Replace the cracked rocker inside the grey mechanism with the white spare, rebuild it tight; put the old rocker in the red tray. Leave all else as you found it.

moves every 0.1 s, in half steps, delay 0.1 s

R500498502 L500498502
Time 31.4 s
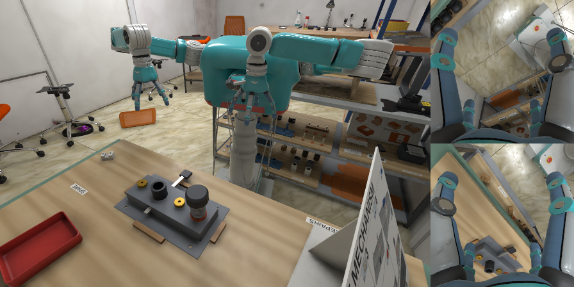C534 R435576433500600500593500464126t500427623i572500623m500572623r428500623e399533494 L527576407499600500407499536126t500573623i573500623m500427623r427500623e599532396

R500492502 L500492502
R500480502e500502496 L500480502e500492500
R502464502e500496494 L502464502e500482502
R502454502e500490494 L502454502e498474502
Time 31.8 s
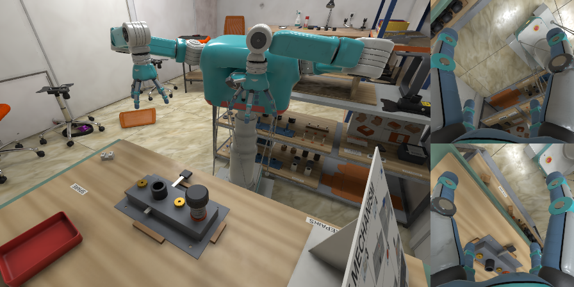C534 R435573433500600500593500464126t500427623i572500623m500572623r428500623e399533494 L527573407499600500407499536126t500573623i573500623m500427623r427500623e599532396

R502448502e502482494 L502448504e498466504
R500454502e502478496 L500454502e498464504
R500456502e502474498 L500458502e498466504
R500462502e502476500 L500464502e500470502
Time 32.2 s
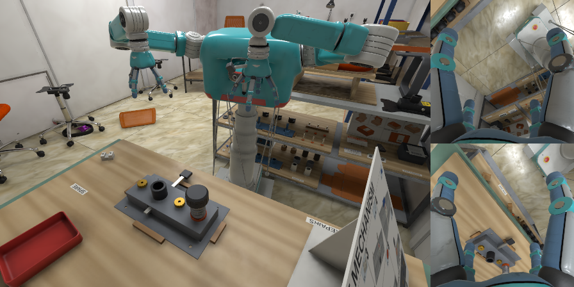C534 R435563433500600500593500463126t500427623i572500623m500572623r428500623e400529492 L527563407499600500407499536126t500573623i573500623m500427623r427500623e598525397

R502464502e502476500 L500462502e500468502
R502462502e502472498 L500460502e500466502
R500456502e502470498 L500456502e500462502
R500452500e502470498 L502454500e500460502
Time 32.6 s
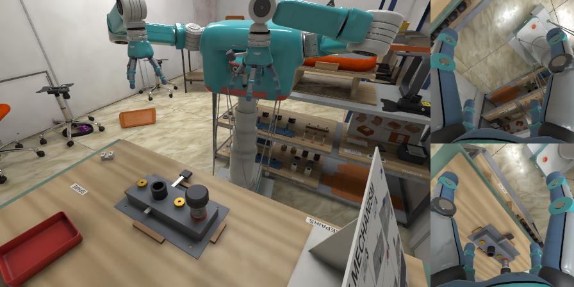C534 R435555433500600500593500464126t500427623i572500623m500572623r428500623e400523492 L527555407499600501407499536126t500573623i573500623m500427623r427500623e598517397

R500452500e502470496 L502452500e500460502
R500458502e502474498 L500458502e500464502
R500470502e502480498 L500470502e500472500
R502486502e500498498 L500486502
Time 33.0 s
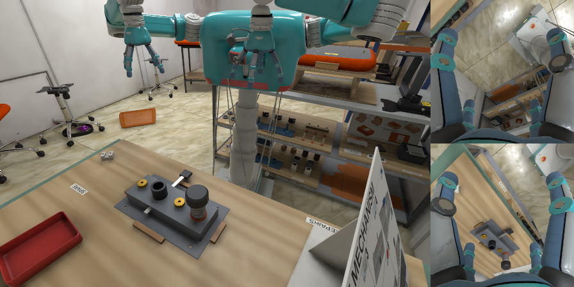C534 R435546433500600500593500463126t500427623i572500623m500572623r428500623e401517491 L527546407499600500407499536126t500573623i573500623m500427623r427500623e598509398

hold
R500498502
hold
hold
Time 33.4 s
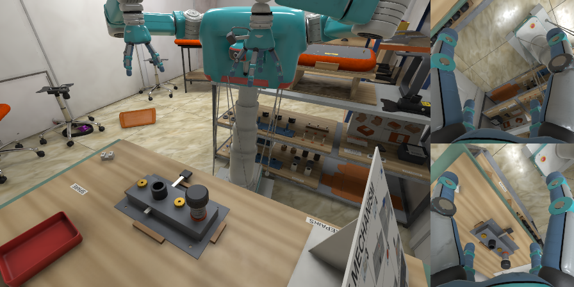C534 R435546432500600500593500463126t500427623i572500623m500572623r428500623e401516491 L527546407499600501407499536126t500573623i573500623m500427623r427500623e598507398

hold
B503500506
B510500518
R502498498 B518501534
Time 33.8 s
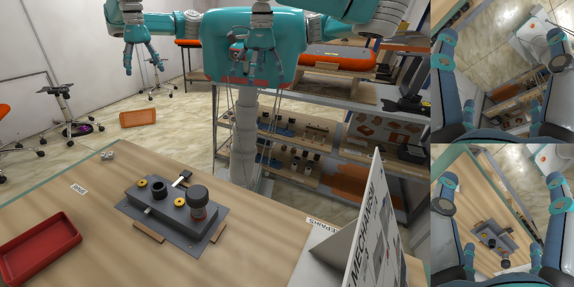C534 R435545431500600500593500464126t500427623i572500623m500572623r428500623e401516490 L528545406499600500406499535126t500573623i573500623m500427623r427500623e598507397

L502500498 B525502549
L504500496 B531503558
R500498498 B536505564
B539507562
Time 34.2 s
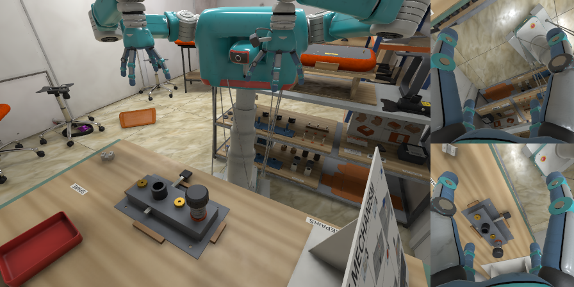C534 R446545404500600500598500480126t500427623i572500623m500572623r428500623e401516461 L541545395499600500402499519126t500573623i573500623m500427623r427500623e610507398

R502498498 B540509557
B539511548
B535513540
R500496504 B530515530
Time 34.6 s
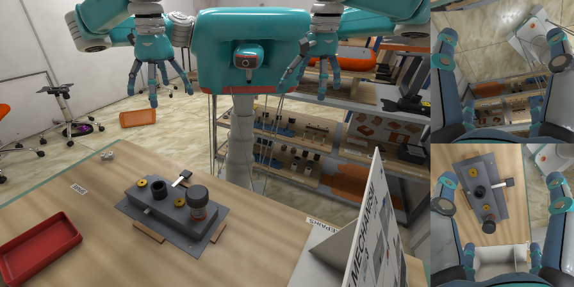C534 R465546369500600500600500503126t500427623i572500623m500572623r428500623e410516414 L560545381499600500400499496126t500573623i573500623m500427623r427500623e627507401

B524516517
R496496506 L496496504 B517518503
R496496506 B510519489
hold
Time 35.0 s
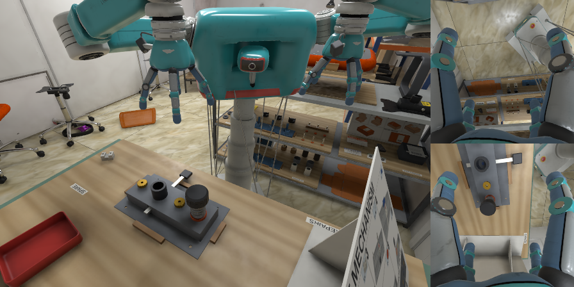C534 R476546355500600500599500512126t500427623i572500623m500572623r428500623e418516390 L569546376499600500401499487126t500573623i573500623m500427623r427500623e635507403

hold
hold
hold
hold
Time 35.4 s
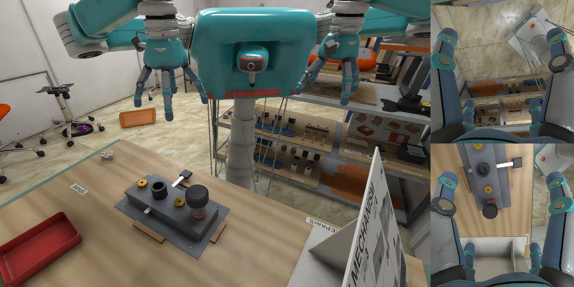C534 R473545356500600500600500509126t500427623i572500623m500572623r428500623e416516393 L566545375499600500401499490126t500573623i573500623m500427623r427500623e633507399

L500496502
hold
hold
hold
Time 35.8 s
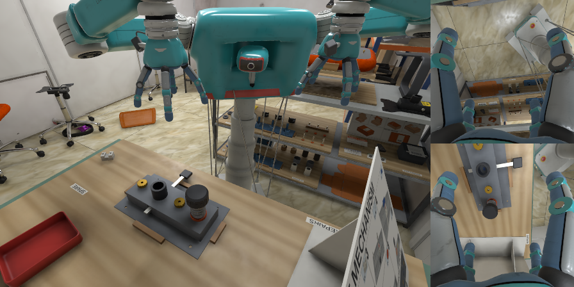C534 R473545356500600500600500509126t500427623i572500623m500572623r428500623e416516393 L566545375499600500401499490126t500573623i573500623m500427623r427500623e633507399

R505508492500530500500t500504500i496500500m500496500r504500500e500482502 B500500500
R513518483500564500500t500512500i488500500m500488500r512500500e504470500
R515522479500588500500e510478495
R514524475500600500500t500510499i490500499m500490499r510500499
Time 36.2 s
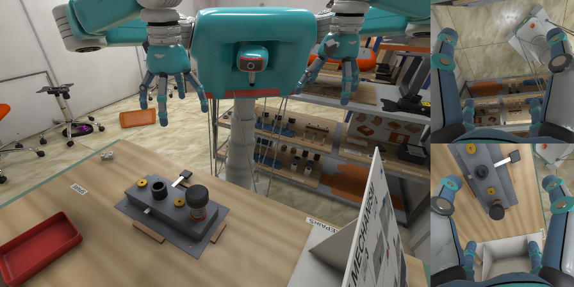C534 R474548354500600500598500479117t500435624i565500624m500565624r435500624e416513393 L566545375499600500400499490126t500573623i573500623m500427623r427500623e633507399

R516526475500606500500t500504501i495500501m500495501r505500501
R516524475500608500500t500517502i471500500m500471500r529500500
R514524477500608500500t500499500i498500500m500498500r502500500
R514524477498608500500t500498499
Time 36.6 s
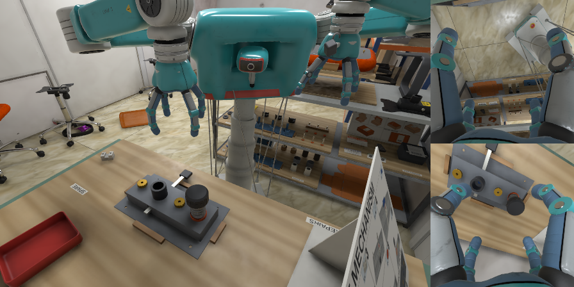C534 R477554348500600501554501416087t500448625i548500625m500548625r452500625e420514390 L566545375499600500400499490126t500573623i573500623m500427623r427500623e633507399

R516526477498608500500t500498499i503500499m500503499r497500499
R514526477500608500500t500499499i506500499m500506499r494500499e519508487
R514524477500608500500i504500499m500504499r496500499e521504487
R514524477500608500500
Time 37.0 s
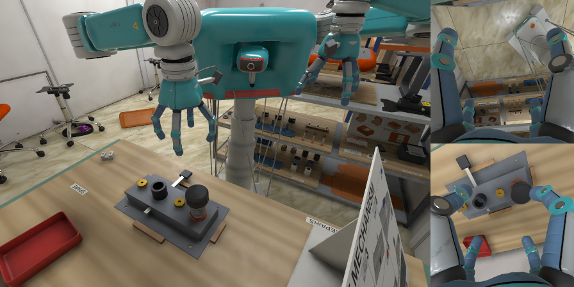C534 R481560343500600500478500402095t500444624i553500624m500553624r447500624e424516387 L566545375499600500400499490126t500573623i573500623m500427623r427500623e633507399

R515526479500608500500
R515526479500608500500
R515526479498608500500
R513528479498606500500
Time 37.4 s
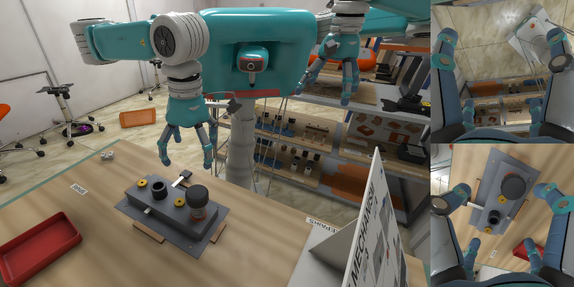C534 R484567338500600501415500448100t500443623i557500623m500557623r443500623e429519385 L566545375499600500400499490126t500573623i573500623m500427623r427500623e633507399

R511530481500594500500
R509528485500578500500
R507522491500546500500
R504514498
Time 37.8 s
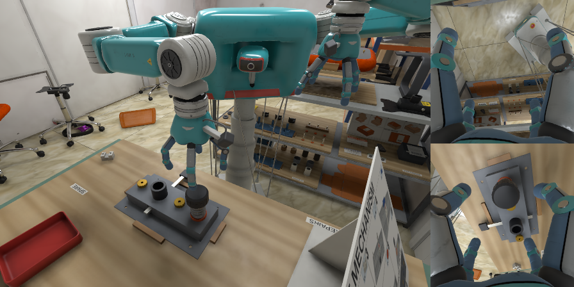C534 R486573334500600500400500509100t500443623i557500623m500557623r443500623e433523383 L566545375499600500400499490126t500573623i573500623m500427623r427500623e633507399

hold
hold
hold
hold
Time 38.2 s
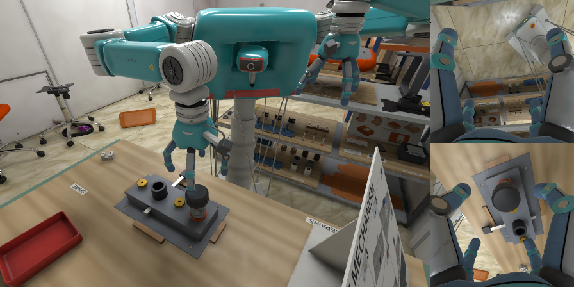C534 R486575333500600500401500512100t500443623i557500623m500557623r443500623e434524383 L566545375499600500400499490126t500573623i573500623m500427623r427500623e633507399

hold
R500494502
hold
hold
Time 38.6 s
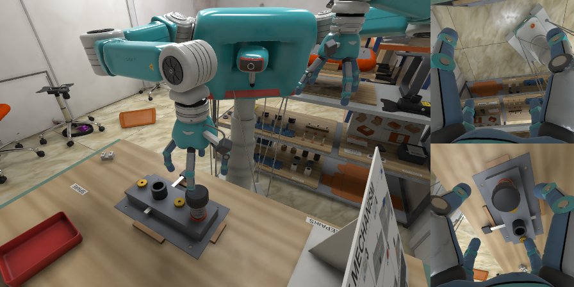C534 R486575333500600500401500511100t500443623i557500623m500557623r443500623e434524383 L566545375499600500400499490126t500573623i573500623m500427623r427500623e633507399

hold
R496520500500542500500t500507500i494500500m500494500r506500500e496506502
R494546498500576500500e500518500
R492566499500558500500
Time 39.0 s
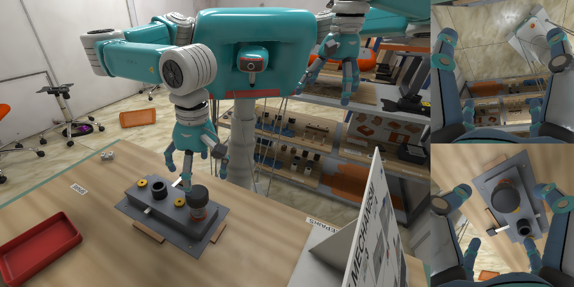C534 R486578333500600500405500531095t500446623i554500623m500554623r446500623e434524383 L566545375499600500400499490126t500573623i573500623m500427623r427500623e633507399

R496572498t500502500i494500500m500494500r506500500
R498560500i494500500m500494500r506500500
R500540500500500500500
R500518500t500502500i495500500m500495500r505500500
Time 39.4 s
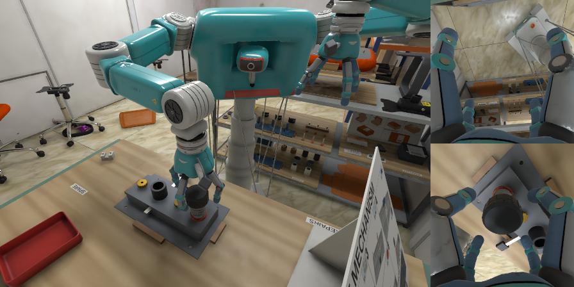C534 R485592333500600500411500546084t500450623i548500623m500548623r452500623e434531383 L566545375499600500400499490126t500573623i573500623m500427623r427500623e633507399

Rt500503500i495500500m500495500r505500500
Rt500503500i495500500m500495500r505500500
Rt500504500i495500500m500495500r505500500
Rt500505500i495500500m500495500r505500500
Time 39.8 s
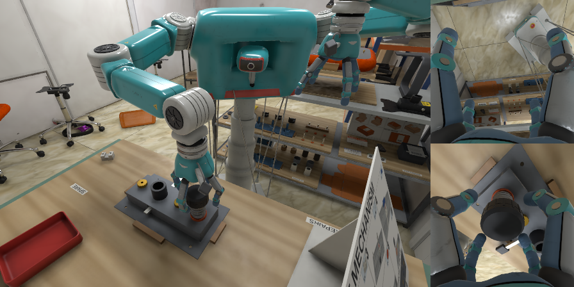C534 R485593332500600500411500546077t500453623i543500623m500543623r457500623e434533383 L566545375499600500400499490126t500573623i573500623m500427623r427500623e633507399

Rt500505500i495500500m500495500r505500500
Rt500505500i495500500m500495500r505500500
Rt500505500i495500500m500495500r505500500
Rt500505500i495500500m500495500r505500500
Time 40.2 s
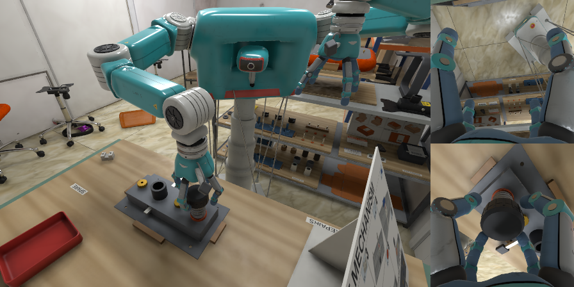C534 R485593332500600500411500546065t500458623i537500623m500537623r463500623e434533383 L566545375499600500400499490126t500573623i573500623m500427623r427500623e633507399

Rt500505500i495500500m500495500r505500500
R500498502t500505500i495500500m500495500r505500500
Rt500505500i495500500m500495500r505500500
Rt500505500i501500500m500501500r502500500
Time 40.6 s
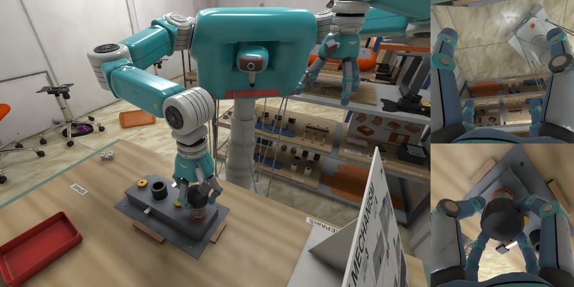C534 R485593332500600500411500546055t500464623i533500623m500533623r468500623e434533383 L566545375499600500400499490126t500573623i573500623m500427623r427500623e633507399

Rt500505500i501500500m500501500r499500500
Rt500505500r499500500
Rt500502499i497500499m500496499r503500499
Rt500505498i490500497m500489497r511500497
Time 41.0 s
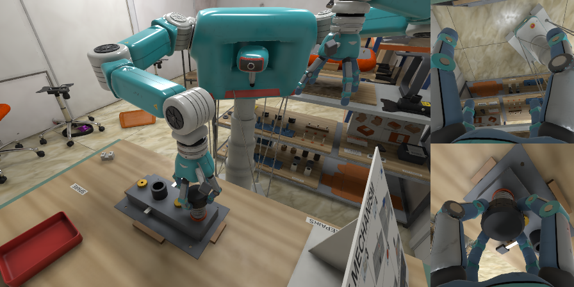C534 R485593332500600500411500546051t500469624i534500623m500534623r467500623e434533383 L566545375499600500400499490126t500573623i573500623m500427623r427500623e633507399

Rt500510497i484500495m500482495r517500495
Rt500512496i483500495m500481494r518500494
Rm500483494
R500496502500492500500
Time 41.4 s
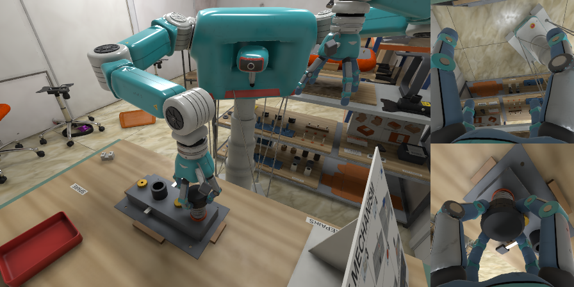C534 R485594332500600500411500546048t500470623i531500622m500531623r470500623e434533383 L566545375499600500400499490126t500573623i573500623m500427623r427500623e633507399

R500496502498454500500
R500496502498412500500
R500496502500392500500e502490498
R500496502500388500500
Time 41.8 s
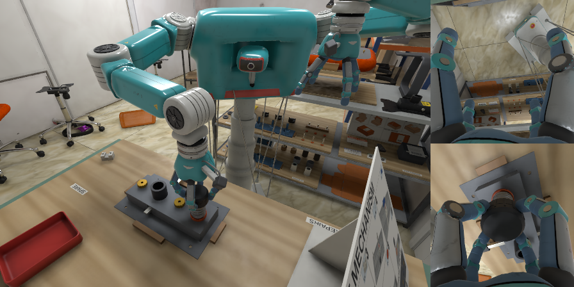C534 R485594333500600500400500505048t500470623i531500623m500531623r470500623e434533383 L566545375499600500400499490126t500573623i573500623m500427623r427500623e633507399

R500496500500386500500
R500496500498386498500
R500496500498386498500
R502496500500386500500e500490500
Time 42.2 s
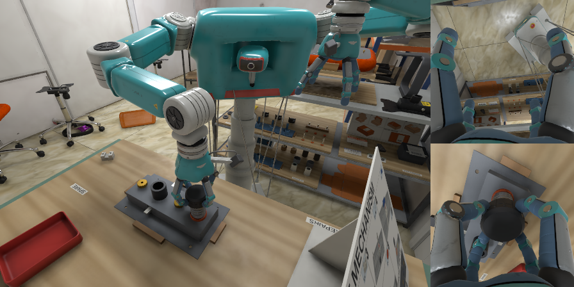C534 R485594332500600500429500429048t500470623i531500623m500531623r470500623e434532383 L566545375499600500401499490126t500573623i573500623m500427623r427500623e633507399

R502496500500386500500
R502494502500386498500
R502496502498386498500
R502496502498386500500
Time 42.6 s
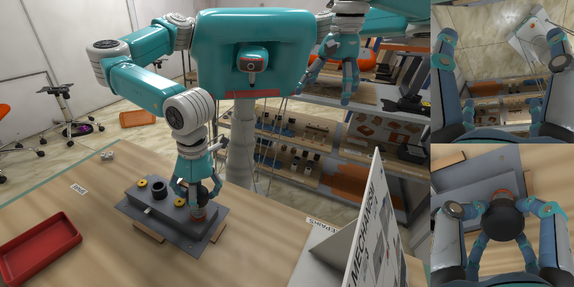C534 R485594332500600500505500400048t500470623i531500623m500531623r470500623e434530383 L566545375499600500400499490126t500573623i573500623m500427623r427500623e633507399

R502494502500384500500e504492498
R502496502500386500500
R502496502500386498500
R502496502500384498500
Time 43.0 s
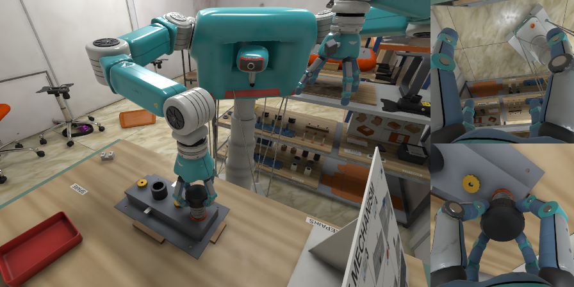C534 R485593332500600500578500438048t500470623i531500623m500531623r470500623e435529383 L566545375499600500401499490126t500573623i573500623m500427623r427500623e633507399

R502496502500386500500e500492500
R502496502498386500500
R502494502500386498500
R502496502500386498500
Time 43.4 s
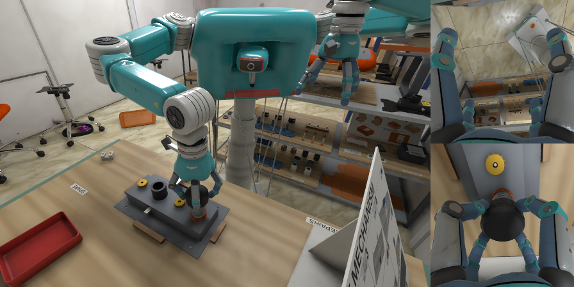C534 R485593332500600500599500517048t500470623i531500623m500531623r470500623e435529383 L566545375499600500400499490126t500573623i573500623m500427623r427500623e633507399

R502496504500386500500
R502494504500386500500e498494502
R500496502500386500500
R500496502500386498500
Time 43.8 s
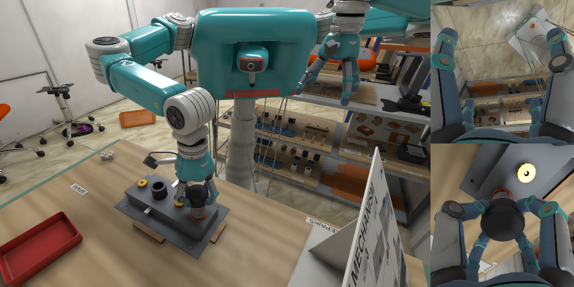C534 R485593332500600500553500585048t500470623i531500623m500531623r470500623e435529383 L566545375499600500401499490126t500573623i573500623m500427623r427500623e633507399

R500494504500386498500
R500496502500386500500e500492500
R500496502498386500500
R500494502500394500500
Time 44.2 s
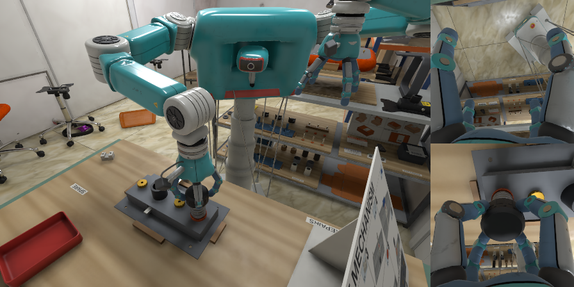C534 R485593332500600500473500596048t500470623i531500623m500531623r470500623e435528382 L566545375499600500401499490126t500573623i573500623m500427623r427500623e633507399

R500496502500432500500
R500496502500474500500
hold
Ri483501495m500483495r516501495
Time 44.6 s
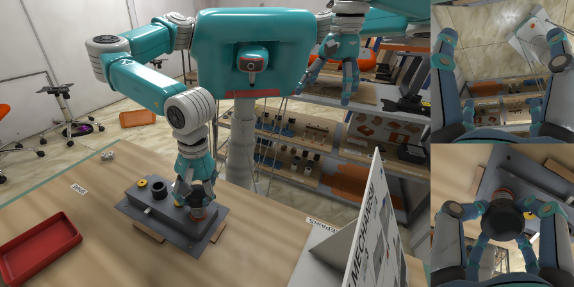C534 R485593332500600500437500577048t500470623i531500623m500531623r470500623e435528382 L566545375499600500401499490126t500573623i573500623m500427623r427500623e633507399

Rt500508497i487501496m500487496r512501496
R500496502500502500500t500503499i496500499m500496499r504500499
R500496502500512500500t500499500i501500500m500501500r499500500
R500496502500552500500t500498500i502500500m500502500r498500500
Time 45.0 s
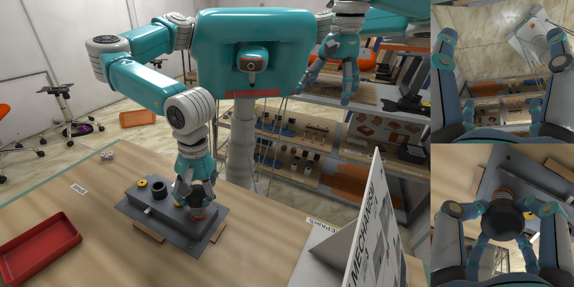C534 R485593332500600500438500578049t500469623i532500623m500532623r469500623e435528382 L566545375499600500401499490126t500573623i573500623m500427623r427500623e633507399

R500496502500596500500t500497500i503500500m500503500r497500500e500498500
R500496502500618500500t500497500i503500500
R498496502500622500500r498500500
R498498502500622500500t500498500r498500500
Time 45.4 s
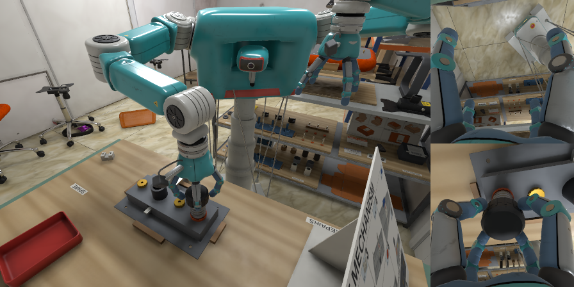C534 R485593332500600500502500600056t500466623i535500623m500535623r466500623e435528383 L566545375499600500401499490126t500573623i573500623m500427623r427500623e634507399

R498498502500622500500m500501500r498500500e498498500
R500498502502620500500
R500496502502620500500
R500496502500622502500
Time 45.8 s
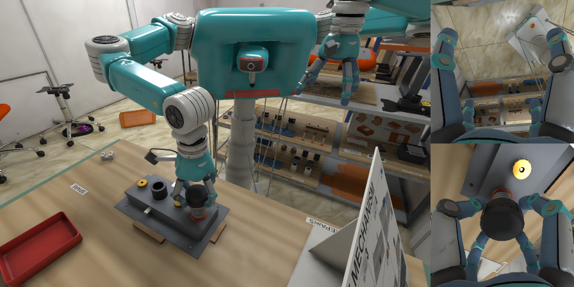C534 R485593332500600500579500561058t500464623i536500623m500536623r465500623e434528383 L566545375499600500400499490126t500573623i573500623m500427623r427500623e633507399

R500498502500622502500
R500496502500620500500e500500500
R500496502500622500500
R500496500500622500500
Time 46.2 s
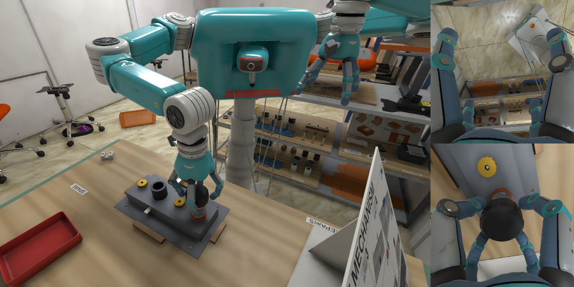C534 R485593332500600500597500476058t500464623i536500623m500536623r464500623e434529383 L566545375499600500401499490126t500573623i573500623m500427623r427500623e633507399

R500498502500622500500
R500498502500622500500e500500500
R500498502500620500500
R500496500500620500500
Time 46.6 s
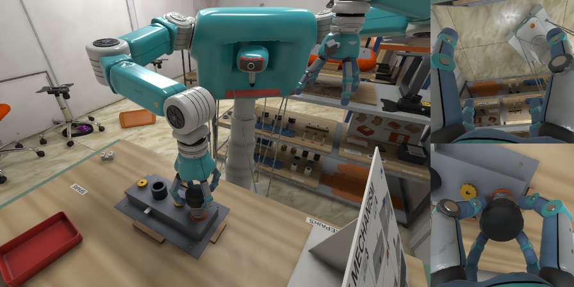C534 R485593332500600500542500409058t500464623i536500623m500536623r464500623e434530383 L566545375499600500401499490126t500573623i573500623m500427623r427500623e633507399

R500498502502622500500
R498498502502622500500
R498496502500622500500e498500500
R500496502500620500500
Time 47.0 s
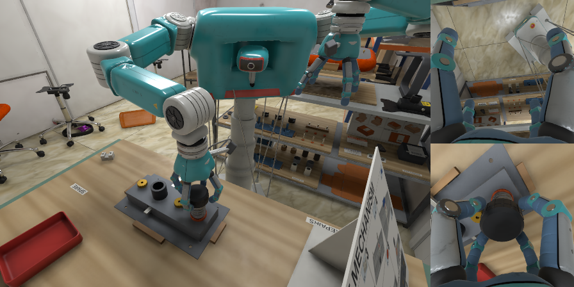C534 R485593332500600501456500410058t500464623i536500623m500536623r464500623e435531383 L566545375499600500401499490126t500573623i573500623m500427623r427500623e634507399

R500496502500622500500
R500498502500622502500
R500496502500622502500e502502500
R500496502500620500500
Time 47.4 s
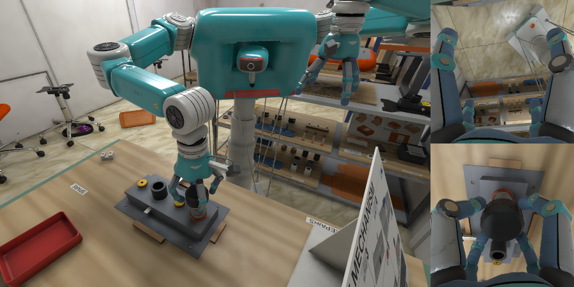C534 R485593332500600500402500479058t500464623i536500623m500536623r464500623e435532383 L566545375499600500401499490126t500573623i573500623m500427623r427500623e633507399

R500496502500612500500
R500498502500570500500
R500498502500528500500
hold
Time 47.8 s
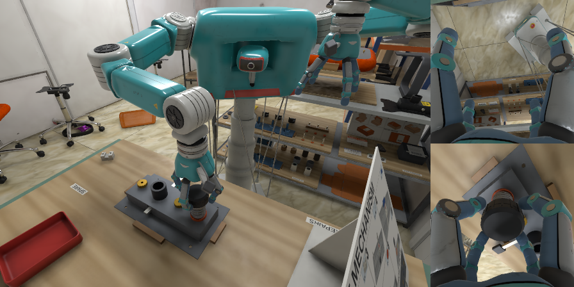C534 R485593332500600500409500542058t500464623i536500623m500536623r464500623e435533383 L566545375499600500401499490126t500573623i573500623m500427623r427500623e634507399

hold
Rt500503500i496500500m500496500r504500500
R500496502500496500500t500504500i495500500
R500496502500488500500t500504500m500496500r504500500
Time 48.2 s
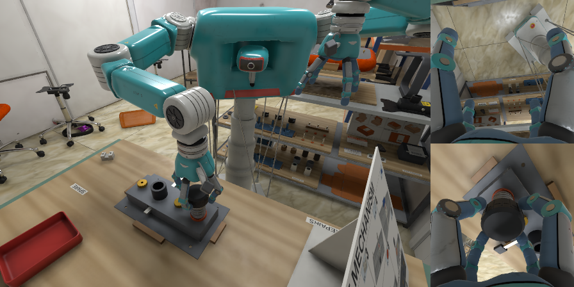C534 R485593332500600500410500543055t500466623i534500623m500534623r466500623e435533383 L566545375499600500401499490126t500573623i573500623m500427623r427500623e634507399

R500496502500472500500t500504500i495500500m500496500r504500500
R500496500498436500500t500504500i501500500m500501500r504500500e500492498
R500496502498400500500t500501499i497500499m500497499r503500499
R498496502500384500500t500505498i490500497m500490497r509500497
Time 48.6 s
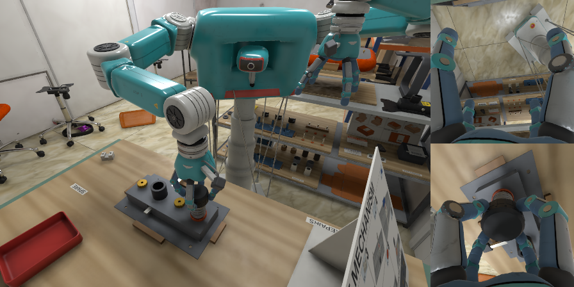C534 R485593332500600500400500510051t500469623i533500623m500533623r468500623e435532383 L566545375499600500400499490126t500573623i573500623m500427623r427500623e633507399

R498496500500382500500t500509497i483500495m500482495r515500495
R500496500500380498500t500511497i482500495m500482495r516500495e502490498
R500496502500380498500i484500495m500484495
R500496502498380500500
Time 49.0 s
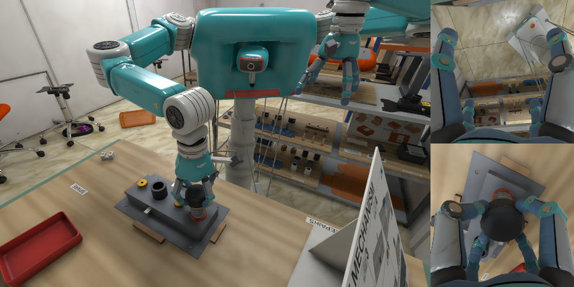C534 R485593332500600500429500430048t500470622i531500623m500531623r469500622e435531383 L566545375499600500401499490126t500573623i573500623m500427623r427500623e633507399

R500496500498380500500
R500496500500380500500
R500496500500380500500e502492498
R500496500500380500500
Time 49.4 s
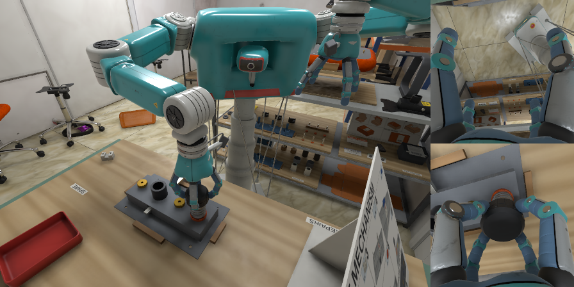C534 R485593332500600500509500400048t500470623i531500623m500531623r470500622e434531383 L566545375499600500401499490126t500573623i573500623m500427623r427500623e633507399

R502494500500380498500
R502494502500380498500
R502496502498380498500e502494498
R502496502498380500500
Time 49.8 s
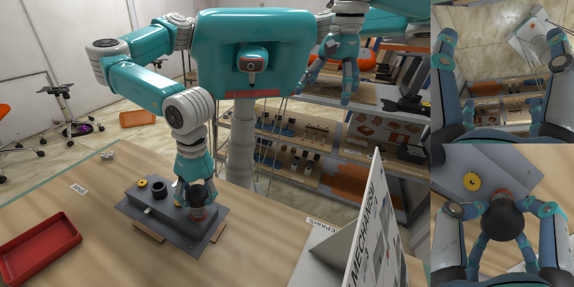C534 R485593332500600500583500444048t500470623i531500623m500531623r470500622e434530383 L566545375499600500401499490126t500573623i573500623m500427623r427500623e633507399

R502494502500380500500
R502496502500380500500
R502496502500380498500
R502494502500380498500e502492498
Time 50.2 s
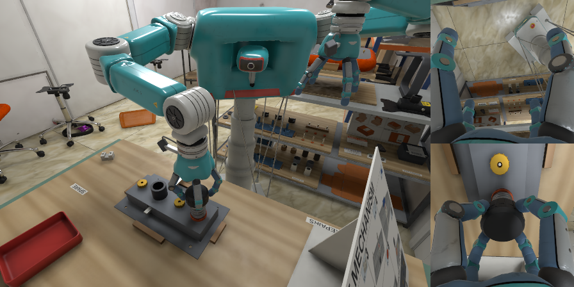C534 R485593332500600500596500529048t500470623i531500623m500531623r470500622e435529383 L566545375499600500401499490126t500573623i573500623m500427623r427500623e634507399

R502496502500380498500
R502496502498380500500
R500494504498382500500
R500496504500380498500
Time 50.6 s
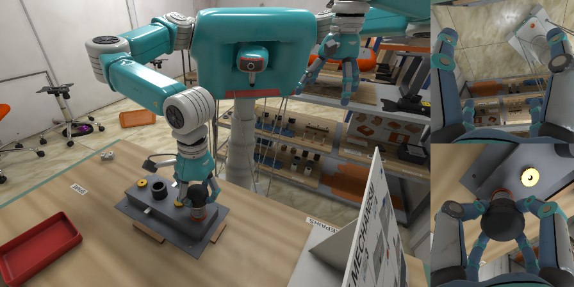C534 R485593332500600500539500592048t500470623i531500623m500531623r470500622e435528383 L566545375499600500400499490126t500573623i573500623m500427623r427500623e633507399

R500496502500380498500e498492500
R500494502500380500500
R500496502500388500500
R500496502500430500500
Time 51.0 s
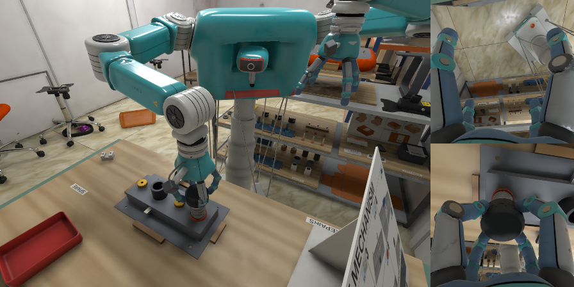C534 R485593332500600500454500589048t500470623i531500623m500531623r470500623e435527382 L566545375499600500400499490126t500573623i573500623m500427623r427500623e633507399

R500496502500472500500
hold
hold
R500496502500504500500t500507497i488500496m500488496r512500496
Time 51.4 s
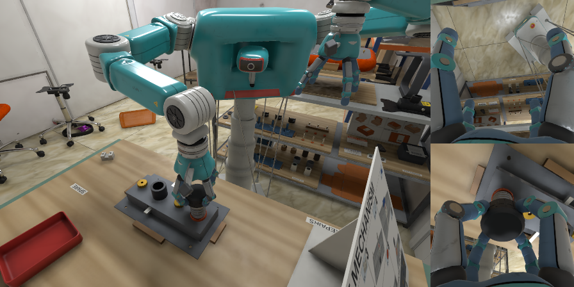C534 R485593332500600500436500577048t500470623i531500623m500531623r470500623e435528382 L566545375499600500401499490126t500573623i573500623m500427623r427500623e633507399

R500496502500512500500t500503499i496500499m500496499r504500499
R500496502500552500500t500499500i501500500m500501500r499500500
R500496502500596500500t500498500i502500500m500502500r498500500
R500496502500618500500t500497500i503500500m500503500r497500500e500498500
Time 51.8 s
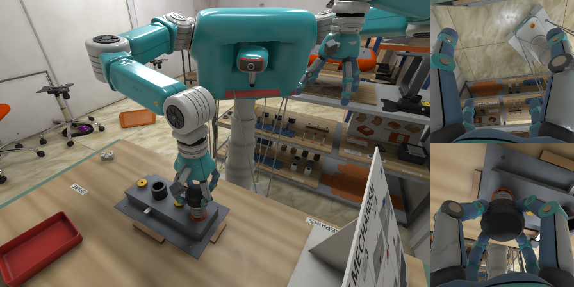C534 R485593332500600500458500591050t500469623i532500623m500533623r468500623e435528382 L566545375499600500401499490126t500573623i573500623m500427623r427500623e633507399

R500496502500622500500t500497500i503500500m500503500r497500500
R498496502500620500500m500502500
R498498504500622500500m500501500
R498498502500622502500t500499500i501500500r499500500e498500502
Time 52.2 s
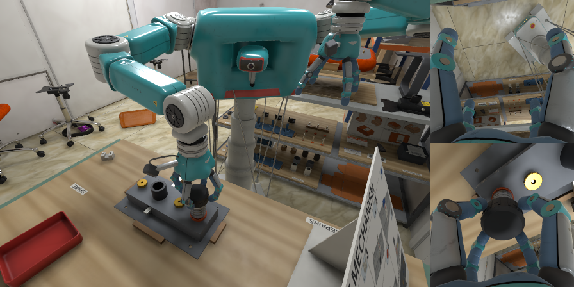C534 R485593332500600500544500590056t500466623i535500623m500535623r466500623e434528383 L566545375499600500401499490126t500573623i573500623m500427623r427500623e633507399

R500498502502622502500t500499500r499500500
R502496502502622500500t500499500m500501500
R500498502500622500500r499500500
R500496500500620500500t500499500e500498500
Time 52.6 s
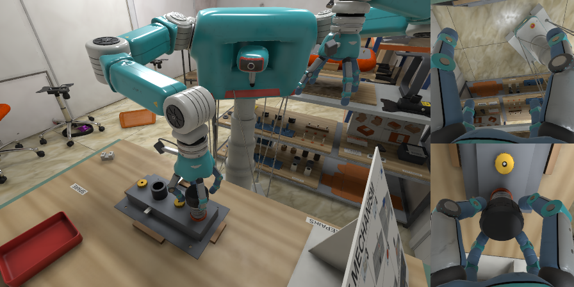C534 R485593332500600500598500521057t500465623i536500623m500536623r465500623e435529383 L566545375499600500401499490126t500573623i573500623m500427623r427500623e633507399

R500496502500622500500
R500496502500622500500
R500498502500620500500
R500496502500622500500
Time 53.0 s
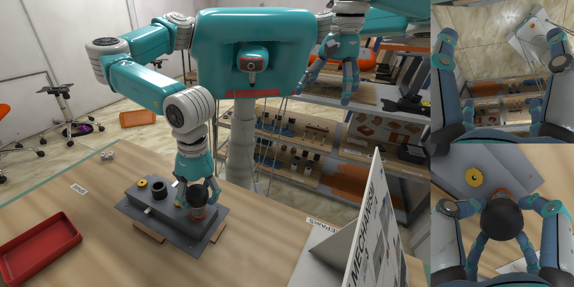C534 R485593332500600500577500437059t500464623i536500623m500536623r464500623e434529383 L566545375499600500400499490126t500573623i573500623m500427623r427500623e633507399

R500498502502620500500e500498500
R500498502502620500500
R498496500500622502500
R500496502500622502500
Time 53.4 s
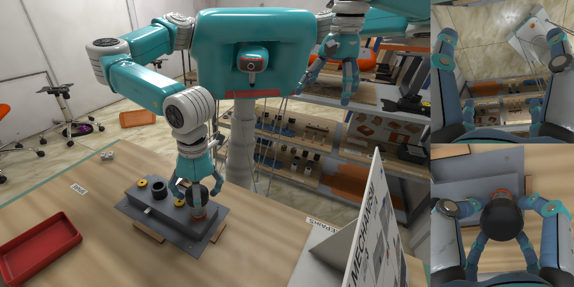C534 R485593332500600500500500400059t500464623i536500623m500536623r464500623e434529383 L566545375499600500400499490126t500573623i573500623m500427623r427500623e633507399

R500496502500622500500
R500498502500622500500
R498498502500620500500e502500498
R500496502500622500500
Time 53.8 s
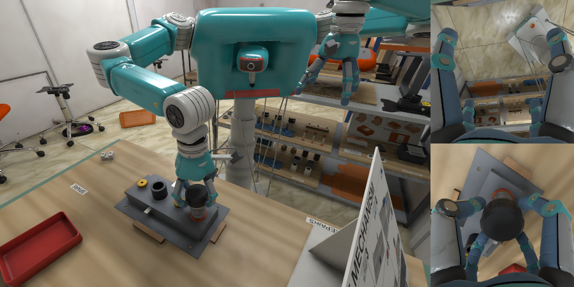C534 R485593332500600500421500438059t500464623i536500623m500536623r464500623e435531383 L566545375499600500400499490126t500573623i573500623m500427623r427500623e633507399

R500494502500622500500
R500498502500622500500
R500498500500612500500
R498498502500570500500
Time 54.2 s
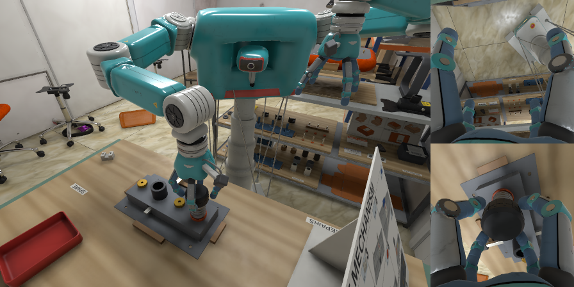C534 R485593332500600500403500522059t500464623i536500623m500536623r464500623e434532383 L566545375499600500401499490126t500573623i573500623m500427623r427500623e633507399

R500496502500526500500
R500496502
hold
Rt500503500i496500500m500496500r504500500
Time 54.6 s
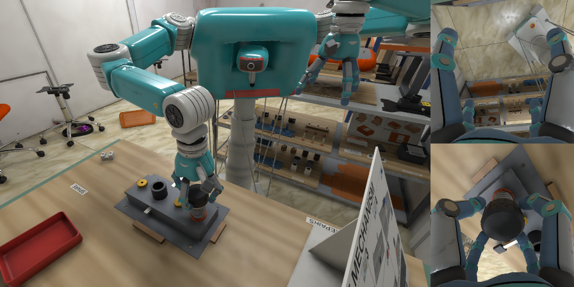C534 R485593332500600500409500542059t500464623i536500623m500536623r464500623e434533383 L566545375499600500401499490126t500573623i573500623m500427623r427500623e633507399

Rt500504500i495500500m500495500
R498498502500498500500r504500500
R500498502500488500500t500504500i495500500m500495500r504500500e502494498
R500496502500472500500t500504500i498500500m500501500r504500500
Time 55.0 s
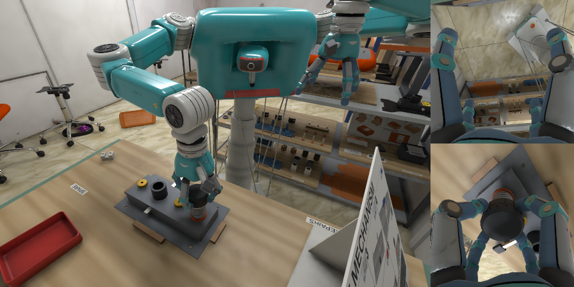C534 R485593332500600500409500541052t500468623i532500623m500533623r467500623e434533383 L566545375499600500400499490126t500573623i573500623m500427623r427500623e633507399

R500496502500436500500i500500499m500501500r499500500
R500496502498402500500i493500498m500493498r505500498
R500496502498384500500t500507498i486500496m500486496r512500496
R498496502500380500500t500510496i481500494m500481494r518500494e498490500
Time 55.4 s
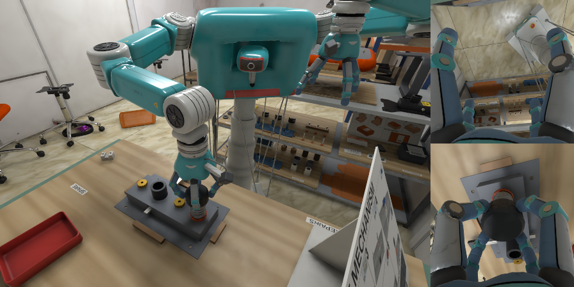C534 R485593332500600500401500488050t500469623i531500623m500532623r468500623e434532383 L566545375499600500400499490126t500573623i573500623m500427623r427500623e633507399

R498496502500380500500i483500494
R500494502500382500500m500484495
R500494502500382498500
R500494502500380498500e502492498
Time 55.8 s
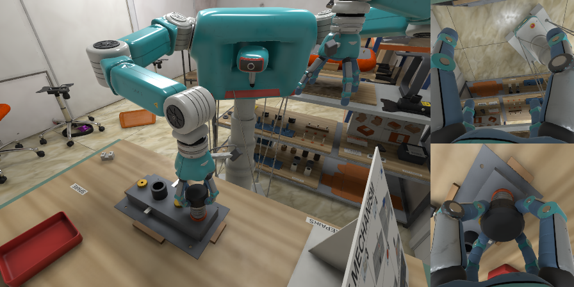C534 R485593332500600500446500416047t500470622i530500623m500531623r469500622e434531383 L566545375499600500400499490126t500573623i573500623m500427623r427500623e633507399

R500494500498380500500
R500494500498382500500
R500494500500382498500
R500494500500380498500
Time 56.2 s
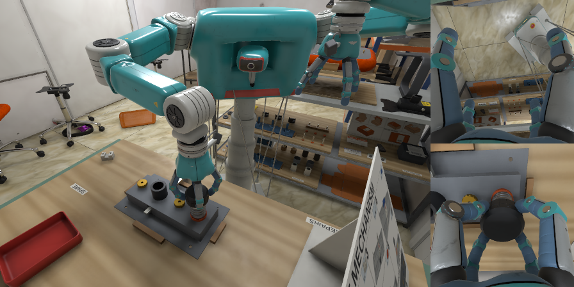C534 R485593332500600500531500405047t500470622i530500623m500531623r469500622e434530383 L566545375499600500401499490126t500573623i573500623m500427623r427500623e633507399

R500494500498380500500e502494498
R500494502498380500500
R502494502500382500500
R502494500500380500500e504494498
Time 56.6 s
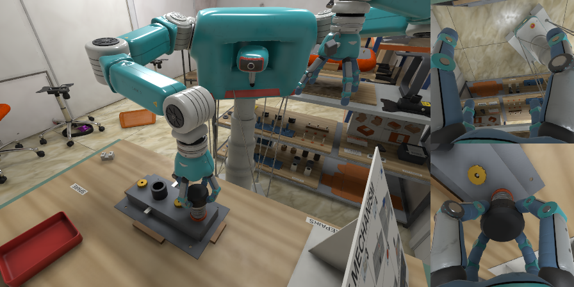C534 R485593332500600500593500464047t500470622i530500623m500531623r469500622e434529383 L566545375499600500401499490126t500573623i573500623m500427623r427500623e633507399

R502494502500380498500
R502494502500382498500
R502494502500380500500
R502494502498378500500e502492498
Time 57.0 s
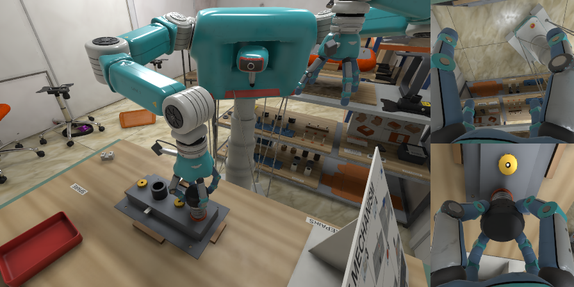C534 R485593332500600500588500548047t500470622i530500623m500531623r470500622e434529383 L566545375499600500400499490126t500573623i573500623m500427623r427500623e633507399

R502494502498380498500
R502494502500380498500
R502494502500380500500
R502494504500382500500e504494498
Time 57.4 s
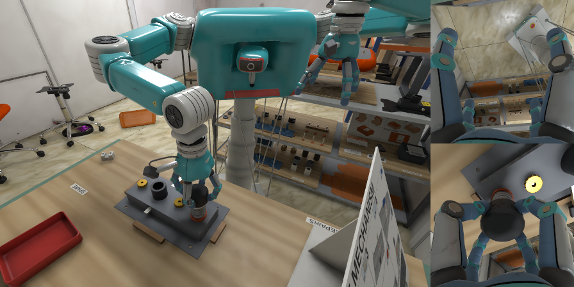C534 R485593332500600500518500598047t500470622i530500623m500531623r470500622e434528383 L566545375499600500400499490126t500573623i573500623m500427623r427500623e633507399

R500494504500380500500
R500494504500388498500
R500494504500428498500
Ri484499495r516499495
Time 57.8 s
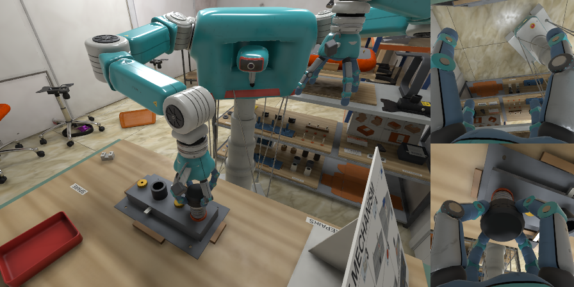C534 R485593332500600500441500581047t500470622i530500623m500531623r470500622e435528383 L566545375499600500401499490126t500573623i573500623m500427623r427500623e633507399

Ri484499495r516499495
Ri484499495r516499495
Rt500507498i487499496m500488496r512499496
R500494502500502500500t500502499i496500499m500496499r504500499
R500494502500512500500t500499500i501500500m500501500r499500500
R500496504500554500500t500498500i502500500m500502500r498500500
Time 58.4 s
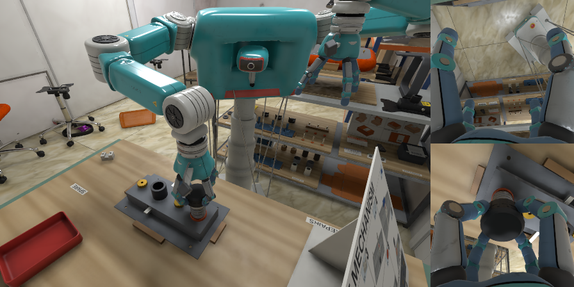C534 R485593332500600500437500578048t500470622i530500623m500531623r469500623e435528383 L566545375499600500400499490126t500573623i573500623m500427623r427500623e633507399

R500496504500596500500t500497500i503500500m500503500r497500500e498494500
R498496502500616502500
R498496502500622502500t500498500
R500498502500622500500i502500500m500502500
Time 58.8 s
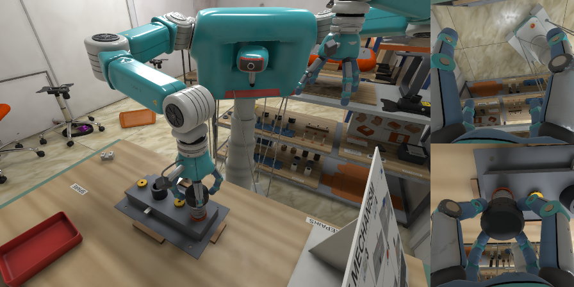C534 R485592332500600500491500600054t500466622i534500623m500534623r466500623e435527383 L566545375499600500400499490126t500573623i573500623m500427623r427500623e633507399

R500498500500622500500t500499500r498500500
R500498500500622500500t500499500
R500498502500620500500e500498500
R500496502502620500500t500499500i501500500
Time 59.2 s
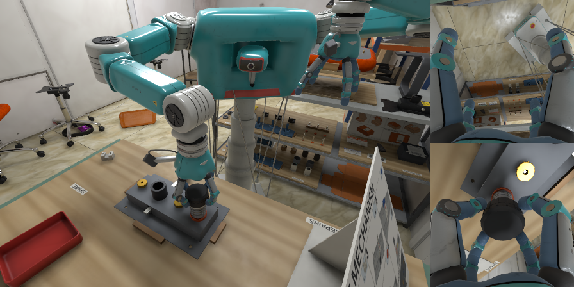C534 R485592332500600500572500569057t500465622i535500623m500536623r465500623e434529383 L566545375499600500400499490126t500573623i573500623m500427623r427500623e633507399

R498496502502622500500
R498498502500622502500
R500496502500620502500
R502496502500620500500t500499501e500498500
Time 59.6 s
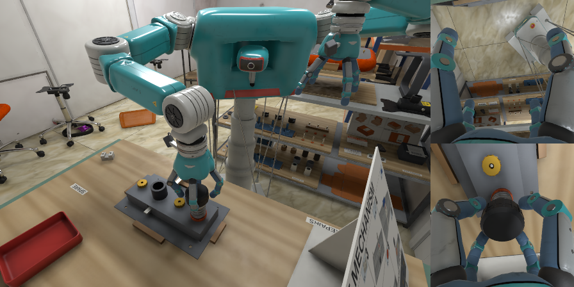C534 R485593332500600500599500487058t500464622i536500623m500536623r464500623e434529383 L566545375499600500401499490126t500573623i573500623m500427623r427500623e634507399

R500498502500620500500
R500496502500622500500
R500496502500622500500
R500498502500620500500
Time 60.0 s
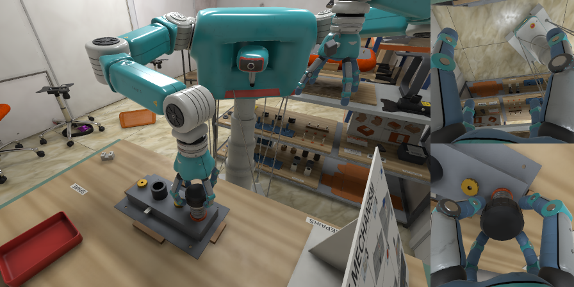C534 R485592332500600500552500414059t500463623i536500623m500536623r464500623e434529383 L566545375499600500400499490126t500573623i573500623m500427623r427500623e633507399

R500498502500620500500e500500500
R498498502500622500500
R498496500500622500500
R500498502502622500500
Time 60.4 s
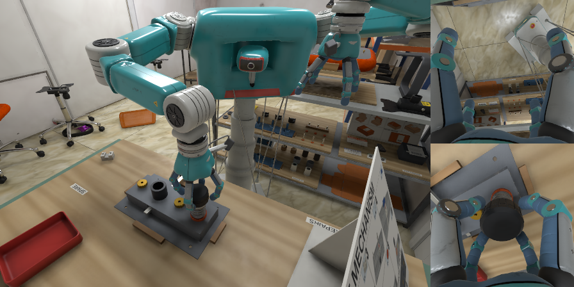C534 R485592332500600500466500406059t500463623i536500623m500536623r464500623e434530383 L566545375499600500401499490126t500573623i573500623m500427623r427500623e633507399

R500496502500620500500e500502500
R500496502500620500500
R500496502500622500500
R500498502500620500500
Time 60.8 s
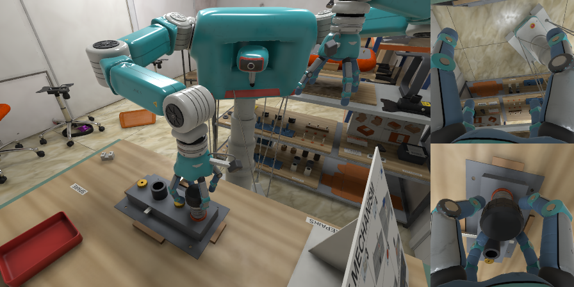C534 R485592332500600500405500468059t500463623i536500623m500536623r464500623e434531383 L566545375499600500400499490126t500573623i573500623m500427623r427500623e634507399

R500496502500612500500e502500498
R500496502500572500500
hold
R498498502500504500500
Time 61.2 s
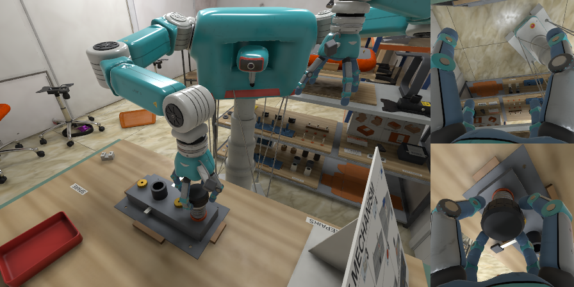C534 R485592332500600500409500541059t500463623i536500623m500536623r464500623e434531383 L566545375499600500400499490126t500573623i573500623m500427623r427500623e633507399

hold
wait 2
Rt500505500i495500500m500495500r504500500
R500496502500498500500
R500496502500488500500t500505500r504500500
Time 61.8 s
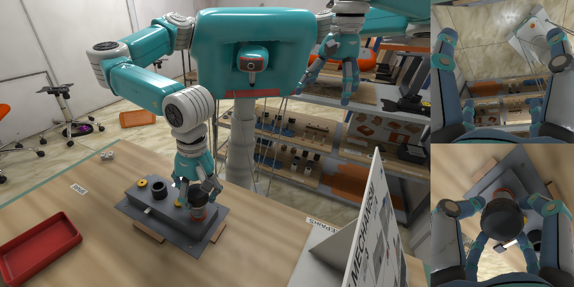C534 R485592332500600500409500542058t500464623i536500623m500536623r465500623e434531383 L566545375499600500400499490126t500573623i573500623m500427623r427500623e633507399

R500496502500472500500t500506500i495500500m500495500r504500500
R500498502500436500500t500501500i501500500m500501500r501500501
R500498502498402500500t500505498i494500498m500493498r506500498
R500496502498384500500t500509497i487500496m500487496r512500496
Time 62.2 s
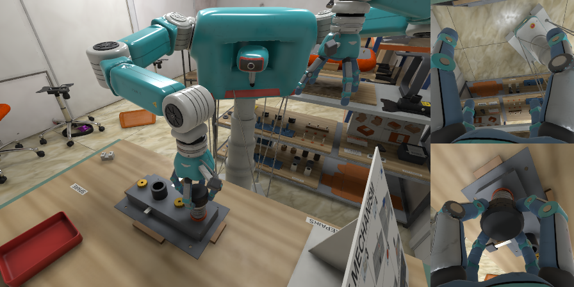C534 R485592332500600500402500519050t500469624i532500623m500532623r468500623e434531383 L566545375499600500400499490126t500573623i573500623m500427623r427500623e633507399

R500496502500380500500t500512496i482500494m500481494r517500494e502492498
R500496502500380500500
R500494502500380498500i484500495m500483494
R500496502500380498500
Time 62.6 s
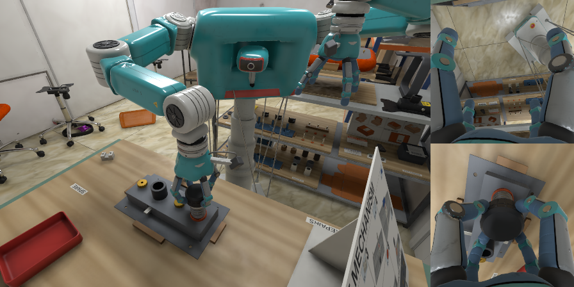C534 R485593332500600500422500438048t500470623i530500623m500531623r469500622e434530383 L566545375499600500400499490126t500573623i573500623m500427623r427500623e633507399

R500496502498382500500e498490500
R500494502498380500500
R500494502500380500500
R500496500500380500500
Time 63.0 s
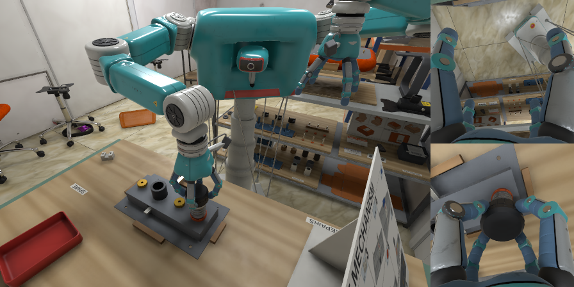C534 R485593332500600500499500400048t500470623i530500623m500531623r469500622e434529383 L566545375499600500400499490126t500573623i573500623m500427623r427500623e633507399

R500494502500380500500
R500494502500380500500e500492500
R500496500500380498500
R500494502498380498500
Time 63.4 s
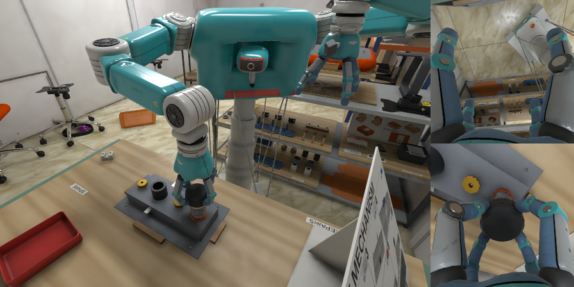C534 R485593332500600500576501435048t500470623i531500623m500531623r469500622e435529383 L566545375499600500400499490126t500573623i573500623m500427623r427500623e633507399

R500494502498382498500
R500496502500380500500e500492500
R500494502500380500500
R500494502498380500500
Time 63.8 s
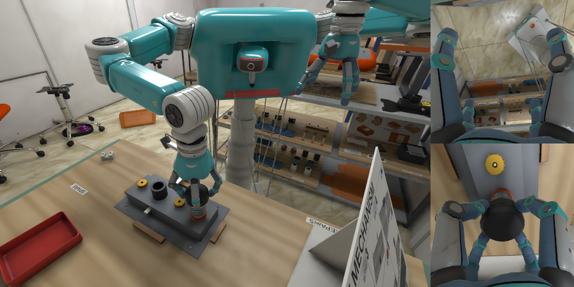C534 R485592332500600500598500518048t500470623i530500623m500531623r469500622e434528383 L566545375499600500400499490126t500573623i573500623m500427623r427500623e633507399

R500496502498380498500
R500496502500380498500e500494500
R500494502500380500500
R500494502500380500500
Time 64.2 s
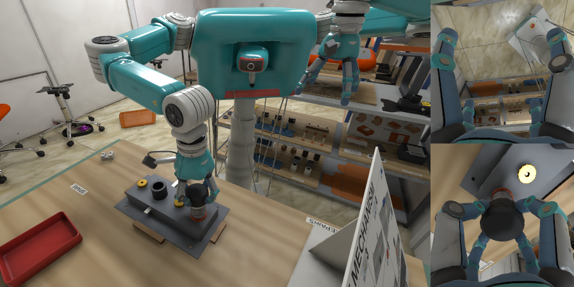C534 R485592332500600500549500587048t500470623i530500623m500531623r469500622e434528383 L566545375499600500401499490126t500573623i573500623m500427623r427500623e633507399

R500494502500380498500
R500494502500380498500
R500496502498388500500e502494498
R500496502498430500500
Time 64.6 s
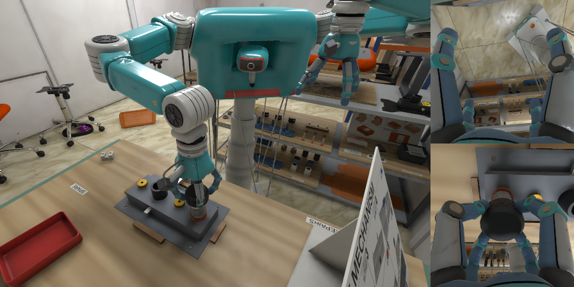C534 R485592332500600500464500593048t500470623i530500623m500531623r469500622e434528383 L566545375499600500400499490126t500573623i573500623m500427623r427500623e634507399

R500494502500474500500
hold
hold
R500496502500502500500t500509497i488500496m500487496r511500496
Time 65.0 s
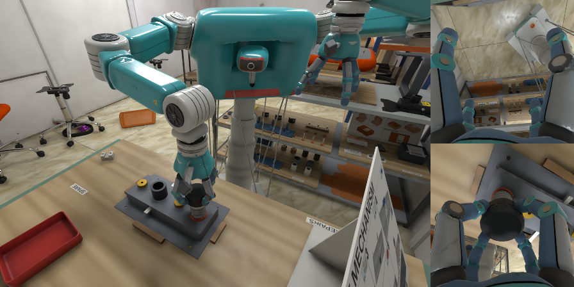C534 R485592332500600500436500577048t500470623i530500623m500531623r469500622e435527383 L566545375499600500400499490126t500573623i573500623m500427623r427500623e633507399

R500496502500512500500t500503499i496500499m500496499r504500499
R500496502500554500500t500499500i501500500m500501500r499500500
R500496502502596500500t500498500i502500500m500502500r498500500
R500496502502616500500t500497500i503500500m500503500r497500500
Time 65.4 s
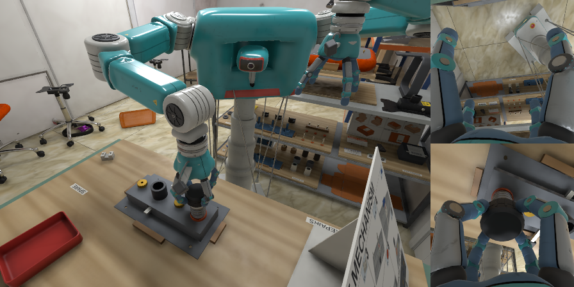C534 R485592332500600500450500587050t500469623i531500623m500532623r468500623e435527383 L566545375499600500400499490126t500573623i573500623m500427623r427500623e633507399

R500496502500622500500t500497500i503500500m500503500r497500500e502498498
R500498502500622502500t500497500
R500498502500622502500r499500500
R500498502500620500500i501500500r499500500
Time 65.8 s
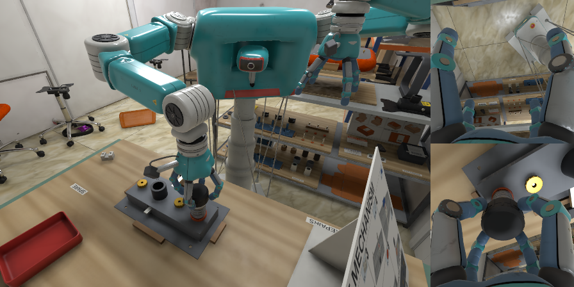C534 R485592332500600500535500594056t500465623i535500623m500535623r465500623e435527383 L566545375499600500400499490126t500573623i573500623m500427623r427500623e633507399

R498498502500620500500t500499500
R498498502502620500500i501500500e502498498
R500496502502622500500
R500496502500622502500m500501500
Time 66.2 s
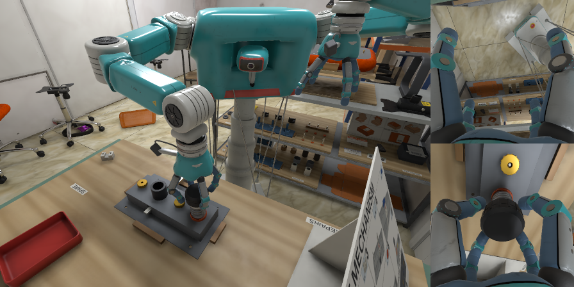C534 R485592332500600500595500532058t500464623i535500623m500535623r465500623e434528383 L566545375499600500400499490126t500573623i573500623m500427623r427500623e633507399

R500498504500622502500
R500498502500622500500
R500496500500620500500e500500500
R500496502500622500500
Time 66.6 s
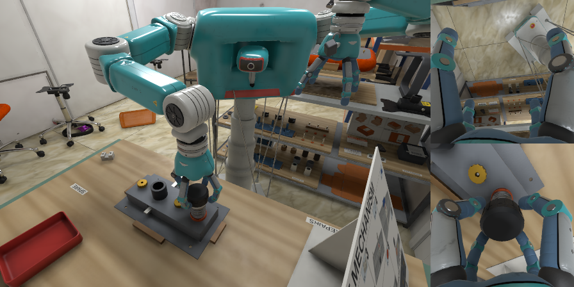C534 R485592332500600500584500446059t500464623i536500623m500536623r464500623e434529383 L566545375499600500400499490126t500573623i573500623m500427623r427500623e633507399

R500496502500622500500
R500498502502622500500
R500498502502622502500e500500502
R500498502500620502500
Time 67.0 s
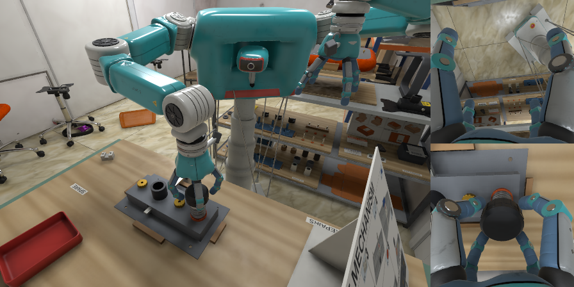C534 R485592332500600500510500400059t500464623i536500623m500536623r464500623e434530383 L566545375499600500400499490126t500573623i573500623m500427623r427500623e633507399

R500496502500620500500
R500498502500622500500
R498498502500622502500e500502500
R500498502500620502500
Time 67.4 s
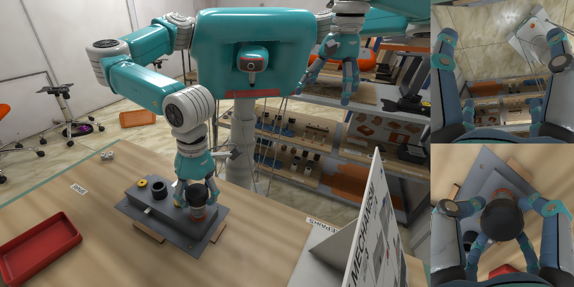C534 R485592332500600500429500430059t500464623i536500623m500536623r464500623e434530383 L566545375499600500401499490126t500573623i573500623m500427623r427500623e633507399

R500496500500622500500
R500496502500622500500
R498496502500614500500e502500498
R500496502500570500500
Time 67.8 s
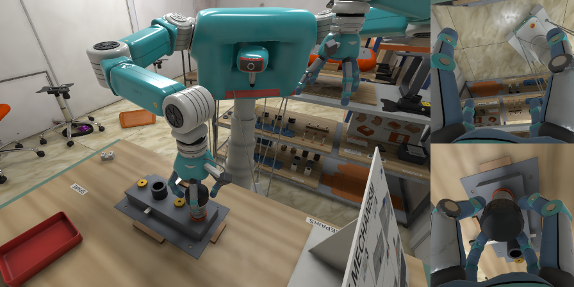C534 R485592332500600500401500512059t500464623i536500623m500536623r464500623e435531383 L566545375499600500400499490126t500573623i573500623m500427623r427500623e633507399

R500496502500526500500
R500498502
hold
Rt500504500i496500500m500496500r503500500
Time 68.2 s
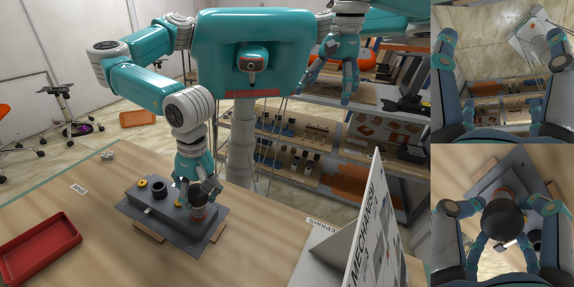C534 R485592332500600501409500542059t500464623i536500623m500536623r464500623e434531383 L566545375499600500401499490126t500573623i573500623m500427623r427500623e633507399

Rt500505500m500495500r504500500
R500496502500498500500t500505500i496500500
R500496502500488500500t500505500i496500500m500495500r504500500
R500496502498472500500t500501500i496500500m500495500r504500500
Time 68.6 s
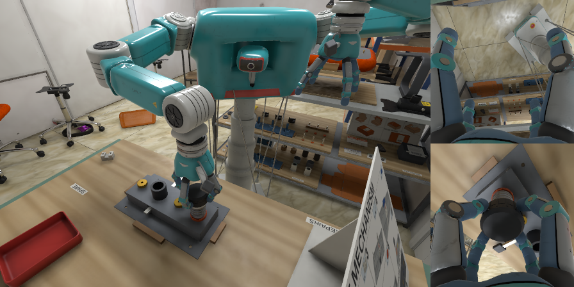C534 R485592332500600501409500541051t500468623i532500623m500532623r467500623e435531383 L566545375499600500400499490126t500573623i573500623m500427623r427500623e633507399

R500496502498436500500i498500500m500501500r499500500
R500498502500402500500t500505499i494500499m500493498r505500499
R500498502500386500500t500510497i488500496m500487496r512500497
R500496502500382498500t500513495i483500494m500482494r517500494e498492500
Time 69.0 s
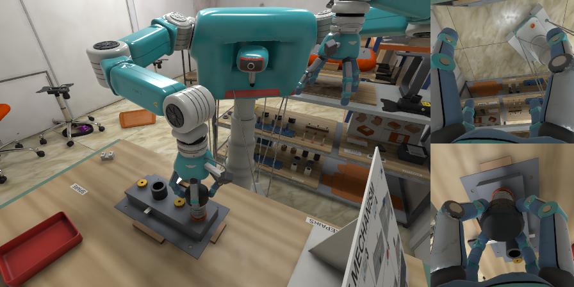C534 R485593332500600500401500488049t500469623i531500623m500532623r468500623e435531383 L566545375499600500400499490126t500573623i573500623m500427623r427500623e633507399

R500496502500380498500
R500496502500378500500r516500495
R500494502498378500500
R500494502500382498500t500511496r515500495e502492498
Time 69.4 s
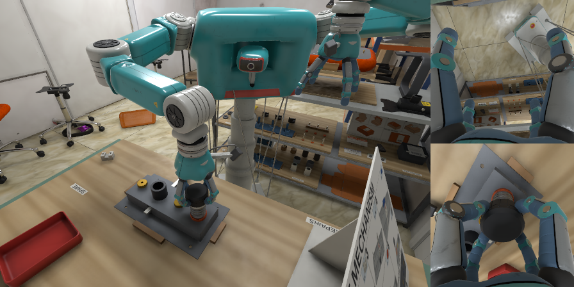C534 R485593332499600500446500416047t500470623i530500623m500531623r470500622e435530383 L566545375499600500400499490126t500573623i573500623m500427623r427500623e633507399

R500494500500380498500
R500494500500380498500
R500494502498380498500
R500496502498382500500
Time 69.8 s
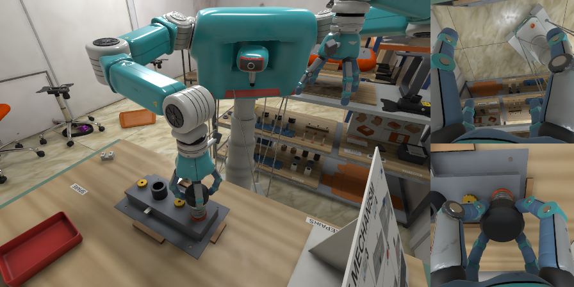C534 R485593332500600500531500405047t500470623i530500623m500530623r470500622e435529383 L566545375499600500401499490126t500573623i573500623m500427623r427500623e634507399

R500494500500380500500e500492500
R500494500500380500500
R500494502500380498500
R500494502500380498500
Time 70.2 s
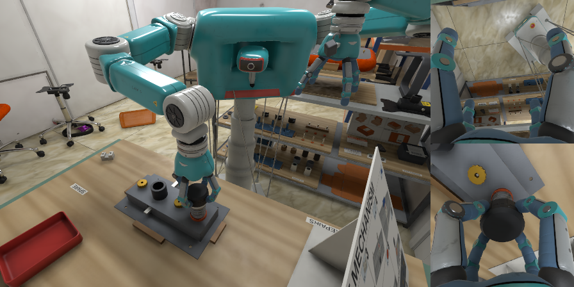C534 R485593332500600500593500463047t500470623i530500623m500530623r470500622e435529383 L566545375499600500400499490126t500573623i573500623m500427623r427500623e633507399

R500494502500380500500e504496498
R500494502498380500500
R500494502500380498500
R500494502500382498500e502494498
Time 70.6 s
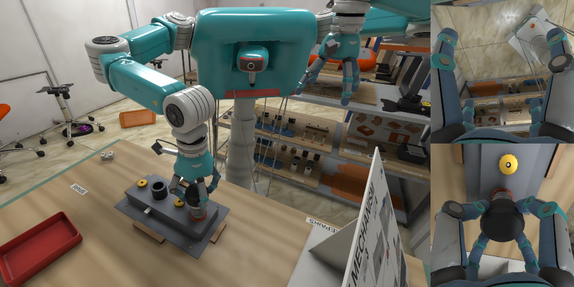C534 R485592332500600500587500549047t500470623i530500623m500530623r470500622e434528383 L566545375499600500401499490126t500573623i573500623m500427623r427500623e633507399

R500494502500380500500
R500494502498380500500
R500494502500380498500
R500494502500380498500e502496498
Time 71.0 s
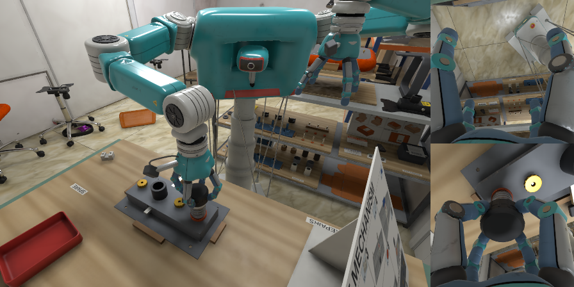C534 R485592332500600500518500598047t500470623i530500623m500531623r470500622e435528383 L566545375499600500401499490126t500573623i573500623m500427623r427500623e634507399

R500494502500380500500
R500494502498388500500
R500494502500428498500
hold
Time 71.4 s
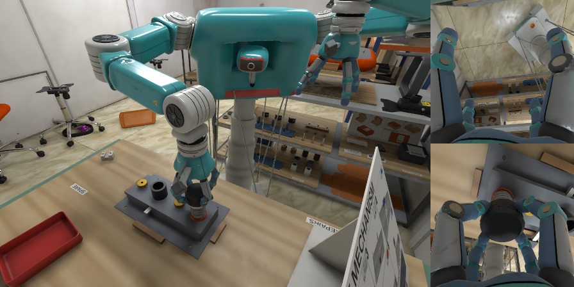C534 R485592332500600500440500580047t500470623i530500623m500531623r470500622e435527383 L566545375499600500400499490126t500573623i573500623m500427623r427500623e633507399

R500496502500496500500
hold
Rt500508497i488500496m500487496r512500496
R500494502500502500500t500503499i496500499m500496499r504500499
R500494502500512500500t500499500i501500500m500501500r499500500
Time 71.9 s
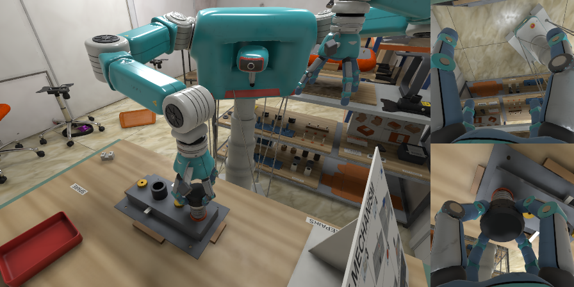C534 R485592332500600500437500577047t500470623i530500623m500531623r469500622e435528383 L566545375499600500400499490126t500573623i573500623m500427623r427500623e633507399

R500496502500554500500t500498500i502500500m500502500r498500500e502494498
R500496502500596500500t500497500i503500500m500503500r497500500
R500496502500616500500t500497500i503500500m500503500r497500500
R500496502500622502500
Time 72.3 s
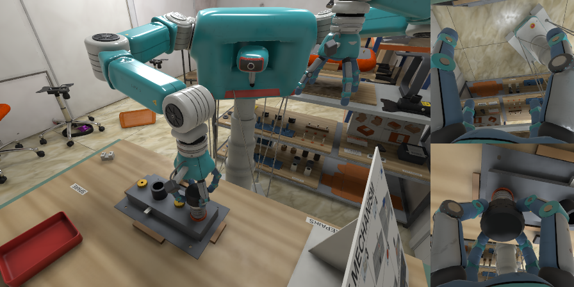C534 R485592332500600500469500595052t500468623i533500623m500533623r467500623e435527382 L566545375499600500400499490126t500573623i573500623m500427623r427500623e633507399

R500496504500622502500t500498500i502500500m500502500
R500498504500622500500r499500500e502500498
R498498502500620500500
R498496500500620500500t500499500i501500500r499500500
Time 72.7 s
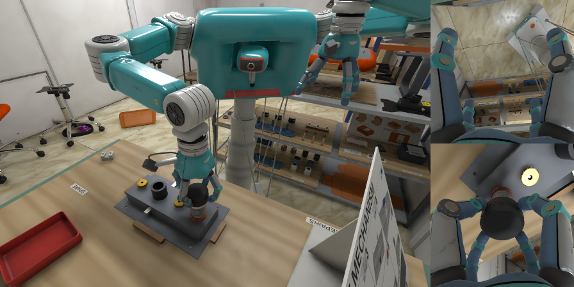C534 R485592332500600500555500584057t500465623i535500623m500536623r465500623e434528383 L566545375499600500401499490126t500573623i573500623m500427623r427500623e633507399

R500498502502620500500
R500498502502622500500
R500496502500622502500e500496500
R500496502500620502500
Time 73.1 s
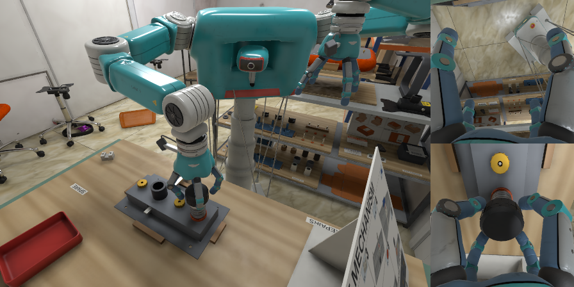C534 R485592332500600500600500509058t500464623i536500623m500536623r464500623e434529383 L566545375499600500401499490126t500573623i573500623m500427623r427500623e634507399

R500496502500622500500
R500498502500622500500
R500496502500622500500
R500496502500622500500e500498500
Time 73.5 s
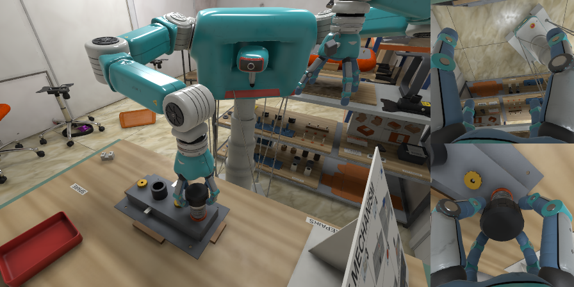C534 R485592332500600500570500428058t500464623i536500623m500536623r464500623e434529383 L566545375499600500400499490126t500573623i573500623m500427623r427500623e633507399

R500496502500620500500
R500496500500620500500
R500498502502622500500
R500498502500622500500
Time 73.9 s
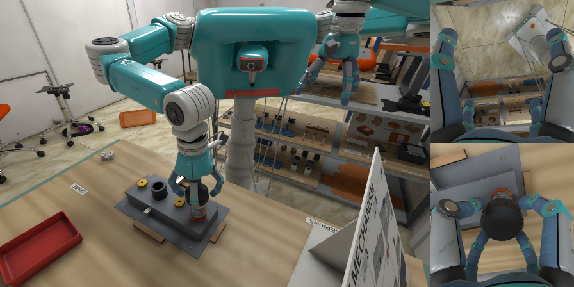C534 R485592332500600500488500401058t500464623i536500623m500536623r464500623e434529383 L566545375499600500401499490126t500573623i573500623m500427623r427500623e633507399

R498498502500620500500e498500500
R500496502500620500500
R500494502500620500500
R500498502500614500500
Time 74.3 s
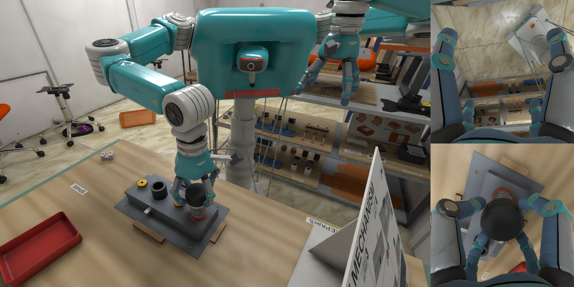C534 R485592332500600500415500447058t500464623i536500623m500536623r464500623e434530383 L566545375499600500400499490126t500573623i573500623m500427623r427500623e633507399

R498498502500572500500
R500496502500526500500
hold
R500496502500500500500
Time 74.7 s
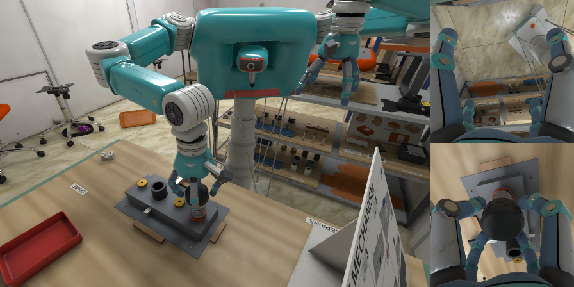C534 R485592332500600500400500499058t500464623i536500623m500536623r464500623e434531383 L566545375499600500401499490126t500573623i573500623m500427623r427500623e633507399

Rt500503500i496500500m500496500r503500500
Rt500504500m500495500r504500500
R500498502500498500500t500504500i496500500m500495500
R500498502500488500500t500504500i496500500m500495500r504500500
R500498502500472500500t500504500i496500500m500499500r504500500
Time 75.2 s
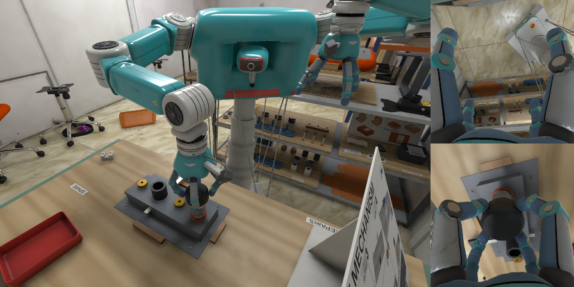C534 R485592332500600500400500498052t500468623i533500623m500533623r467500623e434531383 L566545375499600500401499490126t500573623i573500623m500427623r427500623e633507399

R500496502500436500500t500499500i501500500r504500500e502492498
R500496502500400500500t500503499i494500499m500493498r505500499
R500496500498384500500t500508498i488500497m500486496r511500497
R500498500498380500500t500512496i482500494m500481493r517500494
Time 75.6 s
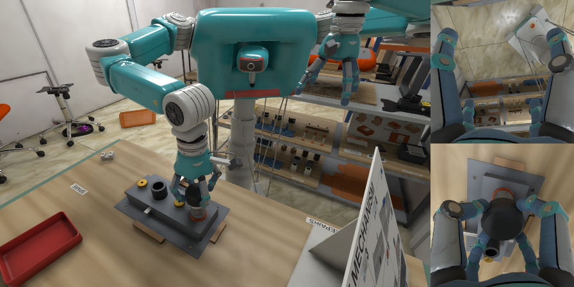C534 R485592332500600500416500446050t500469623i532500623m500532623r469500623e434530383 L566545375499600500401499490126t500573623i573500623m500427623r427500623e633507399

R500496502500380500500m500482494e500492500
R500496502500380500500
R500496502500382498500
R500496502500380498500
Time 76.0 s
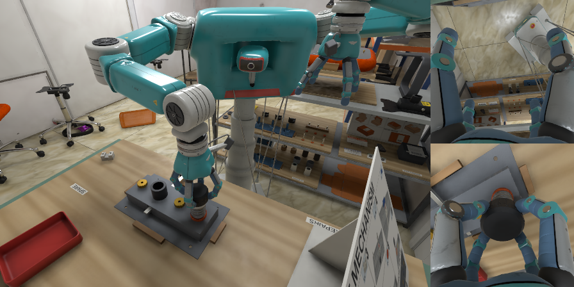C534 R485592332500600500488500401047t500470622i530500623m500531623r470500623e434529383 L566545375499600500401499490126t500573623i573500623m500427623r427500623e633507399

R500496502500380500500e500494500
R500496502498380500500
R502494502500382500500
R502494502500380500500
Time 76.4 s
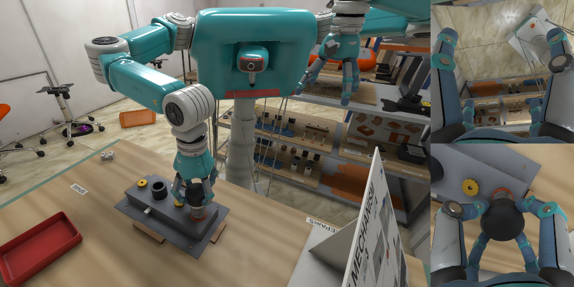C534 R485592332500600500569500428047t500470622i530500623m500531623r470500623e434529383 L566545375499600500400499490126t500573623i573500623m500427623r427500623e633507399

R502496502500380498500e500494500
R500496502500380498500
R500494502498380500500
R502496502498380500500
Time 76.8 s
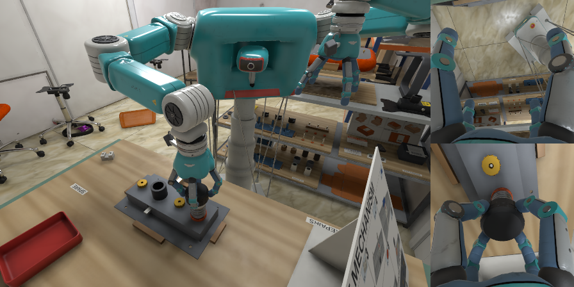C534 R485592332500600500600500508047t500470622i531500623m500531623r470500623e434528383 L566545375499600500400499490126t500573623i573500623m500427623r427500623e633507399

R500496502500382500500e500494500
R500494502500380498500
R500494502500380498500
R500492502500380500500
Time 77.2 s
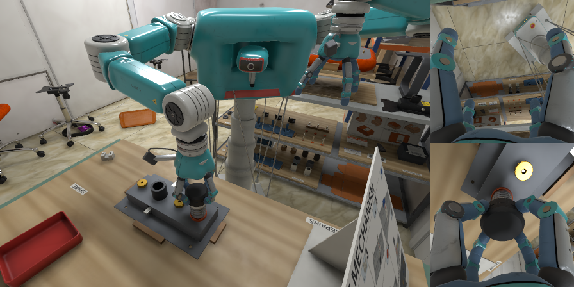C534 R485592332500600500557500582047t500470622i531500623m500531623r470500623e434527383 L566545375499600500400499490126t500573623i573500623m500427623r427500623e633507399

R500494502498382500500e500492500
R500494502498382498500
R498494502500380500500
R498496502500388500500
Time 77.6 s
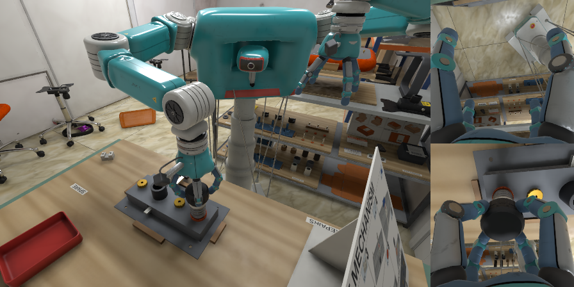C534 R485591332500600500474500597047t500470622i531500623m500531623r470500623e434526383 L566545375499600500401499490126t500573623i573500623m500427623r427500623e634507399

R500496502500428500500
R500496502
hold
hold
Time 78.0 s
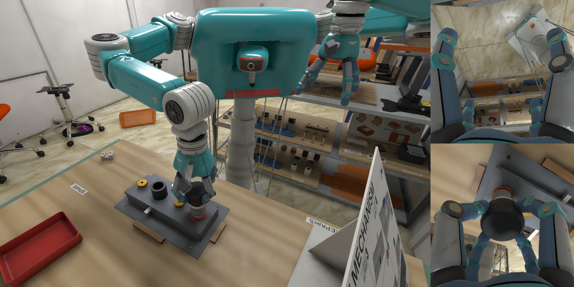C534 R485591332500600500436500577047t500470622i531500623m500531623r470500623e435527383 L566545375499600500401499490126t500573623i573500623m500427623r427500623e633507399

R500484502m499483495
R502472504500504500500m499483495
R512462505500522500500m499483495
R529464510500544500500m499483494e512480495
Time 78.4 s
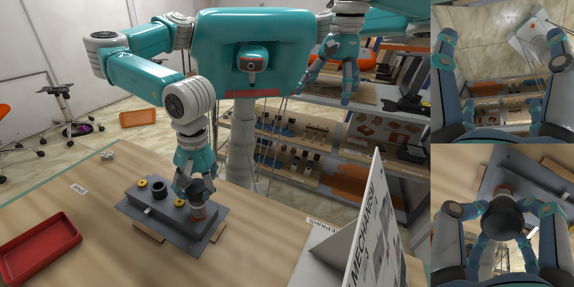C534 R486587333500600500439500579047t500470622i531500623m500531623r470500623e434526383 L566545375499600500400499490126t500573623i573500623m500427623r427500623e633507399

R557492516500562500500m499483494e529494490
R582524522500574500500m498483494
R592550526500578502500m498483494
R588560524500580502500m498483494
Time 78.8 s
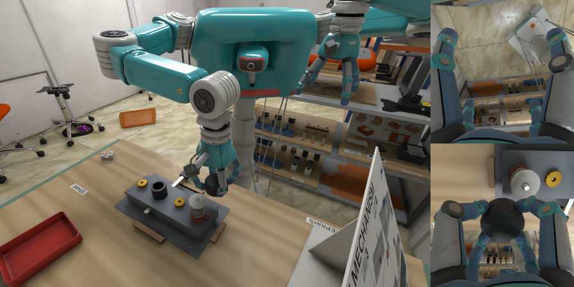C534 R499589336500600500481500598047t500470622i531500623m500531623r470500623e441525380 L566545375499600500400499490126t500573623i573500623m500427623r427500623e633507399

R582570524500580500500m498483494
R572574521500580500500m498483494
R551574514500580500500m498483494
R533568510498578500500m498483494
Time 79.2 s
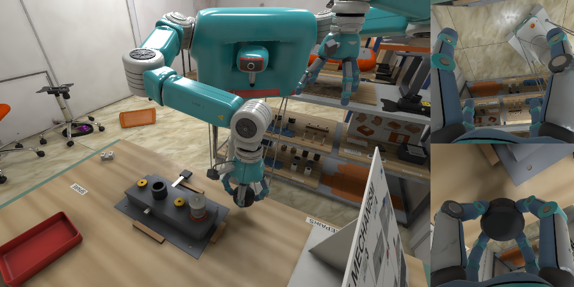C534 R516605340500600501539499592047t500470622i531500623m500531623r470500623e455535379 L566545375499600500400499490126t500573623i573500623m500427623r427500623e633507399

R514552505498578500500m498483494e521530507
R504534504500578500500m498483494e510518505
R500520502500570500500m498483494
R500514502500556500500m498483494
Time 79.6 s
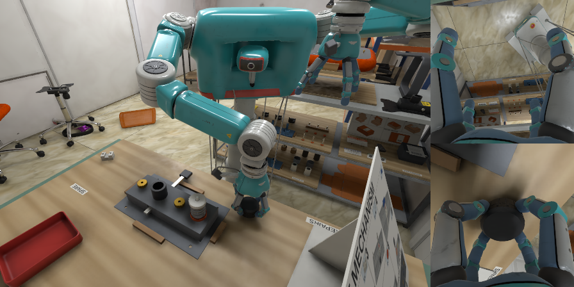C534 R518615341500600500583500556047t500470622i531500623m500531623r470500623e461542380 L566545375499600500401499490126t500573623i573500623m500427623r427500623e633507399

R500504500500532500500m498483494
R498500502500512500500m498483494
R498498502m498483494
Rm498483494
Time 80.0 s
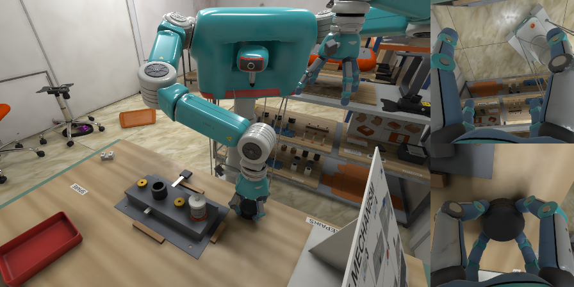C534 R519617341500600500593500538047t500470622i530500623m500531623r470500622e461544380 L566545375499600500401499490126t500573623i573500623m500427623r427500623e633507399

Rt500508498i488500496m498487496r512500497
Rt500503499i496500499m499495499r504500499
Rt500499500i501500500m500501500r499500500
Rt500498500i502500500m500502500r498500500
Rt500497500i503500500m500503500r497500500
Rt500496500i504500500m500504500r496500500
R500494502t500494500i507500500m500507500r493500500
R500482502t500494500
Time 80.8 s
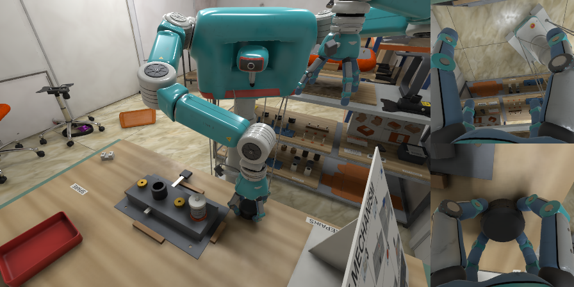C534 R518617341500600500592500538054t500466623i534500623m500534623r466500623e461544380 L566545375499600500401499490126t500573623i573500623m500427623r427500623e633507399

R500468502498504500500m500504500
R500450502500520500500
R496436500500540500500t500499501
R480422495500558500500
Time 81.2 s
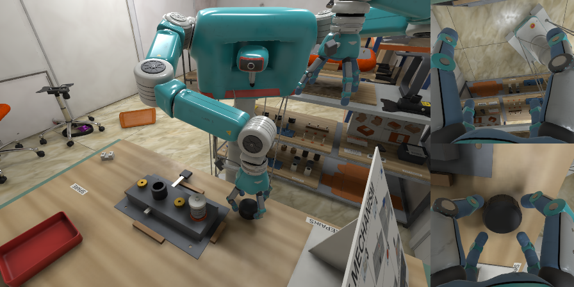C534 R518611341500600500595500532065t500461623i539500623m500539623r461500623e460541380 L566545375499600500400499490126t500573623i573500623m500427623r427500623e633507399

R461418493500568500500
R439426486500572500500e446460500
R423438481500572500500
R412452478502572500500
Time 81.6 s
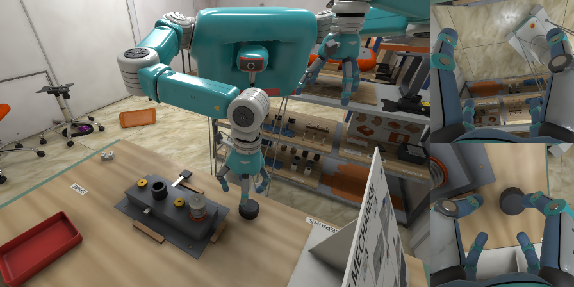C534 R511595339500600500599500485066t500460623i540500623m500540623r461500623e451533379 L566545375499600500400499490126t500573623i573500623m500427623r427500623e633507399

R408464478502572500500
R412480478500572500500
R425494483500570500500
R453512489500562502500
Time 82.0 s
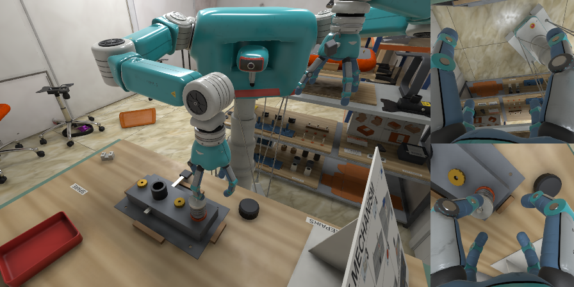C534 R492588334500600500578499437066t500460623i540500623m500540623r461500623e438529382 L566545375499600500401499490126t500573623i573500623m500427623r427500623e634507399

R480522495500550502500
R494518500500530500500
hold
hold
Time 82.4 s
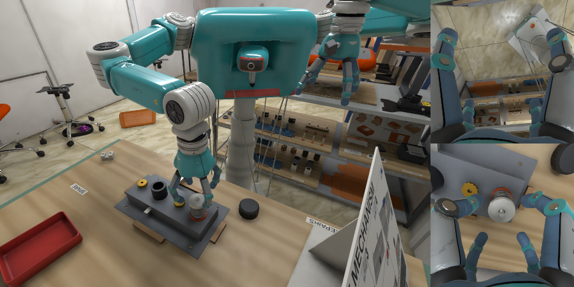C534 R485591332500600500550500413066t500460623i540500623m500540623r461500623e434532383 L566545375499600500401499490126t500573623i573500623m500427623r427500623e634507399

hold
R500512500t500505500i496500501m500496500r504500501
R500528500500500500500m500495500e504510500
R500540502t500506500i495500500m500495500r505500500e506514500
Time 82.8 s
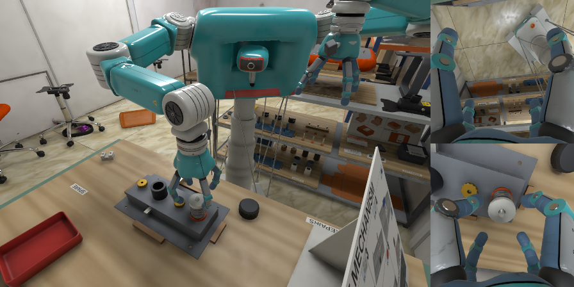C534 R485592332500600500549500413065t500461623i539500623m500539623r461500623e434532383 L566545375499600500401499490126t500573623i573500623m500427623r427500623e633507399

R502540502t500506500i494500500m500495500r505500500
R500532502t500506500i494500500m500495500r506500500
R500524502t500506500i495500500m500495500r505500500
Rt500506500i494500500m500495500r505500500
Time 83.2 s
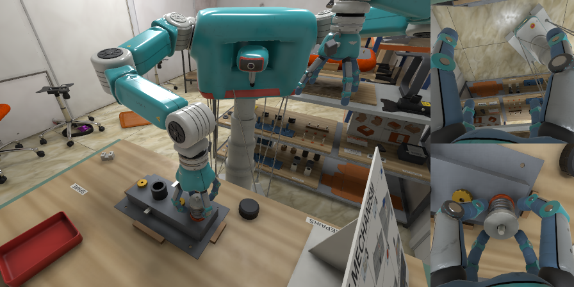C534 R485601332500600500549500413051t500469624i533500623m500533623r467500623e436536383 L566545375499600500400499490126t500573623i573500623m500427623r427500623e633507399

R500502502t500506500i494500500m500495500r506500500
Rt500506500i494500500m500495500r505500500
Ri494500500m500495500r505500500
Rt500500499i494500500m500495500r506500500
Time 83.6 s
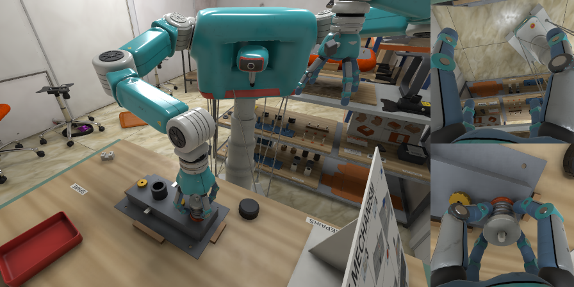C534 R485603332500600500549500413039t500475624i527500624m500528623r473500623e436537383 L566545375499600500401499490126t500573623i573500623m500427623r427500623e633507399

Ri494500500m500499500
Rt500503499i497500499m500498499r502500499
Rt500507498i492500497m500492497r507500497
Rt500510497i487500494m500487495r512500495
Rt500511496i485500493m500485494r515500494
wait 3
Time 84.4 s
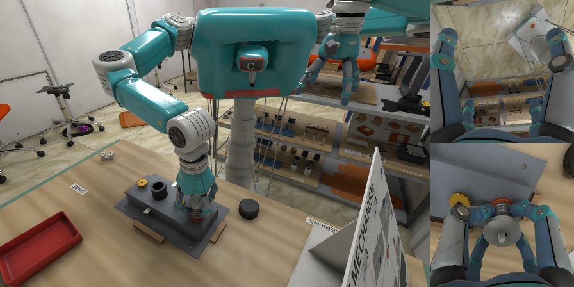C534 R485603332500600500549500413033t500478623i522500623m500525623r476500623e436537384 L566545375499600500401499490126t500573623i573500623m500427623r427500623e633507399

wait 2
R500484502
R500470502
R500456502
R500448502
R500442502
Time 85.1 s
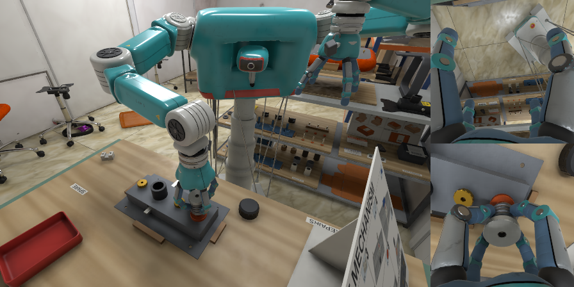C534 R485598332500600500549500413033t500479623i522500623m500525623r476500623e435534383 L566545375499600500400499490126t500573623i573500623m500427623r427500623e633507399

R498438502i487501495r514501494
R496434502500508500500
R492426503500518500500
R470420502500524500500
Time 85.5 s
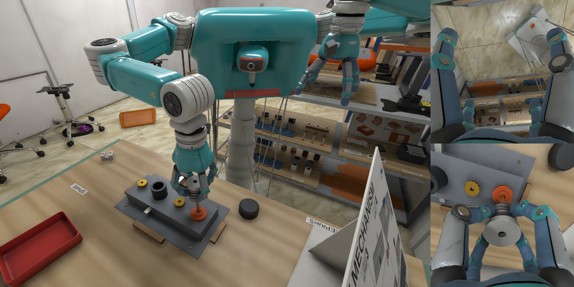C534 R485586332500600500547500412033t500479623i522500623m500525623r476500623e434529383 L566545375499600500400499490126t500573623i573500623m500427623r427500623e633507399

R442424502500528500500
R414456502502530500500e448472526
R400494503500530500500i487501495r514501495e438488534
R392518501500530500500i487501495r514501495e440502536
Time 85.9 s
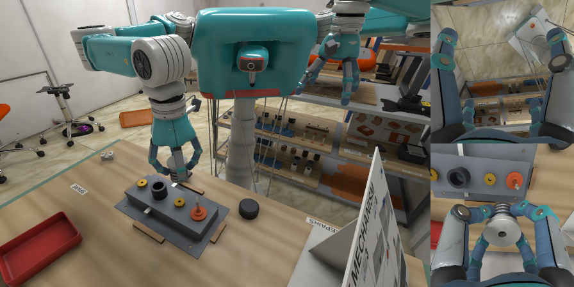C534 R474572332500600500529500404033t500479623i523500623m500525623r476500623e426521386 L566545375499600500401499490126t500573623i573500623m500427623r427500623e633507399

R392528501500530500500i487501495r514501495e446508536
R394530499500530500500i487502495r514502495e452506537
R398540503500528500500i487502495r514502495
R410554500500528500500i487502495r514502494
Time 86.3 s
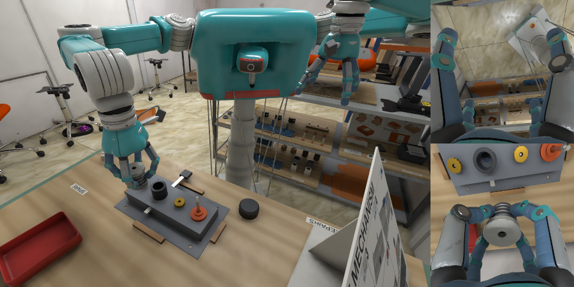C534 R451578332500600500507500400033t500479623i522500623m500525623r476500623e414522394 L566545375499600500401499490126t500573623i573500623m500427623r427500623e633507399

R424576501500530500500i487502495r514502494
R446590500500530500500i487502495r514502494
R464594500500528502500i487502495r514502495
R482588503500526502500i487502495r514502495
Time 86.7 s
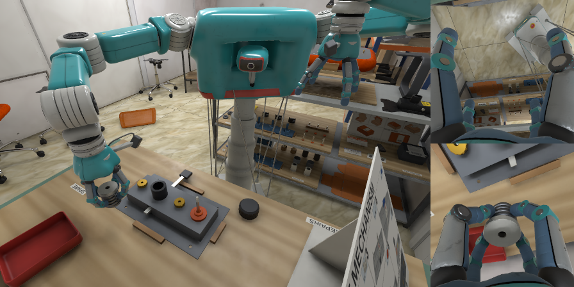C534 R434594332500600500485500401033t500479623i523500623m500525623r476500623e409529399 L566545375499600500400499490126t500573623i573500623m500427623r427500623e634507399

R492574503498522500500i487502495r514502495
R498552502498512500500i487502495r514502494
R498534502500504500500i487502495r514502494
R500520502i488502495r514502494
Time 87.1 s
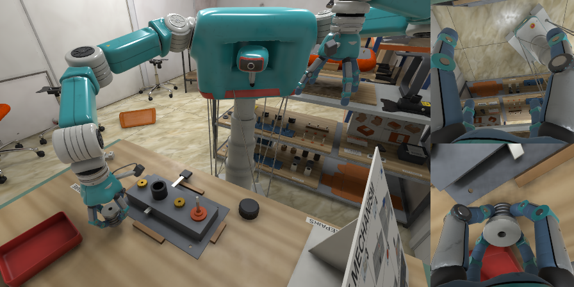C534 R431611332500600500470500405033t500478623i522500623m500525623r476500623e411537399 L566545375499600500400499490126t500573623i573500623m500427623r427500623e633507399

R500512502i487502495r514502494
Rt500510495i487502495r514502494
Ri487502495r513502495
Ri487502495r513502495
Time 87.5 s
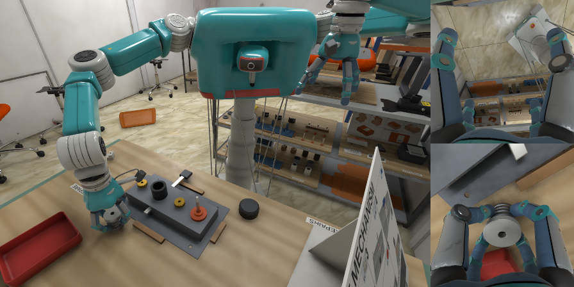C534 R431614332500600500470500405033t500479622i523500623m500525623r476500623e412539399 L566545375499600500401499490126t500573623i573500623m500427623r427500623e633507399

Rt500510496i488503495r513502495
R500502502t500508497i491502496m500489496r510502496
R500500502t500503499i497501499m500496499r503501499
Rt500499500i501500500m500501500r499500500
Rt500498500i502500500m500502500r498500500
Rt500497500i503500500m500503500r497500500
Rt500496500i504500500m500504500r496500500
R500494500t500489500i511500500m500510500r490500500
R500482502t500490500m500508500e496488500
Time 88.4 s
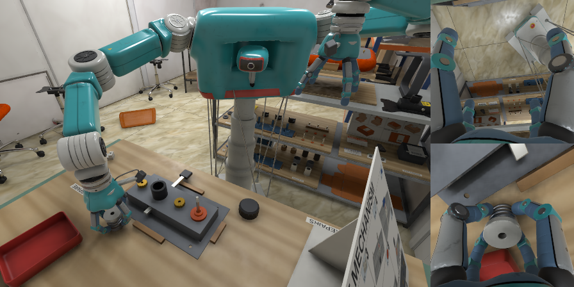C534 R431614332500600500470500405040t500475623i526500623m500529623r473500623e412539399 L566545375499600500401499490126t500573623i573500623m500427623r427500623e633507399

R500466502t500492500m500505500e492476501
R500448502
R502434502r499500500
R510420501500498500500
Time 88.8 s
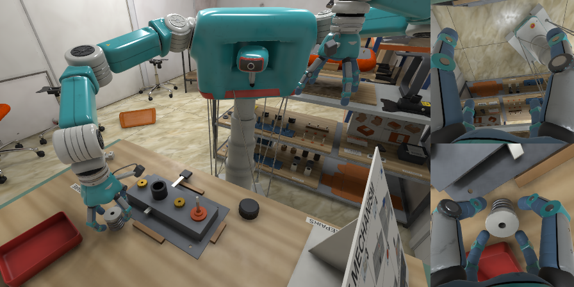C534 R431608332500600500470500405057t500465623i535500623m500536623r464500623e410535399 L566545375499600500400499490126t500573623i573500623m500427623r427500623e633507399

R522414502500494500500
R550422503500492500500
R578436503500492500500
R598458501500492500500
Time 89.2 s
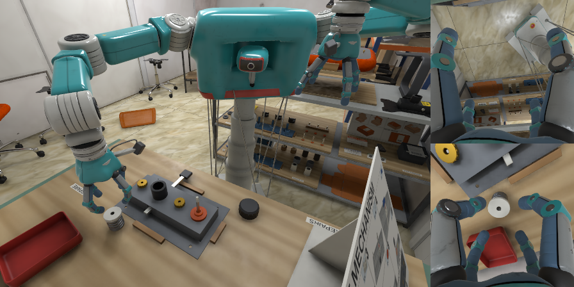C534 R437592332500600500473500404058t500464623i536500623m500536623r464500623e409528399 L566545375499600500401499490126t500573623i573500623m500427623r427500623e633507399

R604476503500492500500
R608484502500492500500e549496460
R608488502500490500500
R608492502500490500500
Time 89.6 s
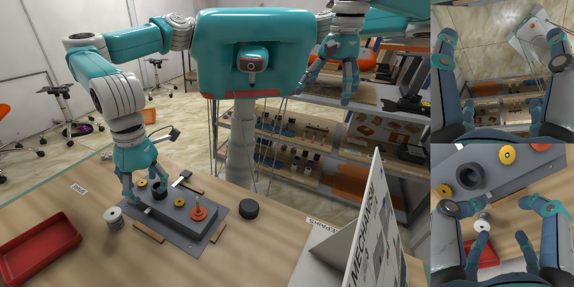C534 R459586332500600500479500402058t500464623i536500623m500536623r464500623e418527392 L566545375499600500400499490126t500573623i573500623m500427623r427500623e633507399

R606502503500492500500
R586530502500494500500
R564558502500494500500
R532574502
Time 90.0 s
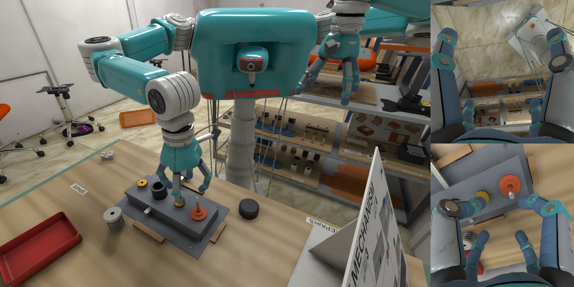C534 R481588332500600500485500401058t500464623i536500623m500536623r464500623e431529384 L566545375499600500401499490126t500573623i573500623m500427623r427500623e633507399

R512574501
R500558502
R498540502
R500518500
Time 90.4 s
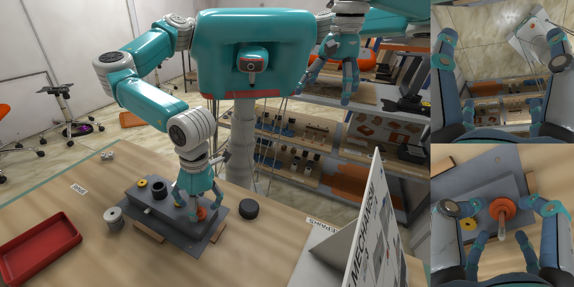C534 R485603332500600500487500401058t500464623i536500623m500536623r464500623e436538384 L566545375499600500400499490126t500573623i573500623m500427623r427500623e633507399

hold
R500496502
hold
hold
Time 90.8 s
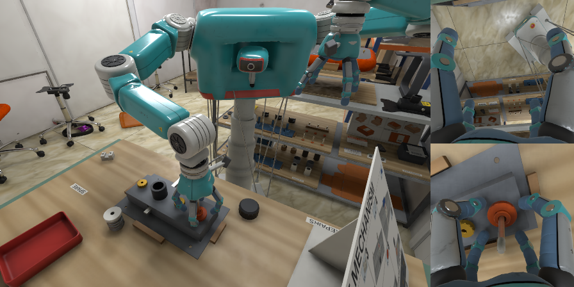C534 R485606332500600500487500401058t500464623i536500623m500536623r464500623e436539384 L566545375499600500401499490126t500573623i573500623m500427623r427500623e633507399

R500500500
R500504500
R500508502
R500506502
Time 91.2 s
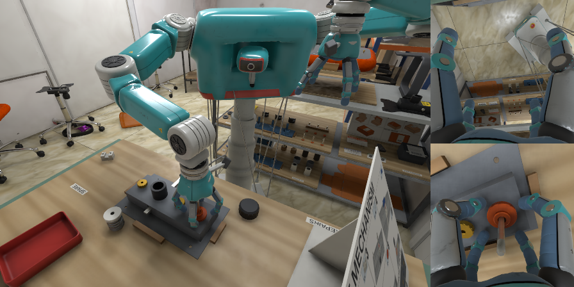C534 R485607332500600500487500401058t500464623i536500623m500536623r464500623e436540384 L566545375499600500401499490126t500573623i573500623m500427623r427500623e633507399

R500506502
R500506502
R498506502
R498506502
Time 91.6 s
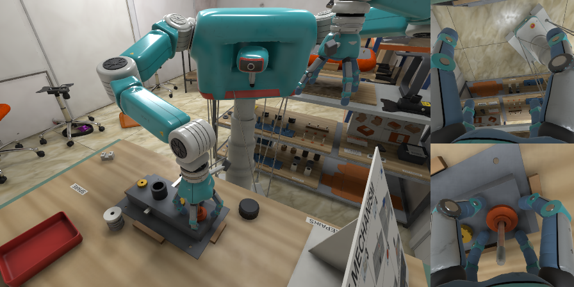C534 R485609332500600500487500401058t500464623i536500623m500536623r464500623e437541384 L566545375499600500401499490126t500573623i573500623m500427623r427500623e633507399

R500496502
hold
hold
hold
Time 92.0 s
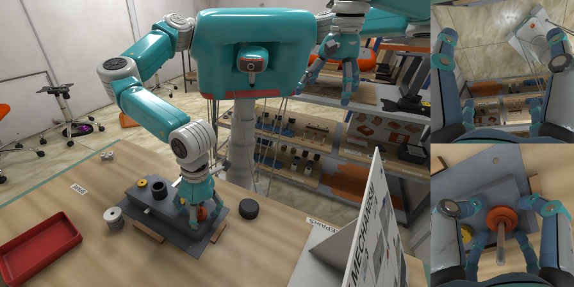C534 R485609332500600500487500401058t500464623i536500623m500536623r464500623e437541384 L566545375499600500401499490126t500573623i573500623m500427623r427500623e633507399

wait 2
R498500502t500504500i496500500m500496500r505500500
R498502502i495500500m500495500
R500502502t500504500i495500500m500495500r505500500
Rt500504500i495500500m500495500r505500500
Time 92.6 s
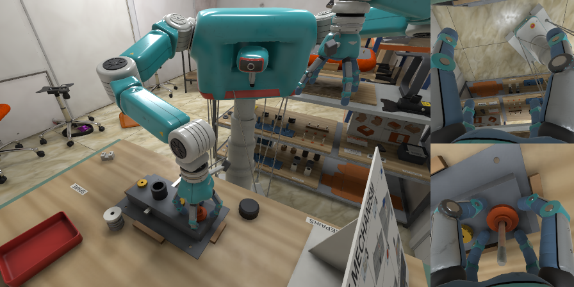C534 R485609332500600500487500401053t500467623i533500623m500533623r466500623e437541384 L566545375499600500400499490126t500573623i573500623m500427623r427500623e633507399

Rt500504500i495500500m500495500r505500500
Rt500504500i495500500m500495500r505500500
Rt500504500i495500500m500495500r505500500
Rt500504500i495500500m500495500r505500500
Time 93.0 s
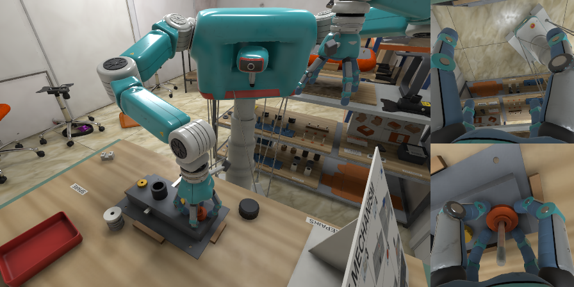C534 R485609332500600500487500401043t500472623i528500623m500528623r470500623e437541384 L566545375499600500401499490126t500573623i573500623m500427623r427500623e633507399

Rt500504500i495500500m500495500r505500500
Rt500499500i499500500m500500499r505500500
Rt500501499i498500499m500498499r502500499
Rt500505498i492500497m500492497r506500497
Rt500509497i487500495m500487496r511500496
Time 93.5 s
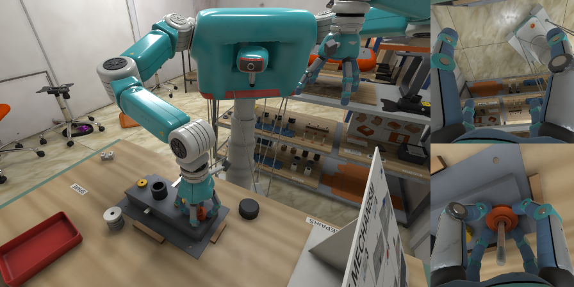C534 R485609332500600500487500401039t500473623i526500623m500526623r474500623e437541384 L566545375499600500400499490126t500573623i573500623m500427623r427500623e633507399

Rt500510497i485500495m500485495r513500496
Ri486500495r513500496
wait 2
R498488502
R498474502
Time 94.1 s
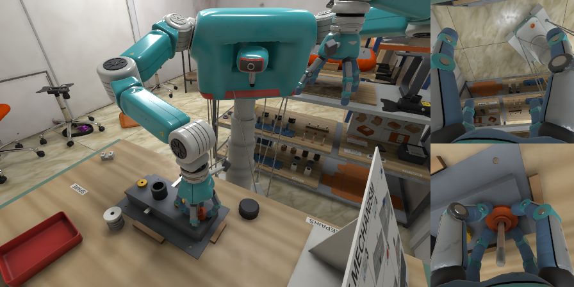C534 R485609332500600500487500401036t500475623i524500623m500524623r475500623e437541384 L566545375499600500400499490126t500573623i573500623m500427623r427500623e633507399

R500454502
R500444504
R500438502
R500436502
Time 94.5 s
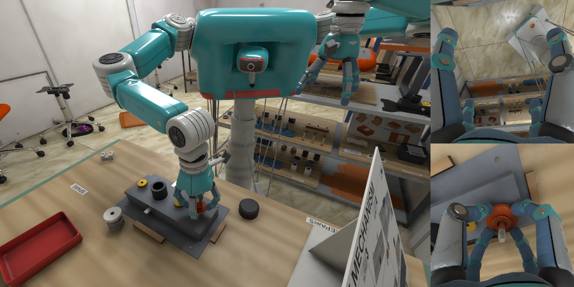C534 R485601332500600500487500401036t500475623i524500623m500524623r475500623e435537384 L566545375499600500400499490126t500573623i573500623m500427623r427500623e633507399

R498430504500508500500
R493424509500518500500
R476416526500524500500
R457420547502528500500e440456526
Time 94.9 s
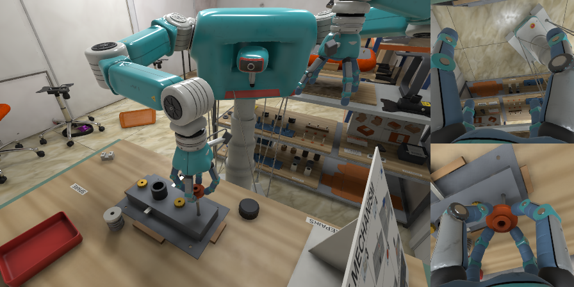C534 R484587333500600500480500402036t500475623i524500623m500524623r475500623e433531384 L566545375499600500401499490126t500573623i573500623m500427623r427500623e633507399

R438450566502530500500
R425486581500530500500
R418512588500530500500
R418520588502530500500
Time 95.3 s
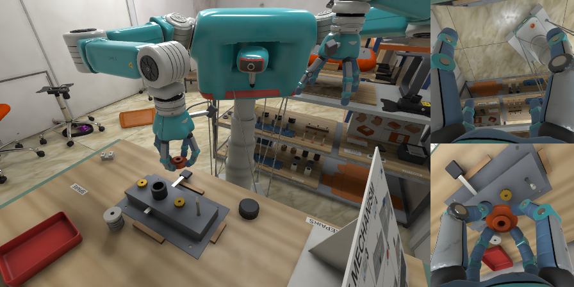C534 R472577346500600500460500408036t500475623i524500623m500524623r475500623e417524392 L566545375499600500401499490126t500573623i573500623m500427623r427500623e633507399

R420522588502530500500
R420520588502530500500
R418522588502530500500
R420524586500530500500
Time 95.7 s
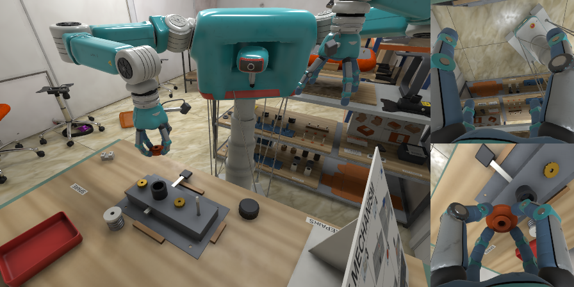C534 R455581365500600500440500420036t500475623i524500623m500524623r475500623e399521410 L566545375499600500401499490126t500573623i573500623m500427623r427500623e633507399

R425538581500530500500
R433556575502530500500
R446580558502530500500
R463596541500528500500
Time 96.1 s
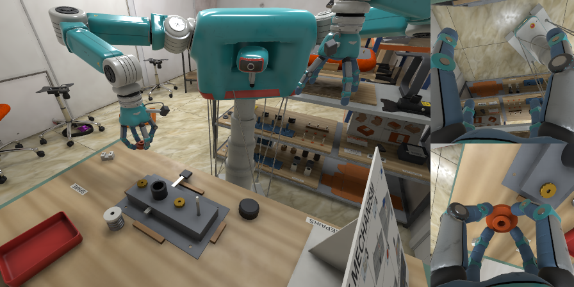C534 R439590382500600500424500435036t500475623i524500623m500524623r475500623e389514430 L566545375499600500401499490126t500573623i573500623m500427623r427500623e633507399

R477598522500526500500e498532496
R489588511500522500500e501542486
R496564504500512502500
R500544504
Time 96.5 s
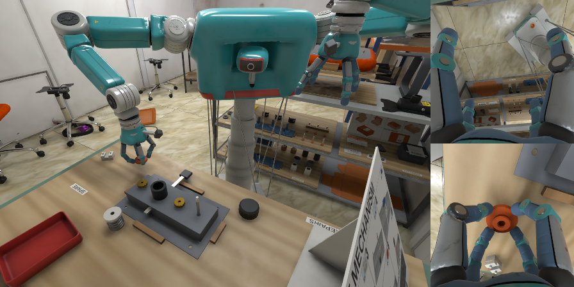C534 R433611387501600500413501451036t500475623i524500623m500524623r475500623e388520431 L566545375499600500400499490126t500573623i573500623m500427623r427500623e633507399

R502526502
R500514500
R500506502
hold
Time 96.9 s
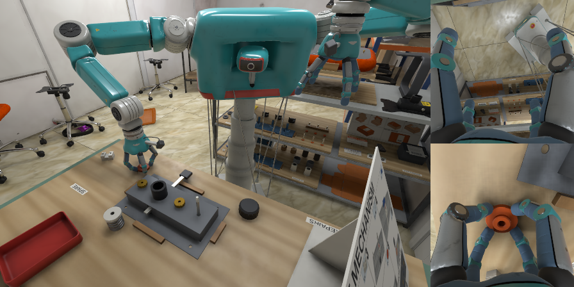C534 R433618388500600500412500452036t500475623i524500623m500524623r475500623e389525429 L566545375499600500401499490126t500573623i573500623m500427623r427500623e633507399

hold
R500500502500500498500t500507498i490500497m501490497r510500497
Rt500502499i497500499m500496499r503500499
R500500502500500500500t500499500i501500500m500501500r499500500
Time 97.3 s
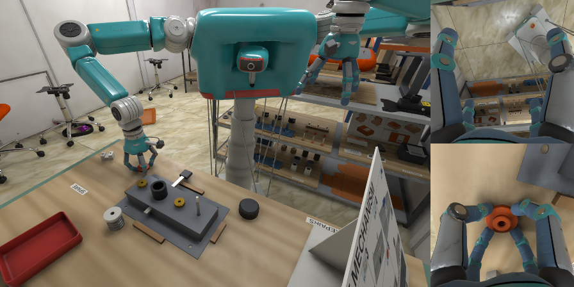C534 R433618388500600500412500452036t500475623i524500623m500524623r475500623e389525429 L566545375499600500401499490126t500573623i573500623m500427623r427500623e633507399

Rt500498500i502500500m500502500r498500500
Rt500497500i503500500m500504500r497500500
R498496502t500496500i504500500m500505500r496500500
R498482502t500493500i510500500m500510500r491500500
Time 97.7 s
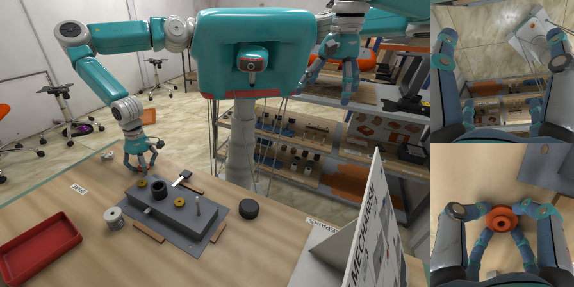C534 R433618388500600500412500452041t500472623i526500623m500526623r473500623e389525429 L566545375499600500401499490126t500573623i573500623m500427623r427500623e633507399

R500462500500502500500
R504434498500510500500i506500500m500505500r495500500
R509414489500518500500i502500500
R524408470500524500500
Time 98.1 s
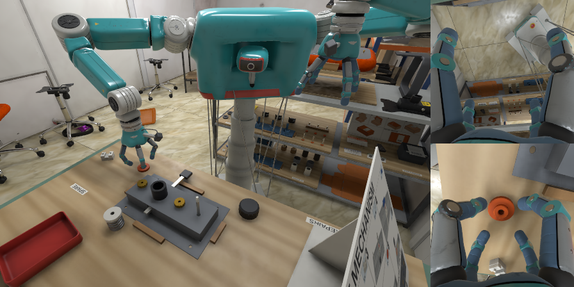C534 R433608387500600500410500457056t500466623i535500623m500535623r465500623e388520431 L566545375499600500400499490126t500573623i573500623m500427623r427500623e633507399

R543414449500528500500
R561442428502530500500
R572472417502530500500
R578490408500532500500e555550400
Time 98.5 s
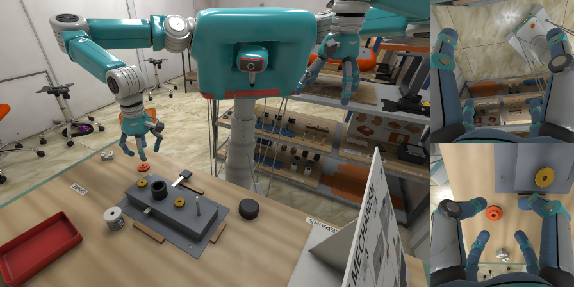C534 R444594375500600500403500476056t500465623i535500623m500535623r465500623e391519424 L566545375499600500400499490126t500573623i573500623m500427623r427500623e633507399

R576496409500532500500
R578496408498530500500
R576500411498530500500
R574510413498528500500
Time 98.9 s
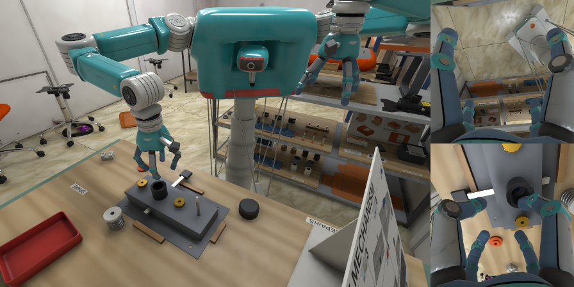C534 R460593355500600500400500500056t500465623i535500623m500535623r465500623e404529404 L566545375499600500401499490126t500573623i573500623m500427623r427500623e634507399

R565524423500522500500
R545538451500512500500
R522546476
R508538493498500500500
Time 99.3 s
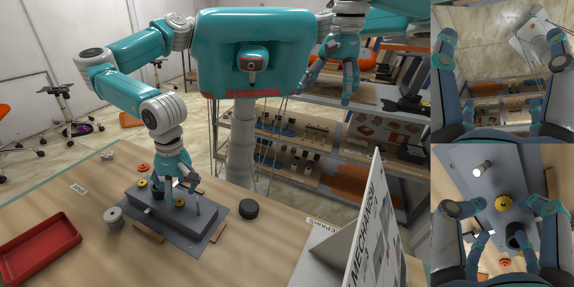C534 R472600341500600501401500513056t500465623i535500623m500535623r465500623e420536391 L566545375499600500401499490126t500573623i573500623m500427623r427500623e634507399

R500520500
R498506500
R500500502
hold
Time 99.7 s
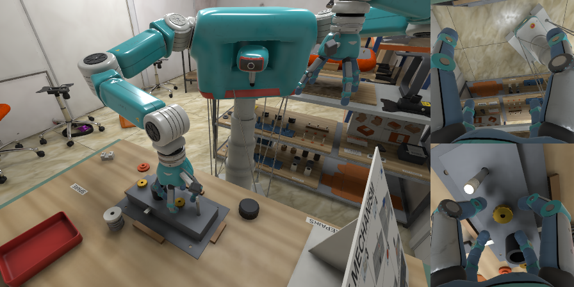C534 R472604340500600500401500513056t500465623i535500623m500535623r465500623e422539391 L566545375499600500400499490126t500573623i573500623m500427623r427500623e634507399

hold
Rt500504500i496500500m500496500r504500500
Rt500505500i495500500r510500500
Rt500505500m500496500r505500500
Rt500505500i495500500m500496500r505500500
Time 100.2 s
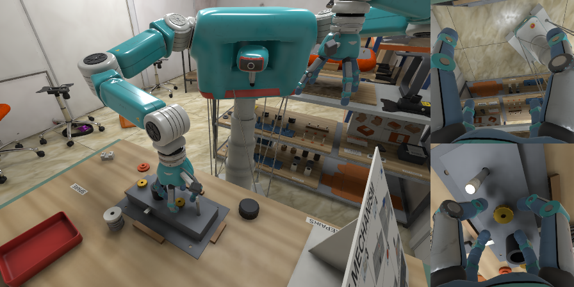C534 R473604340500600500401500513051t500468623i532500623m500532623r468500623e422539391 L566545375499600500400499490126t500573623i573500623m500427623r427500623e634507399

Rt500505500i495500500m500496500r504500500
Ri495500500m500496500
Rt500501500i499500500m500499500r501500500
Rt500504498i494500498m500494498r506500498
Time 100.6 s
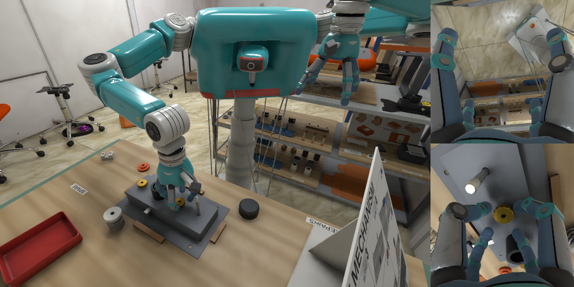C534 R472604340500600500401500513041t500474623i527500623m500528623r474500623e422539391 L566545375499600500400499490126t500573623i573500623m500427623r427500623e634507399

Rt500501500i499500500m500498500r501500500
Rt500503499i496500499m500497499r504500499
Rt500505499i493500498m500493498r507500498
Rt500499501i501500501m500500501r498500501
Rt500497501
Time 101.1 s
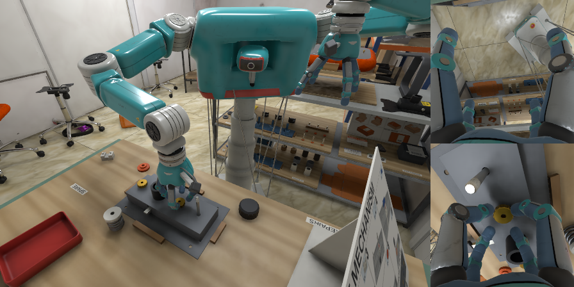C534 R472604340500600500401500513033t500478622i522500622m500524622r478500622e422539391 L566545375499600500400499490126t500573623i573500623m500427623r427500623e634507399

hold
hold
R500512500t500505500i495500500m500496500r505500500
R500524500t500505500m500495500r505500500
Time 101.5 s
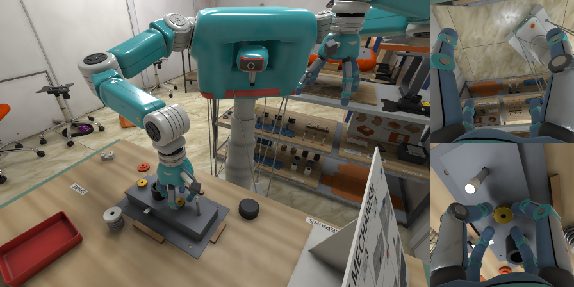C534 R472604340500600500401500513036t500475623i525500623m500525623r475500623e422539391 L566545375499600500401499490126t500573623i573500623m500427623r427500623e634507399

R500518502t500505500r505500500
R500504502t500505500i495500500m500495500r505500500
Rt500505500i495500500m500499500r505500500
Rt500505500i499500500m500500499r506500500
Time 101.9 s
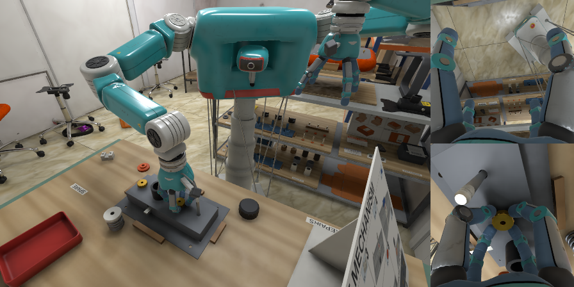C534 R472608340500600500401500513027t500481623i520500623m500521623r480500623e423541391 L566545375499600500401499490126t500573623i573500623m500427623r427500623e634507399

R500498502t500502499i496500498m500495498r504500498
Rt500505497i489500495m500488495r510500495
Rt500509494i483500491m500482492r516500491
Rt500511494i482500491m500482492r517500491
hold
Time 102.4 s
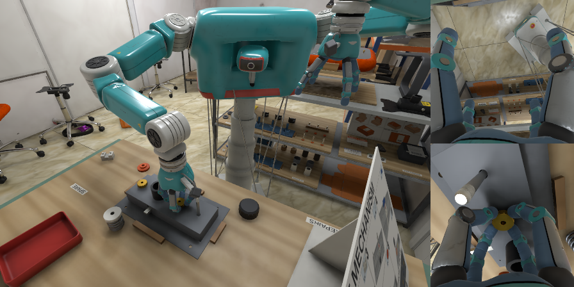C534 R472608340500600500401500513023t500483623i518500623m500519623r482500623e423541391 L566545375499600500400499490126t500573623i573500623m500427623r427500623e634507399

hold
R500496502500454500500
R500496502498406500500e498486496
R500496502498388498500
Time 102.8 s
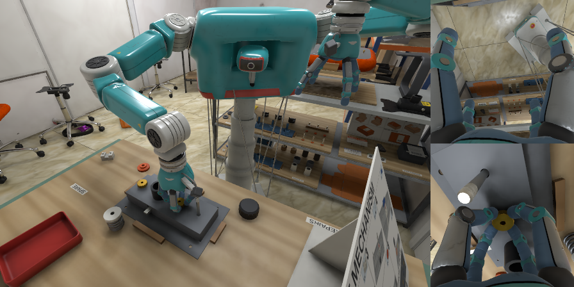C534 R472608340500600500400500500022t500483622i518500623m500519623r483500623e423541391 L566545375499600500400499490126t500573623i573500623m500427623r427500623e634507399

R500496502500384500500
R500496502500384500500
R500496502500386498500
R500496502500386498500e498488498
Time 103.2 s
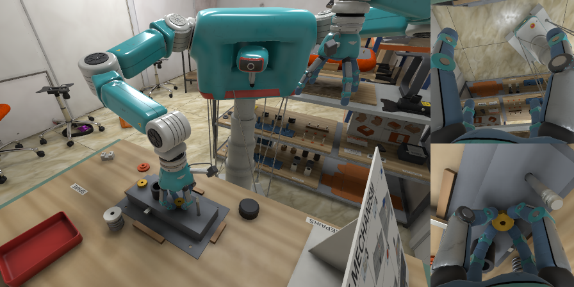C534 R472608340500600500433500426022t500483622i518500623m500519623r482500623e423539390 L566545375499600500400499490126t500573623i573500623m500427623r427500623e633507399

R500496502498384500500
R500496502498384500500
R500496502500384500500
R500496502500386500500
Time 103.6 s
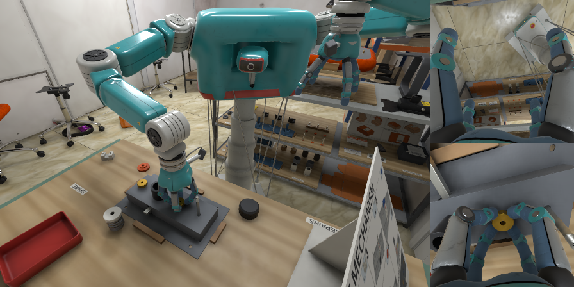C534 R472608341500600500512500401022t500483622i518500623m500519623r482500623e422537390 L566545375499600500400499490126t500573623i573500623m500427623r427500623e633507399

R500496502500386500500e500488498
R500496502500386498500
R500496502500386500500
R500496502500384500500
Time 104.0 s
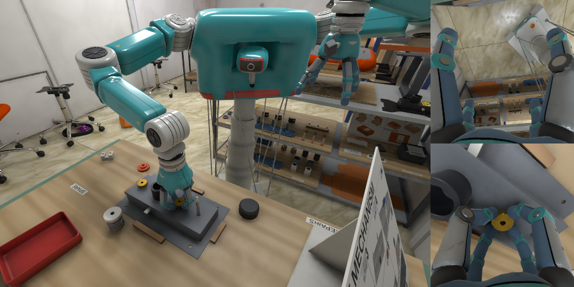C534 R472608340500600500582500443022t500483622i518500623m500519623r482500623e423535390 L566545375499600500401499490126t500573623i573500623m500427623r427500623e633507399

R500496502500384500500
R502496502500384500500e502490498
R502496502498384500500
R500496502500386498500
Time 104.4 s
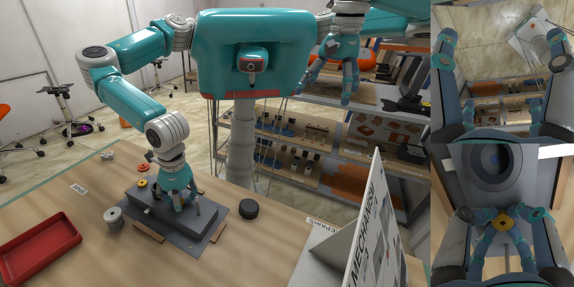C534 R472608340500600500597500524022t500483622i518500623m500519623r482500623e423534389 L566545375499600500401499490126t500573623i573500623m500427623r427500623e633507399

R500496502500386498500
R502496502500386500500e502492498
R502496502498384500500
R502496502498384500500
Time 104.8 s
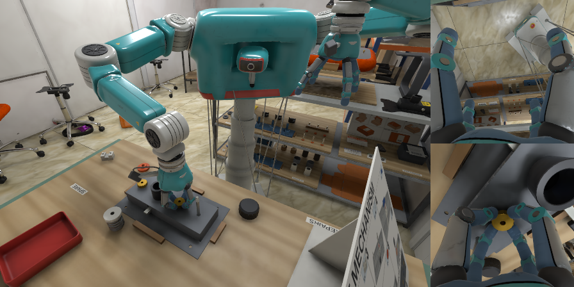C534 R472608340500600500546500589022t500483622i518500623m500519623r482500623e423533389 L566545375499600500400499490126t500573623i573500623m500427623r427500623e633507399

R500496502500384500500
R500496502500386500500e502492498
R500496504500394498500
R500496502500432498500
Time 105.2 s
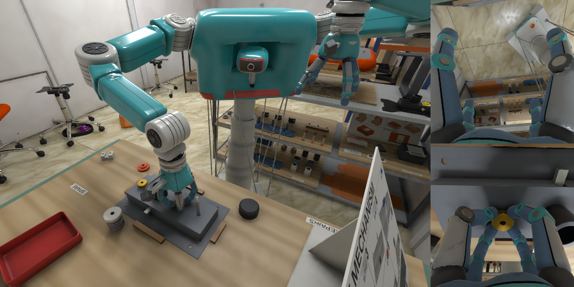C534 R472608340500600500464500593022t500483622i518500623m500519623r482500623e424532388 L566545375499600500400499490126t500573623i573500623m500427623r427500623e633507399

R500496502500474500500
hold
hold
R500496502500504500500t500508497i487501494m501488495r513501494
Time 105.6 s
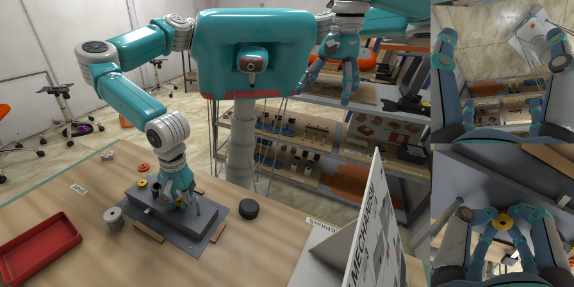C534 R472608340500600500438500578022t500483622i518500623m500519623r482500623e424532388 L566545375499600500400499490126t500573623i573500623m500427623r427500623e633507399

R500496502500514500500t500503499i495500498m500496498r504500498
R500496502500552500500t500499500i501500500m500501500r499500500
R500496502500594500500t500498500i502500500m500502500r498500500
R498496502500616500500t500497500i503500500m500503500r497500500
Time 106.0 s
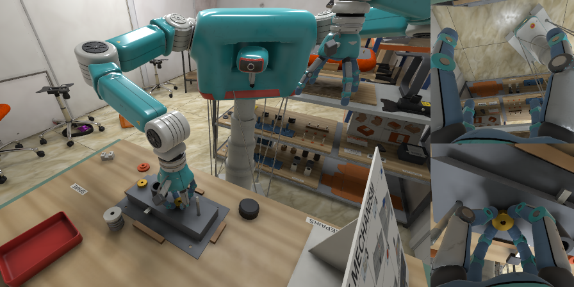C534 R472608340500600500452500588024t500483623i519500623m500520623r481500623e424532388 L566545375499600500400499490126t500573623i573500623m500427623r427500623e633507399

R498498502500622502500t500497500e500500500
R498498502500622502500
R500496502500622500500t500498500i501500500r498500500
R500498502500622500500i501500500
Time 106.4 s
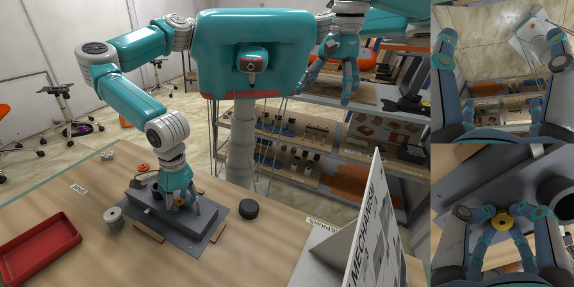C534 R472608340500600500536500593030t500479623i522500623m500523623r479500623e423533389 L566545375499600500400499490126t500573623i573500623m500427623r427500623e633507399

R498498502502622500500t500499500
R500496502502620500500t500499500i501500500r499500500e500500500
R500498502500622502500
R500498500500622502500
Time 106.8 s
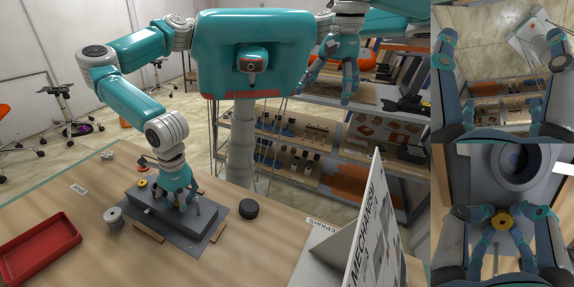C534 R472608340501600500595499530032t500478623i522500623m500523623r478500623e423534389 L566545375499600500400499490126t500573623i573500623m500427623r427500623e633507399

R500498502500622500500
R500496502500620500500
R500496502502622500500e502504500
R500498502502620500500
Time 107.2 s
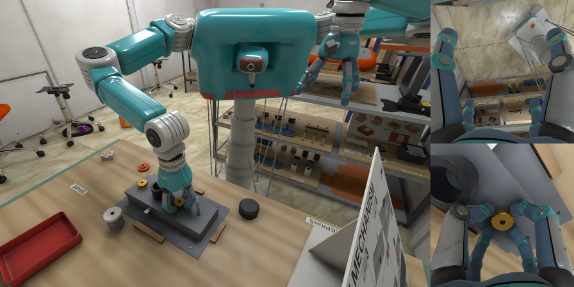C534 R472608340500600500583500444032t500477623i523500623m500523623r477500623e423536390 L566545375499600500400499490126t500573623i573500623m500427623r427500623e633507399

R500498502500622502500
R500498502500622502500
R500496500500622500500e500504500
R500498502500622500500
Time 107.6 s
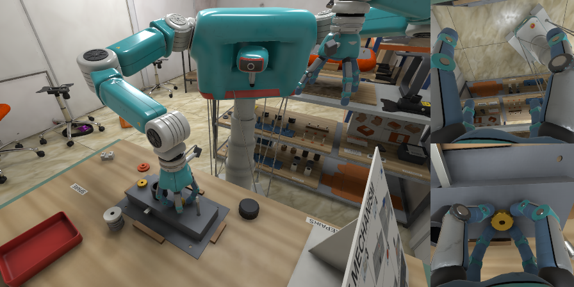C534 R472608340500600500508500400032t500477623i523500623m500523623r477500623e423537390 L566545375499600500401499490126t500573623i573500623m500427623r427500623e633507399

R498496502500622500500
R500498502500622500500
R500496502500622500500
R500498502500620500500e500506502
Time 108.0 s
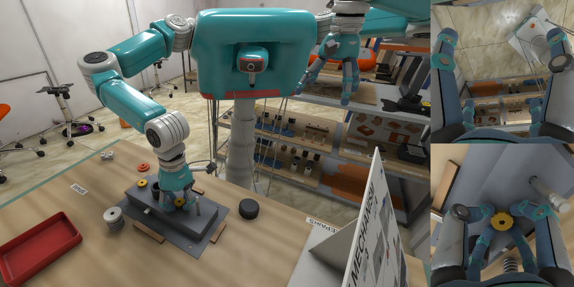C534 R472608340500600500427500432032t500477623i523500623m500523623r477500623e423539390 L566545375499600500400499490126t500573623i573500623m500427623r427500623e633507399

R500498502502620500500
R500496500502622502500
R500498502500614502500
R500498502500570500500
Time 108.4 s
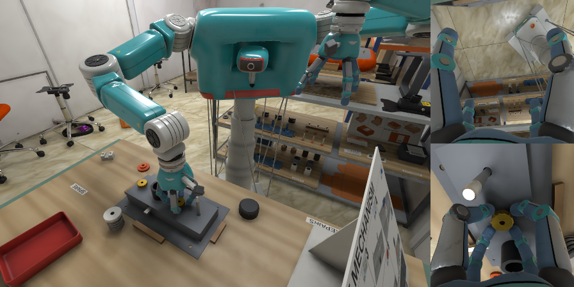C534 R472608340500600501401500514032t500477623i523500623m500523623r477500623e423541391 L566545375499600500401499490126t500573623i573500623m500427623r427500623e633507399

R500498502500526500500
R500496502
R500496502
Rt500504500i496500500m500496500r504500500
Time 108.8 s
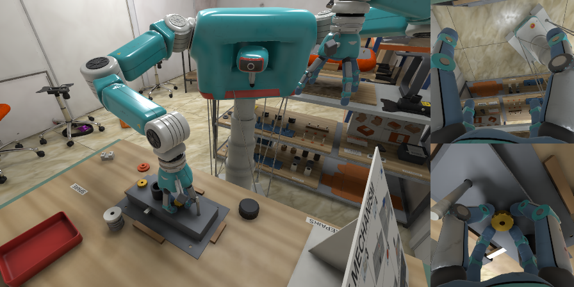C534 R472608340500600500410500544032t500477623i523500623m500523623r477500623e423542391 L566545375499600500400499490126t500573623i573500623m500427623r427500623e633507399

Rt500505500i495500500m500495500r505500500
R500496502500498500500i495500500m500495500r505500500
R500496502500488500500t500505500i494500500m500495500r505500500
R500498502500472500500t500502500i497500499m500497499r503500499e500494498
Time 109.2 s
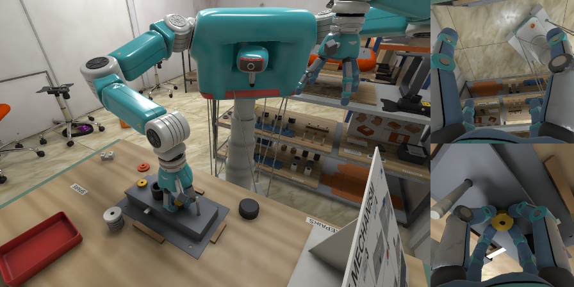C534 R472608340500600500410500544026t500481623i520500624m500520624r480500624e423542391 L566545375499600500400499490126t500573623i573500623m500427623r427500623e633507399

R500498502500436500500t500506497i490500495m500490495r510500495
R498498502498402498500t500510495i485500492m500484492r516500492
R500498500498384498500t500511494i483500491m500483491r517500491e498488498
R500496500500380500500m500484492
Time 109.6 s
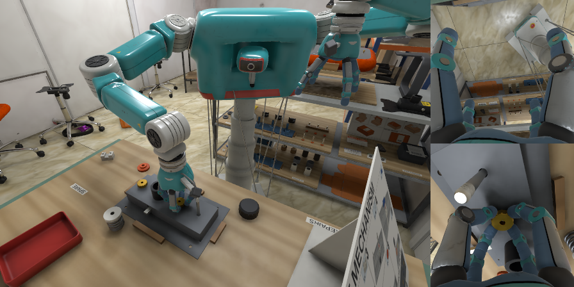C534 R472608340500600500400500501023t500482623i518500623m500518623r482500623e423541391 L566545375499600500400499490126t500573623i573500623m500427623r427500623e633507399

R500496500500380500500
R500496500500380498500
R500496500498380498500
R500496500498380498500e498484498
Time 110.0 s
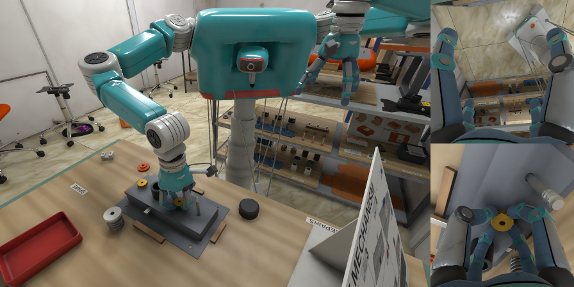C534 R472608340500600501436500423022t500482623i518500623m500518623r482500623e423539390 L566545375499600500400499490126t500573623i573500623m500427623r427500623e633507399

R500494500498380500500
R500496500500380500500
R500496500500380500500
R500494502500380498500
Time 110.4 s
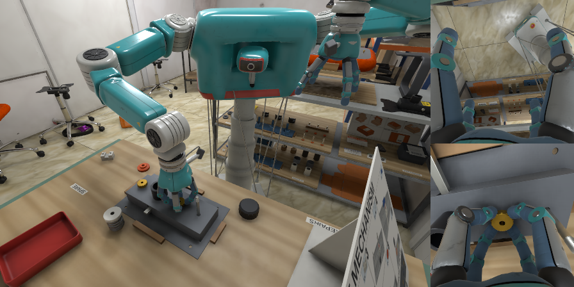C534 R472608340500600500519500402022t500482623i518500623m500518623r482500623e423537390 L566545375499600500401499490126t500573623i573500623m500427623r427500623e633507399

R500496502498382498500
R500496500498382500500e500488498
R500494502498380500500
R500496500500380500500
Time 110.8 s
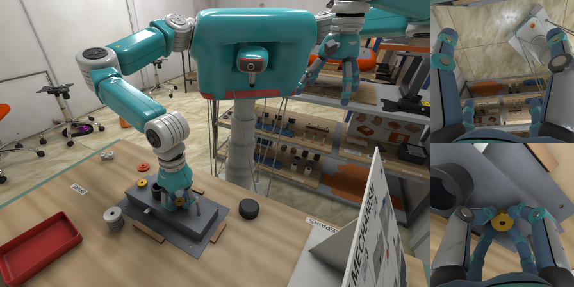C534 R472608340500600500588500452022t500482623i518500623m500518623r482500623e423535389 L566545375499600500400499490126t500573623i573500623m500427623r427500623e633507399

R500496500500380500500
R500494502500380500500r515500493
R500496502500380498500e498490500
R500496502500380498500
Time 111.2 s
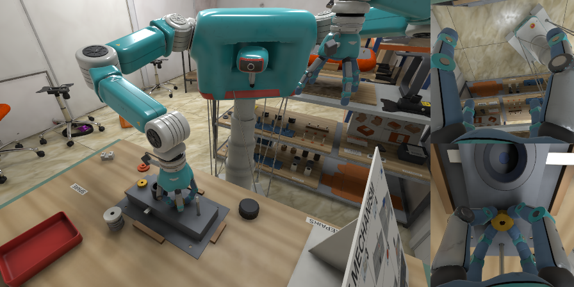C534 R472608340500600500593500537022t500482623i518500623m500518623r482500623e423535389 L566545375499600500401499490126t500573623i573500623m500427623r427500623e633507399

R500494502498380500500
R500496502498380500500
R500496502500380498500
R500496502500382498500e502490498
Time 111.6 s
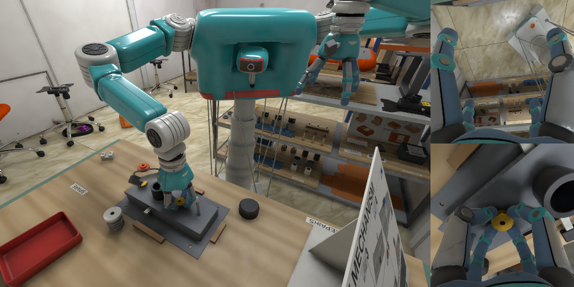C534 R472608340500600500530500595022t500482623i518500623m500518623r482500623e423533389 L566545375499600500400499490126t500573623i573500623m500427623r427500623e633507399

R500496502500382500500
R500494500498388500500
R500496500498428500500
hold
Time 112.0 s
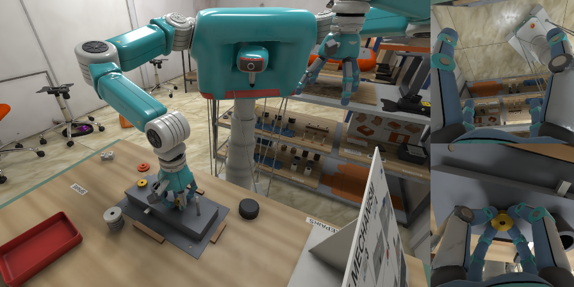C534 R472608340500600500448499585022t500482623i518500623m500518623r482500623e424532388 L566545375499600500401499490126t500573623i573500623m500427623r427500623e633507399

R498496502500496500500
hold
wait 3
R500496500500502500500t500506498i492500497m500492497r508500497
R500496500500512500500t500501500i499500500m500499500r501500500
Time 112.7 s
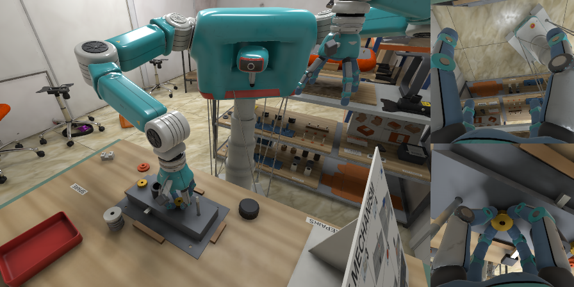C534 R472608340500600500438500579022t500482623i518500623m500518623r482500623e423532389 L566545375499600500400499490126t500573623i573500623m500427623r427500623e633507399

R500496502500552500500t500498500i502500500m500501500r499500500
R500496502500596500500t500497500i503500500m500502500r498500500
R500496502500618500500t500497499i503500499m500503499r497500499e496500502
R500498502500620500500
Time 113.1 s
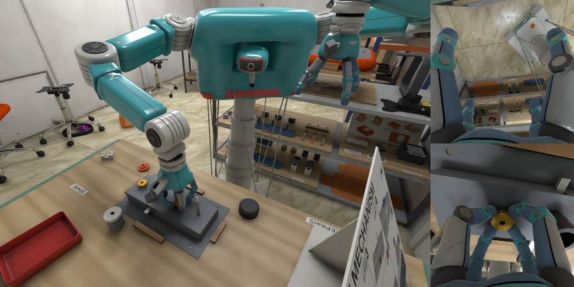C534 R472608340500600500471500596027t500480623i520500623m500520623r480500624e423533389 L566545375499600500400499490126t500573623i573500623m500427623r427500623e633507399

R500498502500620500500i502500500
R500496502500622500500t500499500r498500500
R500498504502620502500t500499501m500501501e502502500
R502498502502620500500t500499501
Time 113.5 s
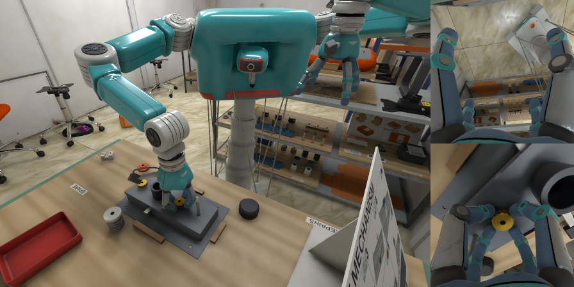C534 R472608340500600500557500582031t500478622i522500623m500522622r478500623e423534389 L566545375499600500400499490126t500573623i573500623m500427623r427500623e633507399

R502496500500622500500i501500500
R500498502500622502500
R500496502500620502500
R500496502500622500500e500502500
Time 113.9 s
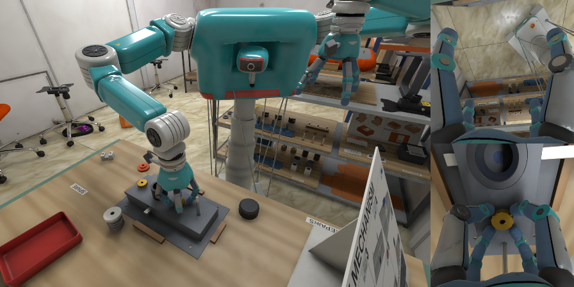C534 R472608340500600500600500508033t500477623i523500623m500523623r477500623e423535389 L566545375499600500401499490126t500573623i573500623m500427623r427500623e633507399

R500498502500622500500
R498498502500622500500
R500498502500622500500
R500496502500620500500e498502502
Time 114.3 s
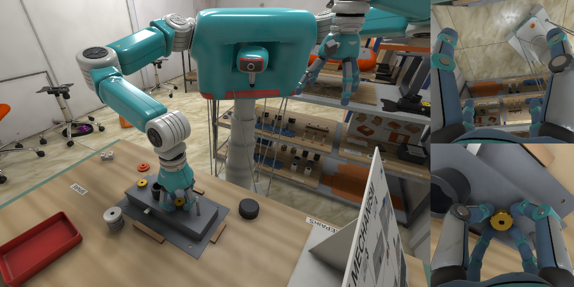C534 R472608340500600500568500427033t500477623i523500623m500523623r477500623e423536389 L566545375499600500400499490126t500573623i573500623m500427623r427500623e633507399

R500496502500620500500
R500496502500622500500
R500498502500622500500
R500498502500622500500
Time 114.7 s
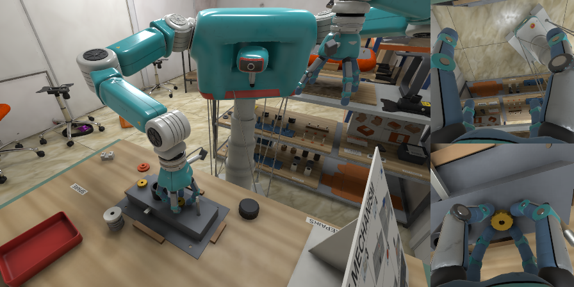C534 R472608340500600500486500401033t500477623i523500623m500523623r477500623e423537390 L566545375499600500400499490126t500573623i573500623m500427623r427500623e633507399

R498496500500622500500e498502502
R500496500500622500500
R500496502500622500500
R500498502500620500500
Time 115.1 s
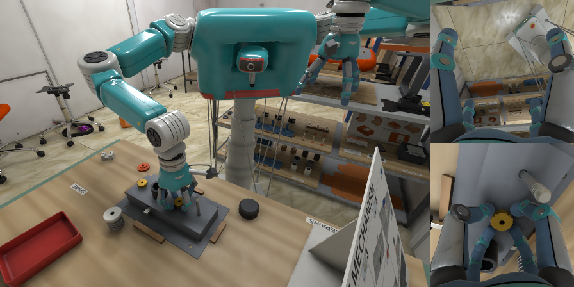C534 R472608340500600500414500450033t500477623i523500623m500523623r477500623e423539390 L566545375499600500400499490126t500573623i573500623m500427623r427500623e633507399

R498498502500620500500
R500498502500614500500e500506502
R500498502500572500500
R500496502500526500500
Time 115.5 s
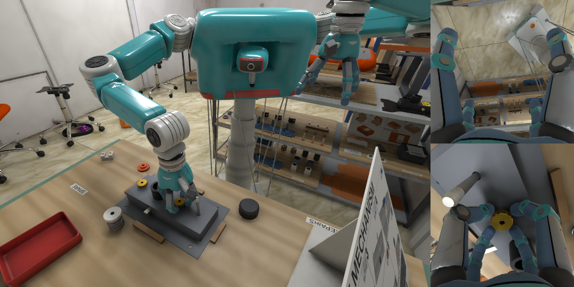C534 R472608340500600500406500534033t500477623i523500623m500523623r477500623e423541391 L566545375499600500401499490126t500573623i573500623m500427623r427500623e633507399

R500496502
hold
Rt500505500i496500501m500495500r503500501
Rm500494500r504500501
R500498502500498500500t500506500i495500500r505500500
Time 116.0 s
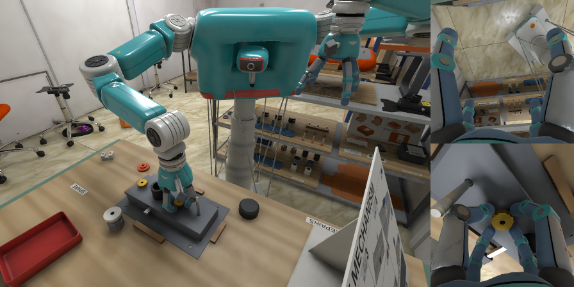C534 R472608340500600500410500544031t500478623i523500623m500523624r477500623e423541391 L566545375499600500400499490126t500573623i573500623m500427623r427500623e633507399

R500498502500488500500t500506500i494500500m500494500r506500500
R500498502500472500500t500501499i494500499m500499499r506500499
R500498502500436500500t500503499i496500499m500495498r503500499
R500498502500402500500t500508496i490500495m500488494r509500495
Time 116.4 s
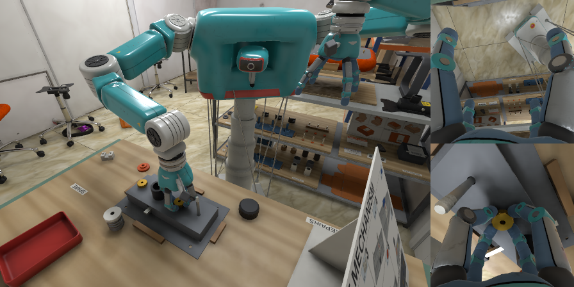C534 R472608340500600500406500535024t500482624i519500624m500519625r481500624e423541391 L566545375499600500400499490126t500573623i573500623m500427623r427500623e633507399

R500498502500384498500t500512494i484500491m500482491r515500492
R500496502498380498500t500513493i482500490m500481490r517500491e500490496
R500496502498380500500t500512494i483500491
R500496500498380500500
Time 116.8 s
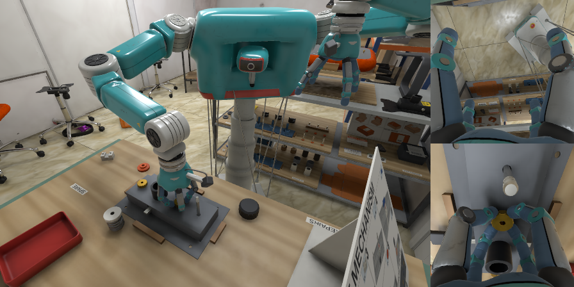C534 R472608340500600500409500459022t500483623i518500623m500518623r482500623e423539391 L566545375499600500400499490126t500573623i573500623m500427623r427500623e633507399

R500496500500380500500m500482491
R500496500500380500500e502486496
R500496500500380500500
R500496500500380498500
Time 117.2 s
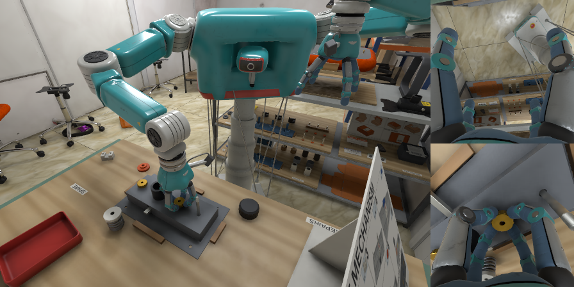C534 R472608340500600500474500403022t500483623i517500623m500518623r482500623e423537390 L566545375499600500400499490126t500573623i573500623m500427623r427500623e633507399

R500496500500380498500
R500496500498378498500
R500496500498380500500e500488498
R500496500498380500500
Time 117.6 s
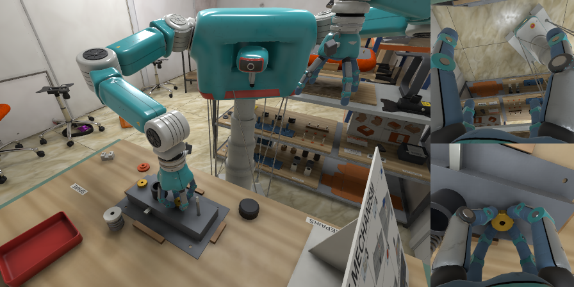C534 R472608340500600500559500419022t500483623i517500623m500518623r482500623e423536390 L566545375499600500401499490126t500573623i573500623m500427623r427500623e633507399

R502496500500380500500
R502496502500380498500
R502496502500380498500
R502496502498380500500e500488498
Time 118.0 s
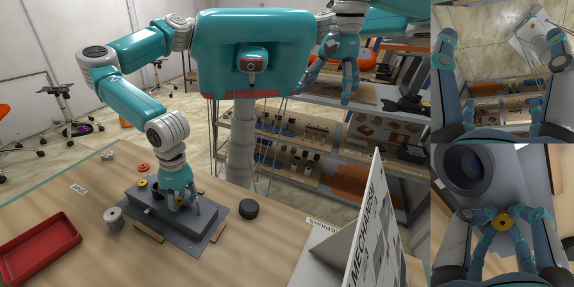C534 R472608340500600500600500494022t500483623i518500623m500518623r482500623e423535389 L566545375499600500401499490126t500573623i573500623m500427623r427500623e633507399

R502496502498380500500
R502496502500380500500
R502496502500378500500
R500496502500378498500
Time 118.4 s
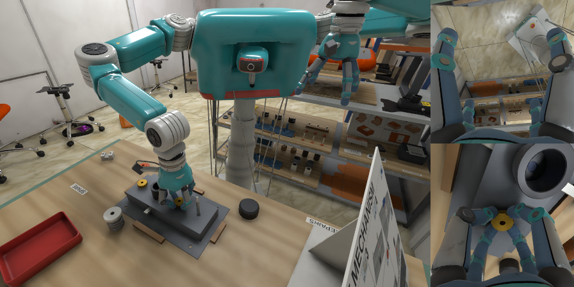C534 R472608340500600500568500573022t500483623i518500623m500518623r482500623e423533389 L566545375499600500400499490126t500573623i573500623m500427623r427500623e633507399

R500496502500380498500e502494498
R500496502500380500500
R500496502498380500500
R500496502498388498500
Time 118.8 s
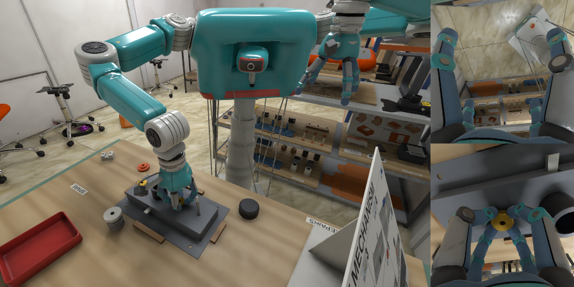C534 R472608340500600500486500599022t500483623i518500623m500518623r482500623e423532389 L566545375499600500401499490126t500573623i573500623m500427623r427500623e633507399

R500496502500430498500
R500496502500474500500
hold
hold
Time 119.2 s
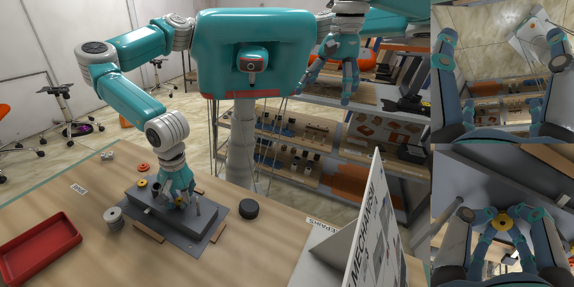C534 R472608340500600500438500578022t500483623i518500623m500518623r482500623e423532389 L566545375499600500400499490126t500573623i573500623m500427623r427500623e633507399

R500496502500502500500t500506497i491500496m500491496r508500496
R500496502500512500500t500501500i499500500m500499500r501500500
R500496502500552500500t500498500i501500500m500501500r499500500e502494498
R500496502500596500500t500497500i503500500m500503500r497500500
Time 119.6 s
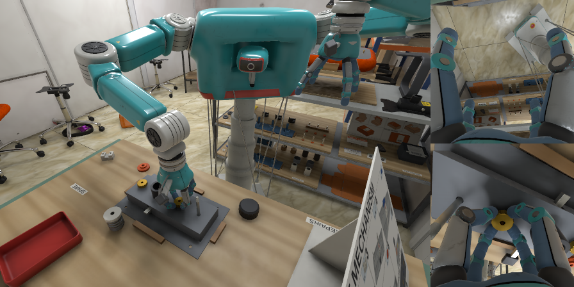C534 R472608340500600500440500580023t500482623i518500623m500519623r482500623e423532389 L566545375499600500400499490126t500573623i573500623m500427623r427500623e633507399

R500496502500616500500t500496499i503500499m500503499r496500499
R500498502502620502500t500497500r497500500
R500498502502622500500i502500500
R500498502500624500500t500499500m500501500e500504500
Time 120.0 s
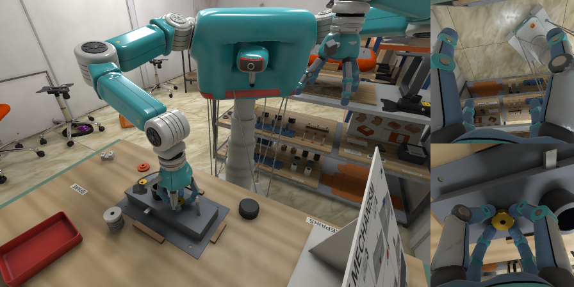C534 R472607340500600500513500599030t500479623i521500623m500522623r478500623e423533389 L566545375499600500400499490126t500573623i573500623m500427623r427500623e633507399

R498496502500622502500
R500496502500620502500
R500498502500620500500
R500498502500622500500e500502500
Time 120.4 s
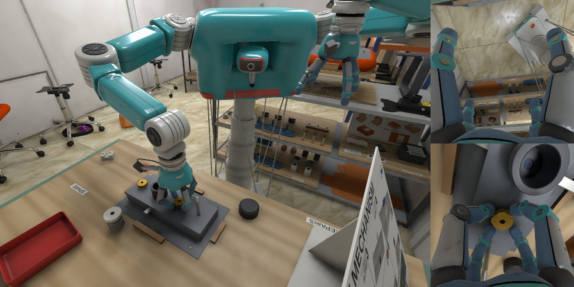C534 R472608340500600500586500551031t500478623i522500623m500522623r478500623e423534389 L566545375499600500400499490126t500573623i573500623m500427623r427500623e633507399

R500496502500620500500
R500496502500620500500
R498498502502622500500
R500498502502622500500
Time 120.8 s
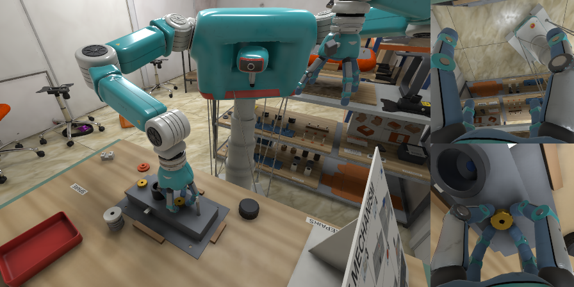C534 R472607340500600500594500465031t500478623i522500623m500522623r478500623e423535389 L566545375499600500400499490126t500573623i573500623m500427623r427500623e633507399

R500498502500620500500e500502500
R500496500500620500500
R500496500500622500500
R500498502500622500500
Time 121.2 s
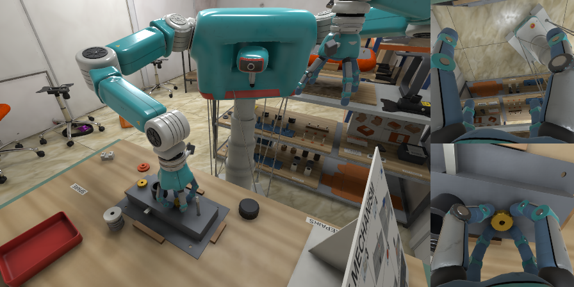C534 R472608340500600500531500405031t500478623i522500623m500522623r478500623e423536390 L566545375499600500401499490126t500573623i573500623m500427623r427500623e633507399

R500498502500622502500
R500496502502620500500e502506500
R500496502500622500500
R498496502500622500500
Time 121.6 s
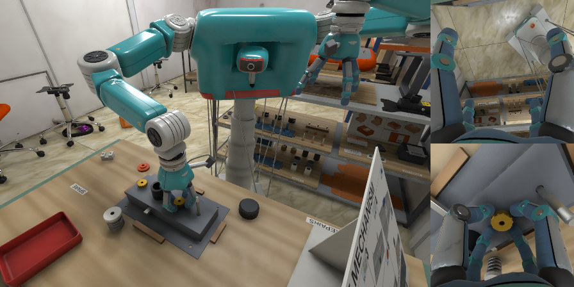C534 R472608340500600500446500416031t500478623i522500623m500522623r478500623e423538390 L566545375499600500401499490126t500573623i573500623m500427623r427500623e633507399

R500498502500620500500
R500498502500612500500e500504500
R500496502500572500500
R498496500500528500500
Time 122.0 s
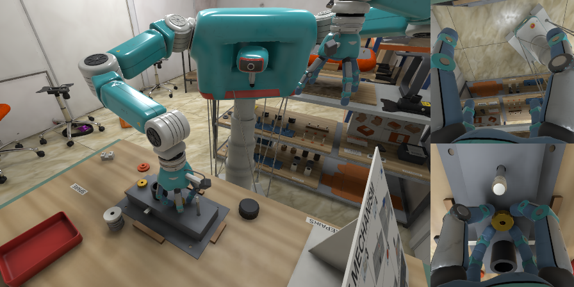C534 R472608340500600500401500488031t500478623i522500623m500522623r478500623e423540391 L566545375499600500400499490126t500573623i573500623m500427623r427500623e633507399

hold
R500498502
Rt500504500i495500500m500497500r504500500
Rt500505500m500496500r505500500
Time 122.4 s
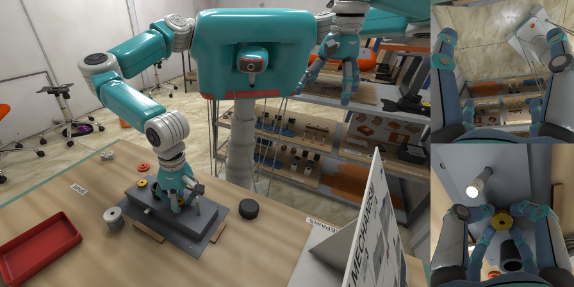C534 R472608340500600500400500500031t500478623i522500623m500522623r478500623e422539391 L566545375499600500400499490126t500573623i573500623m500427623r427500623e633507399

R500496502500496500500i494500500m500496500r505500500
R500496502500488500500t500505500i494500500m500496500r505500500
R500496502500472500500t500501500i497500499m500499500r502500499
R500498502500436500500t500505498i491500496m500492497r509500496
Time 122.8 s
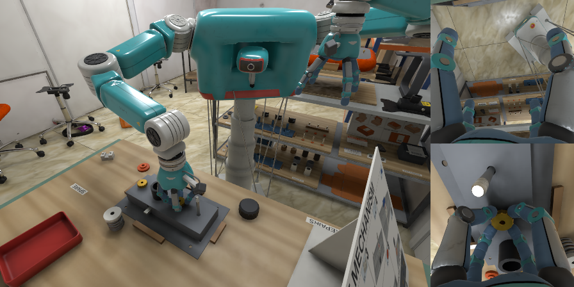C534 R472608340500600500400500494025t500482624i518500624m500520623r481500624e423539390 L566545375499600500401499490126t500573623i573500623m500427623r427500623e633507399

R500498502500402500500t500509495i485500492m500486493r515500492
R500496502498384500500t500512494i482500491m500483492r518500491
R500496502498382500500t500511494i483500491m500484492e500488498
R500496502500380500500
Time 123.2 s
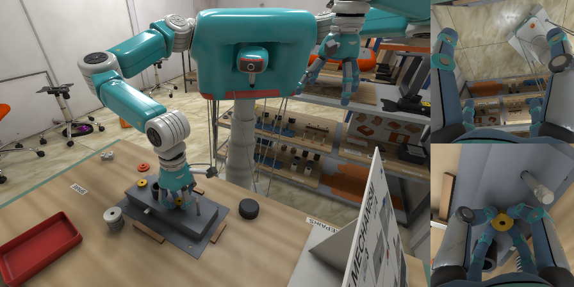C534 R472608340500600500429500430022t500483623i517500623m500518623r482500623e423539390 L566545375499600500401499490126t500573623i573500623m500427623r427500623e633507399

R500496500500380500500
R500496500500380498500
R500494500500382498500e500490498
R500496500498380500500
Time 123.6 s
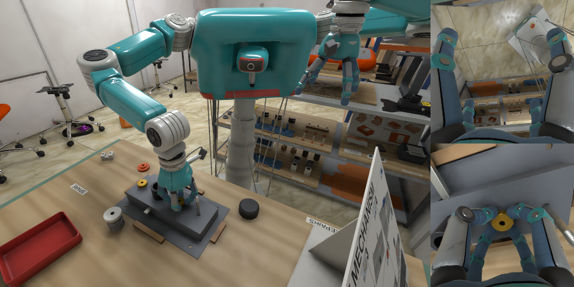C534 R472608340500600500509500400022t500483623i517500623m500518623r482500623e423537390 L566545375499600500401499490126t500573623i573500623m500427623r427500623e633507399

R500496500498380500500
R500494500500380500500
R500496500500380498500e500488498
R500496500498380498500
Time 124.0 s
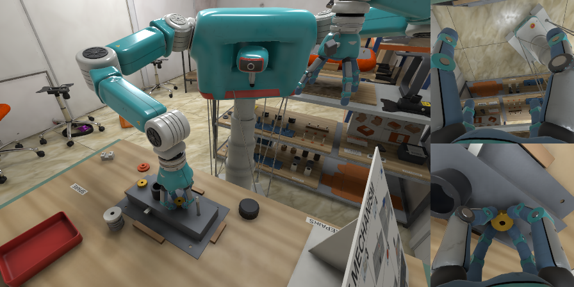C534 R472608340500600500583501444022t500483623i517500623m500518622r482500623e423536389 L566545375499600500400499490126t500573623i573500623m500427623r427500623e633507399

R500494500498382500500
R502496500498380500500
R502496500500380500500
R502494502500380500500e502492498
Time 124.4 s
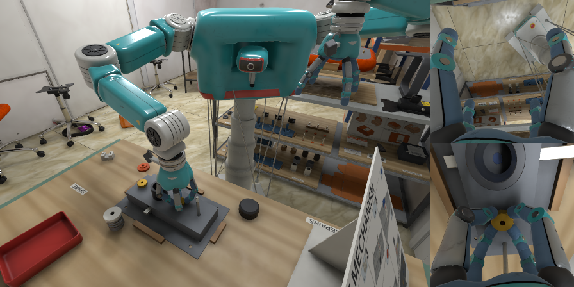C534 R472608340500600500596500528022t500483623i518500623m500518622r482500623e423534389 L566545375499600500400499490126t500573623i573500623m500427623r427500623e633507399

R502496502500380500500
R502496502500380498500
R500494502500380498500
R500496502498380498500e500490498
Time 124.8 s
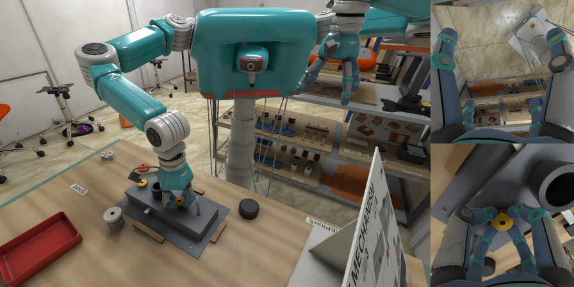C534 R472608340500600500540500592022t500483623i518500623m500518623r482500623e423533389 L566545375499600500400499490126t500573623i573500623m500427623r427500623e633507399

R502496502498380500500
R500494502500380500500
R500496502500388500500
R500496502500430498500
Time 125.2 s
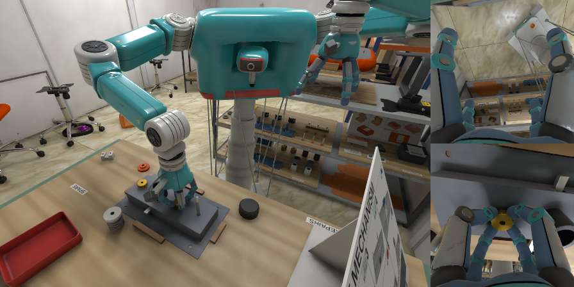C534 R472607340500600500454500589022t500483623i517500623m500518623r482500623e423532388 L566545375499600500400499490126t500573623i573500623m500427623r427500623e633507399

hold
R500496502500496500500
hold
Rt500508497i487500494m500489495r512500495
R500496502500502500500t500503499i495500498m500496498r504500498
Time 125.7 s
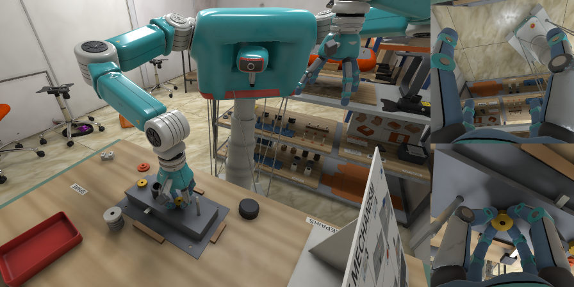C534 R472608340500600500437500578022t500483623i517500623m500518623r482500623e423532389 L566545375499600500400499490126t500573623i573500623m500427623r427500623e633507399

R500496502500512500500t500499500i501500500m500501500r499500500
R500496502500552500500t500498500i502500500m500502500r498500500
R500496502500596500500t500497500i503500500m500503500r497500500e502498498
R500496502500618500500t500497500
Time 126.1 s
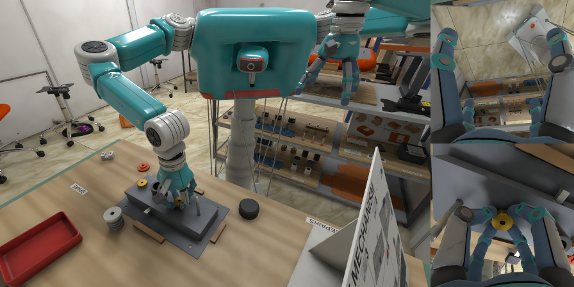C534 R472607340500600500450500587026t500481623i519500624m500520623r480500623e423532389 L566545375499600500401499490126t500573623i573500623m500427623r427500623e633507399

R500496502500622502500i502500500
R498498504500622502500
R500498502500622500500i502500500r499500500
R500498502500622500500t500499500r499500500e500504500
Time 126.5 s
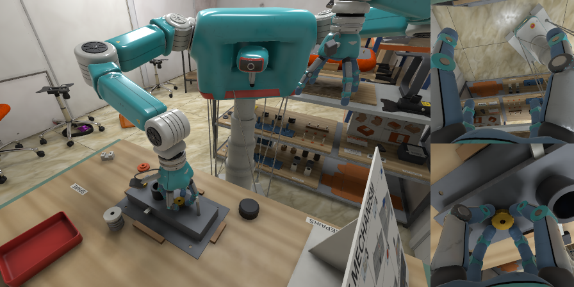C534 R472607340500600500535500594030t500478623i522500624m500522623r478500623e423533389 L566545375499600500401499490126t500573623i573500623m500427623r427500623e633507399

R500498502502620500500
R500496502500620500500m500501500
R498498502500622500500
R500498502500622500500e500500500
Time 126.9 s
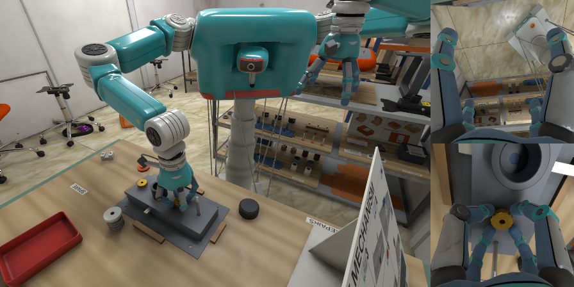C534 R472607340500600500595500531031t500477623i523500624m500522623r477500623e423534389 L566545375499600500400499490126t500573623i573500623m500427623r427500623e633507399

R500498502502620500500
R500496500502622500500
R500498502500622500500
R500498502500620500500
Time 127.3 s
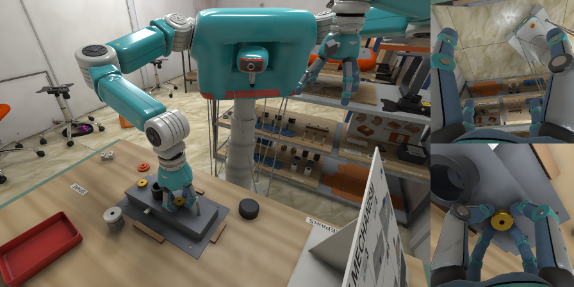C534 R472607340500600500584500445032t500477623i523500624m500523623r477500623e423535389 L566545375499600500401499490126t500573623i573500623m500427623r427500623e633507399

R500498502502620500500
R500496500502622502500e502504500
R500498502500622502500
R500496502500622500500
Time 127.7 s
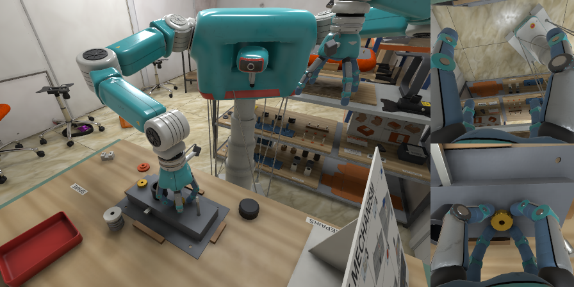C534 R472608340500600500510500400032t500477623i523500624m500523623r477500623e423537390 L566545375499600500400499490126t500573623i573500623m500427623r427500623e633507399

R500498502500622500500
R498498502500622500500e498502502
R500498502500620500500
R500496500500622500500
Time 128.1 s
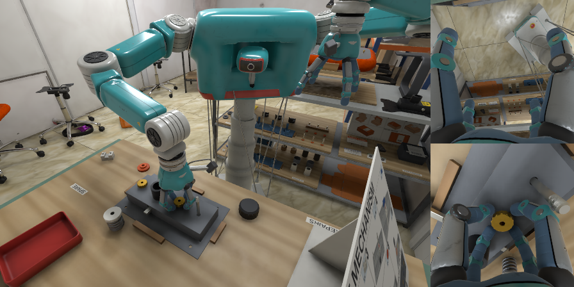C534 R472608340500600500428500430032t500477623i523500624m500523623r477500623e423538390 L566545375499600500401499490126t500573623i573500623m500427623r427500623e633507399

R500498502500614500500
R498496502500572500500
R500496502500526500500
hold
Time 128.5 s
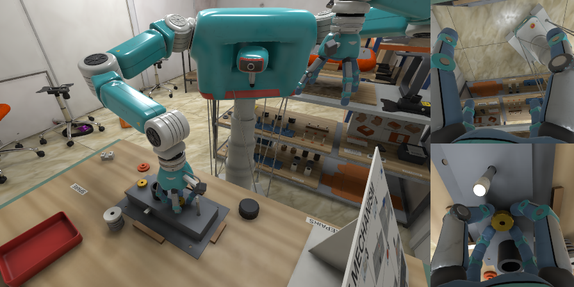C534 R472608340500600500400500497032t500477623i523500624m500523623r477500623e422540391 L566545375499600500401499490126t500573623i573500623m500427623r427500623e633507399

hold
Rt500504500i495500500m500496500r505500500
R500498502500498500500t500505500i494500500
R500496502500488500500t500505500m500496500r506500500
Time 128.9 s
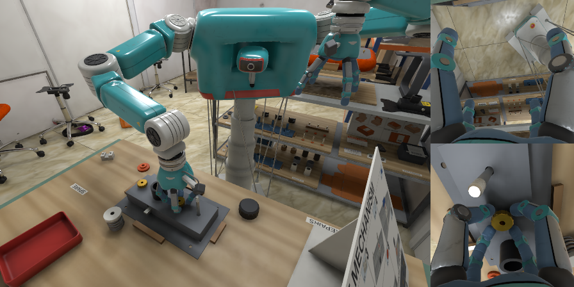C534 R472608340500600500400500499029t500479623i522500624m500522623r479500623e423540391 L566545375499600500400499490126t500573623i573500623m500427623r427500623e633507399

R500496502500472500500t500505500i494500499m500495500r506500499
R500496502500436500500t500501500i497500499m500499500r503500499
R498498502500402500500t500505498i491500496m500493497r509500496
R498498500500384500500t500509495i485500492m500487493r515500492e500488498
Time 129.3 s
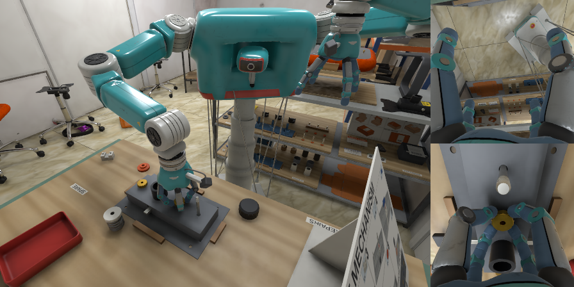C534 R472607340500600500406500466025t500482624i519500624m500520624r481500624e423539391 L566545375499600500400499490126t500573623i573500623m500427623r427500623e633507399

R500498500498380500500t500512493i482500490m500483491r518500490
R500496500498380500500t500507496i487500494m500489495r513500494
R500496500500382498500t500508496i487500494m500488495r514500494
R500496500500380498500t500509496i485500493m500487494r515500493e502488496
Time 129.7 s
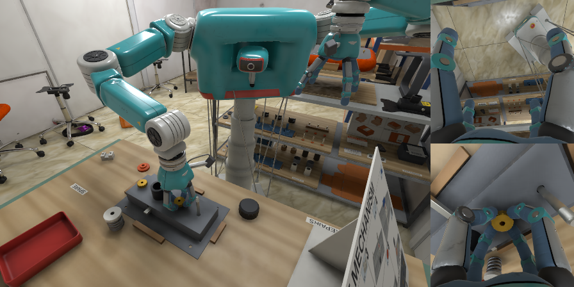C534 R472608340500600500466500406022t500483623i517500623m500518622r482500623e423538390 L566545375499600500400499490126t500573623i573500623m500427623r427500623e633507399

R500496500498380500500t500510495i484500492m500486494r516500492
R500496500498382500500t500511495i483500492m500485493r517500491
R500496500500382500500m500486493
R500496500500380500500
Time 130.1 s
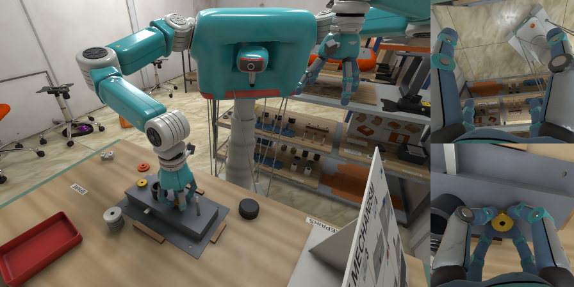C534 R472608340500600500551500414022t500483623i518500623m500518622r482500623e423536390 L566545375499600500400499490126t500573623i573500623m500427623r427500623e633507399

R502496500498380498500e500490498
R502496502498380498500
R502496502500380500500
R502496502500380500500
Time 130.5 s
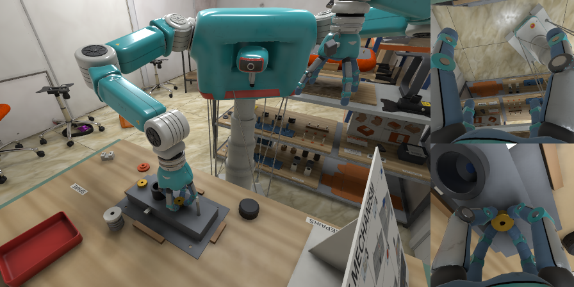C534 R472608340500600500599500485022t500483623i518500623m500518622r482500623e423534389 L566545375499600500400499490126t500573623i573500623m500427623r427500623e633507399

R502496502500382500500t500509496i485500493m500488495r514500494
R502496502498382498500t500510495i484500492m500486494r516500493e500488498
R502496502500380498500t500511495i483500491m500486493r516500492
R500496502500380500500m500485493
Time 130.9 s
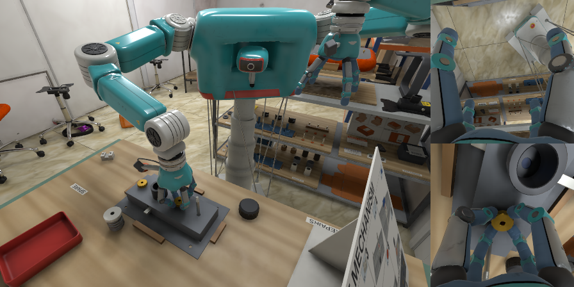C534 R472607340500600500575500566022t500483623i518500623m500518623r482500623e423533389 L566545375499600500400499490126t500573623i573500623m500427623r427500623e633507399

R500496502500380500500
R500494502498380500500
R500492502498380498500
R500494502500380498500e498490500
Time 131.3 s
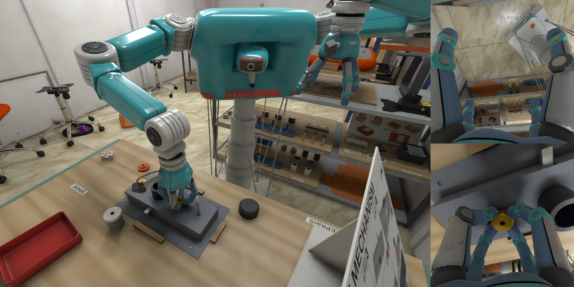C534 R472607340500600500496500600022t500483623i517500623m500518623r482500623e423533389 L566545375499600500400499490126t500573623i573500623m500427623r427500623e633507399

R500496502500390500500
R500496502498430500500
R498496502500472500500
R498496502t500509496i486500493m500487494r514500493
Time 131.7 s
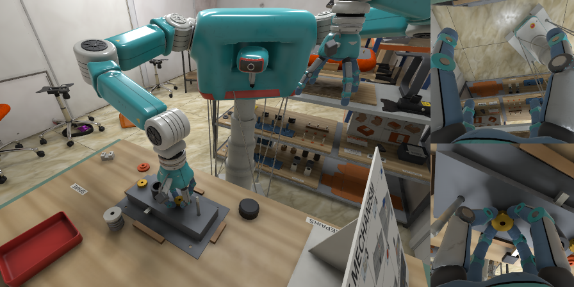C534 R472607340500600500437500578022t500483623i517500623m500518623r482500623e423531388 L566545375499600500400499490126t500573623i573500623m500427623r427500623e633507399

Rt500507497i488499495m500490496r512499495
R500496502
R500486502
R500470504500506500500
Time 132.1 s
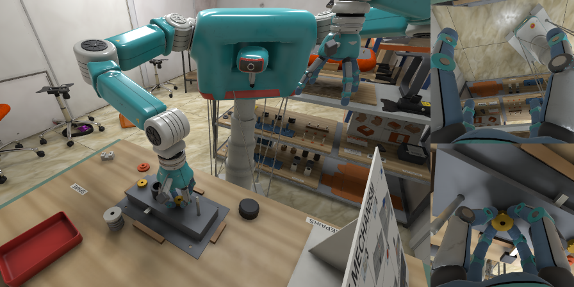C534 R472607340500600500437500577022t500483623i518500623m500519623r482500623e423531388 L566545375499600500401499490126t500573623i573500623m500427623r427500623e633507399

R509454507500530500500
R517448515500556500500
R536456528500578500500t500508496i486499493m500488494r514499493
R551470539500592502500t500510495i485499492m500486493r516499492e513486491
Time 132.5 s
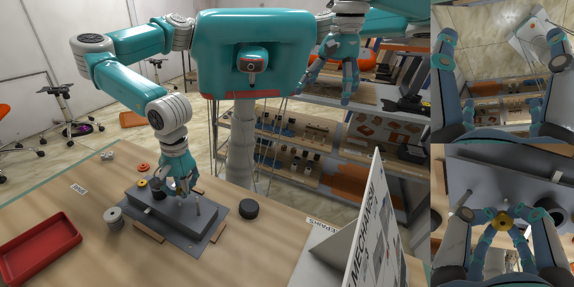C534 R475598342500600500461500592022t500483623i518500623m500519623r482500623e422528389 L566545375499600500401499490126t500573623i573500623m500427623r427500623e633507399

R561486546500598502500t500511494i483499491m500485492r517499491e519494489
R563502548500600502500e525506486
R561516548502600500500
R559522544500598500500t500510495
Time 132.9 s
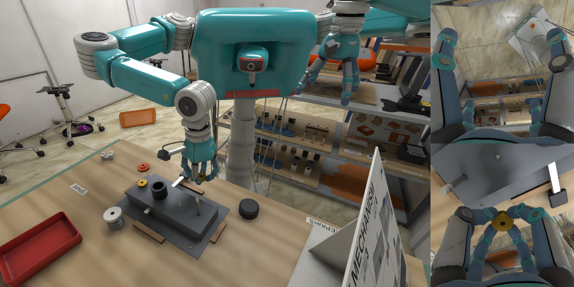C534 R488597352500600500531500595022t500483622i517500623m500518622r482500623e426527386 L566545375499600500400499490126t500573623i573500623m500427623r427500623e633507399

R555534542500600500500
R547548537500600500500
R534560526500602500500
R521564517500600500500
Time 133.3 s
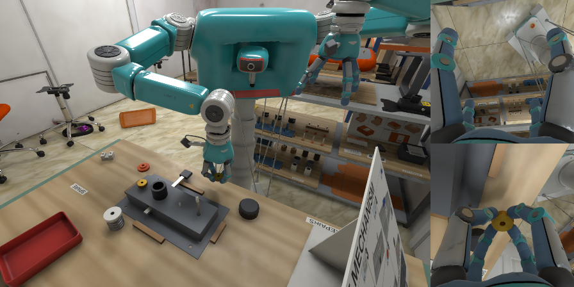C534 R499606360500600500587500550022t500483622i517500623m500518622r482500623e433534384 L566545375499600500400499490126t500573623i573500623m500427623r427500623e633507399

R511552509500598500500
R504536504500598500500e508532505
R500522502500588500500
R500514500500572500500
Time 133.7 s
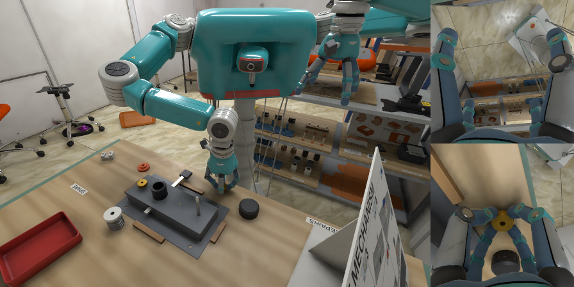C534 R501616361500600500598500480022t500483622i517500623m500518622r482500623e436544385 L566545375499600500400499490126t500573623i573500623m500427623r427500623e633507399

R500506500500542500500
hold
R500500502500502500500
hold
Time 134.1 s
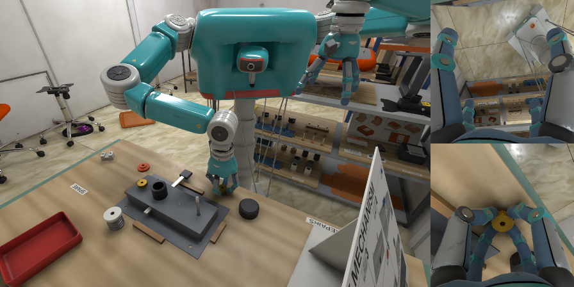C534 R501618361500600500589500455022t500483622i517500623m500518622r482500623e436546386 L566545375499600500401499490126t500573623i573500623m500427623r427500623e633507399

hold
R498498502t500508496i487500494m500489495r513500494
Rt500503499i496500499m500496499r504500499
R500498502t500499500i501500500m500501500r499500500
Rt500498500i502500500m500502500r498500500
Rt500497500i503500500m500503500r497500500
R500496502t500496500i504500500m500504500r496500500
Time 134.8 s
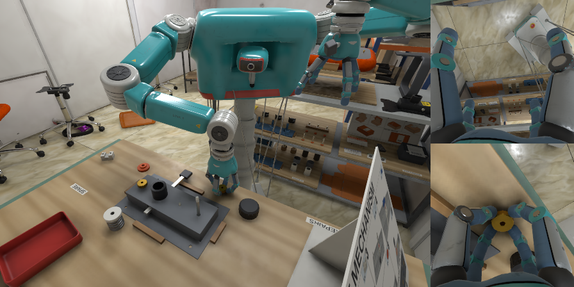C534 R501618361500600500589500455026t500481623i519500623m500520623r480500623e436546386 L566545375499600500401499490126t500573623i573500623m500427623r427500623e633507399

R500482502t500494500i506500500m500506500r494500500
R498464502498504500500m500503500
R490444501498530500500
R478432502500558500500m500501501
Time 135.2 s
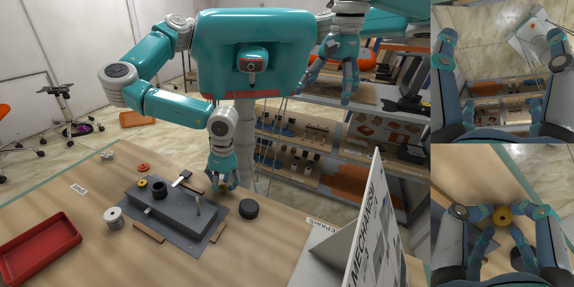C534 R501613361500600500588500452036t500475623i525500623m500525623r475500623e435545386 L566545375499600500401499490126t500573623i573500623m500427623r427500623e633507399

R456434499502582500500
R436446498502596500500
R420464500500602500500e436476531
R416476498500602500500
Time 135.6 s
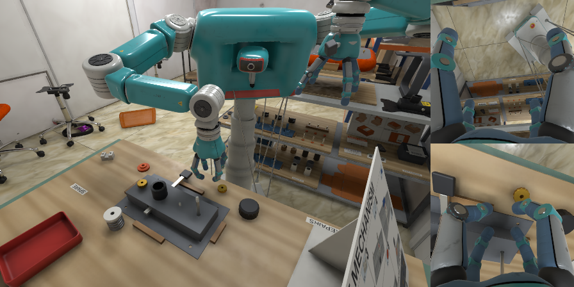C534 R490601361500600500543500410038t500475623i526500623m500526624r474500623e426540388 L566545375499600500400499490126t500573623i573500623m500427623r427500623e633507399

R414482498500602500500
R414486498502602500500
R412486496500602500500
R414486498500602502500
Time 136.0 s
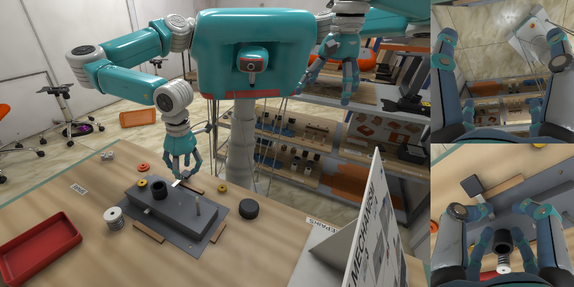C534 R471598360501600500469500405038t500475623i526500623m500526624r474500623e412536397 L566545375499600500400499490126t500573623i573500623m500427623r427500623e633507399

R414488498500602502500
R414492498500602500500
R416502498500602500500e463480543
R422514497502600500500
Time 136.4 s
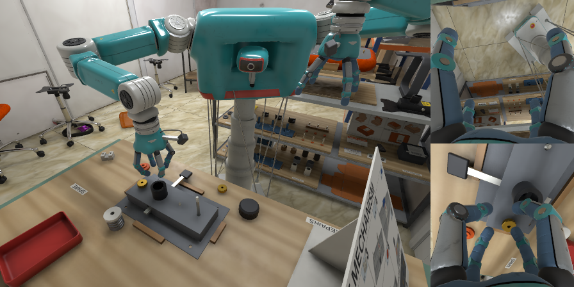C534 R453596359500600500412500452038t500475623i526500623m500526624r474500623e402532407 L566545375499600500400499490126t500573623i573500623m500427623r427500623e633507399

R446528498502590500500
R474536500500574500500
R492530501500542500500
R498518502500516500500
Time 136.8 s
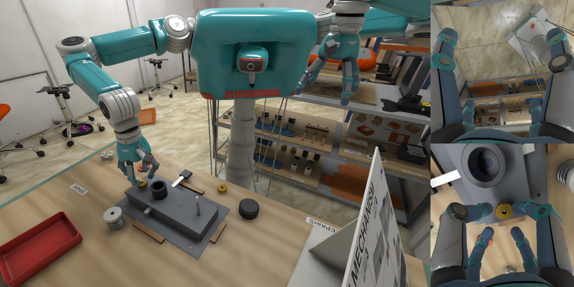C534 R443603358500600500401500510038t500475623i526500623m500526624r474500623e398532412 L566545375499600500401499490126t500573623i573500623m500427623r427500623e633507399

R500506502
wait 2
Ri499500500m500499500r501500500
R500502502
R500506500
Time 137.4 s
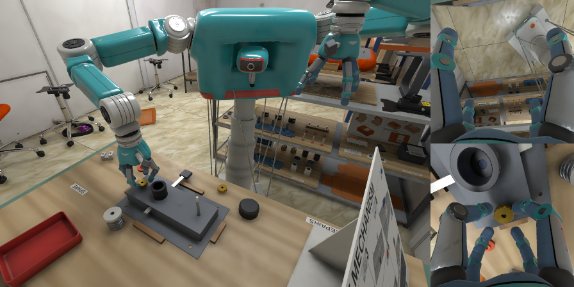C534 R443604358500600500401500513038t500475623i526500623m500526624r474500623e398534412 L566545375499600500401499490126t500573623i573500623m500427623r427500623e633507399

R500510500
R500510502
R500510502
R498508502
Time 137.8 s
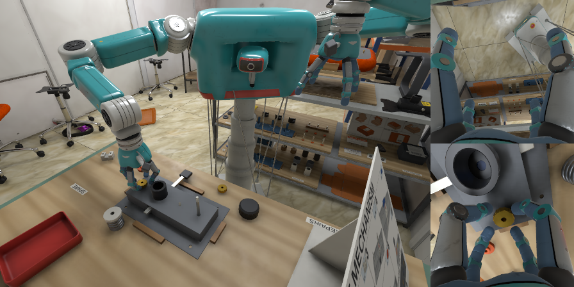C534 R443607358500600500401500513037t500475623i525500623m500525624r475500623e399535412 L566545375499600500400499490126t500573623i573500623m500427623r427500623e633507399

R498506500
R500504500
R502504502
R500504502
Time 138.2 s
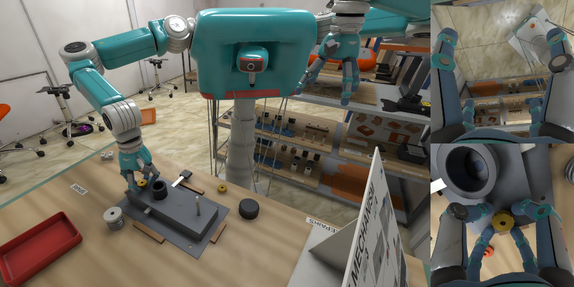C534 R443609358500600500401500513037t500475623i525500623m500525624r475500623e399536412 L566545375499600500400499490126t500573623i573500623m500427623r427500623e633507399

R500506502
R500498502i501500500
Ri501500500
Rm500501500
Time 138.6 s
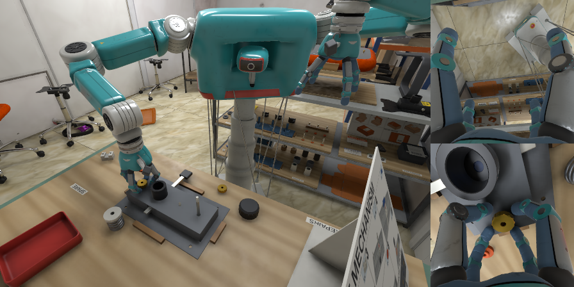C534 R443609358500600500401500513037t500475623i525500623m500525623r475500623e399536412 L566545375499600500401499490126t500573623i573500623m500427623r427500623e633507399

hold
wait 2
R500494502t500504500i495500500m500495500r505500500
R500492500
R500492500i495500500r505500500
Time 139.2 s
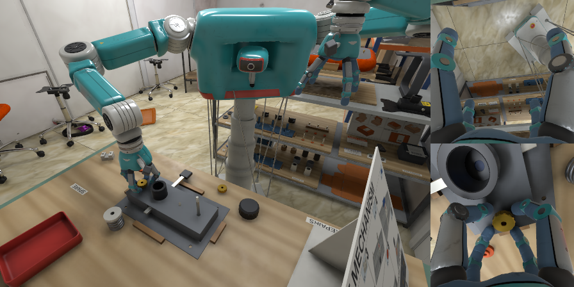C534 R443609358500600500401500513034t500477623i524500623m500524623r477500623e399536412 L566545375499600500401499490126t500573623i573500623m500427623r427500623e633507399

Rt500504501i495500500m500495500r506500500
Rt500504501i495500500m500495500r506500500
Rt500504500i499500500m500499500r506500500
Rt500506499r501500499
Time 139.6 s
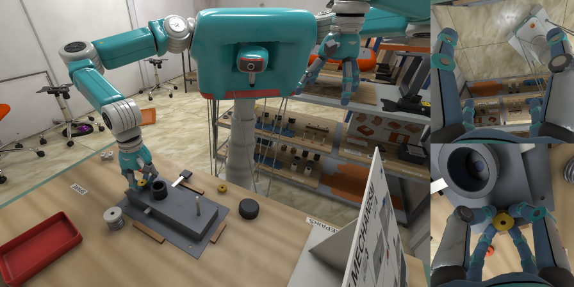C534 R443608358500600500401500513026t500481624i520500624m500520624r482500624e399536412 L566545375499600500400499490126t500573623i573500623m500427623r427500623e633507399

Rt500503499i495500498m500495498r505500498
Rt500506497i488500495m500487495r511500495
Rt500509495i483500492m500482492r516500492
Rt500510495i483500492m500482492r517500492
hold
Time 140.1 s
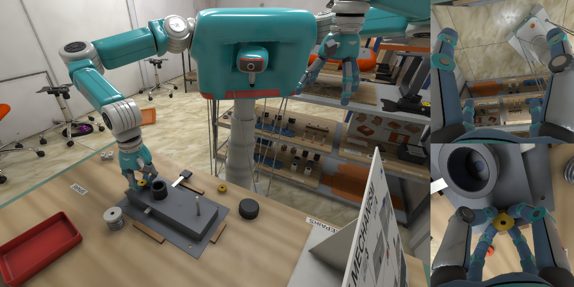C534 R443608358500600500401500513023t500483623i519500623m500519623r483500623e399536412 L566545375499600500400499490126t500573623i573500623m500427623r427500623e633507399

Rt500510495i483500492m500483492r517500492
hold
Rr517500491
Rt500511495i482500491m500482491
R500496502500492500500r518500491
R500496502498454500500
R500496502498412500500
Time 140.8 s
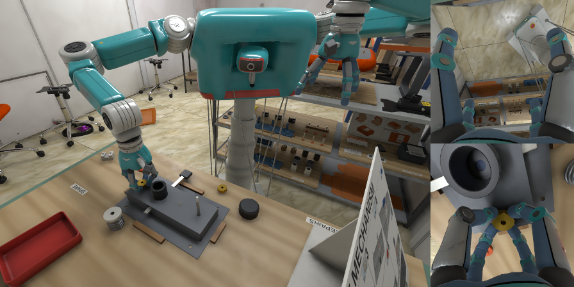C534 R443608358500600500400500507022t500483623i519500623m500519623r483500623e399536412 L566545375499600500400499490126t500573623i573500623m500427623r427500623e633507399

R500496502498392500500
R498496502500386500500
R498496502500386500500
R498496500500386500500e500490498
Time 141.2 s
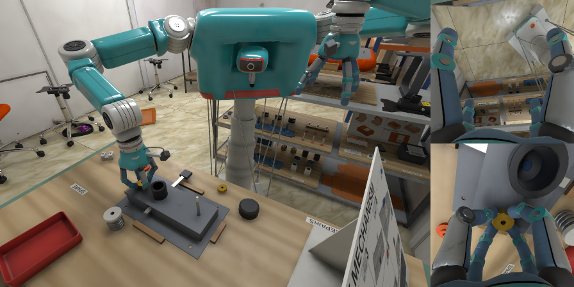C534 R443608358500600500425500434022t500483623i519500623m500519623r483500623e399535412 L566545375499600500400499490126t500573623i573500623m500427623r427500623e633507399

R500496500498386500500
R500496500498388498500
R500496500500388498500
R500496500500386500500
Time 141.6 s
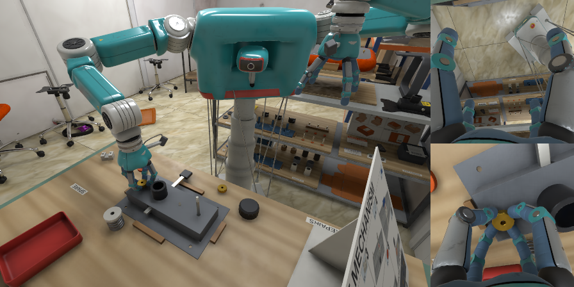C534 R442608358500600500498500400022t500483623i518500623m500519623r483500623e399533412 L566545375499600500401499490126t500573623i573500623m500427623r427500623e633507399

R500496500498386500500e502486494
R500496500498386500500
R500496500500386500500
R500496500500386500500
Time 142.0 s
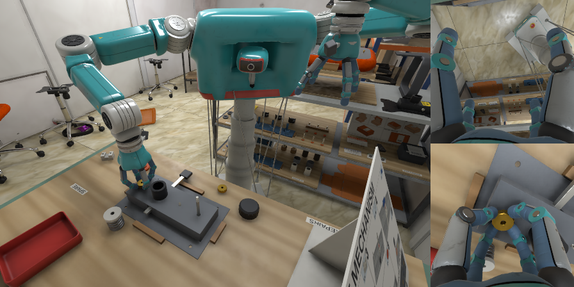C534 R442608358500600500573500431022t500483623i519500623m500519623r483500623e399531411 L566545375499600500400499490126t500573623i573500623m500427623r427500623e633507399

R500496500500386498500
R502496500498386498500
R502496500498388500500
R502496500498388500500
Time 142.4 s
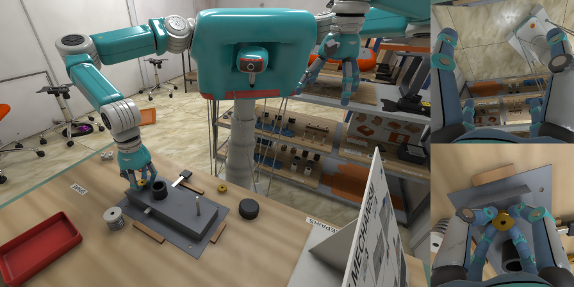C534 R442608358500600500600500508022t500483623i519500623m500519623r483500623e399531411 L566545375499600500400499490126t500573623i573500623m500427623r427500623e633507399

R502496502500388500500i482501492r518501491
R502496502500386500500e502488496
R502496502500386500500i482501492r518501491
R502496502498386498500i482501491r518501491
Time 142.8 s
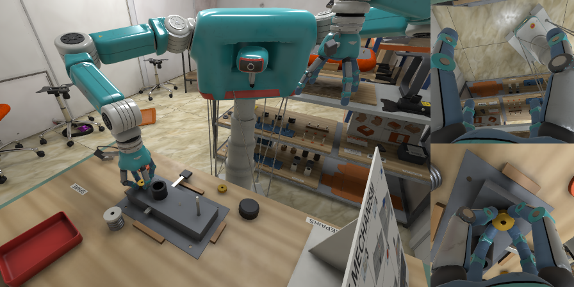C534 R443608358500600500561500579022t500483623i519500624m500519623r483500623e399530410 L566545375499600500401499490126t500573623i573500623m500427623r427500623e633507399

R502496502498386498500i482501491m501482491r518501491
R500496502500386500500i482501491m501482491r517501491
R500496502500388500500i482501491m501482491r518501491
R500496502498394500500i482501491m501482491r518501491
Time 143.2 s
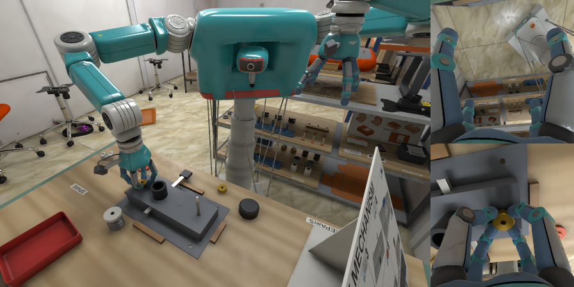C534 R443608358500600500482500598022t500483623i519500623m500519623r483500623e400529410 L566545375499600500401499490126t500573623i573500623m500427623r427500623e633507399

R500496502498434500500i482501491m501482491r518501491
R500496502500476500500i482501491m501482491r518501491
Ri482501491m501482491r518501491
Ri482501491m501482491r518501491
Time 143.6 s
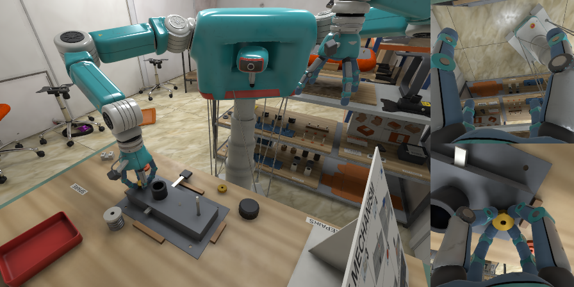C534 R443608358500600500445500584022t500483623i519500623m500519623r483500623e400529410 L566545375499600500400499490126t500573623i573500623m500427623r427500623e633507399

Rt500508496i486501493m501486493r514501493
Rt500503499i495500498m500495498r505500498
R500496502500512500500t500499500i501500500m500501500r499500500
R500496502500554500500t500498500i502500500m500502500r498500500
R500496502500596500500t500497500i503500500m500503500r497500500e500498500
R498498502500616500500t500496500i503500500m500503500r496500500
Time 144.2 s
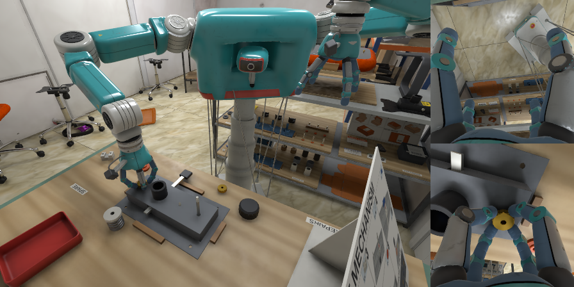C534 R443608358500600500460500592026t500482623i520500624m500521624r481500624e399529410 L566545375499600500400499490126t500573623i573500623m500427623r427500623e633507399

R498498502500620500500i503500500m500503500
R498498502502620500500i501500500m500501500r497500500
R498498502502622500500
R500498502502622500500
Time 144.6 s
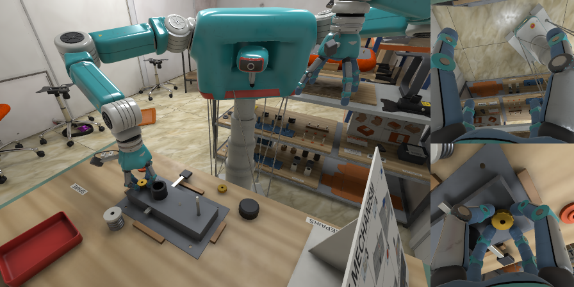C534 R443608358500600500544500590032t500478623i523500624m500523624r478500624e399530410 L566545375499600500401499490126t500573623i573500623m500427623r427500623e633507399

R500498502500620502500e500502500
R500496502500622502500
R500496500500622500500
R500498500502622500500
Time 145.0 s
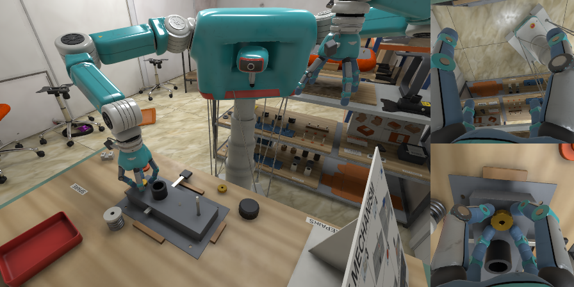C534 R442608358500600500598500522032t500478623i523500624m500523624r477500624e399530411 L566545375499600500400499490126t500573623i573500623m500427623r427500623e633507399

R498498502502622500500i499500499r500500499
R500496502500620500500e500500500
R500496502500620500500
R500498502502622500500
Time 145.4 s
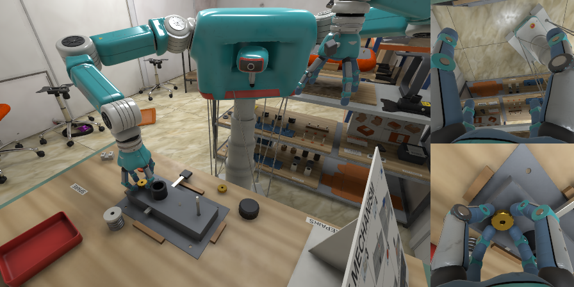C534 R442608358500600500578500437031t500478623i522500623m500522623r477500623e399532411 L566545375499600500400499490126t500573623i573500623m500427623r427500623e633507399

R500498502502622500500
R500498502500622502500
R500498500500620502500
R500498500500620500500
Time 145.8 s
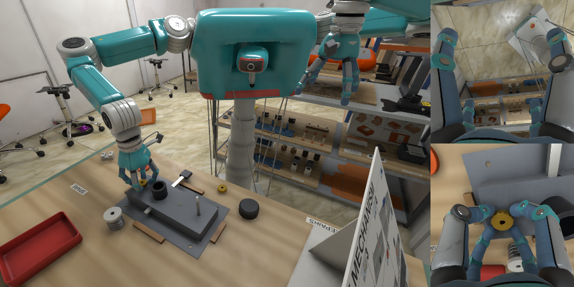C534 R443608358500600500499500400032t500478623i522500623m500523624r477500623e399533412 L566545375499600500400499490126t500573623i573500623m500427623r427500623e633507399

R498496502500620500500e500498500
R500496502500622500500
R500496500500622500500
R500500502502620500500
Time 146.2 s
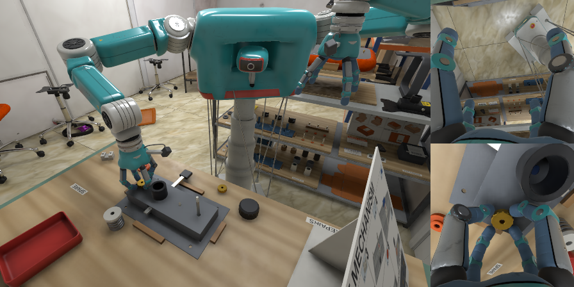C534 R443608358500600500421500438032t500478623i522500623m500523624r477500623e399534412 L566545375499600500401499490126t500573623i573500623m500427623r427500623e633507399

R500498502500620500500
R500498502500622500500
R500496502500614500500
R500496502502572500500
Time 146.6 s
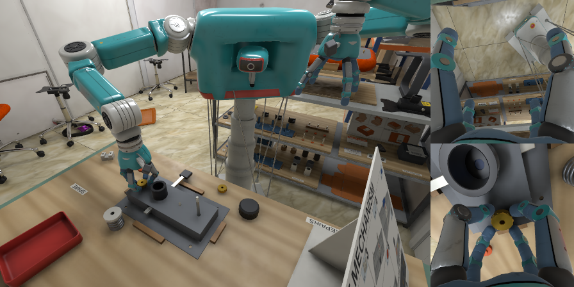C534 R443608358500600500403500522032t500478623i522500623m500523624r477500623e399536413 L566545375499600500401499490126t500573623i573500623m500427623r427500623e633507399

R500498502500528500500
hold
hold
Rt500505500i497500501m500495500r503500501
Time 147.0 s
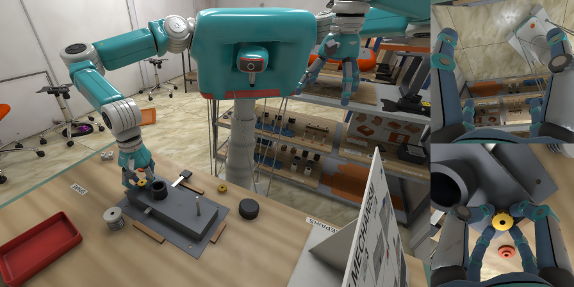C534 R443608358500600500415500552032t500478623i522500623m500523624r477500623e399537413 L566545375499600500400499490126t500573623i573500623m500427623r427500623e633507399

R500496500500496500500t500506500i496500501m500494500r504500501
R500496500500488500500r505500500
R500498502500472500500t500501500i494500500m500494500r506500500
R500498502500436500500i496500499m500498499r506500499e500488496
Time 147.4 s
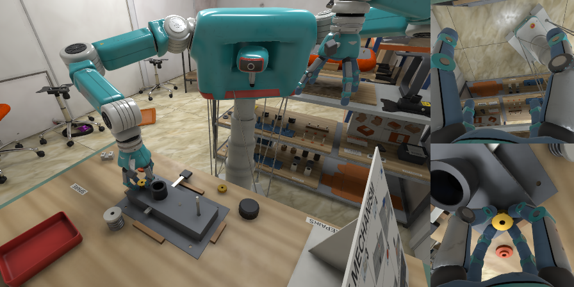C534 R443608358500600500411500546025t500481624i519500624m500519624r480500624e399537413 L566545375499600500400499490126t500573623i573500623m500427623r427500623e633507399

R500498502500400500500t500506497i493500496m500492496r507500497
R500498502500384500500t500511495i487500493m500486493r512500494
R500498502498382498500t500514493i482500490m500481490r517500490
R500496502498380498500r517500491
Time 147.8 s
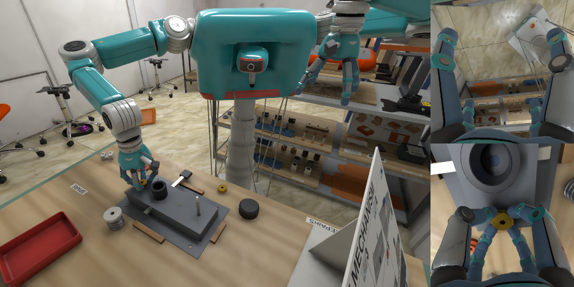C534 R443608358500600500403500476023t500482623i518500623m500518624r482500623e399535412 L566545375499600500400499490126t500573623i573500623m500427623r427500623e633507399

R500496502498380500500i483500492r516500492
R500496500500380500500
R500496500500380500500e502490496
R500496500498382500500
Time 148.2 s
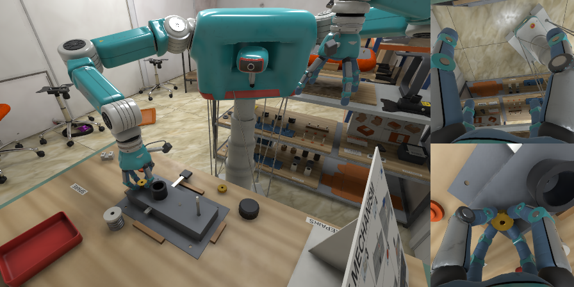C534 R442608358500600500456500410022t500483623i518500623m500518623r482500623e399534412 L566545375499600500401499490126t500573623i573500623m500427623r427500623e633507399

R500496502498380500500
R500496502500378500500
R500496500500380500500
R500496502500380498500
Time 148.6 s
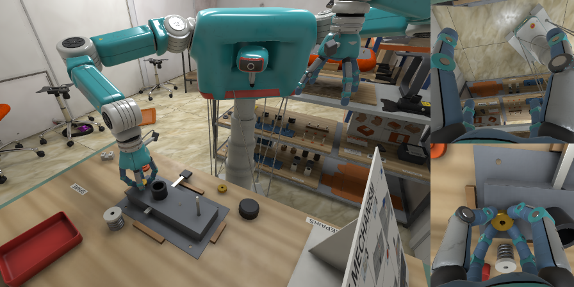C534 R442608358500600500542500409022t500483623i518500623m500518623r482500623e399533411 L566545375499600500401499490126t500573623i573500623m500427623r427500623e633507399

R500496502498380498500e500488498
R500496502498380500500
R500496502500382500500
R500496502500380500500
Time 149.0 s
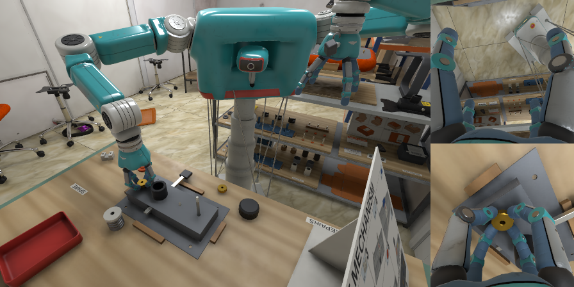C534 R442608358500600500597500474022t500483623i518500623m500518623r482500623e399531411 L566545375499600500400499490126t500573623i573500623m500427623r427500623e633507399

R500496502498380500500
R500496502498380500500
R500496502500380500500
R500496502500380500500e502490496
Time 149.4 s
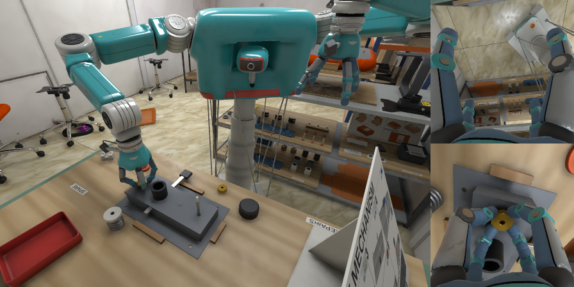C534 R442608358500600500581500558022t500483623i518500623m500518623r482500623e399530411 L566545375499600500400499490126t500573623i573500623m500427623r427500623e633507399

R500496502500380500500
R500496502498380498500
R500496502500380498500
R500496502500380500500
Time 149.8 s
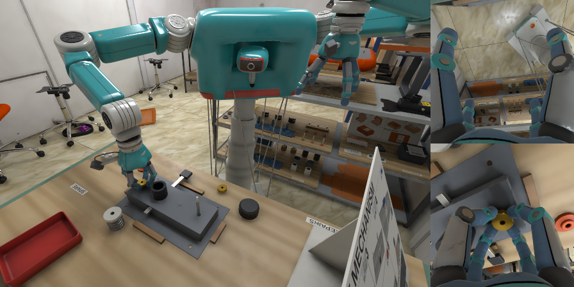C534 R442608358500600500506500600022t500483623i518500623m500518623r482500623e399529410 L566545375499600500400499490126t500573623i573500623m500427623r427500623e633507399

R500496502498388500500
R500496502498430500500
R500496502500474500500
hold
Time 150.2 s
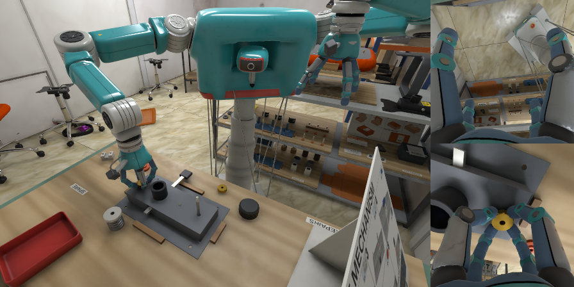C534 R443608358500600500445500584022t500483623i518500623m500518623r482500623e399529410 L566545375499600500400499490126t500573623i573500623m500427623r427500623e633507399

hold
R500496502500502500500t500509496i487500494m501486494r512500494
R500496502500512500500t500503499i495500498m500495498r504500498
R500496502500554500500t500499500i501500500m500501500r499500500e500496500
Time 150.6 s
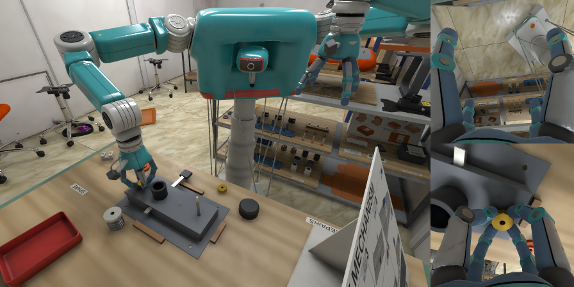C534 R443608358500600500446500584022t500483623i518500623m500518623r482500623e399529410 L566545375499600500400499490126t500573623i573500623m500427623r427500623e633507399

R500496502500596500500t500498500i502500500m500502500r498500500
R500496502500616500500t500497500i503500500m500503500r497500500
R500498502500620500500t500497500i503500500m500503500r497500500
R500498502500622500500
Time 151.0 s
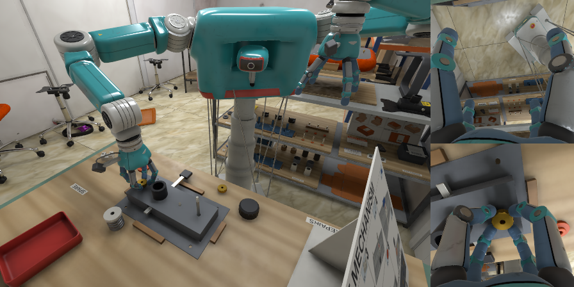C534 R443607358500600500512500599028t500480623i521500623m500521624r479500623e399529410 L566545375499600500401499490126t500573623i573500623m500427623r427500623e634507399

R500498502500622500500
R500498502502622500500e500502500
R500498502502620500500
R498496500500620502500
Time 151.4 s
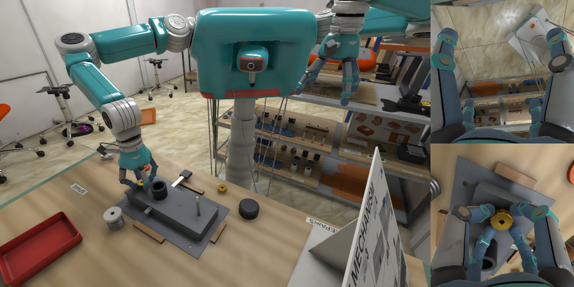C534 R443608358500600500585500552031t500478624i522500624m500523624r478500623e399530411 L566545375499600500400499490126t500573623i573500623m500427623r427500623e633507399

R500496500500622502500
R500498502500622500500
R500498502502622500500e500502500
R498498502502622500500
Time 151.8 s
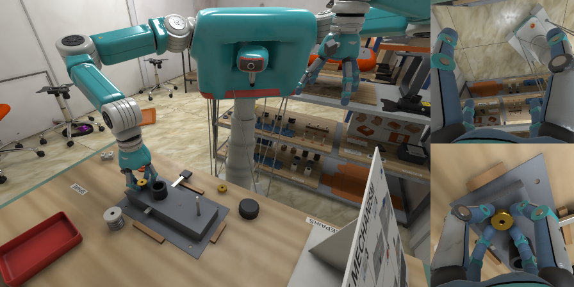C534 R443608358500600500594500466031t500478624i522500624m500523624r478500623e399531411 L566545375499600500400499490126t500573623i573500623m500427623r427500623e633507399

R498496500500622500500
R500496502500620500500
R500498502500620500500
R500498502500622500500
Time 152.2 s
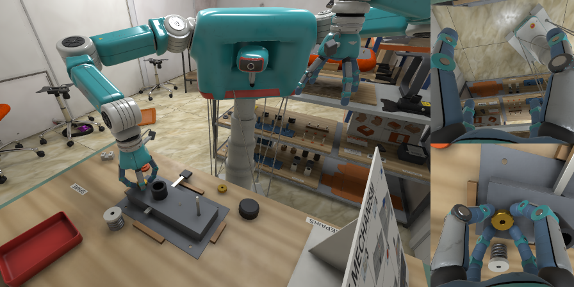C534 R442608358500600500533500406031t500478624i522500624m500522624r478500623e399532411 L566545375499600500400499490126t500573623i573500623m500427623r427500623e633507399

R500498502502622500500e500502500
R500498502502622500500
R500498500500622502500
R500498502500622500500
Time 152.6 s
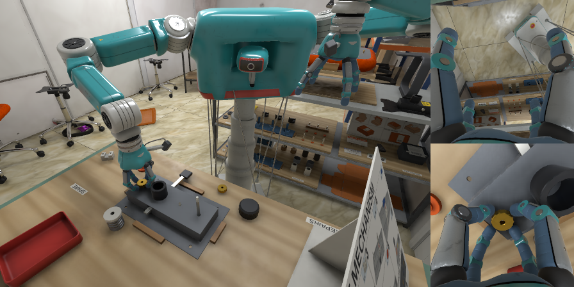C534 R442608358500600500447500415031t500478624i522500624m500523624r478500623e399533412 L566545375499600500400499490126t500573623i573500623m500427623r427500623e633507399

R500498502500622500500
R500496500500620500500
R500498502502620500500e500502500
R500498502502622500500
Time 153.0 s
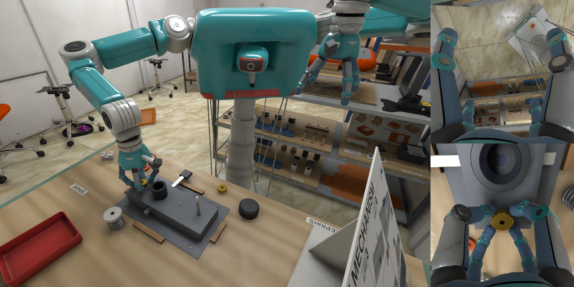C534 R442608358500600500401500489031t500478624i522500624m500523624r478500623e399535412 L566545375499600500401499490126t500573623i573500623m500427623r427500623e633507399

R500496500500612502500
R500498502500572502500
R500498502500528500500
hold
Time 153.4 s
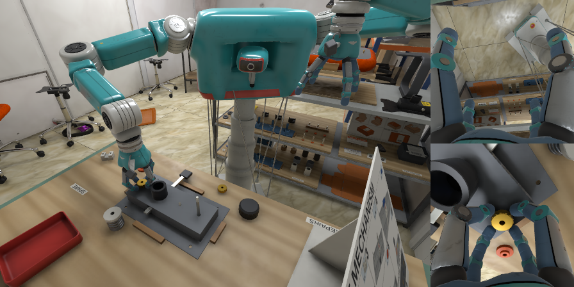C534 R442608358500600500414500551031t500478624i522500624m500523624r478500623e399536412 L566545375499600500401499490126t500573623i573500623m500427623r427500623e633507399

hold
R500496502500498500500t500505500i495500500m500494500r505500500
R500496502500496500500t500506500i494500500r506500500
R500496502500488500500t500506500m500493500
R500498502500472500500t500502499i498500499m500497499r502500499
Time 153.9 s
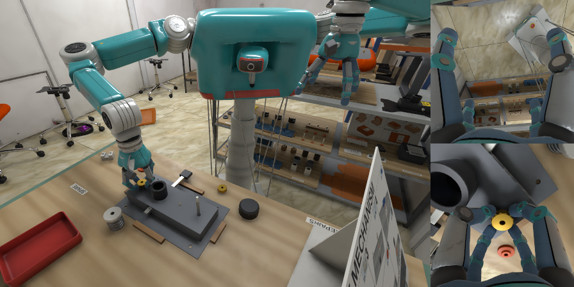C534 R443608358500600500414500551026t500481624i520500624m500520624r480500624e399536412 L566545375499600500401499490126t500573623i573500623m500427623r427500623e633507399

R500498502498436500500t500506497i492500496m500491495r508500496
R500498502498400500500t500510495i485500493m500484492r514500493
R500498502500384500500t500513493i482500491m500481490r517500491
R500496500500380500500
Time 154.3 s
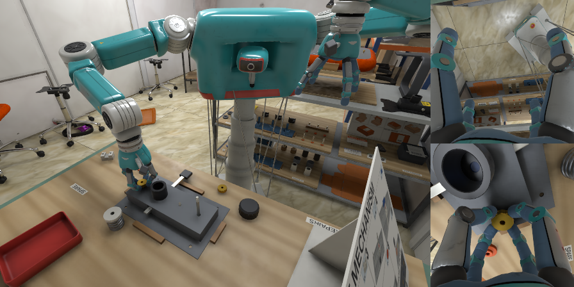C534 R443608358500600500400500509023t500482624i519500623m500519624r482500623e399536412 L566545375499600500400499490126t500573623i573500623m500427623r427500623e633507399

R500496500500380498500t500512494r516500492e500484496
R500496502498380498500
R500496502498380500500
R500496500500380500500
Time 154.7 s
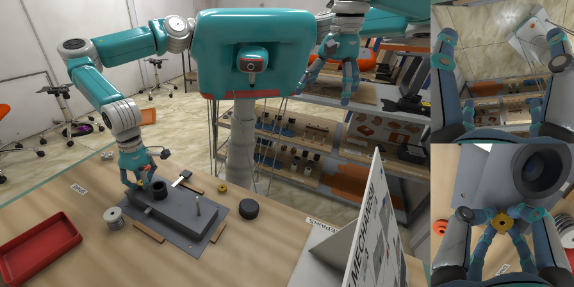C534 R443608358500600500429500429022t500482623i518500623m500518623r482500623e399533412 L566545375499600500400499490126t500573623i573500623m500427623r427500623e633507399

R500496500500380500500
R500496502498380500500
R500496502498380498500
R500496502500380500500
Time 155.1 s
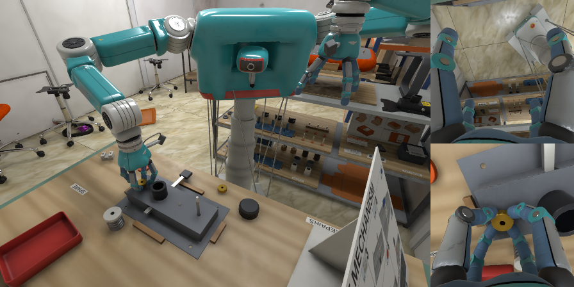C534 R442608358500600500510500400022t500482623i518500623m500518623r482500623e399533411 L566545375499600500400499490126t500573623i573500623m500427623r427500623e633507399

R500496502500380500500e502490496
R500496502500380500500
R500496502500382500500
R500496502498380500500
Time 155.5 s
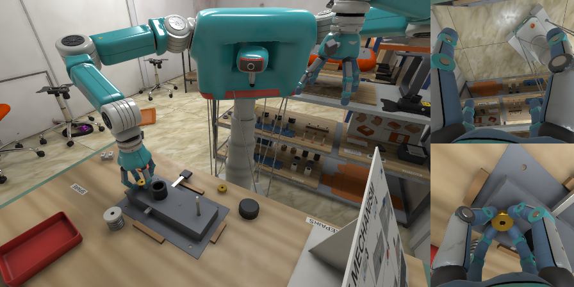C534 R442608358500600500583500444022t500482623i518500623m500518623r482500623e399531411 L566545375499600500401499490126t500573623i573500623m500427623r427500623e633507399

R500496502498380500500
R500496502500380500500
R500496502500380500500e502490496
R500496502500380498500
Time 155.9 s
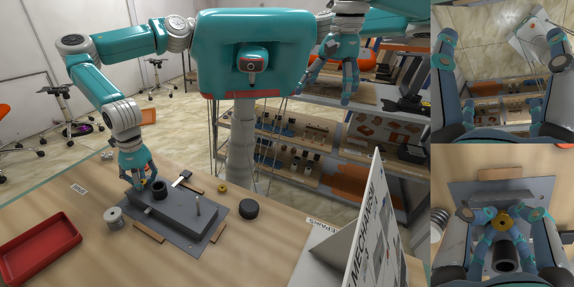C534 R442608358500600500596500529022t500482623i518500623m500518623r482500623e399531411 L566545375499600500400499490126t500573623i573500623m500427623r427500623e633507399

R500494502498380498500
R500496502498380500500
R500496502498380500500
R500494502500380500500
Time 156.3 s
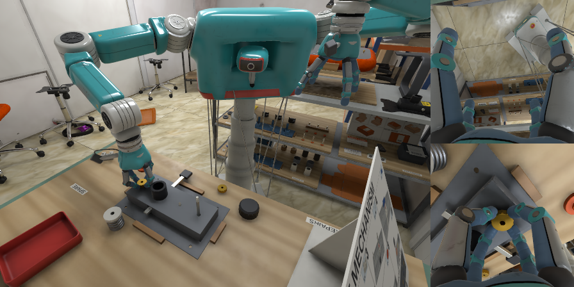C534 R442608358500600500538500592022t500482623i518500623m500518623r482500623e399529410 L566545375499600500400499490126t500573623i573500623m500427623r427500623e633507399

R500496502500382500500e502490496
R500496502498388500500
R500494502498428500500
R500496502500474500500
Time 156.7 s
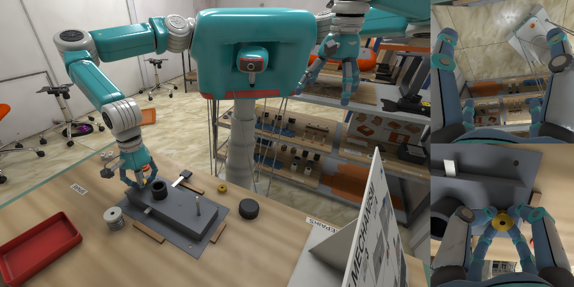C534 R443608358500600500455500589022t500482623i518500623m500518623r482500623e400528410 L566545375499600500400499490126t500573623i573500623m500427623r427500623e633507399

hold
hold
R498496502500502500500t500509496i487500494m500486494r512500495
R500496502500512500500t500503498i495500498m500495498r504500498
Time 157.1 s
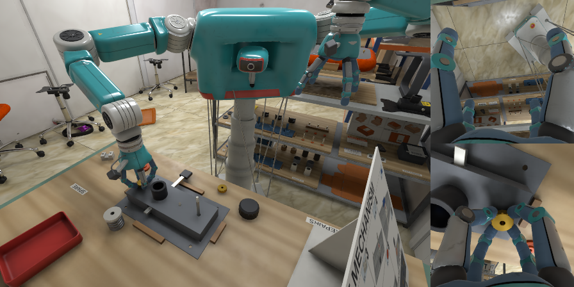C534 R443608358500600500445500583022t500482623i518500623m500518623r482500623e400528410 L566545375499600500400499490126t500573623i573500623m500427623r427500623e633507399

R500496502500554500500t500499500i501500500m500501500r499500500
R500496502500596500500t500498500i502500500m500502500r498500500
R500496502500616500500t500497500i503500500m500503500r497500500
R500496502500620500500
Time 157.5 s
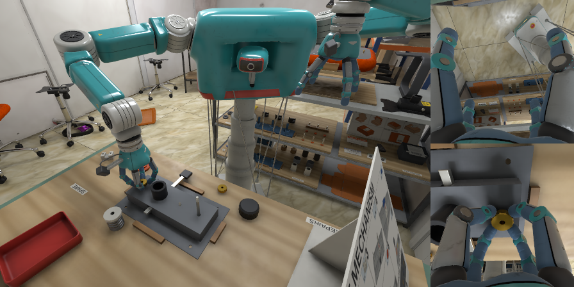C534 R443607358500600500490500599027t500480623i520500623m500520624r480500623e399529410 L566545375499600500401499490126t500573623i573500623m500427623r427500623e633507399

R500496502500622500500i502500500m500503500
R500498502502622500500t500499500e500500500
R500498502502620500500t500499500r499500500
R500496500500622500500
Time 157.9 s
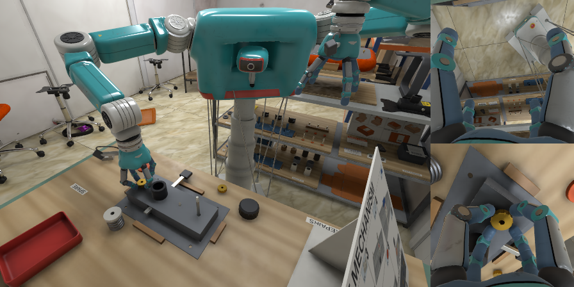C534 R443607358500600500571500570031t500478623i522500623m500523624r478500623e399529410 L566545375499600500401499490126t500573623i573500623m500427623r427500623e633507399

R500498502500622502500
R500498502502622500500
R500496500500622500500
R500496502500622500500
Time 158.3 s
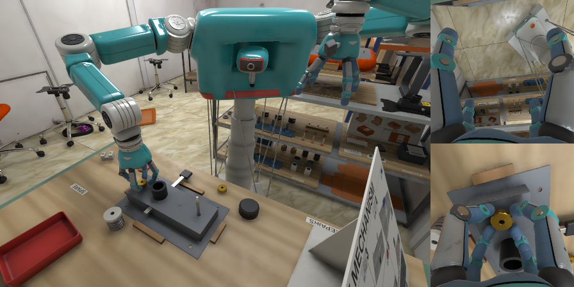C534 R443607358500600500599500488032t500477623i522500623m500523624r478500623e399531411 L566545375499600500401499490126t500573623i573500623m500427623r427500623e633507399

R500496502500620500500e500500500
R500498502502620500500
R500498500502620500500
R500498502502622500500
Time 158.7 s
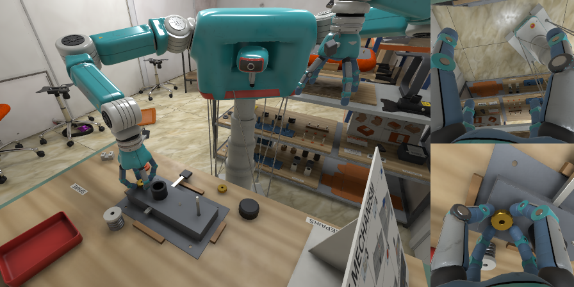C534 R443607358500600500553500415032t500477623i522500623m500523624r478500623e399531411 L566545375499600500400499490126t500573623i573500623m500427623r427500623e633507399

R498496502500622500500
R500496502500620500500
R500496502500622500500
R500498500502622502500e502502498
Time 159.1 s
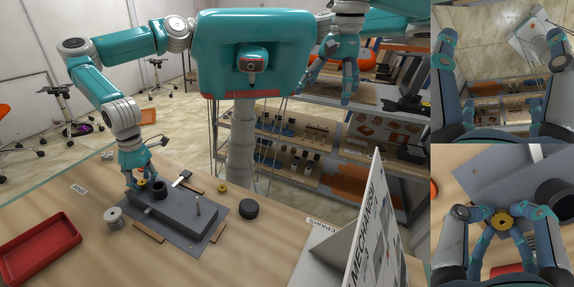C534 R443607358500600500467500406032t500477623i522500623m500523624r478500623e399533412 L566545375499600500400499490126t500573623i573500623m500427623r427500623e633507399

R500498500502620502500
R500496500500622500500
R500498504500622500500
R500496502500614500500
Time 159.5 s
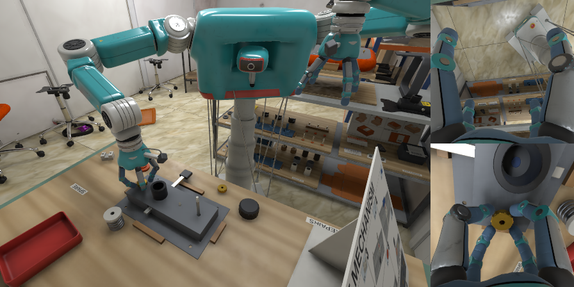C534 R443607358500600500406500467032t500477623i522500623m500523624r478500623e399534412 L566545375499600500401499490126t500573623i573500623m500427623r427500623e633507399

R500498502500572500500
hold
R500498502500504500500
hold
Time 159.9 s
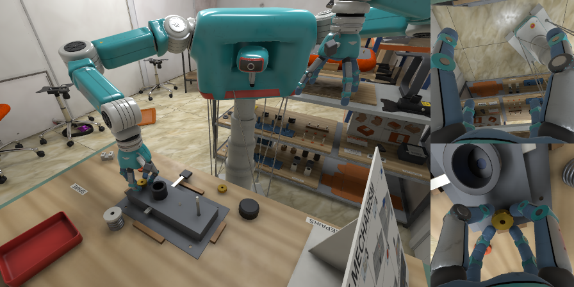C534 R443607358500600500400500509032t500477623i522500623m500523624r478500623e399535412 L566545375499600500400499490126t500573623i573500623m500427623r427500623e633507399

Rt500504500i495500500m500494500r504500500
Rt500505500r505500500
R500496502500498500500t500505500i494500500m500494500r505500500
R500496502500488500500t500505500i499500499m500498499r505500500
R500496502500472500500t500502499i495500498m500494498r504500499
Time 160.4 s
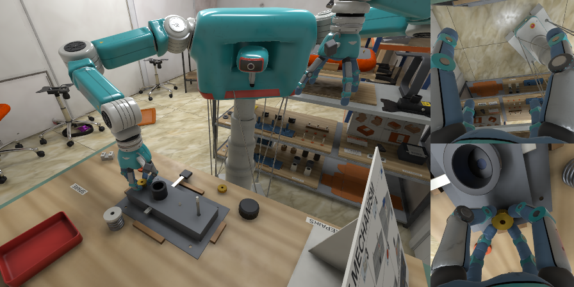C534 R443607358500600500400500509025t500481623i519500624m500520624r481500624e399535412 L566545375499600500400499490126t500573623i573500623m500427623r427500623e633507399

R500498502500436500500t500506496i489500494m500488494r510500495
R498498500498402500500t500510494i483500492m500482491r515500492e500486496
R500496500498384500500t500508496i486500494m500486493r511500494
R500496500498380500500i487500495m500487494
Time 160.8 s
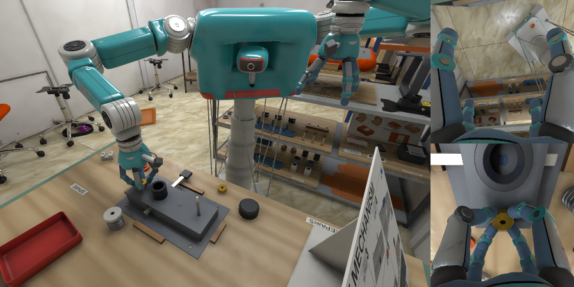C534 R443607358500600500406500465022t500482623i518500623m500518623r482500623e399534412 L566545375499600500400499490126t500573623i573500623m500427623r427500623e633507399

R500496500500380498500i488500495
R500494502500382498500
R500496502498382500500
R500496502498380500500
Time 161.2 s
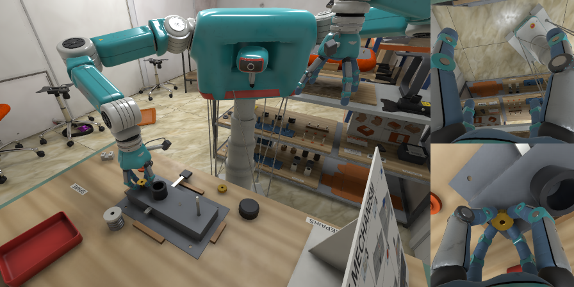C534 R442607358500600500467500406022t500482623i518500623m500518623r482500623e399533412 L566545375499600500400499490126t500573623i573500623m500427623r427500623e633507399

R500494502500380500500
R500496500500380500500e502490496
R500496502500380500500
R500494502498382500500
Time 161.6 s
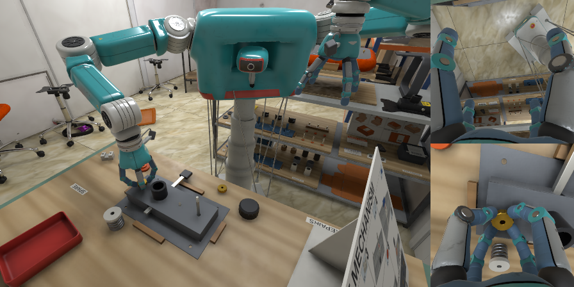C534 R442607358500600500552500415022t500482623i518500623m500518623r482500623e399532411 L566545375499600500401499490126t500573623i573500623m500427623r427500623e633507399

R500496502498382500500
R500496502500380500500
R502494502500380500500
R500496502500380500500e502490496
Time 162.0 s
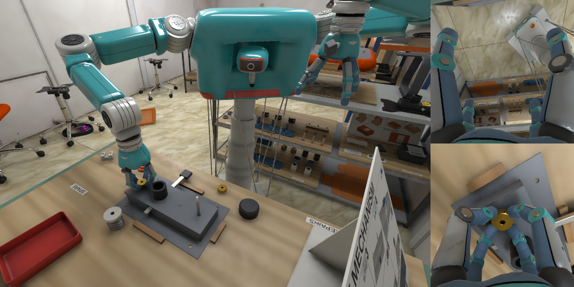C534 R442607358500600500599500485022t500482623i518500623m500518623r482500623e399531411 L566545375499600500401499490126t500573623i573500623m500427623r427500623e633507399

R500496502498380498500
R500496502498380498500
R500496502500380500500
R500494502500380500500
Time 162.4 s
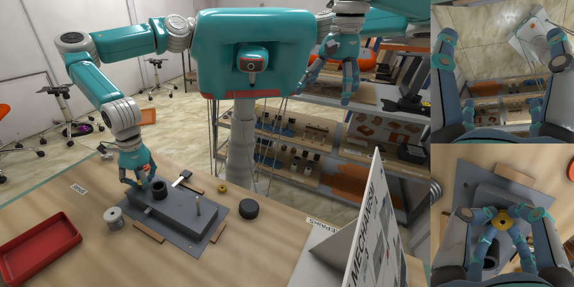C534 R442607358500600500574500567022t500482623i518500623m500518623r482500623e399529411 L566545375499600500400499490126t500573623i573500623m500427623r427500623e633507399

R500496502498380500500
R500496502498380498500e500488498
R500494502500380500500
R500494502500388500500
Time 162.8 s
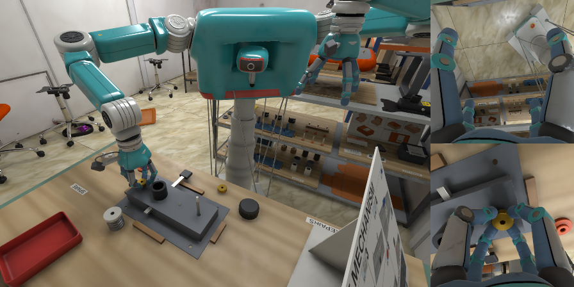C534 R443607358500600500496500600022t500482623i518500623m500518623r482500623e399528410 L566545375499600500400499490126t500573623i573500623m500427623r427500623e633507399

R500496502498430500500
R500496502498472498500
hold
hold
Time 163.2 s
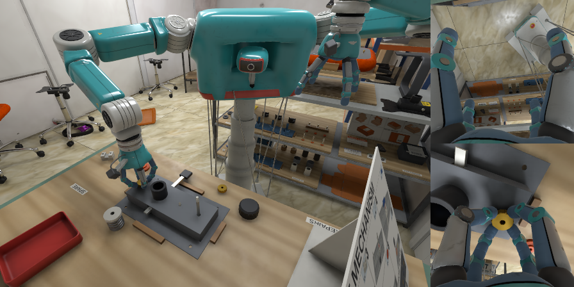C534 R443607358500600500445500584022t500482623i518500623m500518623r482500623e399528410 L566545375499600500400499490126t500573623i573500623m500427623r427500623e633507399

R500496502500504500500t500506498i490500496m500490496r508500497
R500496502500514500500t500502499i497500499m500497499r503500499
R500496502502552500500t500499500i501500500m500501500r499500500
R500496502502594502500t500498500i502500500m500502500r498500500
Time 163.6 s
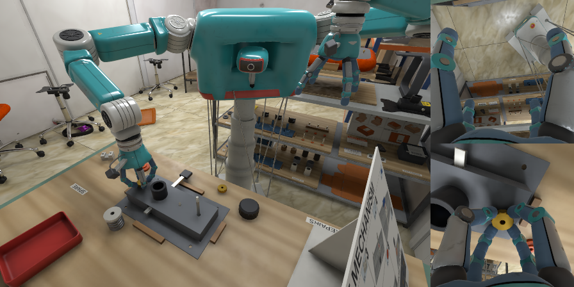C534 R443607358500600500449500586023t500482623i518500623m500519624r482500623e399528410 L566545375499600500401499490126t500573623i573500623m500427623r427500623e633507399

R500496502502618502500t500497500i503500500m500503500r497500500
R500496502500622500500t500497500
R500498502500622500500
R500498502500622502500i502500500m500502500r498500500e500500500
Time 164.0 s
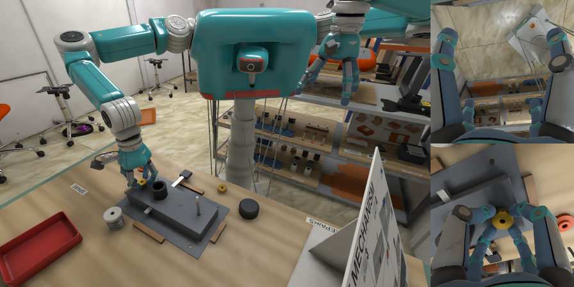C534 R443607358500600500524500597029t500479623i521500624m500521624r479500623e399529410 L566545375499600500401499490126t500573623i573500623m500427623r427500623e633507399

R500498502502620502500
R500498500500622500500
R500498502500622500500m500500499
R500498502500622500500t500499500
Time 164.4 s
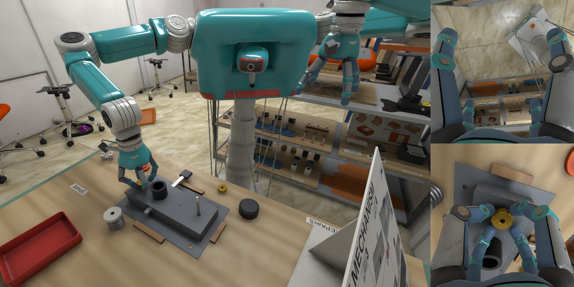C534 R443607358500600500591500542032t500478623i523500624m500523624r478500623e399530410 L566545375499600500401499490126t500573623i573500623m500427623r427500623e633507399

R500496500500620500500
R500498502502620500500e500500500
R500498502502622500500
R500496500500622502500
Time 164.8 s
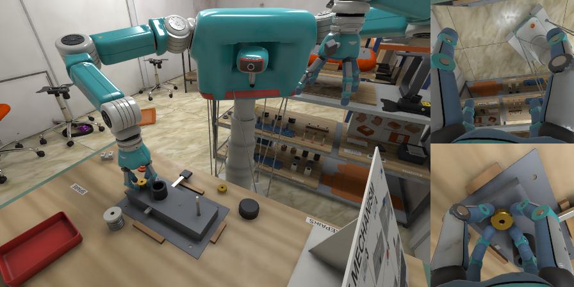C534 R443607358500600500590500456032t500477623i523500624m500523623r477500623e399531411 L566545375499600500400499490126t500573623i573500623m500427623r427500623e633507399

R500498502502622502500
R500498502500620500500
R498498502500620500500
R498496502500620500500
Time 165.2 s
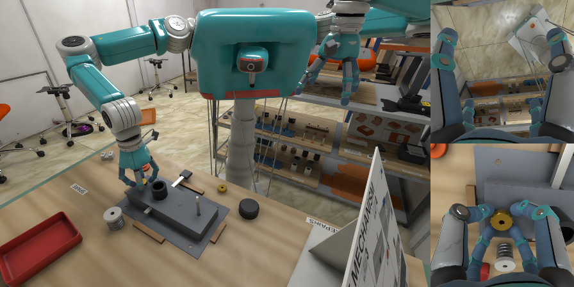C534 R443607358500600500521500402032t500477623i523500624m500523623r477500623e399532411 L566545375499600500400499490126t500573623i573500623m500427623r427500623e633507399

R500498502502622500500e500500500
R500498500500622500500
R500496500500622502500
R500498502502622500500
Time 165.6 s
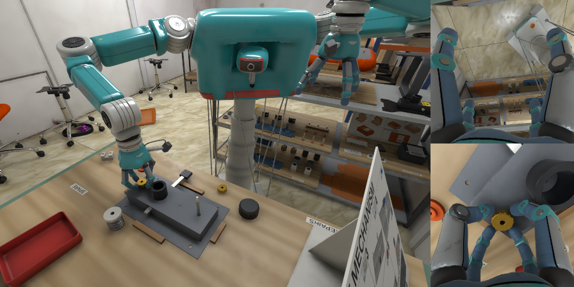C534 R443607358500600500438500422032t500477623i523500624m500523623r477500623e399533411 L566545375499600500400499490126t500573623i573500623m500427623r427500623e633507399

R500498502500622500500
R500498502500612502500
R500496502500572500500
R500498502500528500500
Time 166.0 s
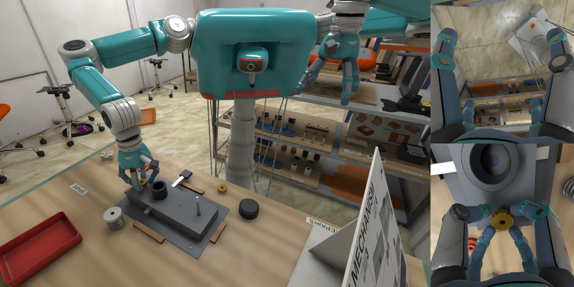C534 R443607358500600500400500498032t500477623i523500624m500523623r477500623e399535412 L566545375499600500400499490126t500573623i573500623m500427623r427500623e633507399

hold
hold
R500496502500498500500t500504500i495500499m500497500r504500500
R500496502500496500500t500505500i494500499m500496500r505500500
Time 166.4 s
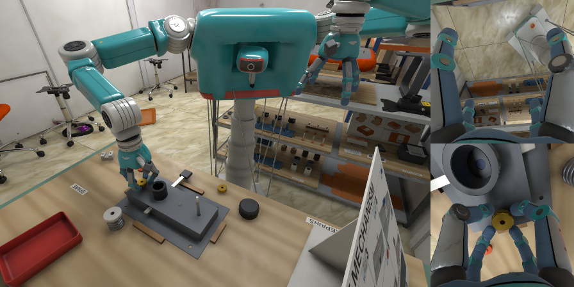C534 R443607358500600500401500510032t500477623i523500624m500523623r477500623e399535412 L566545375499600500400499490126t500573623i573500623m500427623r427500623e633507399

R500496500500488500500t500505500i494500500r505500500
R500498500500472500500t500505500i495500500m500496500r505500500
R500498502500436500500t500502500i499500500m500499500r501500500
R500498502498402498500t500504498i493500497m500493498r508500497
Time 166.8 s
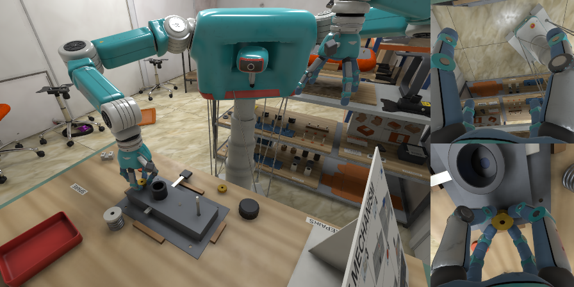C534 R443607358500600500400500500025t500481623i519500624m500520623r481500624e399535412 L566545375499600500401499490126t500573623i573500623m500427623r427500623e633507399

R498498502498384498500t500508496i487500493m500487494r514500493e500488498
R498498502500380500500t500511494i483500491m500483491r518500490
R500498500500380500500r517500491
R500498502498380500500
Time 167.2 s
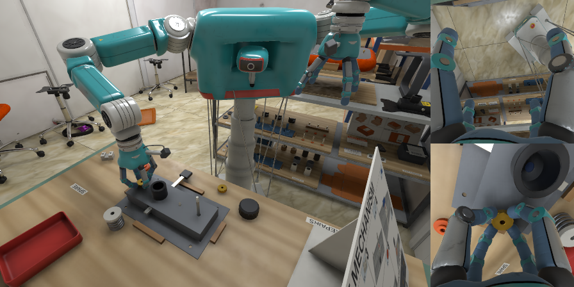C534 R443607358500600500430500429022t500483623i518500623m500518623r482500623e399533412 L566545375499600500401499490126t500573623i573500623m500427623r427500623e633507399

R500496502498380498500m500485493r516500492
R500496500500380498500
R500496500500380500500e502492496
R500496500498380500500
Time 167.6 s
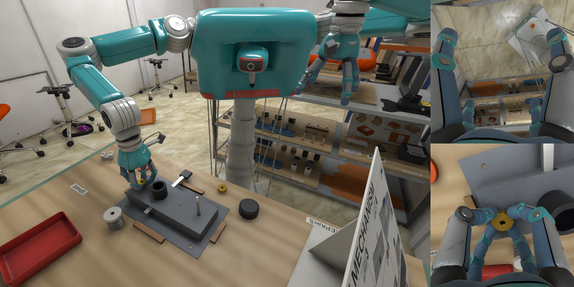C534 R442607358500600501510500401022t500483623i518500623m500518622r482500623e399533412 L566545375499600500400499490126t500573623i573500623m500427623r427500623e633507399

R500498500498380498500
R500498502500382498500
R500496502500380500500e500490498
R502498502498380500500
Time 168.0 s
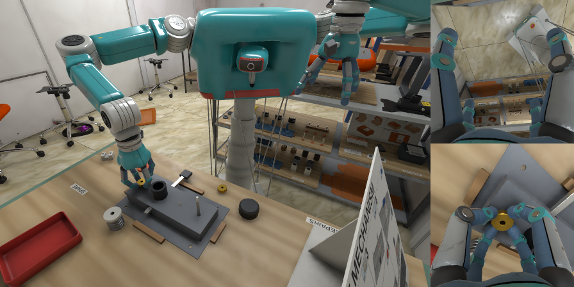C534 R442607358500600500583500445022t500483623i518500623m500518622r482500623e399531411 L566545375499600500400499490126t500573623i573500623m500427623r427500623e633507399

R502498502498380500500
R502498502500380498500
R502498502500380498500
R502496502498380500500
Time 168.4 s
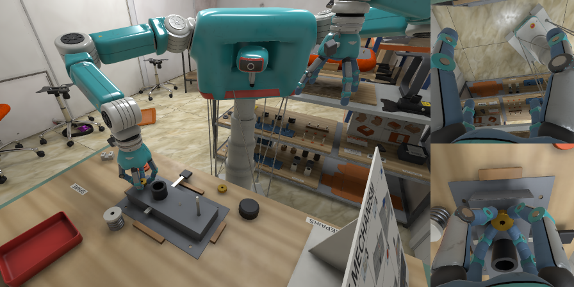C534 R442607358500600500595500530022t500483623i518500623m500518622r482500623e399530411 L566545375499600500400499490126t500573623i573500623m500427623r427500623e633507399

R500496502498380500500e502490496
R500494502500382500500
R500494502500382498500
R500494502500380498500
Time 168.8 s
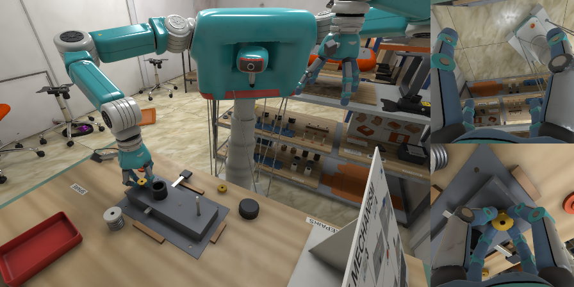C534 R443607358500600500538500592022t500483623i518500623m500518622r482500623e399529410 L566545375499600500400499490126t500573623i573500623m500427623r427500623e633507399

R500494502498380500500
R500494502498388500500
R498496502500428500500
hold
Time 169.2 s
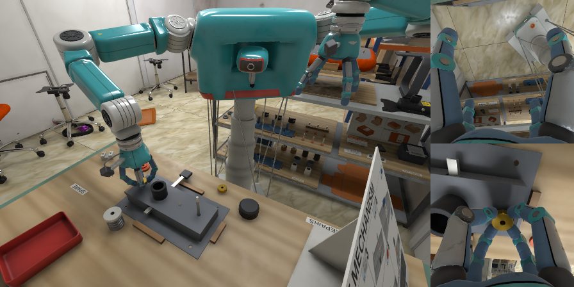C534 R443606358500600500454500589022t500483623i518500623m500518623r482500623e399528410 L566545375499600500401499490126t500573623i573500623m500427623r427500623e633507399

hold
hold
R500486502
R498474504500502500500
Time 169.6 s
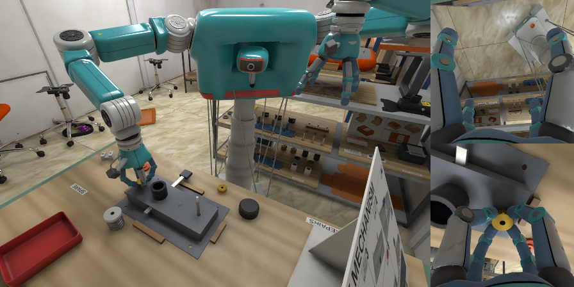C534 R443606358500600501444499583022t500483623i518500623m500518623r482500623e399528410 L566545375499600500401499490126t500573623i573500623m500427623r427500623e633507399

R487468509498516500500
R469474520500532500500
R446492534500544500500e473468542
R429510543500550500500
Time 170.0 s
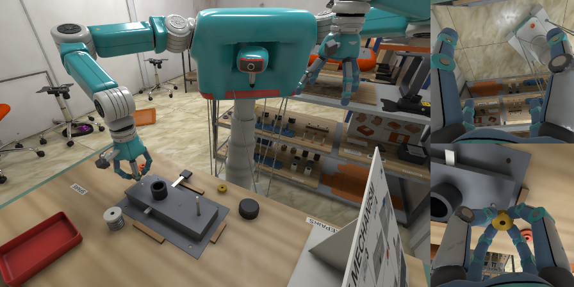C534 R438601361500600500458500591022t500483623i518500623m500518623r482500623e397525413 L566545375499600500401499490126t500573623i573500623m500427623r427500623e633507399

R421526548500554500500
R423538547500556498500
R439544538500554500500
R456546527500554500500
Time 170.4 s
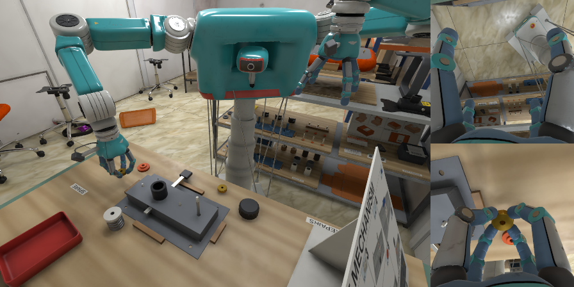C534 R422608371500600500497500600022t500483623i518500623m500518623r482500623e391520424 L566545375499600500400499490126t500573623i573500623m500427623r427500623e633507399

R479538513500554500500
R492528505500554500500
R500518502500546500500
R500512502500538502500
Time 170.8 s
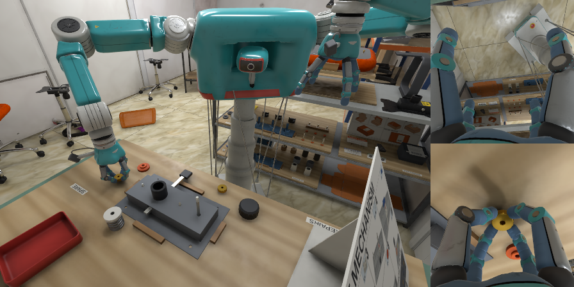C534 R417616373500600500536500593022t500483623i518500623m500518623r482500623e390522427 L566545375499600500400499490126t500573623i573500623m500427623r427500623e633507399

R500506500500522502500
R500502500500508500500
hold
hold
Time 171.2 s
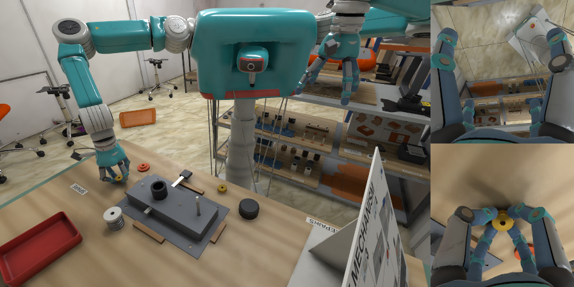C534 R418617373500600500549500587022t500483622i518500623m500518622r482500623e390523426 L566545375499600500400499490126t500573623i573500623m500427623r427500623e633507399

R500500502t500505498i492500497m500492497r508500497
Rt500499500i499500500m500499500r501500500
Rt500498500i501500500m500501500r499500500
Rt500497500i503500500m500503500r497500500
Rt500497500i504500500m500504500r496500500
R498496502t500492500i508500500m500508500r491500500
R498482502t500484500i516500500m500516500r484500500
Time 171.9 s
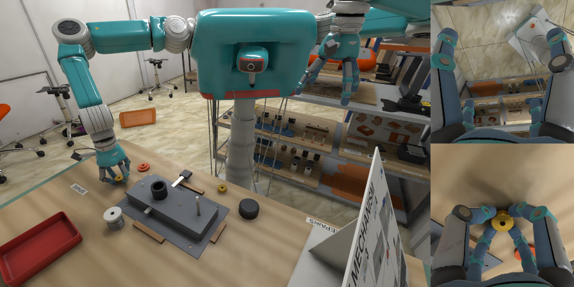C534 R418617373500600500549500587028t500480623i521500623m500521623r480500623e390523426 L566545375499600500401499490126t500573623i573500623m500427623r427500623e633507399

R500462500500502500500t500481500i519500500m500519500r481500500
R504438498500512500500m500515500r485500500
R512422495500522500500t500492500
R531412484500532500500
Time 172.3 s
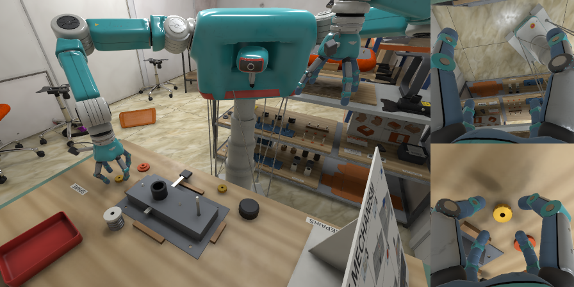C534 R418610373500600500552500586063t500461623i538500623m500538623r462500623e390519428 L566545375499600500400499490126t500573623i573500623m500427623r427500623e633507399

R552416470502538500500
R573436457502540500500
R587458450500540500500
R594472445500540500500e537528421
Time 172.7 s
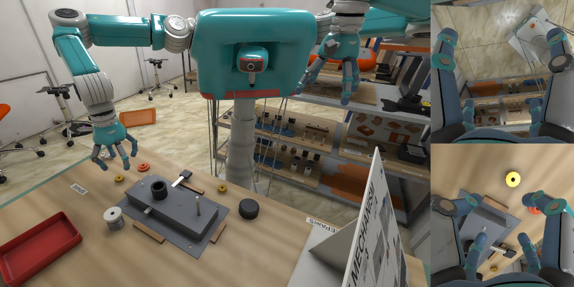C534 R428594367500600500572500569069t500459623i541500623m500541623r459500623e391517424 L566545375499600500401499490126t500573623i573500623m500427623r427500623e633507399

R596480443500542500500e548524416
R591490448500542500500
R583502452500540500500
R558518466500536500500
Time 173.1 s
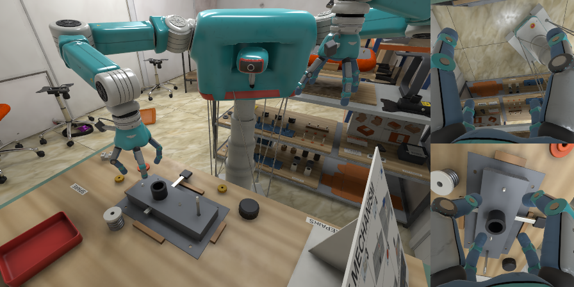C534 R448590355500600500590500544069t500459623i541500623m500541623r459500623e401522407 L566546375499600500400499490126t500573623i573500623m500427623r427500623e633508399

R535530482500530500500
R514526495500516500500
R504516500
R500506500
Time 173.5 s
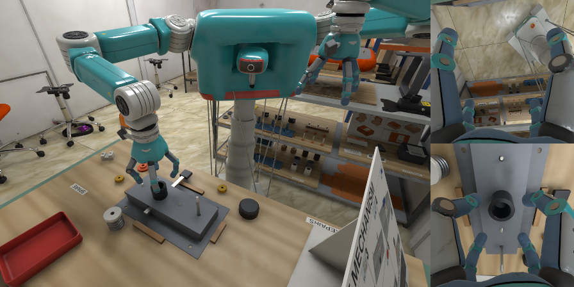C534 R457596349500600500597500524069t500459623i541500623m500541623r459500623e408528400 L566545375499600500401499490126t500573623i573500623m500427623r427500623e633508399

hold
R500498502
hold
R500500502t500504500i496500500m500496500r504500500
R500512502t500505500i495500500m500495500r505500500
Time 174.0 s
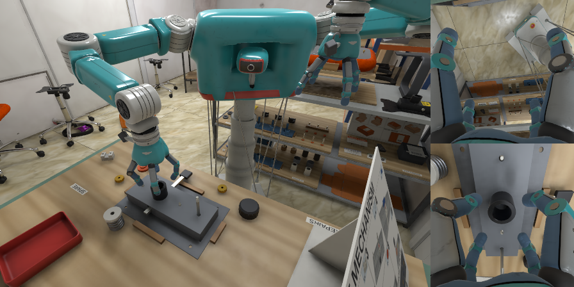C534 R457597349500600500597500524069t500459623i541500623m500541623r459500623e408528400 L566545375499600500401499490126t500573623i573500623m500427623r427500623e633508399

R500528500500502500500i495500500r505500500
R498538500t500505500i495500500m500495500r505500500
R498540500t500505500i495500500m500495500r505500500
R500534502i495500500m500495500r505500500
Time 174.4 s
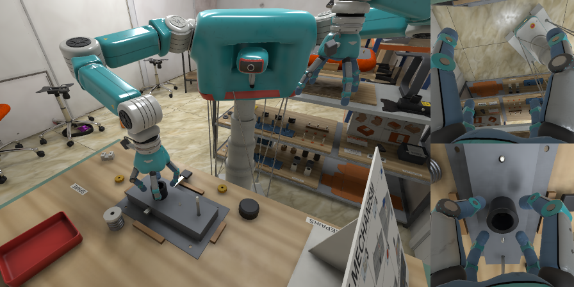C534 R457604349500600500597500523058t500464623i536500623m500536623r464500623e409531399 L566545375499600500400499490126t500573623i573500623m500427623r427500623e633508399

R500524502t500505500i495500500m500495500r505500500
R500510502t500504500i495500500m500495500r505500500
Rt500504500i495500500m500495500r505500500
Rt500504500i495500500m500495500r505500500
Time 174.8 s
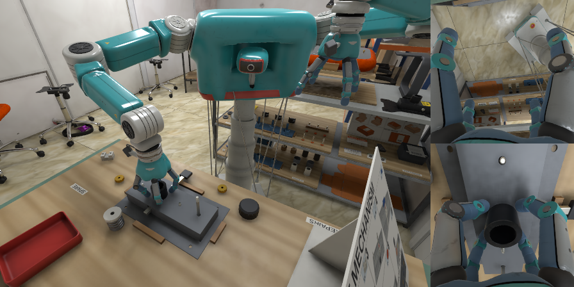C534 R457608349500600500597500524047t500470623i530500623m500531623r470500623e410534399 L566545375499600500400499490126t500573623i573500623m500427623r427500623e633508399

Rt500504500i495500500m500495500r505500500
Rt500504500i495500500m500495500r505500500
Rt500504500i495500500m500495500r505500500
Rt500501500i498500499m500498499r502500499
R500498500t500512495i481500491m500481492r519500491
Rt500524487i465500478m500466479r535500478
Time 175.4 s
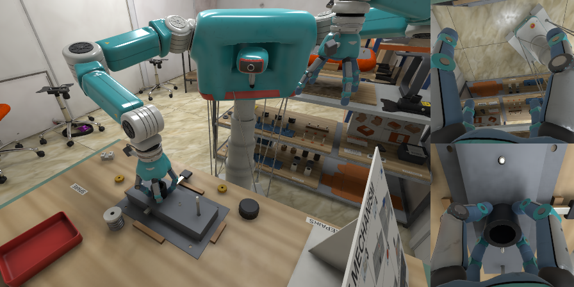C534 R457608349500600500597500524038t500474623i526500624m500526624r474500624e409534399 L566545375499600500400499490126t500573623i573500623m500427623r427500623e633508399

Rt500531480i458500467m500458468r542500467
Ri458500468m500459469r541500469
Ri459500469
Rt500529482m500460470
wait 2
R500482502496500494500
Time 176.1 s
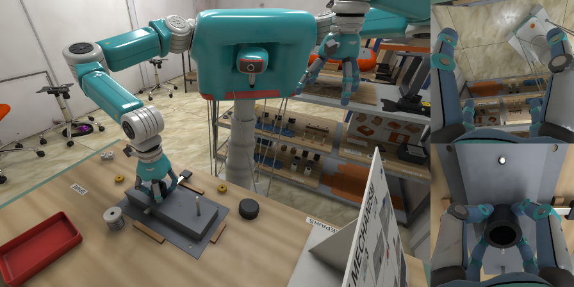C534 R457609349500600500597500524034t500477622i524500622m500524622r477500622e410534399 L566545375499600500400499490126t500573623i573500623m500427623r427500623e633508399

R498468502493500488500
R498452502
R500442502
R502436502
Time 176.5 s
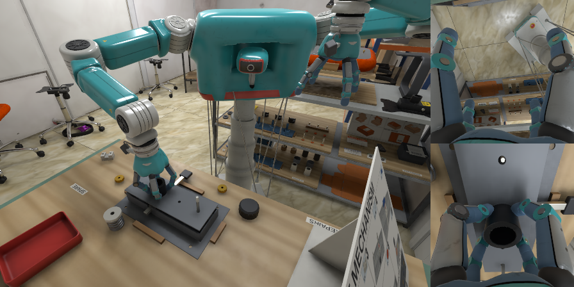C534 R457604349505600498597496524034t500477622i524500622m500524622r477500622e407532401 L566545375499600500400499490126t500573623i573500623m500427623r427500623e633508399

R500432502
R498430502
R500428502500502498500
R498418502500512498500
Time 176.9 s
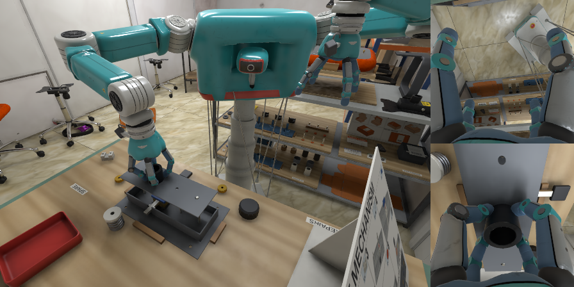C534 R457591349505600498597496524034t500477622i524500622m500524622r477500622e406526402 L566545375499600500400499490126t500573623i573500623m500427623r427500623e633508399

R492406505498526500500e491454511
R479396512498536500500e485444521
R461396517500542498500
R434420525500544498500
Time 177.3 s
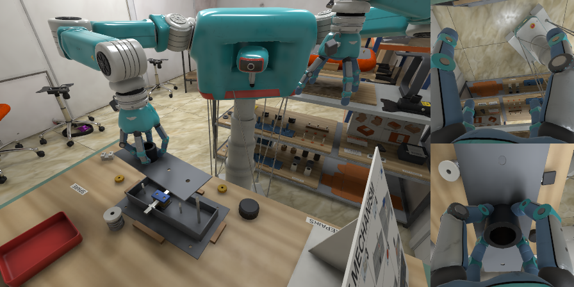C534 R455573350504600496600496507034t500477622i524500622m500524622r477500622e404517404 L566545375499600500400499490126t500573623i573500623m500427623r427500623e633507399

R412450530500544500500
R396482537500544500500
R394502537500544498500
R394512537498544498500
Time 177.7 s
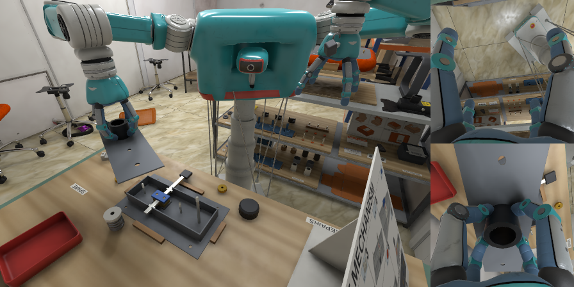C534 R437563355503600496596496474034t500477622i524500622m500524622r477500622e395510418 L566545375499600500400499490126t500573623i573500623m500427623r427500623e633507399

R394514537498546500500
R394518537500546500500
R398524537500544500500
R412548532498544500500
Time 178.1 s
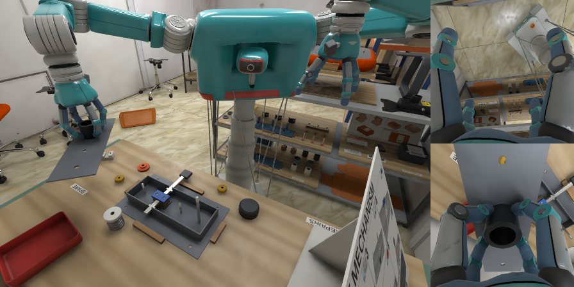C534 R414567363502600495583496444034t500477622i524500622m500524622r477500622e390505434 L566545375499600500401499490126t500573623i573500623m500427623r427500623e633508399

R430572525498544500500
R451590517500544500500
R467600512500546500500
R481606509500546500500
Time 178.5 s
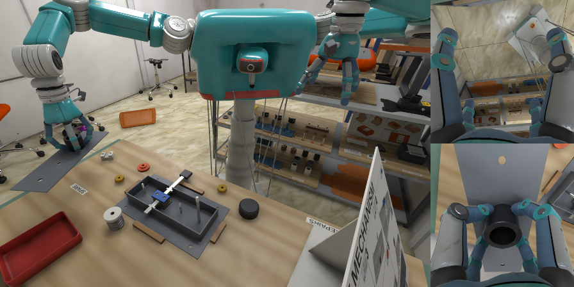C534 R398583368500600494560496420034t500477622i524500622m500524622r477500622e389505439 L566545375499600500401499490126t500573623i573500623m500427623r427500623e633508399

R488602507498544502500e500540468
R494590504498538502500
R498574500498532500500
R500554502500518500500
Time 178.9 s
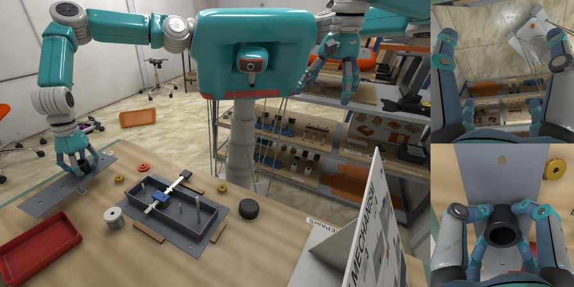C534 R395606369498600495532496405034t500477622i524500622m500524622r477500622e388514433 L566545375499600500401499490126t500573623i573500623m500427623r427500623e633507399

R500530502498506502500
R500514502
R500508504
R500502502i459501470m501460469
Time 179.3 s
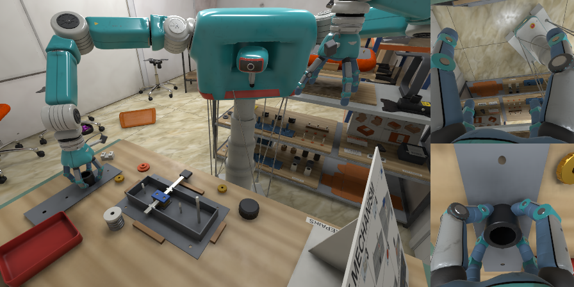C534 R395616370497600495523496403034t500477622i524500622m500524622r477500622e389519430 L566545375499600500400499490126t500573623i573500623m500427623r427500623e633507399

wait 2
R500500502t500516493i476500489m500476488r524500489
Rt500499500i499500500m500499500r501500500
Rt500498500i501500500m500501500r499500500
R500500502500500500500t500498500i502500500m500502500r498500500
Rt500497500i503500500m500503500r497500500
R500498502t500492500i508500500m500508500r491500500
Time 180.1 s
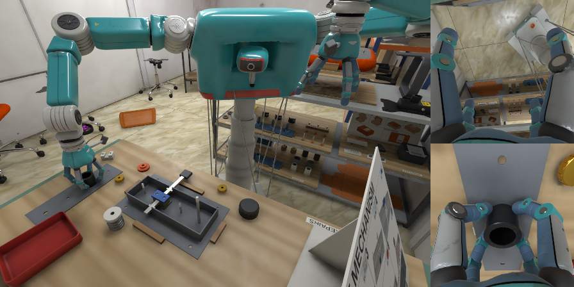C534 R395616370497600495524496403039t500474622i526500623m500526623r474500623e389520430 L566545375499600500400499490126t500573623i573500623m500427623r427500623e633507399

R500484502t500490501i509500500m500509500r490500500
R500466502t500493501r492500500
R500446502r496500500
R502434502500496500500
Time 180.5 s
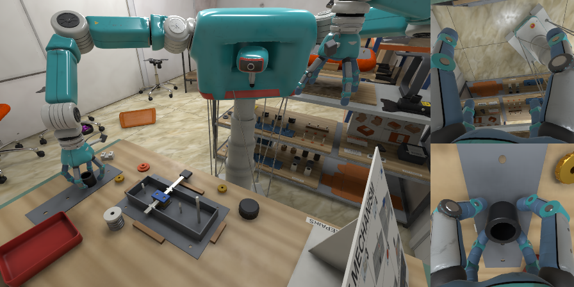C534 R395613370497600495524496403056t500465623i534500623m500534623r465500623e389518431 L566545375499600500400499490126t500573623i573500623m500427623r427500623e633507399

R510422497500482500500
R522416492500468500500
R549424485502454498500
R576442475502446500500
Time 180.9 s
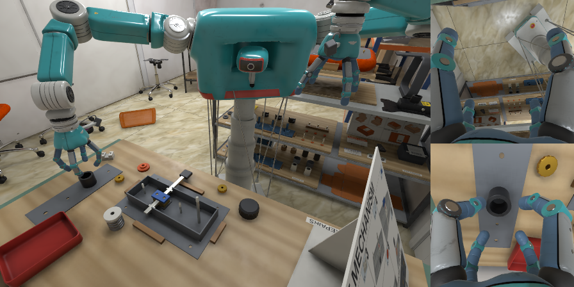C534 R397598369498600494535496406058t500464623i536500623m500536623r464500623e388511435 L566545375499600500400499490126t500573623i573500623m500427623r427500623e633507399

R596466469502444500500
R602484465502442500500
R604494465502442500500e522526436
R604498465502444500500
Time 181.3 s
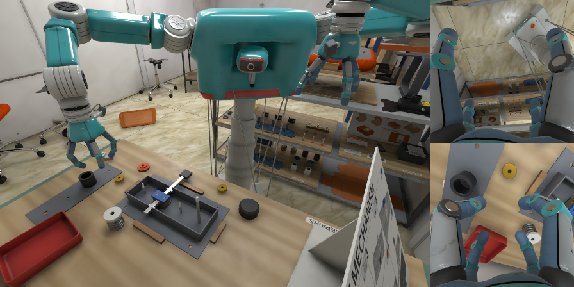C534 R416590362500600496570497428058t500464623i536500623m500536623r464500623e390513428 L566545375499600500401499490126t500573623i573500623m500427623r427500623e633507399

R606496465502444500500
R604498467502444502500
R602500467500444502500
R600504467500444500500
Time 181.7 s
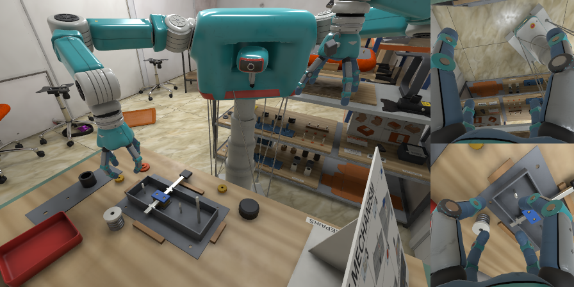C534 R439590355501600498593499464058t500464623i536500623m500536623r464500623e397519412 L566545375499600500400499490126t500573623i573500623m500427623r427500623e633507399

R592518470502444500500
R578534475502444502500
R551544484500450502500
R524542492498460500500
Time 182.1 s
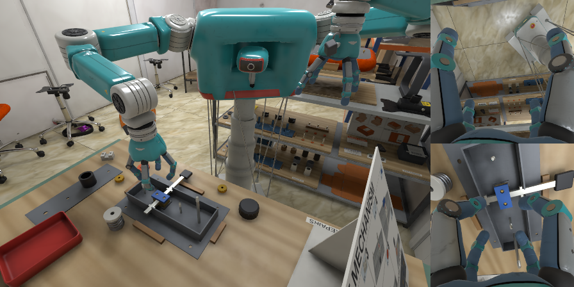C534 R458595348500600500600500505058t500464623i536500623m500536623r464500623e409527399 L566545375499600500401499490126t500573623i573500623m500427623r427500623e633507399

R506532500498476500500
R500518502
R500506502
hold
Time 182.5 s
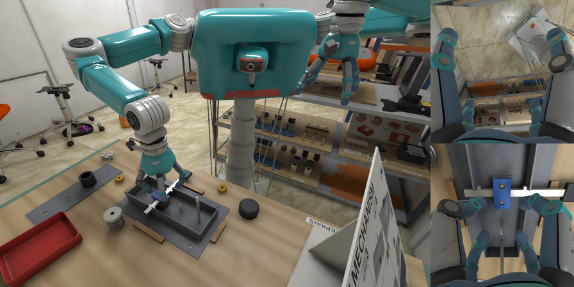C534 R461602347500600500597500524058t500464623i536500623m500536623r464500623e412531396 L566545375499600500400499490126t500573623i573500623m500427623r427500623e633507399

hold
hold
R488506507
R479518512
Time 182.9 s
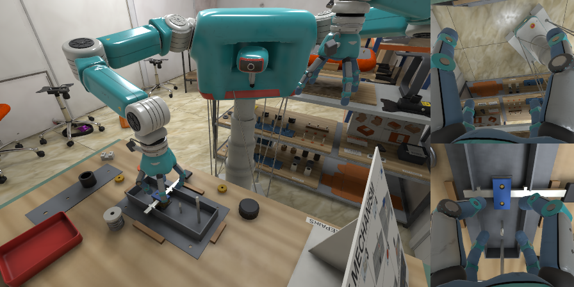C534 R461603347500600500597500524058t500464623i536500623m500536623r464500623e412531396 L566545375499600500401499490126t500573623i573500623m500427623r427500623e633507399

R475530514
R481534511e493508509
R490530507
R496522502
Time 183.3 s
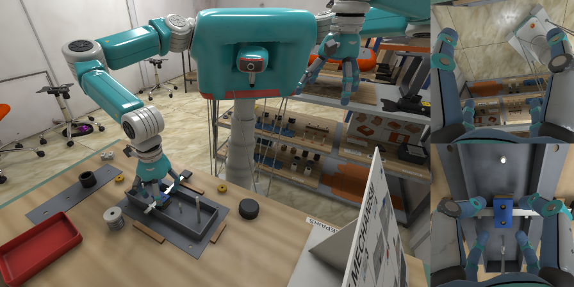C534 R457610349500600500597500524058t500464623i536500623m500536623r464500623e410533399 L566545375499600500401499490126t500573623i573500623m500427623r427500623e633507399

R500512502
hold
hold
hold
Rt500505500i496500500m500495500r505500500
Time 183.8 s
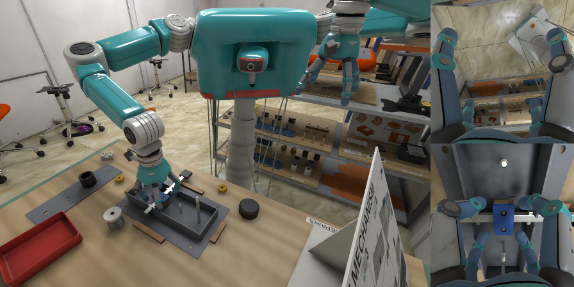C534 R457612349500600500597500524058t500464623i536500623m500536623r464500623e410534399 L566545375499600500400499490126t500573623i573500623m500427623r427500623e633507399

hold
Rt500505500i496500500r505500500
Rt500505500i496500500m500495500r505500500
Rt500505500i496500500m500495500r505500500
Rt500505500i496500500m500495500r505500500
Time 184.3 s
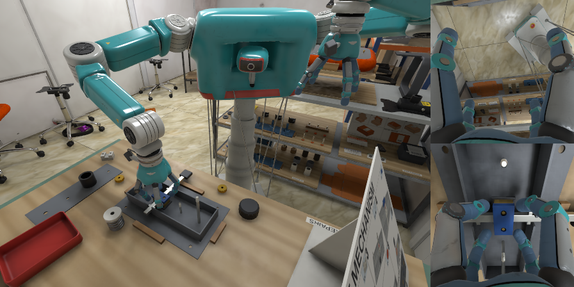C534 R457612349500600500597500524047t500470623i532500623m500531623r469500623e410534399 L566545375499600500400499490126t500573623i573500623m500427623r427500623e633507399

Rt500505500i496500500m500495500r505500500
Rt500505500i496500500m500499500r505500500
Rt500501500i499500500m500501500r505500500
Rt500503499i496500499m500495498r505500498
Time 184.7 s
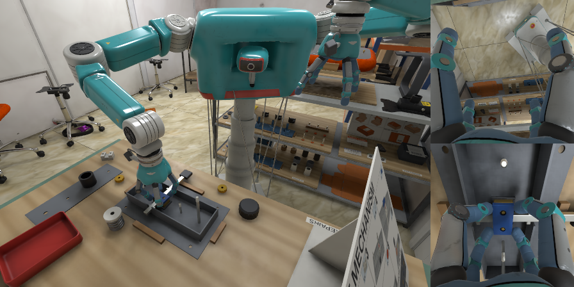C534 R457612349500600500597500524038t500475623i528500623m500527623r474500624e410534399 L566545375499600500400499490126t500573623i573500623m500427623r427500623e633507399

Rt500506497i491500497m500488496r509500496
Rt500509496i486500495m500484494r512500494
hold
Rr511500496
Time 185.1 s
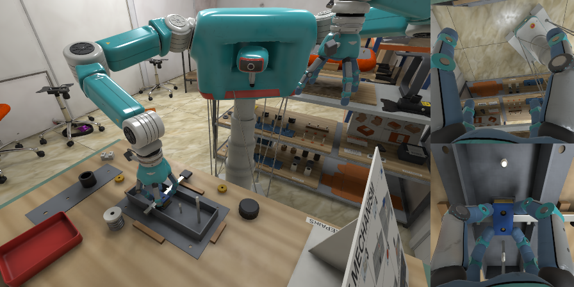C534 R457612349500600500597500524036t500477623i527500623m500526623r477500623e410534399 L566545375499600500400499490126t500573623i573500623m500427623r427500623e633507399

Rm500487495
hold
hold
hold
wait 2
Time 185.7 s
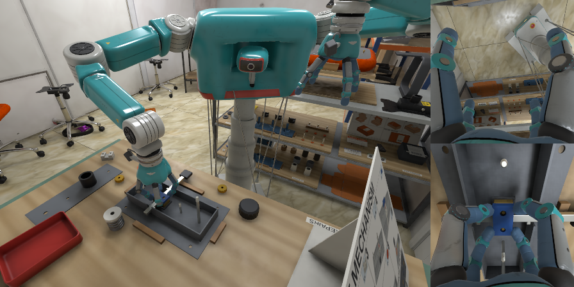C534 R457612349500600500597500524035t500477622i526500622m500526622r477500622e410534399 L566545375499600500401499490126t500573623i573500623m500427623r427500623e633507399

hold
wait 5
R500484502
R500470502
R506456506
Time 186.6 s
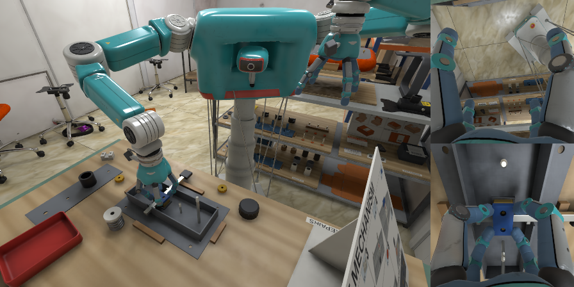C534 R457611349500600500597500524035t500477622i526500622m500526622r477500622e410534399 L566545375499600500400499490126t500573623i573500623m500427623r427500623e633507399

R517448511
R546452523
R577468535502500500500
R595498542
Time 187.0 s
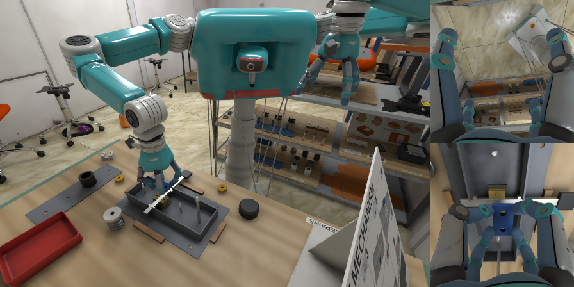C534 R461602351500600499597500524035t500477622i526500622m500526622r477500622e410530398 L566545375499600500400499490126t500573623i573500623m500427623r427500623e633507399

R593524542
R566548531
R539558519e529534486
R519550509i488501496m501487496r511501496
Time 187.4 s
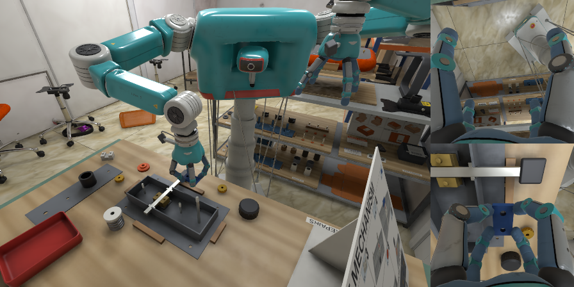C534 R480606359500600500597500524035t500477622i526500622m500526622r477500622e418536393 L566545375499600500401499490126t500573623i573500623m500427623r427500623e633507399

R506536504i488501496m501487496r511501496
R500524504i488501496m501487496r511501496
R500514502i488501495m501487495r511501496
Ri488501495m501487495r511501496
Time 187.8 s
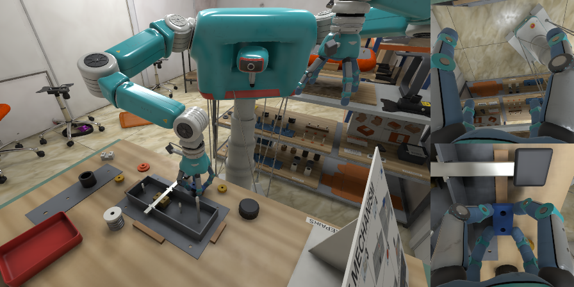C534 R482615360500600501597500524035t500477622i526500622m500525623r477500622e421540392 L566545375499600500400499490126t500573623i573500623m500427623r427500623e633507399

R500500502i488501496m501487495r511501496
Ri489501496m501488496r511501496
Ri489501496m501488495r511501496
Rt500506498i491501497m501490497r508501497
Rt500502499i497500499m500497499r503500499
R500496502t500499500i501500500m500501500r499500500
Rt500498500i502500500m500502500r498500500
Rt500497500i503500500m500503500r497500500
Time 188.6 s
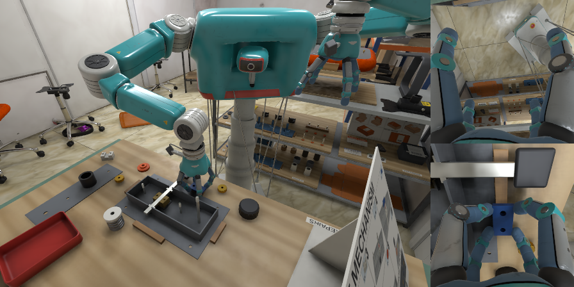C534 R482616360500600500597500524039t500475623i528500622m500527623r475500623e421541392 L566545375499600500401499490126t500573623i573500623m500427623r427500623e633507399

R500498500t500496500i504500500m500504500r496500500
R500496500t500492500i507500500m500506500r493500500
R500484502t500494500i505500500m500504500
R498468502498504500500i501500500m500502500
R496456502498528500500
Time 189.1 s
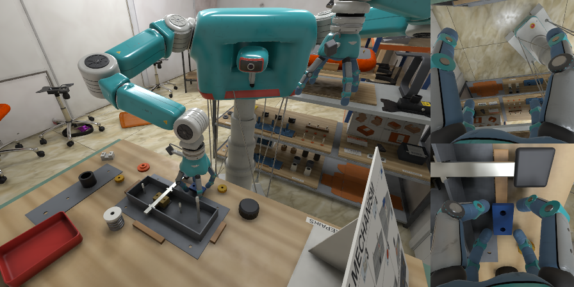C534 R482615360500600500597500524050t500468623i533500622m500532623r469500623e421540392 L566545375499600500400499490126t500573623i573500623m500427623r427500623e633507399

R494452502500554500500
R488452507502576500500
R479456510502590502500
R467468512500596502500
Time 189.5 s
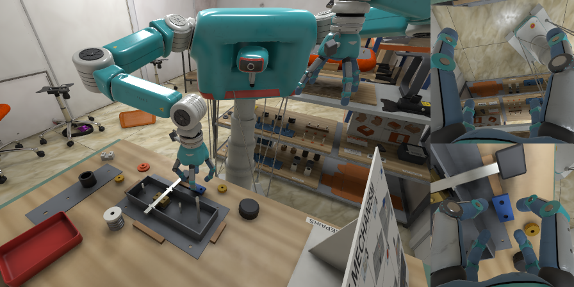C534 R481606361500600500599500489052t500467623i532500622m500533623r467500623e418536393 L566545375499600500400499490126t500573623i573500623m500427623r427500623e633507399

R459482515500596500500
R455494515500596500500e464490529
R457504515500594500500
R465514514500586500500
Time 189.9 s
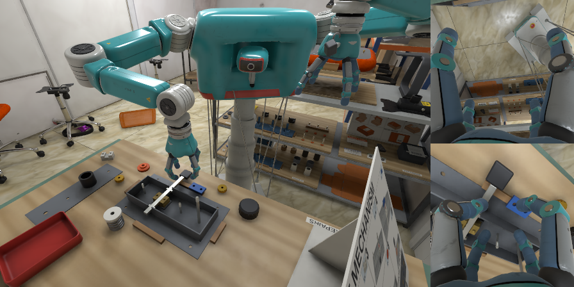C534 R473602363500600500568500427052t500467623i532500622m500533623r467500623e411534398 L566545375499600500400499490126t500573623i573500623m500427623r427500623e633507399

R475522510500570500500
R486520505500542500500
R496514502
R500506502
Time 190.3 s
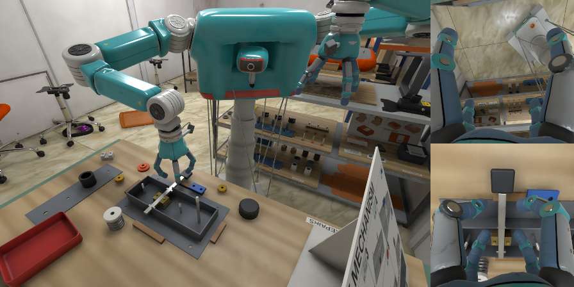C534 R467606365500600500524500403052t500467623i532500622m500533623r467500623e407536402 L566545375499600500400499490126t500573623i573500623m500427623r427500623e633507399

hold
hold
R500514502
R500530502
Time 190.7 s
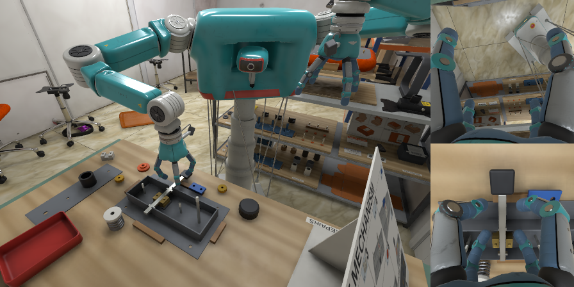C534 R467607365500600500524500403052t500467623i532500622m500533623r467500623e407537402 L566545375499600500400499490126t500573623i573500623m500427623r427500623e633507399

R500532502
R500524502
R498514504
Ri500500501r499500501
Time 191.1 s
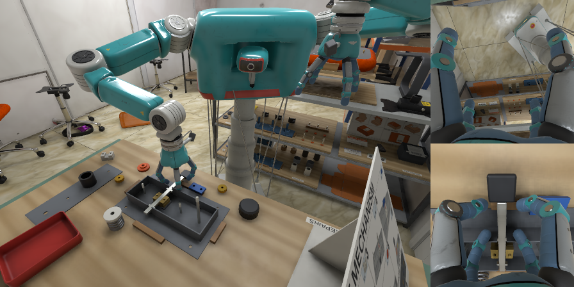C534 R467613366500600500524500403050t500467623i532500622m500531623r469500622e408540402 L566545375499600500401499490126t500573623i573500623m500427623r427500623e633507399

Rm500502501r498500501
hold
Rt500503500i496500500m500498501r502500501
Rt500504501i495500500m500496501r504500501
R496502498t500504500i495500500m500495500r504500500
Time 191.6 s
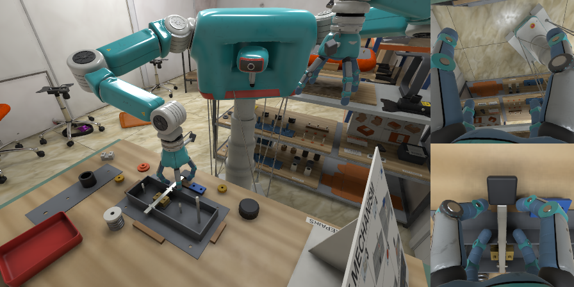C534 R467613366500600499524499403049t500469623i531500623m500531623r469500623e408540402 L566545375499600500401499490126t500573623i573500623m500427623r427500623e633507399

Rt500499500i500500499m500494500r505500500
Ri501500500m500494500r505500500
Rm500495500r505500500
Rm500495500r505500500
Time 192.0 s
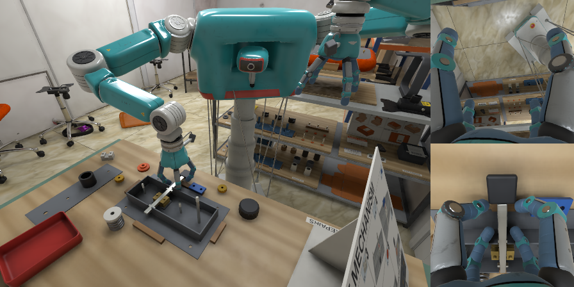C534 R467614366500600499524500403042t500469623i530500623m500524623r475500623e408540402 L566545375499600500400499490126t500573623i573500623m500427623r427500623e633507399

Rm500494500r505500500
Rm500494500r505500500
Rm500494500r505500500
Rm500494500r505500500
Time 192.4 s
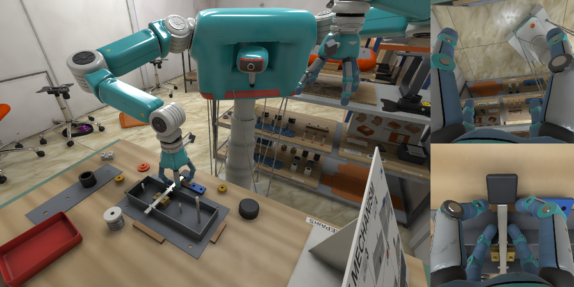C534 R467614365500600500524500403037t500468623i531500623m500518624r481500623e408540402 L566545375499600500400499490126t500573623i573500623m500427623r427500623e633507399

Rm500494500r505500500
Rm500499499r505500500
Rt500507499i490500497m500489495r509500496
Rt500520492i472500487m500473481r525500483
Rt500529484i460500474m500461466r537500467
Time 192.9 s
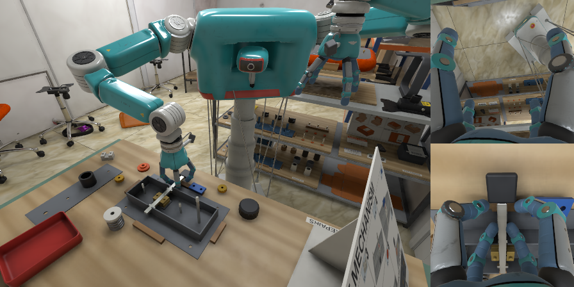C534 R467614365500600500524500403030t500471623i527500622m500515624r485500623e408540402 L566545375499600500400499490126t500573623i573500623m500427623r427500623e633507399

Rt500526484i465500474m500460462r538500464
Rt500514492i475500482m500462464
Rr537500466
Rt500513492
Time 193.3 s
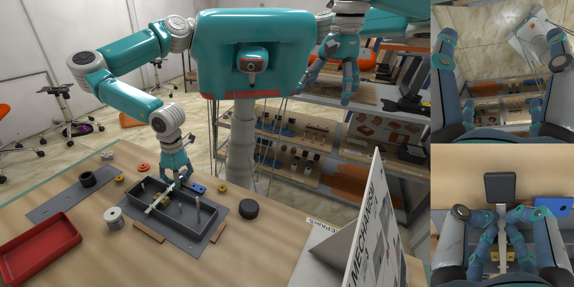C534 R467614365500600500524500403013t500486617i514500617m500512622r486500622e408540402 L566545375499600500400499490126t500573623i573500623m500427623r427500623e633507399

R500496502t500509495i482500489m500472479r528500480
Rt500502499i496500498m500492497r508500497
Rt500499500i501500500m500501500r499500500
Rt500498500i502500500
Rr500500499
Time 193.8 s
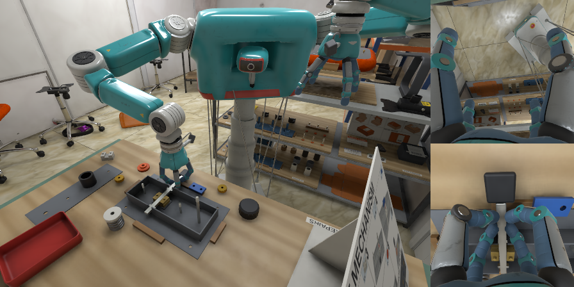C534 R467614365500600500524500403015t500486617i514500618m500514623r485500623e408540402 L566545375499600500400499490126t500573623i573500623m500427623r427500623e633507399

Rt500499500i501500500
Ri499500500
Ri498500500r502500499
hold
Rm500497498r503500499
R500492502
R500476502i499500499m500496498
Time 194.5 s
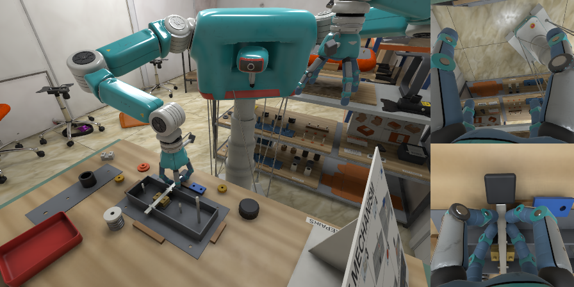C534 R467614365500600500524500403017t500484617i514500618m500515623r483500623e408540402 L566545375499600500400499490126t500573623i573500623m500427623r427500623e633507399

R500462500r504500498
R500464500i498500499
R502476502t500499501i501500501m500502500r498500499
R500488502t500496504i506500504m500511501r491500501
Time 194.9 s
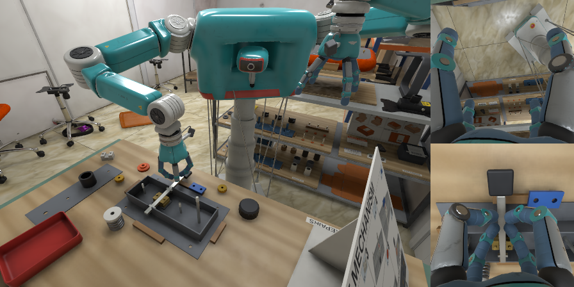C534 R467608365500600500524500403014t500484617i513500617m500512621r486500621e407538402 L566545375499600500400499490126t500573623i573500623m500427623r427500623e633507399

Rt500495505i509500505r490500502
Rt500494505i508500505
Ri506500503m500505501r496500501
Rt500497502
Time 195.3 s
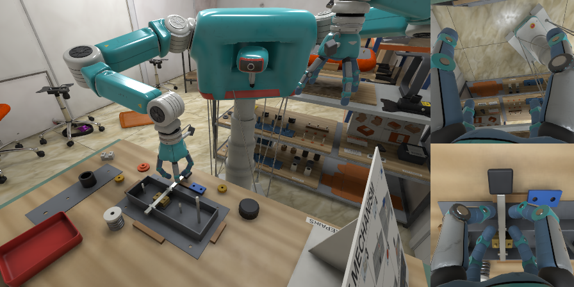C534 R467607365500600500524500403031t500478622i522500622m500523622r477500623e407537402 L566545375499600500400499490126t500573623i573500623m500427623r427500623e633507399

Ri502500501
R500508502i502500500
R498524504t500499500
R498532504500498500500i501500500
R498526504
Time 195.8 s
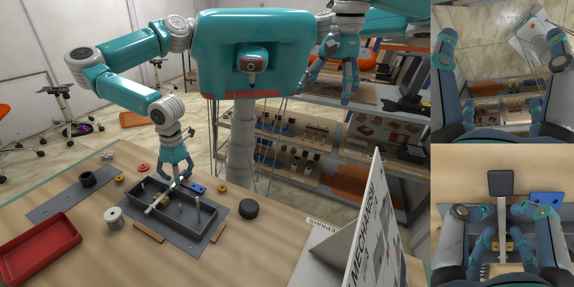C534 R467610365500600500524500403034t500476623i524500623m500524623r476500623e408538402 L566545375499600500400499490126t500573623i573500623m500427623r427500623e633507399

R500516504500498500500
hold
hold
Rr499500500
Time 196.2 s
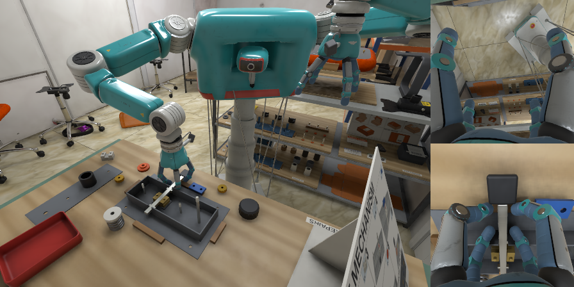C534 R467614366500600500525500403035t500476623i524500623m500524623r477500623e408541403 L566545375499600500400499490126t500573623i573500623m500427623r427500623e633507399

hold
Rt500505500i496500500m500495500r504500500
hold
Rt500505500i496500500r504500500
Rt500506500i495500500m500495500r505500500
Rt500505500i495500500m500495500r505500500
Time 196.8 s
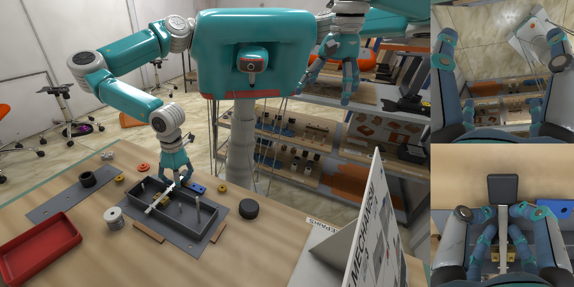C534 R466614366500600500525500403025t500481623i520500623m500519623r480500623e408541403 L566545375499600500400499490126t500573623i573500623m500427623r427500623e633507399

Rt500505500i495500500m500495500
Rt500506500i495500500m500500499r505500500
Rt500501500i500500499r505500500
Rt500503499i497500499m500496499r503500499
Rt500515491i478500488m500477488r519500488
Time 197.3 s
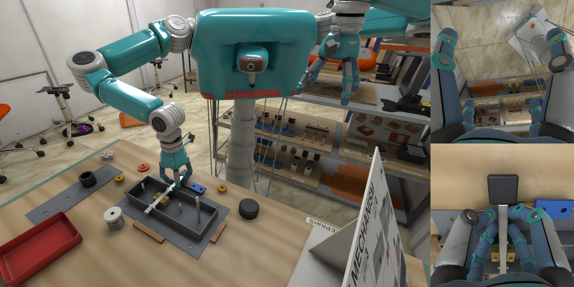C534 R467614366500600500525500403020t500485624i517500624m500518623r485500624e408541403 L566545375499600500400499490126t500573623i573500623m500427623r427500623e633507399

R500498500t500526482i464500474m500464474r532500474
Rt500531475i459500463m500459463r538500464
Ri461500464m500461464r536500466
Rt500529477m500461465r536500467
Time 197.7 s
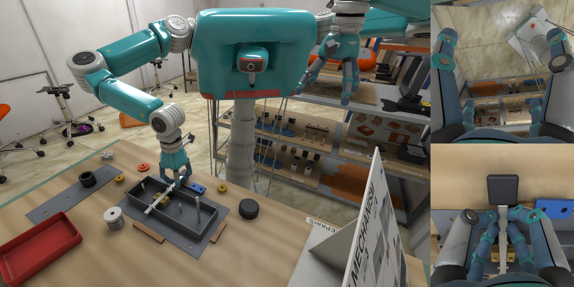C534 R467614366500600500525500403013t500488622i514500622m500514622r488500621e408541403 L566545375499600500400499490126t500573623i573500623m500427623r427500623e633507399

Ri462500465m500462466
Rt500528478r535500468
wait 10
R500484502
R500472502
R498460502
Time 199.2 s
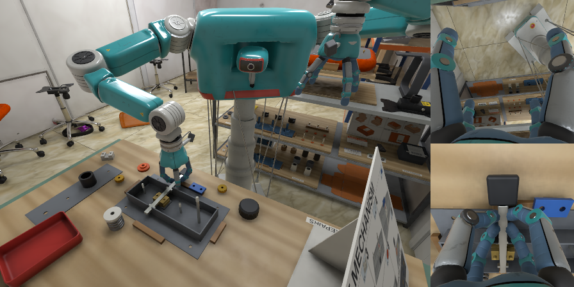C534 R467613366500600500525500403012t500488622i514500622m500514622r488500621e408540403 L566545375499600500400499490126t500573623i573500623m500427623r427500623e633507399

R498452504500496500500
R495452514500472500500
R492458529500446500500
R489474539498424500500
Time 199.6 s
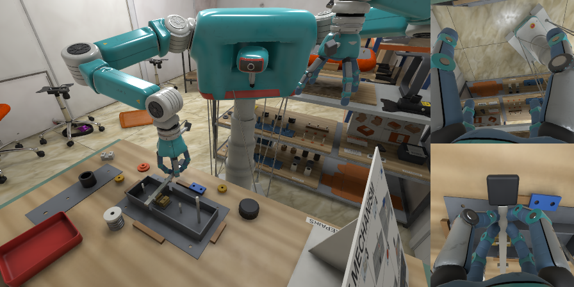C534 R466604368500600500538500408012t500488622i514500622m500514622r488500621e406535403 L566545375499600500400499490126t500573623i573500623m500427623r427500623e633507399

R485492547500412500500
R483506549500406500500e481482521
R485514547500404500500
R487524541500404498500
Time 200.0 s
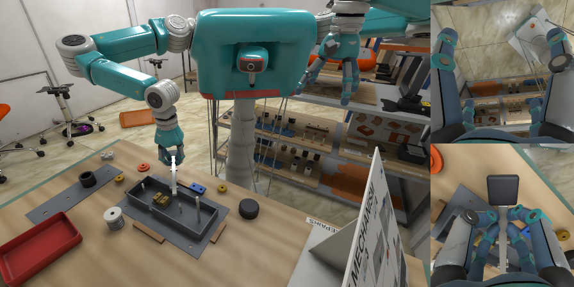C534 R463603377500600500587500450012t500488622i514500622m500514622r488500621e401531408 L566545375499600500400499490126t500573623i573500623m500427623r427500623e633507399

R488534535500406498500
R492540523498418500500
R497544514498434500500
R501538508500460500500
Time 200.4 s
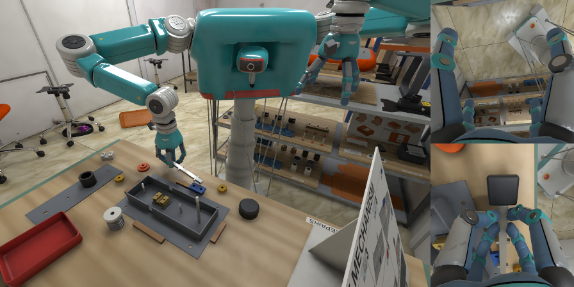C534 R461611383500600500599500512012t500488622i514500622m500514622r488500621e399532411 L566545375499600500400499490126t500573623i573500623m500427623r427500623e633507399

R498528504
R500518502500498500500m501462466
R500512502m501462466
Rm501462466
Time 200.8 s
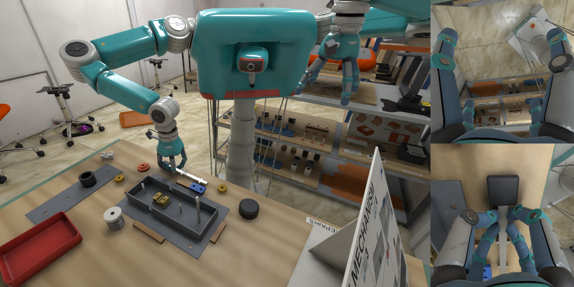C534 R461618384500600500597500524012t500488622i514500622m500514622r488500621e400535410 L566545375499600500400499490126t500573623i573500623m500427623r427500623e633507399

R500500502m501462466
Rm501462466
Ri462501464m501462466
Rt500522484i468500475m501468476r529501478
Rt500508496i487500494m501488494r511500494
R500498502t500499500i501500500m500501500r499500500
Rt500498500i502500500m500502500r498500500
R498496500t500497500i503500500m500503500r498500500
R498484502t500497500i503500500m500503500r497500500
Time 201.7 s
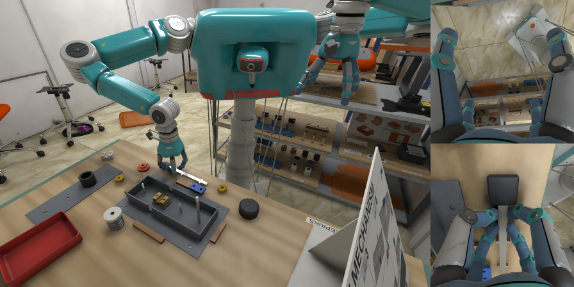C534 R461618384500600500597500524017t500486623i516500623m500516623r486500622e400536410 L566545375499600500401499490126t500573623i573500623m500427623r427500623e633507399

R498468500t500486500i512500500m500512500r487500500
R499448492t500480500i518500500m500518500r480500500
R499436480t500484500i514500500m500514500r484500501
R495438452t500492500
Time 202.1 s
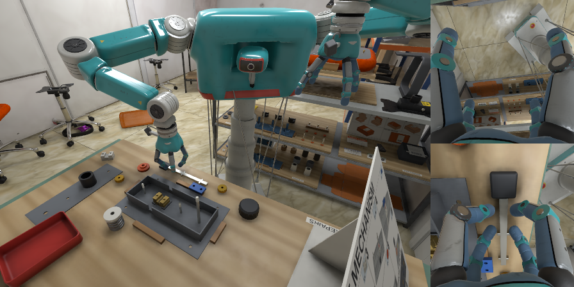C534 R460612383500600500597500523038t500474623i525500623m500526623r476500622e399532411 L566545375499600500401499490126t500573623i573500623m500427623r427500623e633507399

R493448426
R491464406e520484471
R491482402
R491496406
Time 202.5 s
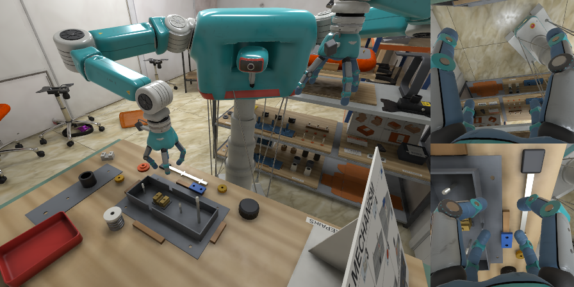C534 R459602369500600500597500523055t500466623i534500623m500534623r467500623e402527407 L566545375499600500400499490126t500573623i573500623m500427623r427500623e633507399

R492506418
R494516442
R498522466
R499520486
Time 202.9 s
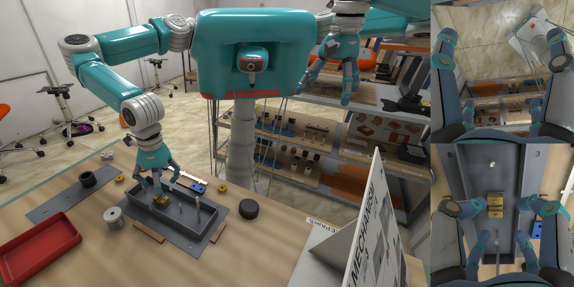C534 R457603351500600501597500523055t500466623i534500623m500534623r467500623e408530400 L566545375499600500401499490126t500573623i573500623m500427623r427500623e633507399

R500514496
R498506502
hold
hold
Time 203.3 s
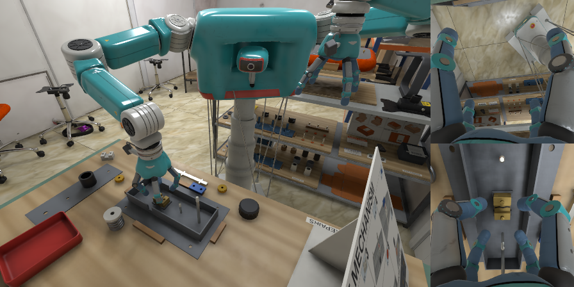C534 R457607349500600500597500523055t500466623i534500623m500534623r467500623e410532399 L566545375499600500401499490126t500573623i573500623m500427623r427500623e633507399

hold
R498516500t500505500i496500500m500496500r505500500
R496534500
R498536502500502498500i496500500m500496500r505500500
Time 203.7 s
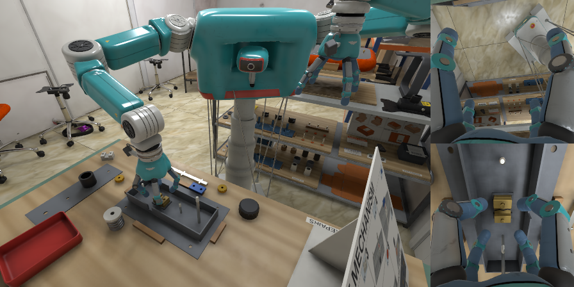C534 R457610349499600500597500523051t500468623i532500623m500533623r468500623e410533399 L566545375499600500401499490126t500573623i573500623m500427623r427500623e633507399

R500526502t500505500i496500500m500496500r505500500
R500514500i496500500m500496500r505500500
R500504500t500504500i496500500m500496500r505500500
Rt500504500i496500500m500499500r505500500
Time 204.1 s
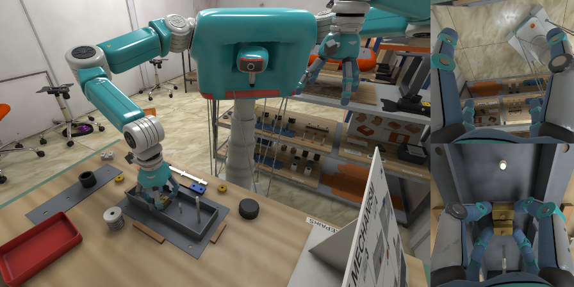C534 R457615349500600500597500522041t500474623i528500623m500528623r474500623e411537399 L566545375499600500400499490126t500573623i573500623m500427623r427500623e633507399

Rt500505500i501500500m500501500r505500500
Rt500503499i495500499m500495499r505500498
Rt500507497i487500496m500486496r512500495
Rt500508496i484500494m500484494r513500494
hold
Ri487500495m500487495
hold
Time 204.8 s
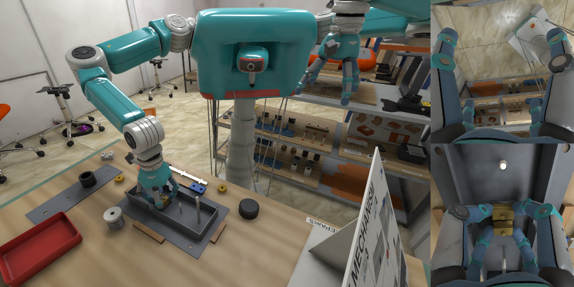C534 R457615349500600500597500522036t500477622i525500623m500526622r477500623e411537399 L566545375499600500400499490126t500573623i573500623m500427623r427500623e633507399

hold
R500484502
R498468502
R492448505
R481436509
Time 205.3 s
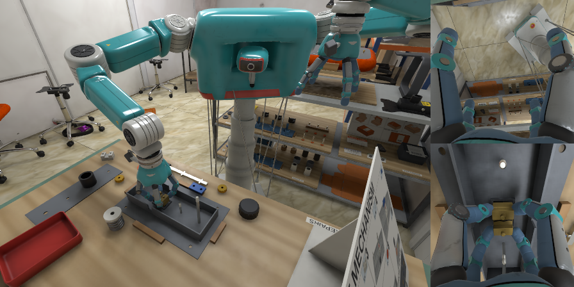C534 R457612349500600500597500522036t500477622i525500623m500526622r477500623e410535399 L566545375499600500400499490126t500573623i573500623m500427623r427500623e633507399

R457428519e466452528
R438424526e455444545
R422430531e452442555
R416436534
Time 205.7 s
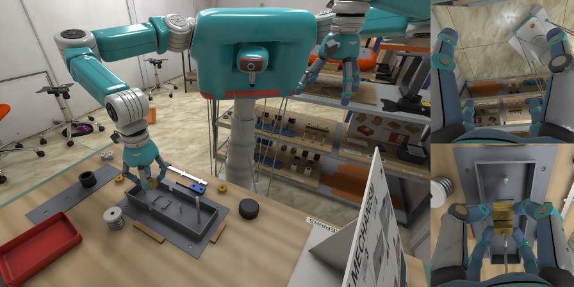C534 R448598352500600500597500522036t500477622i525500623m500526622r477500623e403525405 L566545375499600500401499490126t500573623i573500623m500427623r427500623e633507399

R416442534
R418444530
R430462529
R444478524
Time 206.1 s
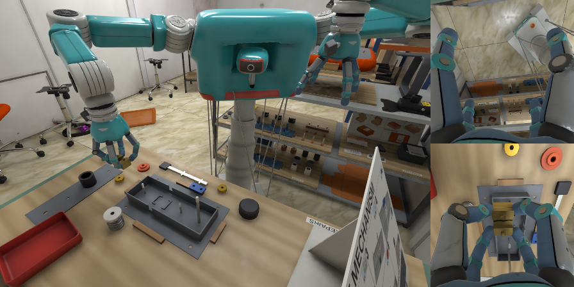C534 R430585359500600500597500522036t500477622i525500623m500526622r477500623e394515419 L566545375499600500400499490126t500573623i573500623m500427623r427500623e633508399

R463498515
R480510507
R494510504
hold
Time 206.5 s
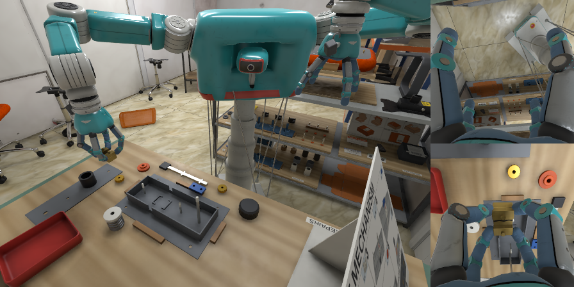C534 R422584362500600500597500522036t500477622i525500623m500526622r477500623e392512425 L566545375499600500401499490126t500573623i573500623m500427623r427500623e633508399

hold
hold
B501500504
B502500515
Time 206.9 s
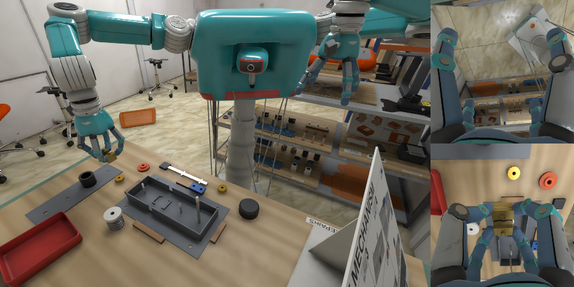C534 R422585362500600500597500522036t500477622i525500623m500526622r477500623e391512425 L566545375499600500401499490126t500573623i573500623m500427623r427500623e633508399

R500498500 B504500532
R502498500 B506501548
R502498498 L502498500 B508502559
Ri487501495m501487496r512501495 L504500500 B509504567
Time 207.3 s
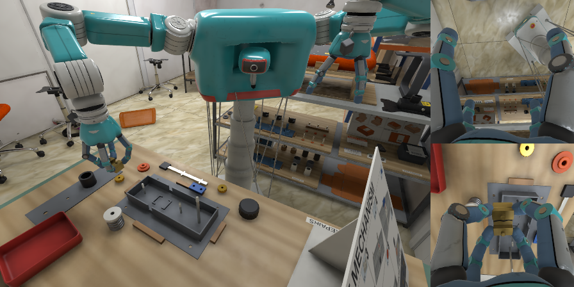C534 R433585350500600500595500532036t500477622i525500623m500526622r477500623e395512412 L575545377499600500402499480126t500573623i573500623m500427623r427500623e638508405

Ri487501495m501487496r512501495 B509506568
R502496500i487501495m501487496r512501495 B509508562
Ri487501495m501487495r512501495 B509511551
R498498500i487501495m501487495r512501495 B507513540
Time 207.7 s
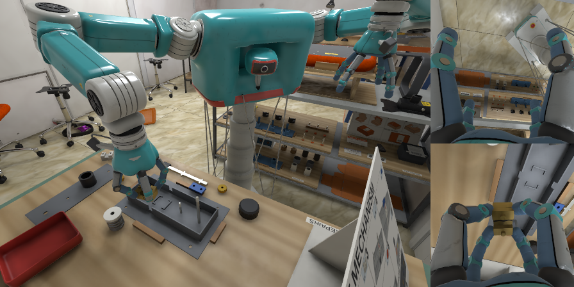C534 R461585326500600500585500552036t500477622i525500623m500526623r477500623e410512380 L594545384499600500409499459126t500573623i573500623m500427623r427500623e649508426

Ri487501495m501487495r512501495 B505514525
Ri487502495m501487495r512502495 L496496502 B502516514
R494496506i487502495m501487495r512502495 L494494502
Ri487502495m501487495r512502495
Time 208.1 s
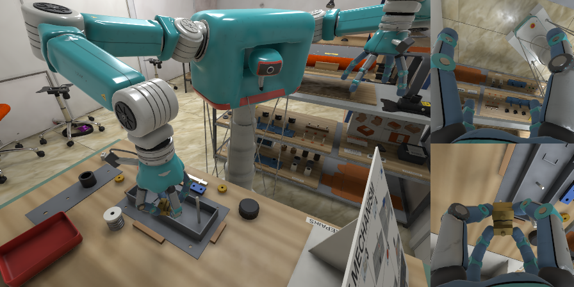C534 R472585319500600500581500558036t500477622i525500623m500526623r477500623e420512365 L600545386499600500412499452126t500573623i573500623m500427623r427500623e653508435

R500498502i487502495m501487495r512502495 L500498502
Ri487502495m501487495r512502495
Ri487502495m501487495r512502495
Ri487502495m501487495r512502495 L498496502
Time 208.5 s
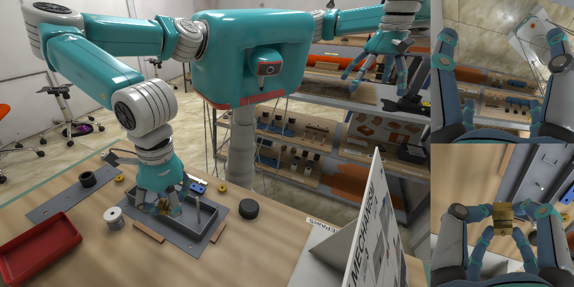C534 R472585319500600500581500558036t500477622i525500623m500526623r477500623e420512365 L600545386499600500412499453126t500573623i573500623m500427623r427500623e653508434

Ri487502495m501487495r512502495
Ri487502495m501487495r512502495
Ri487502495m501487495r512502495
Ri487502495m501487495r512502495
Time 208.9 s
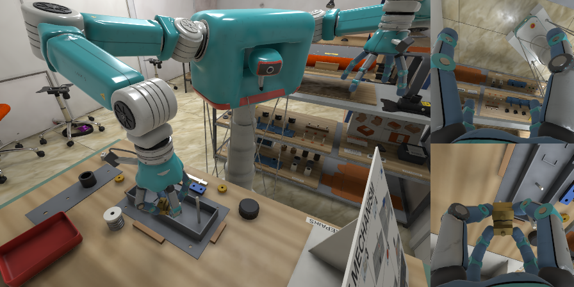C534 R471585319500600500581500558036t500477622i525500623m500526623r477500623e420512365 L600545386499600500412499453126t500573623i573500623m500427623r427500623e653508434

R492498503500502500500i487502495m501487495r512502495 B500500500
R476500502500508500500i487502495m501487495r512502495
R454506501500514500500i487502495m501487495r512502495
R430508505500516500500i487502495m501487495r512502495 L498496504
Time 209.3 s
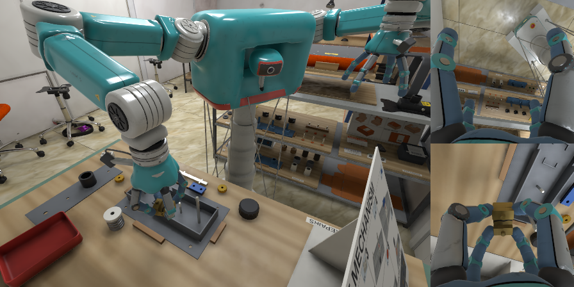C534 R468586318500600501584500555036t500477622i525500623m500526623r477500623e419512366 L600545385499600500412499453126t500573623i573500623m500427623r427500623e653508433

R412510506500518500500i487502495m501487495r512502495 L498496506
R400514503500520500500i487502495m501487495r512502495
R394516501500520500500i487502495m501487495r512502495
R390516504500518500500i487502495m501487495r512502495
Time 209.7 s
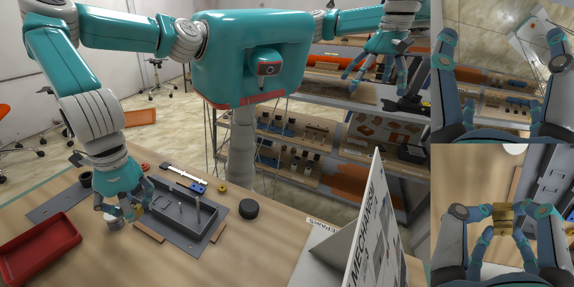C534 R449589319500600501590500543036t500477622i525500623m500526623r477500623e413508374 L600545386499600500412499453126t500573623i573500623m500427623r427500623e653508434

R388516504500518500500i487502495m501487495r512502495
R390514504498518500500i487502495m501487495r512502495
R390516504498520500500i487502495m501487495r512502495
R390516506500520500500i487502495m501487495r512502495
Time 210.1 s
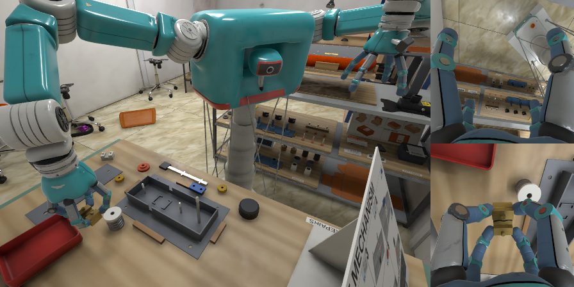C534 R425592320500600500595500530036t500477622i525500623m500526623r477500623e409504381 L600545386499600500412499453126t500573623i573500623m500427623r427500623e653508434

R390520506500520500500i487502495m501487495r512502495
R400528505500520500500i487502495m501487495r512502495
R420536504500518500500i487502495m501487495r512502495
R448538504500516500500i487502495m501487495r512502495 L498498500
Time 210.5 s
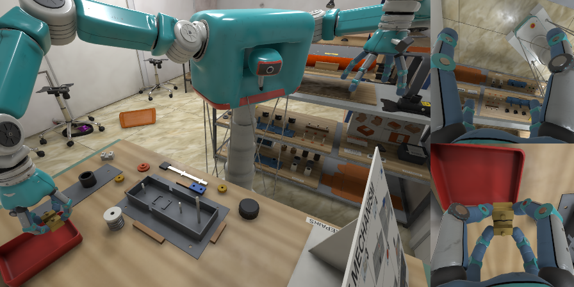C534 R403598321500600500599500516036t500477622i525500623m500526623r477500623e408505382 L600545386499600500412499453126t500573623i573500623m500427623r427500623e653508434

R474534502500512502500i487502495m501487495r512502495
R488524503t500507497i487502495m501487495r512502495
R498512502i487502495m501487495r512502495
R500502500498500500500i487502495m501487495r512502495
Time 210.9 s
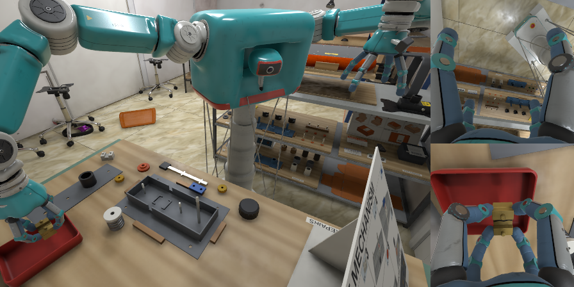C534 R397605321500600501600500509036t500477622i525500623m500526623r477500623e409510379 L600545386499600500412499453126t500573623i573500623m500427623r427500623e653508434

Ri487502495m501486495r512502495
R500498502i487502495m501486495r512502495
Ri487502495m501486495r512502495
R496504500i487502495m501486495r512502495
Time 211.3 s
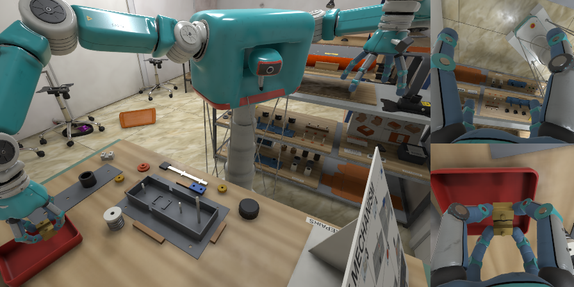C534 R398605321500600500600500509036t500477622i525500623m500526623r477500623e409510379 L600545386499600500412499453126t500573623i573500623m500427623r427500623e653508434

R490520497i487502495m501486495r512502495
R488532495i487502495m501486495r512502495
R490532497500498498500i487502495m501486495r512502495
R496522500i487502495m501486495r512502495
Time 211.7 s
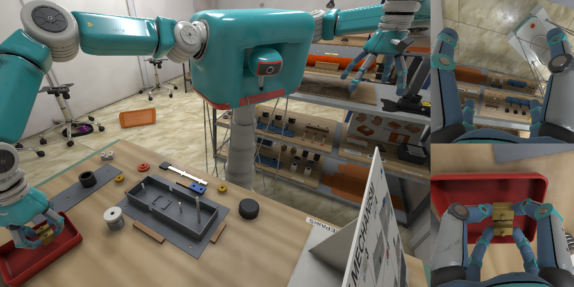C534 R396610320500600500600500509036t500477622i525500623m500526623r477500623e409513377 L600545386499600500412499453126t500573623i573500623m500427623r427500623e653508434

R498510502i487502495m501486495r512502495
Ri487502495m501486495r512502495
Ri487502495m501486495r512503495
Ri487503495m501486495r512503495
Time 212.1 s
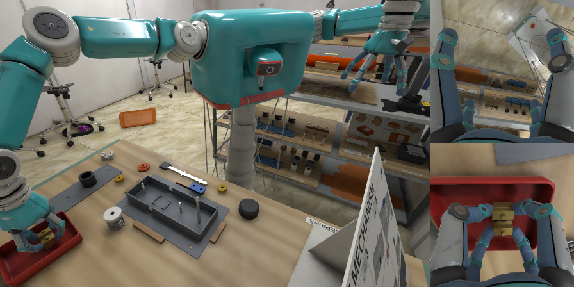C534 R395613320500600500599500510036t500477622i525500623m500526623r477500623e409516376 L600545386499600500412499453126t500573623i573500623m500427623r427500623e653508434

R500498500i487503495m501486495r512503495
R500504500i487503495m501486495r512503495
R500508500t500506498i487503495m501486495r512503495
R500510502i487503495m501486495r512503495
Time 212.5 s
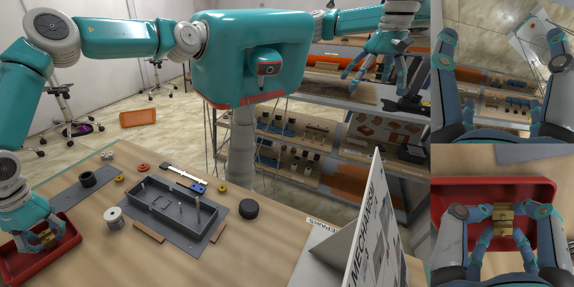C534 R395613320500600500599500510036t500477622i525500623m500526623r477500623e409516376 L600545386499600500412499453126t500573623i573500623m500427623r427500623e653508434

R500508502i487503495m501486495r512503495
R500496502t500507497i486503495m501485494r513503495
Rt500508497i485503494m501484494r514503494
R500498500i485503494m501484494r514503494
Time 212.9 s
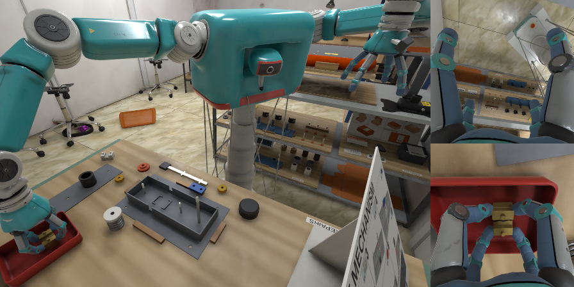C534 R395614320500600500599500510036t500476622i525500622m500526622r477500623e409517376 L600545386499600500412499453126t500573623i573500623m500427623r427500623e653508434

Ri485503494m501484494r514503494
Ri485503494m501484494r514503494
Ri485503494m501484494r514503494
Rt500506498i489502496m501488496r510502496
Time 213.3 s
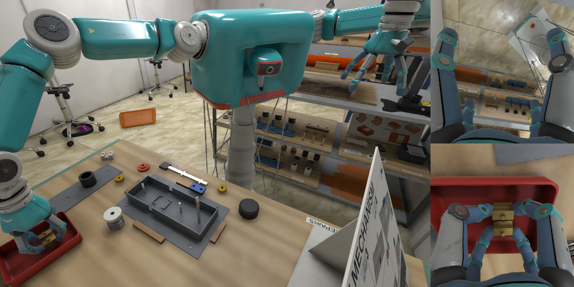C534 R395614320500600500599500510036t500476622i525500622m500526622r477500623e409517376 L600545386499600500412499453126t500573623i573500623m500427623r427500623e653508434

Rt500502499i496501499m500496499r504501499
R500496502t500499500i501500500m500501500r499500500
Rt500498500i502500500m500502500r498500500
Rt500497500i503500500m500503500r497500500
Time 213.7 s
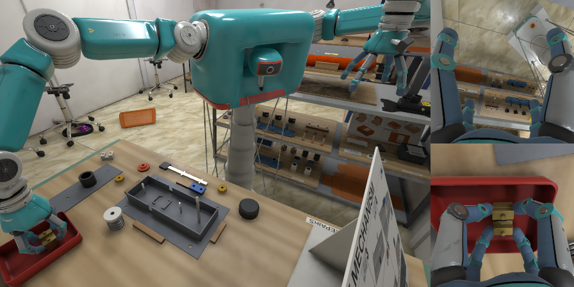C534 R395614320500600500599500510039t500475623i527500623m500528623r476500623e409517376 L600545386499600500412499453126t500573623i573500623m500427623r427500623e653508434

Rt500496500i504500500m500504500r496500500
R498496500t500489500i511500500m500510500r487500500
R498484500i508500500r489500500
R500470502m500505500
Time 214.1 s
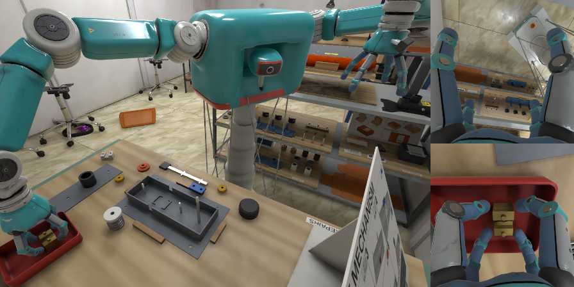C534 R395613320500600500599500510052t500468623i533500623m500534623r469500623e409517376 L600545386499600500412499453126t500573623i573500623m500427623r427500623e653508434

R502452504r497500500
R505442508
R516442527
R529452544
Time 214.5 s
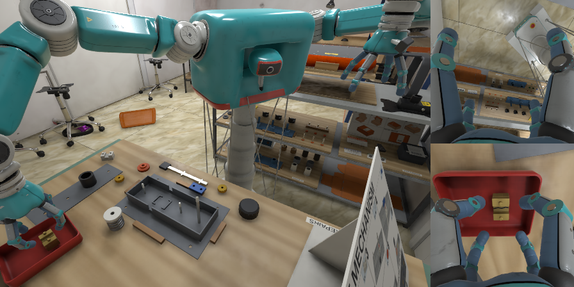C534 R396603321500600500600500510061t500463623i537500623m500537623r464500623e409510379 L600545386499600500412499453126t500573623i573500623m500427623r427500623e653508434

R533470546
R529490538
R516500523502500500500
hold
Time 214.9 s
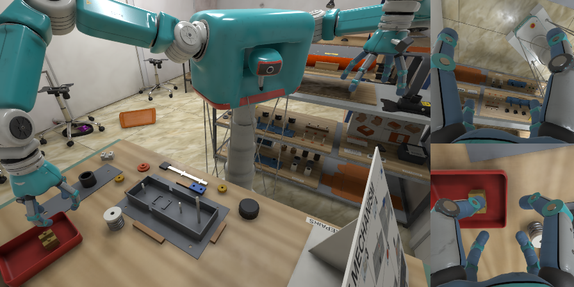C534 R403599330500600500599500510061t500463623i537500623m500537623r464500623e408500386 L600545386499600500412499453126t500573623i573500623m500427623r427500623e653508434

hold
R500498500
hold
hold
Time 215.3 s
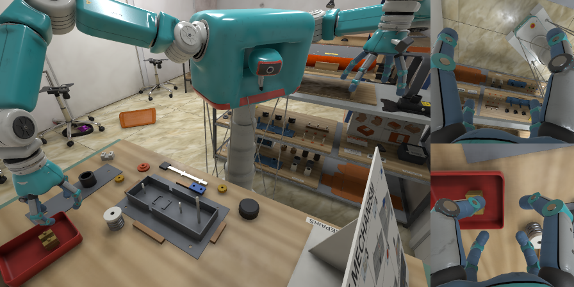C534 R403599330500600500599500510061t500463623i537500623m500537623r464500623e408500386 L600545386499600500412499453126t500573623i573500623m500427623r427500623e653508434

hold
R500500500
hold
R498498500
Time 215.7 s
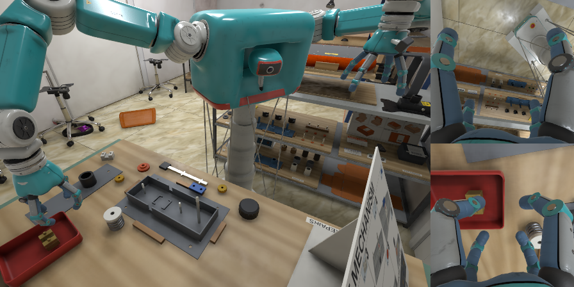C534 R403599330500600500599500510061t500463623i537500623m500537623r464500623e408500386 L600545386499600500412499453126t500573623i573500623m500427623r427500623e653508434

hold
hold
hold
R504498500
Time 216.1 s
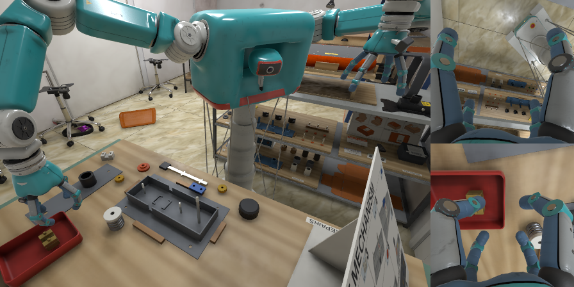C534 R403599330500600500599500510061t500463623i537500623m500537623r464500623e408500386 L600545386499600500412499453126t500573623i573500623m500427623r427500623e653508434

R508500497500498500500
R514500495502494500500
R520502493502492500500
R525504490502492498500
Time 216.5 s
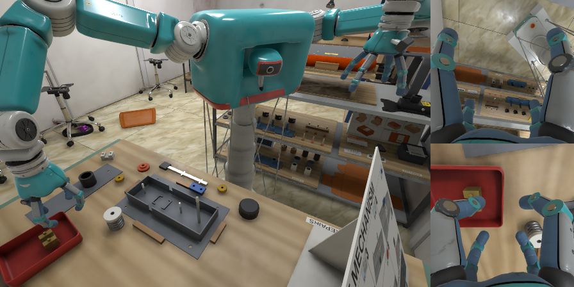C534 R405600329500600501599500513061t500463623i537500623m500537623r464500623e408501385 L600545386499600500412499453126t500573623i573500623m500427623r427500623e653508434

R529504490504490498500
R533506490504488498500
R535506490504488498500
R539508491504488498500e499526488
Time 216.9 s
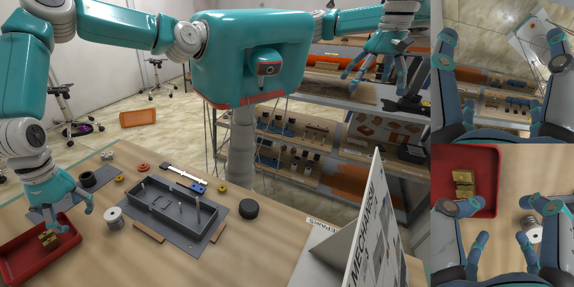C534 R412601327501600504598498520061t500463623i537500623m500537623r464500623e408504383 L600545386499600500412499453126t500573623i573500623m500427623r427500623e653508434

R539508491504488498500e497530492
R540510495504488498500e496534494
R537504491504488496500e496534494
R534502494504490496500e494534498
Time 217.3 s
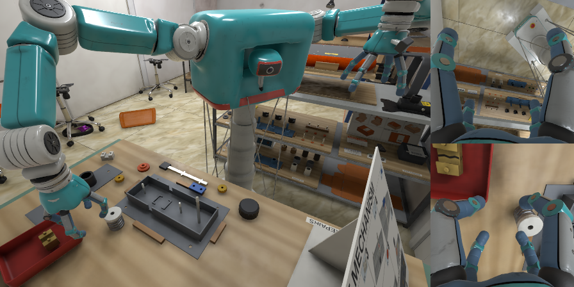C534 R420604325503600507596495529061t500463623i537500623m500537623r464500623e408510381 L600545386499600500412499453126t500573623i573500623m500427623r427500623e653508434

R528502496502494496500e492536503
R522502500500496496500e490534507
R514498501e489534511
R506494500e487534517
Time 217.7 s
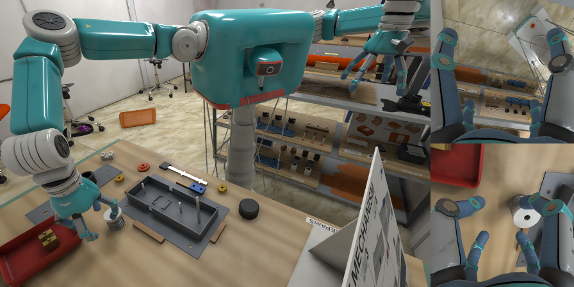C534 R426604324505600508594492533061t500463623i537500623m500537623r464500623e406517381 L600545386499600500412499453126t500573623i573500623m500427623r427500623e653508434

R496492500498502498500e485534521
R488488503498504498500e485534521
R478484506498506500500e484530525
R470482506496510500500e484524529
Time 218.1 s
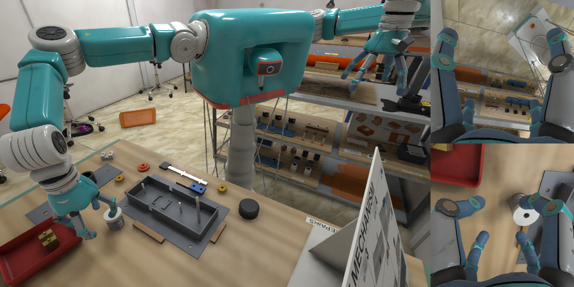C534 R425603324506600507595492531061t500463623i537500623m500537623r464500623e403524385 L600545386499600500412499453126t500573623i573500623m500427623r427500623e653507434

R465480508496512502500e484522531
R461476509496512504500e486518529
R457478511496512504500e486518531
R457476513496512504500e486514533
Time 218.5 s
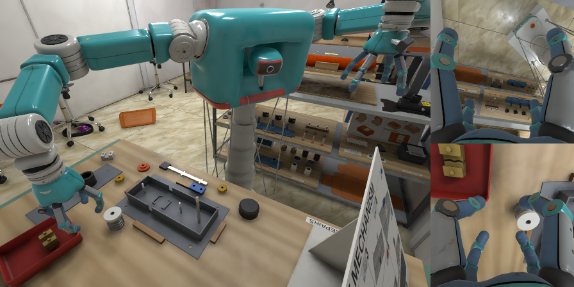C534 R417599325505600504597495523061t500463623i537500623m500537623r464500623e400529391 L600545386499600500412499453126t500573623i573500623m500427623r427500623e653507434

R457478515496512504500e488508529
R459478513496512504500e490504527
R463480513498510504500e492504525
R467482512498508504500e493502519
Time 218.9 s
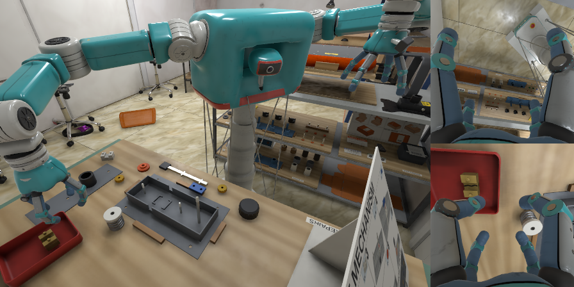C534 R408594328502600501599498515061t500463623i537500623m500537623r464500623e397531398 L600545386499600500412499453126t500573623i573500623m500427623r427500623e653507434

R475484510498506502500e495498512
R482488507500504502500e497502512
R488494505500504502500e498502506
hold
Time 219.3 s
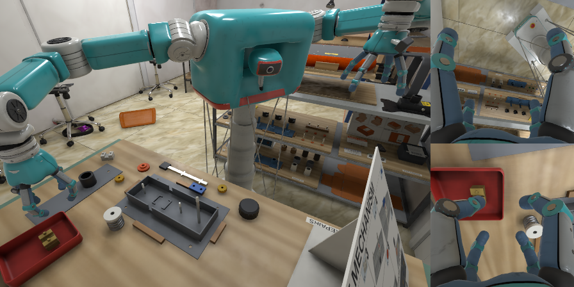C534 R403592330500600500599500510061t500463623i537500623m500537623r464500623e396531401 L600545386499600500412499453126t500573623i573500623m500427623r427500623e653508434

hold
hold
R500510502
R500522502
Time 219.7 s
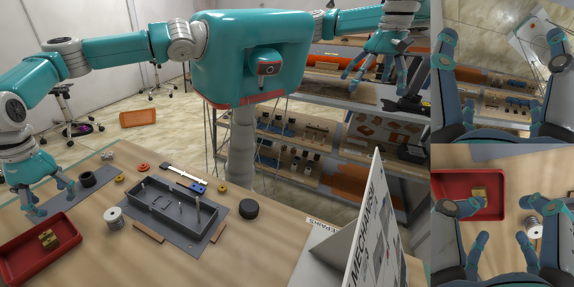C534 R403592330500600500600500510061t500463623i537500623m500537623r464500623e396531402 L600545386499600500412499453126t500573623i573500623m500427623r427500623e653508434

R500528500
R500526500
R500518502
R500510502
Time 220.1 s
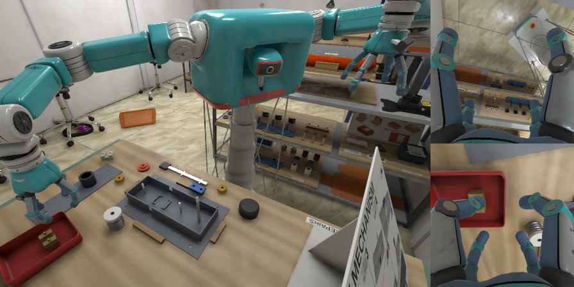C534 R403598330500600500600500510061t500463623i537500623m500537623r464500623e396533401 L600545386499600500412499453126t500573623i573500623m500427623r427500623e653508434

hold
hold
hold
B498500495
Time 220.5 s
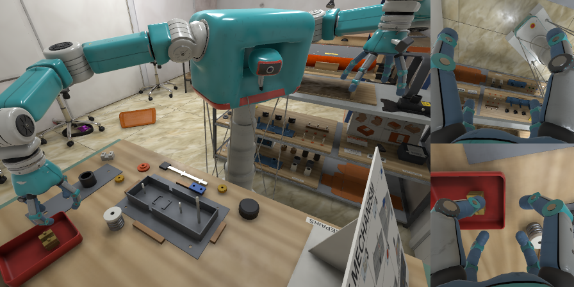C534 R403599330500600500600500510061t500463623i537500623m500537623r464500623e396534401 L600545386499600500412499453126t500573623i573500623m500427623r427500623e653508434

B493500484
B488500472
B488499469
B492498478
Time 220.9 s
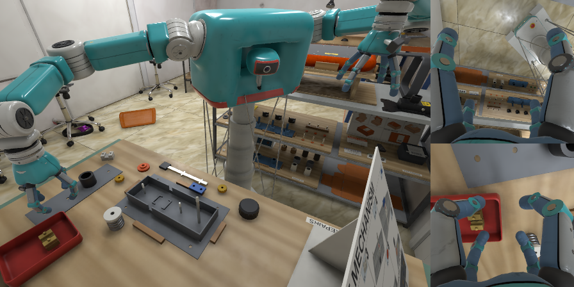C534 R395599340500600500600500505061t500463623i537500623m500537623r464500623e393534409 L595545387499600500410499457126t500573623i573500623m500427623r427500623e651508432

B497497484
R502500496 B498498477
L500498500 B497498462
B496497448
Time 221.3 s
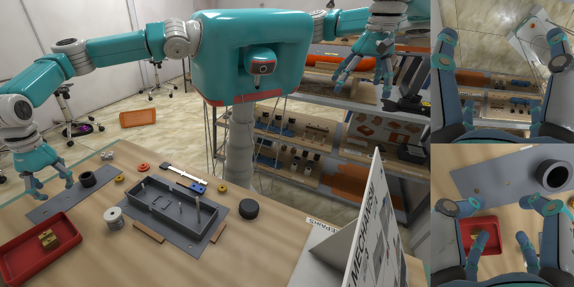C534 R387599350500600500600500498061t500463623i537500623m500537623r464500623e389534420 L590546383499600500407499463126t500573623i573500623m500427623r427500623e648508427

R496498504 L496496502 B495495439
B495494432
B496493430
R498496504 B497491439
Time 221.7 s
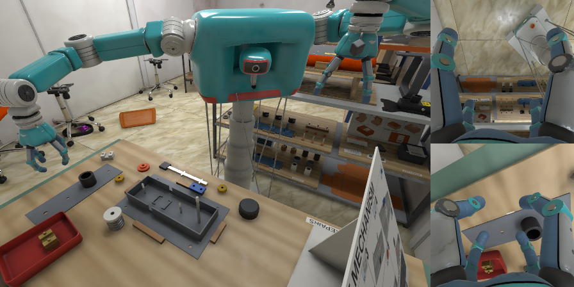C534 R370599378500600500598500482061t500463623i537500623m500537623r464500623e384534444 L575545377499600500402499479126t500573623i573500623m500427623r427500623e641508411

R500496500 B497489454
R502498498 B498488470
R502498498
R502498498 L502498502
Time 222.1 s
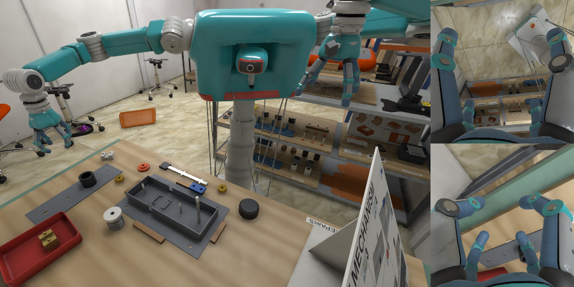C534 R362599397500600500596500471061t500463623i537500623m500537623r464500623e383534465 L565545373499600500401499490126t500573623i573500623m500427623r427500623e633508397

L502496504
hold
hold
hold
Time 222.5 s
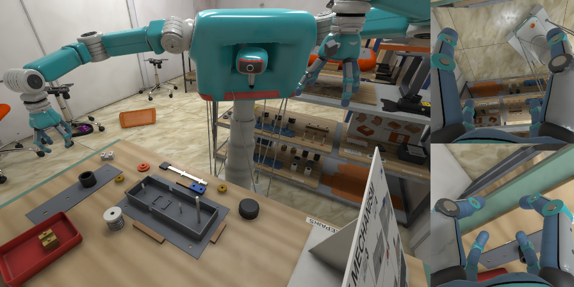C534 R362599397500600500596500471061t500463623i537500623m500537623r464500623e383534465 L565545373499600500400499490126t500573623i573500623m500427623r427500623e633507397

R518498503500478500500 B500500500
R539498507500454500500
R561500510500436500500
R577502513498428500500
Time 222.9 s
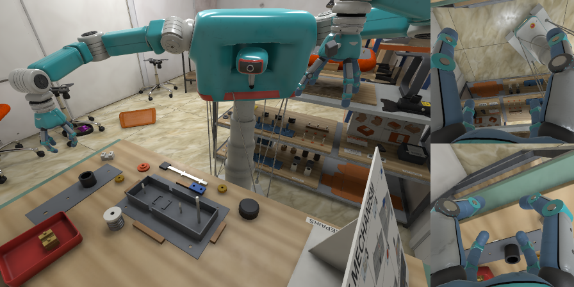C534 R367599397500600500600500492061t500463623i537500623m500537623r464500623e383534466 L565545373499600500400499490126t500573623i573500623m500427623r427500623e633507396

R589502514498424500500
R593504516500424500500
R589508514500424500500
R579516513500424500500
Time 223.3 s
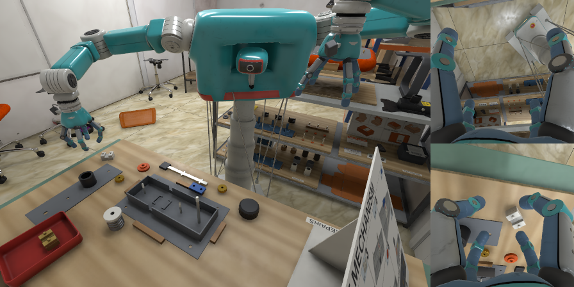C534 R386601400499600500588500547061t500463623i537500623m500537623r464500623e384533471 L565545373499600500400499490126t500573623i573500623m500427623r427500623e633507397

R557522508500432498500
R532526504500446498500
R514522501498468498500
R504514502
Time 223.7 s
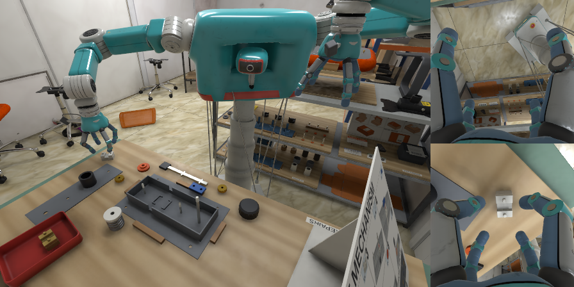C534 R397606402500600500558500581061t500463623i537500623m500537623r464500623e383533470 L565545373499600500400499490126t500573623i573500623m500427623r427500623e633507397

hold
R498500502
hold
hold
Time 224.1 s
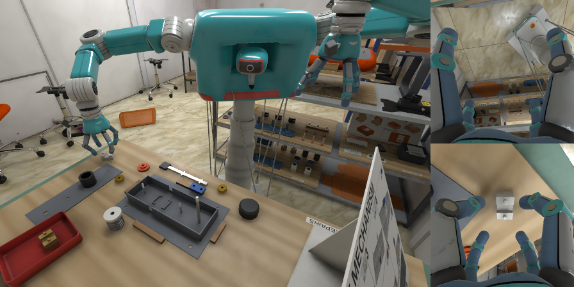C534 R397607402500600500557500583061t500463623i537500623m500537623r464500623e384534470 L565545373499600500400499490126t500573623i573500623m500427623r427500623e633507397

R496516502t500503500i496500500m500496500r504500500
R494534504t500504500i495500500m500495500r505500500
R496536502r505500500
R498528500500502502500t500504500i495500500m500495500r505500500
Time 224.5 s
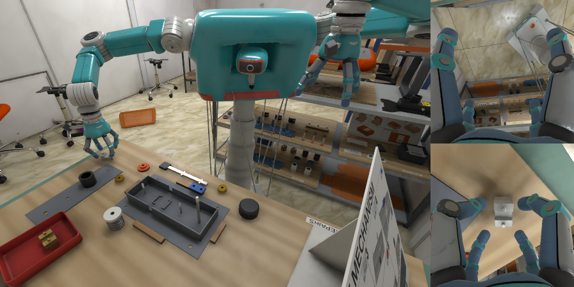C534 R396612402500600500557500582054t500466623i534500623m500534623r467500623e384535470 L565545373499600500400499490126t500573623i573500623m500427623r427500623e633507397

R500516500t500504500i496500500m500495500r505500500
R500504502500500500500t500504500i496500500m500495500r505500500
Rt500504500i496500500m500495500r505500500
Rt500504500i496500500m500495500r505500500
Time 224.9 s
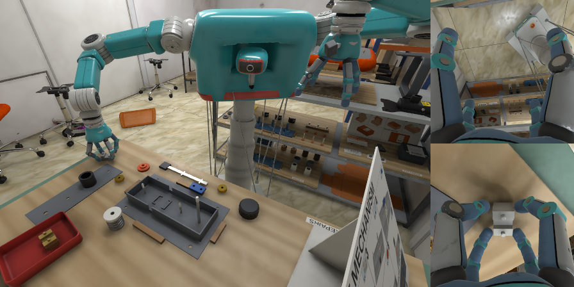C534 R396615402500600500557500582045t500470623i529500623m500529623r472500623e384537469 L565545373499600500400499490126t500573623i573500623m500427623r427500623e633507397

Rt500504500i496500500m500495500r505500500
Rt500504500i496500500m500501500r501500500
Rt500500501i499500500m500499499r502500499
Rt500504499i492500498m500491497r509500497
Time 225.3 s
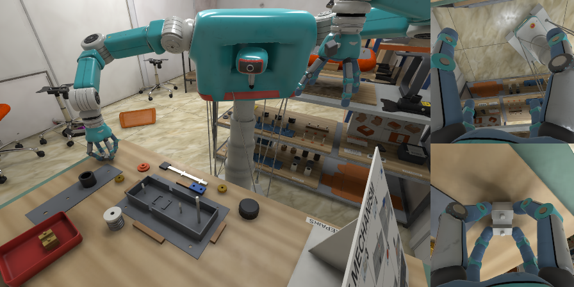C534 R396615402500600500557500582040t500474623i526500623m500527623r474500624e384537469 L565545373499600500400499490126t500573623i573500623m500427623r427500623e633507397

Rt500509496i485500494m500482493r517500493
Rt500513494i480500491m500479491r521500490
hold
Ri483500492r520500491
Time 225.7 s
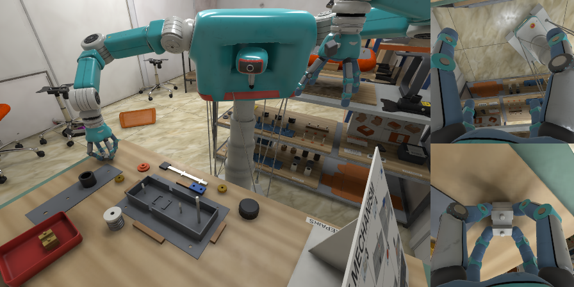C534 R396615403500600500557500582035t500476622i524500622m500524622r476500623e384537469 L565545373499600500400499490126t500573623i573500623m500427623r427500623e633507397

hold
Rr519500492
R500494500
R500482500
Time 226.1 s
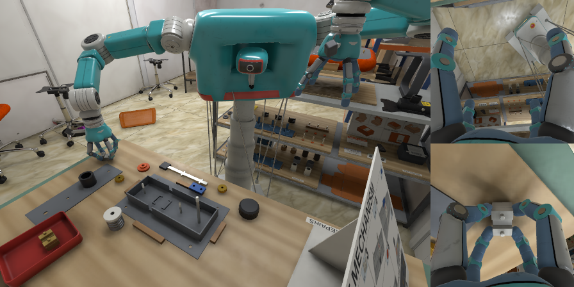C534 R396615403500600500557500582035t500476622i524500622m500524622r476500623e384537469 L565545373499600500400499490126t500573623i573500623m500427623r427500623e633507397

R502468500500502500500
R508446495500508500500
R519430485500514500500
R544430463500520500500e493466458
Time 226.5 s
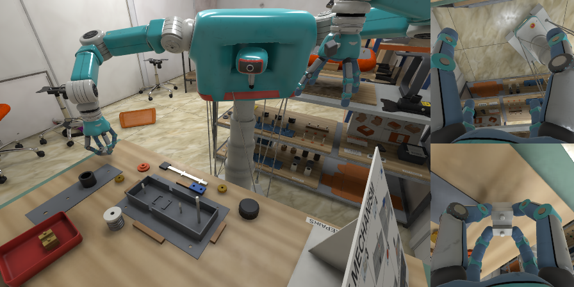C534 R397607401500600500560500580035t500476622i524500622m500524622r476500623e383534470 L565545373499600500400499490126t500573623i573500623m500427623r427500623e633507397

R566442443500524500500e493466428
R570460439502522500500e496466414 Le500500500
R564474443502518500500e500474416
R559480448500518500500e505488421
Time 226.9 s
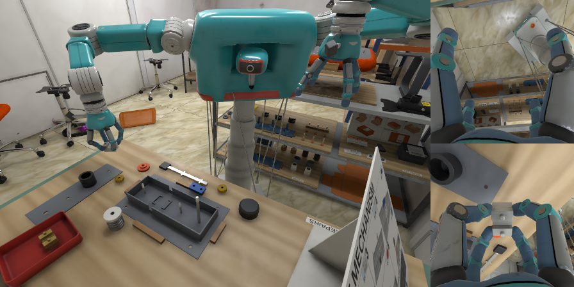C534 R410597390500600501572500569035t500476622i524500622m500524622r476500623e382527457 L565545373499600500400499490126t500573623i573500623m500427623r427500623e633508397

R561482448500520500500
R566482443498520498500
R574482437498520498500
R579478430500522500500
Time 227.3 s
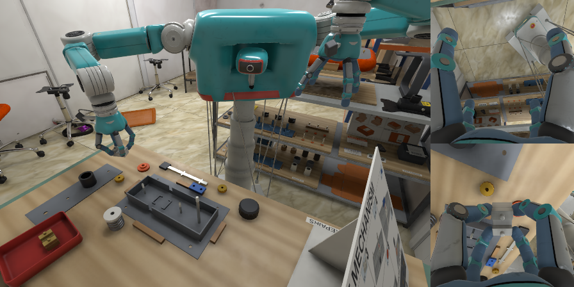C534 R424594378500600500582500558035t500476622i524500622m500524622r476500623e384531441 L565545373499600500400499490126t500573623i573500623m500427623r427500623e633507397

R587474424500524500500
R589474422498524500500
R589478424498526500500
R585486428500526500500e566512405
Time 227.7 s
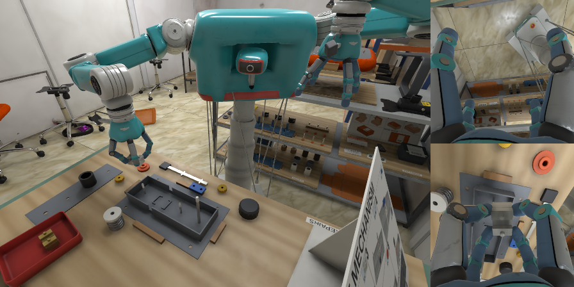C534 R442589362500600500591500542035t500476622i524500622m500524622r476500623e394545419 L565545373499600500400499490126t500573623i573500623m500427623r427500623e633508397

R572498441500524500500
R553510456498522500500m499481492
R532520474498516498500
R513518489m499481492
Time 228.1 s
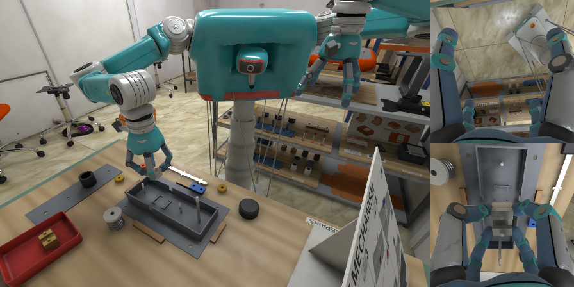C534 R456591350500600500597500526035t500476622i524500622m500524622r476500623e407548403 L565545373499600500400499490126t500573623i573500623m500427623r427500623e633507397

R504512498m499482492
R500506502m499482492
R500500502m499482492
Rm499482492
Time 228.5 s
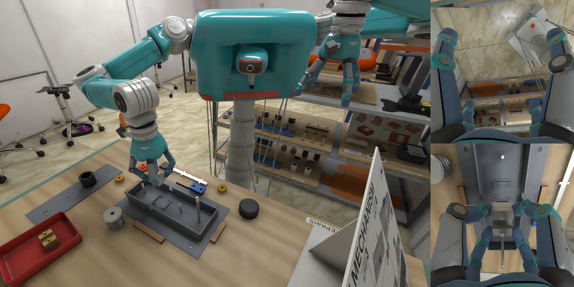C534 R457594349500600500597500524035t500476622i524500622m500524622r476500623e409550402 L565545373499600500400499490126t500573623i573500623m500427623r427500623e633507397

Rm498482492
Rm498482492
Rm498482492
R500496502m498482492
Rm498482492
Rm498482492
Rm498482492
Rm498482492
Rm498482492r519501491
R500506502m498482492r519501491
R500518502i483501493m498482492r519501492
R500534502i483501493m498482492r519501492
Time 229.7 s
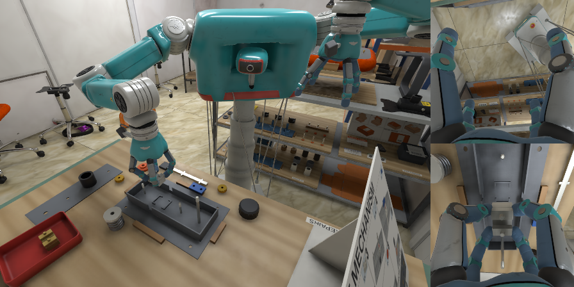C534 R457594349500600500597500524035t500476622i524500622m500524622r476500623e409550402 L565545373499600500400499490126t500573623i573500623m500427623r427500623e633507397

R500544502500502500500i483501493m498482492r519501492
R500544502i483501492m498482492r519501491
R500536502i483501492m498482492r519501491
R500526502i483501493m498482493r519501492
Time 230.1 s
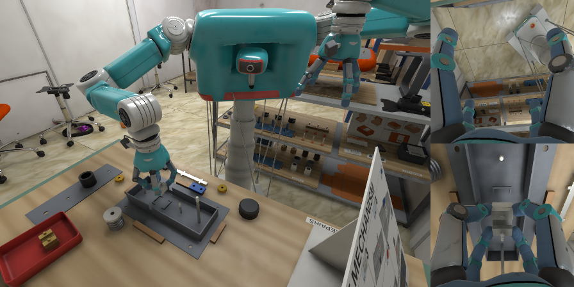C534 R457603349500600500597500523035t500476622i524500622m500524622r476500623e410554403 L565545373499600500400499490126t500573623i573500623m500427623r427500623e633507397

R500516502i483501493m498482492r519501492
Ri483501493m498482492r519501492
Ri483501493m498482492r519501492
Ri483501493m498482492r519501492
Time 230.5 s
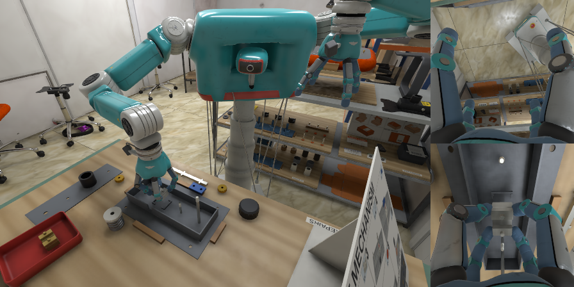C534 R457607349500600500597500523035t500476622i524500622m500524622r476500623e410556404 L565545373499600500400499490126t500573623i573500623m500427623r427500623e633507397

Ri483501492m498482492r519501491
R500498500i483501492m497482492r519501491
R498506500499500490500t500512495i483501493m497482493r519501492
R498516502500500478500i483501493m497482492r519501492
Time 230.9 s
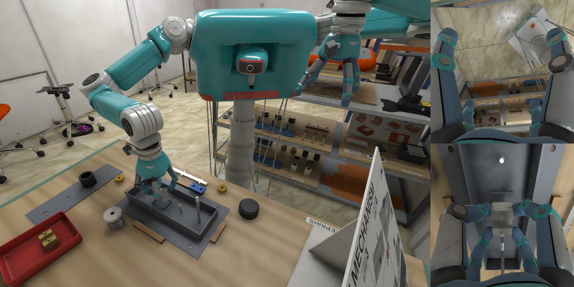C534 R457607349500600500597500523035t500476622i524500622m500524622r476500623e410556404 L565545373499600500400499490126t500573623i573500623m500427623r427500623e633507397

R494520502502500474500i483501493m497482492r519501492
R494516500502500476500i483501493m497482492r519501492
R496512500503500484500i483501493m497482492r519501492
R500508502i483501493m497482493r519501492
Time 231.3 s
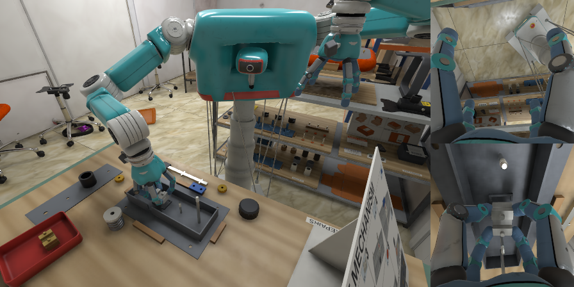C534 R457612349517599501596483523035t500476622i524500622m500524622r476500623e408558409 L565545373499600500400499490126t500573623i573500623m500427623r427500623e633507397

R502506502i483501493m497482493r519501492
R500504502i483501492m497482492r519501491
R498502502i483501493m497481492r519501492
R494500500i483501493m497481492r519501492
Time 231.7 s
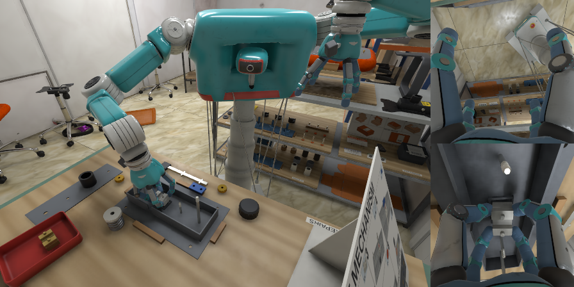C534 R457614349520598502595480523035t500476622i524500622m500524623r476500623e408560409 L565545373499600500400499490126t500573623i573500623m500427623r427500623e633507397

R494498500i483501493m497481492r519501492
R494496500i483501493m497482492r519501492
R496498500498502506500i483501492m497482492r519501491
R500500500497502512500i483501492m497481492r519501491
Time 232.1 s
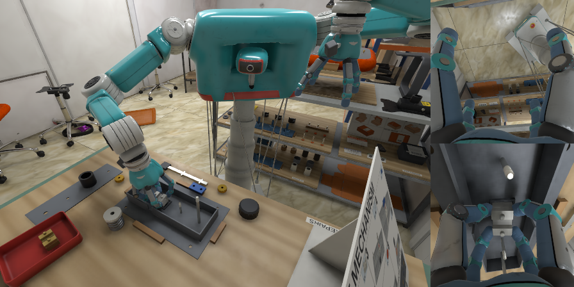C534 R456614349520598502595480523035t500476622i524500622m500524623r476500623e408559410 L565545373499600500400499490126t500573623i573500623m500427623r427500623e633507397

R502502502495500516500i483501492m497481492r519501491
R502502502495500518500i483501492m497482492r519501491
R502502502495500518500i483501493m497482492r519501492
R502502502495500516500i483501493m497482492r519501492
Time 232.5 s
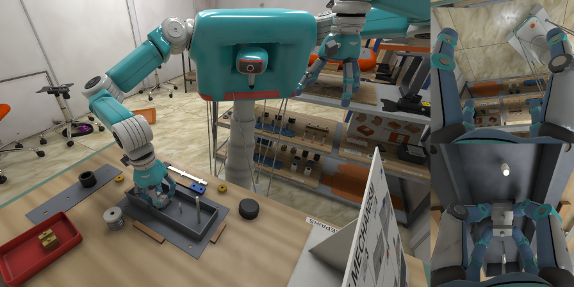C534 R456615349510600499597490523035t500476622i524500622m500524623r476500623e409559408 L565545373499600500400499490126t500573623i573500623m500427623r427500623e633507397

R502502502497500510500i483501493m497482492r519501492
R502502502498500506500i483501493m497482492r519501491
Ri483501493m497482492r519501491
Ri483501493m497481492r519501491
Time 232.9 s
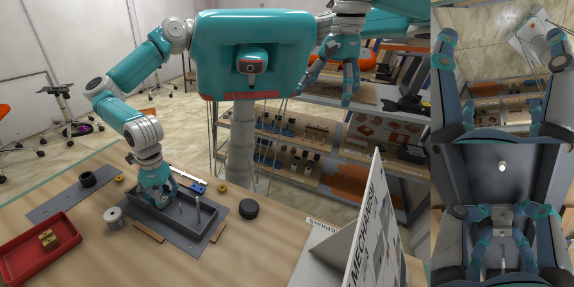C534 R457615349502600497597499523035t500476622i524500622m500524623r476500623e410559407 L565545373499600500400499490126t500573623i573500623m500427623r427500623e633507397

Ri483502493m497481492r519501492
Ri483502493m497481492r519502492
Ri483502493m497481492r519502492
Ri483502493m497481492r519502491
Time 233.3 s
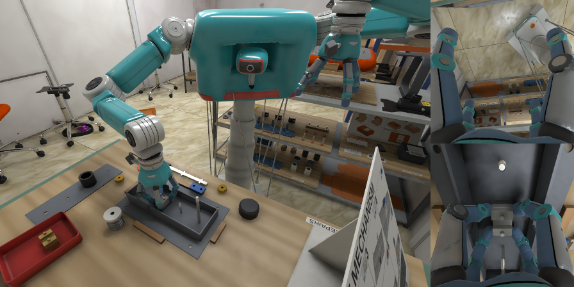C534 R457615349501600497597500523035t500476622i524500622m500524623r476500623e411559406 L565545373499600500400499490126t500573623i573500623m500427623r427500623e633507397

Rt500509496i487501495m497485494r516501493
Rt500504499i495501498m499494498r506501498
Rt500499500i501500500m500501500r499500500
Rt500498500i502500500m500502500r498500500
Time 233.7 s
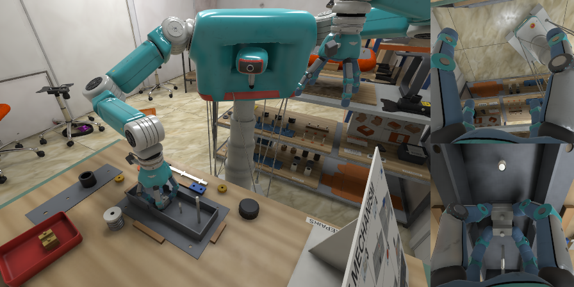C534 R457615349501600497597500523036t500475622i524500622m500524623r476500623e411559406 L565545373499600500400499490126t500573623i573500623m500427623r427500623e633507397

Rt500497500i503500500m500503500r497500500
Rt500496500i504500500m500504500r496500500
R500496502t500494500i506500500m500506500r493500500
R500484502t500495500
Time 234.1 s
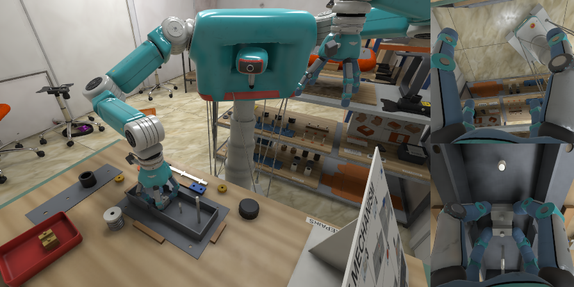C534 R457616349501600497597500523042t500472622i527500622m500528623r473500623e411559406 L565545373499600500400499490126t500573623i573500623m500427623r427500623e633507397

R500468502i504500501r496500500
R500448502t500499501
R499434508500500502500
R502428530
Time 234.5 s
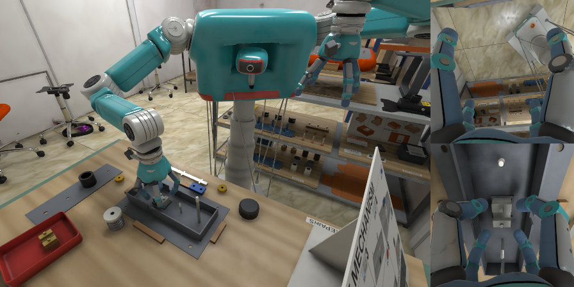C534 R457610350501600497597499523052t500467623i533500623m500532623r467500623e410557406 L565545373499600500400499490126t500573623i573500623m500427623r427500623e633507397

R506428556
R508450582502500500500
R509474598
R511502603504500500500
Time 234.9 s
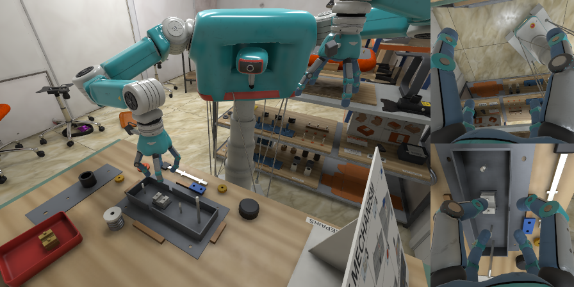C534 R458596360500600497597500523052t500467623i533500623m500533623r467500623e404552409 L565545373499600500400499490126t500573623i573500623m500427623r427500623e633507397

R511526599
R507550578
R506564552502500502500
R504562528
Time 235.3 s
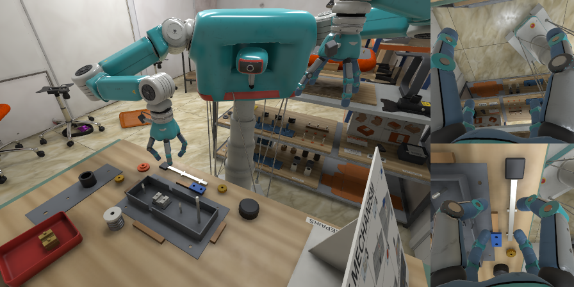C534 R460601380501600499597500523052t500467623i533500623m500533623r467500623e399554418 L565545373499600500400499490126t500573623i573500623m500427623r427500623e633507397

R503550512502500500500
R500532504
R500518502
hold
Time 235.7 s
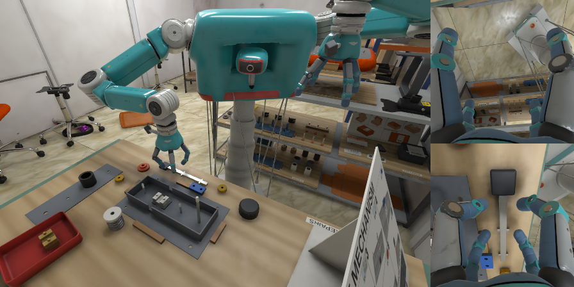C534 R461613384500600500597500523052t500467623i533500623m500533623r467500623e399559421 L565545373499600500400499490126t500573623i573500623m500427623r427500623e633507397

hold
hold
R500500502t500506500i492500500m500493500r508500500
R500504502i489500500m500490500r511500500
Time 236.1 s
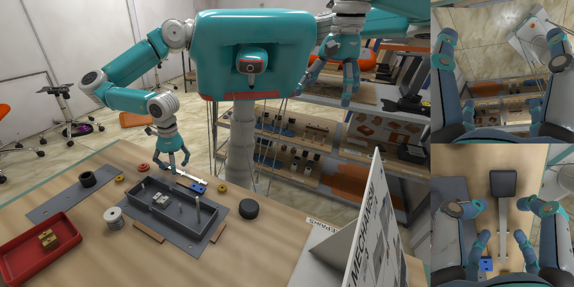C534 R461614384500600500597500523052t500467623i533500623m500533623r467500623e399559421 L565545373499600500400499490126t500573623i573500623m500427623r427500623e633507397

R500508502t500506500i494500500m500493500r505500500
R500510500t500506500i494500500m500495500r505500500
R500510500t500503499i496500499m500497499r504500499
R498510502t500507497i489500496m500491497r511500496
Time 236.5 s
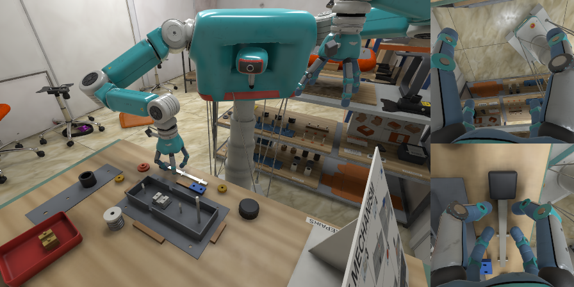C534 R461616384500600500597500523037t500474623i525500623m500525623r475500623e400560422 L565545373499600500400499490126t500573623i573500623m500427623r427500623e633507397

R498508502t500503499i496500499m500497499r503500499
R500508502t500507498i491500497m500492497r508500497
R500508502t500509497i488500495m500488495r512500495
R500506500t500498502i505500502m500503502r496500502
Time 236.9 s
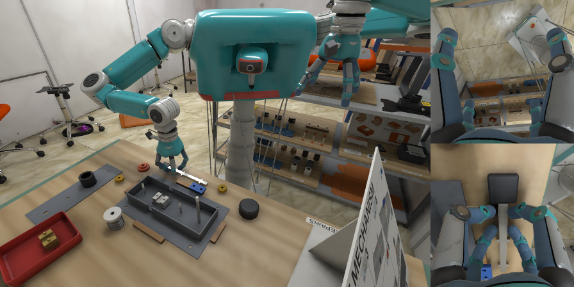C534 R461618384500600500597500523026t500480622i518500622m500519621r481500621e400561422 L565545373499600500400499490126t500573623i573500623m500427623r427500623e633507397

R500504500i508500503m500507503
R500498502t500493503i510500503m500509503r491500503
Rt500492503i509500503m500507503r492500503
Rt500493502i508500502m500506502
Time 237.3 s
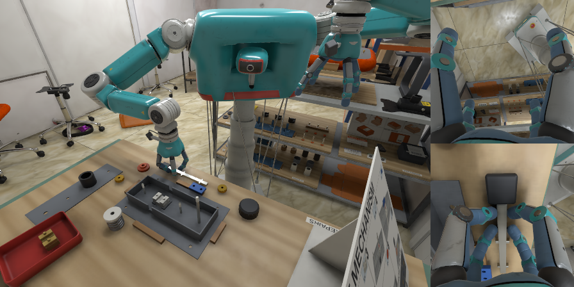C534 R461618384500600500597500523026t500481622i519500622m500520622r480500622e400561422 L566545373499600500400499490126t500573623i573500623m500427623r427500623e633507397

Rt500494502i507500502m500504502r495500502
hold
hold
R500500500t500504501i497500501m500496501r504500501
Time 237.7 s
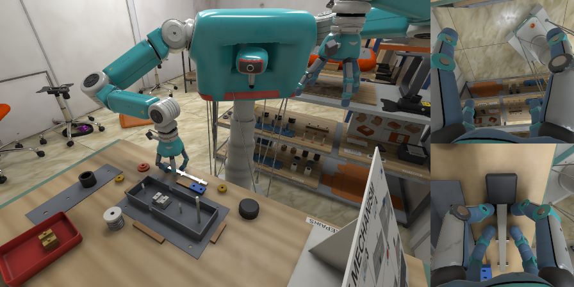C534 R461618384500600500597500523033t500477623i524500623m500523623r477500623e400561422 L565545373499600500400499490126t500573623i573500623m500427623r427500623e633507397

Rt500505500i495500500m500495500r505500500
R500500502t500507499i494500499m500493499r506500499
Rt500507499i493500499m500492499r507500499
R498500502t500506499i494500499r506500499
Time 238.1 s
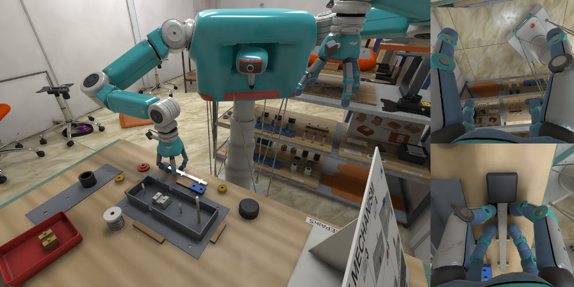C534 R461618384500600500597500523025t500481624i521500624m500520624r480500624e400561422 L565545373499600500400499490126t500573623i573500623m500427623r427500623e633507397

Rt500503500i495500500m500495500r505500500
Rt500499500i495500500m500500499r501500500
Rt500507497i491500496m500489495r509500496
Rt500519489i475500484m500473483r526500483
Rt500529479i464500469m500462468r538500468
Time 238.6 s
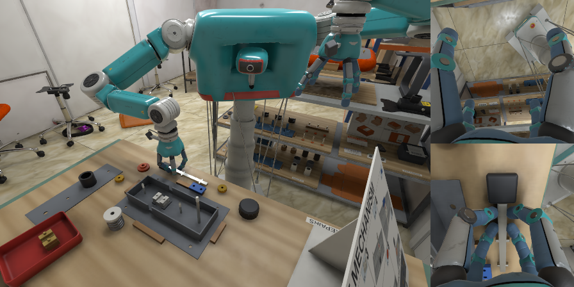C534 R461618384500600500597500524019t500484623i516500624m500516623r484500624e400561422 L565545373499600500400499490126t500573623i573500623m500427623r427500623e633507397

Rt500530477i463500466m500461464r539500464
Rr537500465
Rt500528479r537500466
Rt500527479m500462466
hold
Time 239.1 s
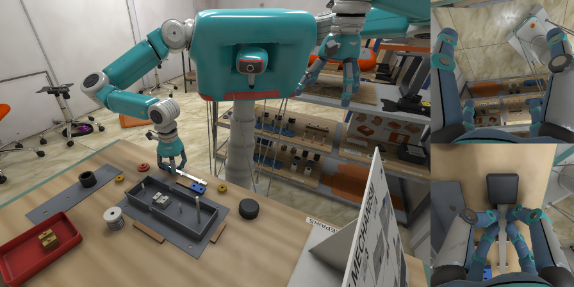C534 R461618384500600500597500523012t500488622i513500622m500513622r488500622e400561422 L565545373499600500400499490126t500573623i573500623m500427623r427500623e633507397

hold
R500482502
R500464502500504500500
R500442500500528500500
R502422496500556500500
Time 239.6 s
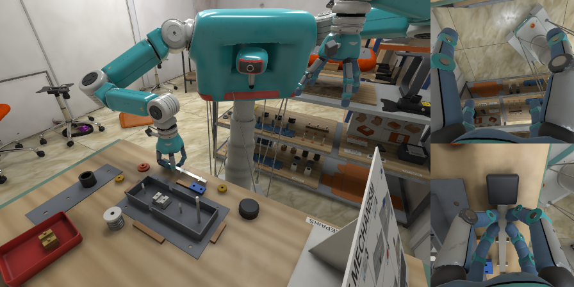C534 R461614384500600500598500520012t500488622i513500621m500513622r487500622e399560422 L565545373499600500400499490126t500573623i573500623m500427623r427500623e633507397

R503404490500576500500e502470472
R508396477500588500500e501444454
R518418449500594500500e516446439
R525456424500596500500e531464434
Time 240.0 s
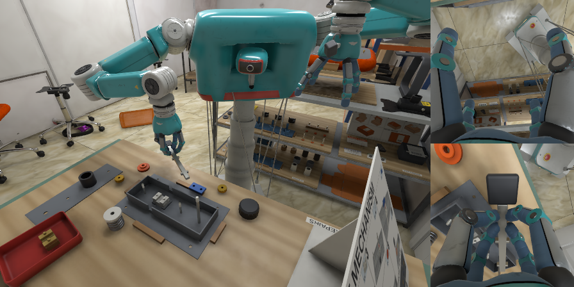C534 R462594380500600499593500463012t500488622i513500621m500513622r487500622e399552416 L565545373499600500400499490126t500573623i573500623m500427623r427500623e633508397

R525512430502596500500e537506453
R519556451500594500500
R510564473500584500500
R503552492498568500500
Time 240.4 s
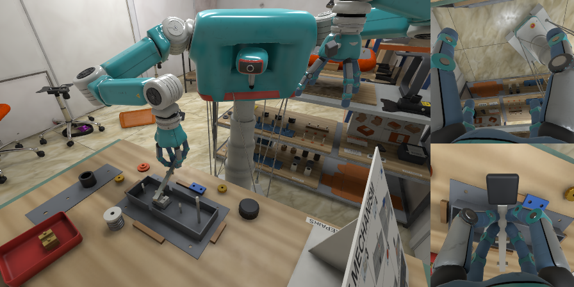C534 R467599366499600501547501412012t500488622i513500621m500513622r487500622e407552406 L565545373499600500400499490126t500573623i573500623m500427623r427500623e633508397

R500534500498540500500
R500520502
hold
R500500502498500500500
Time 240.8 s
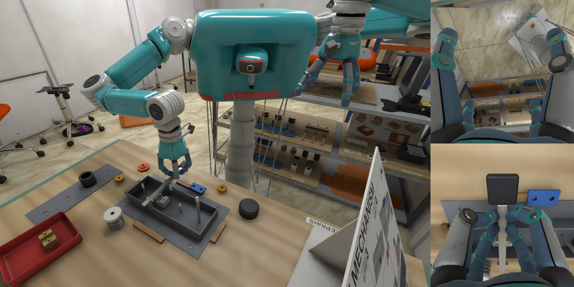C534 R467606366500600501524501403012t500488622i513500621m500513622r487500622e409558407 L565545373499600500400499490126t500573623i573500623m500427623r427500623e633507397

hold
hold
hold
R500500500498500506500
R498506500499500510500
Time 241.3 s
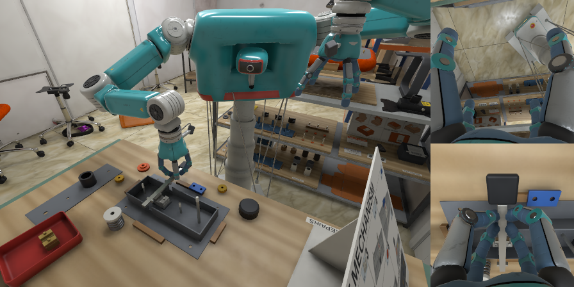C534 R467606366500600500524500403012t500488622i513500621m500513622r487500622e409558407 L565545373499600500400499490126t500573623i573500623m500427623r427500623e633507397

R500508498499500512500
R500508498499498514500
R500508500499498514500
R500506502499500516500
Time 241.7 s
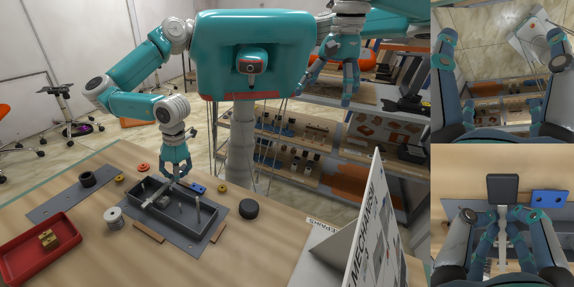C534 R466609365491600499524502403012t500488622i513500621m500513622r487500622e411559405 L565545373499600500400499490126t500573623i573500623m500427623r427500623e633507397

R500508502501500516500e517494481
R500506500501500510500e509486483
R500504500500500504500e501486490
R502502504e500494496
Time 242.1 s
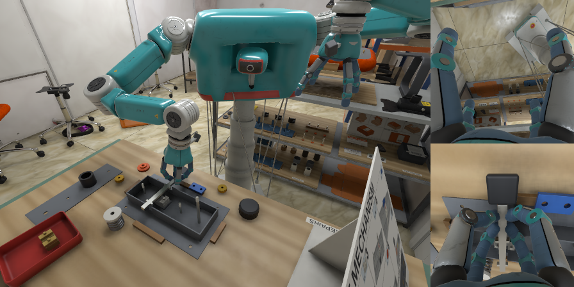C534 R466611365481598500524504403012t500488622i513500621m500513622r487500622e414558402 L565545373499600500400499490126t500573623i573500623m500427623r427500623e633507397

R504500504
R504500506502500498500
R500500506504500498500
R500498504504500498500
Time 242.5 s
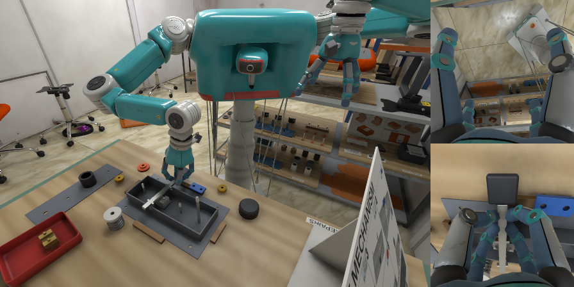C534 R467611365481598500524505403012t500488622i513500621m500513622r488500622e415557401 L565545373499600500400499490126t500573623i573500623m500427623r427500623e633507397

R502496502506502496500
R500498502506502496500
R498498502504500498500
R496500502
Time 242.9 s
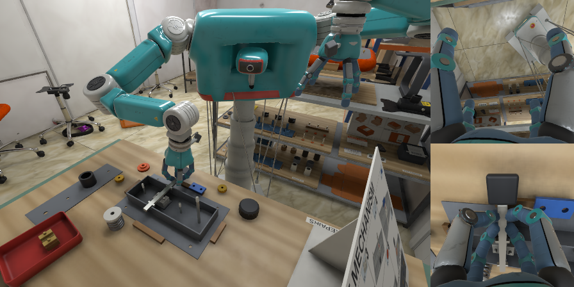C534 R467612366484599505523508403012t500488622i513500621m500513622r488500622e415557401 L565545373499600500400499490126t500573623i573500623m500427623r427500623e633507397

R496502502
R498502502
R500502500498502496500
R500504500493502488500
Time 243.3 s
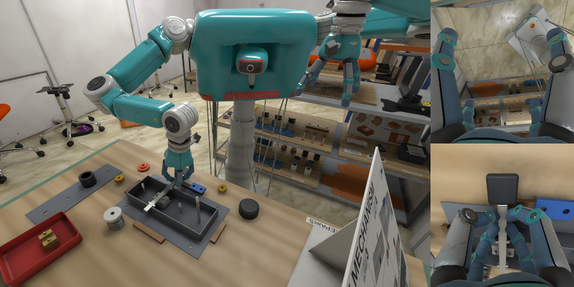C534 R467612366484599505524509403012t500488622i513500621m500513622r488500622e415557401 L565545373499600500400499490126t500573623i573500623m500427623r427500623e633507397

R498502502489500481500i464500468r537500465
R496502504487500481500
R496502502489500485500
R498502502
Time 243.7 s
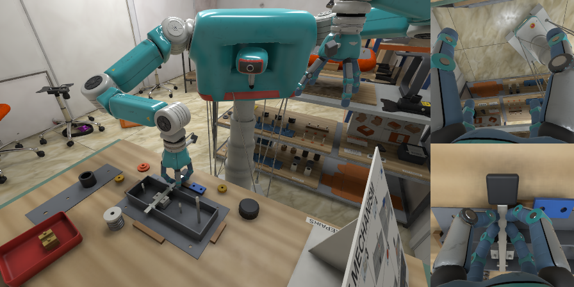C534 R467614366495600499524500403012t500488622i513500621m500513622r488500622e410558406 L565545373499600500400499490126t500573623i573500623m500427623r427500623e633507397

hold
hold
Rt500518489i475500484m500474483r526500482
R500496502t500503499i495500498m500495498r505500498
Rt500499500i501500500m500501500r499500500
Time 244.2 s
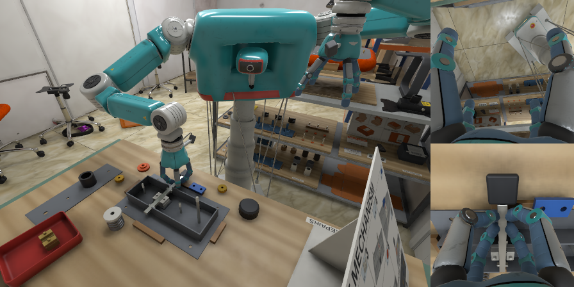C534 R467615366499600496524497403013t500488622i513500621m500513622r487500622e408558408 L565545373499600500400499490126t500573623i573500623m500427623r427500623e633507397

R500494502t500498500i502500500m500502500r498500500
R500482502t500497499i502500499m500502499r498500499
R500466500500496500500t500494500i505500500m500506500r494500500
R502442500500472500500t500483500i516500500m500516500r483500500
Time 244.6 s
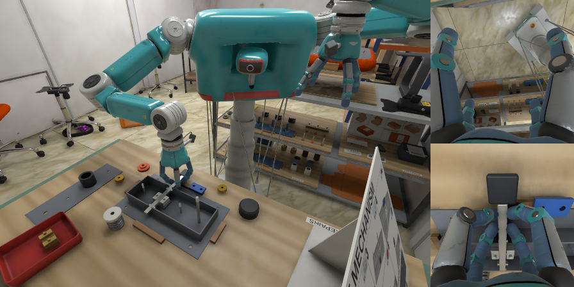C534 R467613366499600496524497403020t500484622i517500622m500517623r484500623e408558408 L565545373499600500400499490126t500573623i573500623m500427623r427500623e633507397

R504422500502446500500t500481500i520500500m500519500r480500500
R518408497502424500500t500486500i515500500m500515500r484500500
R534412492502410500500i508500500m500508500r492500500
R555456482502404500500t500498501i503500501
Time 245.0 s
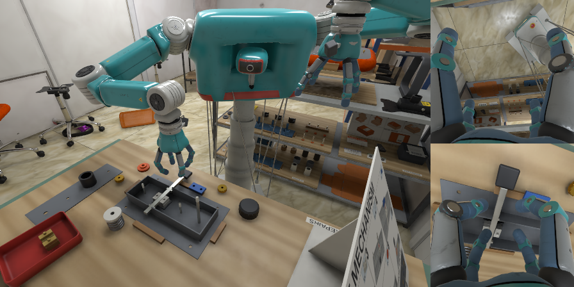C534 R469598365500600497556497417053t500466622i533500622m500533623r467500623e407549404 L565545373499600500400499490126t500573623i573500623m500427623r427500623e633507397

R569510477502404502500i501500501
R555556482502404502500
R531576490502406502500
R512570497500418500500
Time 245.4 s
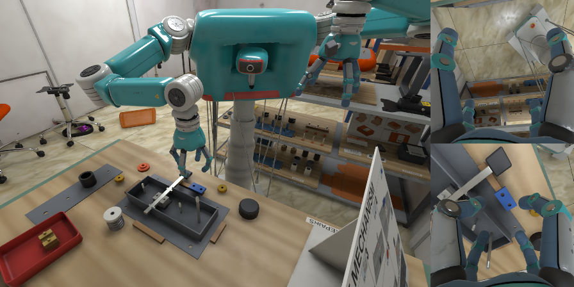C534 R481598361500600500597500474058t500464623i536500623m500535623r465500623e417549395 L566545373499600500400499490126t500573623i573500623m500427623r427500623e633507397

R504552500500432500500
R500532502500460500500
R500518502498484500500
R500506502
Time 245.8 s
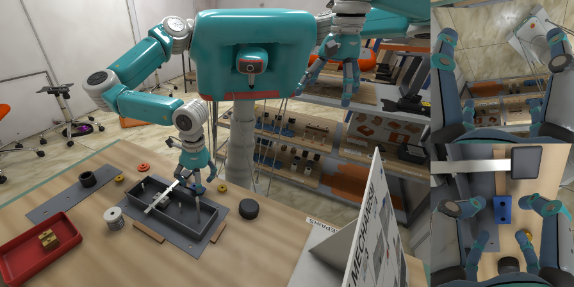C534 R482611360500600501597500522058t500464623i536500623m500536623r465500623e419552394 L565545373499600500400499490126t500573623i573500623m500427623r427500623e633507397

R500500502
hold
hold
R500506502
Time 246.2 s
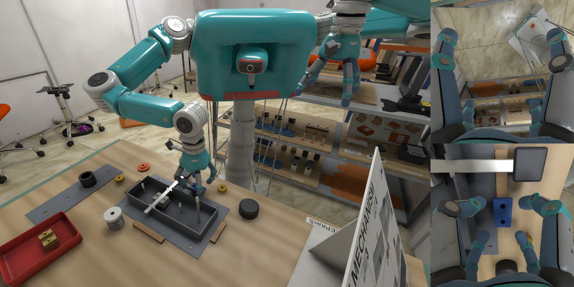C534 R482612360500600500597500524058t500464623i536500623m500536623r465500623e419553395 L565545373499600500400499490126t500573623i573500623m500427623r427500623e633507397

R500516502500502500500
R500518500
R500514500
hold
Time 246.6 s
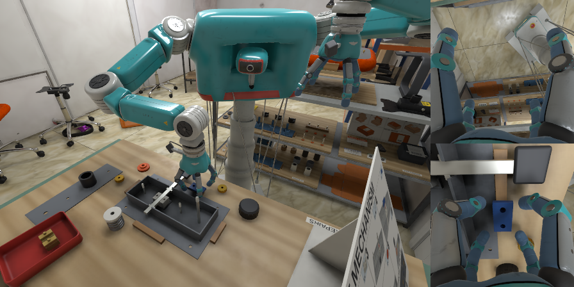C534 R482615360500600500597500523058t500464623i536500623m500536623r465500623e420554395 L565545373499600500400499490126t500573623i573500623m500427623r427500623e633507397

R500500502
hold
hold
Rt500506500i495500500m500496501r504500501
hold
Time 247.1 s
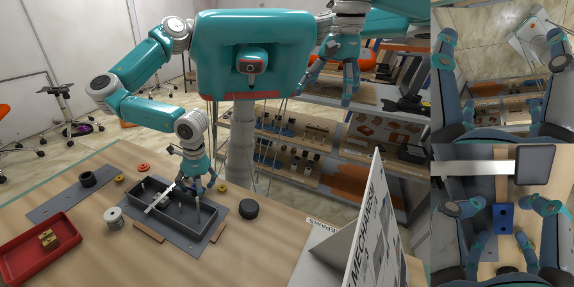C534 R482616360500600500597500523058t500464623i536500623m500536623r465500623e420555395 L565545373499600500400499490126t500573623i573500623m500427623r427500623e633507397

Rt500506500i495500500m500495500r504500500
Rt500506500i495500500m500494500r506500500
Rt500506500i495500500m500494500r506500500
Rt500506500i495500500m500494500
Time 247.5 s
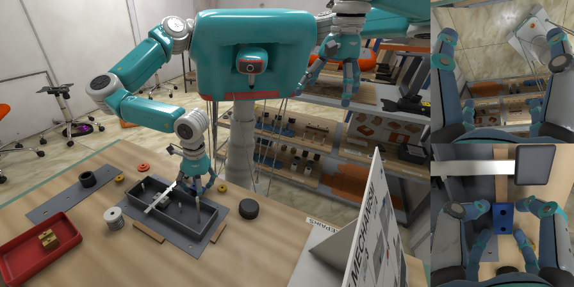C534 R482616360500600500597500523046t500471623i531500623m500531623r469500623e420555395 L565545373499600500400499490126t500573623i573500623m500427623r427500623e633507397

Rt500506500i495500500m500494500r506500500
Rt500501500i499500500m500494500r506500500
Rt500502499i498500499m500498499r502500499
Rt500506497i493500497m500493497r506500497
Rt500510496i487500495m500488495r510500495
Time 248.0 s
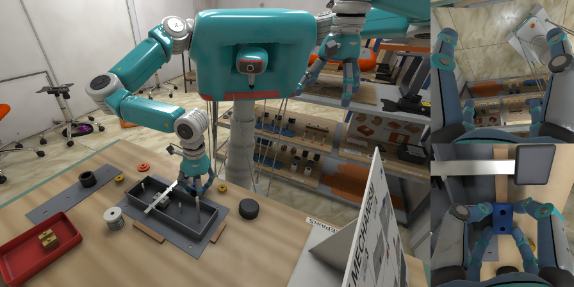C534 R482616360500600500597500523038t500475624i527500623m500526624r474500624e420555395 L565545373499600500400499490126t500573623i573500623m500427623r427500623e633507397

Rt500511496i485500495m500485494r514500495
hold
hold
hold
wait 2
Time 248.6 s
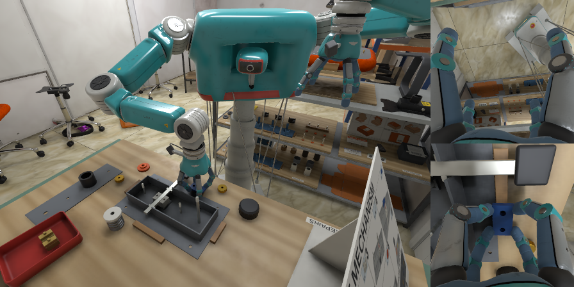C534 R482616360500600500597500523034t500477623i525500623m500525623r476500623e420555395 L565545373499600500400499490126t500573623i573500623m500427623r427500623e633507397

hold
hold
hold
hold
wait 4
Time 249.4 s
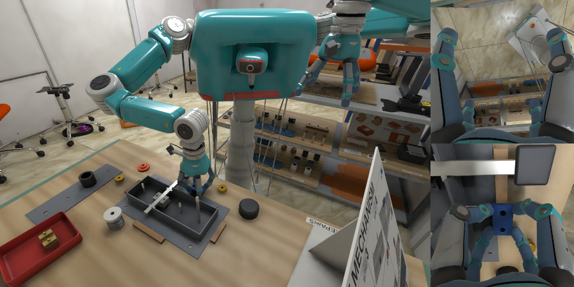C534 R482616360500600500597500523034t500477623i525500623m500525623r476500623e420555395 L565545373499600500400499490126t500573623i573500623m500427623r427500623e633507397

hold
R500486502
R498472500
R490458495
R477450488
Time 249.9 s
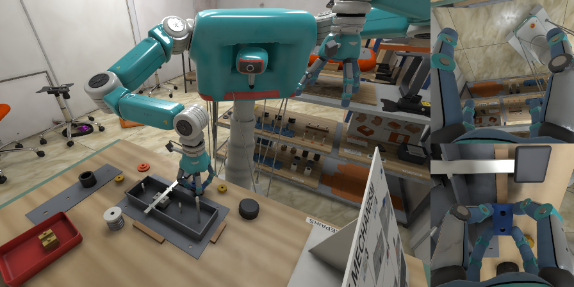C534 R482612360500600500597500523034t500477623i525500623m500525623r476500623e420553395 L565545373499600500400499490126t500573623i573500623m500427623r427500623e633507397

R456448473
R437454460
R431466457
R437478460
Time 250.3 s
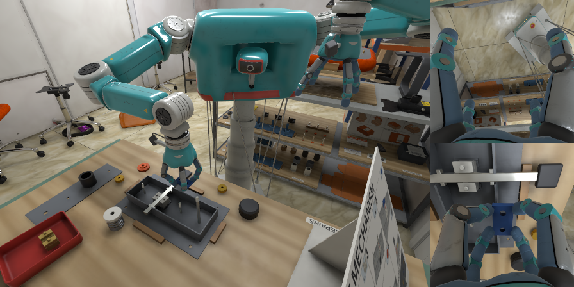C534 R471603353500600500597500523034t500477623i525500623m500525623r476500623e415547396 L565545373499600500400499490126t500573623i573500623m500427623r427500623e633507397

R452490469500498500500
R467500480
R479506489
R492508497
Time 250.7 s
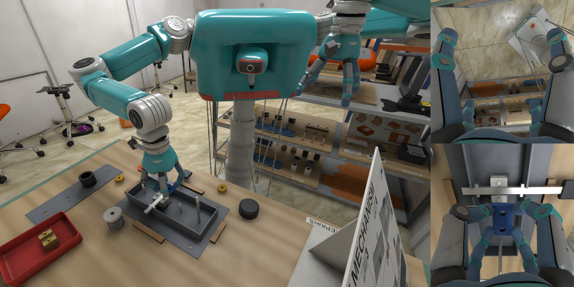C534 R462602347500600500597500524034t500477623i525500623m500525623r476500623e411543397 L565545373499600500400499490126t500573623i573500623m500427623r427500623e633507397

R498504500
hold
R500498502i487499495m501486495r512499495
Ri487499495m501486495r512499495
R498500502i487499495m501486495r512499495
R489510509i487499495m501487495r512499495
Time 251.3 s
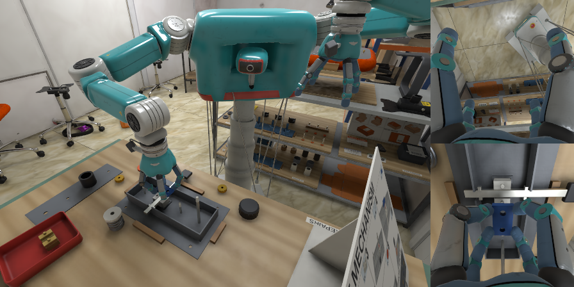C534 R461603347500600500597500524034t500477623i525500623m500525623r476500623e411544398 L565545373499600500400499490126t500573623i573500623m500427623r427500623e633507397

R477522516500498500500i487499495m501486495r512499496
R475528516i487499495m502486495r512499496
R483528511500498502500i487499495m502486495r512499496
R492516507i487499495m502487495r512499495
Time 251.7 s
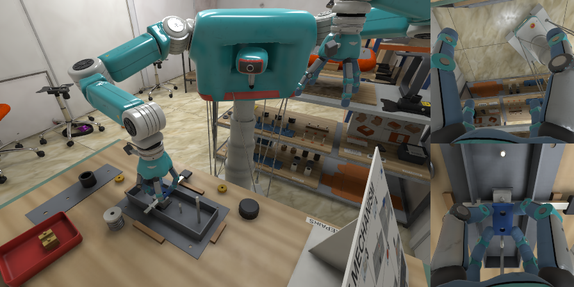C534 R458607349500600500597500525034t500477623i525500623m500525623r476500623e409545400 L565545373499600500400499490126t500573623i573500623m500427623r427500623e633507397

R498504504i487499495m502487495r512499495
Ri487499495m502487495r512499495
Ri487499495m502487495r512499495
Ri487499495m502487495r512499495
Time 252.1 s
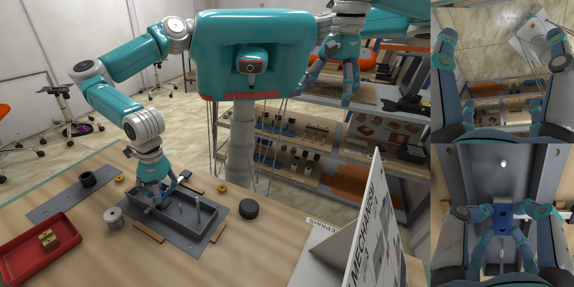C534 R457610350499600500597501525034t500477623i525500623m500525623r476500623e408546401 L565545373499600500400499490126t500573623i573500623m500427623r427500623e633507397

R500500500i487499495m502487495r512499495
R500504500i487499495m502487495r512499496
R502504502i487499495m502487495r512499496
R502502502i487499495m502487495r512499496
R502500500i487499495m502487495r512499495
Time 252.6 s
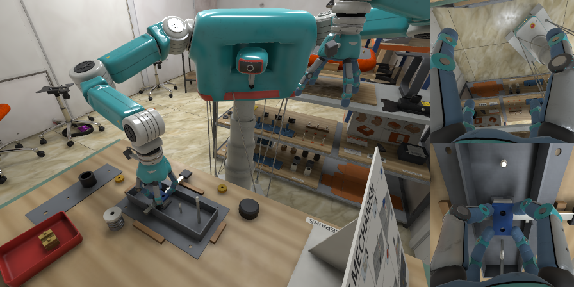C534 R457611349499600500597501525034t500477623i525500623m500525623r476500623e409547401 L565545373499600500400499490126t500573623i573500623m500427623r427500623e633507397

Ri487499495m502487495r512499495
R500500500i487499495m502487495r512499495
R500500502i487499495m502487495r512499495
R500502502i487499495m502487495r512499495
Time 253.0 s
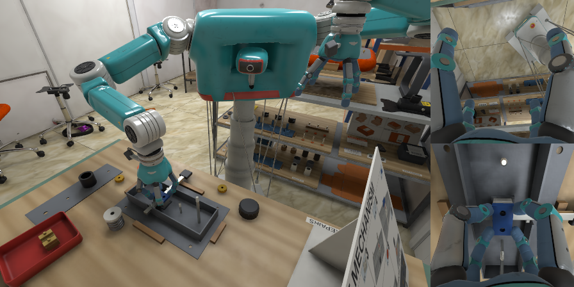C534 R457611349499600500597501525034t500477623i525500623m500525623r476500623e409547401 L565545373499600500400499490126t500573623i573500623m500427623r427500623e633507397

R498502502i487499495m502487495r512499496
Ri487499495m502487495r512499496
Ri487499495m502487495r512499496
Ri487499495m502487495r512499495
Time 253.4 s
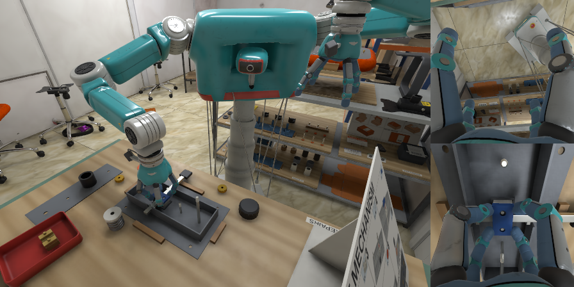C534 R457612349499600500597501525034t500477623i525500623m500525623r476500623e409547401 L565545373499600500400499490126t500573623i573500623m500427623r427500623e633507397

Ri487499495m502487495r512499495
Rt500508497i490499496m502490496r509499496
R500496502t500503499i497500499m501496499r503500499
Rt500499500i501500500m500501500r499500500
Rt500498500i502500500m500502500r498500500
Rt500497500i503500500m500503500r497500500
Rt500496500i504500500m500504500r496500500
R500494502t500486500i513500500m500512500r487500500
R500482502t500484500i514500500m500514500r485500500
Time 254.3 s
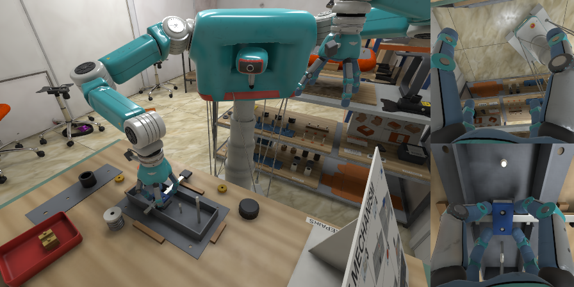C534 R457612349499600500597501525042t500473623i529500623m500528623r472500623e409547401 L565545373499600500400499490126t500573623i573500623m500427623r427500623e633507397

R500464502500502500500t500488500i510500500r488500500
R494442502500516500500r494500500
R486426505500532500500
R463420515500546500500m500501500
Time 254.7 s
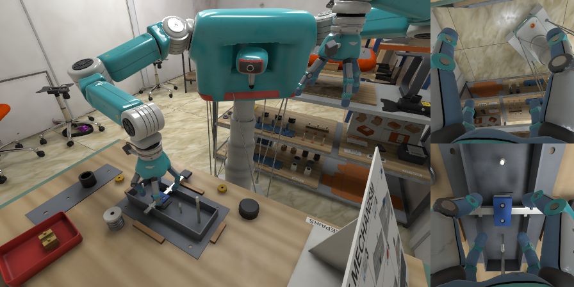C534 R456605349499600500598501521069t500459624i541500623m500541623r459500623e408544401 L565545373499600500400499490126t500573623i573500623m500427623r427500623e633507397

R437426522500554500500e454448537
R416450530500558498500
R402474533500558498500
R396492535502558500500
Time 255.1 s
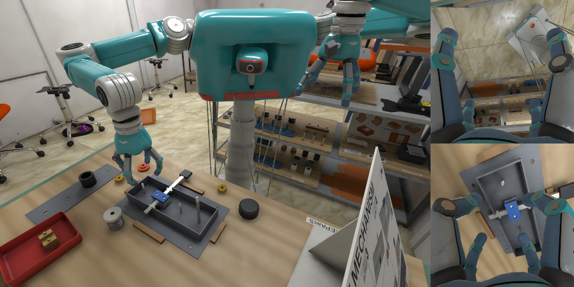C534 R444591353499600500598501483070t500458624i541500623m500542623r459500623e399534409 L565545373499600500400499490126t500573623i573500623m500427623r427500623e633507397

R394496535502558500500
R396498535500558500500
R396500535500558500500
R396504535500556500500
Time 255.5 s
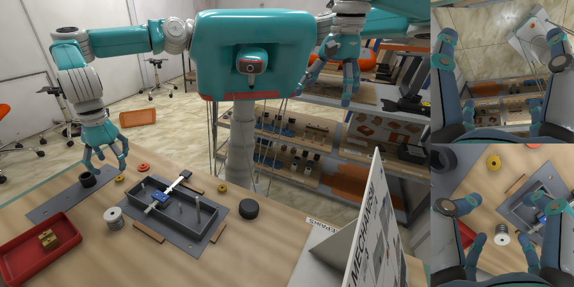C534 R422590361500600500582501443070t500458624i541500623m500542623r459500623e389525424 L565545373499600500400499490126t500573623i573500623m500427623r427500623e633507397

R398510535500556500500
R412528530500558500500
R431546523500558500500
R459552515500550500500
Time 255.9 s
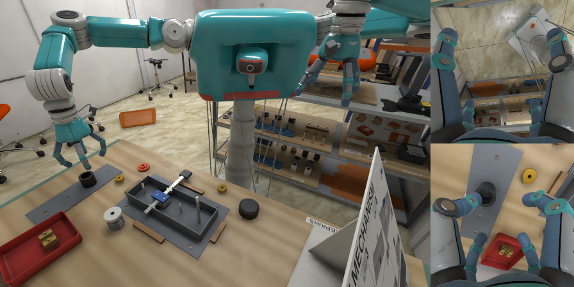C534 R401593368500600500551500414070t500458624i541500623m500542623r459500623e386517434 L565545373499600500400499490126t500573623i573500623m500427623r427500623e633507397

R480546507500540500500
R494532504500522500500
R500518502500508500500
hold
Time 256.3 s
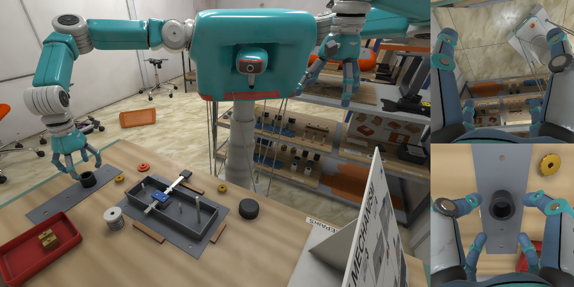C534 R395603369500600500524500403070t500458624i541500623m500542623r459500623e386521435 L565545373499600500400499490126t500573623i573500623m500427623r427500623e633507397

hold
hold
R498514502t500505500i495500500m500495500r505500500
R498530502
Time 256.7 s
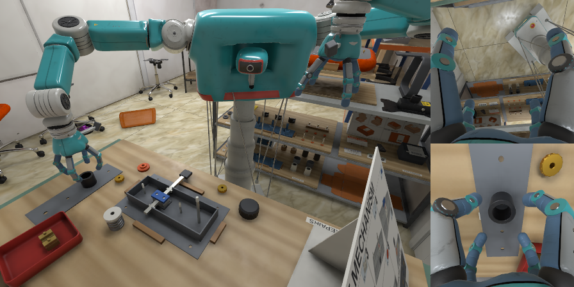C534 R395604370500600500523500403070t500458624i541500623m500542623r459500623e386521435 L565545373499600500400499490126t500573623i573500623m500427623r427500623e633507397

R498540502t500506500i495500500m500495500r505500500
R498540500t500506500i495500500m500495500r505500500
R500534502t500506500i495500500m500495500r505500500e503516490
R500524502t500506500i495500500m500494500r505500500e503510490
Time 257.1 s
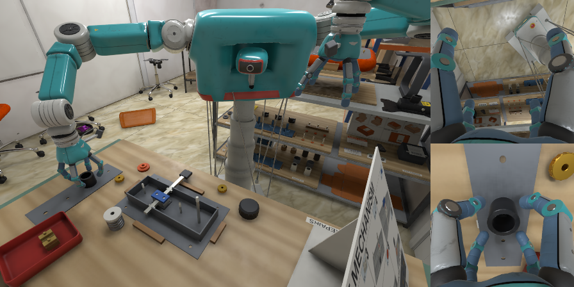C534 R395612370500600500523500403059t500464624i536500623m500537623r464500623e386527434 L565545373499600500400499490126t500573623i573500623m500427623r427500623e633507397

R500510500t500506500i495500500m500494500r505500500e502506496
Rt500506500i495500500m500494500r505500500e500504500
Rt500506500i495500500m500494500r505500500
Rt500506500i495500500m500494500r505500500
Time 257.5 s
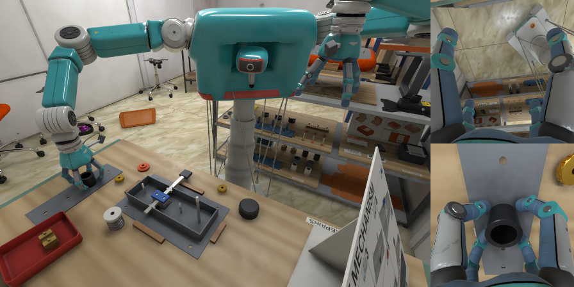C534 R394616370500600500523500403045t500472624i531500623m500530623r469500623e386528433 L565545373499600500400499490126t500573623i573500623m500427623r427500623e633507397

Rt500506500i495500500m500494500r505500500
Rt500502499i495500500m500499499r505500500
Rt500501499i499500500r505500500
Rt500503499i499500500m500497499r501500500
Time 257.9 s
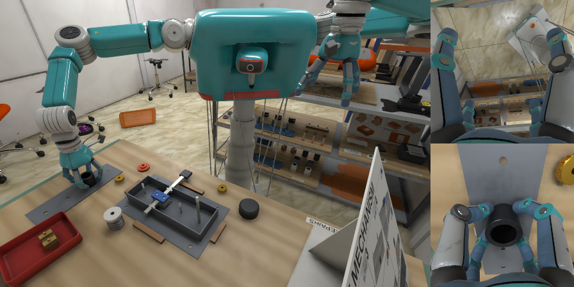C534 R394616370500600500523500403039t500475624i527500624m500527624r475500624e386528433 L565545373499600500400499490126t500573623i573500623m500427623r427500623e633507397

Rt500516494i481500492m500479492r518500492
Rt500527486i466500480m500465480r532500480
Ri466500480m500465480r532500480
hold
Rt500525486
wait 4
R500496500
hold
hold
R498484500494500504500
R500470500488500507500
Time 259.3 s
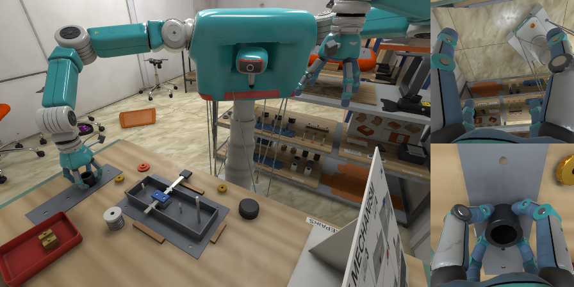C534 R394616370500600500523500403034t500478623i525500623m500525623r477500622e386528433 L565545373499600500400499490126t500573623i573500623m500427623r427500623e633507397

R502448500490500505500t500526485i466500479m500464479r533500480
R506428500496498502500t500529482i463500475m500461474r536500475
R516414497498484502500t500531479i460500470m500458469r539500471
R530410492498468500500t500532478i459500469m500457467r540500469
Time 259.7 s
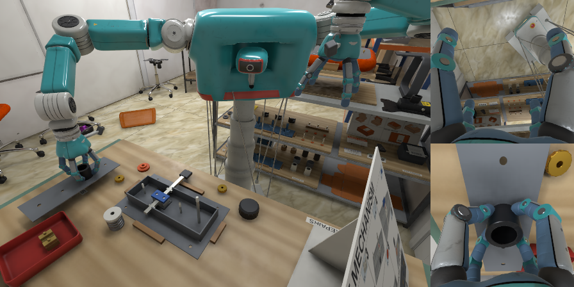C534 R395605369497600495525496403034t500478623i524500623m500525623r477500623e386521435 L565545373499600500400499490126t500573623i573500623m500427623r427500623e633507397

R549418487498454500500
R565432481498446500500
R577450477498442500500
R584464472498442500500
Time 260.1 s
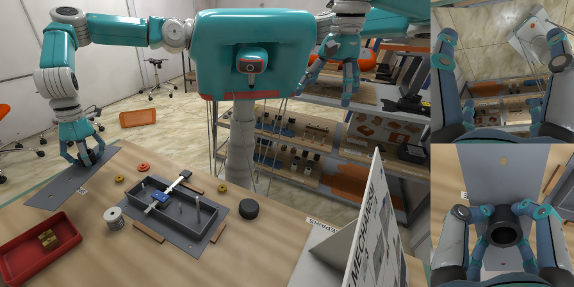C534 R406591366499600494557496418033t500478623i524500622m500525623r477500622e386515435 L565545373499600500400499490126t500573623i573500623m500427623r427500623e633507397

R588474472498444500500
R588476472498444500500
R588476474498444500500
R588474474498442500500
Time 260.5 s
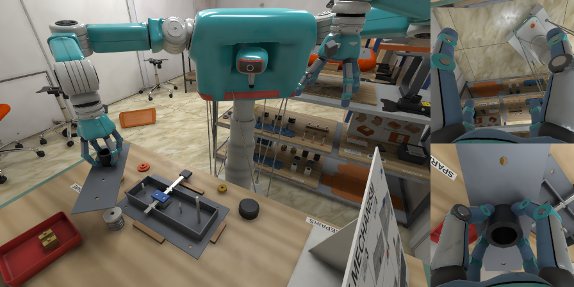C534 R425586359501600495586496449033t500478623i524500622m500525623r477500622e389522426 L565545373499600500400499490126t500573623i573500623m500427623r427500623e633507397

R588476474498444500500
R588478472498444500500
R586484474498444498500
R582492474498444498500
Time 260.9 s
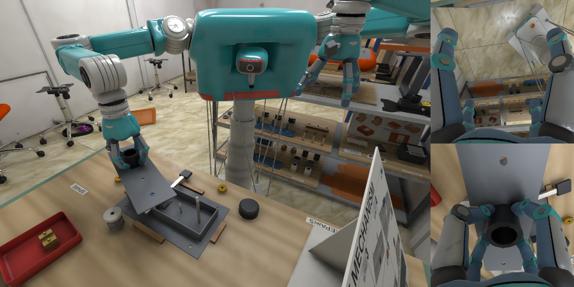C534 R444583353503600496599496489033t500478623i524500622m500525623r477500622e396530413 L565545373499600500400499490126t500573623i573500623m500427623r427500623e633507397

R563508482498452498500
R541520489498460498500
R518522497498476498500
R506516502
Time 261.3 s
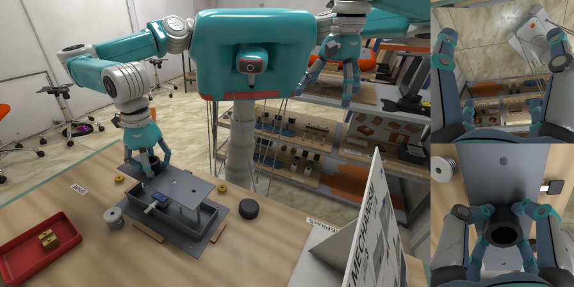C534 R456587349505600497597496522033t500478623i524500622m500525623r477500622e404535403 L565545373499600500400499490126t500573623i573500623m500427623r427500623e633507397

R500506502
hold
hold
hold
hold
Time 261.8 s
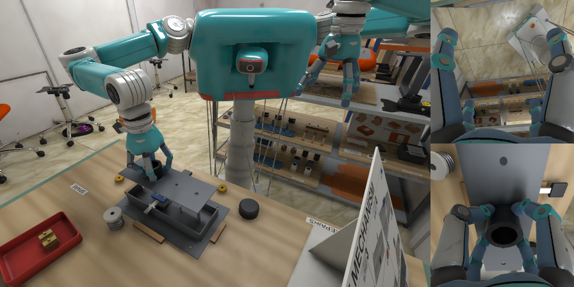C534 R457590349505600497597496523033t500478623i524500622m500525623r477500622e404537403 L565545373499600500400499490126t500573623i573500623m500427623r427500623e633507397

hold
R500492504
hold
hold
Rt500531479i459501469r540501468
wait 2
R500498504
R500502504
R500504502
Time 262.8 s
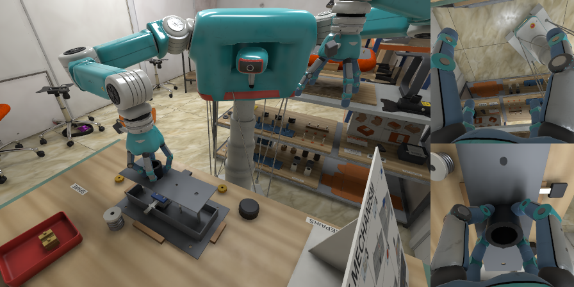C534 R456590349505600497597496523034t500478623i524500622m500525623r477500622e404537403 L565545373499600500400499490126t500573623i573500623m500427623r427500623e633507397

R500504502
R500504502
R500504502
R500504502
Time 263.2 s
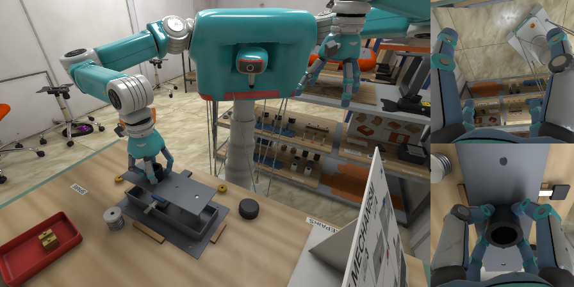C534 R456593349505600497597496523034t500478623i524500622m500525623r477500622e404538403 L565545373499600500400499490126t500573623i573500623m500427623r427500623e633507397

R500504502
R500504502i459501469m501456466r540501468
R500504502i459501469m501456466r540501468
R500504502i459501469m501456466r540501468
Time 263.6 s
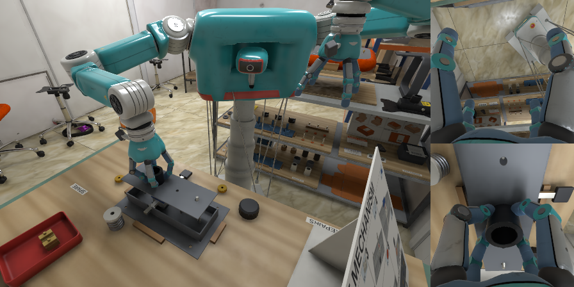C534 R456595349505600497597496523033t500478623i524500622m500525623r477500622e404540403 L565545373499600500400499490126t500573623i573500623m500427623r427500623e633507397

R500502502i459501469m501456466r540501468
R500504504i459501469m501456466r540501468
R500504504i459501469m501456466r540501468
R500504502i459501469m501456466r540501468
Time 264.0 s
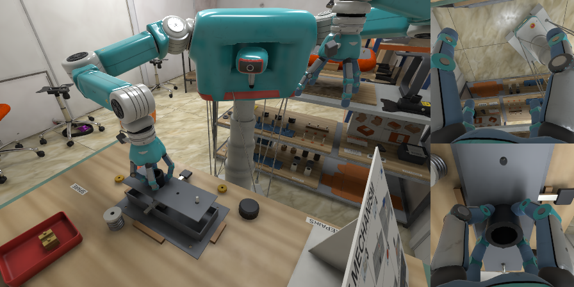C534 R456598349505600497597496523033t500478623i524500622m500525623r477500622e404541403 L565545373499600500400499490126t500573623i573500623m500427623r427500623e633507397

R500504502i459501469m501456466r540501468
R500504502i459501470r540501468
R500504502i459501470r540501468
R500502502i459502470r540501468
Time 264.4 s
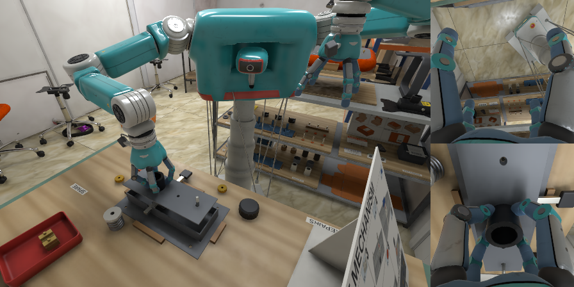C534 R456600349505600497597496523033t500478623i524500622m500525623r477500622e405542404 L565545373499600500400499490126t500573623i573500623m500427623r427500623e633507397

R500504502i459502470r540501468
R500504502i459502470r540502468
R500504502t500531480i459502470r540502468
R500502502i459502470r540502468
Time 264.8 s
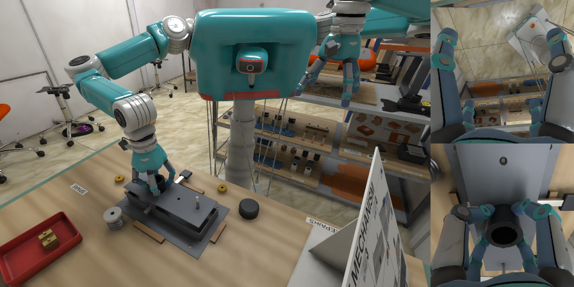C534 R456603349505600497597496523033t500478623i524500622m500525623r477500622e405543404 L565545373499600500400499490126t500573623i573500623m500427623r427500623e633507397

R500504502i459502470r540502468
R502504502i459502470r540502468
R502504502i459502470r540502468
R500502502i459502470r540502468
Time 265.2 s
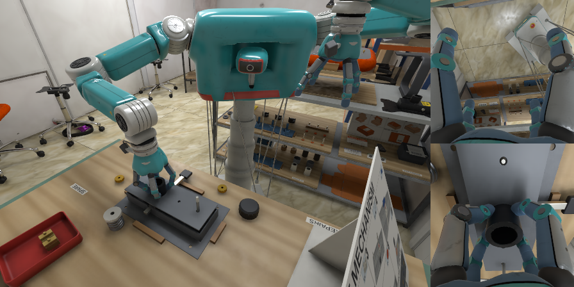C534 R457605349505600497597496523033t500478623i524500622m500525623r477500622e405545404 L565545373499600500400499490126t500573623i573500623m500427623r427500623e633507397

R500504502i459502470r540502468
R500504502i459502470r540502468
R500504502i459502470r540502468
R500502502i459502470m501456466r540502468
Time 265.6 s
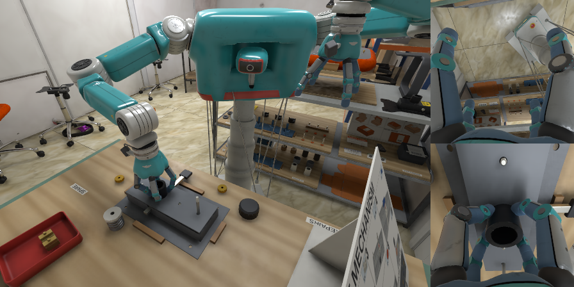C534 R456608349505600497597496523033t500478623i524500622m500525623r477500622e406546404 L565545373499600500400499490126t500573623i573500623m500427623r427500623e633507397

R500500504i459502470m501456466r540502468
R500492502i459502470m501456466r541502468
Ri459502470m501456466r541502467
Ri459502470m501456466r541502467
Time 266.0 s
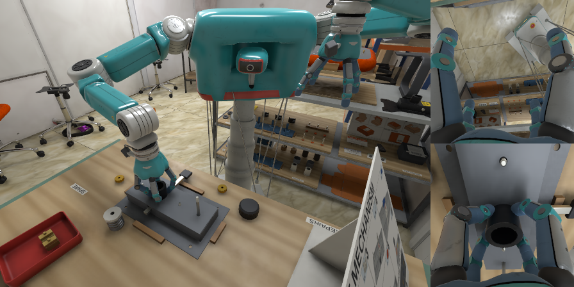C534 R456608349505600497597496523033t500478623i524500622m500525623r477500623e406546404 L565545373499600500400499490126t500573623i573500623m500427623r427500623e633507397

Ri459502470m501456466r541502467
Ri459502470m501456466r541502467
Ri459502470m501456466r541502467
R500496502500500500500t500526485i465502478m501462475r535502476
Rt500511495i485501494m500483493r515501493
Rt500499500i500500501m500501500r499500500
Rt500498500i502500500m500502500r498500500
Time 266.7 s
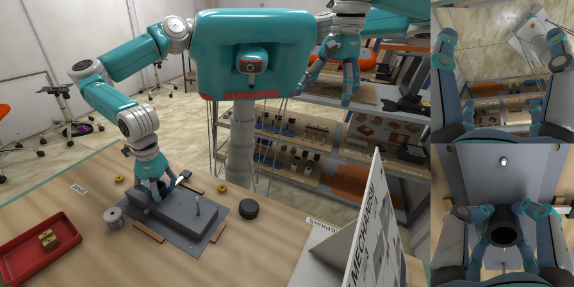C534 R457608349504600498597496523035t500477623i525500622m500526623r476500623e406546403 L565545373499600500400499490126t500573623i573500623m500427623r427500623e633507397

R500496504t500497500i502500500m500503500r497500500
Rt500497500i503500500m500503500r497500500
R500496502t500489500i510500500m500508500r490500500
R498482502i508500500m500506500r492500500
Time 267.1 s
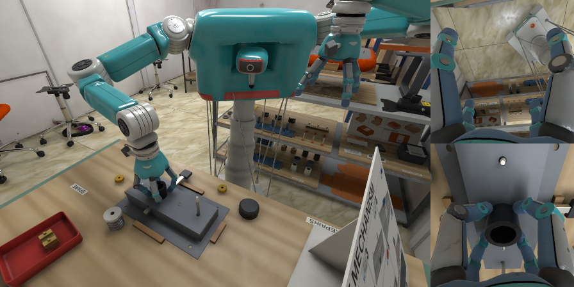C534 R457608349505600497597496523042t500474623i528500623m500529624r473500623e406546404 L565545373499600500400499490126t500573623i573500623m500427623r427500623e633507397

R498464502500498500500t500493500i505500500
R500444502500488500500
R498428504500476500500
R483414511500466502500
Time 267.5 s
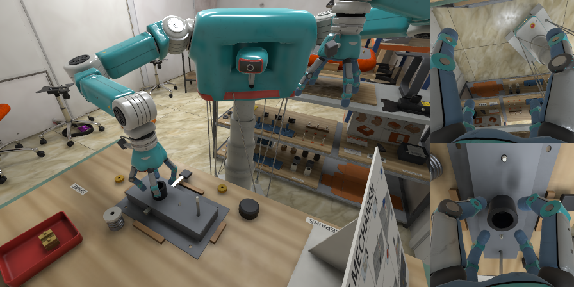C534 R457599349505600497596496529056t500465623i534500623m500534624r466500623e405543403 L565545373499600500400499490126t500573623i573500623m500427623r427500623e633507397

R465408522500460502500
R439430538500456502500
R416462554500456502500
R402490563502456502500
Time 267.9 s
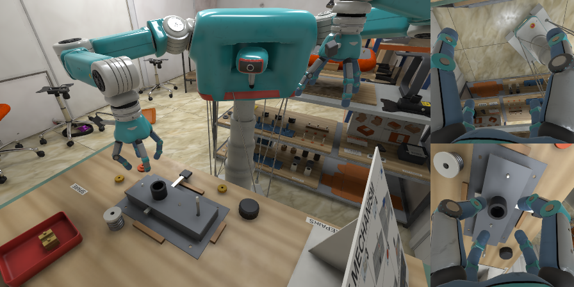C534 R447584355504600499583497556056t500465623i534500623m500535624r465500623e399532408 L566545373499600500400499490126t500573623i573500623m500427623r427500623e633507397

R400508565500456502500
R406530561500456502500
R416552554500456502500
R437574540500456502500
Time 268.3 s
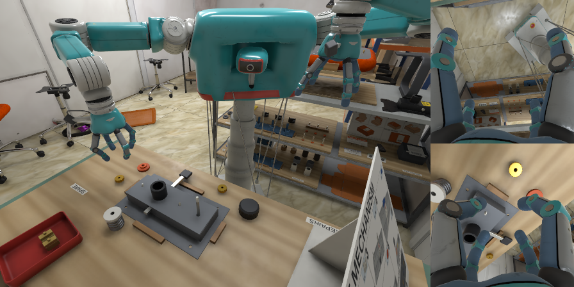C534 R426588368502600500560498580056t500465623i534500623m500535624r465500623e388521427 L565545373499600500400499490126t500573623i573500623m500427623r427500623e633507397

R458590527498458502500
R479584513498462502500
R490566507498468502500
R498542502498480502500
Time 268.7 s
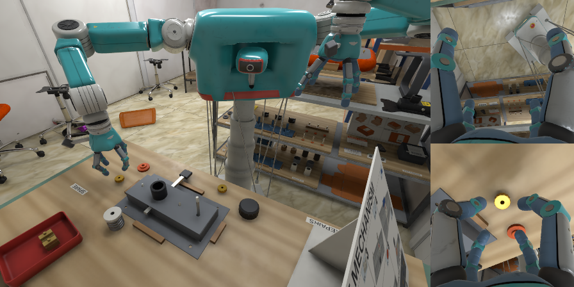C534 R418605373501600501534499594056t500465623i534500623m500535624r465500623e386523432 L565545373499600500400499490126t500573623i573500623m500427623r427500623e633507397

R500522502
R500508500
hold
hold
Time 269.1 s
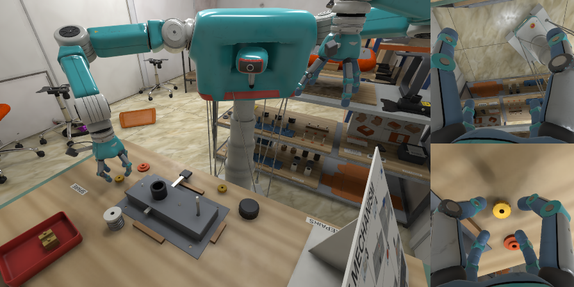C534 R418610373500600500528500596056t500465623i534500623m500535624r465500623e387527431 L565545373499600500400499490126t500573623i573500623m500427623r427500623e633507397

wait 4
R500498500
hold
hold
hold
R500512500t500506500i495500500m500494500r505500500
R500526500
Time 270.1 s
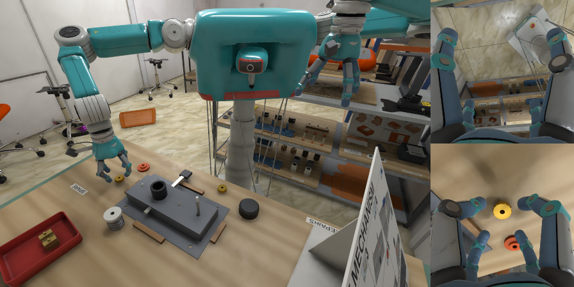C534 R418611373500600500529500596056t500465623i534500623m500535624r465500623e387528431 L565545373499600500400499490126t500573623i573500623m500427623r427500623e633507397

R500530500t500506500m500494500r505500500
R500524500t500506500i495500500m500494500r505500500
R500512502t500506500i495500500m500494500r505500500
Rt500506500m500494500r505500500
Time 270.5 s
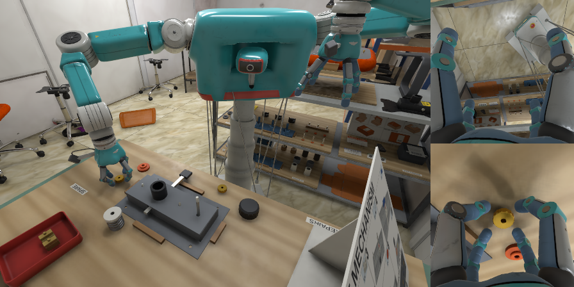C534 R418616373500600500529500596043t500472623i529500623m500528624r470500623e387532430 L565545373499600500400499490126t500573623i573500623m500427623r427500623e633507397

Rt500506500i495500500m500494500r505500500
Rt500506500i495500500m500494500r505500500
Rt500506500i495500500m500494499r505500500
Rt500506500i495500500m500493499r505500500
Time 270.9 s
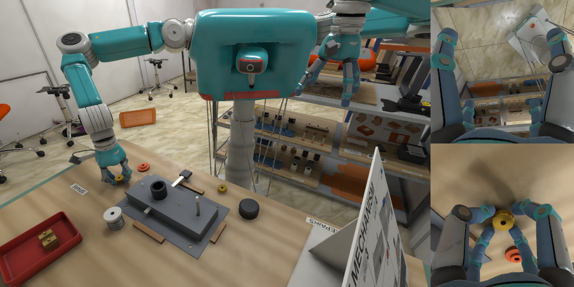C534 R418617373500600500529500596029t500479623i524500623m500522624r476500623e387532430 L565545373499600500400499490126t500573623i573500623m500427623r427500623e633507397

Rt500502500i495500500m500498499r505500500
Rt500500499i495500500r505500500
Ri499500500r505500500
Rt500505498i496500498m500494498r503500498
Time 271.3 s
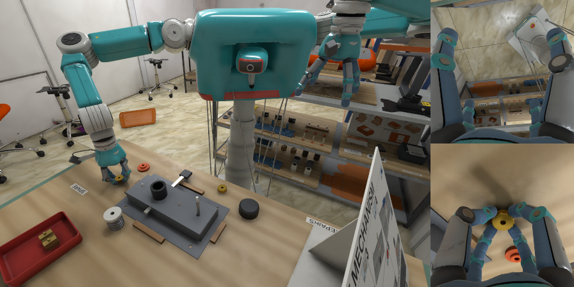C534 R418617373500600500529500596026t500481624i520500624m500521624r481500624e387532430 L565545373499600500400499490126t500573623i573500623m500427623r427500623e633507397

Rt500510496i490500495m500488495r509500495
Rt500514495i483500492m500482492r515500492
Rt500513494i483500492m500481491r516500492
Ri483500492
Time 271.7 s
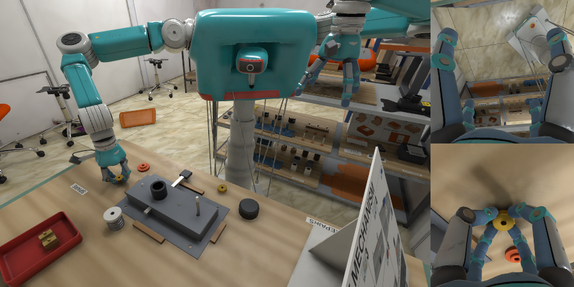C534 R418617373500600500529500596023t500484623i519500623m500520623r483500622e387532430 L565545373499600500400499490126t500573623i573500623m500427623r427500623e633507397

hold
hold
R500486502
R504472500500496500500
R515460491500484500500
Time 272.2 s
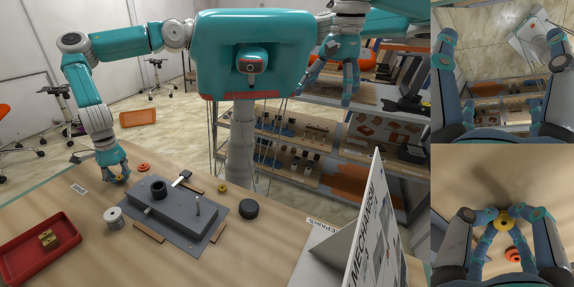C534 R418616373500600500529500596022t500484623i519500623m500520623r483500622e387532431 L565545373499600500400499490126t500573623i573500623m500427623r427500623e633507397

R531454482500470500500e505484482
R550454470500456500500e512500467
R565454461500448500500
R575460459500446500500
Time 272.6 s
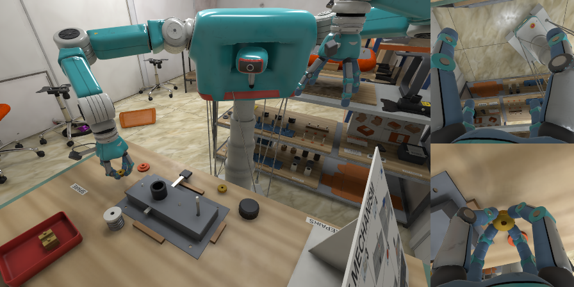C534 R424608369500600500508500600022t500484623i519500623m500520623r483500622e389529427 L565545373499600500400499490126t500573623i573500623m500427623r427500623e633507397

R573468459500446500500
R562484466500448500500
R546498473498448500500
R525508486498454498500i483501492m501481491r514501493
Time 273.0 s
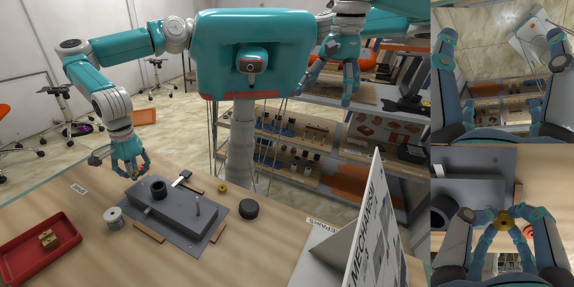C534 R439602360500600501469499595022t500484623i519500623m500520623r483500622e395535415 L565545373499600500400499490126t500573623i573500623m500427623r427500623e633507397

R510514495500462498500i483501492m501481491r514501493
R502510500500478500500i483501492m501481491r514501493
Ri483501492m501481491r514501493
Ri483502492m501481491r514502493
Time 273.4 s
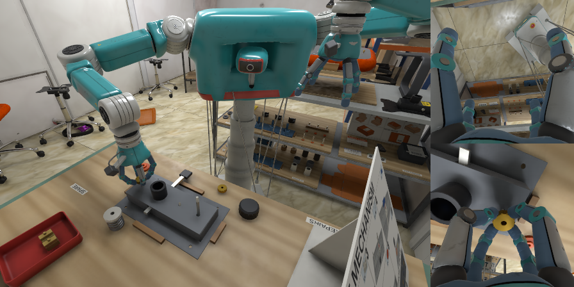C534 R443605358500600501444500583022t500484623i519500623m500520623r483500622e397538412 L565545373499600500400499490126t500573623i573500623m500427623r427500623e633507397

Rt500511495i483502492m501481491r514502493
Ri483502492m501481491r514502493
R500502502i483502491m501481491r514502493
R500506502i483502491m501481490r514502493
R500506502i483502491m501481490r514502493
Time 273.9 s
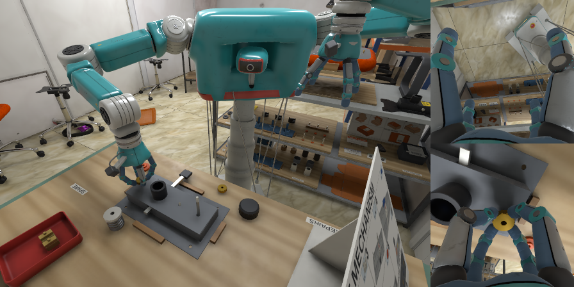C534 R443605358500600500444500583022t500484623i519500623m500520623r483500622e397538412 L565545373499600500400499490126t500573623i573500623m500427623r427500623e633507397

R500506502i483502492m501481491r514502493
R500506502i483502492m501481491r514502493
R498506502i483502491m501481491r514502493
R498506502i483502491m501481491r514502493
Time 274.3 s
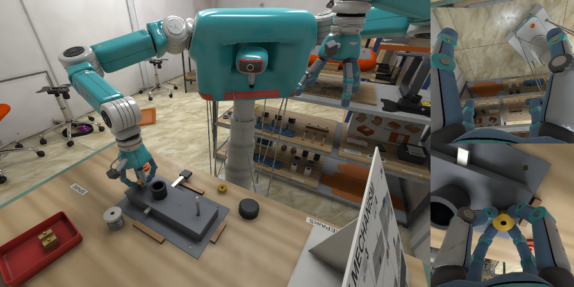C534 R443607358500600500444500583022t500484623i518500623m500519623r483500622e397539412 L565545373499600500400499490126t500573623i573500623m500427623r427500623e633507397

R498506502i484502492m501481491r515502493
R498508502i484502492m501481491r515502493
R498498502500500500500i484502492m501481491r515502493
Ri484502492m501481491r515502493
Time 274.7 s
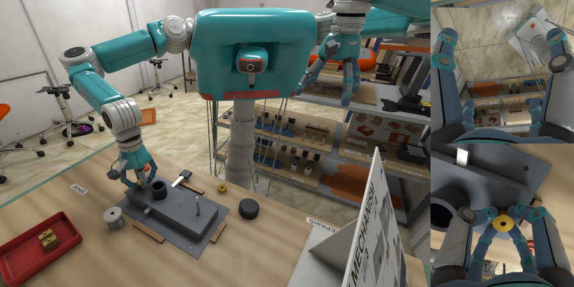C534 R443607358500600500444500583022t500484623i518500622m500519623r482500622e398539412 L566545373499600500400499490126t500573623i573500623m500427623r427500623e633507397

Ri484502492m501481491r515502493
Ri484502492m501481491r515502492
Ri484502492m501481491r515502493
Ri484502492m501481491r515502493
R498498502500514500500i484502492m501481491r515502493
R498498502500556500500i484502492m501481491r515502493
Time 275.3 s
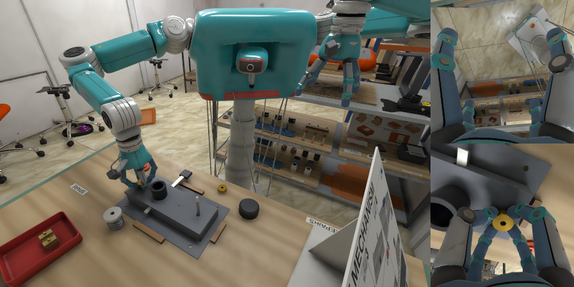C534 R443607358500600500444500583022t500484623i518500622m500519623r482500623e397539412 L565545373499600500400499490126t500573623i573500623m500427623r427500623e633507397

R498498502502594500500i484502492m501481491r515502492
R498498502502610500500i484502492m501481491r515502492
R498498502502614502500i484502492m501481491r515503492
R500498502500614502500i484503492m501481491r515503493
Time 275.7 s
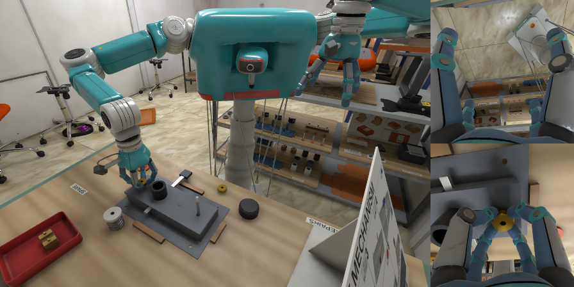C534 R443607358501600500499500600022t500483623i518500622m500519623r482500623e397541413 L565545373499600500400499490126t500573623i573500623m500427623r427500623e633507397

R500498502500614500500i484503492m501481491r515503493
R500498502502614500500i484503492m501481491r515503493
R500498502502614500500i484503492m501481491r515503493
R500498502500614500500i484503492m501481491r515503493
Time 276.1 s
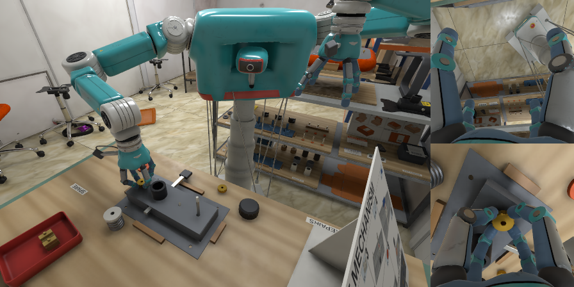C534 R442607358500600500574500568022t500484623i518500622m500519623r482500622e398543413 L565545373499600500400499490126t500573623i573500623m500427623r427500623e633507397

R500498502500612500500i484503492m501481491r515503493
R500498502502614500500i484503492m501481491r515503493
R500498502502614500500i484503492m501481491r515503493
R502498502500612500500i484503492m501481491r515503493
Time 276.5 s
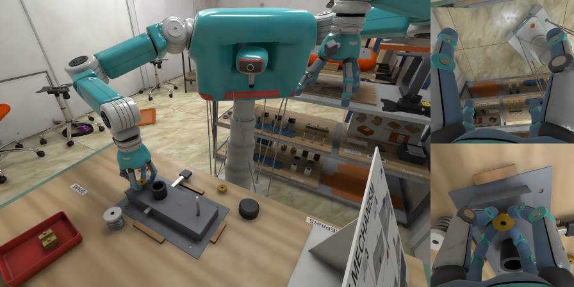C534 R442607358500600500599500490022t500484623i518500623m500519623r483500622e398546414 L565545373499600500400499490126t500573623i573500623m500427623r427500623e633507397

R502498502500612500500i484503492m501481491r514503493
R502498502500614500500i483503492m501481491r514503493
R502498502502616500500i484503492m501481491r514503493
R502496502500614500500i484503492m501481491r514503493
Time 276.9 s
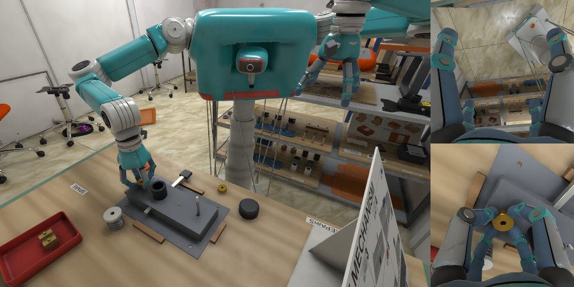C534 R442607358500600500559500419022t500483623i518500623m500519623r483500622e399550415 L565545373499600500400499490126t500573623i573500623m500427623r427500623e633507397

R502498502500614500500i484503492m501481491r515503493
R502498500500614500500i484503492m501481491r514503493
R502496500500614500500i484503492m501481491r515503493
R502496500500612500500i484503492m501481491r514503493
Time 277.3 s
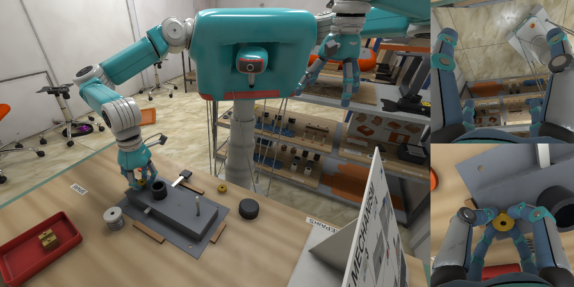C534 R442607358500600500479500402022t500484623i518500623m500519623r483500622e400554416 L565545373499600500400499490126t500573623i573500623m500427623r427500623e633507397

R502496500500614500500i484503492m501481491r514503493
R502494500500614500500i484503492m501481491r515503493
R500494498500614500500i484503492m501481491r515503493
R500492498500614500500i483503492m501481491r514503493
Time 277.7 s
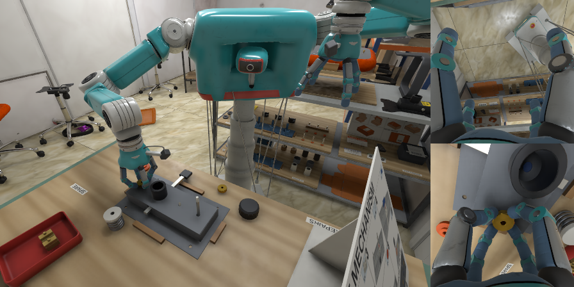C534 R443607358500600500413500450022t500484623i518500623m500519623r483500623e402559418 L565545373499600500400499490126t500573623i573500623m500427623r427500623e633507397

R500490498500614500500i484503492m501481491r515503493
R500492498500614500500i484503492m501481491r515503493
R500492500500598500500i484503492m501481490r515503493
R500492500500556500500i484503492m501481490r515503492
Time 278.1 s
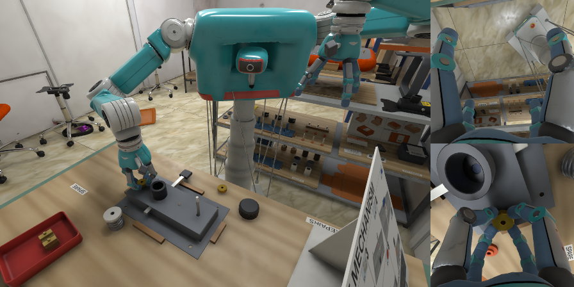C534 R443607358500600500405500531022t500483624i518500623m500519624r482500623e406566419 L565545373499600500400499490126t500573623i573500623m500427623r427500623e633507397

R500492500500520500500i484503492m501480490r515503492
Ri484503491m501481490r515503492
Ri484503492m501481490r515503492
R500496502500500500500i484503492m501481490r515503492
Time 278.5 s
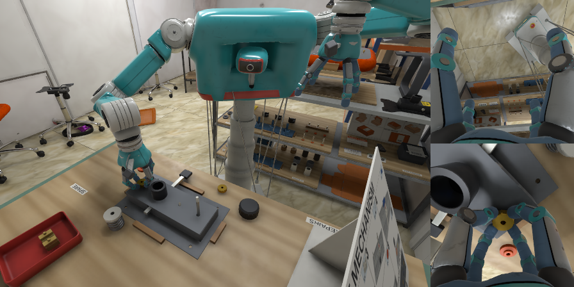C534 R443607358500600500416500555022t500484624i518500623m500519623r482500623e407568419 L565545373499600500400499490126t500573623i573500623m500427623r427500623e633507397

Ri484503492m501481490r515503492
Ri484503492m501481490r515503492
Ri484503492m501481491r515503493
R500496502i484503492m501481491r515503493
Ri484503492m501481490r515503492
Ri484503492m501481490r515503492
Rt500511495i484503492m501481490r515503492
Ri484503492m501481490r515503492
Ri484503492m501481491r515504493
Ri484503492m501481491r515504493
Ri484504492m501481491r515504493
Ri485503493m501482491r514503493
R500496502500498500500t500505498i492502497m501491496r507502497
R500492500498494500500t500499500i501500500m500500501r499500500
R500492500498466500500t500498500i501500500m500502500r498500500
R500492500498422500500t500497500i503500500m500503500r498500500
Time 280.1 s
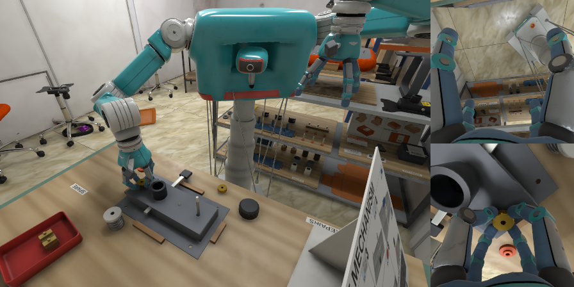C534 R443607358500600500415500553024t500483624i519500623m500520624r481500623e407568419 L565545373499600500400499490126t500573623i573500623m500427623r427500623e633507397

R500496502500392500500t500496500i504500500m500503499r497500500
R498498502500382500500i503500500m500503500
R498498502498382500500i501500500m500501500r498500500
R500498504498382500500t500498500
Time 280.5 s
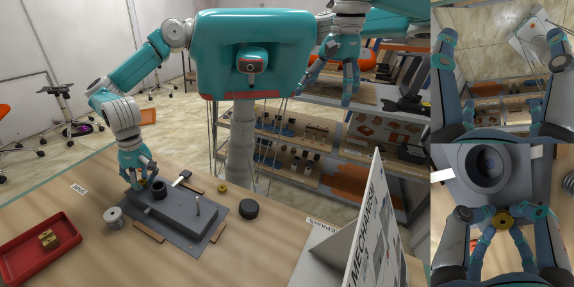C534 R443607358500600500401500486031t500479624i522500623m500523624r478500623e404562418 L565545373499600500400499490126t500573623i573500623m500427623r427500623e633507397

R500498502500382500500
R500498502500382500500t500499499m500499499
R500498502500382498500t500500499i501500500
R500498502498380498500i501500500
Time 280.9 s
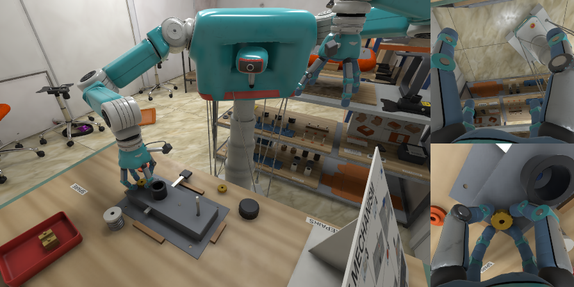C534 R443607358499600500447500415033t500477624i522500623m500523624r477500623e401557417 L565545373499600500400499490126t500573623i573500623m500427623r427500623e633507397

R498498500498380500500
R500498502500382500500
R500496500500382500500
R500498502498382500500
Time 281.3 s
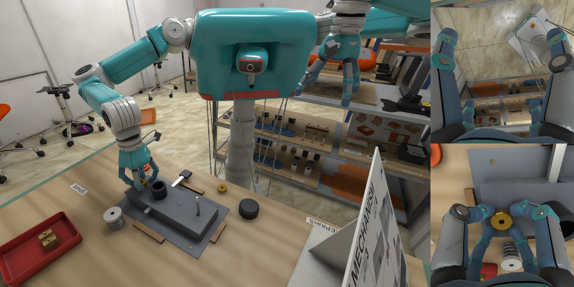C534 R443607358500600500531500405032t500477623i522500623m500523623r477500623e399552416 L565545373499600500400499490126t500573623i573500623m500427623r427500623e633507397

R500498502498380498500
R500498502500382500500
R500498502500382500500
R500496500498382500500
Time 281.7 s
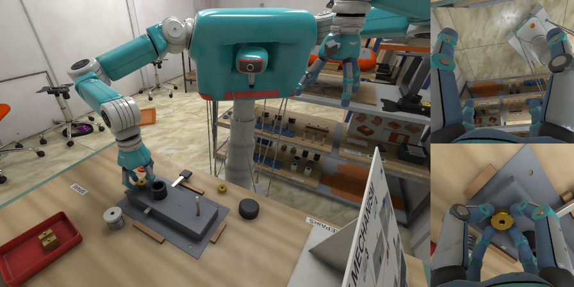C534 R443607358500600500593500463032t500477623i523500623m500522623r477500623e398548415 L565545373499600500400499490126t500573623i573500623m500427623r427500623e633507397

R500498502498382500500
R500498502498380500500
R500498502500380500500
R500498502500382500500
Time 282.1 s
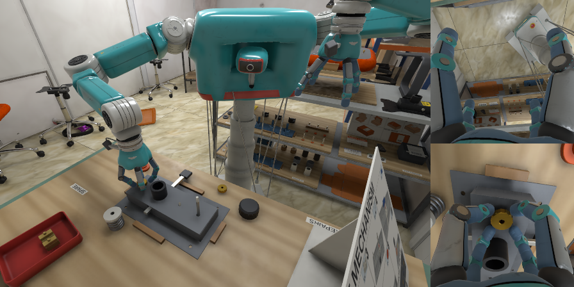C534 R443607358500600500588500548032t500477623i523500623m500522623r477500623e398545414 L565545373499600500400499490126t500573623i573500623m500427623r427500623e633507397

R500496500498382498500
R500498502498382498500
R500498502498382500500
R500498502500382500500
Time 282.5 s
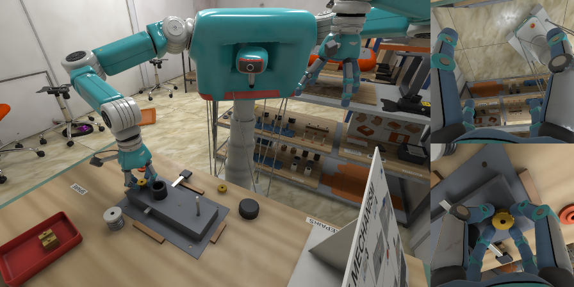C534 R443607358500600500520500598032t500477623i523500623m500522623r478500623e397542413 L565545373499600500400499490126t500573623i573500623m500427623r427500623e633507397

R500496500500412500500
R498498502500458500500
hold
R500498502
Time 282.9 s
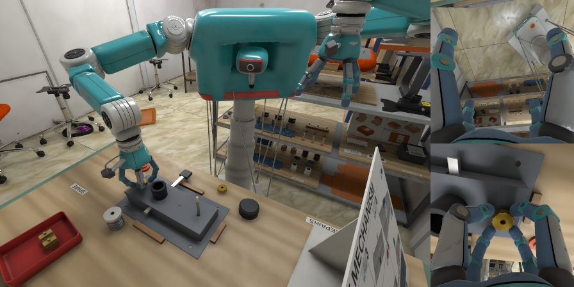C534 R443607358500600500459500591032t500477623i523500623m500522623r477500623e397540412 L565545373499600500400499490126t500573623i573500623m500427623r427500623e633507397

Rr501500500
Rt500505500i495500500m500496500r505500500
R500496500498502500500
R500496502498508500500r505500500
R500496502500518500500t500503500i500500499r505500500
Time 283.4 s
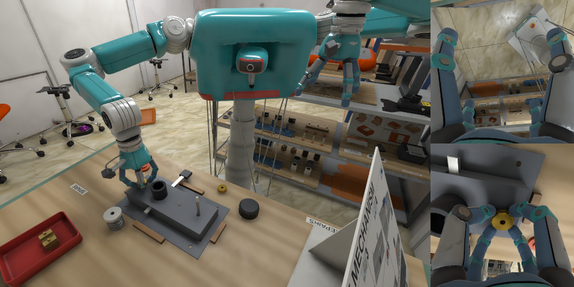C534 R443607358500600500459500591027t500480623i520500623m500520623r480500623e397540413 L565545373499600500400499490126t500573623i573500623m500427623r427500623e633507397

R500498502502548500500t500503499i495500498m500496499r505500498
R500498502502586500500t500508496i488500494m500490495r511500494
R498498502500610500500t500510495i484500493m500486494r513500493
R498498502500616502500t500508496i487500495m500490495r510500495
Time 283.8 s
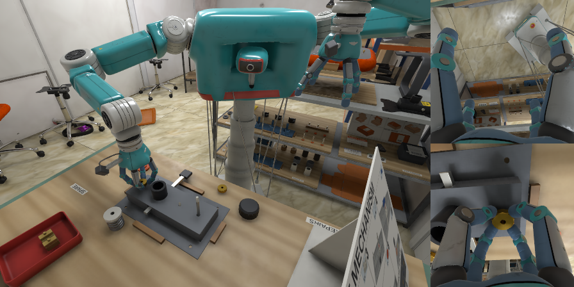C534 R443607358500600500494500600024t500482623i520500623m500519623r483500623e398541413 L565545373499600500400499490126t500573623i573500623m500427623r427500623e633507397

R500496502502616502500t500507497
R500496502502616500500i489500495
R500496502500616500500
R500496502500618500500
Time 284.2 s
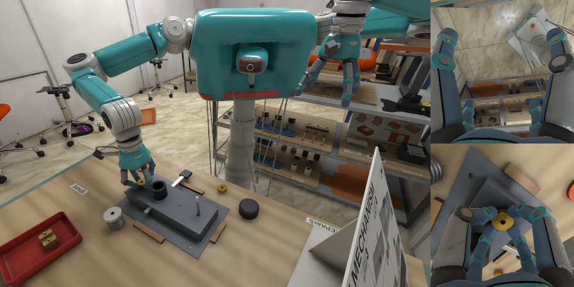C534 R443607358500600500571500570023t500482623i519500623m500518622r483500623e398544414 L565545373499600500400499490126t500573623i573500623m500427623r427500623e633507397

R500496502500618500500
R500496502502618500500
R502496502502618500500
R502496502500618500500
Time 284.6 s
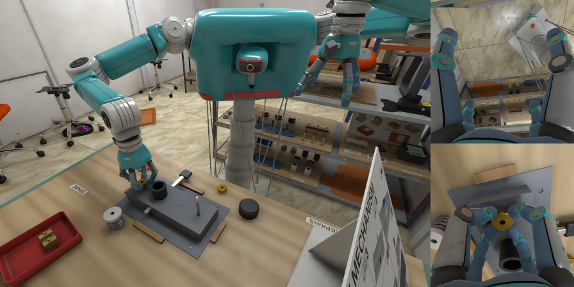C534 R442608358500600500600500491023t500482623i519500623m500518622r483500623e398547415 L565545373499600500400499490126t500573623i573500623m500427623r427500623e633507397

R502496502500616500500e502510504
R502496502502616500500t500509496i486500494m501488495r513500494
R502496502502618500500t500510495i485500493m501487494r514500493
R502496502500618500500t500511494i484500492m501486493r515500492
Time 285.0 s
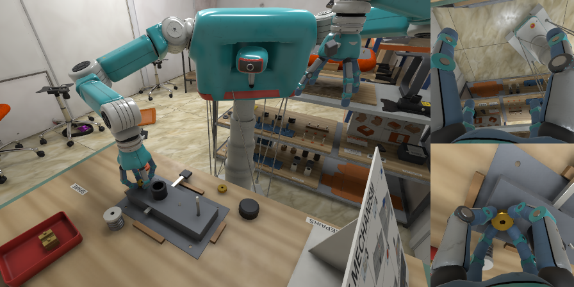C534 R442608358500600500558500419023t500482623i518500623m500518622r483500623e399550415 L565545373499600500400499490126t500573623i573500623m500427623r427500623e633507397

R502496502500616500500m501486493
R502496502500618500500m501486494
R502496500500618500500
R502496500500616500500
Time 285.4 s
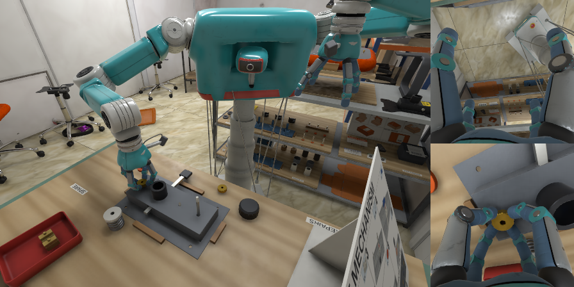C534 R442608358500600500475500403022t500483622i518500623m500518622r483500622e400554417 L565545373499600500400499490126t500573623i573500623m500427623r427500623e633507397

R502496500500616500500
R502496500500616500500
R500496500500618500500
R500496500500618500500
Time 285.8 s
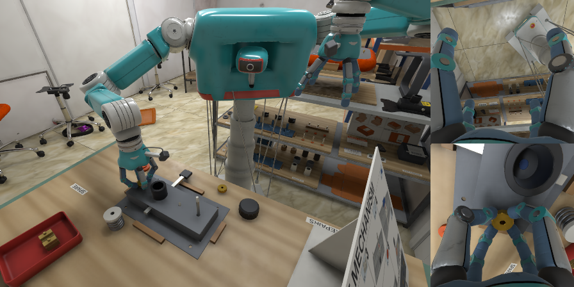C534 R443608358500600500411500455022t500483622i518500622m500518622r483500622e403560418 L565545373499600500400499490126t500573623i573500623m500427623r427500623e633507397

R500496500502618500500
R500496500502618500500
R500496500500586500500t500510495i485499493m501486493r515499493
R500496500500542500500
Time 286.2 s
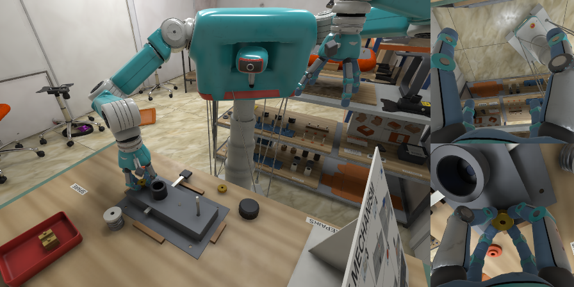C534 R443608358500600501408500539022t500483622i518500622m500518622r483500622e407567419 L565545373499600500400499490126t500573623i573500623m500427623r427500623e633507397

hold
hold
Ri485499493m501487493r514499493
R500496500498496500500t500505498i493500497m501493497r507500497
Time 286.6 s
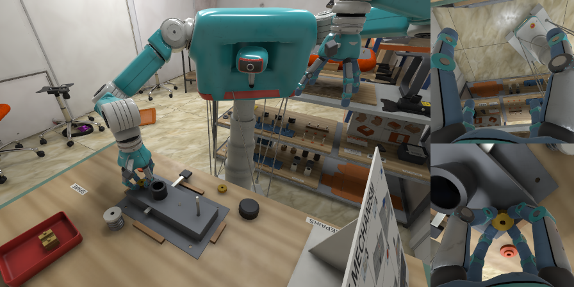C534 R443608358500600501417500556022t500483622i518500622m500518622r483500623e408569419 L565545373499600500400499490126t500573623i573500623m500427623r427500623e633507397

R500496500498486500500t500499500i500500501m500500501r499500500
R500496500500448500500t500498500i502500500m500501500r498500500
R500496500500406500500t500497500i503500500m500503500r497500500
R500498502498386500500i503500499m500503499
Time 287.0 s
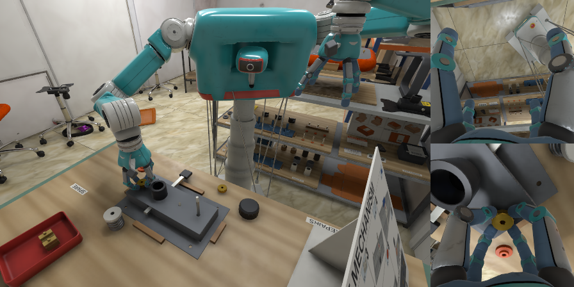C534 R443608358500600500409500541025t500481623i520500623m500520623r481500623e407567419 L565545373499600500400499490126t500573623i573500623m500427623r427500623e633507397

R500498502498382500500t500498500
R500498502500382500500m500501500r498500500
R498498502500382500500t500499500m500501500
R498496502500382498500t500499500r498500500
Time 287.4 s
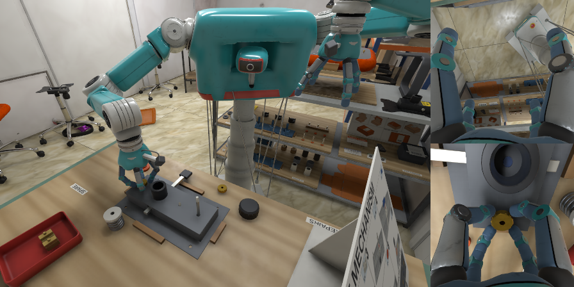C534 R443608358499600500409500458030t500479623i522500622m500522622r479500623e403561418 L565545373499600500400499490126t500573623i573500623m500427623r427500623e633507397

R500496502500382498500t500498500i501500500
R500498502498382500500i501500501m500501501r499500500
R502498502498382500500i502500501
R500496502500382500500
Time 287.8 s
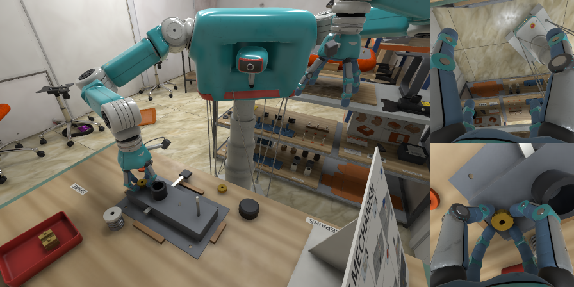C534 R443608358500600500474500403032t500477623i523500622m500523623r477500623e401555417 L565545373499600500400499490126t500573623i573500623m500427623r427500623e633507397

R500496502500382500500
R500496500498382498500
R500498502500380498500
R500498502500382500500
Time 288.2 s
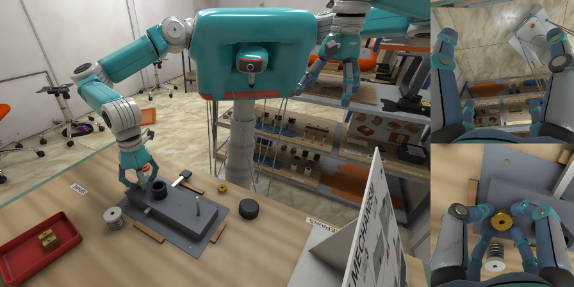C534 R443607358500600500558500418034t500476623i523500623m500524623r477500623e399550416 L565545373499600500400499490126t500573623i573500623m500427623r427500623e633507397

R498498502498382500500
R502498502498380500500
R500496500498382500500m500501500
R500496500500380500500
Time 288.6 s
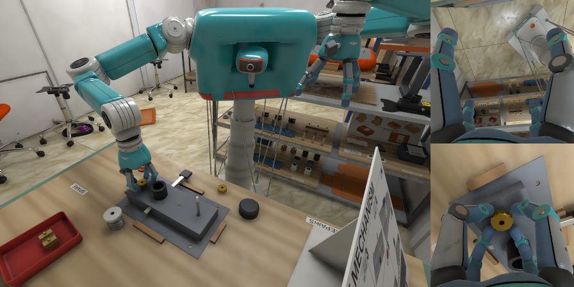C534 R443608358500600500600500492033t500476623i523500623m500523623r477500623e398547415 L565545373499600500400499490126t500573623i573500623m500427623r427500623e633507397

R500496502500382500500
R500496502498382500500
R500498502498382498500
R498498502500382500500
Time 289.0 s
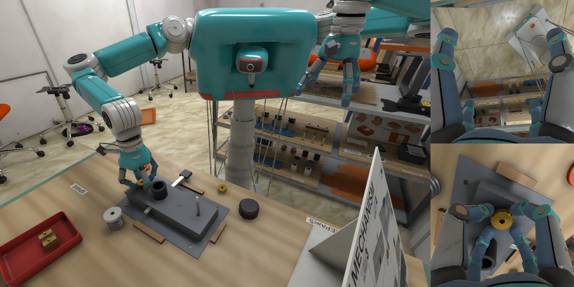C534 R443607358500600500570500571034t500476623i523500623m500524623r477500623e398544414 L565545373499600500400499490126t500573623i573500623m500427623r427500623e633507397

R500498502500382500500
R500496502498380500500
R500496502498388498500
R500498502500430500500
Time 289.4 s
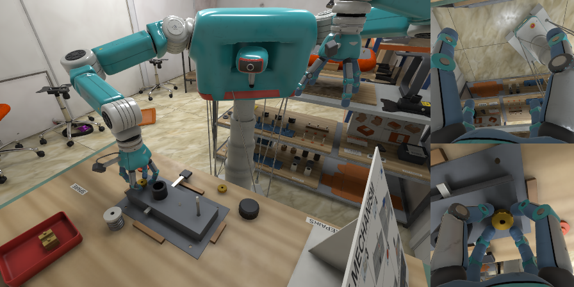C534 R443607358500600500490500600034t500476623i523500623m500524623r477500623e397541413 L565545373499600500400499490126t500573623i573500623m500427623r427500623e633507397

R500498500500474500500
hold
hold
Rt500503500i496500500m500495500r504500500
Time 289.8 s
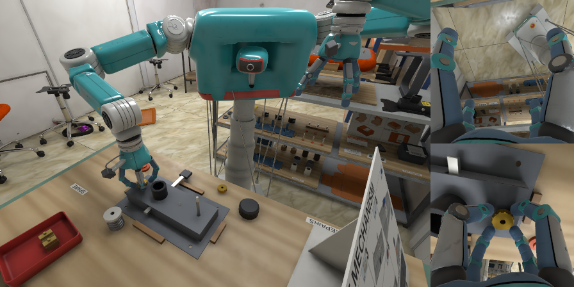C534 R443607358500600500460500591034t500476623i523500623m500524623r477500623e397540413 L565545373499600500400499490126t500573623i573500623m500427623r427500623e633507397

R500496502500504500500t500504501i495500500
R500496502500512500500i495500500m500494500r505500500
R500496502500528500500t500504500i495500500m500494500r505500500
R500498502500562500500t500506500i499500500m500494500r505500500
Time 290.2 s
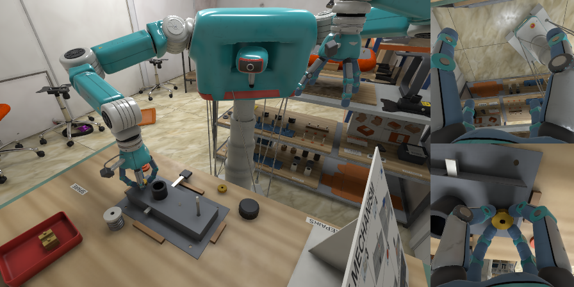C534 R443607358500600500466500594026t500480624i520500623m500519624r481500623e397540413 L565545373499600500400499490126t500573623i573500623m500427623r427500623e633507397

R500498502500596500500t500503499i496500498m500496498r503500499
R500498502500612500500t500507497i489500495m500490495r509500496
R500500502502616500500t500510494i483500492m500484491r514500492
R500498502502616500500t500509495i487500494m500487493r511500494
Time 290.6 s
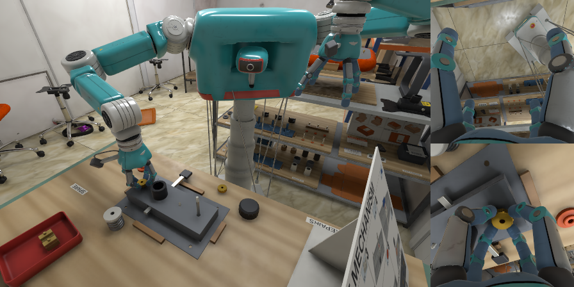C534 R443607358500600500534500594023t500481624i519500623m500518624r482500623e397542413 L565545373499600500400499490126t500573623i573500623m500427623r427500623e633507397

R500498502502616500500t500508496i488500495m500488494
R500496502500618502500
R500496502500618502500m500489495e502508500
R500496502502616500500
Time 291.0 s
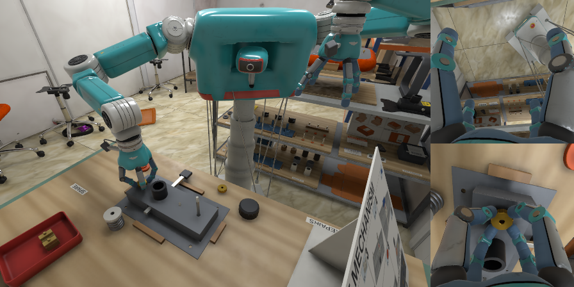C534 R443608358500600500594500535023t500481623i518500623m500518623r482500623e398545414 L565545373499600500400499490126t500573623i573500623m500427623r427500623e633507397

R500496502502616500500
R500496502500618500500
R500496502500618500500
R500496502500616500500
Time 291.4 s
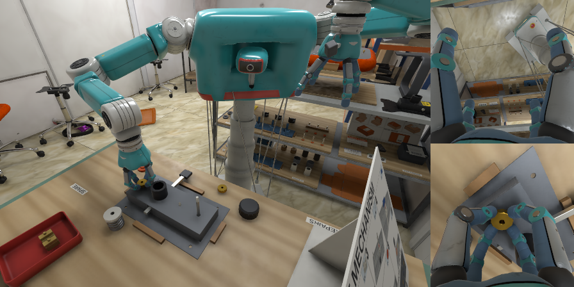C534 R443608358500600500587500451023t500481623i518500623m500518623r482500623e398547415 L565545373499600500400499490126t500573623i573500623m500427623r427500623e633507397

R500496502502616500500
R500498502502616500500i488500494m500487494r512500495
R500496502500616500500
R500496502500616500500
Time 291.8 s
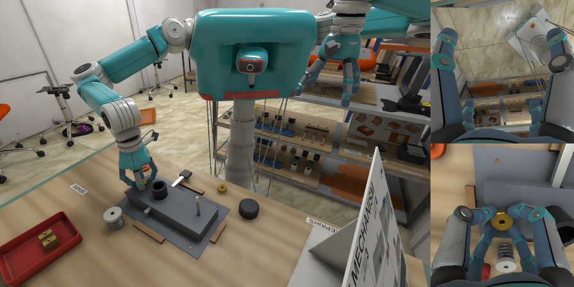C534 R443608358500600500521500402023t500481623i518500623m500518623r482500623e399551416 L565545373499600500400499490126t500573623i573500623m500427623r427500623e633507397

R500498502500618500500
R500496502502618500500t500509496i487500494r513500494
R502496502502616500500
R502496502500616500500m500486493
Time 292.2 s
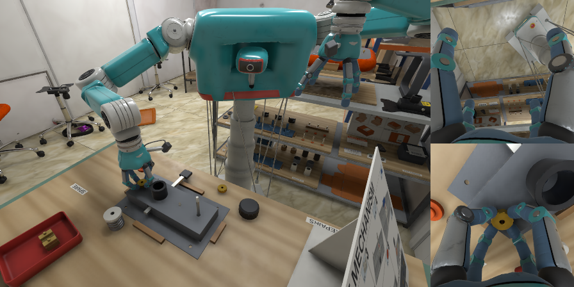C534 R442608358500600500439500421023t500482623i518500623m500518623r482500623e401556417 L565545373499600500400499490126t500573623i573500623m500427623r427500623e633507397

R502496502500616500500
R500496502500618500500t500511495i485500493m500484492r515500493
R500496502502618500500i484500492m500483492r516500492
R502496502502616500500
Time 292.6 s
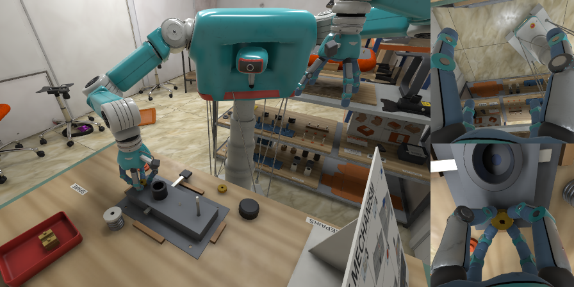C534 R442608358500600500400500495022t500482623i518500623m500518623r482500623e403562418 L565545373499600500400499490126t500573623i573500623m500427623r427500623e633507397

R502496500500608500500
R500496500500570502500
hold
R500496500500504500500
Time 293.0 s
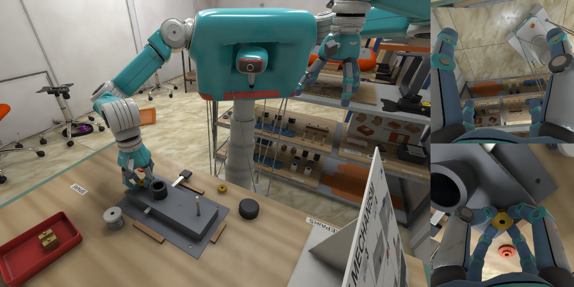C534 R443608358500600501416500554022t500482623i518500623m500517623r482500623e407568419 L565545373499600500400499490126t500573623i573500623m500427623r427500623e633507397

hold
Rt500508496i488500494m500487494r512500494
R500496500498498500500t500503499i496500498m500496498r504500498
R500496500498488500500t500499500i501500500m500501500r499500500
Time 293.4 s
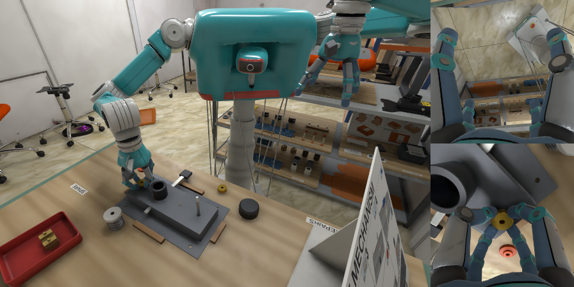C534 R443608358500600500416500555023t500482623i518500623m500518623r482500623e407568419 L565545373499600500400499490126t500573623i573500623m500427623r427500623e633507397

R500496502500448500500t500498500i502500500m500502500r498500500
R500498502500406500500t500497500i503500500m500503500r497500500
R500498502500386500500t500497500i503500500
R500498502498382500500
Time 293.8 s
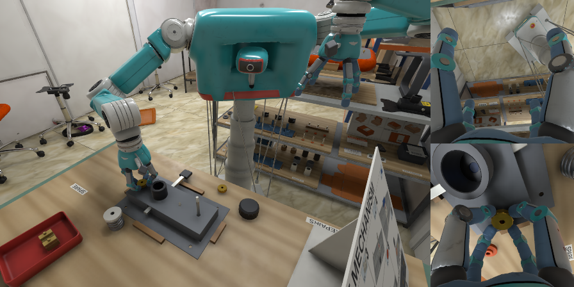C534 R443608358500600500401500510028t500479623i521500623m500521623r479500623e405565419 L565545373499600500400499490126t500573623i573500623m500427623r427500623e633507397

R500496502498382498500m500502500r499500500
R500496502500382500500i501500500r499500500
R500496500500382500500r499500500
R500498502500382500500
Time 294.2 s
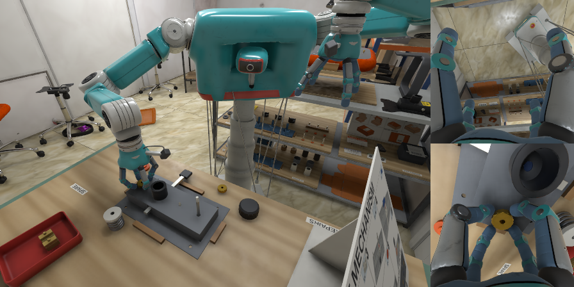C534 R443607358500600500428500431031t500478623i522500623m500522623r478500623e402559417 L565545373499600500400499490126t500573623i573500623m500427623r427500623e633507397

R500498502498382498500t500499500r499500500
R502498502498382498500
R500496502500380500500
R500496502500380500500
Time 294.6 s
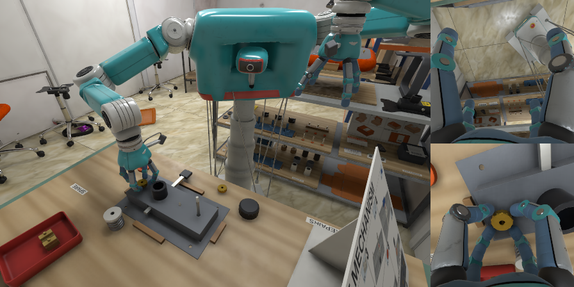C534 R443608358500600500507500400033t500477623i523500623m500523623r477500623e400554416 L565545373499600500400499490126t500573623i573500623m500427623r427500623e633507397

R498496500498382500500
R500498502498382500500
R500498502498382500500
R500498500500382500500
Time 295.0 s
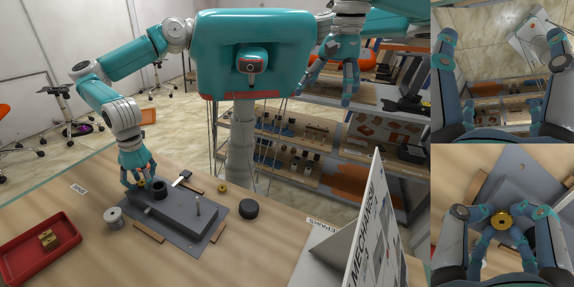C534 R443607358500600500581500442033t500477623i523500623m500523623r477500623e399549415 L565545373499600500400499490126t500573623i573500623m500427623r427500623e633507397

R500496500500382500500m500501500
R500496502500382500500
R500496502498382498500
R500496502498380498500
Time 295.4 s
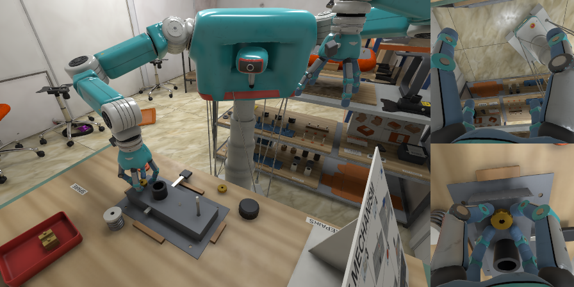C534 R443607358500600500597500525033t500477623i523500623m500523623r477500623e398546414 L565545373499600500400499490126t500573623i573500623m500427623r427500623e633507397

R498498502498380500500
R500498502498382500500
R500498502500382500500
R500496502500382500500
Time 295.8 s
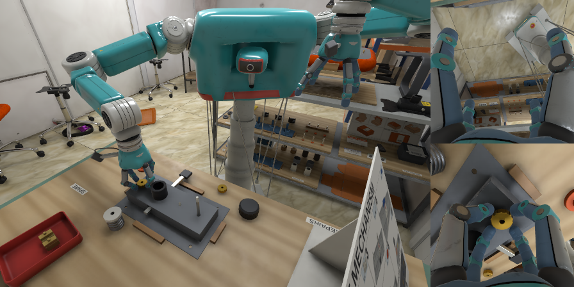C534 R443607358500600500543500590033t500477623i523500623m500523623r477500623e397543413 L565545373499600500400499490126t500573623i573500623m500427623r427500623e633507397

R500496500498380500500
R500496500498390500500
R500498502500430500500
hold
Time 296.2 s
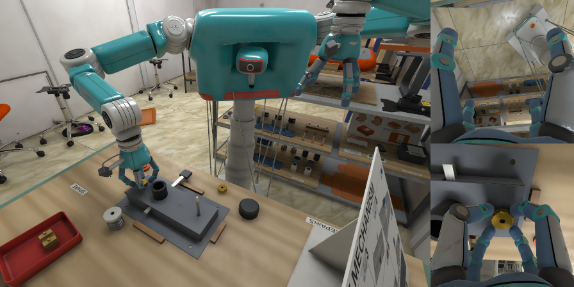C534 R443607358500600500464500593033t500477623i523500623m500523623r477500623e397540413 L565545373499600500400499490126t500573623i573500623m500427623r427500623e633507397

hold
hold
Rt500505500i496500500m500495500r504500500
R500498502500502500500
R500498502500512500500t500505500i496500500m500495500r504500500
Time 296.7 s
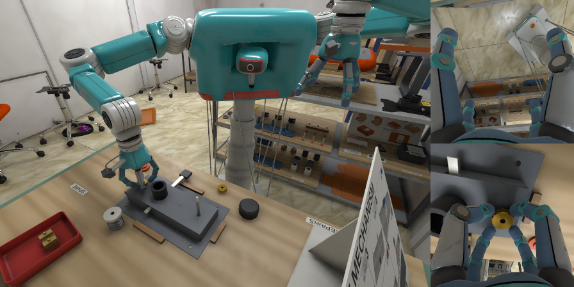C534 R443607358500600500460500592030t500479623i521500623m500522623r478500623e397540412 L565545373499600500400499490126t500573623i573500623m500427623r427500623e633507397

R500498502500528500500t500505500i500500501m500494500r505500500
R500498502500562500500t500500499m500499500
R498498502500596500500t500500499i500500499r505500500
R498498502500614500500t500505498i493500497m500493497r504500498e500504502
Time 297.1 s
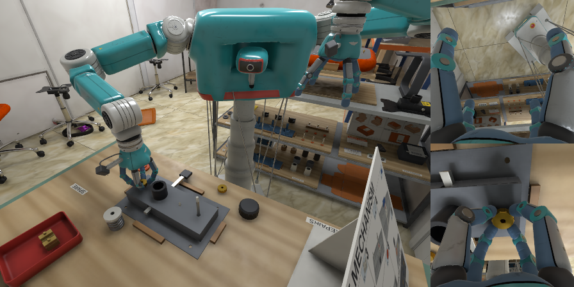C534 R443607358500600500492500600025t500481624i521500624m500519624r482500623e398541413 L565545373499600500400499490126t500573623i573500623m500427623r427500623e633507397

R498496502500618500500t500510497i488500495m500487494r509500495
R498496500502616500500t500511496i487500495m500486494r511500494
R500496502502616500500
R500496502502618502500
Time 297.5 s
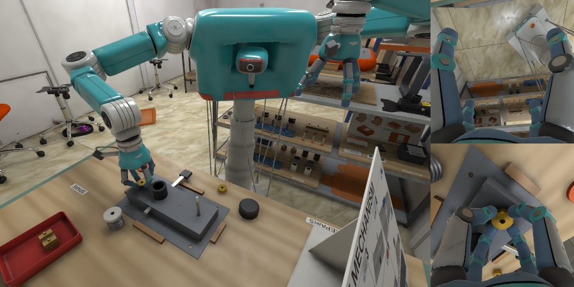C534 R443608358501600500570499571023t500482623i519500623m500518623r482500623e397542413 L565545373499600500400499490126t500573623i573500623m500427623r427500623e633507397

R500496502500618502500m500487494r512500495
R500496502500616500500t500511495i488500495m500486493r513500494
R500496502500616500500
R500496502502616500500
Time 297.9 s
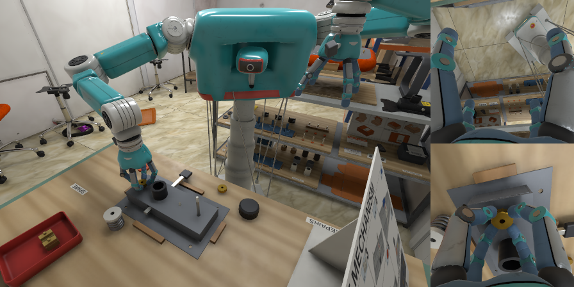C534 R443608358500600500600500493022t500482623i519500623m500518623r483500623e398545414 L565545373499600500400499490126t500573623i573500623m500427623r427500623e633507397

R500496502502616500500i487500494m500485493r514500493
R500496504500618500500
R500496504500616500500t500512495
R500496502502618500500t500512494i486499493m500483492r515499492
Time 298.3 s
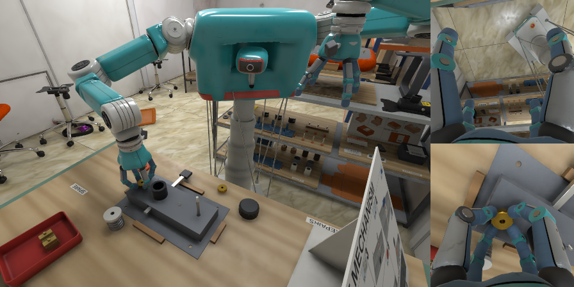C534 R442608358500600500560500420022t500482623i519500623m500518623r483500623e399549415 L565545373499600500400499490126t500573623i573500623m500427623r427500623e633507397

R500496502502618500500t500513494i485499493m500482491r516499492
R502496502500616500500r516499492
R502496502500616500500i485499493r516499492
R502496502500616500500
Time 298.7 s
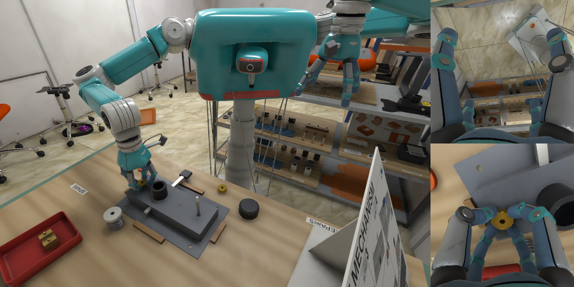C534 R442608358500600500478500402022t500482623i519500623m500517623r483500623e400553416 L565545373499600500400499490126t500573623i573500623m500427623r427500623e633507397

R502496502500616500500
R502496502500616500500
R502496502500616500500
R502496500500618500500
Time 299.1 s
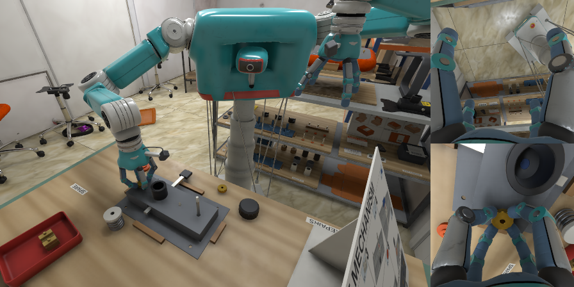C534 R442608358500600500412500453022t500482623i519500623m500518623r483500623e402558417 L565545373499600500400499490126t500573623i573500623m500427623r427500623e633507397

R502496500500618500500
R502496500500618500500
R500496500500608500500
R500496500500568500500
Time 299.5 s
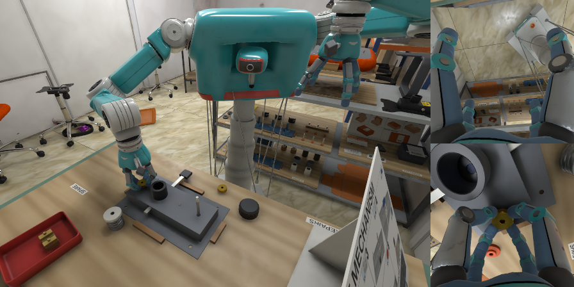C534 R443608358500600500407500537022t500482623i518500623m500518623r483500623e405565419 L565545373499600500400499490126t500573623i573500623m500427623r427500623e633507397

R500496500500526500500
hold
hold
R500496500500496500500t500510496i489499495m499487494r512499494
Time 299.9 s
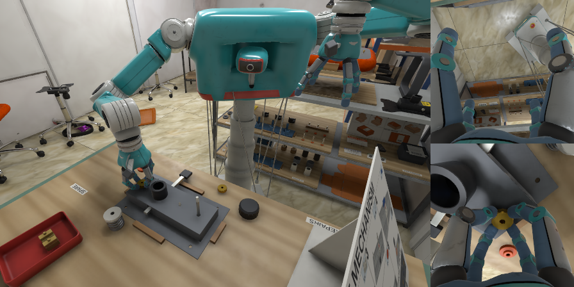C534 R443608358500600500416500555022t500482623i518500623m500517623r483500623e407567419 L565545373499600500400499490126t500573623i573500623m500427623r427500623e633507397

R500496500500486500500t500503498i496500498m500495498r504500498
R500496500500448500500t500499500i501500500m500501500r499500500
R500496500498406500500t500498500i502500500m500502500r498500500
R500496500498386500500t500497500i503500500m500503500r497500500
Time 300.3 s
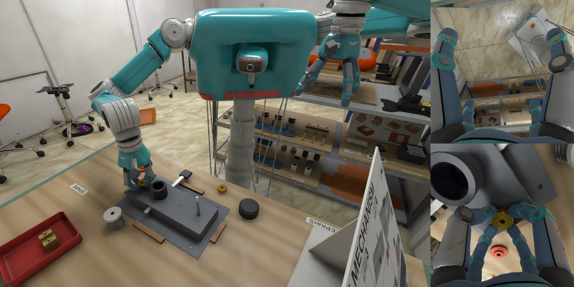C534 R443608358500600500405500531025t500481624i519500623m500519624r481500623e406566419 L565545373499600500400499490126t500573623i573500623m500427623r427500623e633507397

R500498502500384500500t500496500i504500500m500503500r497500500
R500498502500382500500i503500500e483464491
R500498502500382500500i501500500m500502500
R500496502498380498500
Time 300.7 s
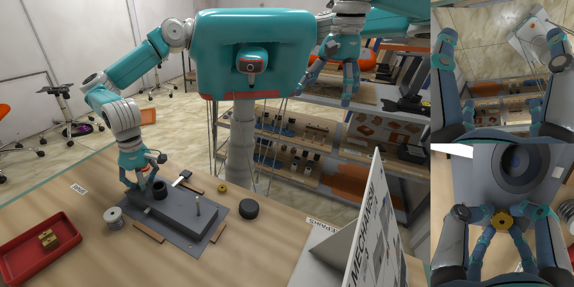C534 R443608358500600500415500447032t500477624i523500623m500522624r478500623e402559417 L565545373499600500400499490126t500573623i573500623m500427623r427500623e633507397

R500496502498382498500
R500496502500382500500t500501500
R500498502500382500500
R500498502498380500500
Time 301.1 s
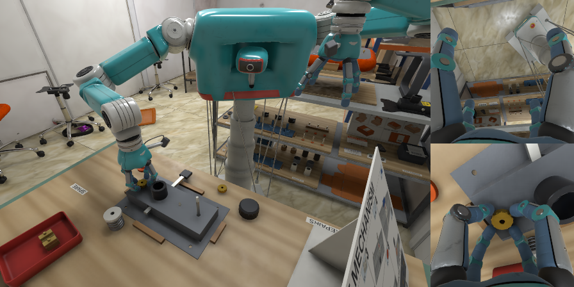C534 R443607358500600500485500401032t500477624i522500623m500523624r478500623e400554416 L565545373499600500400499490126t500573623i573500623m500427623r427500623e633507397

R498498502498380500500
R500498502500380500500
R500496500500382500500
R500496500500382500500
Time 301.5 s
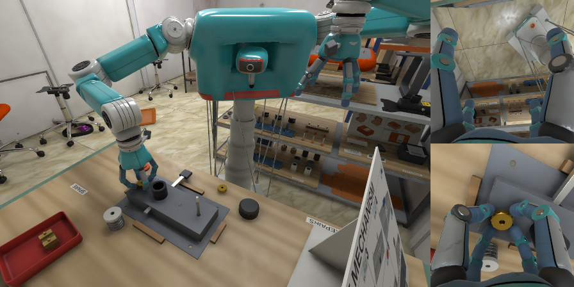C534 R443608358500600500567500426032t500478624i522500623m500523624r478500623e399549415 L565545373499600500400499490126t500573623i573500623m500427623r427500623e633507397

R500496502498382498500
R500498502498380498500
R500498502498382500500
R500496502500382500500
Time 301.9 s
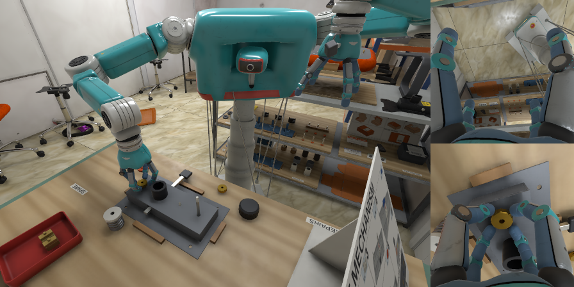C534 R443608358500600500600500504032t500478624i522500623m500523624r478500623e398546414 L565545373499600500400499490126t500573623i573500623m500427623r427500623e633507397

R500496502500380500500
R500498502498382500500
R500498502498382500500
R500496500498382500500
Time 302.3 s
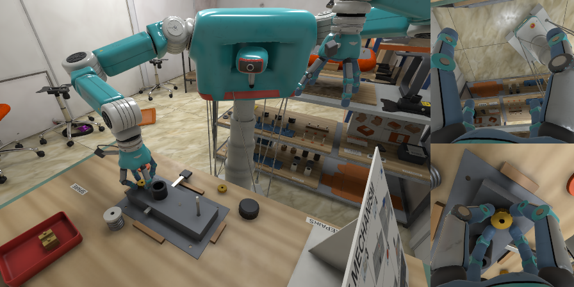C534 R443608358500600500561500579032t500478624i522500623m500523624r478500623e398543413 L565545373499600500400499490126t500573623i573500623m500427623r427500623e633507397

R500496500500380500500
R500496502500380500500
R498498502500388498500
R500496502498430498500
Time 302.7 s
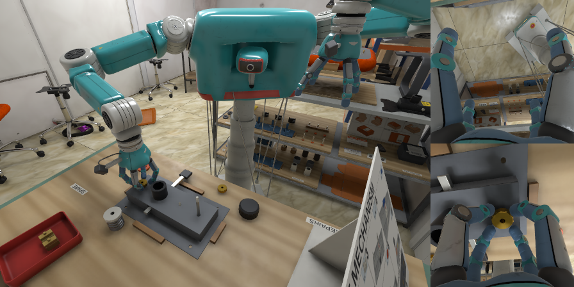C534 R443607358500600501478499598032t500478624i522500623m500523624r478500623e398540412 L565545373499600500400499490126t500573623i573500623m500427623r427500623e633507397

R500498502498474500500
R500498502
hold
Rt500505499i496500500m500495499r504500500
Rt500506499m500494499r505500500
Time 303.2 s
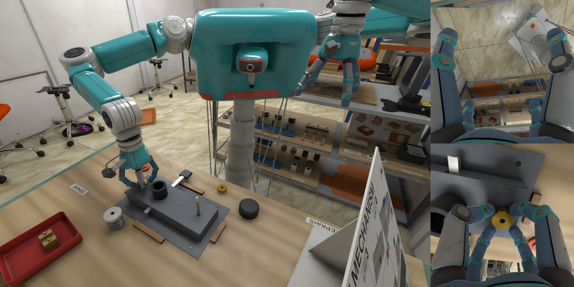C534 R443607358500600500458500591032t500478624i522500623m500523624r478500623e397540413 L565545373499600500400499490126t500573623i573500623m500427623r427500623e633507397

R500496502500504500500t500506500i495500500r505500500
R500498502500512500500t500499500i499500500m500495500r505500500
R500498502500528500500t500503499i497500499m500497499r504500499
R500498502500564500500t500507496i490500495m500490495r510500495
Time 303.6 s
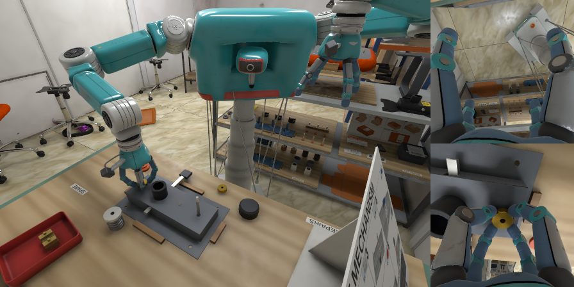C534 R443607358500600500464500593025t500480624i520500624m500519624r482500624e397540413 L565545373499600500400499490126t500573623i573500623m500427623r427500623e633507397

R500498500502596500500t500512495i485500493m500486493r514500493
R500498500502612500500t500509496i488500495m500489495r511500495
R500496502500616500500r510500495
R500496502500616500500
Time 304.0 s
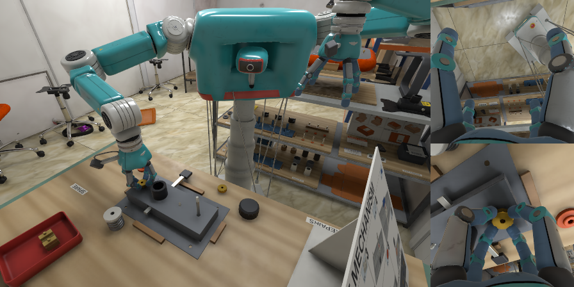C534 R443608358500600500533500594022t500482623i519500623m500518623r483500623e398542413 L565545373499600500400499490126t500573623i573500623m500427623r427500623e633507397

R500496502502618500500
R500496502502618500500
R500496502500618502500
R500496502500616502500
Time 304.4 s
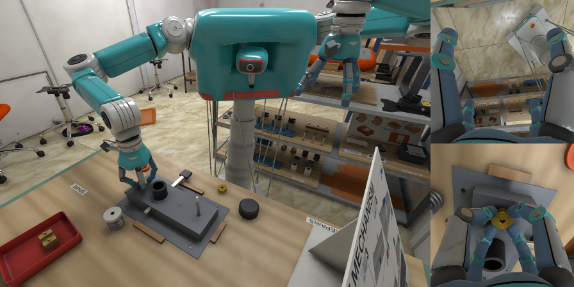C534 R443608358500600500593500535022t500482623i518500623m500518623r483500623e398544414 L565545373499600500400499490126t500573623i573500623m500427623r427500623e633507397

R500496502502616500500
R500496502502616500500
R500496502500616500500e500510504
R500496504500616500500
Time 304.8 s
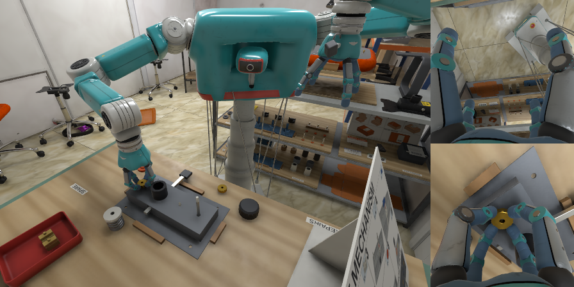C534 R443608358500600500588500453022t500482623i518500623m500518623r483500623e399548414 L565545373499600500400499490126t500573623i573500623m500427623r427500623e633507397

R500496504500618500500
R500496502502618500500t500509496i489499495m500488495r512499495
R500496502502618500500t500510495i487499494m500487493r513499493
R500496502500616500500t500511495i486499493m500485493r515499493
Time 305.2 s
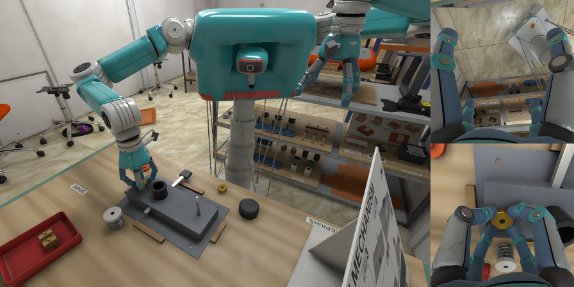C534 R442608358500600500521500402022t500482623i518500623m500518623r482500623e399551415 L565545373499600500400499490126t500573623i573500623m500427623r427500623e633507397

R502496502500616500500i485499493r515499493
R502496502500618500500i485499493r514499493
R502496502500618500500t500511494i485499492m500485492r515499492
R502496502500616500500i485499492r515499492
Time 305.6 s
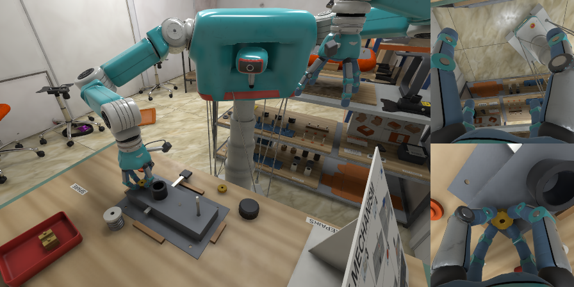C534 R442608358500600500439500421022t500482623i518500623m500518623r483500623e400555417 L565545373499600500400499490126t500573623i573500623m500427623r427500623e633507397

R502496502502616500500i485499492r515499492
R500496500502618500500i485499493r515499493
R500496500500612500500
R500496502500476500500
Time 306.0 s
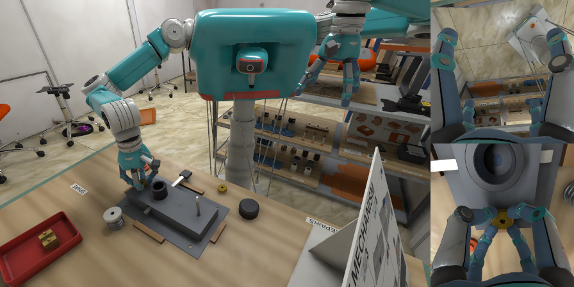C534 R443608358500600501400500493022t500482623i518500623m500518623r482500623e403561418 L565545373499600500400499490126t500573623i573500623m500427623r427500623e633507397

Rt500511495i485499493r516499492
hold
hold
hold
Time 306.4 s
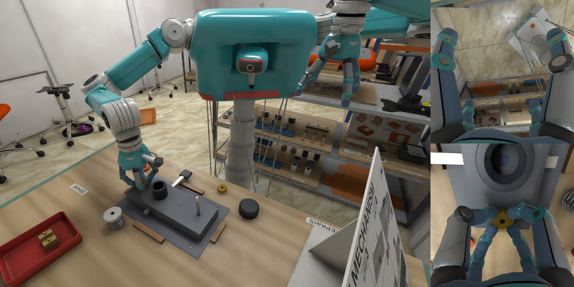C534 R443608358500600501404500473022t500483622i518500622m500518623r483500623e403560417 L565545373499600500400499490126t500573623i573500623m500427623r427500623e633507397

Rt500507497i489499495m500488495r511499495
Rt500502499i497500499m500497499r503500499
Rt500499500i501500500m500501500r499500500
Rt500498500i502500500m500502500r498500500
Rt500497500i503500500m500503500r497500500
R500494502t500496500i504500500m500504500r495500500
R500482502t500489500i511500500m500510500r489500500
R500464502i509500500
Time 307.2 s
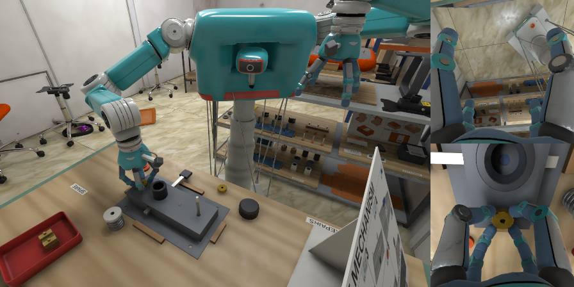C534 R443607358500600501404500473029t500479623i521500623m500521623r479500623e403560417 L565545373499600500400499490126t500573623i573500623m500427623r427500623e633507397

R502444502e491472489
R508428501500494500500e485448481
R528426502500468500500e490434469
R550436503500440500500m500501500e505446460
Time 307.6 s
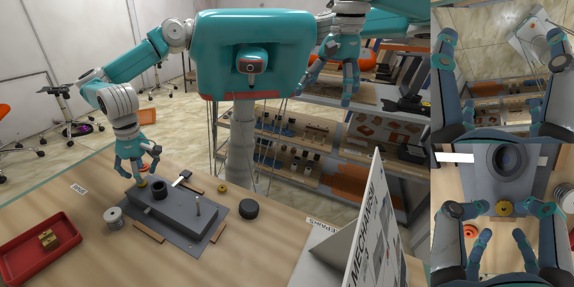C534 R443597358500600501404500471047t500470623i530500623m500530623r470500623e401554415 L565545373499600500400499490126t500573623i573500623m500427623r427500623e633507397

R571460505500418500500e519458453
R584480504500402500500e531478450
R588496504498396500500e543502451
R591504506500394498500e549512453
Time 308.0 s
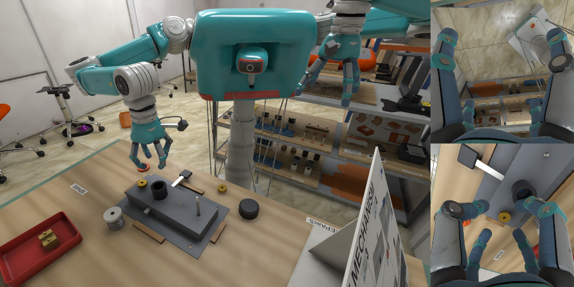C534 R457588359499600501434500424048t500469623i530500623m500531623r469500623e404544405 L565545373499600500400499490126t500573623i573500623m500427623r427500623e633507397

R589506506500396498500
R588506504500398500500
R590508504500396500500
R588512504500394498500
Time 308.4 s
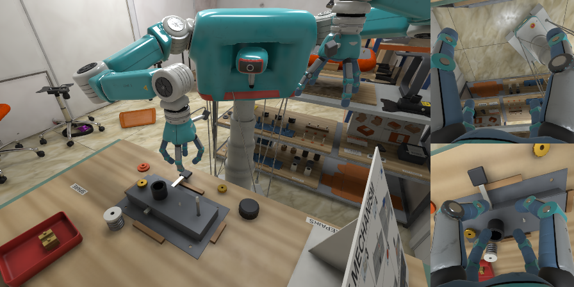C534 R477590360499600500506500400048t500469623i530500623m500531623r469500623e416547395 L565545373499600500400499490126t500573623i573500623m500427623r427500623e633507397

R584524504500394498500
R577538505498396500500
R560554504498396498500
R542564503500398498500
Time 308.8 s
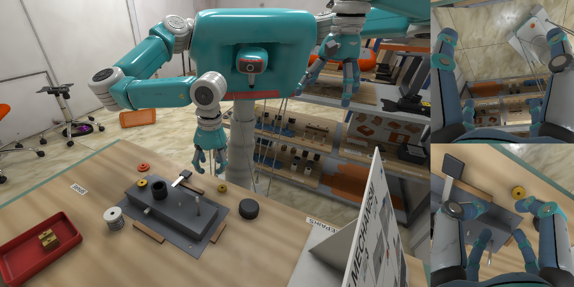C534 R495595360499600500575501433048t500469623i530500623m500531623r469500623e429549387 L565545373499600500400499490126t500573623i573500623m500427623r427500623e633507397

R524560502500408500500
R510550503500424500500
R502532502500454498500
R500518502
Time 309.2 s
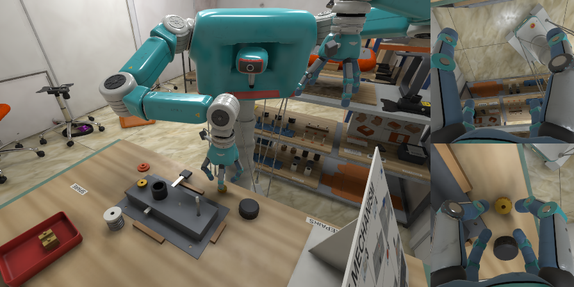C534 R501608360499600500600501494048t500469623i530500623m500531623r469500623e435552386 L565545373499600500400499490126t500573623i573500623m500427623r427500623e633507397

hold
R500500502
hold
hold
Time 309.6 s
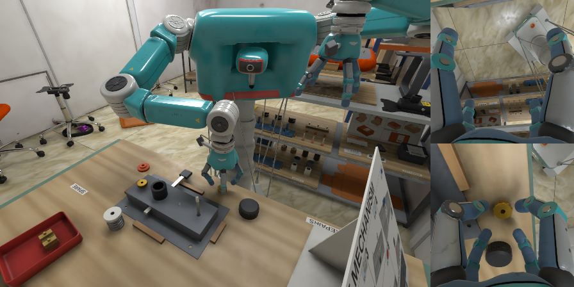C534 R501611360500600500600500502048t500469623i530500623m500531623r469500623e435553387 L565545373499600500400499490126t500573623i573500623m500427623r427500623e633507397

R498512502t500504500i496500500m500495500r505500500
R498526502
R500530502i496500500m500495500r505500500
R500522502t500504500i496500500m500495500r505500500
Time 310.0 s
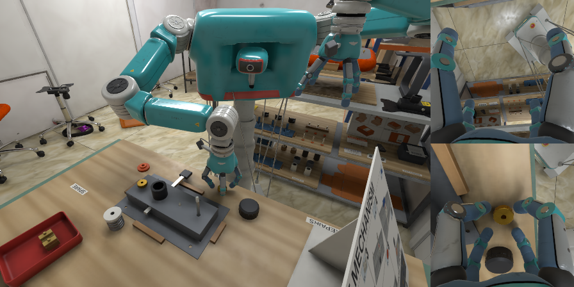C534 R501615360500600500600500501041t500473623i527500623m500527623r473500623e435554387 L565545373499600500400499490126t500573623i573500623m500427623r427500623e633507397

R500510502i496500500m500495500r505500500
Rt500504500i496500500m500495500r505500500
Rt500504500i496500500m500495500r505500500
Ri496500500m500495500r505500500
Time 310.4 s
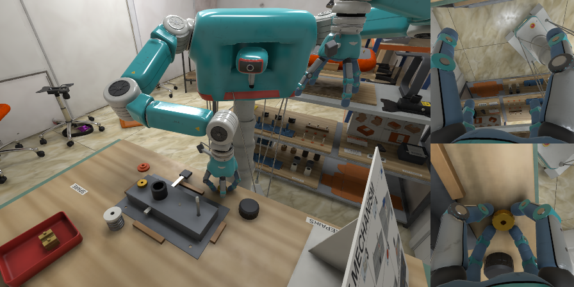C534 R501618360500600500600500502032t500477623i523500623m500522623r478500623e435556388 L565545373499600500400499490126t500573623i573500623m500427623r427500623e633507397

Rt500504500i495500500m500495500r505500500
Rt500504501m500494500r506500500
Ri498500500m500499500r506500500
Rt500500499i498500499m500497499r503500499
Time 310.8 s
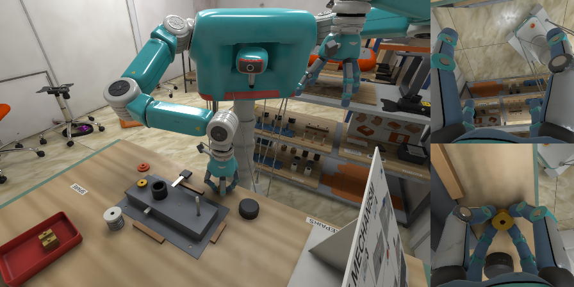C534 R501618360500600500600500502025t500480623i520500624m500518624r482500624e435556388 L565545373499600500400499490126t500573623i573500623m500427623r427500623e633507397

Rt500504497i491500496m500490495r509500495
Rt500508495i485500493m500484492r514500492
Rt500508497i487500495m500487494r512500494
hold
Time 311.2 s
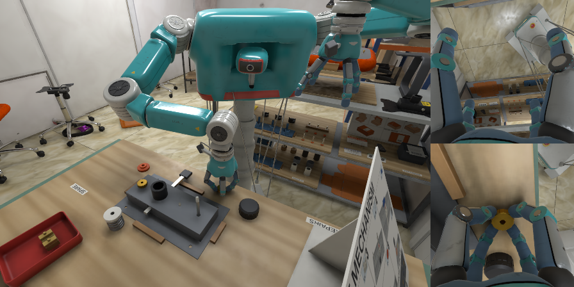C534 R501618360500600500600500502023t500481622i519500623m500517623r484500623e435556388 L565545373499600500400499490126t500573623i573500623m500427623r427500623e633507397

Rr512500494
Rt500507497i487500494
Rm500487494r513500494
R500486502t500508496i486500493
R498472500500496500500r513500493
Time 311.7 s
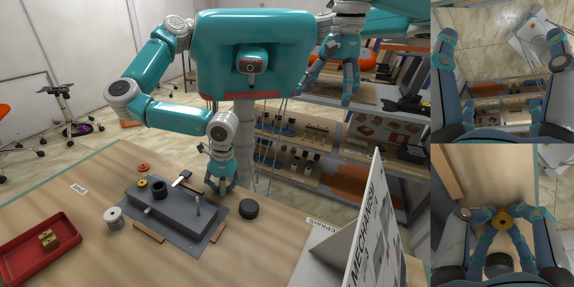C534 R501618361500600500600500502022t500481623i519500623m500517623r484500623e435556388 L565545373499600500400499490126t500573623i573500623m500427623r427500623e633507397

R485456491498472500500m500486493r514500493
R473446484500446500500t500508496
R458444473500424500500i485500493
R448448468500412500500t500509496m501484492r515500492
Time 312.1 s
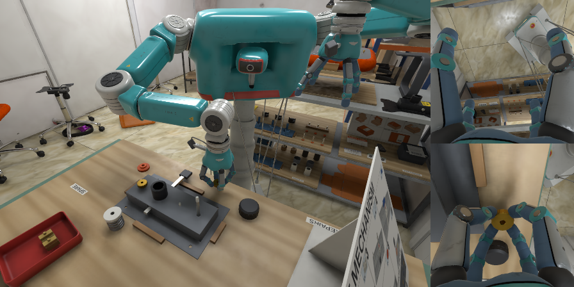C534 R497608358500600500596500528022t500482622i519500623m500517623r484500623e432550387 L565545373499600500400499490126t500573623i573500623m500427623r427500623e633507397

R441452462500406500500t500510495i483500492r516500491
R441454460500406500500
R439458460500404500500
R437462460498404500500e470458508
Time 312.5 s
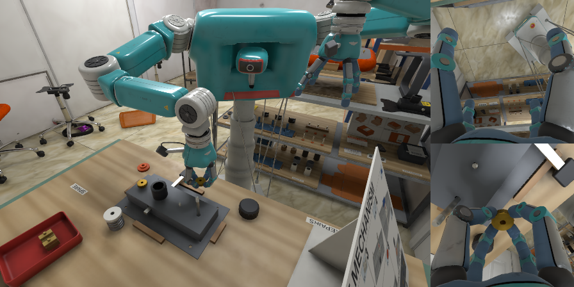C534 R485599349500600500557500582022t500482622i519500623m500517623r484500623e425540387 L565545373499600500400499490126t500573623i573500623m500427623r427500623e633507397

R439480460498404498500e476468508
R445502464500404498500
R466526478500404500500
R489542493498406500500
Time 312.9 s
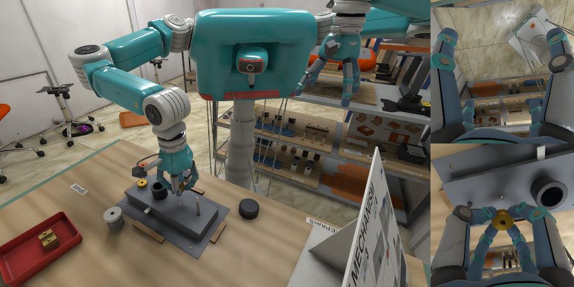C534 R472597341500600500490500599022t500482622i519500623m500517623r484500623e420534389 L565545373499600500400499490126t500573623i573500623m500427623r427500623e633507397

R500540502498416500500
R500528504500432500500
R500510502500460500500
hold
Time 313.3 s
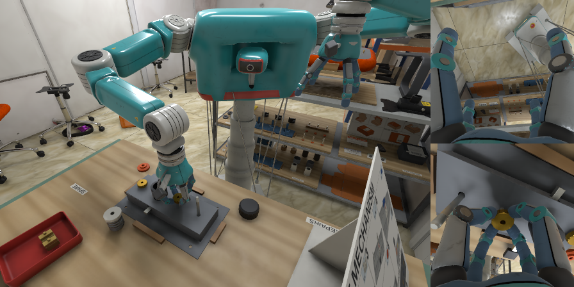C534 R472605341500600501438500579022t500482622i519500623m500517623r484500623e420537389 L565545373499600500400499490126t500573623i573500623m500427623r427500623e633507397

R500496502498498500500
hold
hold
R500498502m501483492r516500492
R500502500
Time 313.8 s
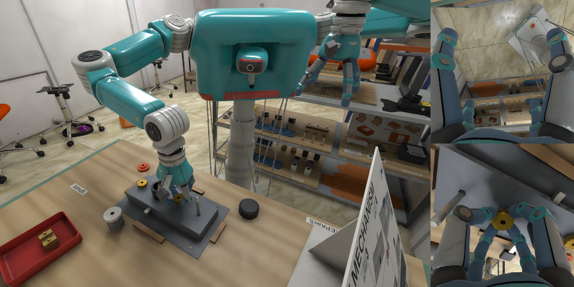C534 R472605341500600500436500577022t500482622i519500623m500517623r484500623e420537389 L565545373499600500400499490126t500573623i573500623m500427623r427500623e633507397

R500504500m501483492
R500506502m501484492
R500506502m501484492
R500506502m501483492
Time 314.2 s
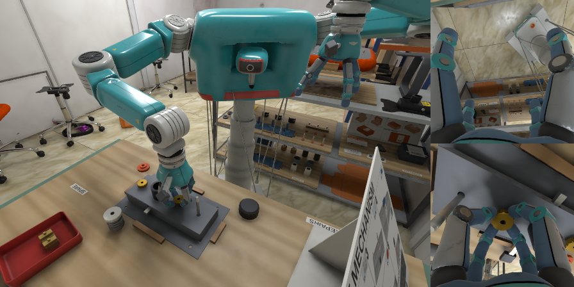C534 R472606340500600500436500577022t500482622i519500623m500517623r484500623e421538389 L565545373499600500400499490126t500573623i573500623m500427623r427500623e633507397

R500506502m501483492
R500506502m501483491
R500506502m501484492
Rm501484492
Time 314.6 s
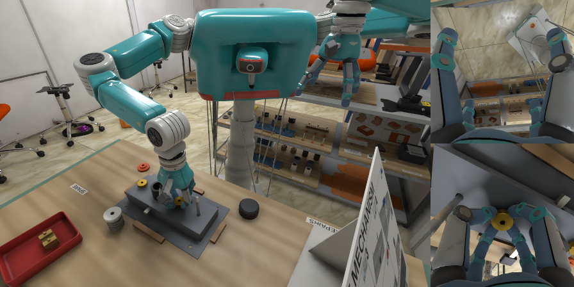C534 R472608341500600500436500577022t500482622i519500623m500517623r484500623e421539389 L565545373499600500400499490126t500573623i573500623m500427623r427500623e633507397

R500496500m501484492
Rm501484492
Rm501484492
R500498502m501483492
Rm501484492
Rm501484492
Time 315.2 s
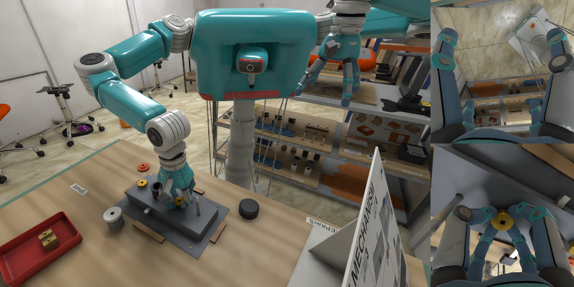C534 R472608341500600500436500577022t500482622i519500623m500517623r484500623e421539389 L565545373499600500400499490126t500573623i573500623m500427623r427500623e633507397

R500498502500508500500m501484492
R500498502500546500500m502484492
R500498500500588500500m502484492
R500498500500608500500m502484492
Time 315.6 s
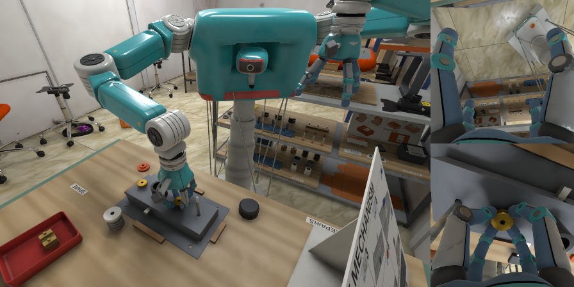C534 R472608341500600500455500589022t500482622i519500623m500517623r484500623e421539389 L565545373499600500400499490126t500573623i573500623m500427623r427500623e633507397

R500498500500612500500m502484492
R500498500500614500500m502484492
R500498500500614500500m502484492
R500498500500614500500m502484492
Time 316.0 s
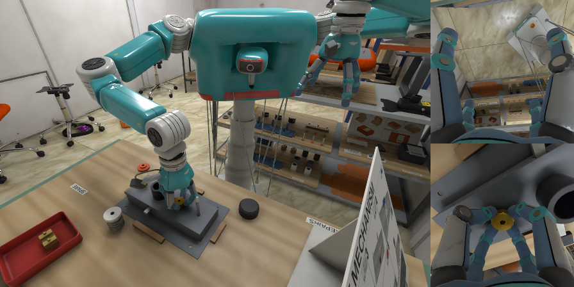C534 R472608340500600500535500593022t500482622i519500623m500517623r484500623e421542389 L565545373499600500400499490126t500573623i573500623m500427623r427500623e633507397

R500498500500614500500m502484492
R500498500502612500500m502484492e502508502
R500498500502614500500m502484492
R500498500500614500500m502484492
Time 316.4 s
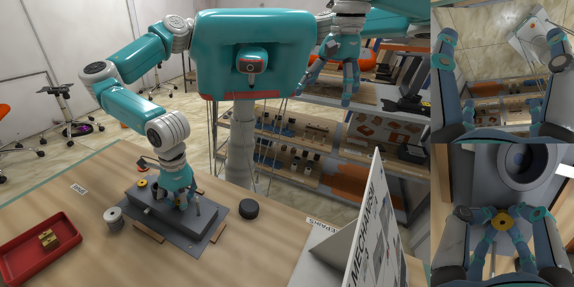C534 R472608340500600500593500536022t500482622i519500623m500517623r484500623e422545390 L565545373499600500400499490126t500573623i573500623m500427623r427500623e633507397

R500498500500614500500m502484492
R500498500500612500500m502484492
R500498500500612500500m502484492
R500496500500612500500t500510496m502484492
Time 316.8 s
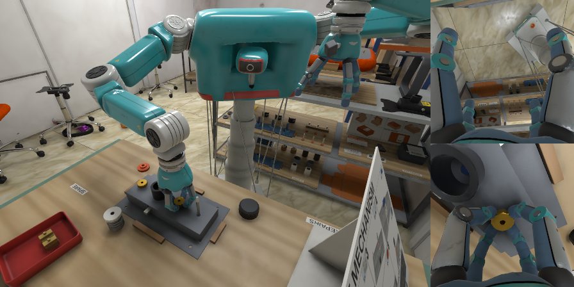C534 R472608340500600500589500455022t500481622i519500623m500517623r484500623e422547391 L565545373499600500400499490126t500573623i573500623m500427623r427500623e633507397

R500496502502612500500m502484492e502510502
R500498502502614500500m502484492
R500498502500614500500m502484492
R500496502500614502500m502484492
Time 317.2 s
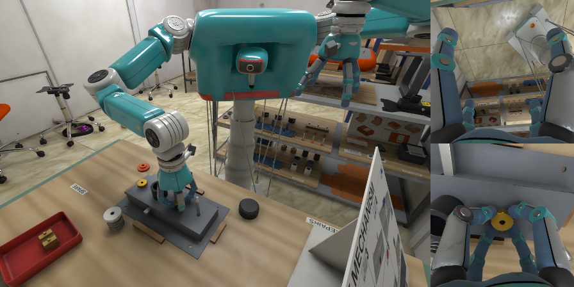C534 R472608340500600500526500404022t500481623i519500623m500517623r484500623e422550392 L565545373499600500400499490126t500573623i573500623m500427623r427500623e633507397

R500496502500612500500m502484492r516499492
R500498502500612500500m502484492r516499492
R500496502500614500500i484499492m502484492r516499492
R500496502500614500500t500510495i484499492m502484492r516499492
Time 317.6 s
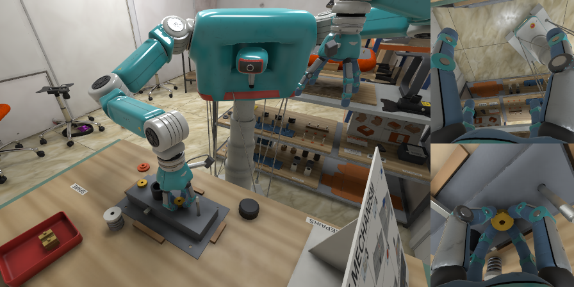C534 R472608340500600500446500416022t500481623i519500623m500517623r484500623e423554393 L565545373499600500400499490126t500573623i573500623m500427623r427500623e633507397

R500494502500612500500i484499492m502484492r516499492e504514506
R502492502500612500500i484499492m502484492r516499492
R502492502500614500500i484499492m502484492r516499492
R502490502500614500500i484499492m502484492r516499492
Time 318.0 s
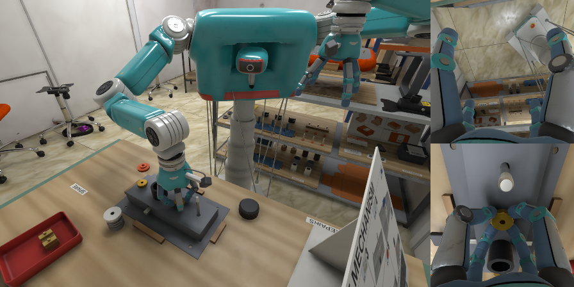C534 R472608341500600500401500483022t500482622i519500623m500517623r483500623e425558395 L565545373499600500400499490126t500573623i573500623m500427623r427500623e633507397

R502492500500606500500i484499492m502484492r516499492
R500492500500568500500i484499492m502484492r516499492
Ri484499492m502484491r517499491
Ri484499492m502484491r516499491
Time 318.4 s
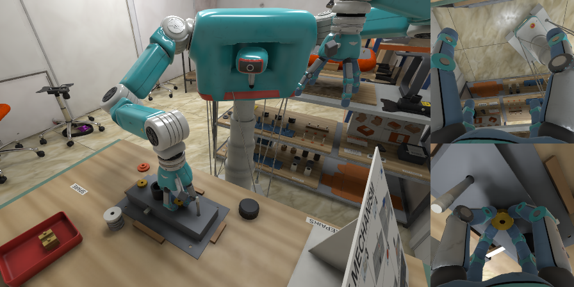C534 R472608341500600500410500543022t500482622i519500623m500517623r483500623e427563396 L565545373499600500400499490126t500573623i573500623m500427623r427500623e633507397

Ri484499492m502484491r516499491
R500496502500500500500i484499492m502484492r516499492
Ri484499492m502484492r516499492
Ri484499492m502484492r516499492
Ri484499492m502484492r516499492
R500496502i484499492m502484492r516499492
Ri484499492m502484492r516499492
Ri484499492m502484492r516499492
Ri484499492m502484492r516499492
Ri484499492m502485492r515499492
Rt500505498i492499497m501492497r508499497
R500492500500496500500t500499500i500500501m500500501r499500500
R500490500498466500500t500498500i502500500m500502500r498500500
R500492500498420500500t500497500i503500500m500502500r497500500
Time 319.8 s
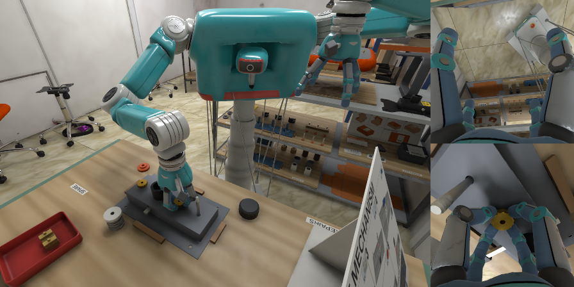C534 R472608341500600501409500542024t500481623i520500623m500518624r483500624e427563396 L565545373499600500400499490126t500573623i573500623m500427623r427500623e633507397

R500496502500390500500t500497500i503500499m500502499r498500499
R500498502500382500500t500498500
R500498500500382498500t500500499i501500500m500501499
R500498502500382498500t500501500m500502500r499500500
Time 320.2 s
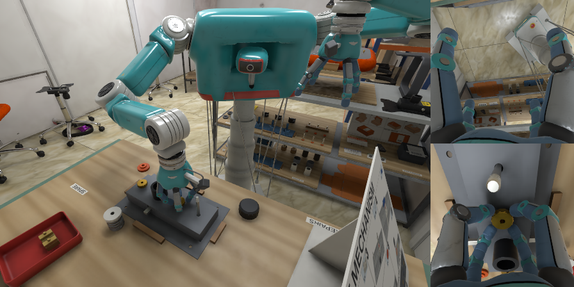C534 R472607340500600500404500473029t500478623i522500623m500520623r480500623e425559394 L565545373499600500400499490126t500573623i573500623m500427623r427500623e633507397

R500498502498382500500r499500500e489474493
R500498502498380500500t500500501m500502500r497500500
R500498502500382500500t500499500
R500498502500380500500t500499500
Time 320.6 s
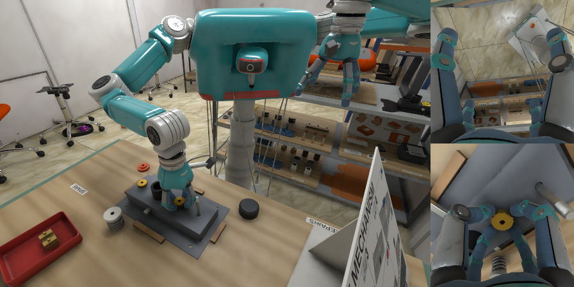C534 R472607340500600500459499409030t500478623i523500623m500522623r479500623e423554393 L565545373499600500400499490126t500573623i573500623m500427623r427500623e633507397

R500498500500380500500t500499500i501500500m500501500
R500496502500382500500
R500498502500382500500
R500498502498382498500
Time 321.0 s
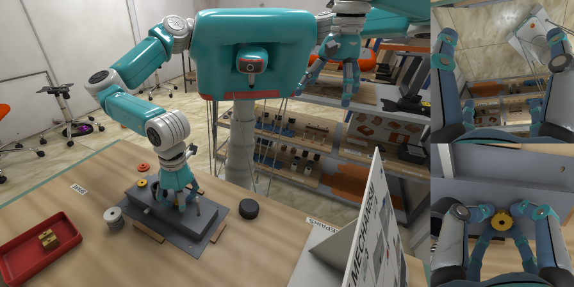C534 R472607340500600500544500410032t500477623i523500623m500523623r477500623e422550392 L565545373499600500400499490126t500573623i573500623m500427623r427500623e633507397

R498498502500382498500e496480494
R498498502500380500500
R500496502498380500500
R502498502498382500500
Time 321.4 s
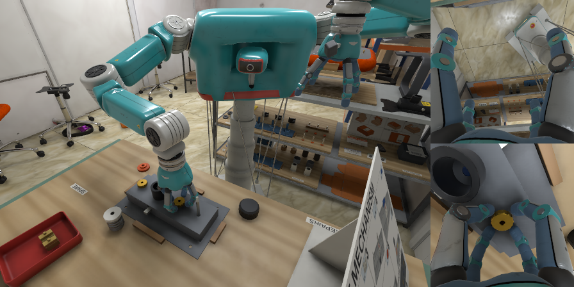C534 R472608340500600500597500477033t500477623i524500623m500523623r476500623e422546391 L565545373499600500400499490126t500573623i573500623m500427623r427500623e633507397

R500496502500380500500
R500498502500382500500
R500498500500382498500
R500498502500380498500
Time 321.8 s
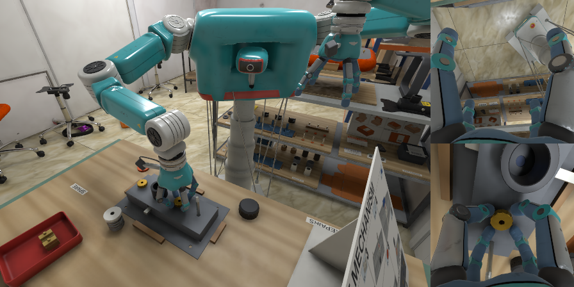C534 R472608340500600500580500560033t500477623i524500623m500523623r476500623e421544390 L565545373499600500400499490126t500573623i573500623m500427623r427500623e633507397

R498496502498382500500e498482496
R500496502498382500500
R500496502498380500500
R500498502500380498500
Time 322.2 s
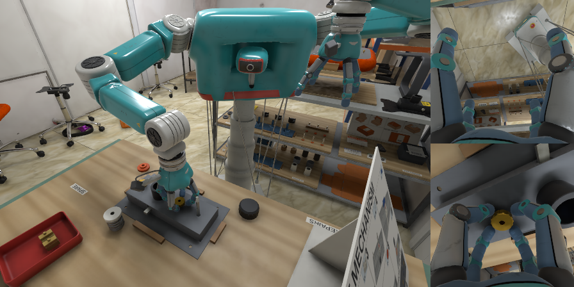C534 R472608340500600500506500600033t500477623i524500623m500523623r476500623e421541389 L565545373499600500400499490126t500573623i573500623m500427623r427500623e633507397

R498498502500412500500
R498498500500458500500
hold
hold
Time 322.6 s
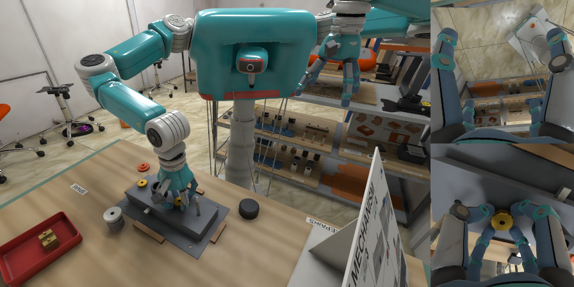C534 R472608340500600500446500584033t500477623i524500623m500523623r476500623e421540389 L565545373499600500400499490126t500573623i573500623m500427623r427500623e633507397

Ri499500500m500499500
Rt500504500i495500500m500495500r505500500
R500496502500504500500
R500496502500512500500t500504500i495500500m500495500
R500498502500528500500t500504500i495500500m500495500r505500500
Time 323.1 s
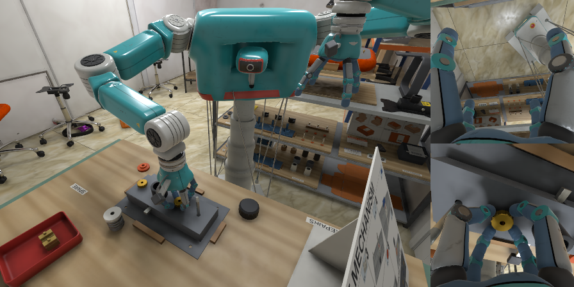C534 R472608340500600500447500585027t500480623i521500623m500520623r479500623e421540389 L565545373499600500400499490126t500573623i573500623m500427623r427500623e633507397

R500498502500564500500t500499500i499500500m500499500r505500500
R500498502500598500500t500502499i496500498m500495498r504500498
R500498502500614502500t500506497i489500495m500489494r509500495
R500498502500616502500t500509496i487500494m500487494r511500494
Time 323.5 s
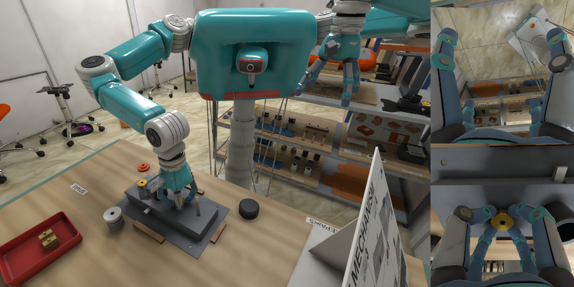C534 R472608340500600500488500599025t500480623i519500624m500519624r481500624e421541389 L565545373499600500400499490126t500573623i573500623m500427623r427500623e633507397

R500498502500616500500e498504502
R500496502500618500500
R500496502500618500500t500507497
R500496502500618500500
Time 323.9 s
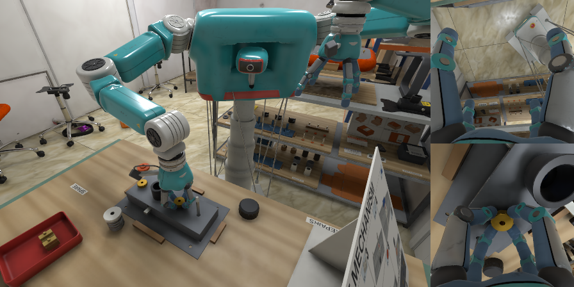C534 R472608340500600500568500574023t500482623i518500623m500518623r482500623e421543390 L565545373499600500400499490126t500573623i573500623m500427623r427500623e633507397

R500496502500618500500
R500496502502618500500
R500496502502618500500
R500496502500618500500
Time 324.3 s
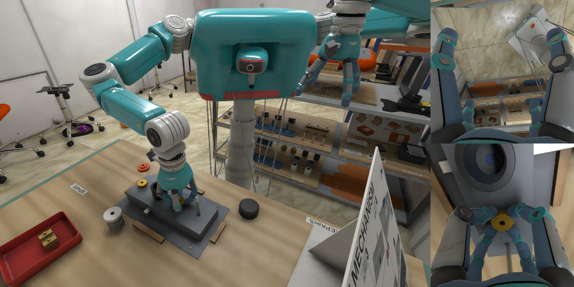C534 R472608340500600500600500497023t500482623i518500623m500518623r482500623e421546391 L565545373499600500400499490126t500573623i573500623m500427623r427500623e633507397

R500496502500618500500
R500496502500618500500
R500496502502618500500
R500496502502618500500e504512502
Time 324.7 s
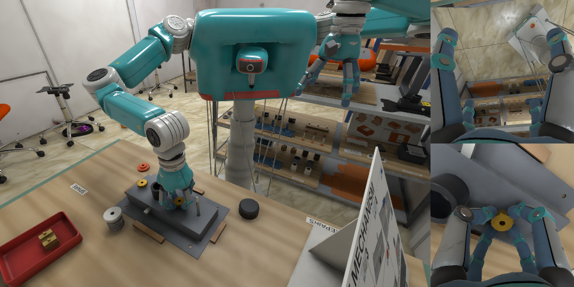C534 R472608340500600500562500421023t500482623i518500623m500518623r482500623e422550392 L565545373499600500400499490126t500573623i573500623m500427623r427500623e633507397

R500496502500618500500
R502496502500618502500
R502496502500618500500
R500496502500618500500
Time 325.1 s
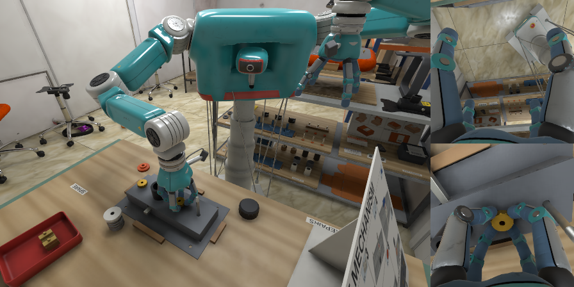C534 R472608340500600500479500402023t500482623i518500623m500518623r482500623e423553393 L565545373499600500400499490126t500573623i573500623m500427623r427500623e633507397

R500496502500618500500t500509496i486500493m500486493r513500494
R500496502500618500500t500508497i488499495m500488495r511499495
R500496502500618500500t500507497i489499495
R500496502500618500500e510518505
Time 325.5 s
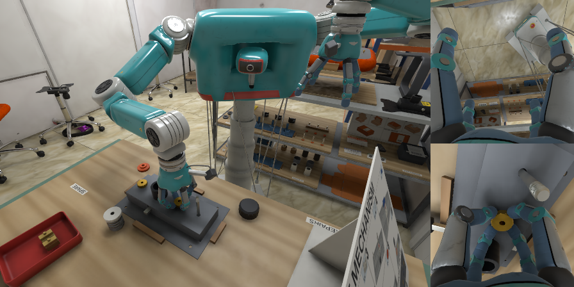C534 R472608340500600500412500452023t500482623i518500623m500518623r482500623e425558394 L565545373499600500400499490126t500573623i573500623m500427623r427500623e633507397

R500498500502618500500
R500496500502610500500
R500496502500570500500
hold
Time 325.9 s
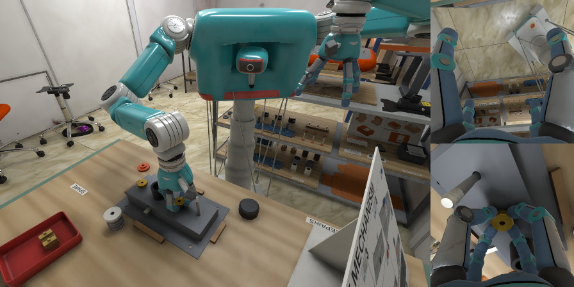C534 R472608340500600501406500534023t500482623i518500623m500518623r482500623e427563396 L565545373499600500400499490126t500573623i573500623m500427623r427500623e633507397

hold
R500496502500500500500
hold
Rt500505497i491499496m500491496r508499496
R500496502500498500500t500502499i497500499m500497499r503500499
R500496502500488500500t500499500i501500500m500501500r499500500
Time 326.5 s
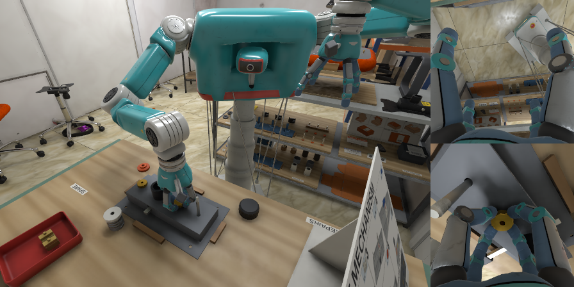C534 R472608340500600500411500545023t500482623i518500623m500518623r482500623e428564396 L565545373499600500400499490126t500573623i573500623m500427623r427500623e633507397

R500496500498448500500t500498500i502500500m500502500r498500500
R500498500498406500500t500497500i503500500m500503500r497500500
R500498502500386500500t500497500i503500500m500503500r497500500
R500498502500382500500e485472491
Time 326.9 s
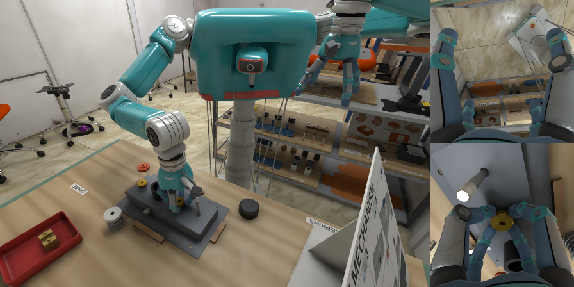C534 R472608340500600500400500499028t500479623i521500623m500521623r479500623e426561395 L565545373499600500400499490126t500573623i573500623m500427623r427500623e633507397

R500496502498382500500i502500500m500502500
R500496502500382500500t500499500
R500496502500380500500r499500500
R498498502500380498500
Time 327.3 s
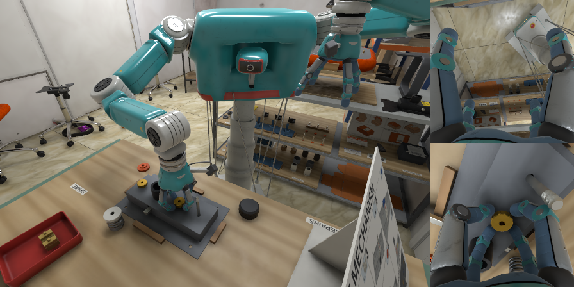C534 R472608340500600500437500423032t500477623i523500623m500523623r477500623e424556393 L565545373499600500400499490126t500573623i573500623m500427623r427500623e633507397

R498496502500380498500
R500496502500380500500
R502496500498382500500e495476492
R500498502498382500500
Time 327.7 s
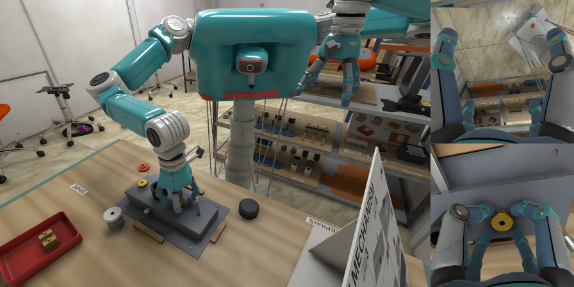C534 R472608340500600500520500402033t500477623i523500623m500523623r477500623e423552392 L565545373499600500400499490126t500573623i573500623m500427623r427500623e633507397

R500496502500380500500
R500498502500380500500
R500496500500380498500
R498496502500380498500
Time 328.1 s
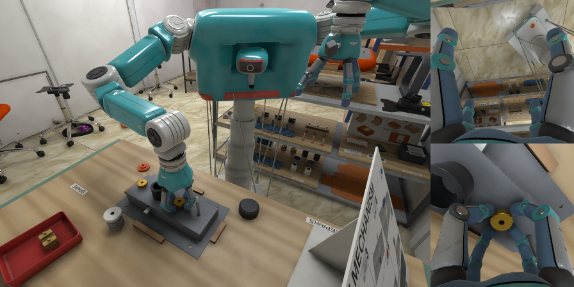C534 R472608340500600500588500452033t500477623i523500623m500523623r477500623e422548391 L565545373499600500400499490126t500573623i573500623m500427623r427500623e633507397

R500496502498380500500
R500498502498382500500
R500496502500380500500
R498496502500380500500e500482494
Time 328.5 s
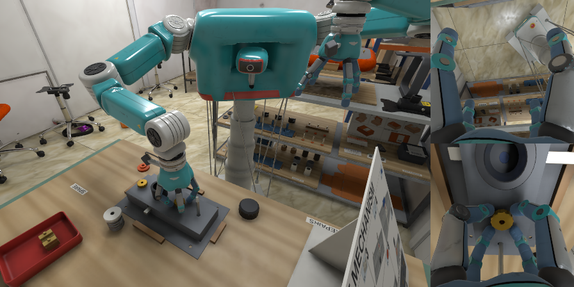C534 R472608340500600500593500538033t500477623i523500623m500523623r477500623e421545390 L565545373499600500400499490126t500573623i573500623m500427623r427500623e633507397

R500496502498382500500
R500496502498382498500
R500498502500382500500
R500498500500380500500
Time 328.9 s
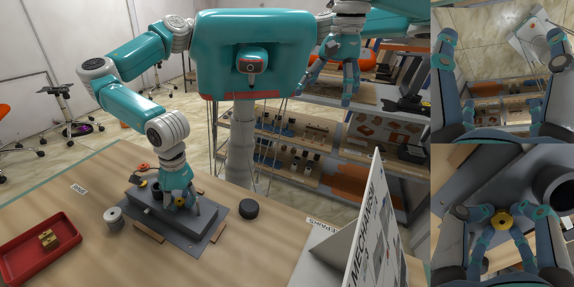C534 R472608340500600500530500595033t500477623i523500623m500523623r477500623e421542390 L565545373499600500400499490126t500573623i573500623m500427623r427500623e633507397

R500498502500380500500
R500496502500390498500
R500496502498432498500
R498498502498474500500
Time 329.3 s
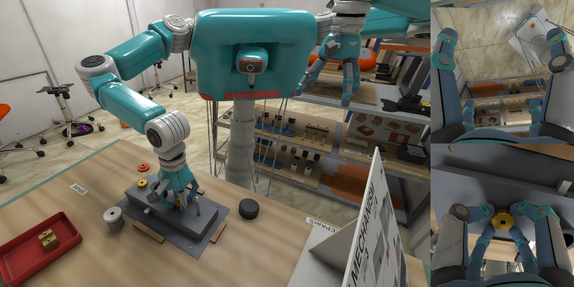C534 R472608340500600500451500587033t500477623i523500623m500523623r477500623e421540389 L565545373499600500400499490126t500573623i573500623m500427623r427500623e633507397

R498498502
hold
Rt500503500i496500500m500495500r504500500
Rt500504500i495500500m500494500r505500500
R500496502500502500500t500504500i495500500
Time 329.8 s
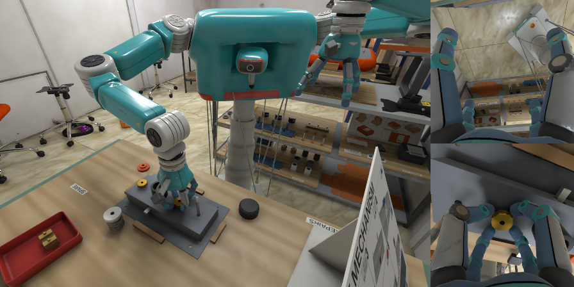C534 R472608340500600500447500585032t500477623i523500623m500523623r477500623e421540389 L565545373499600500400499490126t500573623i573500623m500427623r427500623e633507397

R500496502500512500500t500504500i495500500m500494499r505500500
R500496502500528500500t500501500i499500500m500499499r503500500e502496498
R500498502500562500500t500504498i493500497m500492496r507500497
R500498502500596500500t500508496i487500493m500486493r512500494
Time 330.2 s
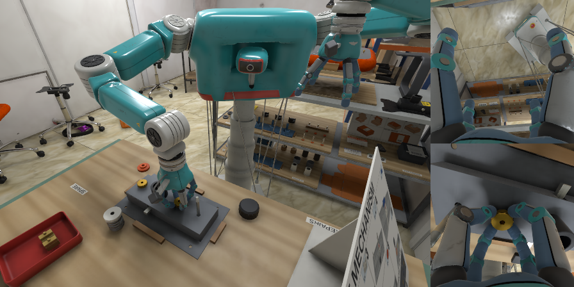C534 R472608340500600500456500590025t500481623i519500624m500519624r481500624e421540389 L565545373499600500400499490126t500573623i573500623m500427623r427500623e633507397

R500498502500614500500t500511495i482500491m500481491r517500491
R500496502500618500500
R500496500502618500500t500510495i484500492m500483492
R500496500502618500500
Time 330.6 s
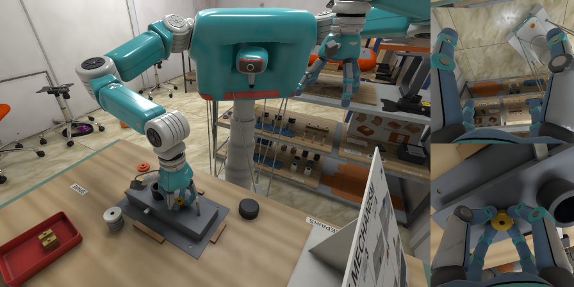C534 R472608340500600500531500595022t500482623i518500623m500517623r482500623e421542390 L565545373499600500400499490126t500573623i573500623m500427623r427500623e633507397

R500496502500618500500
R500496502500616502500e500506502
R500496502500616502500
R500496502500618500500
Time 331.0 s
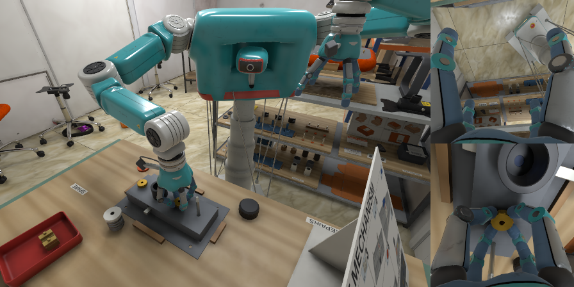C534 R472608340500600500592500538022t500482622i518500623m500518623r482500623e421545390 L565545373499600500400499490126t500573623i573500623m500427623r427500623e633507397

R500496502500618500500
R500496502502616500500
R500496502502618500500
R500496502500618500500
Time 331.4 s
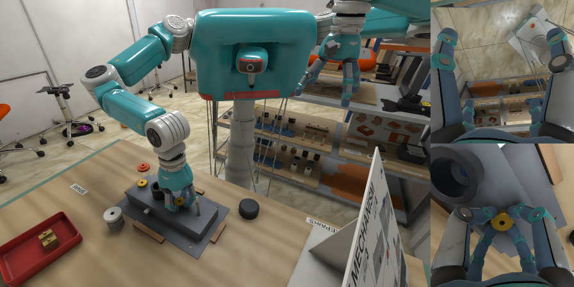C534 R472608340500600500589500455022t500482622i518500623m500518623r482500623e422548391 L565545373499600500400499490126t500573623i573500623m500427623r427500623e633507397

R500496502500618500500
R500496502500618500500e502510502
R500496502500618500500
R500496502500616500500
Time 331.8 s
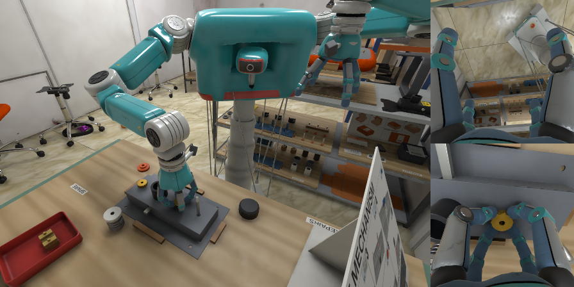C534 R472608340500600500522500403022t500482622i518500623m500518623r482500623e422551392 L565545373499600500400499490126t500573623i573500623m500427623r427500623e633507397

R500496502502616500500
R500496502502618500500
R500496502500618500500
R500496502500618500500
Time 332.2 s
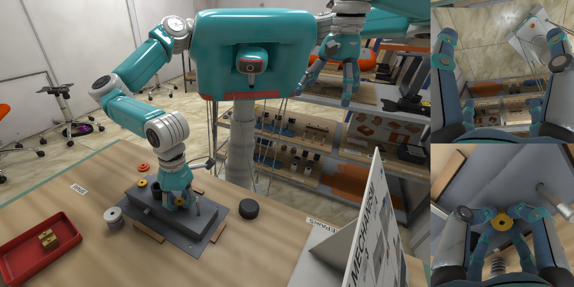C534 R472608340500600500441500419022t500482622i518500623m500517623r482500623e424555393 L565545373499600500400499490126t500573623i573500623m500427623r427500623e633507397

R502496502500618500500
R502496500500618500500
R500496500500616500500e510520505
R500496500500608500500
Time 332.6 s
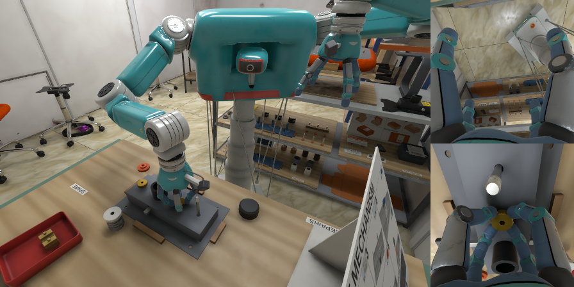C534 R472608340500600500400500494022t500482622i518500623m500518623r482500623e426560395 L565545373499600500400499490126t500573623i573500623m500427623r427500623e633507397

R502496500500570500500
R502496500500526500500t500509496i486500493m500485493r514500493
Rt500510495i484500492m500483492r516500492
hold
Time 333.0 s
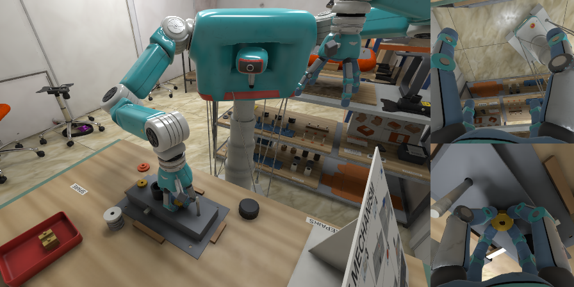C534 R472608340500600500410500544022t500482622i518500623m500518623r482500623e427563396 L565545373499600500400499490126t500573623i573500623m500427623r427500623e633507397

Rt500507496i488500494m500487494r512500494
Rt500502499i496500498m500495498r504500498
R500496500500488500500t500499500i501500500m500501500r499500500
R500496502500446500500t500498500i502500500m500502500r498500500
R500496502498404500500t500497500i503500500m500503500r497500500
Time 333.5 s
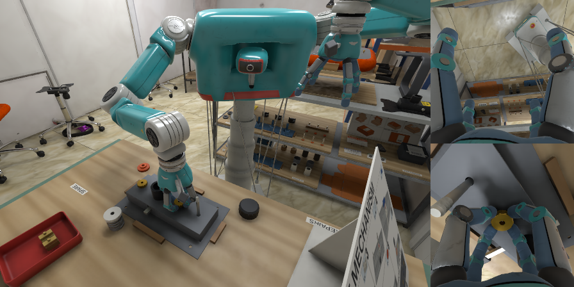C534 R472608340500600500407500537025t500481622i519500623m500519624r480500623e427563396 L565545373499600500400499490126t500573623i573500623m500427623r427500623e633507397

R500496502498384498500t500497500i503500500
R500496502500380498500m500502500e485470491
R500498502500380500500i502500500m500503500r498500500
R498496502498382500500i502500500
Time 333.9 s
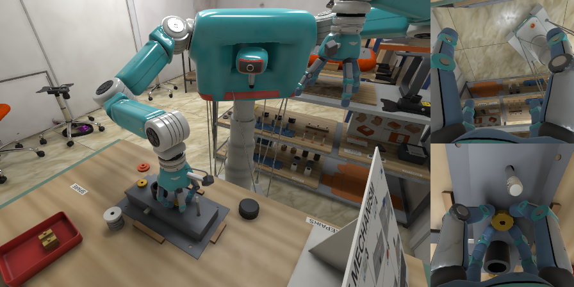C534 R472608340500600500411500455031t500478622i522500623m500522624r478500623e425558394 L565545373499600500400499490126t500573623i573500623m500427623r427500623e633507397

R500496502500382500500t500499501
R500496502500382500500
R500498502500382500500
R500496502500380498500
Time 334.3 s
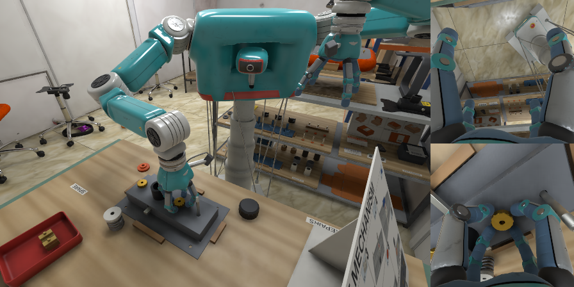C534 R472608340500600500477500403034t500477623i523500623m500524624r477500623e423554393 L565545373499600500400499490126t500573623i573500623m500427623r427500623e633507397

R500496500500380498500
R498498502498382500500e494476494
R500496502498382500500
R500496502500380500500
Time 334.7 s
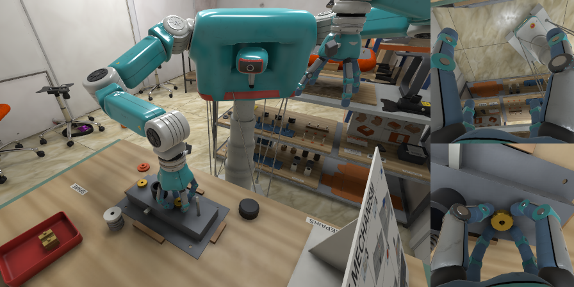C534 R472608340500600500560500420034t500477623i524500623m500524624r477500623e422549392 L565545373499600500400499490126t500573623i573500623m500427623r427500623e633507397

R500498502500380500500
R500496502500382498500
R500496502500382498500
R500496502498380500500
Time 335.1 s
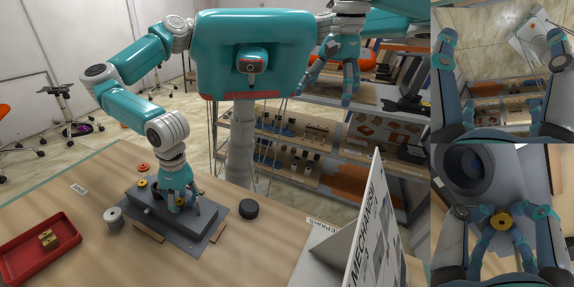C534 R472608340500600501600500495034t500477623i524500623m500524624r477500623e421546391 L565545373499600500400499490126t500573623i573500623m500427623r427500623e633507397

R500496500498380500500
R500496502498382500500
R498496502500382500500
R500496502500380500500e500480494
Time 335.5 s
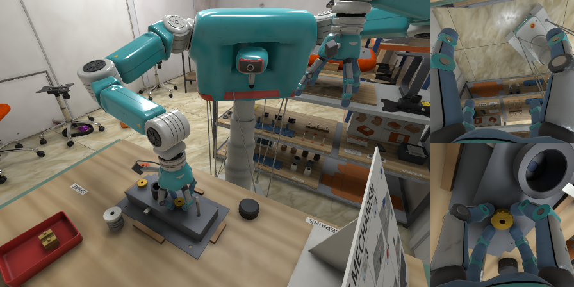C534 R472608340500600500567500574034t500477623i524500623m500524624r477500623e421544390 L565545373499600500400499490126t500573623i573500623m500427623r427500623e633507397

R500496502500380498500
R500496502500382498500
R498498502498382500500
R500498500498388500500
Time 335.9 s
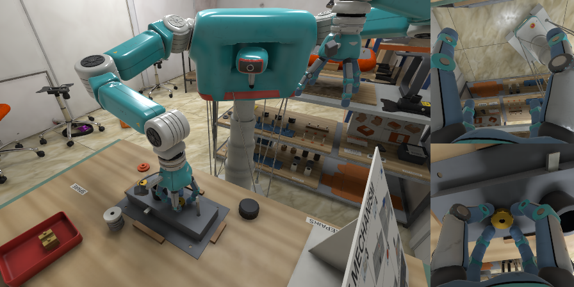C534 R472608340500600500486500599034t500477623i523500623m500524624r477500623e421540389 L565545373499600500400499490126t500573623i573500623m500427623r427500623e633507397

R500496502500428500500
hold
hold
hold
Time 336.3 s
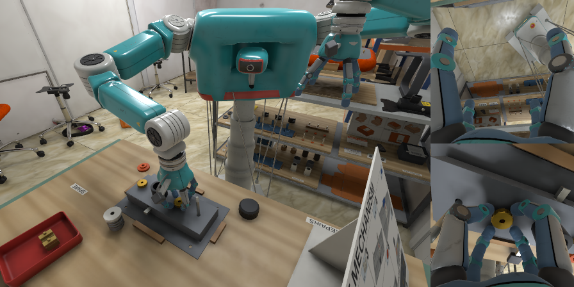C534 R472607340500600500446500584034t500477623i523500623m500524624r477500623e421539389 L565545373499600500400499490126t500573623i573500623m500427623r427500623e633507397

Rt500506500i495500500m500494500r505500500
R500498500500502500500
R500498500500512500500t500506500i495500500m500494500r505500500
R500496502500528500500t500501500i495500500m500494500r505500500
R500496502500564500500t500502499i498500499m500496498r502500499
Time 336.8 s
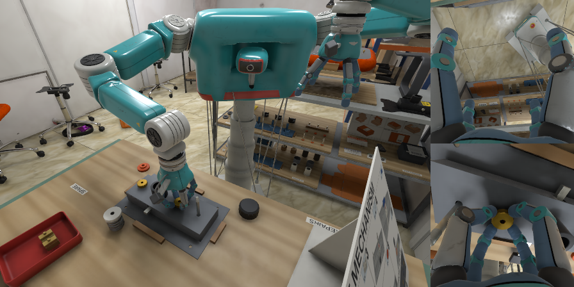C534 R472607340500600500452500587025t500481624i520500623m500520624r480500623e421540389 L565545373499600500400499490126t500573623i573500623m500427623r427500623e633507397

R500498502500598500500t500507496i492500496m500490495r508500496
R500498502500614500500t500512494i486500493m500485492r514500493
R500498502500616500500t500513494i483500492m500482491r516500492
R500496502500616500500e498502502
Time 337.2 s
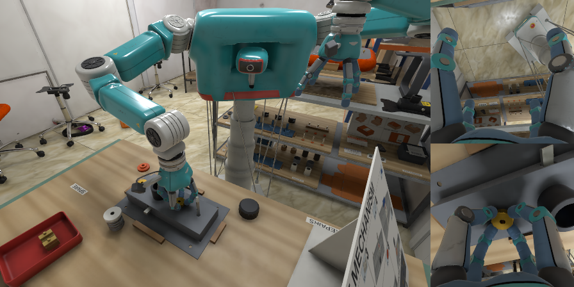C534 R472608340500600500520500598023t500482623i518500623m500518623r482500623e421541389 L565545373499600500400499490126t500573623i573500623m500427623r427500623e633507397

R500496502500618502500
R500496502500618502500
R500496502500618500500
R500496502500618500500
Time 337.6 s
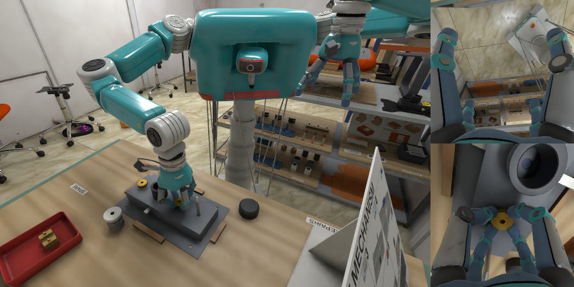C534 R472608340500600500587500548022t500482623i518500623m500518623r482500623e421543390 L565545373499600500400499490126t500573623i573500623m500427623r427500623e633507397

R500496502502618500500
R500496502502618500500
R500496502500618500500
R500496502500618500500
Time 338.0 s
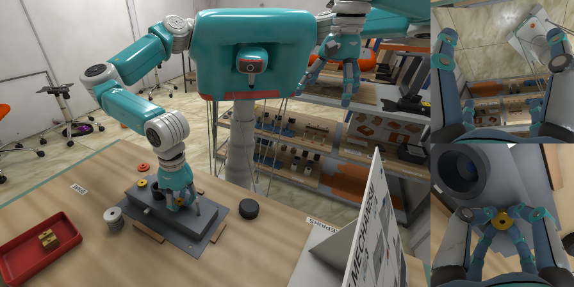C534 R472608340500600500594500465022t500482623i518500623m500518623r482500623e421546391 L565545373499600500400499490126t500573623i573500623m500427623r427500623e633507397

R500496502500618500500
R500496502500616500500
R500496502500616500500
R500496502502618500500e504512502
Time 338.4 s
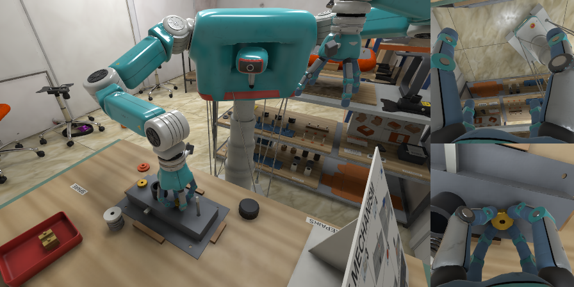C534 R472608340500600500534500406022t500482623i518500623m500518623r482500623e422550392 L565545373499600500400499490126t500573623i573500623m500427623r427500623e633507397

R500496502502618500500
R500496502500616500500
R500496502500618500500
R500496500500616500500
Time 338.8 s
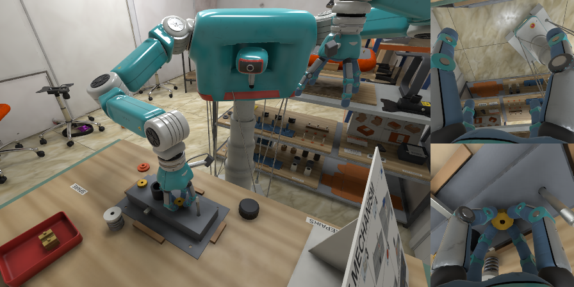C534 R472608340500600500450500413022t500482623i518500623m500518623r482500623e423553393 L565545373499600500400499490126t500573623i573500623m500427623r427500623e633507397

R500496500500618502500
R500496500500618502500
R500496502500618500500
R500496502500618500500e509518507
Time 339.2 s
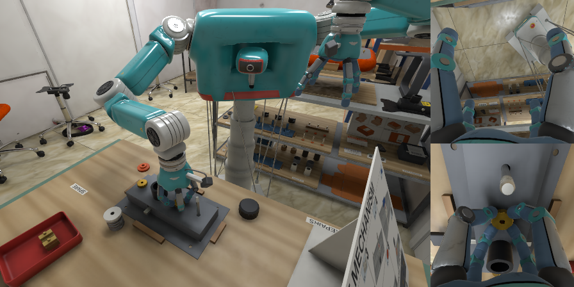C534 R472608340500600500402500482022t500482623i518500623m500518623r482500623e425558394 L565545373499600500400499490126t500573623i573500623m500427623r427500623e633507397

R500496500500608500500
R500496500500570500500
hold
R500496502500504500500
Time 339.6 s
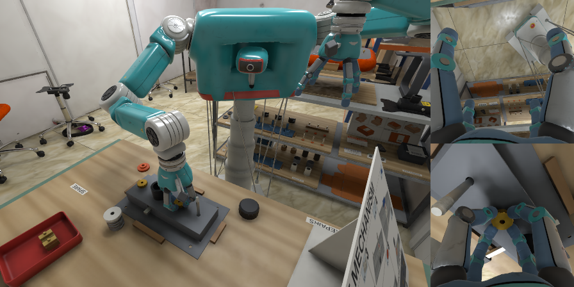C534 R472608340500600500410500544022t500482623i518500623m500518623r482500623e427562396 L565545373499600500400499490126t500573623i573500623m500427623r427500623e633507397

hold
Rt500509496i488499495m500487494r512499495
R500496502500498500500t500503498i496500498m500496498r504500498
R500496502500488500500t500499500i501500500m500501500r499500500
R500496502500448500500t500498500i502500500m500502500r498500500
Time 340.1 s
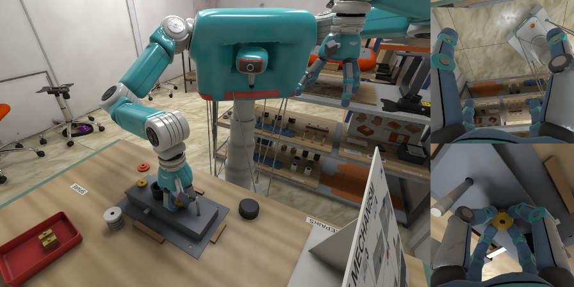C534 R472608340500600500410500543024t500482623i519500623m500519623r482500623e427562396 L565545373499600500400499490126t500573623i573500623m500427623r427500623e633507397

R500496502498406500500t500497500i503500500m500503500r497500500
R500498502498386500500t500497500r497500500
R498498502500380500500m500502500
R500498502500380498500r499500500e487472491
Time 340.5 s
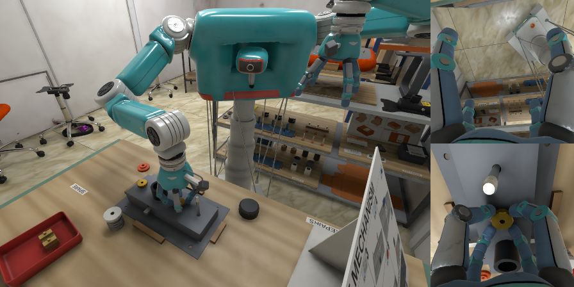C534 R472608340500600500403500476030t500478623i521500623m500522623r479500623e425559395 L565545373499600500400499490126t500573623i573500623m500427623r427500623e633507397

R500496500500382498500i501500500
R500496502500382500500
R500496502498382500500
R500498502498380500500
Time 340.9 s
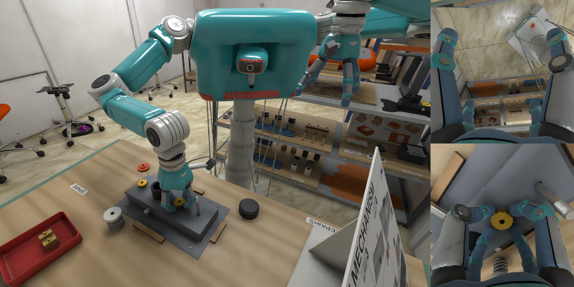C534 R472608340500600500457500410031t500478623i522500623m500522624r478500623e423554393 L565545373499600500400499490126t500573623i573500623m500427623r427500623e633507397

R500496502500382500500
R500496502500382500500r499500500
R500498500500380500500
R500498502500380500500
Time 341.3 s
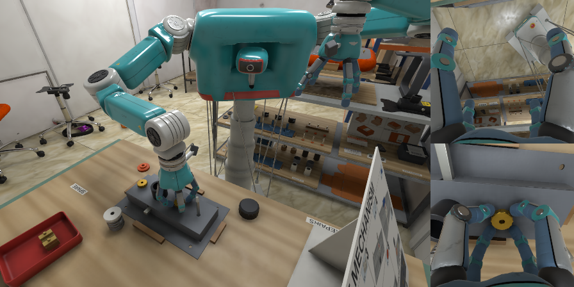C534 R472608340500600500542500409031t500478623i522500623m500522624r478500623e422550392 L565545373499600500400499490126t500573623i573500623m500427623r427500623e633507397

R498496502500382498500e496478494
R498496502500380498500
R500496502498380500500
R500498502498380500500
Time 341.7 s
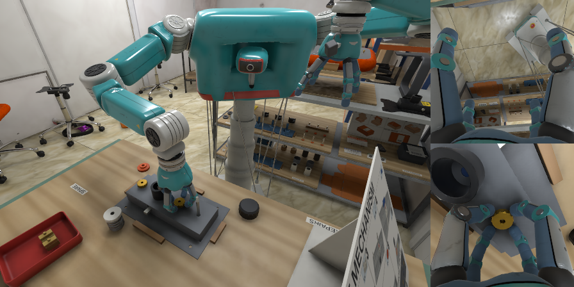C534 R472608340500600500597500474031t500478623i522500623m500522624r477500623e421546391 L565545373499600500400499490126t500573623i573500623m500427623r427500623e633507397

R500496500500382500500
R500498502500382500500
R500498502498380500500
R500496502498380498500
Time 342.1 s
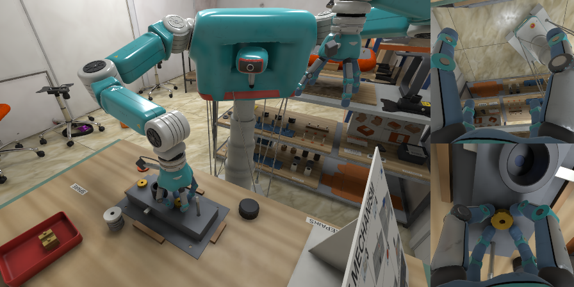C534 R472608340500600500582500558031t500478623i522500623m500522624r477500623e421544390 L565545373499600500400499490126t500573623i573500623m500427623r427500623e633507397

R500496502500380498500
R500498502500382500500e500486496
R500498502498382500500
R500496502498380500500
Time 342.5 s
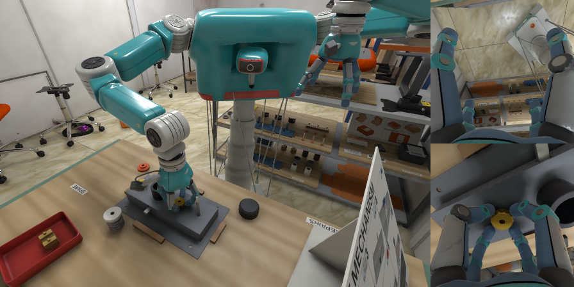C534 R472608340500600500508500600031t500478623i522500623m500522624r477500623e421541389 L565545373499600500400499490126t500573623i573500623m500427623r427500623e633507397

R498496502500388500500
R498496502500428500500
hold
hold
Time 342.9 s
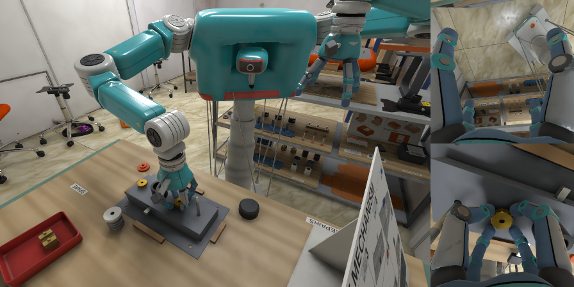C534 R472608340500600500446500584031t500478623i522500623m500522624r477500623e421540389 L565545373499600500400499490126t500573623i573500623m500427623r427500623e633507397

hold
Rt500505500i495500500m500494500r505500500
R500498500500502500500
R500498500500512500500t500505500i495500500m500494500r505500500
R500498502500528500500t500500499i495500500m500498500r505500500
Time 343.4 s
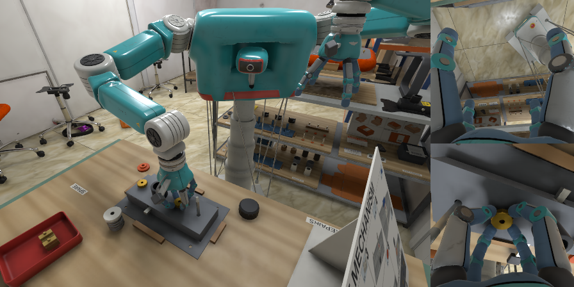C534 R472608340500600500447500585025t500481624i520500623m500519624r480500623e421540389 L565545373499600500400499490126t500573623i573500623m500427623r427500623e633507397

R500498502500564500500t500504498i495500498m500493497r505500498
R500498502500596500500t500509496i489500495m500487494r511500495e500502500
R500498502500612500500t500513494i483500491m500481490r516500491
R500498502500618500500i483500491
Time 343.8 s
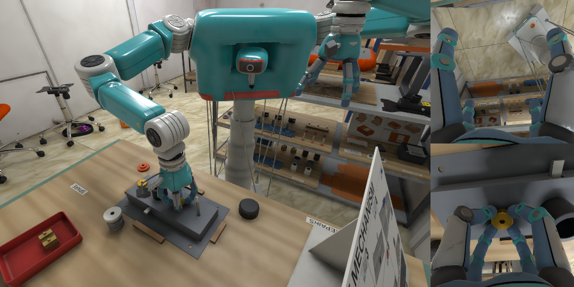C534 R472608340500600500498500600023t500482623i518500623m500518624r482500623e421540389 L565545373499600500400499490126t500573623i573500623m500427623r427500623e633507397

R500498502500618500500
R500496502502618500500
R500496502502618500500
R500496502500618502500
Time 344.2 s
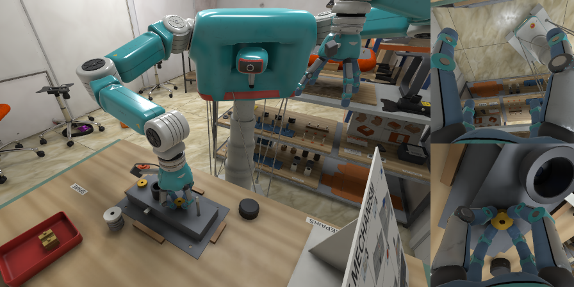C534 R472608340500600500575500566022t500482623i518500623m500518623r482500623e421543390 L565545373499600500400499490126t500573623i573500623m500427623r427500623e633507397

R500496502500618502500
R500496502500618500500
R500496502500618500500
R500496502500616500500e502508502
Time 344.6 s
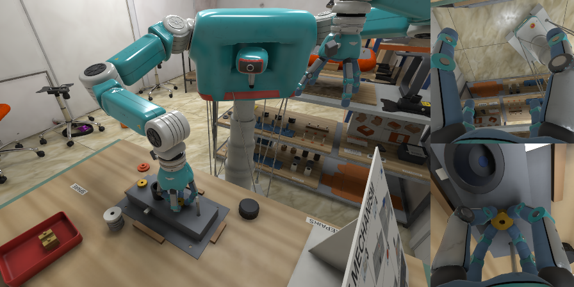C534 R472608340500600500599500486022t500482623i518500623m500518623r482500623e421546391 L565545373499600500400499490126t500573623i573500623m500427623r427500623e633507397

R500496502502618500500
R500496502500618500500
R500496502500618500500
R500496502500618500500
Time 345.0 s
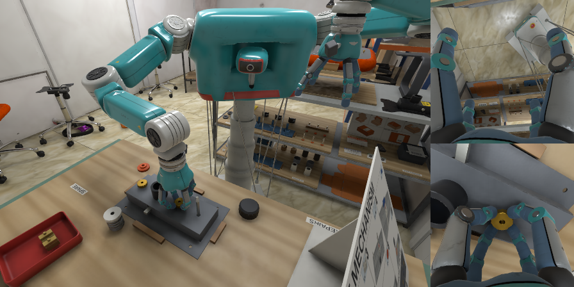C534 R472608340500600500553500415022t500482623i518500623m500518623r482500623e422548391 L565545373499600500400499490126t500573623i573500623m500427623r427500623e633507397

R500496502500618500500
R500496502500618500500
R500496502500618500500
R500496502502612500500e504514504
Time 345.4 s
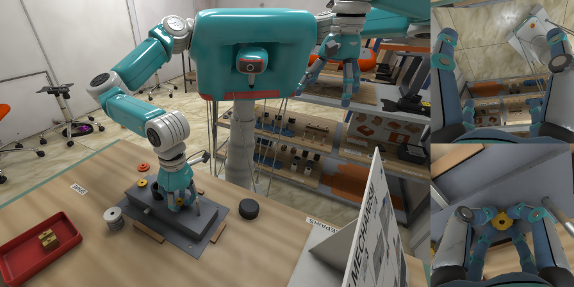C534 R472608340500600500470500404022t500482623i517500623m500518623r482500622e423553393 L565545373499600500400499490126t500573623i573500623m500427623r427500623e633507397

R500498502500476500500
hold
hold
hold
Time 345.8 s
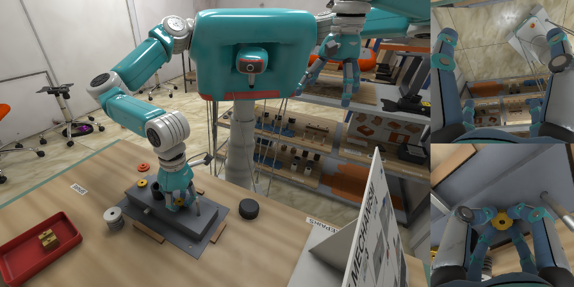C534 R472608340500600500470500405022t500482623i517500623m500518623r482500622e423553393 L565545373499600500400499490126t500573623i573500623m500427623r427500623e633507397

hold
R500496502t500508497i489500495m500488495r511500496
Rt500502499i497500499m500496499r503500499
R500494502t500499500i501500500m500501500r499500500
R500496502500492500500t500498500i502500500m500502500r498500500
R500494502500468500500t500497500i503500500m500503500r497500500
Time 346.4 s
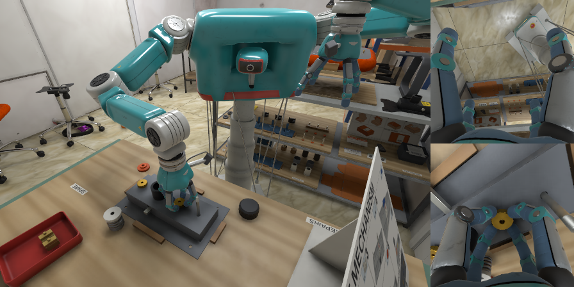C534 R472608340500600500470500405025t500481623i519500623m500519624r480500623e423553393 L565545373499600500400499490126t500573623i573500623m500427623r427500623e633507397

R500494502498444500500t500496500i504500500m500505500r496500500
R500494502498430500500t500487500i513500500m500514499r487500500
R500492502500432500500t500486500i515500500m500515499r486500500
R500480500500458500500m500512499
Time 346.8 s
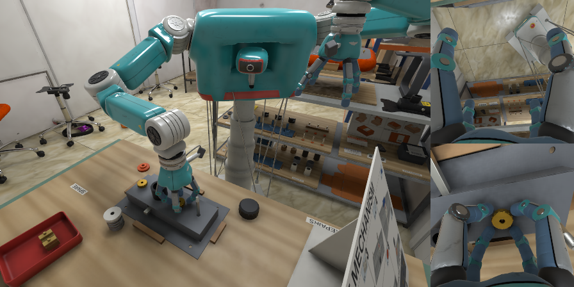C534 R472607340500600500511500401041t500473623i526500623m500527623r473500623e422551392 L565545373499600500400499490126t500573623i573500623m500427623r427500623e633507397

R498464502500484500500m500506500
R496442504
R491428511
R474430534500494500500
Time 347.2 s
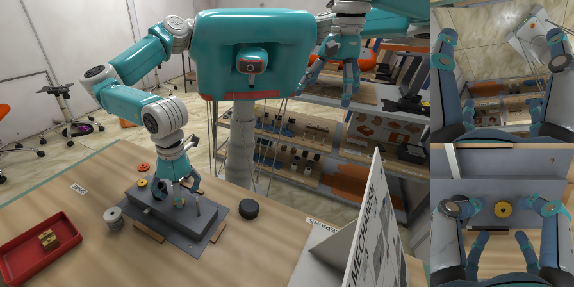C534 R472598341500600500524500403057t500465623i535500623m500536623r465500623e421547391 L565545373499600500400499490126t500573623i573500623m500427623r427500623e633507397

R454444559500488500500
R439472574500484500500
R433496581500480500500
R432510585502478500500
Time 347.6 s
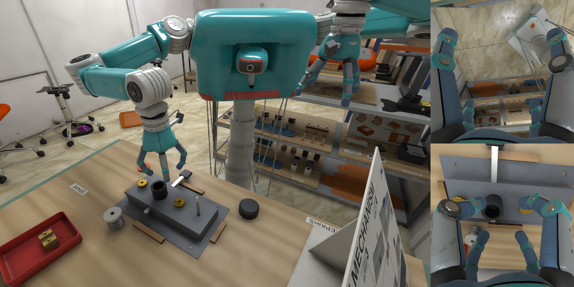C534 R462589353500600499533499406058t500465623i536500623m500536623r464500623e409541399 L565545373499600500400499490126t500573623i573500623m500427623r427500623e633507397

R430514585502478500500
R432514585502480500500
R432516585500480500500
R433524581500480500500
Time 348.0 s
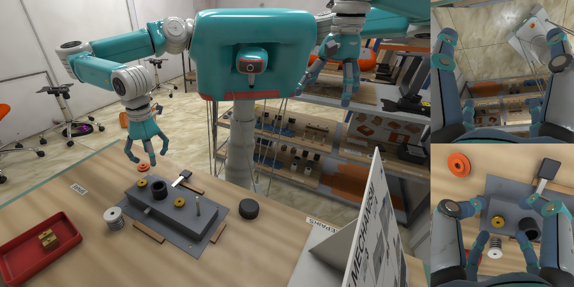C534 R447593371500600500548500412058t500465623i536500623m500536623r464500623e394535416 L565545373499600500400499490126t500573623i573500623m500427623r427500623e633507397

R439536576500480500500
R450554562502478500500
R465566545502480500500
R480562523500482500500
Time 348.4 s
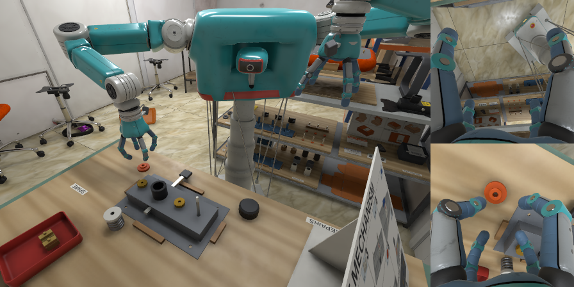C534 R435602386500600500561500421058t500465623i536500623m500536623r464500623e386525433 L565545373499600500400499490126t500573623i573500623m500427623r427500623e633507397

R491548511500484500500
R498530504
R500516500
R500506500
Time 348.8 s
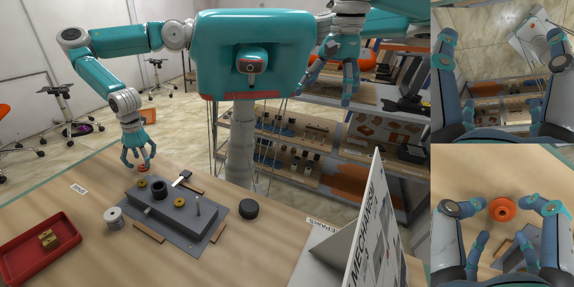C534 R433612388500600500568500427058t500465623i536500623m500536623r464500623e386529434 L565545373499600500400499490126t500573623i573500623m500427623r427500623e633507397

hold
R500498502
hold
R500498502
R500502502
R500508502
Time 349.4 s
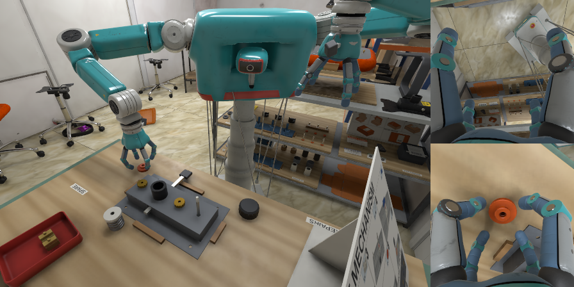C534 R433613388500600500568500427058t500465623i536500623m500536623r464500623e386530434 L565545373499600500400499490126t500573623i573500623m500427623r427500623e633507397

R500510502
R498508502
R498508500
R498510500
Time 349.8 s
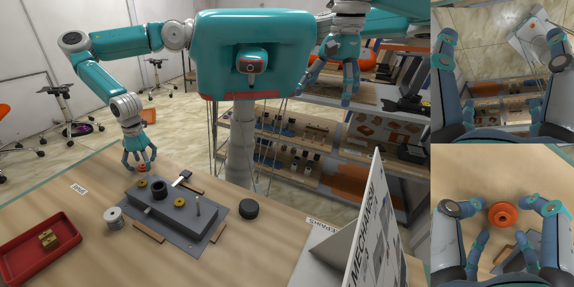C534 R433615388500600500568500427058t500465623i536500623m500536623r464500623e386532434 L565545373499600500400499490126t500573623i573500623m500427623r427500623e633507397

R500510500
R500508502
R500508502
R500506502
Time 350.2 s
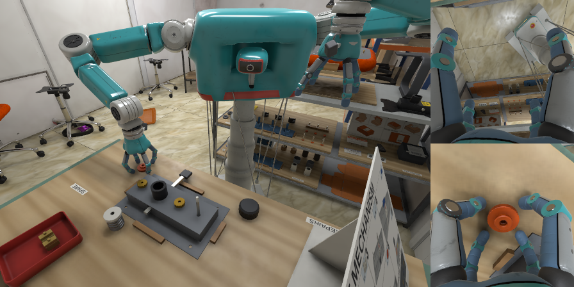C534 R433618388500600500568500427058t500465623i536500623m500536623r465500623e386534434 L565545373499600500400499490126t500573623i573500623m500427623r427500623e633507397

R500498502
hold
hold
hold
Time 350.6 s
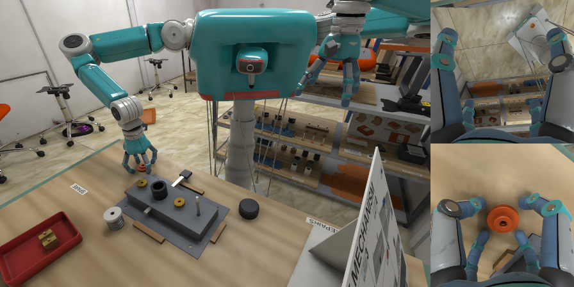C534 R433618388500600500568500427057t500465623i536500623m500535623r464500623e386534434 L565545373499600500400499490126t500573623i573500623m500427623r427500623e633507397

Rr500500501
hold
Rt500504500i496500500m500496500r503500500
R500500502t500505500i495500500m500495500r505500500
R500504502t500505500m500495500r505500500
Rt500505500i495500500m500495500r505500500
Rt500505500i495500500m500495500r505500500
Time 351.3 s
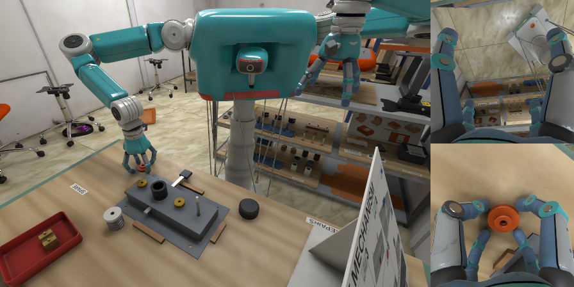C534 R433618388499600500568500427049t500470623i531500623m500532623r467500623e386534434 L565545373499600500400499490126t500573623i573500623m500427623r427500623e633507397

Rt500505500m500495500r505500500
Rt500505500i495500500m500495500r505500500
Rt500505500i495500500m500495500r505500500
Rt500505500m500495500r505500500
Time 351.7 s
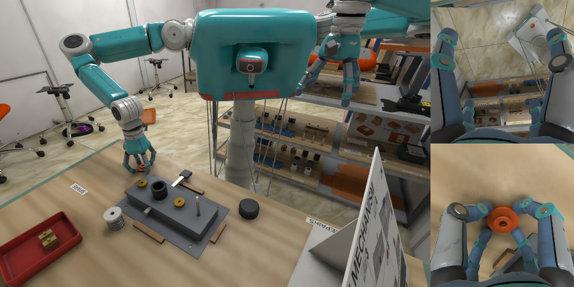C534 R433618388499600500568500427040t500475623i527500623m500528623r470500623e386534434 L565545373499600500400499490126t500573623i573500623m500427623r427500623e633507397

Rt500500499i501500500m500499500r505500500
Rt500499500i501500500r505500500
Rr502500500
Rt500506498i493500498m500494498r504500498
Rt500510497i488500496m500489497r509500497
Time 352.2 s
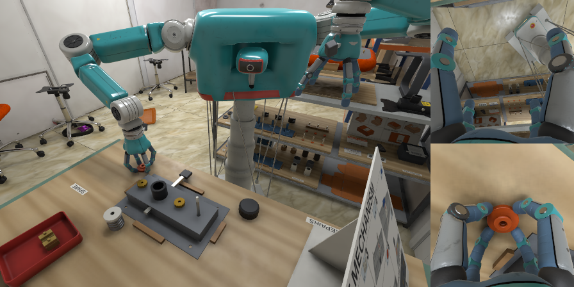C534 R433618388500600500568500427039t500475623i527500623m500527623r474500623e386534434 L565545373499600500400499490126t500573623i573500623m500427623r427500623e633507397

Rt500512496i484500494m500485495r513500495
hold
Ri486500495
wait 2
R498488502
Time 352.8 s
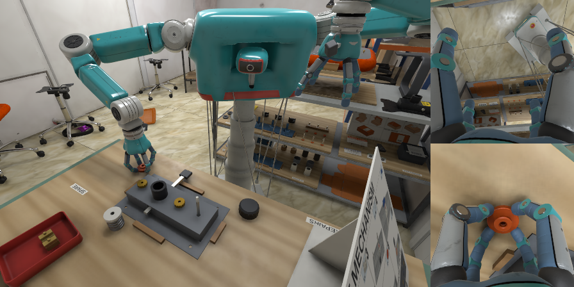C534 R433618388500600500568500427036t500477623i525500623m500526623r475500623e386534434 L565545373499600500400499490126t500573623i573500623m500427623r427500623e633507397

R502474500500498500500
R513454487498492500500
R528442472500486500500
R545440451500480500500
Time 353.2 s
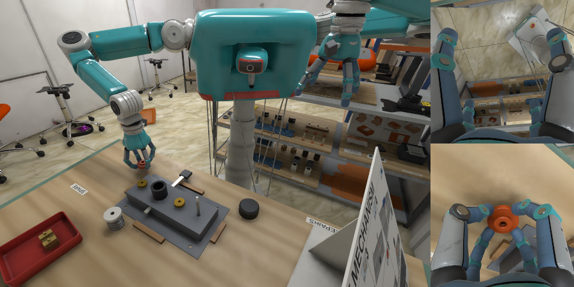C534 R434611386500600500571500429036t500477623i525500623m500526623r475500623e386531434 L565545373499600500400499490126t500573623i573500623m500427623r427500623e633507397

R562446434500476500500
R571452425500474500500
R575456423500474500500
R575460421500474500500
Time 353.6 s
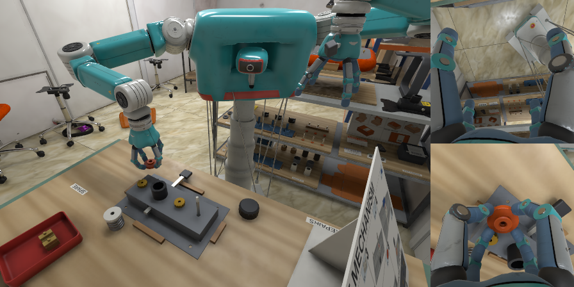C534 R448601372500600500582500443036t500477623i525500623m500526623r475500623e392537421 L565545373499600500400499490126t500573623i573500623m500427623r427500623e633507397

R575460423500474500500
R575460423498474500500
R573460423498476500500
R573460423500476500500
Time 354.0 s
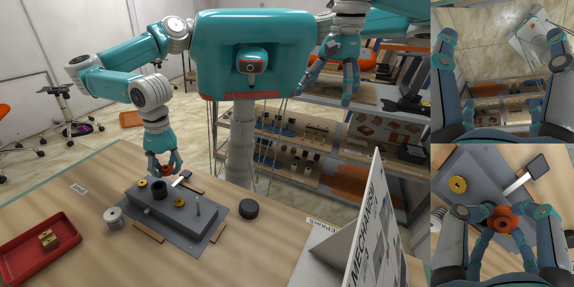C534 R464593355500600500591500459036t500477623i525500623m500526623r475500623e406542402 L565545373499600500400499490126t500573623i573500623m500427623r427500623e633507397

R575462423500474500500
R571472427498474500500
R564484435498476498500
R545502453498480500500
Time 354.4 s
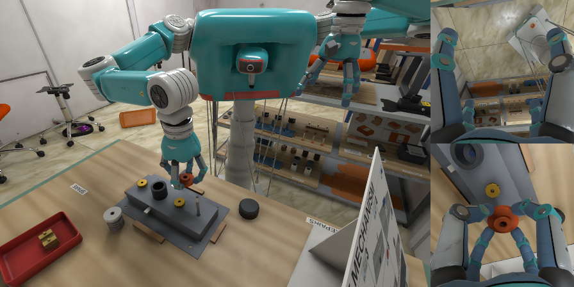C534 R479587338500600501597500477036t500477623i525500623m500526623r475500623e424541387 L566545373499600500400499490126t500573623i573500623m500427623r427500623e633507397

R526518472498482500500
R511522489
R504516498
hold
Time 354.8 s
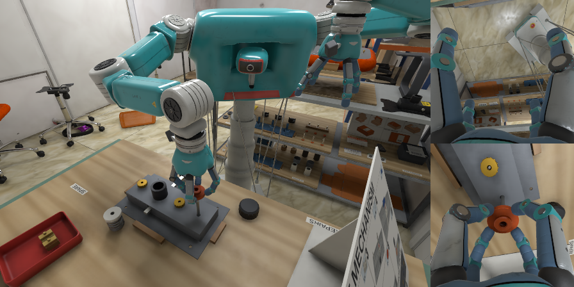C534 R485590332500600500599500487036t500477623i525500623m500526623r475500623e434541383 L565545373499600500400499490126t500573623i573500623m500427623r427500623e633507397

R500500502
hold
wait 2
R498496502
R496498500
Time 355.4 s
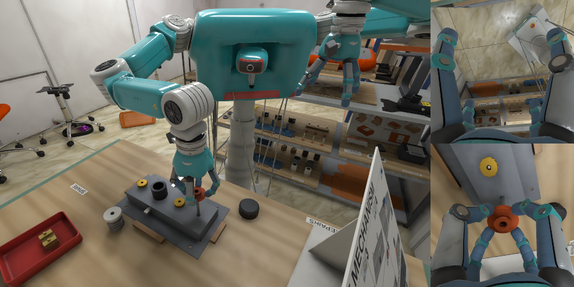C534 R485591332500600500599500487036t500477623i525500623m500526623r475500623e434542383 L565545373499600500400499490126t500573623i573500623m500427623r427500623e633507397

hold
R500500502
R500502502
R500504502
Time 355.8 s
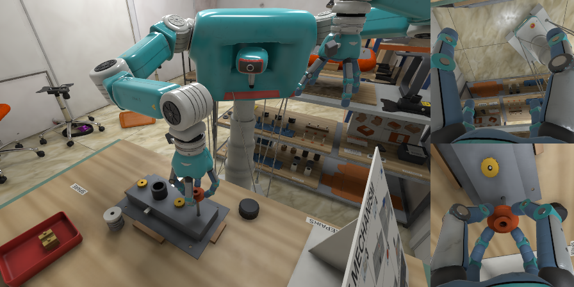C534 R484591332500600500599500487036t500477623i525500623m500526623r475500623e433542383 L565545373499600500400499490126t500573623i573500623m500427623r427500623e633507397

R500506502
R500508502
R500508502
R498508502
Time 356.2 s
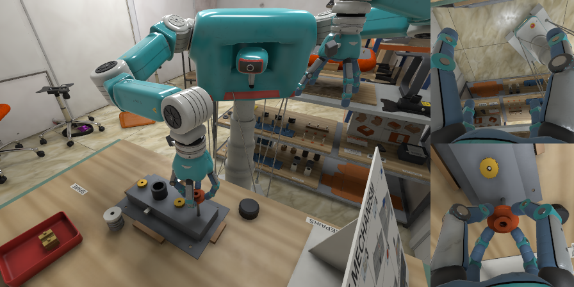C534 R484593332500600500599500487036t500477623i525500623m500526623r475500623e434543383 L565545373499600500400499490126t500573623i573500623m500427623r427500623e633507397

R498512500
R498510500m501485494
hold
hold
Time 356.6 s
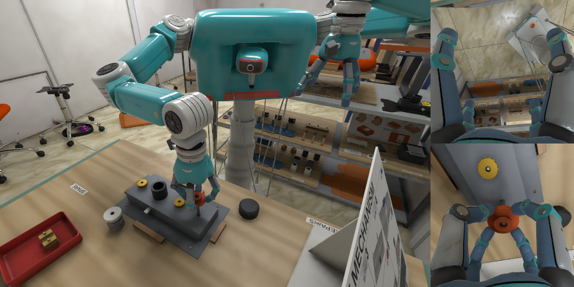C534 R484596332500600500599500487036t500477623i525500623m500526623r475500623e434544384 L565545373499600500400499490126t500573623i573500623m500427623r427500623e633507397

Rm501486495
hold
R498500502m501486495
R498512502m501486495
R500526500m501486495
R500536500m501486495
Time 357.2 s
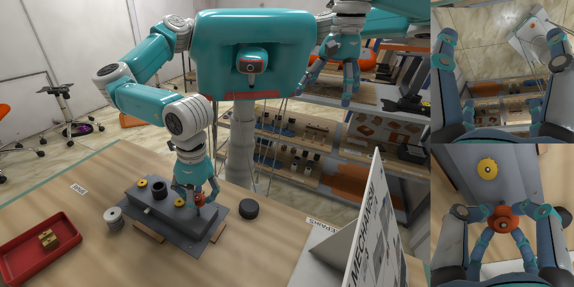C534 R484597332500600500599500487036t500477623i525500623m500526623r475500623e434545384 L565545373499600500400499490126t500573623i573500623m500427623r427500623e633507397

R500538502m501486495
R502534502m501486495
R502526502m501485495
R502518502m501485495
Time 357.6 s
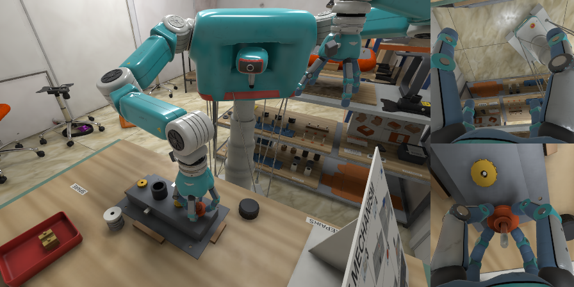C534 R484605332500600500599500487036t500477623i525500623m500526623r475500623e435548385 L565545373499600500400499490126t500573623i573500623m500427623r427500623e633507397

R502510502i487500495m501486495
R500504502m501486495
Rm502486494
Rm502486494
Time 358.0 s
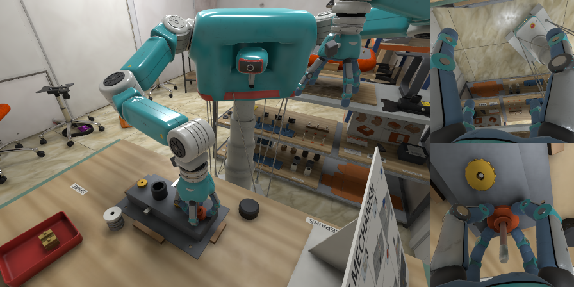C534 R485609332500600500599500487036t500477623i525500623m500526623r475500623e436550385 L565545373499600500400499490126t500573623i573500623m500427623r427500623e633507397

Rm502486494
Rt500507497i490500496m501489496r509500497
Rt500503499i497500499m500496499r503500499
Rt500499500i501500500m500501500r499500500
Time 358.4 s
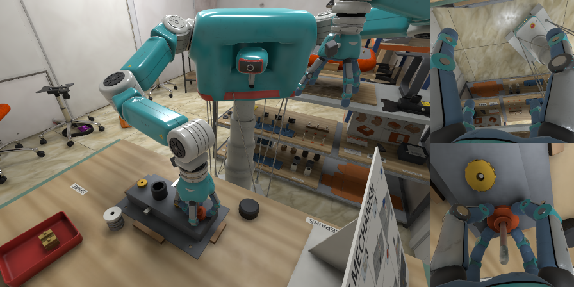C534 R485609332500600500599500487036t500477623i525500623m500526623r475500623e436550385 L565545373499600500400499490126t500573623i573500623m500427623r427500623e633507397

R500494500t500498500i502500500m500502500r498500500
Rt500497500i503500500m500503500r497500500
R500496502t500496500i504500500m500504500r496500500
R500494502t500488500i512500500m500511500r488500500
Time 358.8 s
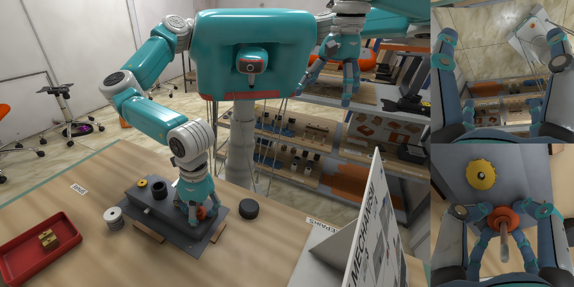C534 R485608332500600500599500487041t500474623i527500623m500528623r473500623e436550385 L565545373499600500400499490126t500573623i573500623m500427623r427500623e633507397

R500480502t500488500m500509500r490500500
R500462502i508500500m500507500r492500500
R500442502500502500500
R500430502500506500500
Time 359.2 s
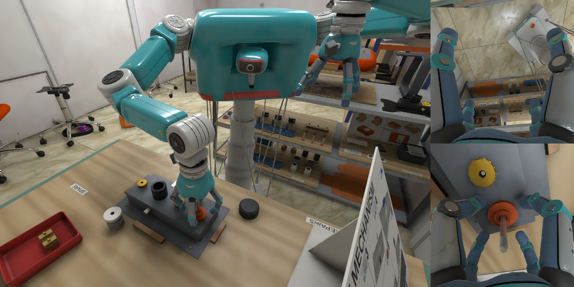C534 R485605332500600500599500487062t500462624i538500623m500537623r463500623e435548384 L565545373499600500400499490126t500573623i573500623m500427623r427500623e633507397

R498422502500508500500e491460491
R492420503500508500500
R466422502500508500500
R436428502500510500500
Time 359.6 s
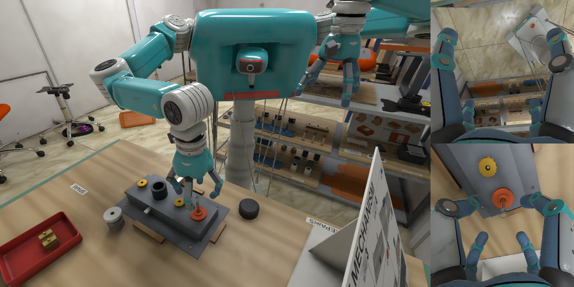C534 R484589332500600500598500482064t500461623i538500623m500538623r462500623e433541383 L565545373499600500400499490126t500573623i573500623m500427623r427500623e633507397

R406454501500510500500
R390484500500510500500
R382504500502510500500
R380512500502508500500
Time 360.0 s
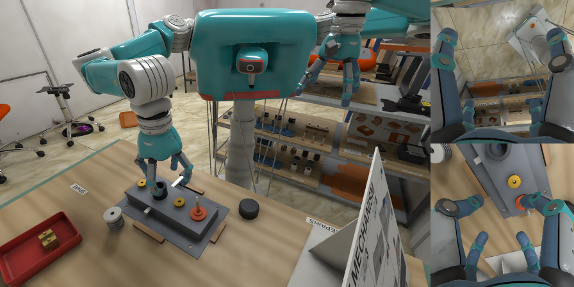C534 R466580332500600500597500475064t500461623i538500623m500538623r462500623e421535388 L565545373499600500400499490126t500573623i573500623m500427623r427500623e633507397

R382520502500508500500
R388530502498510500500
R408554500500510500500
R432572501500510500500
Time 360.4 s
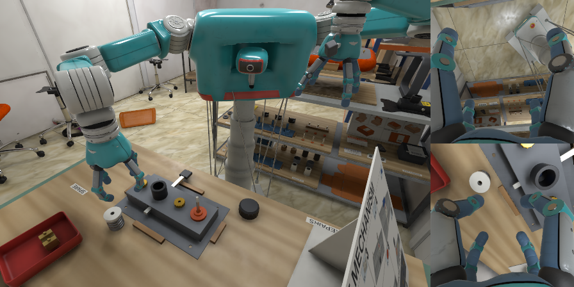C534 R441585332500600500595500468064t500461623i538500623m500538623r462500623e409535397 L565545373499600500400499490126t500573623i573500623m500427623r427500623e633507397

R460572501500508500500
R482558501498506500500
R496540500
R500522502500502500500
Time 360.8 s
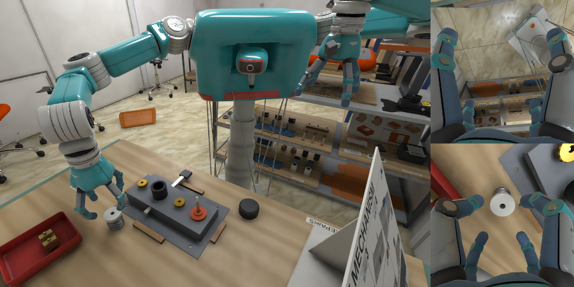C534 R431599332500600500593500463064t500461623i538500623m500538623r462500623e408541400 L565545373499600500400499490126t500573623i573500623m500427623r427500623e633507397

R500508502
hold
hold
hold
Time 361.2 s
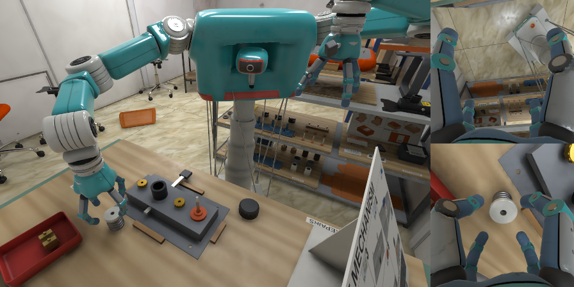C534 R431603332500600500592500462064t500461623i538500623m500538623r462500623e408543400 L565545373499600500400499490126t500573623i573500623m500427623r427500623e633507397

R500522502t500506500i495500500m500495500r505500500
R500546502e508516497
R500552502i495500500m500495500
R500538500t500506500i495500500m500495500r505500500
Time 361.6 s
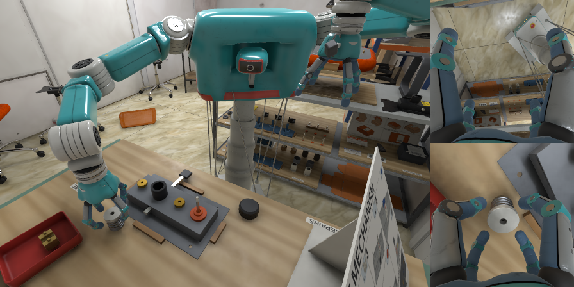C534 R431609332500600500593500462056t500466624i535500623m500535623r465500623e409545400 L565545373499600500400499490126t500573623i573500623m500427623r427500623e633507397

R500522502t500506500i495500500m500495500r504500500
Rt500506500i495500500m500495500r504500500
Rt500506500i495500500m500495500r504500501
Rt500506500i495500500m500495500r504500501
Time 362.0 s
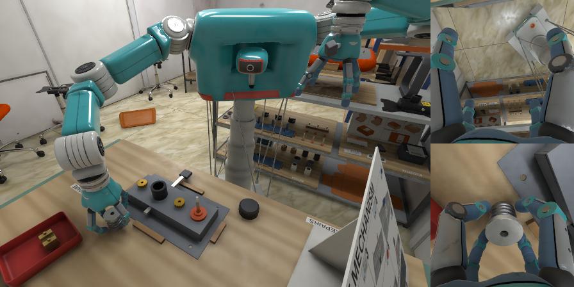C534 R431614332500600500593500462044t500472624i530500623m500530623r470500623e410547400 L565545373499600500400499490126t500573623i573500623m500427623r427500623e633507397

Rt500506500i495500500m500495500r505500500
Rt500506500i495500500m500495500r506500500
Rt500501500i495500500m500495500r506500500
Rt500500499i494500500m500499500r506500500
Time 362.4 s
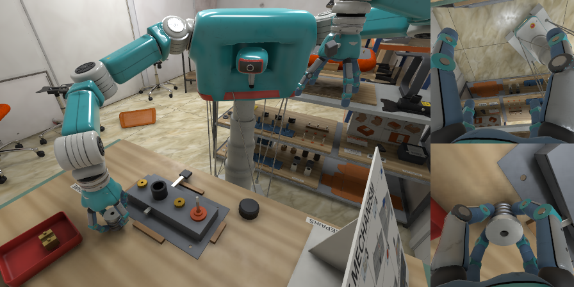C534 R431614332500600500593500462035t500478624i525500624m500526624r475500624e410547400 L565545373499600500400499490126t500573623i573500623m500427623r427500623e633507397

Rt500504499i497500499m500497499r502500499
R500498502t500509497i493500497m500492497r507500497
Rt500512496i488500495m500486495r512500495
Rt500512495i485500494m500484494r515500494
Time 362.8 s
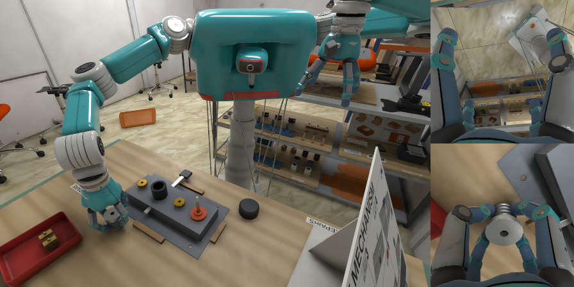C534 R431614332500600500593500462034t500478624i524500624m500526624r476500624e410547400 L565545373499600500400499490126t500573623i573500623m500427623r427500623e633507397

Ri486500494
hold
hold
R500482502
R504466502
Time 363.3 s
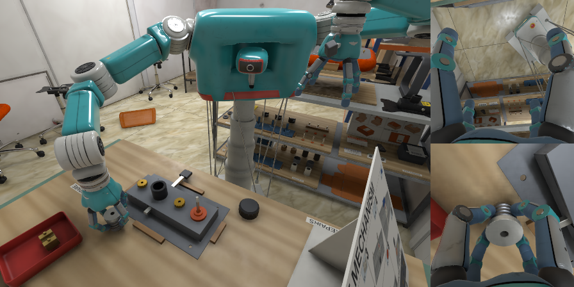C534 R431614332500600500593500462033t500479624i523500623m500525624r477500623e410547400 L565545373499600500400499490126t500573623i573500623m500427623r427500623e633507397

R518444501500496500500
R538432503500492500500
R566428501500490500500
R588432502500488500500
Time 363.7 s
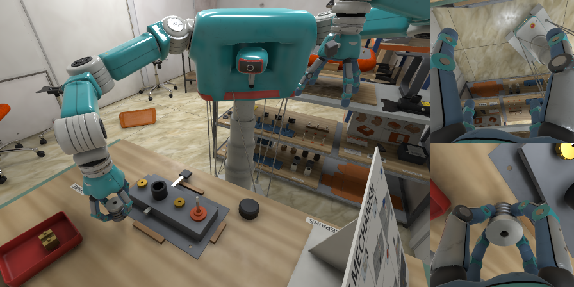C534 R436602332500600500594500466033t500479624i523500623m500525624r477500623e409543399 L565545373499600500400499490126t500573623i573500623m500427623r427500623e633507397

R602438503500486500500
R606442503500486502500
R606446503500488502500
R606448503500488500500
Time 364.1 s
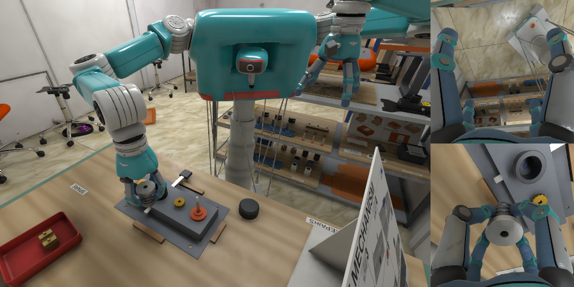C534 R458590332500600500597500475033t500479624i523500623m500525624r477500623e416540392 L565545373499600500400499490126t500573623i573500623m500427623r427500623e633507397

R608454502500486498500
R604468503500486500500
R576504503500488500500e548500477
R540538501500492500500
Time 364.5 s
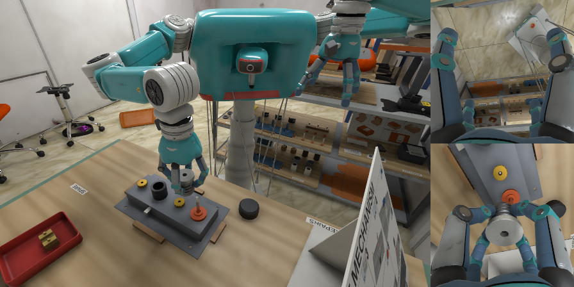C534 R481583332500600500599500484033t500479624i523500623m500525624r477500623e430538384 L565545373499600500400499490126t500573623i573500623m500427623r427500623e633507397

R514552501500496498500
R504548502
R500538502
R500528502
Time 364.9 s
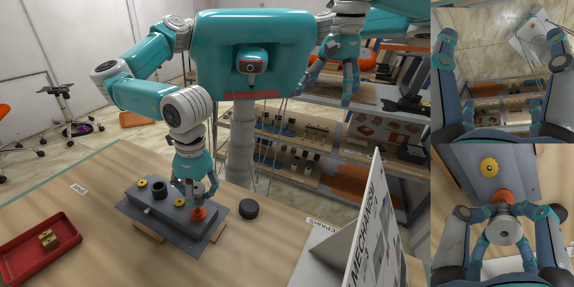C534 R484594332500600500599500487033t500479624i523500623m500525624r477500623e434542383 L565545373499600500400499490126t500573623i573500623m500427623r427500623e633507397

R500522502
R500522502
R498522502
R500518502
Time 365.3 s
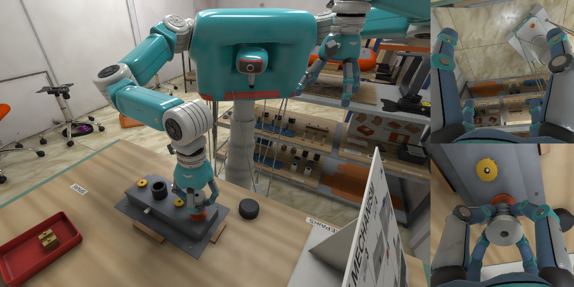C534 R484600332500600501599500487033t500479624i523500623m500525624r477500623e434545384 L565545373499600500400499490126t500573623i573500623m500427623r427500623e633507397

R500508502
R500500502
hold
hold
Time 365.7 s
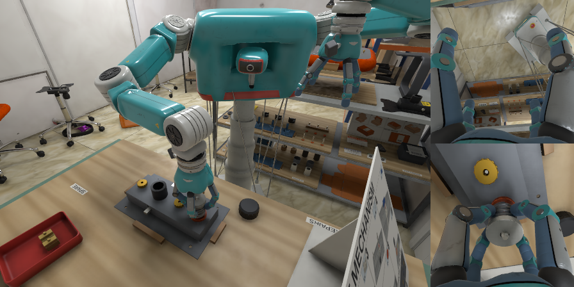C534 R484602332500600500599500487033t500479624i523500623m500525624r477500623e434547384 L565545373499600500400499490126t500573623i573500623m500427623r427500623e633507397

R500498502
R500502502
R500504502
R500504500
R500504500
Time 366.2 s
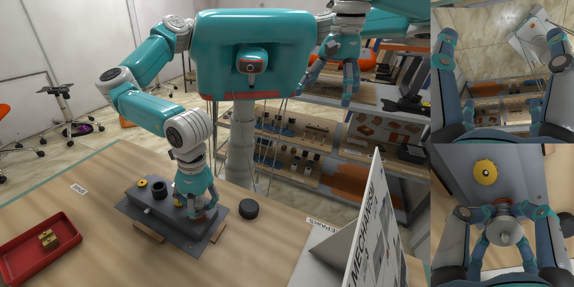C534 R484603332500600500599500487033t500479624i523500623m500525624r477500623e434547384 L565545373499600500400499490126t500573623i573500623m500427623r427500623e633507397

R500496502
hold
hold
hold
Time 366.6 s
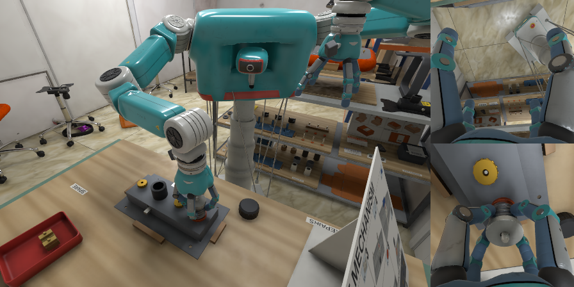C534 R484603332500600500599500487033t500479624i523500623m500525624r477500623e435547384 L565545373499600500400499490126t500573623i573500623m500427623r427500623e633507397

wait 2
Rt500508497i490501496m500488496r510501496
Rt500503499i496500499m500496499r504500499
Rt500499500i501500500m500501500r499500500
Rt500498500i502500500m500502500r498500500
R500496502t500497500i503500500m500503500r497500500
R500494502t500496500i504500500m500504500r496500500
R500480502t500487499i511500499m500511499r489500499
R498462502500496500500t500481499i518500499m500518499r482500499
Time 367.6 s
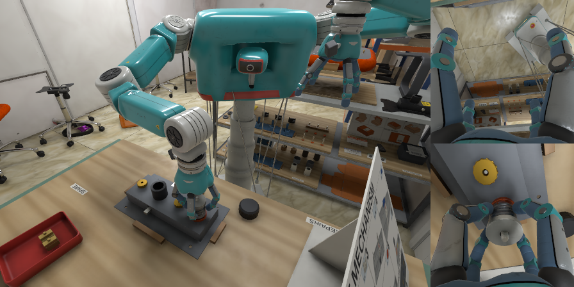C534 R484602332500600500599500487041t500474624i527500624m500529624r473500624e435547384 L565545373499600500400499490126t500573623i573500623m500427623r427500623e633507397

R500442502498480500500t500483500i516500500m500515500r484500500
R504430502498462500500t500489500m500509500r489500500
R527422508500448500500t500496500
R553426516500440500500
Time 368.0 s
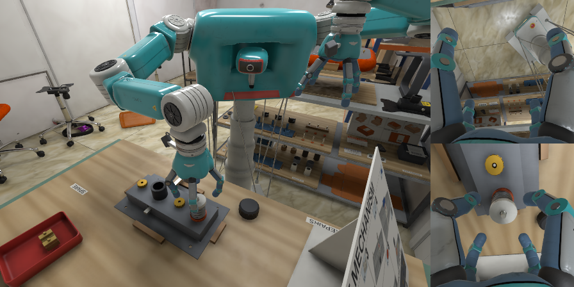C534 R485590332500600500600500506075t500456624i543500623m500544624r457500623e433542383 L565545373499600500400499490126t500573623i573500623m500427623r427500623e633507397

R584456524500436500500
R600492527500436502500
R604526529500434502500
R596548525500436500500
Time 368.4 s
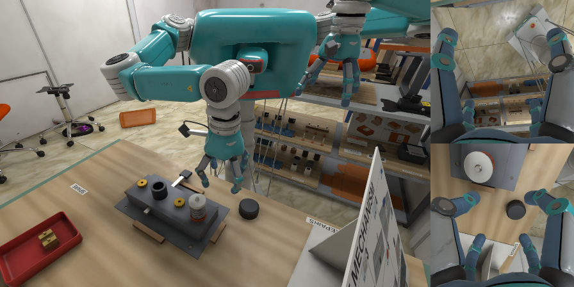C534 R504584337500600500586500551076t500456623i544500623m500544624r456500623e443537379 L565545373499600500400499490126t500573623i573500623m500427623r427500623e633507397

R576570521500436498500
R549582515500438498500
R525576508500444498500
R510558503498452500500
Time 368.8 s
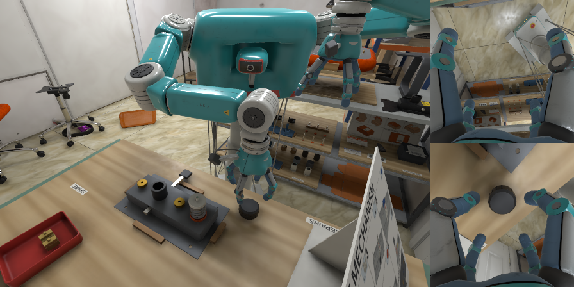C534 R518600341500600501553499585076t500456623i544500623m500545624r456500623e456544378 L565545373499600500400499490126t500573623i573500623m500427623r427500623e633507397

R504536502498472500500
R502520502
R500508502
hold
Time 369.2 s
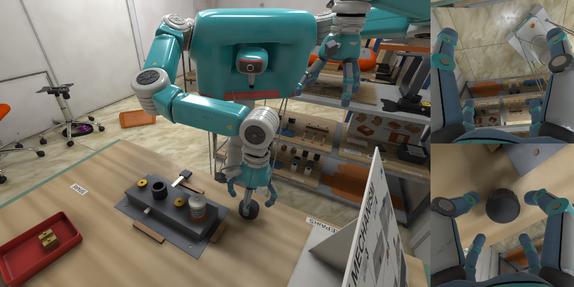C534 R519607341500600500538500593076t500456623i544500623m500545624r456500623e458547379 L565545373499600500400499490126t500573623i573500623m500427623r427500623e633507397

hold
hold
R498516502t500505500i495500500m500495500r505500500
R500536500
R500540500t500505500i495500500r505500500
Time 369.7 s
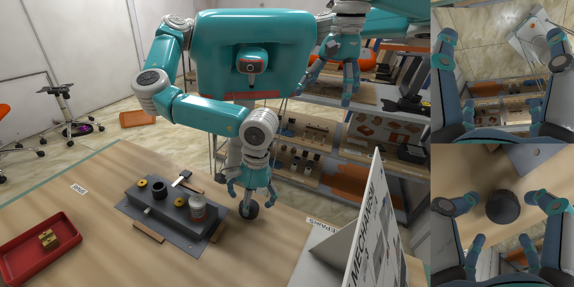C534 R519609341500600500538500593074t500456623i544500623m500544624r456500623e458548379 L565545373499600500400499490126t500573623i573500623m500427623r427500623e633507397

R500530500t500505500i495500500m500495500r505500500
R500516502t500505500i495500500m500495500r505500500
Rt500506500i495500500m500495500r505500500
Rt500506500i494500500m500494500r505500500
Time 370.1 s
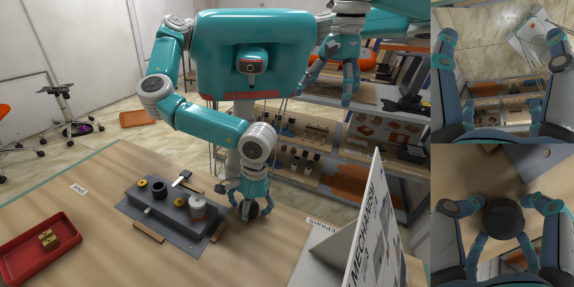C534 R519616341500600500538500593062t500463623i538500623m500538624r462500623e460552381 L565545373499600500400499490126t500573623i573500623m500427623r427500623e633507397

Rt500506500i494500500m500494500r505500500
Rt500506500i494500500m500494500r505500500
Rt500506500i494500500m500497500r505500500
Rt500501499i499500499m500499499r505500500
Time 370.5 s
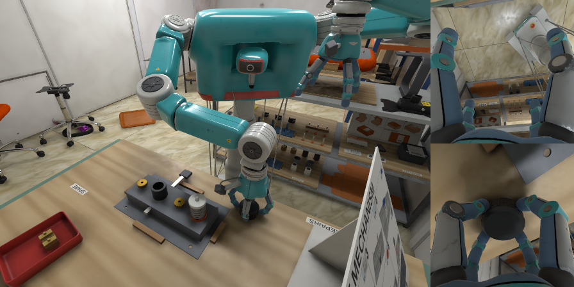C534 R519616341500600500538500593051t500469624i533500624m500533624r467500623e460552381 L565545373499600500400499490126t500573623i573500623m500427623r427500623e633507397

Rt500505498i494500498m500493498r505500499
Rt500509497i487500496m500486496r511500497
Rt500514495i481500493m500480493r517500493
hold
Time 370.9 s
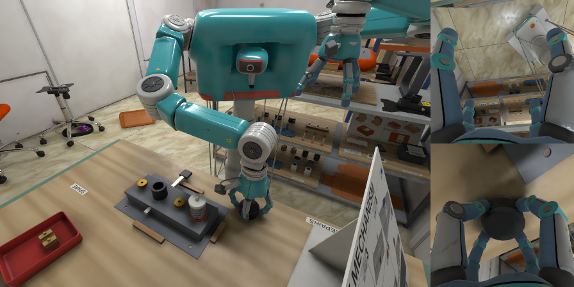C534 R519616341500600500538500593049t500470623i531500623m500532623r469500623e460552381 L565545373499600500400499490126t500573623i573500623m500427623r427500623e633507397

Ri482500494
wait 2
R500484502
R500470502500498500500
R494450500500484500500
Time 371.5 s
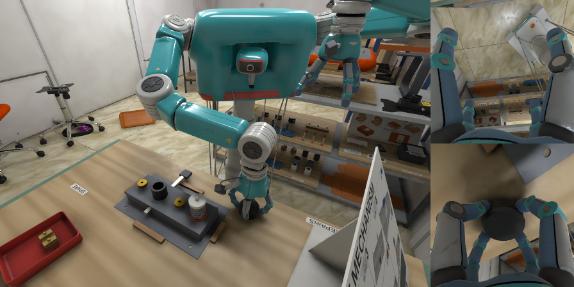C534 R519615341500600500538500593048t500471623i531500623m500532623r470500623e460551381 L565545373499600500400499490126t500573623i573500623m500427623r427500623e633507397

R486434499500468500500e477460488
R467420492500456500500
R449416489500448500500
R429424485500446500500
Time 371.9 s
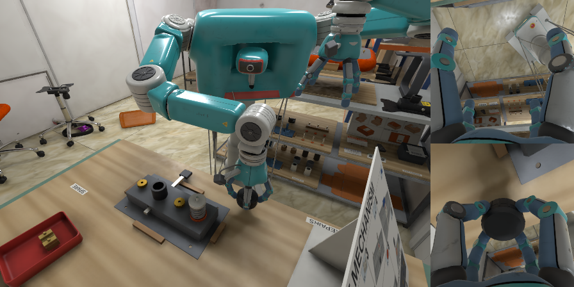C534 R515603340500600500518500598048t500471623i531500623m500532623r470500623e455544378 L565545373499600500400499490126t500573623i573500623m500427623r427500623e633507397

R417436482500446500500
R410450478500446500500
R410462480500446500500
R425478483500446500500
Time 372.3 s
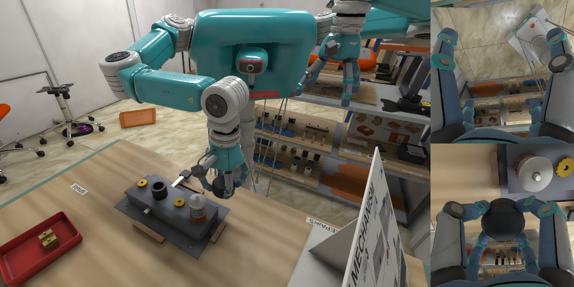C534 R498589335500600500478500598048t500471623i531500623m500532623r470500623e441535379 L565545373499600500400499490126t500573623i573500623m500427623r427500623e633507397

R441494486500446500500
R465510492500452500500
R488516499500460500500
R498510502500476500500
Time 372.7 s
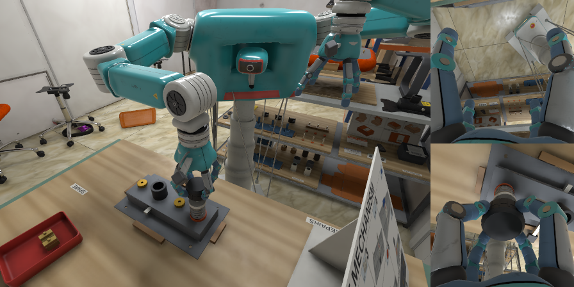C534 R486588332500600500443500582048t500471623i531500623m500532623r470500623e433534381 L565545373499600500400499490126t500573623i573500623m500427623r427500623e633507397

R500502502
hold
hold
hold
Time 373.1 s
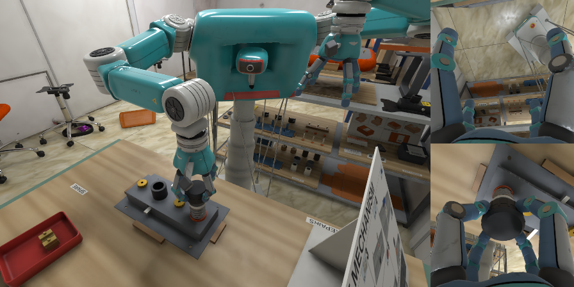C534 R485590332500600500435500576048t500471623i531500623m500532623r470500623e433534382 L565545373499600500400499490126t500573623i573500623m500427623r427500623e633507397

R500500502
R500504502
R500506502
R500506502
R500506502
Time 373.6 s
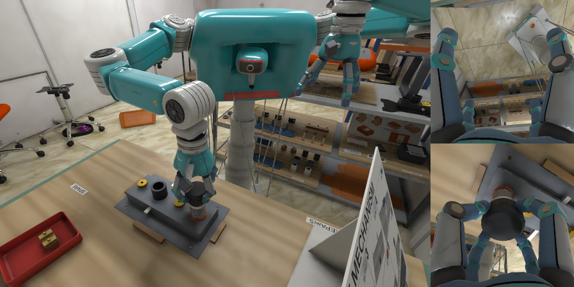C534 R485591332500600500435500576048t500471623i531500623m500532623r470500623e433535382 L565545373499600500400499490126t500573623i573500623m500427623r427500623e633507397

R500506502
R500506502
R500508502
R500496502
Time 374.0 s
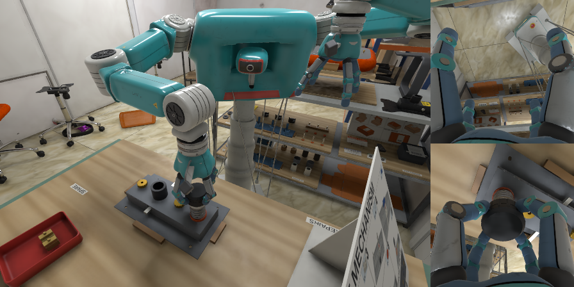C534 R485592332500600500435500576048t500471623i531500623m500532623r470500622e433536382 L565545373499600500400499490126t500573623i573500623m500427623r427500623e633507397

hold
hold
hold
hold
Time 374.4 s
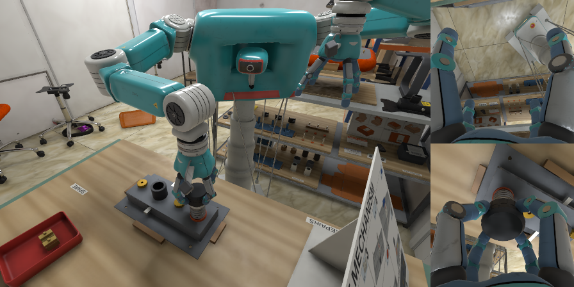C534 R485592332500600500435500576048t500471623i531500623m500532623r470500622e433535382 L565545373499600500400499490126t500573623i573500623m500427623r427500623e633507397

Rm501482494
R500498502500514500500
R500498502500556500500
R498498502500594500500m501482494r516500495
R498498502500610500500m501482494
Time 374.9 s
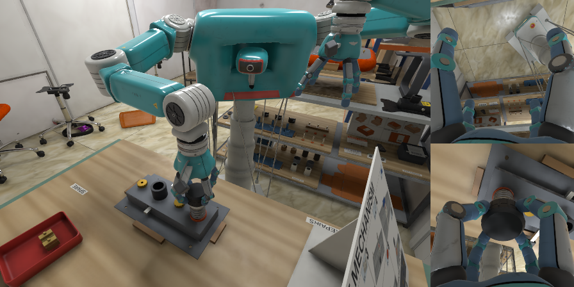C534 R485592332500600500449500586048t500471623i531500623m500532623r470500622e433536382 L565545373499600500400499490126t500573623i573500623m500427623r427500623e633507397

R498498502500612500500m501482494
R498498502502614500500m501482495
R500498502502614502500m501482495
R500498502500614502500m501482495
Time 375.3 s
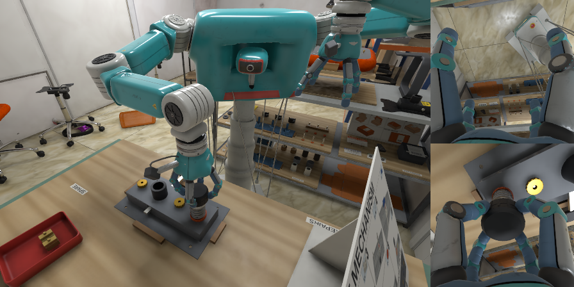C534 R485592332501600500529500596048t500471623i531500623m500532623r470500622e433538382 L565545373499600500400499490126t500573623i573500623m500427623r427500623e633507397

R500498502500614500500m501481494
R500498502500614500500m501482494e500506502
R500498502500614500500m502482494
R500498502500614500500m502482494
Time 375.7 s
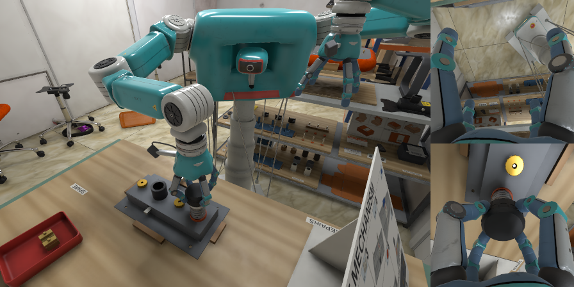C534 R485592332500600500590500543048t500471623i531500623m500532623r470500622e433540383 L565545373499600500400499490126t500573623i573500623m500427623r427500623e633507397

R500498502502614500500m502482494
R500498502502614500500m502482494
R500498502502614502500m502482494
R502498502500612502500m502482494
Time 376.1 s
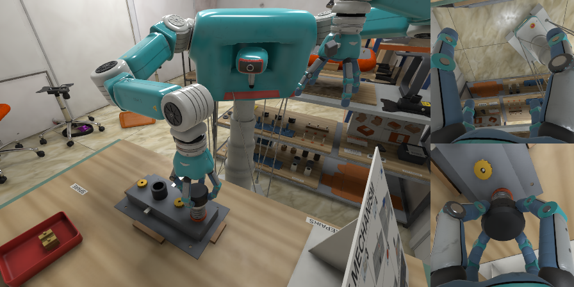C534 R485592332500600500592500461048t500471623i531500623m500532623r470500622e434543383 L565545373499600500400499490126t500573623i573500623m500427623r427500623e633507397

R502498502500614500500m502482494
R502498502500614500500m502482494
R502498502500612500500m502482494e504510502
R502498502500614500500m502482494
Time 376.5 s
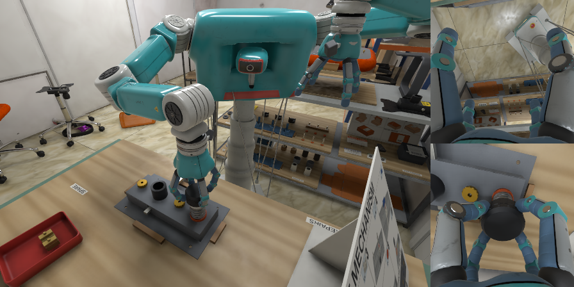C534 R485592333500600500533500406048t500471623i531500623m500532623r470500622e435546384 L565545373499600500400499490126t500573623i573500623m500427623r427500623e633507397

R502498500500614500500m502482494
R502498500500614500500m502482494
R502498500500614500500m502482494
R502496500500614498500m502482494e502508502
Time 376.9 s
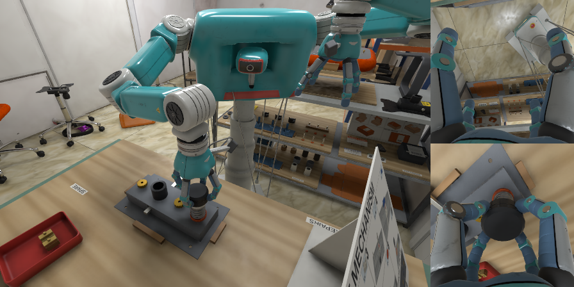C534 R485592333499600500451500413048t500471623i531500623m500532623r469500622e437549384 L565545373499600500400499490126t500573623i573500623m500427623r427500623e633507397

R502494500500614498500m502482494e498498500
R500492500500614500500m502482494
R500492500500614500500m502482494
R500492500500614500500m502482494
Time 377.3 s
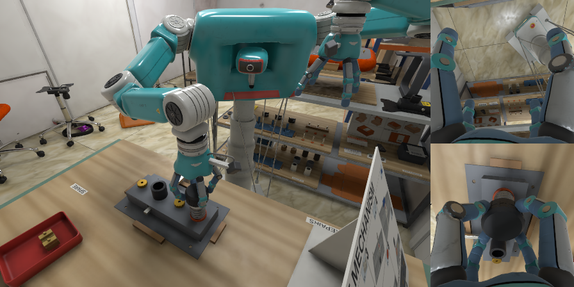C534 R485592333500600500403500478048t500471623i531500623m500532623r469500623e438551385 L565545373499600500400499490126t500573623i573500623m500427623r427500623e633507397

R500492500500598500500m502482494
R500492500500558500500m502482494e504504500
Rm502482495
Rm502482494
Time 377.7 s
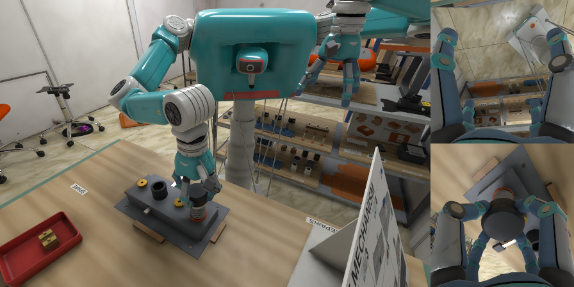C534 R485592332500600501409500542048t500471623i531500623m500532623r469500623e440554385 L565545373499600500400499490126t500573623i573500623m500427623r427500623e633507397

R500492500498500500500m502482494
Rm502481494
Rm502481494
R500496502500500500500m502481494
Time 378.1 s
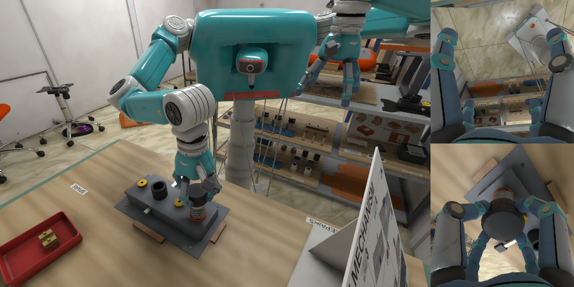C534 R485592332500600500410500544048t500471623i531500623m500532623r469500623e439554385 L565545373499600500400499490126t500573623i573500623m500427623r427500623e633507397

Rm502481494
Rm502481494
Rm502481494
R500496502i482501494m502481494r516501495
Ri482501494m502481494r516501495
Ri482501494m502481494r516501495
Ri482501494m502481494r516501495
Rt500511497i485501495m502484495r514501496
R500496502500498500500t500505499i493500499m501493499r506500499
R500494500498494500500t500499500i501500500m500501500r499500500
R500494500498458500500t500498500i502500500m500502500r498500500
R500494502498412500500t500497500i503500500m500503500r497500500
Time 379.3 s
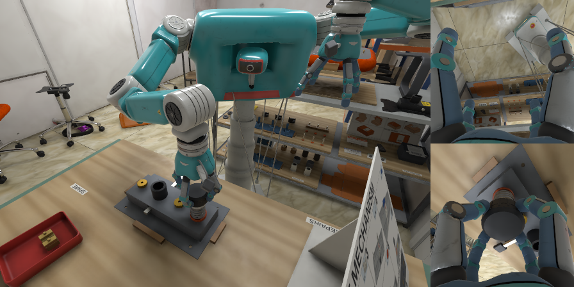C534 R485592332500600500409500542049t500470623i531500624m500533624r469500623e439554385 L565545373499600500400499490126t500573623i573500623m500427623r427500623e633507397

R498496502500386500500t500496500i504500500m500503500r497500500
R498498502500382500500m500503500r497500500
R498498502500380500500t500497500m500501500r499500500
R498498504500380500500r499500500
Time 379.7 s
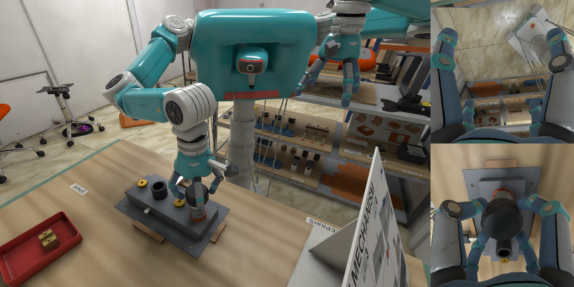C534 R485591332500600500405500469057t500466623i535500623m500536624r465500623e437551384 L565545373499600500400499490126t500573623i573500623m500427623r427500623e633507397

R498498504500380498500e488478497
R498498502500380498500
R500496502500380500500t500499500
R500498502498382500500
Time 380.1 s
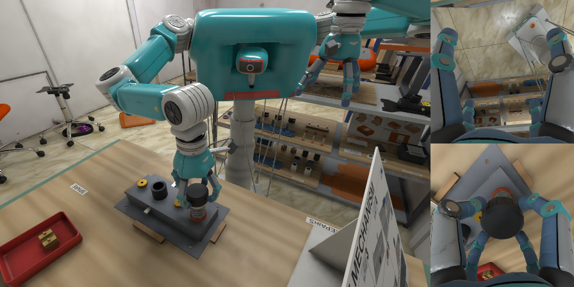C534 R485592332500600500464500407059t500464623i536500623m500537624r464500623e435546384 L565545373499600500400499490126t500573623i573500623m500427623r427500623e633507397

R500496500498382500500
R500498502500380500500
R500498502500378500500
R500498502500380500500
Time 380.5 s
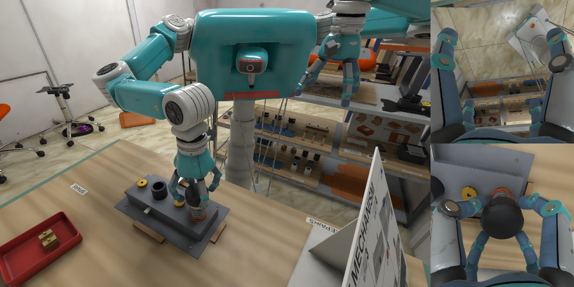C534 R485592332500600500549500413060t500464623i536500623m500537624r464500623e434543383 L565545373499600500400499490126t500573623i573500623m500427623r427500623e633507397

R500496502500380500500
R500496502500382500500e494482498
R500498502498382500500
R500498502498380498500
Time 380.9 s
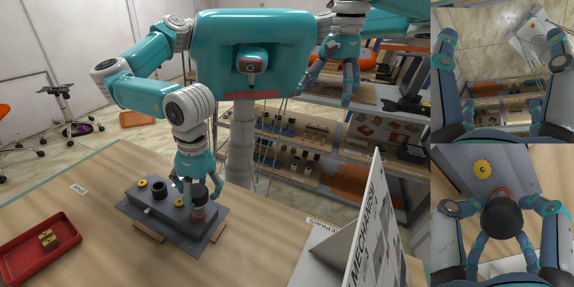C534 R485592332500600500598500483060t500464623i536500623m500537624r464500623e434540383 L565545373499600500400499490126t500573623i573500623m500427623r427500623e633507397

R498498502500380500500
R498498502500380500500
R500498502500380500500
R500496502498380500500
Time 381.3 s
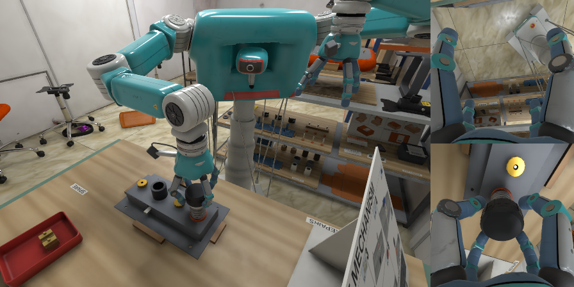C534 R485592332500600500576500565060t500464623i536500623m500537624r464500623e433538382 L565545373499600500400499490126t500573623i573500623m500427623r427500623e633507397

R500496502498380500500
R500498502500380500500e498486498
R500498502500380500500
R500496502500384498500
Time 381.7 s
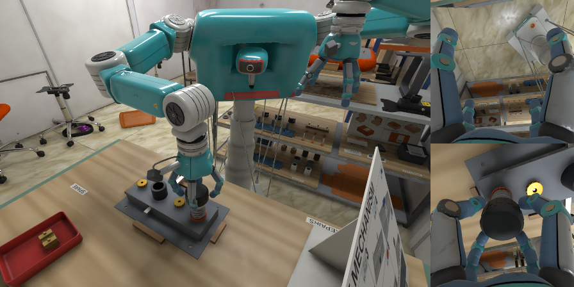C534 R485592332500600500497500600060t500464623i536500623m500537624r464500623e433536382 L565545373499600500400499490126t500573623i573500623m500427623r427500623e633507397

R500496502500420498500
R500498502500466500500
hold
hold
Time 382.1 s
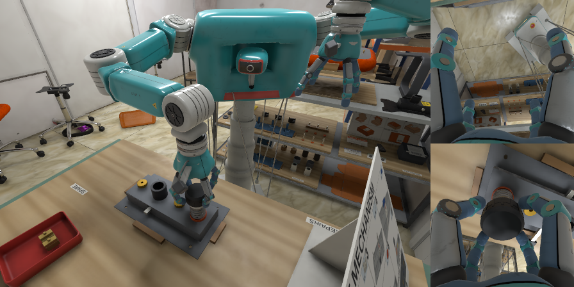C534 R485592332500600500443500582060t500464623i536500623m500537624r464500623e433535382 L565545373499600500400499490126t500573623i573500623m500427623r427500623e633507397

Rt500503500i497500500m500496500r503500500
R498496502500504500500t500506500i494500500m500494500r505500500
R498496502500512500500
R500498502500528500500t500506500i494500500m500494500r505500500
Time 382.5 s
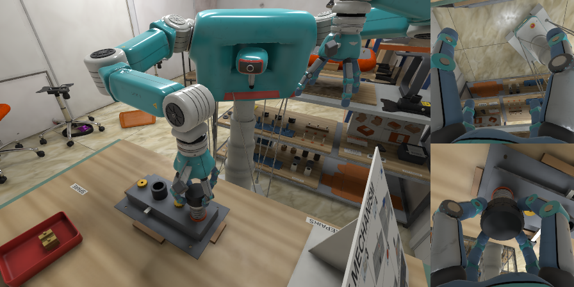C534 R485592332500600500444500583053t500467624i533500624m500533624r467500623e433535382 L565545373499600500400499490126t500573623i573500623m500427623r427500623e633507397

R500498502500564500500t500502499i497500499m500497499r502500500
R500498502500598500500t500506498i491500497m500490497r508500498
R500498502500614500500t500511496i484500494m500484494r514500495
R500498502500618500500t500514496i482500494m500482494r518500494e502504500
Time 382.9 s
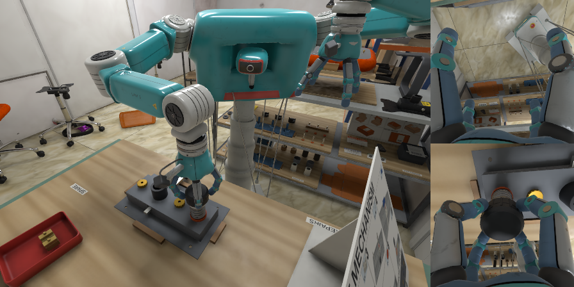C534 R485592332500600500494500600050t500468623i532500623m500531623r468500623e433536382 L565545373499600500400499490126t500573623i573500623m500427623r427500623e633507397

R500496502500618500500t500513496m500482494
R500496502500618500500
R500496502502620500500
R500496502502618500500
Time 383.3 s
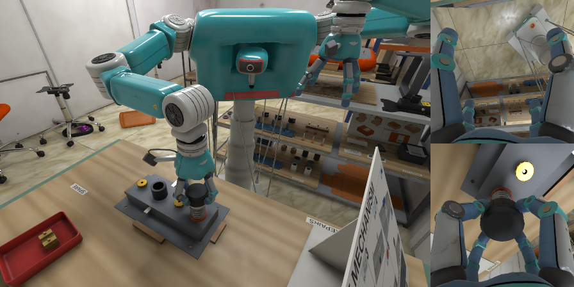C534 R485592332500600500573500568048t500469623i531500623m500531623r469500623e433538382 L565545373499600500400499490126t500573623i573500623m500427623r427500623e633507397

R500496502500618502500
R500496502500618500500
R500496502500618500500
R500496502502618500500e502504500
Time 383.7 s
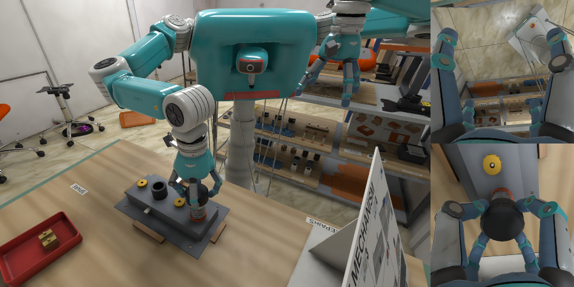C534 R485592332500600500599500488048t500469623i531500623m500531623r469500623e433541383 L565545373499600500400499490126t500573623i573500623m500427623r427500623e633507397

R500496502502620500500
R500496502500620500500
R500496502500618500500
R500496502500618500500
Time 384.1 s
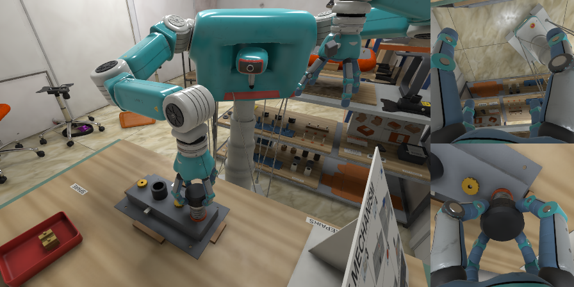C534 R485592332500600500555500416048t500469623i531500623m500531623r469500623e434542383 L565545373499600500400499490126t500573623i573500623m500427623r427500623e633507397

R500496502500620500500
R500496502500620500500
R500496502500618500500
R500496502500618500500
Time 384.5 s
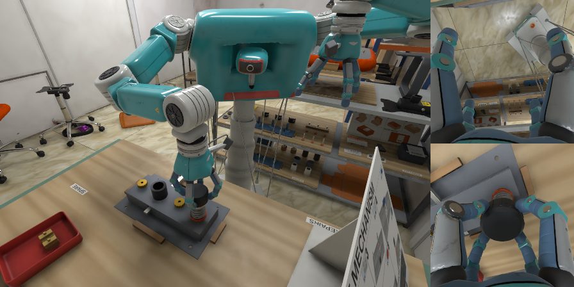C534 R485593332500600500471500404048t500469623i531500623m500531623r469500623e435546384 L565545373499600500400499490126t500573623i573500623m500427623r427500623e633507397

R500496502500618498500
R500496502500618498500
R500496502500618500500e506512502
R500496500500618500500
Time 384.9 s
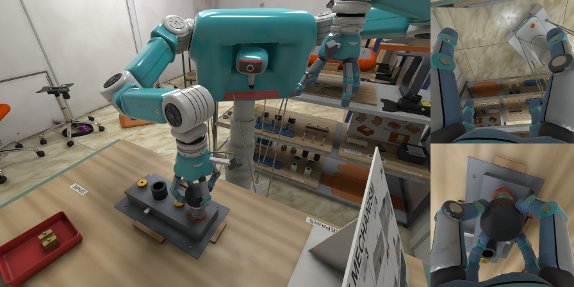C534 R485593332500600500408500461048t500469623i531500623m500531623r469500623e437550385 L565545373499600500400499490126t500573623i573500623m500427623r427500623e633507397

R500496500500618500500
R500496502500610500500
R500496500500570500500
R500494500500526500500
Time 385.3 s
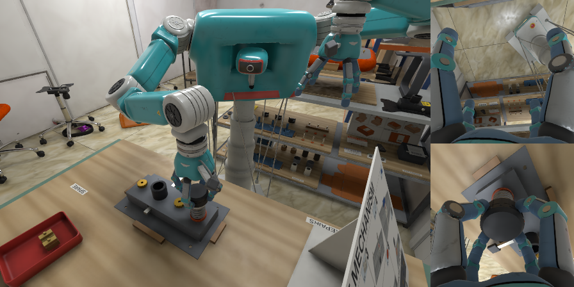C534 R485593333500600500408500540048t500469623i531500623m500531623r469500623e439554385 L565545373499600500400499490126t500573623i573500623m500427623r427500623e633507397

hold
hold
R500496502500498500500t500509497i487500496m500487496r513500496
R500496502500488500500t500503499i496500499m500495499r504500499
R500494502500448500500t500499500i501500500m500501500r499500500
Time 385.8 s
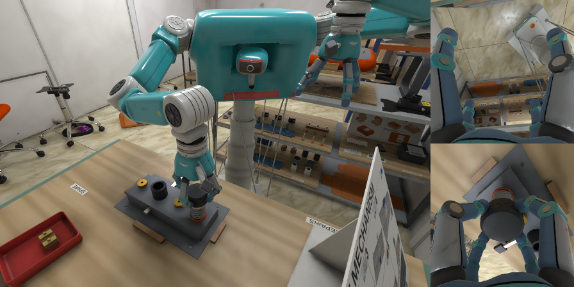C534 R485593333500600500410500543048t500469623i531500623m500531623r469500623e439555385 L565545373499600500400499490126t500573623i573500623m500427623r427500623e633507397

R500496502500404500500t500498500i502500500m500502500r498500500
R500496502498384498500t500497500i503500500m500503500r497500500
R500496502500380498500t500497500i503500500m500503500r497500500e486476497
R500496502500382500500
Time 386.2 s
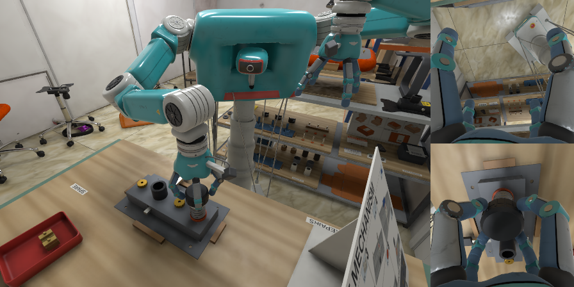C534 R485592332500600500403500476054t500466623i534500623m500534623r466500623e438552385 L565545373499600500400499490126t500573623i573500623m500427623r427500623e633507397

R500496500500380500500m500502500
R500498502500380500500t500499500i501500500
R498498502500380498500
R500498502500380498500
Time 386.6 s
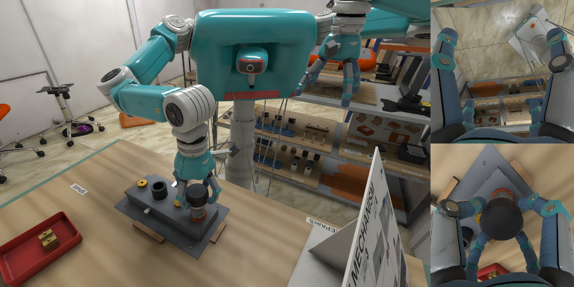C534 R485592332500600500457500409058t500464623i536500623m500536623r465500623e436547384 L565545373499600500400499490126t500573623i573500623m500427623r427500623e633507397

R500498502498380500500
R500496502498380500500e494480496
R500496502500382500500
R500496502500380500500
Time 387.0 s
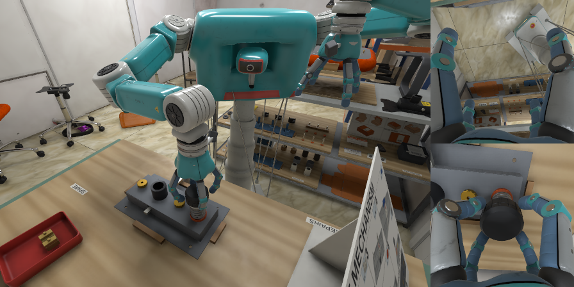C534 R485592332500600500543500410059t500464623i536500623m500536623r464500623e434544383 L565545373499600500400499490126t500573623i573500623m500427623r427500623e633507397

R498496502500380500500
R500496502500380498500
R500498502500380498500
R500498502500380500500
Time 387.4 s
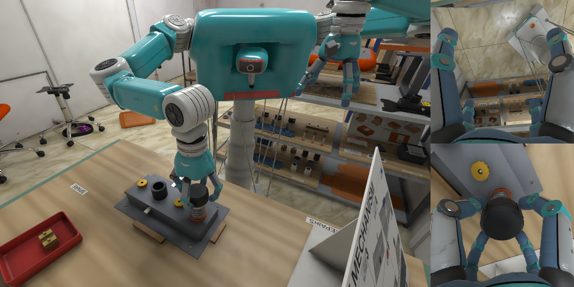C534 R485592332500600500597500476059t500464623i536500623m500536623r464500623e434541383 L565545373499600500400499490126t500573623i573500623m500427623r427500623e633507397

R500496502498380500500
R500496502498380500500e498484496
R498496502500380500500
R500496502500382498500
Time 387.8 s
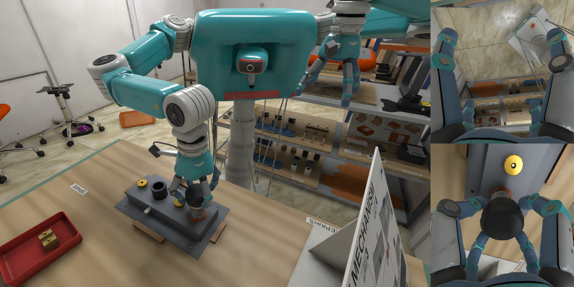C534 R485592332500600500580500560059t500464623i536500623m500536623r464500623e433539382 L565545373499600500400499490126t500573623i573500623m500427623r427500623e633507397

R500496502500382498500
R500498502498380500500
R500498502498380500500
R500496502500380500500
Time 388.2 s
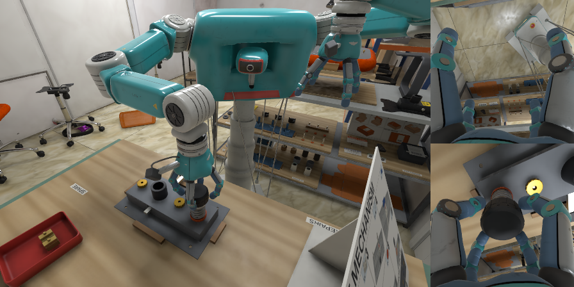C534 R485592332500600500504500600059t500464623i536500623m500536623r464500623e433537382 L565545373499600500400499490126t500573623i573500623m500427623r427500623e633507397

R500496502500388500500e498484498
R500496500500430498500
R498496502500474498500
hold
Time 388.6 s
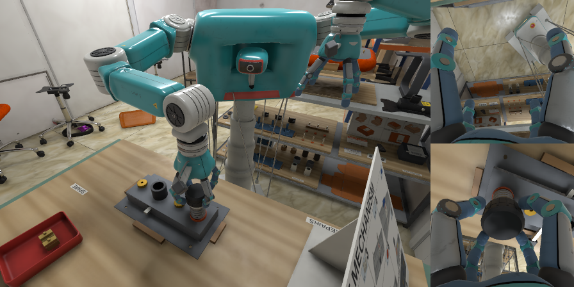C534 R485592332500600500443500582059t500464623i536500623m500536623r464500623e433534382 L565545373499600500400499490126t500573623i573500623m500427623r427500623e633507397

R500498502
hold
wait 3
R500498502
hold
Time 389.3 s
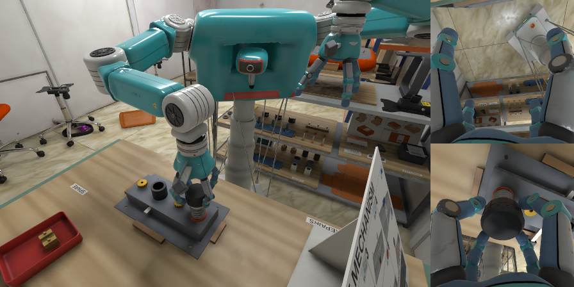C534 R485592332500600500443500582059t500464623i536500623m500536623r464500623e433534382 L565545373499600500400499490126t500573623i573500623m500427623r427500623e633507397

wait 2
Rt500505500i495500500m500495500r505500500
R500496502500502500500
R500496502500512502500t500505500i495500500m500495500r505500500
R500496502500528502500t500505500i499500500m500494500r505500500
R500498502500564500500t500503499i496500499m500496499r503500499
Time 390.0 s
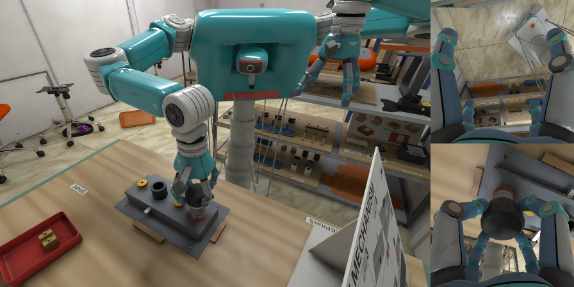C534 R485592332500600500446500584052t500468623i533500623m500533624r468500623e433535382 L565545373499600500400499490126t500573623i573500623m500427623r427500623e633507397

R500498502500598500500t500507498i489500497m500489497r509500497
R500498502500614500500t500511496i482500494m500483494r515500495
R500498502500616500500t500512496i481500494m500482494r517500495
R500496502500618500500i482500494r516500495
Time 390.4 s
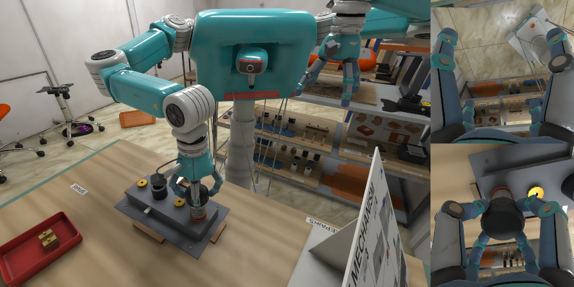C534 R485592332500600500506500600049t500469623i532500623m500531623r469500623e433536382 L565545373499600500400499490126t500573623i573500623m500427623r427500623e633507397

R500496504500620502500i483500494m500483494
R500496504502618502500
R500496502502618500500
R500496504500618500500
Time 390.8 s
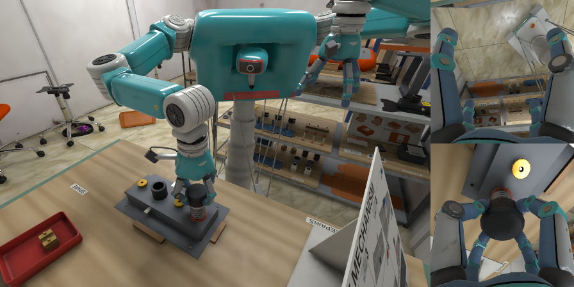C534 R485592332500600500580500560048t500469623i531500623m500531623r470500623e433539382 L565545373499600500400499490126t500573623i573500623m500427623r427500623e633507397

R500496504500618500500e500506502
R500496502500618500500
R500496504502618500500
R502496504502618500500
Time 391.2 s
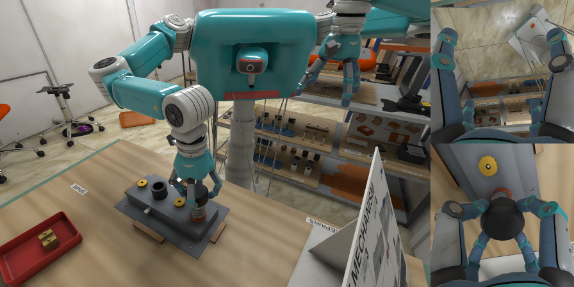C534 R485592332500600500597500477048t500469623i531500623m500531623r470500623e433541383 L565545373499600500400499490126t500573623i573500623m500427623r427500623e633507397

R502496502502618500500
R502496502500620500500
R502496502500620500500
R502496502502618500500e506510500
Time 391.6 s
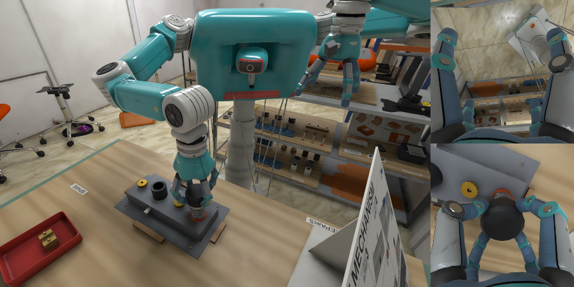C534 R485593332500600500545500411048t500469623i531500623m500531623r470500623e434544383 L565545373499600500400499490126t500573623i573500623m500427623r427500623e633507397

R502496502502618500500
R502496502500618500500
R502496502500618500500
R502496502500620500500
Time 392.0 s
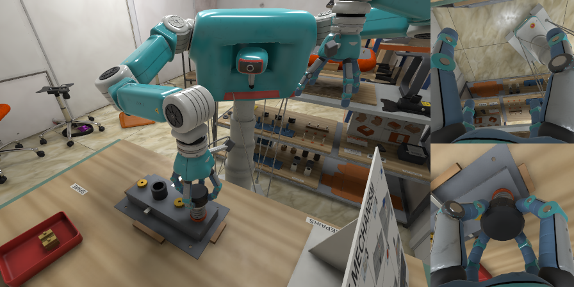C534 R485593332500600500461500408048t500469623i531500623m500531623r470500623e435547384 L565545373499600500400499490126t500573623i573500623m500427623r427500623e633507397

R502496502500618500500
R502496502500618500500e506514504
R502496502500618500500
R500496500500618500500
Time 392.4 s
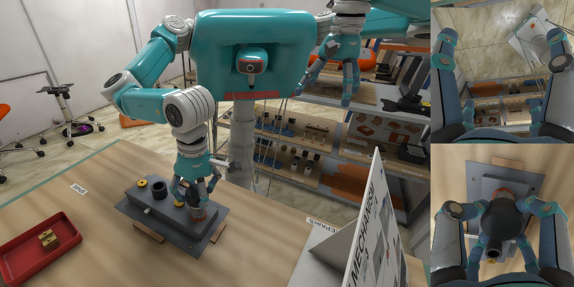C534 R485593333500600500404500471048t500469623i531500623m500531623r470500623e437550385 L565545373499600500400499490126t500573623i573500623m500427623r427500623e633507397

R500496500500610500500
R500496502500570500500
R500496502498526500500
hold
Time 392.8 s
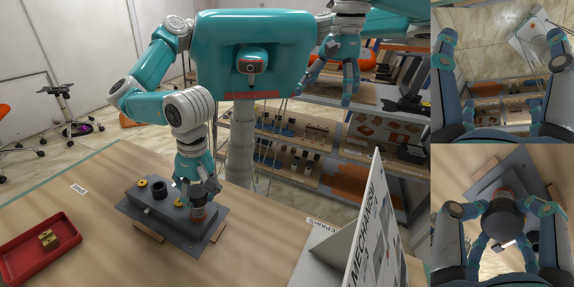C534 R485593333500600501409500542048t500469623i531500623m500531623r470500623e439554385 L565545373499600500400499490126t500573623i573500623m500427623r427500623e633507397

R500496500500500500500
hold
hold
R500496502498498500500t500509497i488500496m500487496r512500496
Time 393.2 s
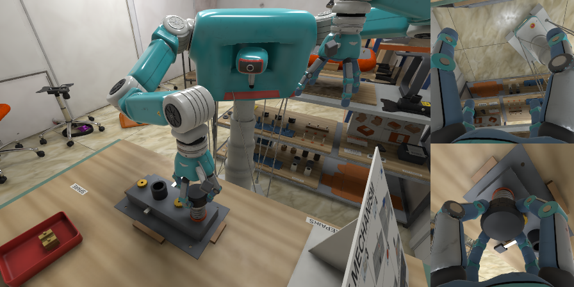C534 R485593333500600501410500544048t500470623i531500623m500531623r470500623e439554385 L565545373499600500400499490126t500573623i573500623m500427623r427500623e633507397

R500496502498488500500t500503499i496500499m500495499r504500499
R500496502500448500500t500499500i501500500m500501500r499500500
R500496502500406500500t500498500i502500500m500502500r498500500
R500496502498384500500t500497500i503500500m500503500r497500500
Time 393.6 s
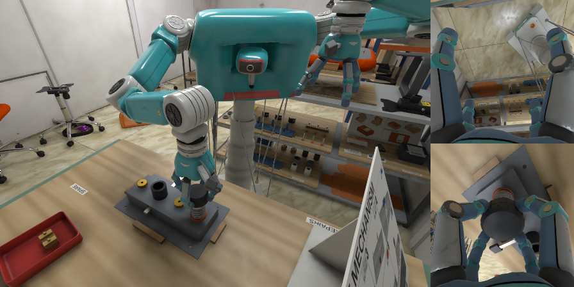C534 R485593333500600500404500528050t500469623i532500623m500532623r469500623e439554385 L565545373499600500400499490126t500573623i573500623m500427623r427500623e633507397

R500498502498380498500t500496500i503500500m500503500r497500500e486476495
R500498502500380500500t500497500i502500500
R500496502500382500500r498500500
R500498502500380500500i501500500m500501500
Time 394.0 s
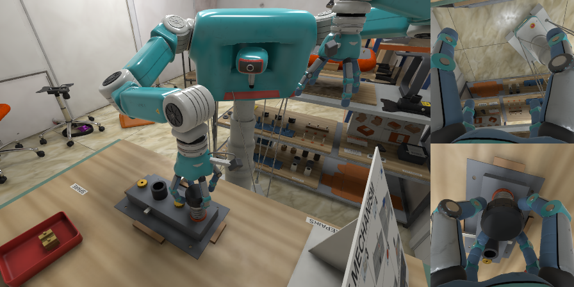C534 R485593332500600500416500445057t500465623i535500623m500535623r466500623e436549384 L565545373499600500400499490126t500573623i573500623m500427623r427500623e633507397

R498496502500380500500
R500496502500380500500r499500500
R500496502500382500500
R500498502500382500500
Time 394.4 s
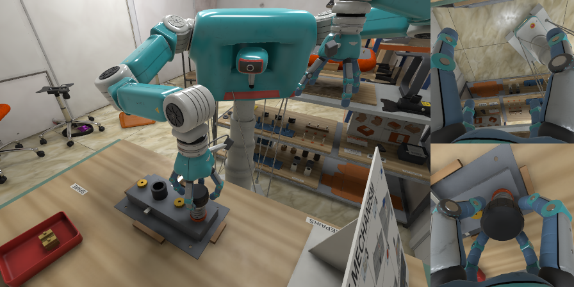C534 R485592333500600500490500401058t500464623i536500623m500536623r464500623e435546384 L565545373499600500400499490126t500573623i573500623m500427623r427500623e633507397

R500498502500380498500e494482496
R500498502500378498500
R498496502498380500500
R500496502498380500500
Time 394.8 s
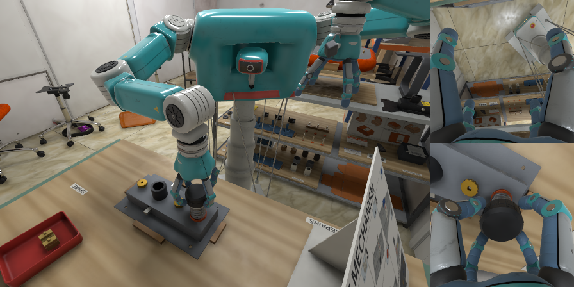C534 R485593333500600500570500429058t500464623i536500623m500536623r464500623e434542383 L565545373499600500400499490126t500573623i573500623m500427623r427500623e633507397

R500496502500380500500
R500498502500380500500
R500498502500380500500
R500496502498380500500
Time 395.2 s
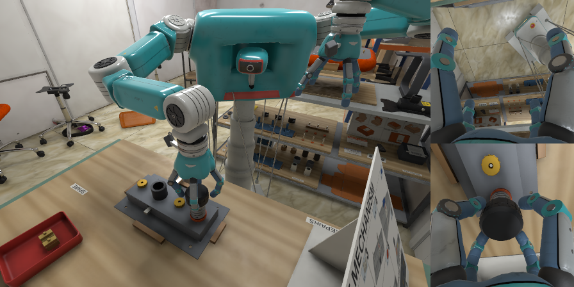C534 R485593333500600500600500509058t500464623i536500623m500536623r464500623e433540383 L565545373499600500400499490126t500573623i573500623m500427623r427500623e633507397

R498496502498380498500e494484498
R500496502500380498500
R500496502500380500500
R500498502498380500500
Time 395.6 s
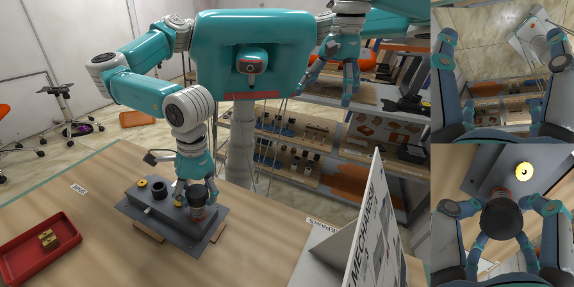C534 R485592333500600500556500583058t500464623i536500623m500536623r464500623e433537382 L565545373499600500400499490126t500573623i573500623m500427623r427500623e633507397

R500498502498382500500
R500496502500380500500
R500496500500388500500
R500498500500430500500
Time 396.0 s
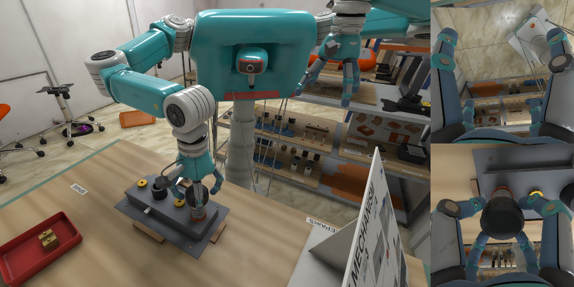C534 R485593333500600500471500596058t500464623i536500623m500536623r464500623e433536382 L565545373499600500400499490126t500573623i573500623m500427623r427500623e633507397

R498498502500474500500
hold
hold
Rt500504500i496500500m500495500r504500500
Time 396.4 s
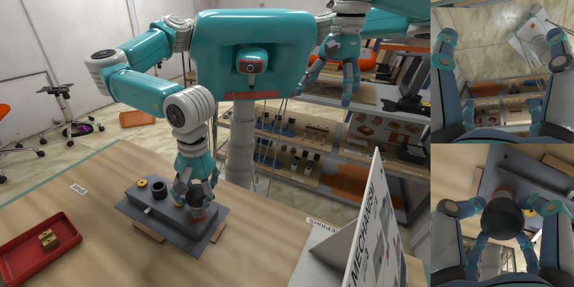C534 R485593333500600500443500582058t500464623i536500623m500536623r464500623e433535382 L565545373499600500400499490126t500573623i573500623m500427623r427500623e633507397

R500496502500504500500t500505500i495500500r505500500
R500496502500512500500t500505500m500495500
R500498502500528500500t500505500i495500500m500495500r505500500
R500498502500564500500t500499500i501500500m500499500r505500500e500500500
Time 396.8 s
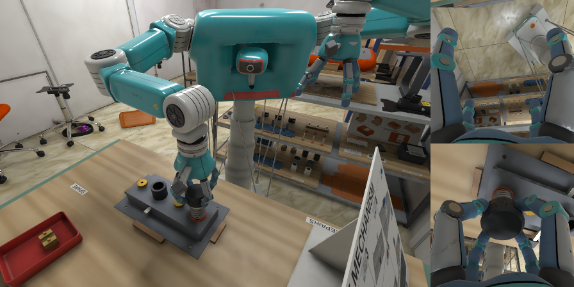C534 R485592332500600500448500586051t500468623i533500623m500532623r468500623e433536382 L565545373499600500400499490126t500573623i573500623m500427623r427500623e633507397

R500498502500598500500t500502500i498500500m500498500r501500500
R500498502500614500500t500506498i491500498m500491497r507500498
R500498502500618500500t500512496i484500495m500485495r513500495
R500496502500618502500t500514496i482500494m500482494r517500494
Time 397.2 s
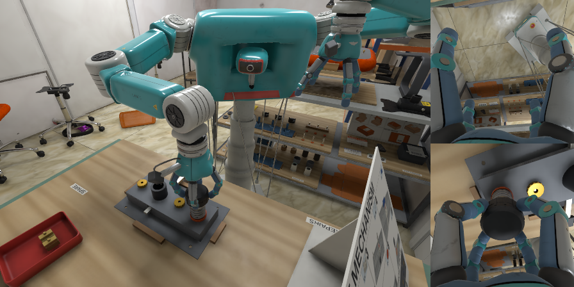C534 R485593332500600500517500599049t500469623i532500623m500531623r469500623e433536382 L565545373499600500400499490126t500573623i573500623m500427623r427500623e633507397

R500496502500618502500t500513496
R500496502500618500500e502504500
R500494504500618500500
R500494504500618500500
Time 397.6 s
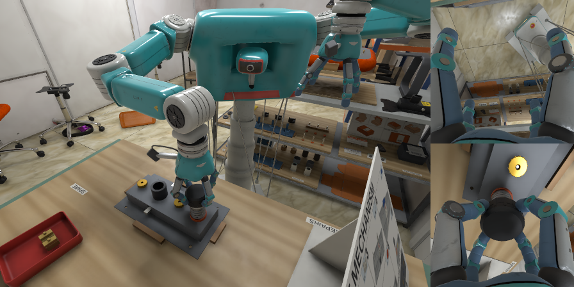C534 R485593332500600500586500551047t500469623i531500623m500530623r470500623e433538382 L565545373499600500400499490126t500573623i573500623m500427623r427500623e633507397

R500496504502618500500
R500494504502618500500
R500494504500618500500
R500494504500618500500
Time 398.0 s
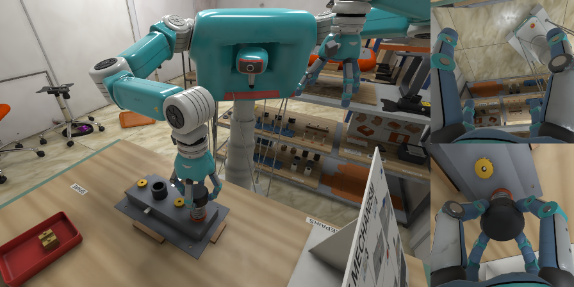C534 R485593332500600500594500467047t500470623i531500623m500530623r470500623e434541383 L565545373499600500400499490126t500573623i573500623m500427623r427500623e633507397

R500494504500618500500
R502494504500618500500e502508502
R502494504500620500500
R502494504500618498500
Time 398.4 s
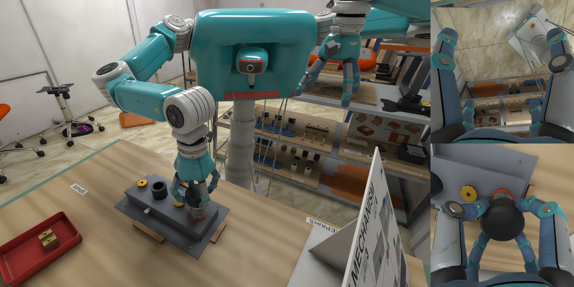C534 R485593332499600500535500406047t500470623i531500623m500530623r470500623e434543383 L565545373499600500400499490126t500573623i573500623m500427623r427500623e633507397

R502494504500618498500
R502494504500618500500
R502494502500618500500
R502494502500618498500
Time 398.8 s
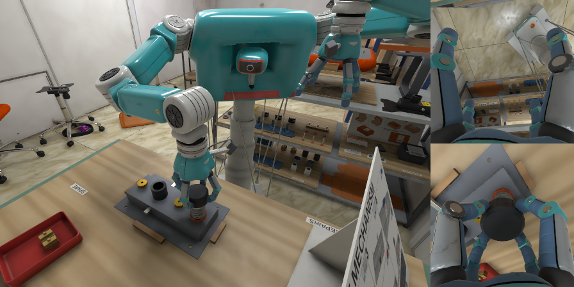C534 R485593332499600500451500413047t500470623i531500623m500530623r470500623e435547384 L565545373499600500400499490126t500573623i573500623m500427623r427500623e633507397

R502494502500618498500e506514502
R502494502500618500500
R502494502500620500500
R502494502500620500500
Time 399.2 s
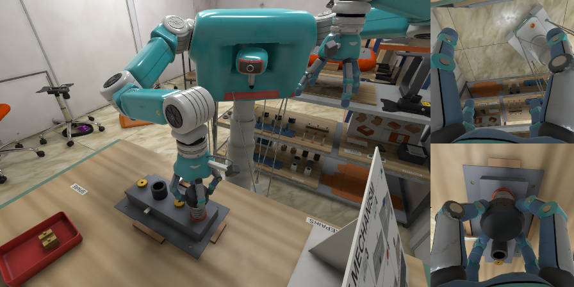C534 R485593333500600500402500481047t500470623i531500623m500530623r470500623e437550385 L565545373499600500400499490126t500573623i573500623m500427623r427500623e633508397

R502494500500612500500
R502494500500570500500
R500494502500526500500
hold
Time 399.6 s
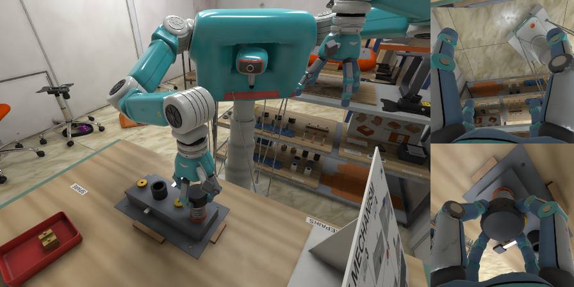C534 R485593333500600500410500544047t500470623i531500623m500530623r470500623e439555386 L565545373499600500400499490126t500573623i573500623m500427623r427500623e633507397

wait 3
R500492500
hold
hold
R500490500498498500500t500506498i491499498m500491498r508499498
R500490500498488500500t500499500i499500500m500499500r501500500
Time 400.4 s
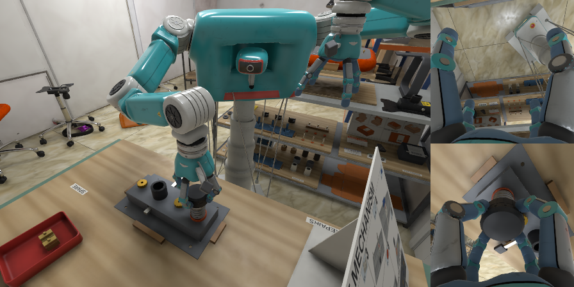C534 R485593333500600500410500544047t500470623i531500623m500530623r470500623e439555386 L565545373499600500400499490126t500573623i573500623m500427623r427500623e633507397

R500492502500448498500t500498500i501500500m500501500r499500500e490482497
R500492502500404498500t500498500i503500500m500503500r498500500
R500494502498384500500t500497500i503500500m500503500r497500500
R500498502498380500500t500497500i504500500m500503500r497500500
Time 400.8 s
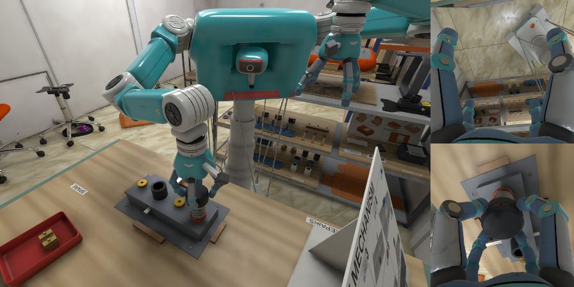C534 R485592333500600500400500497053t500467623i534500623m500533624r467500623e437552385 L565545373499600500400499490126t500573623i573500623m500427623r427500623e633507397

R500498502500380500500i502500500
R498498502500382500500
R498498502500382500500t500499500r499500500
R500498502500380500500r499500500
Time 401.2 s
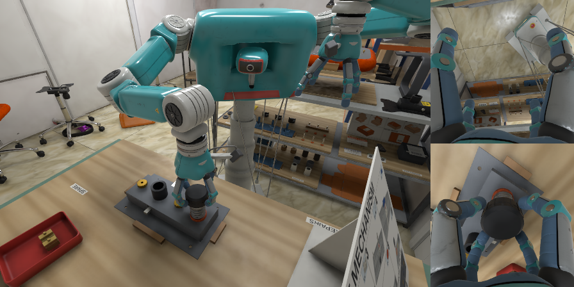C534 R485592332500600500438500421058t500464623i536500623m500535624r465500623e436548384 L565545373499600500400499490126t500573623i573500623m500427623r427500623e633507397

R500498502500380500500e492478497
R498498502498380500500
R500496502498380500500
R500496504500380500500
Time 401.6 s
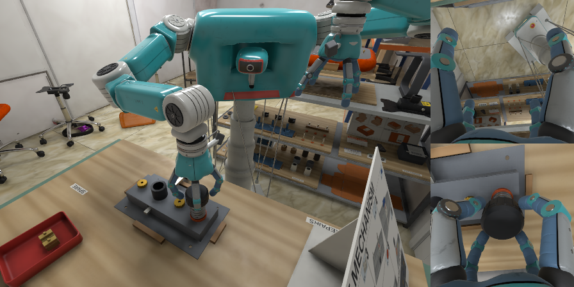C534 R485593332500600499522500402058t500464623i536500623m500536624r464500623e434544383 L565545373499600500400499490126t500573623i573500623m500427623r427500623e633507397

R500496502500380500500
R500496500500380500500
R500498502500380500500
R500498502500380500500
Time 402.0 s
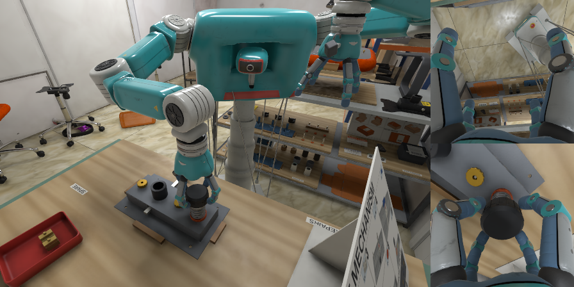C534 R485592332500600500590500455058t500464623i536500623m500536624r464500623e434541383 L565545373499600500400499490126t500573623i573500623m500427623r427500623e633507397

R500496502500380500500
R500496502500380500500e496484498
R500496502498380498500
R498498502500380498500
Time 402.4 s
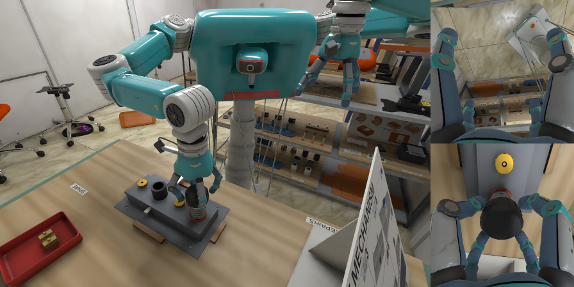C534 R485592333500600500591500541058t500464623i536500623m500536624r464500623e433539382 L565545373499600500400499490126t500573623i573500623m500427623r427500623e633507397

R500498502500378500500
R500496502498380500500
R500496502498380500500
R500498502500380500500
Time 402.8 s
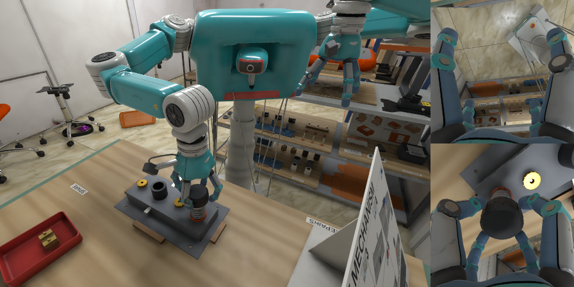C534 R485592333500600500526500597058t500464623i536500623m500536624r464500623e433537382 L565545373499600500400499490126t500573623i573500623m500427623r427500623e633507397

R500498502500380500500e500486498
R500496502500388498500
R498496502498428498500
hold
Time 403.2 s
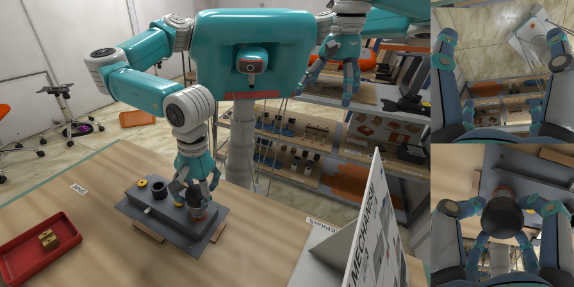C534 R485592333500600500446500584058t500464623i536500623m500536624r464500623e433535382 L565545373499600500400499490126t500573623i573500623m500427623r427500623e633507397

R500498502500496500500
hold
R500496502
hold
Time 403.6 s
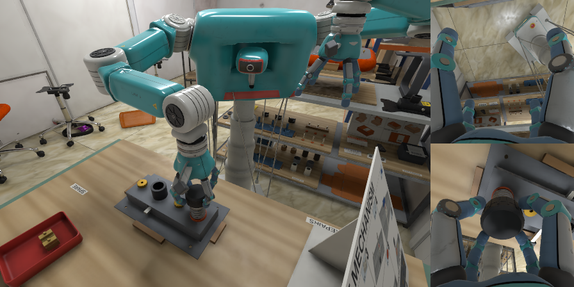C534 R485592333500600500442500582058t500464623i536500623m500536624r464500623e432535382 L565545373499600500400499490126t500573623i573500623m500427623r427500623e633507397

hold
hold
R500500502
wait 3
Rt500505500i495500500m500494500r505500500
R498496500500502500500
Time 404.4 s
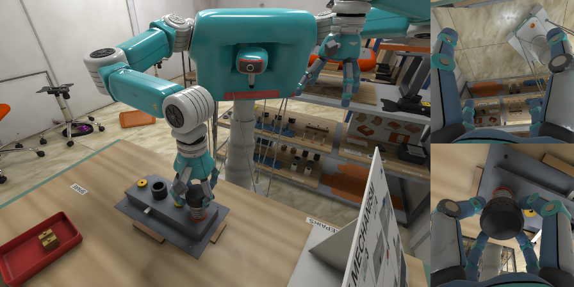C534 R485593333500600500443500582058t500464623i536500623m500536624r464500623e432535382 L565545373499600500400499490126t500573623i573500623m500427623r427500623e633507397

R498496500500512500500t500505500i495500500m500494500r505500500
R500496502500528500500t500501500i494500500m500494500r505500500
R500496502500564500500t500503499i496500499m500495498r504500499
R500498502500598500500t500508498i489500497m500488496r511500497
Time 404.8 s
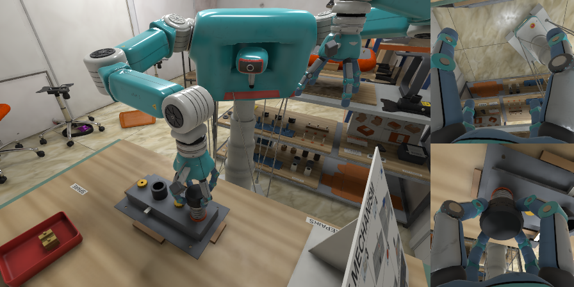C534 R485593333500600500451500587051t500467624i532500624m500531624r468500624e432535382 L565545373499600500400499490126t500573623i573500623m500427623r427500623e633507397

R500498502500614502500t500513496i483500494m500483493r517500494
R500496502500618502500t500513495i482500493m500482493r518500493
R500496502500620500500t500513496i483500494r517500494
R498496502500618500500e500504500
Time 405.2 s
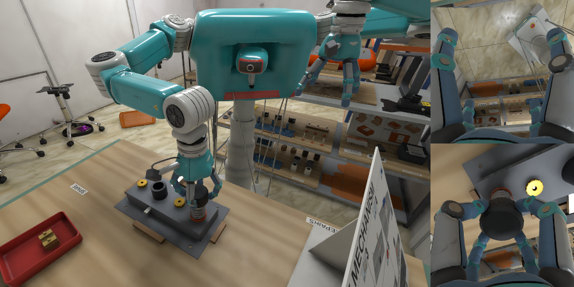C534 R485593333500600500526500596048t500469623i531500623m500530623r469500623e433537382 L565545373499600500400499490126t500573623i573500623m500427623r427500623e633507397

R498496502502618500500
R498496502502620500500
R498496502500620500500
R498496502500618500500
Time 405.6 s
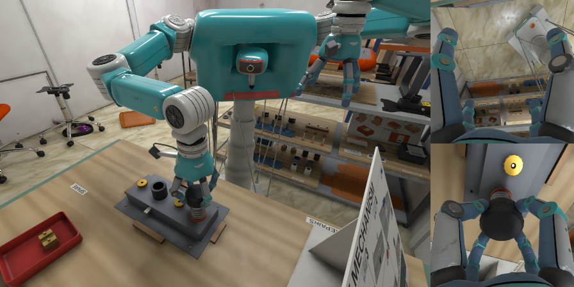C534 R485593332500600500591500542048t500469623i531500623m500530623r469500623e433539382 L566545373499600500400499490126t500573623i573500623m500427623r427500623e633507397

R498496502502618500500
R498496502502618500500
R498496502500620500500e500506502
R498496504500618500500
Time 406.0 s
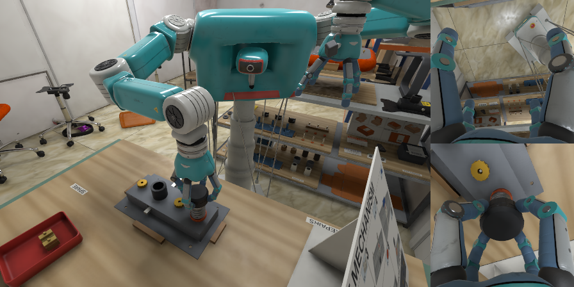C534 R485593332500600500590500457048t500469623i531500623m500530623r469500623e434542383 L565545373499600500400499490126t500573623i573500623m500427623r427500623e633507397

R498496504502618500500
R498496504502618500500
R498496504500618500500
R498496504500620500500
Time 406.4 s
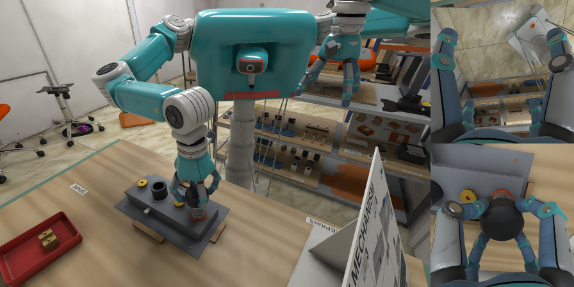C534 R485593332500600500525500403048t500469623i531500623m500530623r469500623e434544383 L565545373499600500400499490126t500573623i573500623m500427623r427500623e633507397

R498496504502618500500
R498494504502618500500
R500494504500618500500e504512502
R500496504500618500500
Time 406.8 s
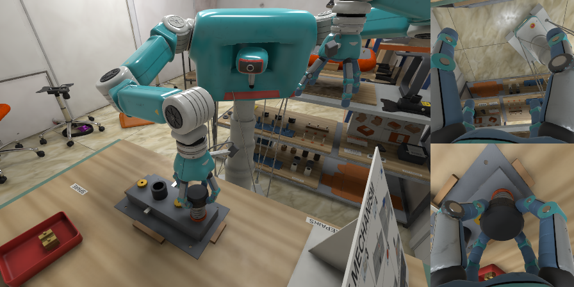C534 R485593332500600500442500418048t500469623i531500623m500530623r470500623e435548384 L565545373499600500400499490126t500573623i573500623m500427623r427500623e633507397

R500494504500618500500
R500494504500618500500
R500496502500618500500
R500494502500610500500
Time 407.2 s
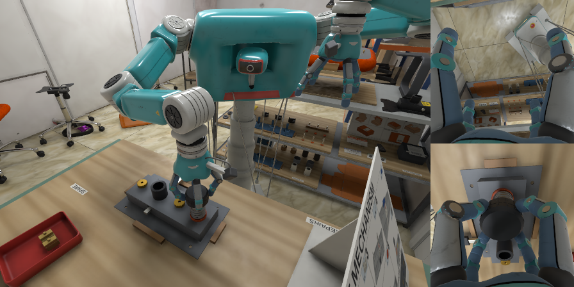C534 R485593332500600500400500492048t500469623i531500623m500530623r470500623e437551385 L565545373499600500400499490126t500573623i573500623m500427623r427500623e633507397

R500494502500570500500
R500494502500528500500
hold
hold
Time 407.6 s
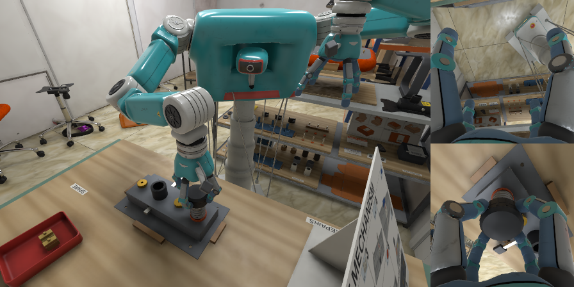C534 R485593333500600500410500544048t500469623i531500623m500530623r469500623e439555386 L565545373499600500400499490126t500573623i573500623m500427623r427500623e633507397

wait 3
R500492502
hold
hold
R500492502500498500500t500506498i491500497m500491497r509500497
R500492502500488500500t500499500i499500500m500499500r501500500
R500492502500448500500t500498500i502500500m500501500r499500500e492484497
R502494502500404500500t500497500i503500500m500503500r497500500e488476495
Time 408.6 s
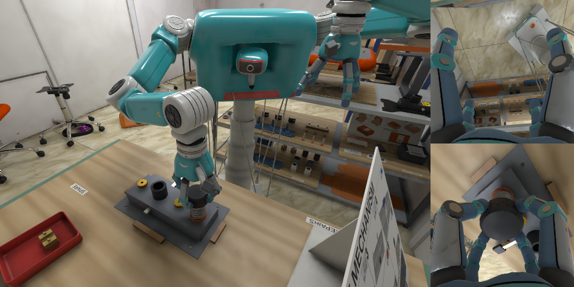C534 R485593333500600500409500541049t500468623i531500623m500530623r469500623e439554386 L565545373499600500400499490126t500573623i573500623m500427623r427500623e633507397

R502496502500384500500t500497500i504500500m500504500r497500500
R500498502500382498500r497500500
R500498502500380498500m500503500
R498498502498380500500
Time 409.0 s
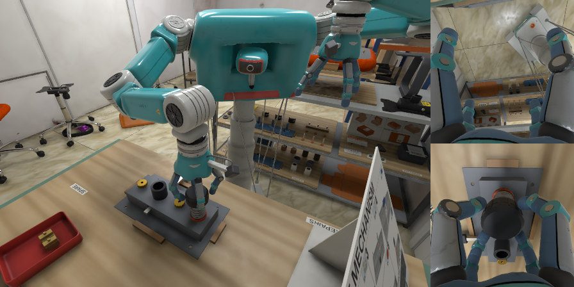C534 R485593332500600500406500465056t500464623i535500623m500534623r466500623e436550384 L565545373499600500400499490126t500573623i573500623m500427623r427500623e633507397

R500498502498380500500
R500498502500380500500
R500498502500378500500e494480496
R498496502500380500500
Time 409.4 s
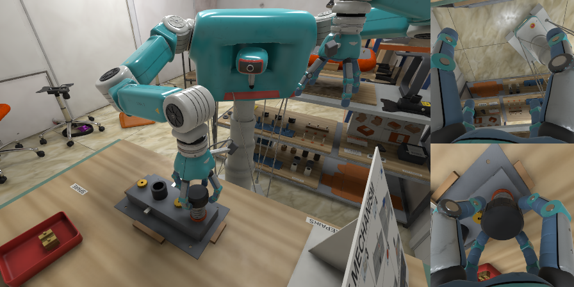C534 R485593333500600500468500405059t500464623i536500623m500536623r464500623e435547384 L565545373499600500400499490126t500573623i573500623m500427623r427500623e633507397

R500496502500380500500
R500498502500380500500
R500496502500380500500
R500496502498380498500
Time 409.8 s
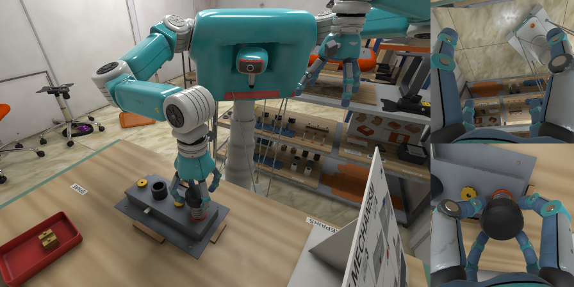C534 R485593333500600500553500415059t500464623i536500623m500536623r464500623e434543383 L565545373499600500400499490126t500573623i573500623m500427623r427500623e633507397

R500498502500380498500e494484498
R498498502500380500500
R500496502498382500500
R500496502498380500500
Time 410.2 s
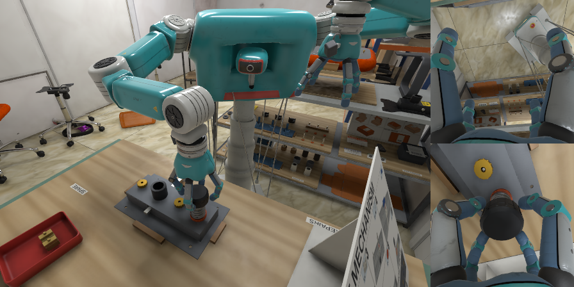C534 R485593333500600500599500487059t500464623i536500623m500536623r464500623e433540383 L565545373499600500400499490126t500573623i573500623m500427623r427500623e633508397

R500496502500380500500
R500496502500380500500
R500498502498380500500
R500498502498380500500e498486498
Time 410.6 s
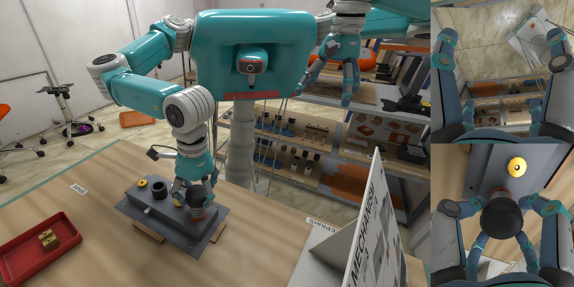C534 R485593333500600500572500569059t500464623i536500623m500536623r464500623e433538382 L565545373499600500400499490126t500573623i573500623m500427623r427500623e633507397

R500496502500380500500
R500496502500380500500
R498498502500380498500
R498498502500388498500
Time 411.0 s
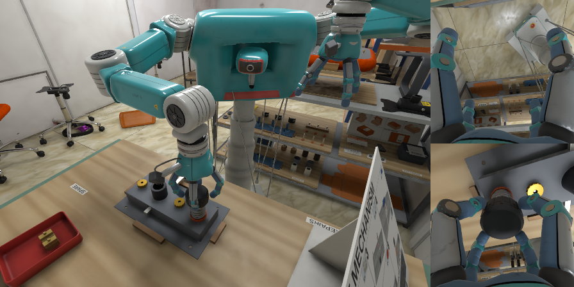C534 R485593333500600500493500600059t500464623i536500623m500536623r464500623e433536382 L565545373499600500400499490126t500573623i573500623m500427623r427500623e633507397

R500496502498430500500
R500496502498472500500
hold
hold
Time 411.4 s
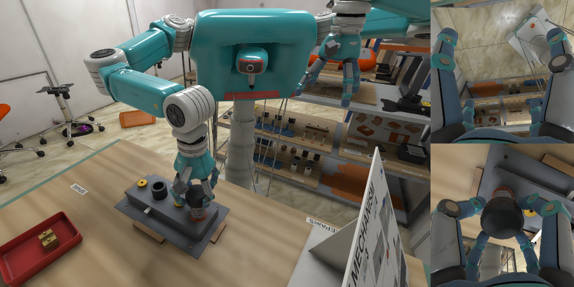C534 R485593333500600500442500582059t500464623i536500623m500536623r464500623e432535382 L565545373499600500400499490126t500573623i573500623m500427623r427500623e633507397

hold
hold
R500498502
R500500502
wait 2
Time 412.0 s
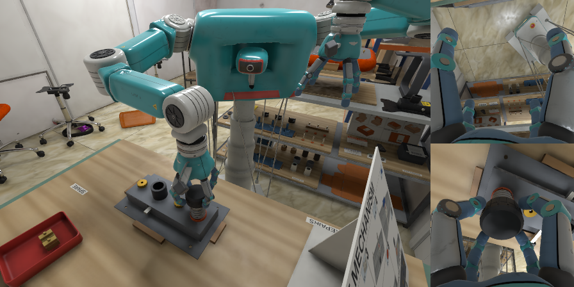C534 R485593333500600500442500582059t500464623i536500623m500536623r464500623e432535382 L565545373499600500400499490126t500573623i573500623m500427623r427500623e633507397

hold
Rt500505500i495500500m500494500r505500500
R500496502500504500500
R500496500500512500500t500505500i495500500r505500500
R500496500500528500500t500500499i494500500m500494500r505500500
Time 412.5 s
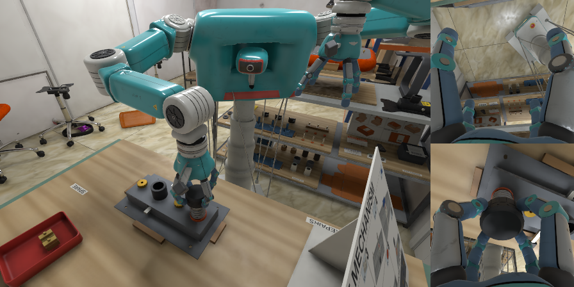C534 R485593333500600500444500583051t500467624i533500623m500532623r468500623e432535382 L565545373499600500400499490126t500573623i573500623m500427623r427500623e633507397

R500496502500564500500t500502499i498500499m500498499r501500499
R500498502500598500500t500506498i492500497m500491497r508500497e500502500
R500498502500614500500t500511497i486500495m500486495r514500495
R500496502500618500500t500513496i482500494m500482494r518500494
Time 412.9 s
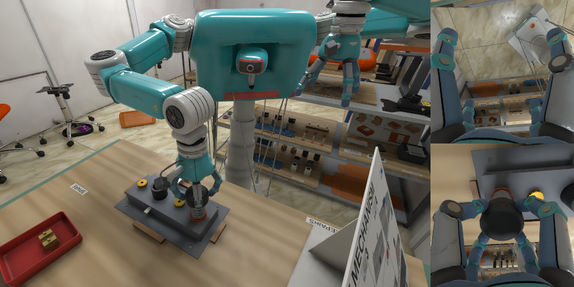C534 R485593333500600500494500600049t500468623i531500623m500530623r469500623e433536382 L565545373499600500400499490126t500573623i573500623m500427623r427500623e633507397

R500496502502618500500
R500494502502618500500
R500494502500618500500
R500494502500620502500
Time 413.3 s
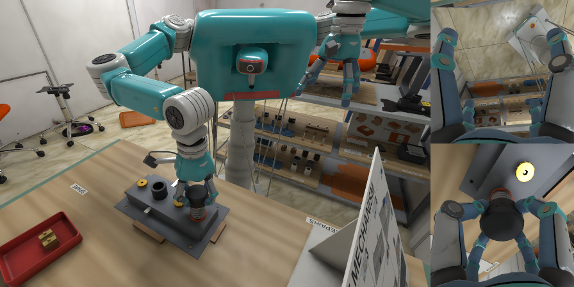C534 R485593332500600500572500569047t500469623i530500623m500530623r470500623e433538382 L565545373499600500400499490126t500573623i573500623m500427623r427500623e633507397

R500494502500620500500
R500494502500618500500e500504502
R498494502502618500500
R498494502502618500500
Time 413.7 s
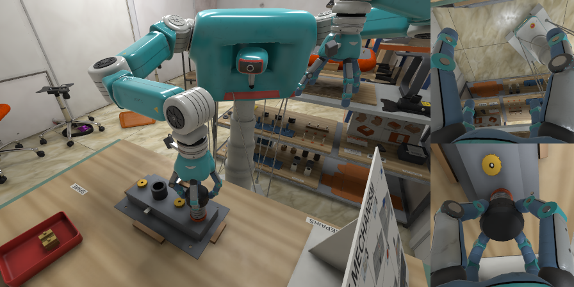C534 R485593332500600500599500489047t500469623i530500623m500530623r470500623e433540383 L565545373499600500400499490126t500573623i573500623m500427623r427500623e633507397

R500494504500620500500
R500494504500618500500
R500494504500618500500
R500494504502618500500
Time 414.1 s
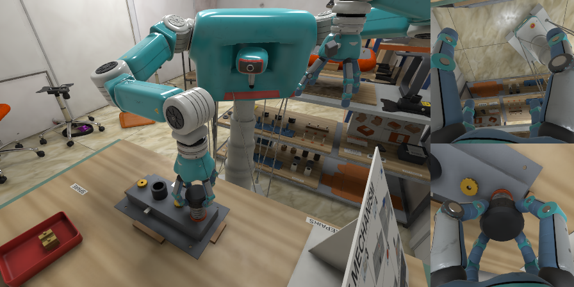C534 R485594332500600500555500416047t500469623i530500623m500530623r470500623e434543383 L565545373499600500400499490126t500573623i573500623m500427623r427500623e633507397

R500494504502618500500e502510502
R500494504500618500500
R500494504500618500500
R500494504500618500500
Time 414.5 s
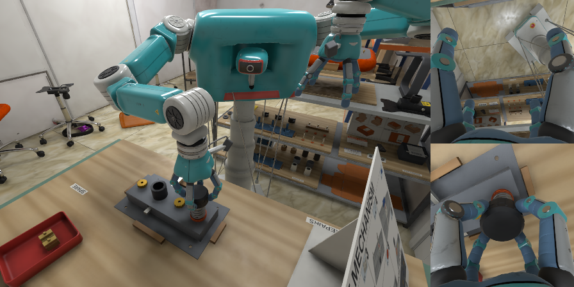C534 R485594332500600500471500404047t500469623i530500623m500530623r470500623e435546384 L565545373499600500400499490126t500573623i573500623m500427623r427500623e633508397

R500494504500618500500
R500494504500618500500
R500494502500618500500
R500494502500614498500e506512504
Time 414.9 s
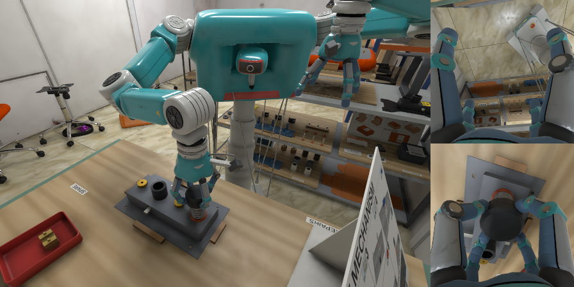C534 R485594332500600500408500460047t500469623i530500623m500530623r470500623e436550384 L565545373499600500400499490126t500573623i573500623m500427623r427500623e633507397

R500496502500486500500
hold
hold
hold
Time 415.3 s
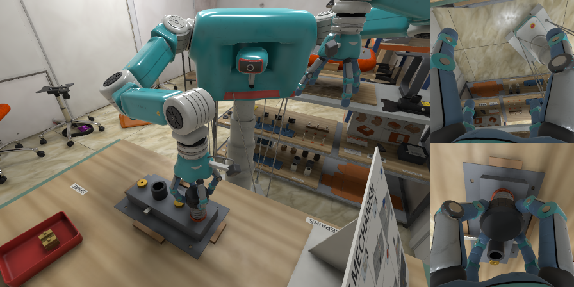C534 R485594332499600500406499465047t500469623i530500623m500530623r470500623e437550385 L565545373499600500400499490126t500573623i573500623m500427623r427500623e633507397

hold
Rt500509497i487500496m499486495r514500496
R500494502t500504499i495500499m500494499r505500499
Rt500499500i501500500m500501500r499500500
Rt500498500i502500500m500502500r498500500
Rt500497500i503500500m500503500r497500500
R500494502t500496500i504500500m500504500r496500500
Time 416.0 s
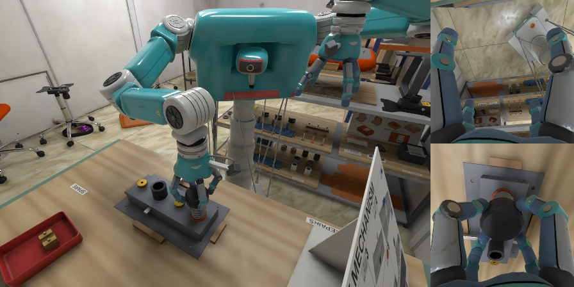C534 R485593332500600500406500465052t500467623i533500623m500532623r468500623e437550384 L565545373499600500400499490126t500573623i573500623m500427623r427500623e633507397

R500482502t500489500i511500500m500512500r489500500
R498466504t500482500i518500500m500519500r482500500
R500446506t500485500e493470490
R505430510500496500500e487446487
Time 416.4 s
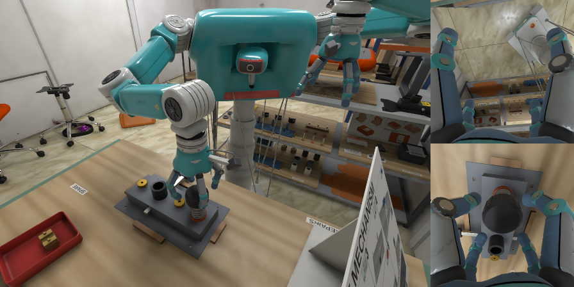C534 R485589333500600500406500465078t500454623i545500624m500545624r455500623e436548384 L565545373499600500400499490126t500573623i573500623m500427623r427500623e633507397

R516420527500480500500e481426487
R525418546500464500500e479420491
R534432562500456500500e484428495
R537450568500456500500e492442497
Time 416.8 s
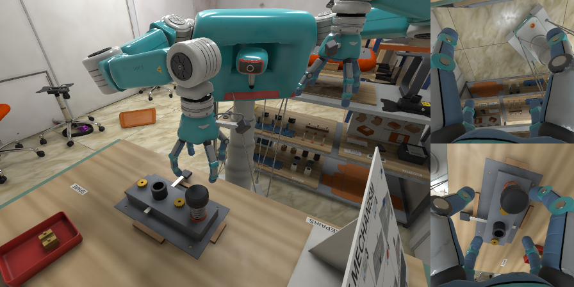C534 R489573339500600499414499448090t500448623i551500623m500552623r449500623e433534382 L565545373499600500400499490126t500573623i573500623m500427623r427500623e633507397

R530474556502456500500e498468498
R521492539502458500500e498490500
R512500521502474500500
hold
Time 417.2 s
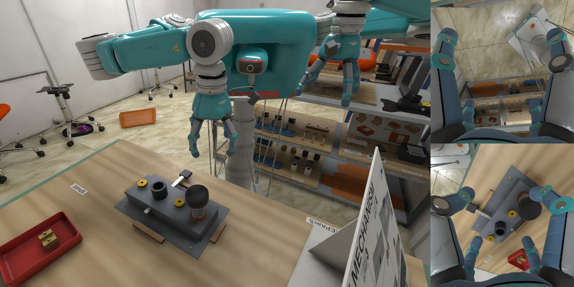C534 R495568350500600500434500425090t500448623i551500623m500552623r449500623e432526381 L565545373499600500400499490126t500573623i573500623m500427623r427500623e633508397

hold
hold
hold
hold
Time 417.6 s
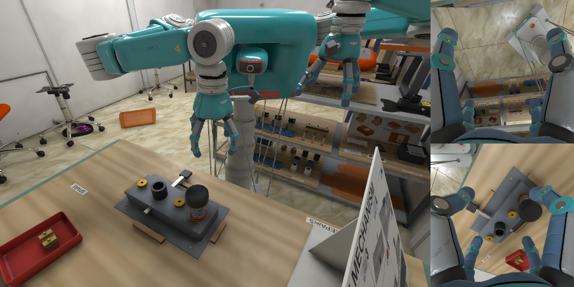C534 R495568350500600500435500424090t500448623i551500623m500552623r449500623e432526381 L565545373499600500400499490126t500573623i573500623m500427623r427500623e633508397

R500498502
hold
hold
hold
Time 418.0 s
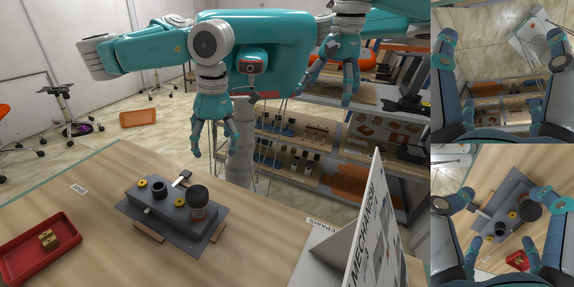C534 R495569350500600500435500424090t500448623i551500623m500552623r449500623e432526381 L565545373499600500400499490126t500573623i573500623m500427623r427500623e633508397

done
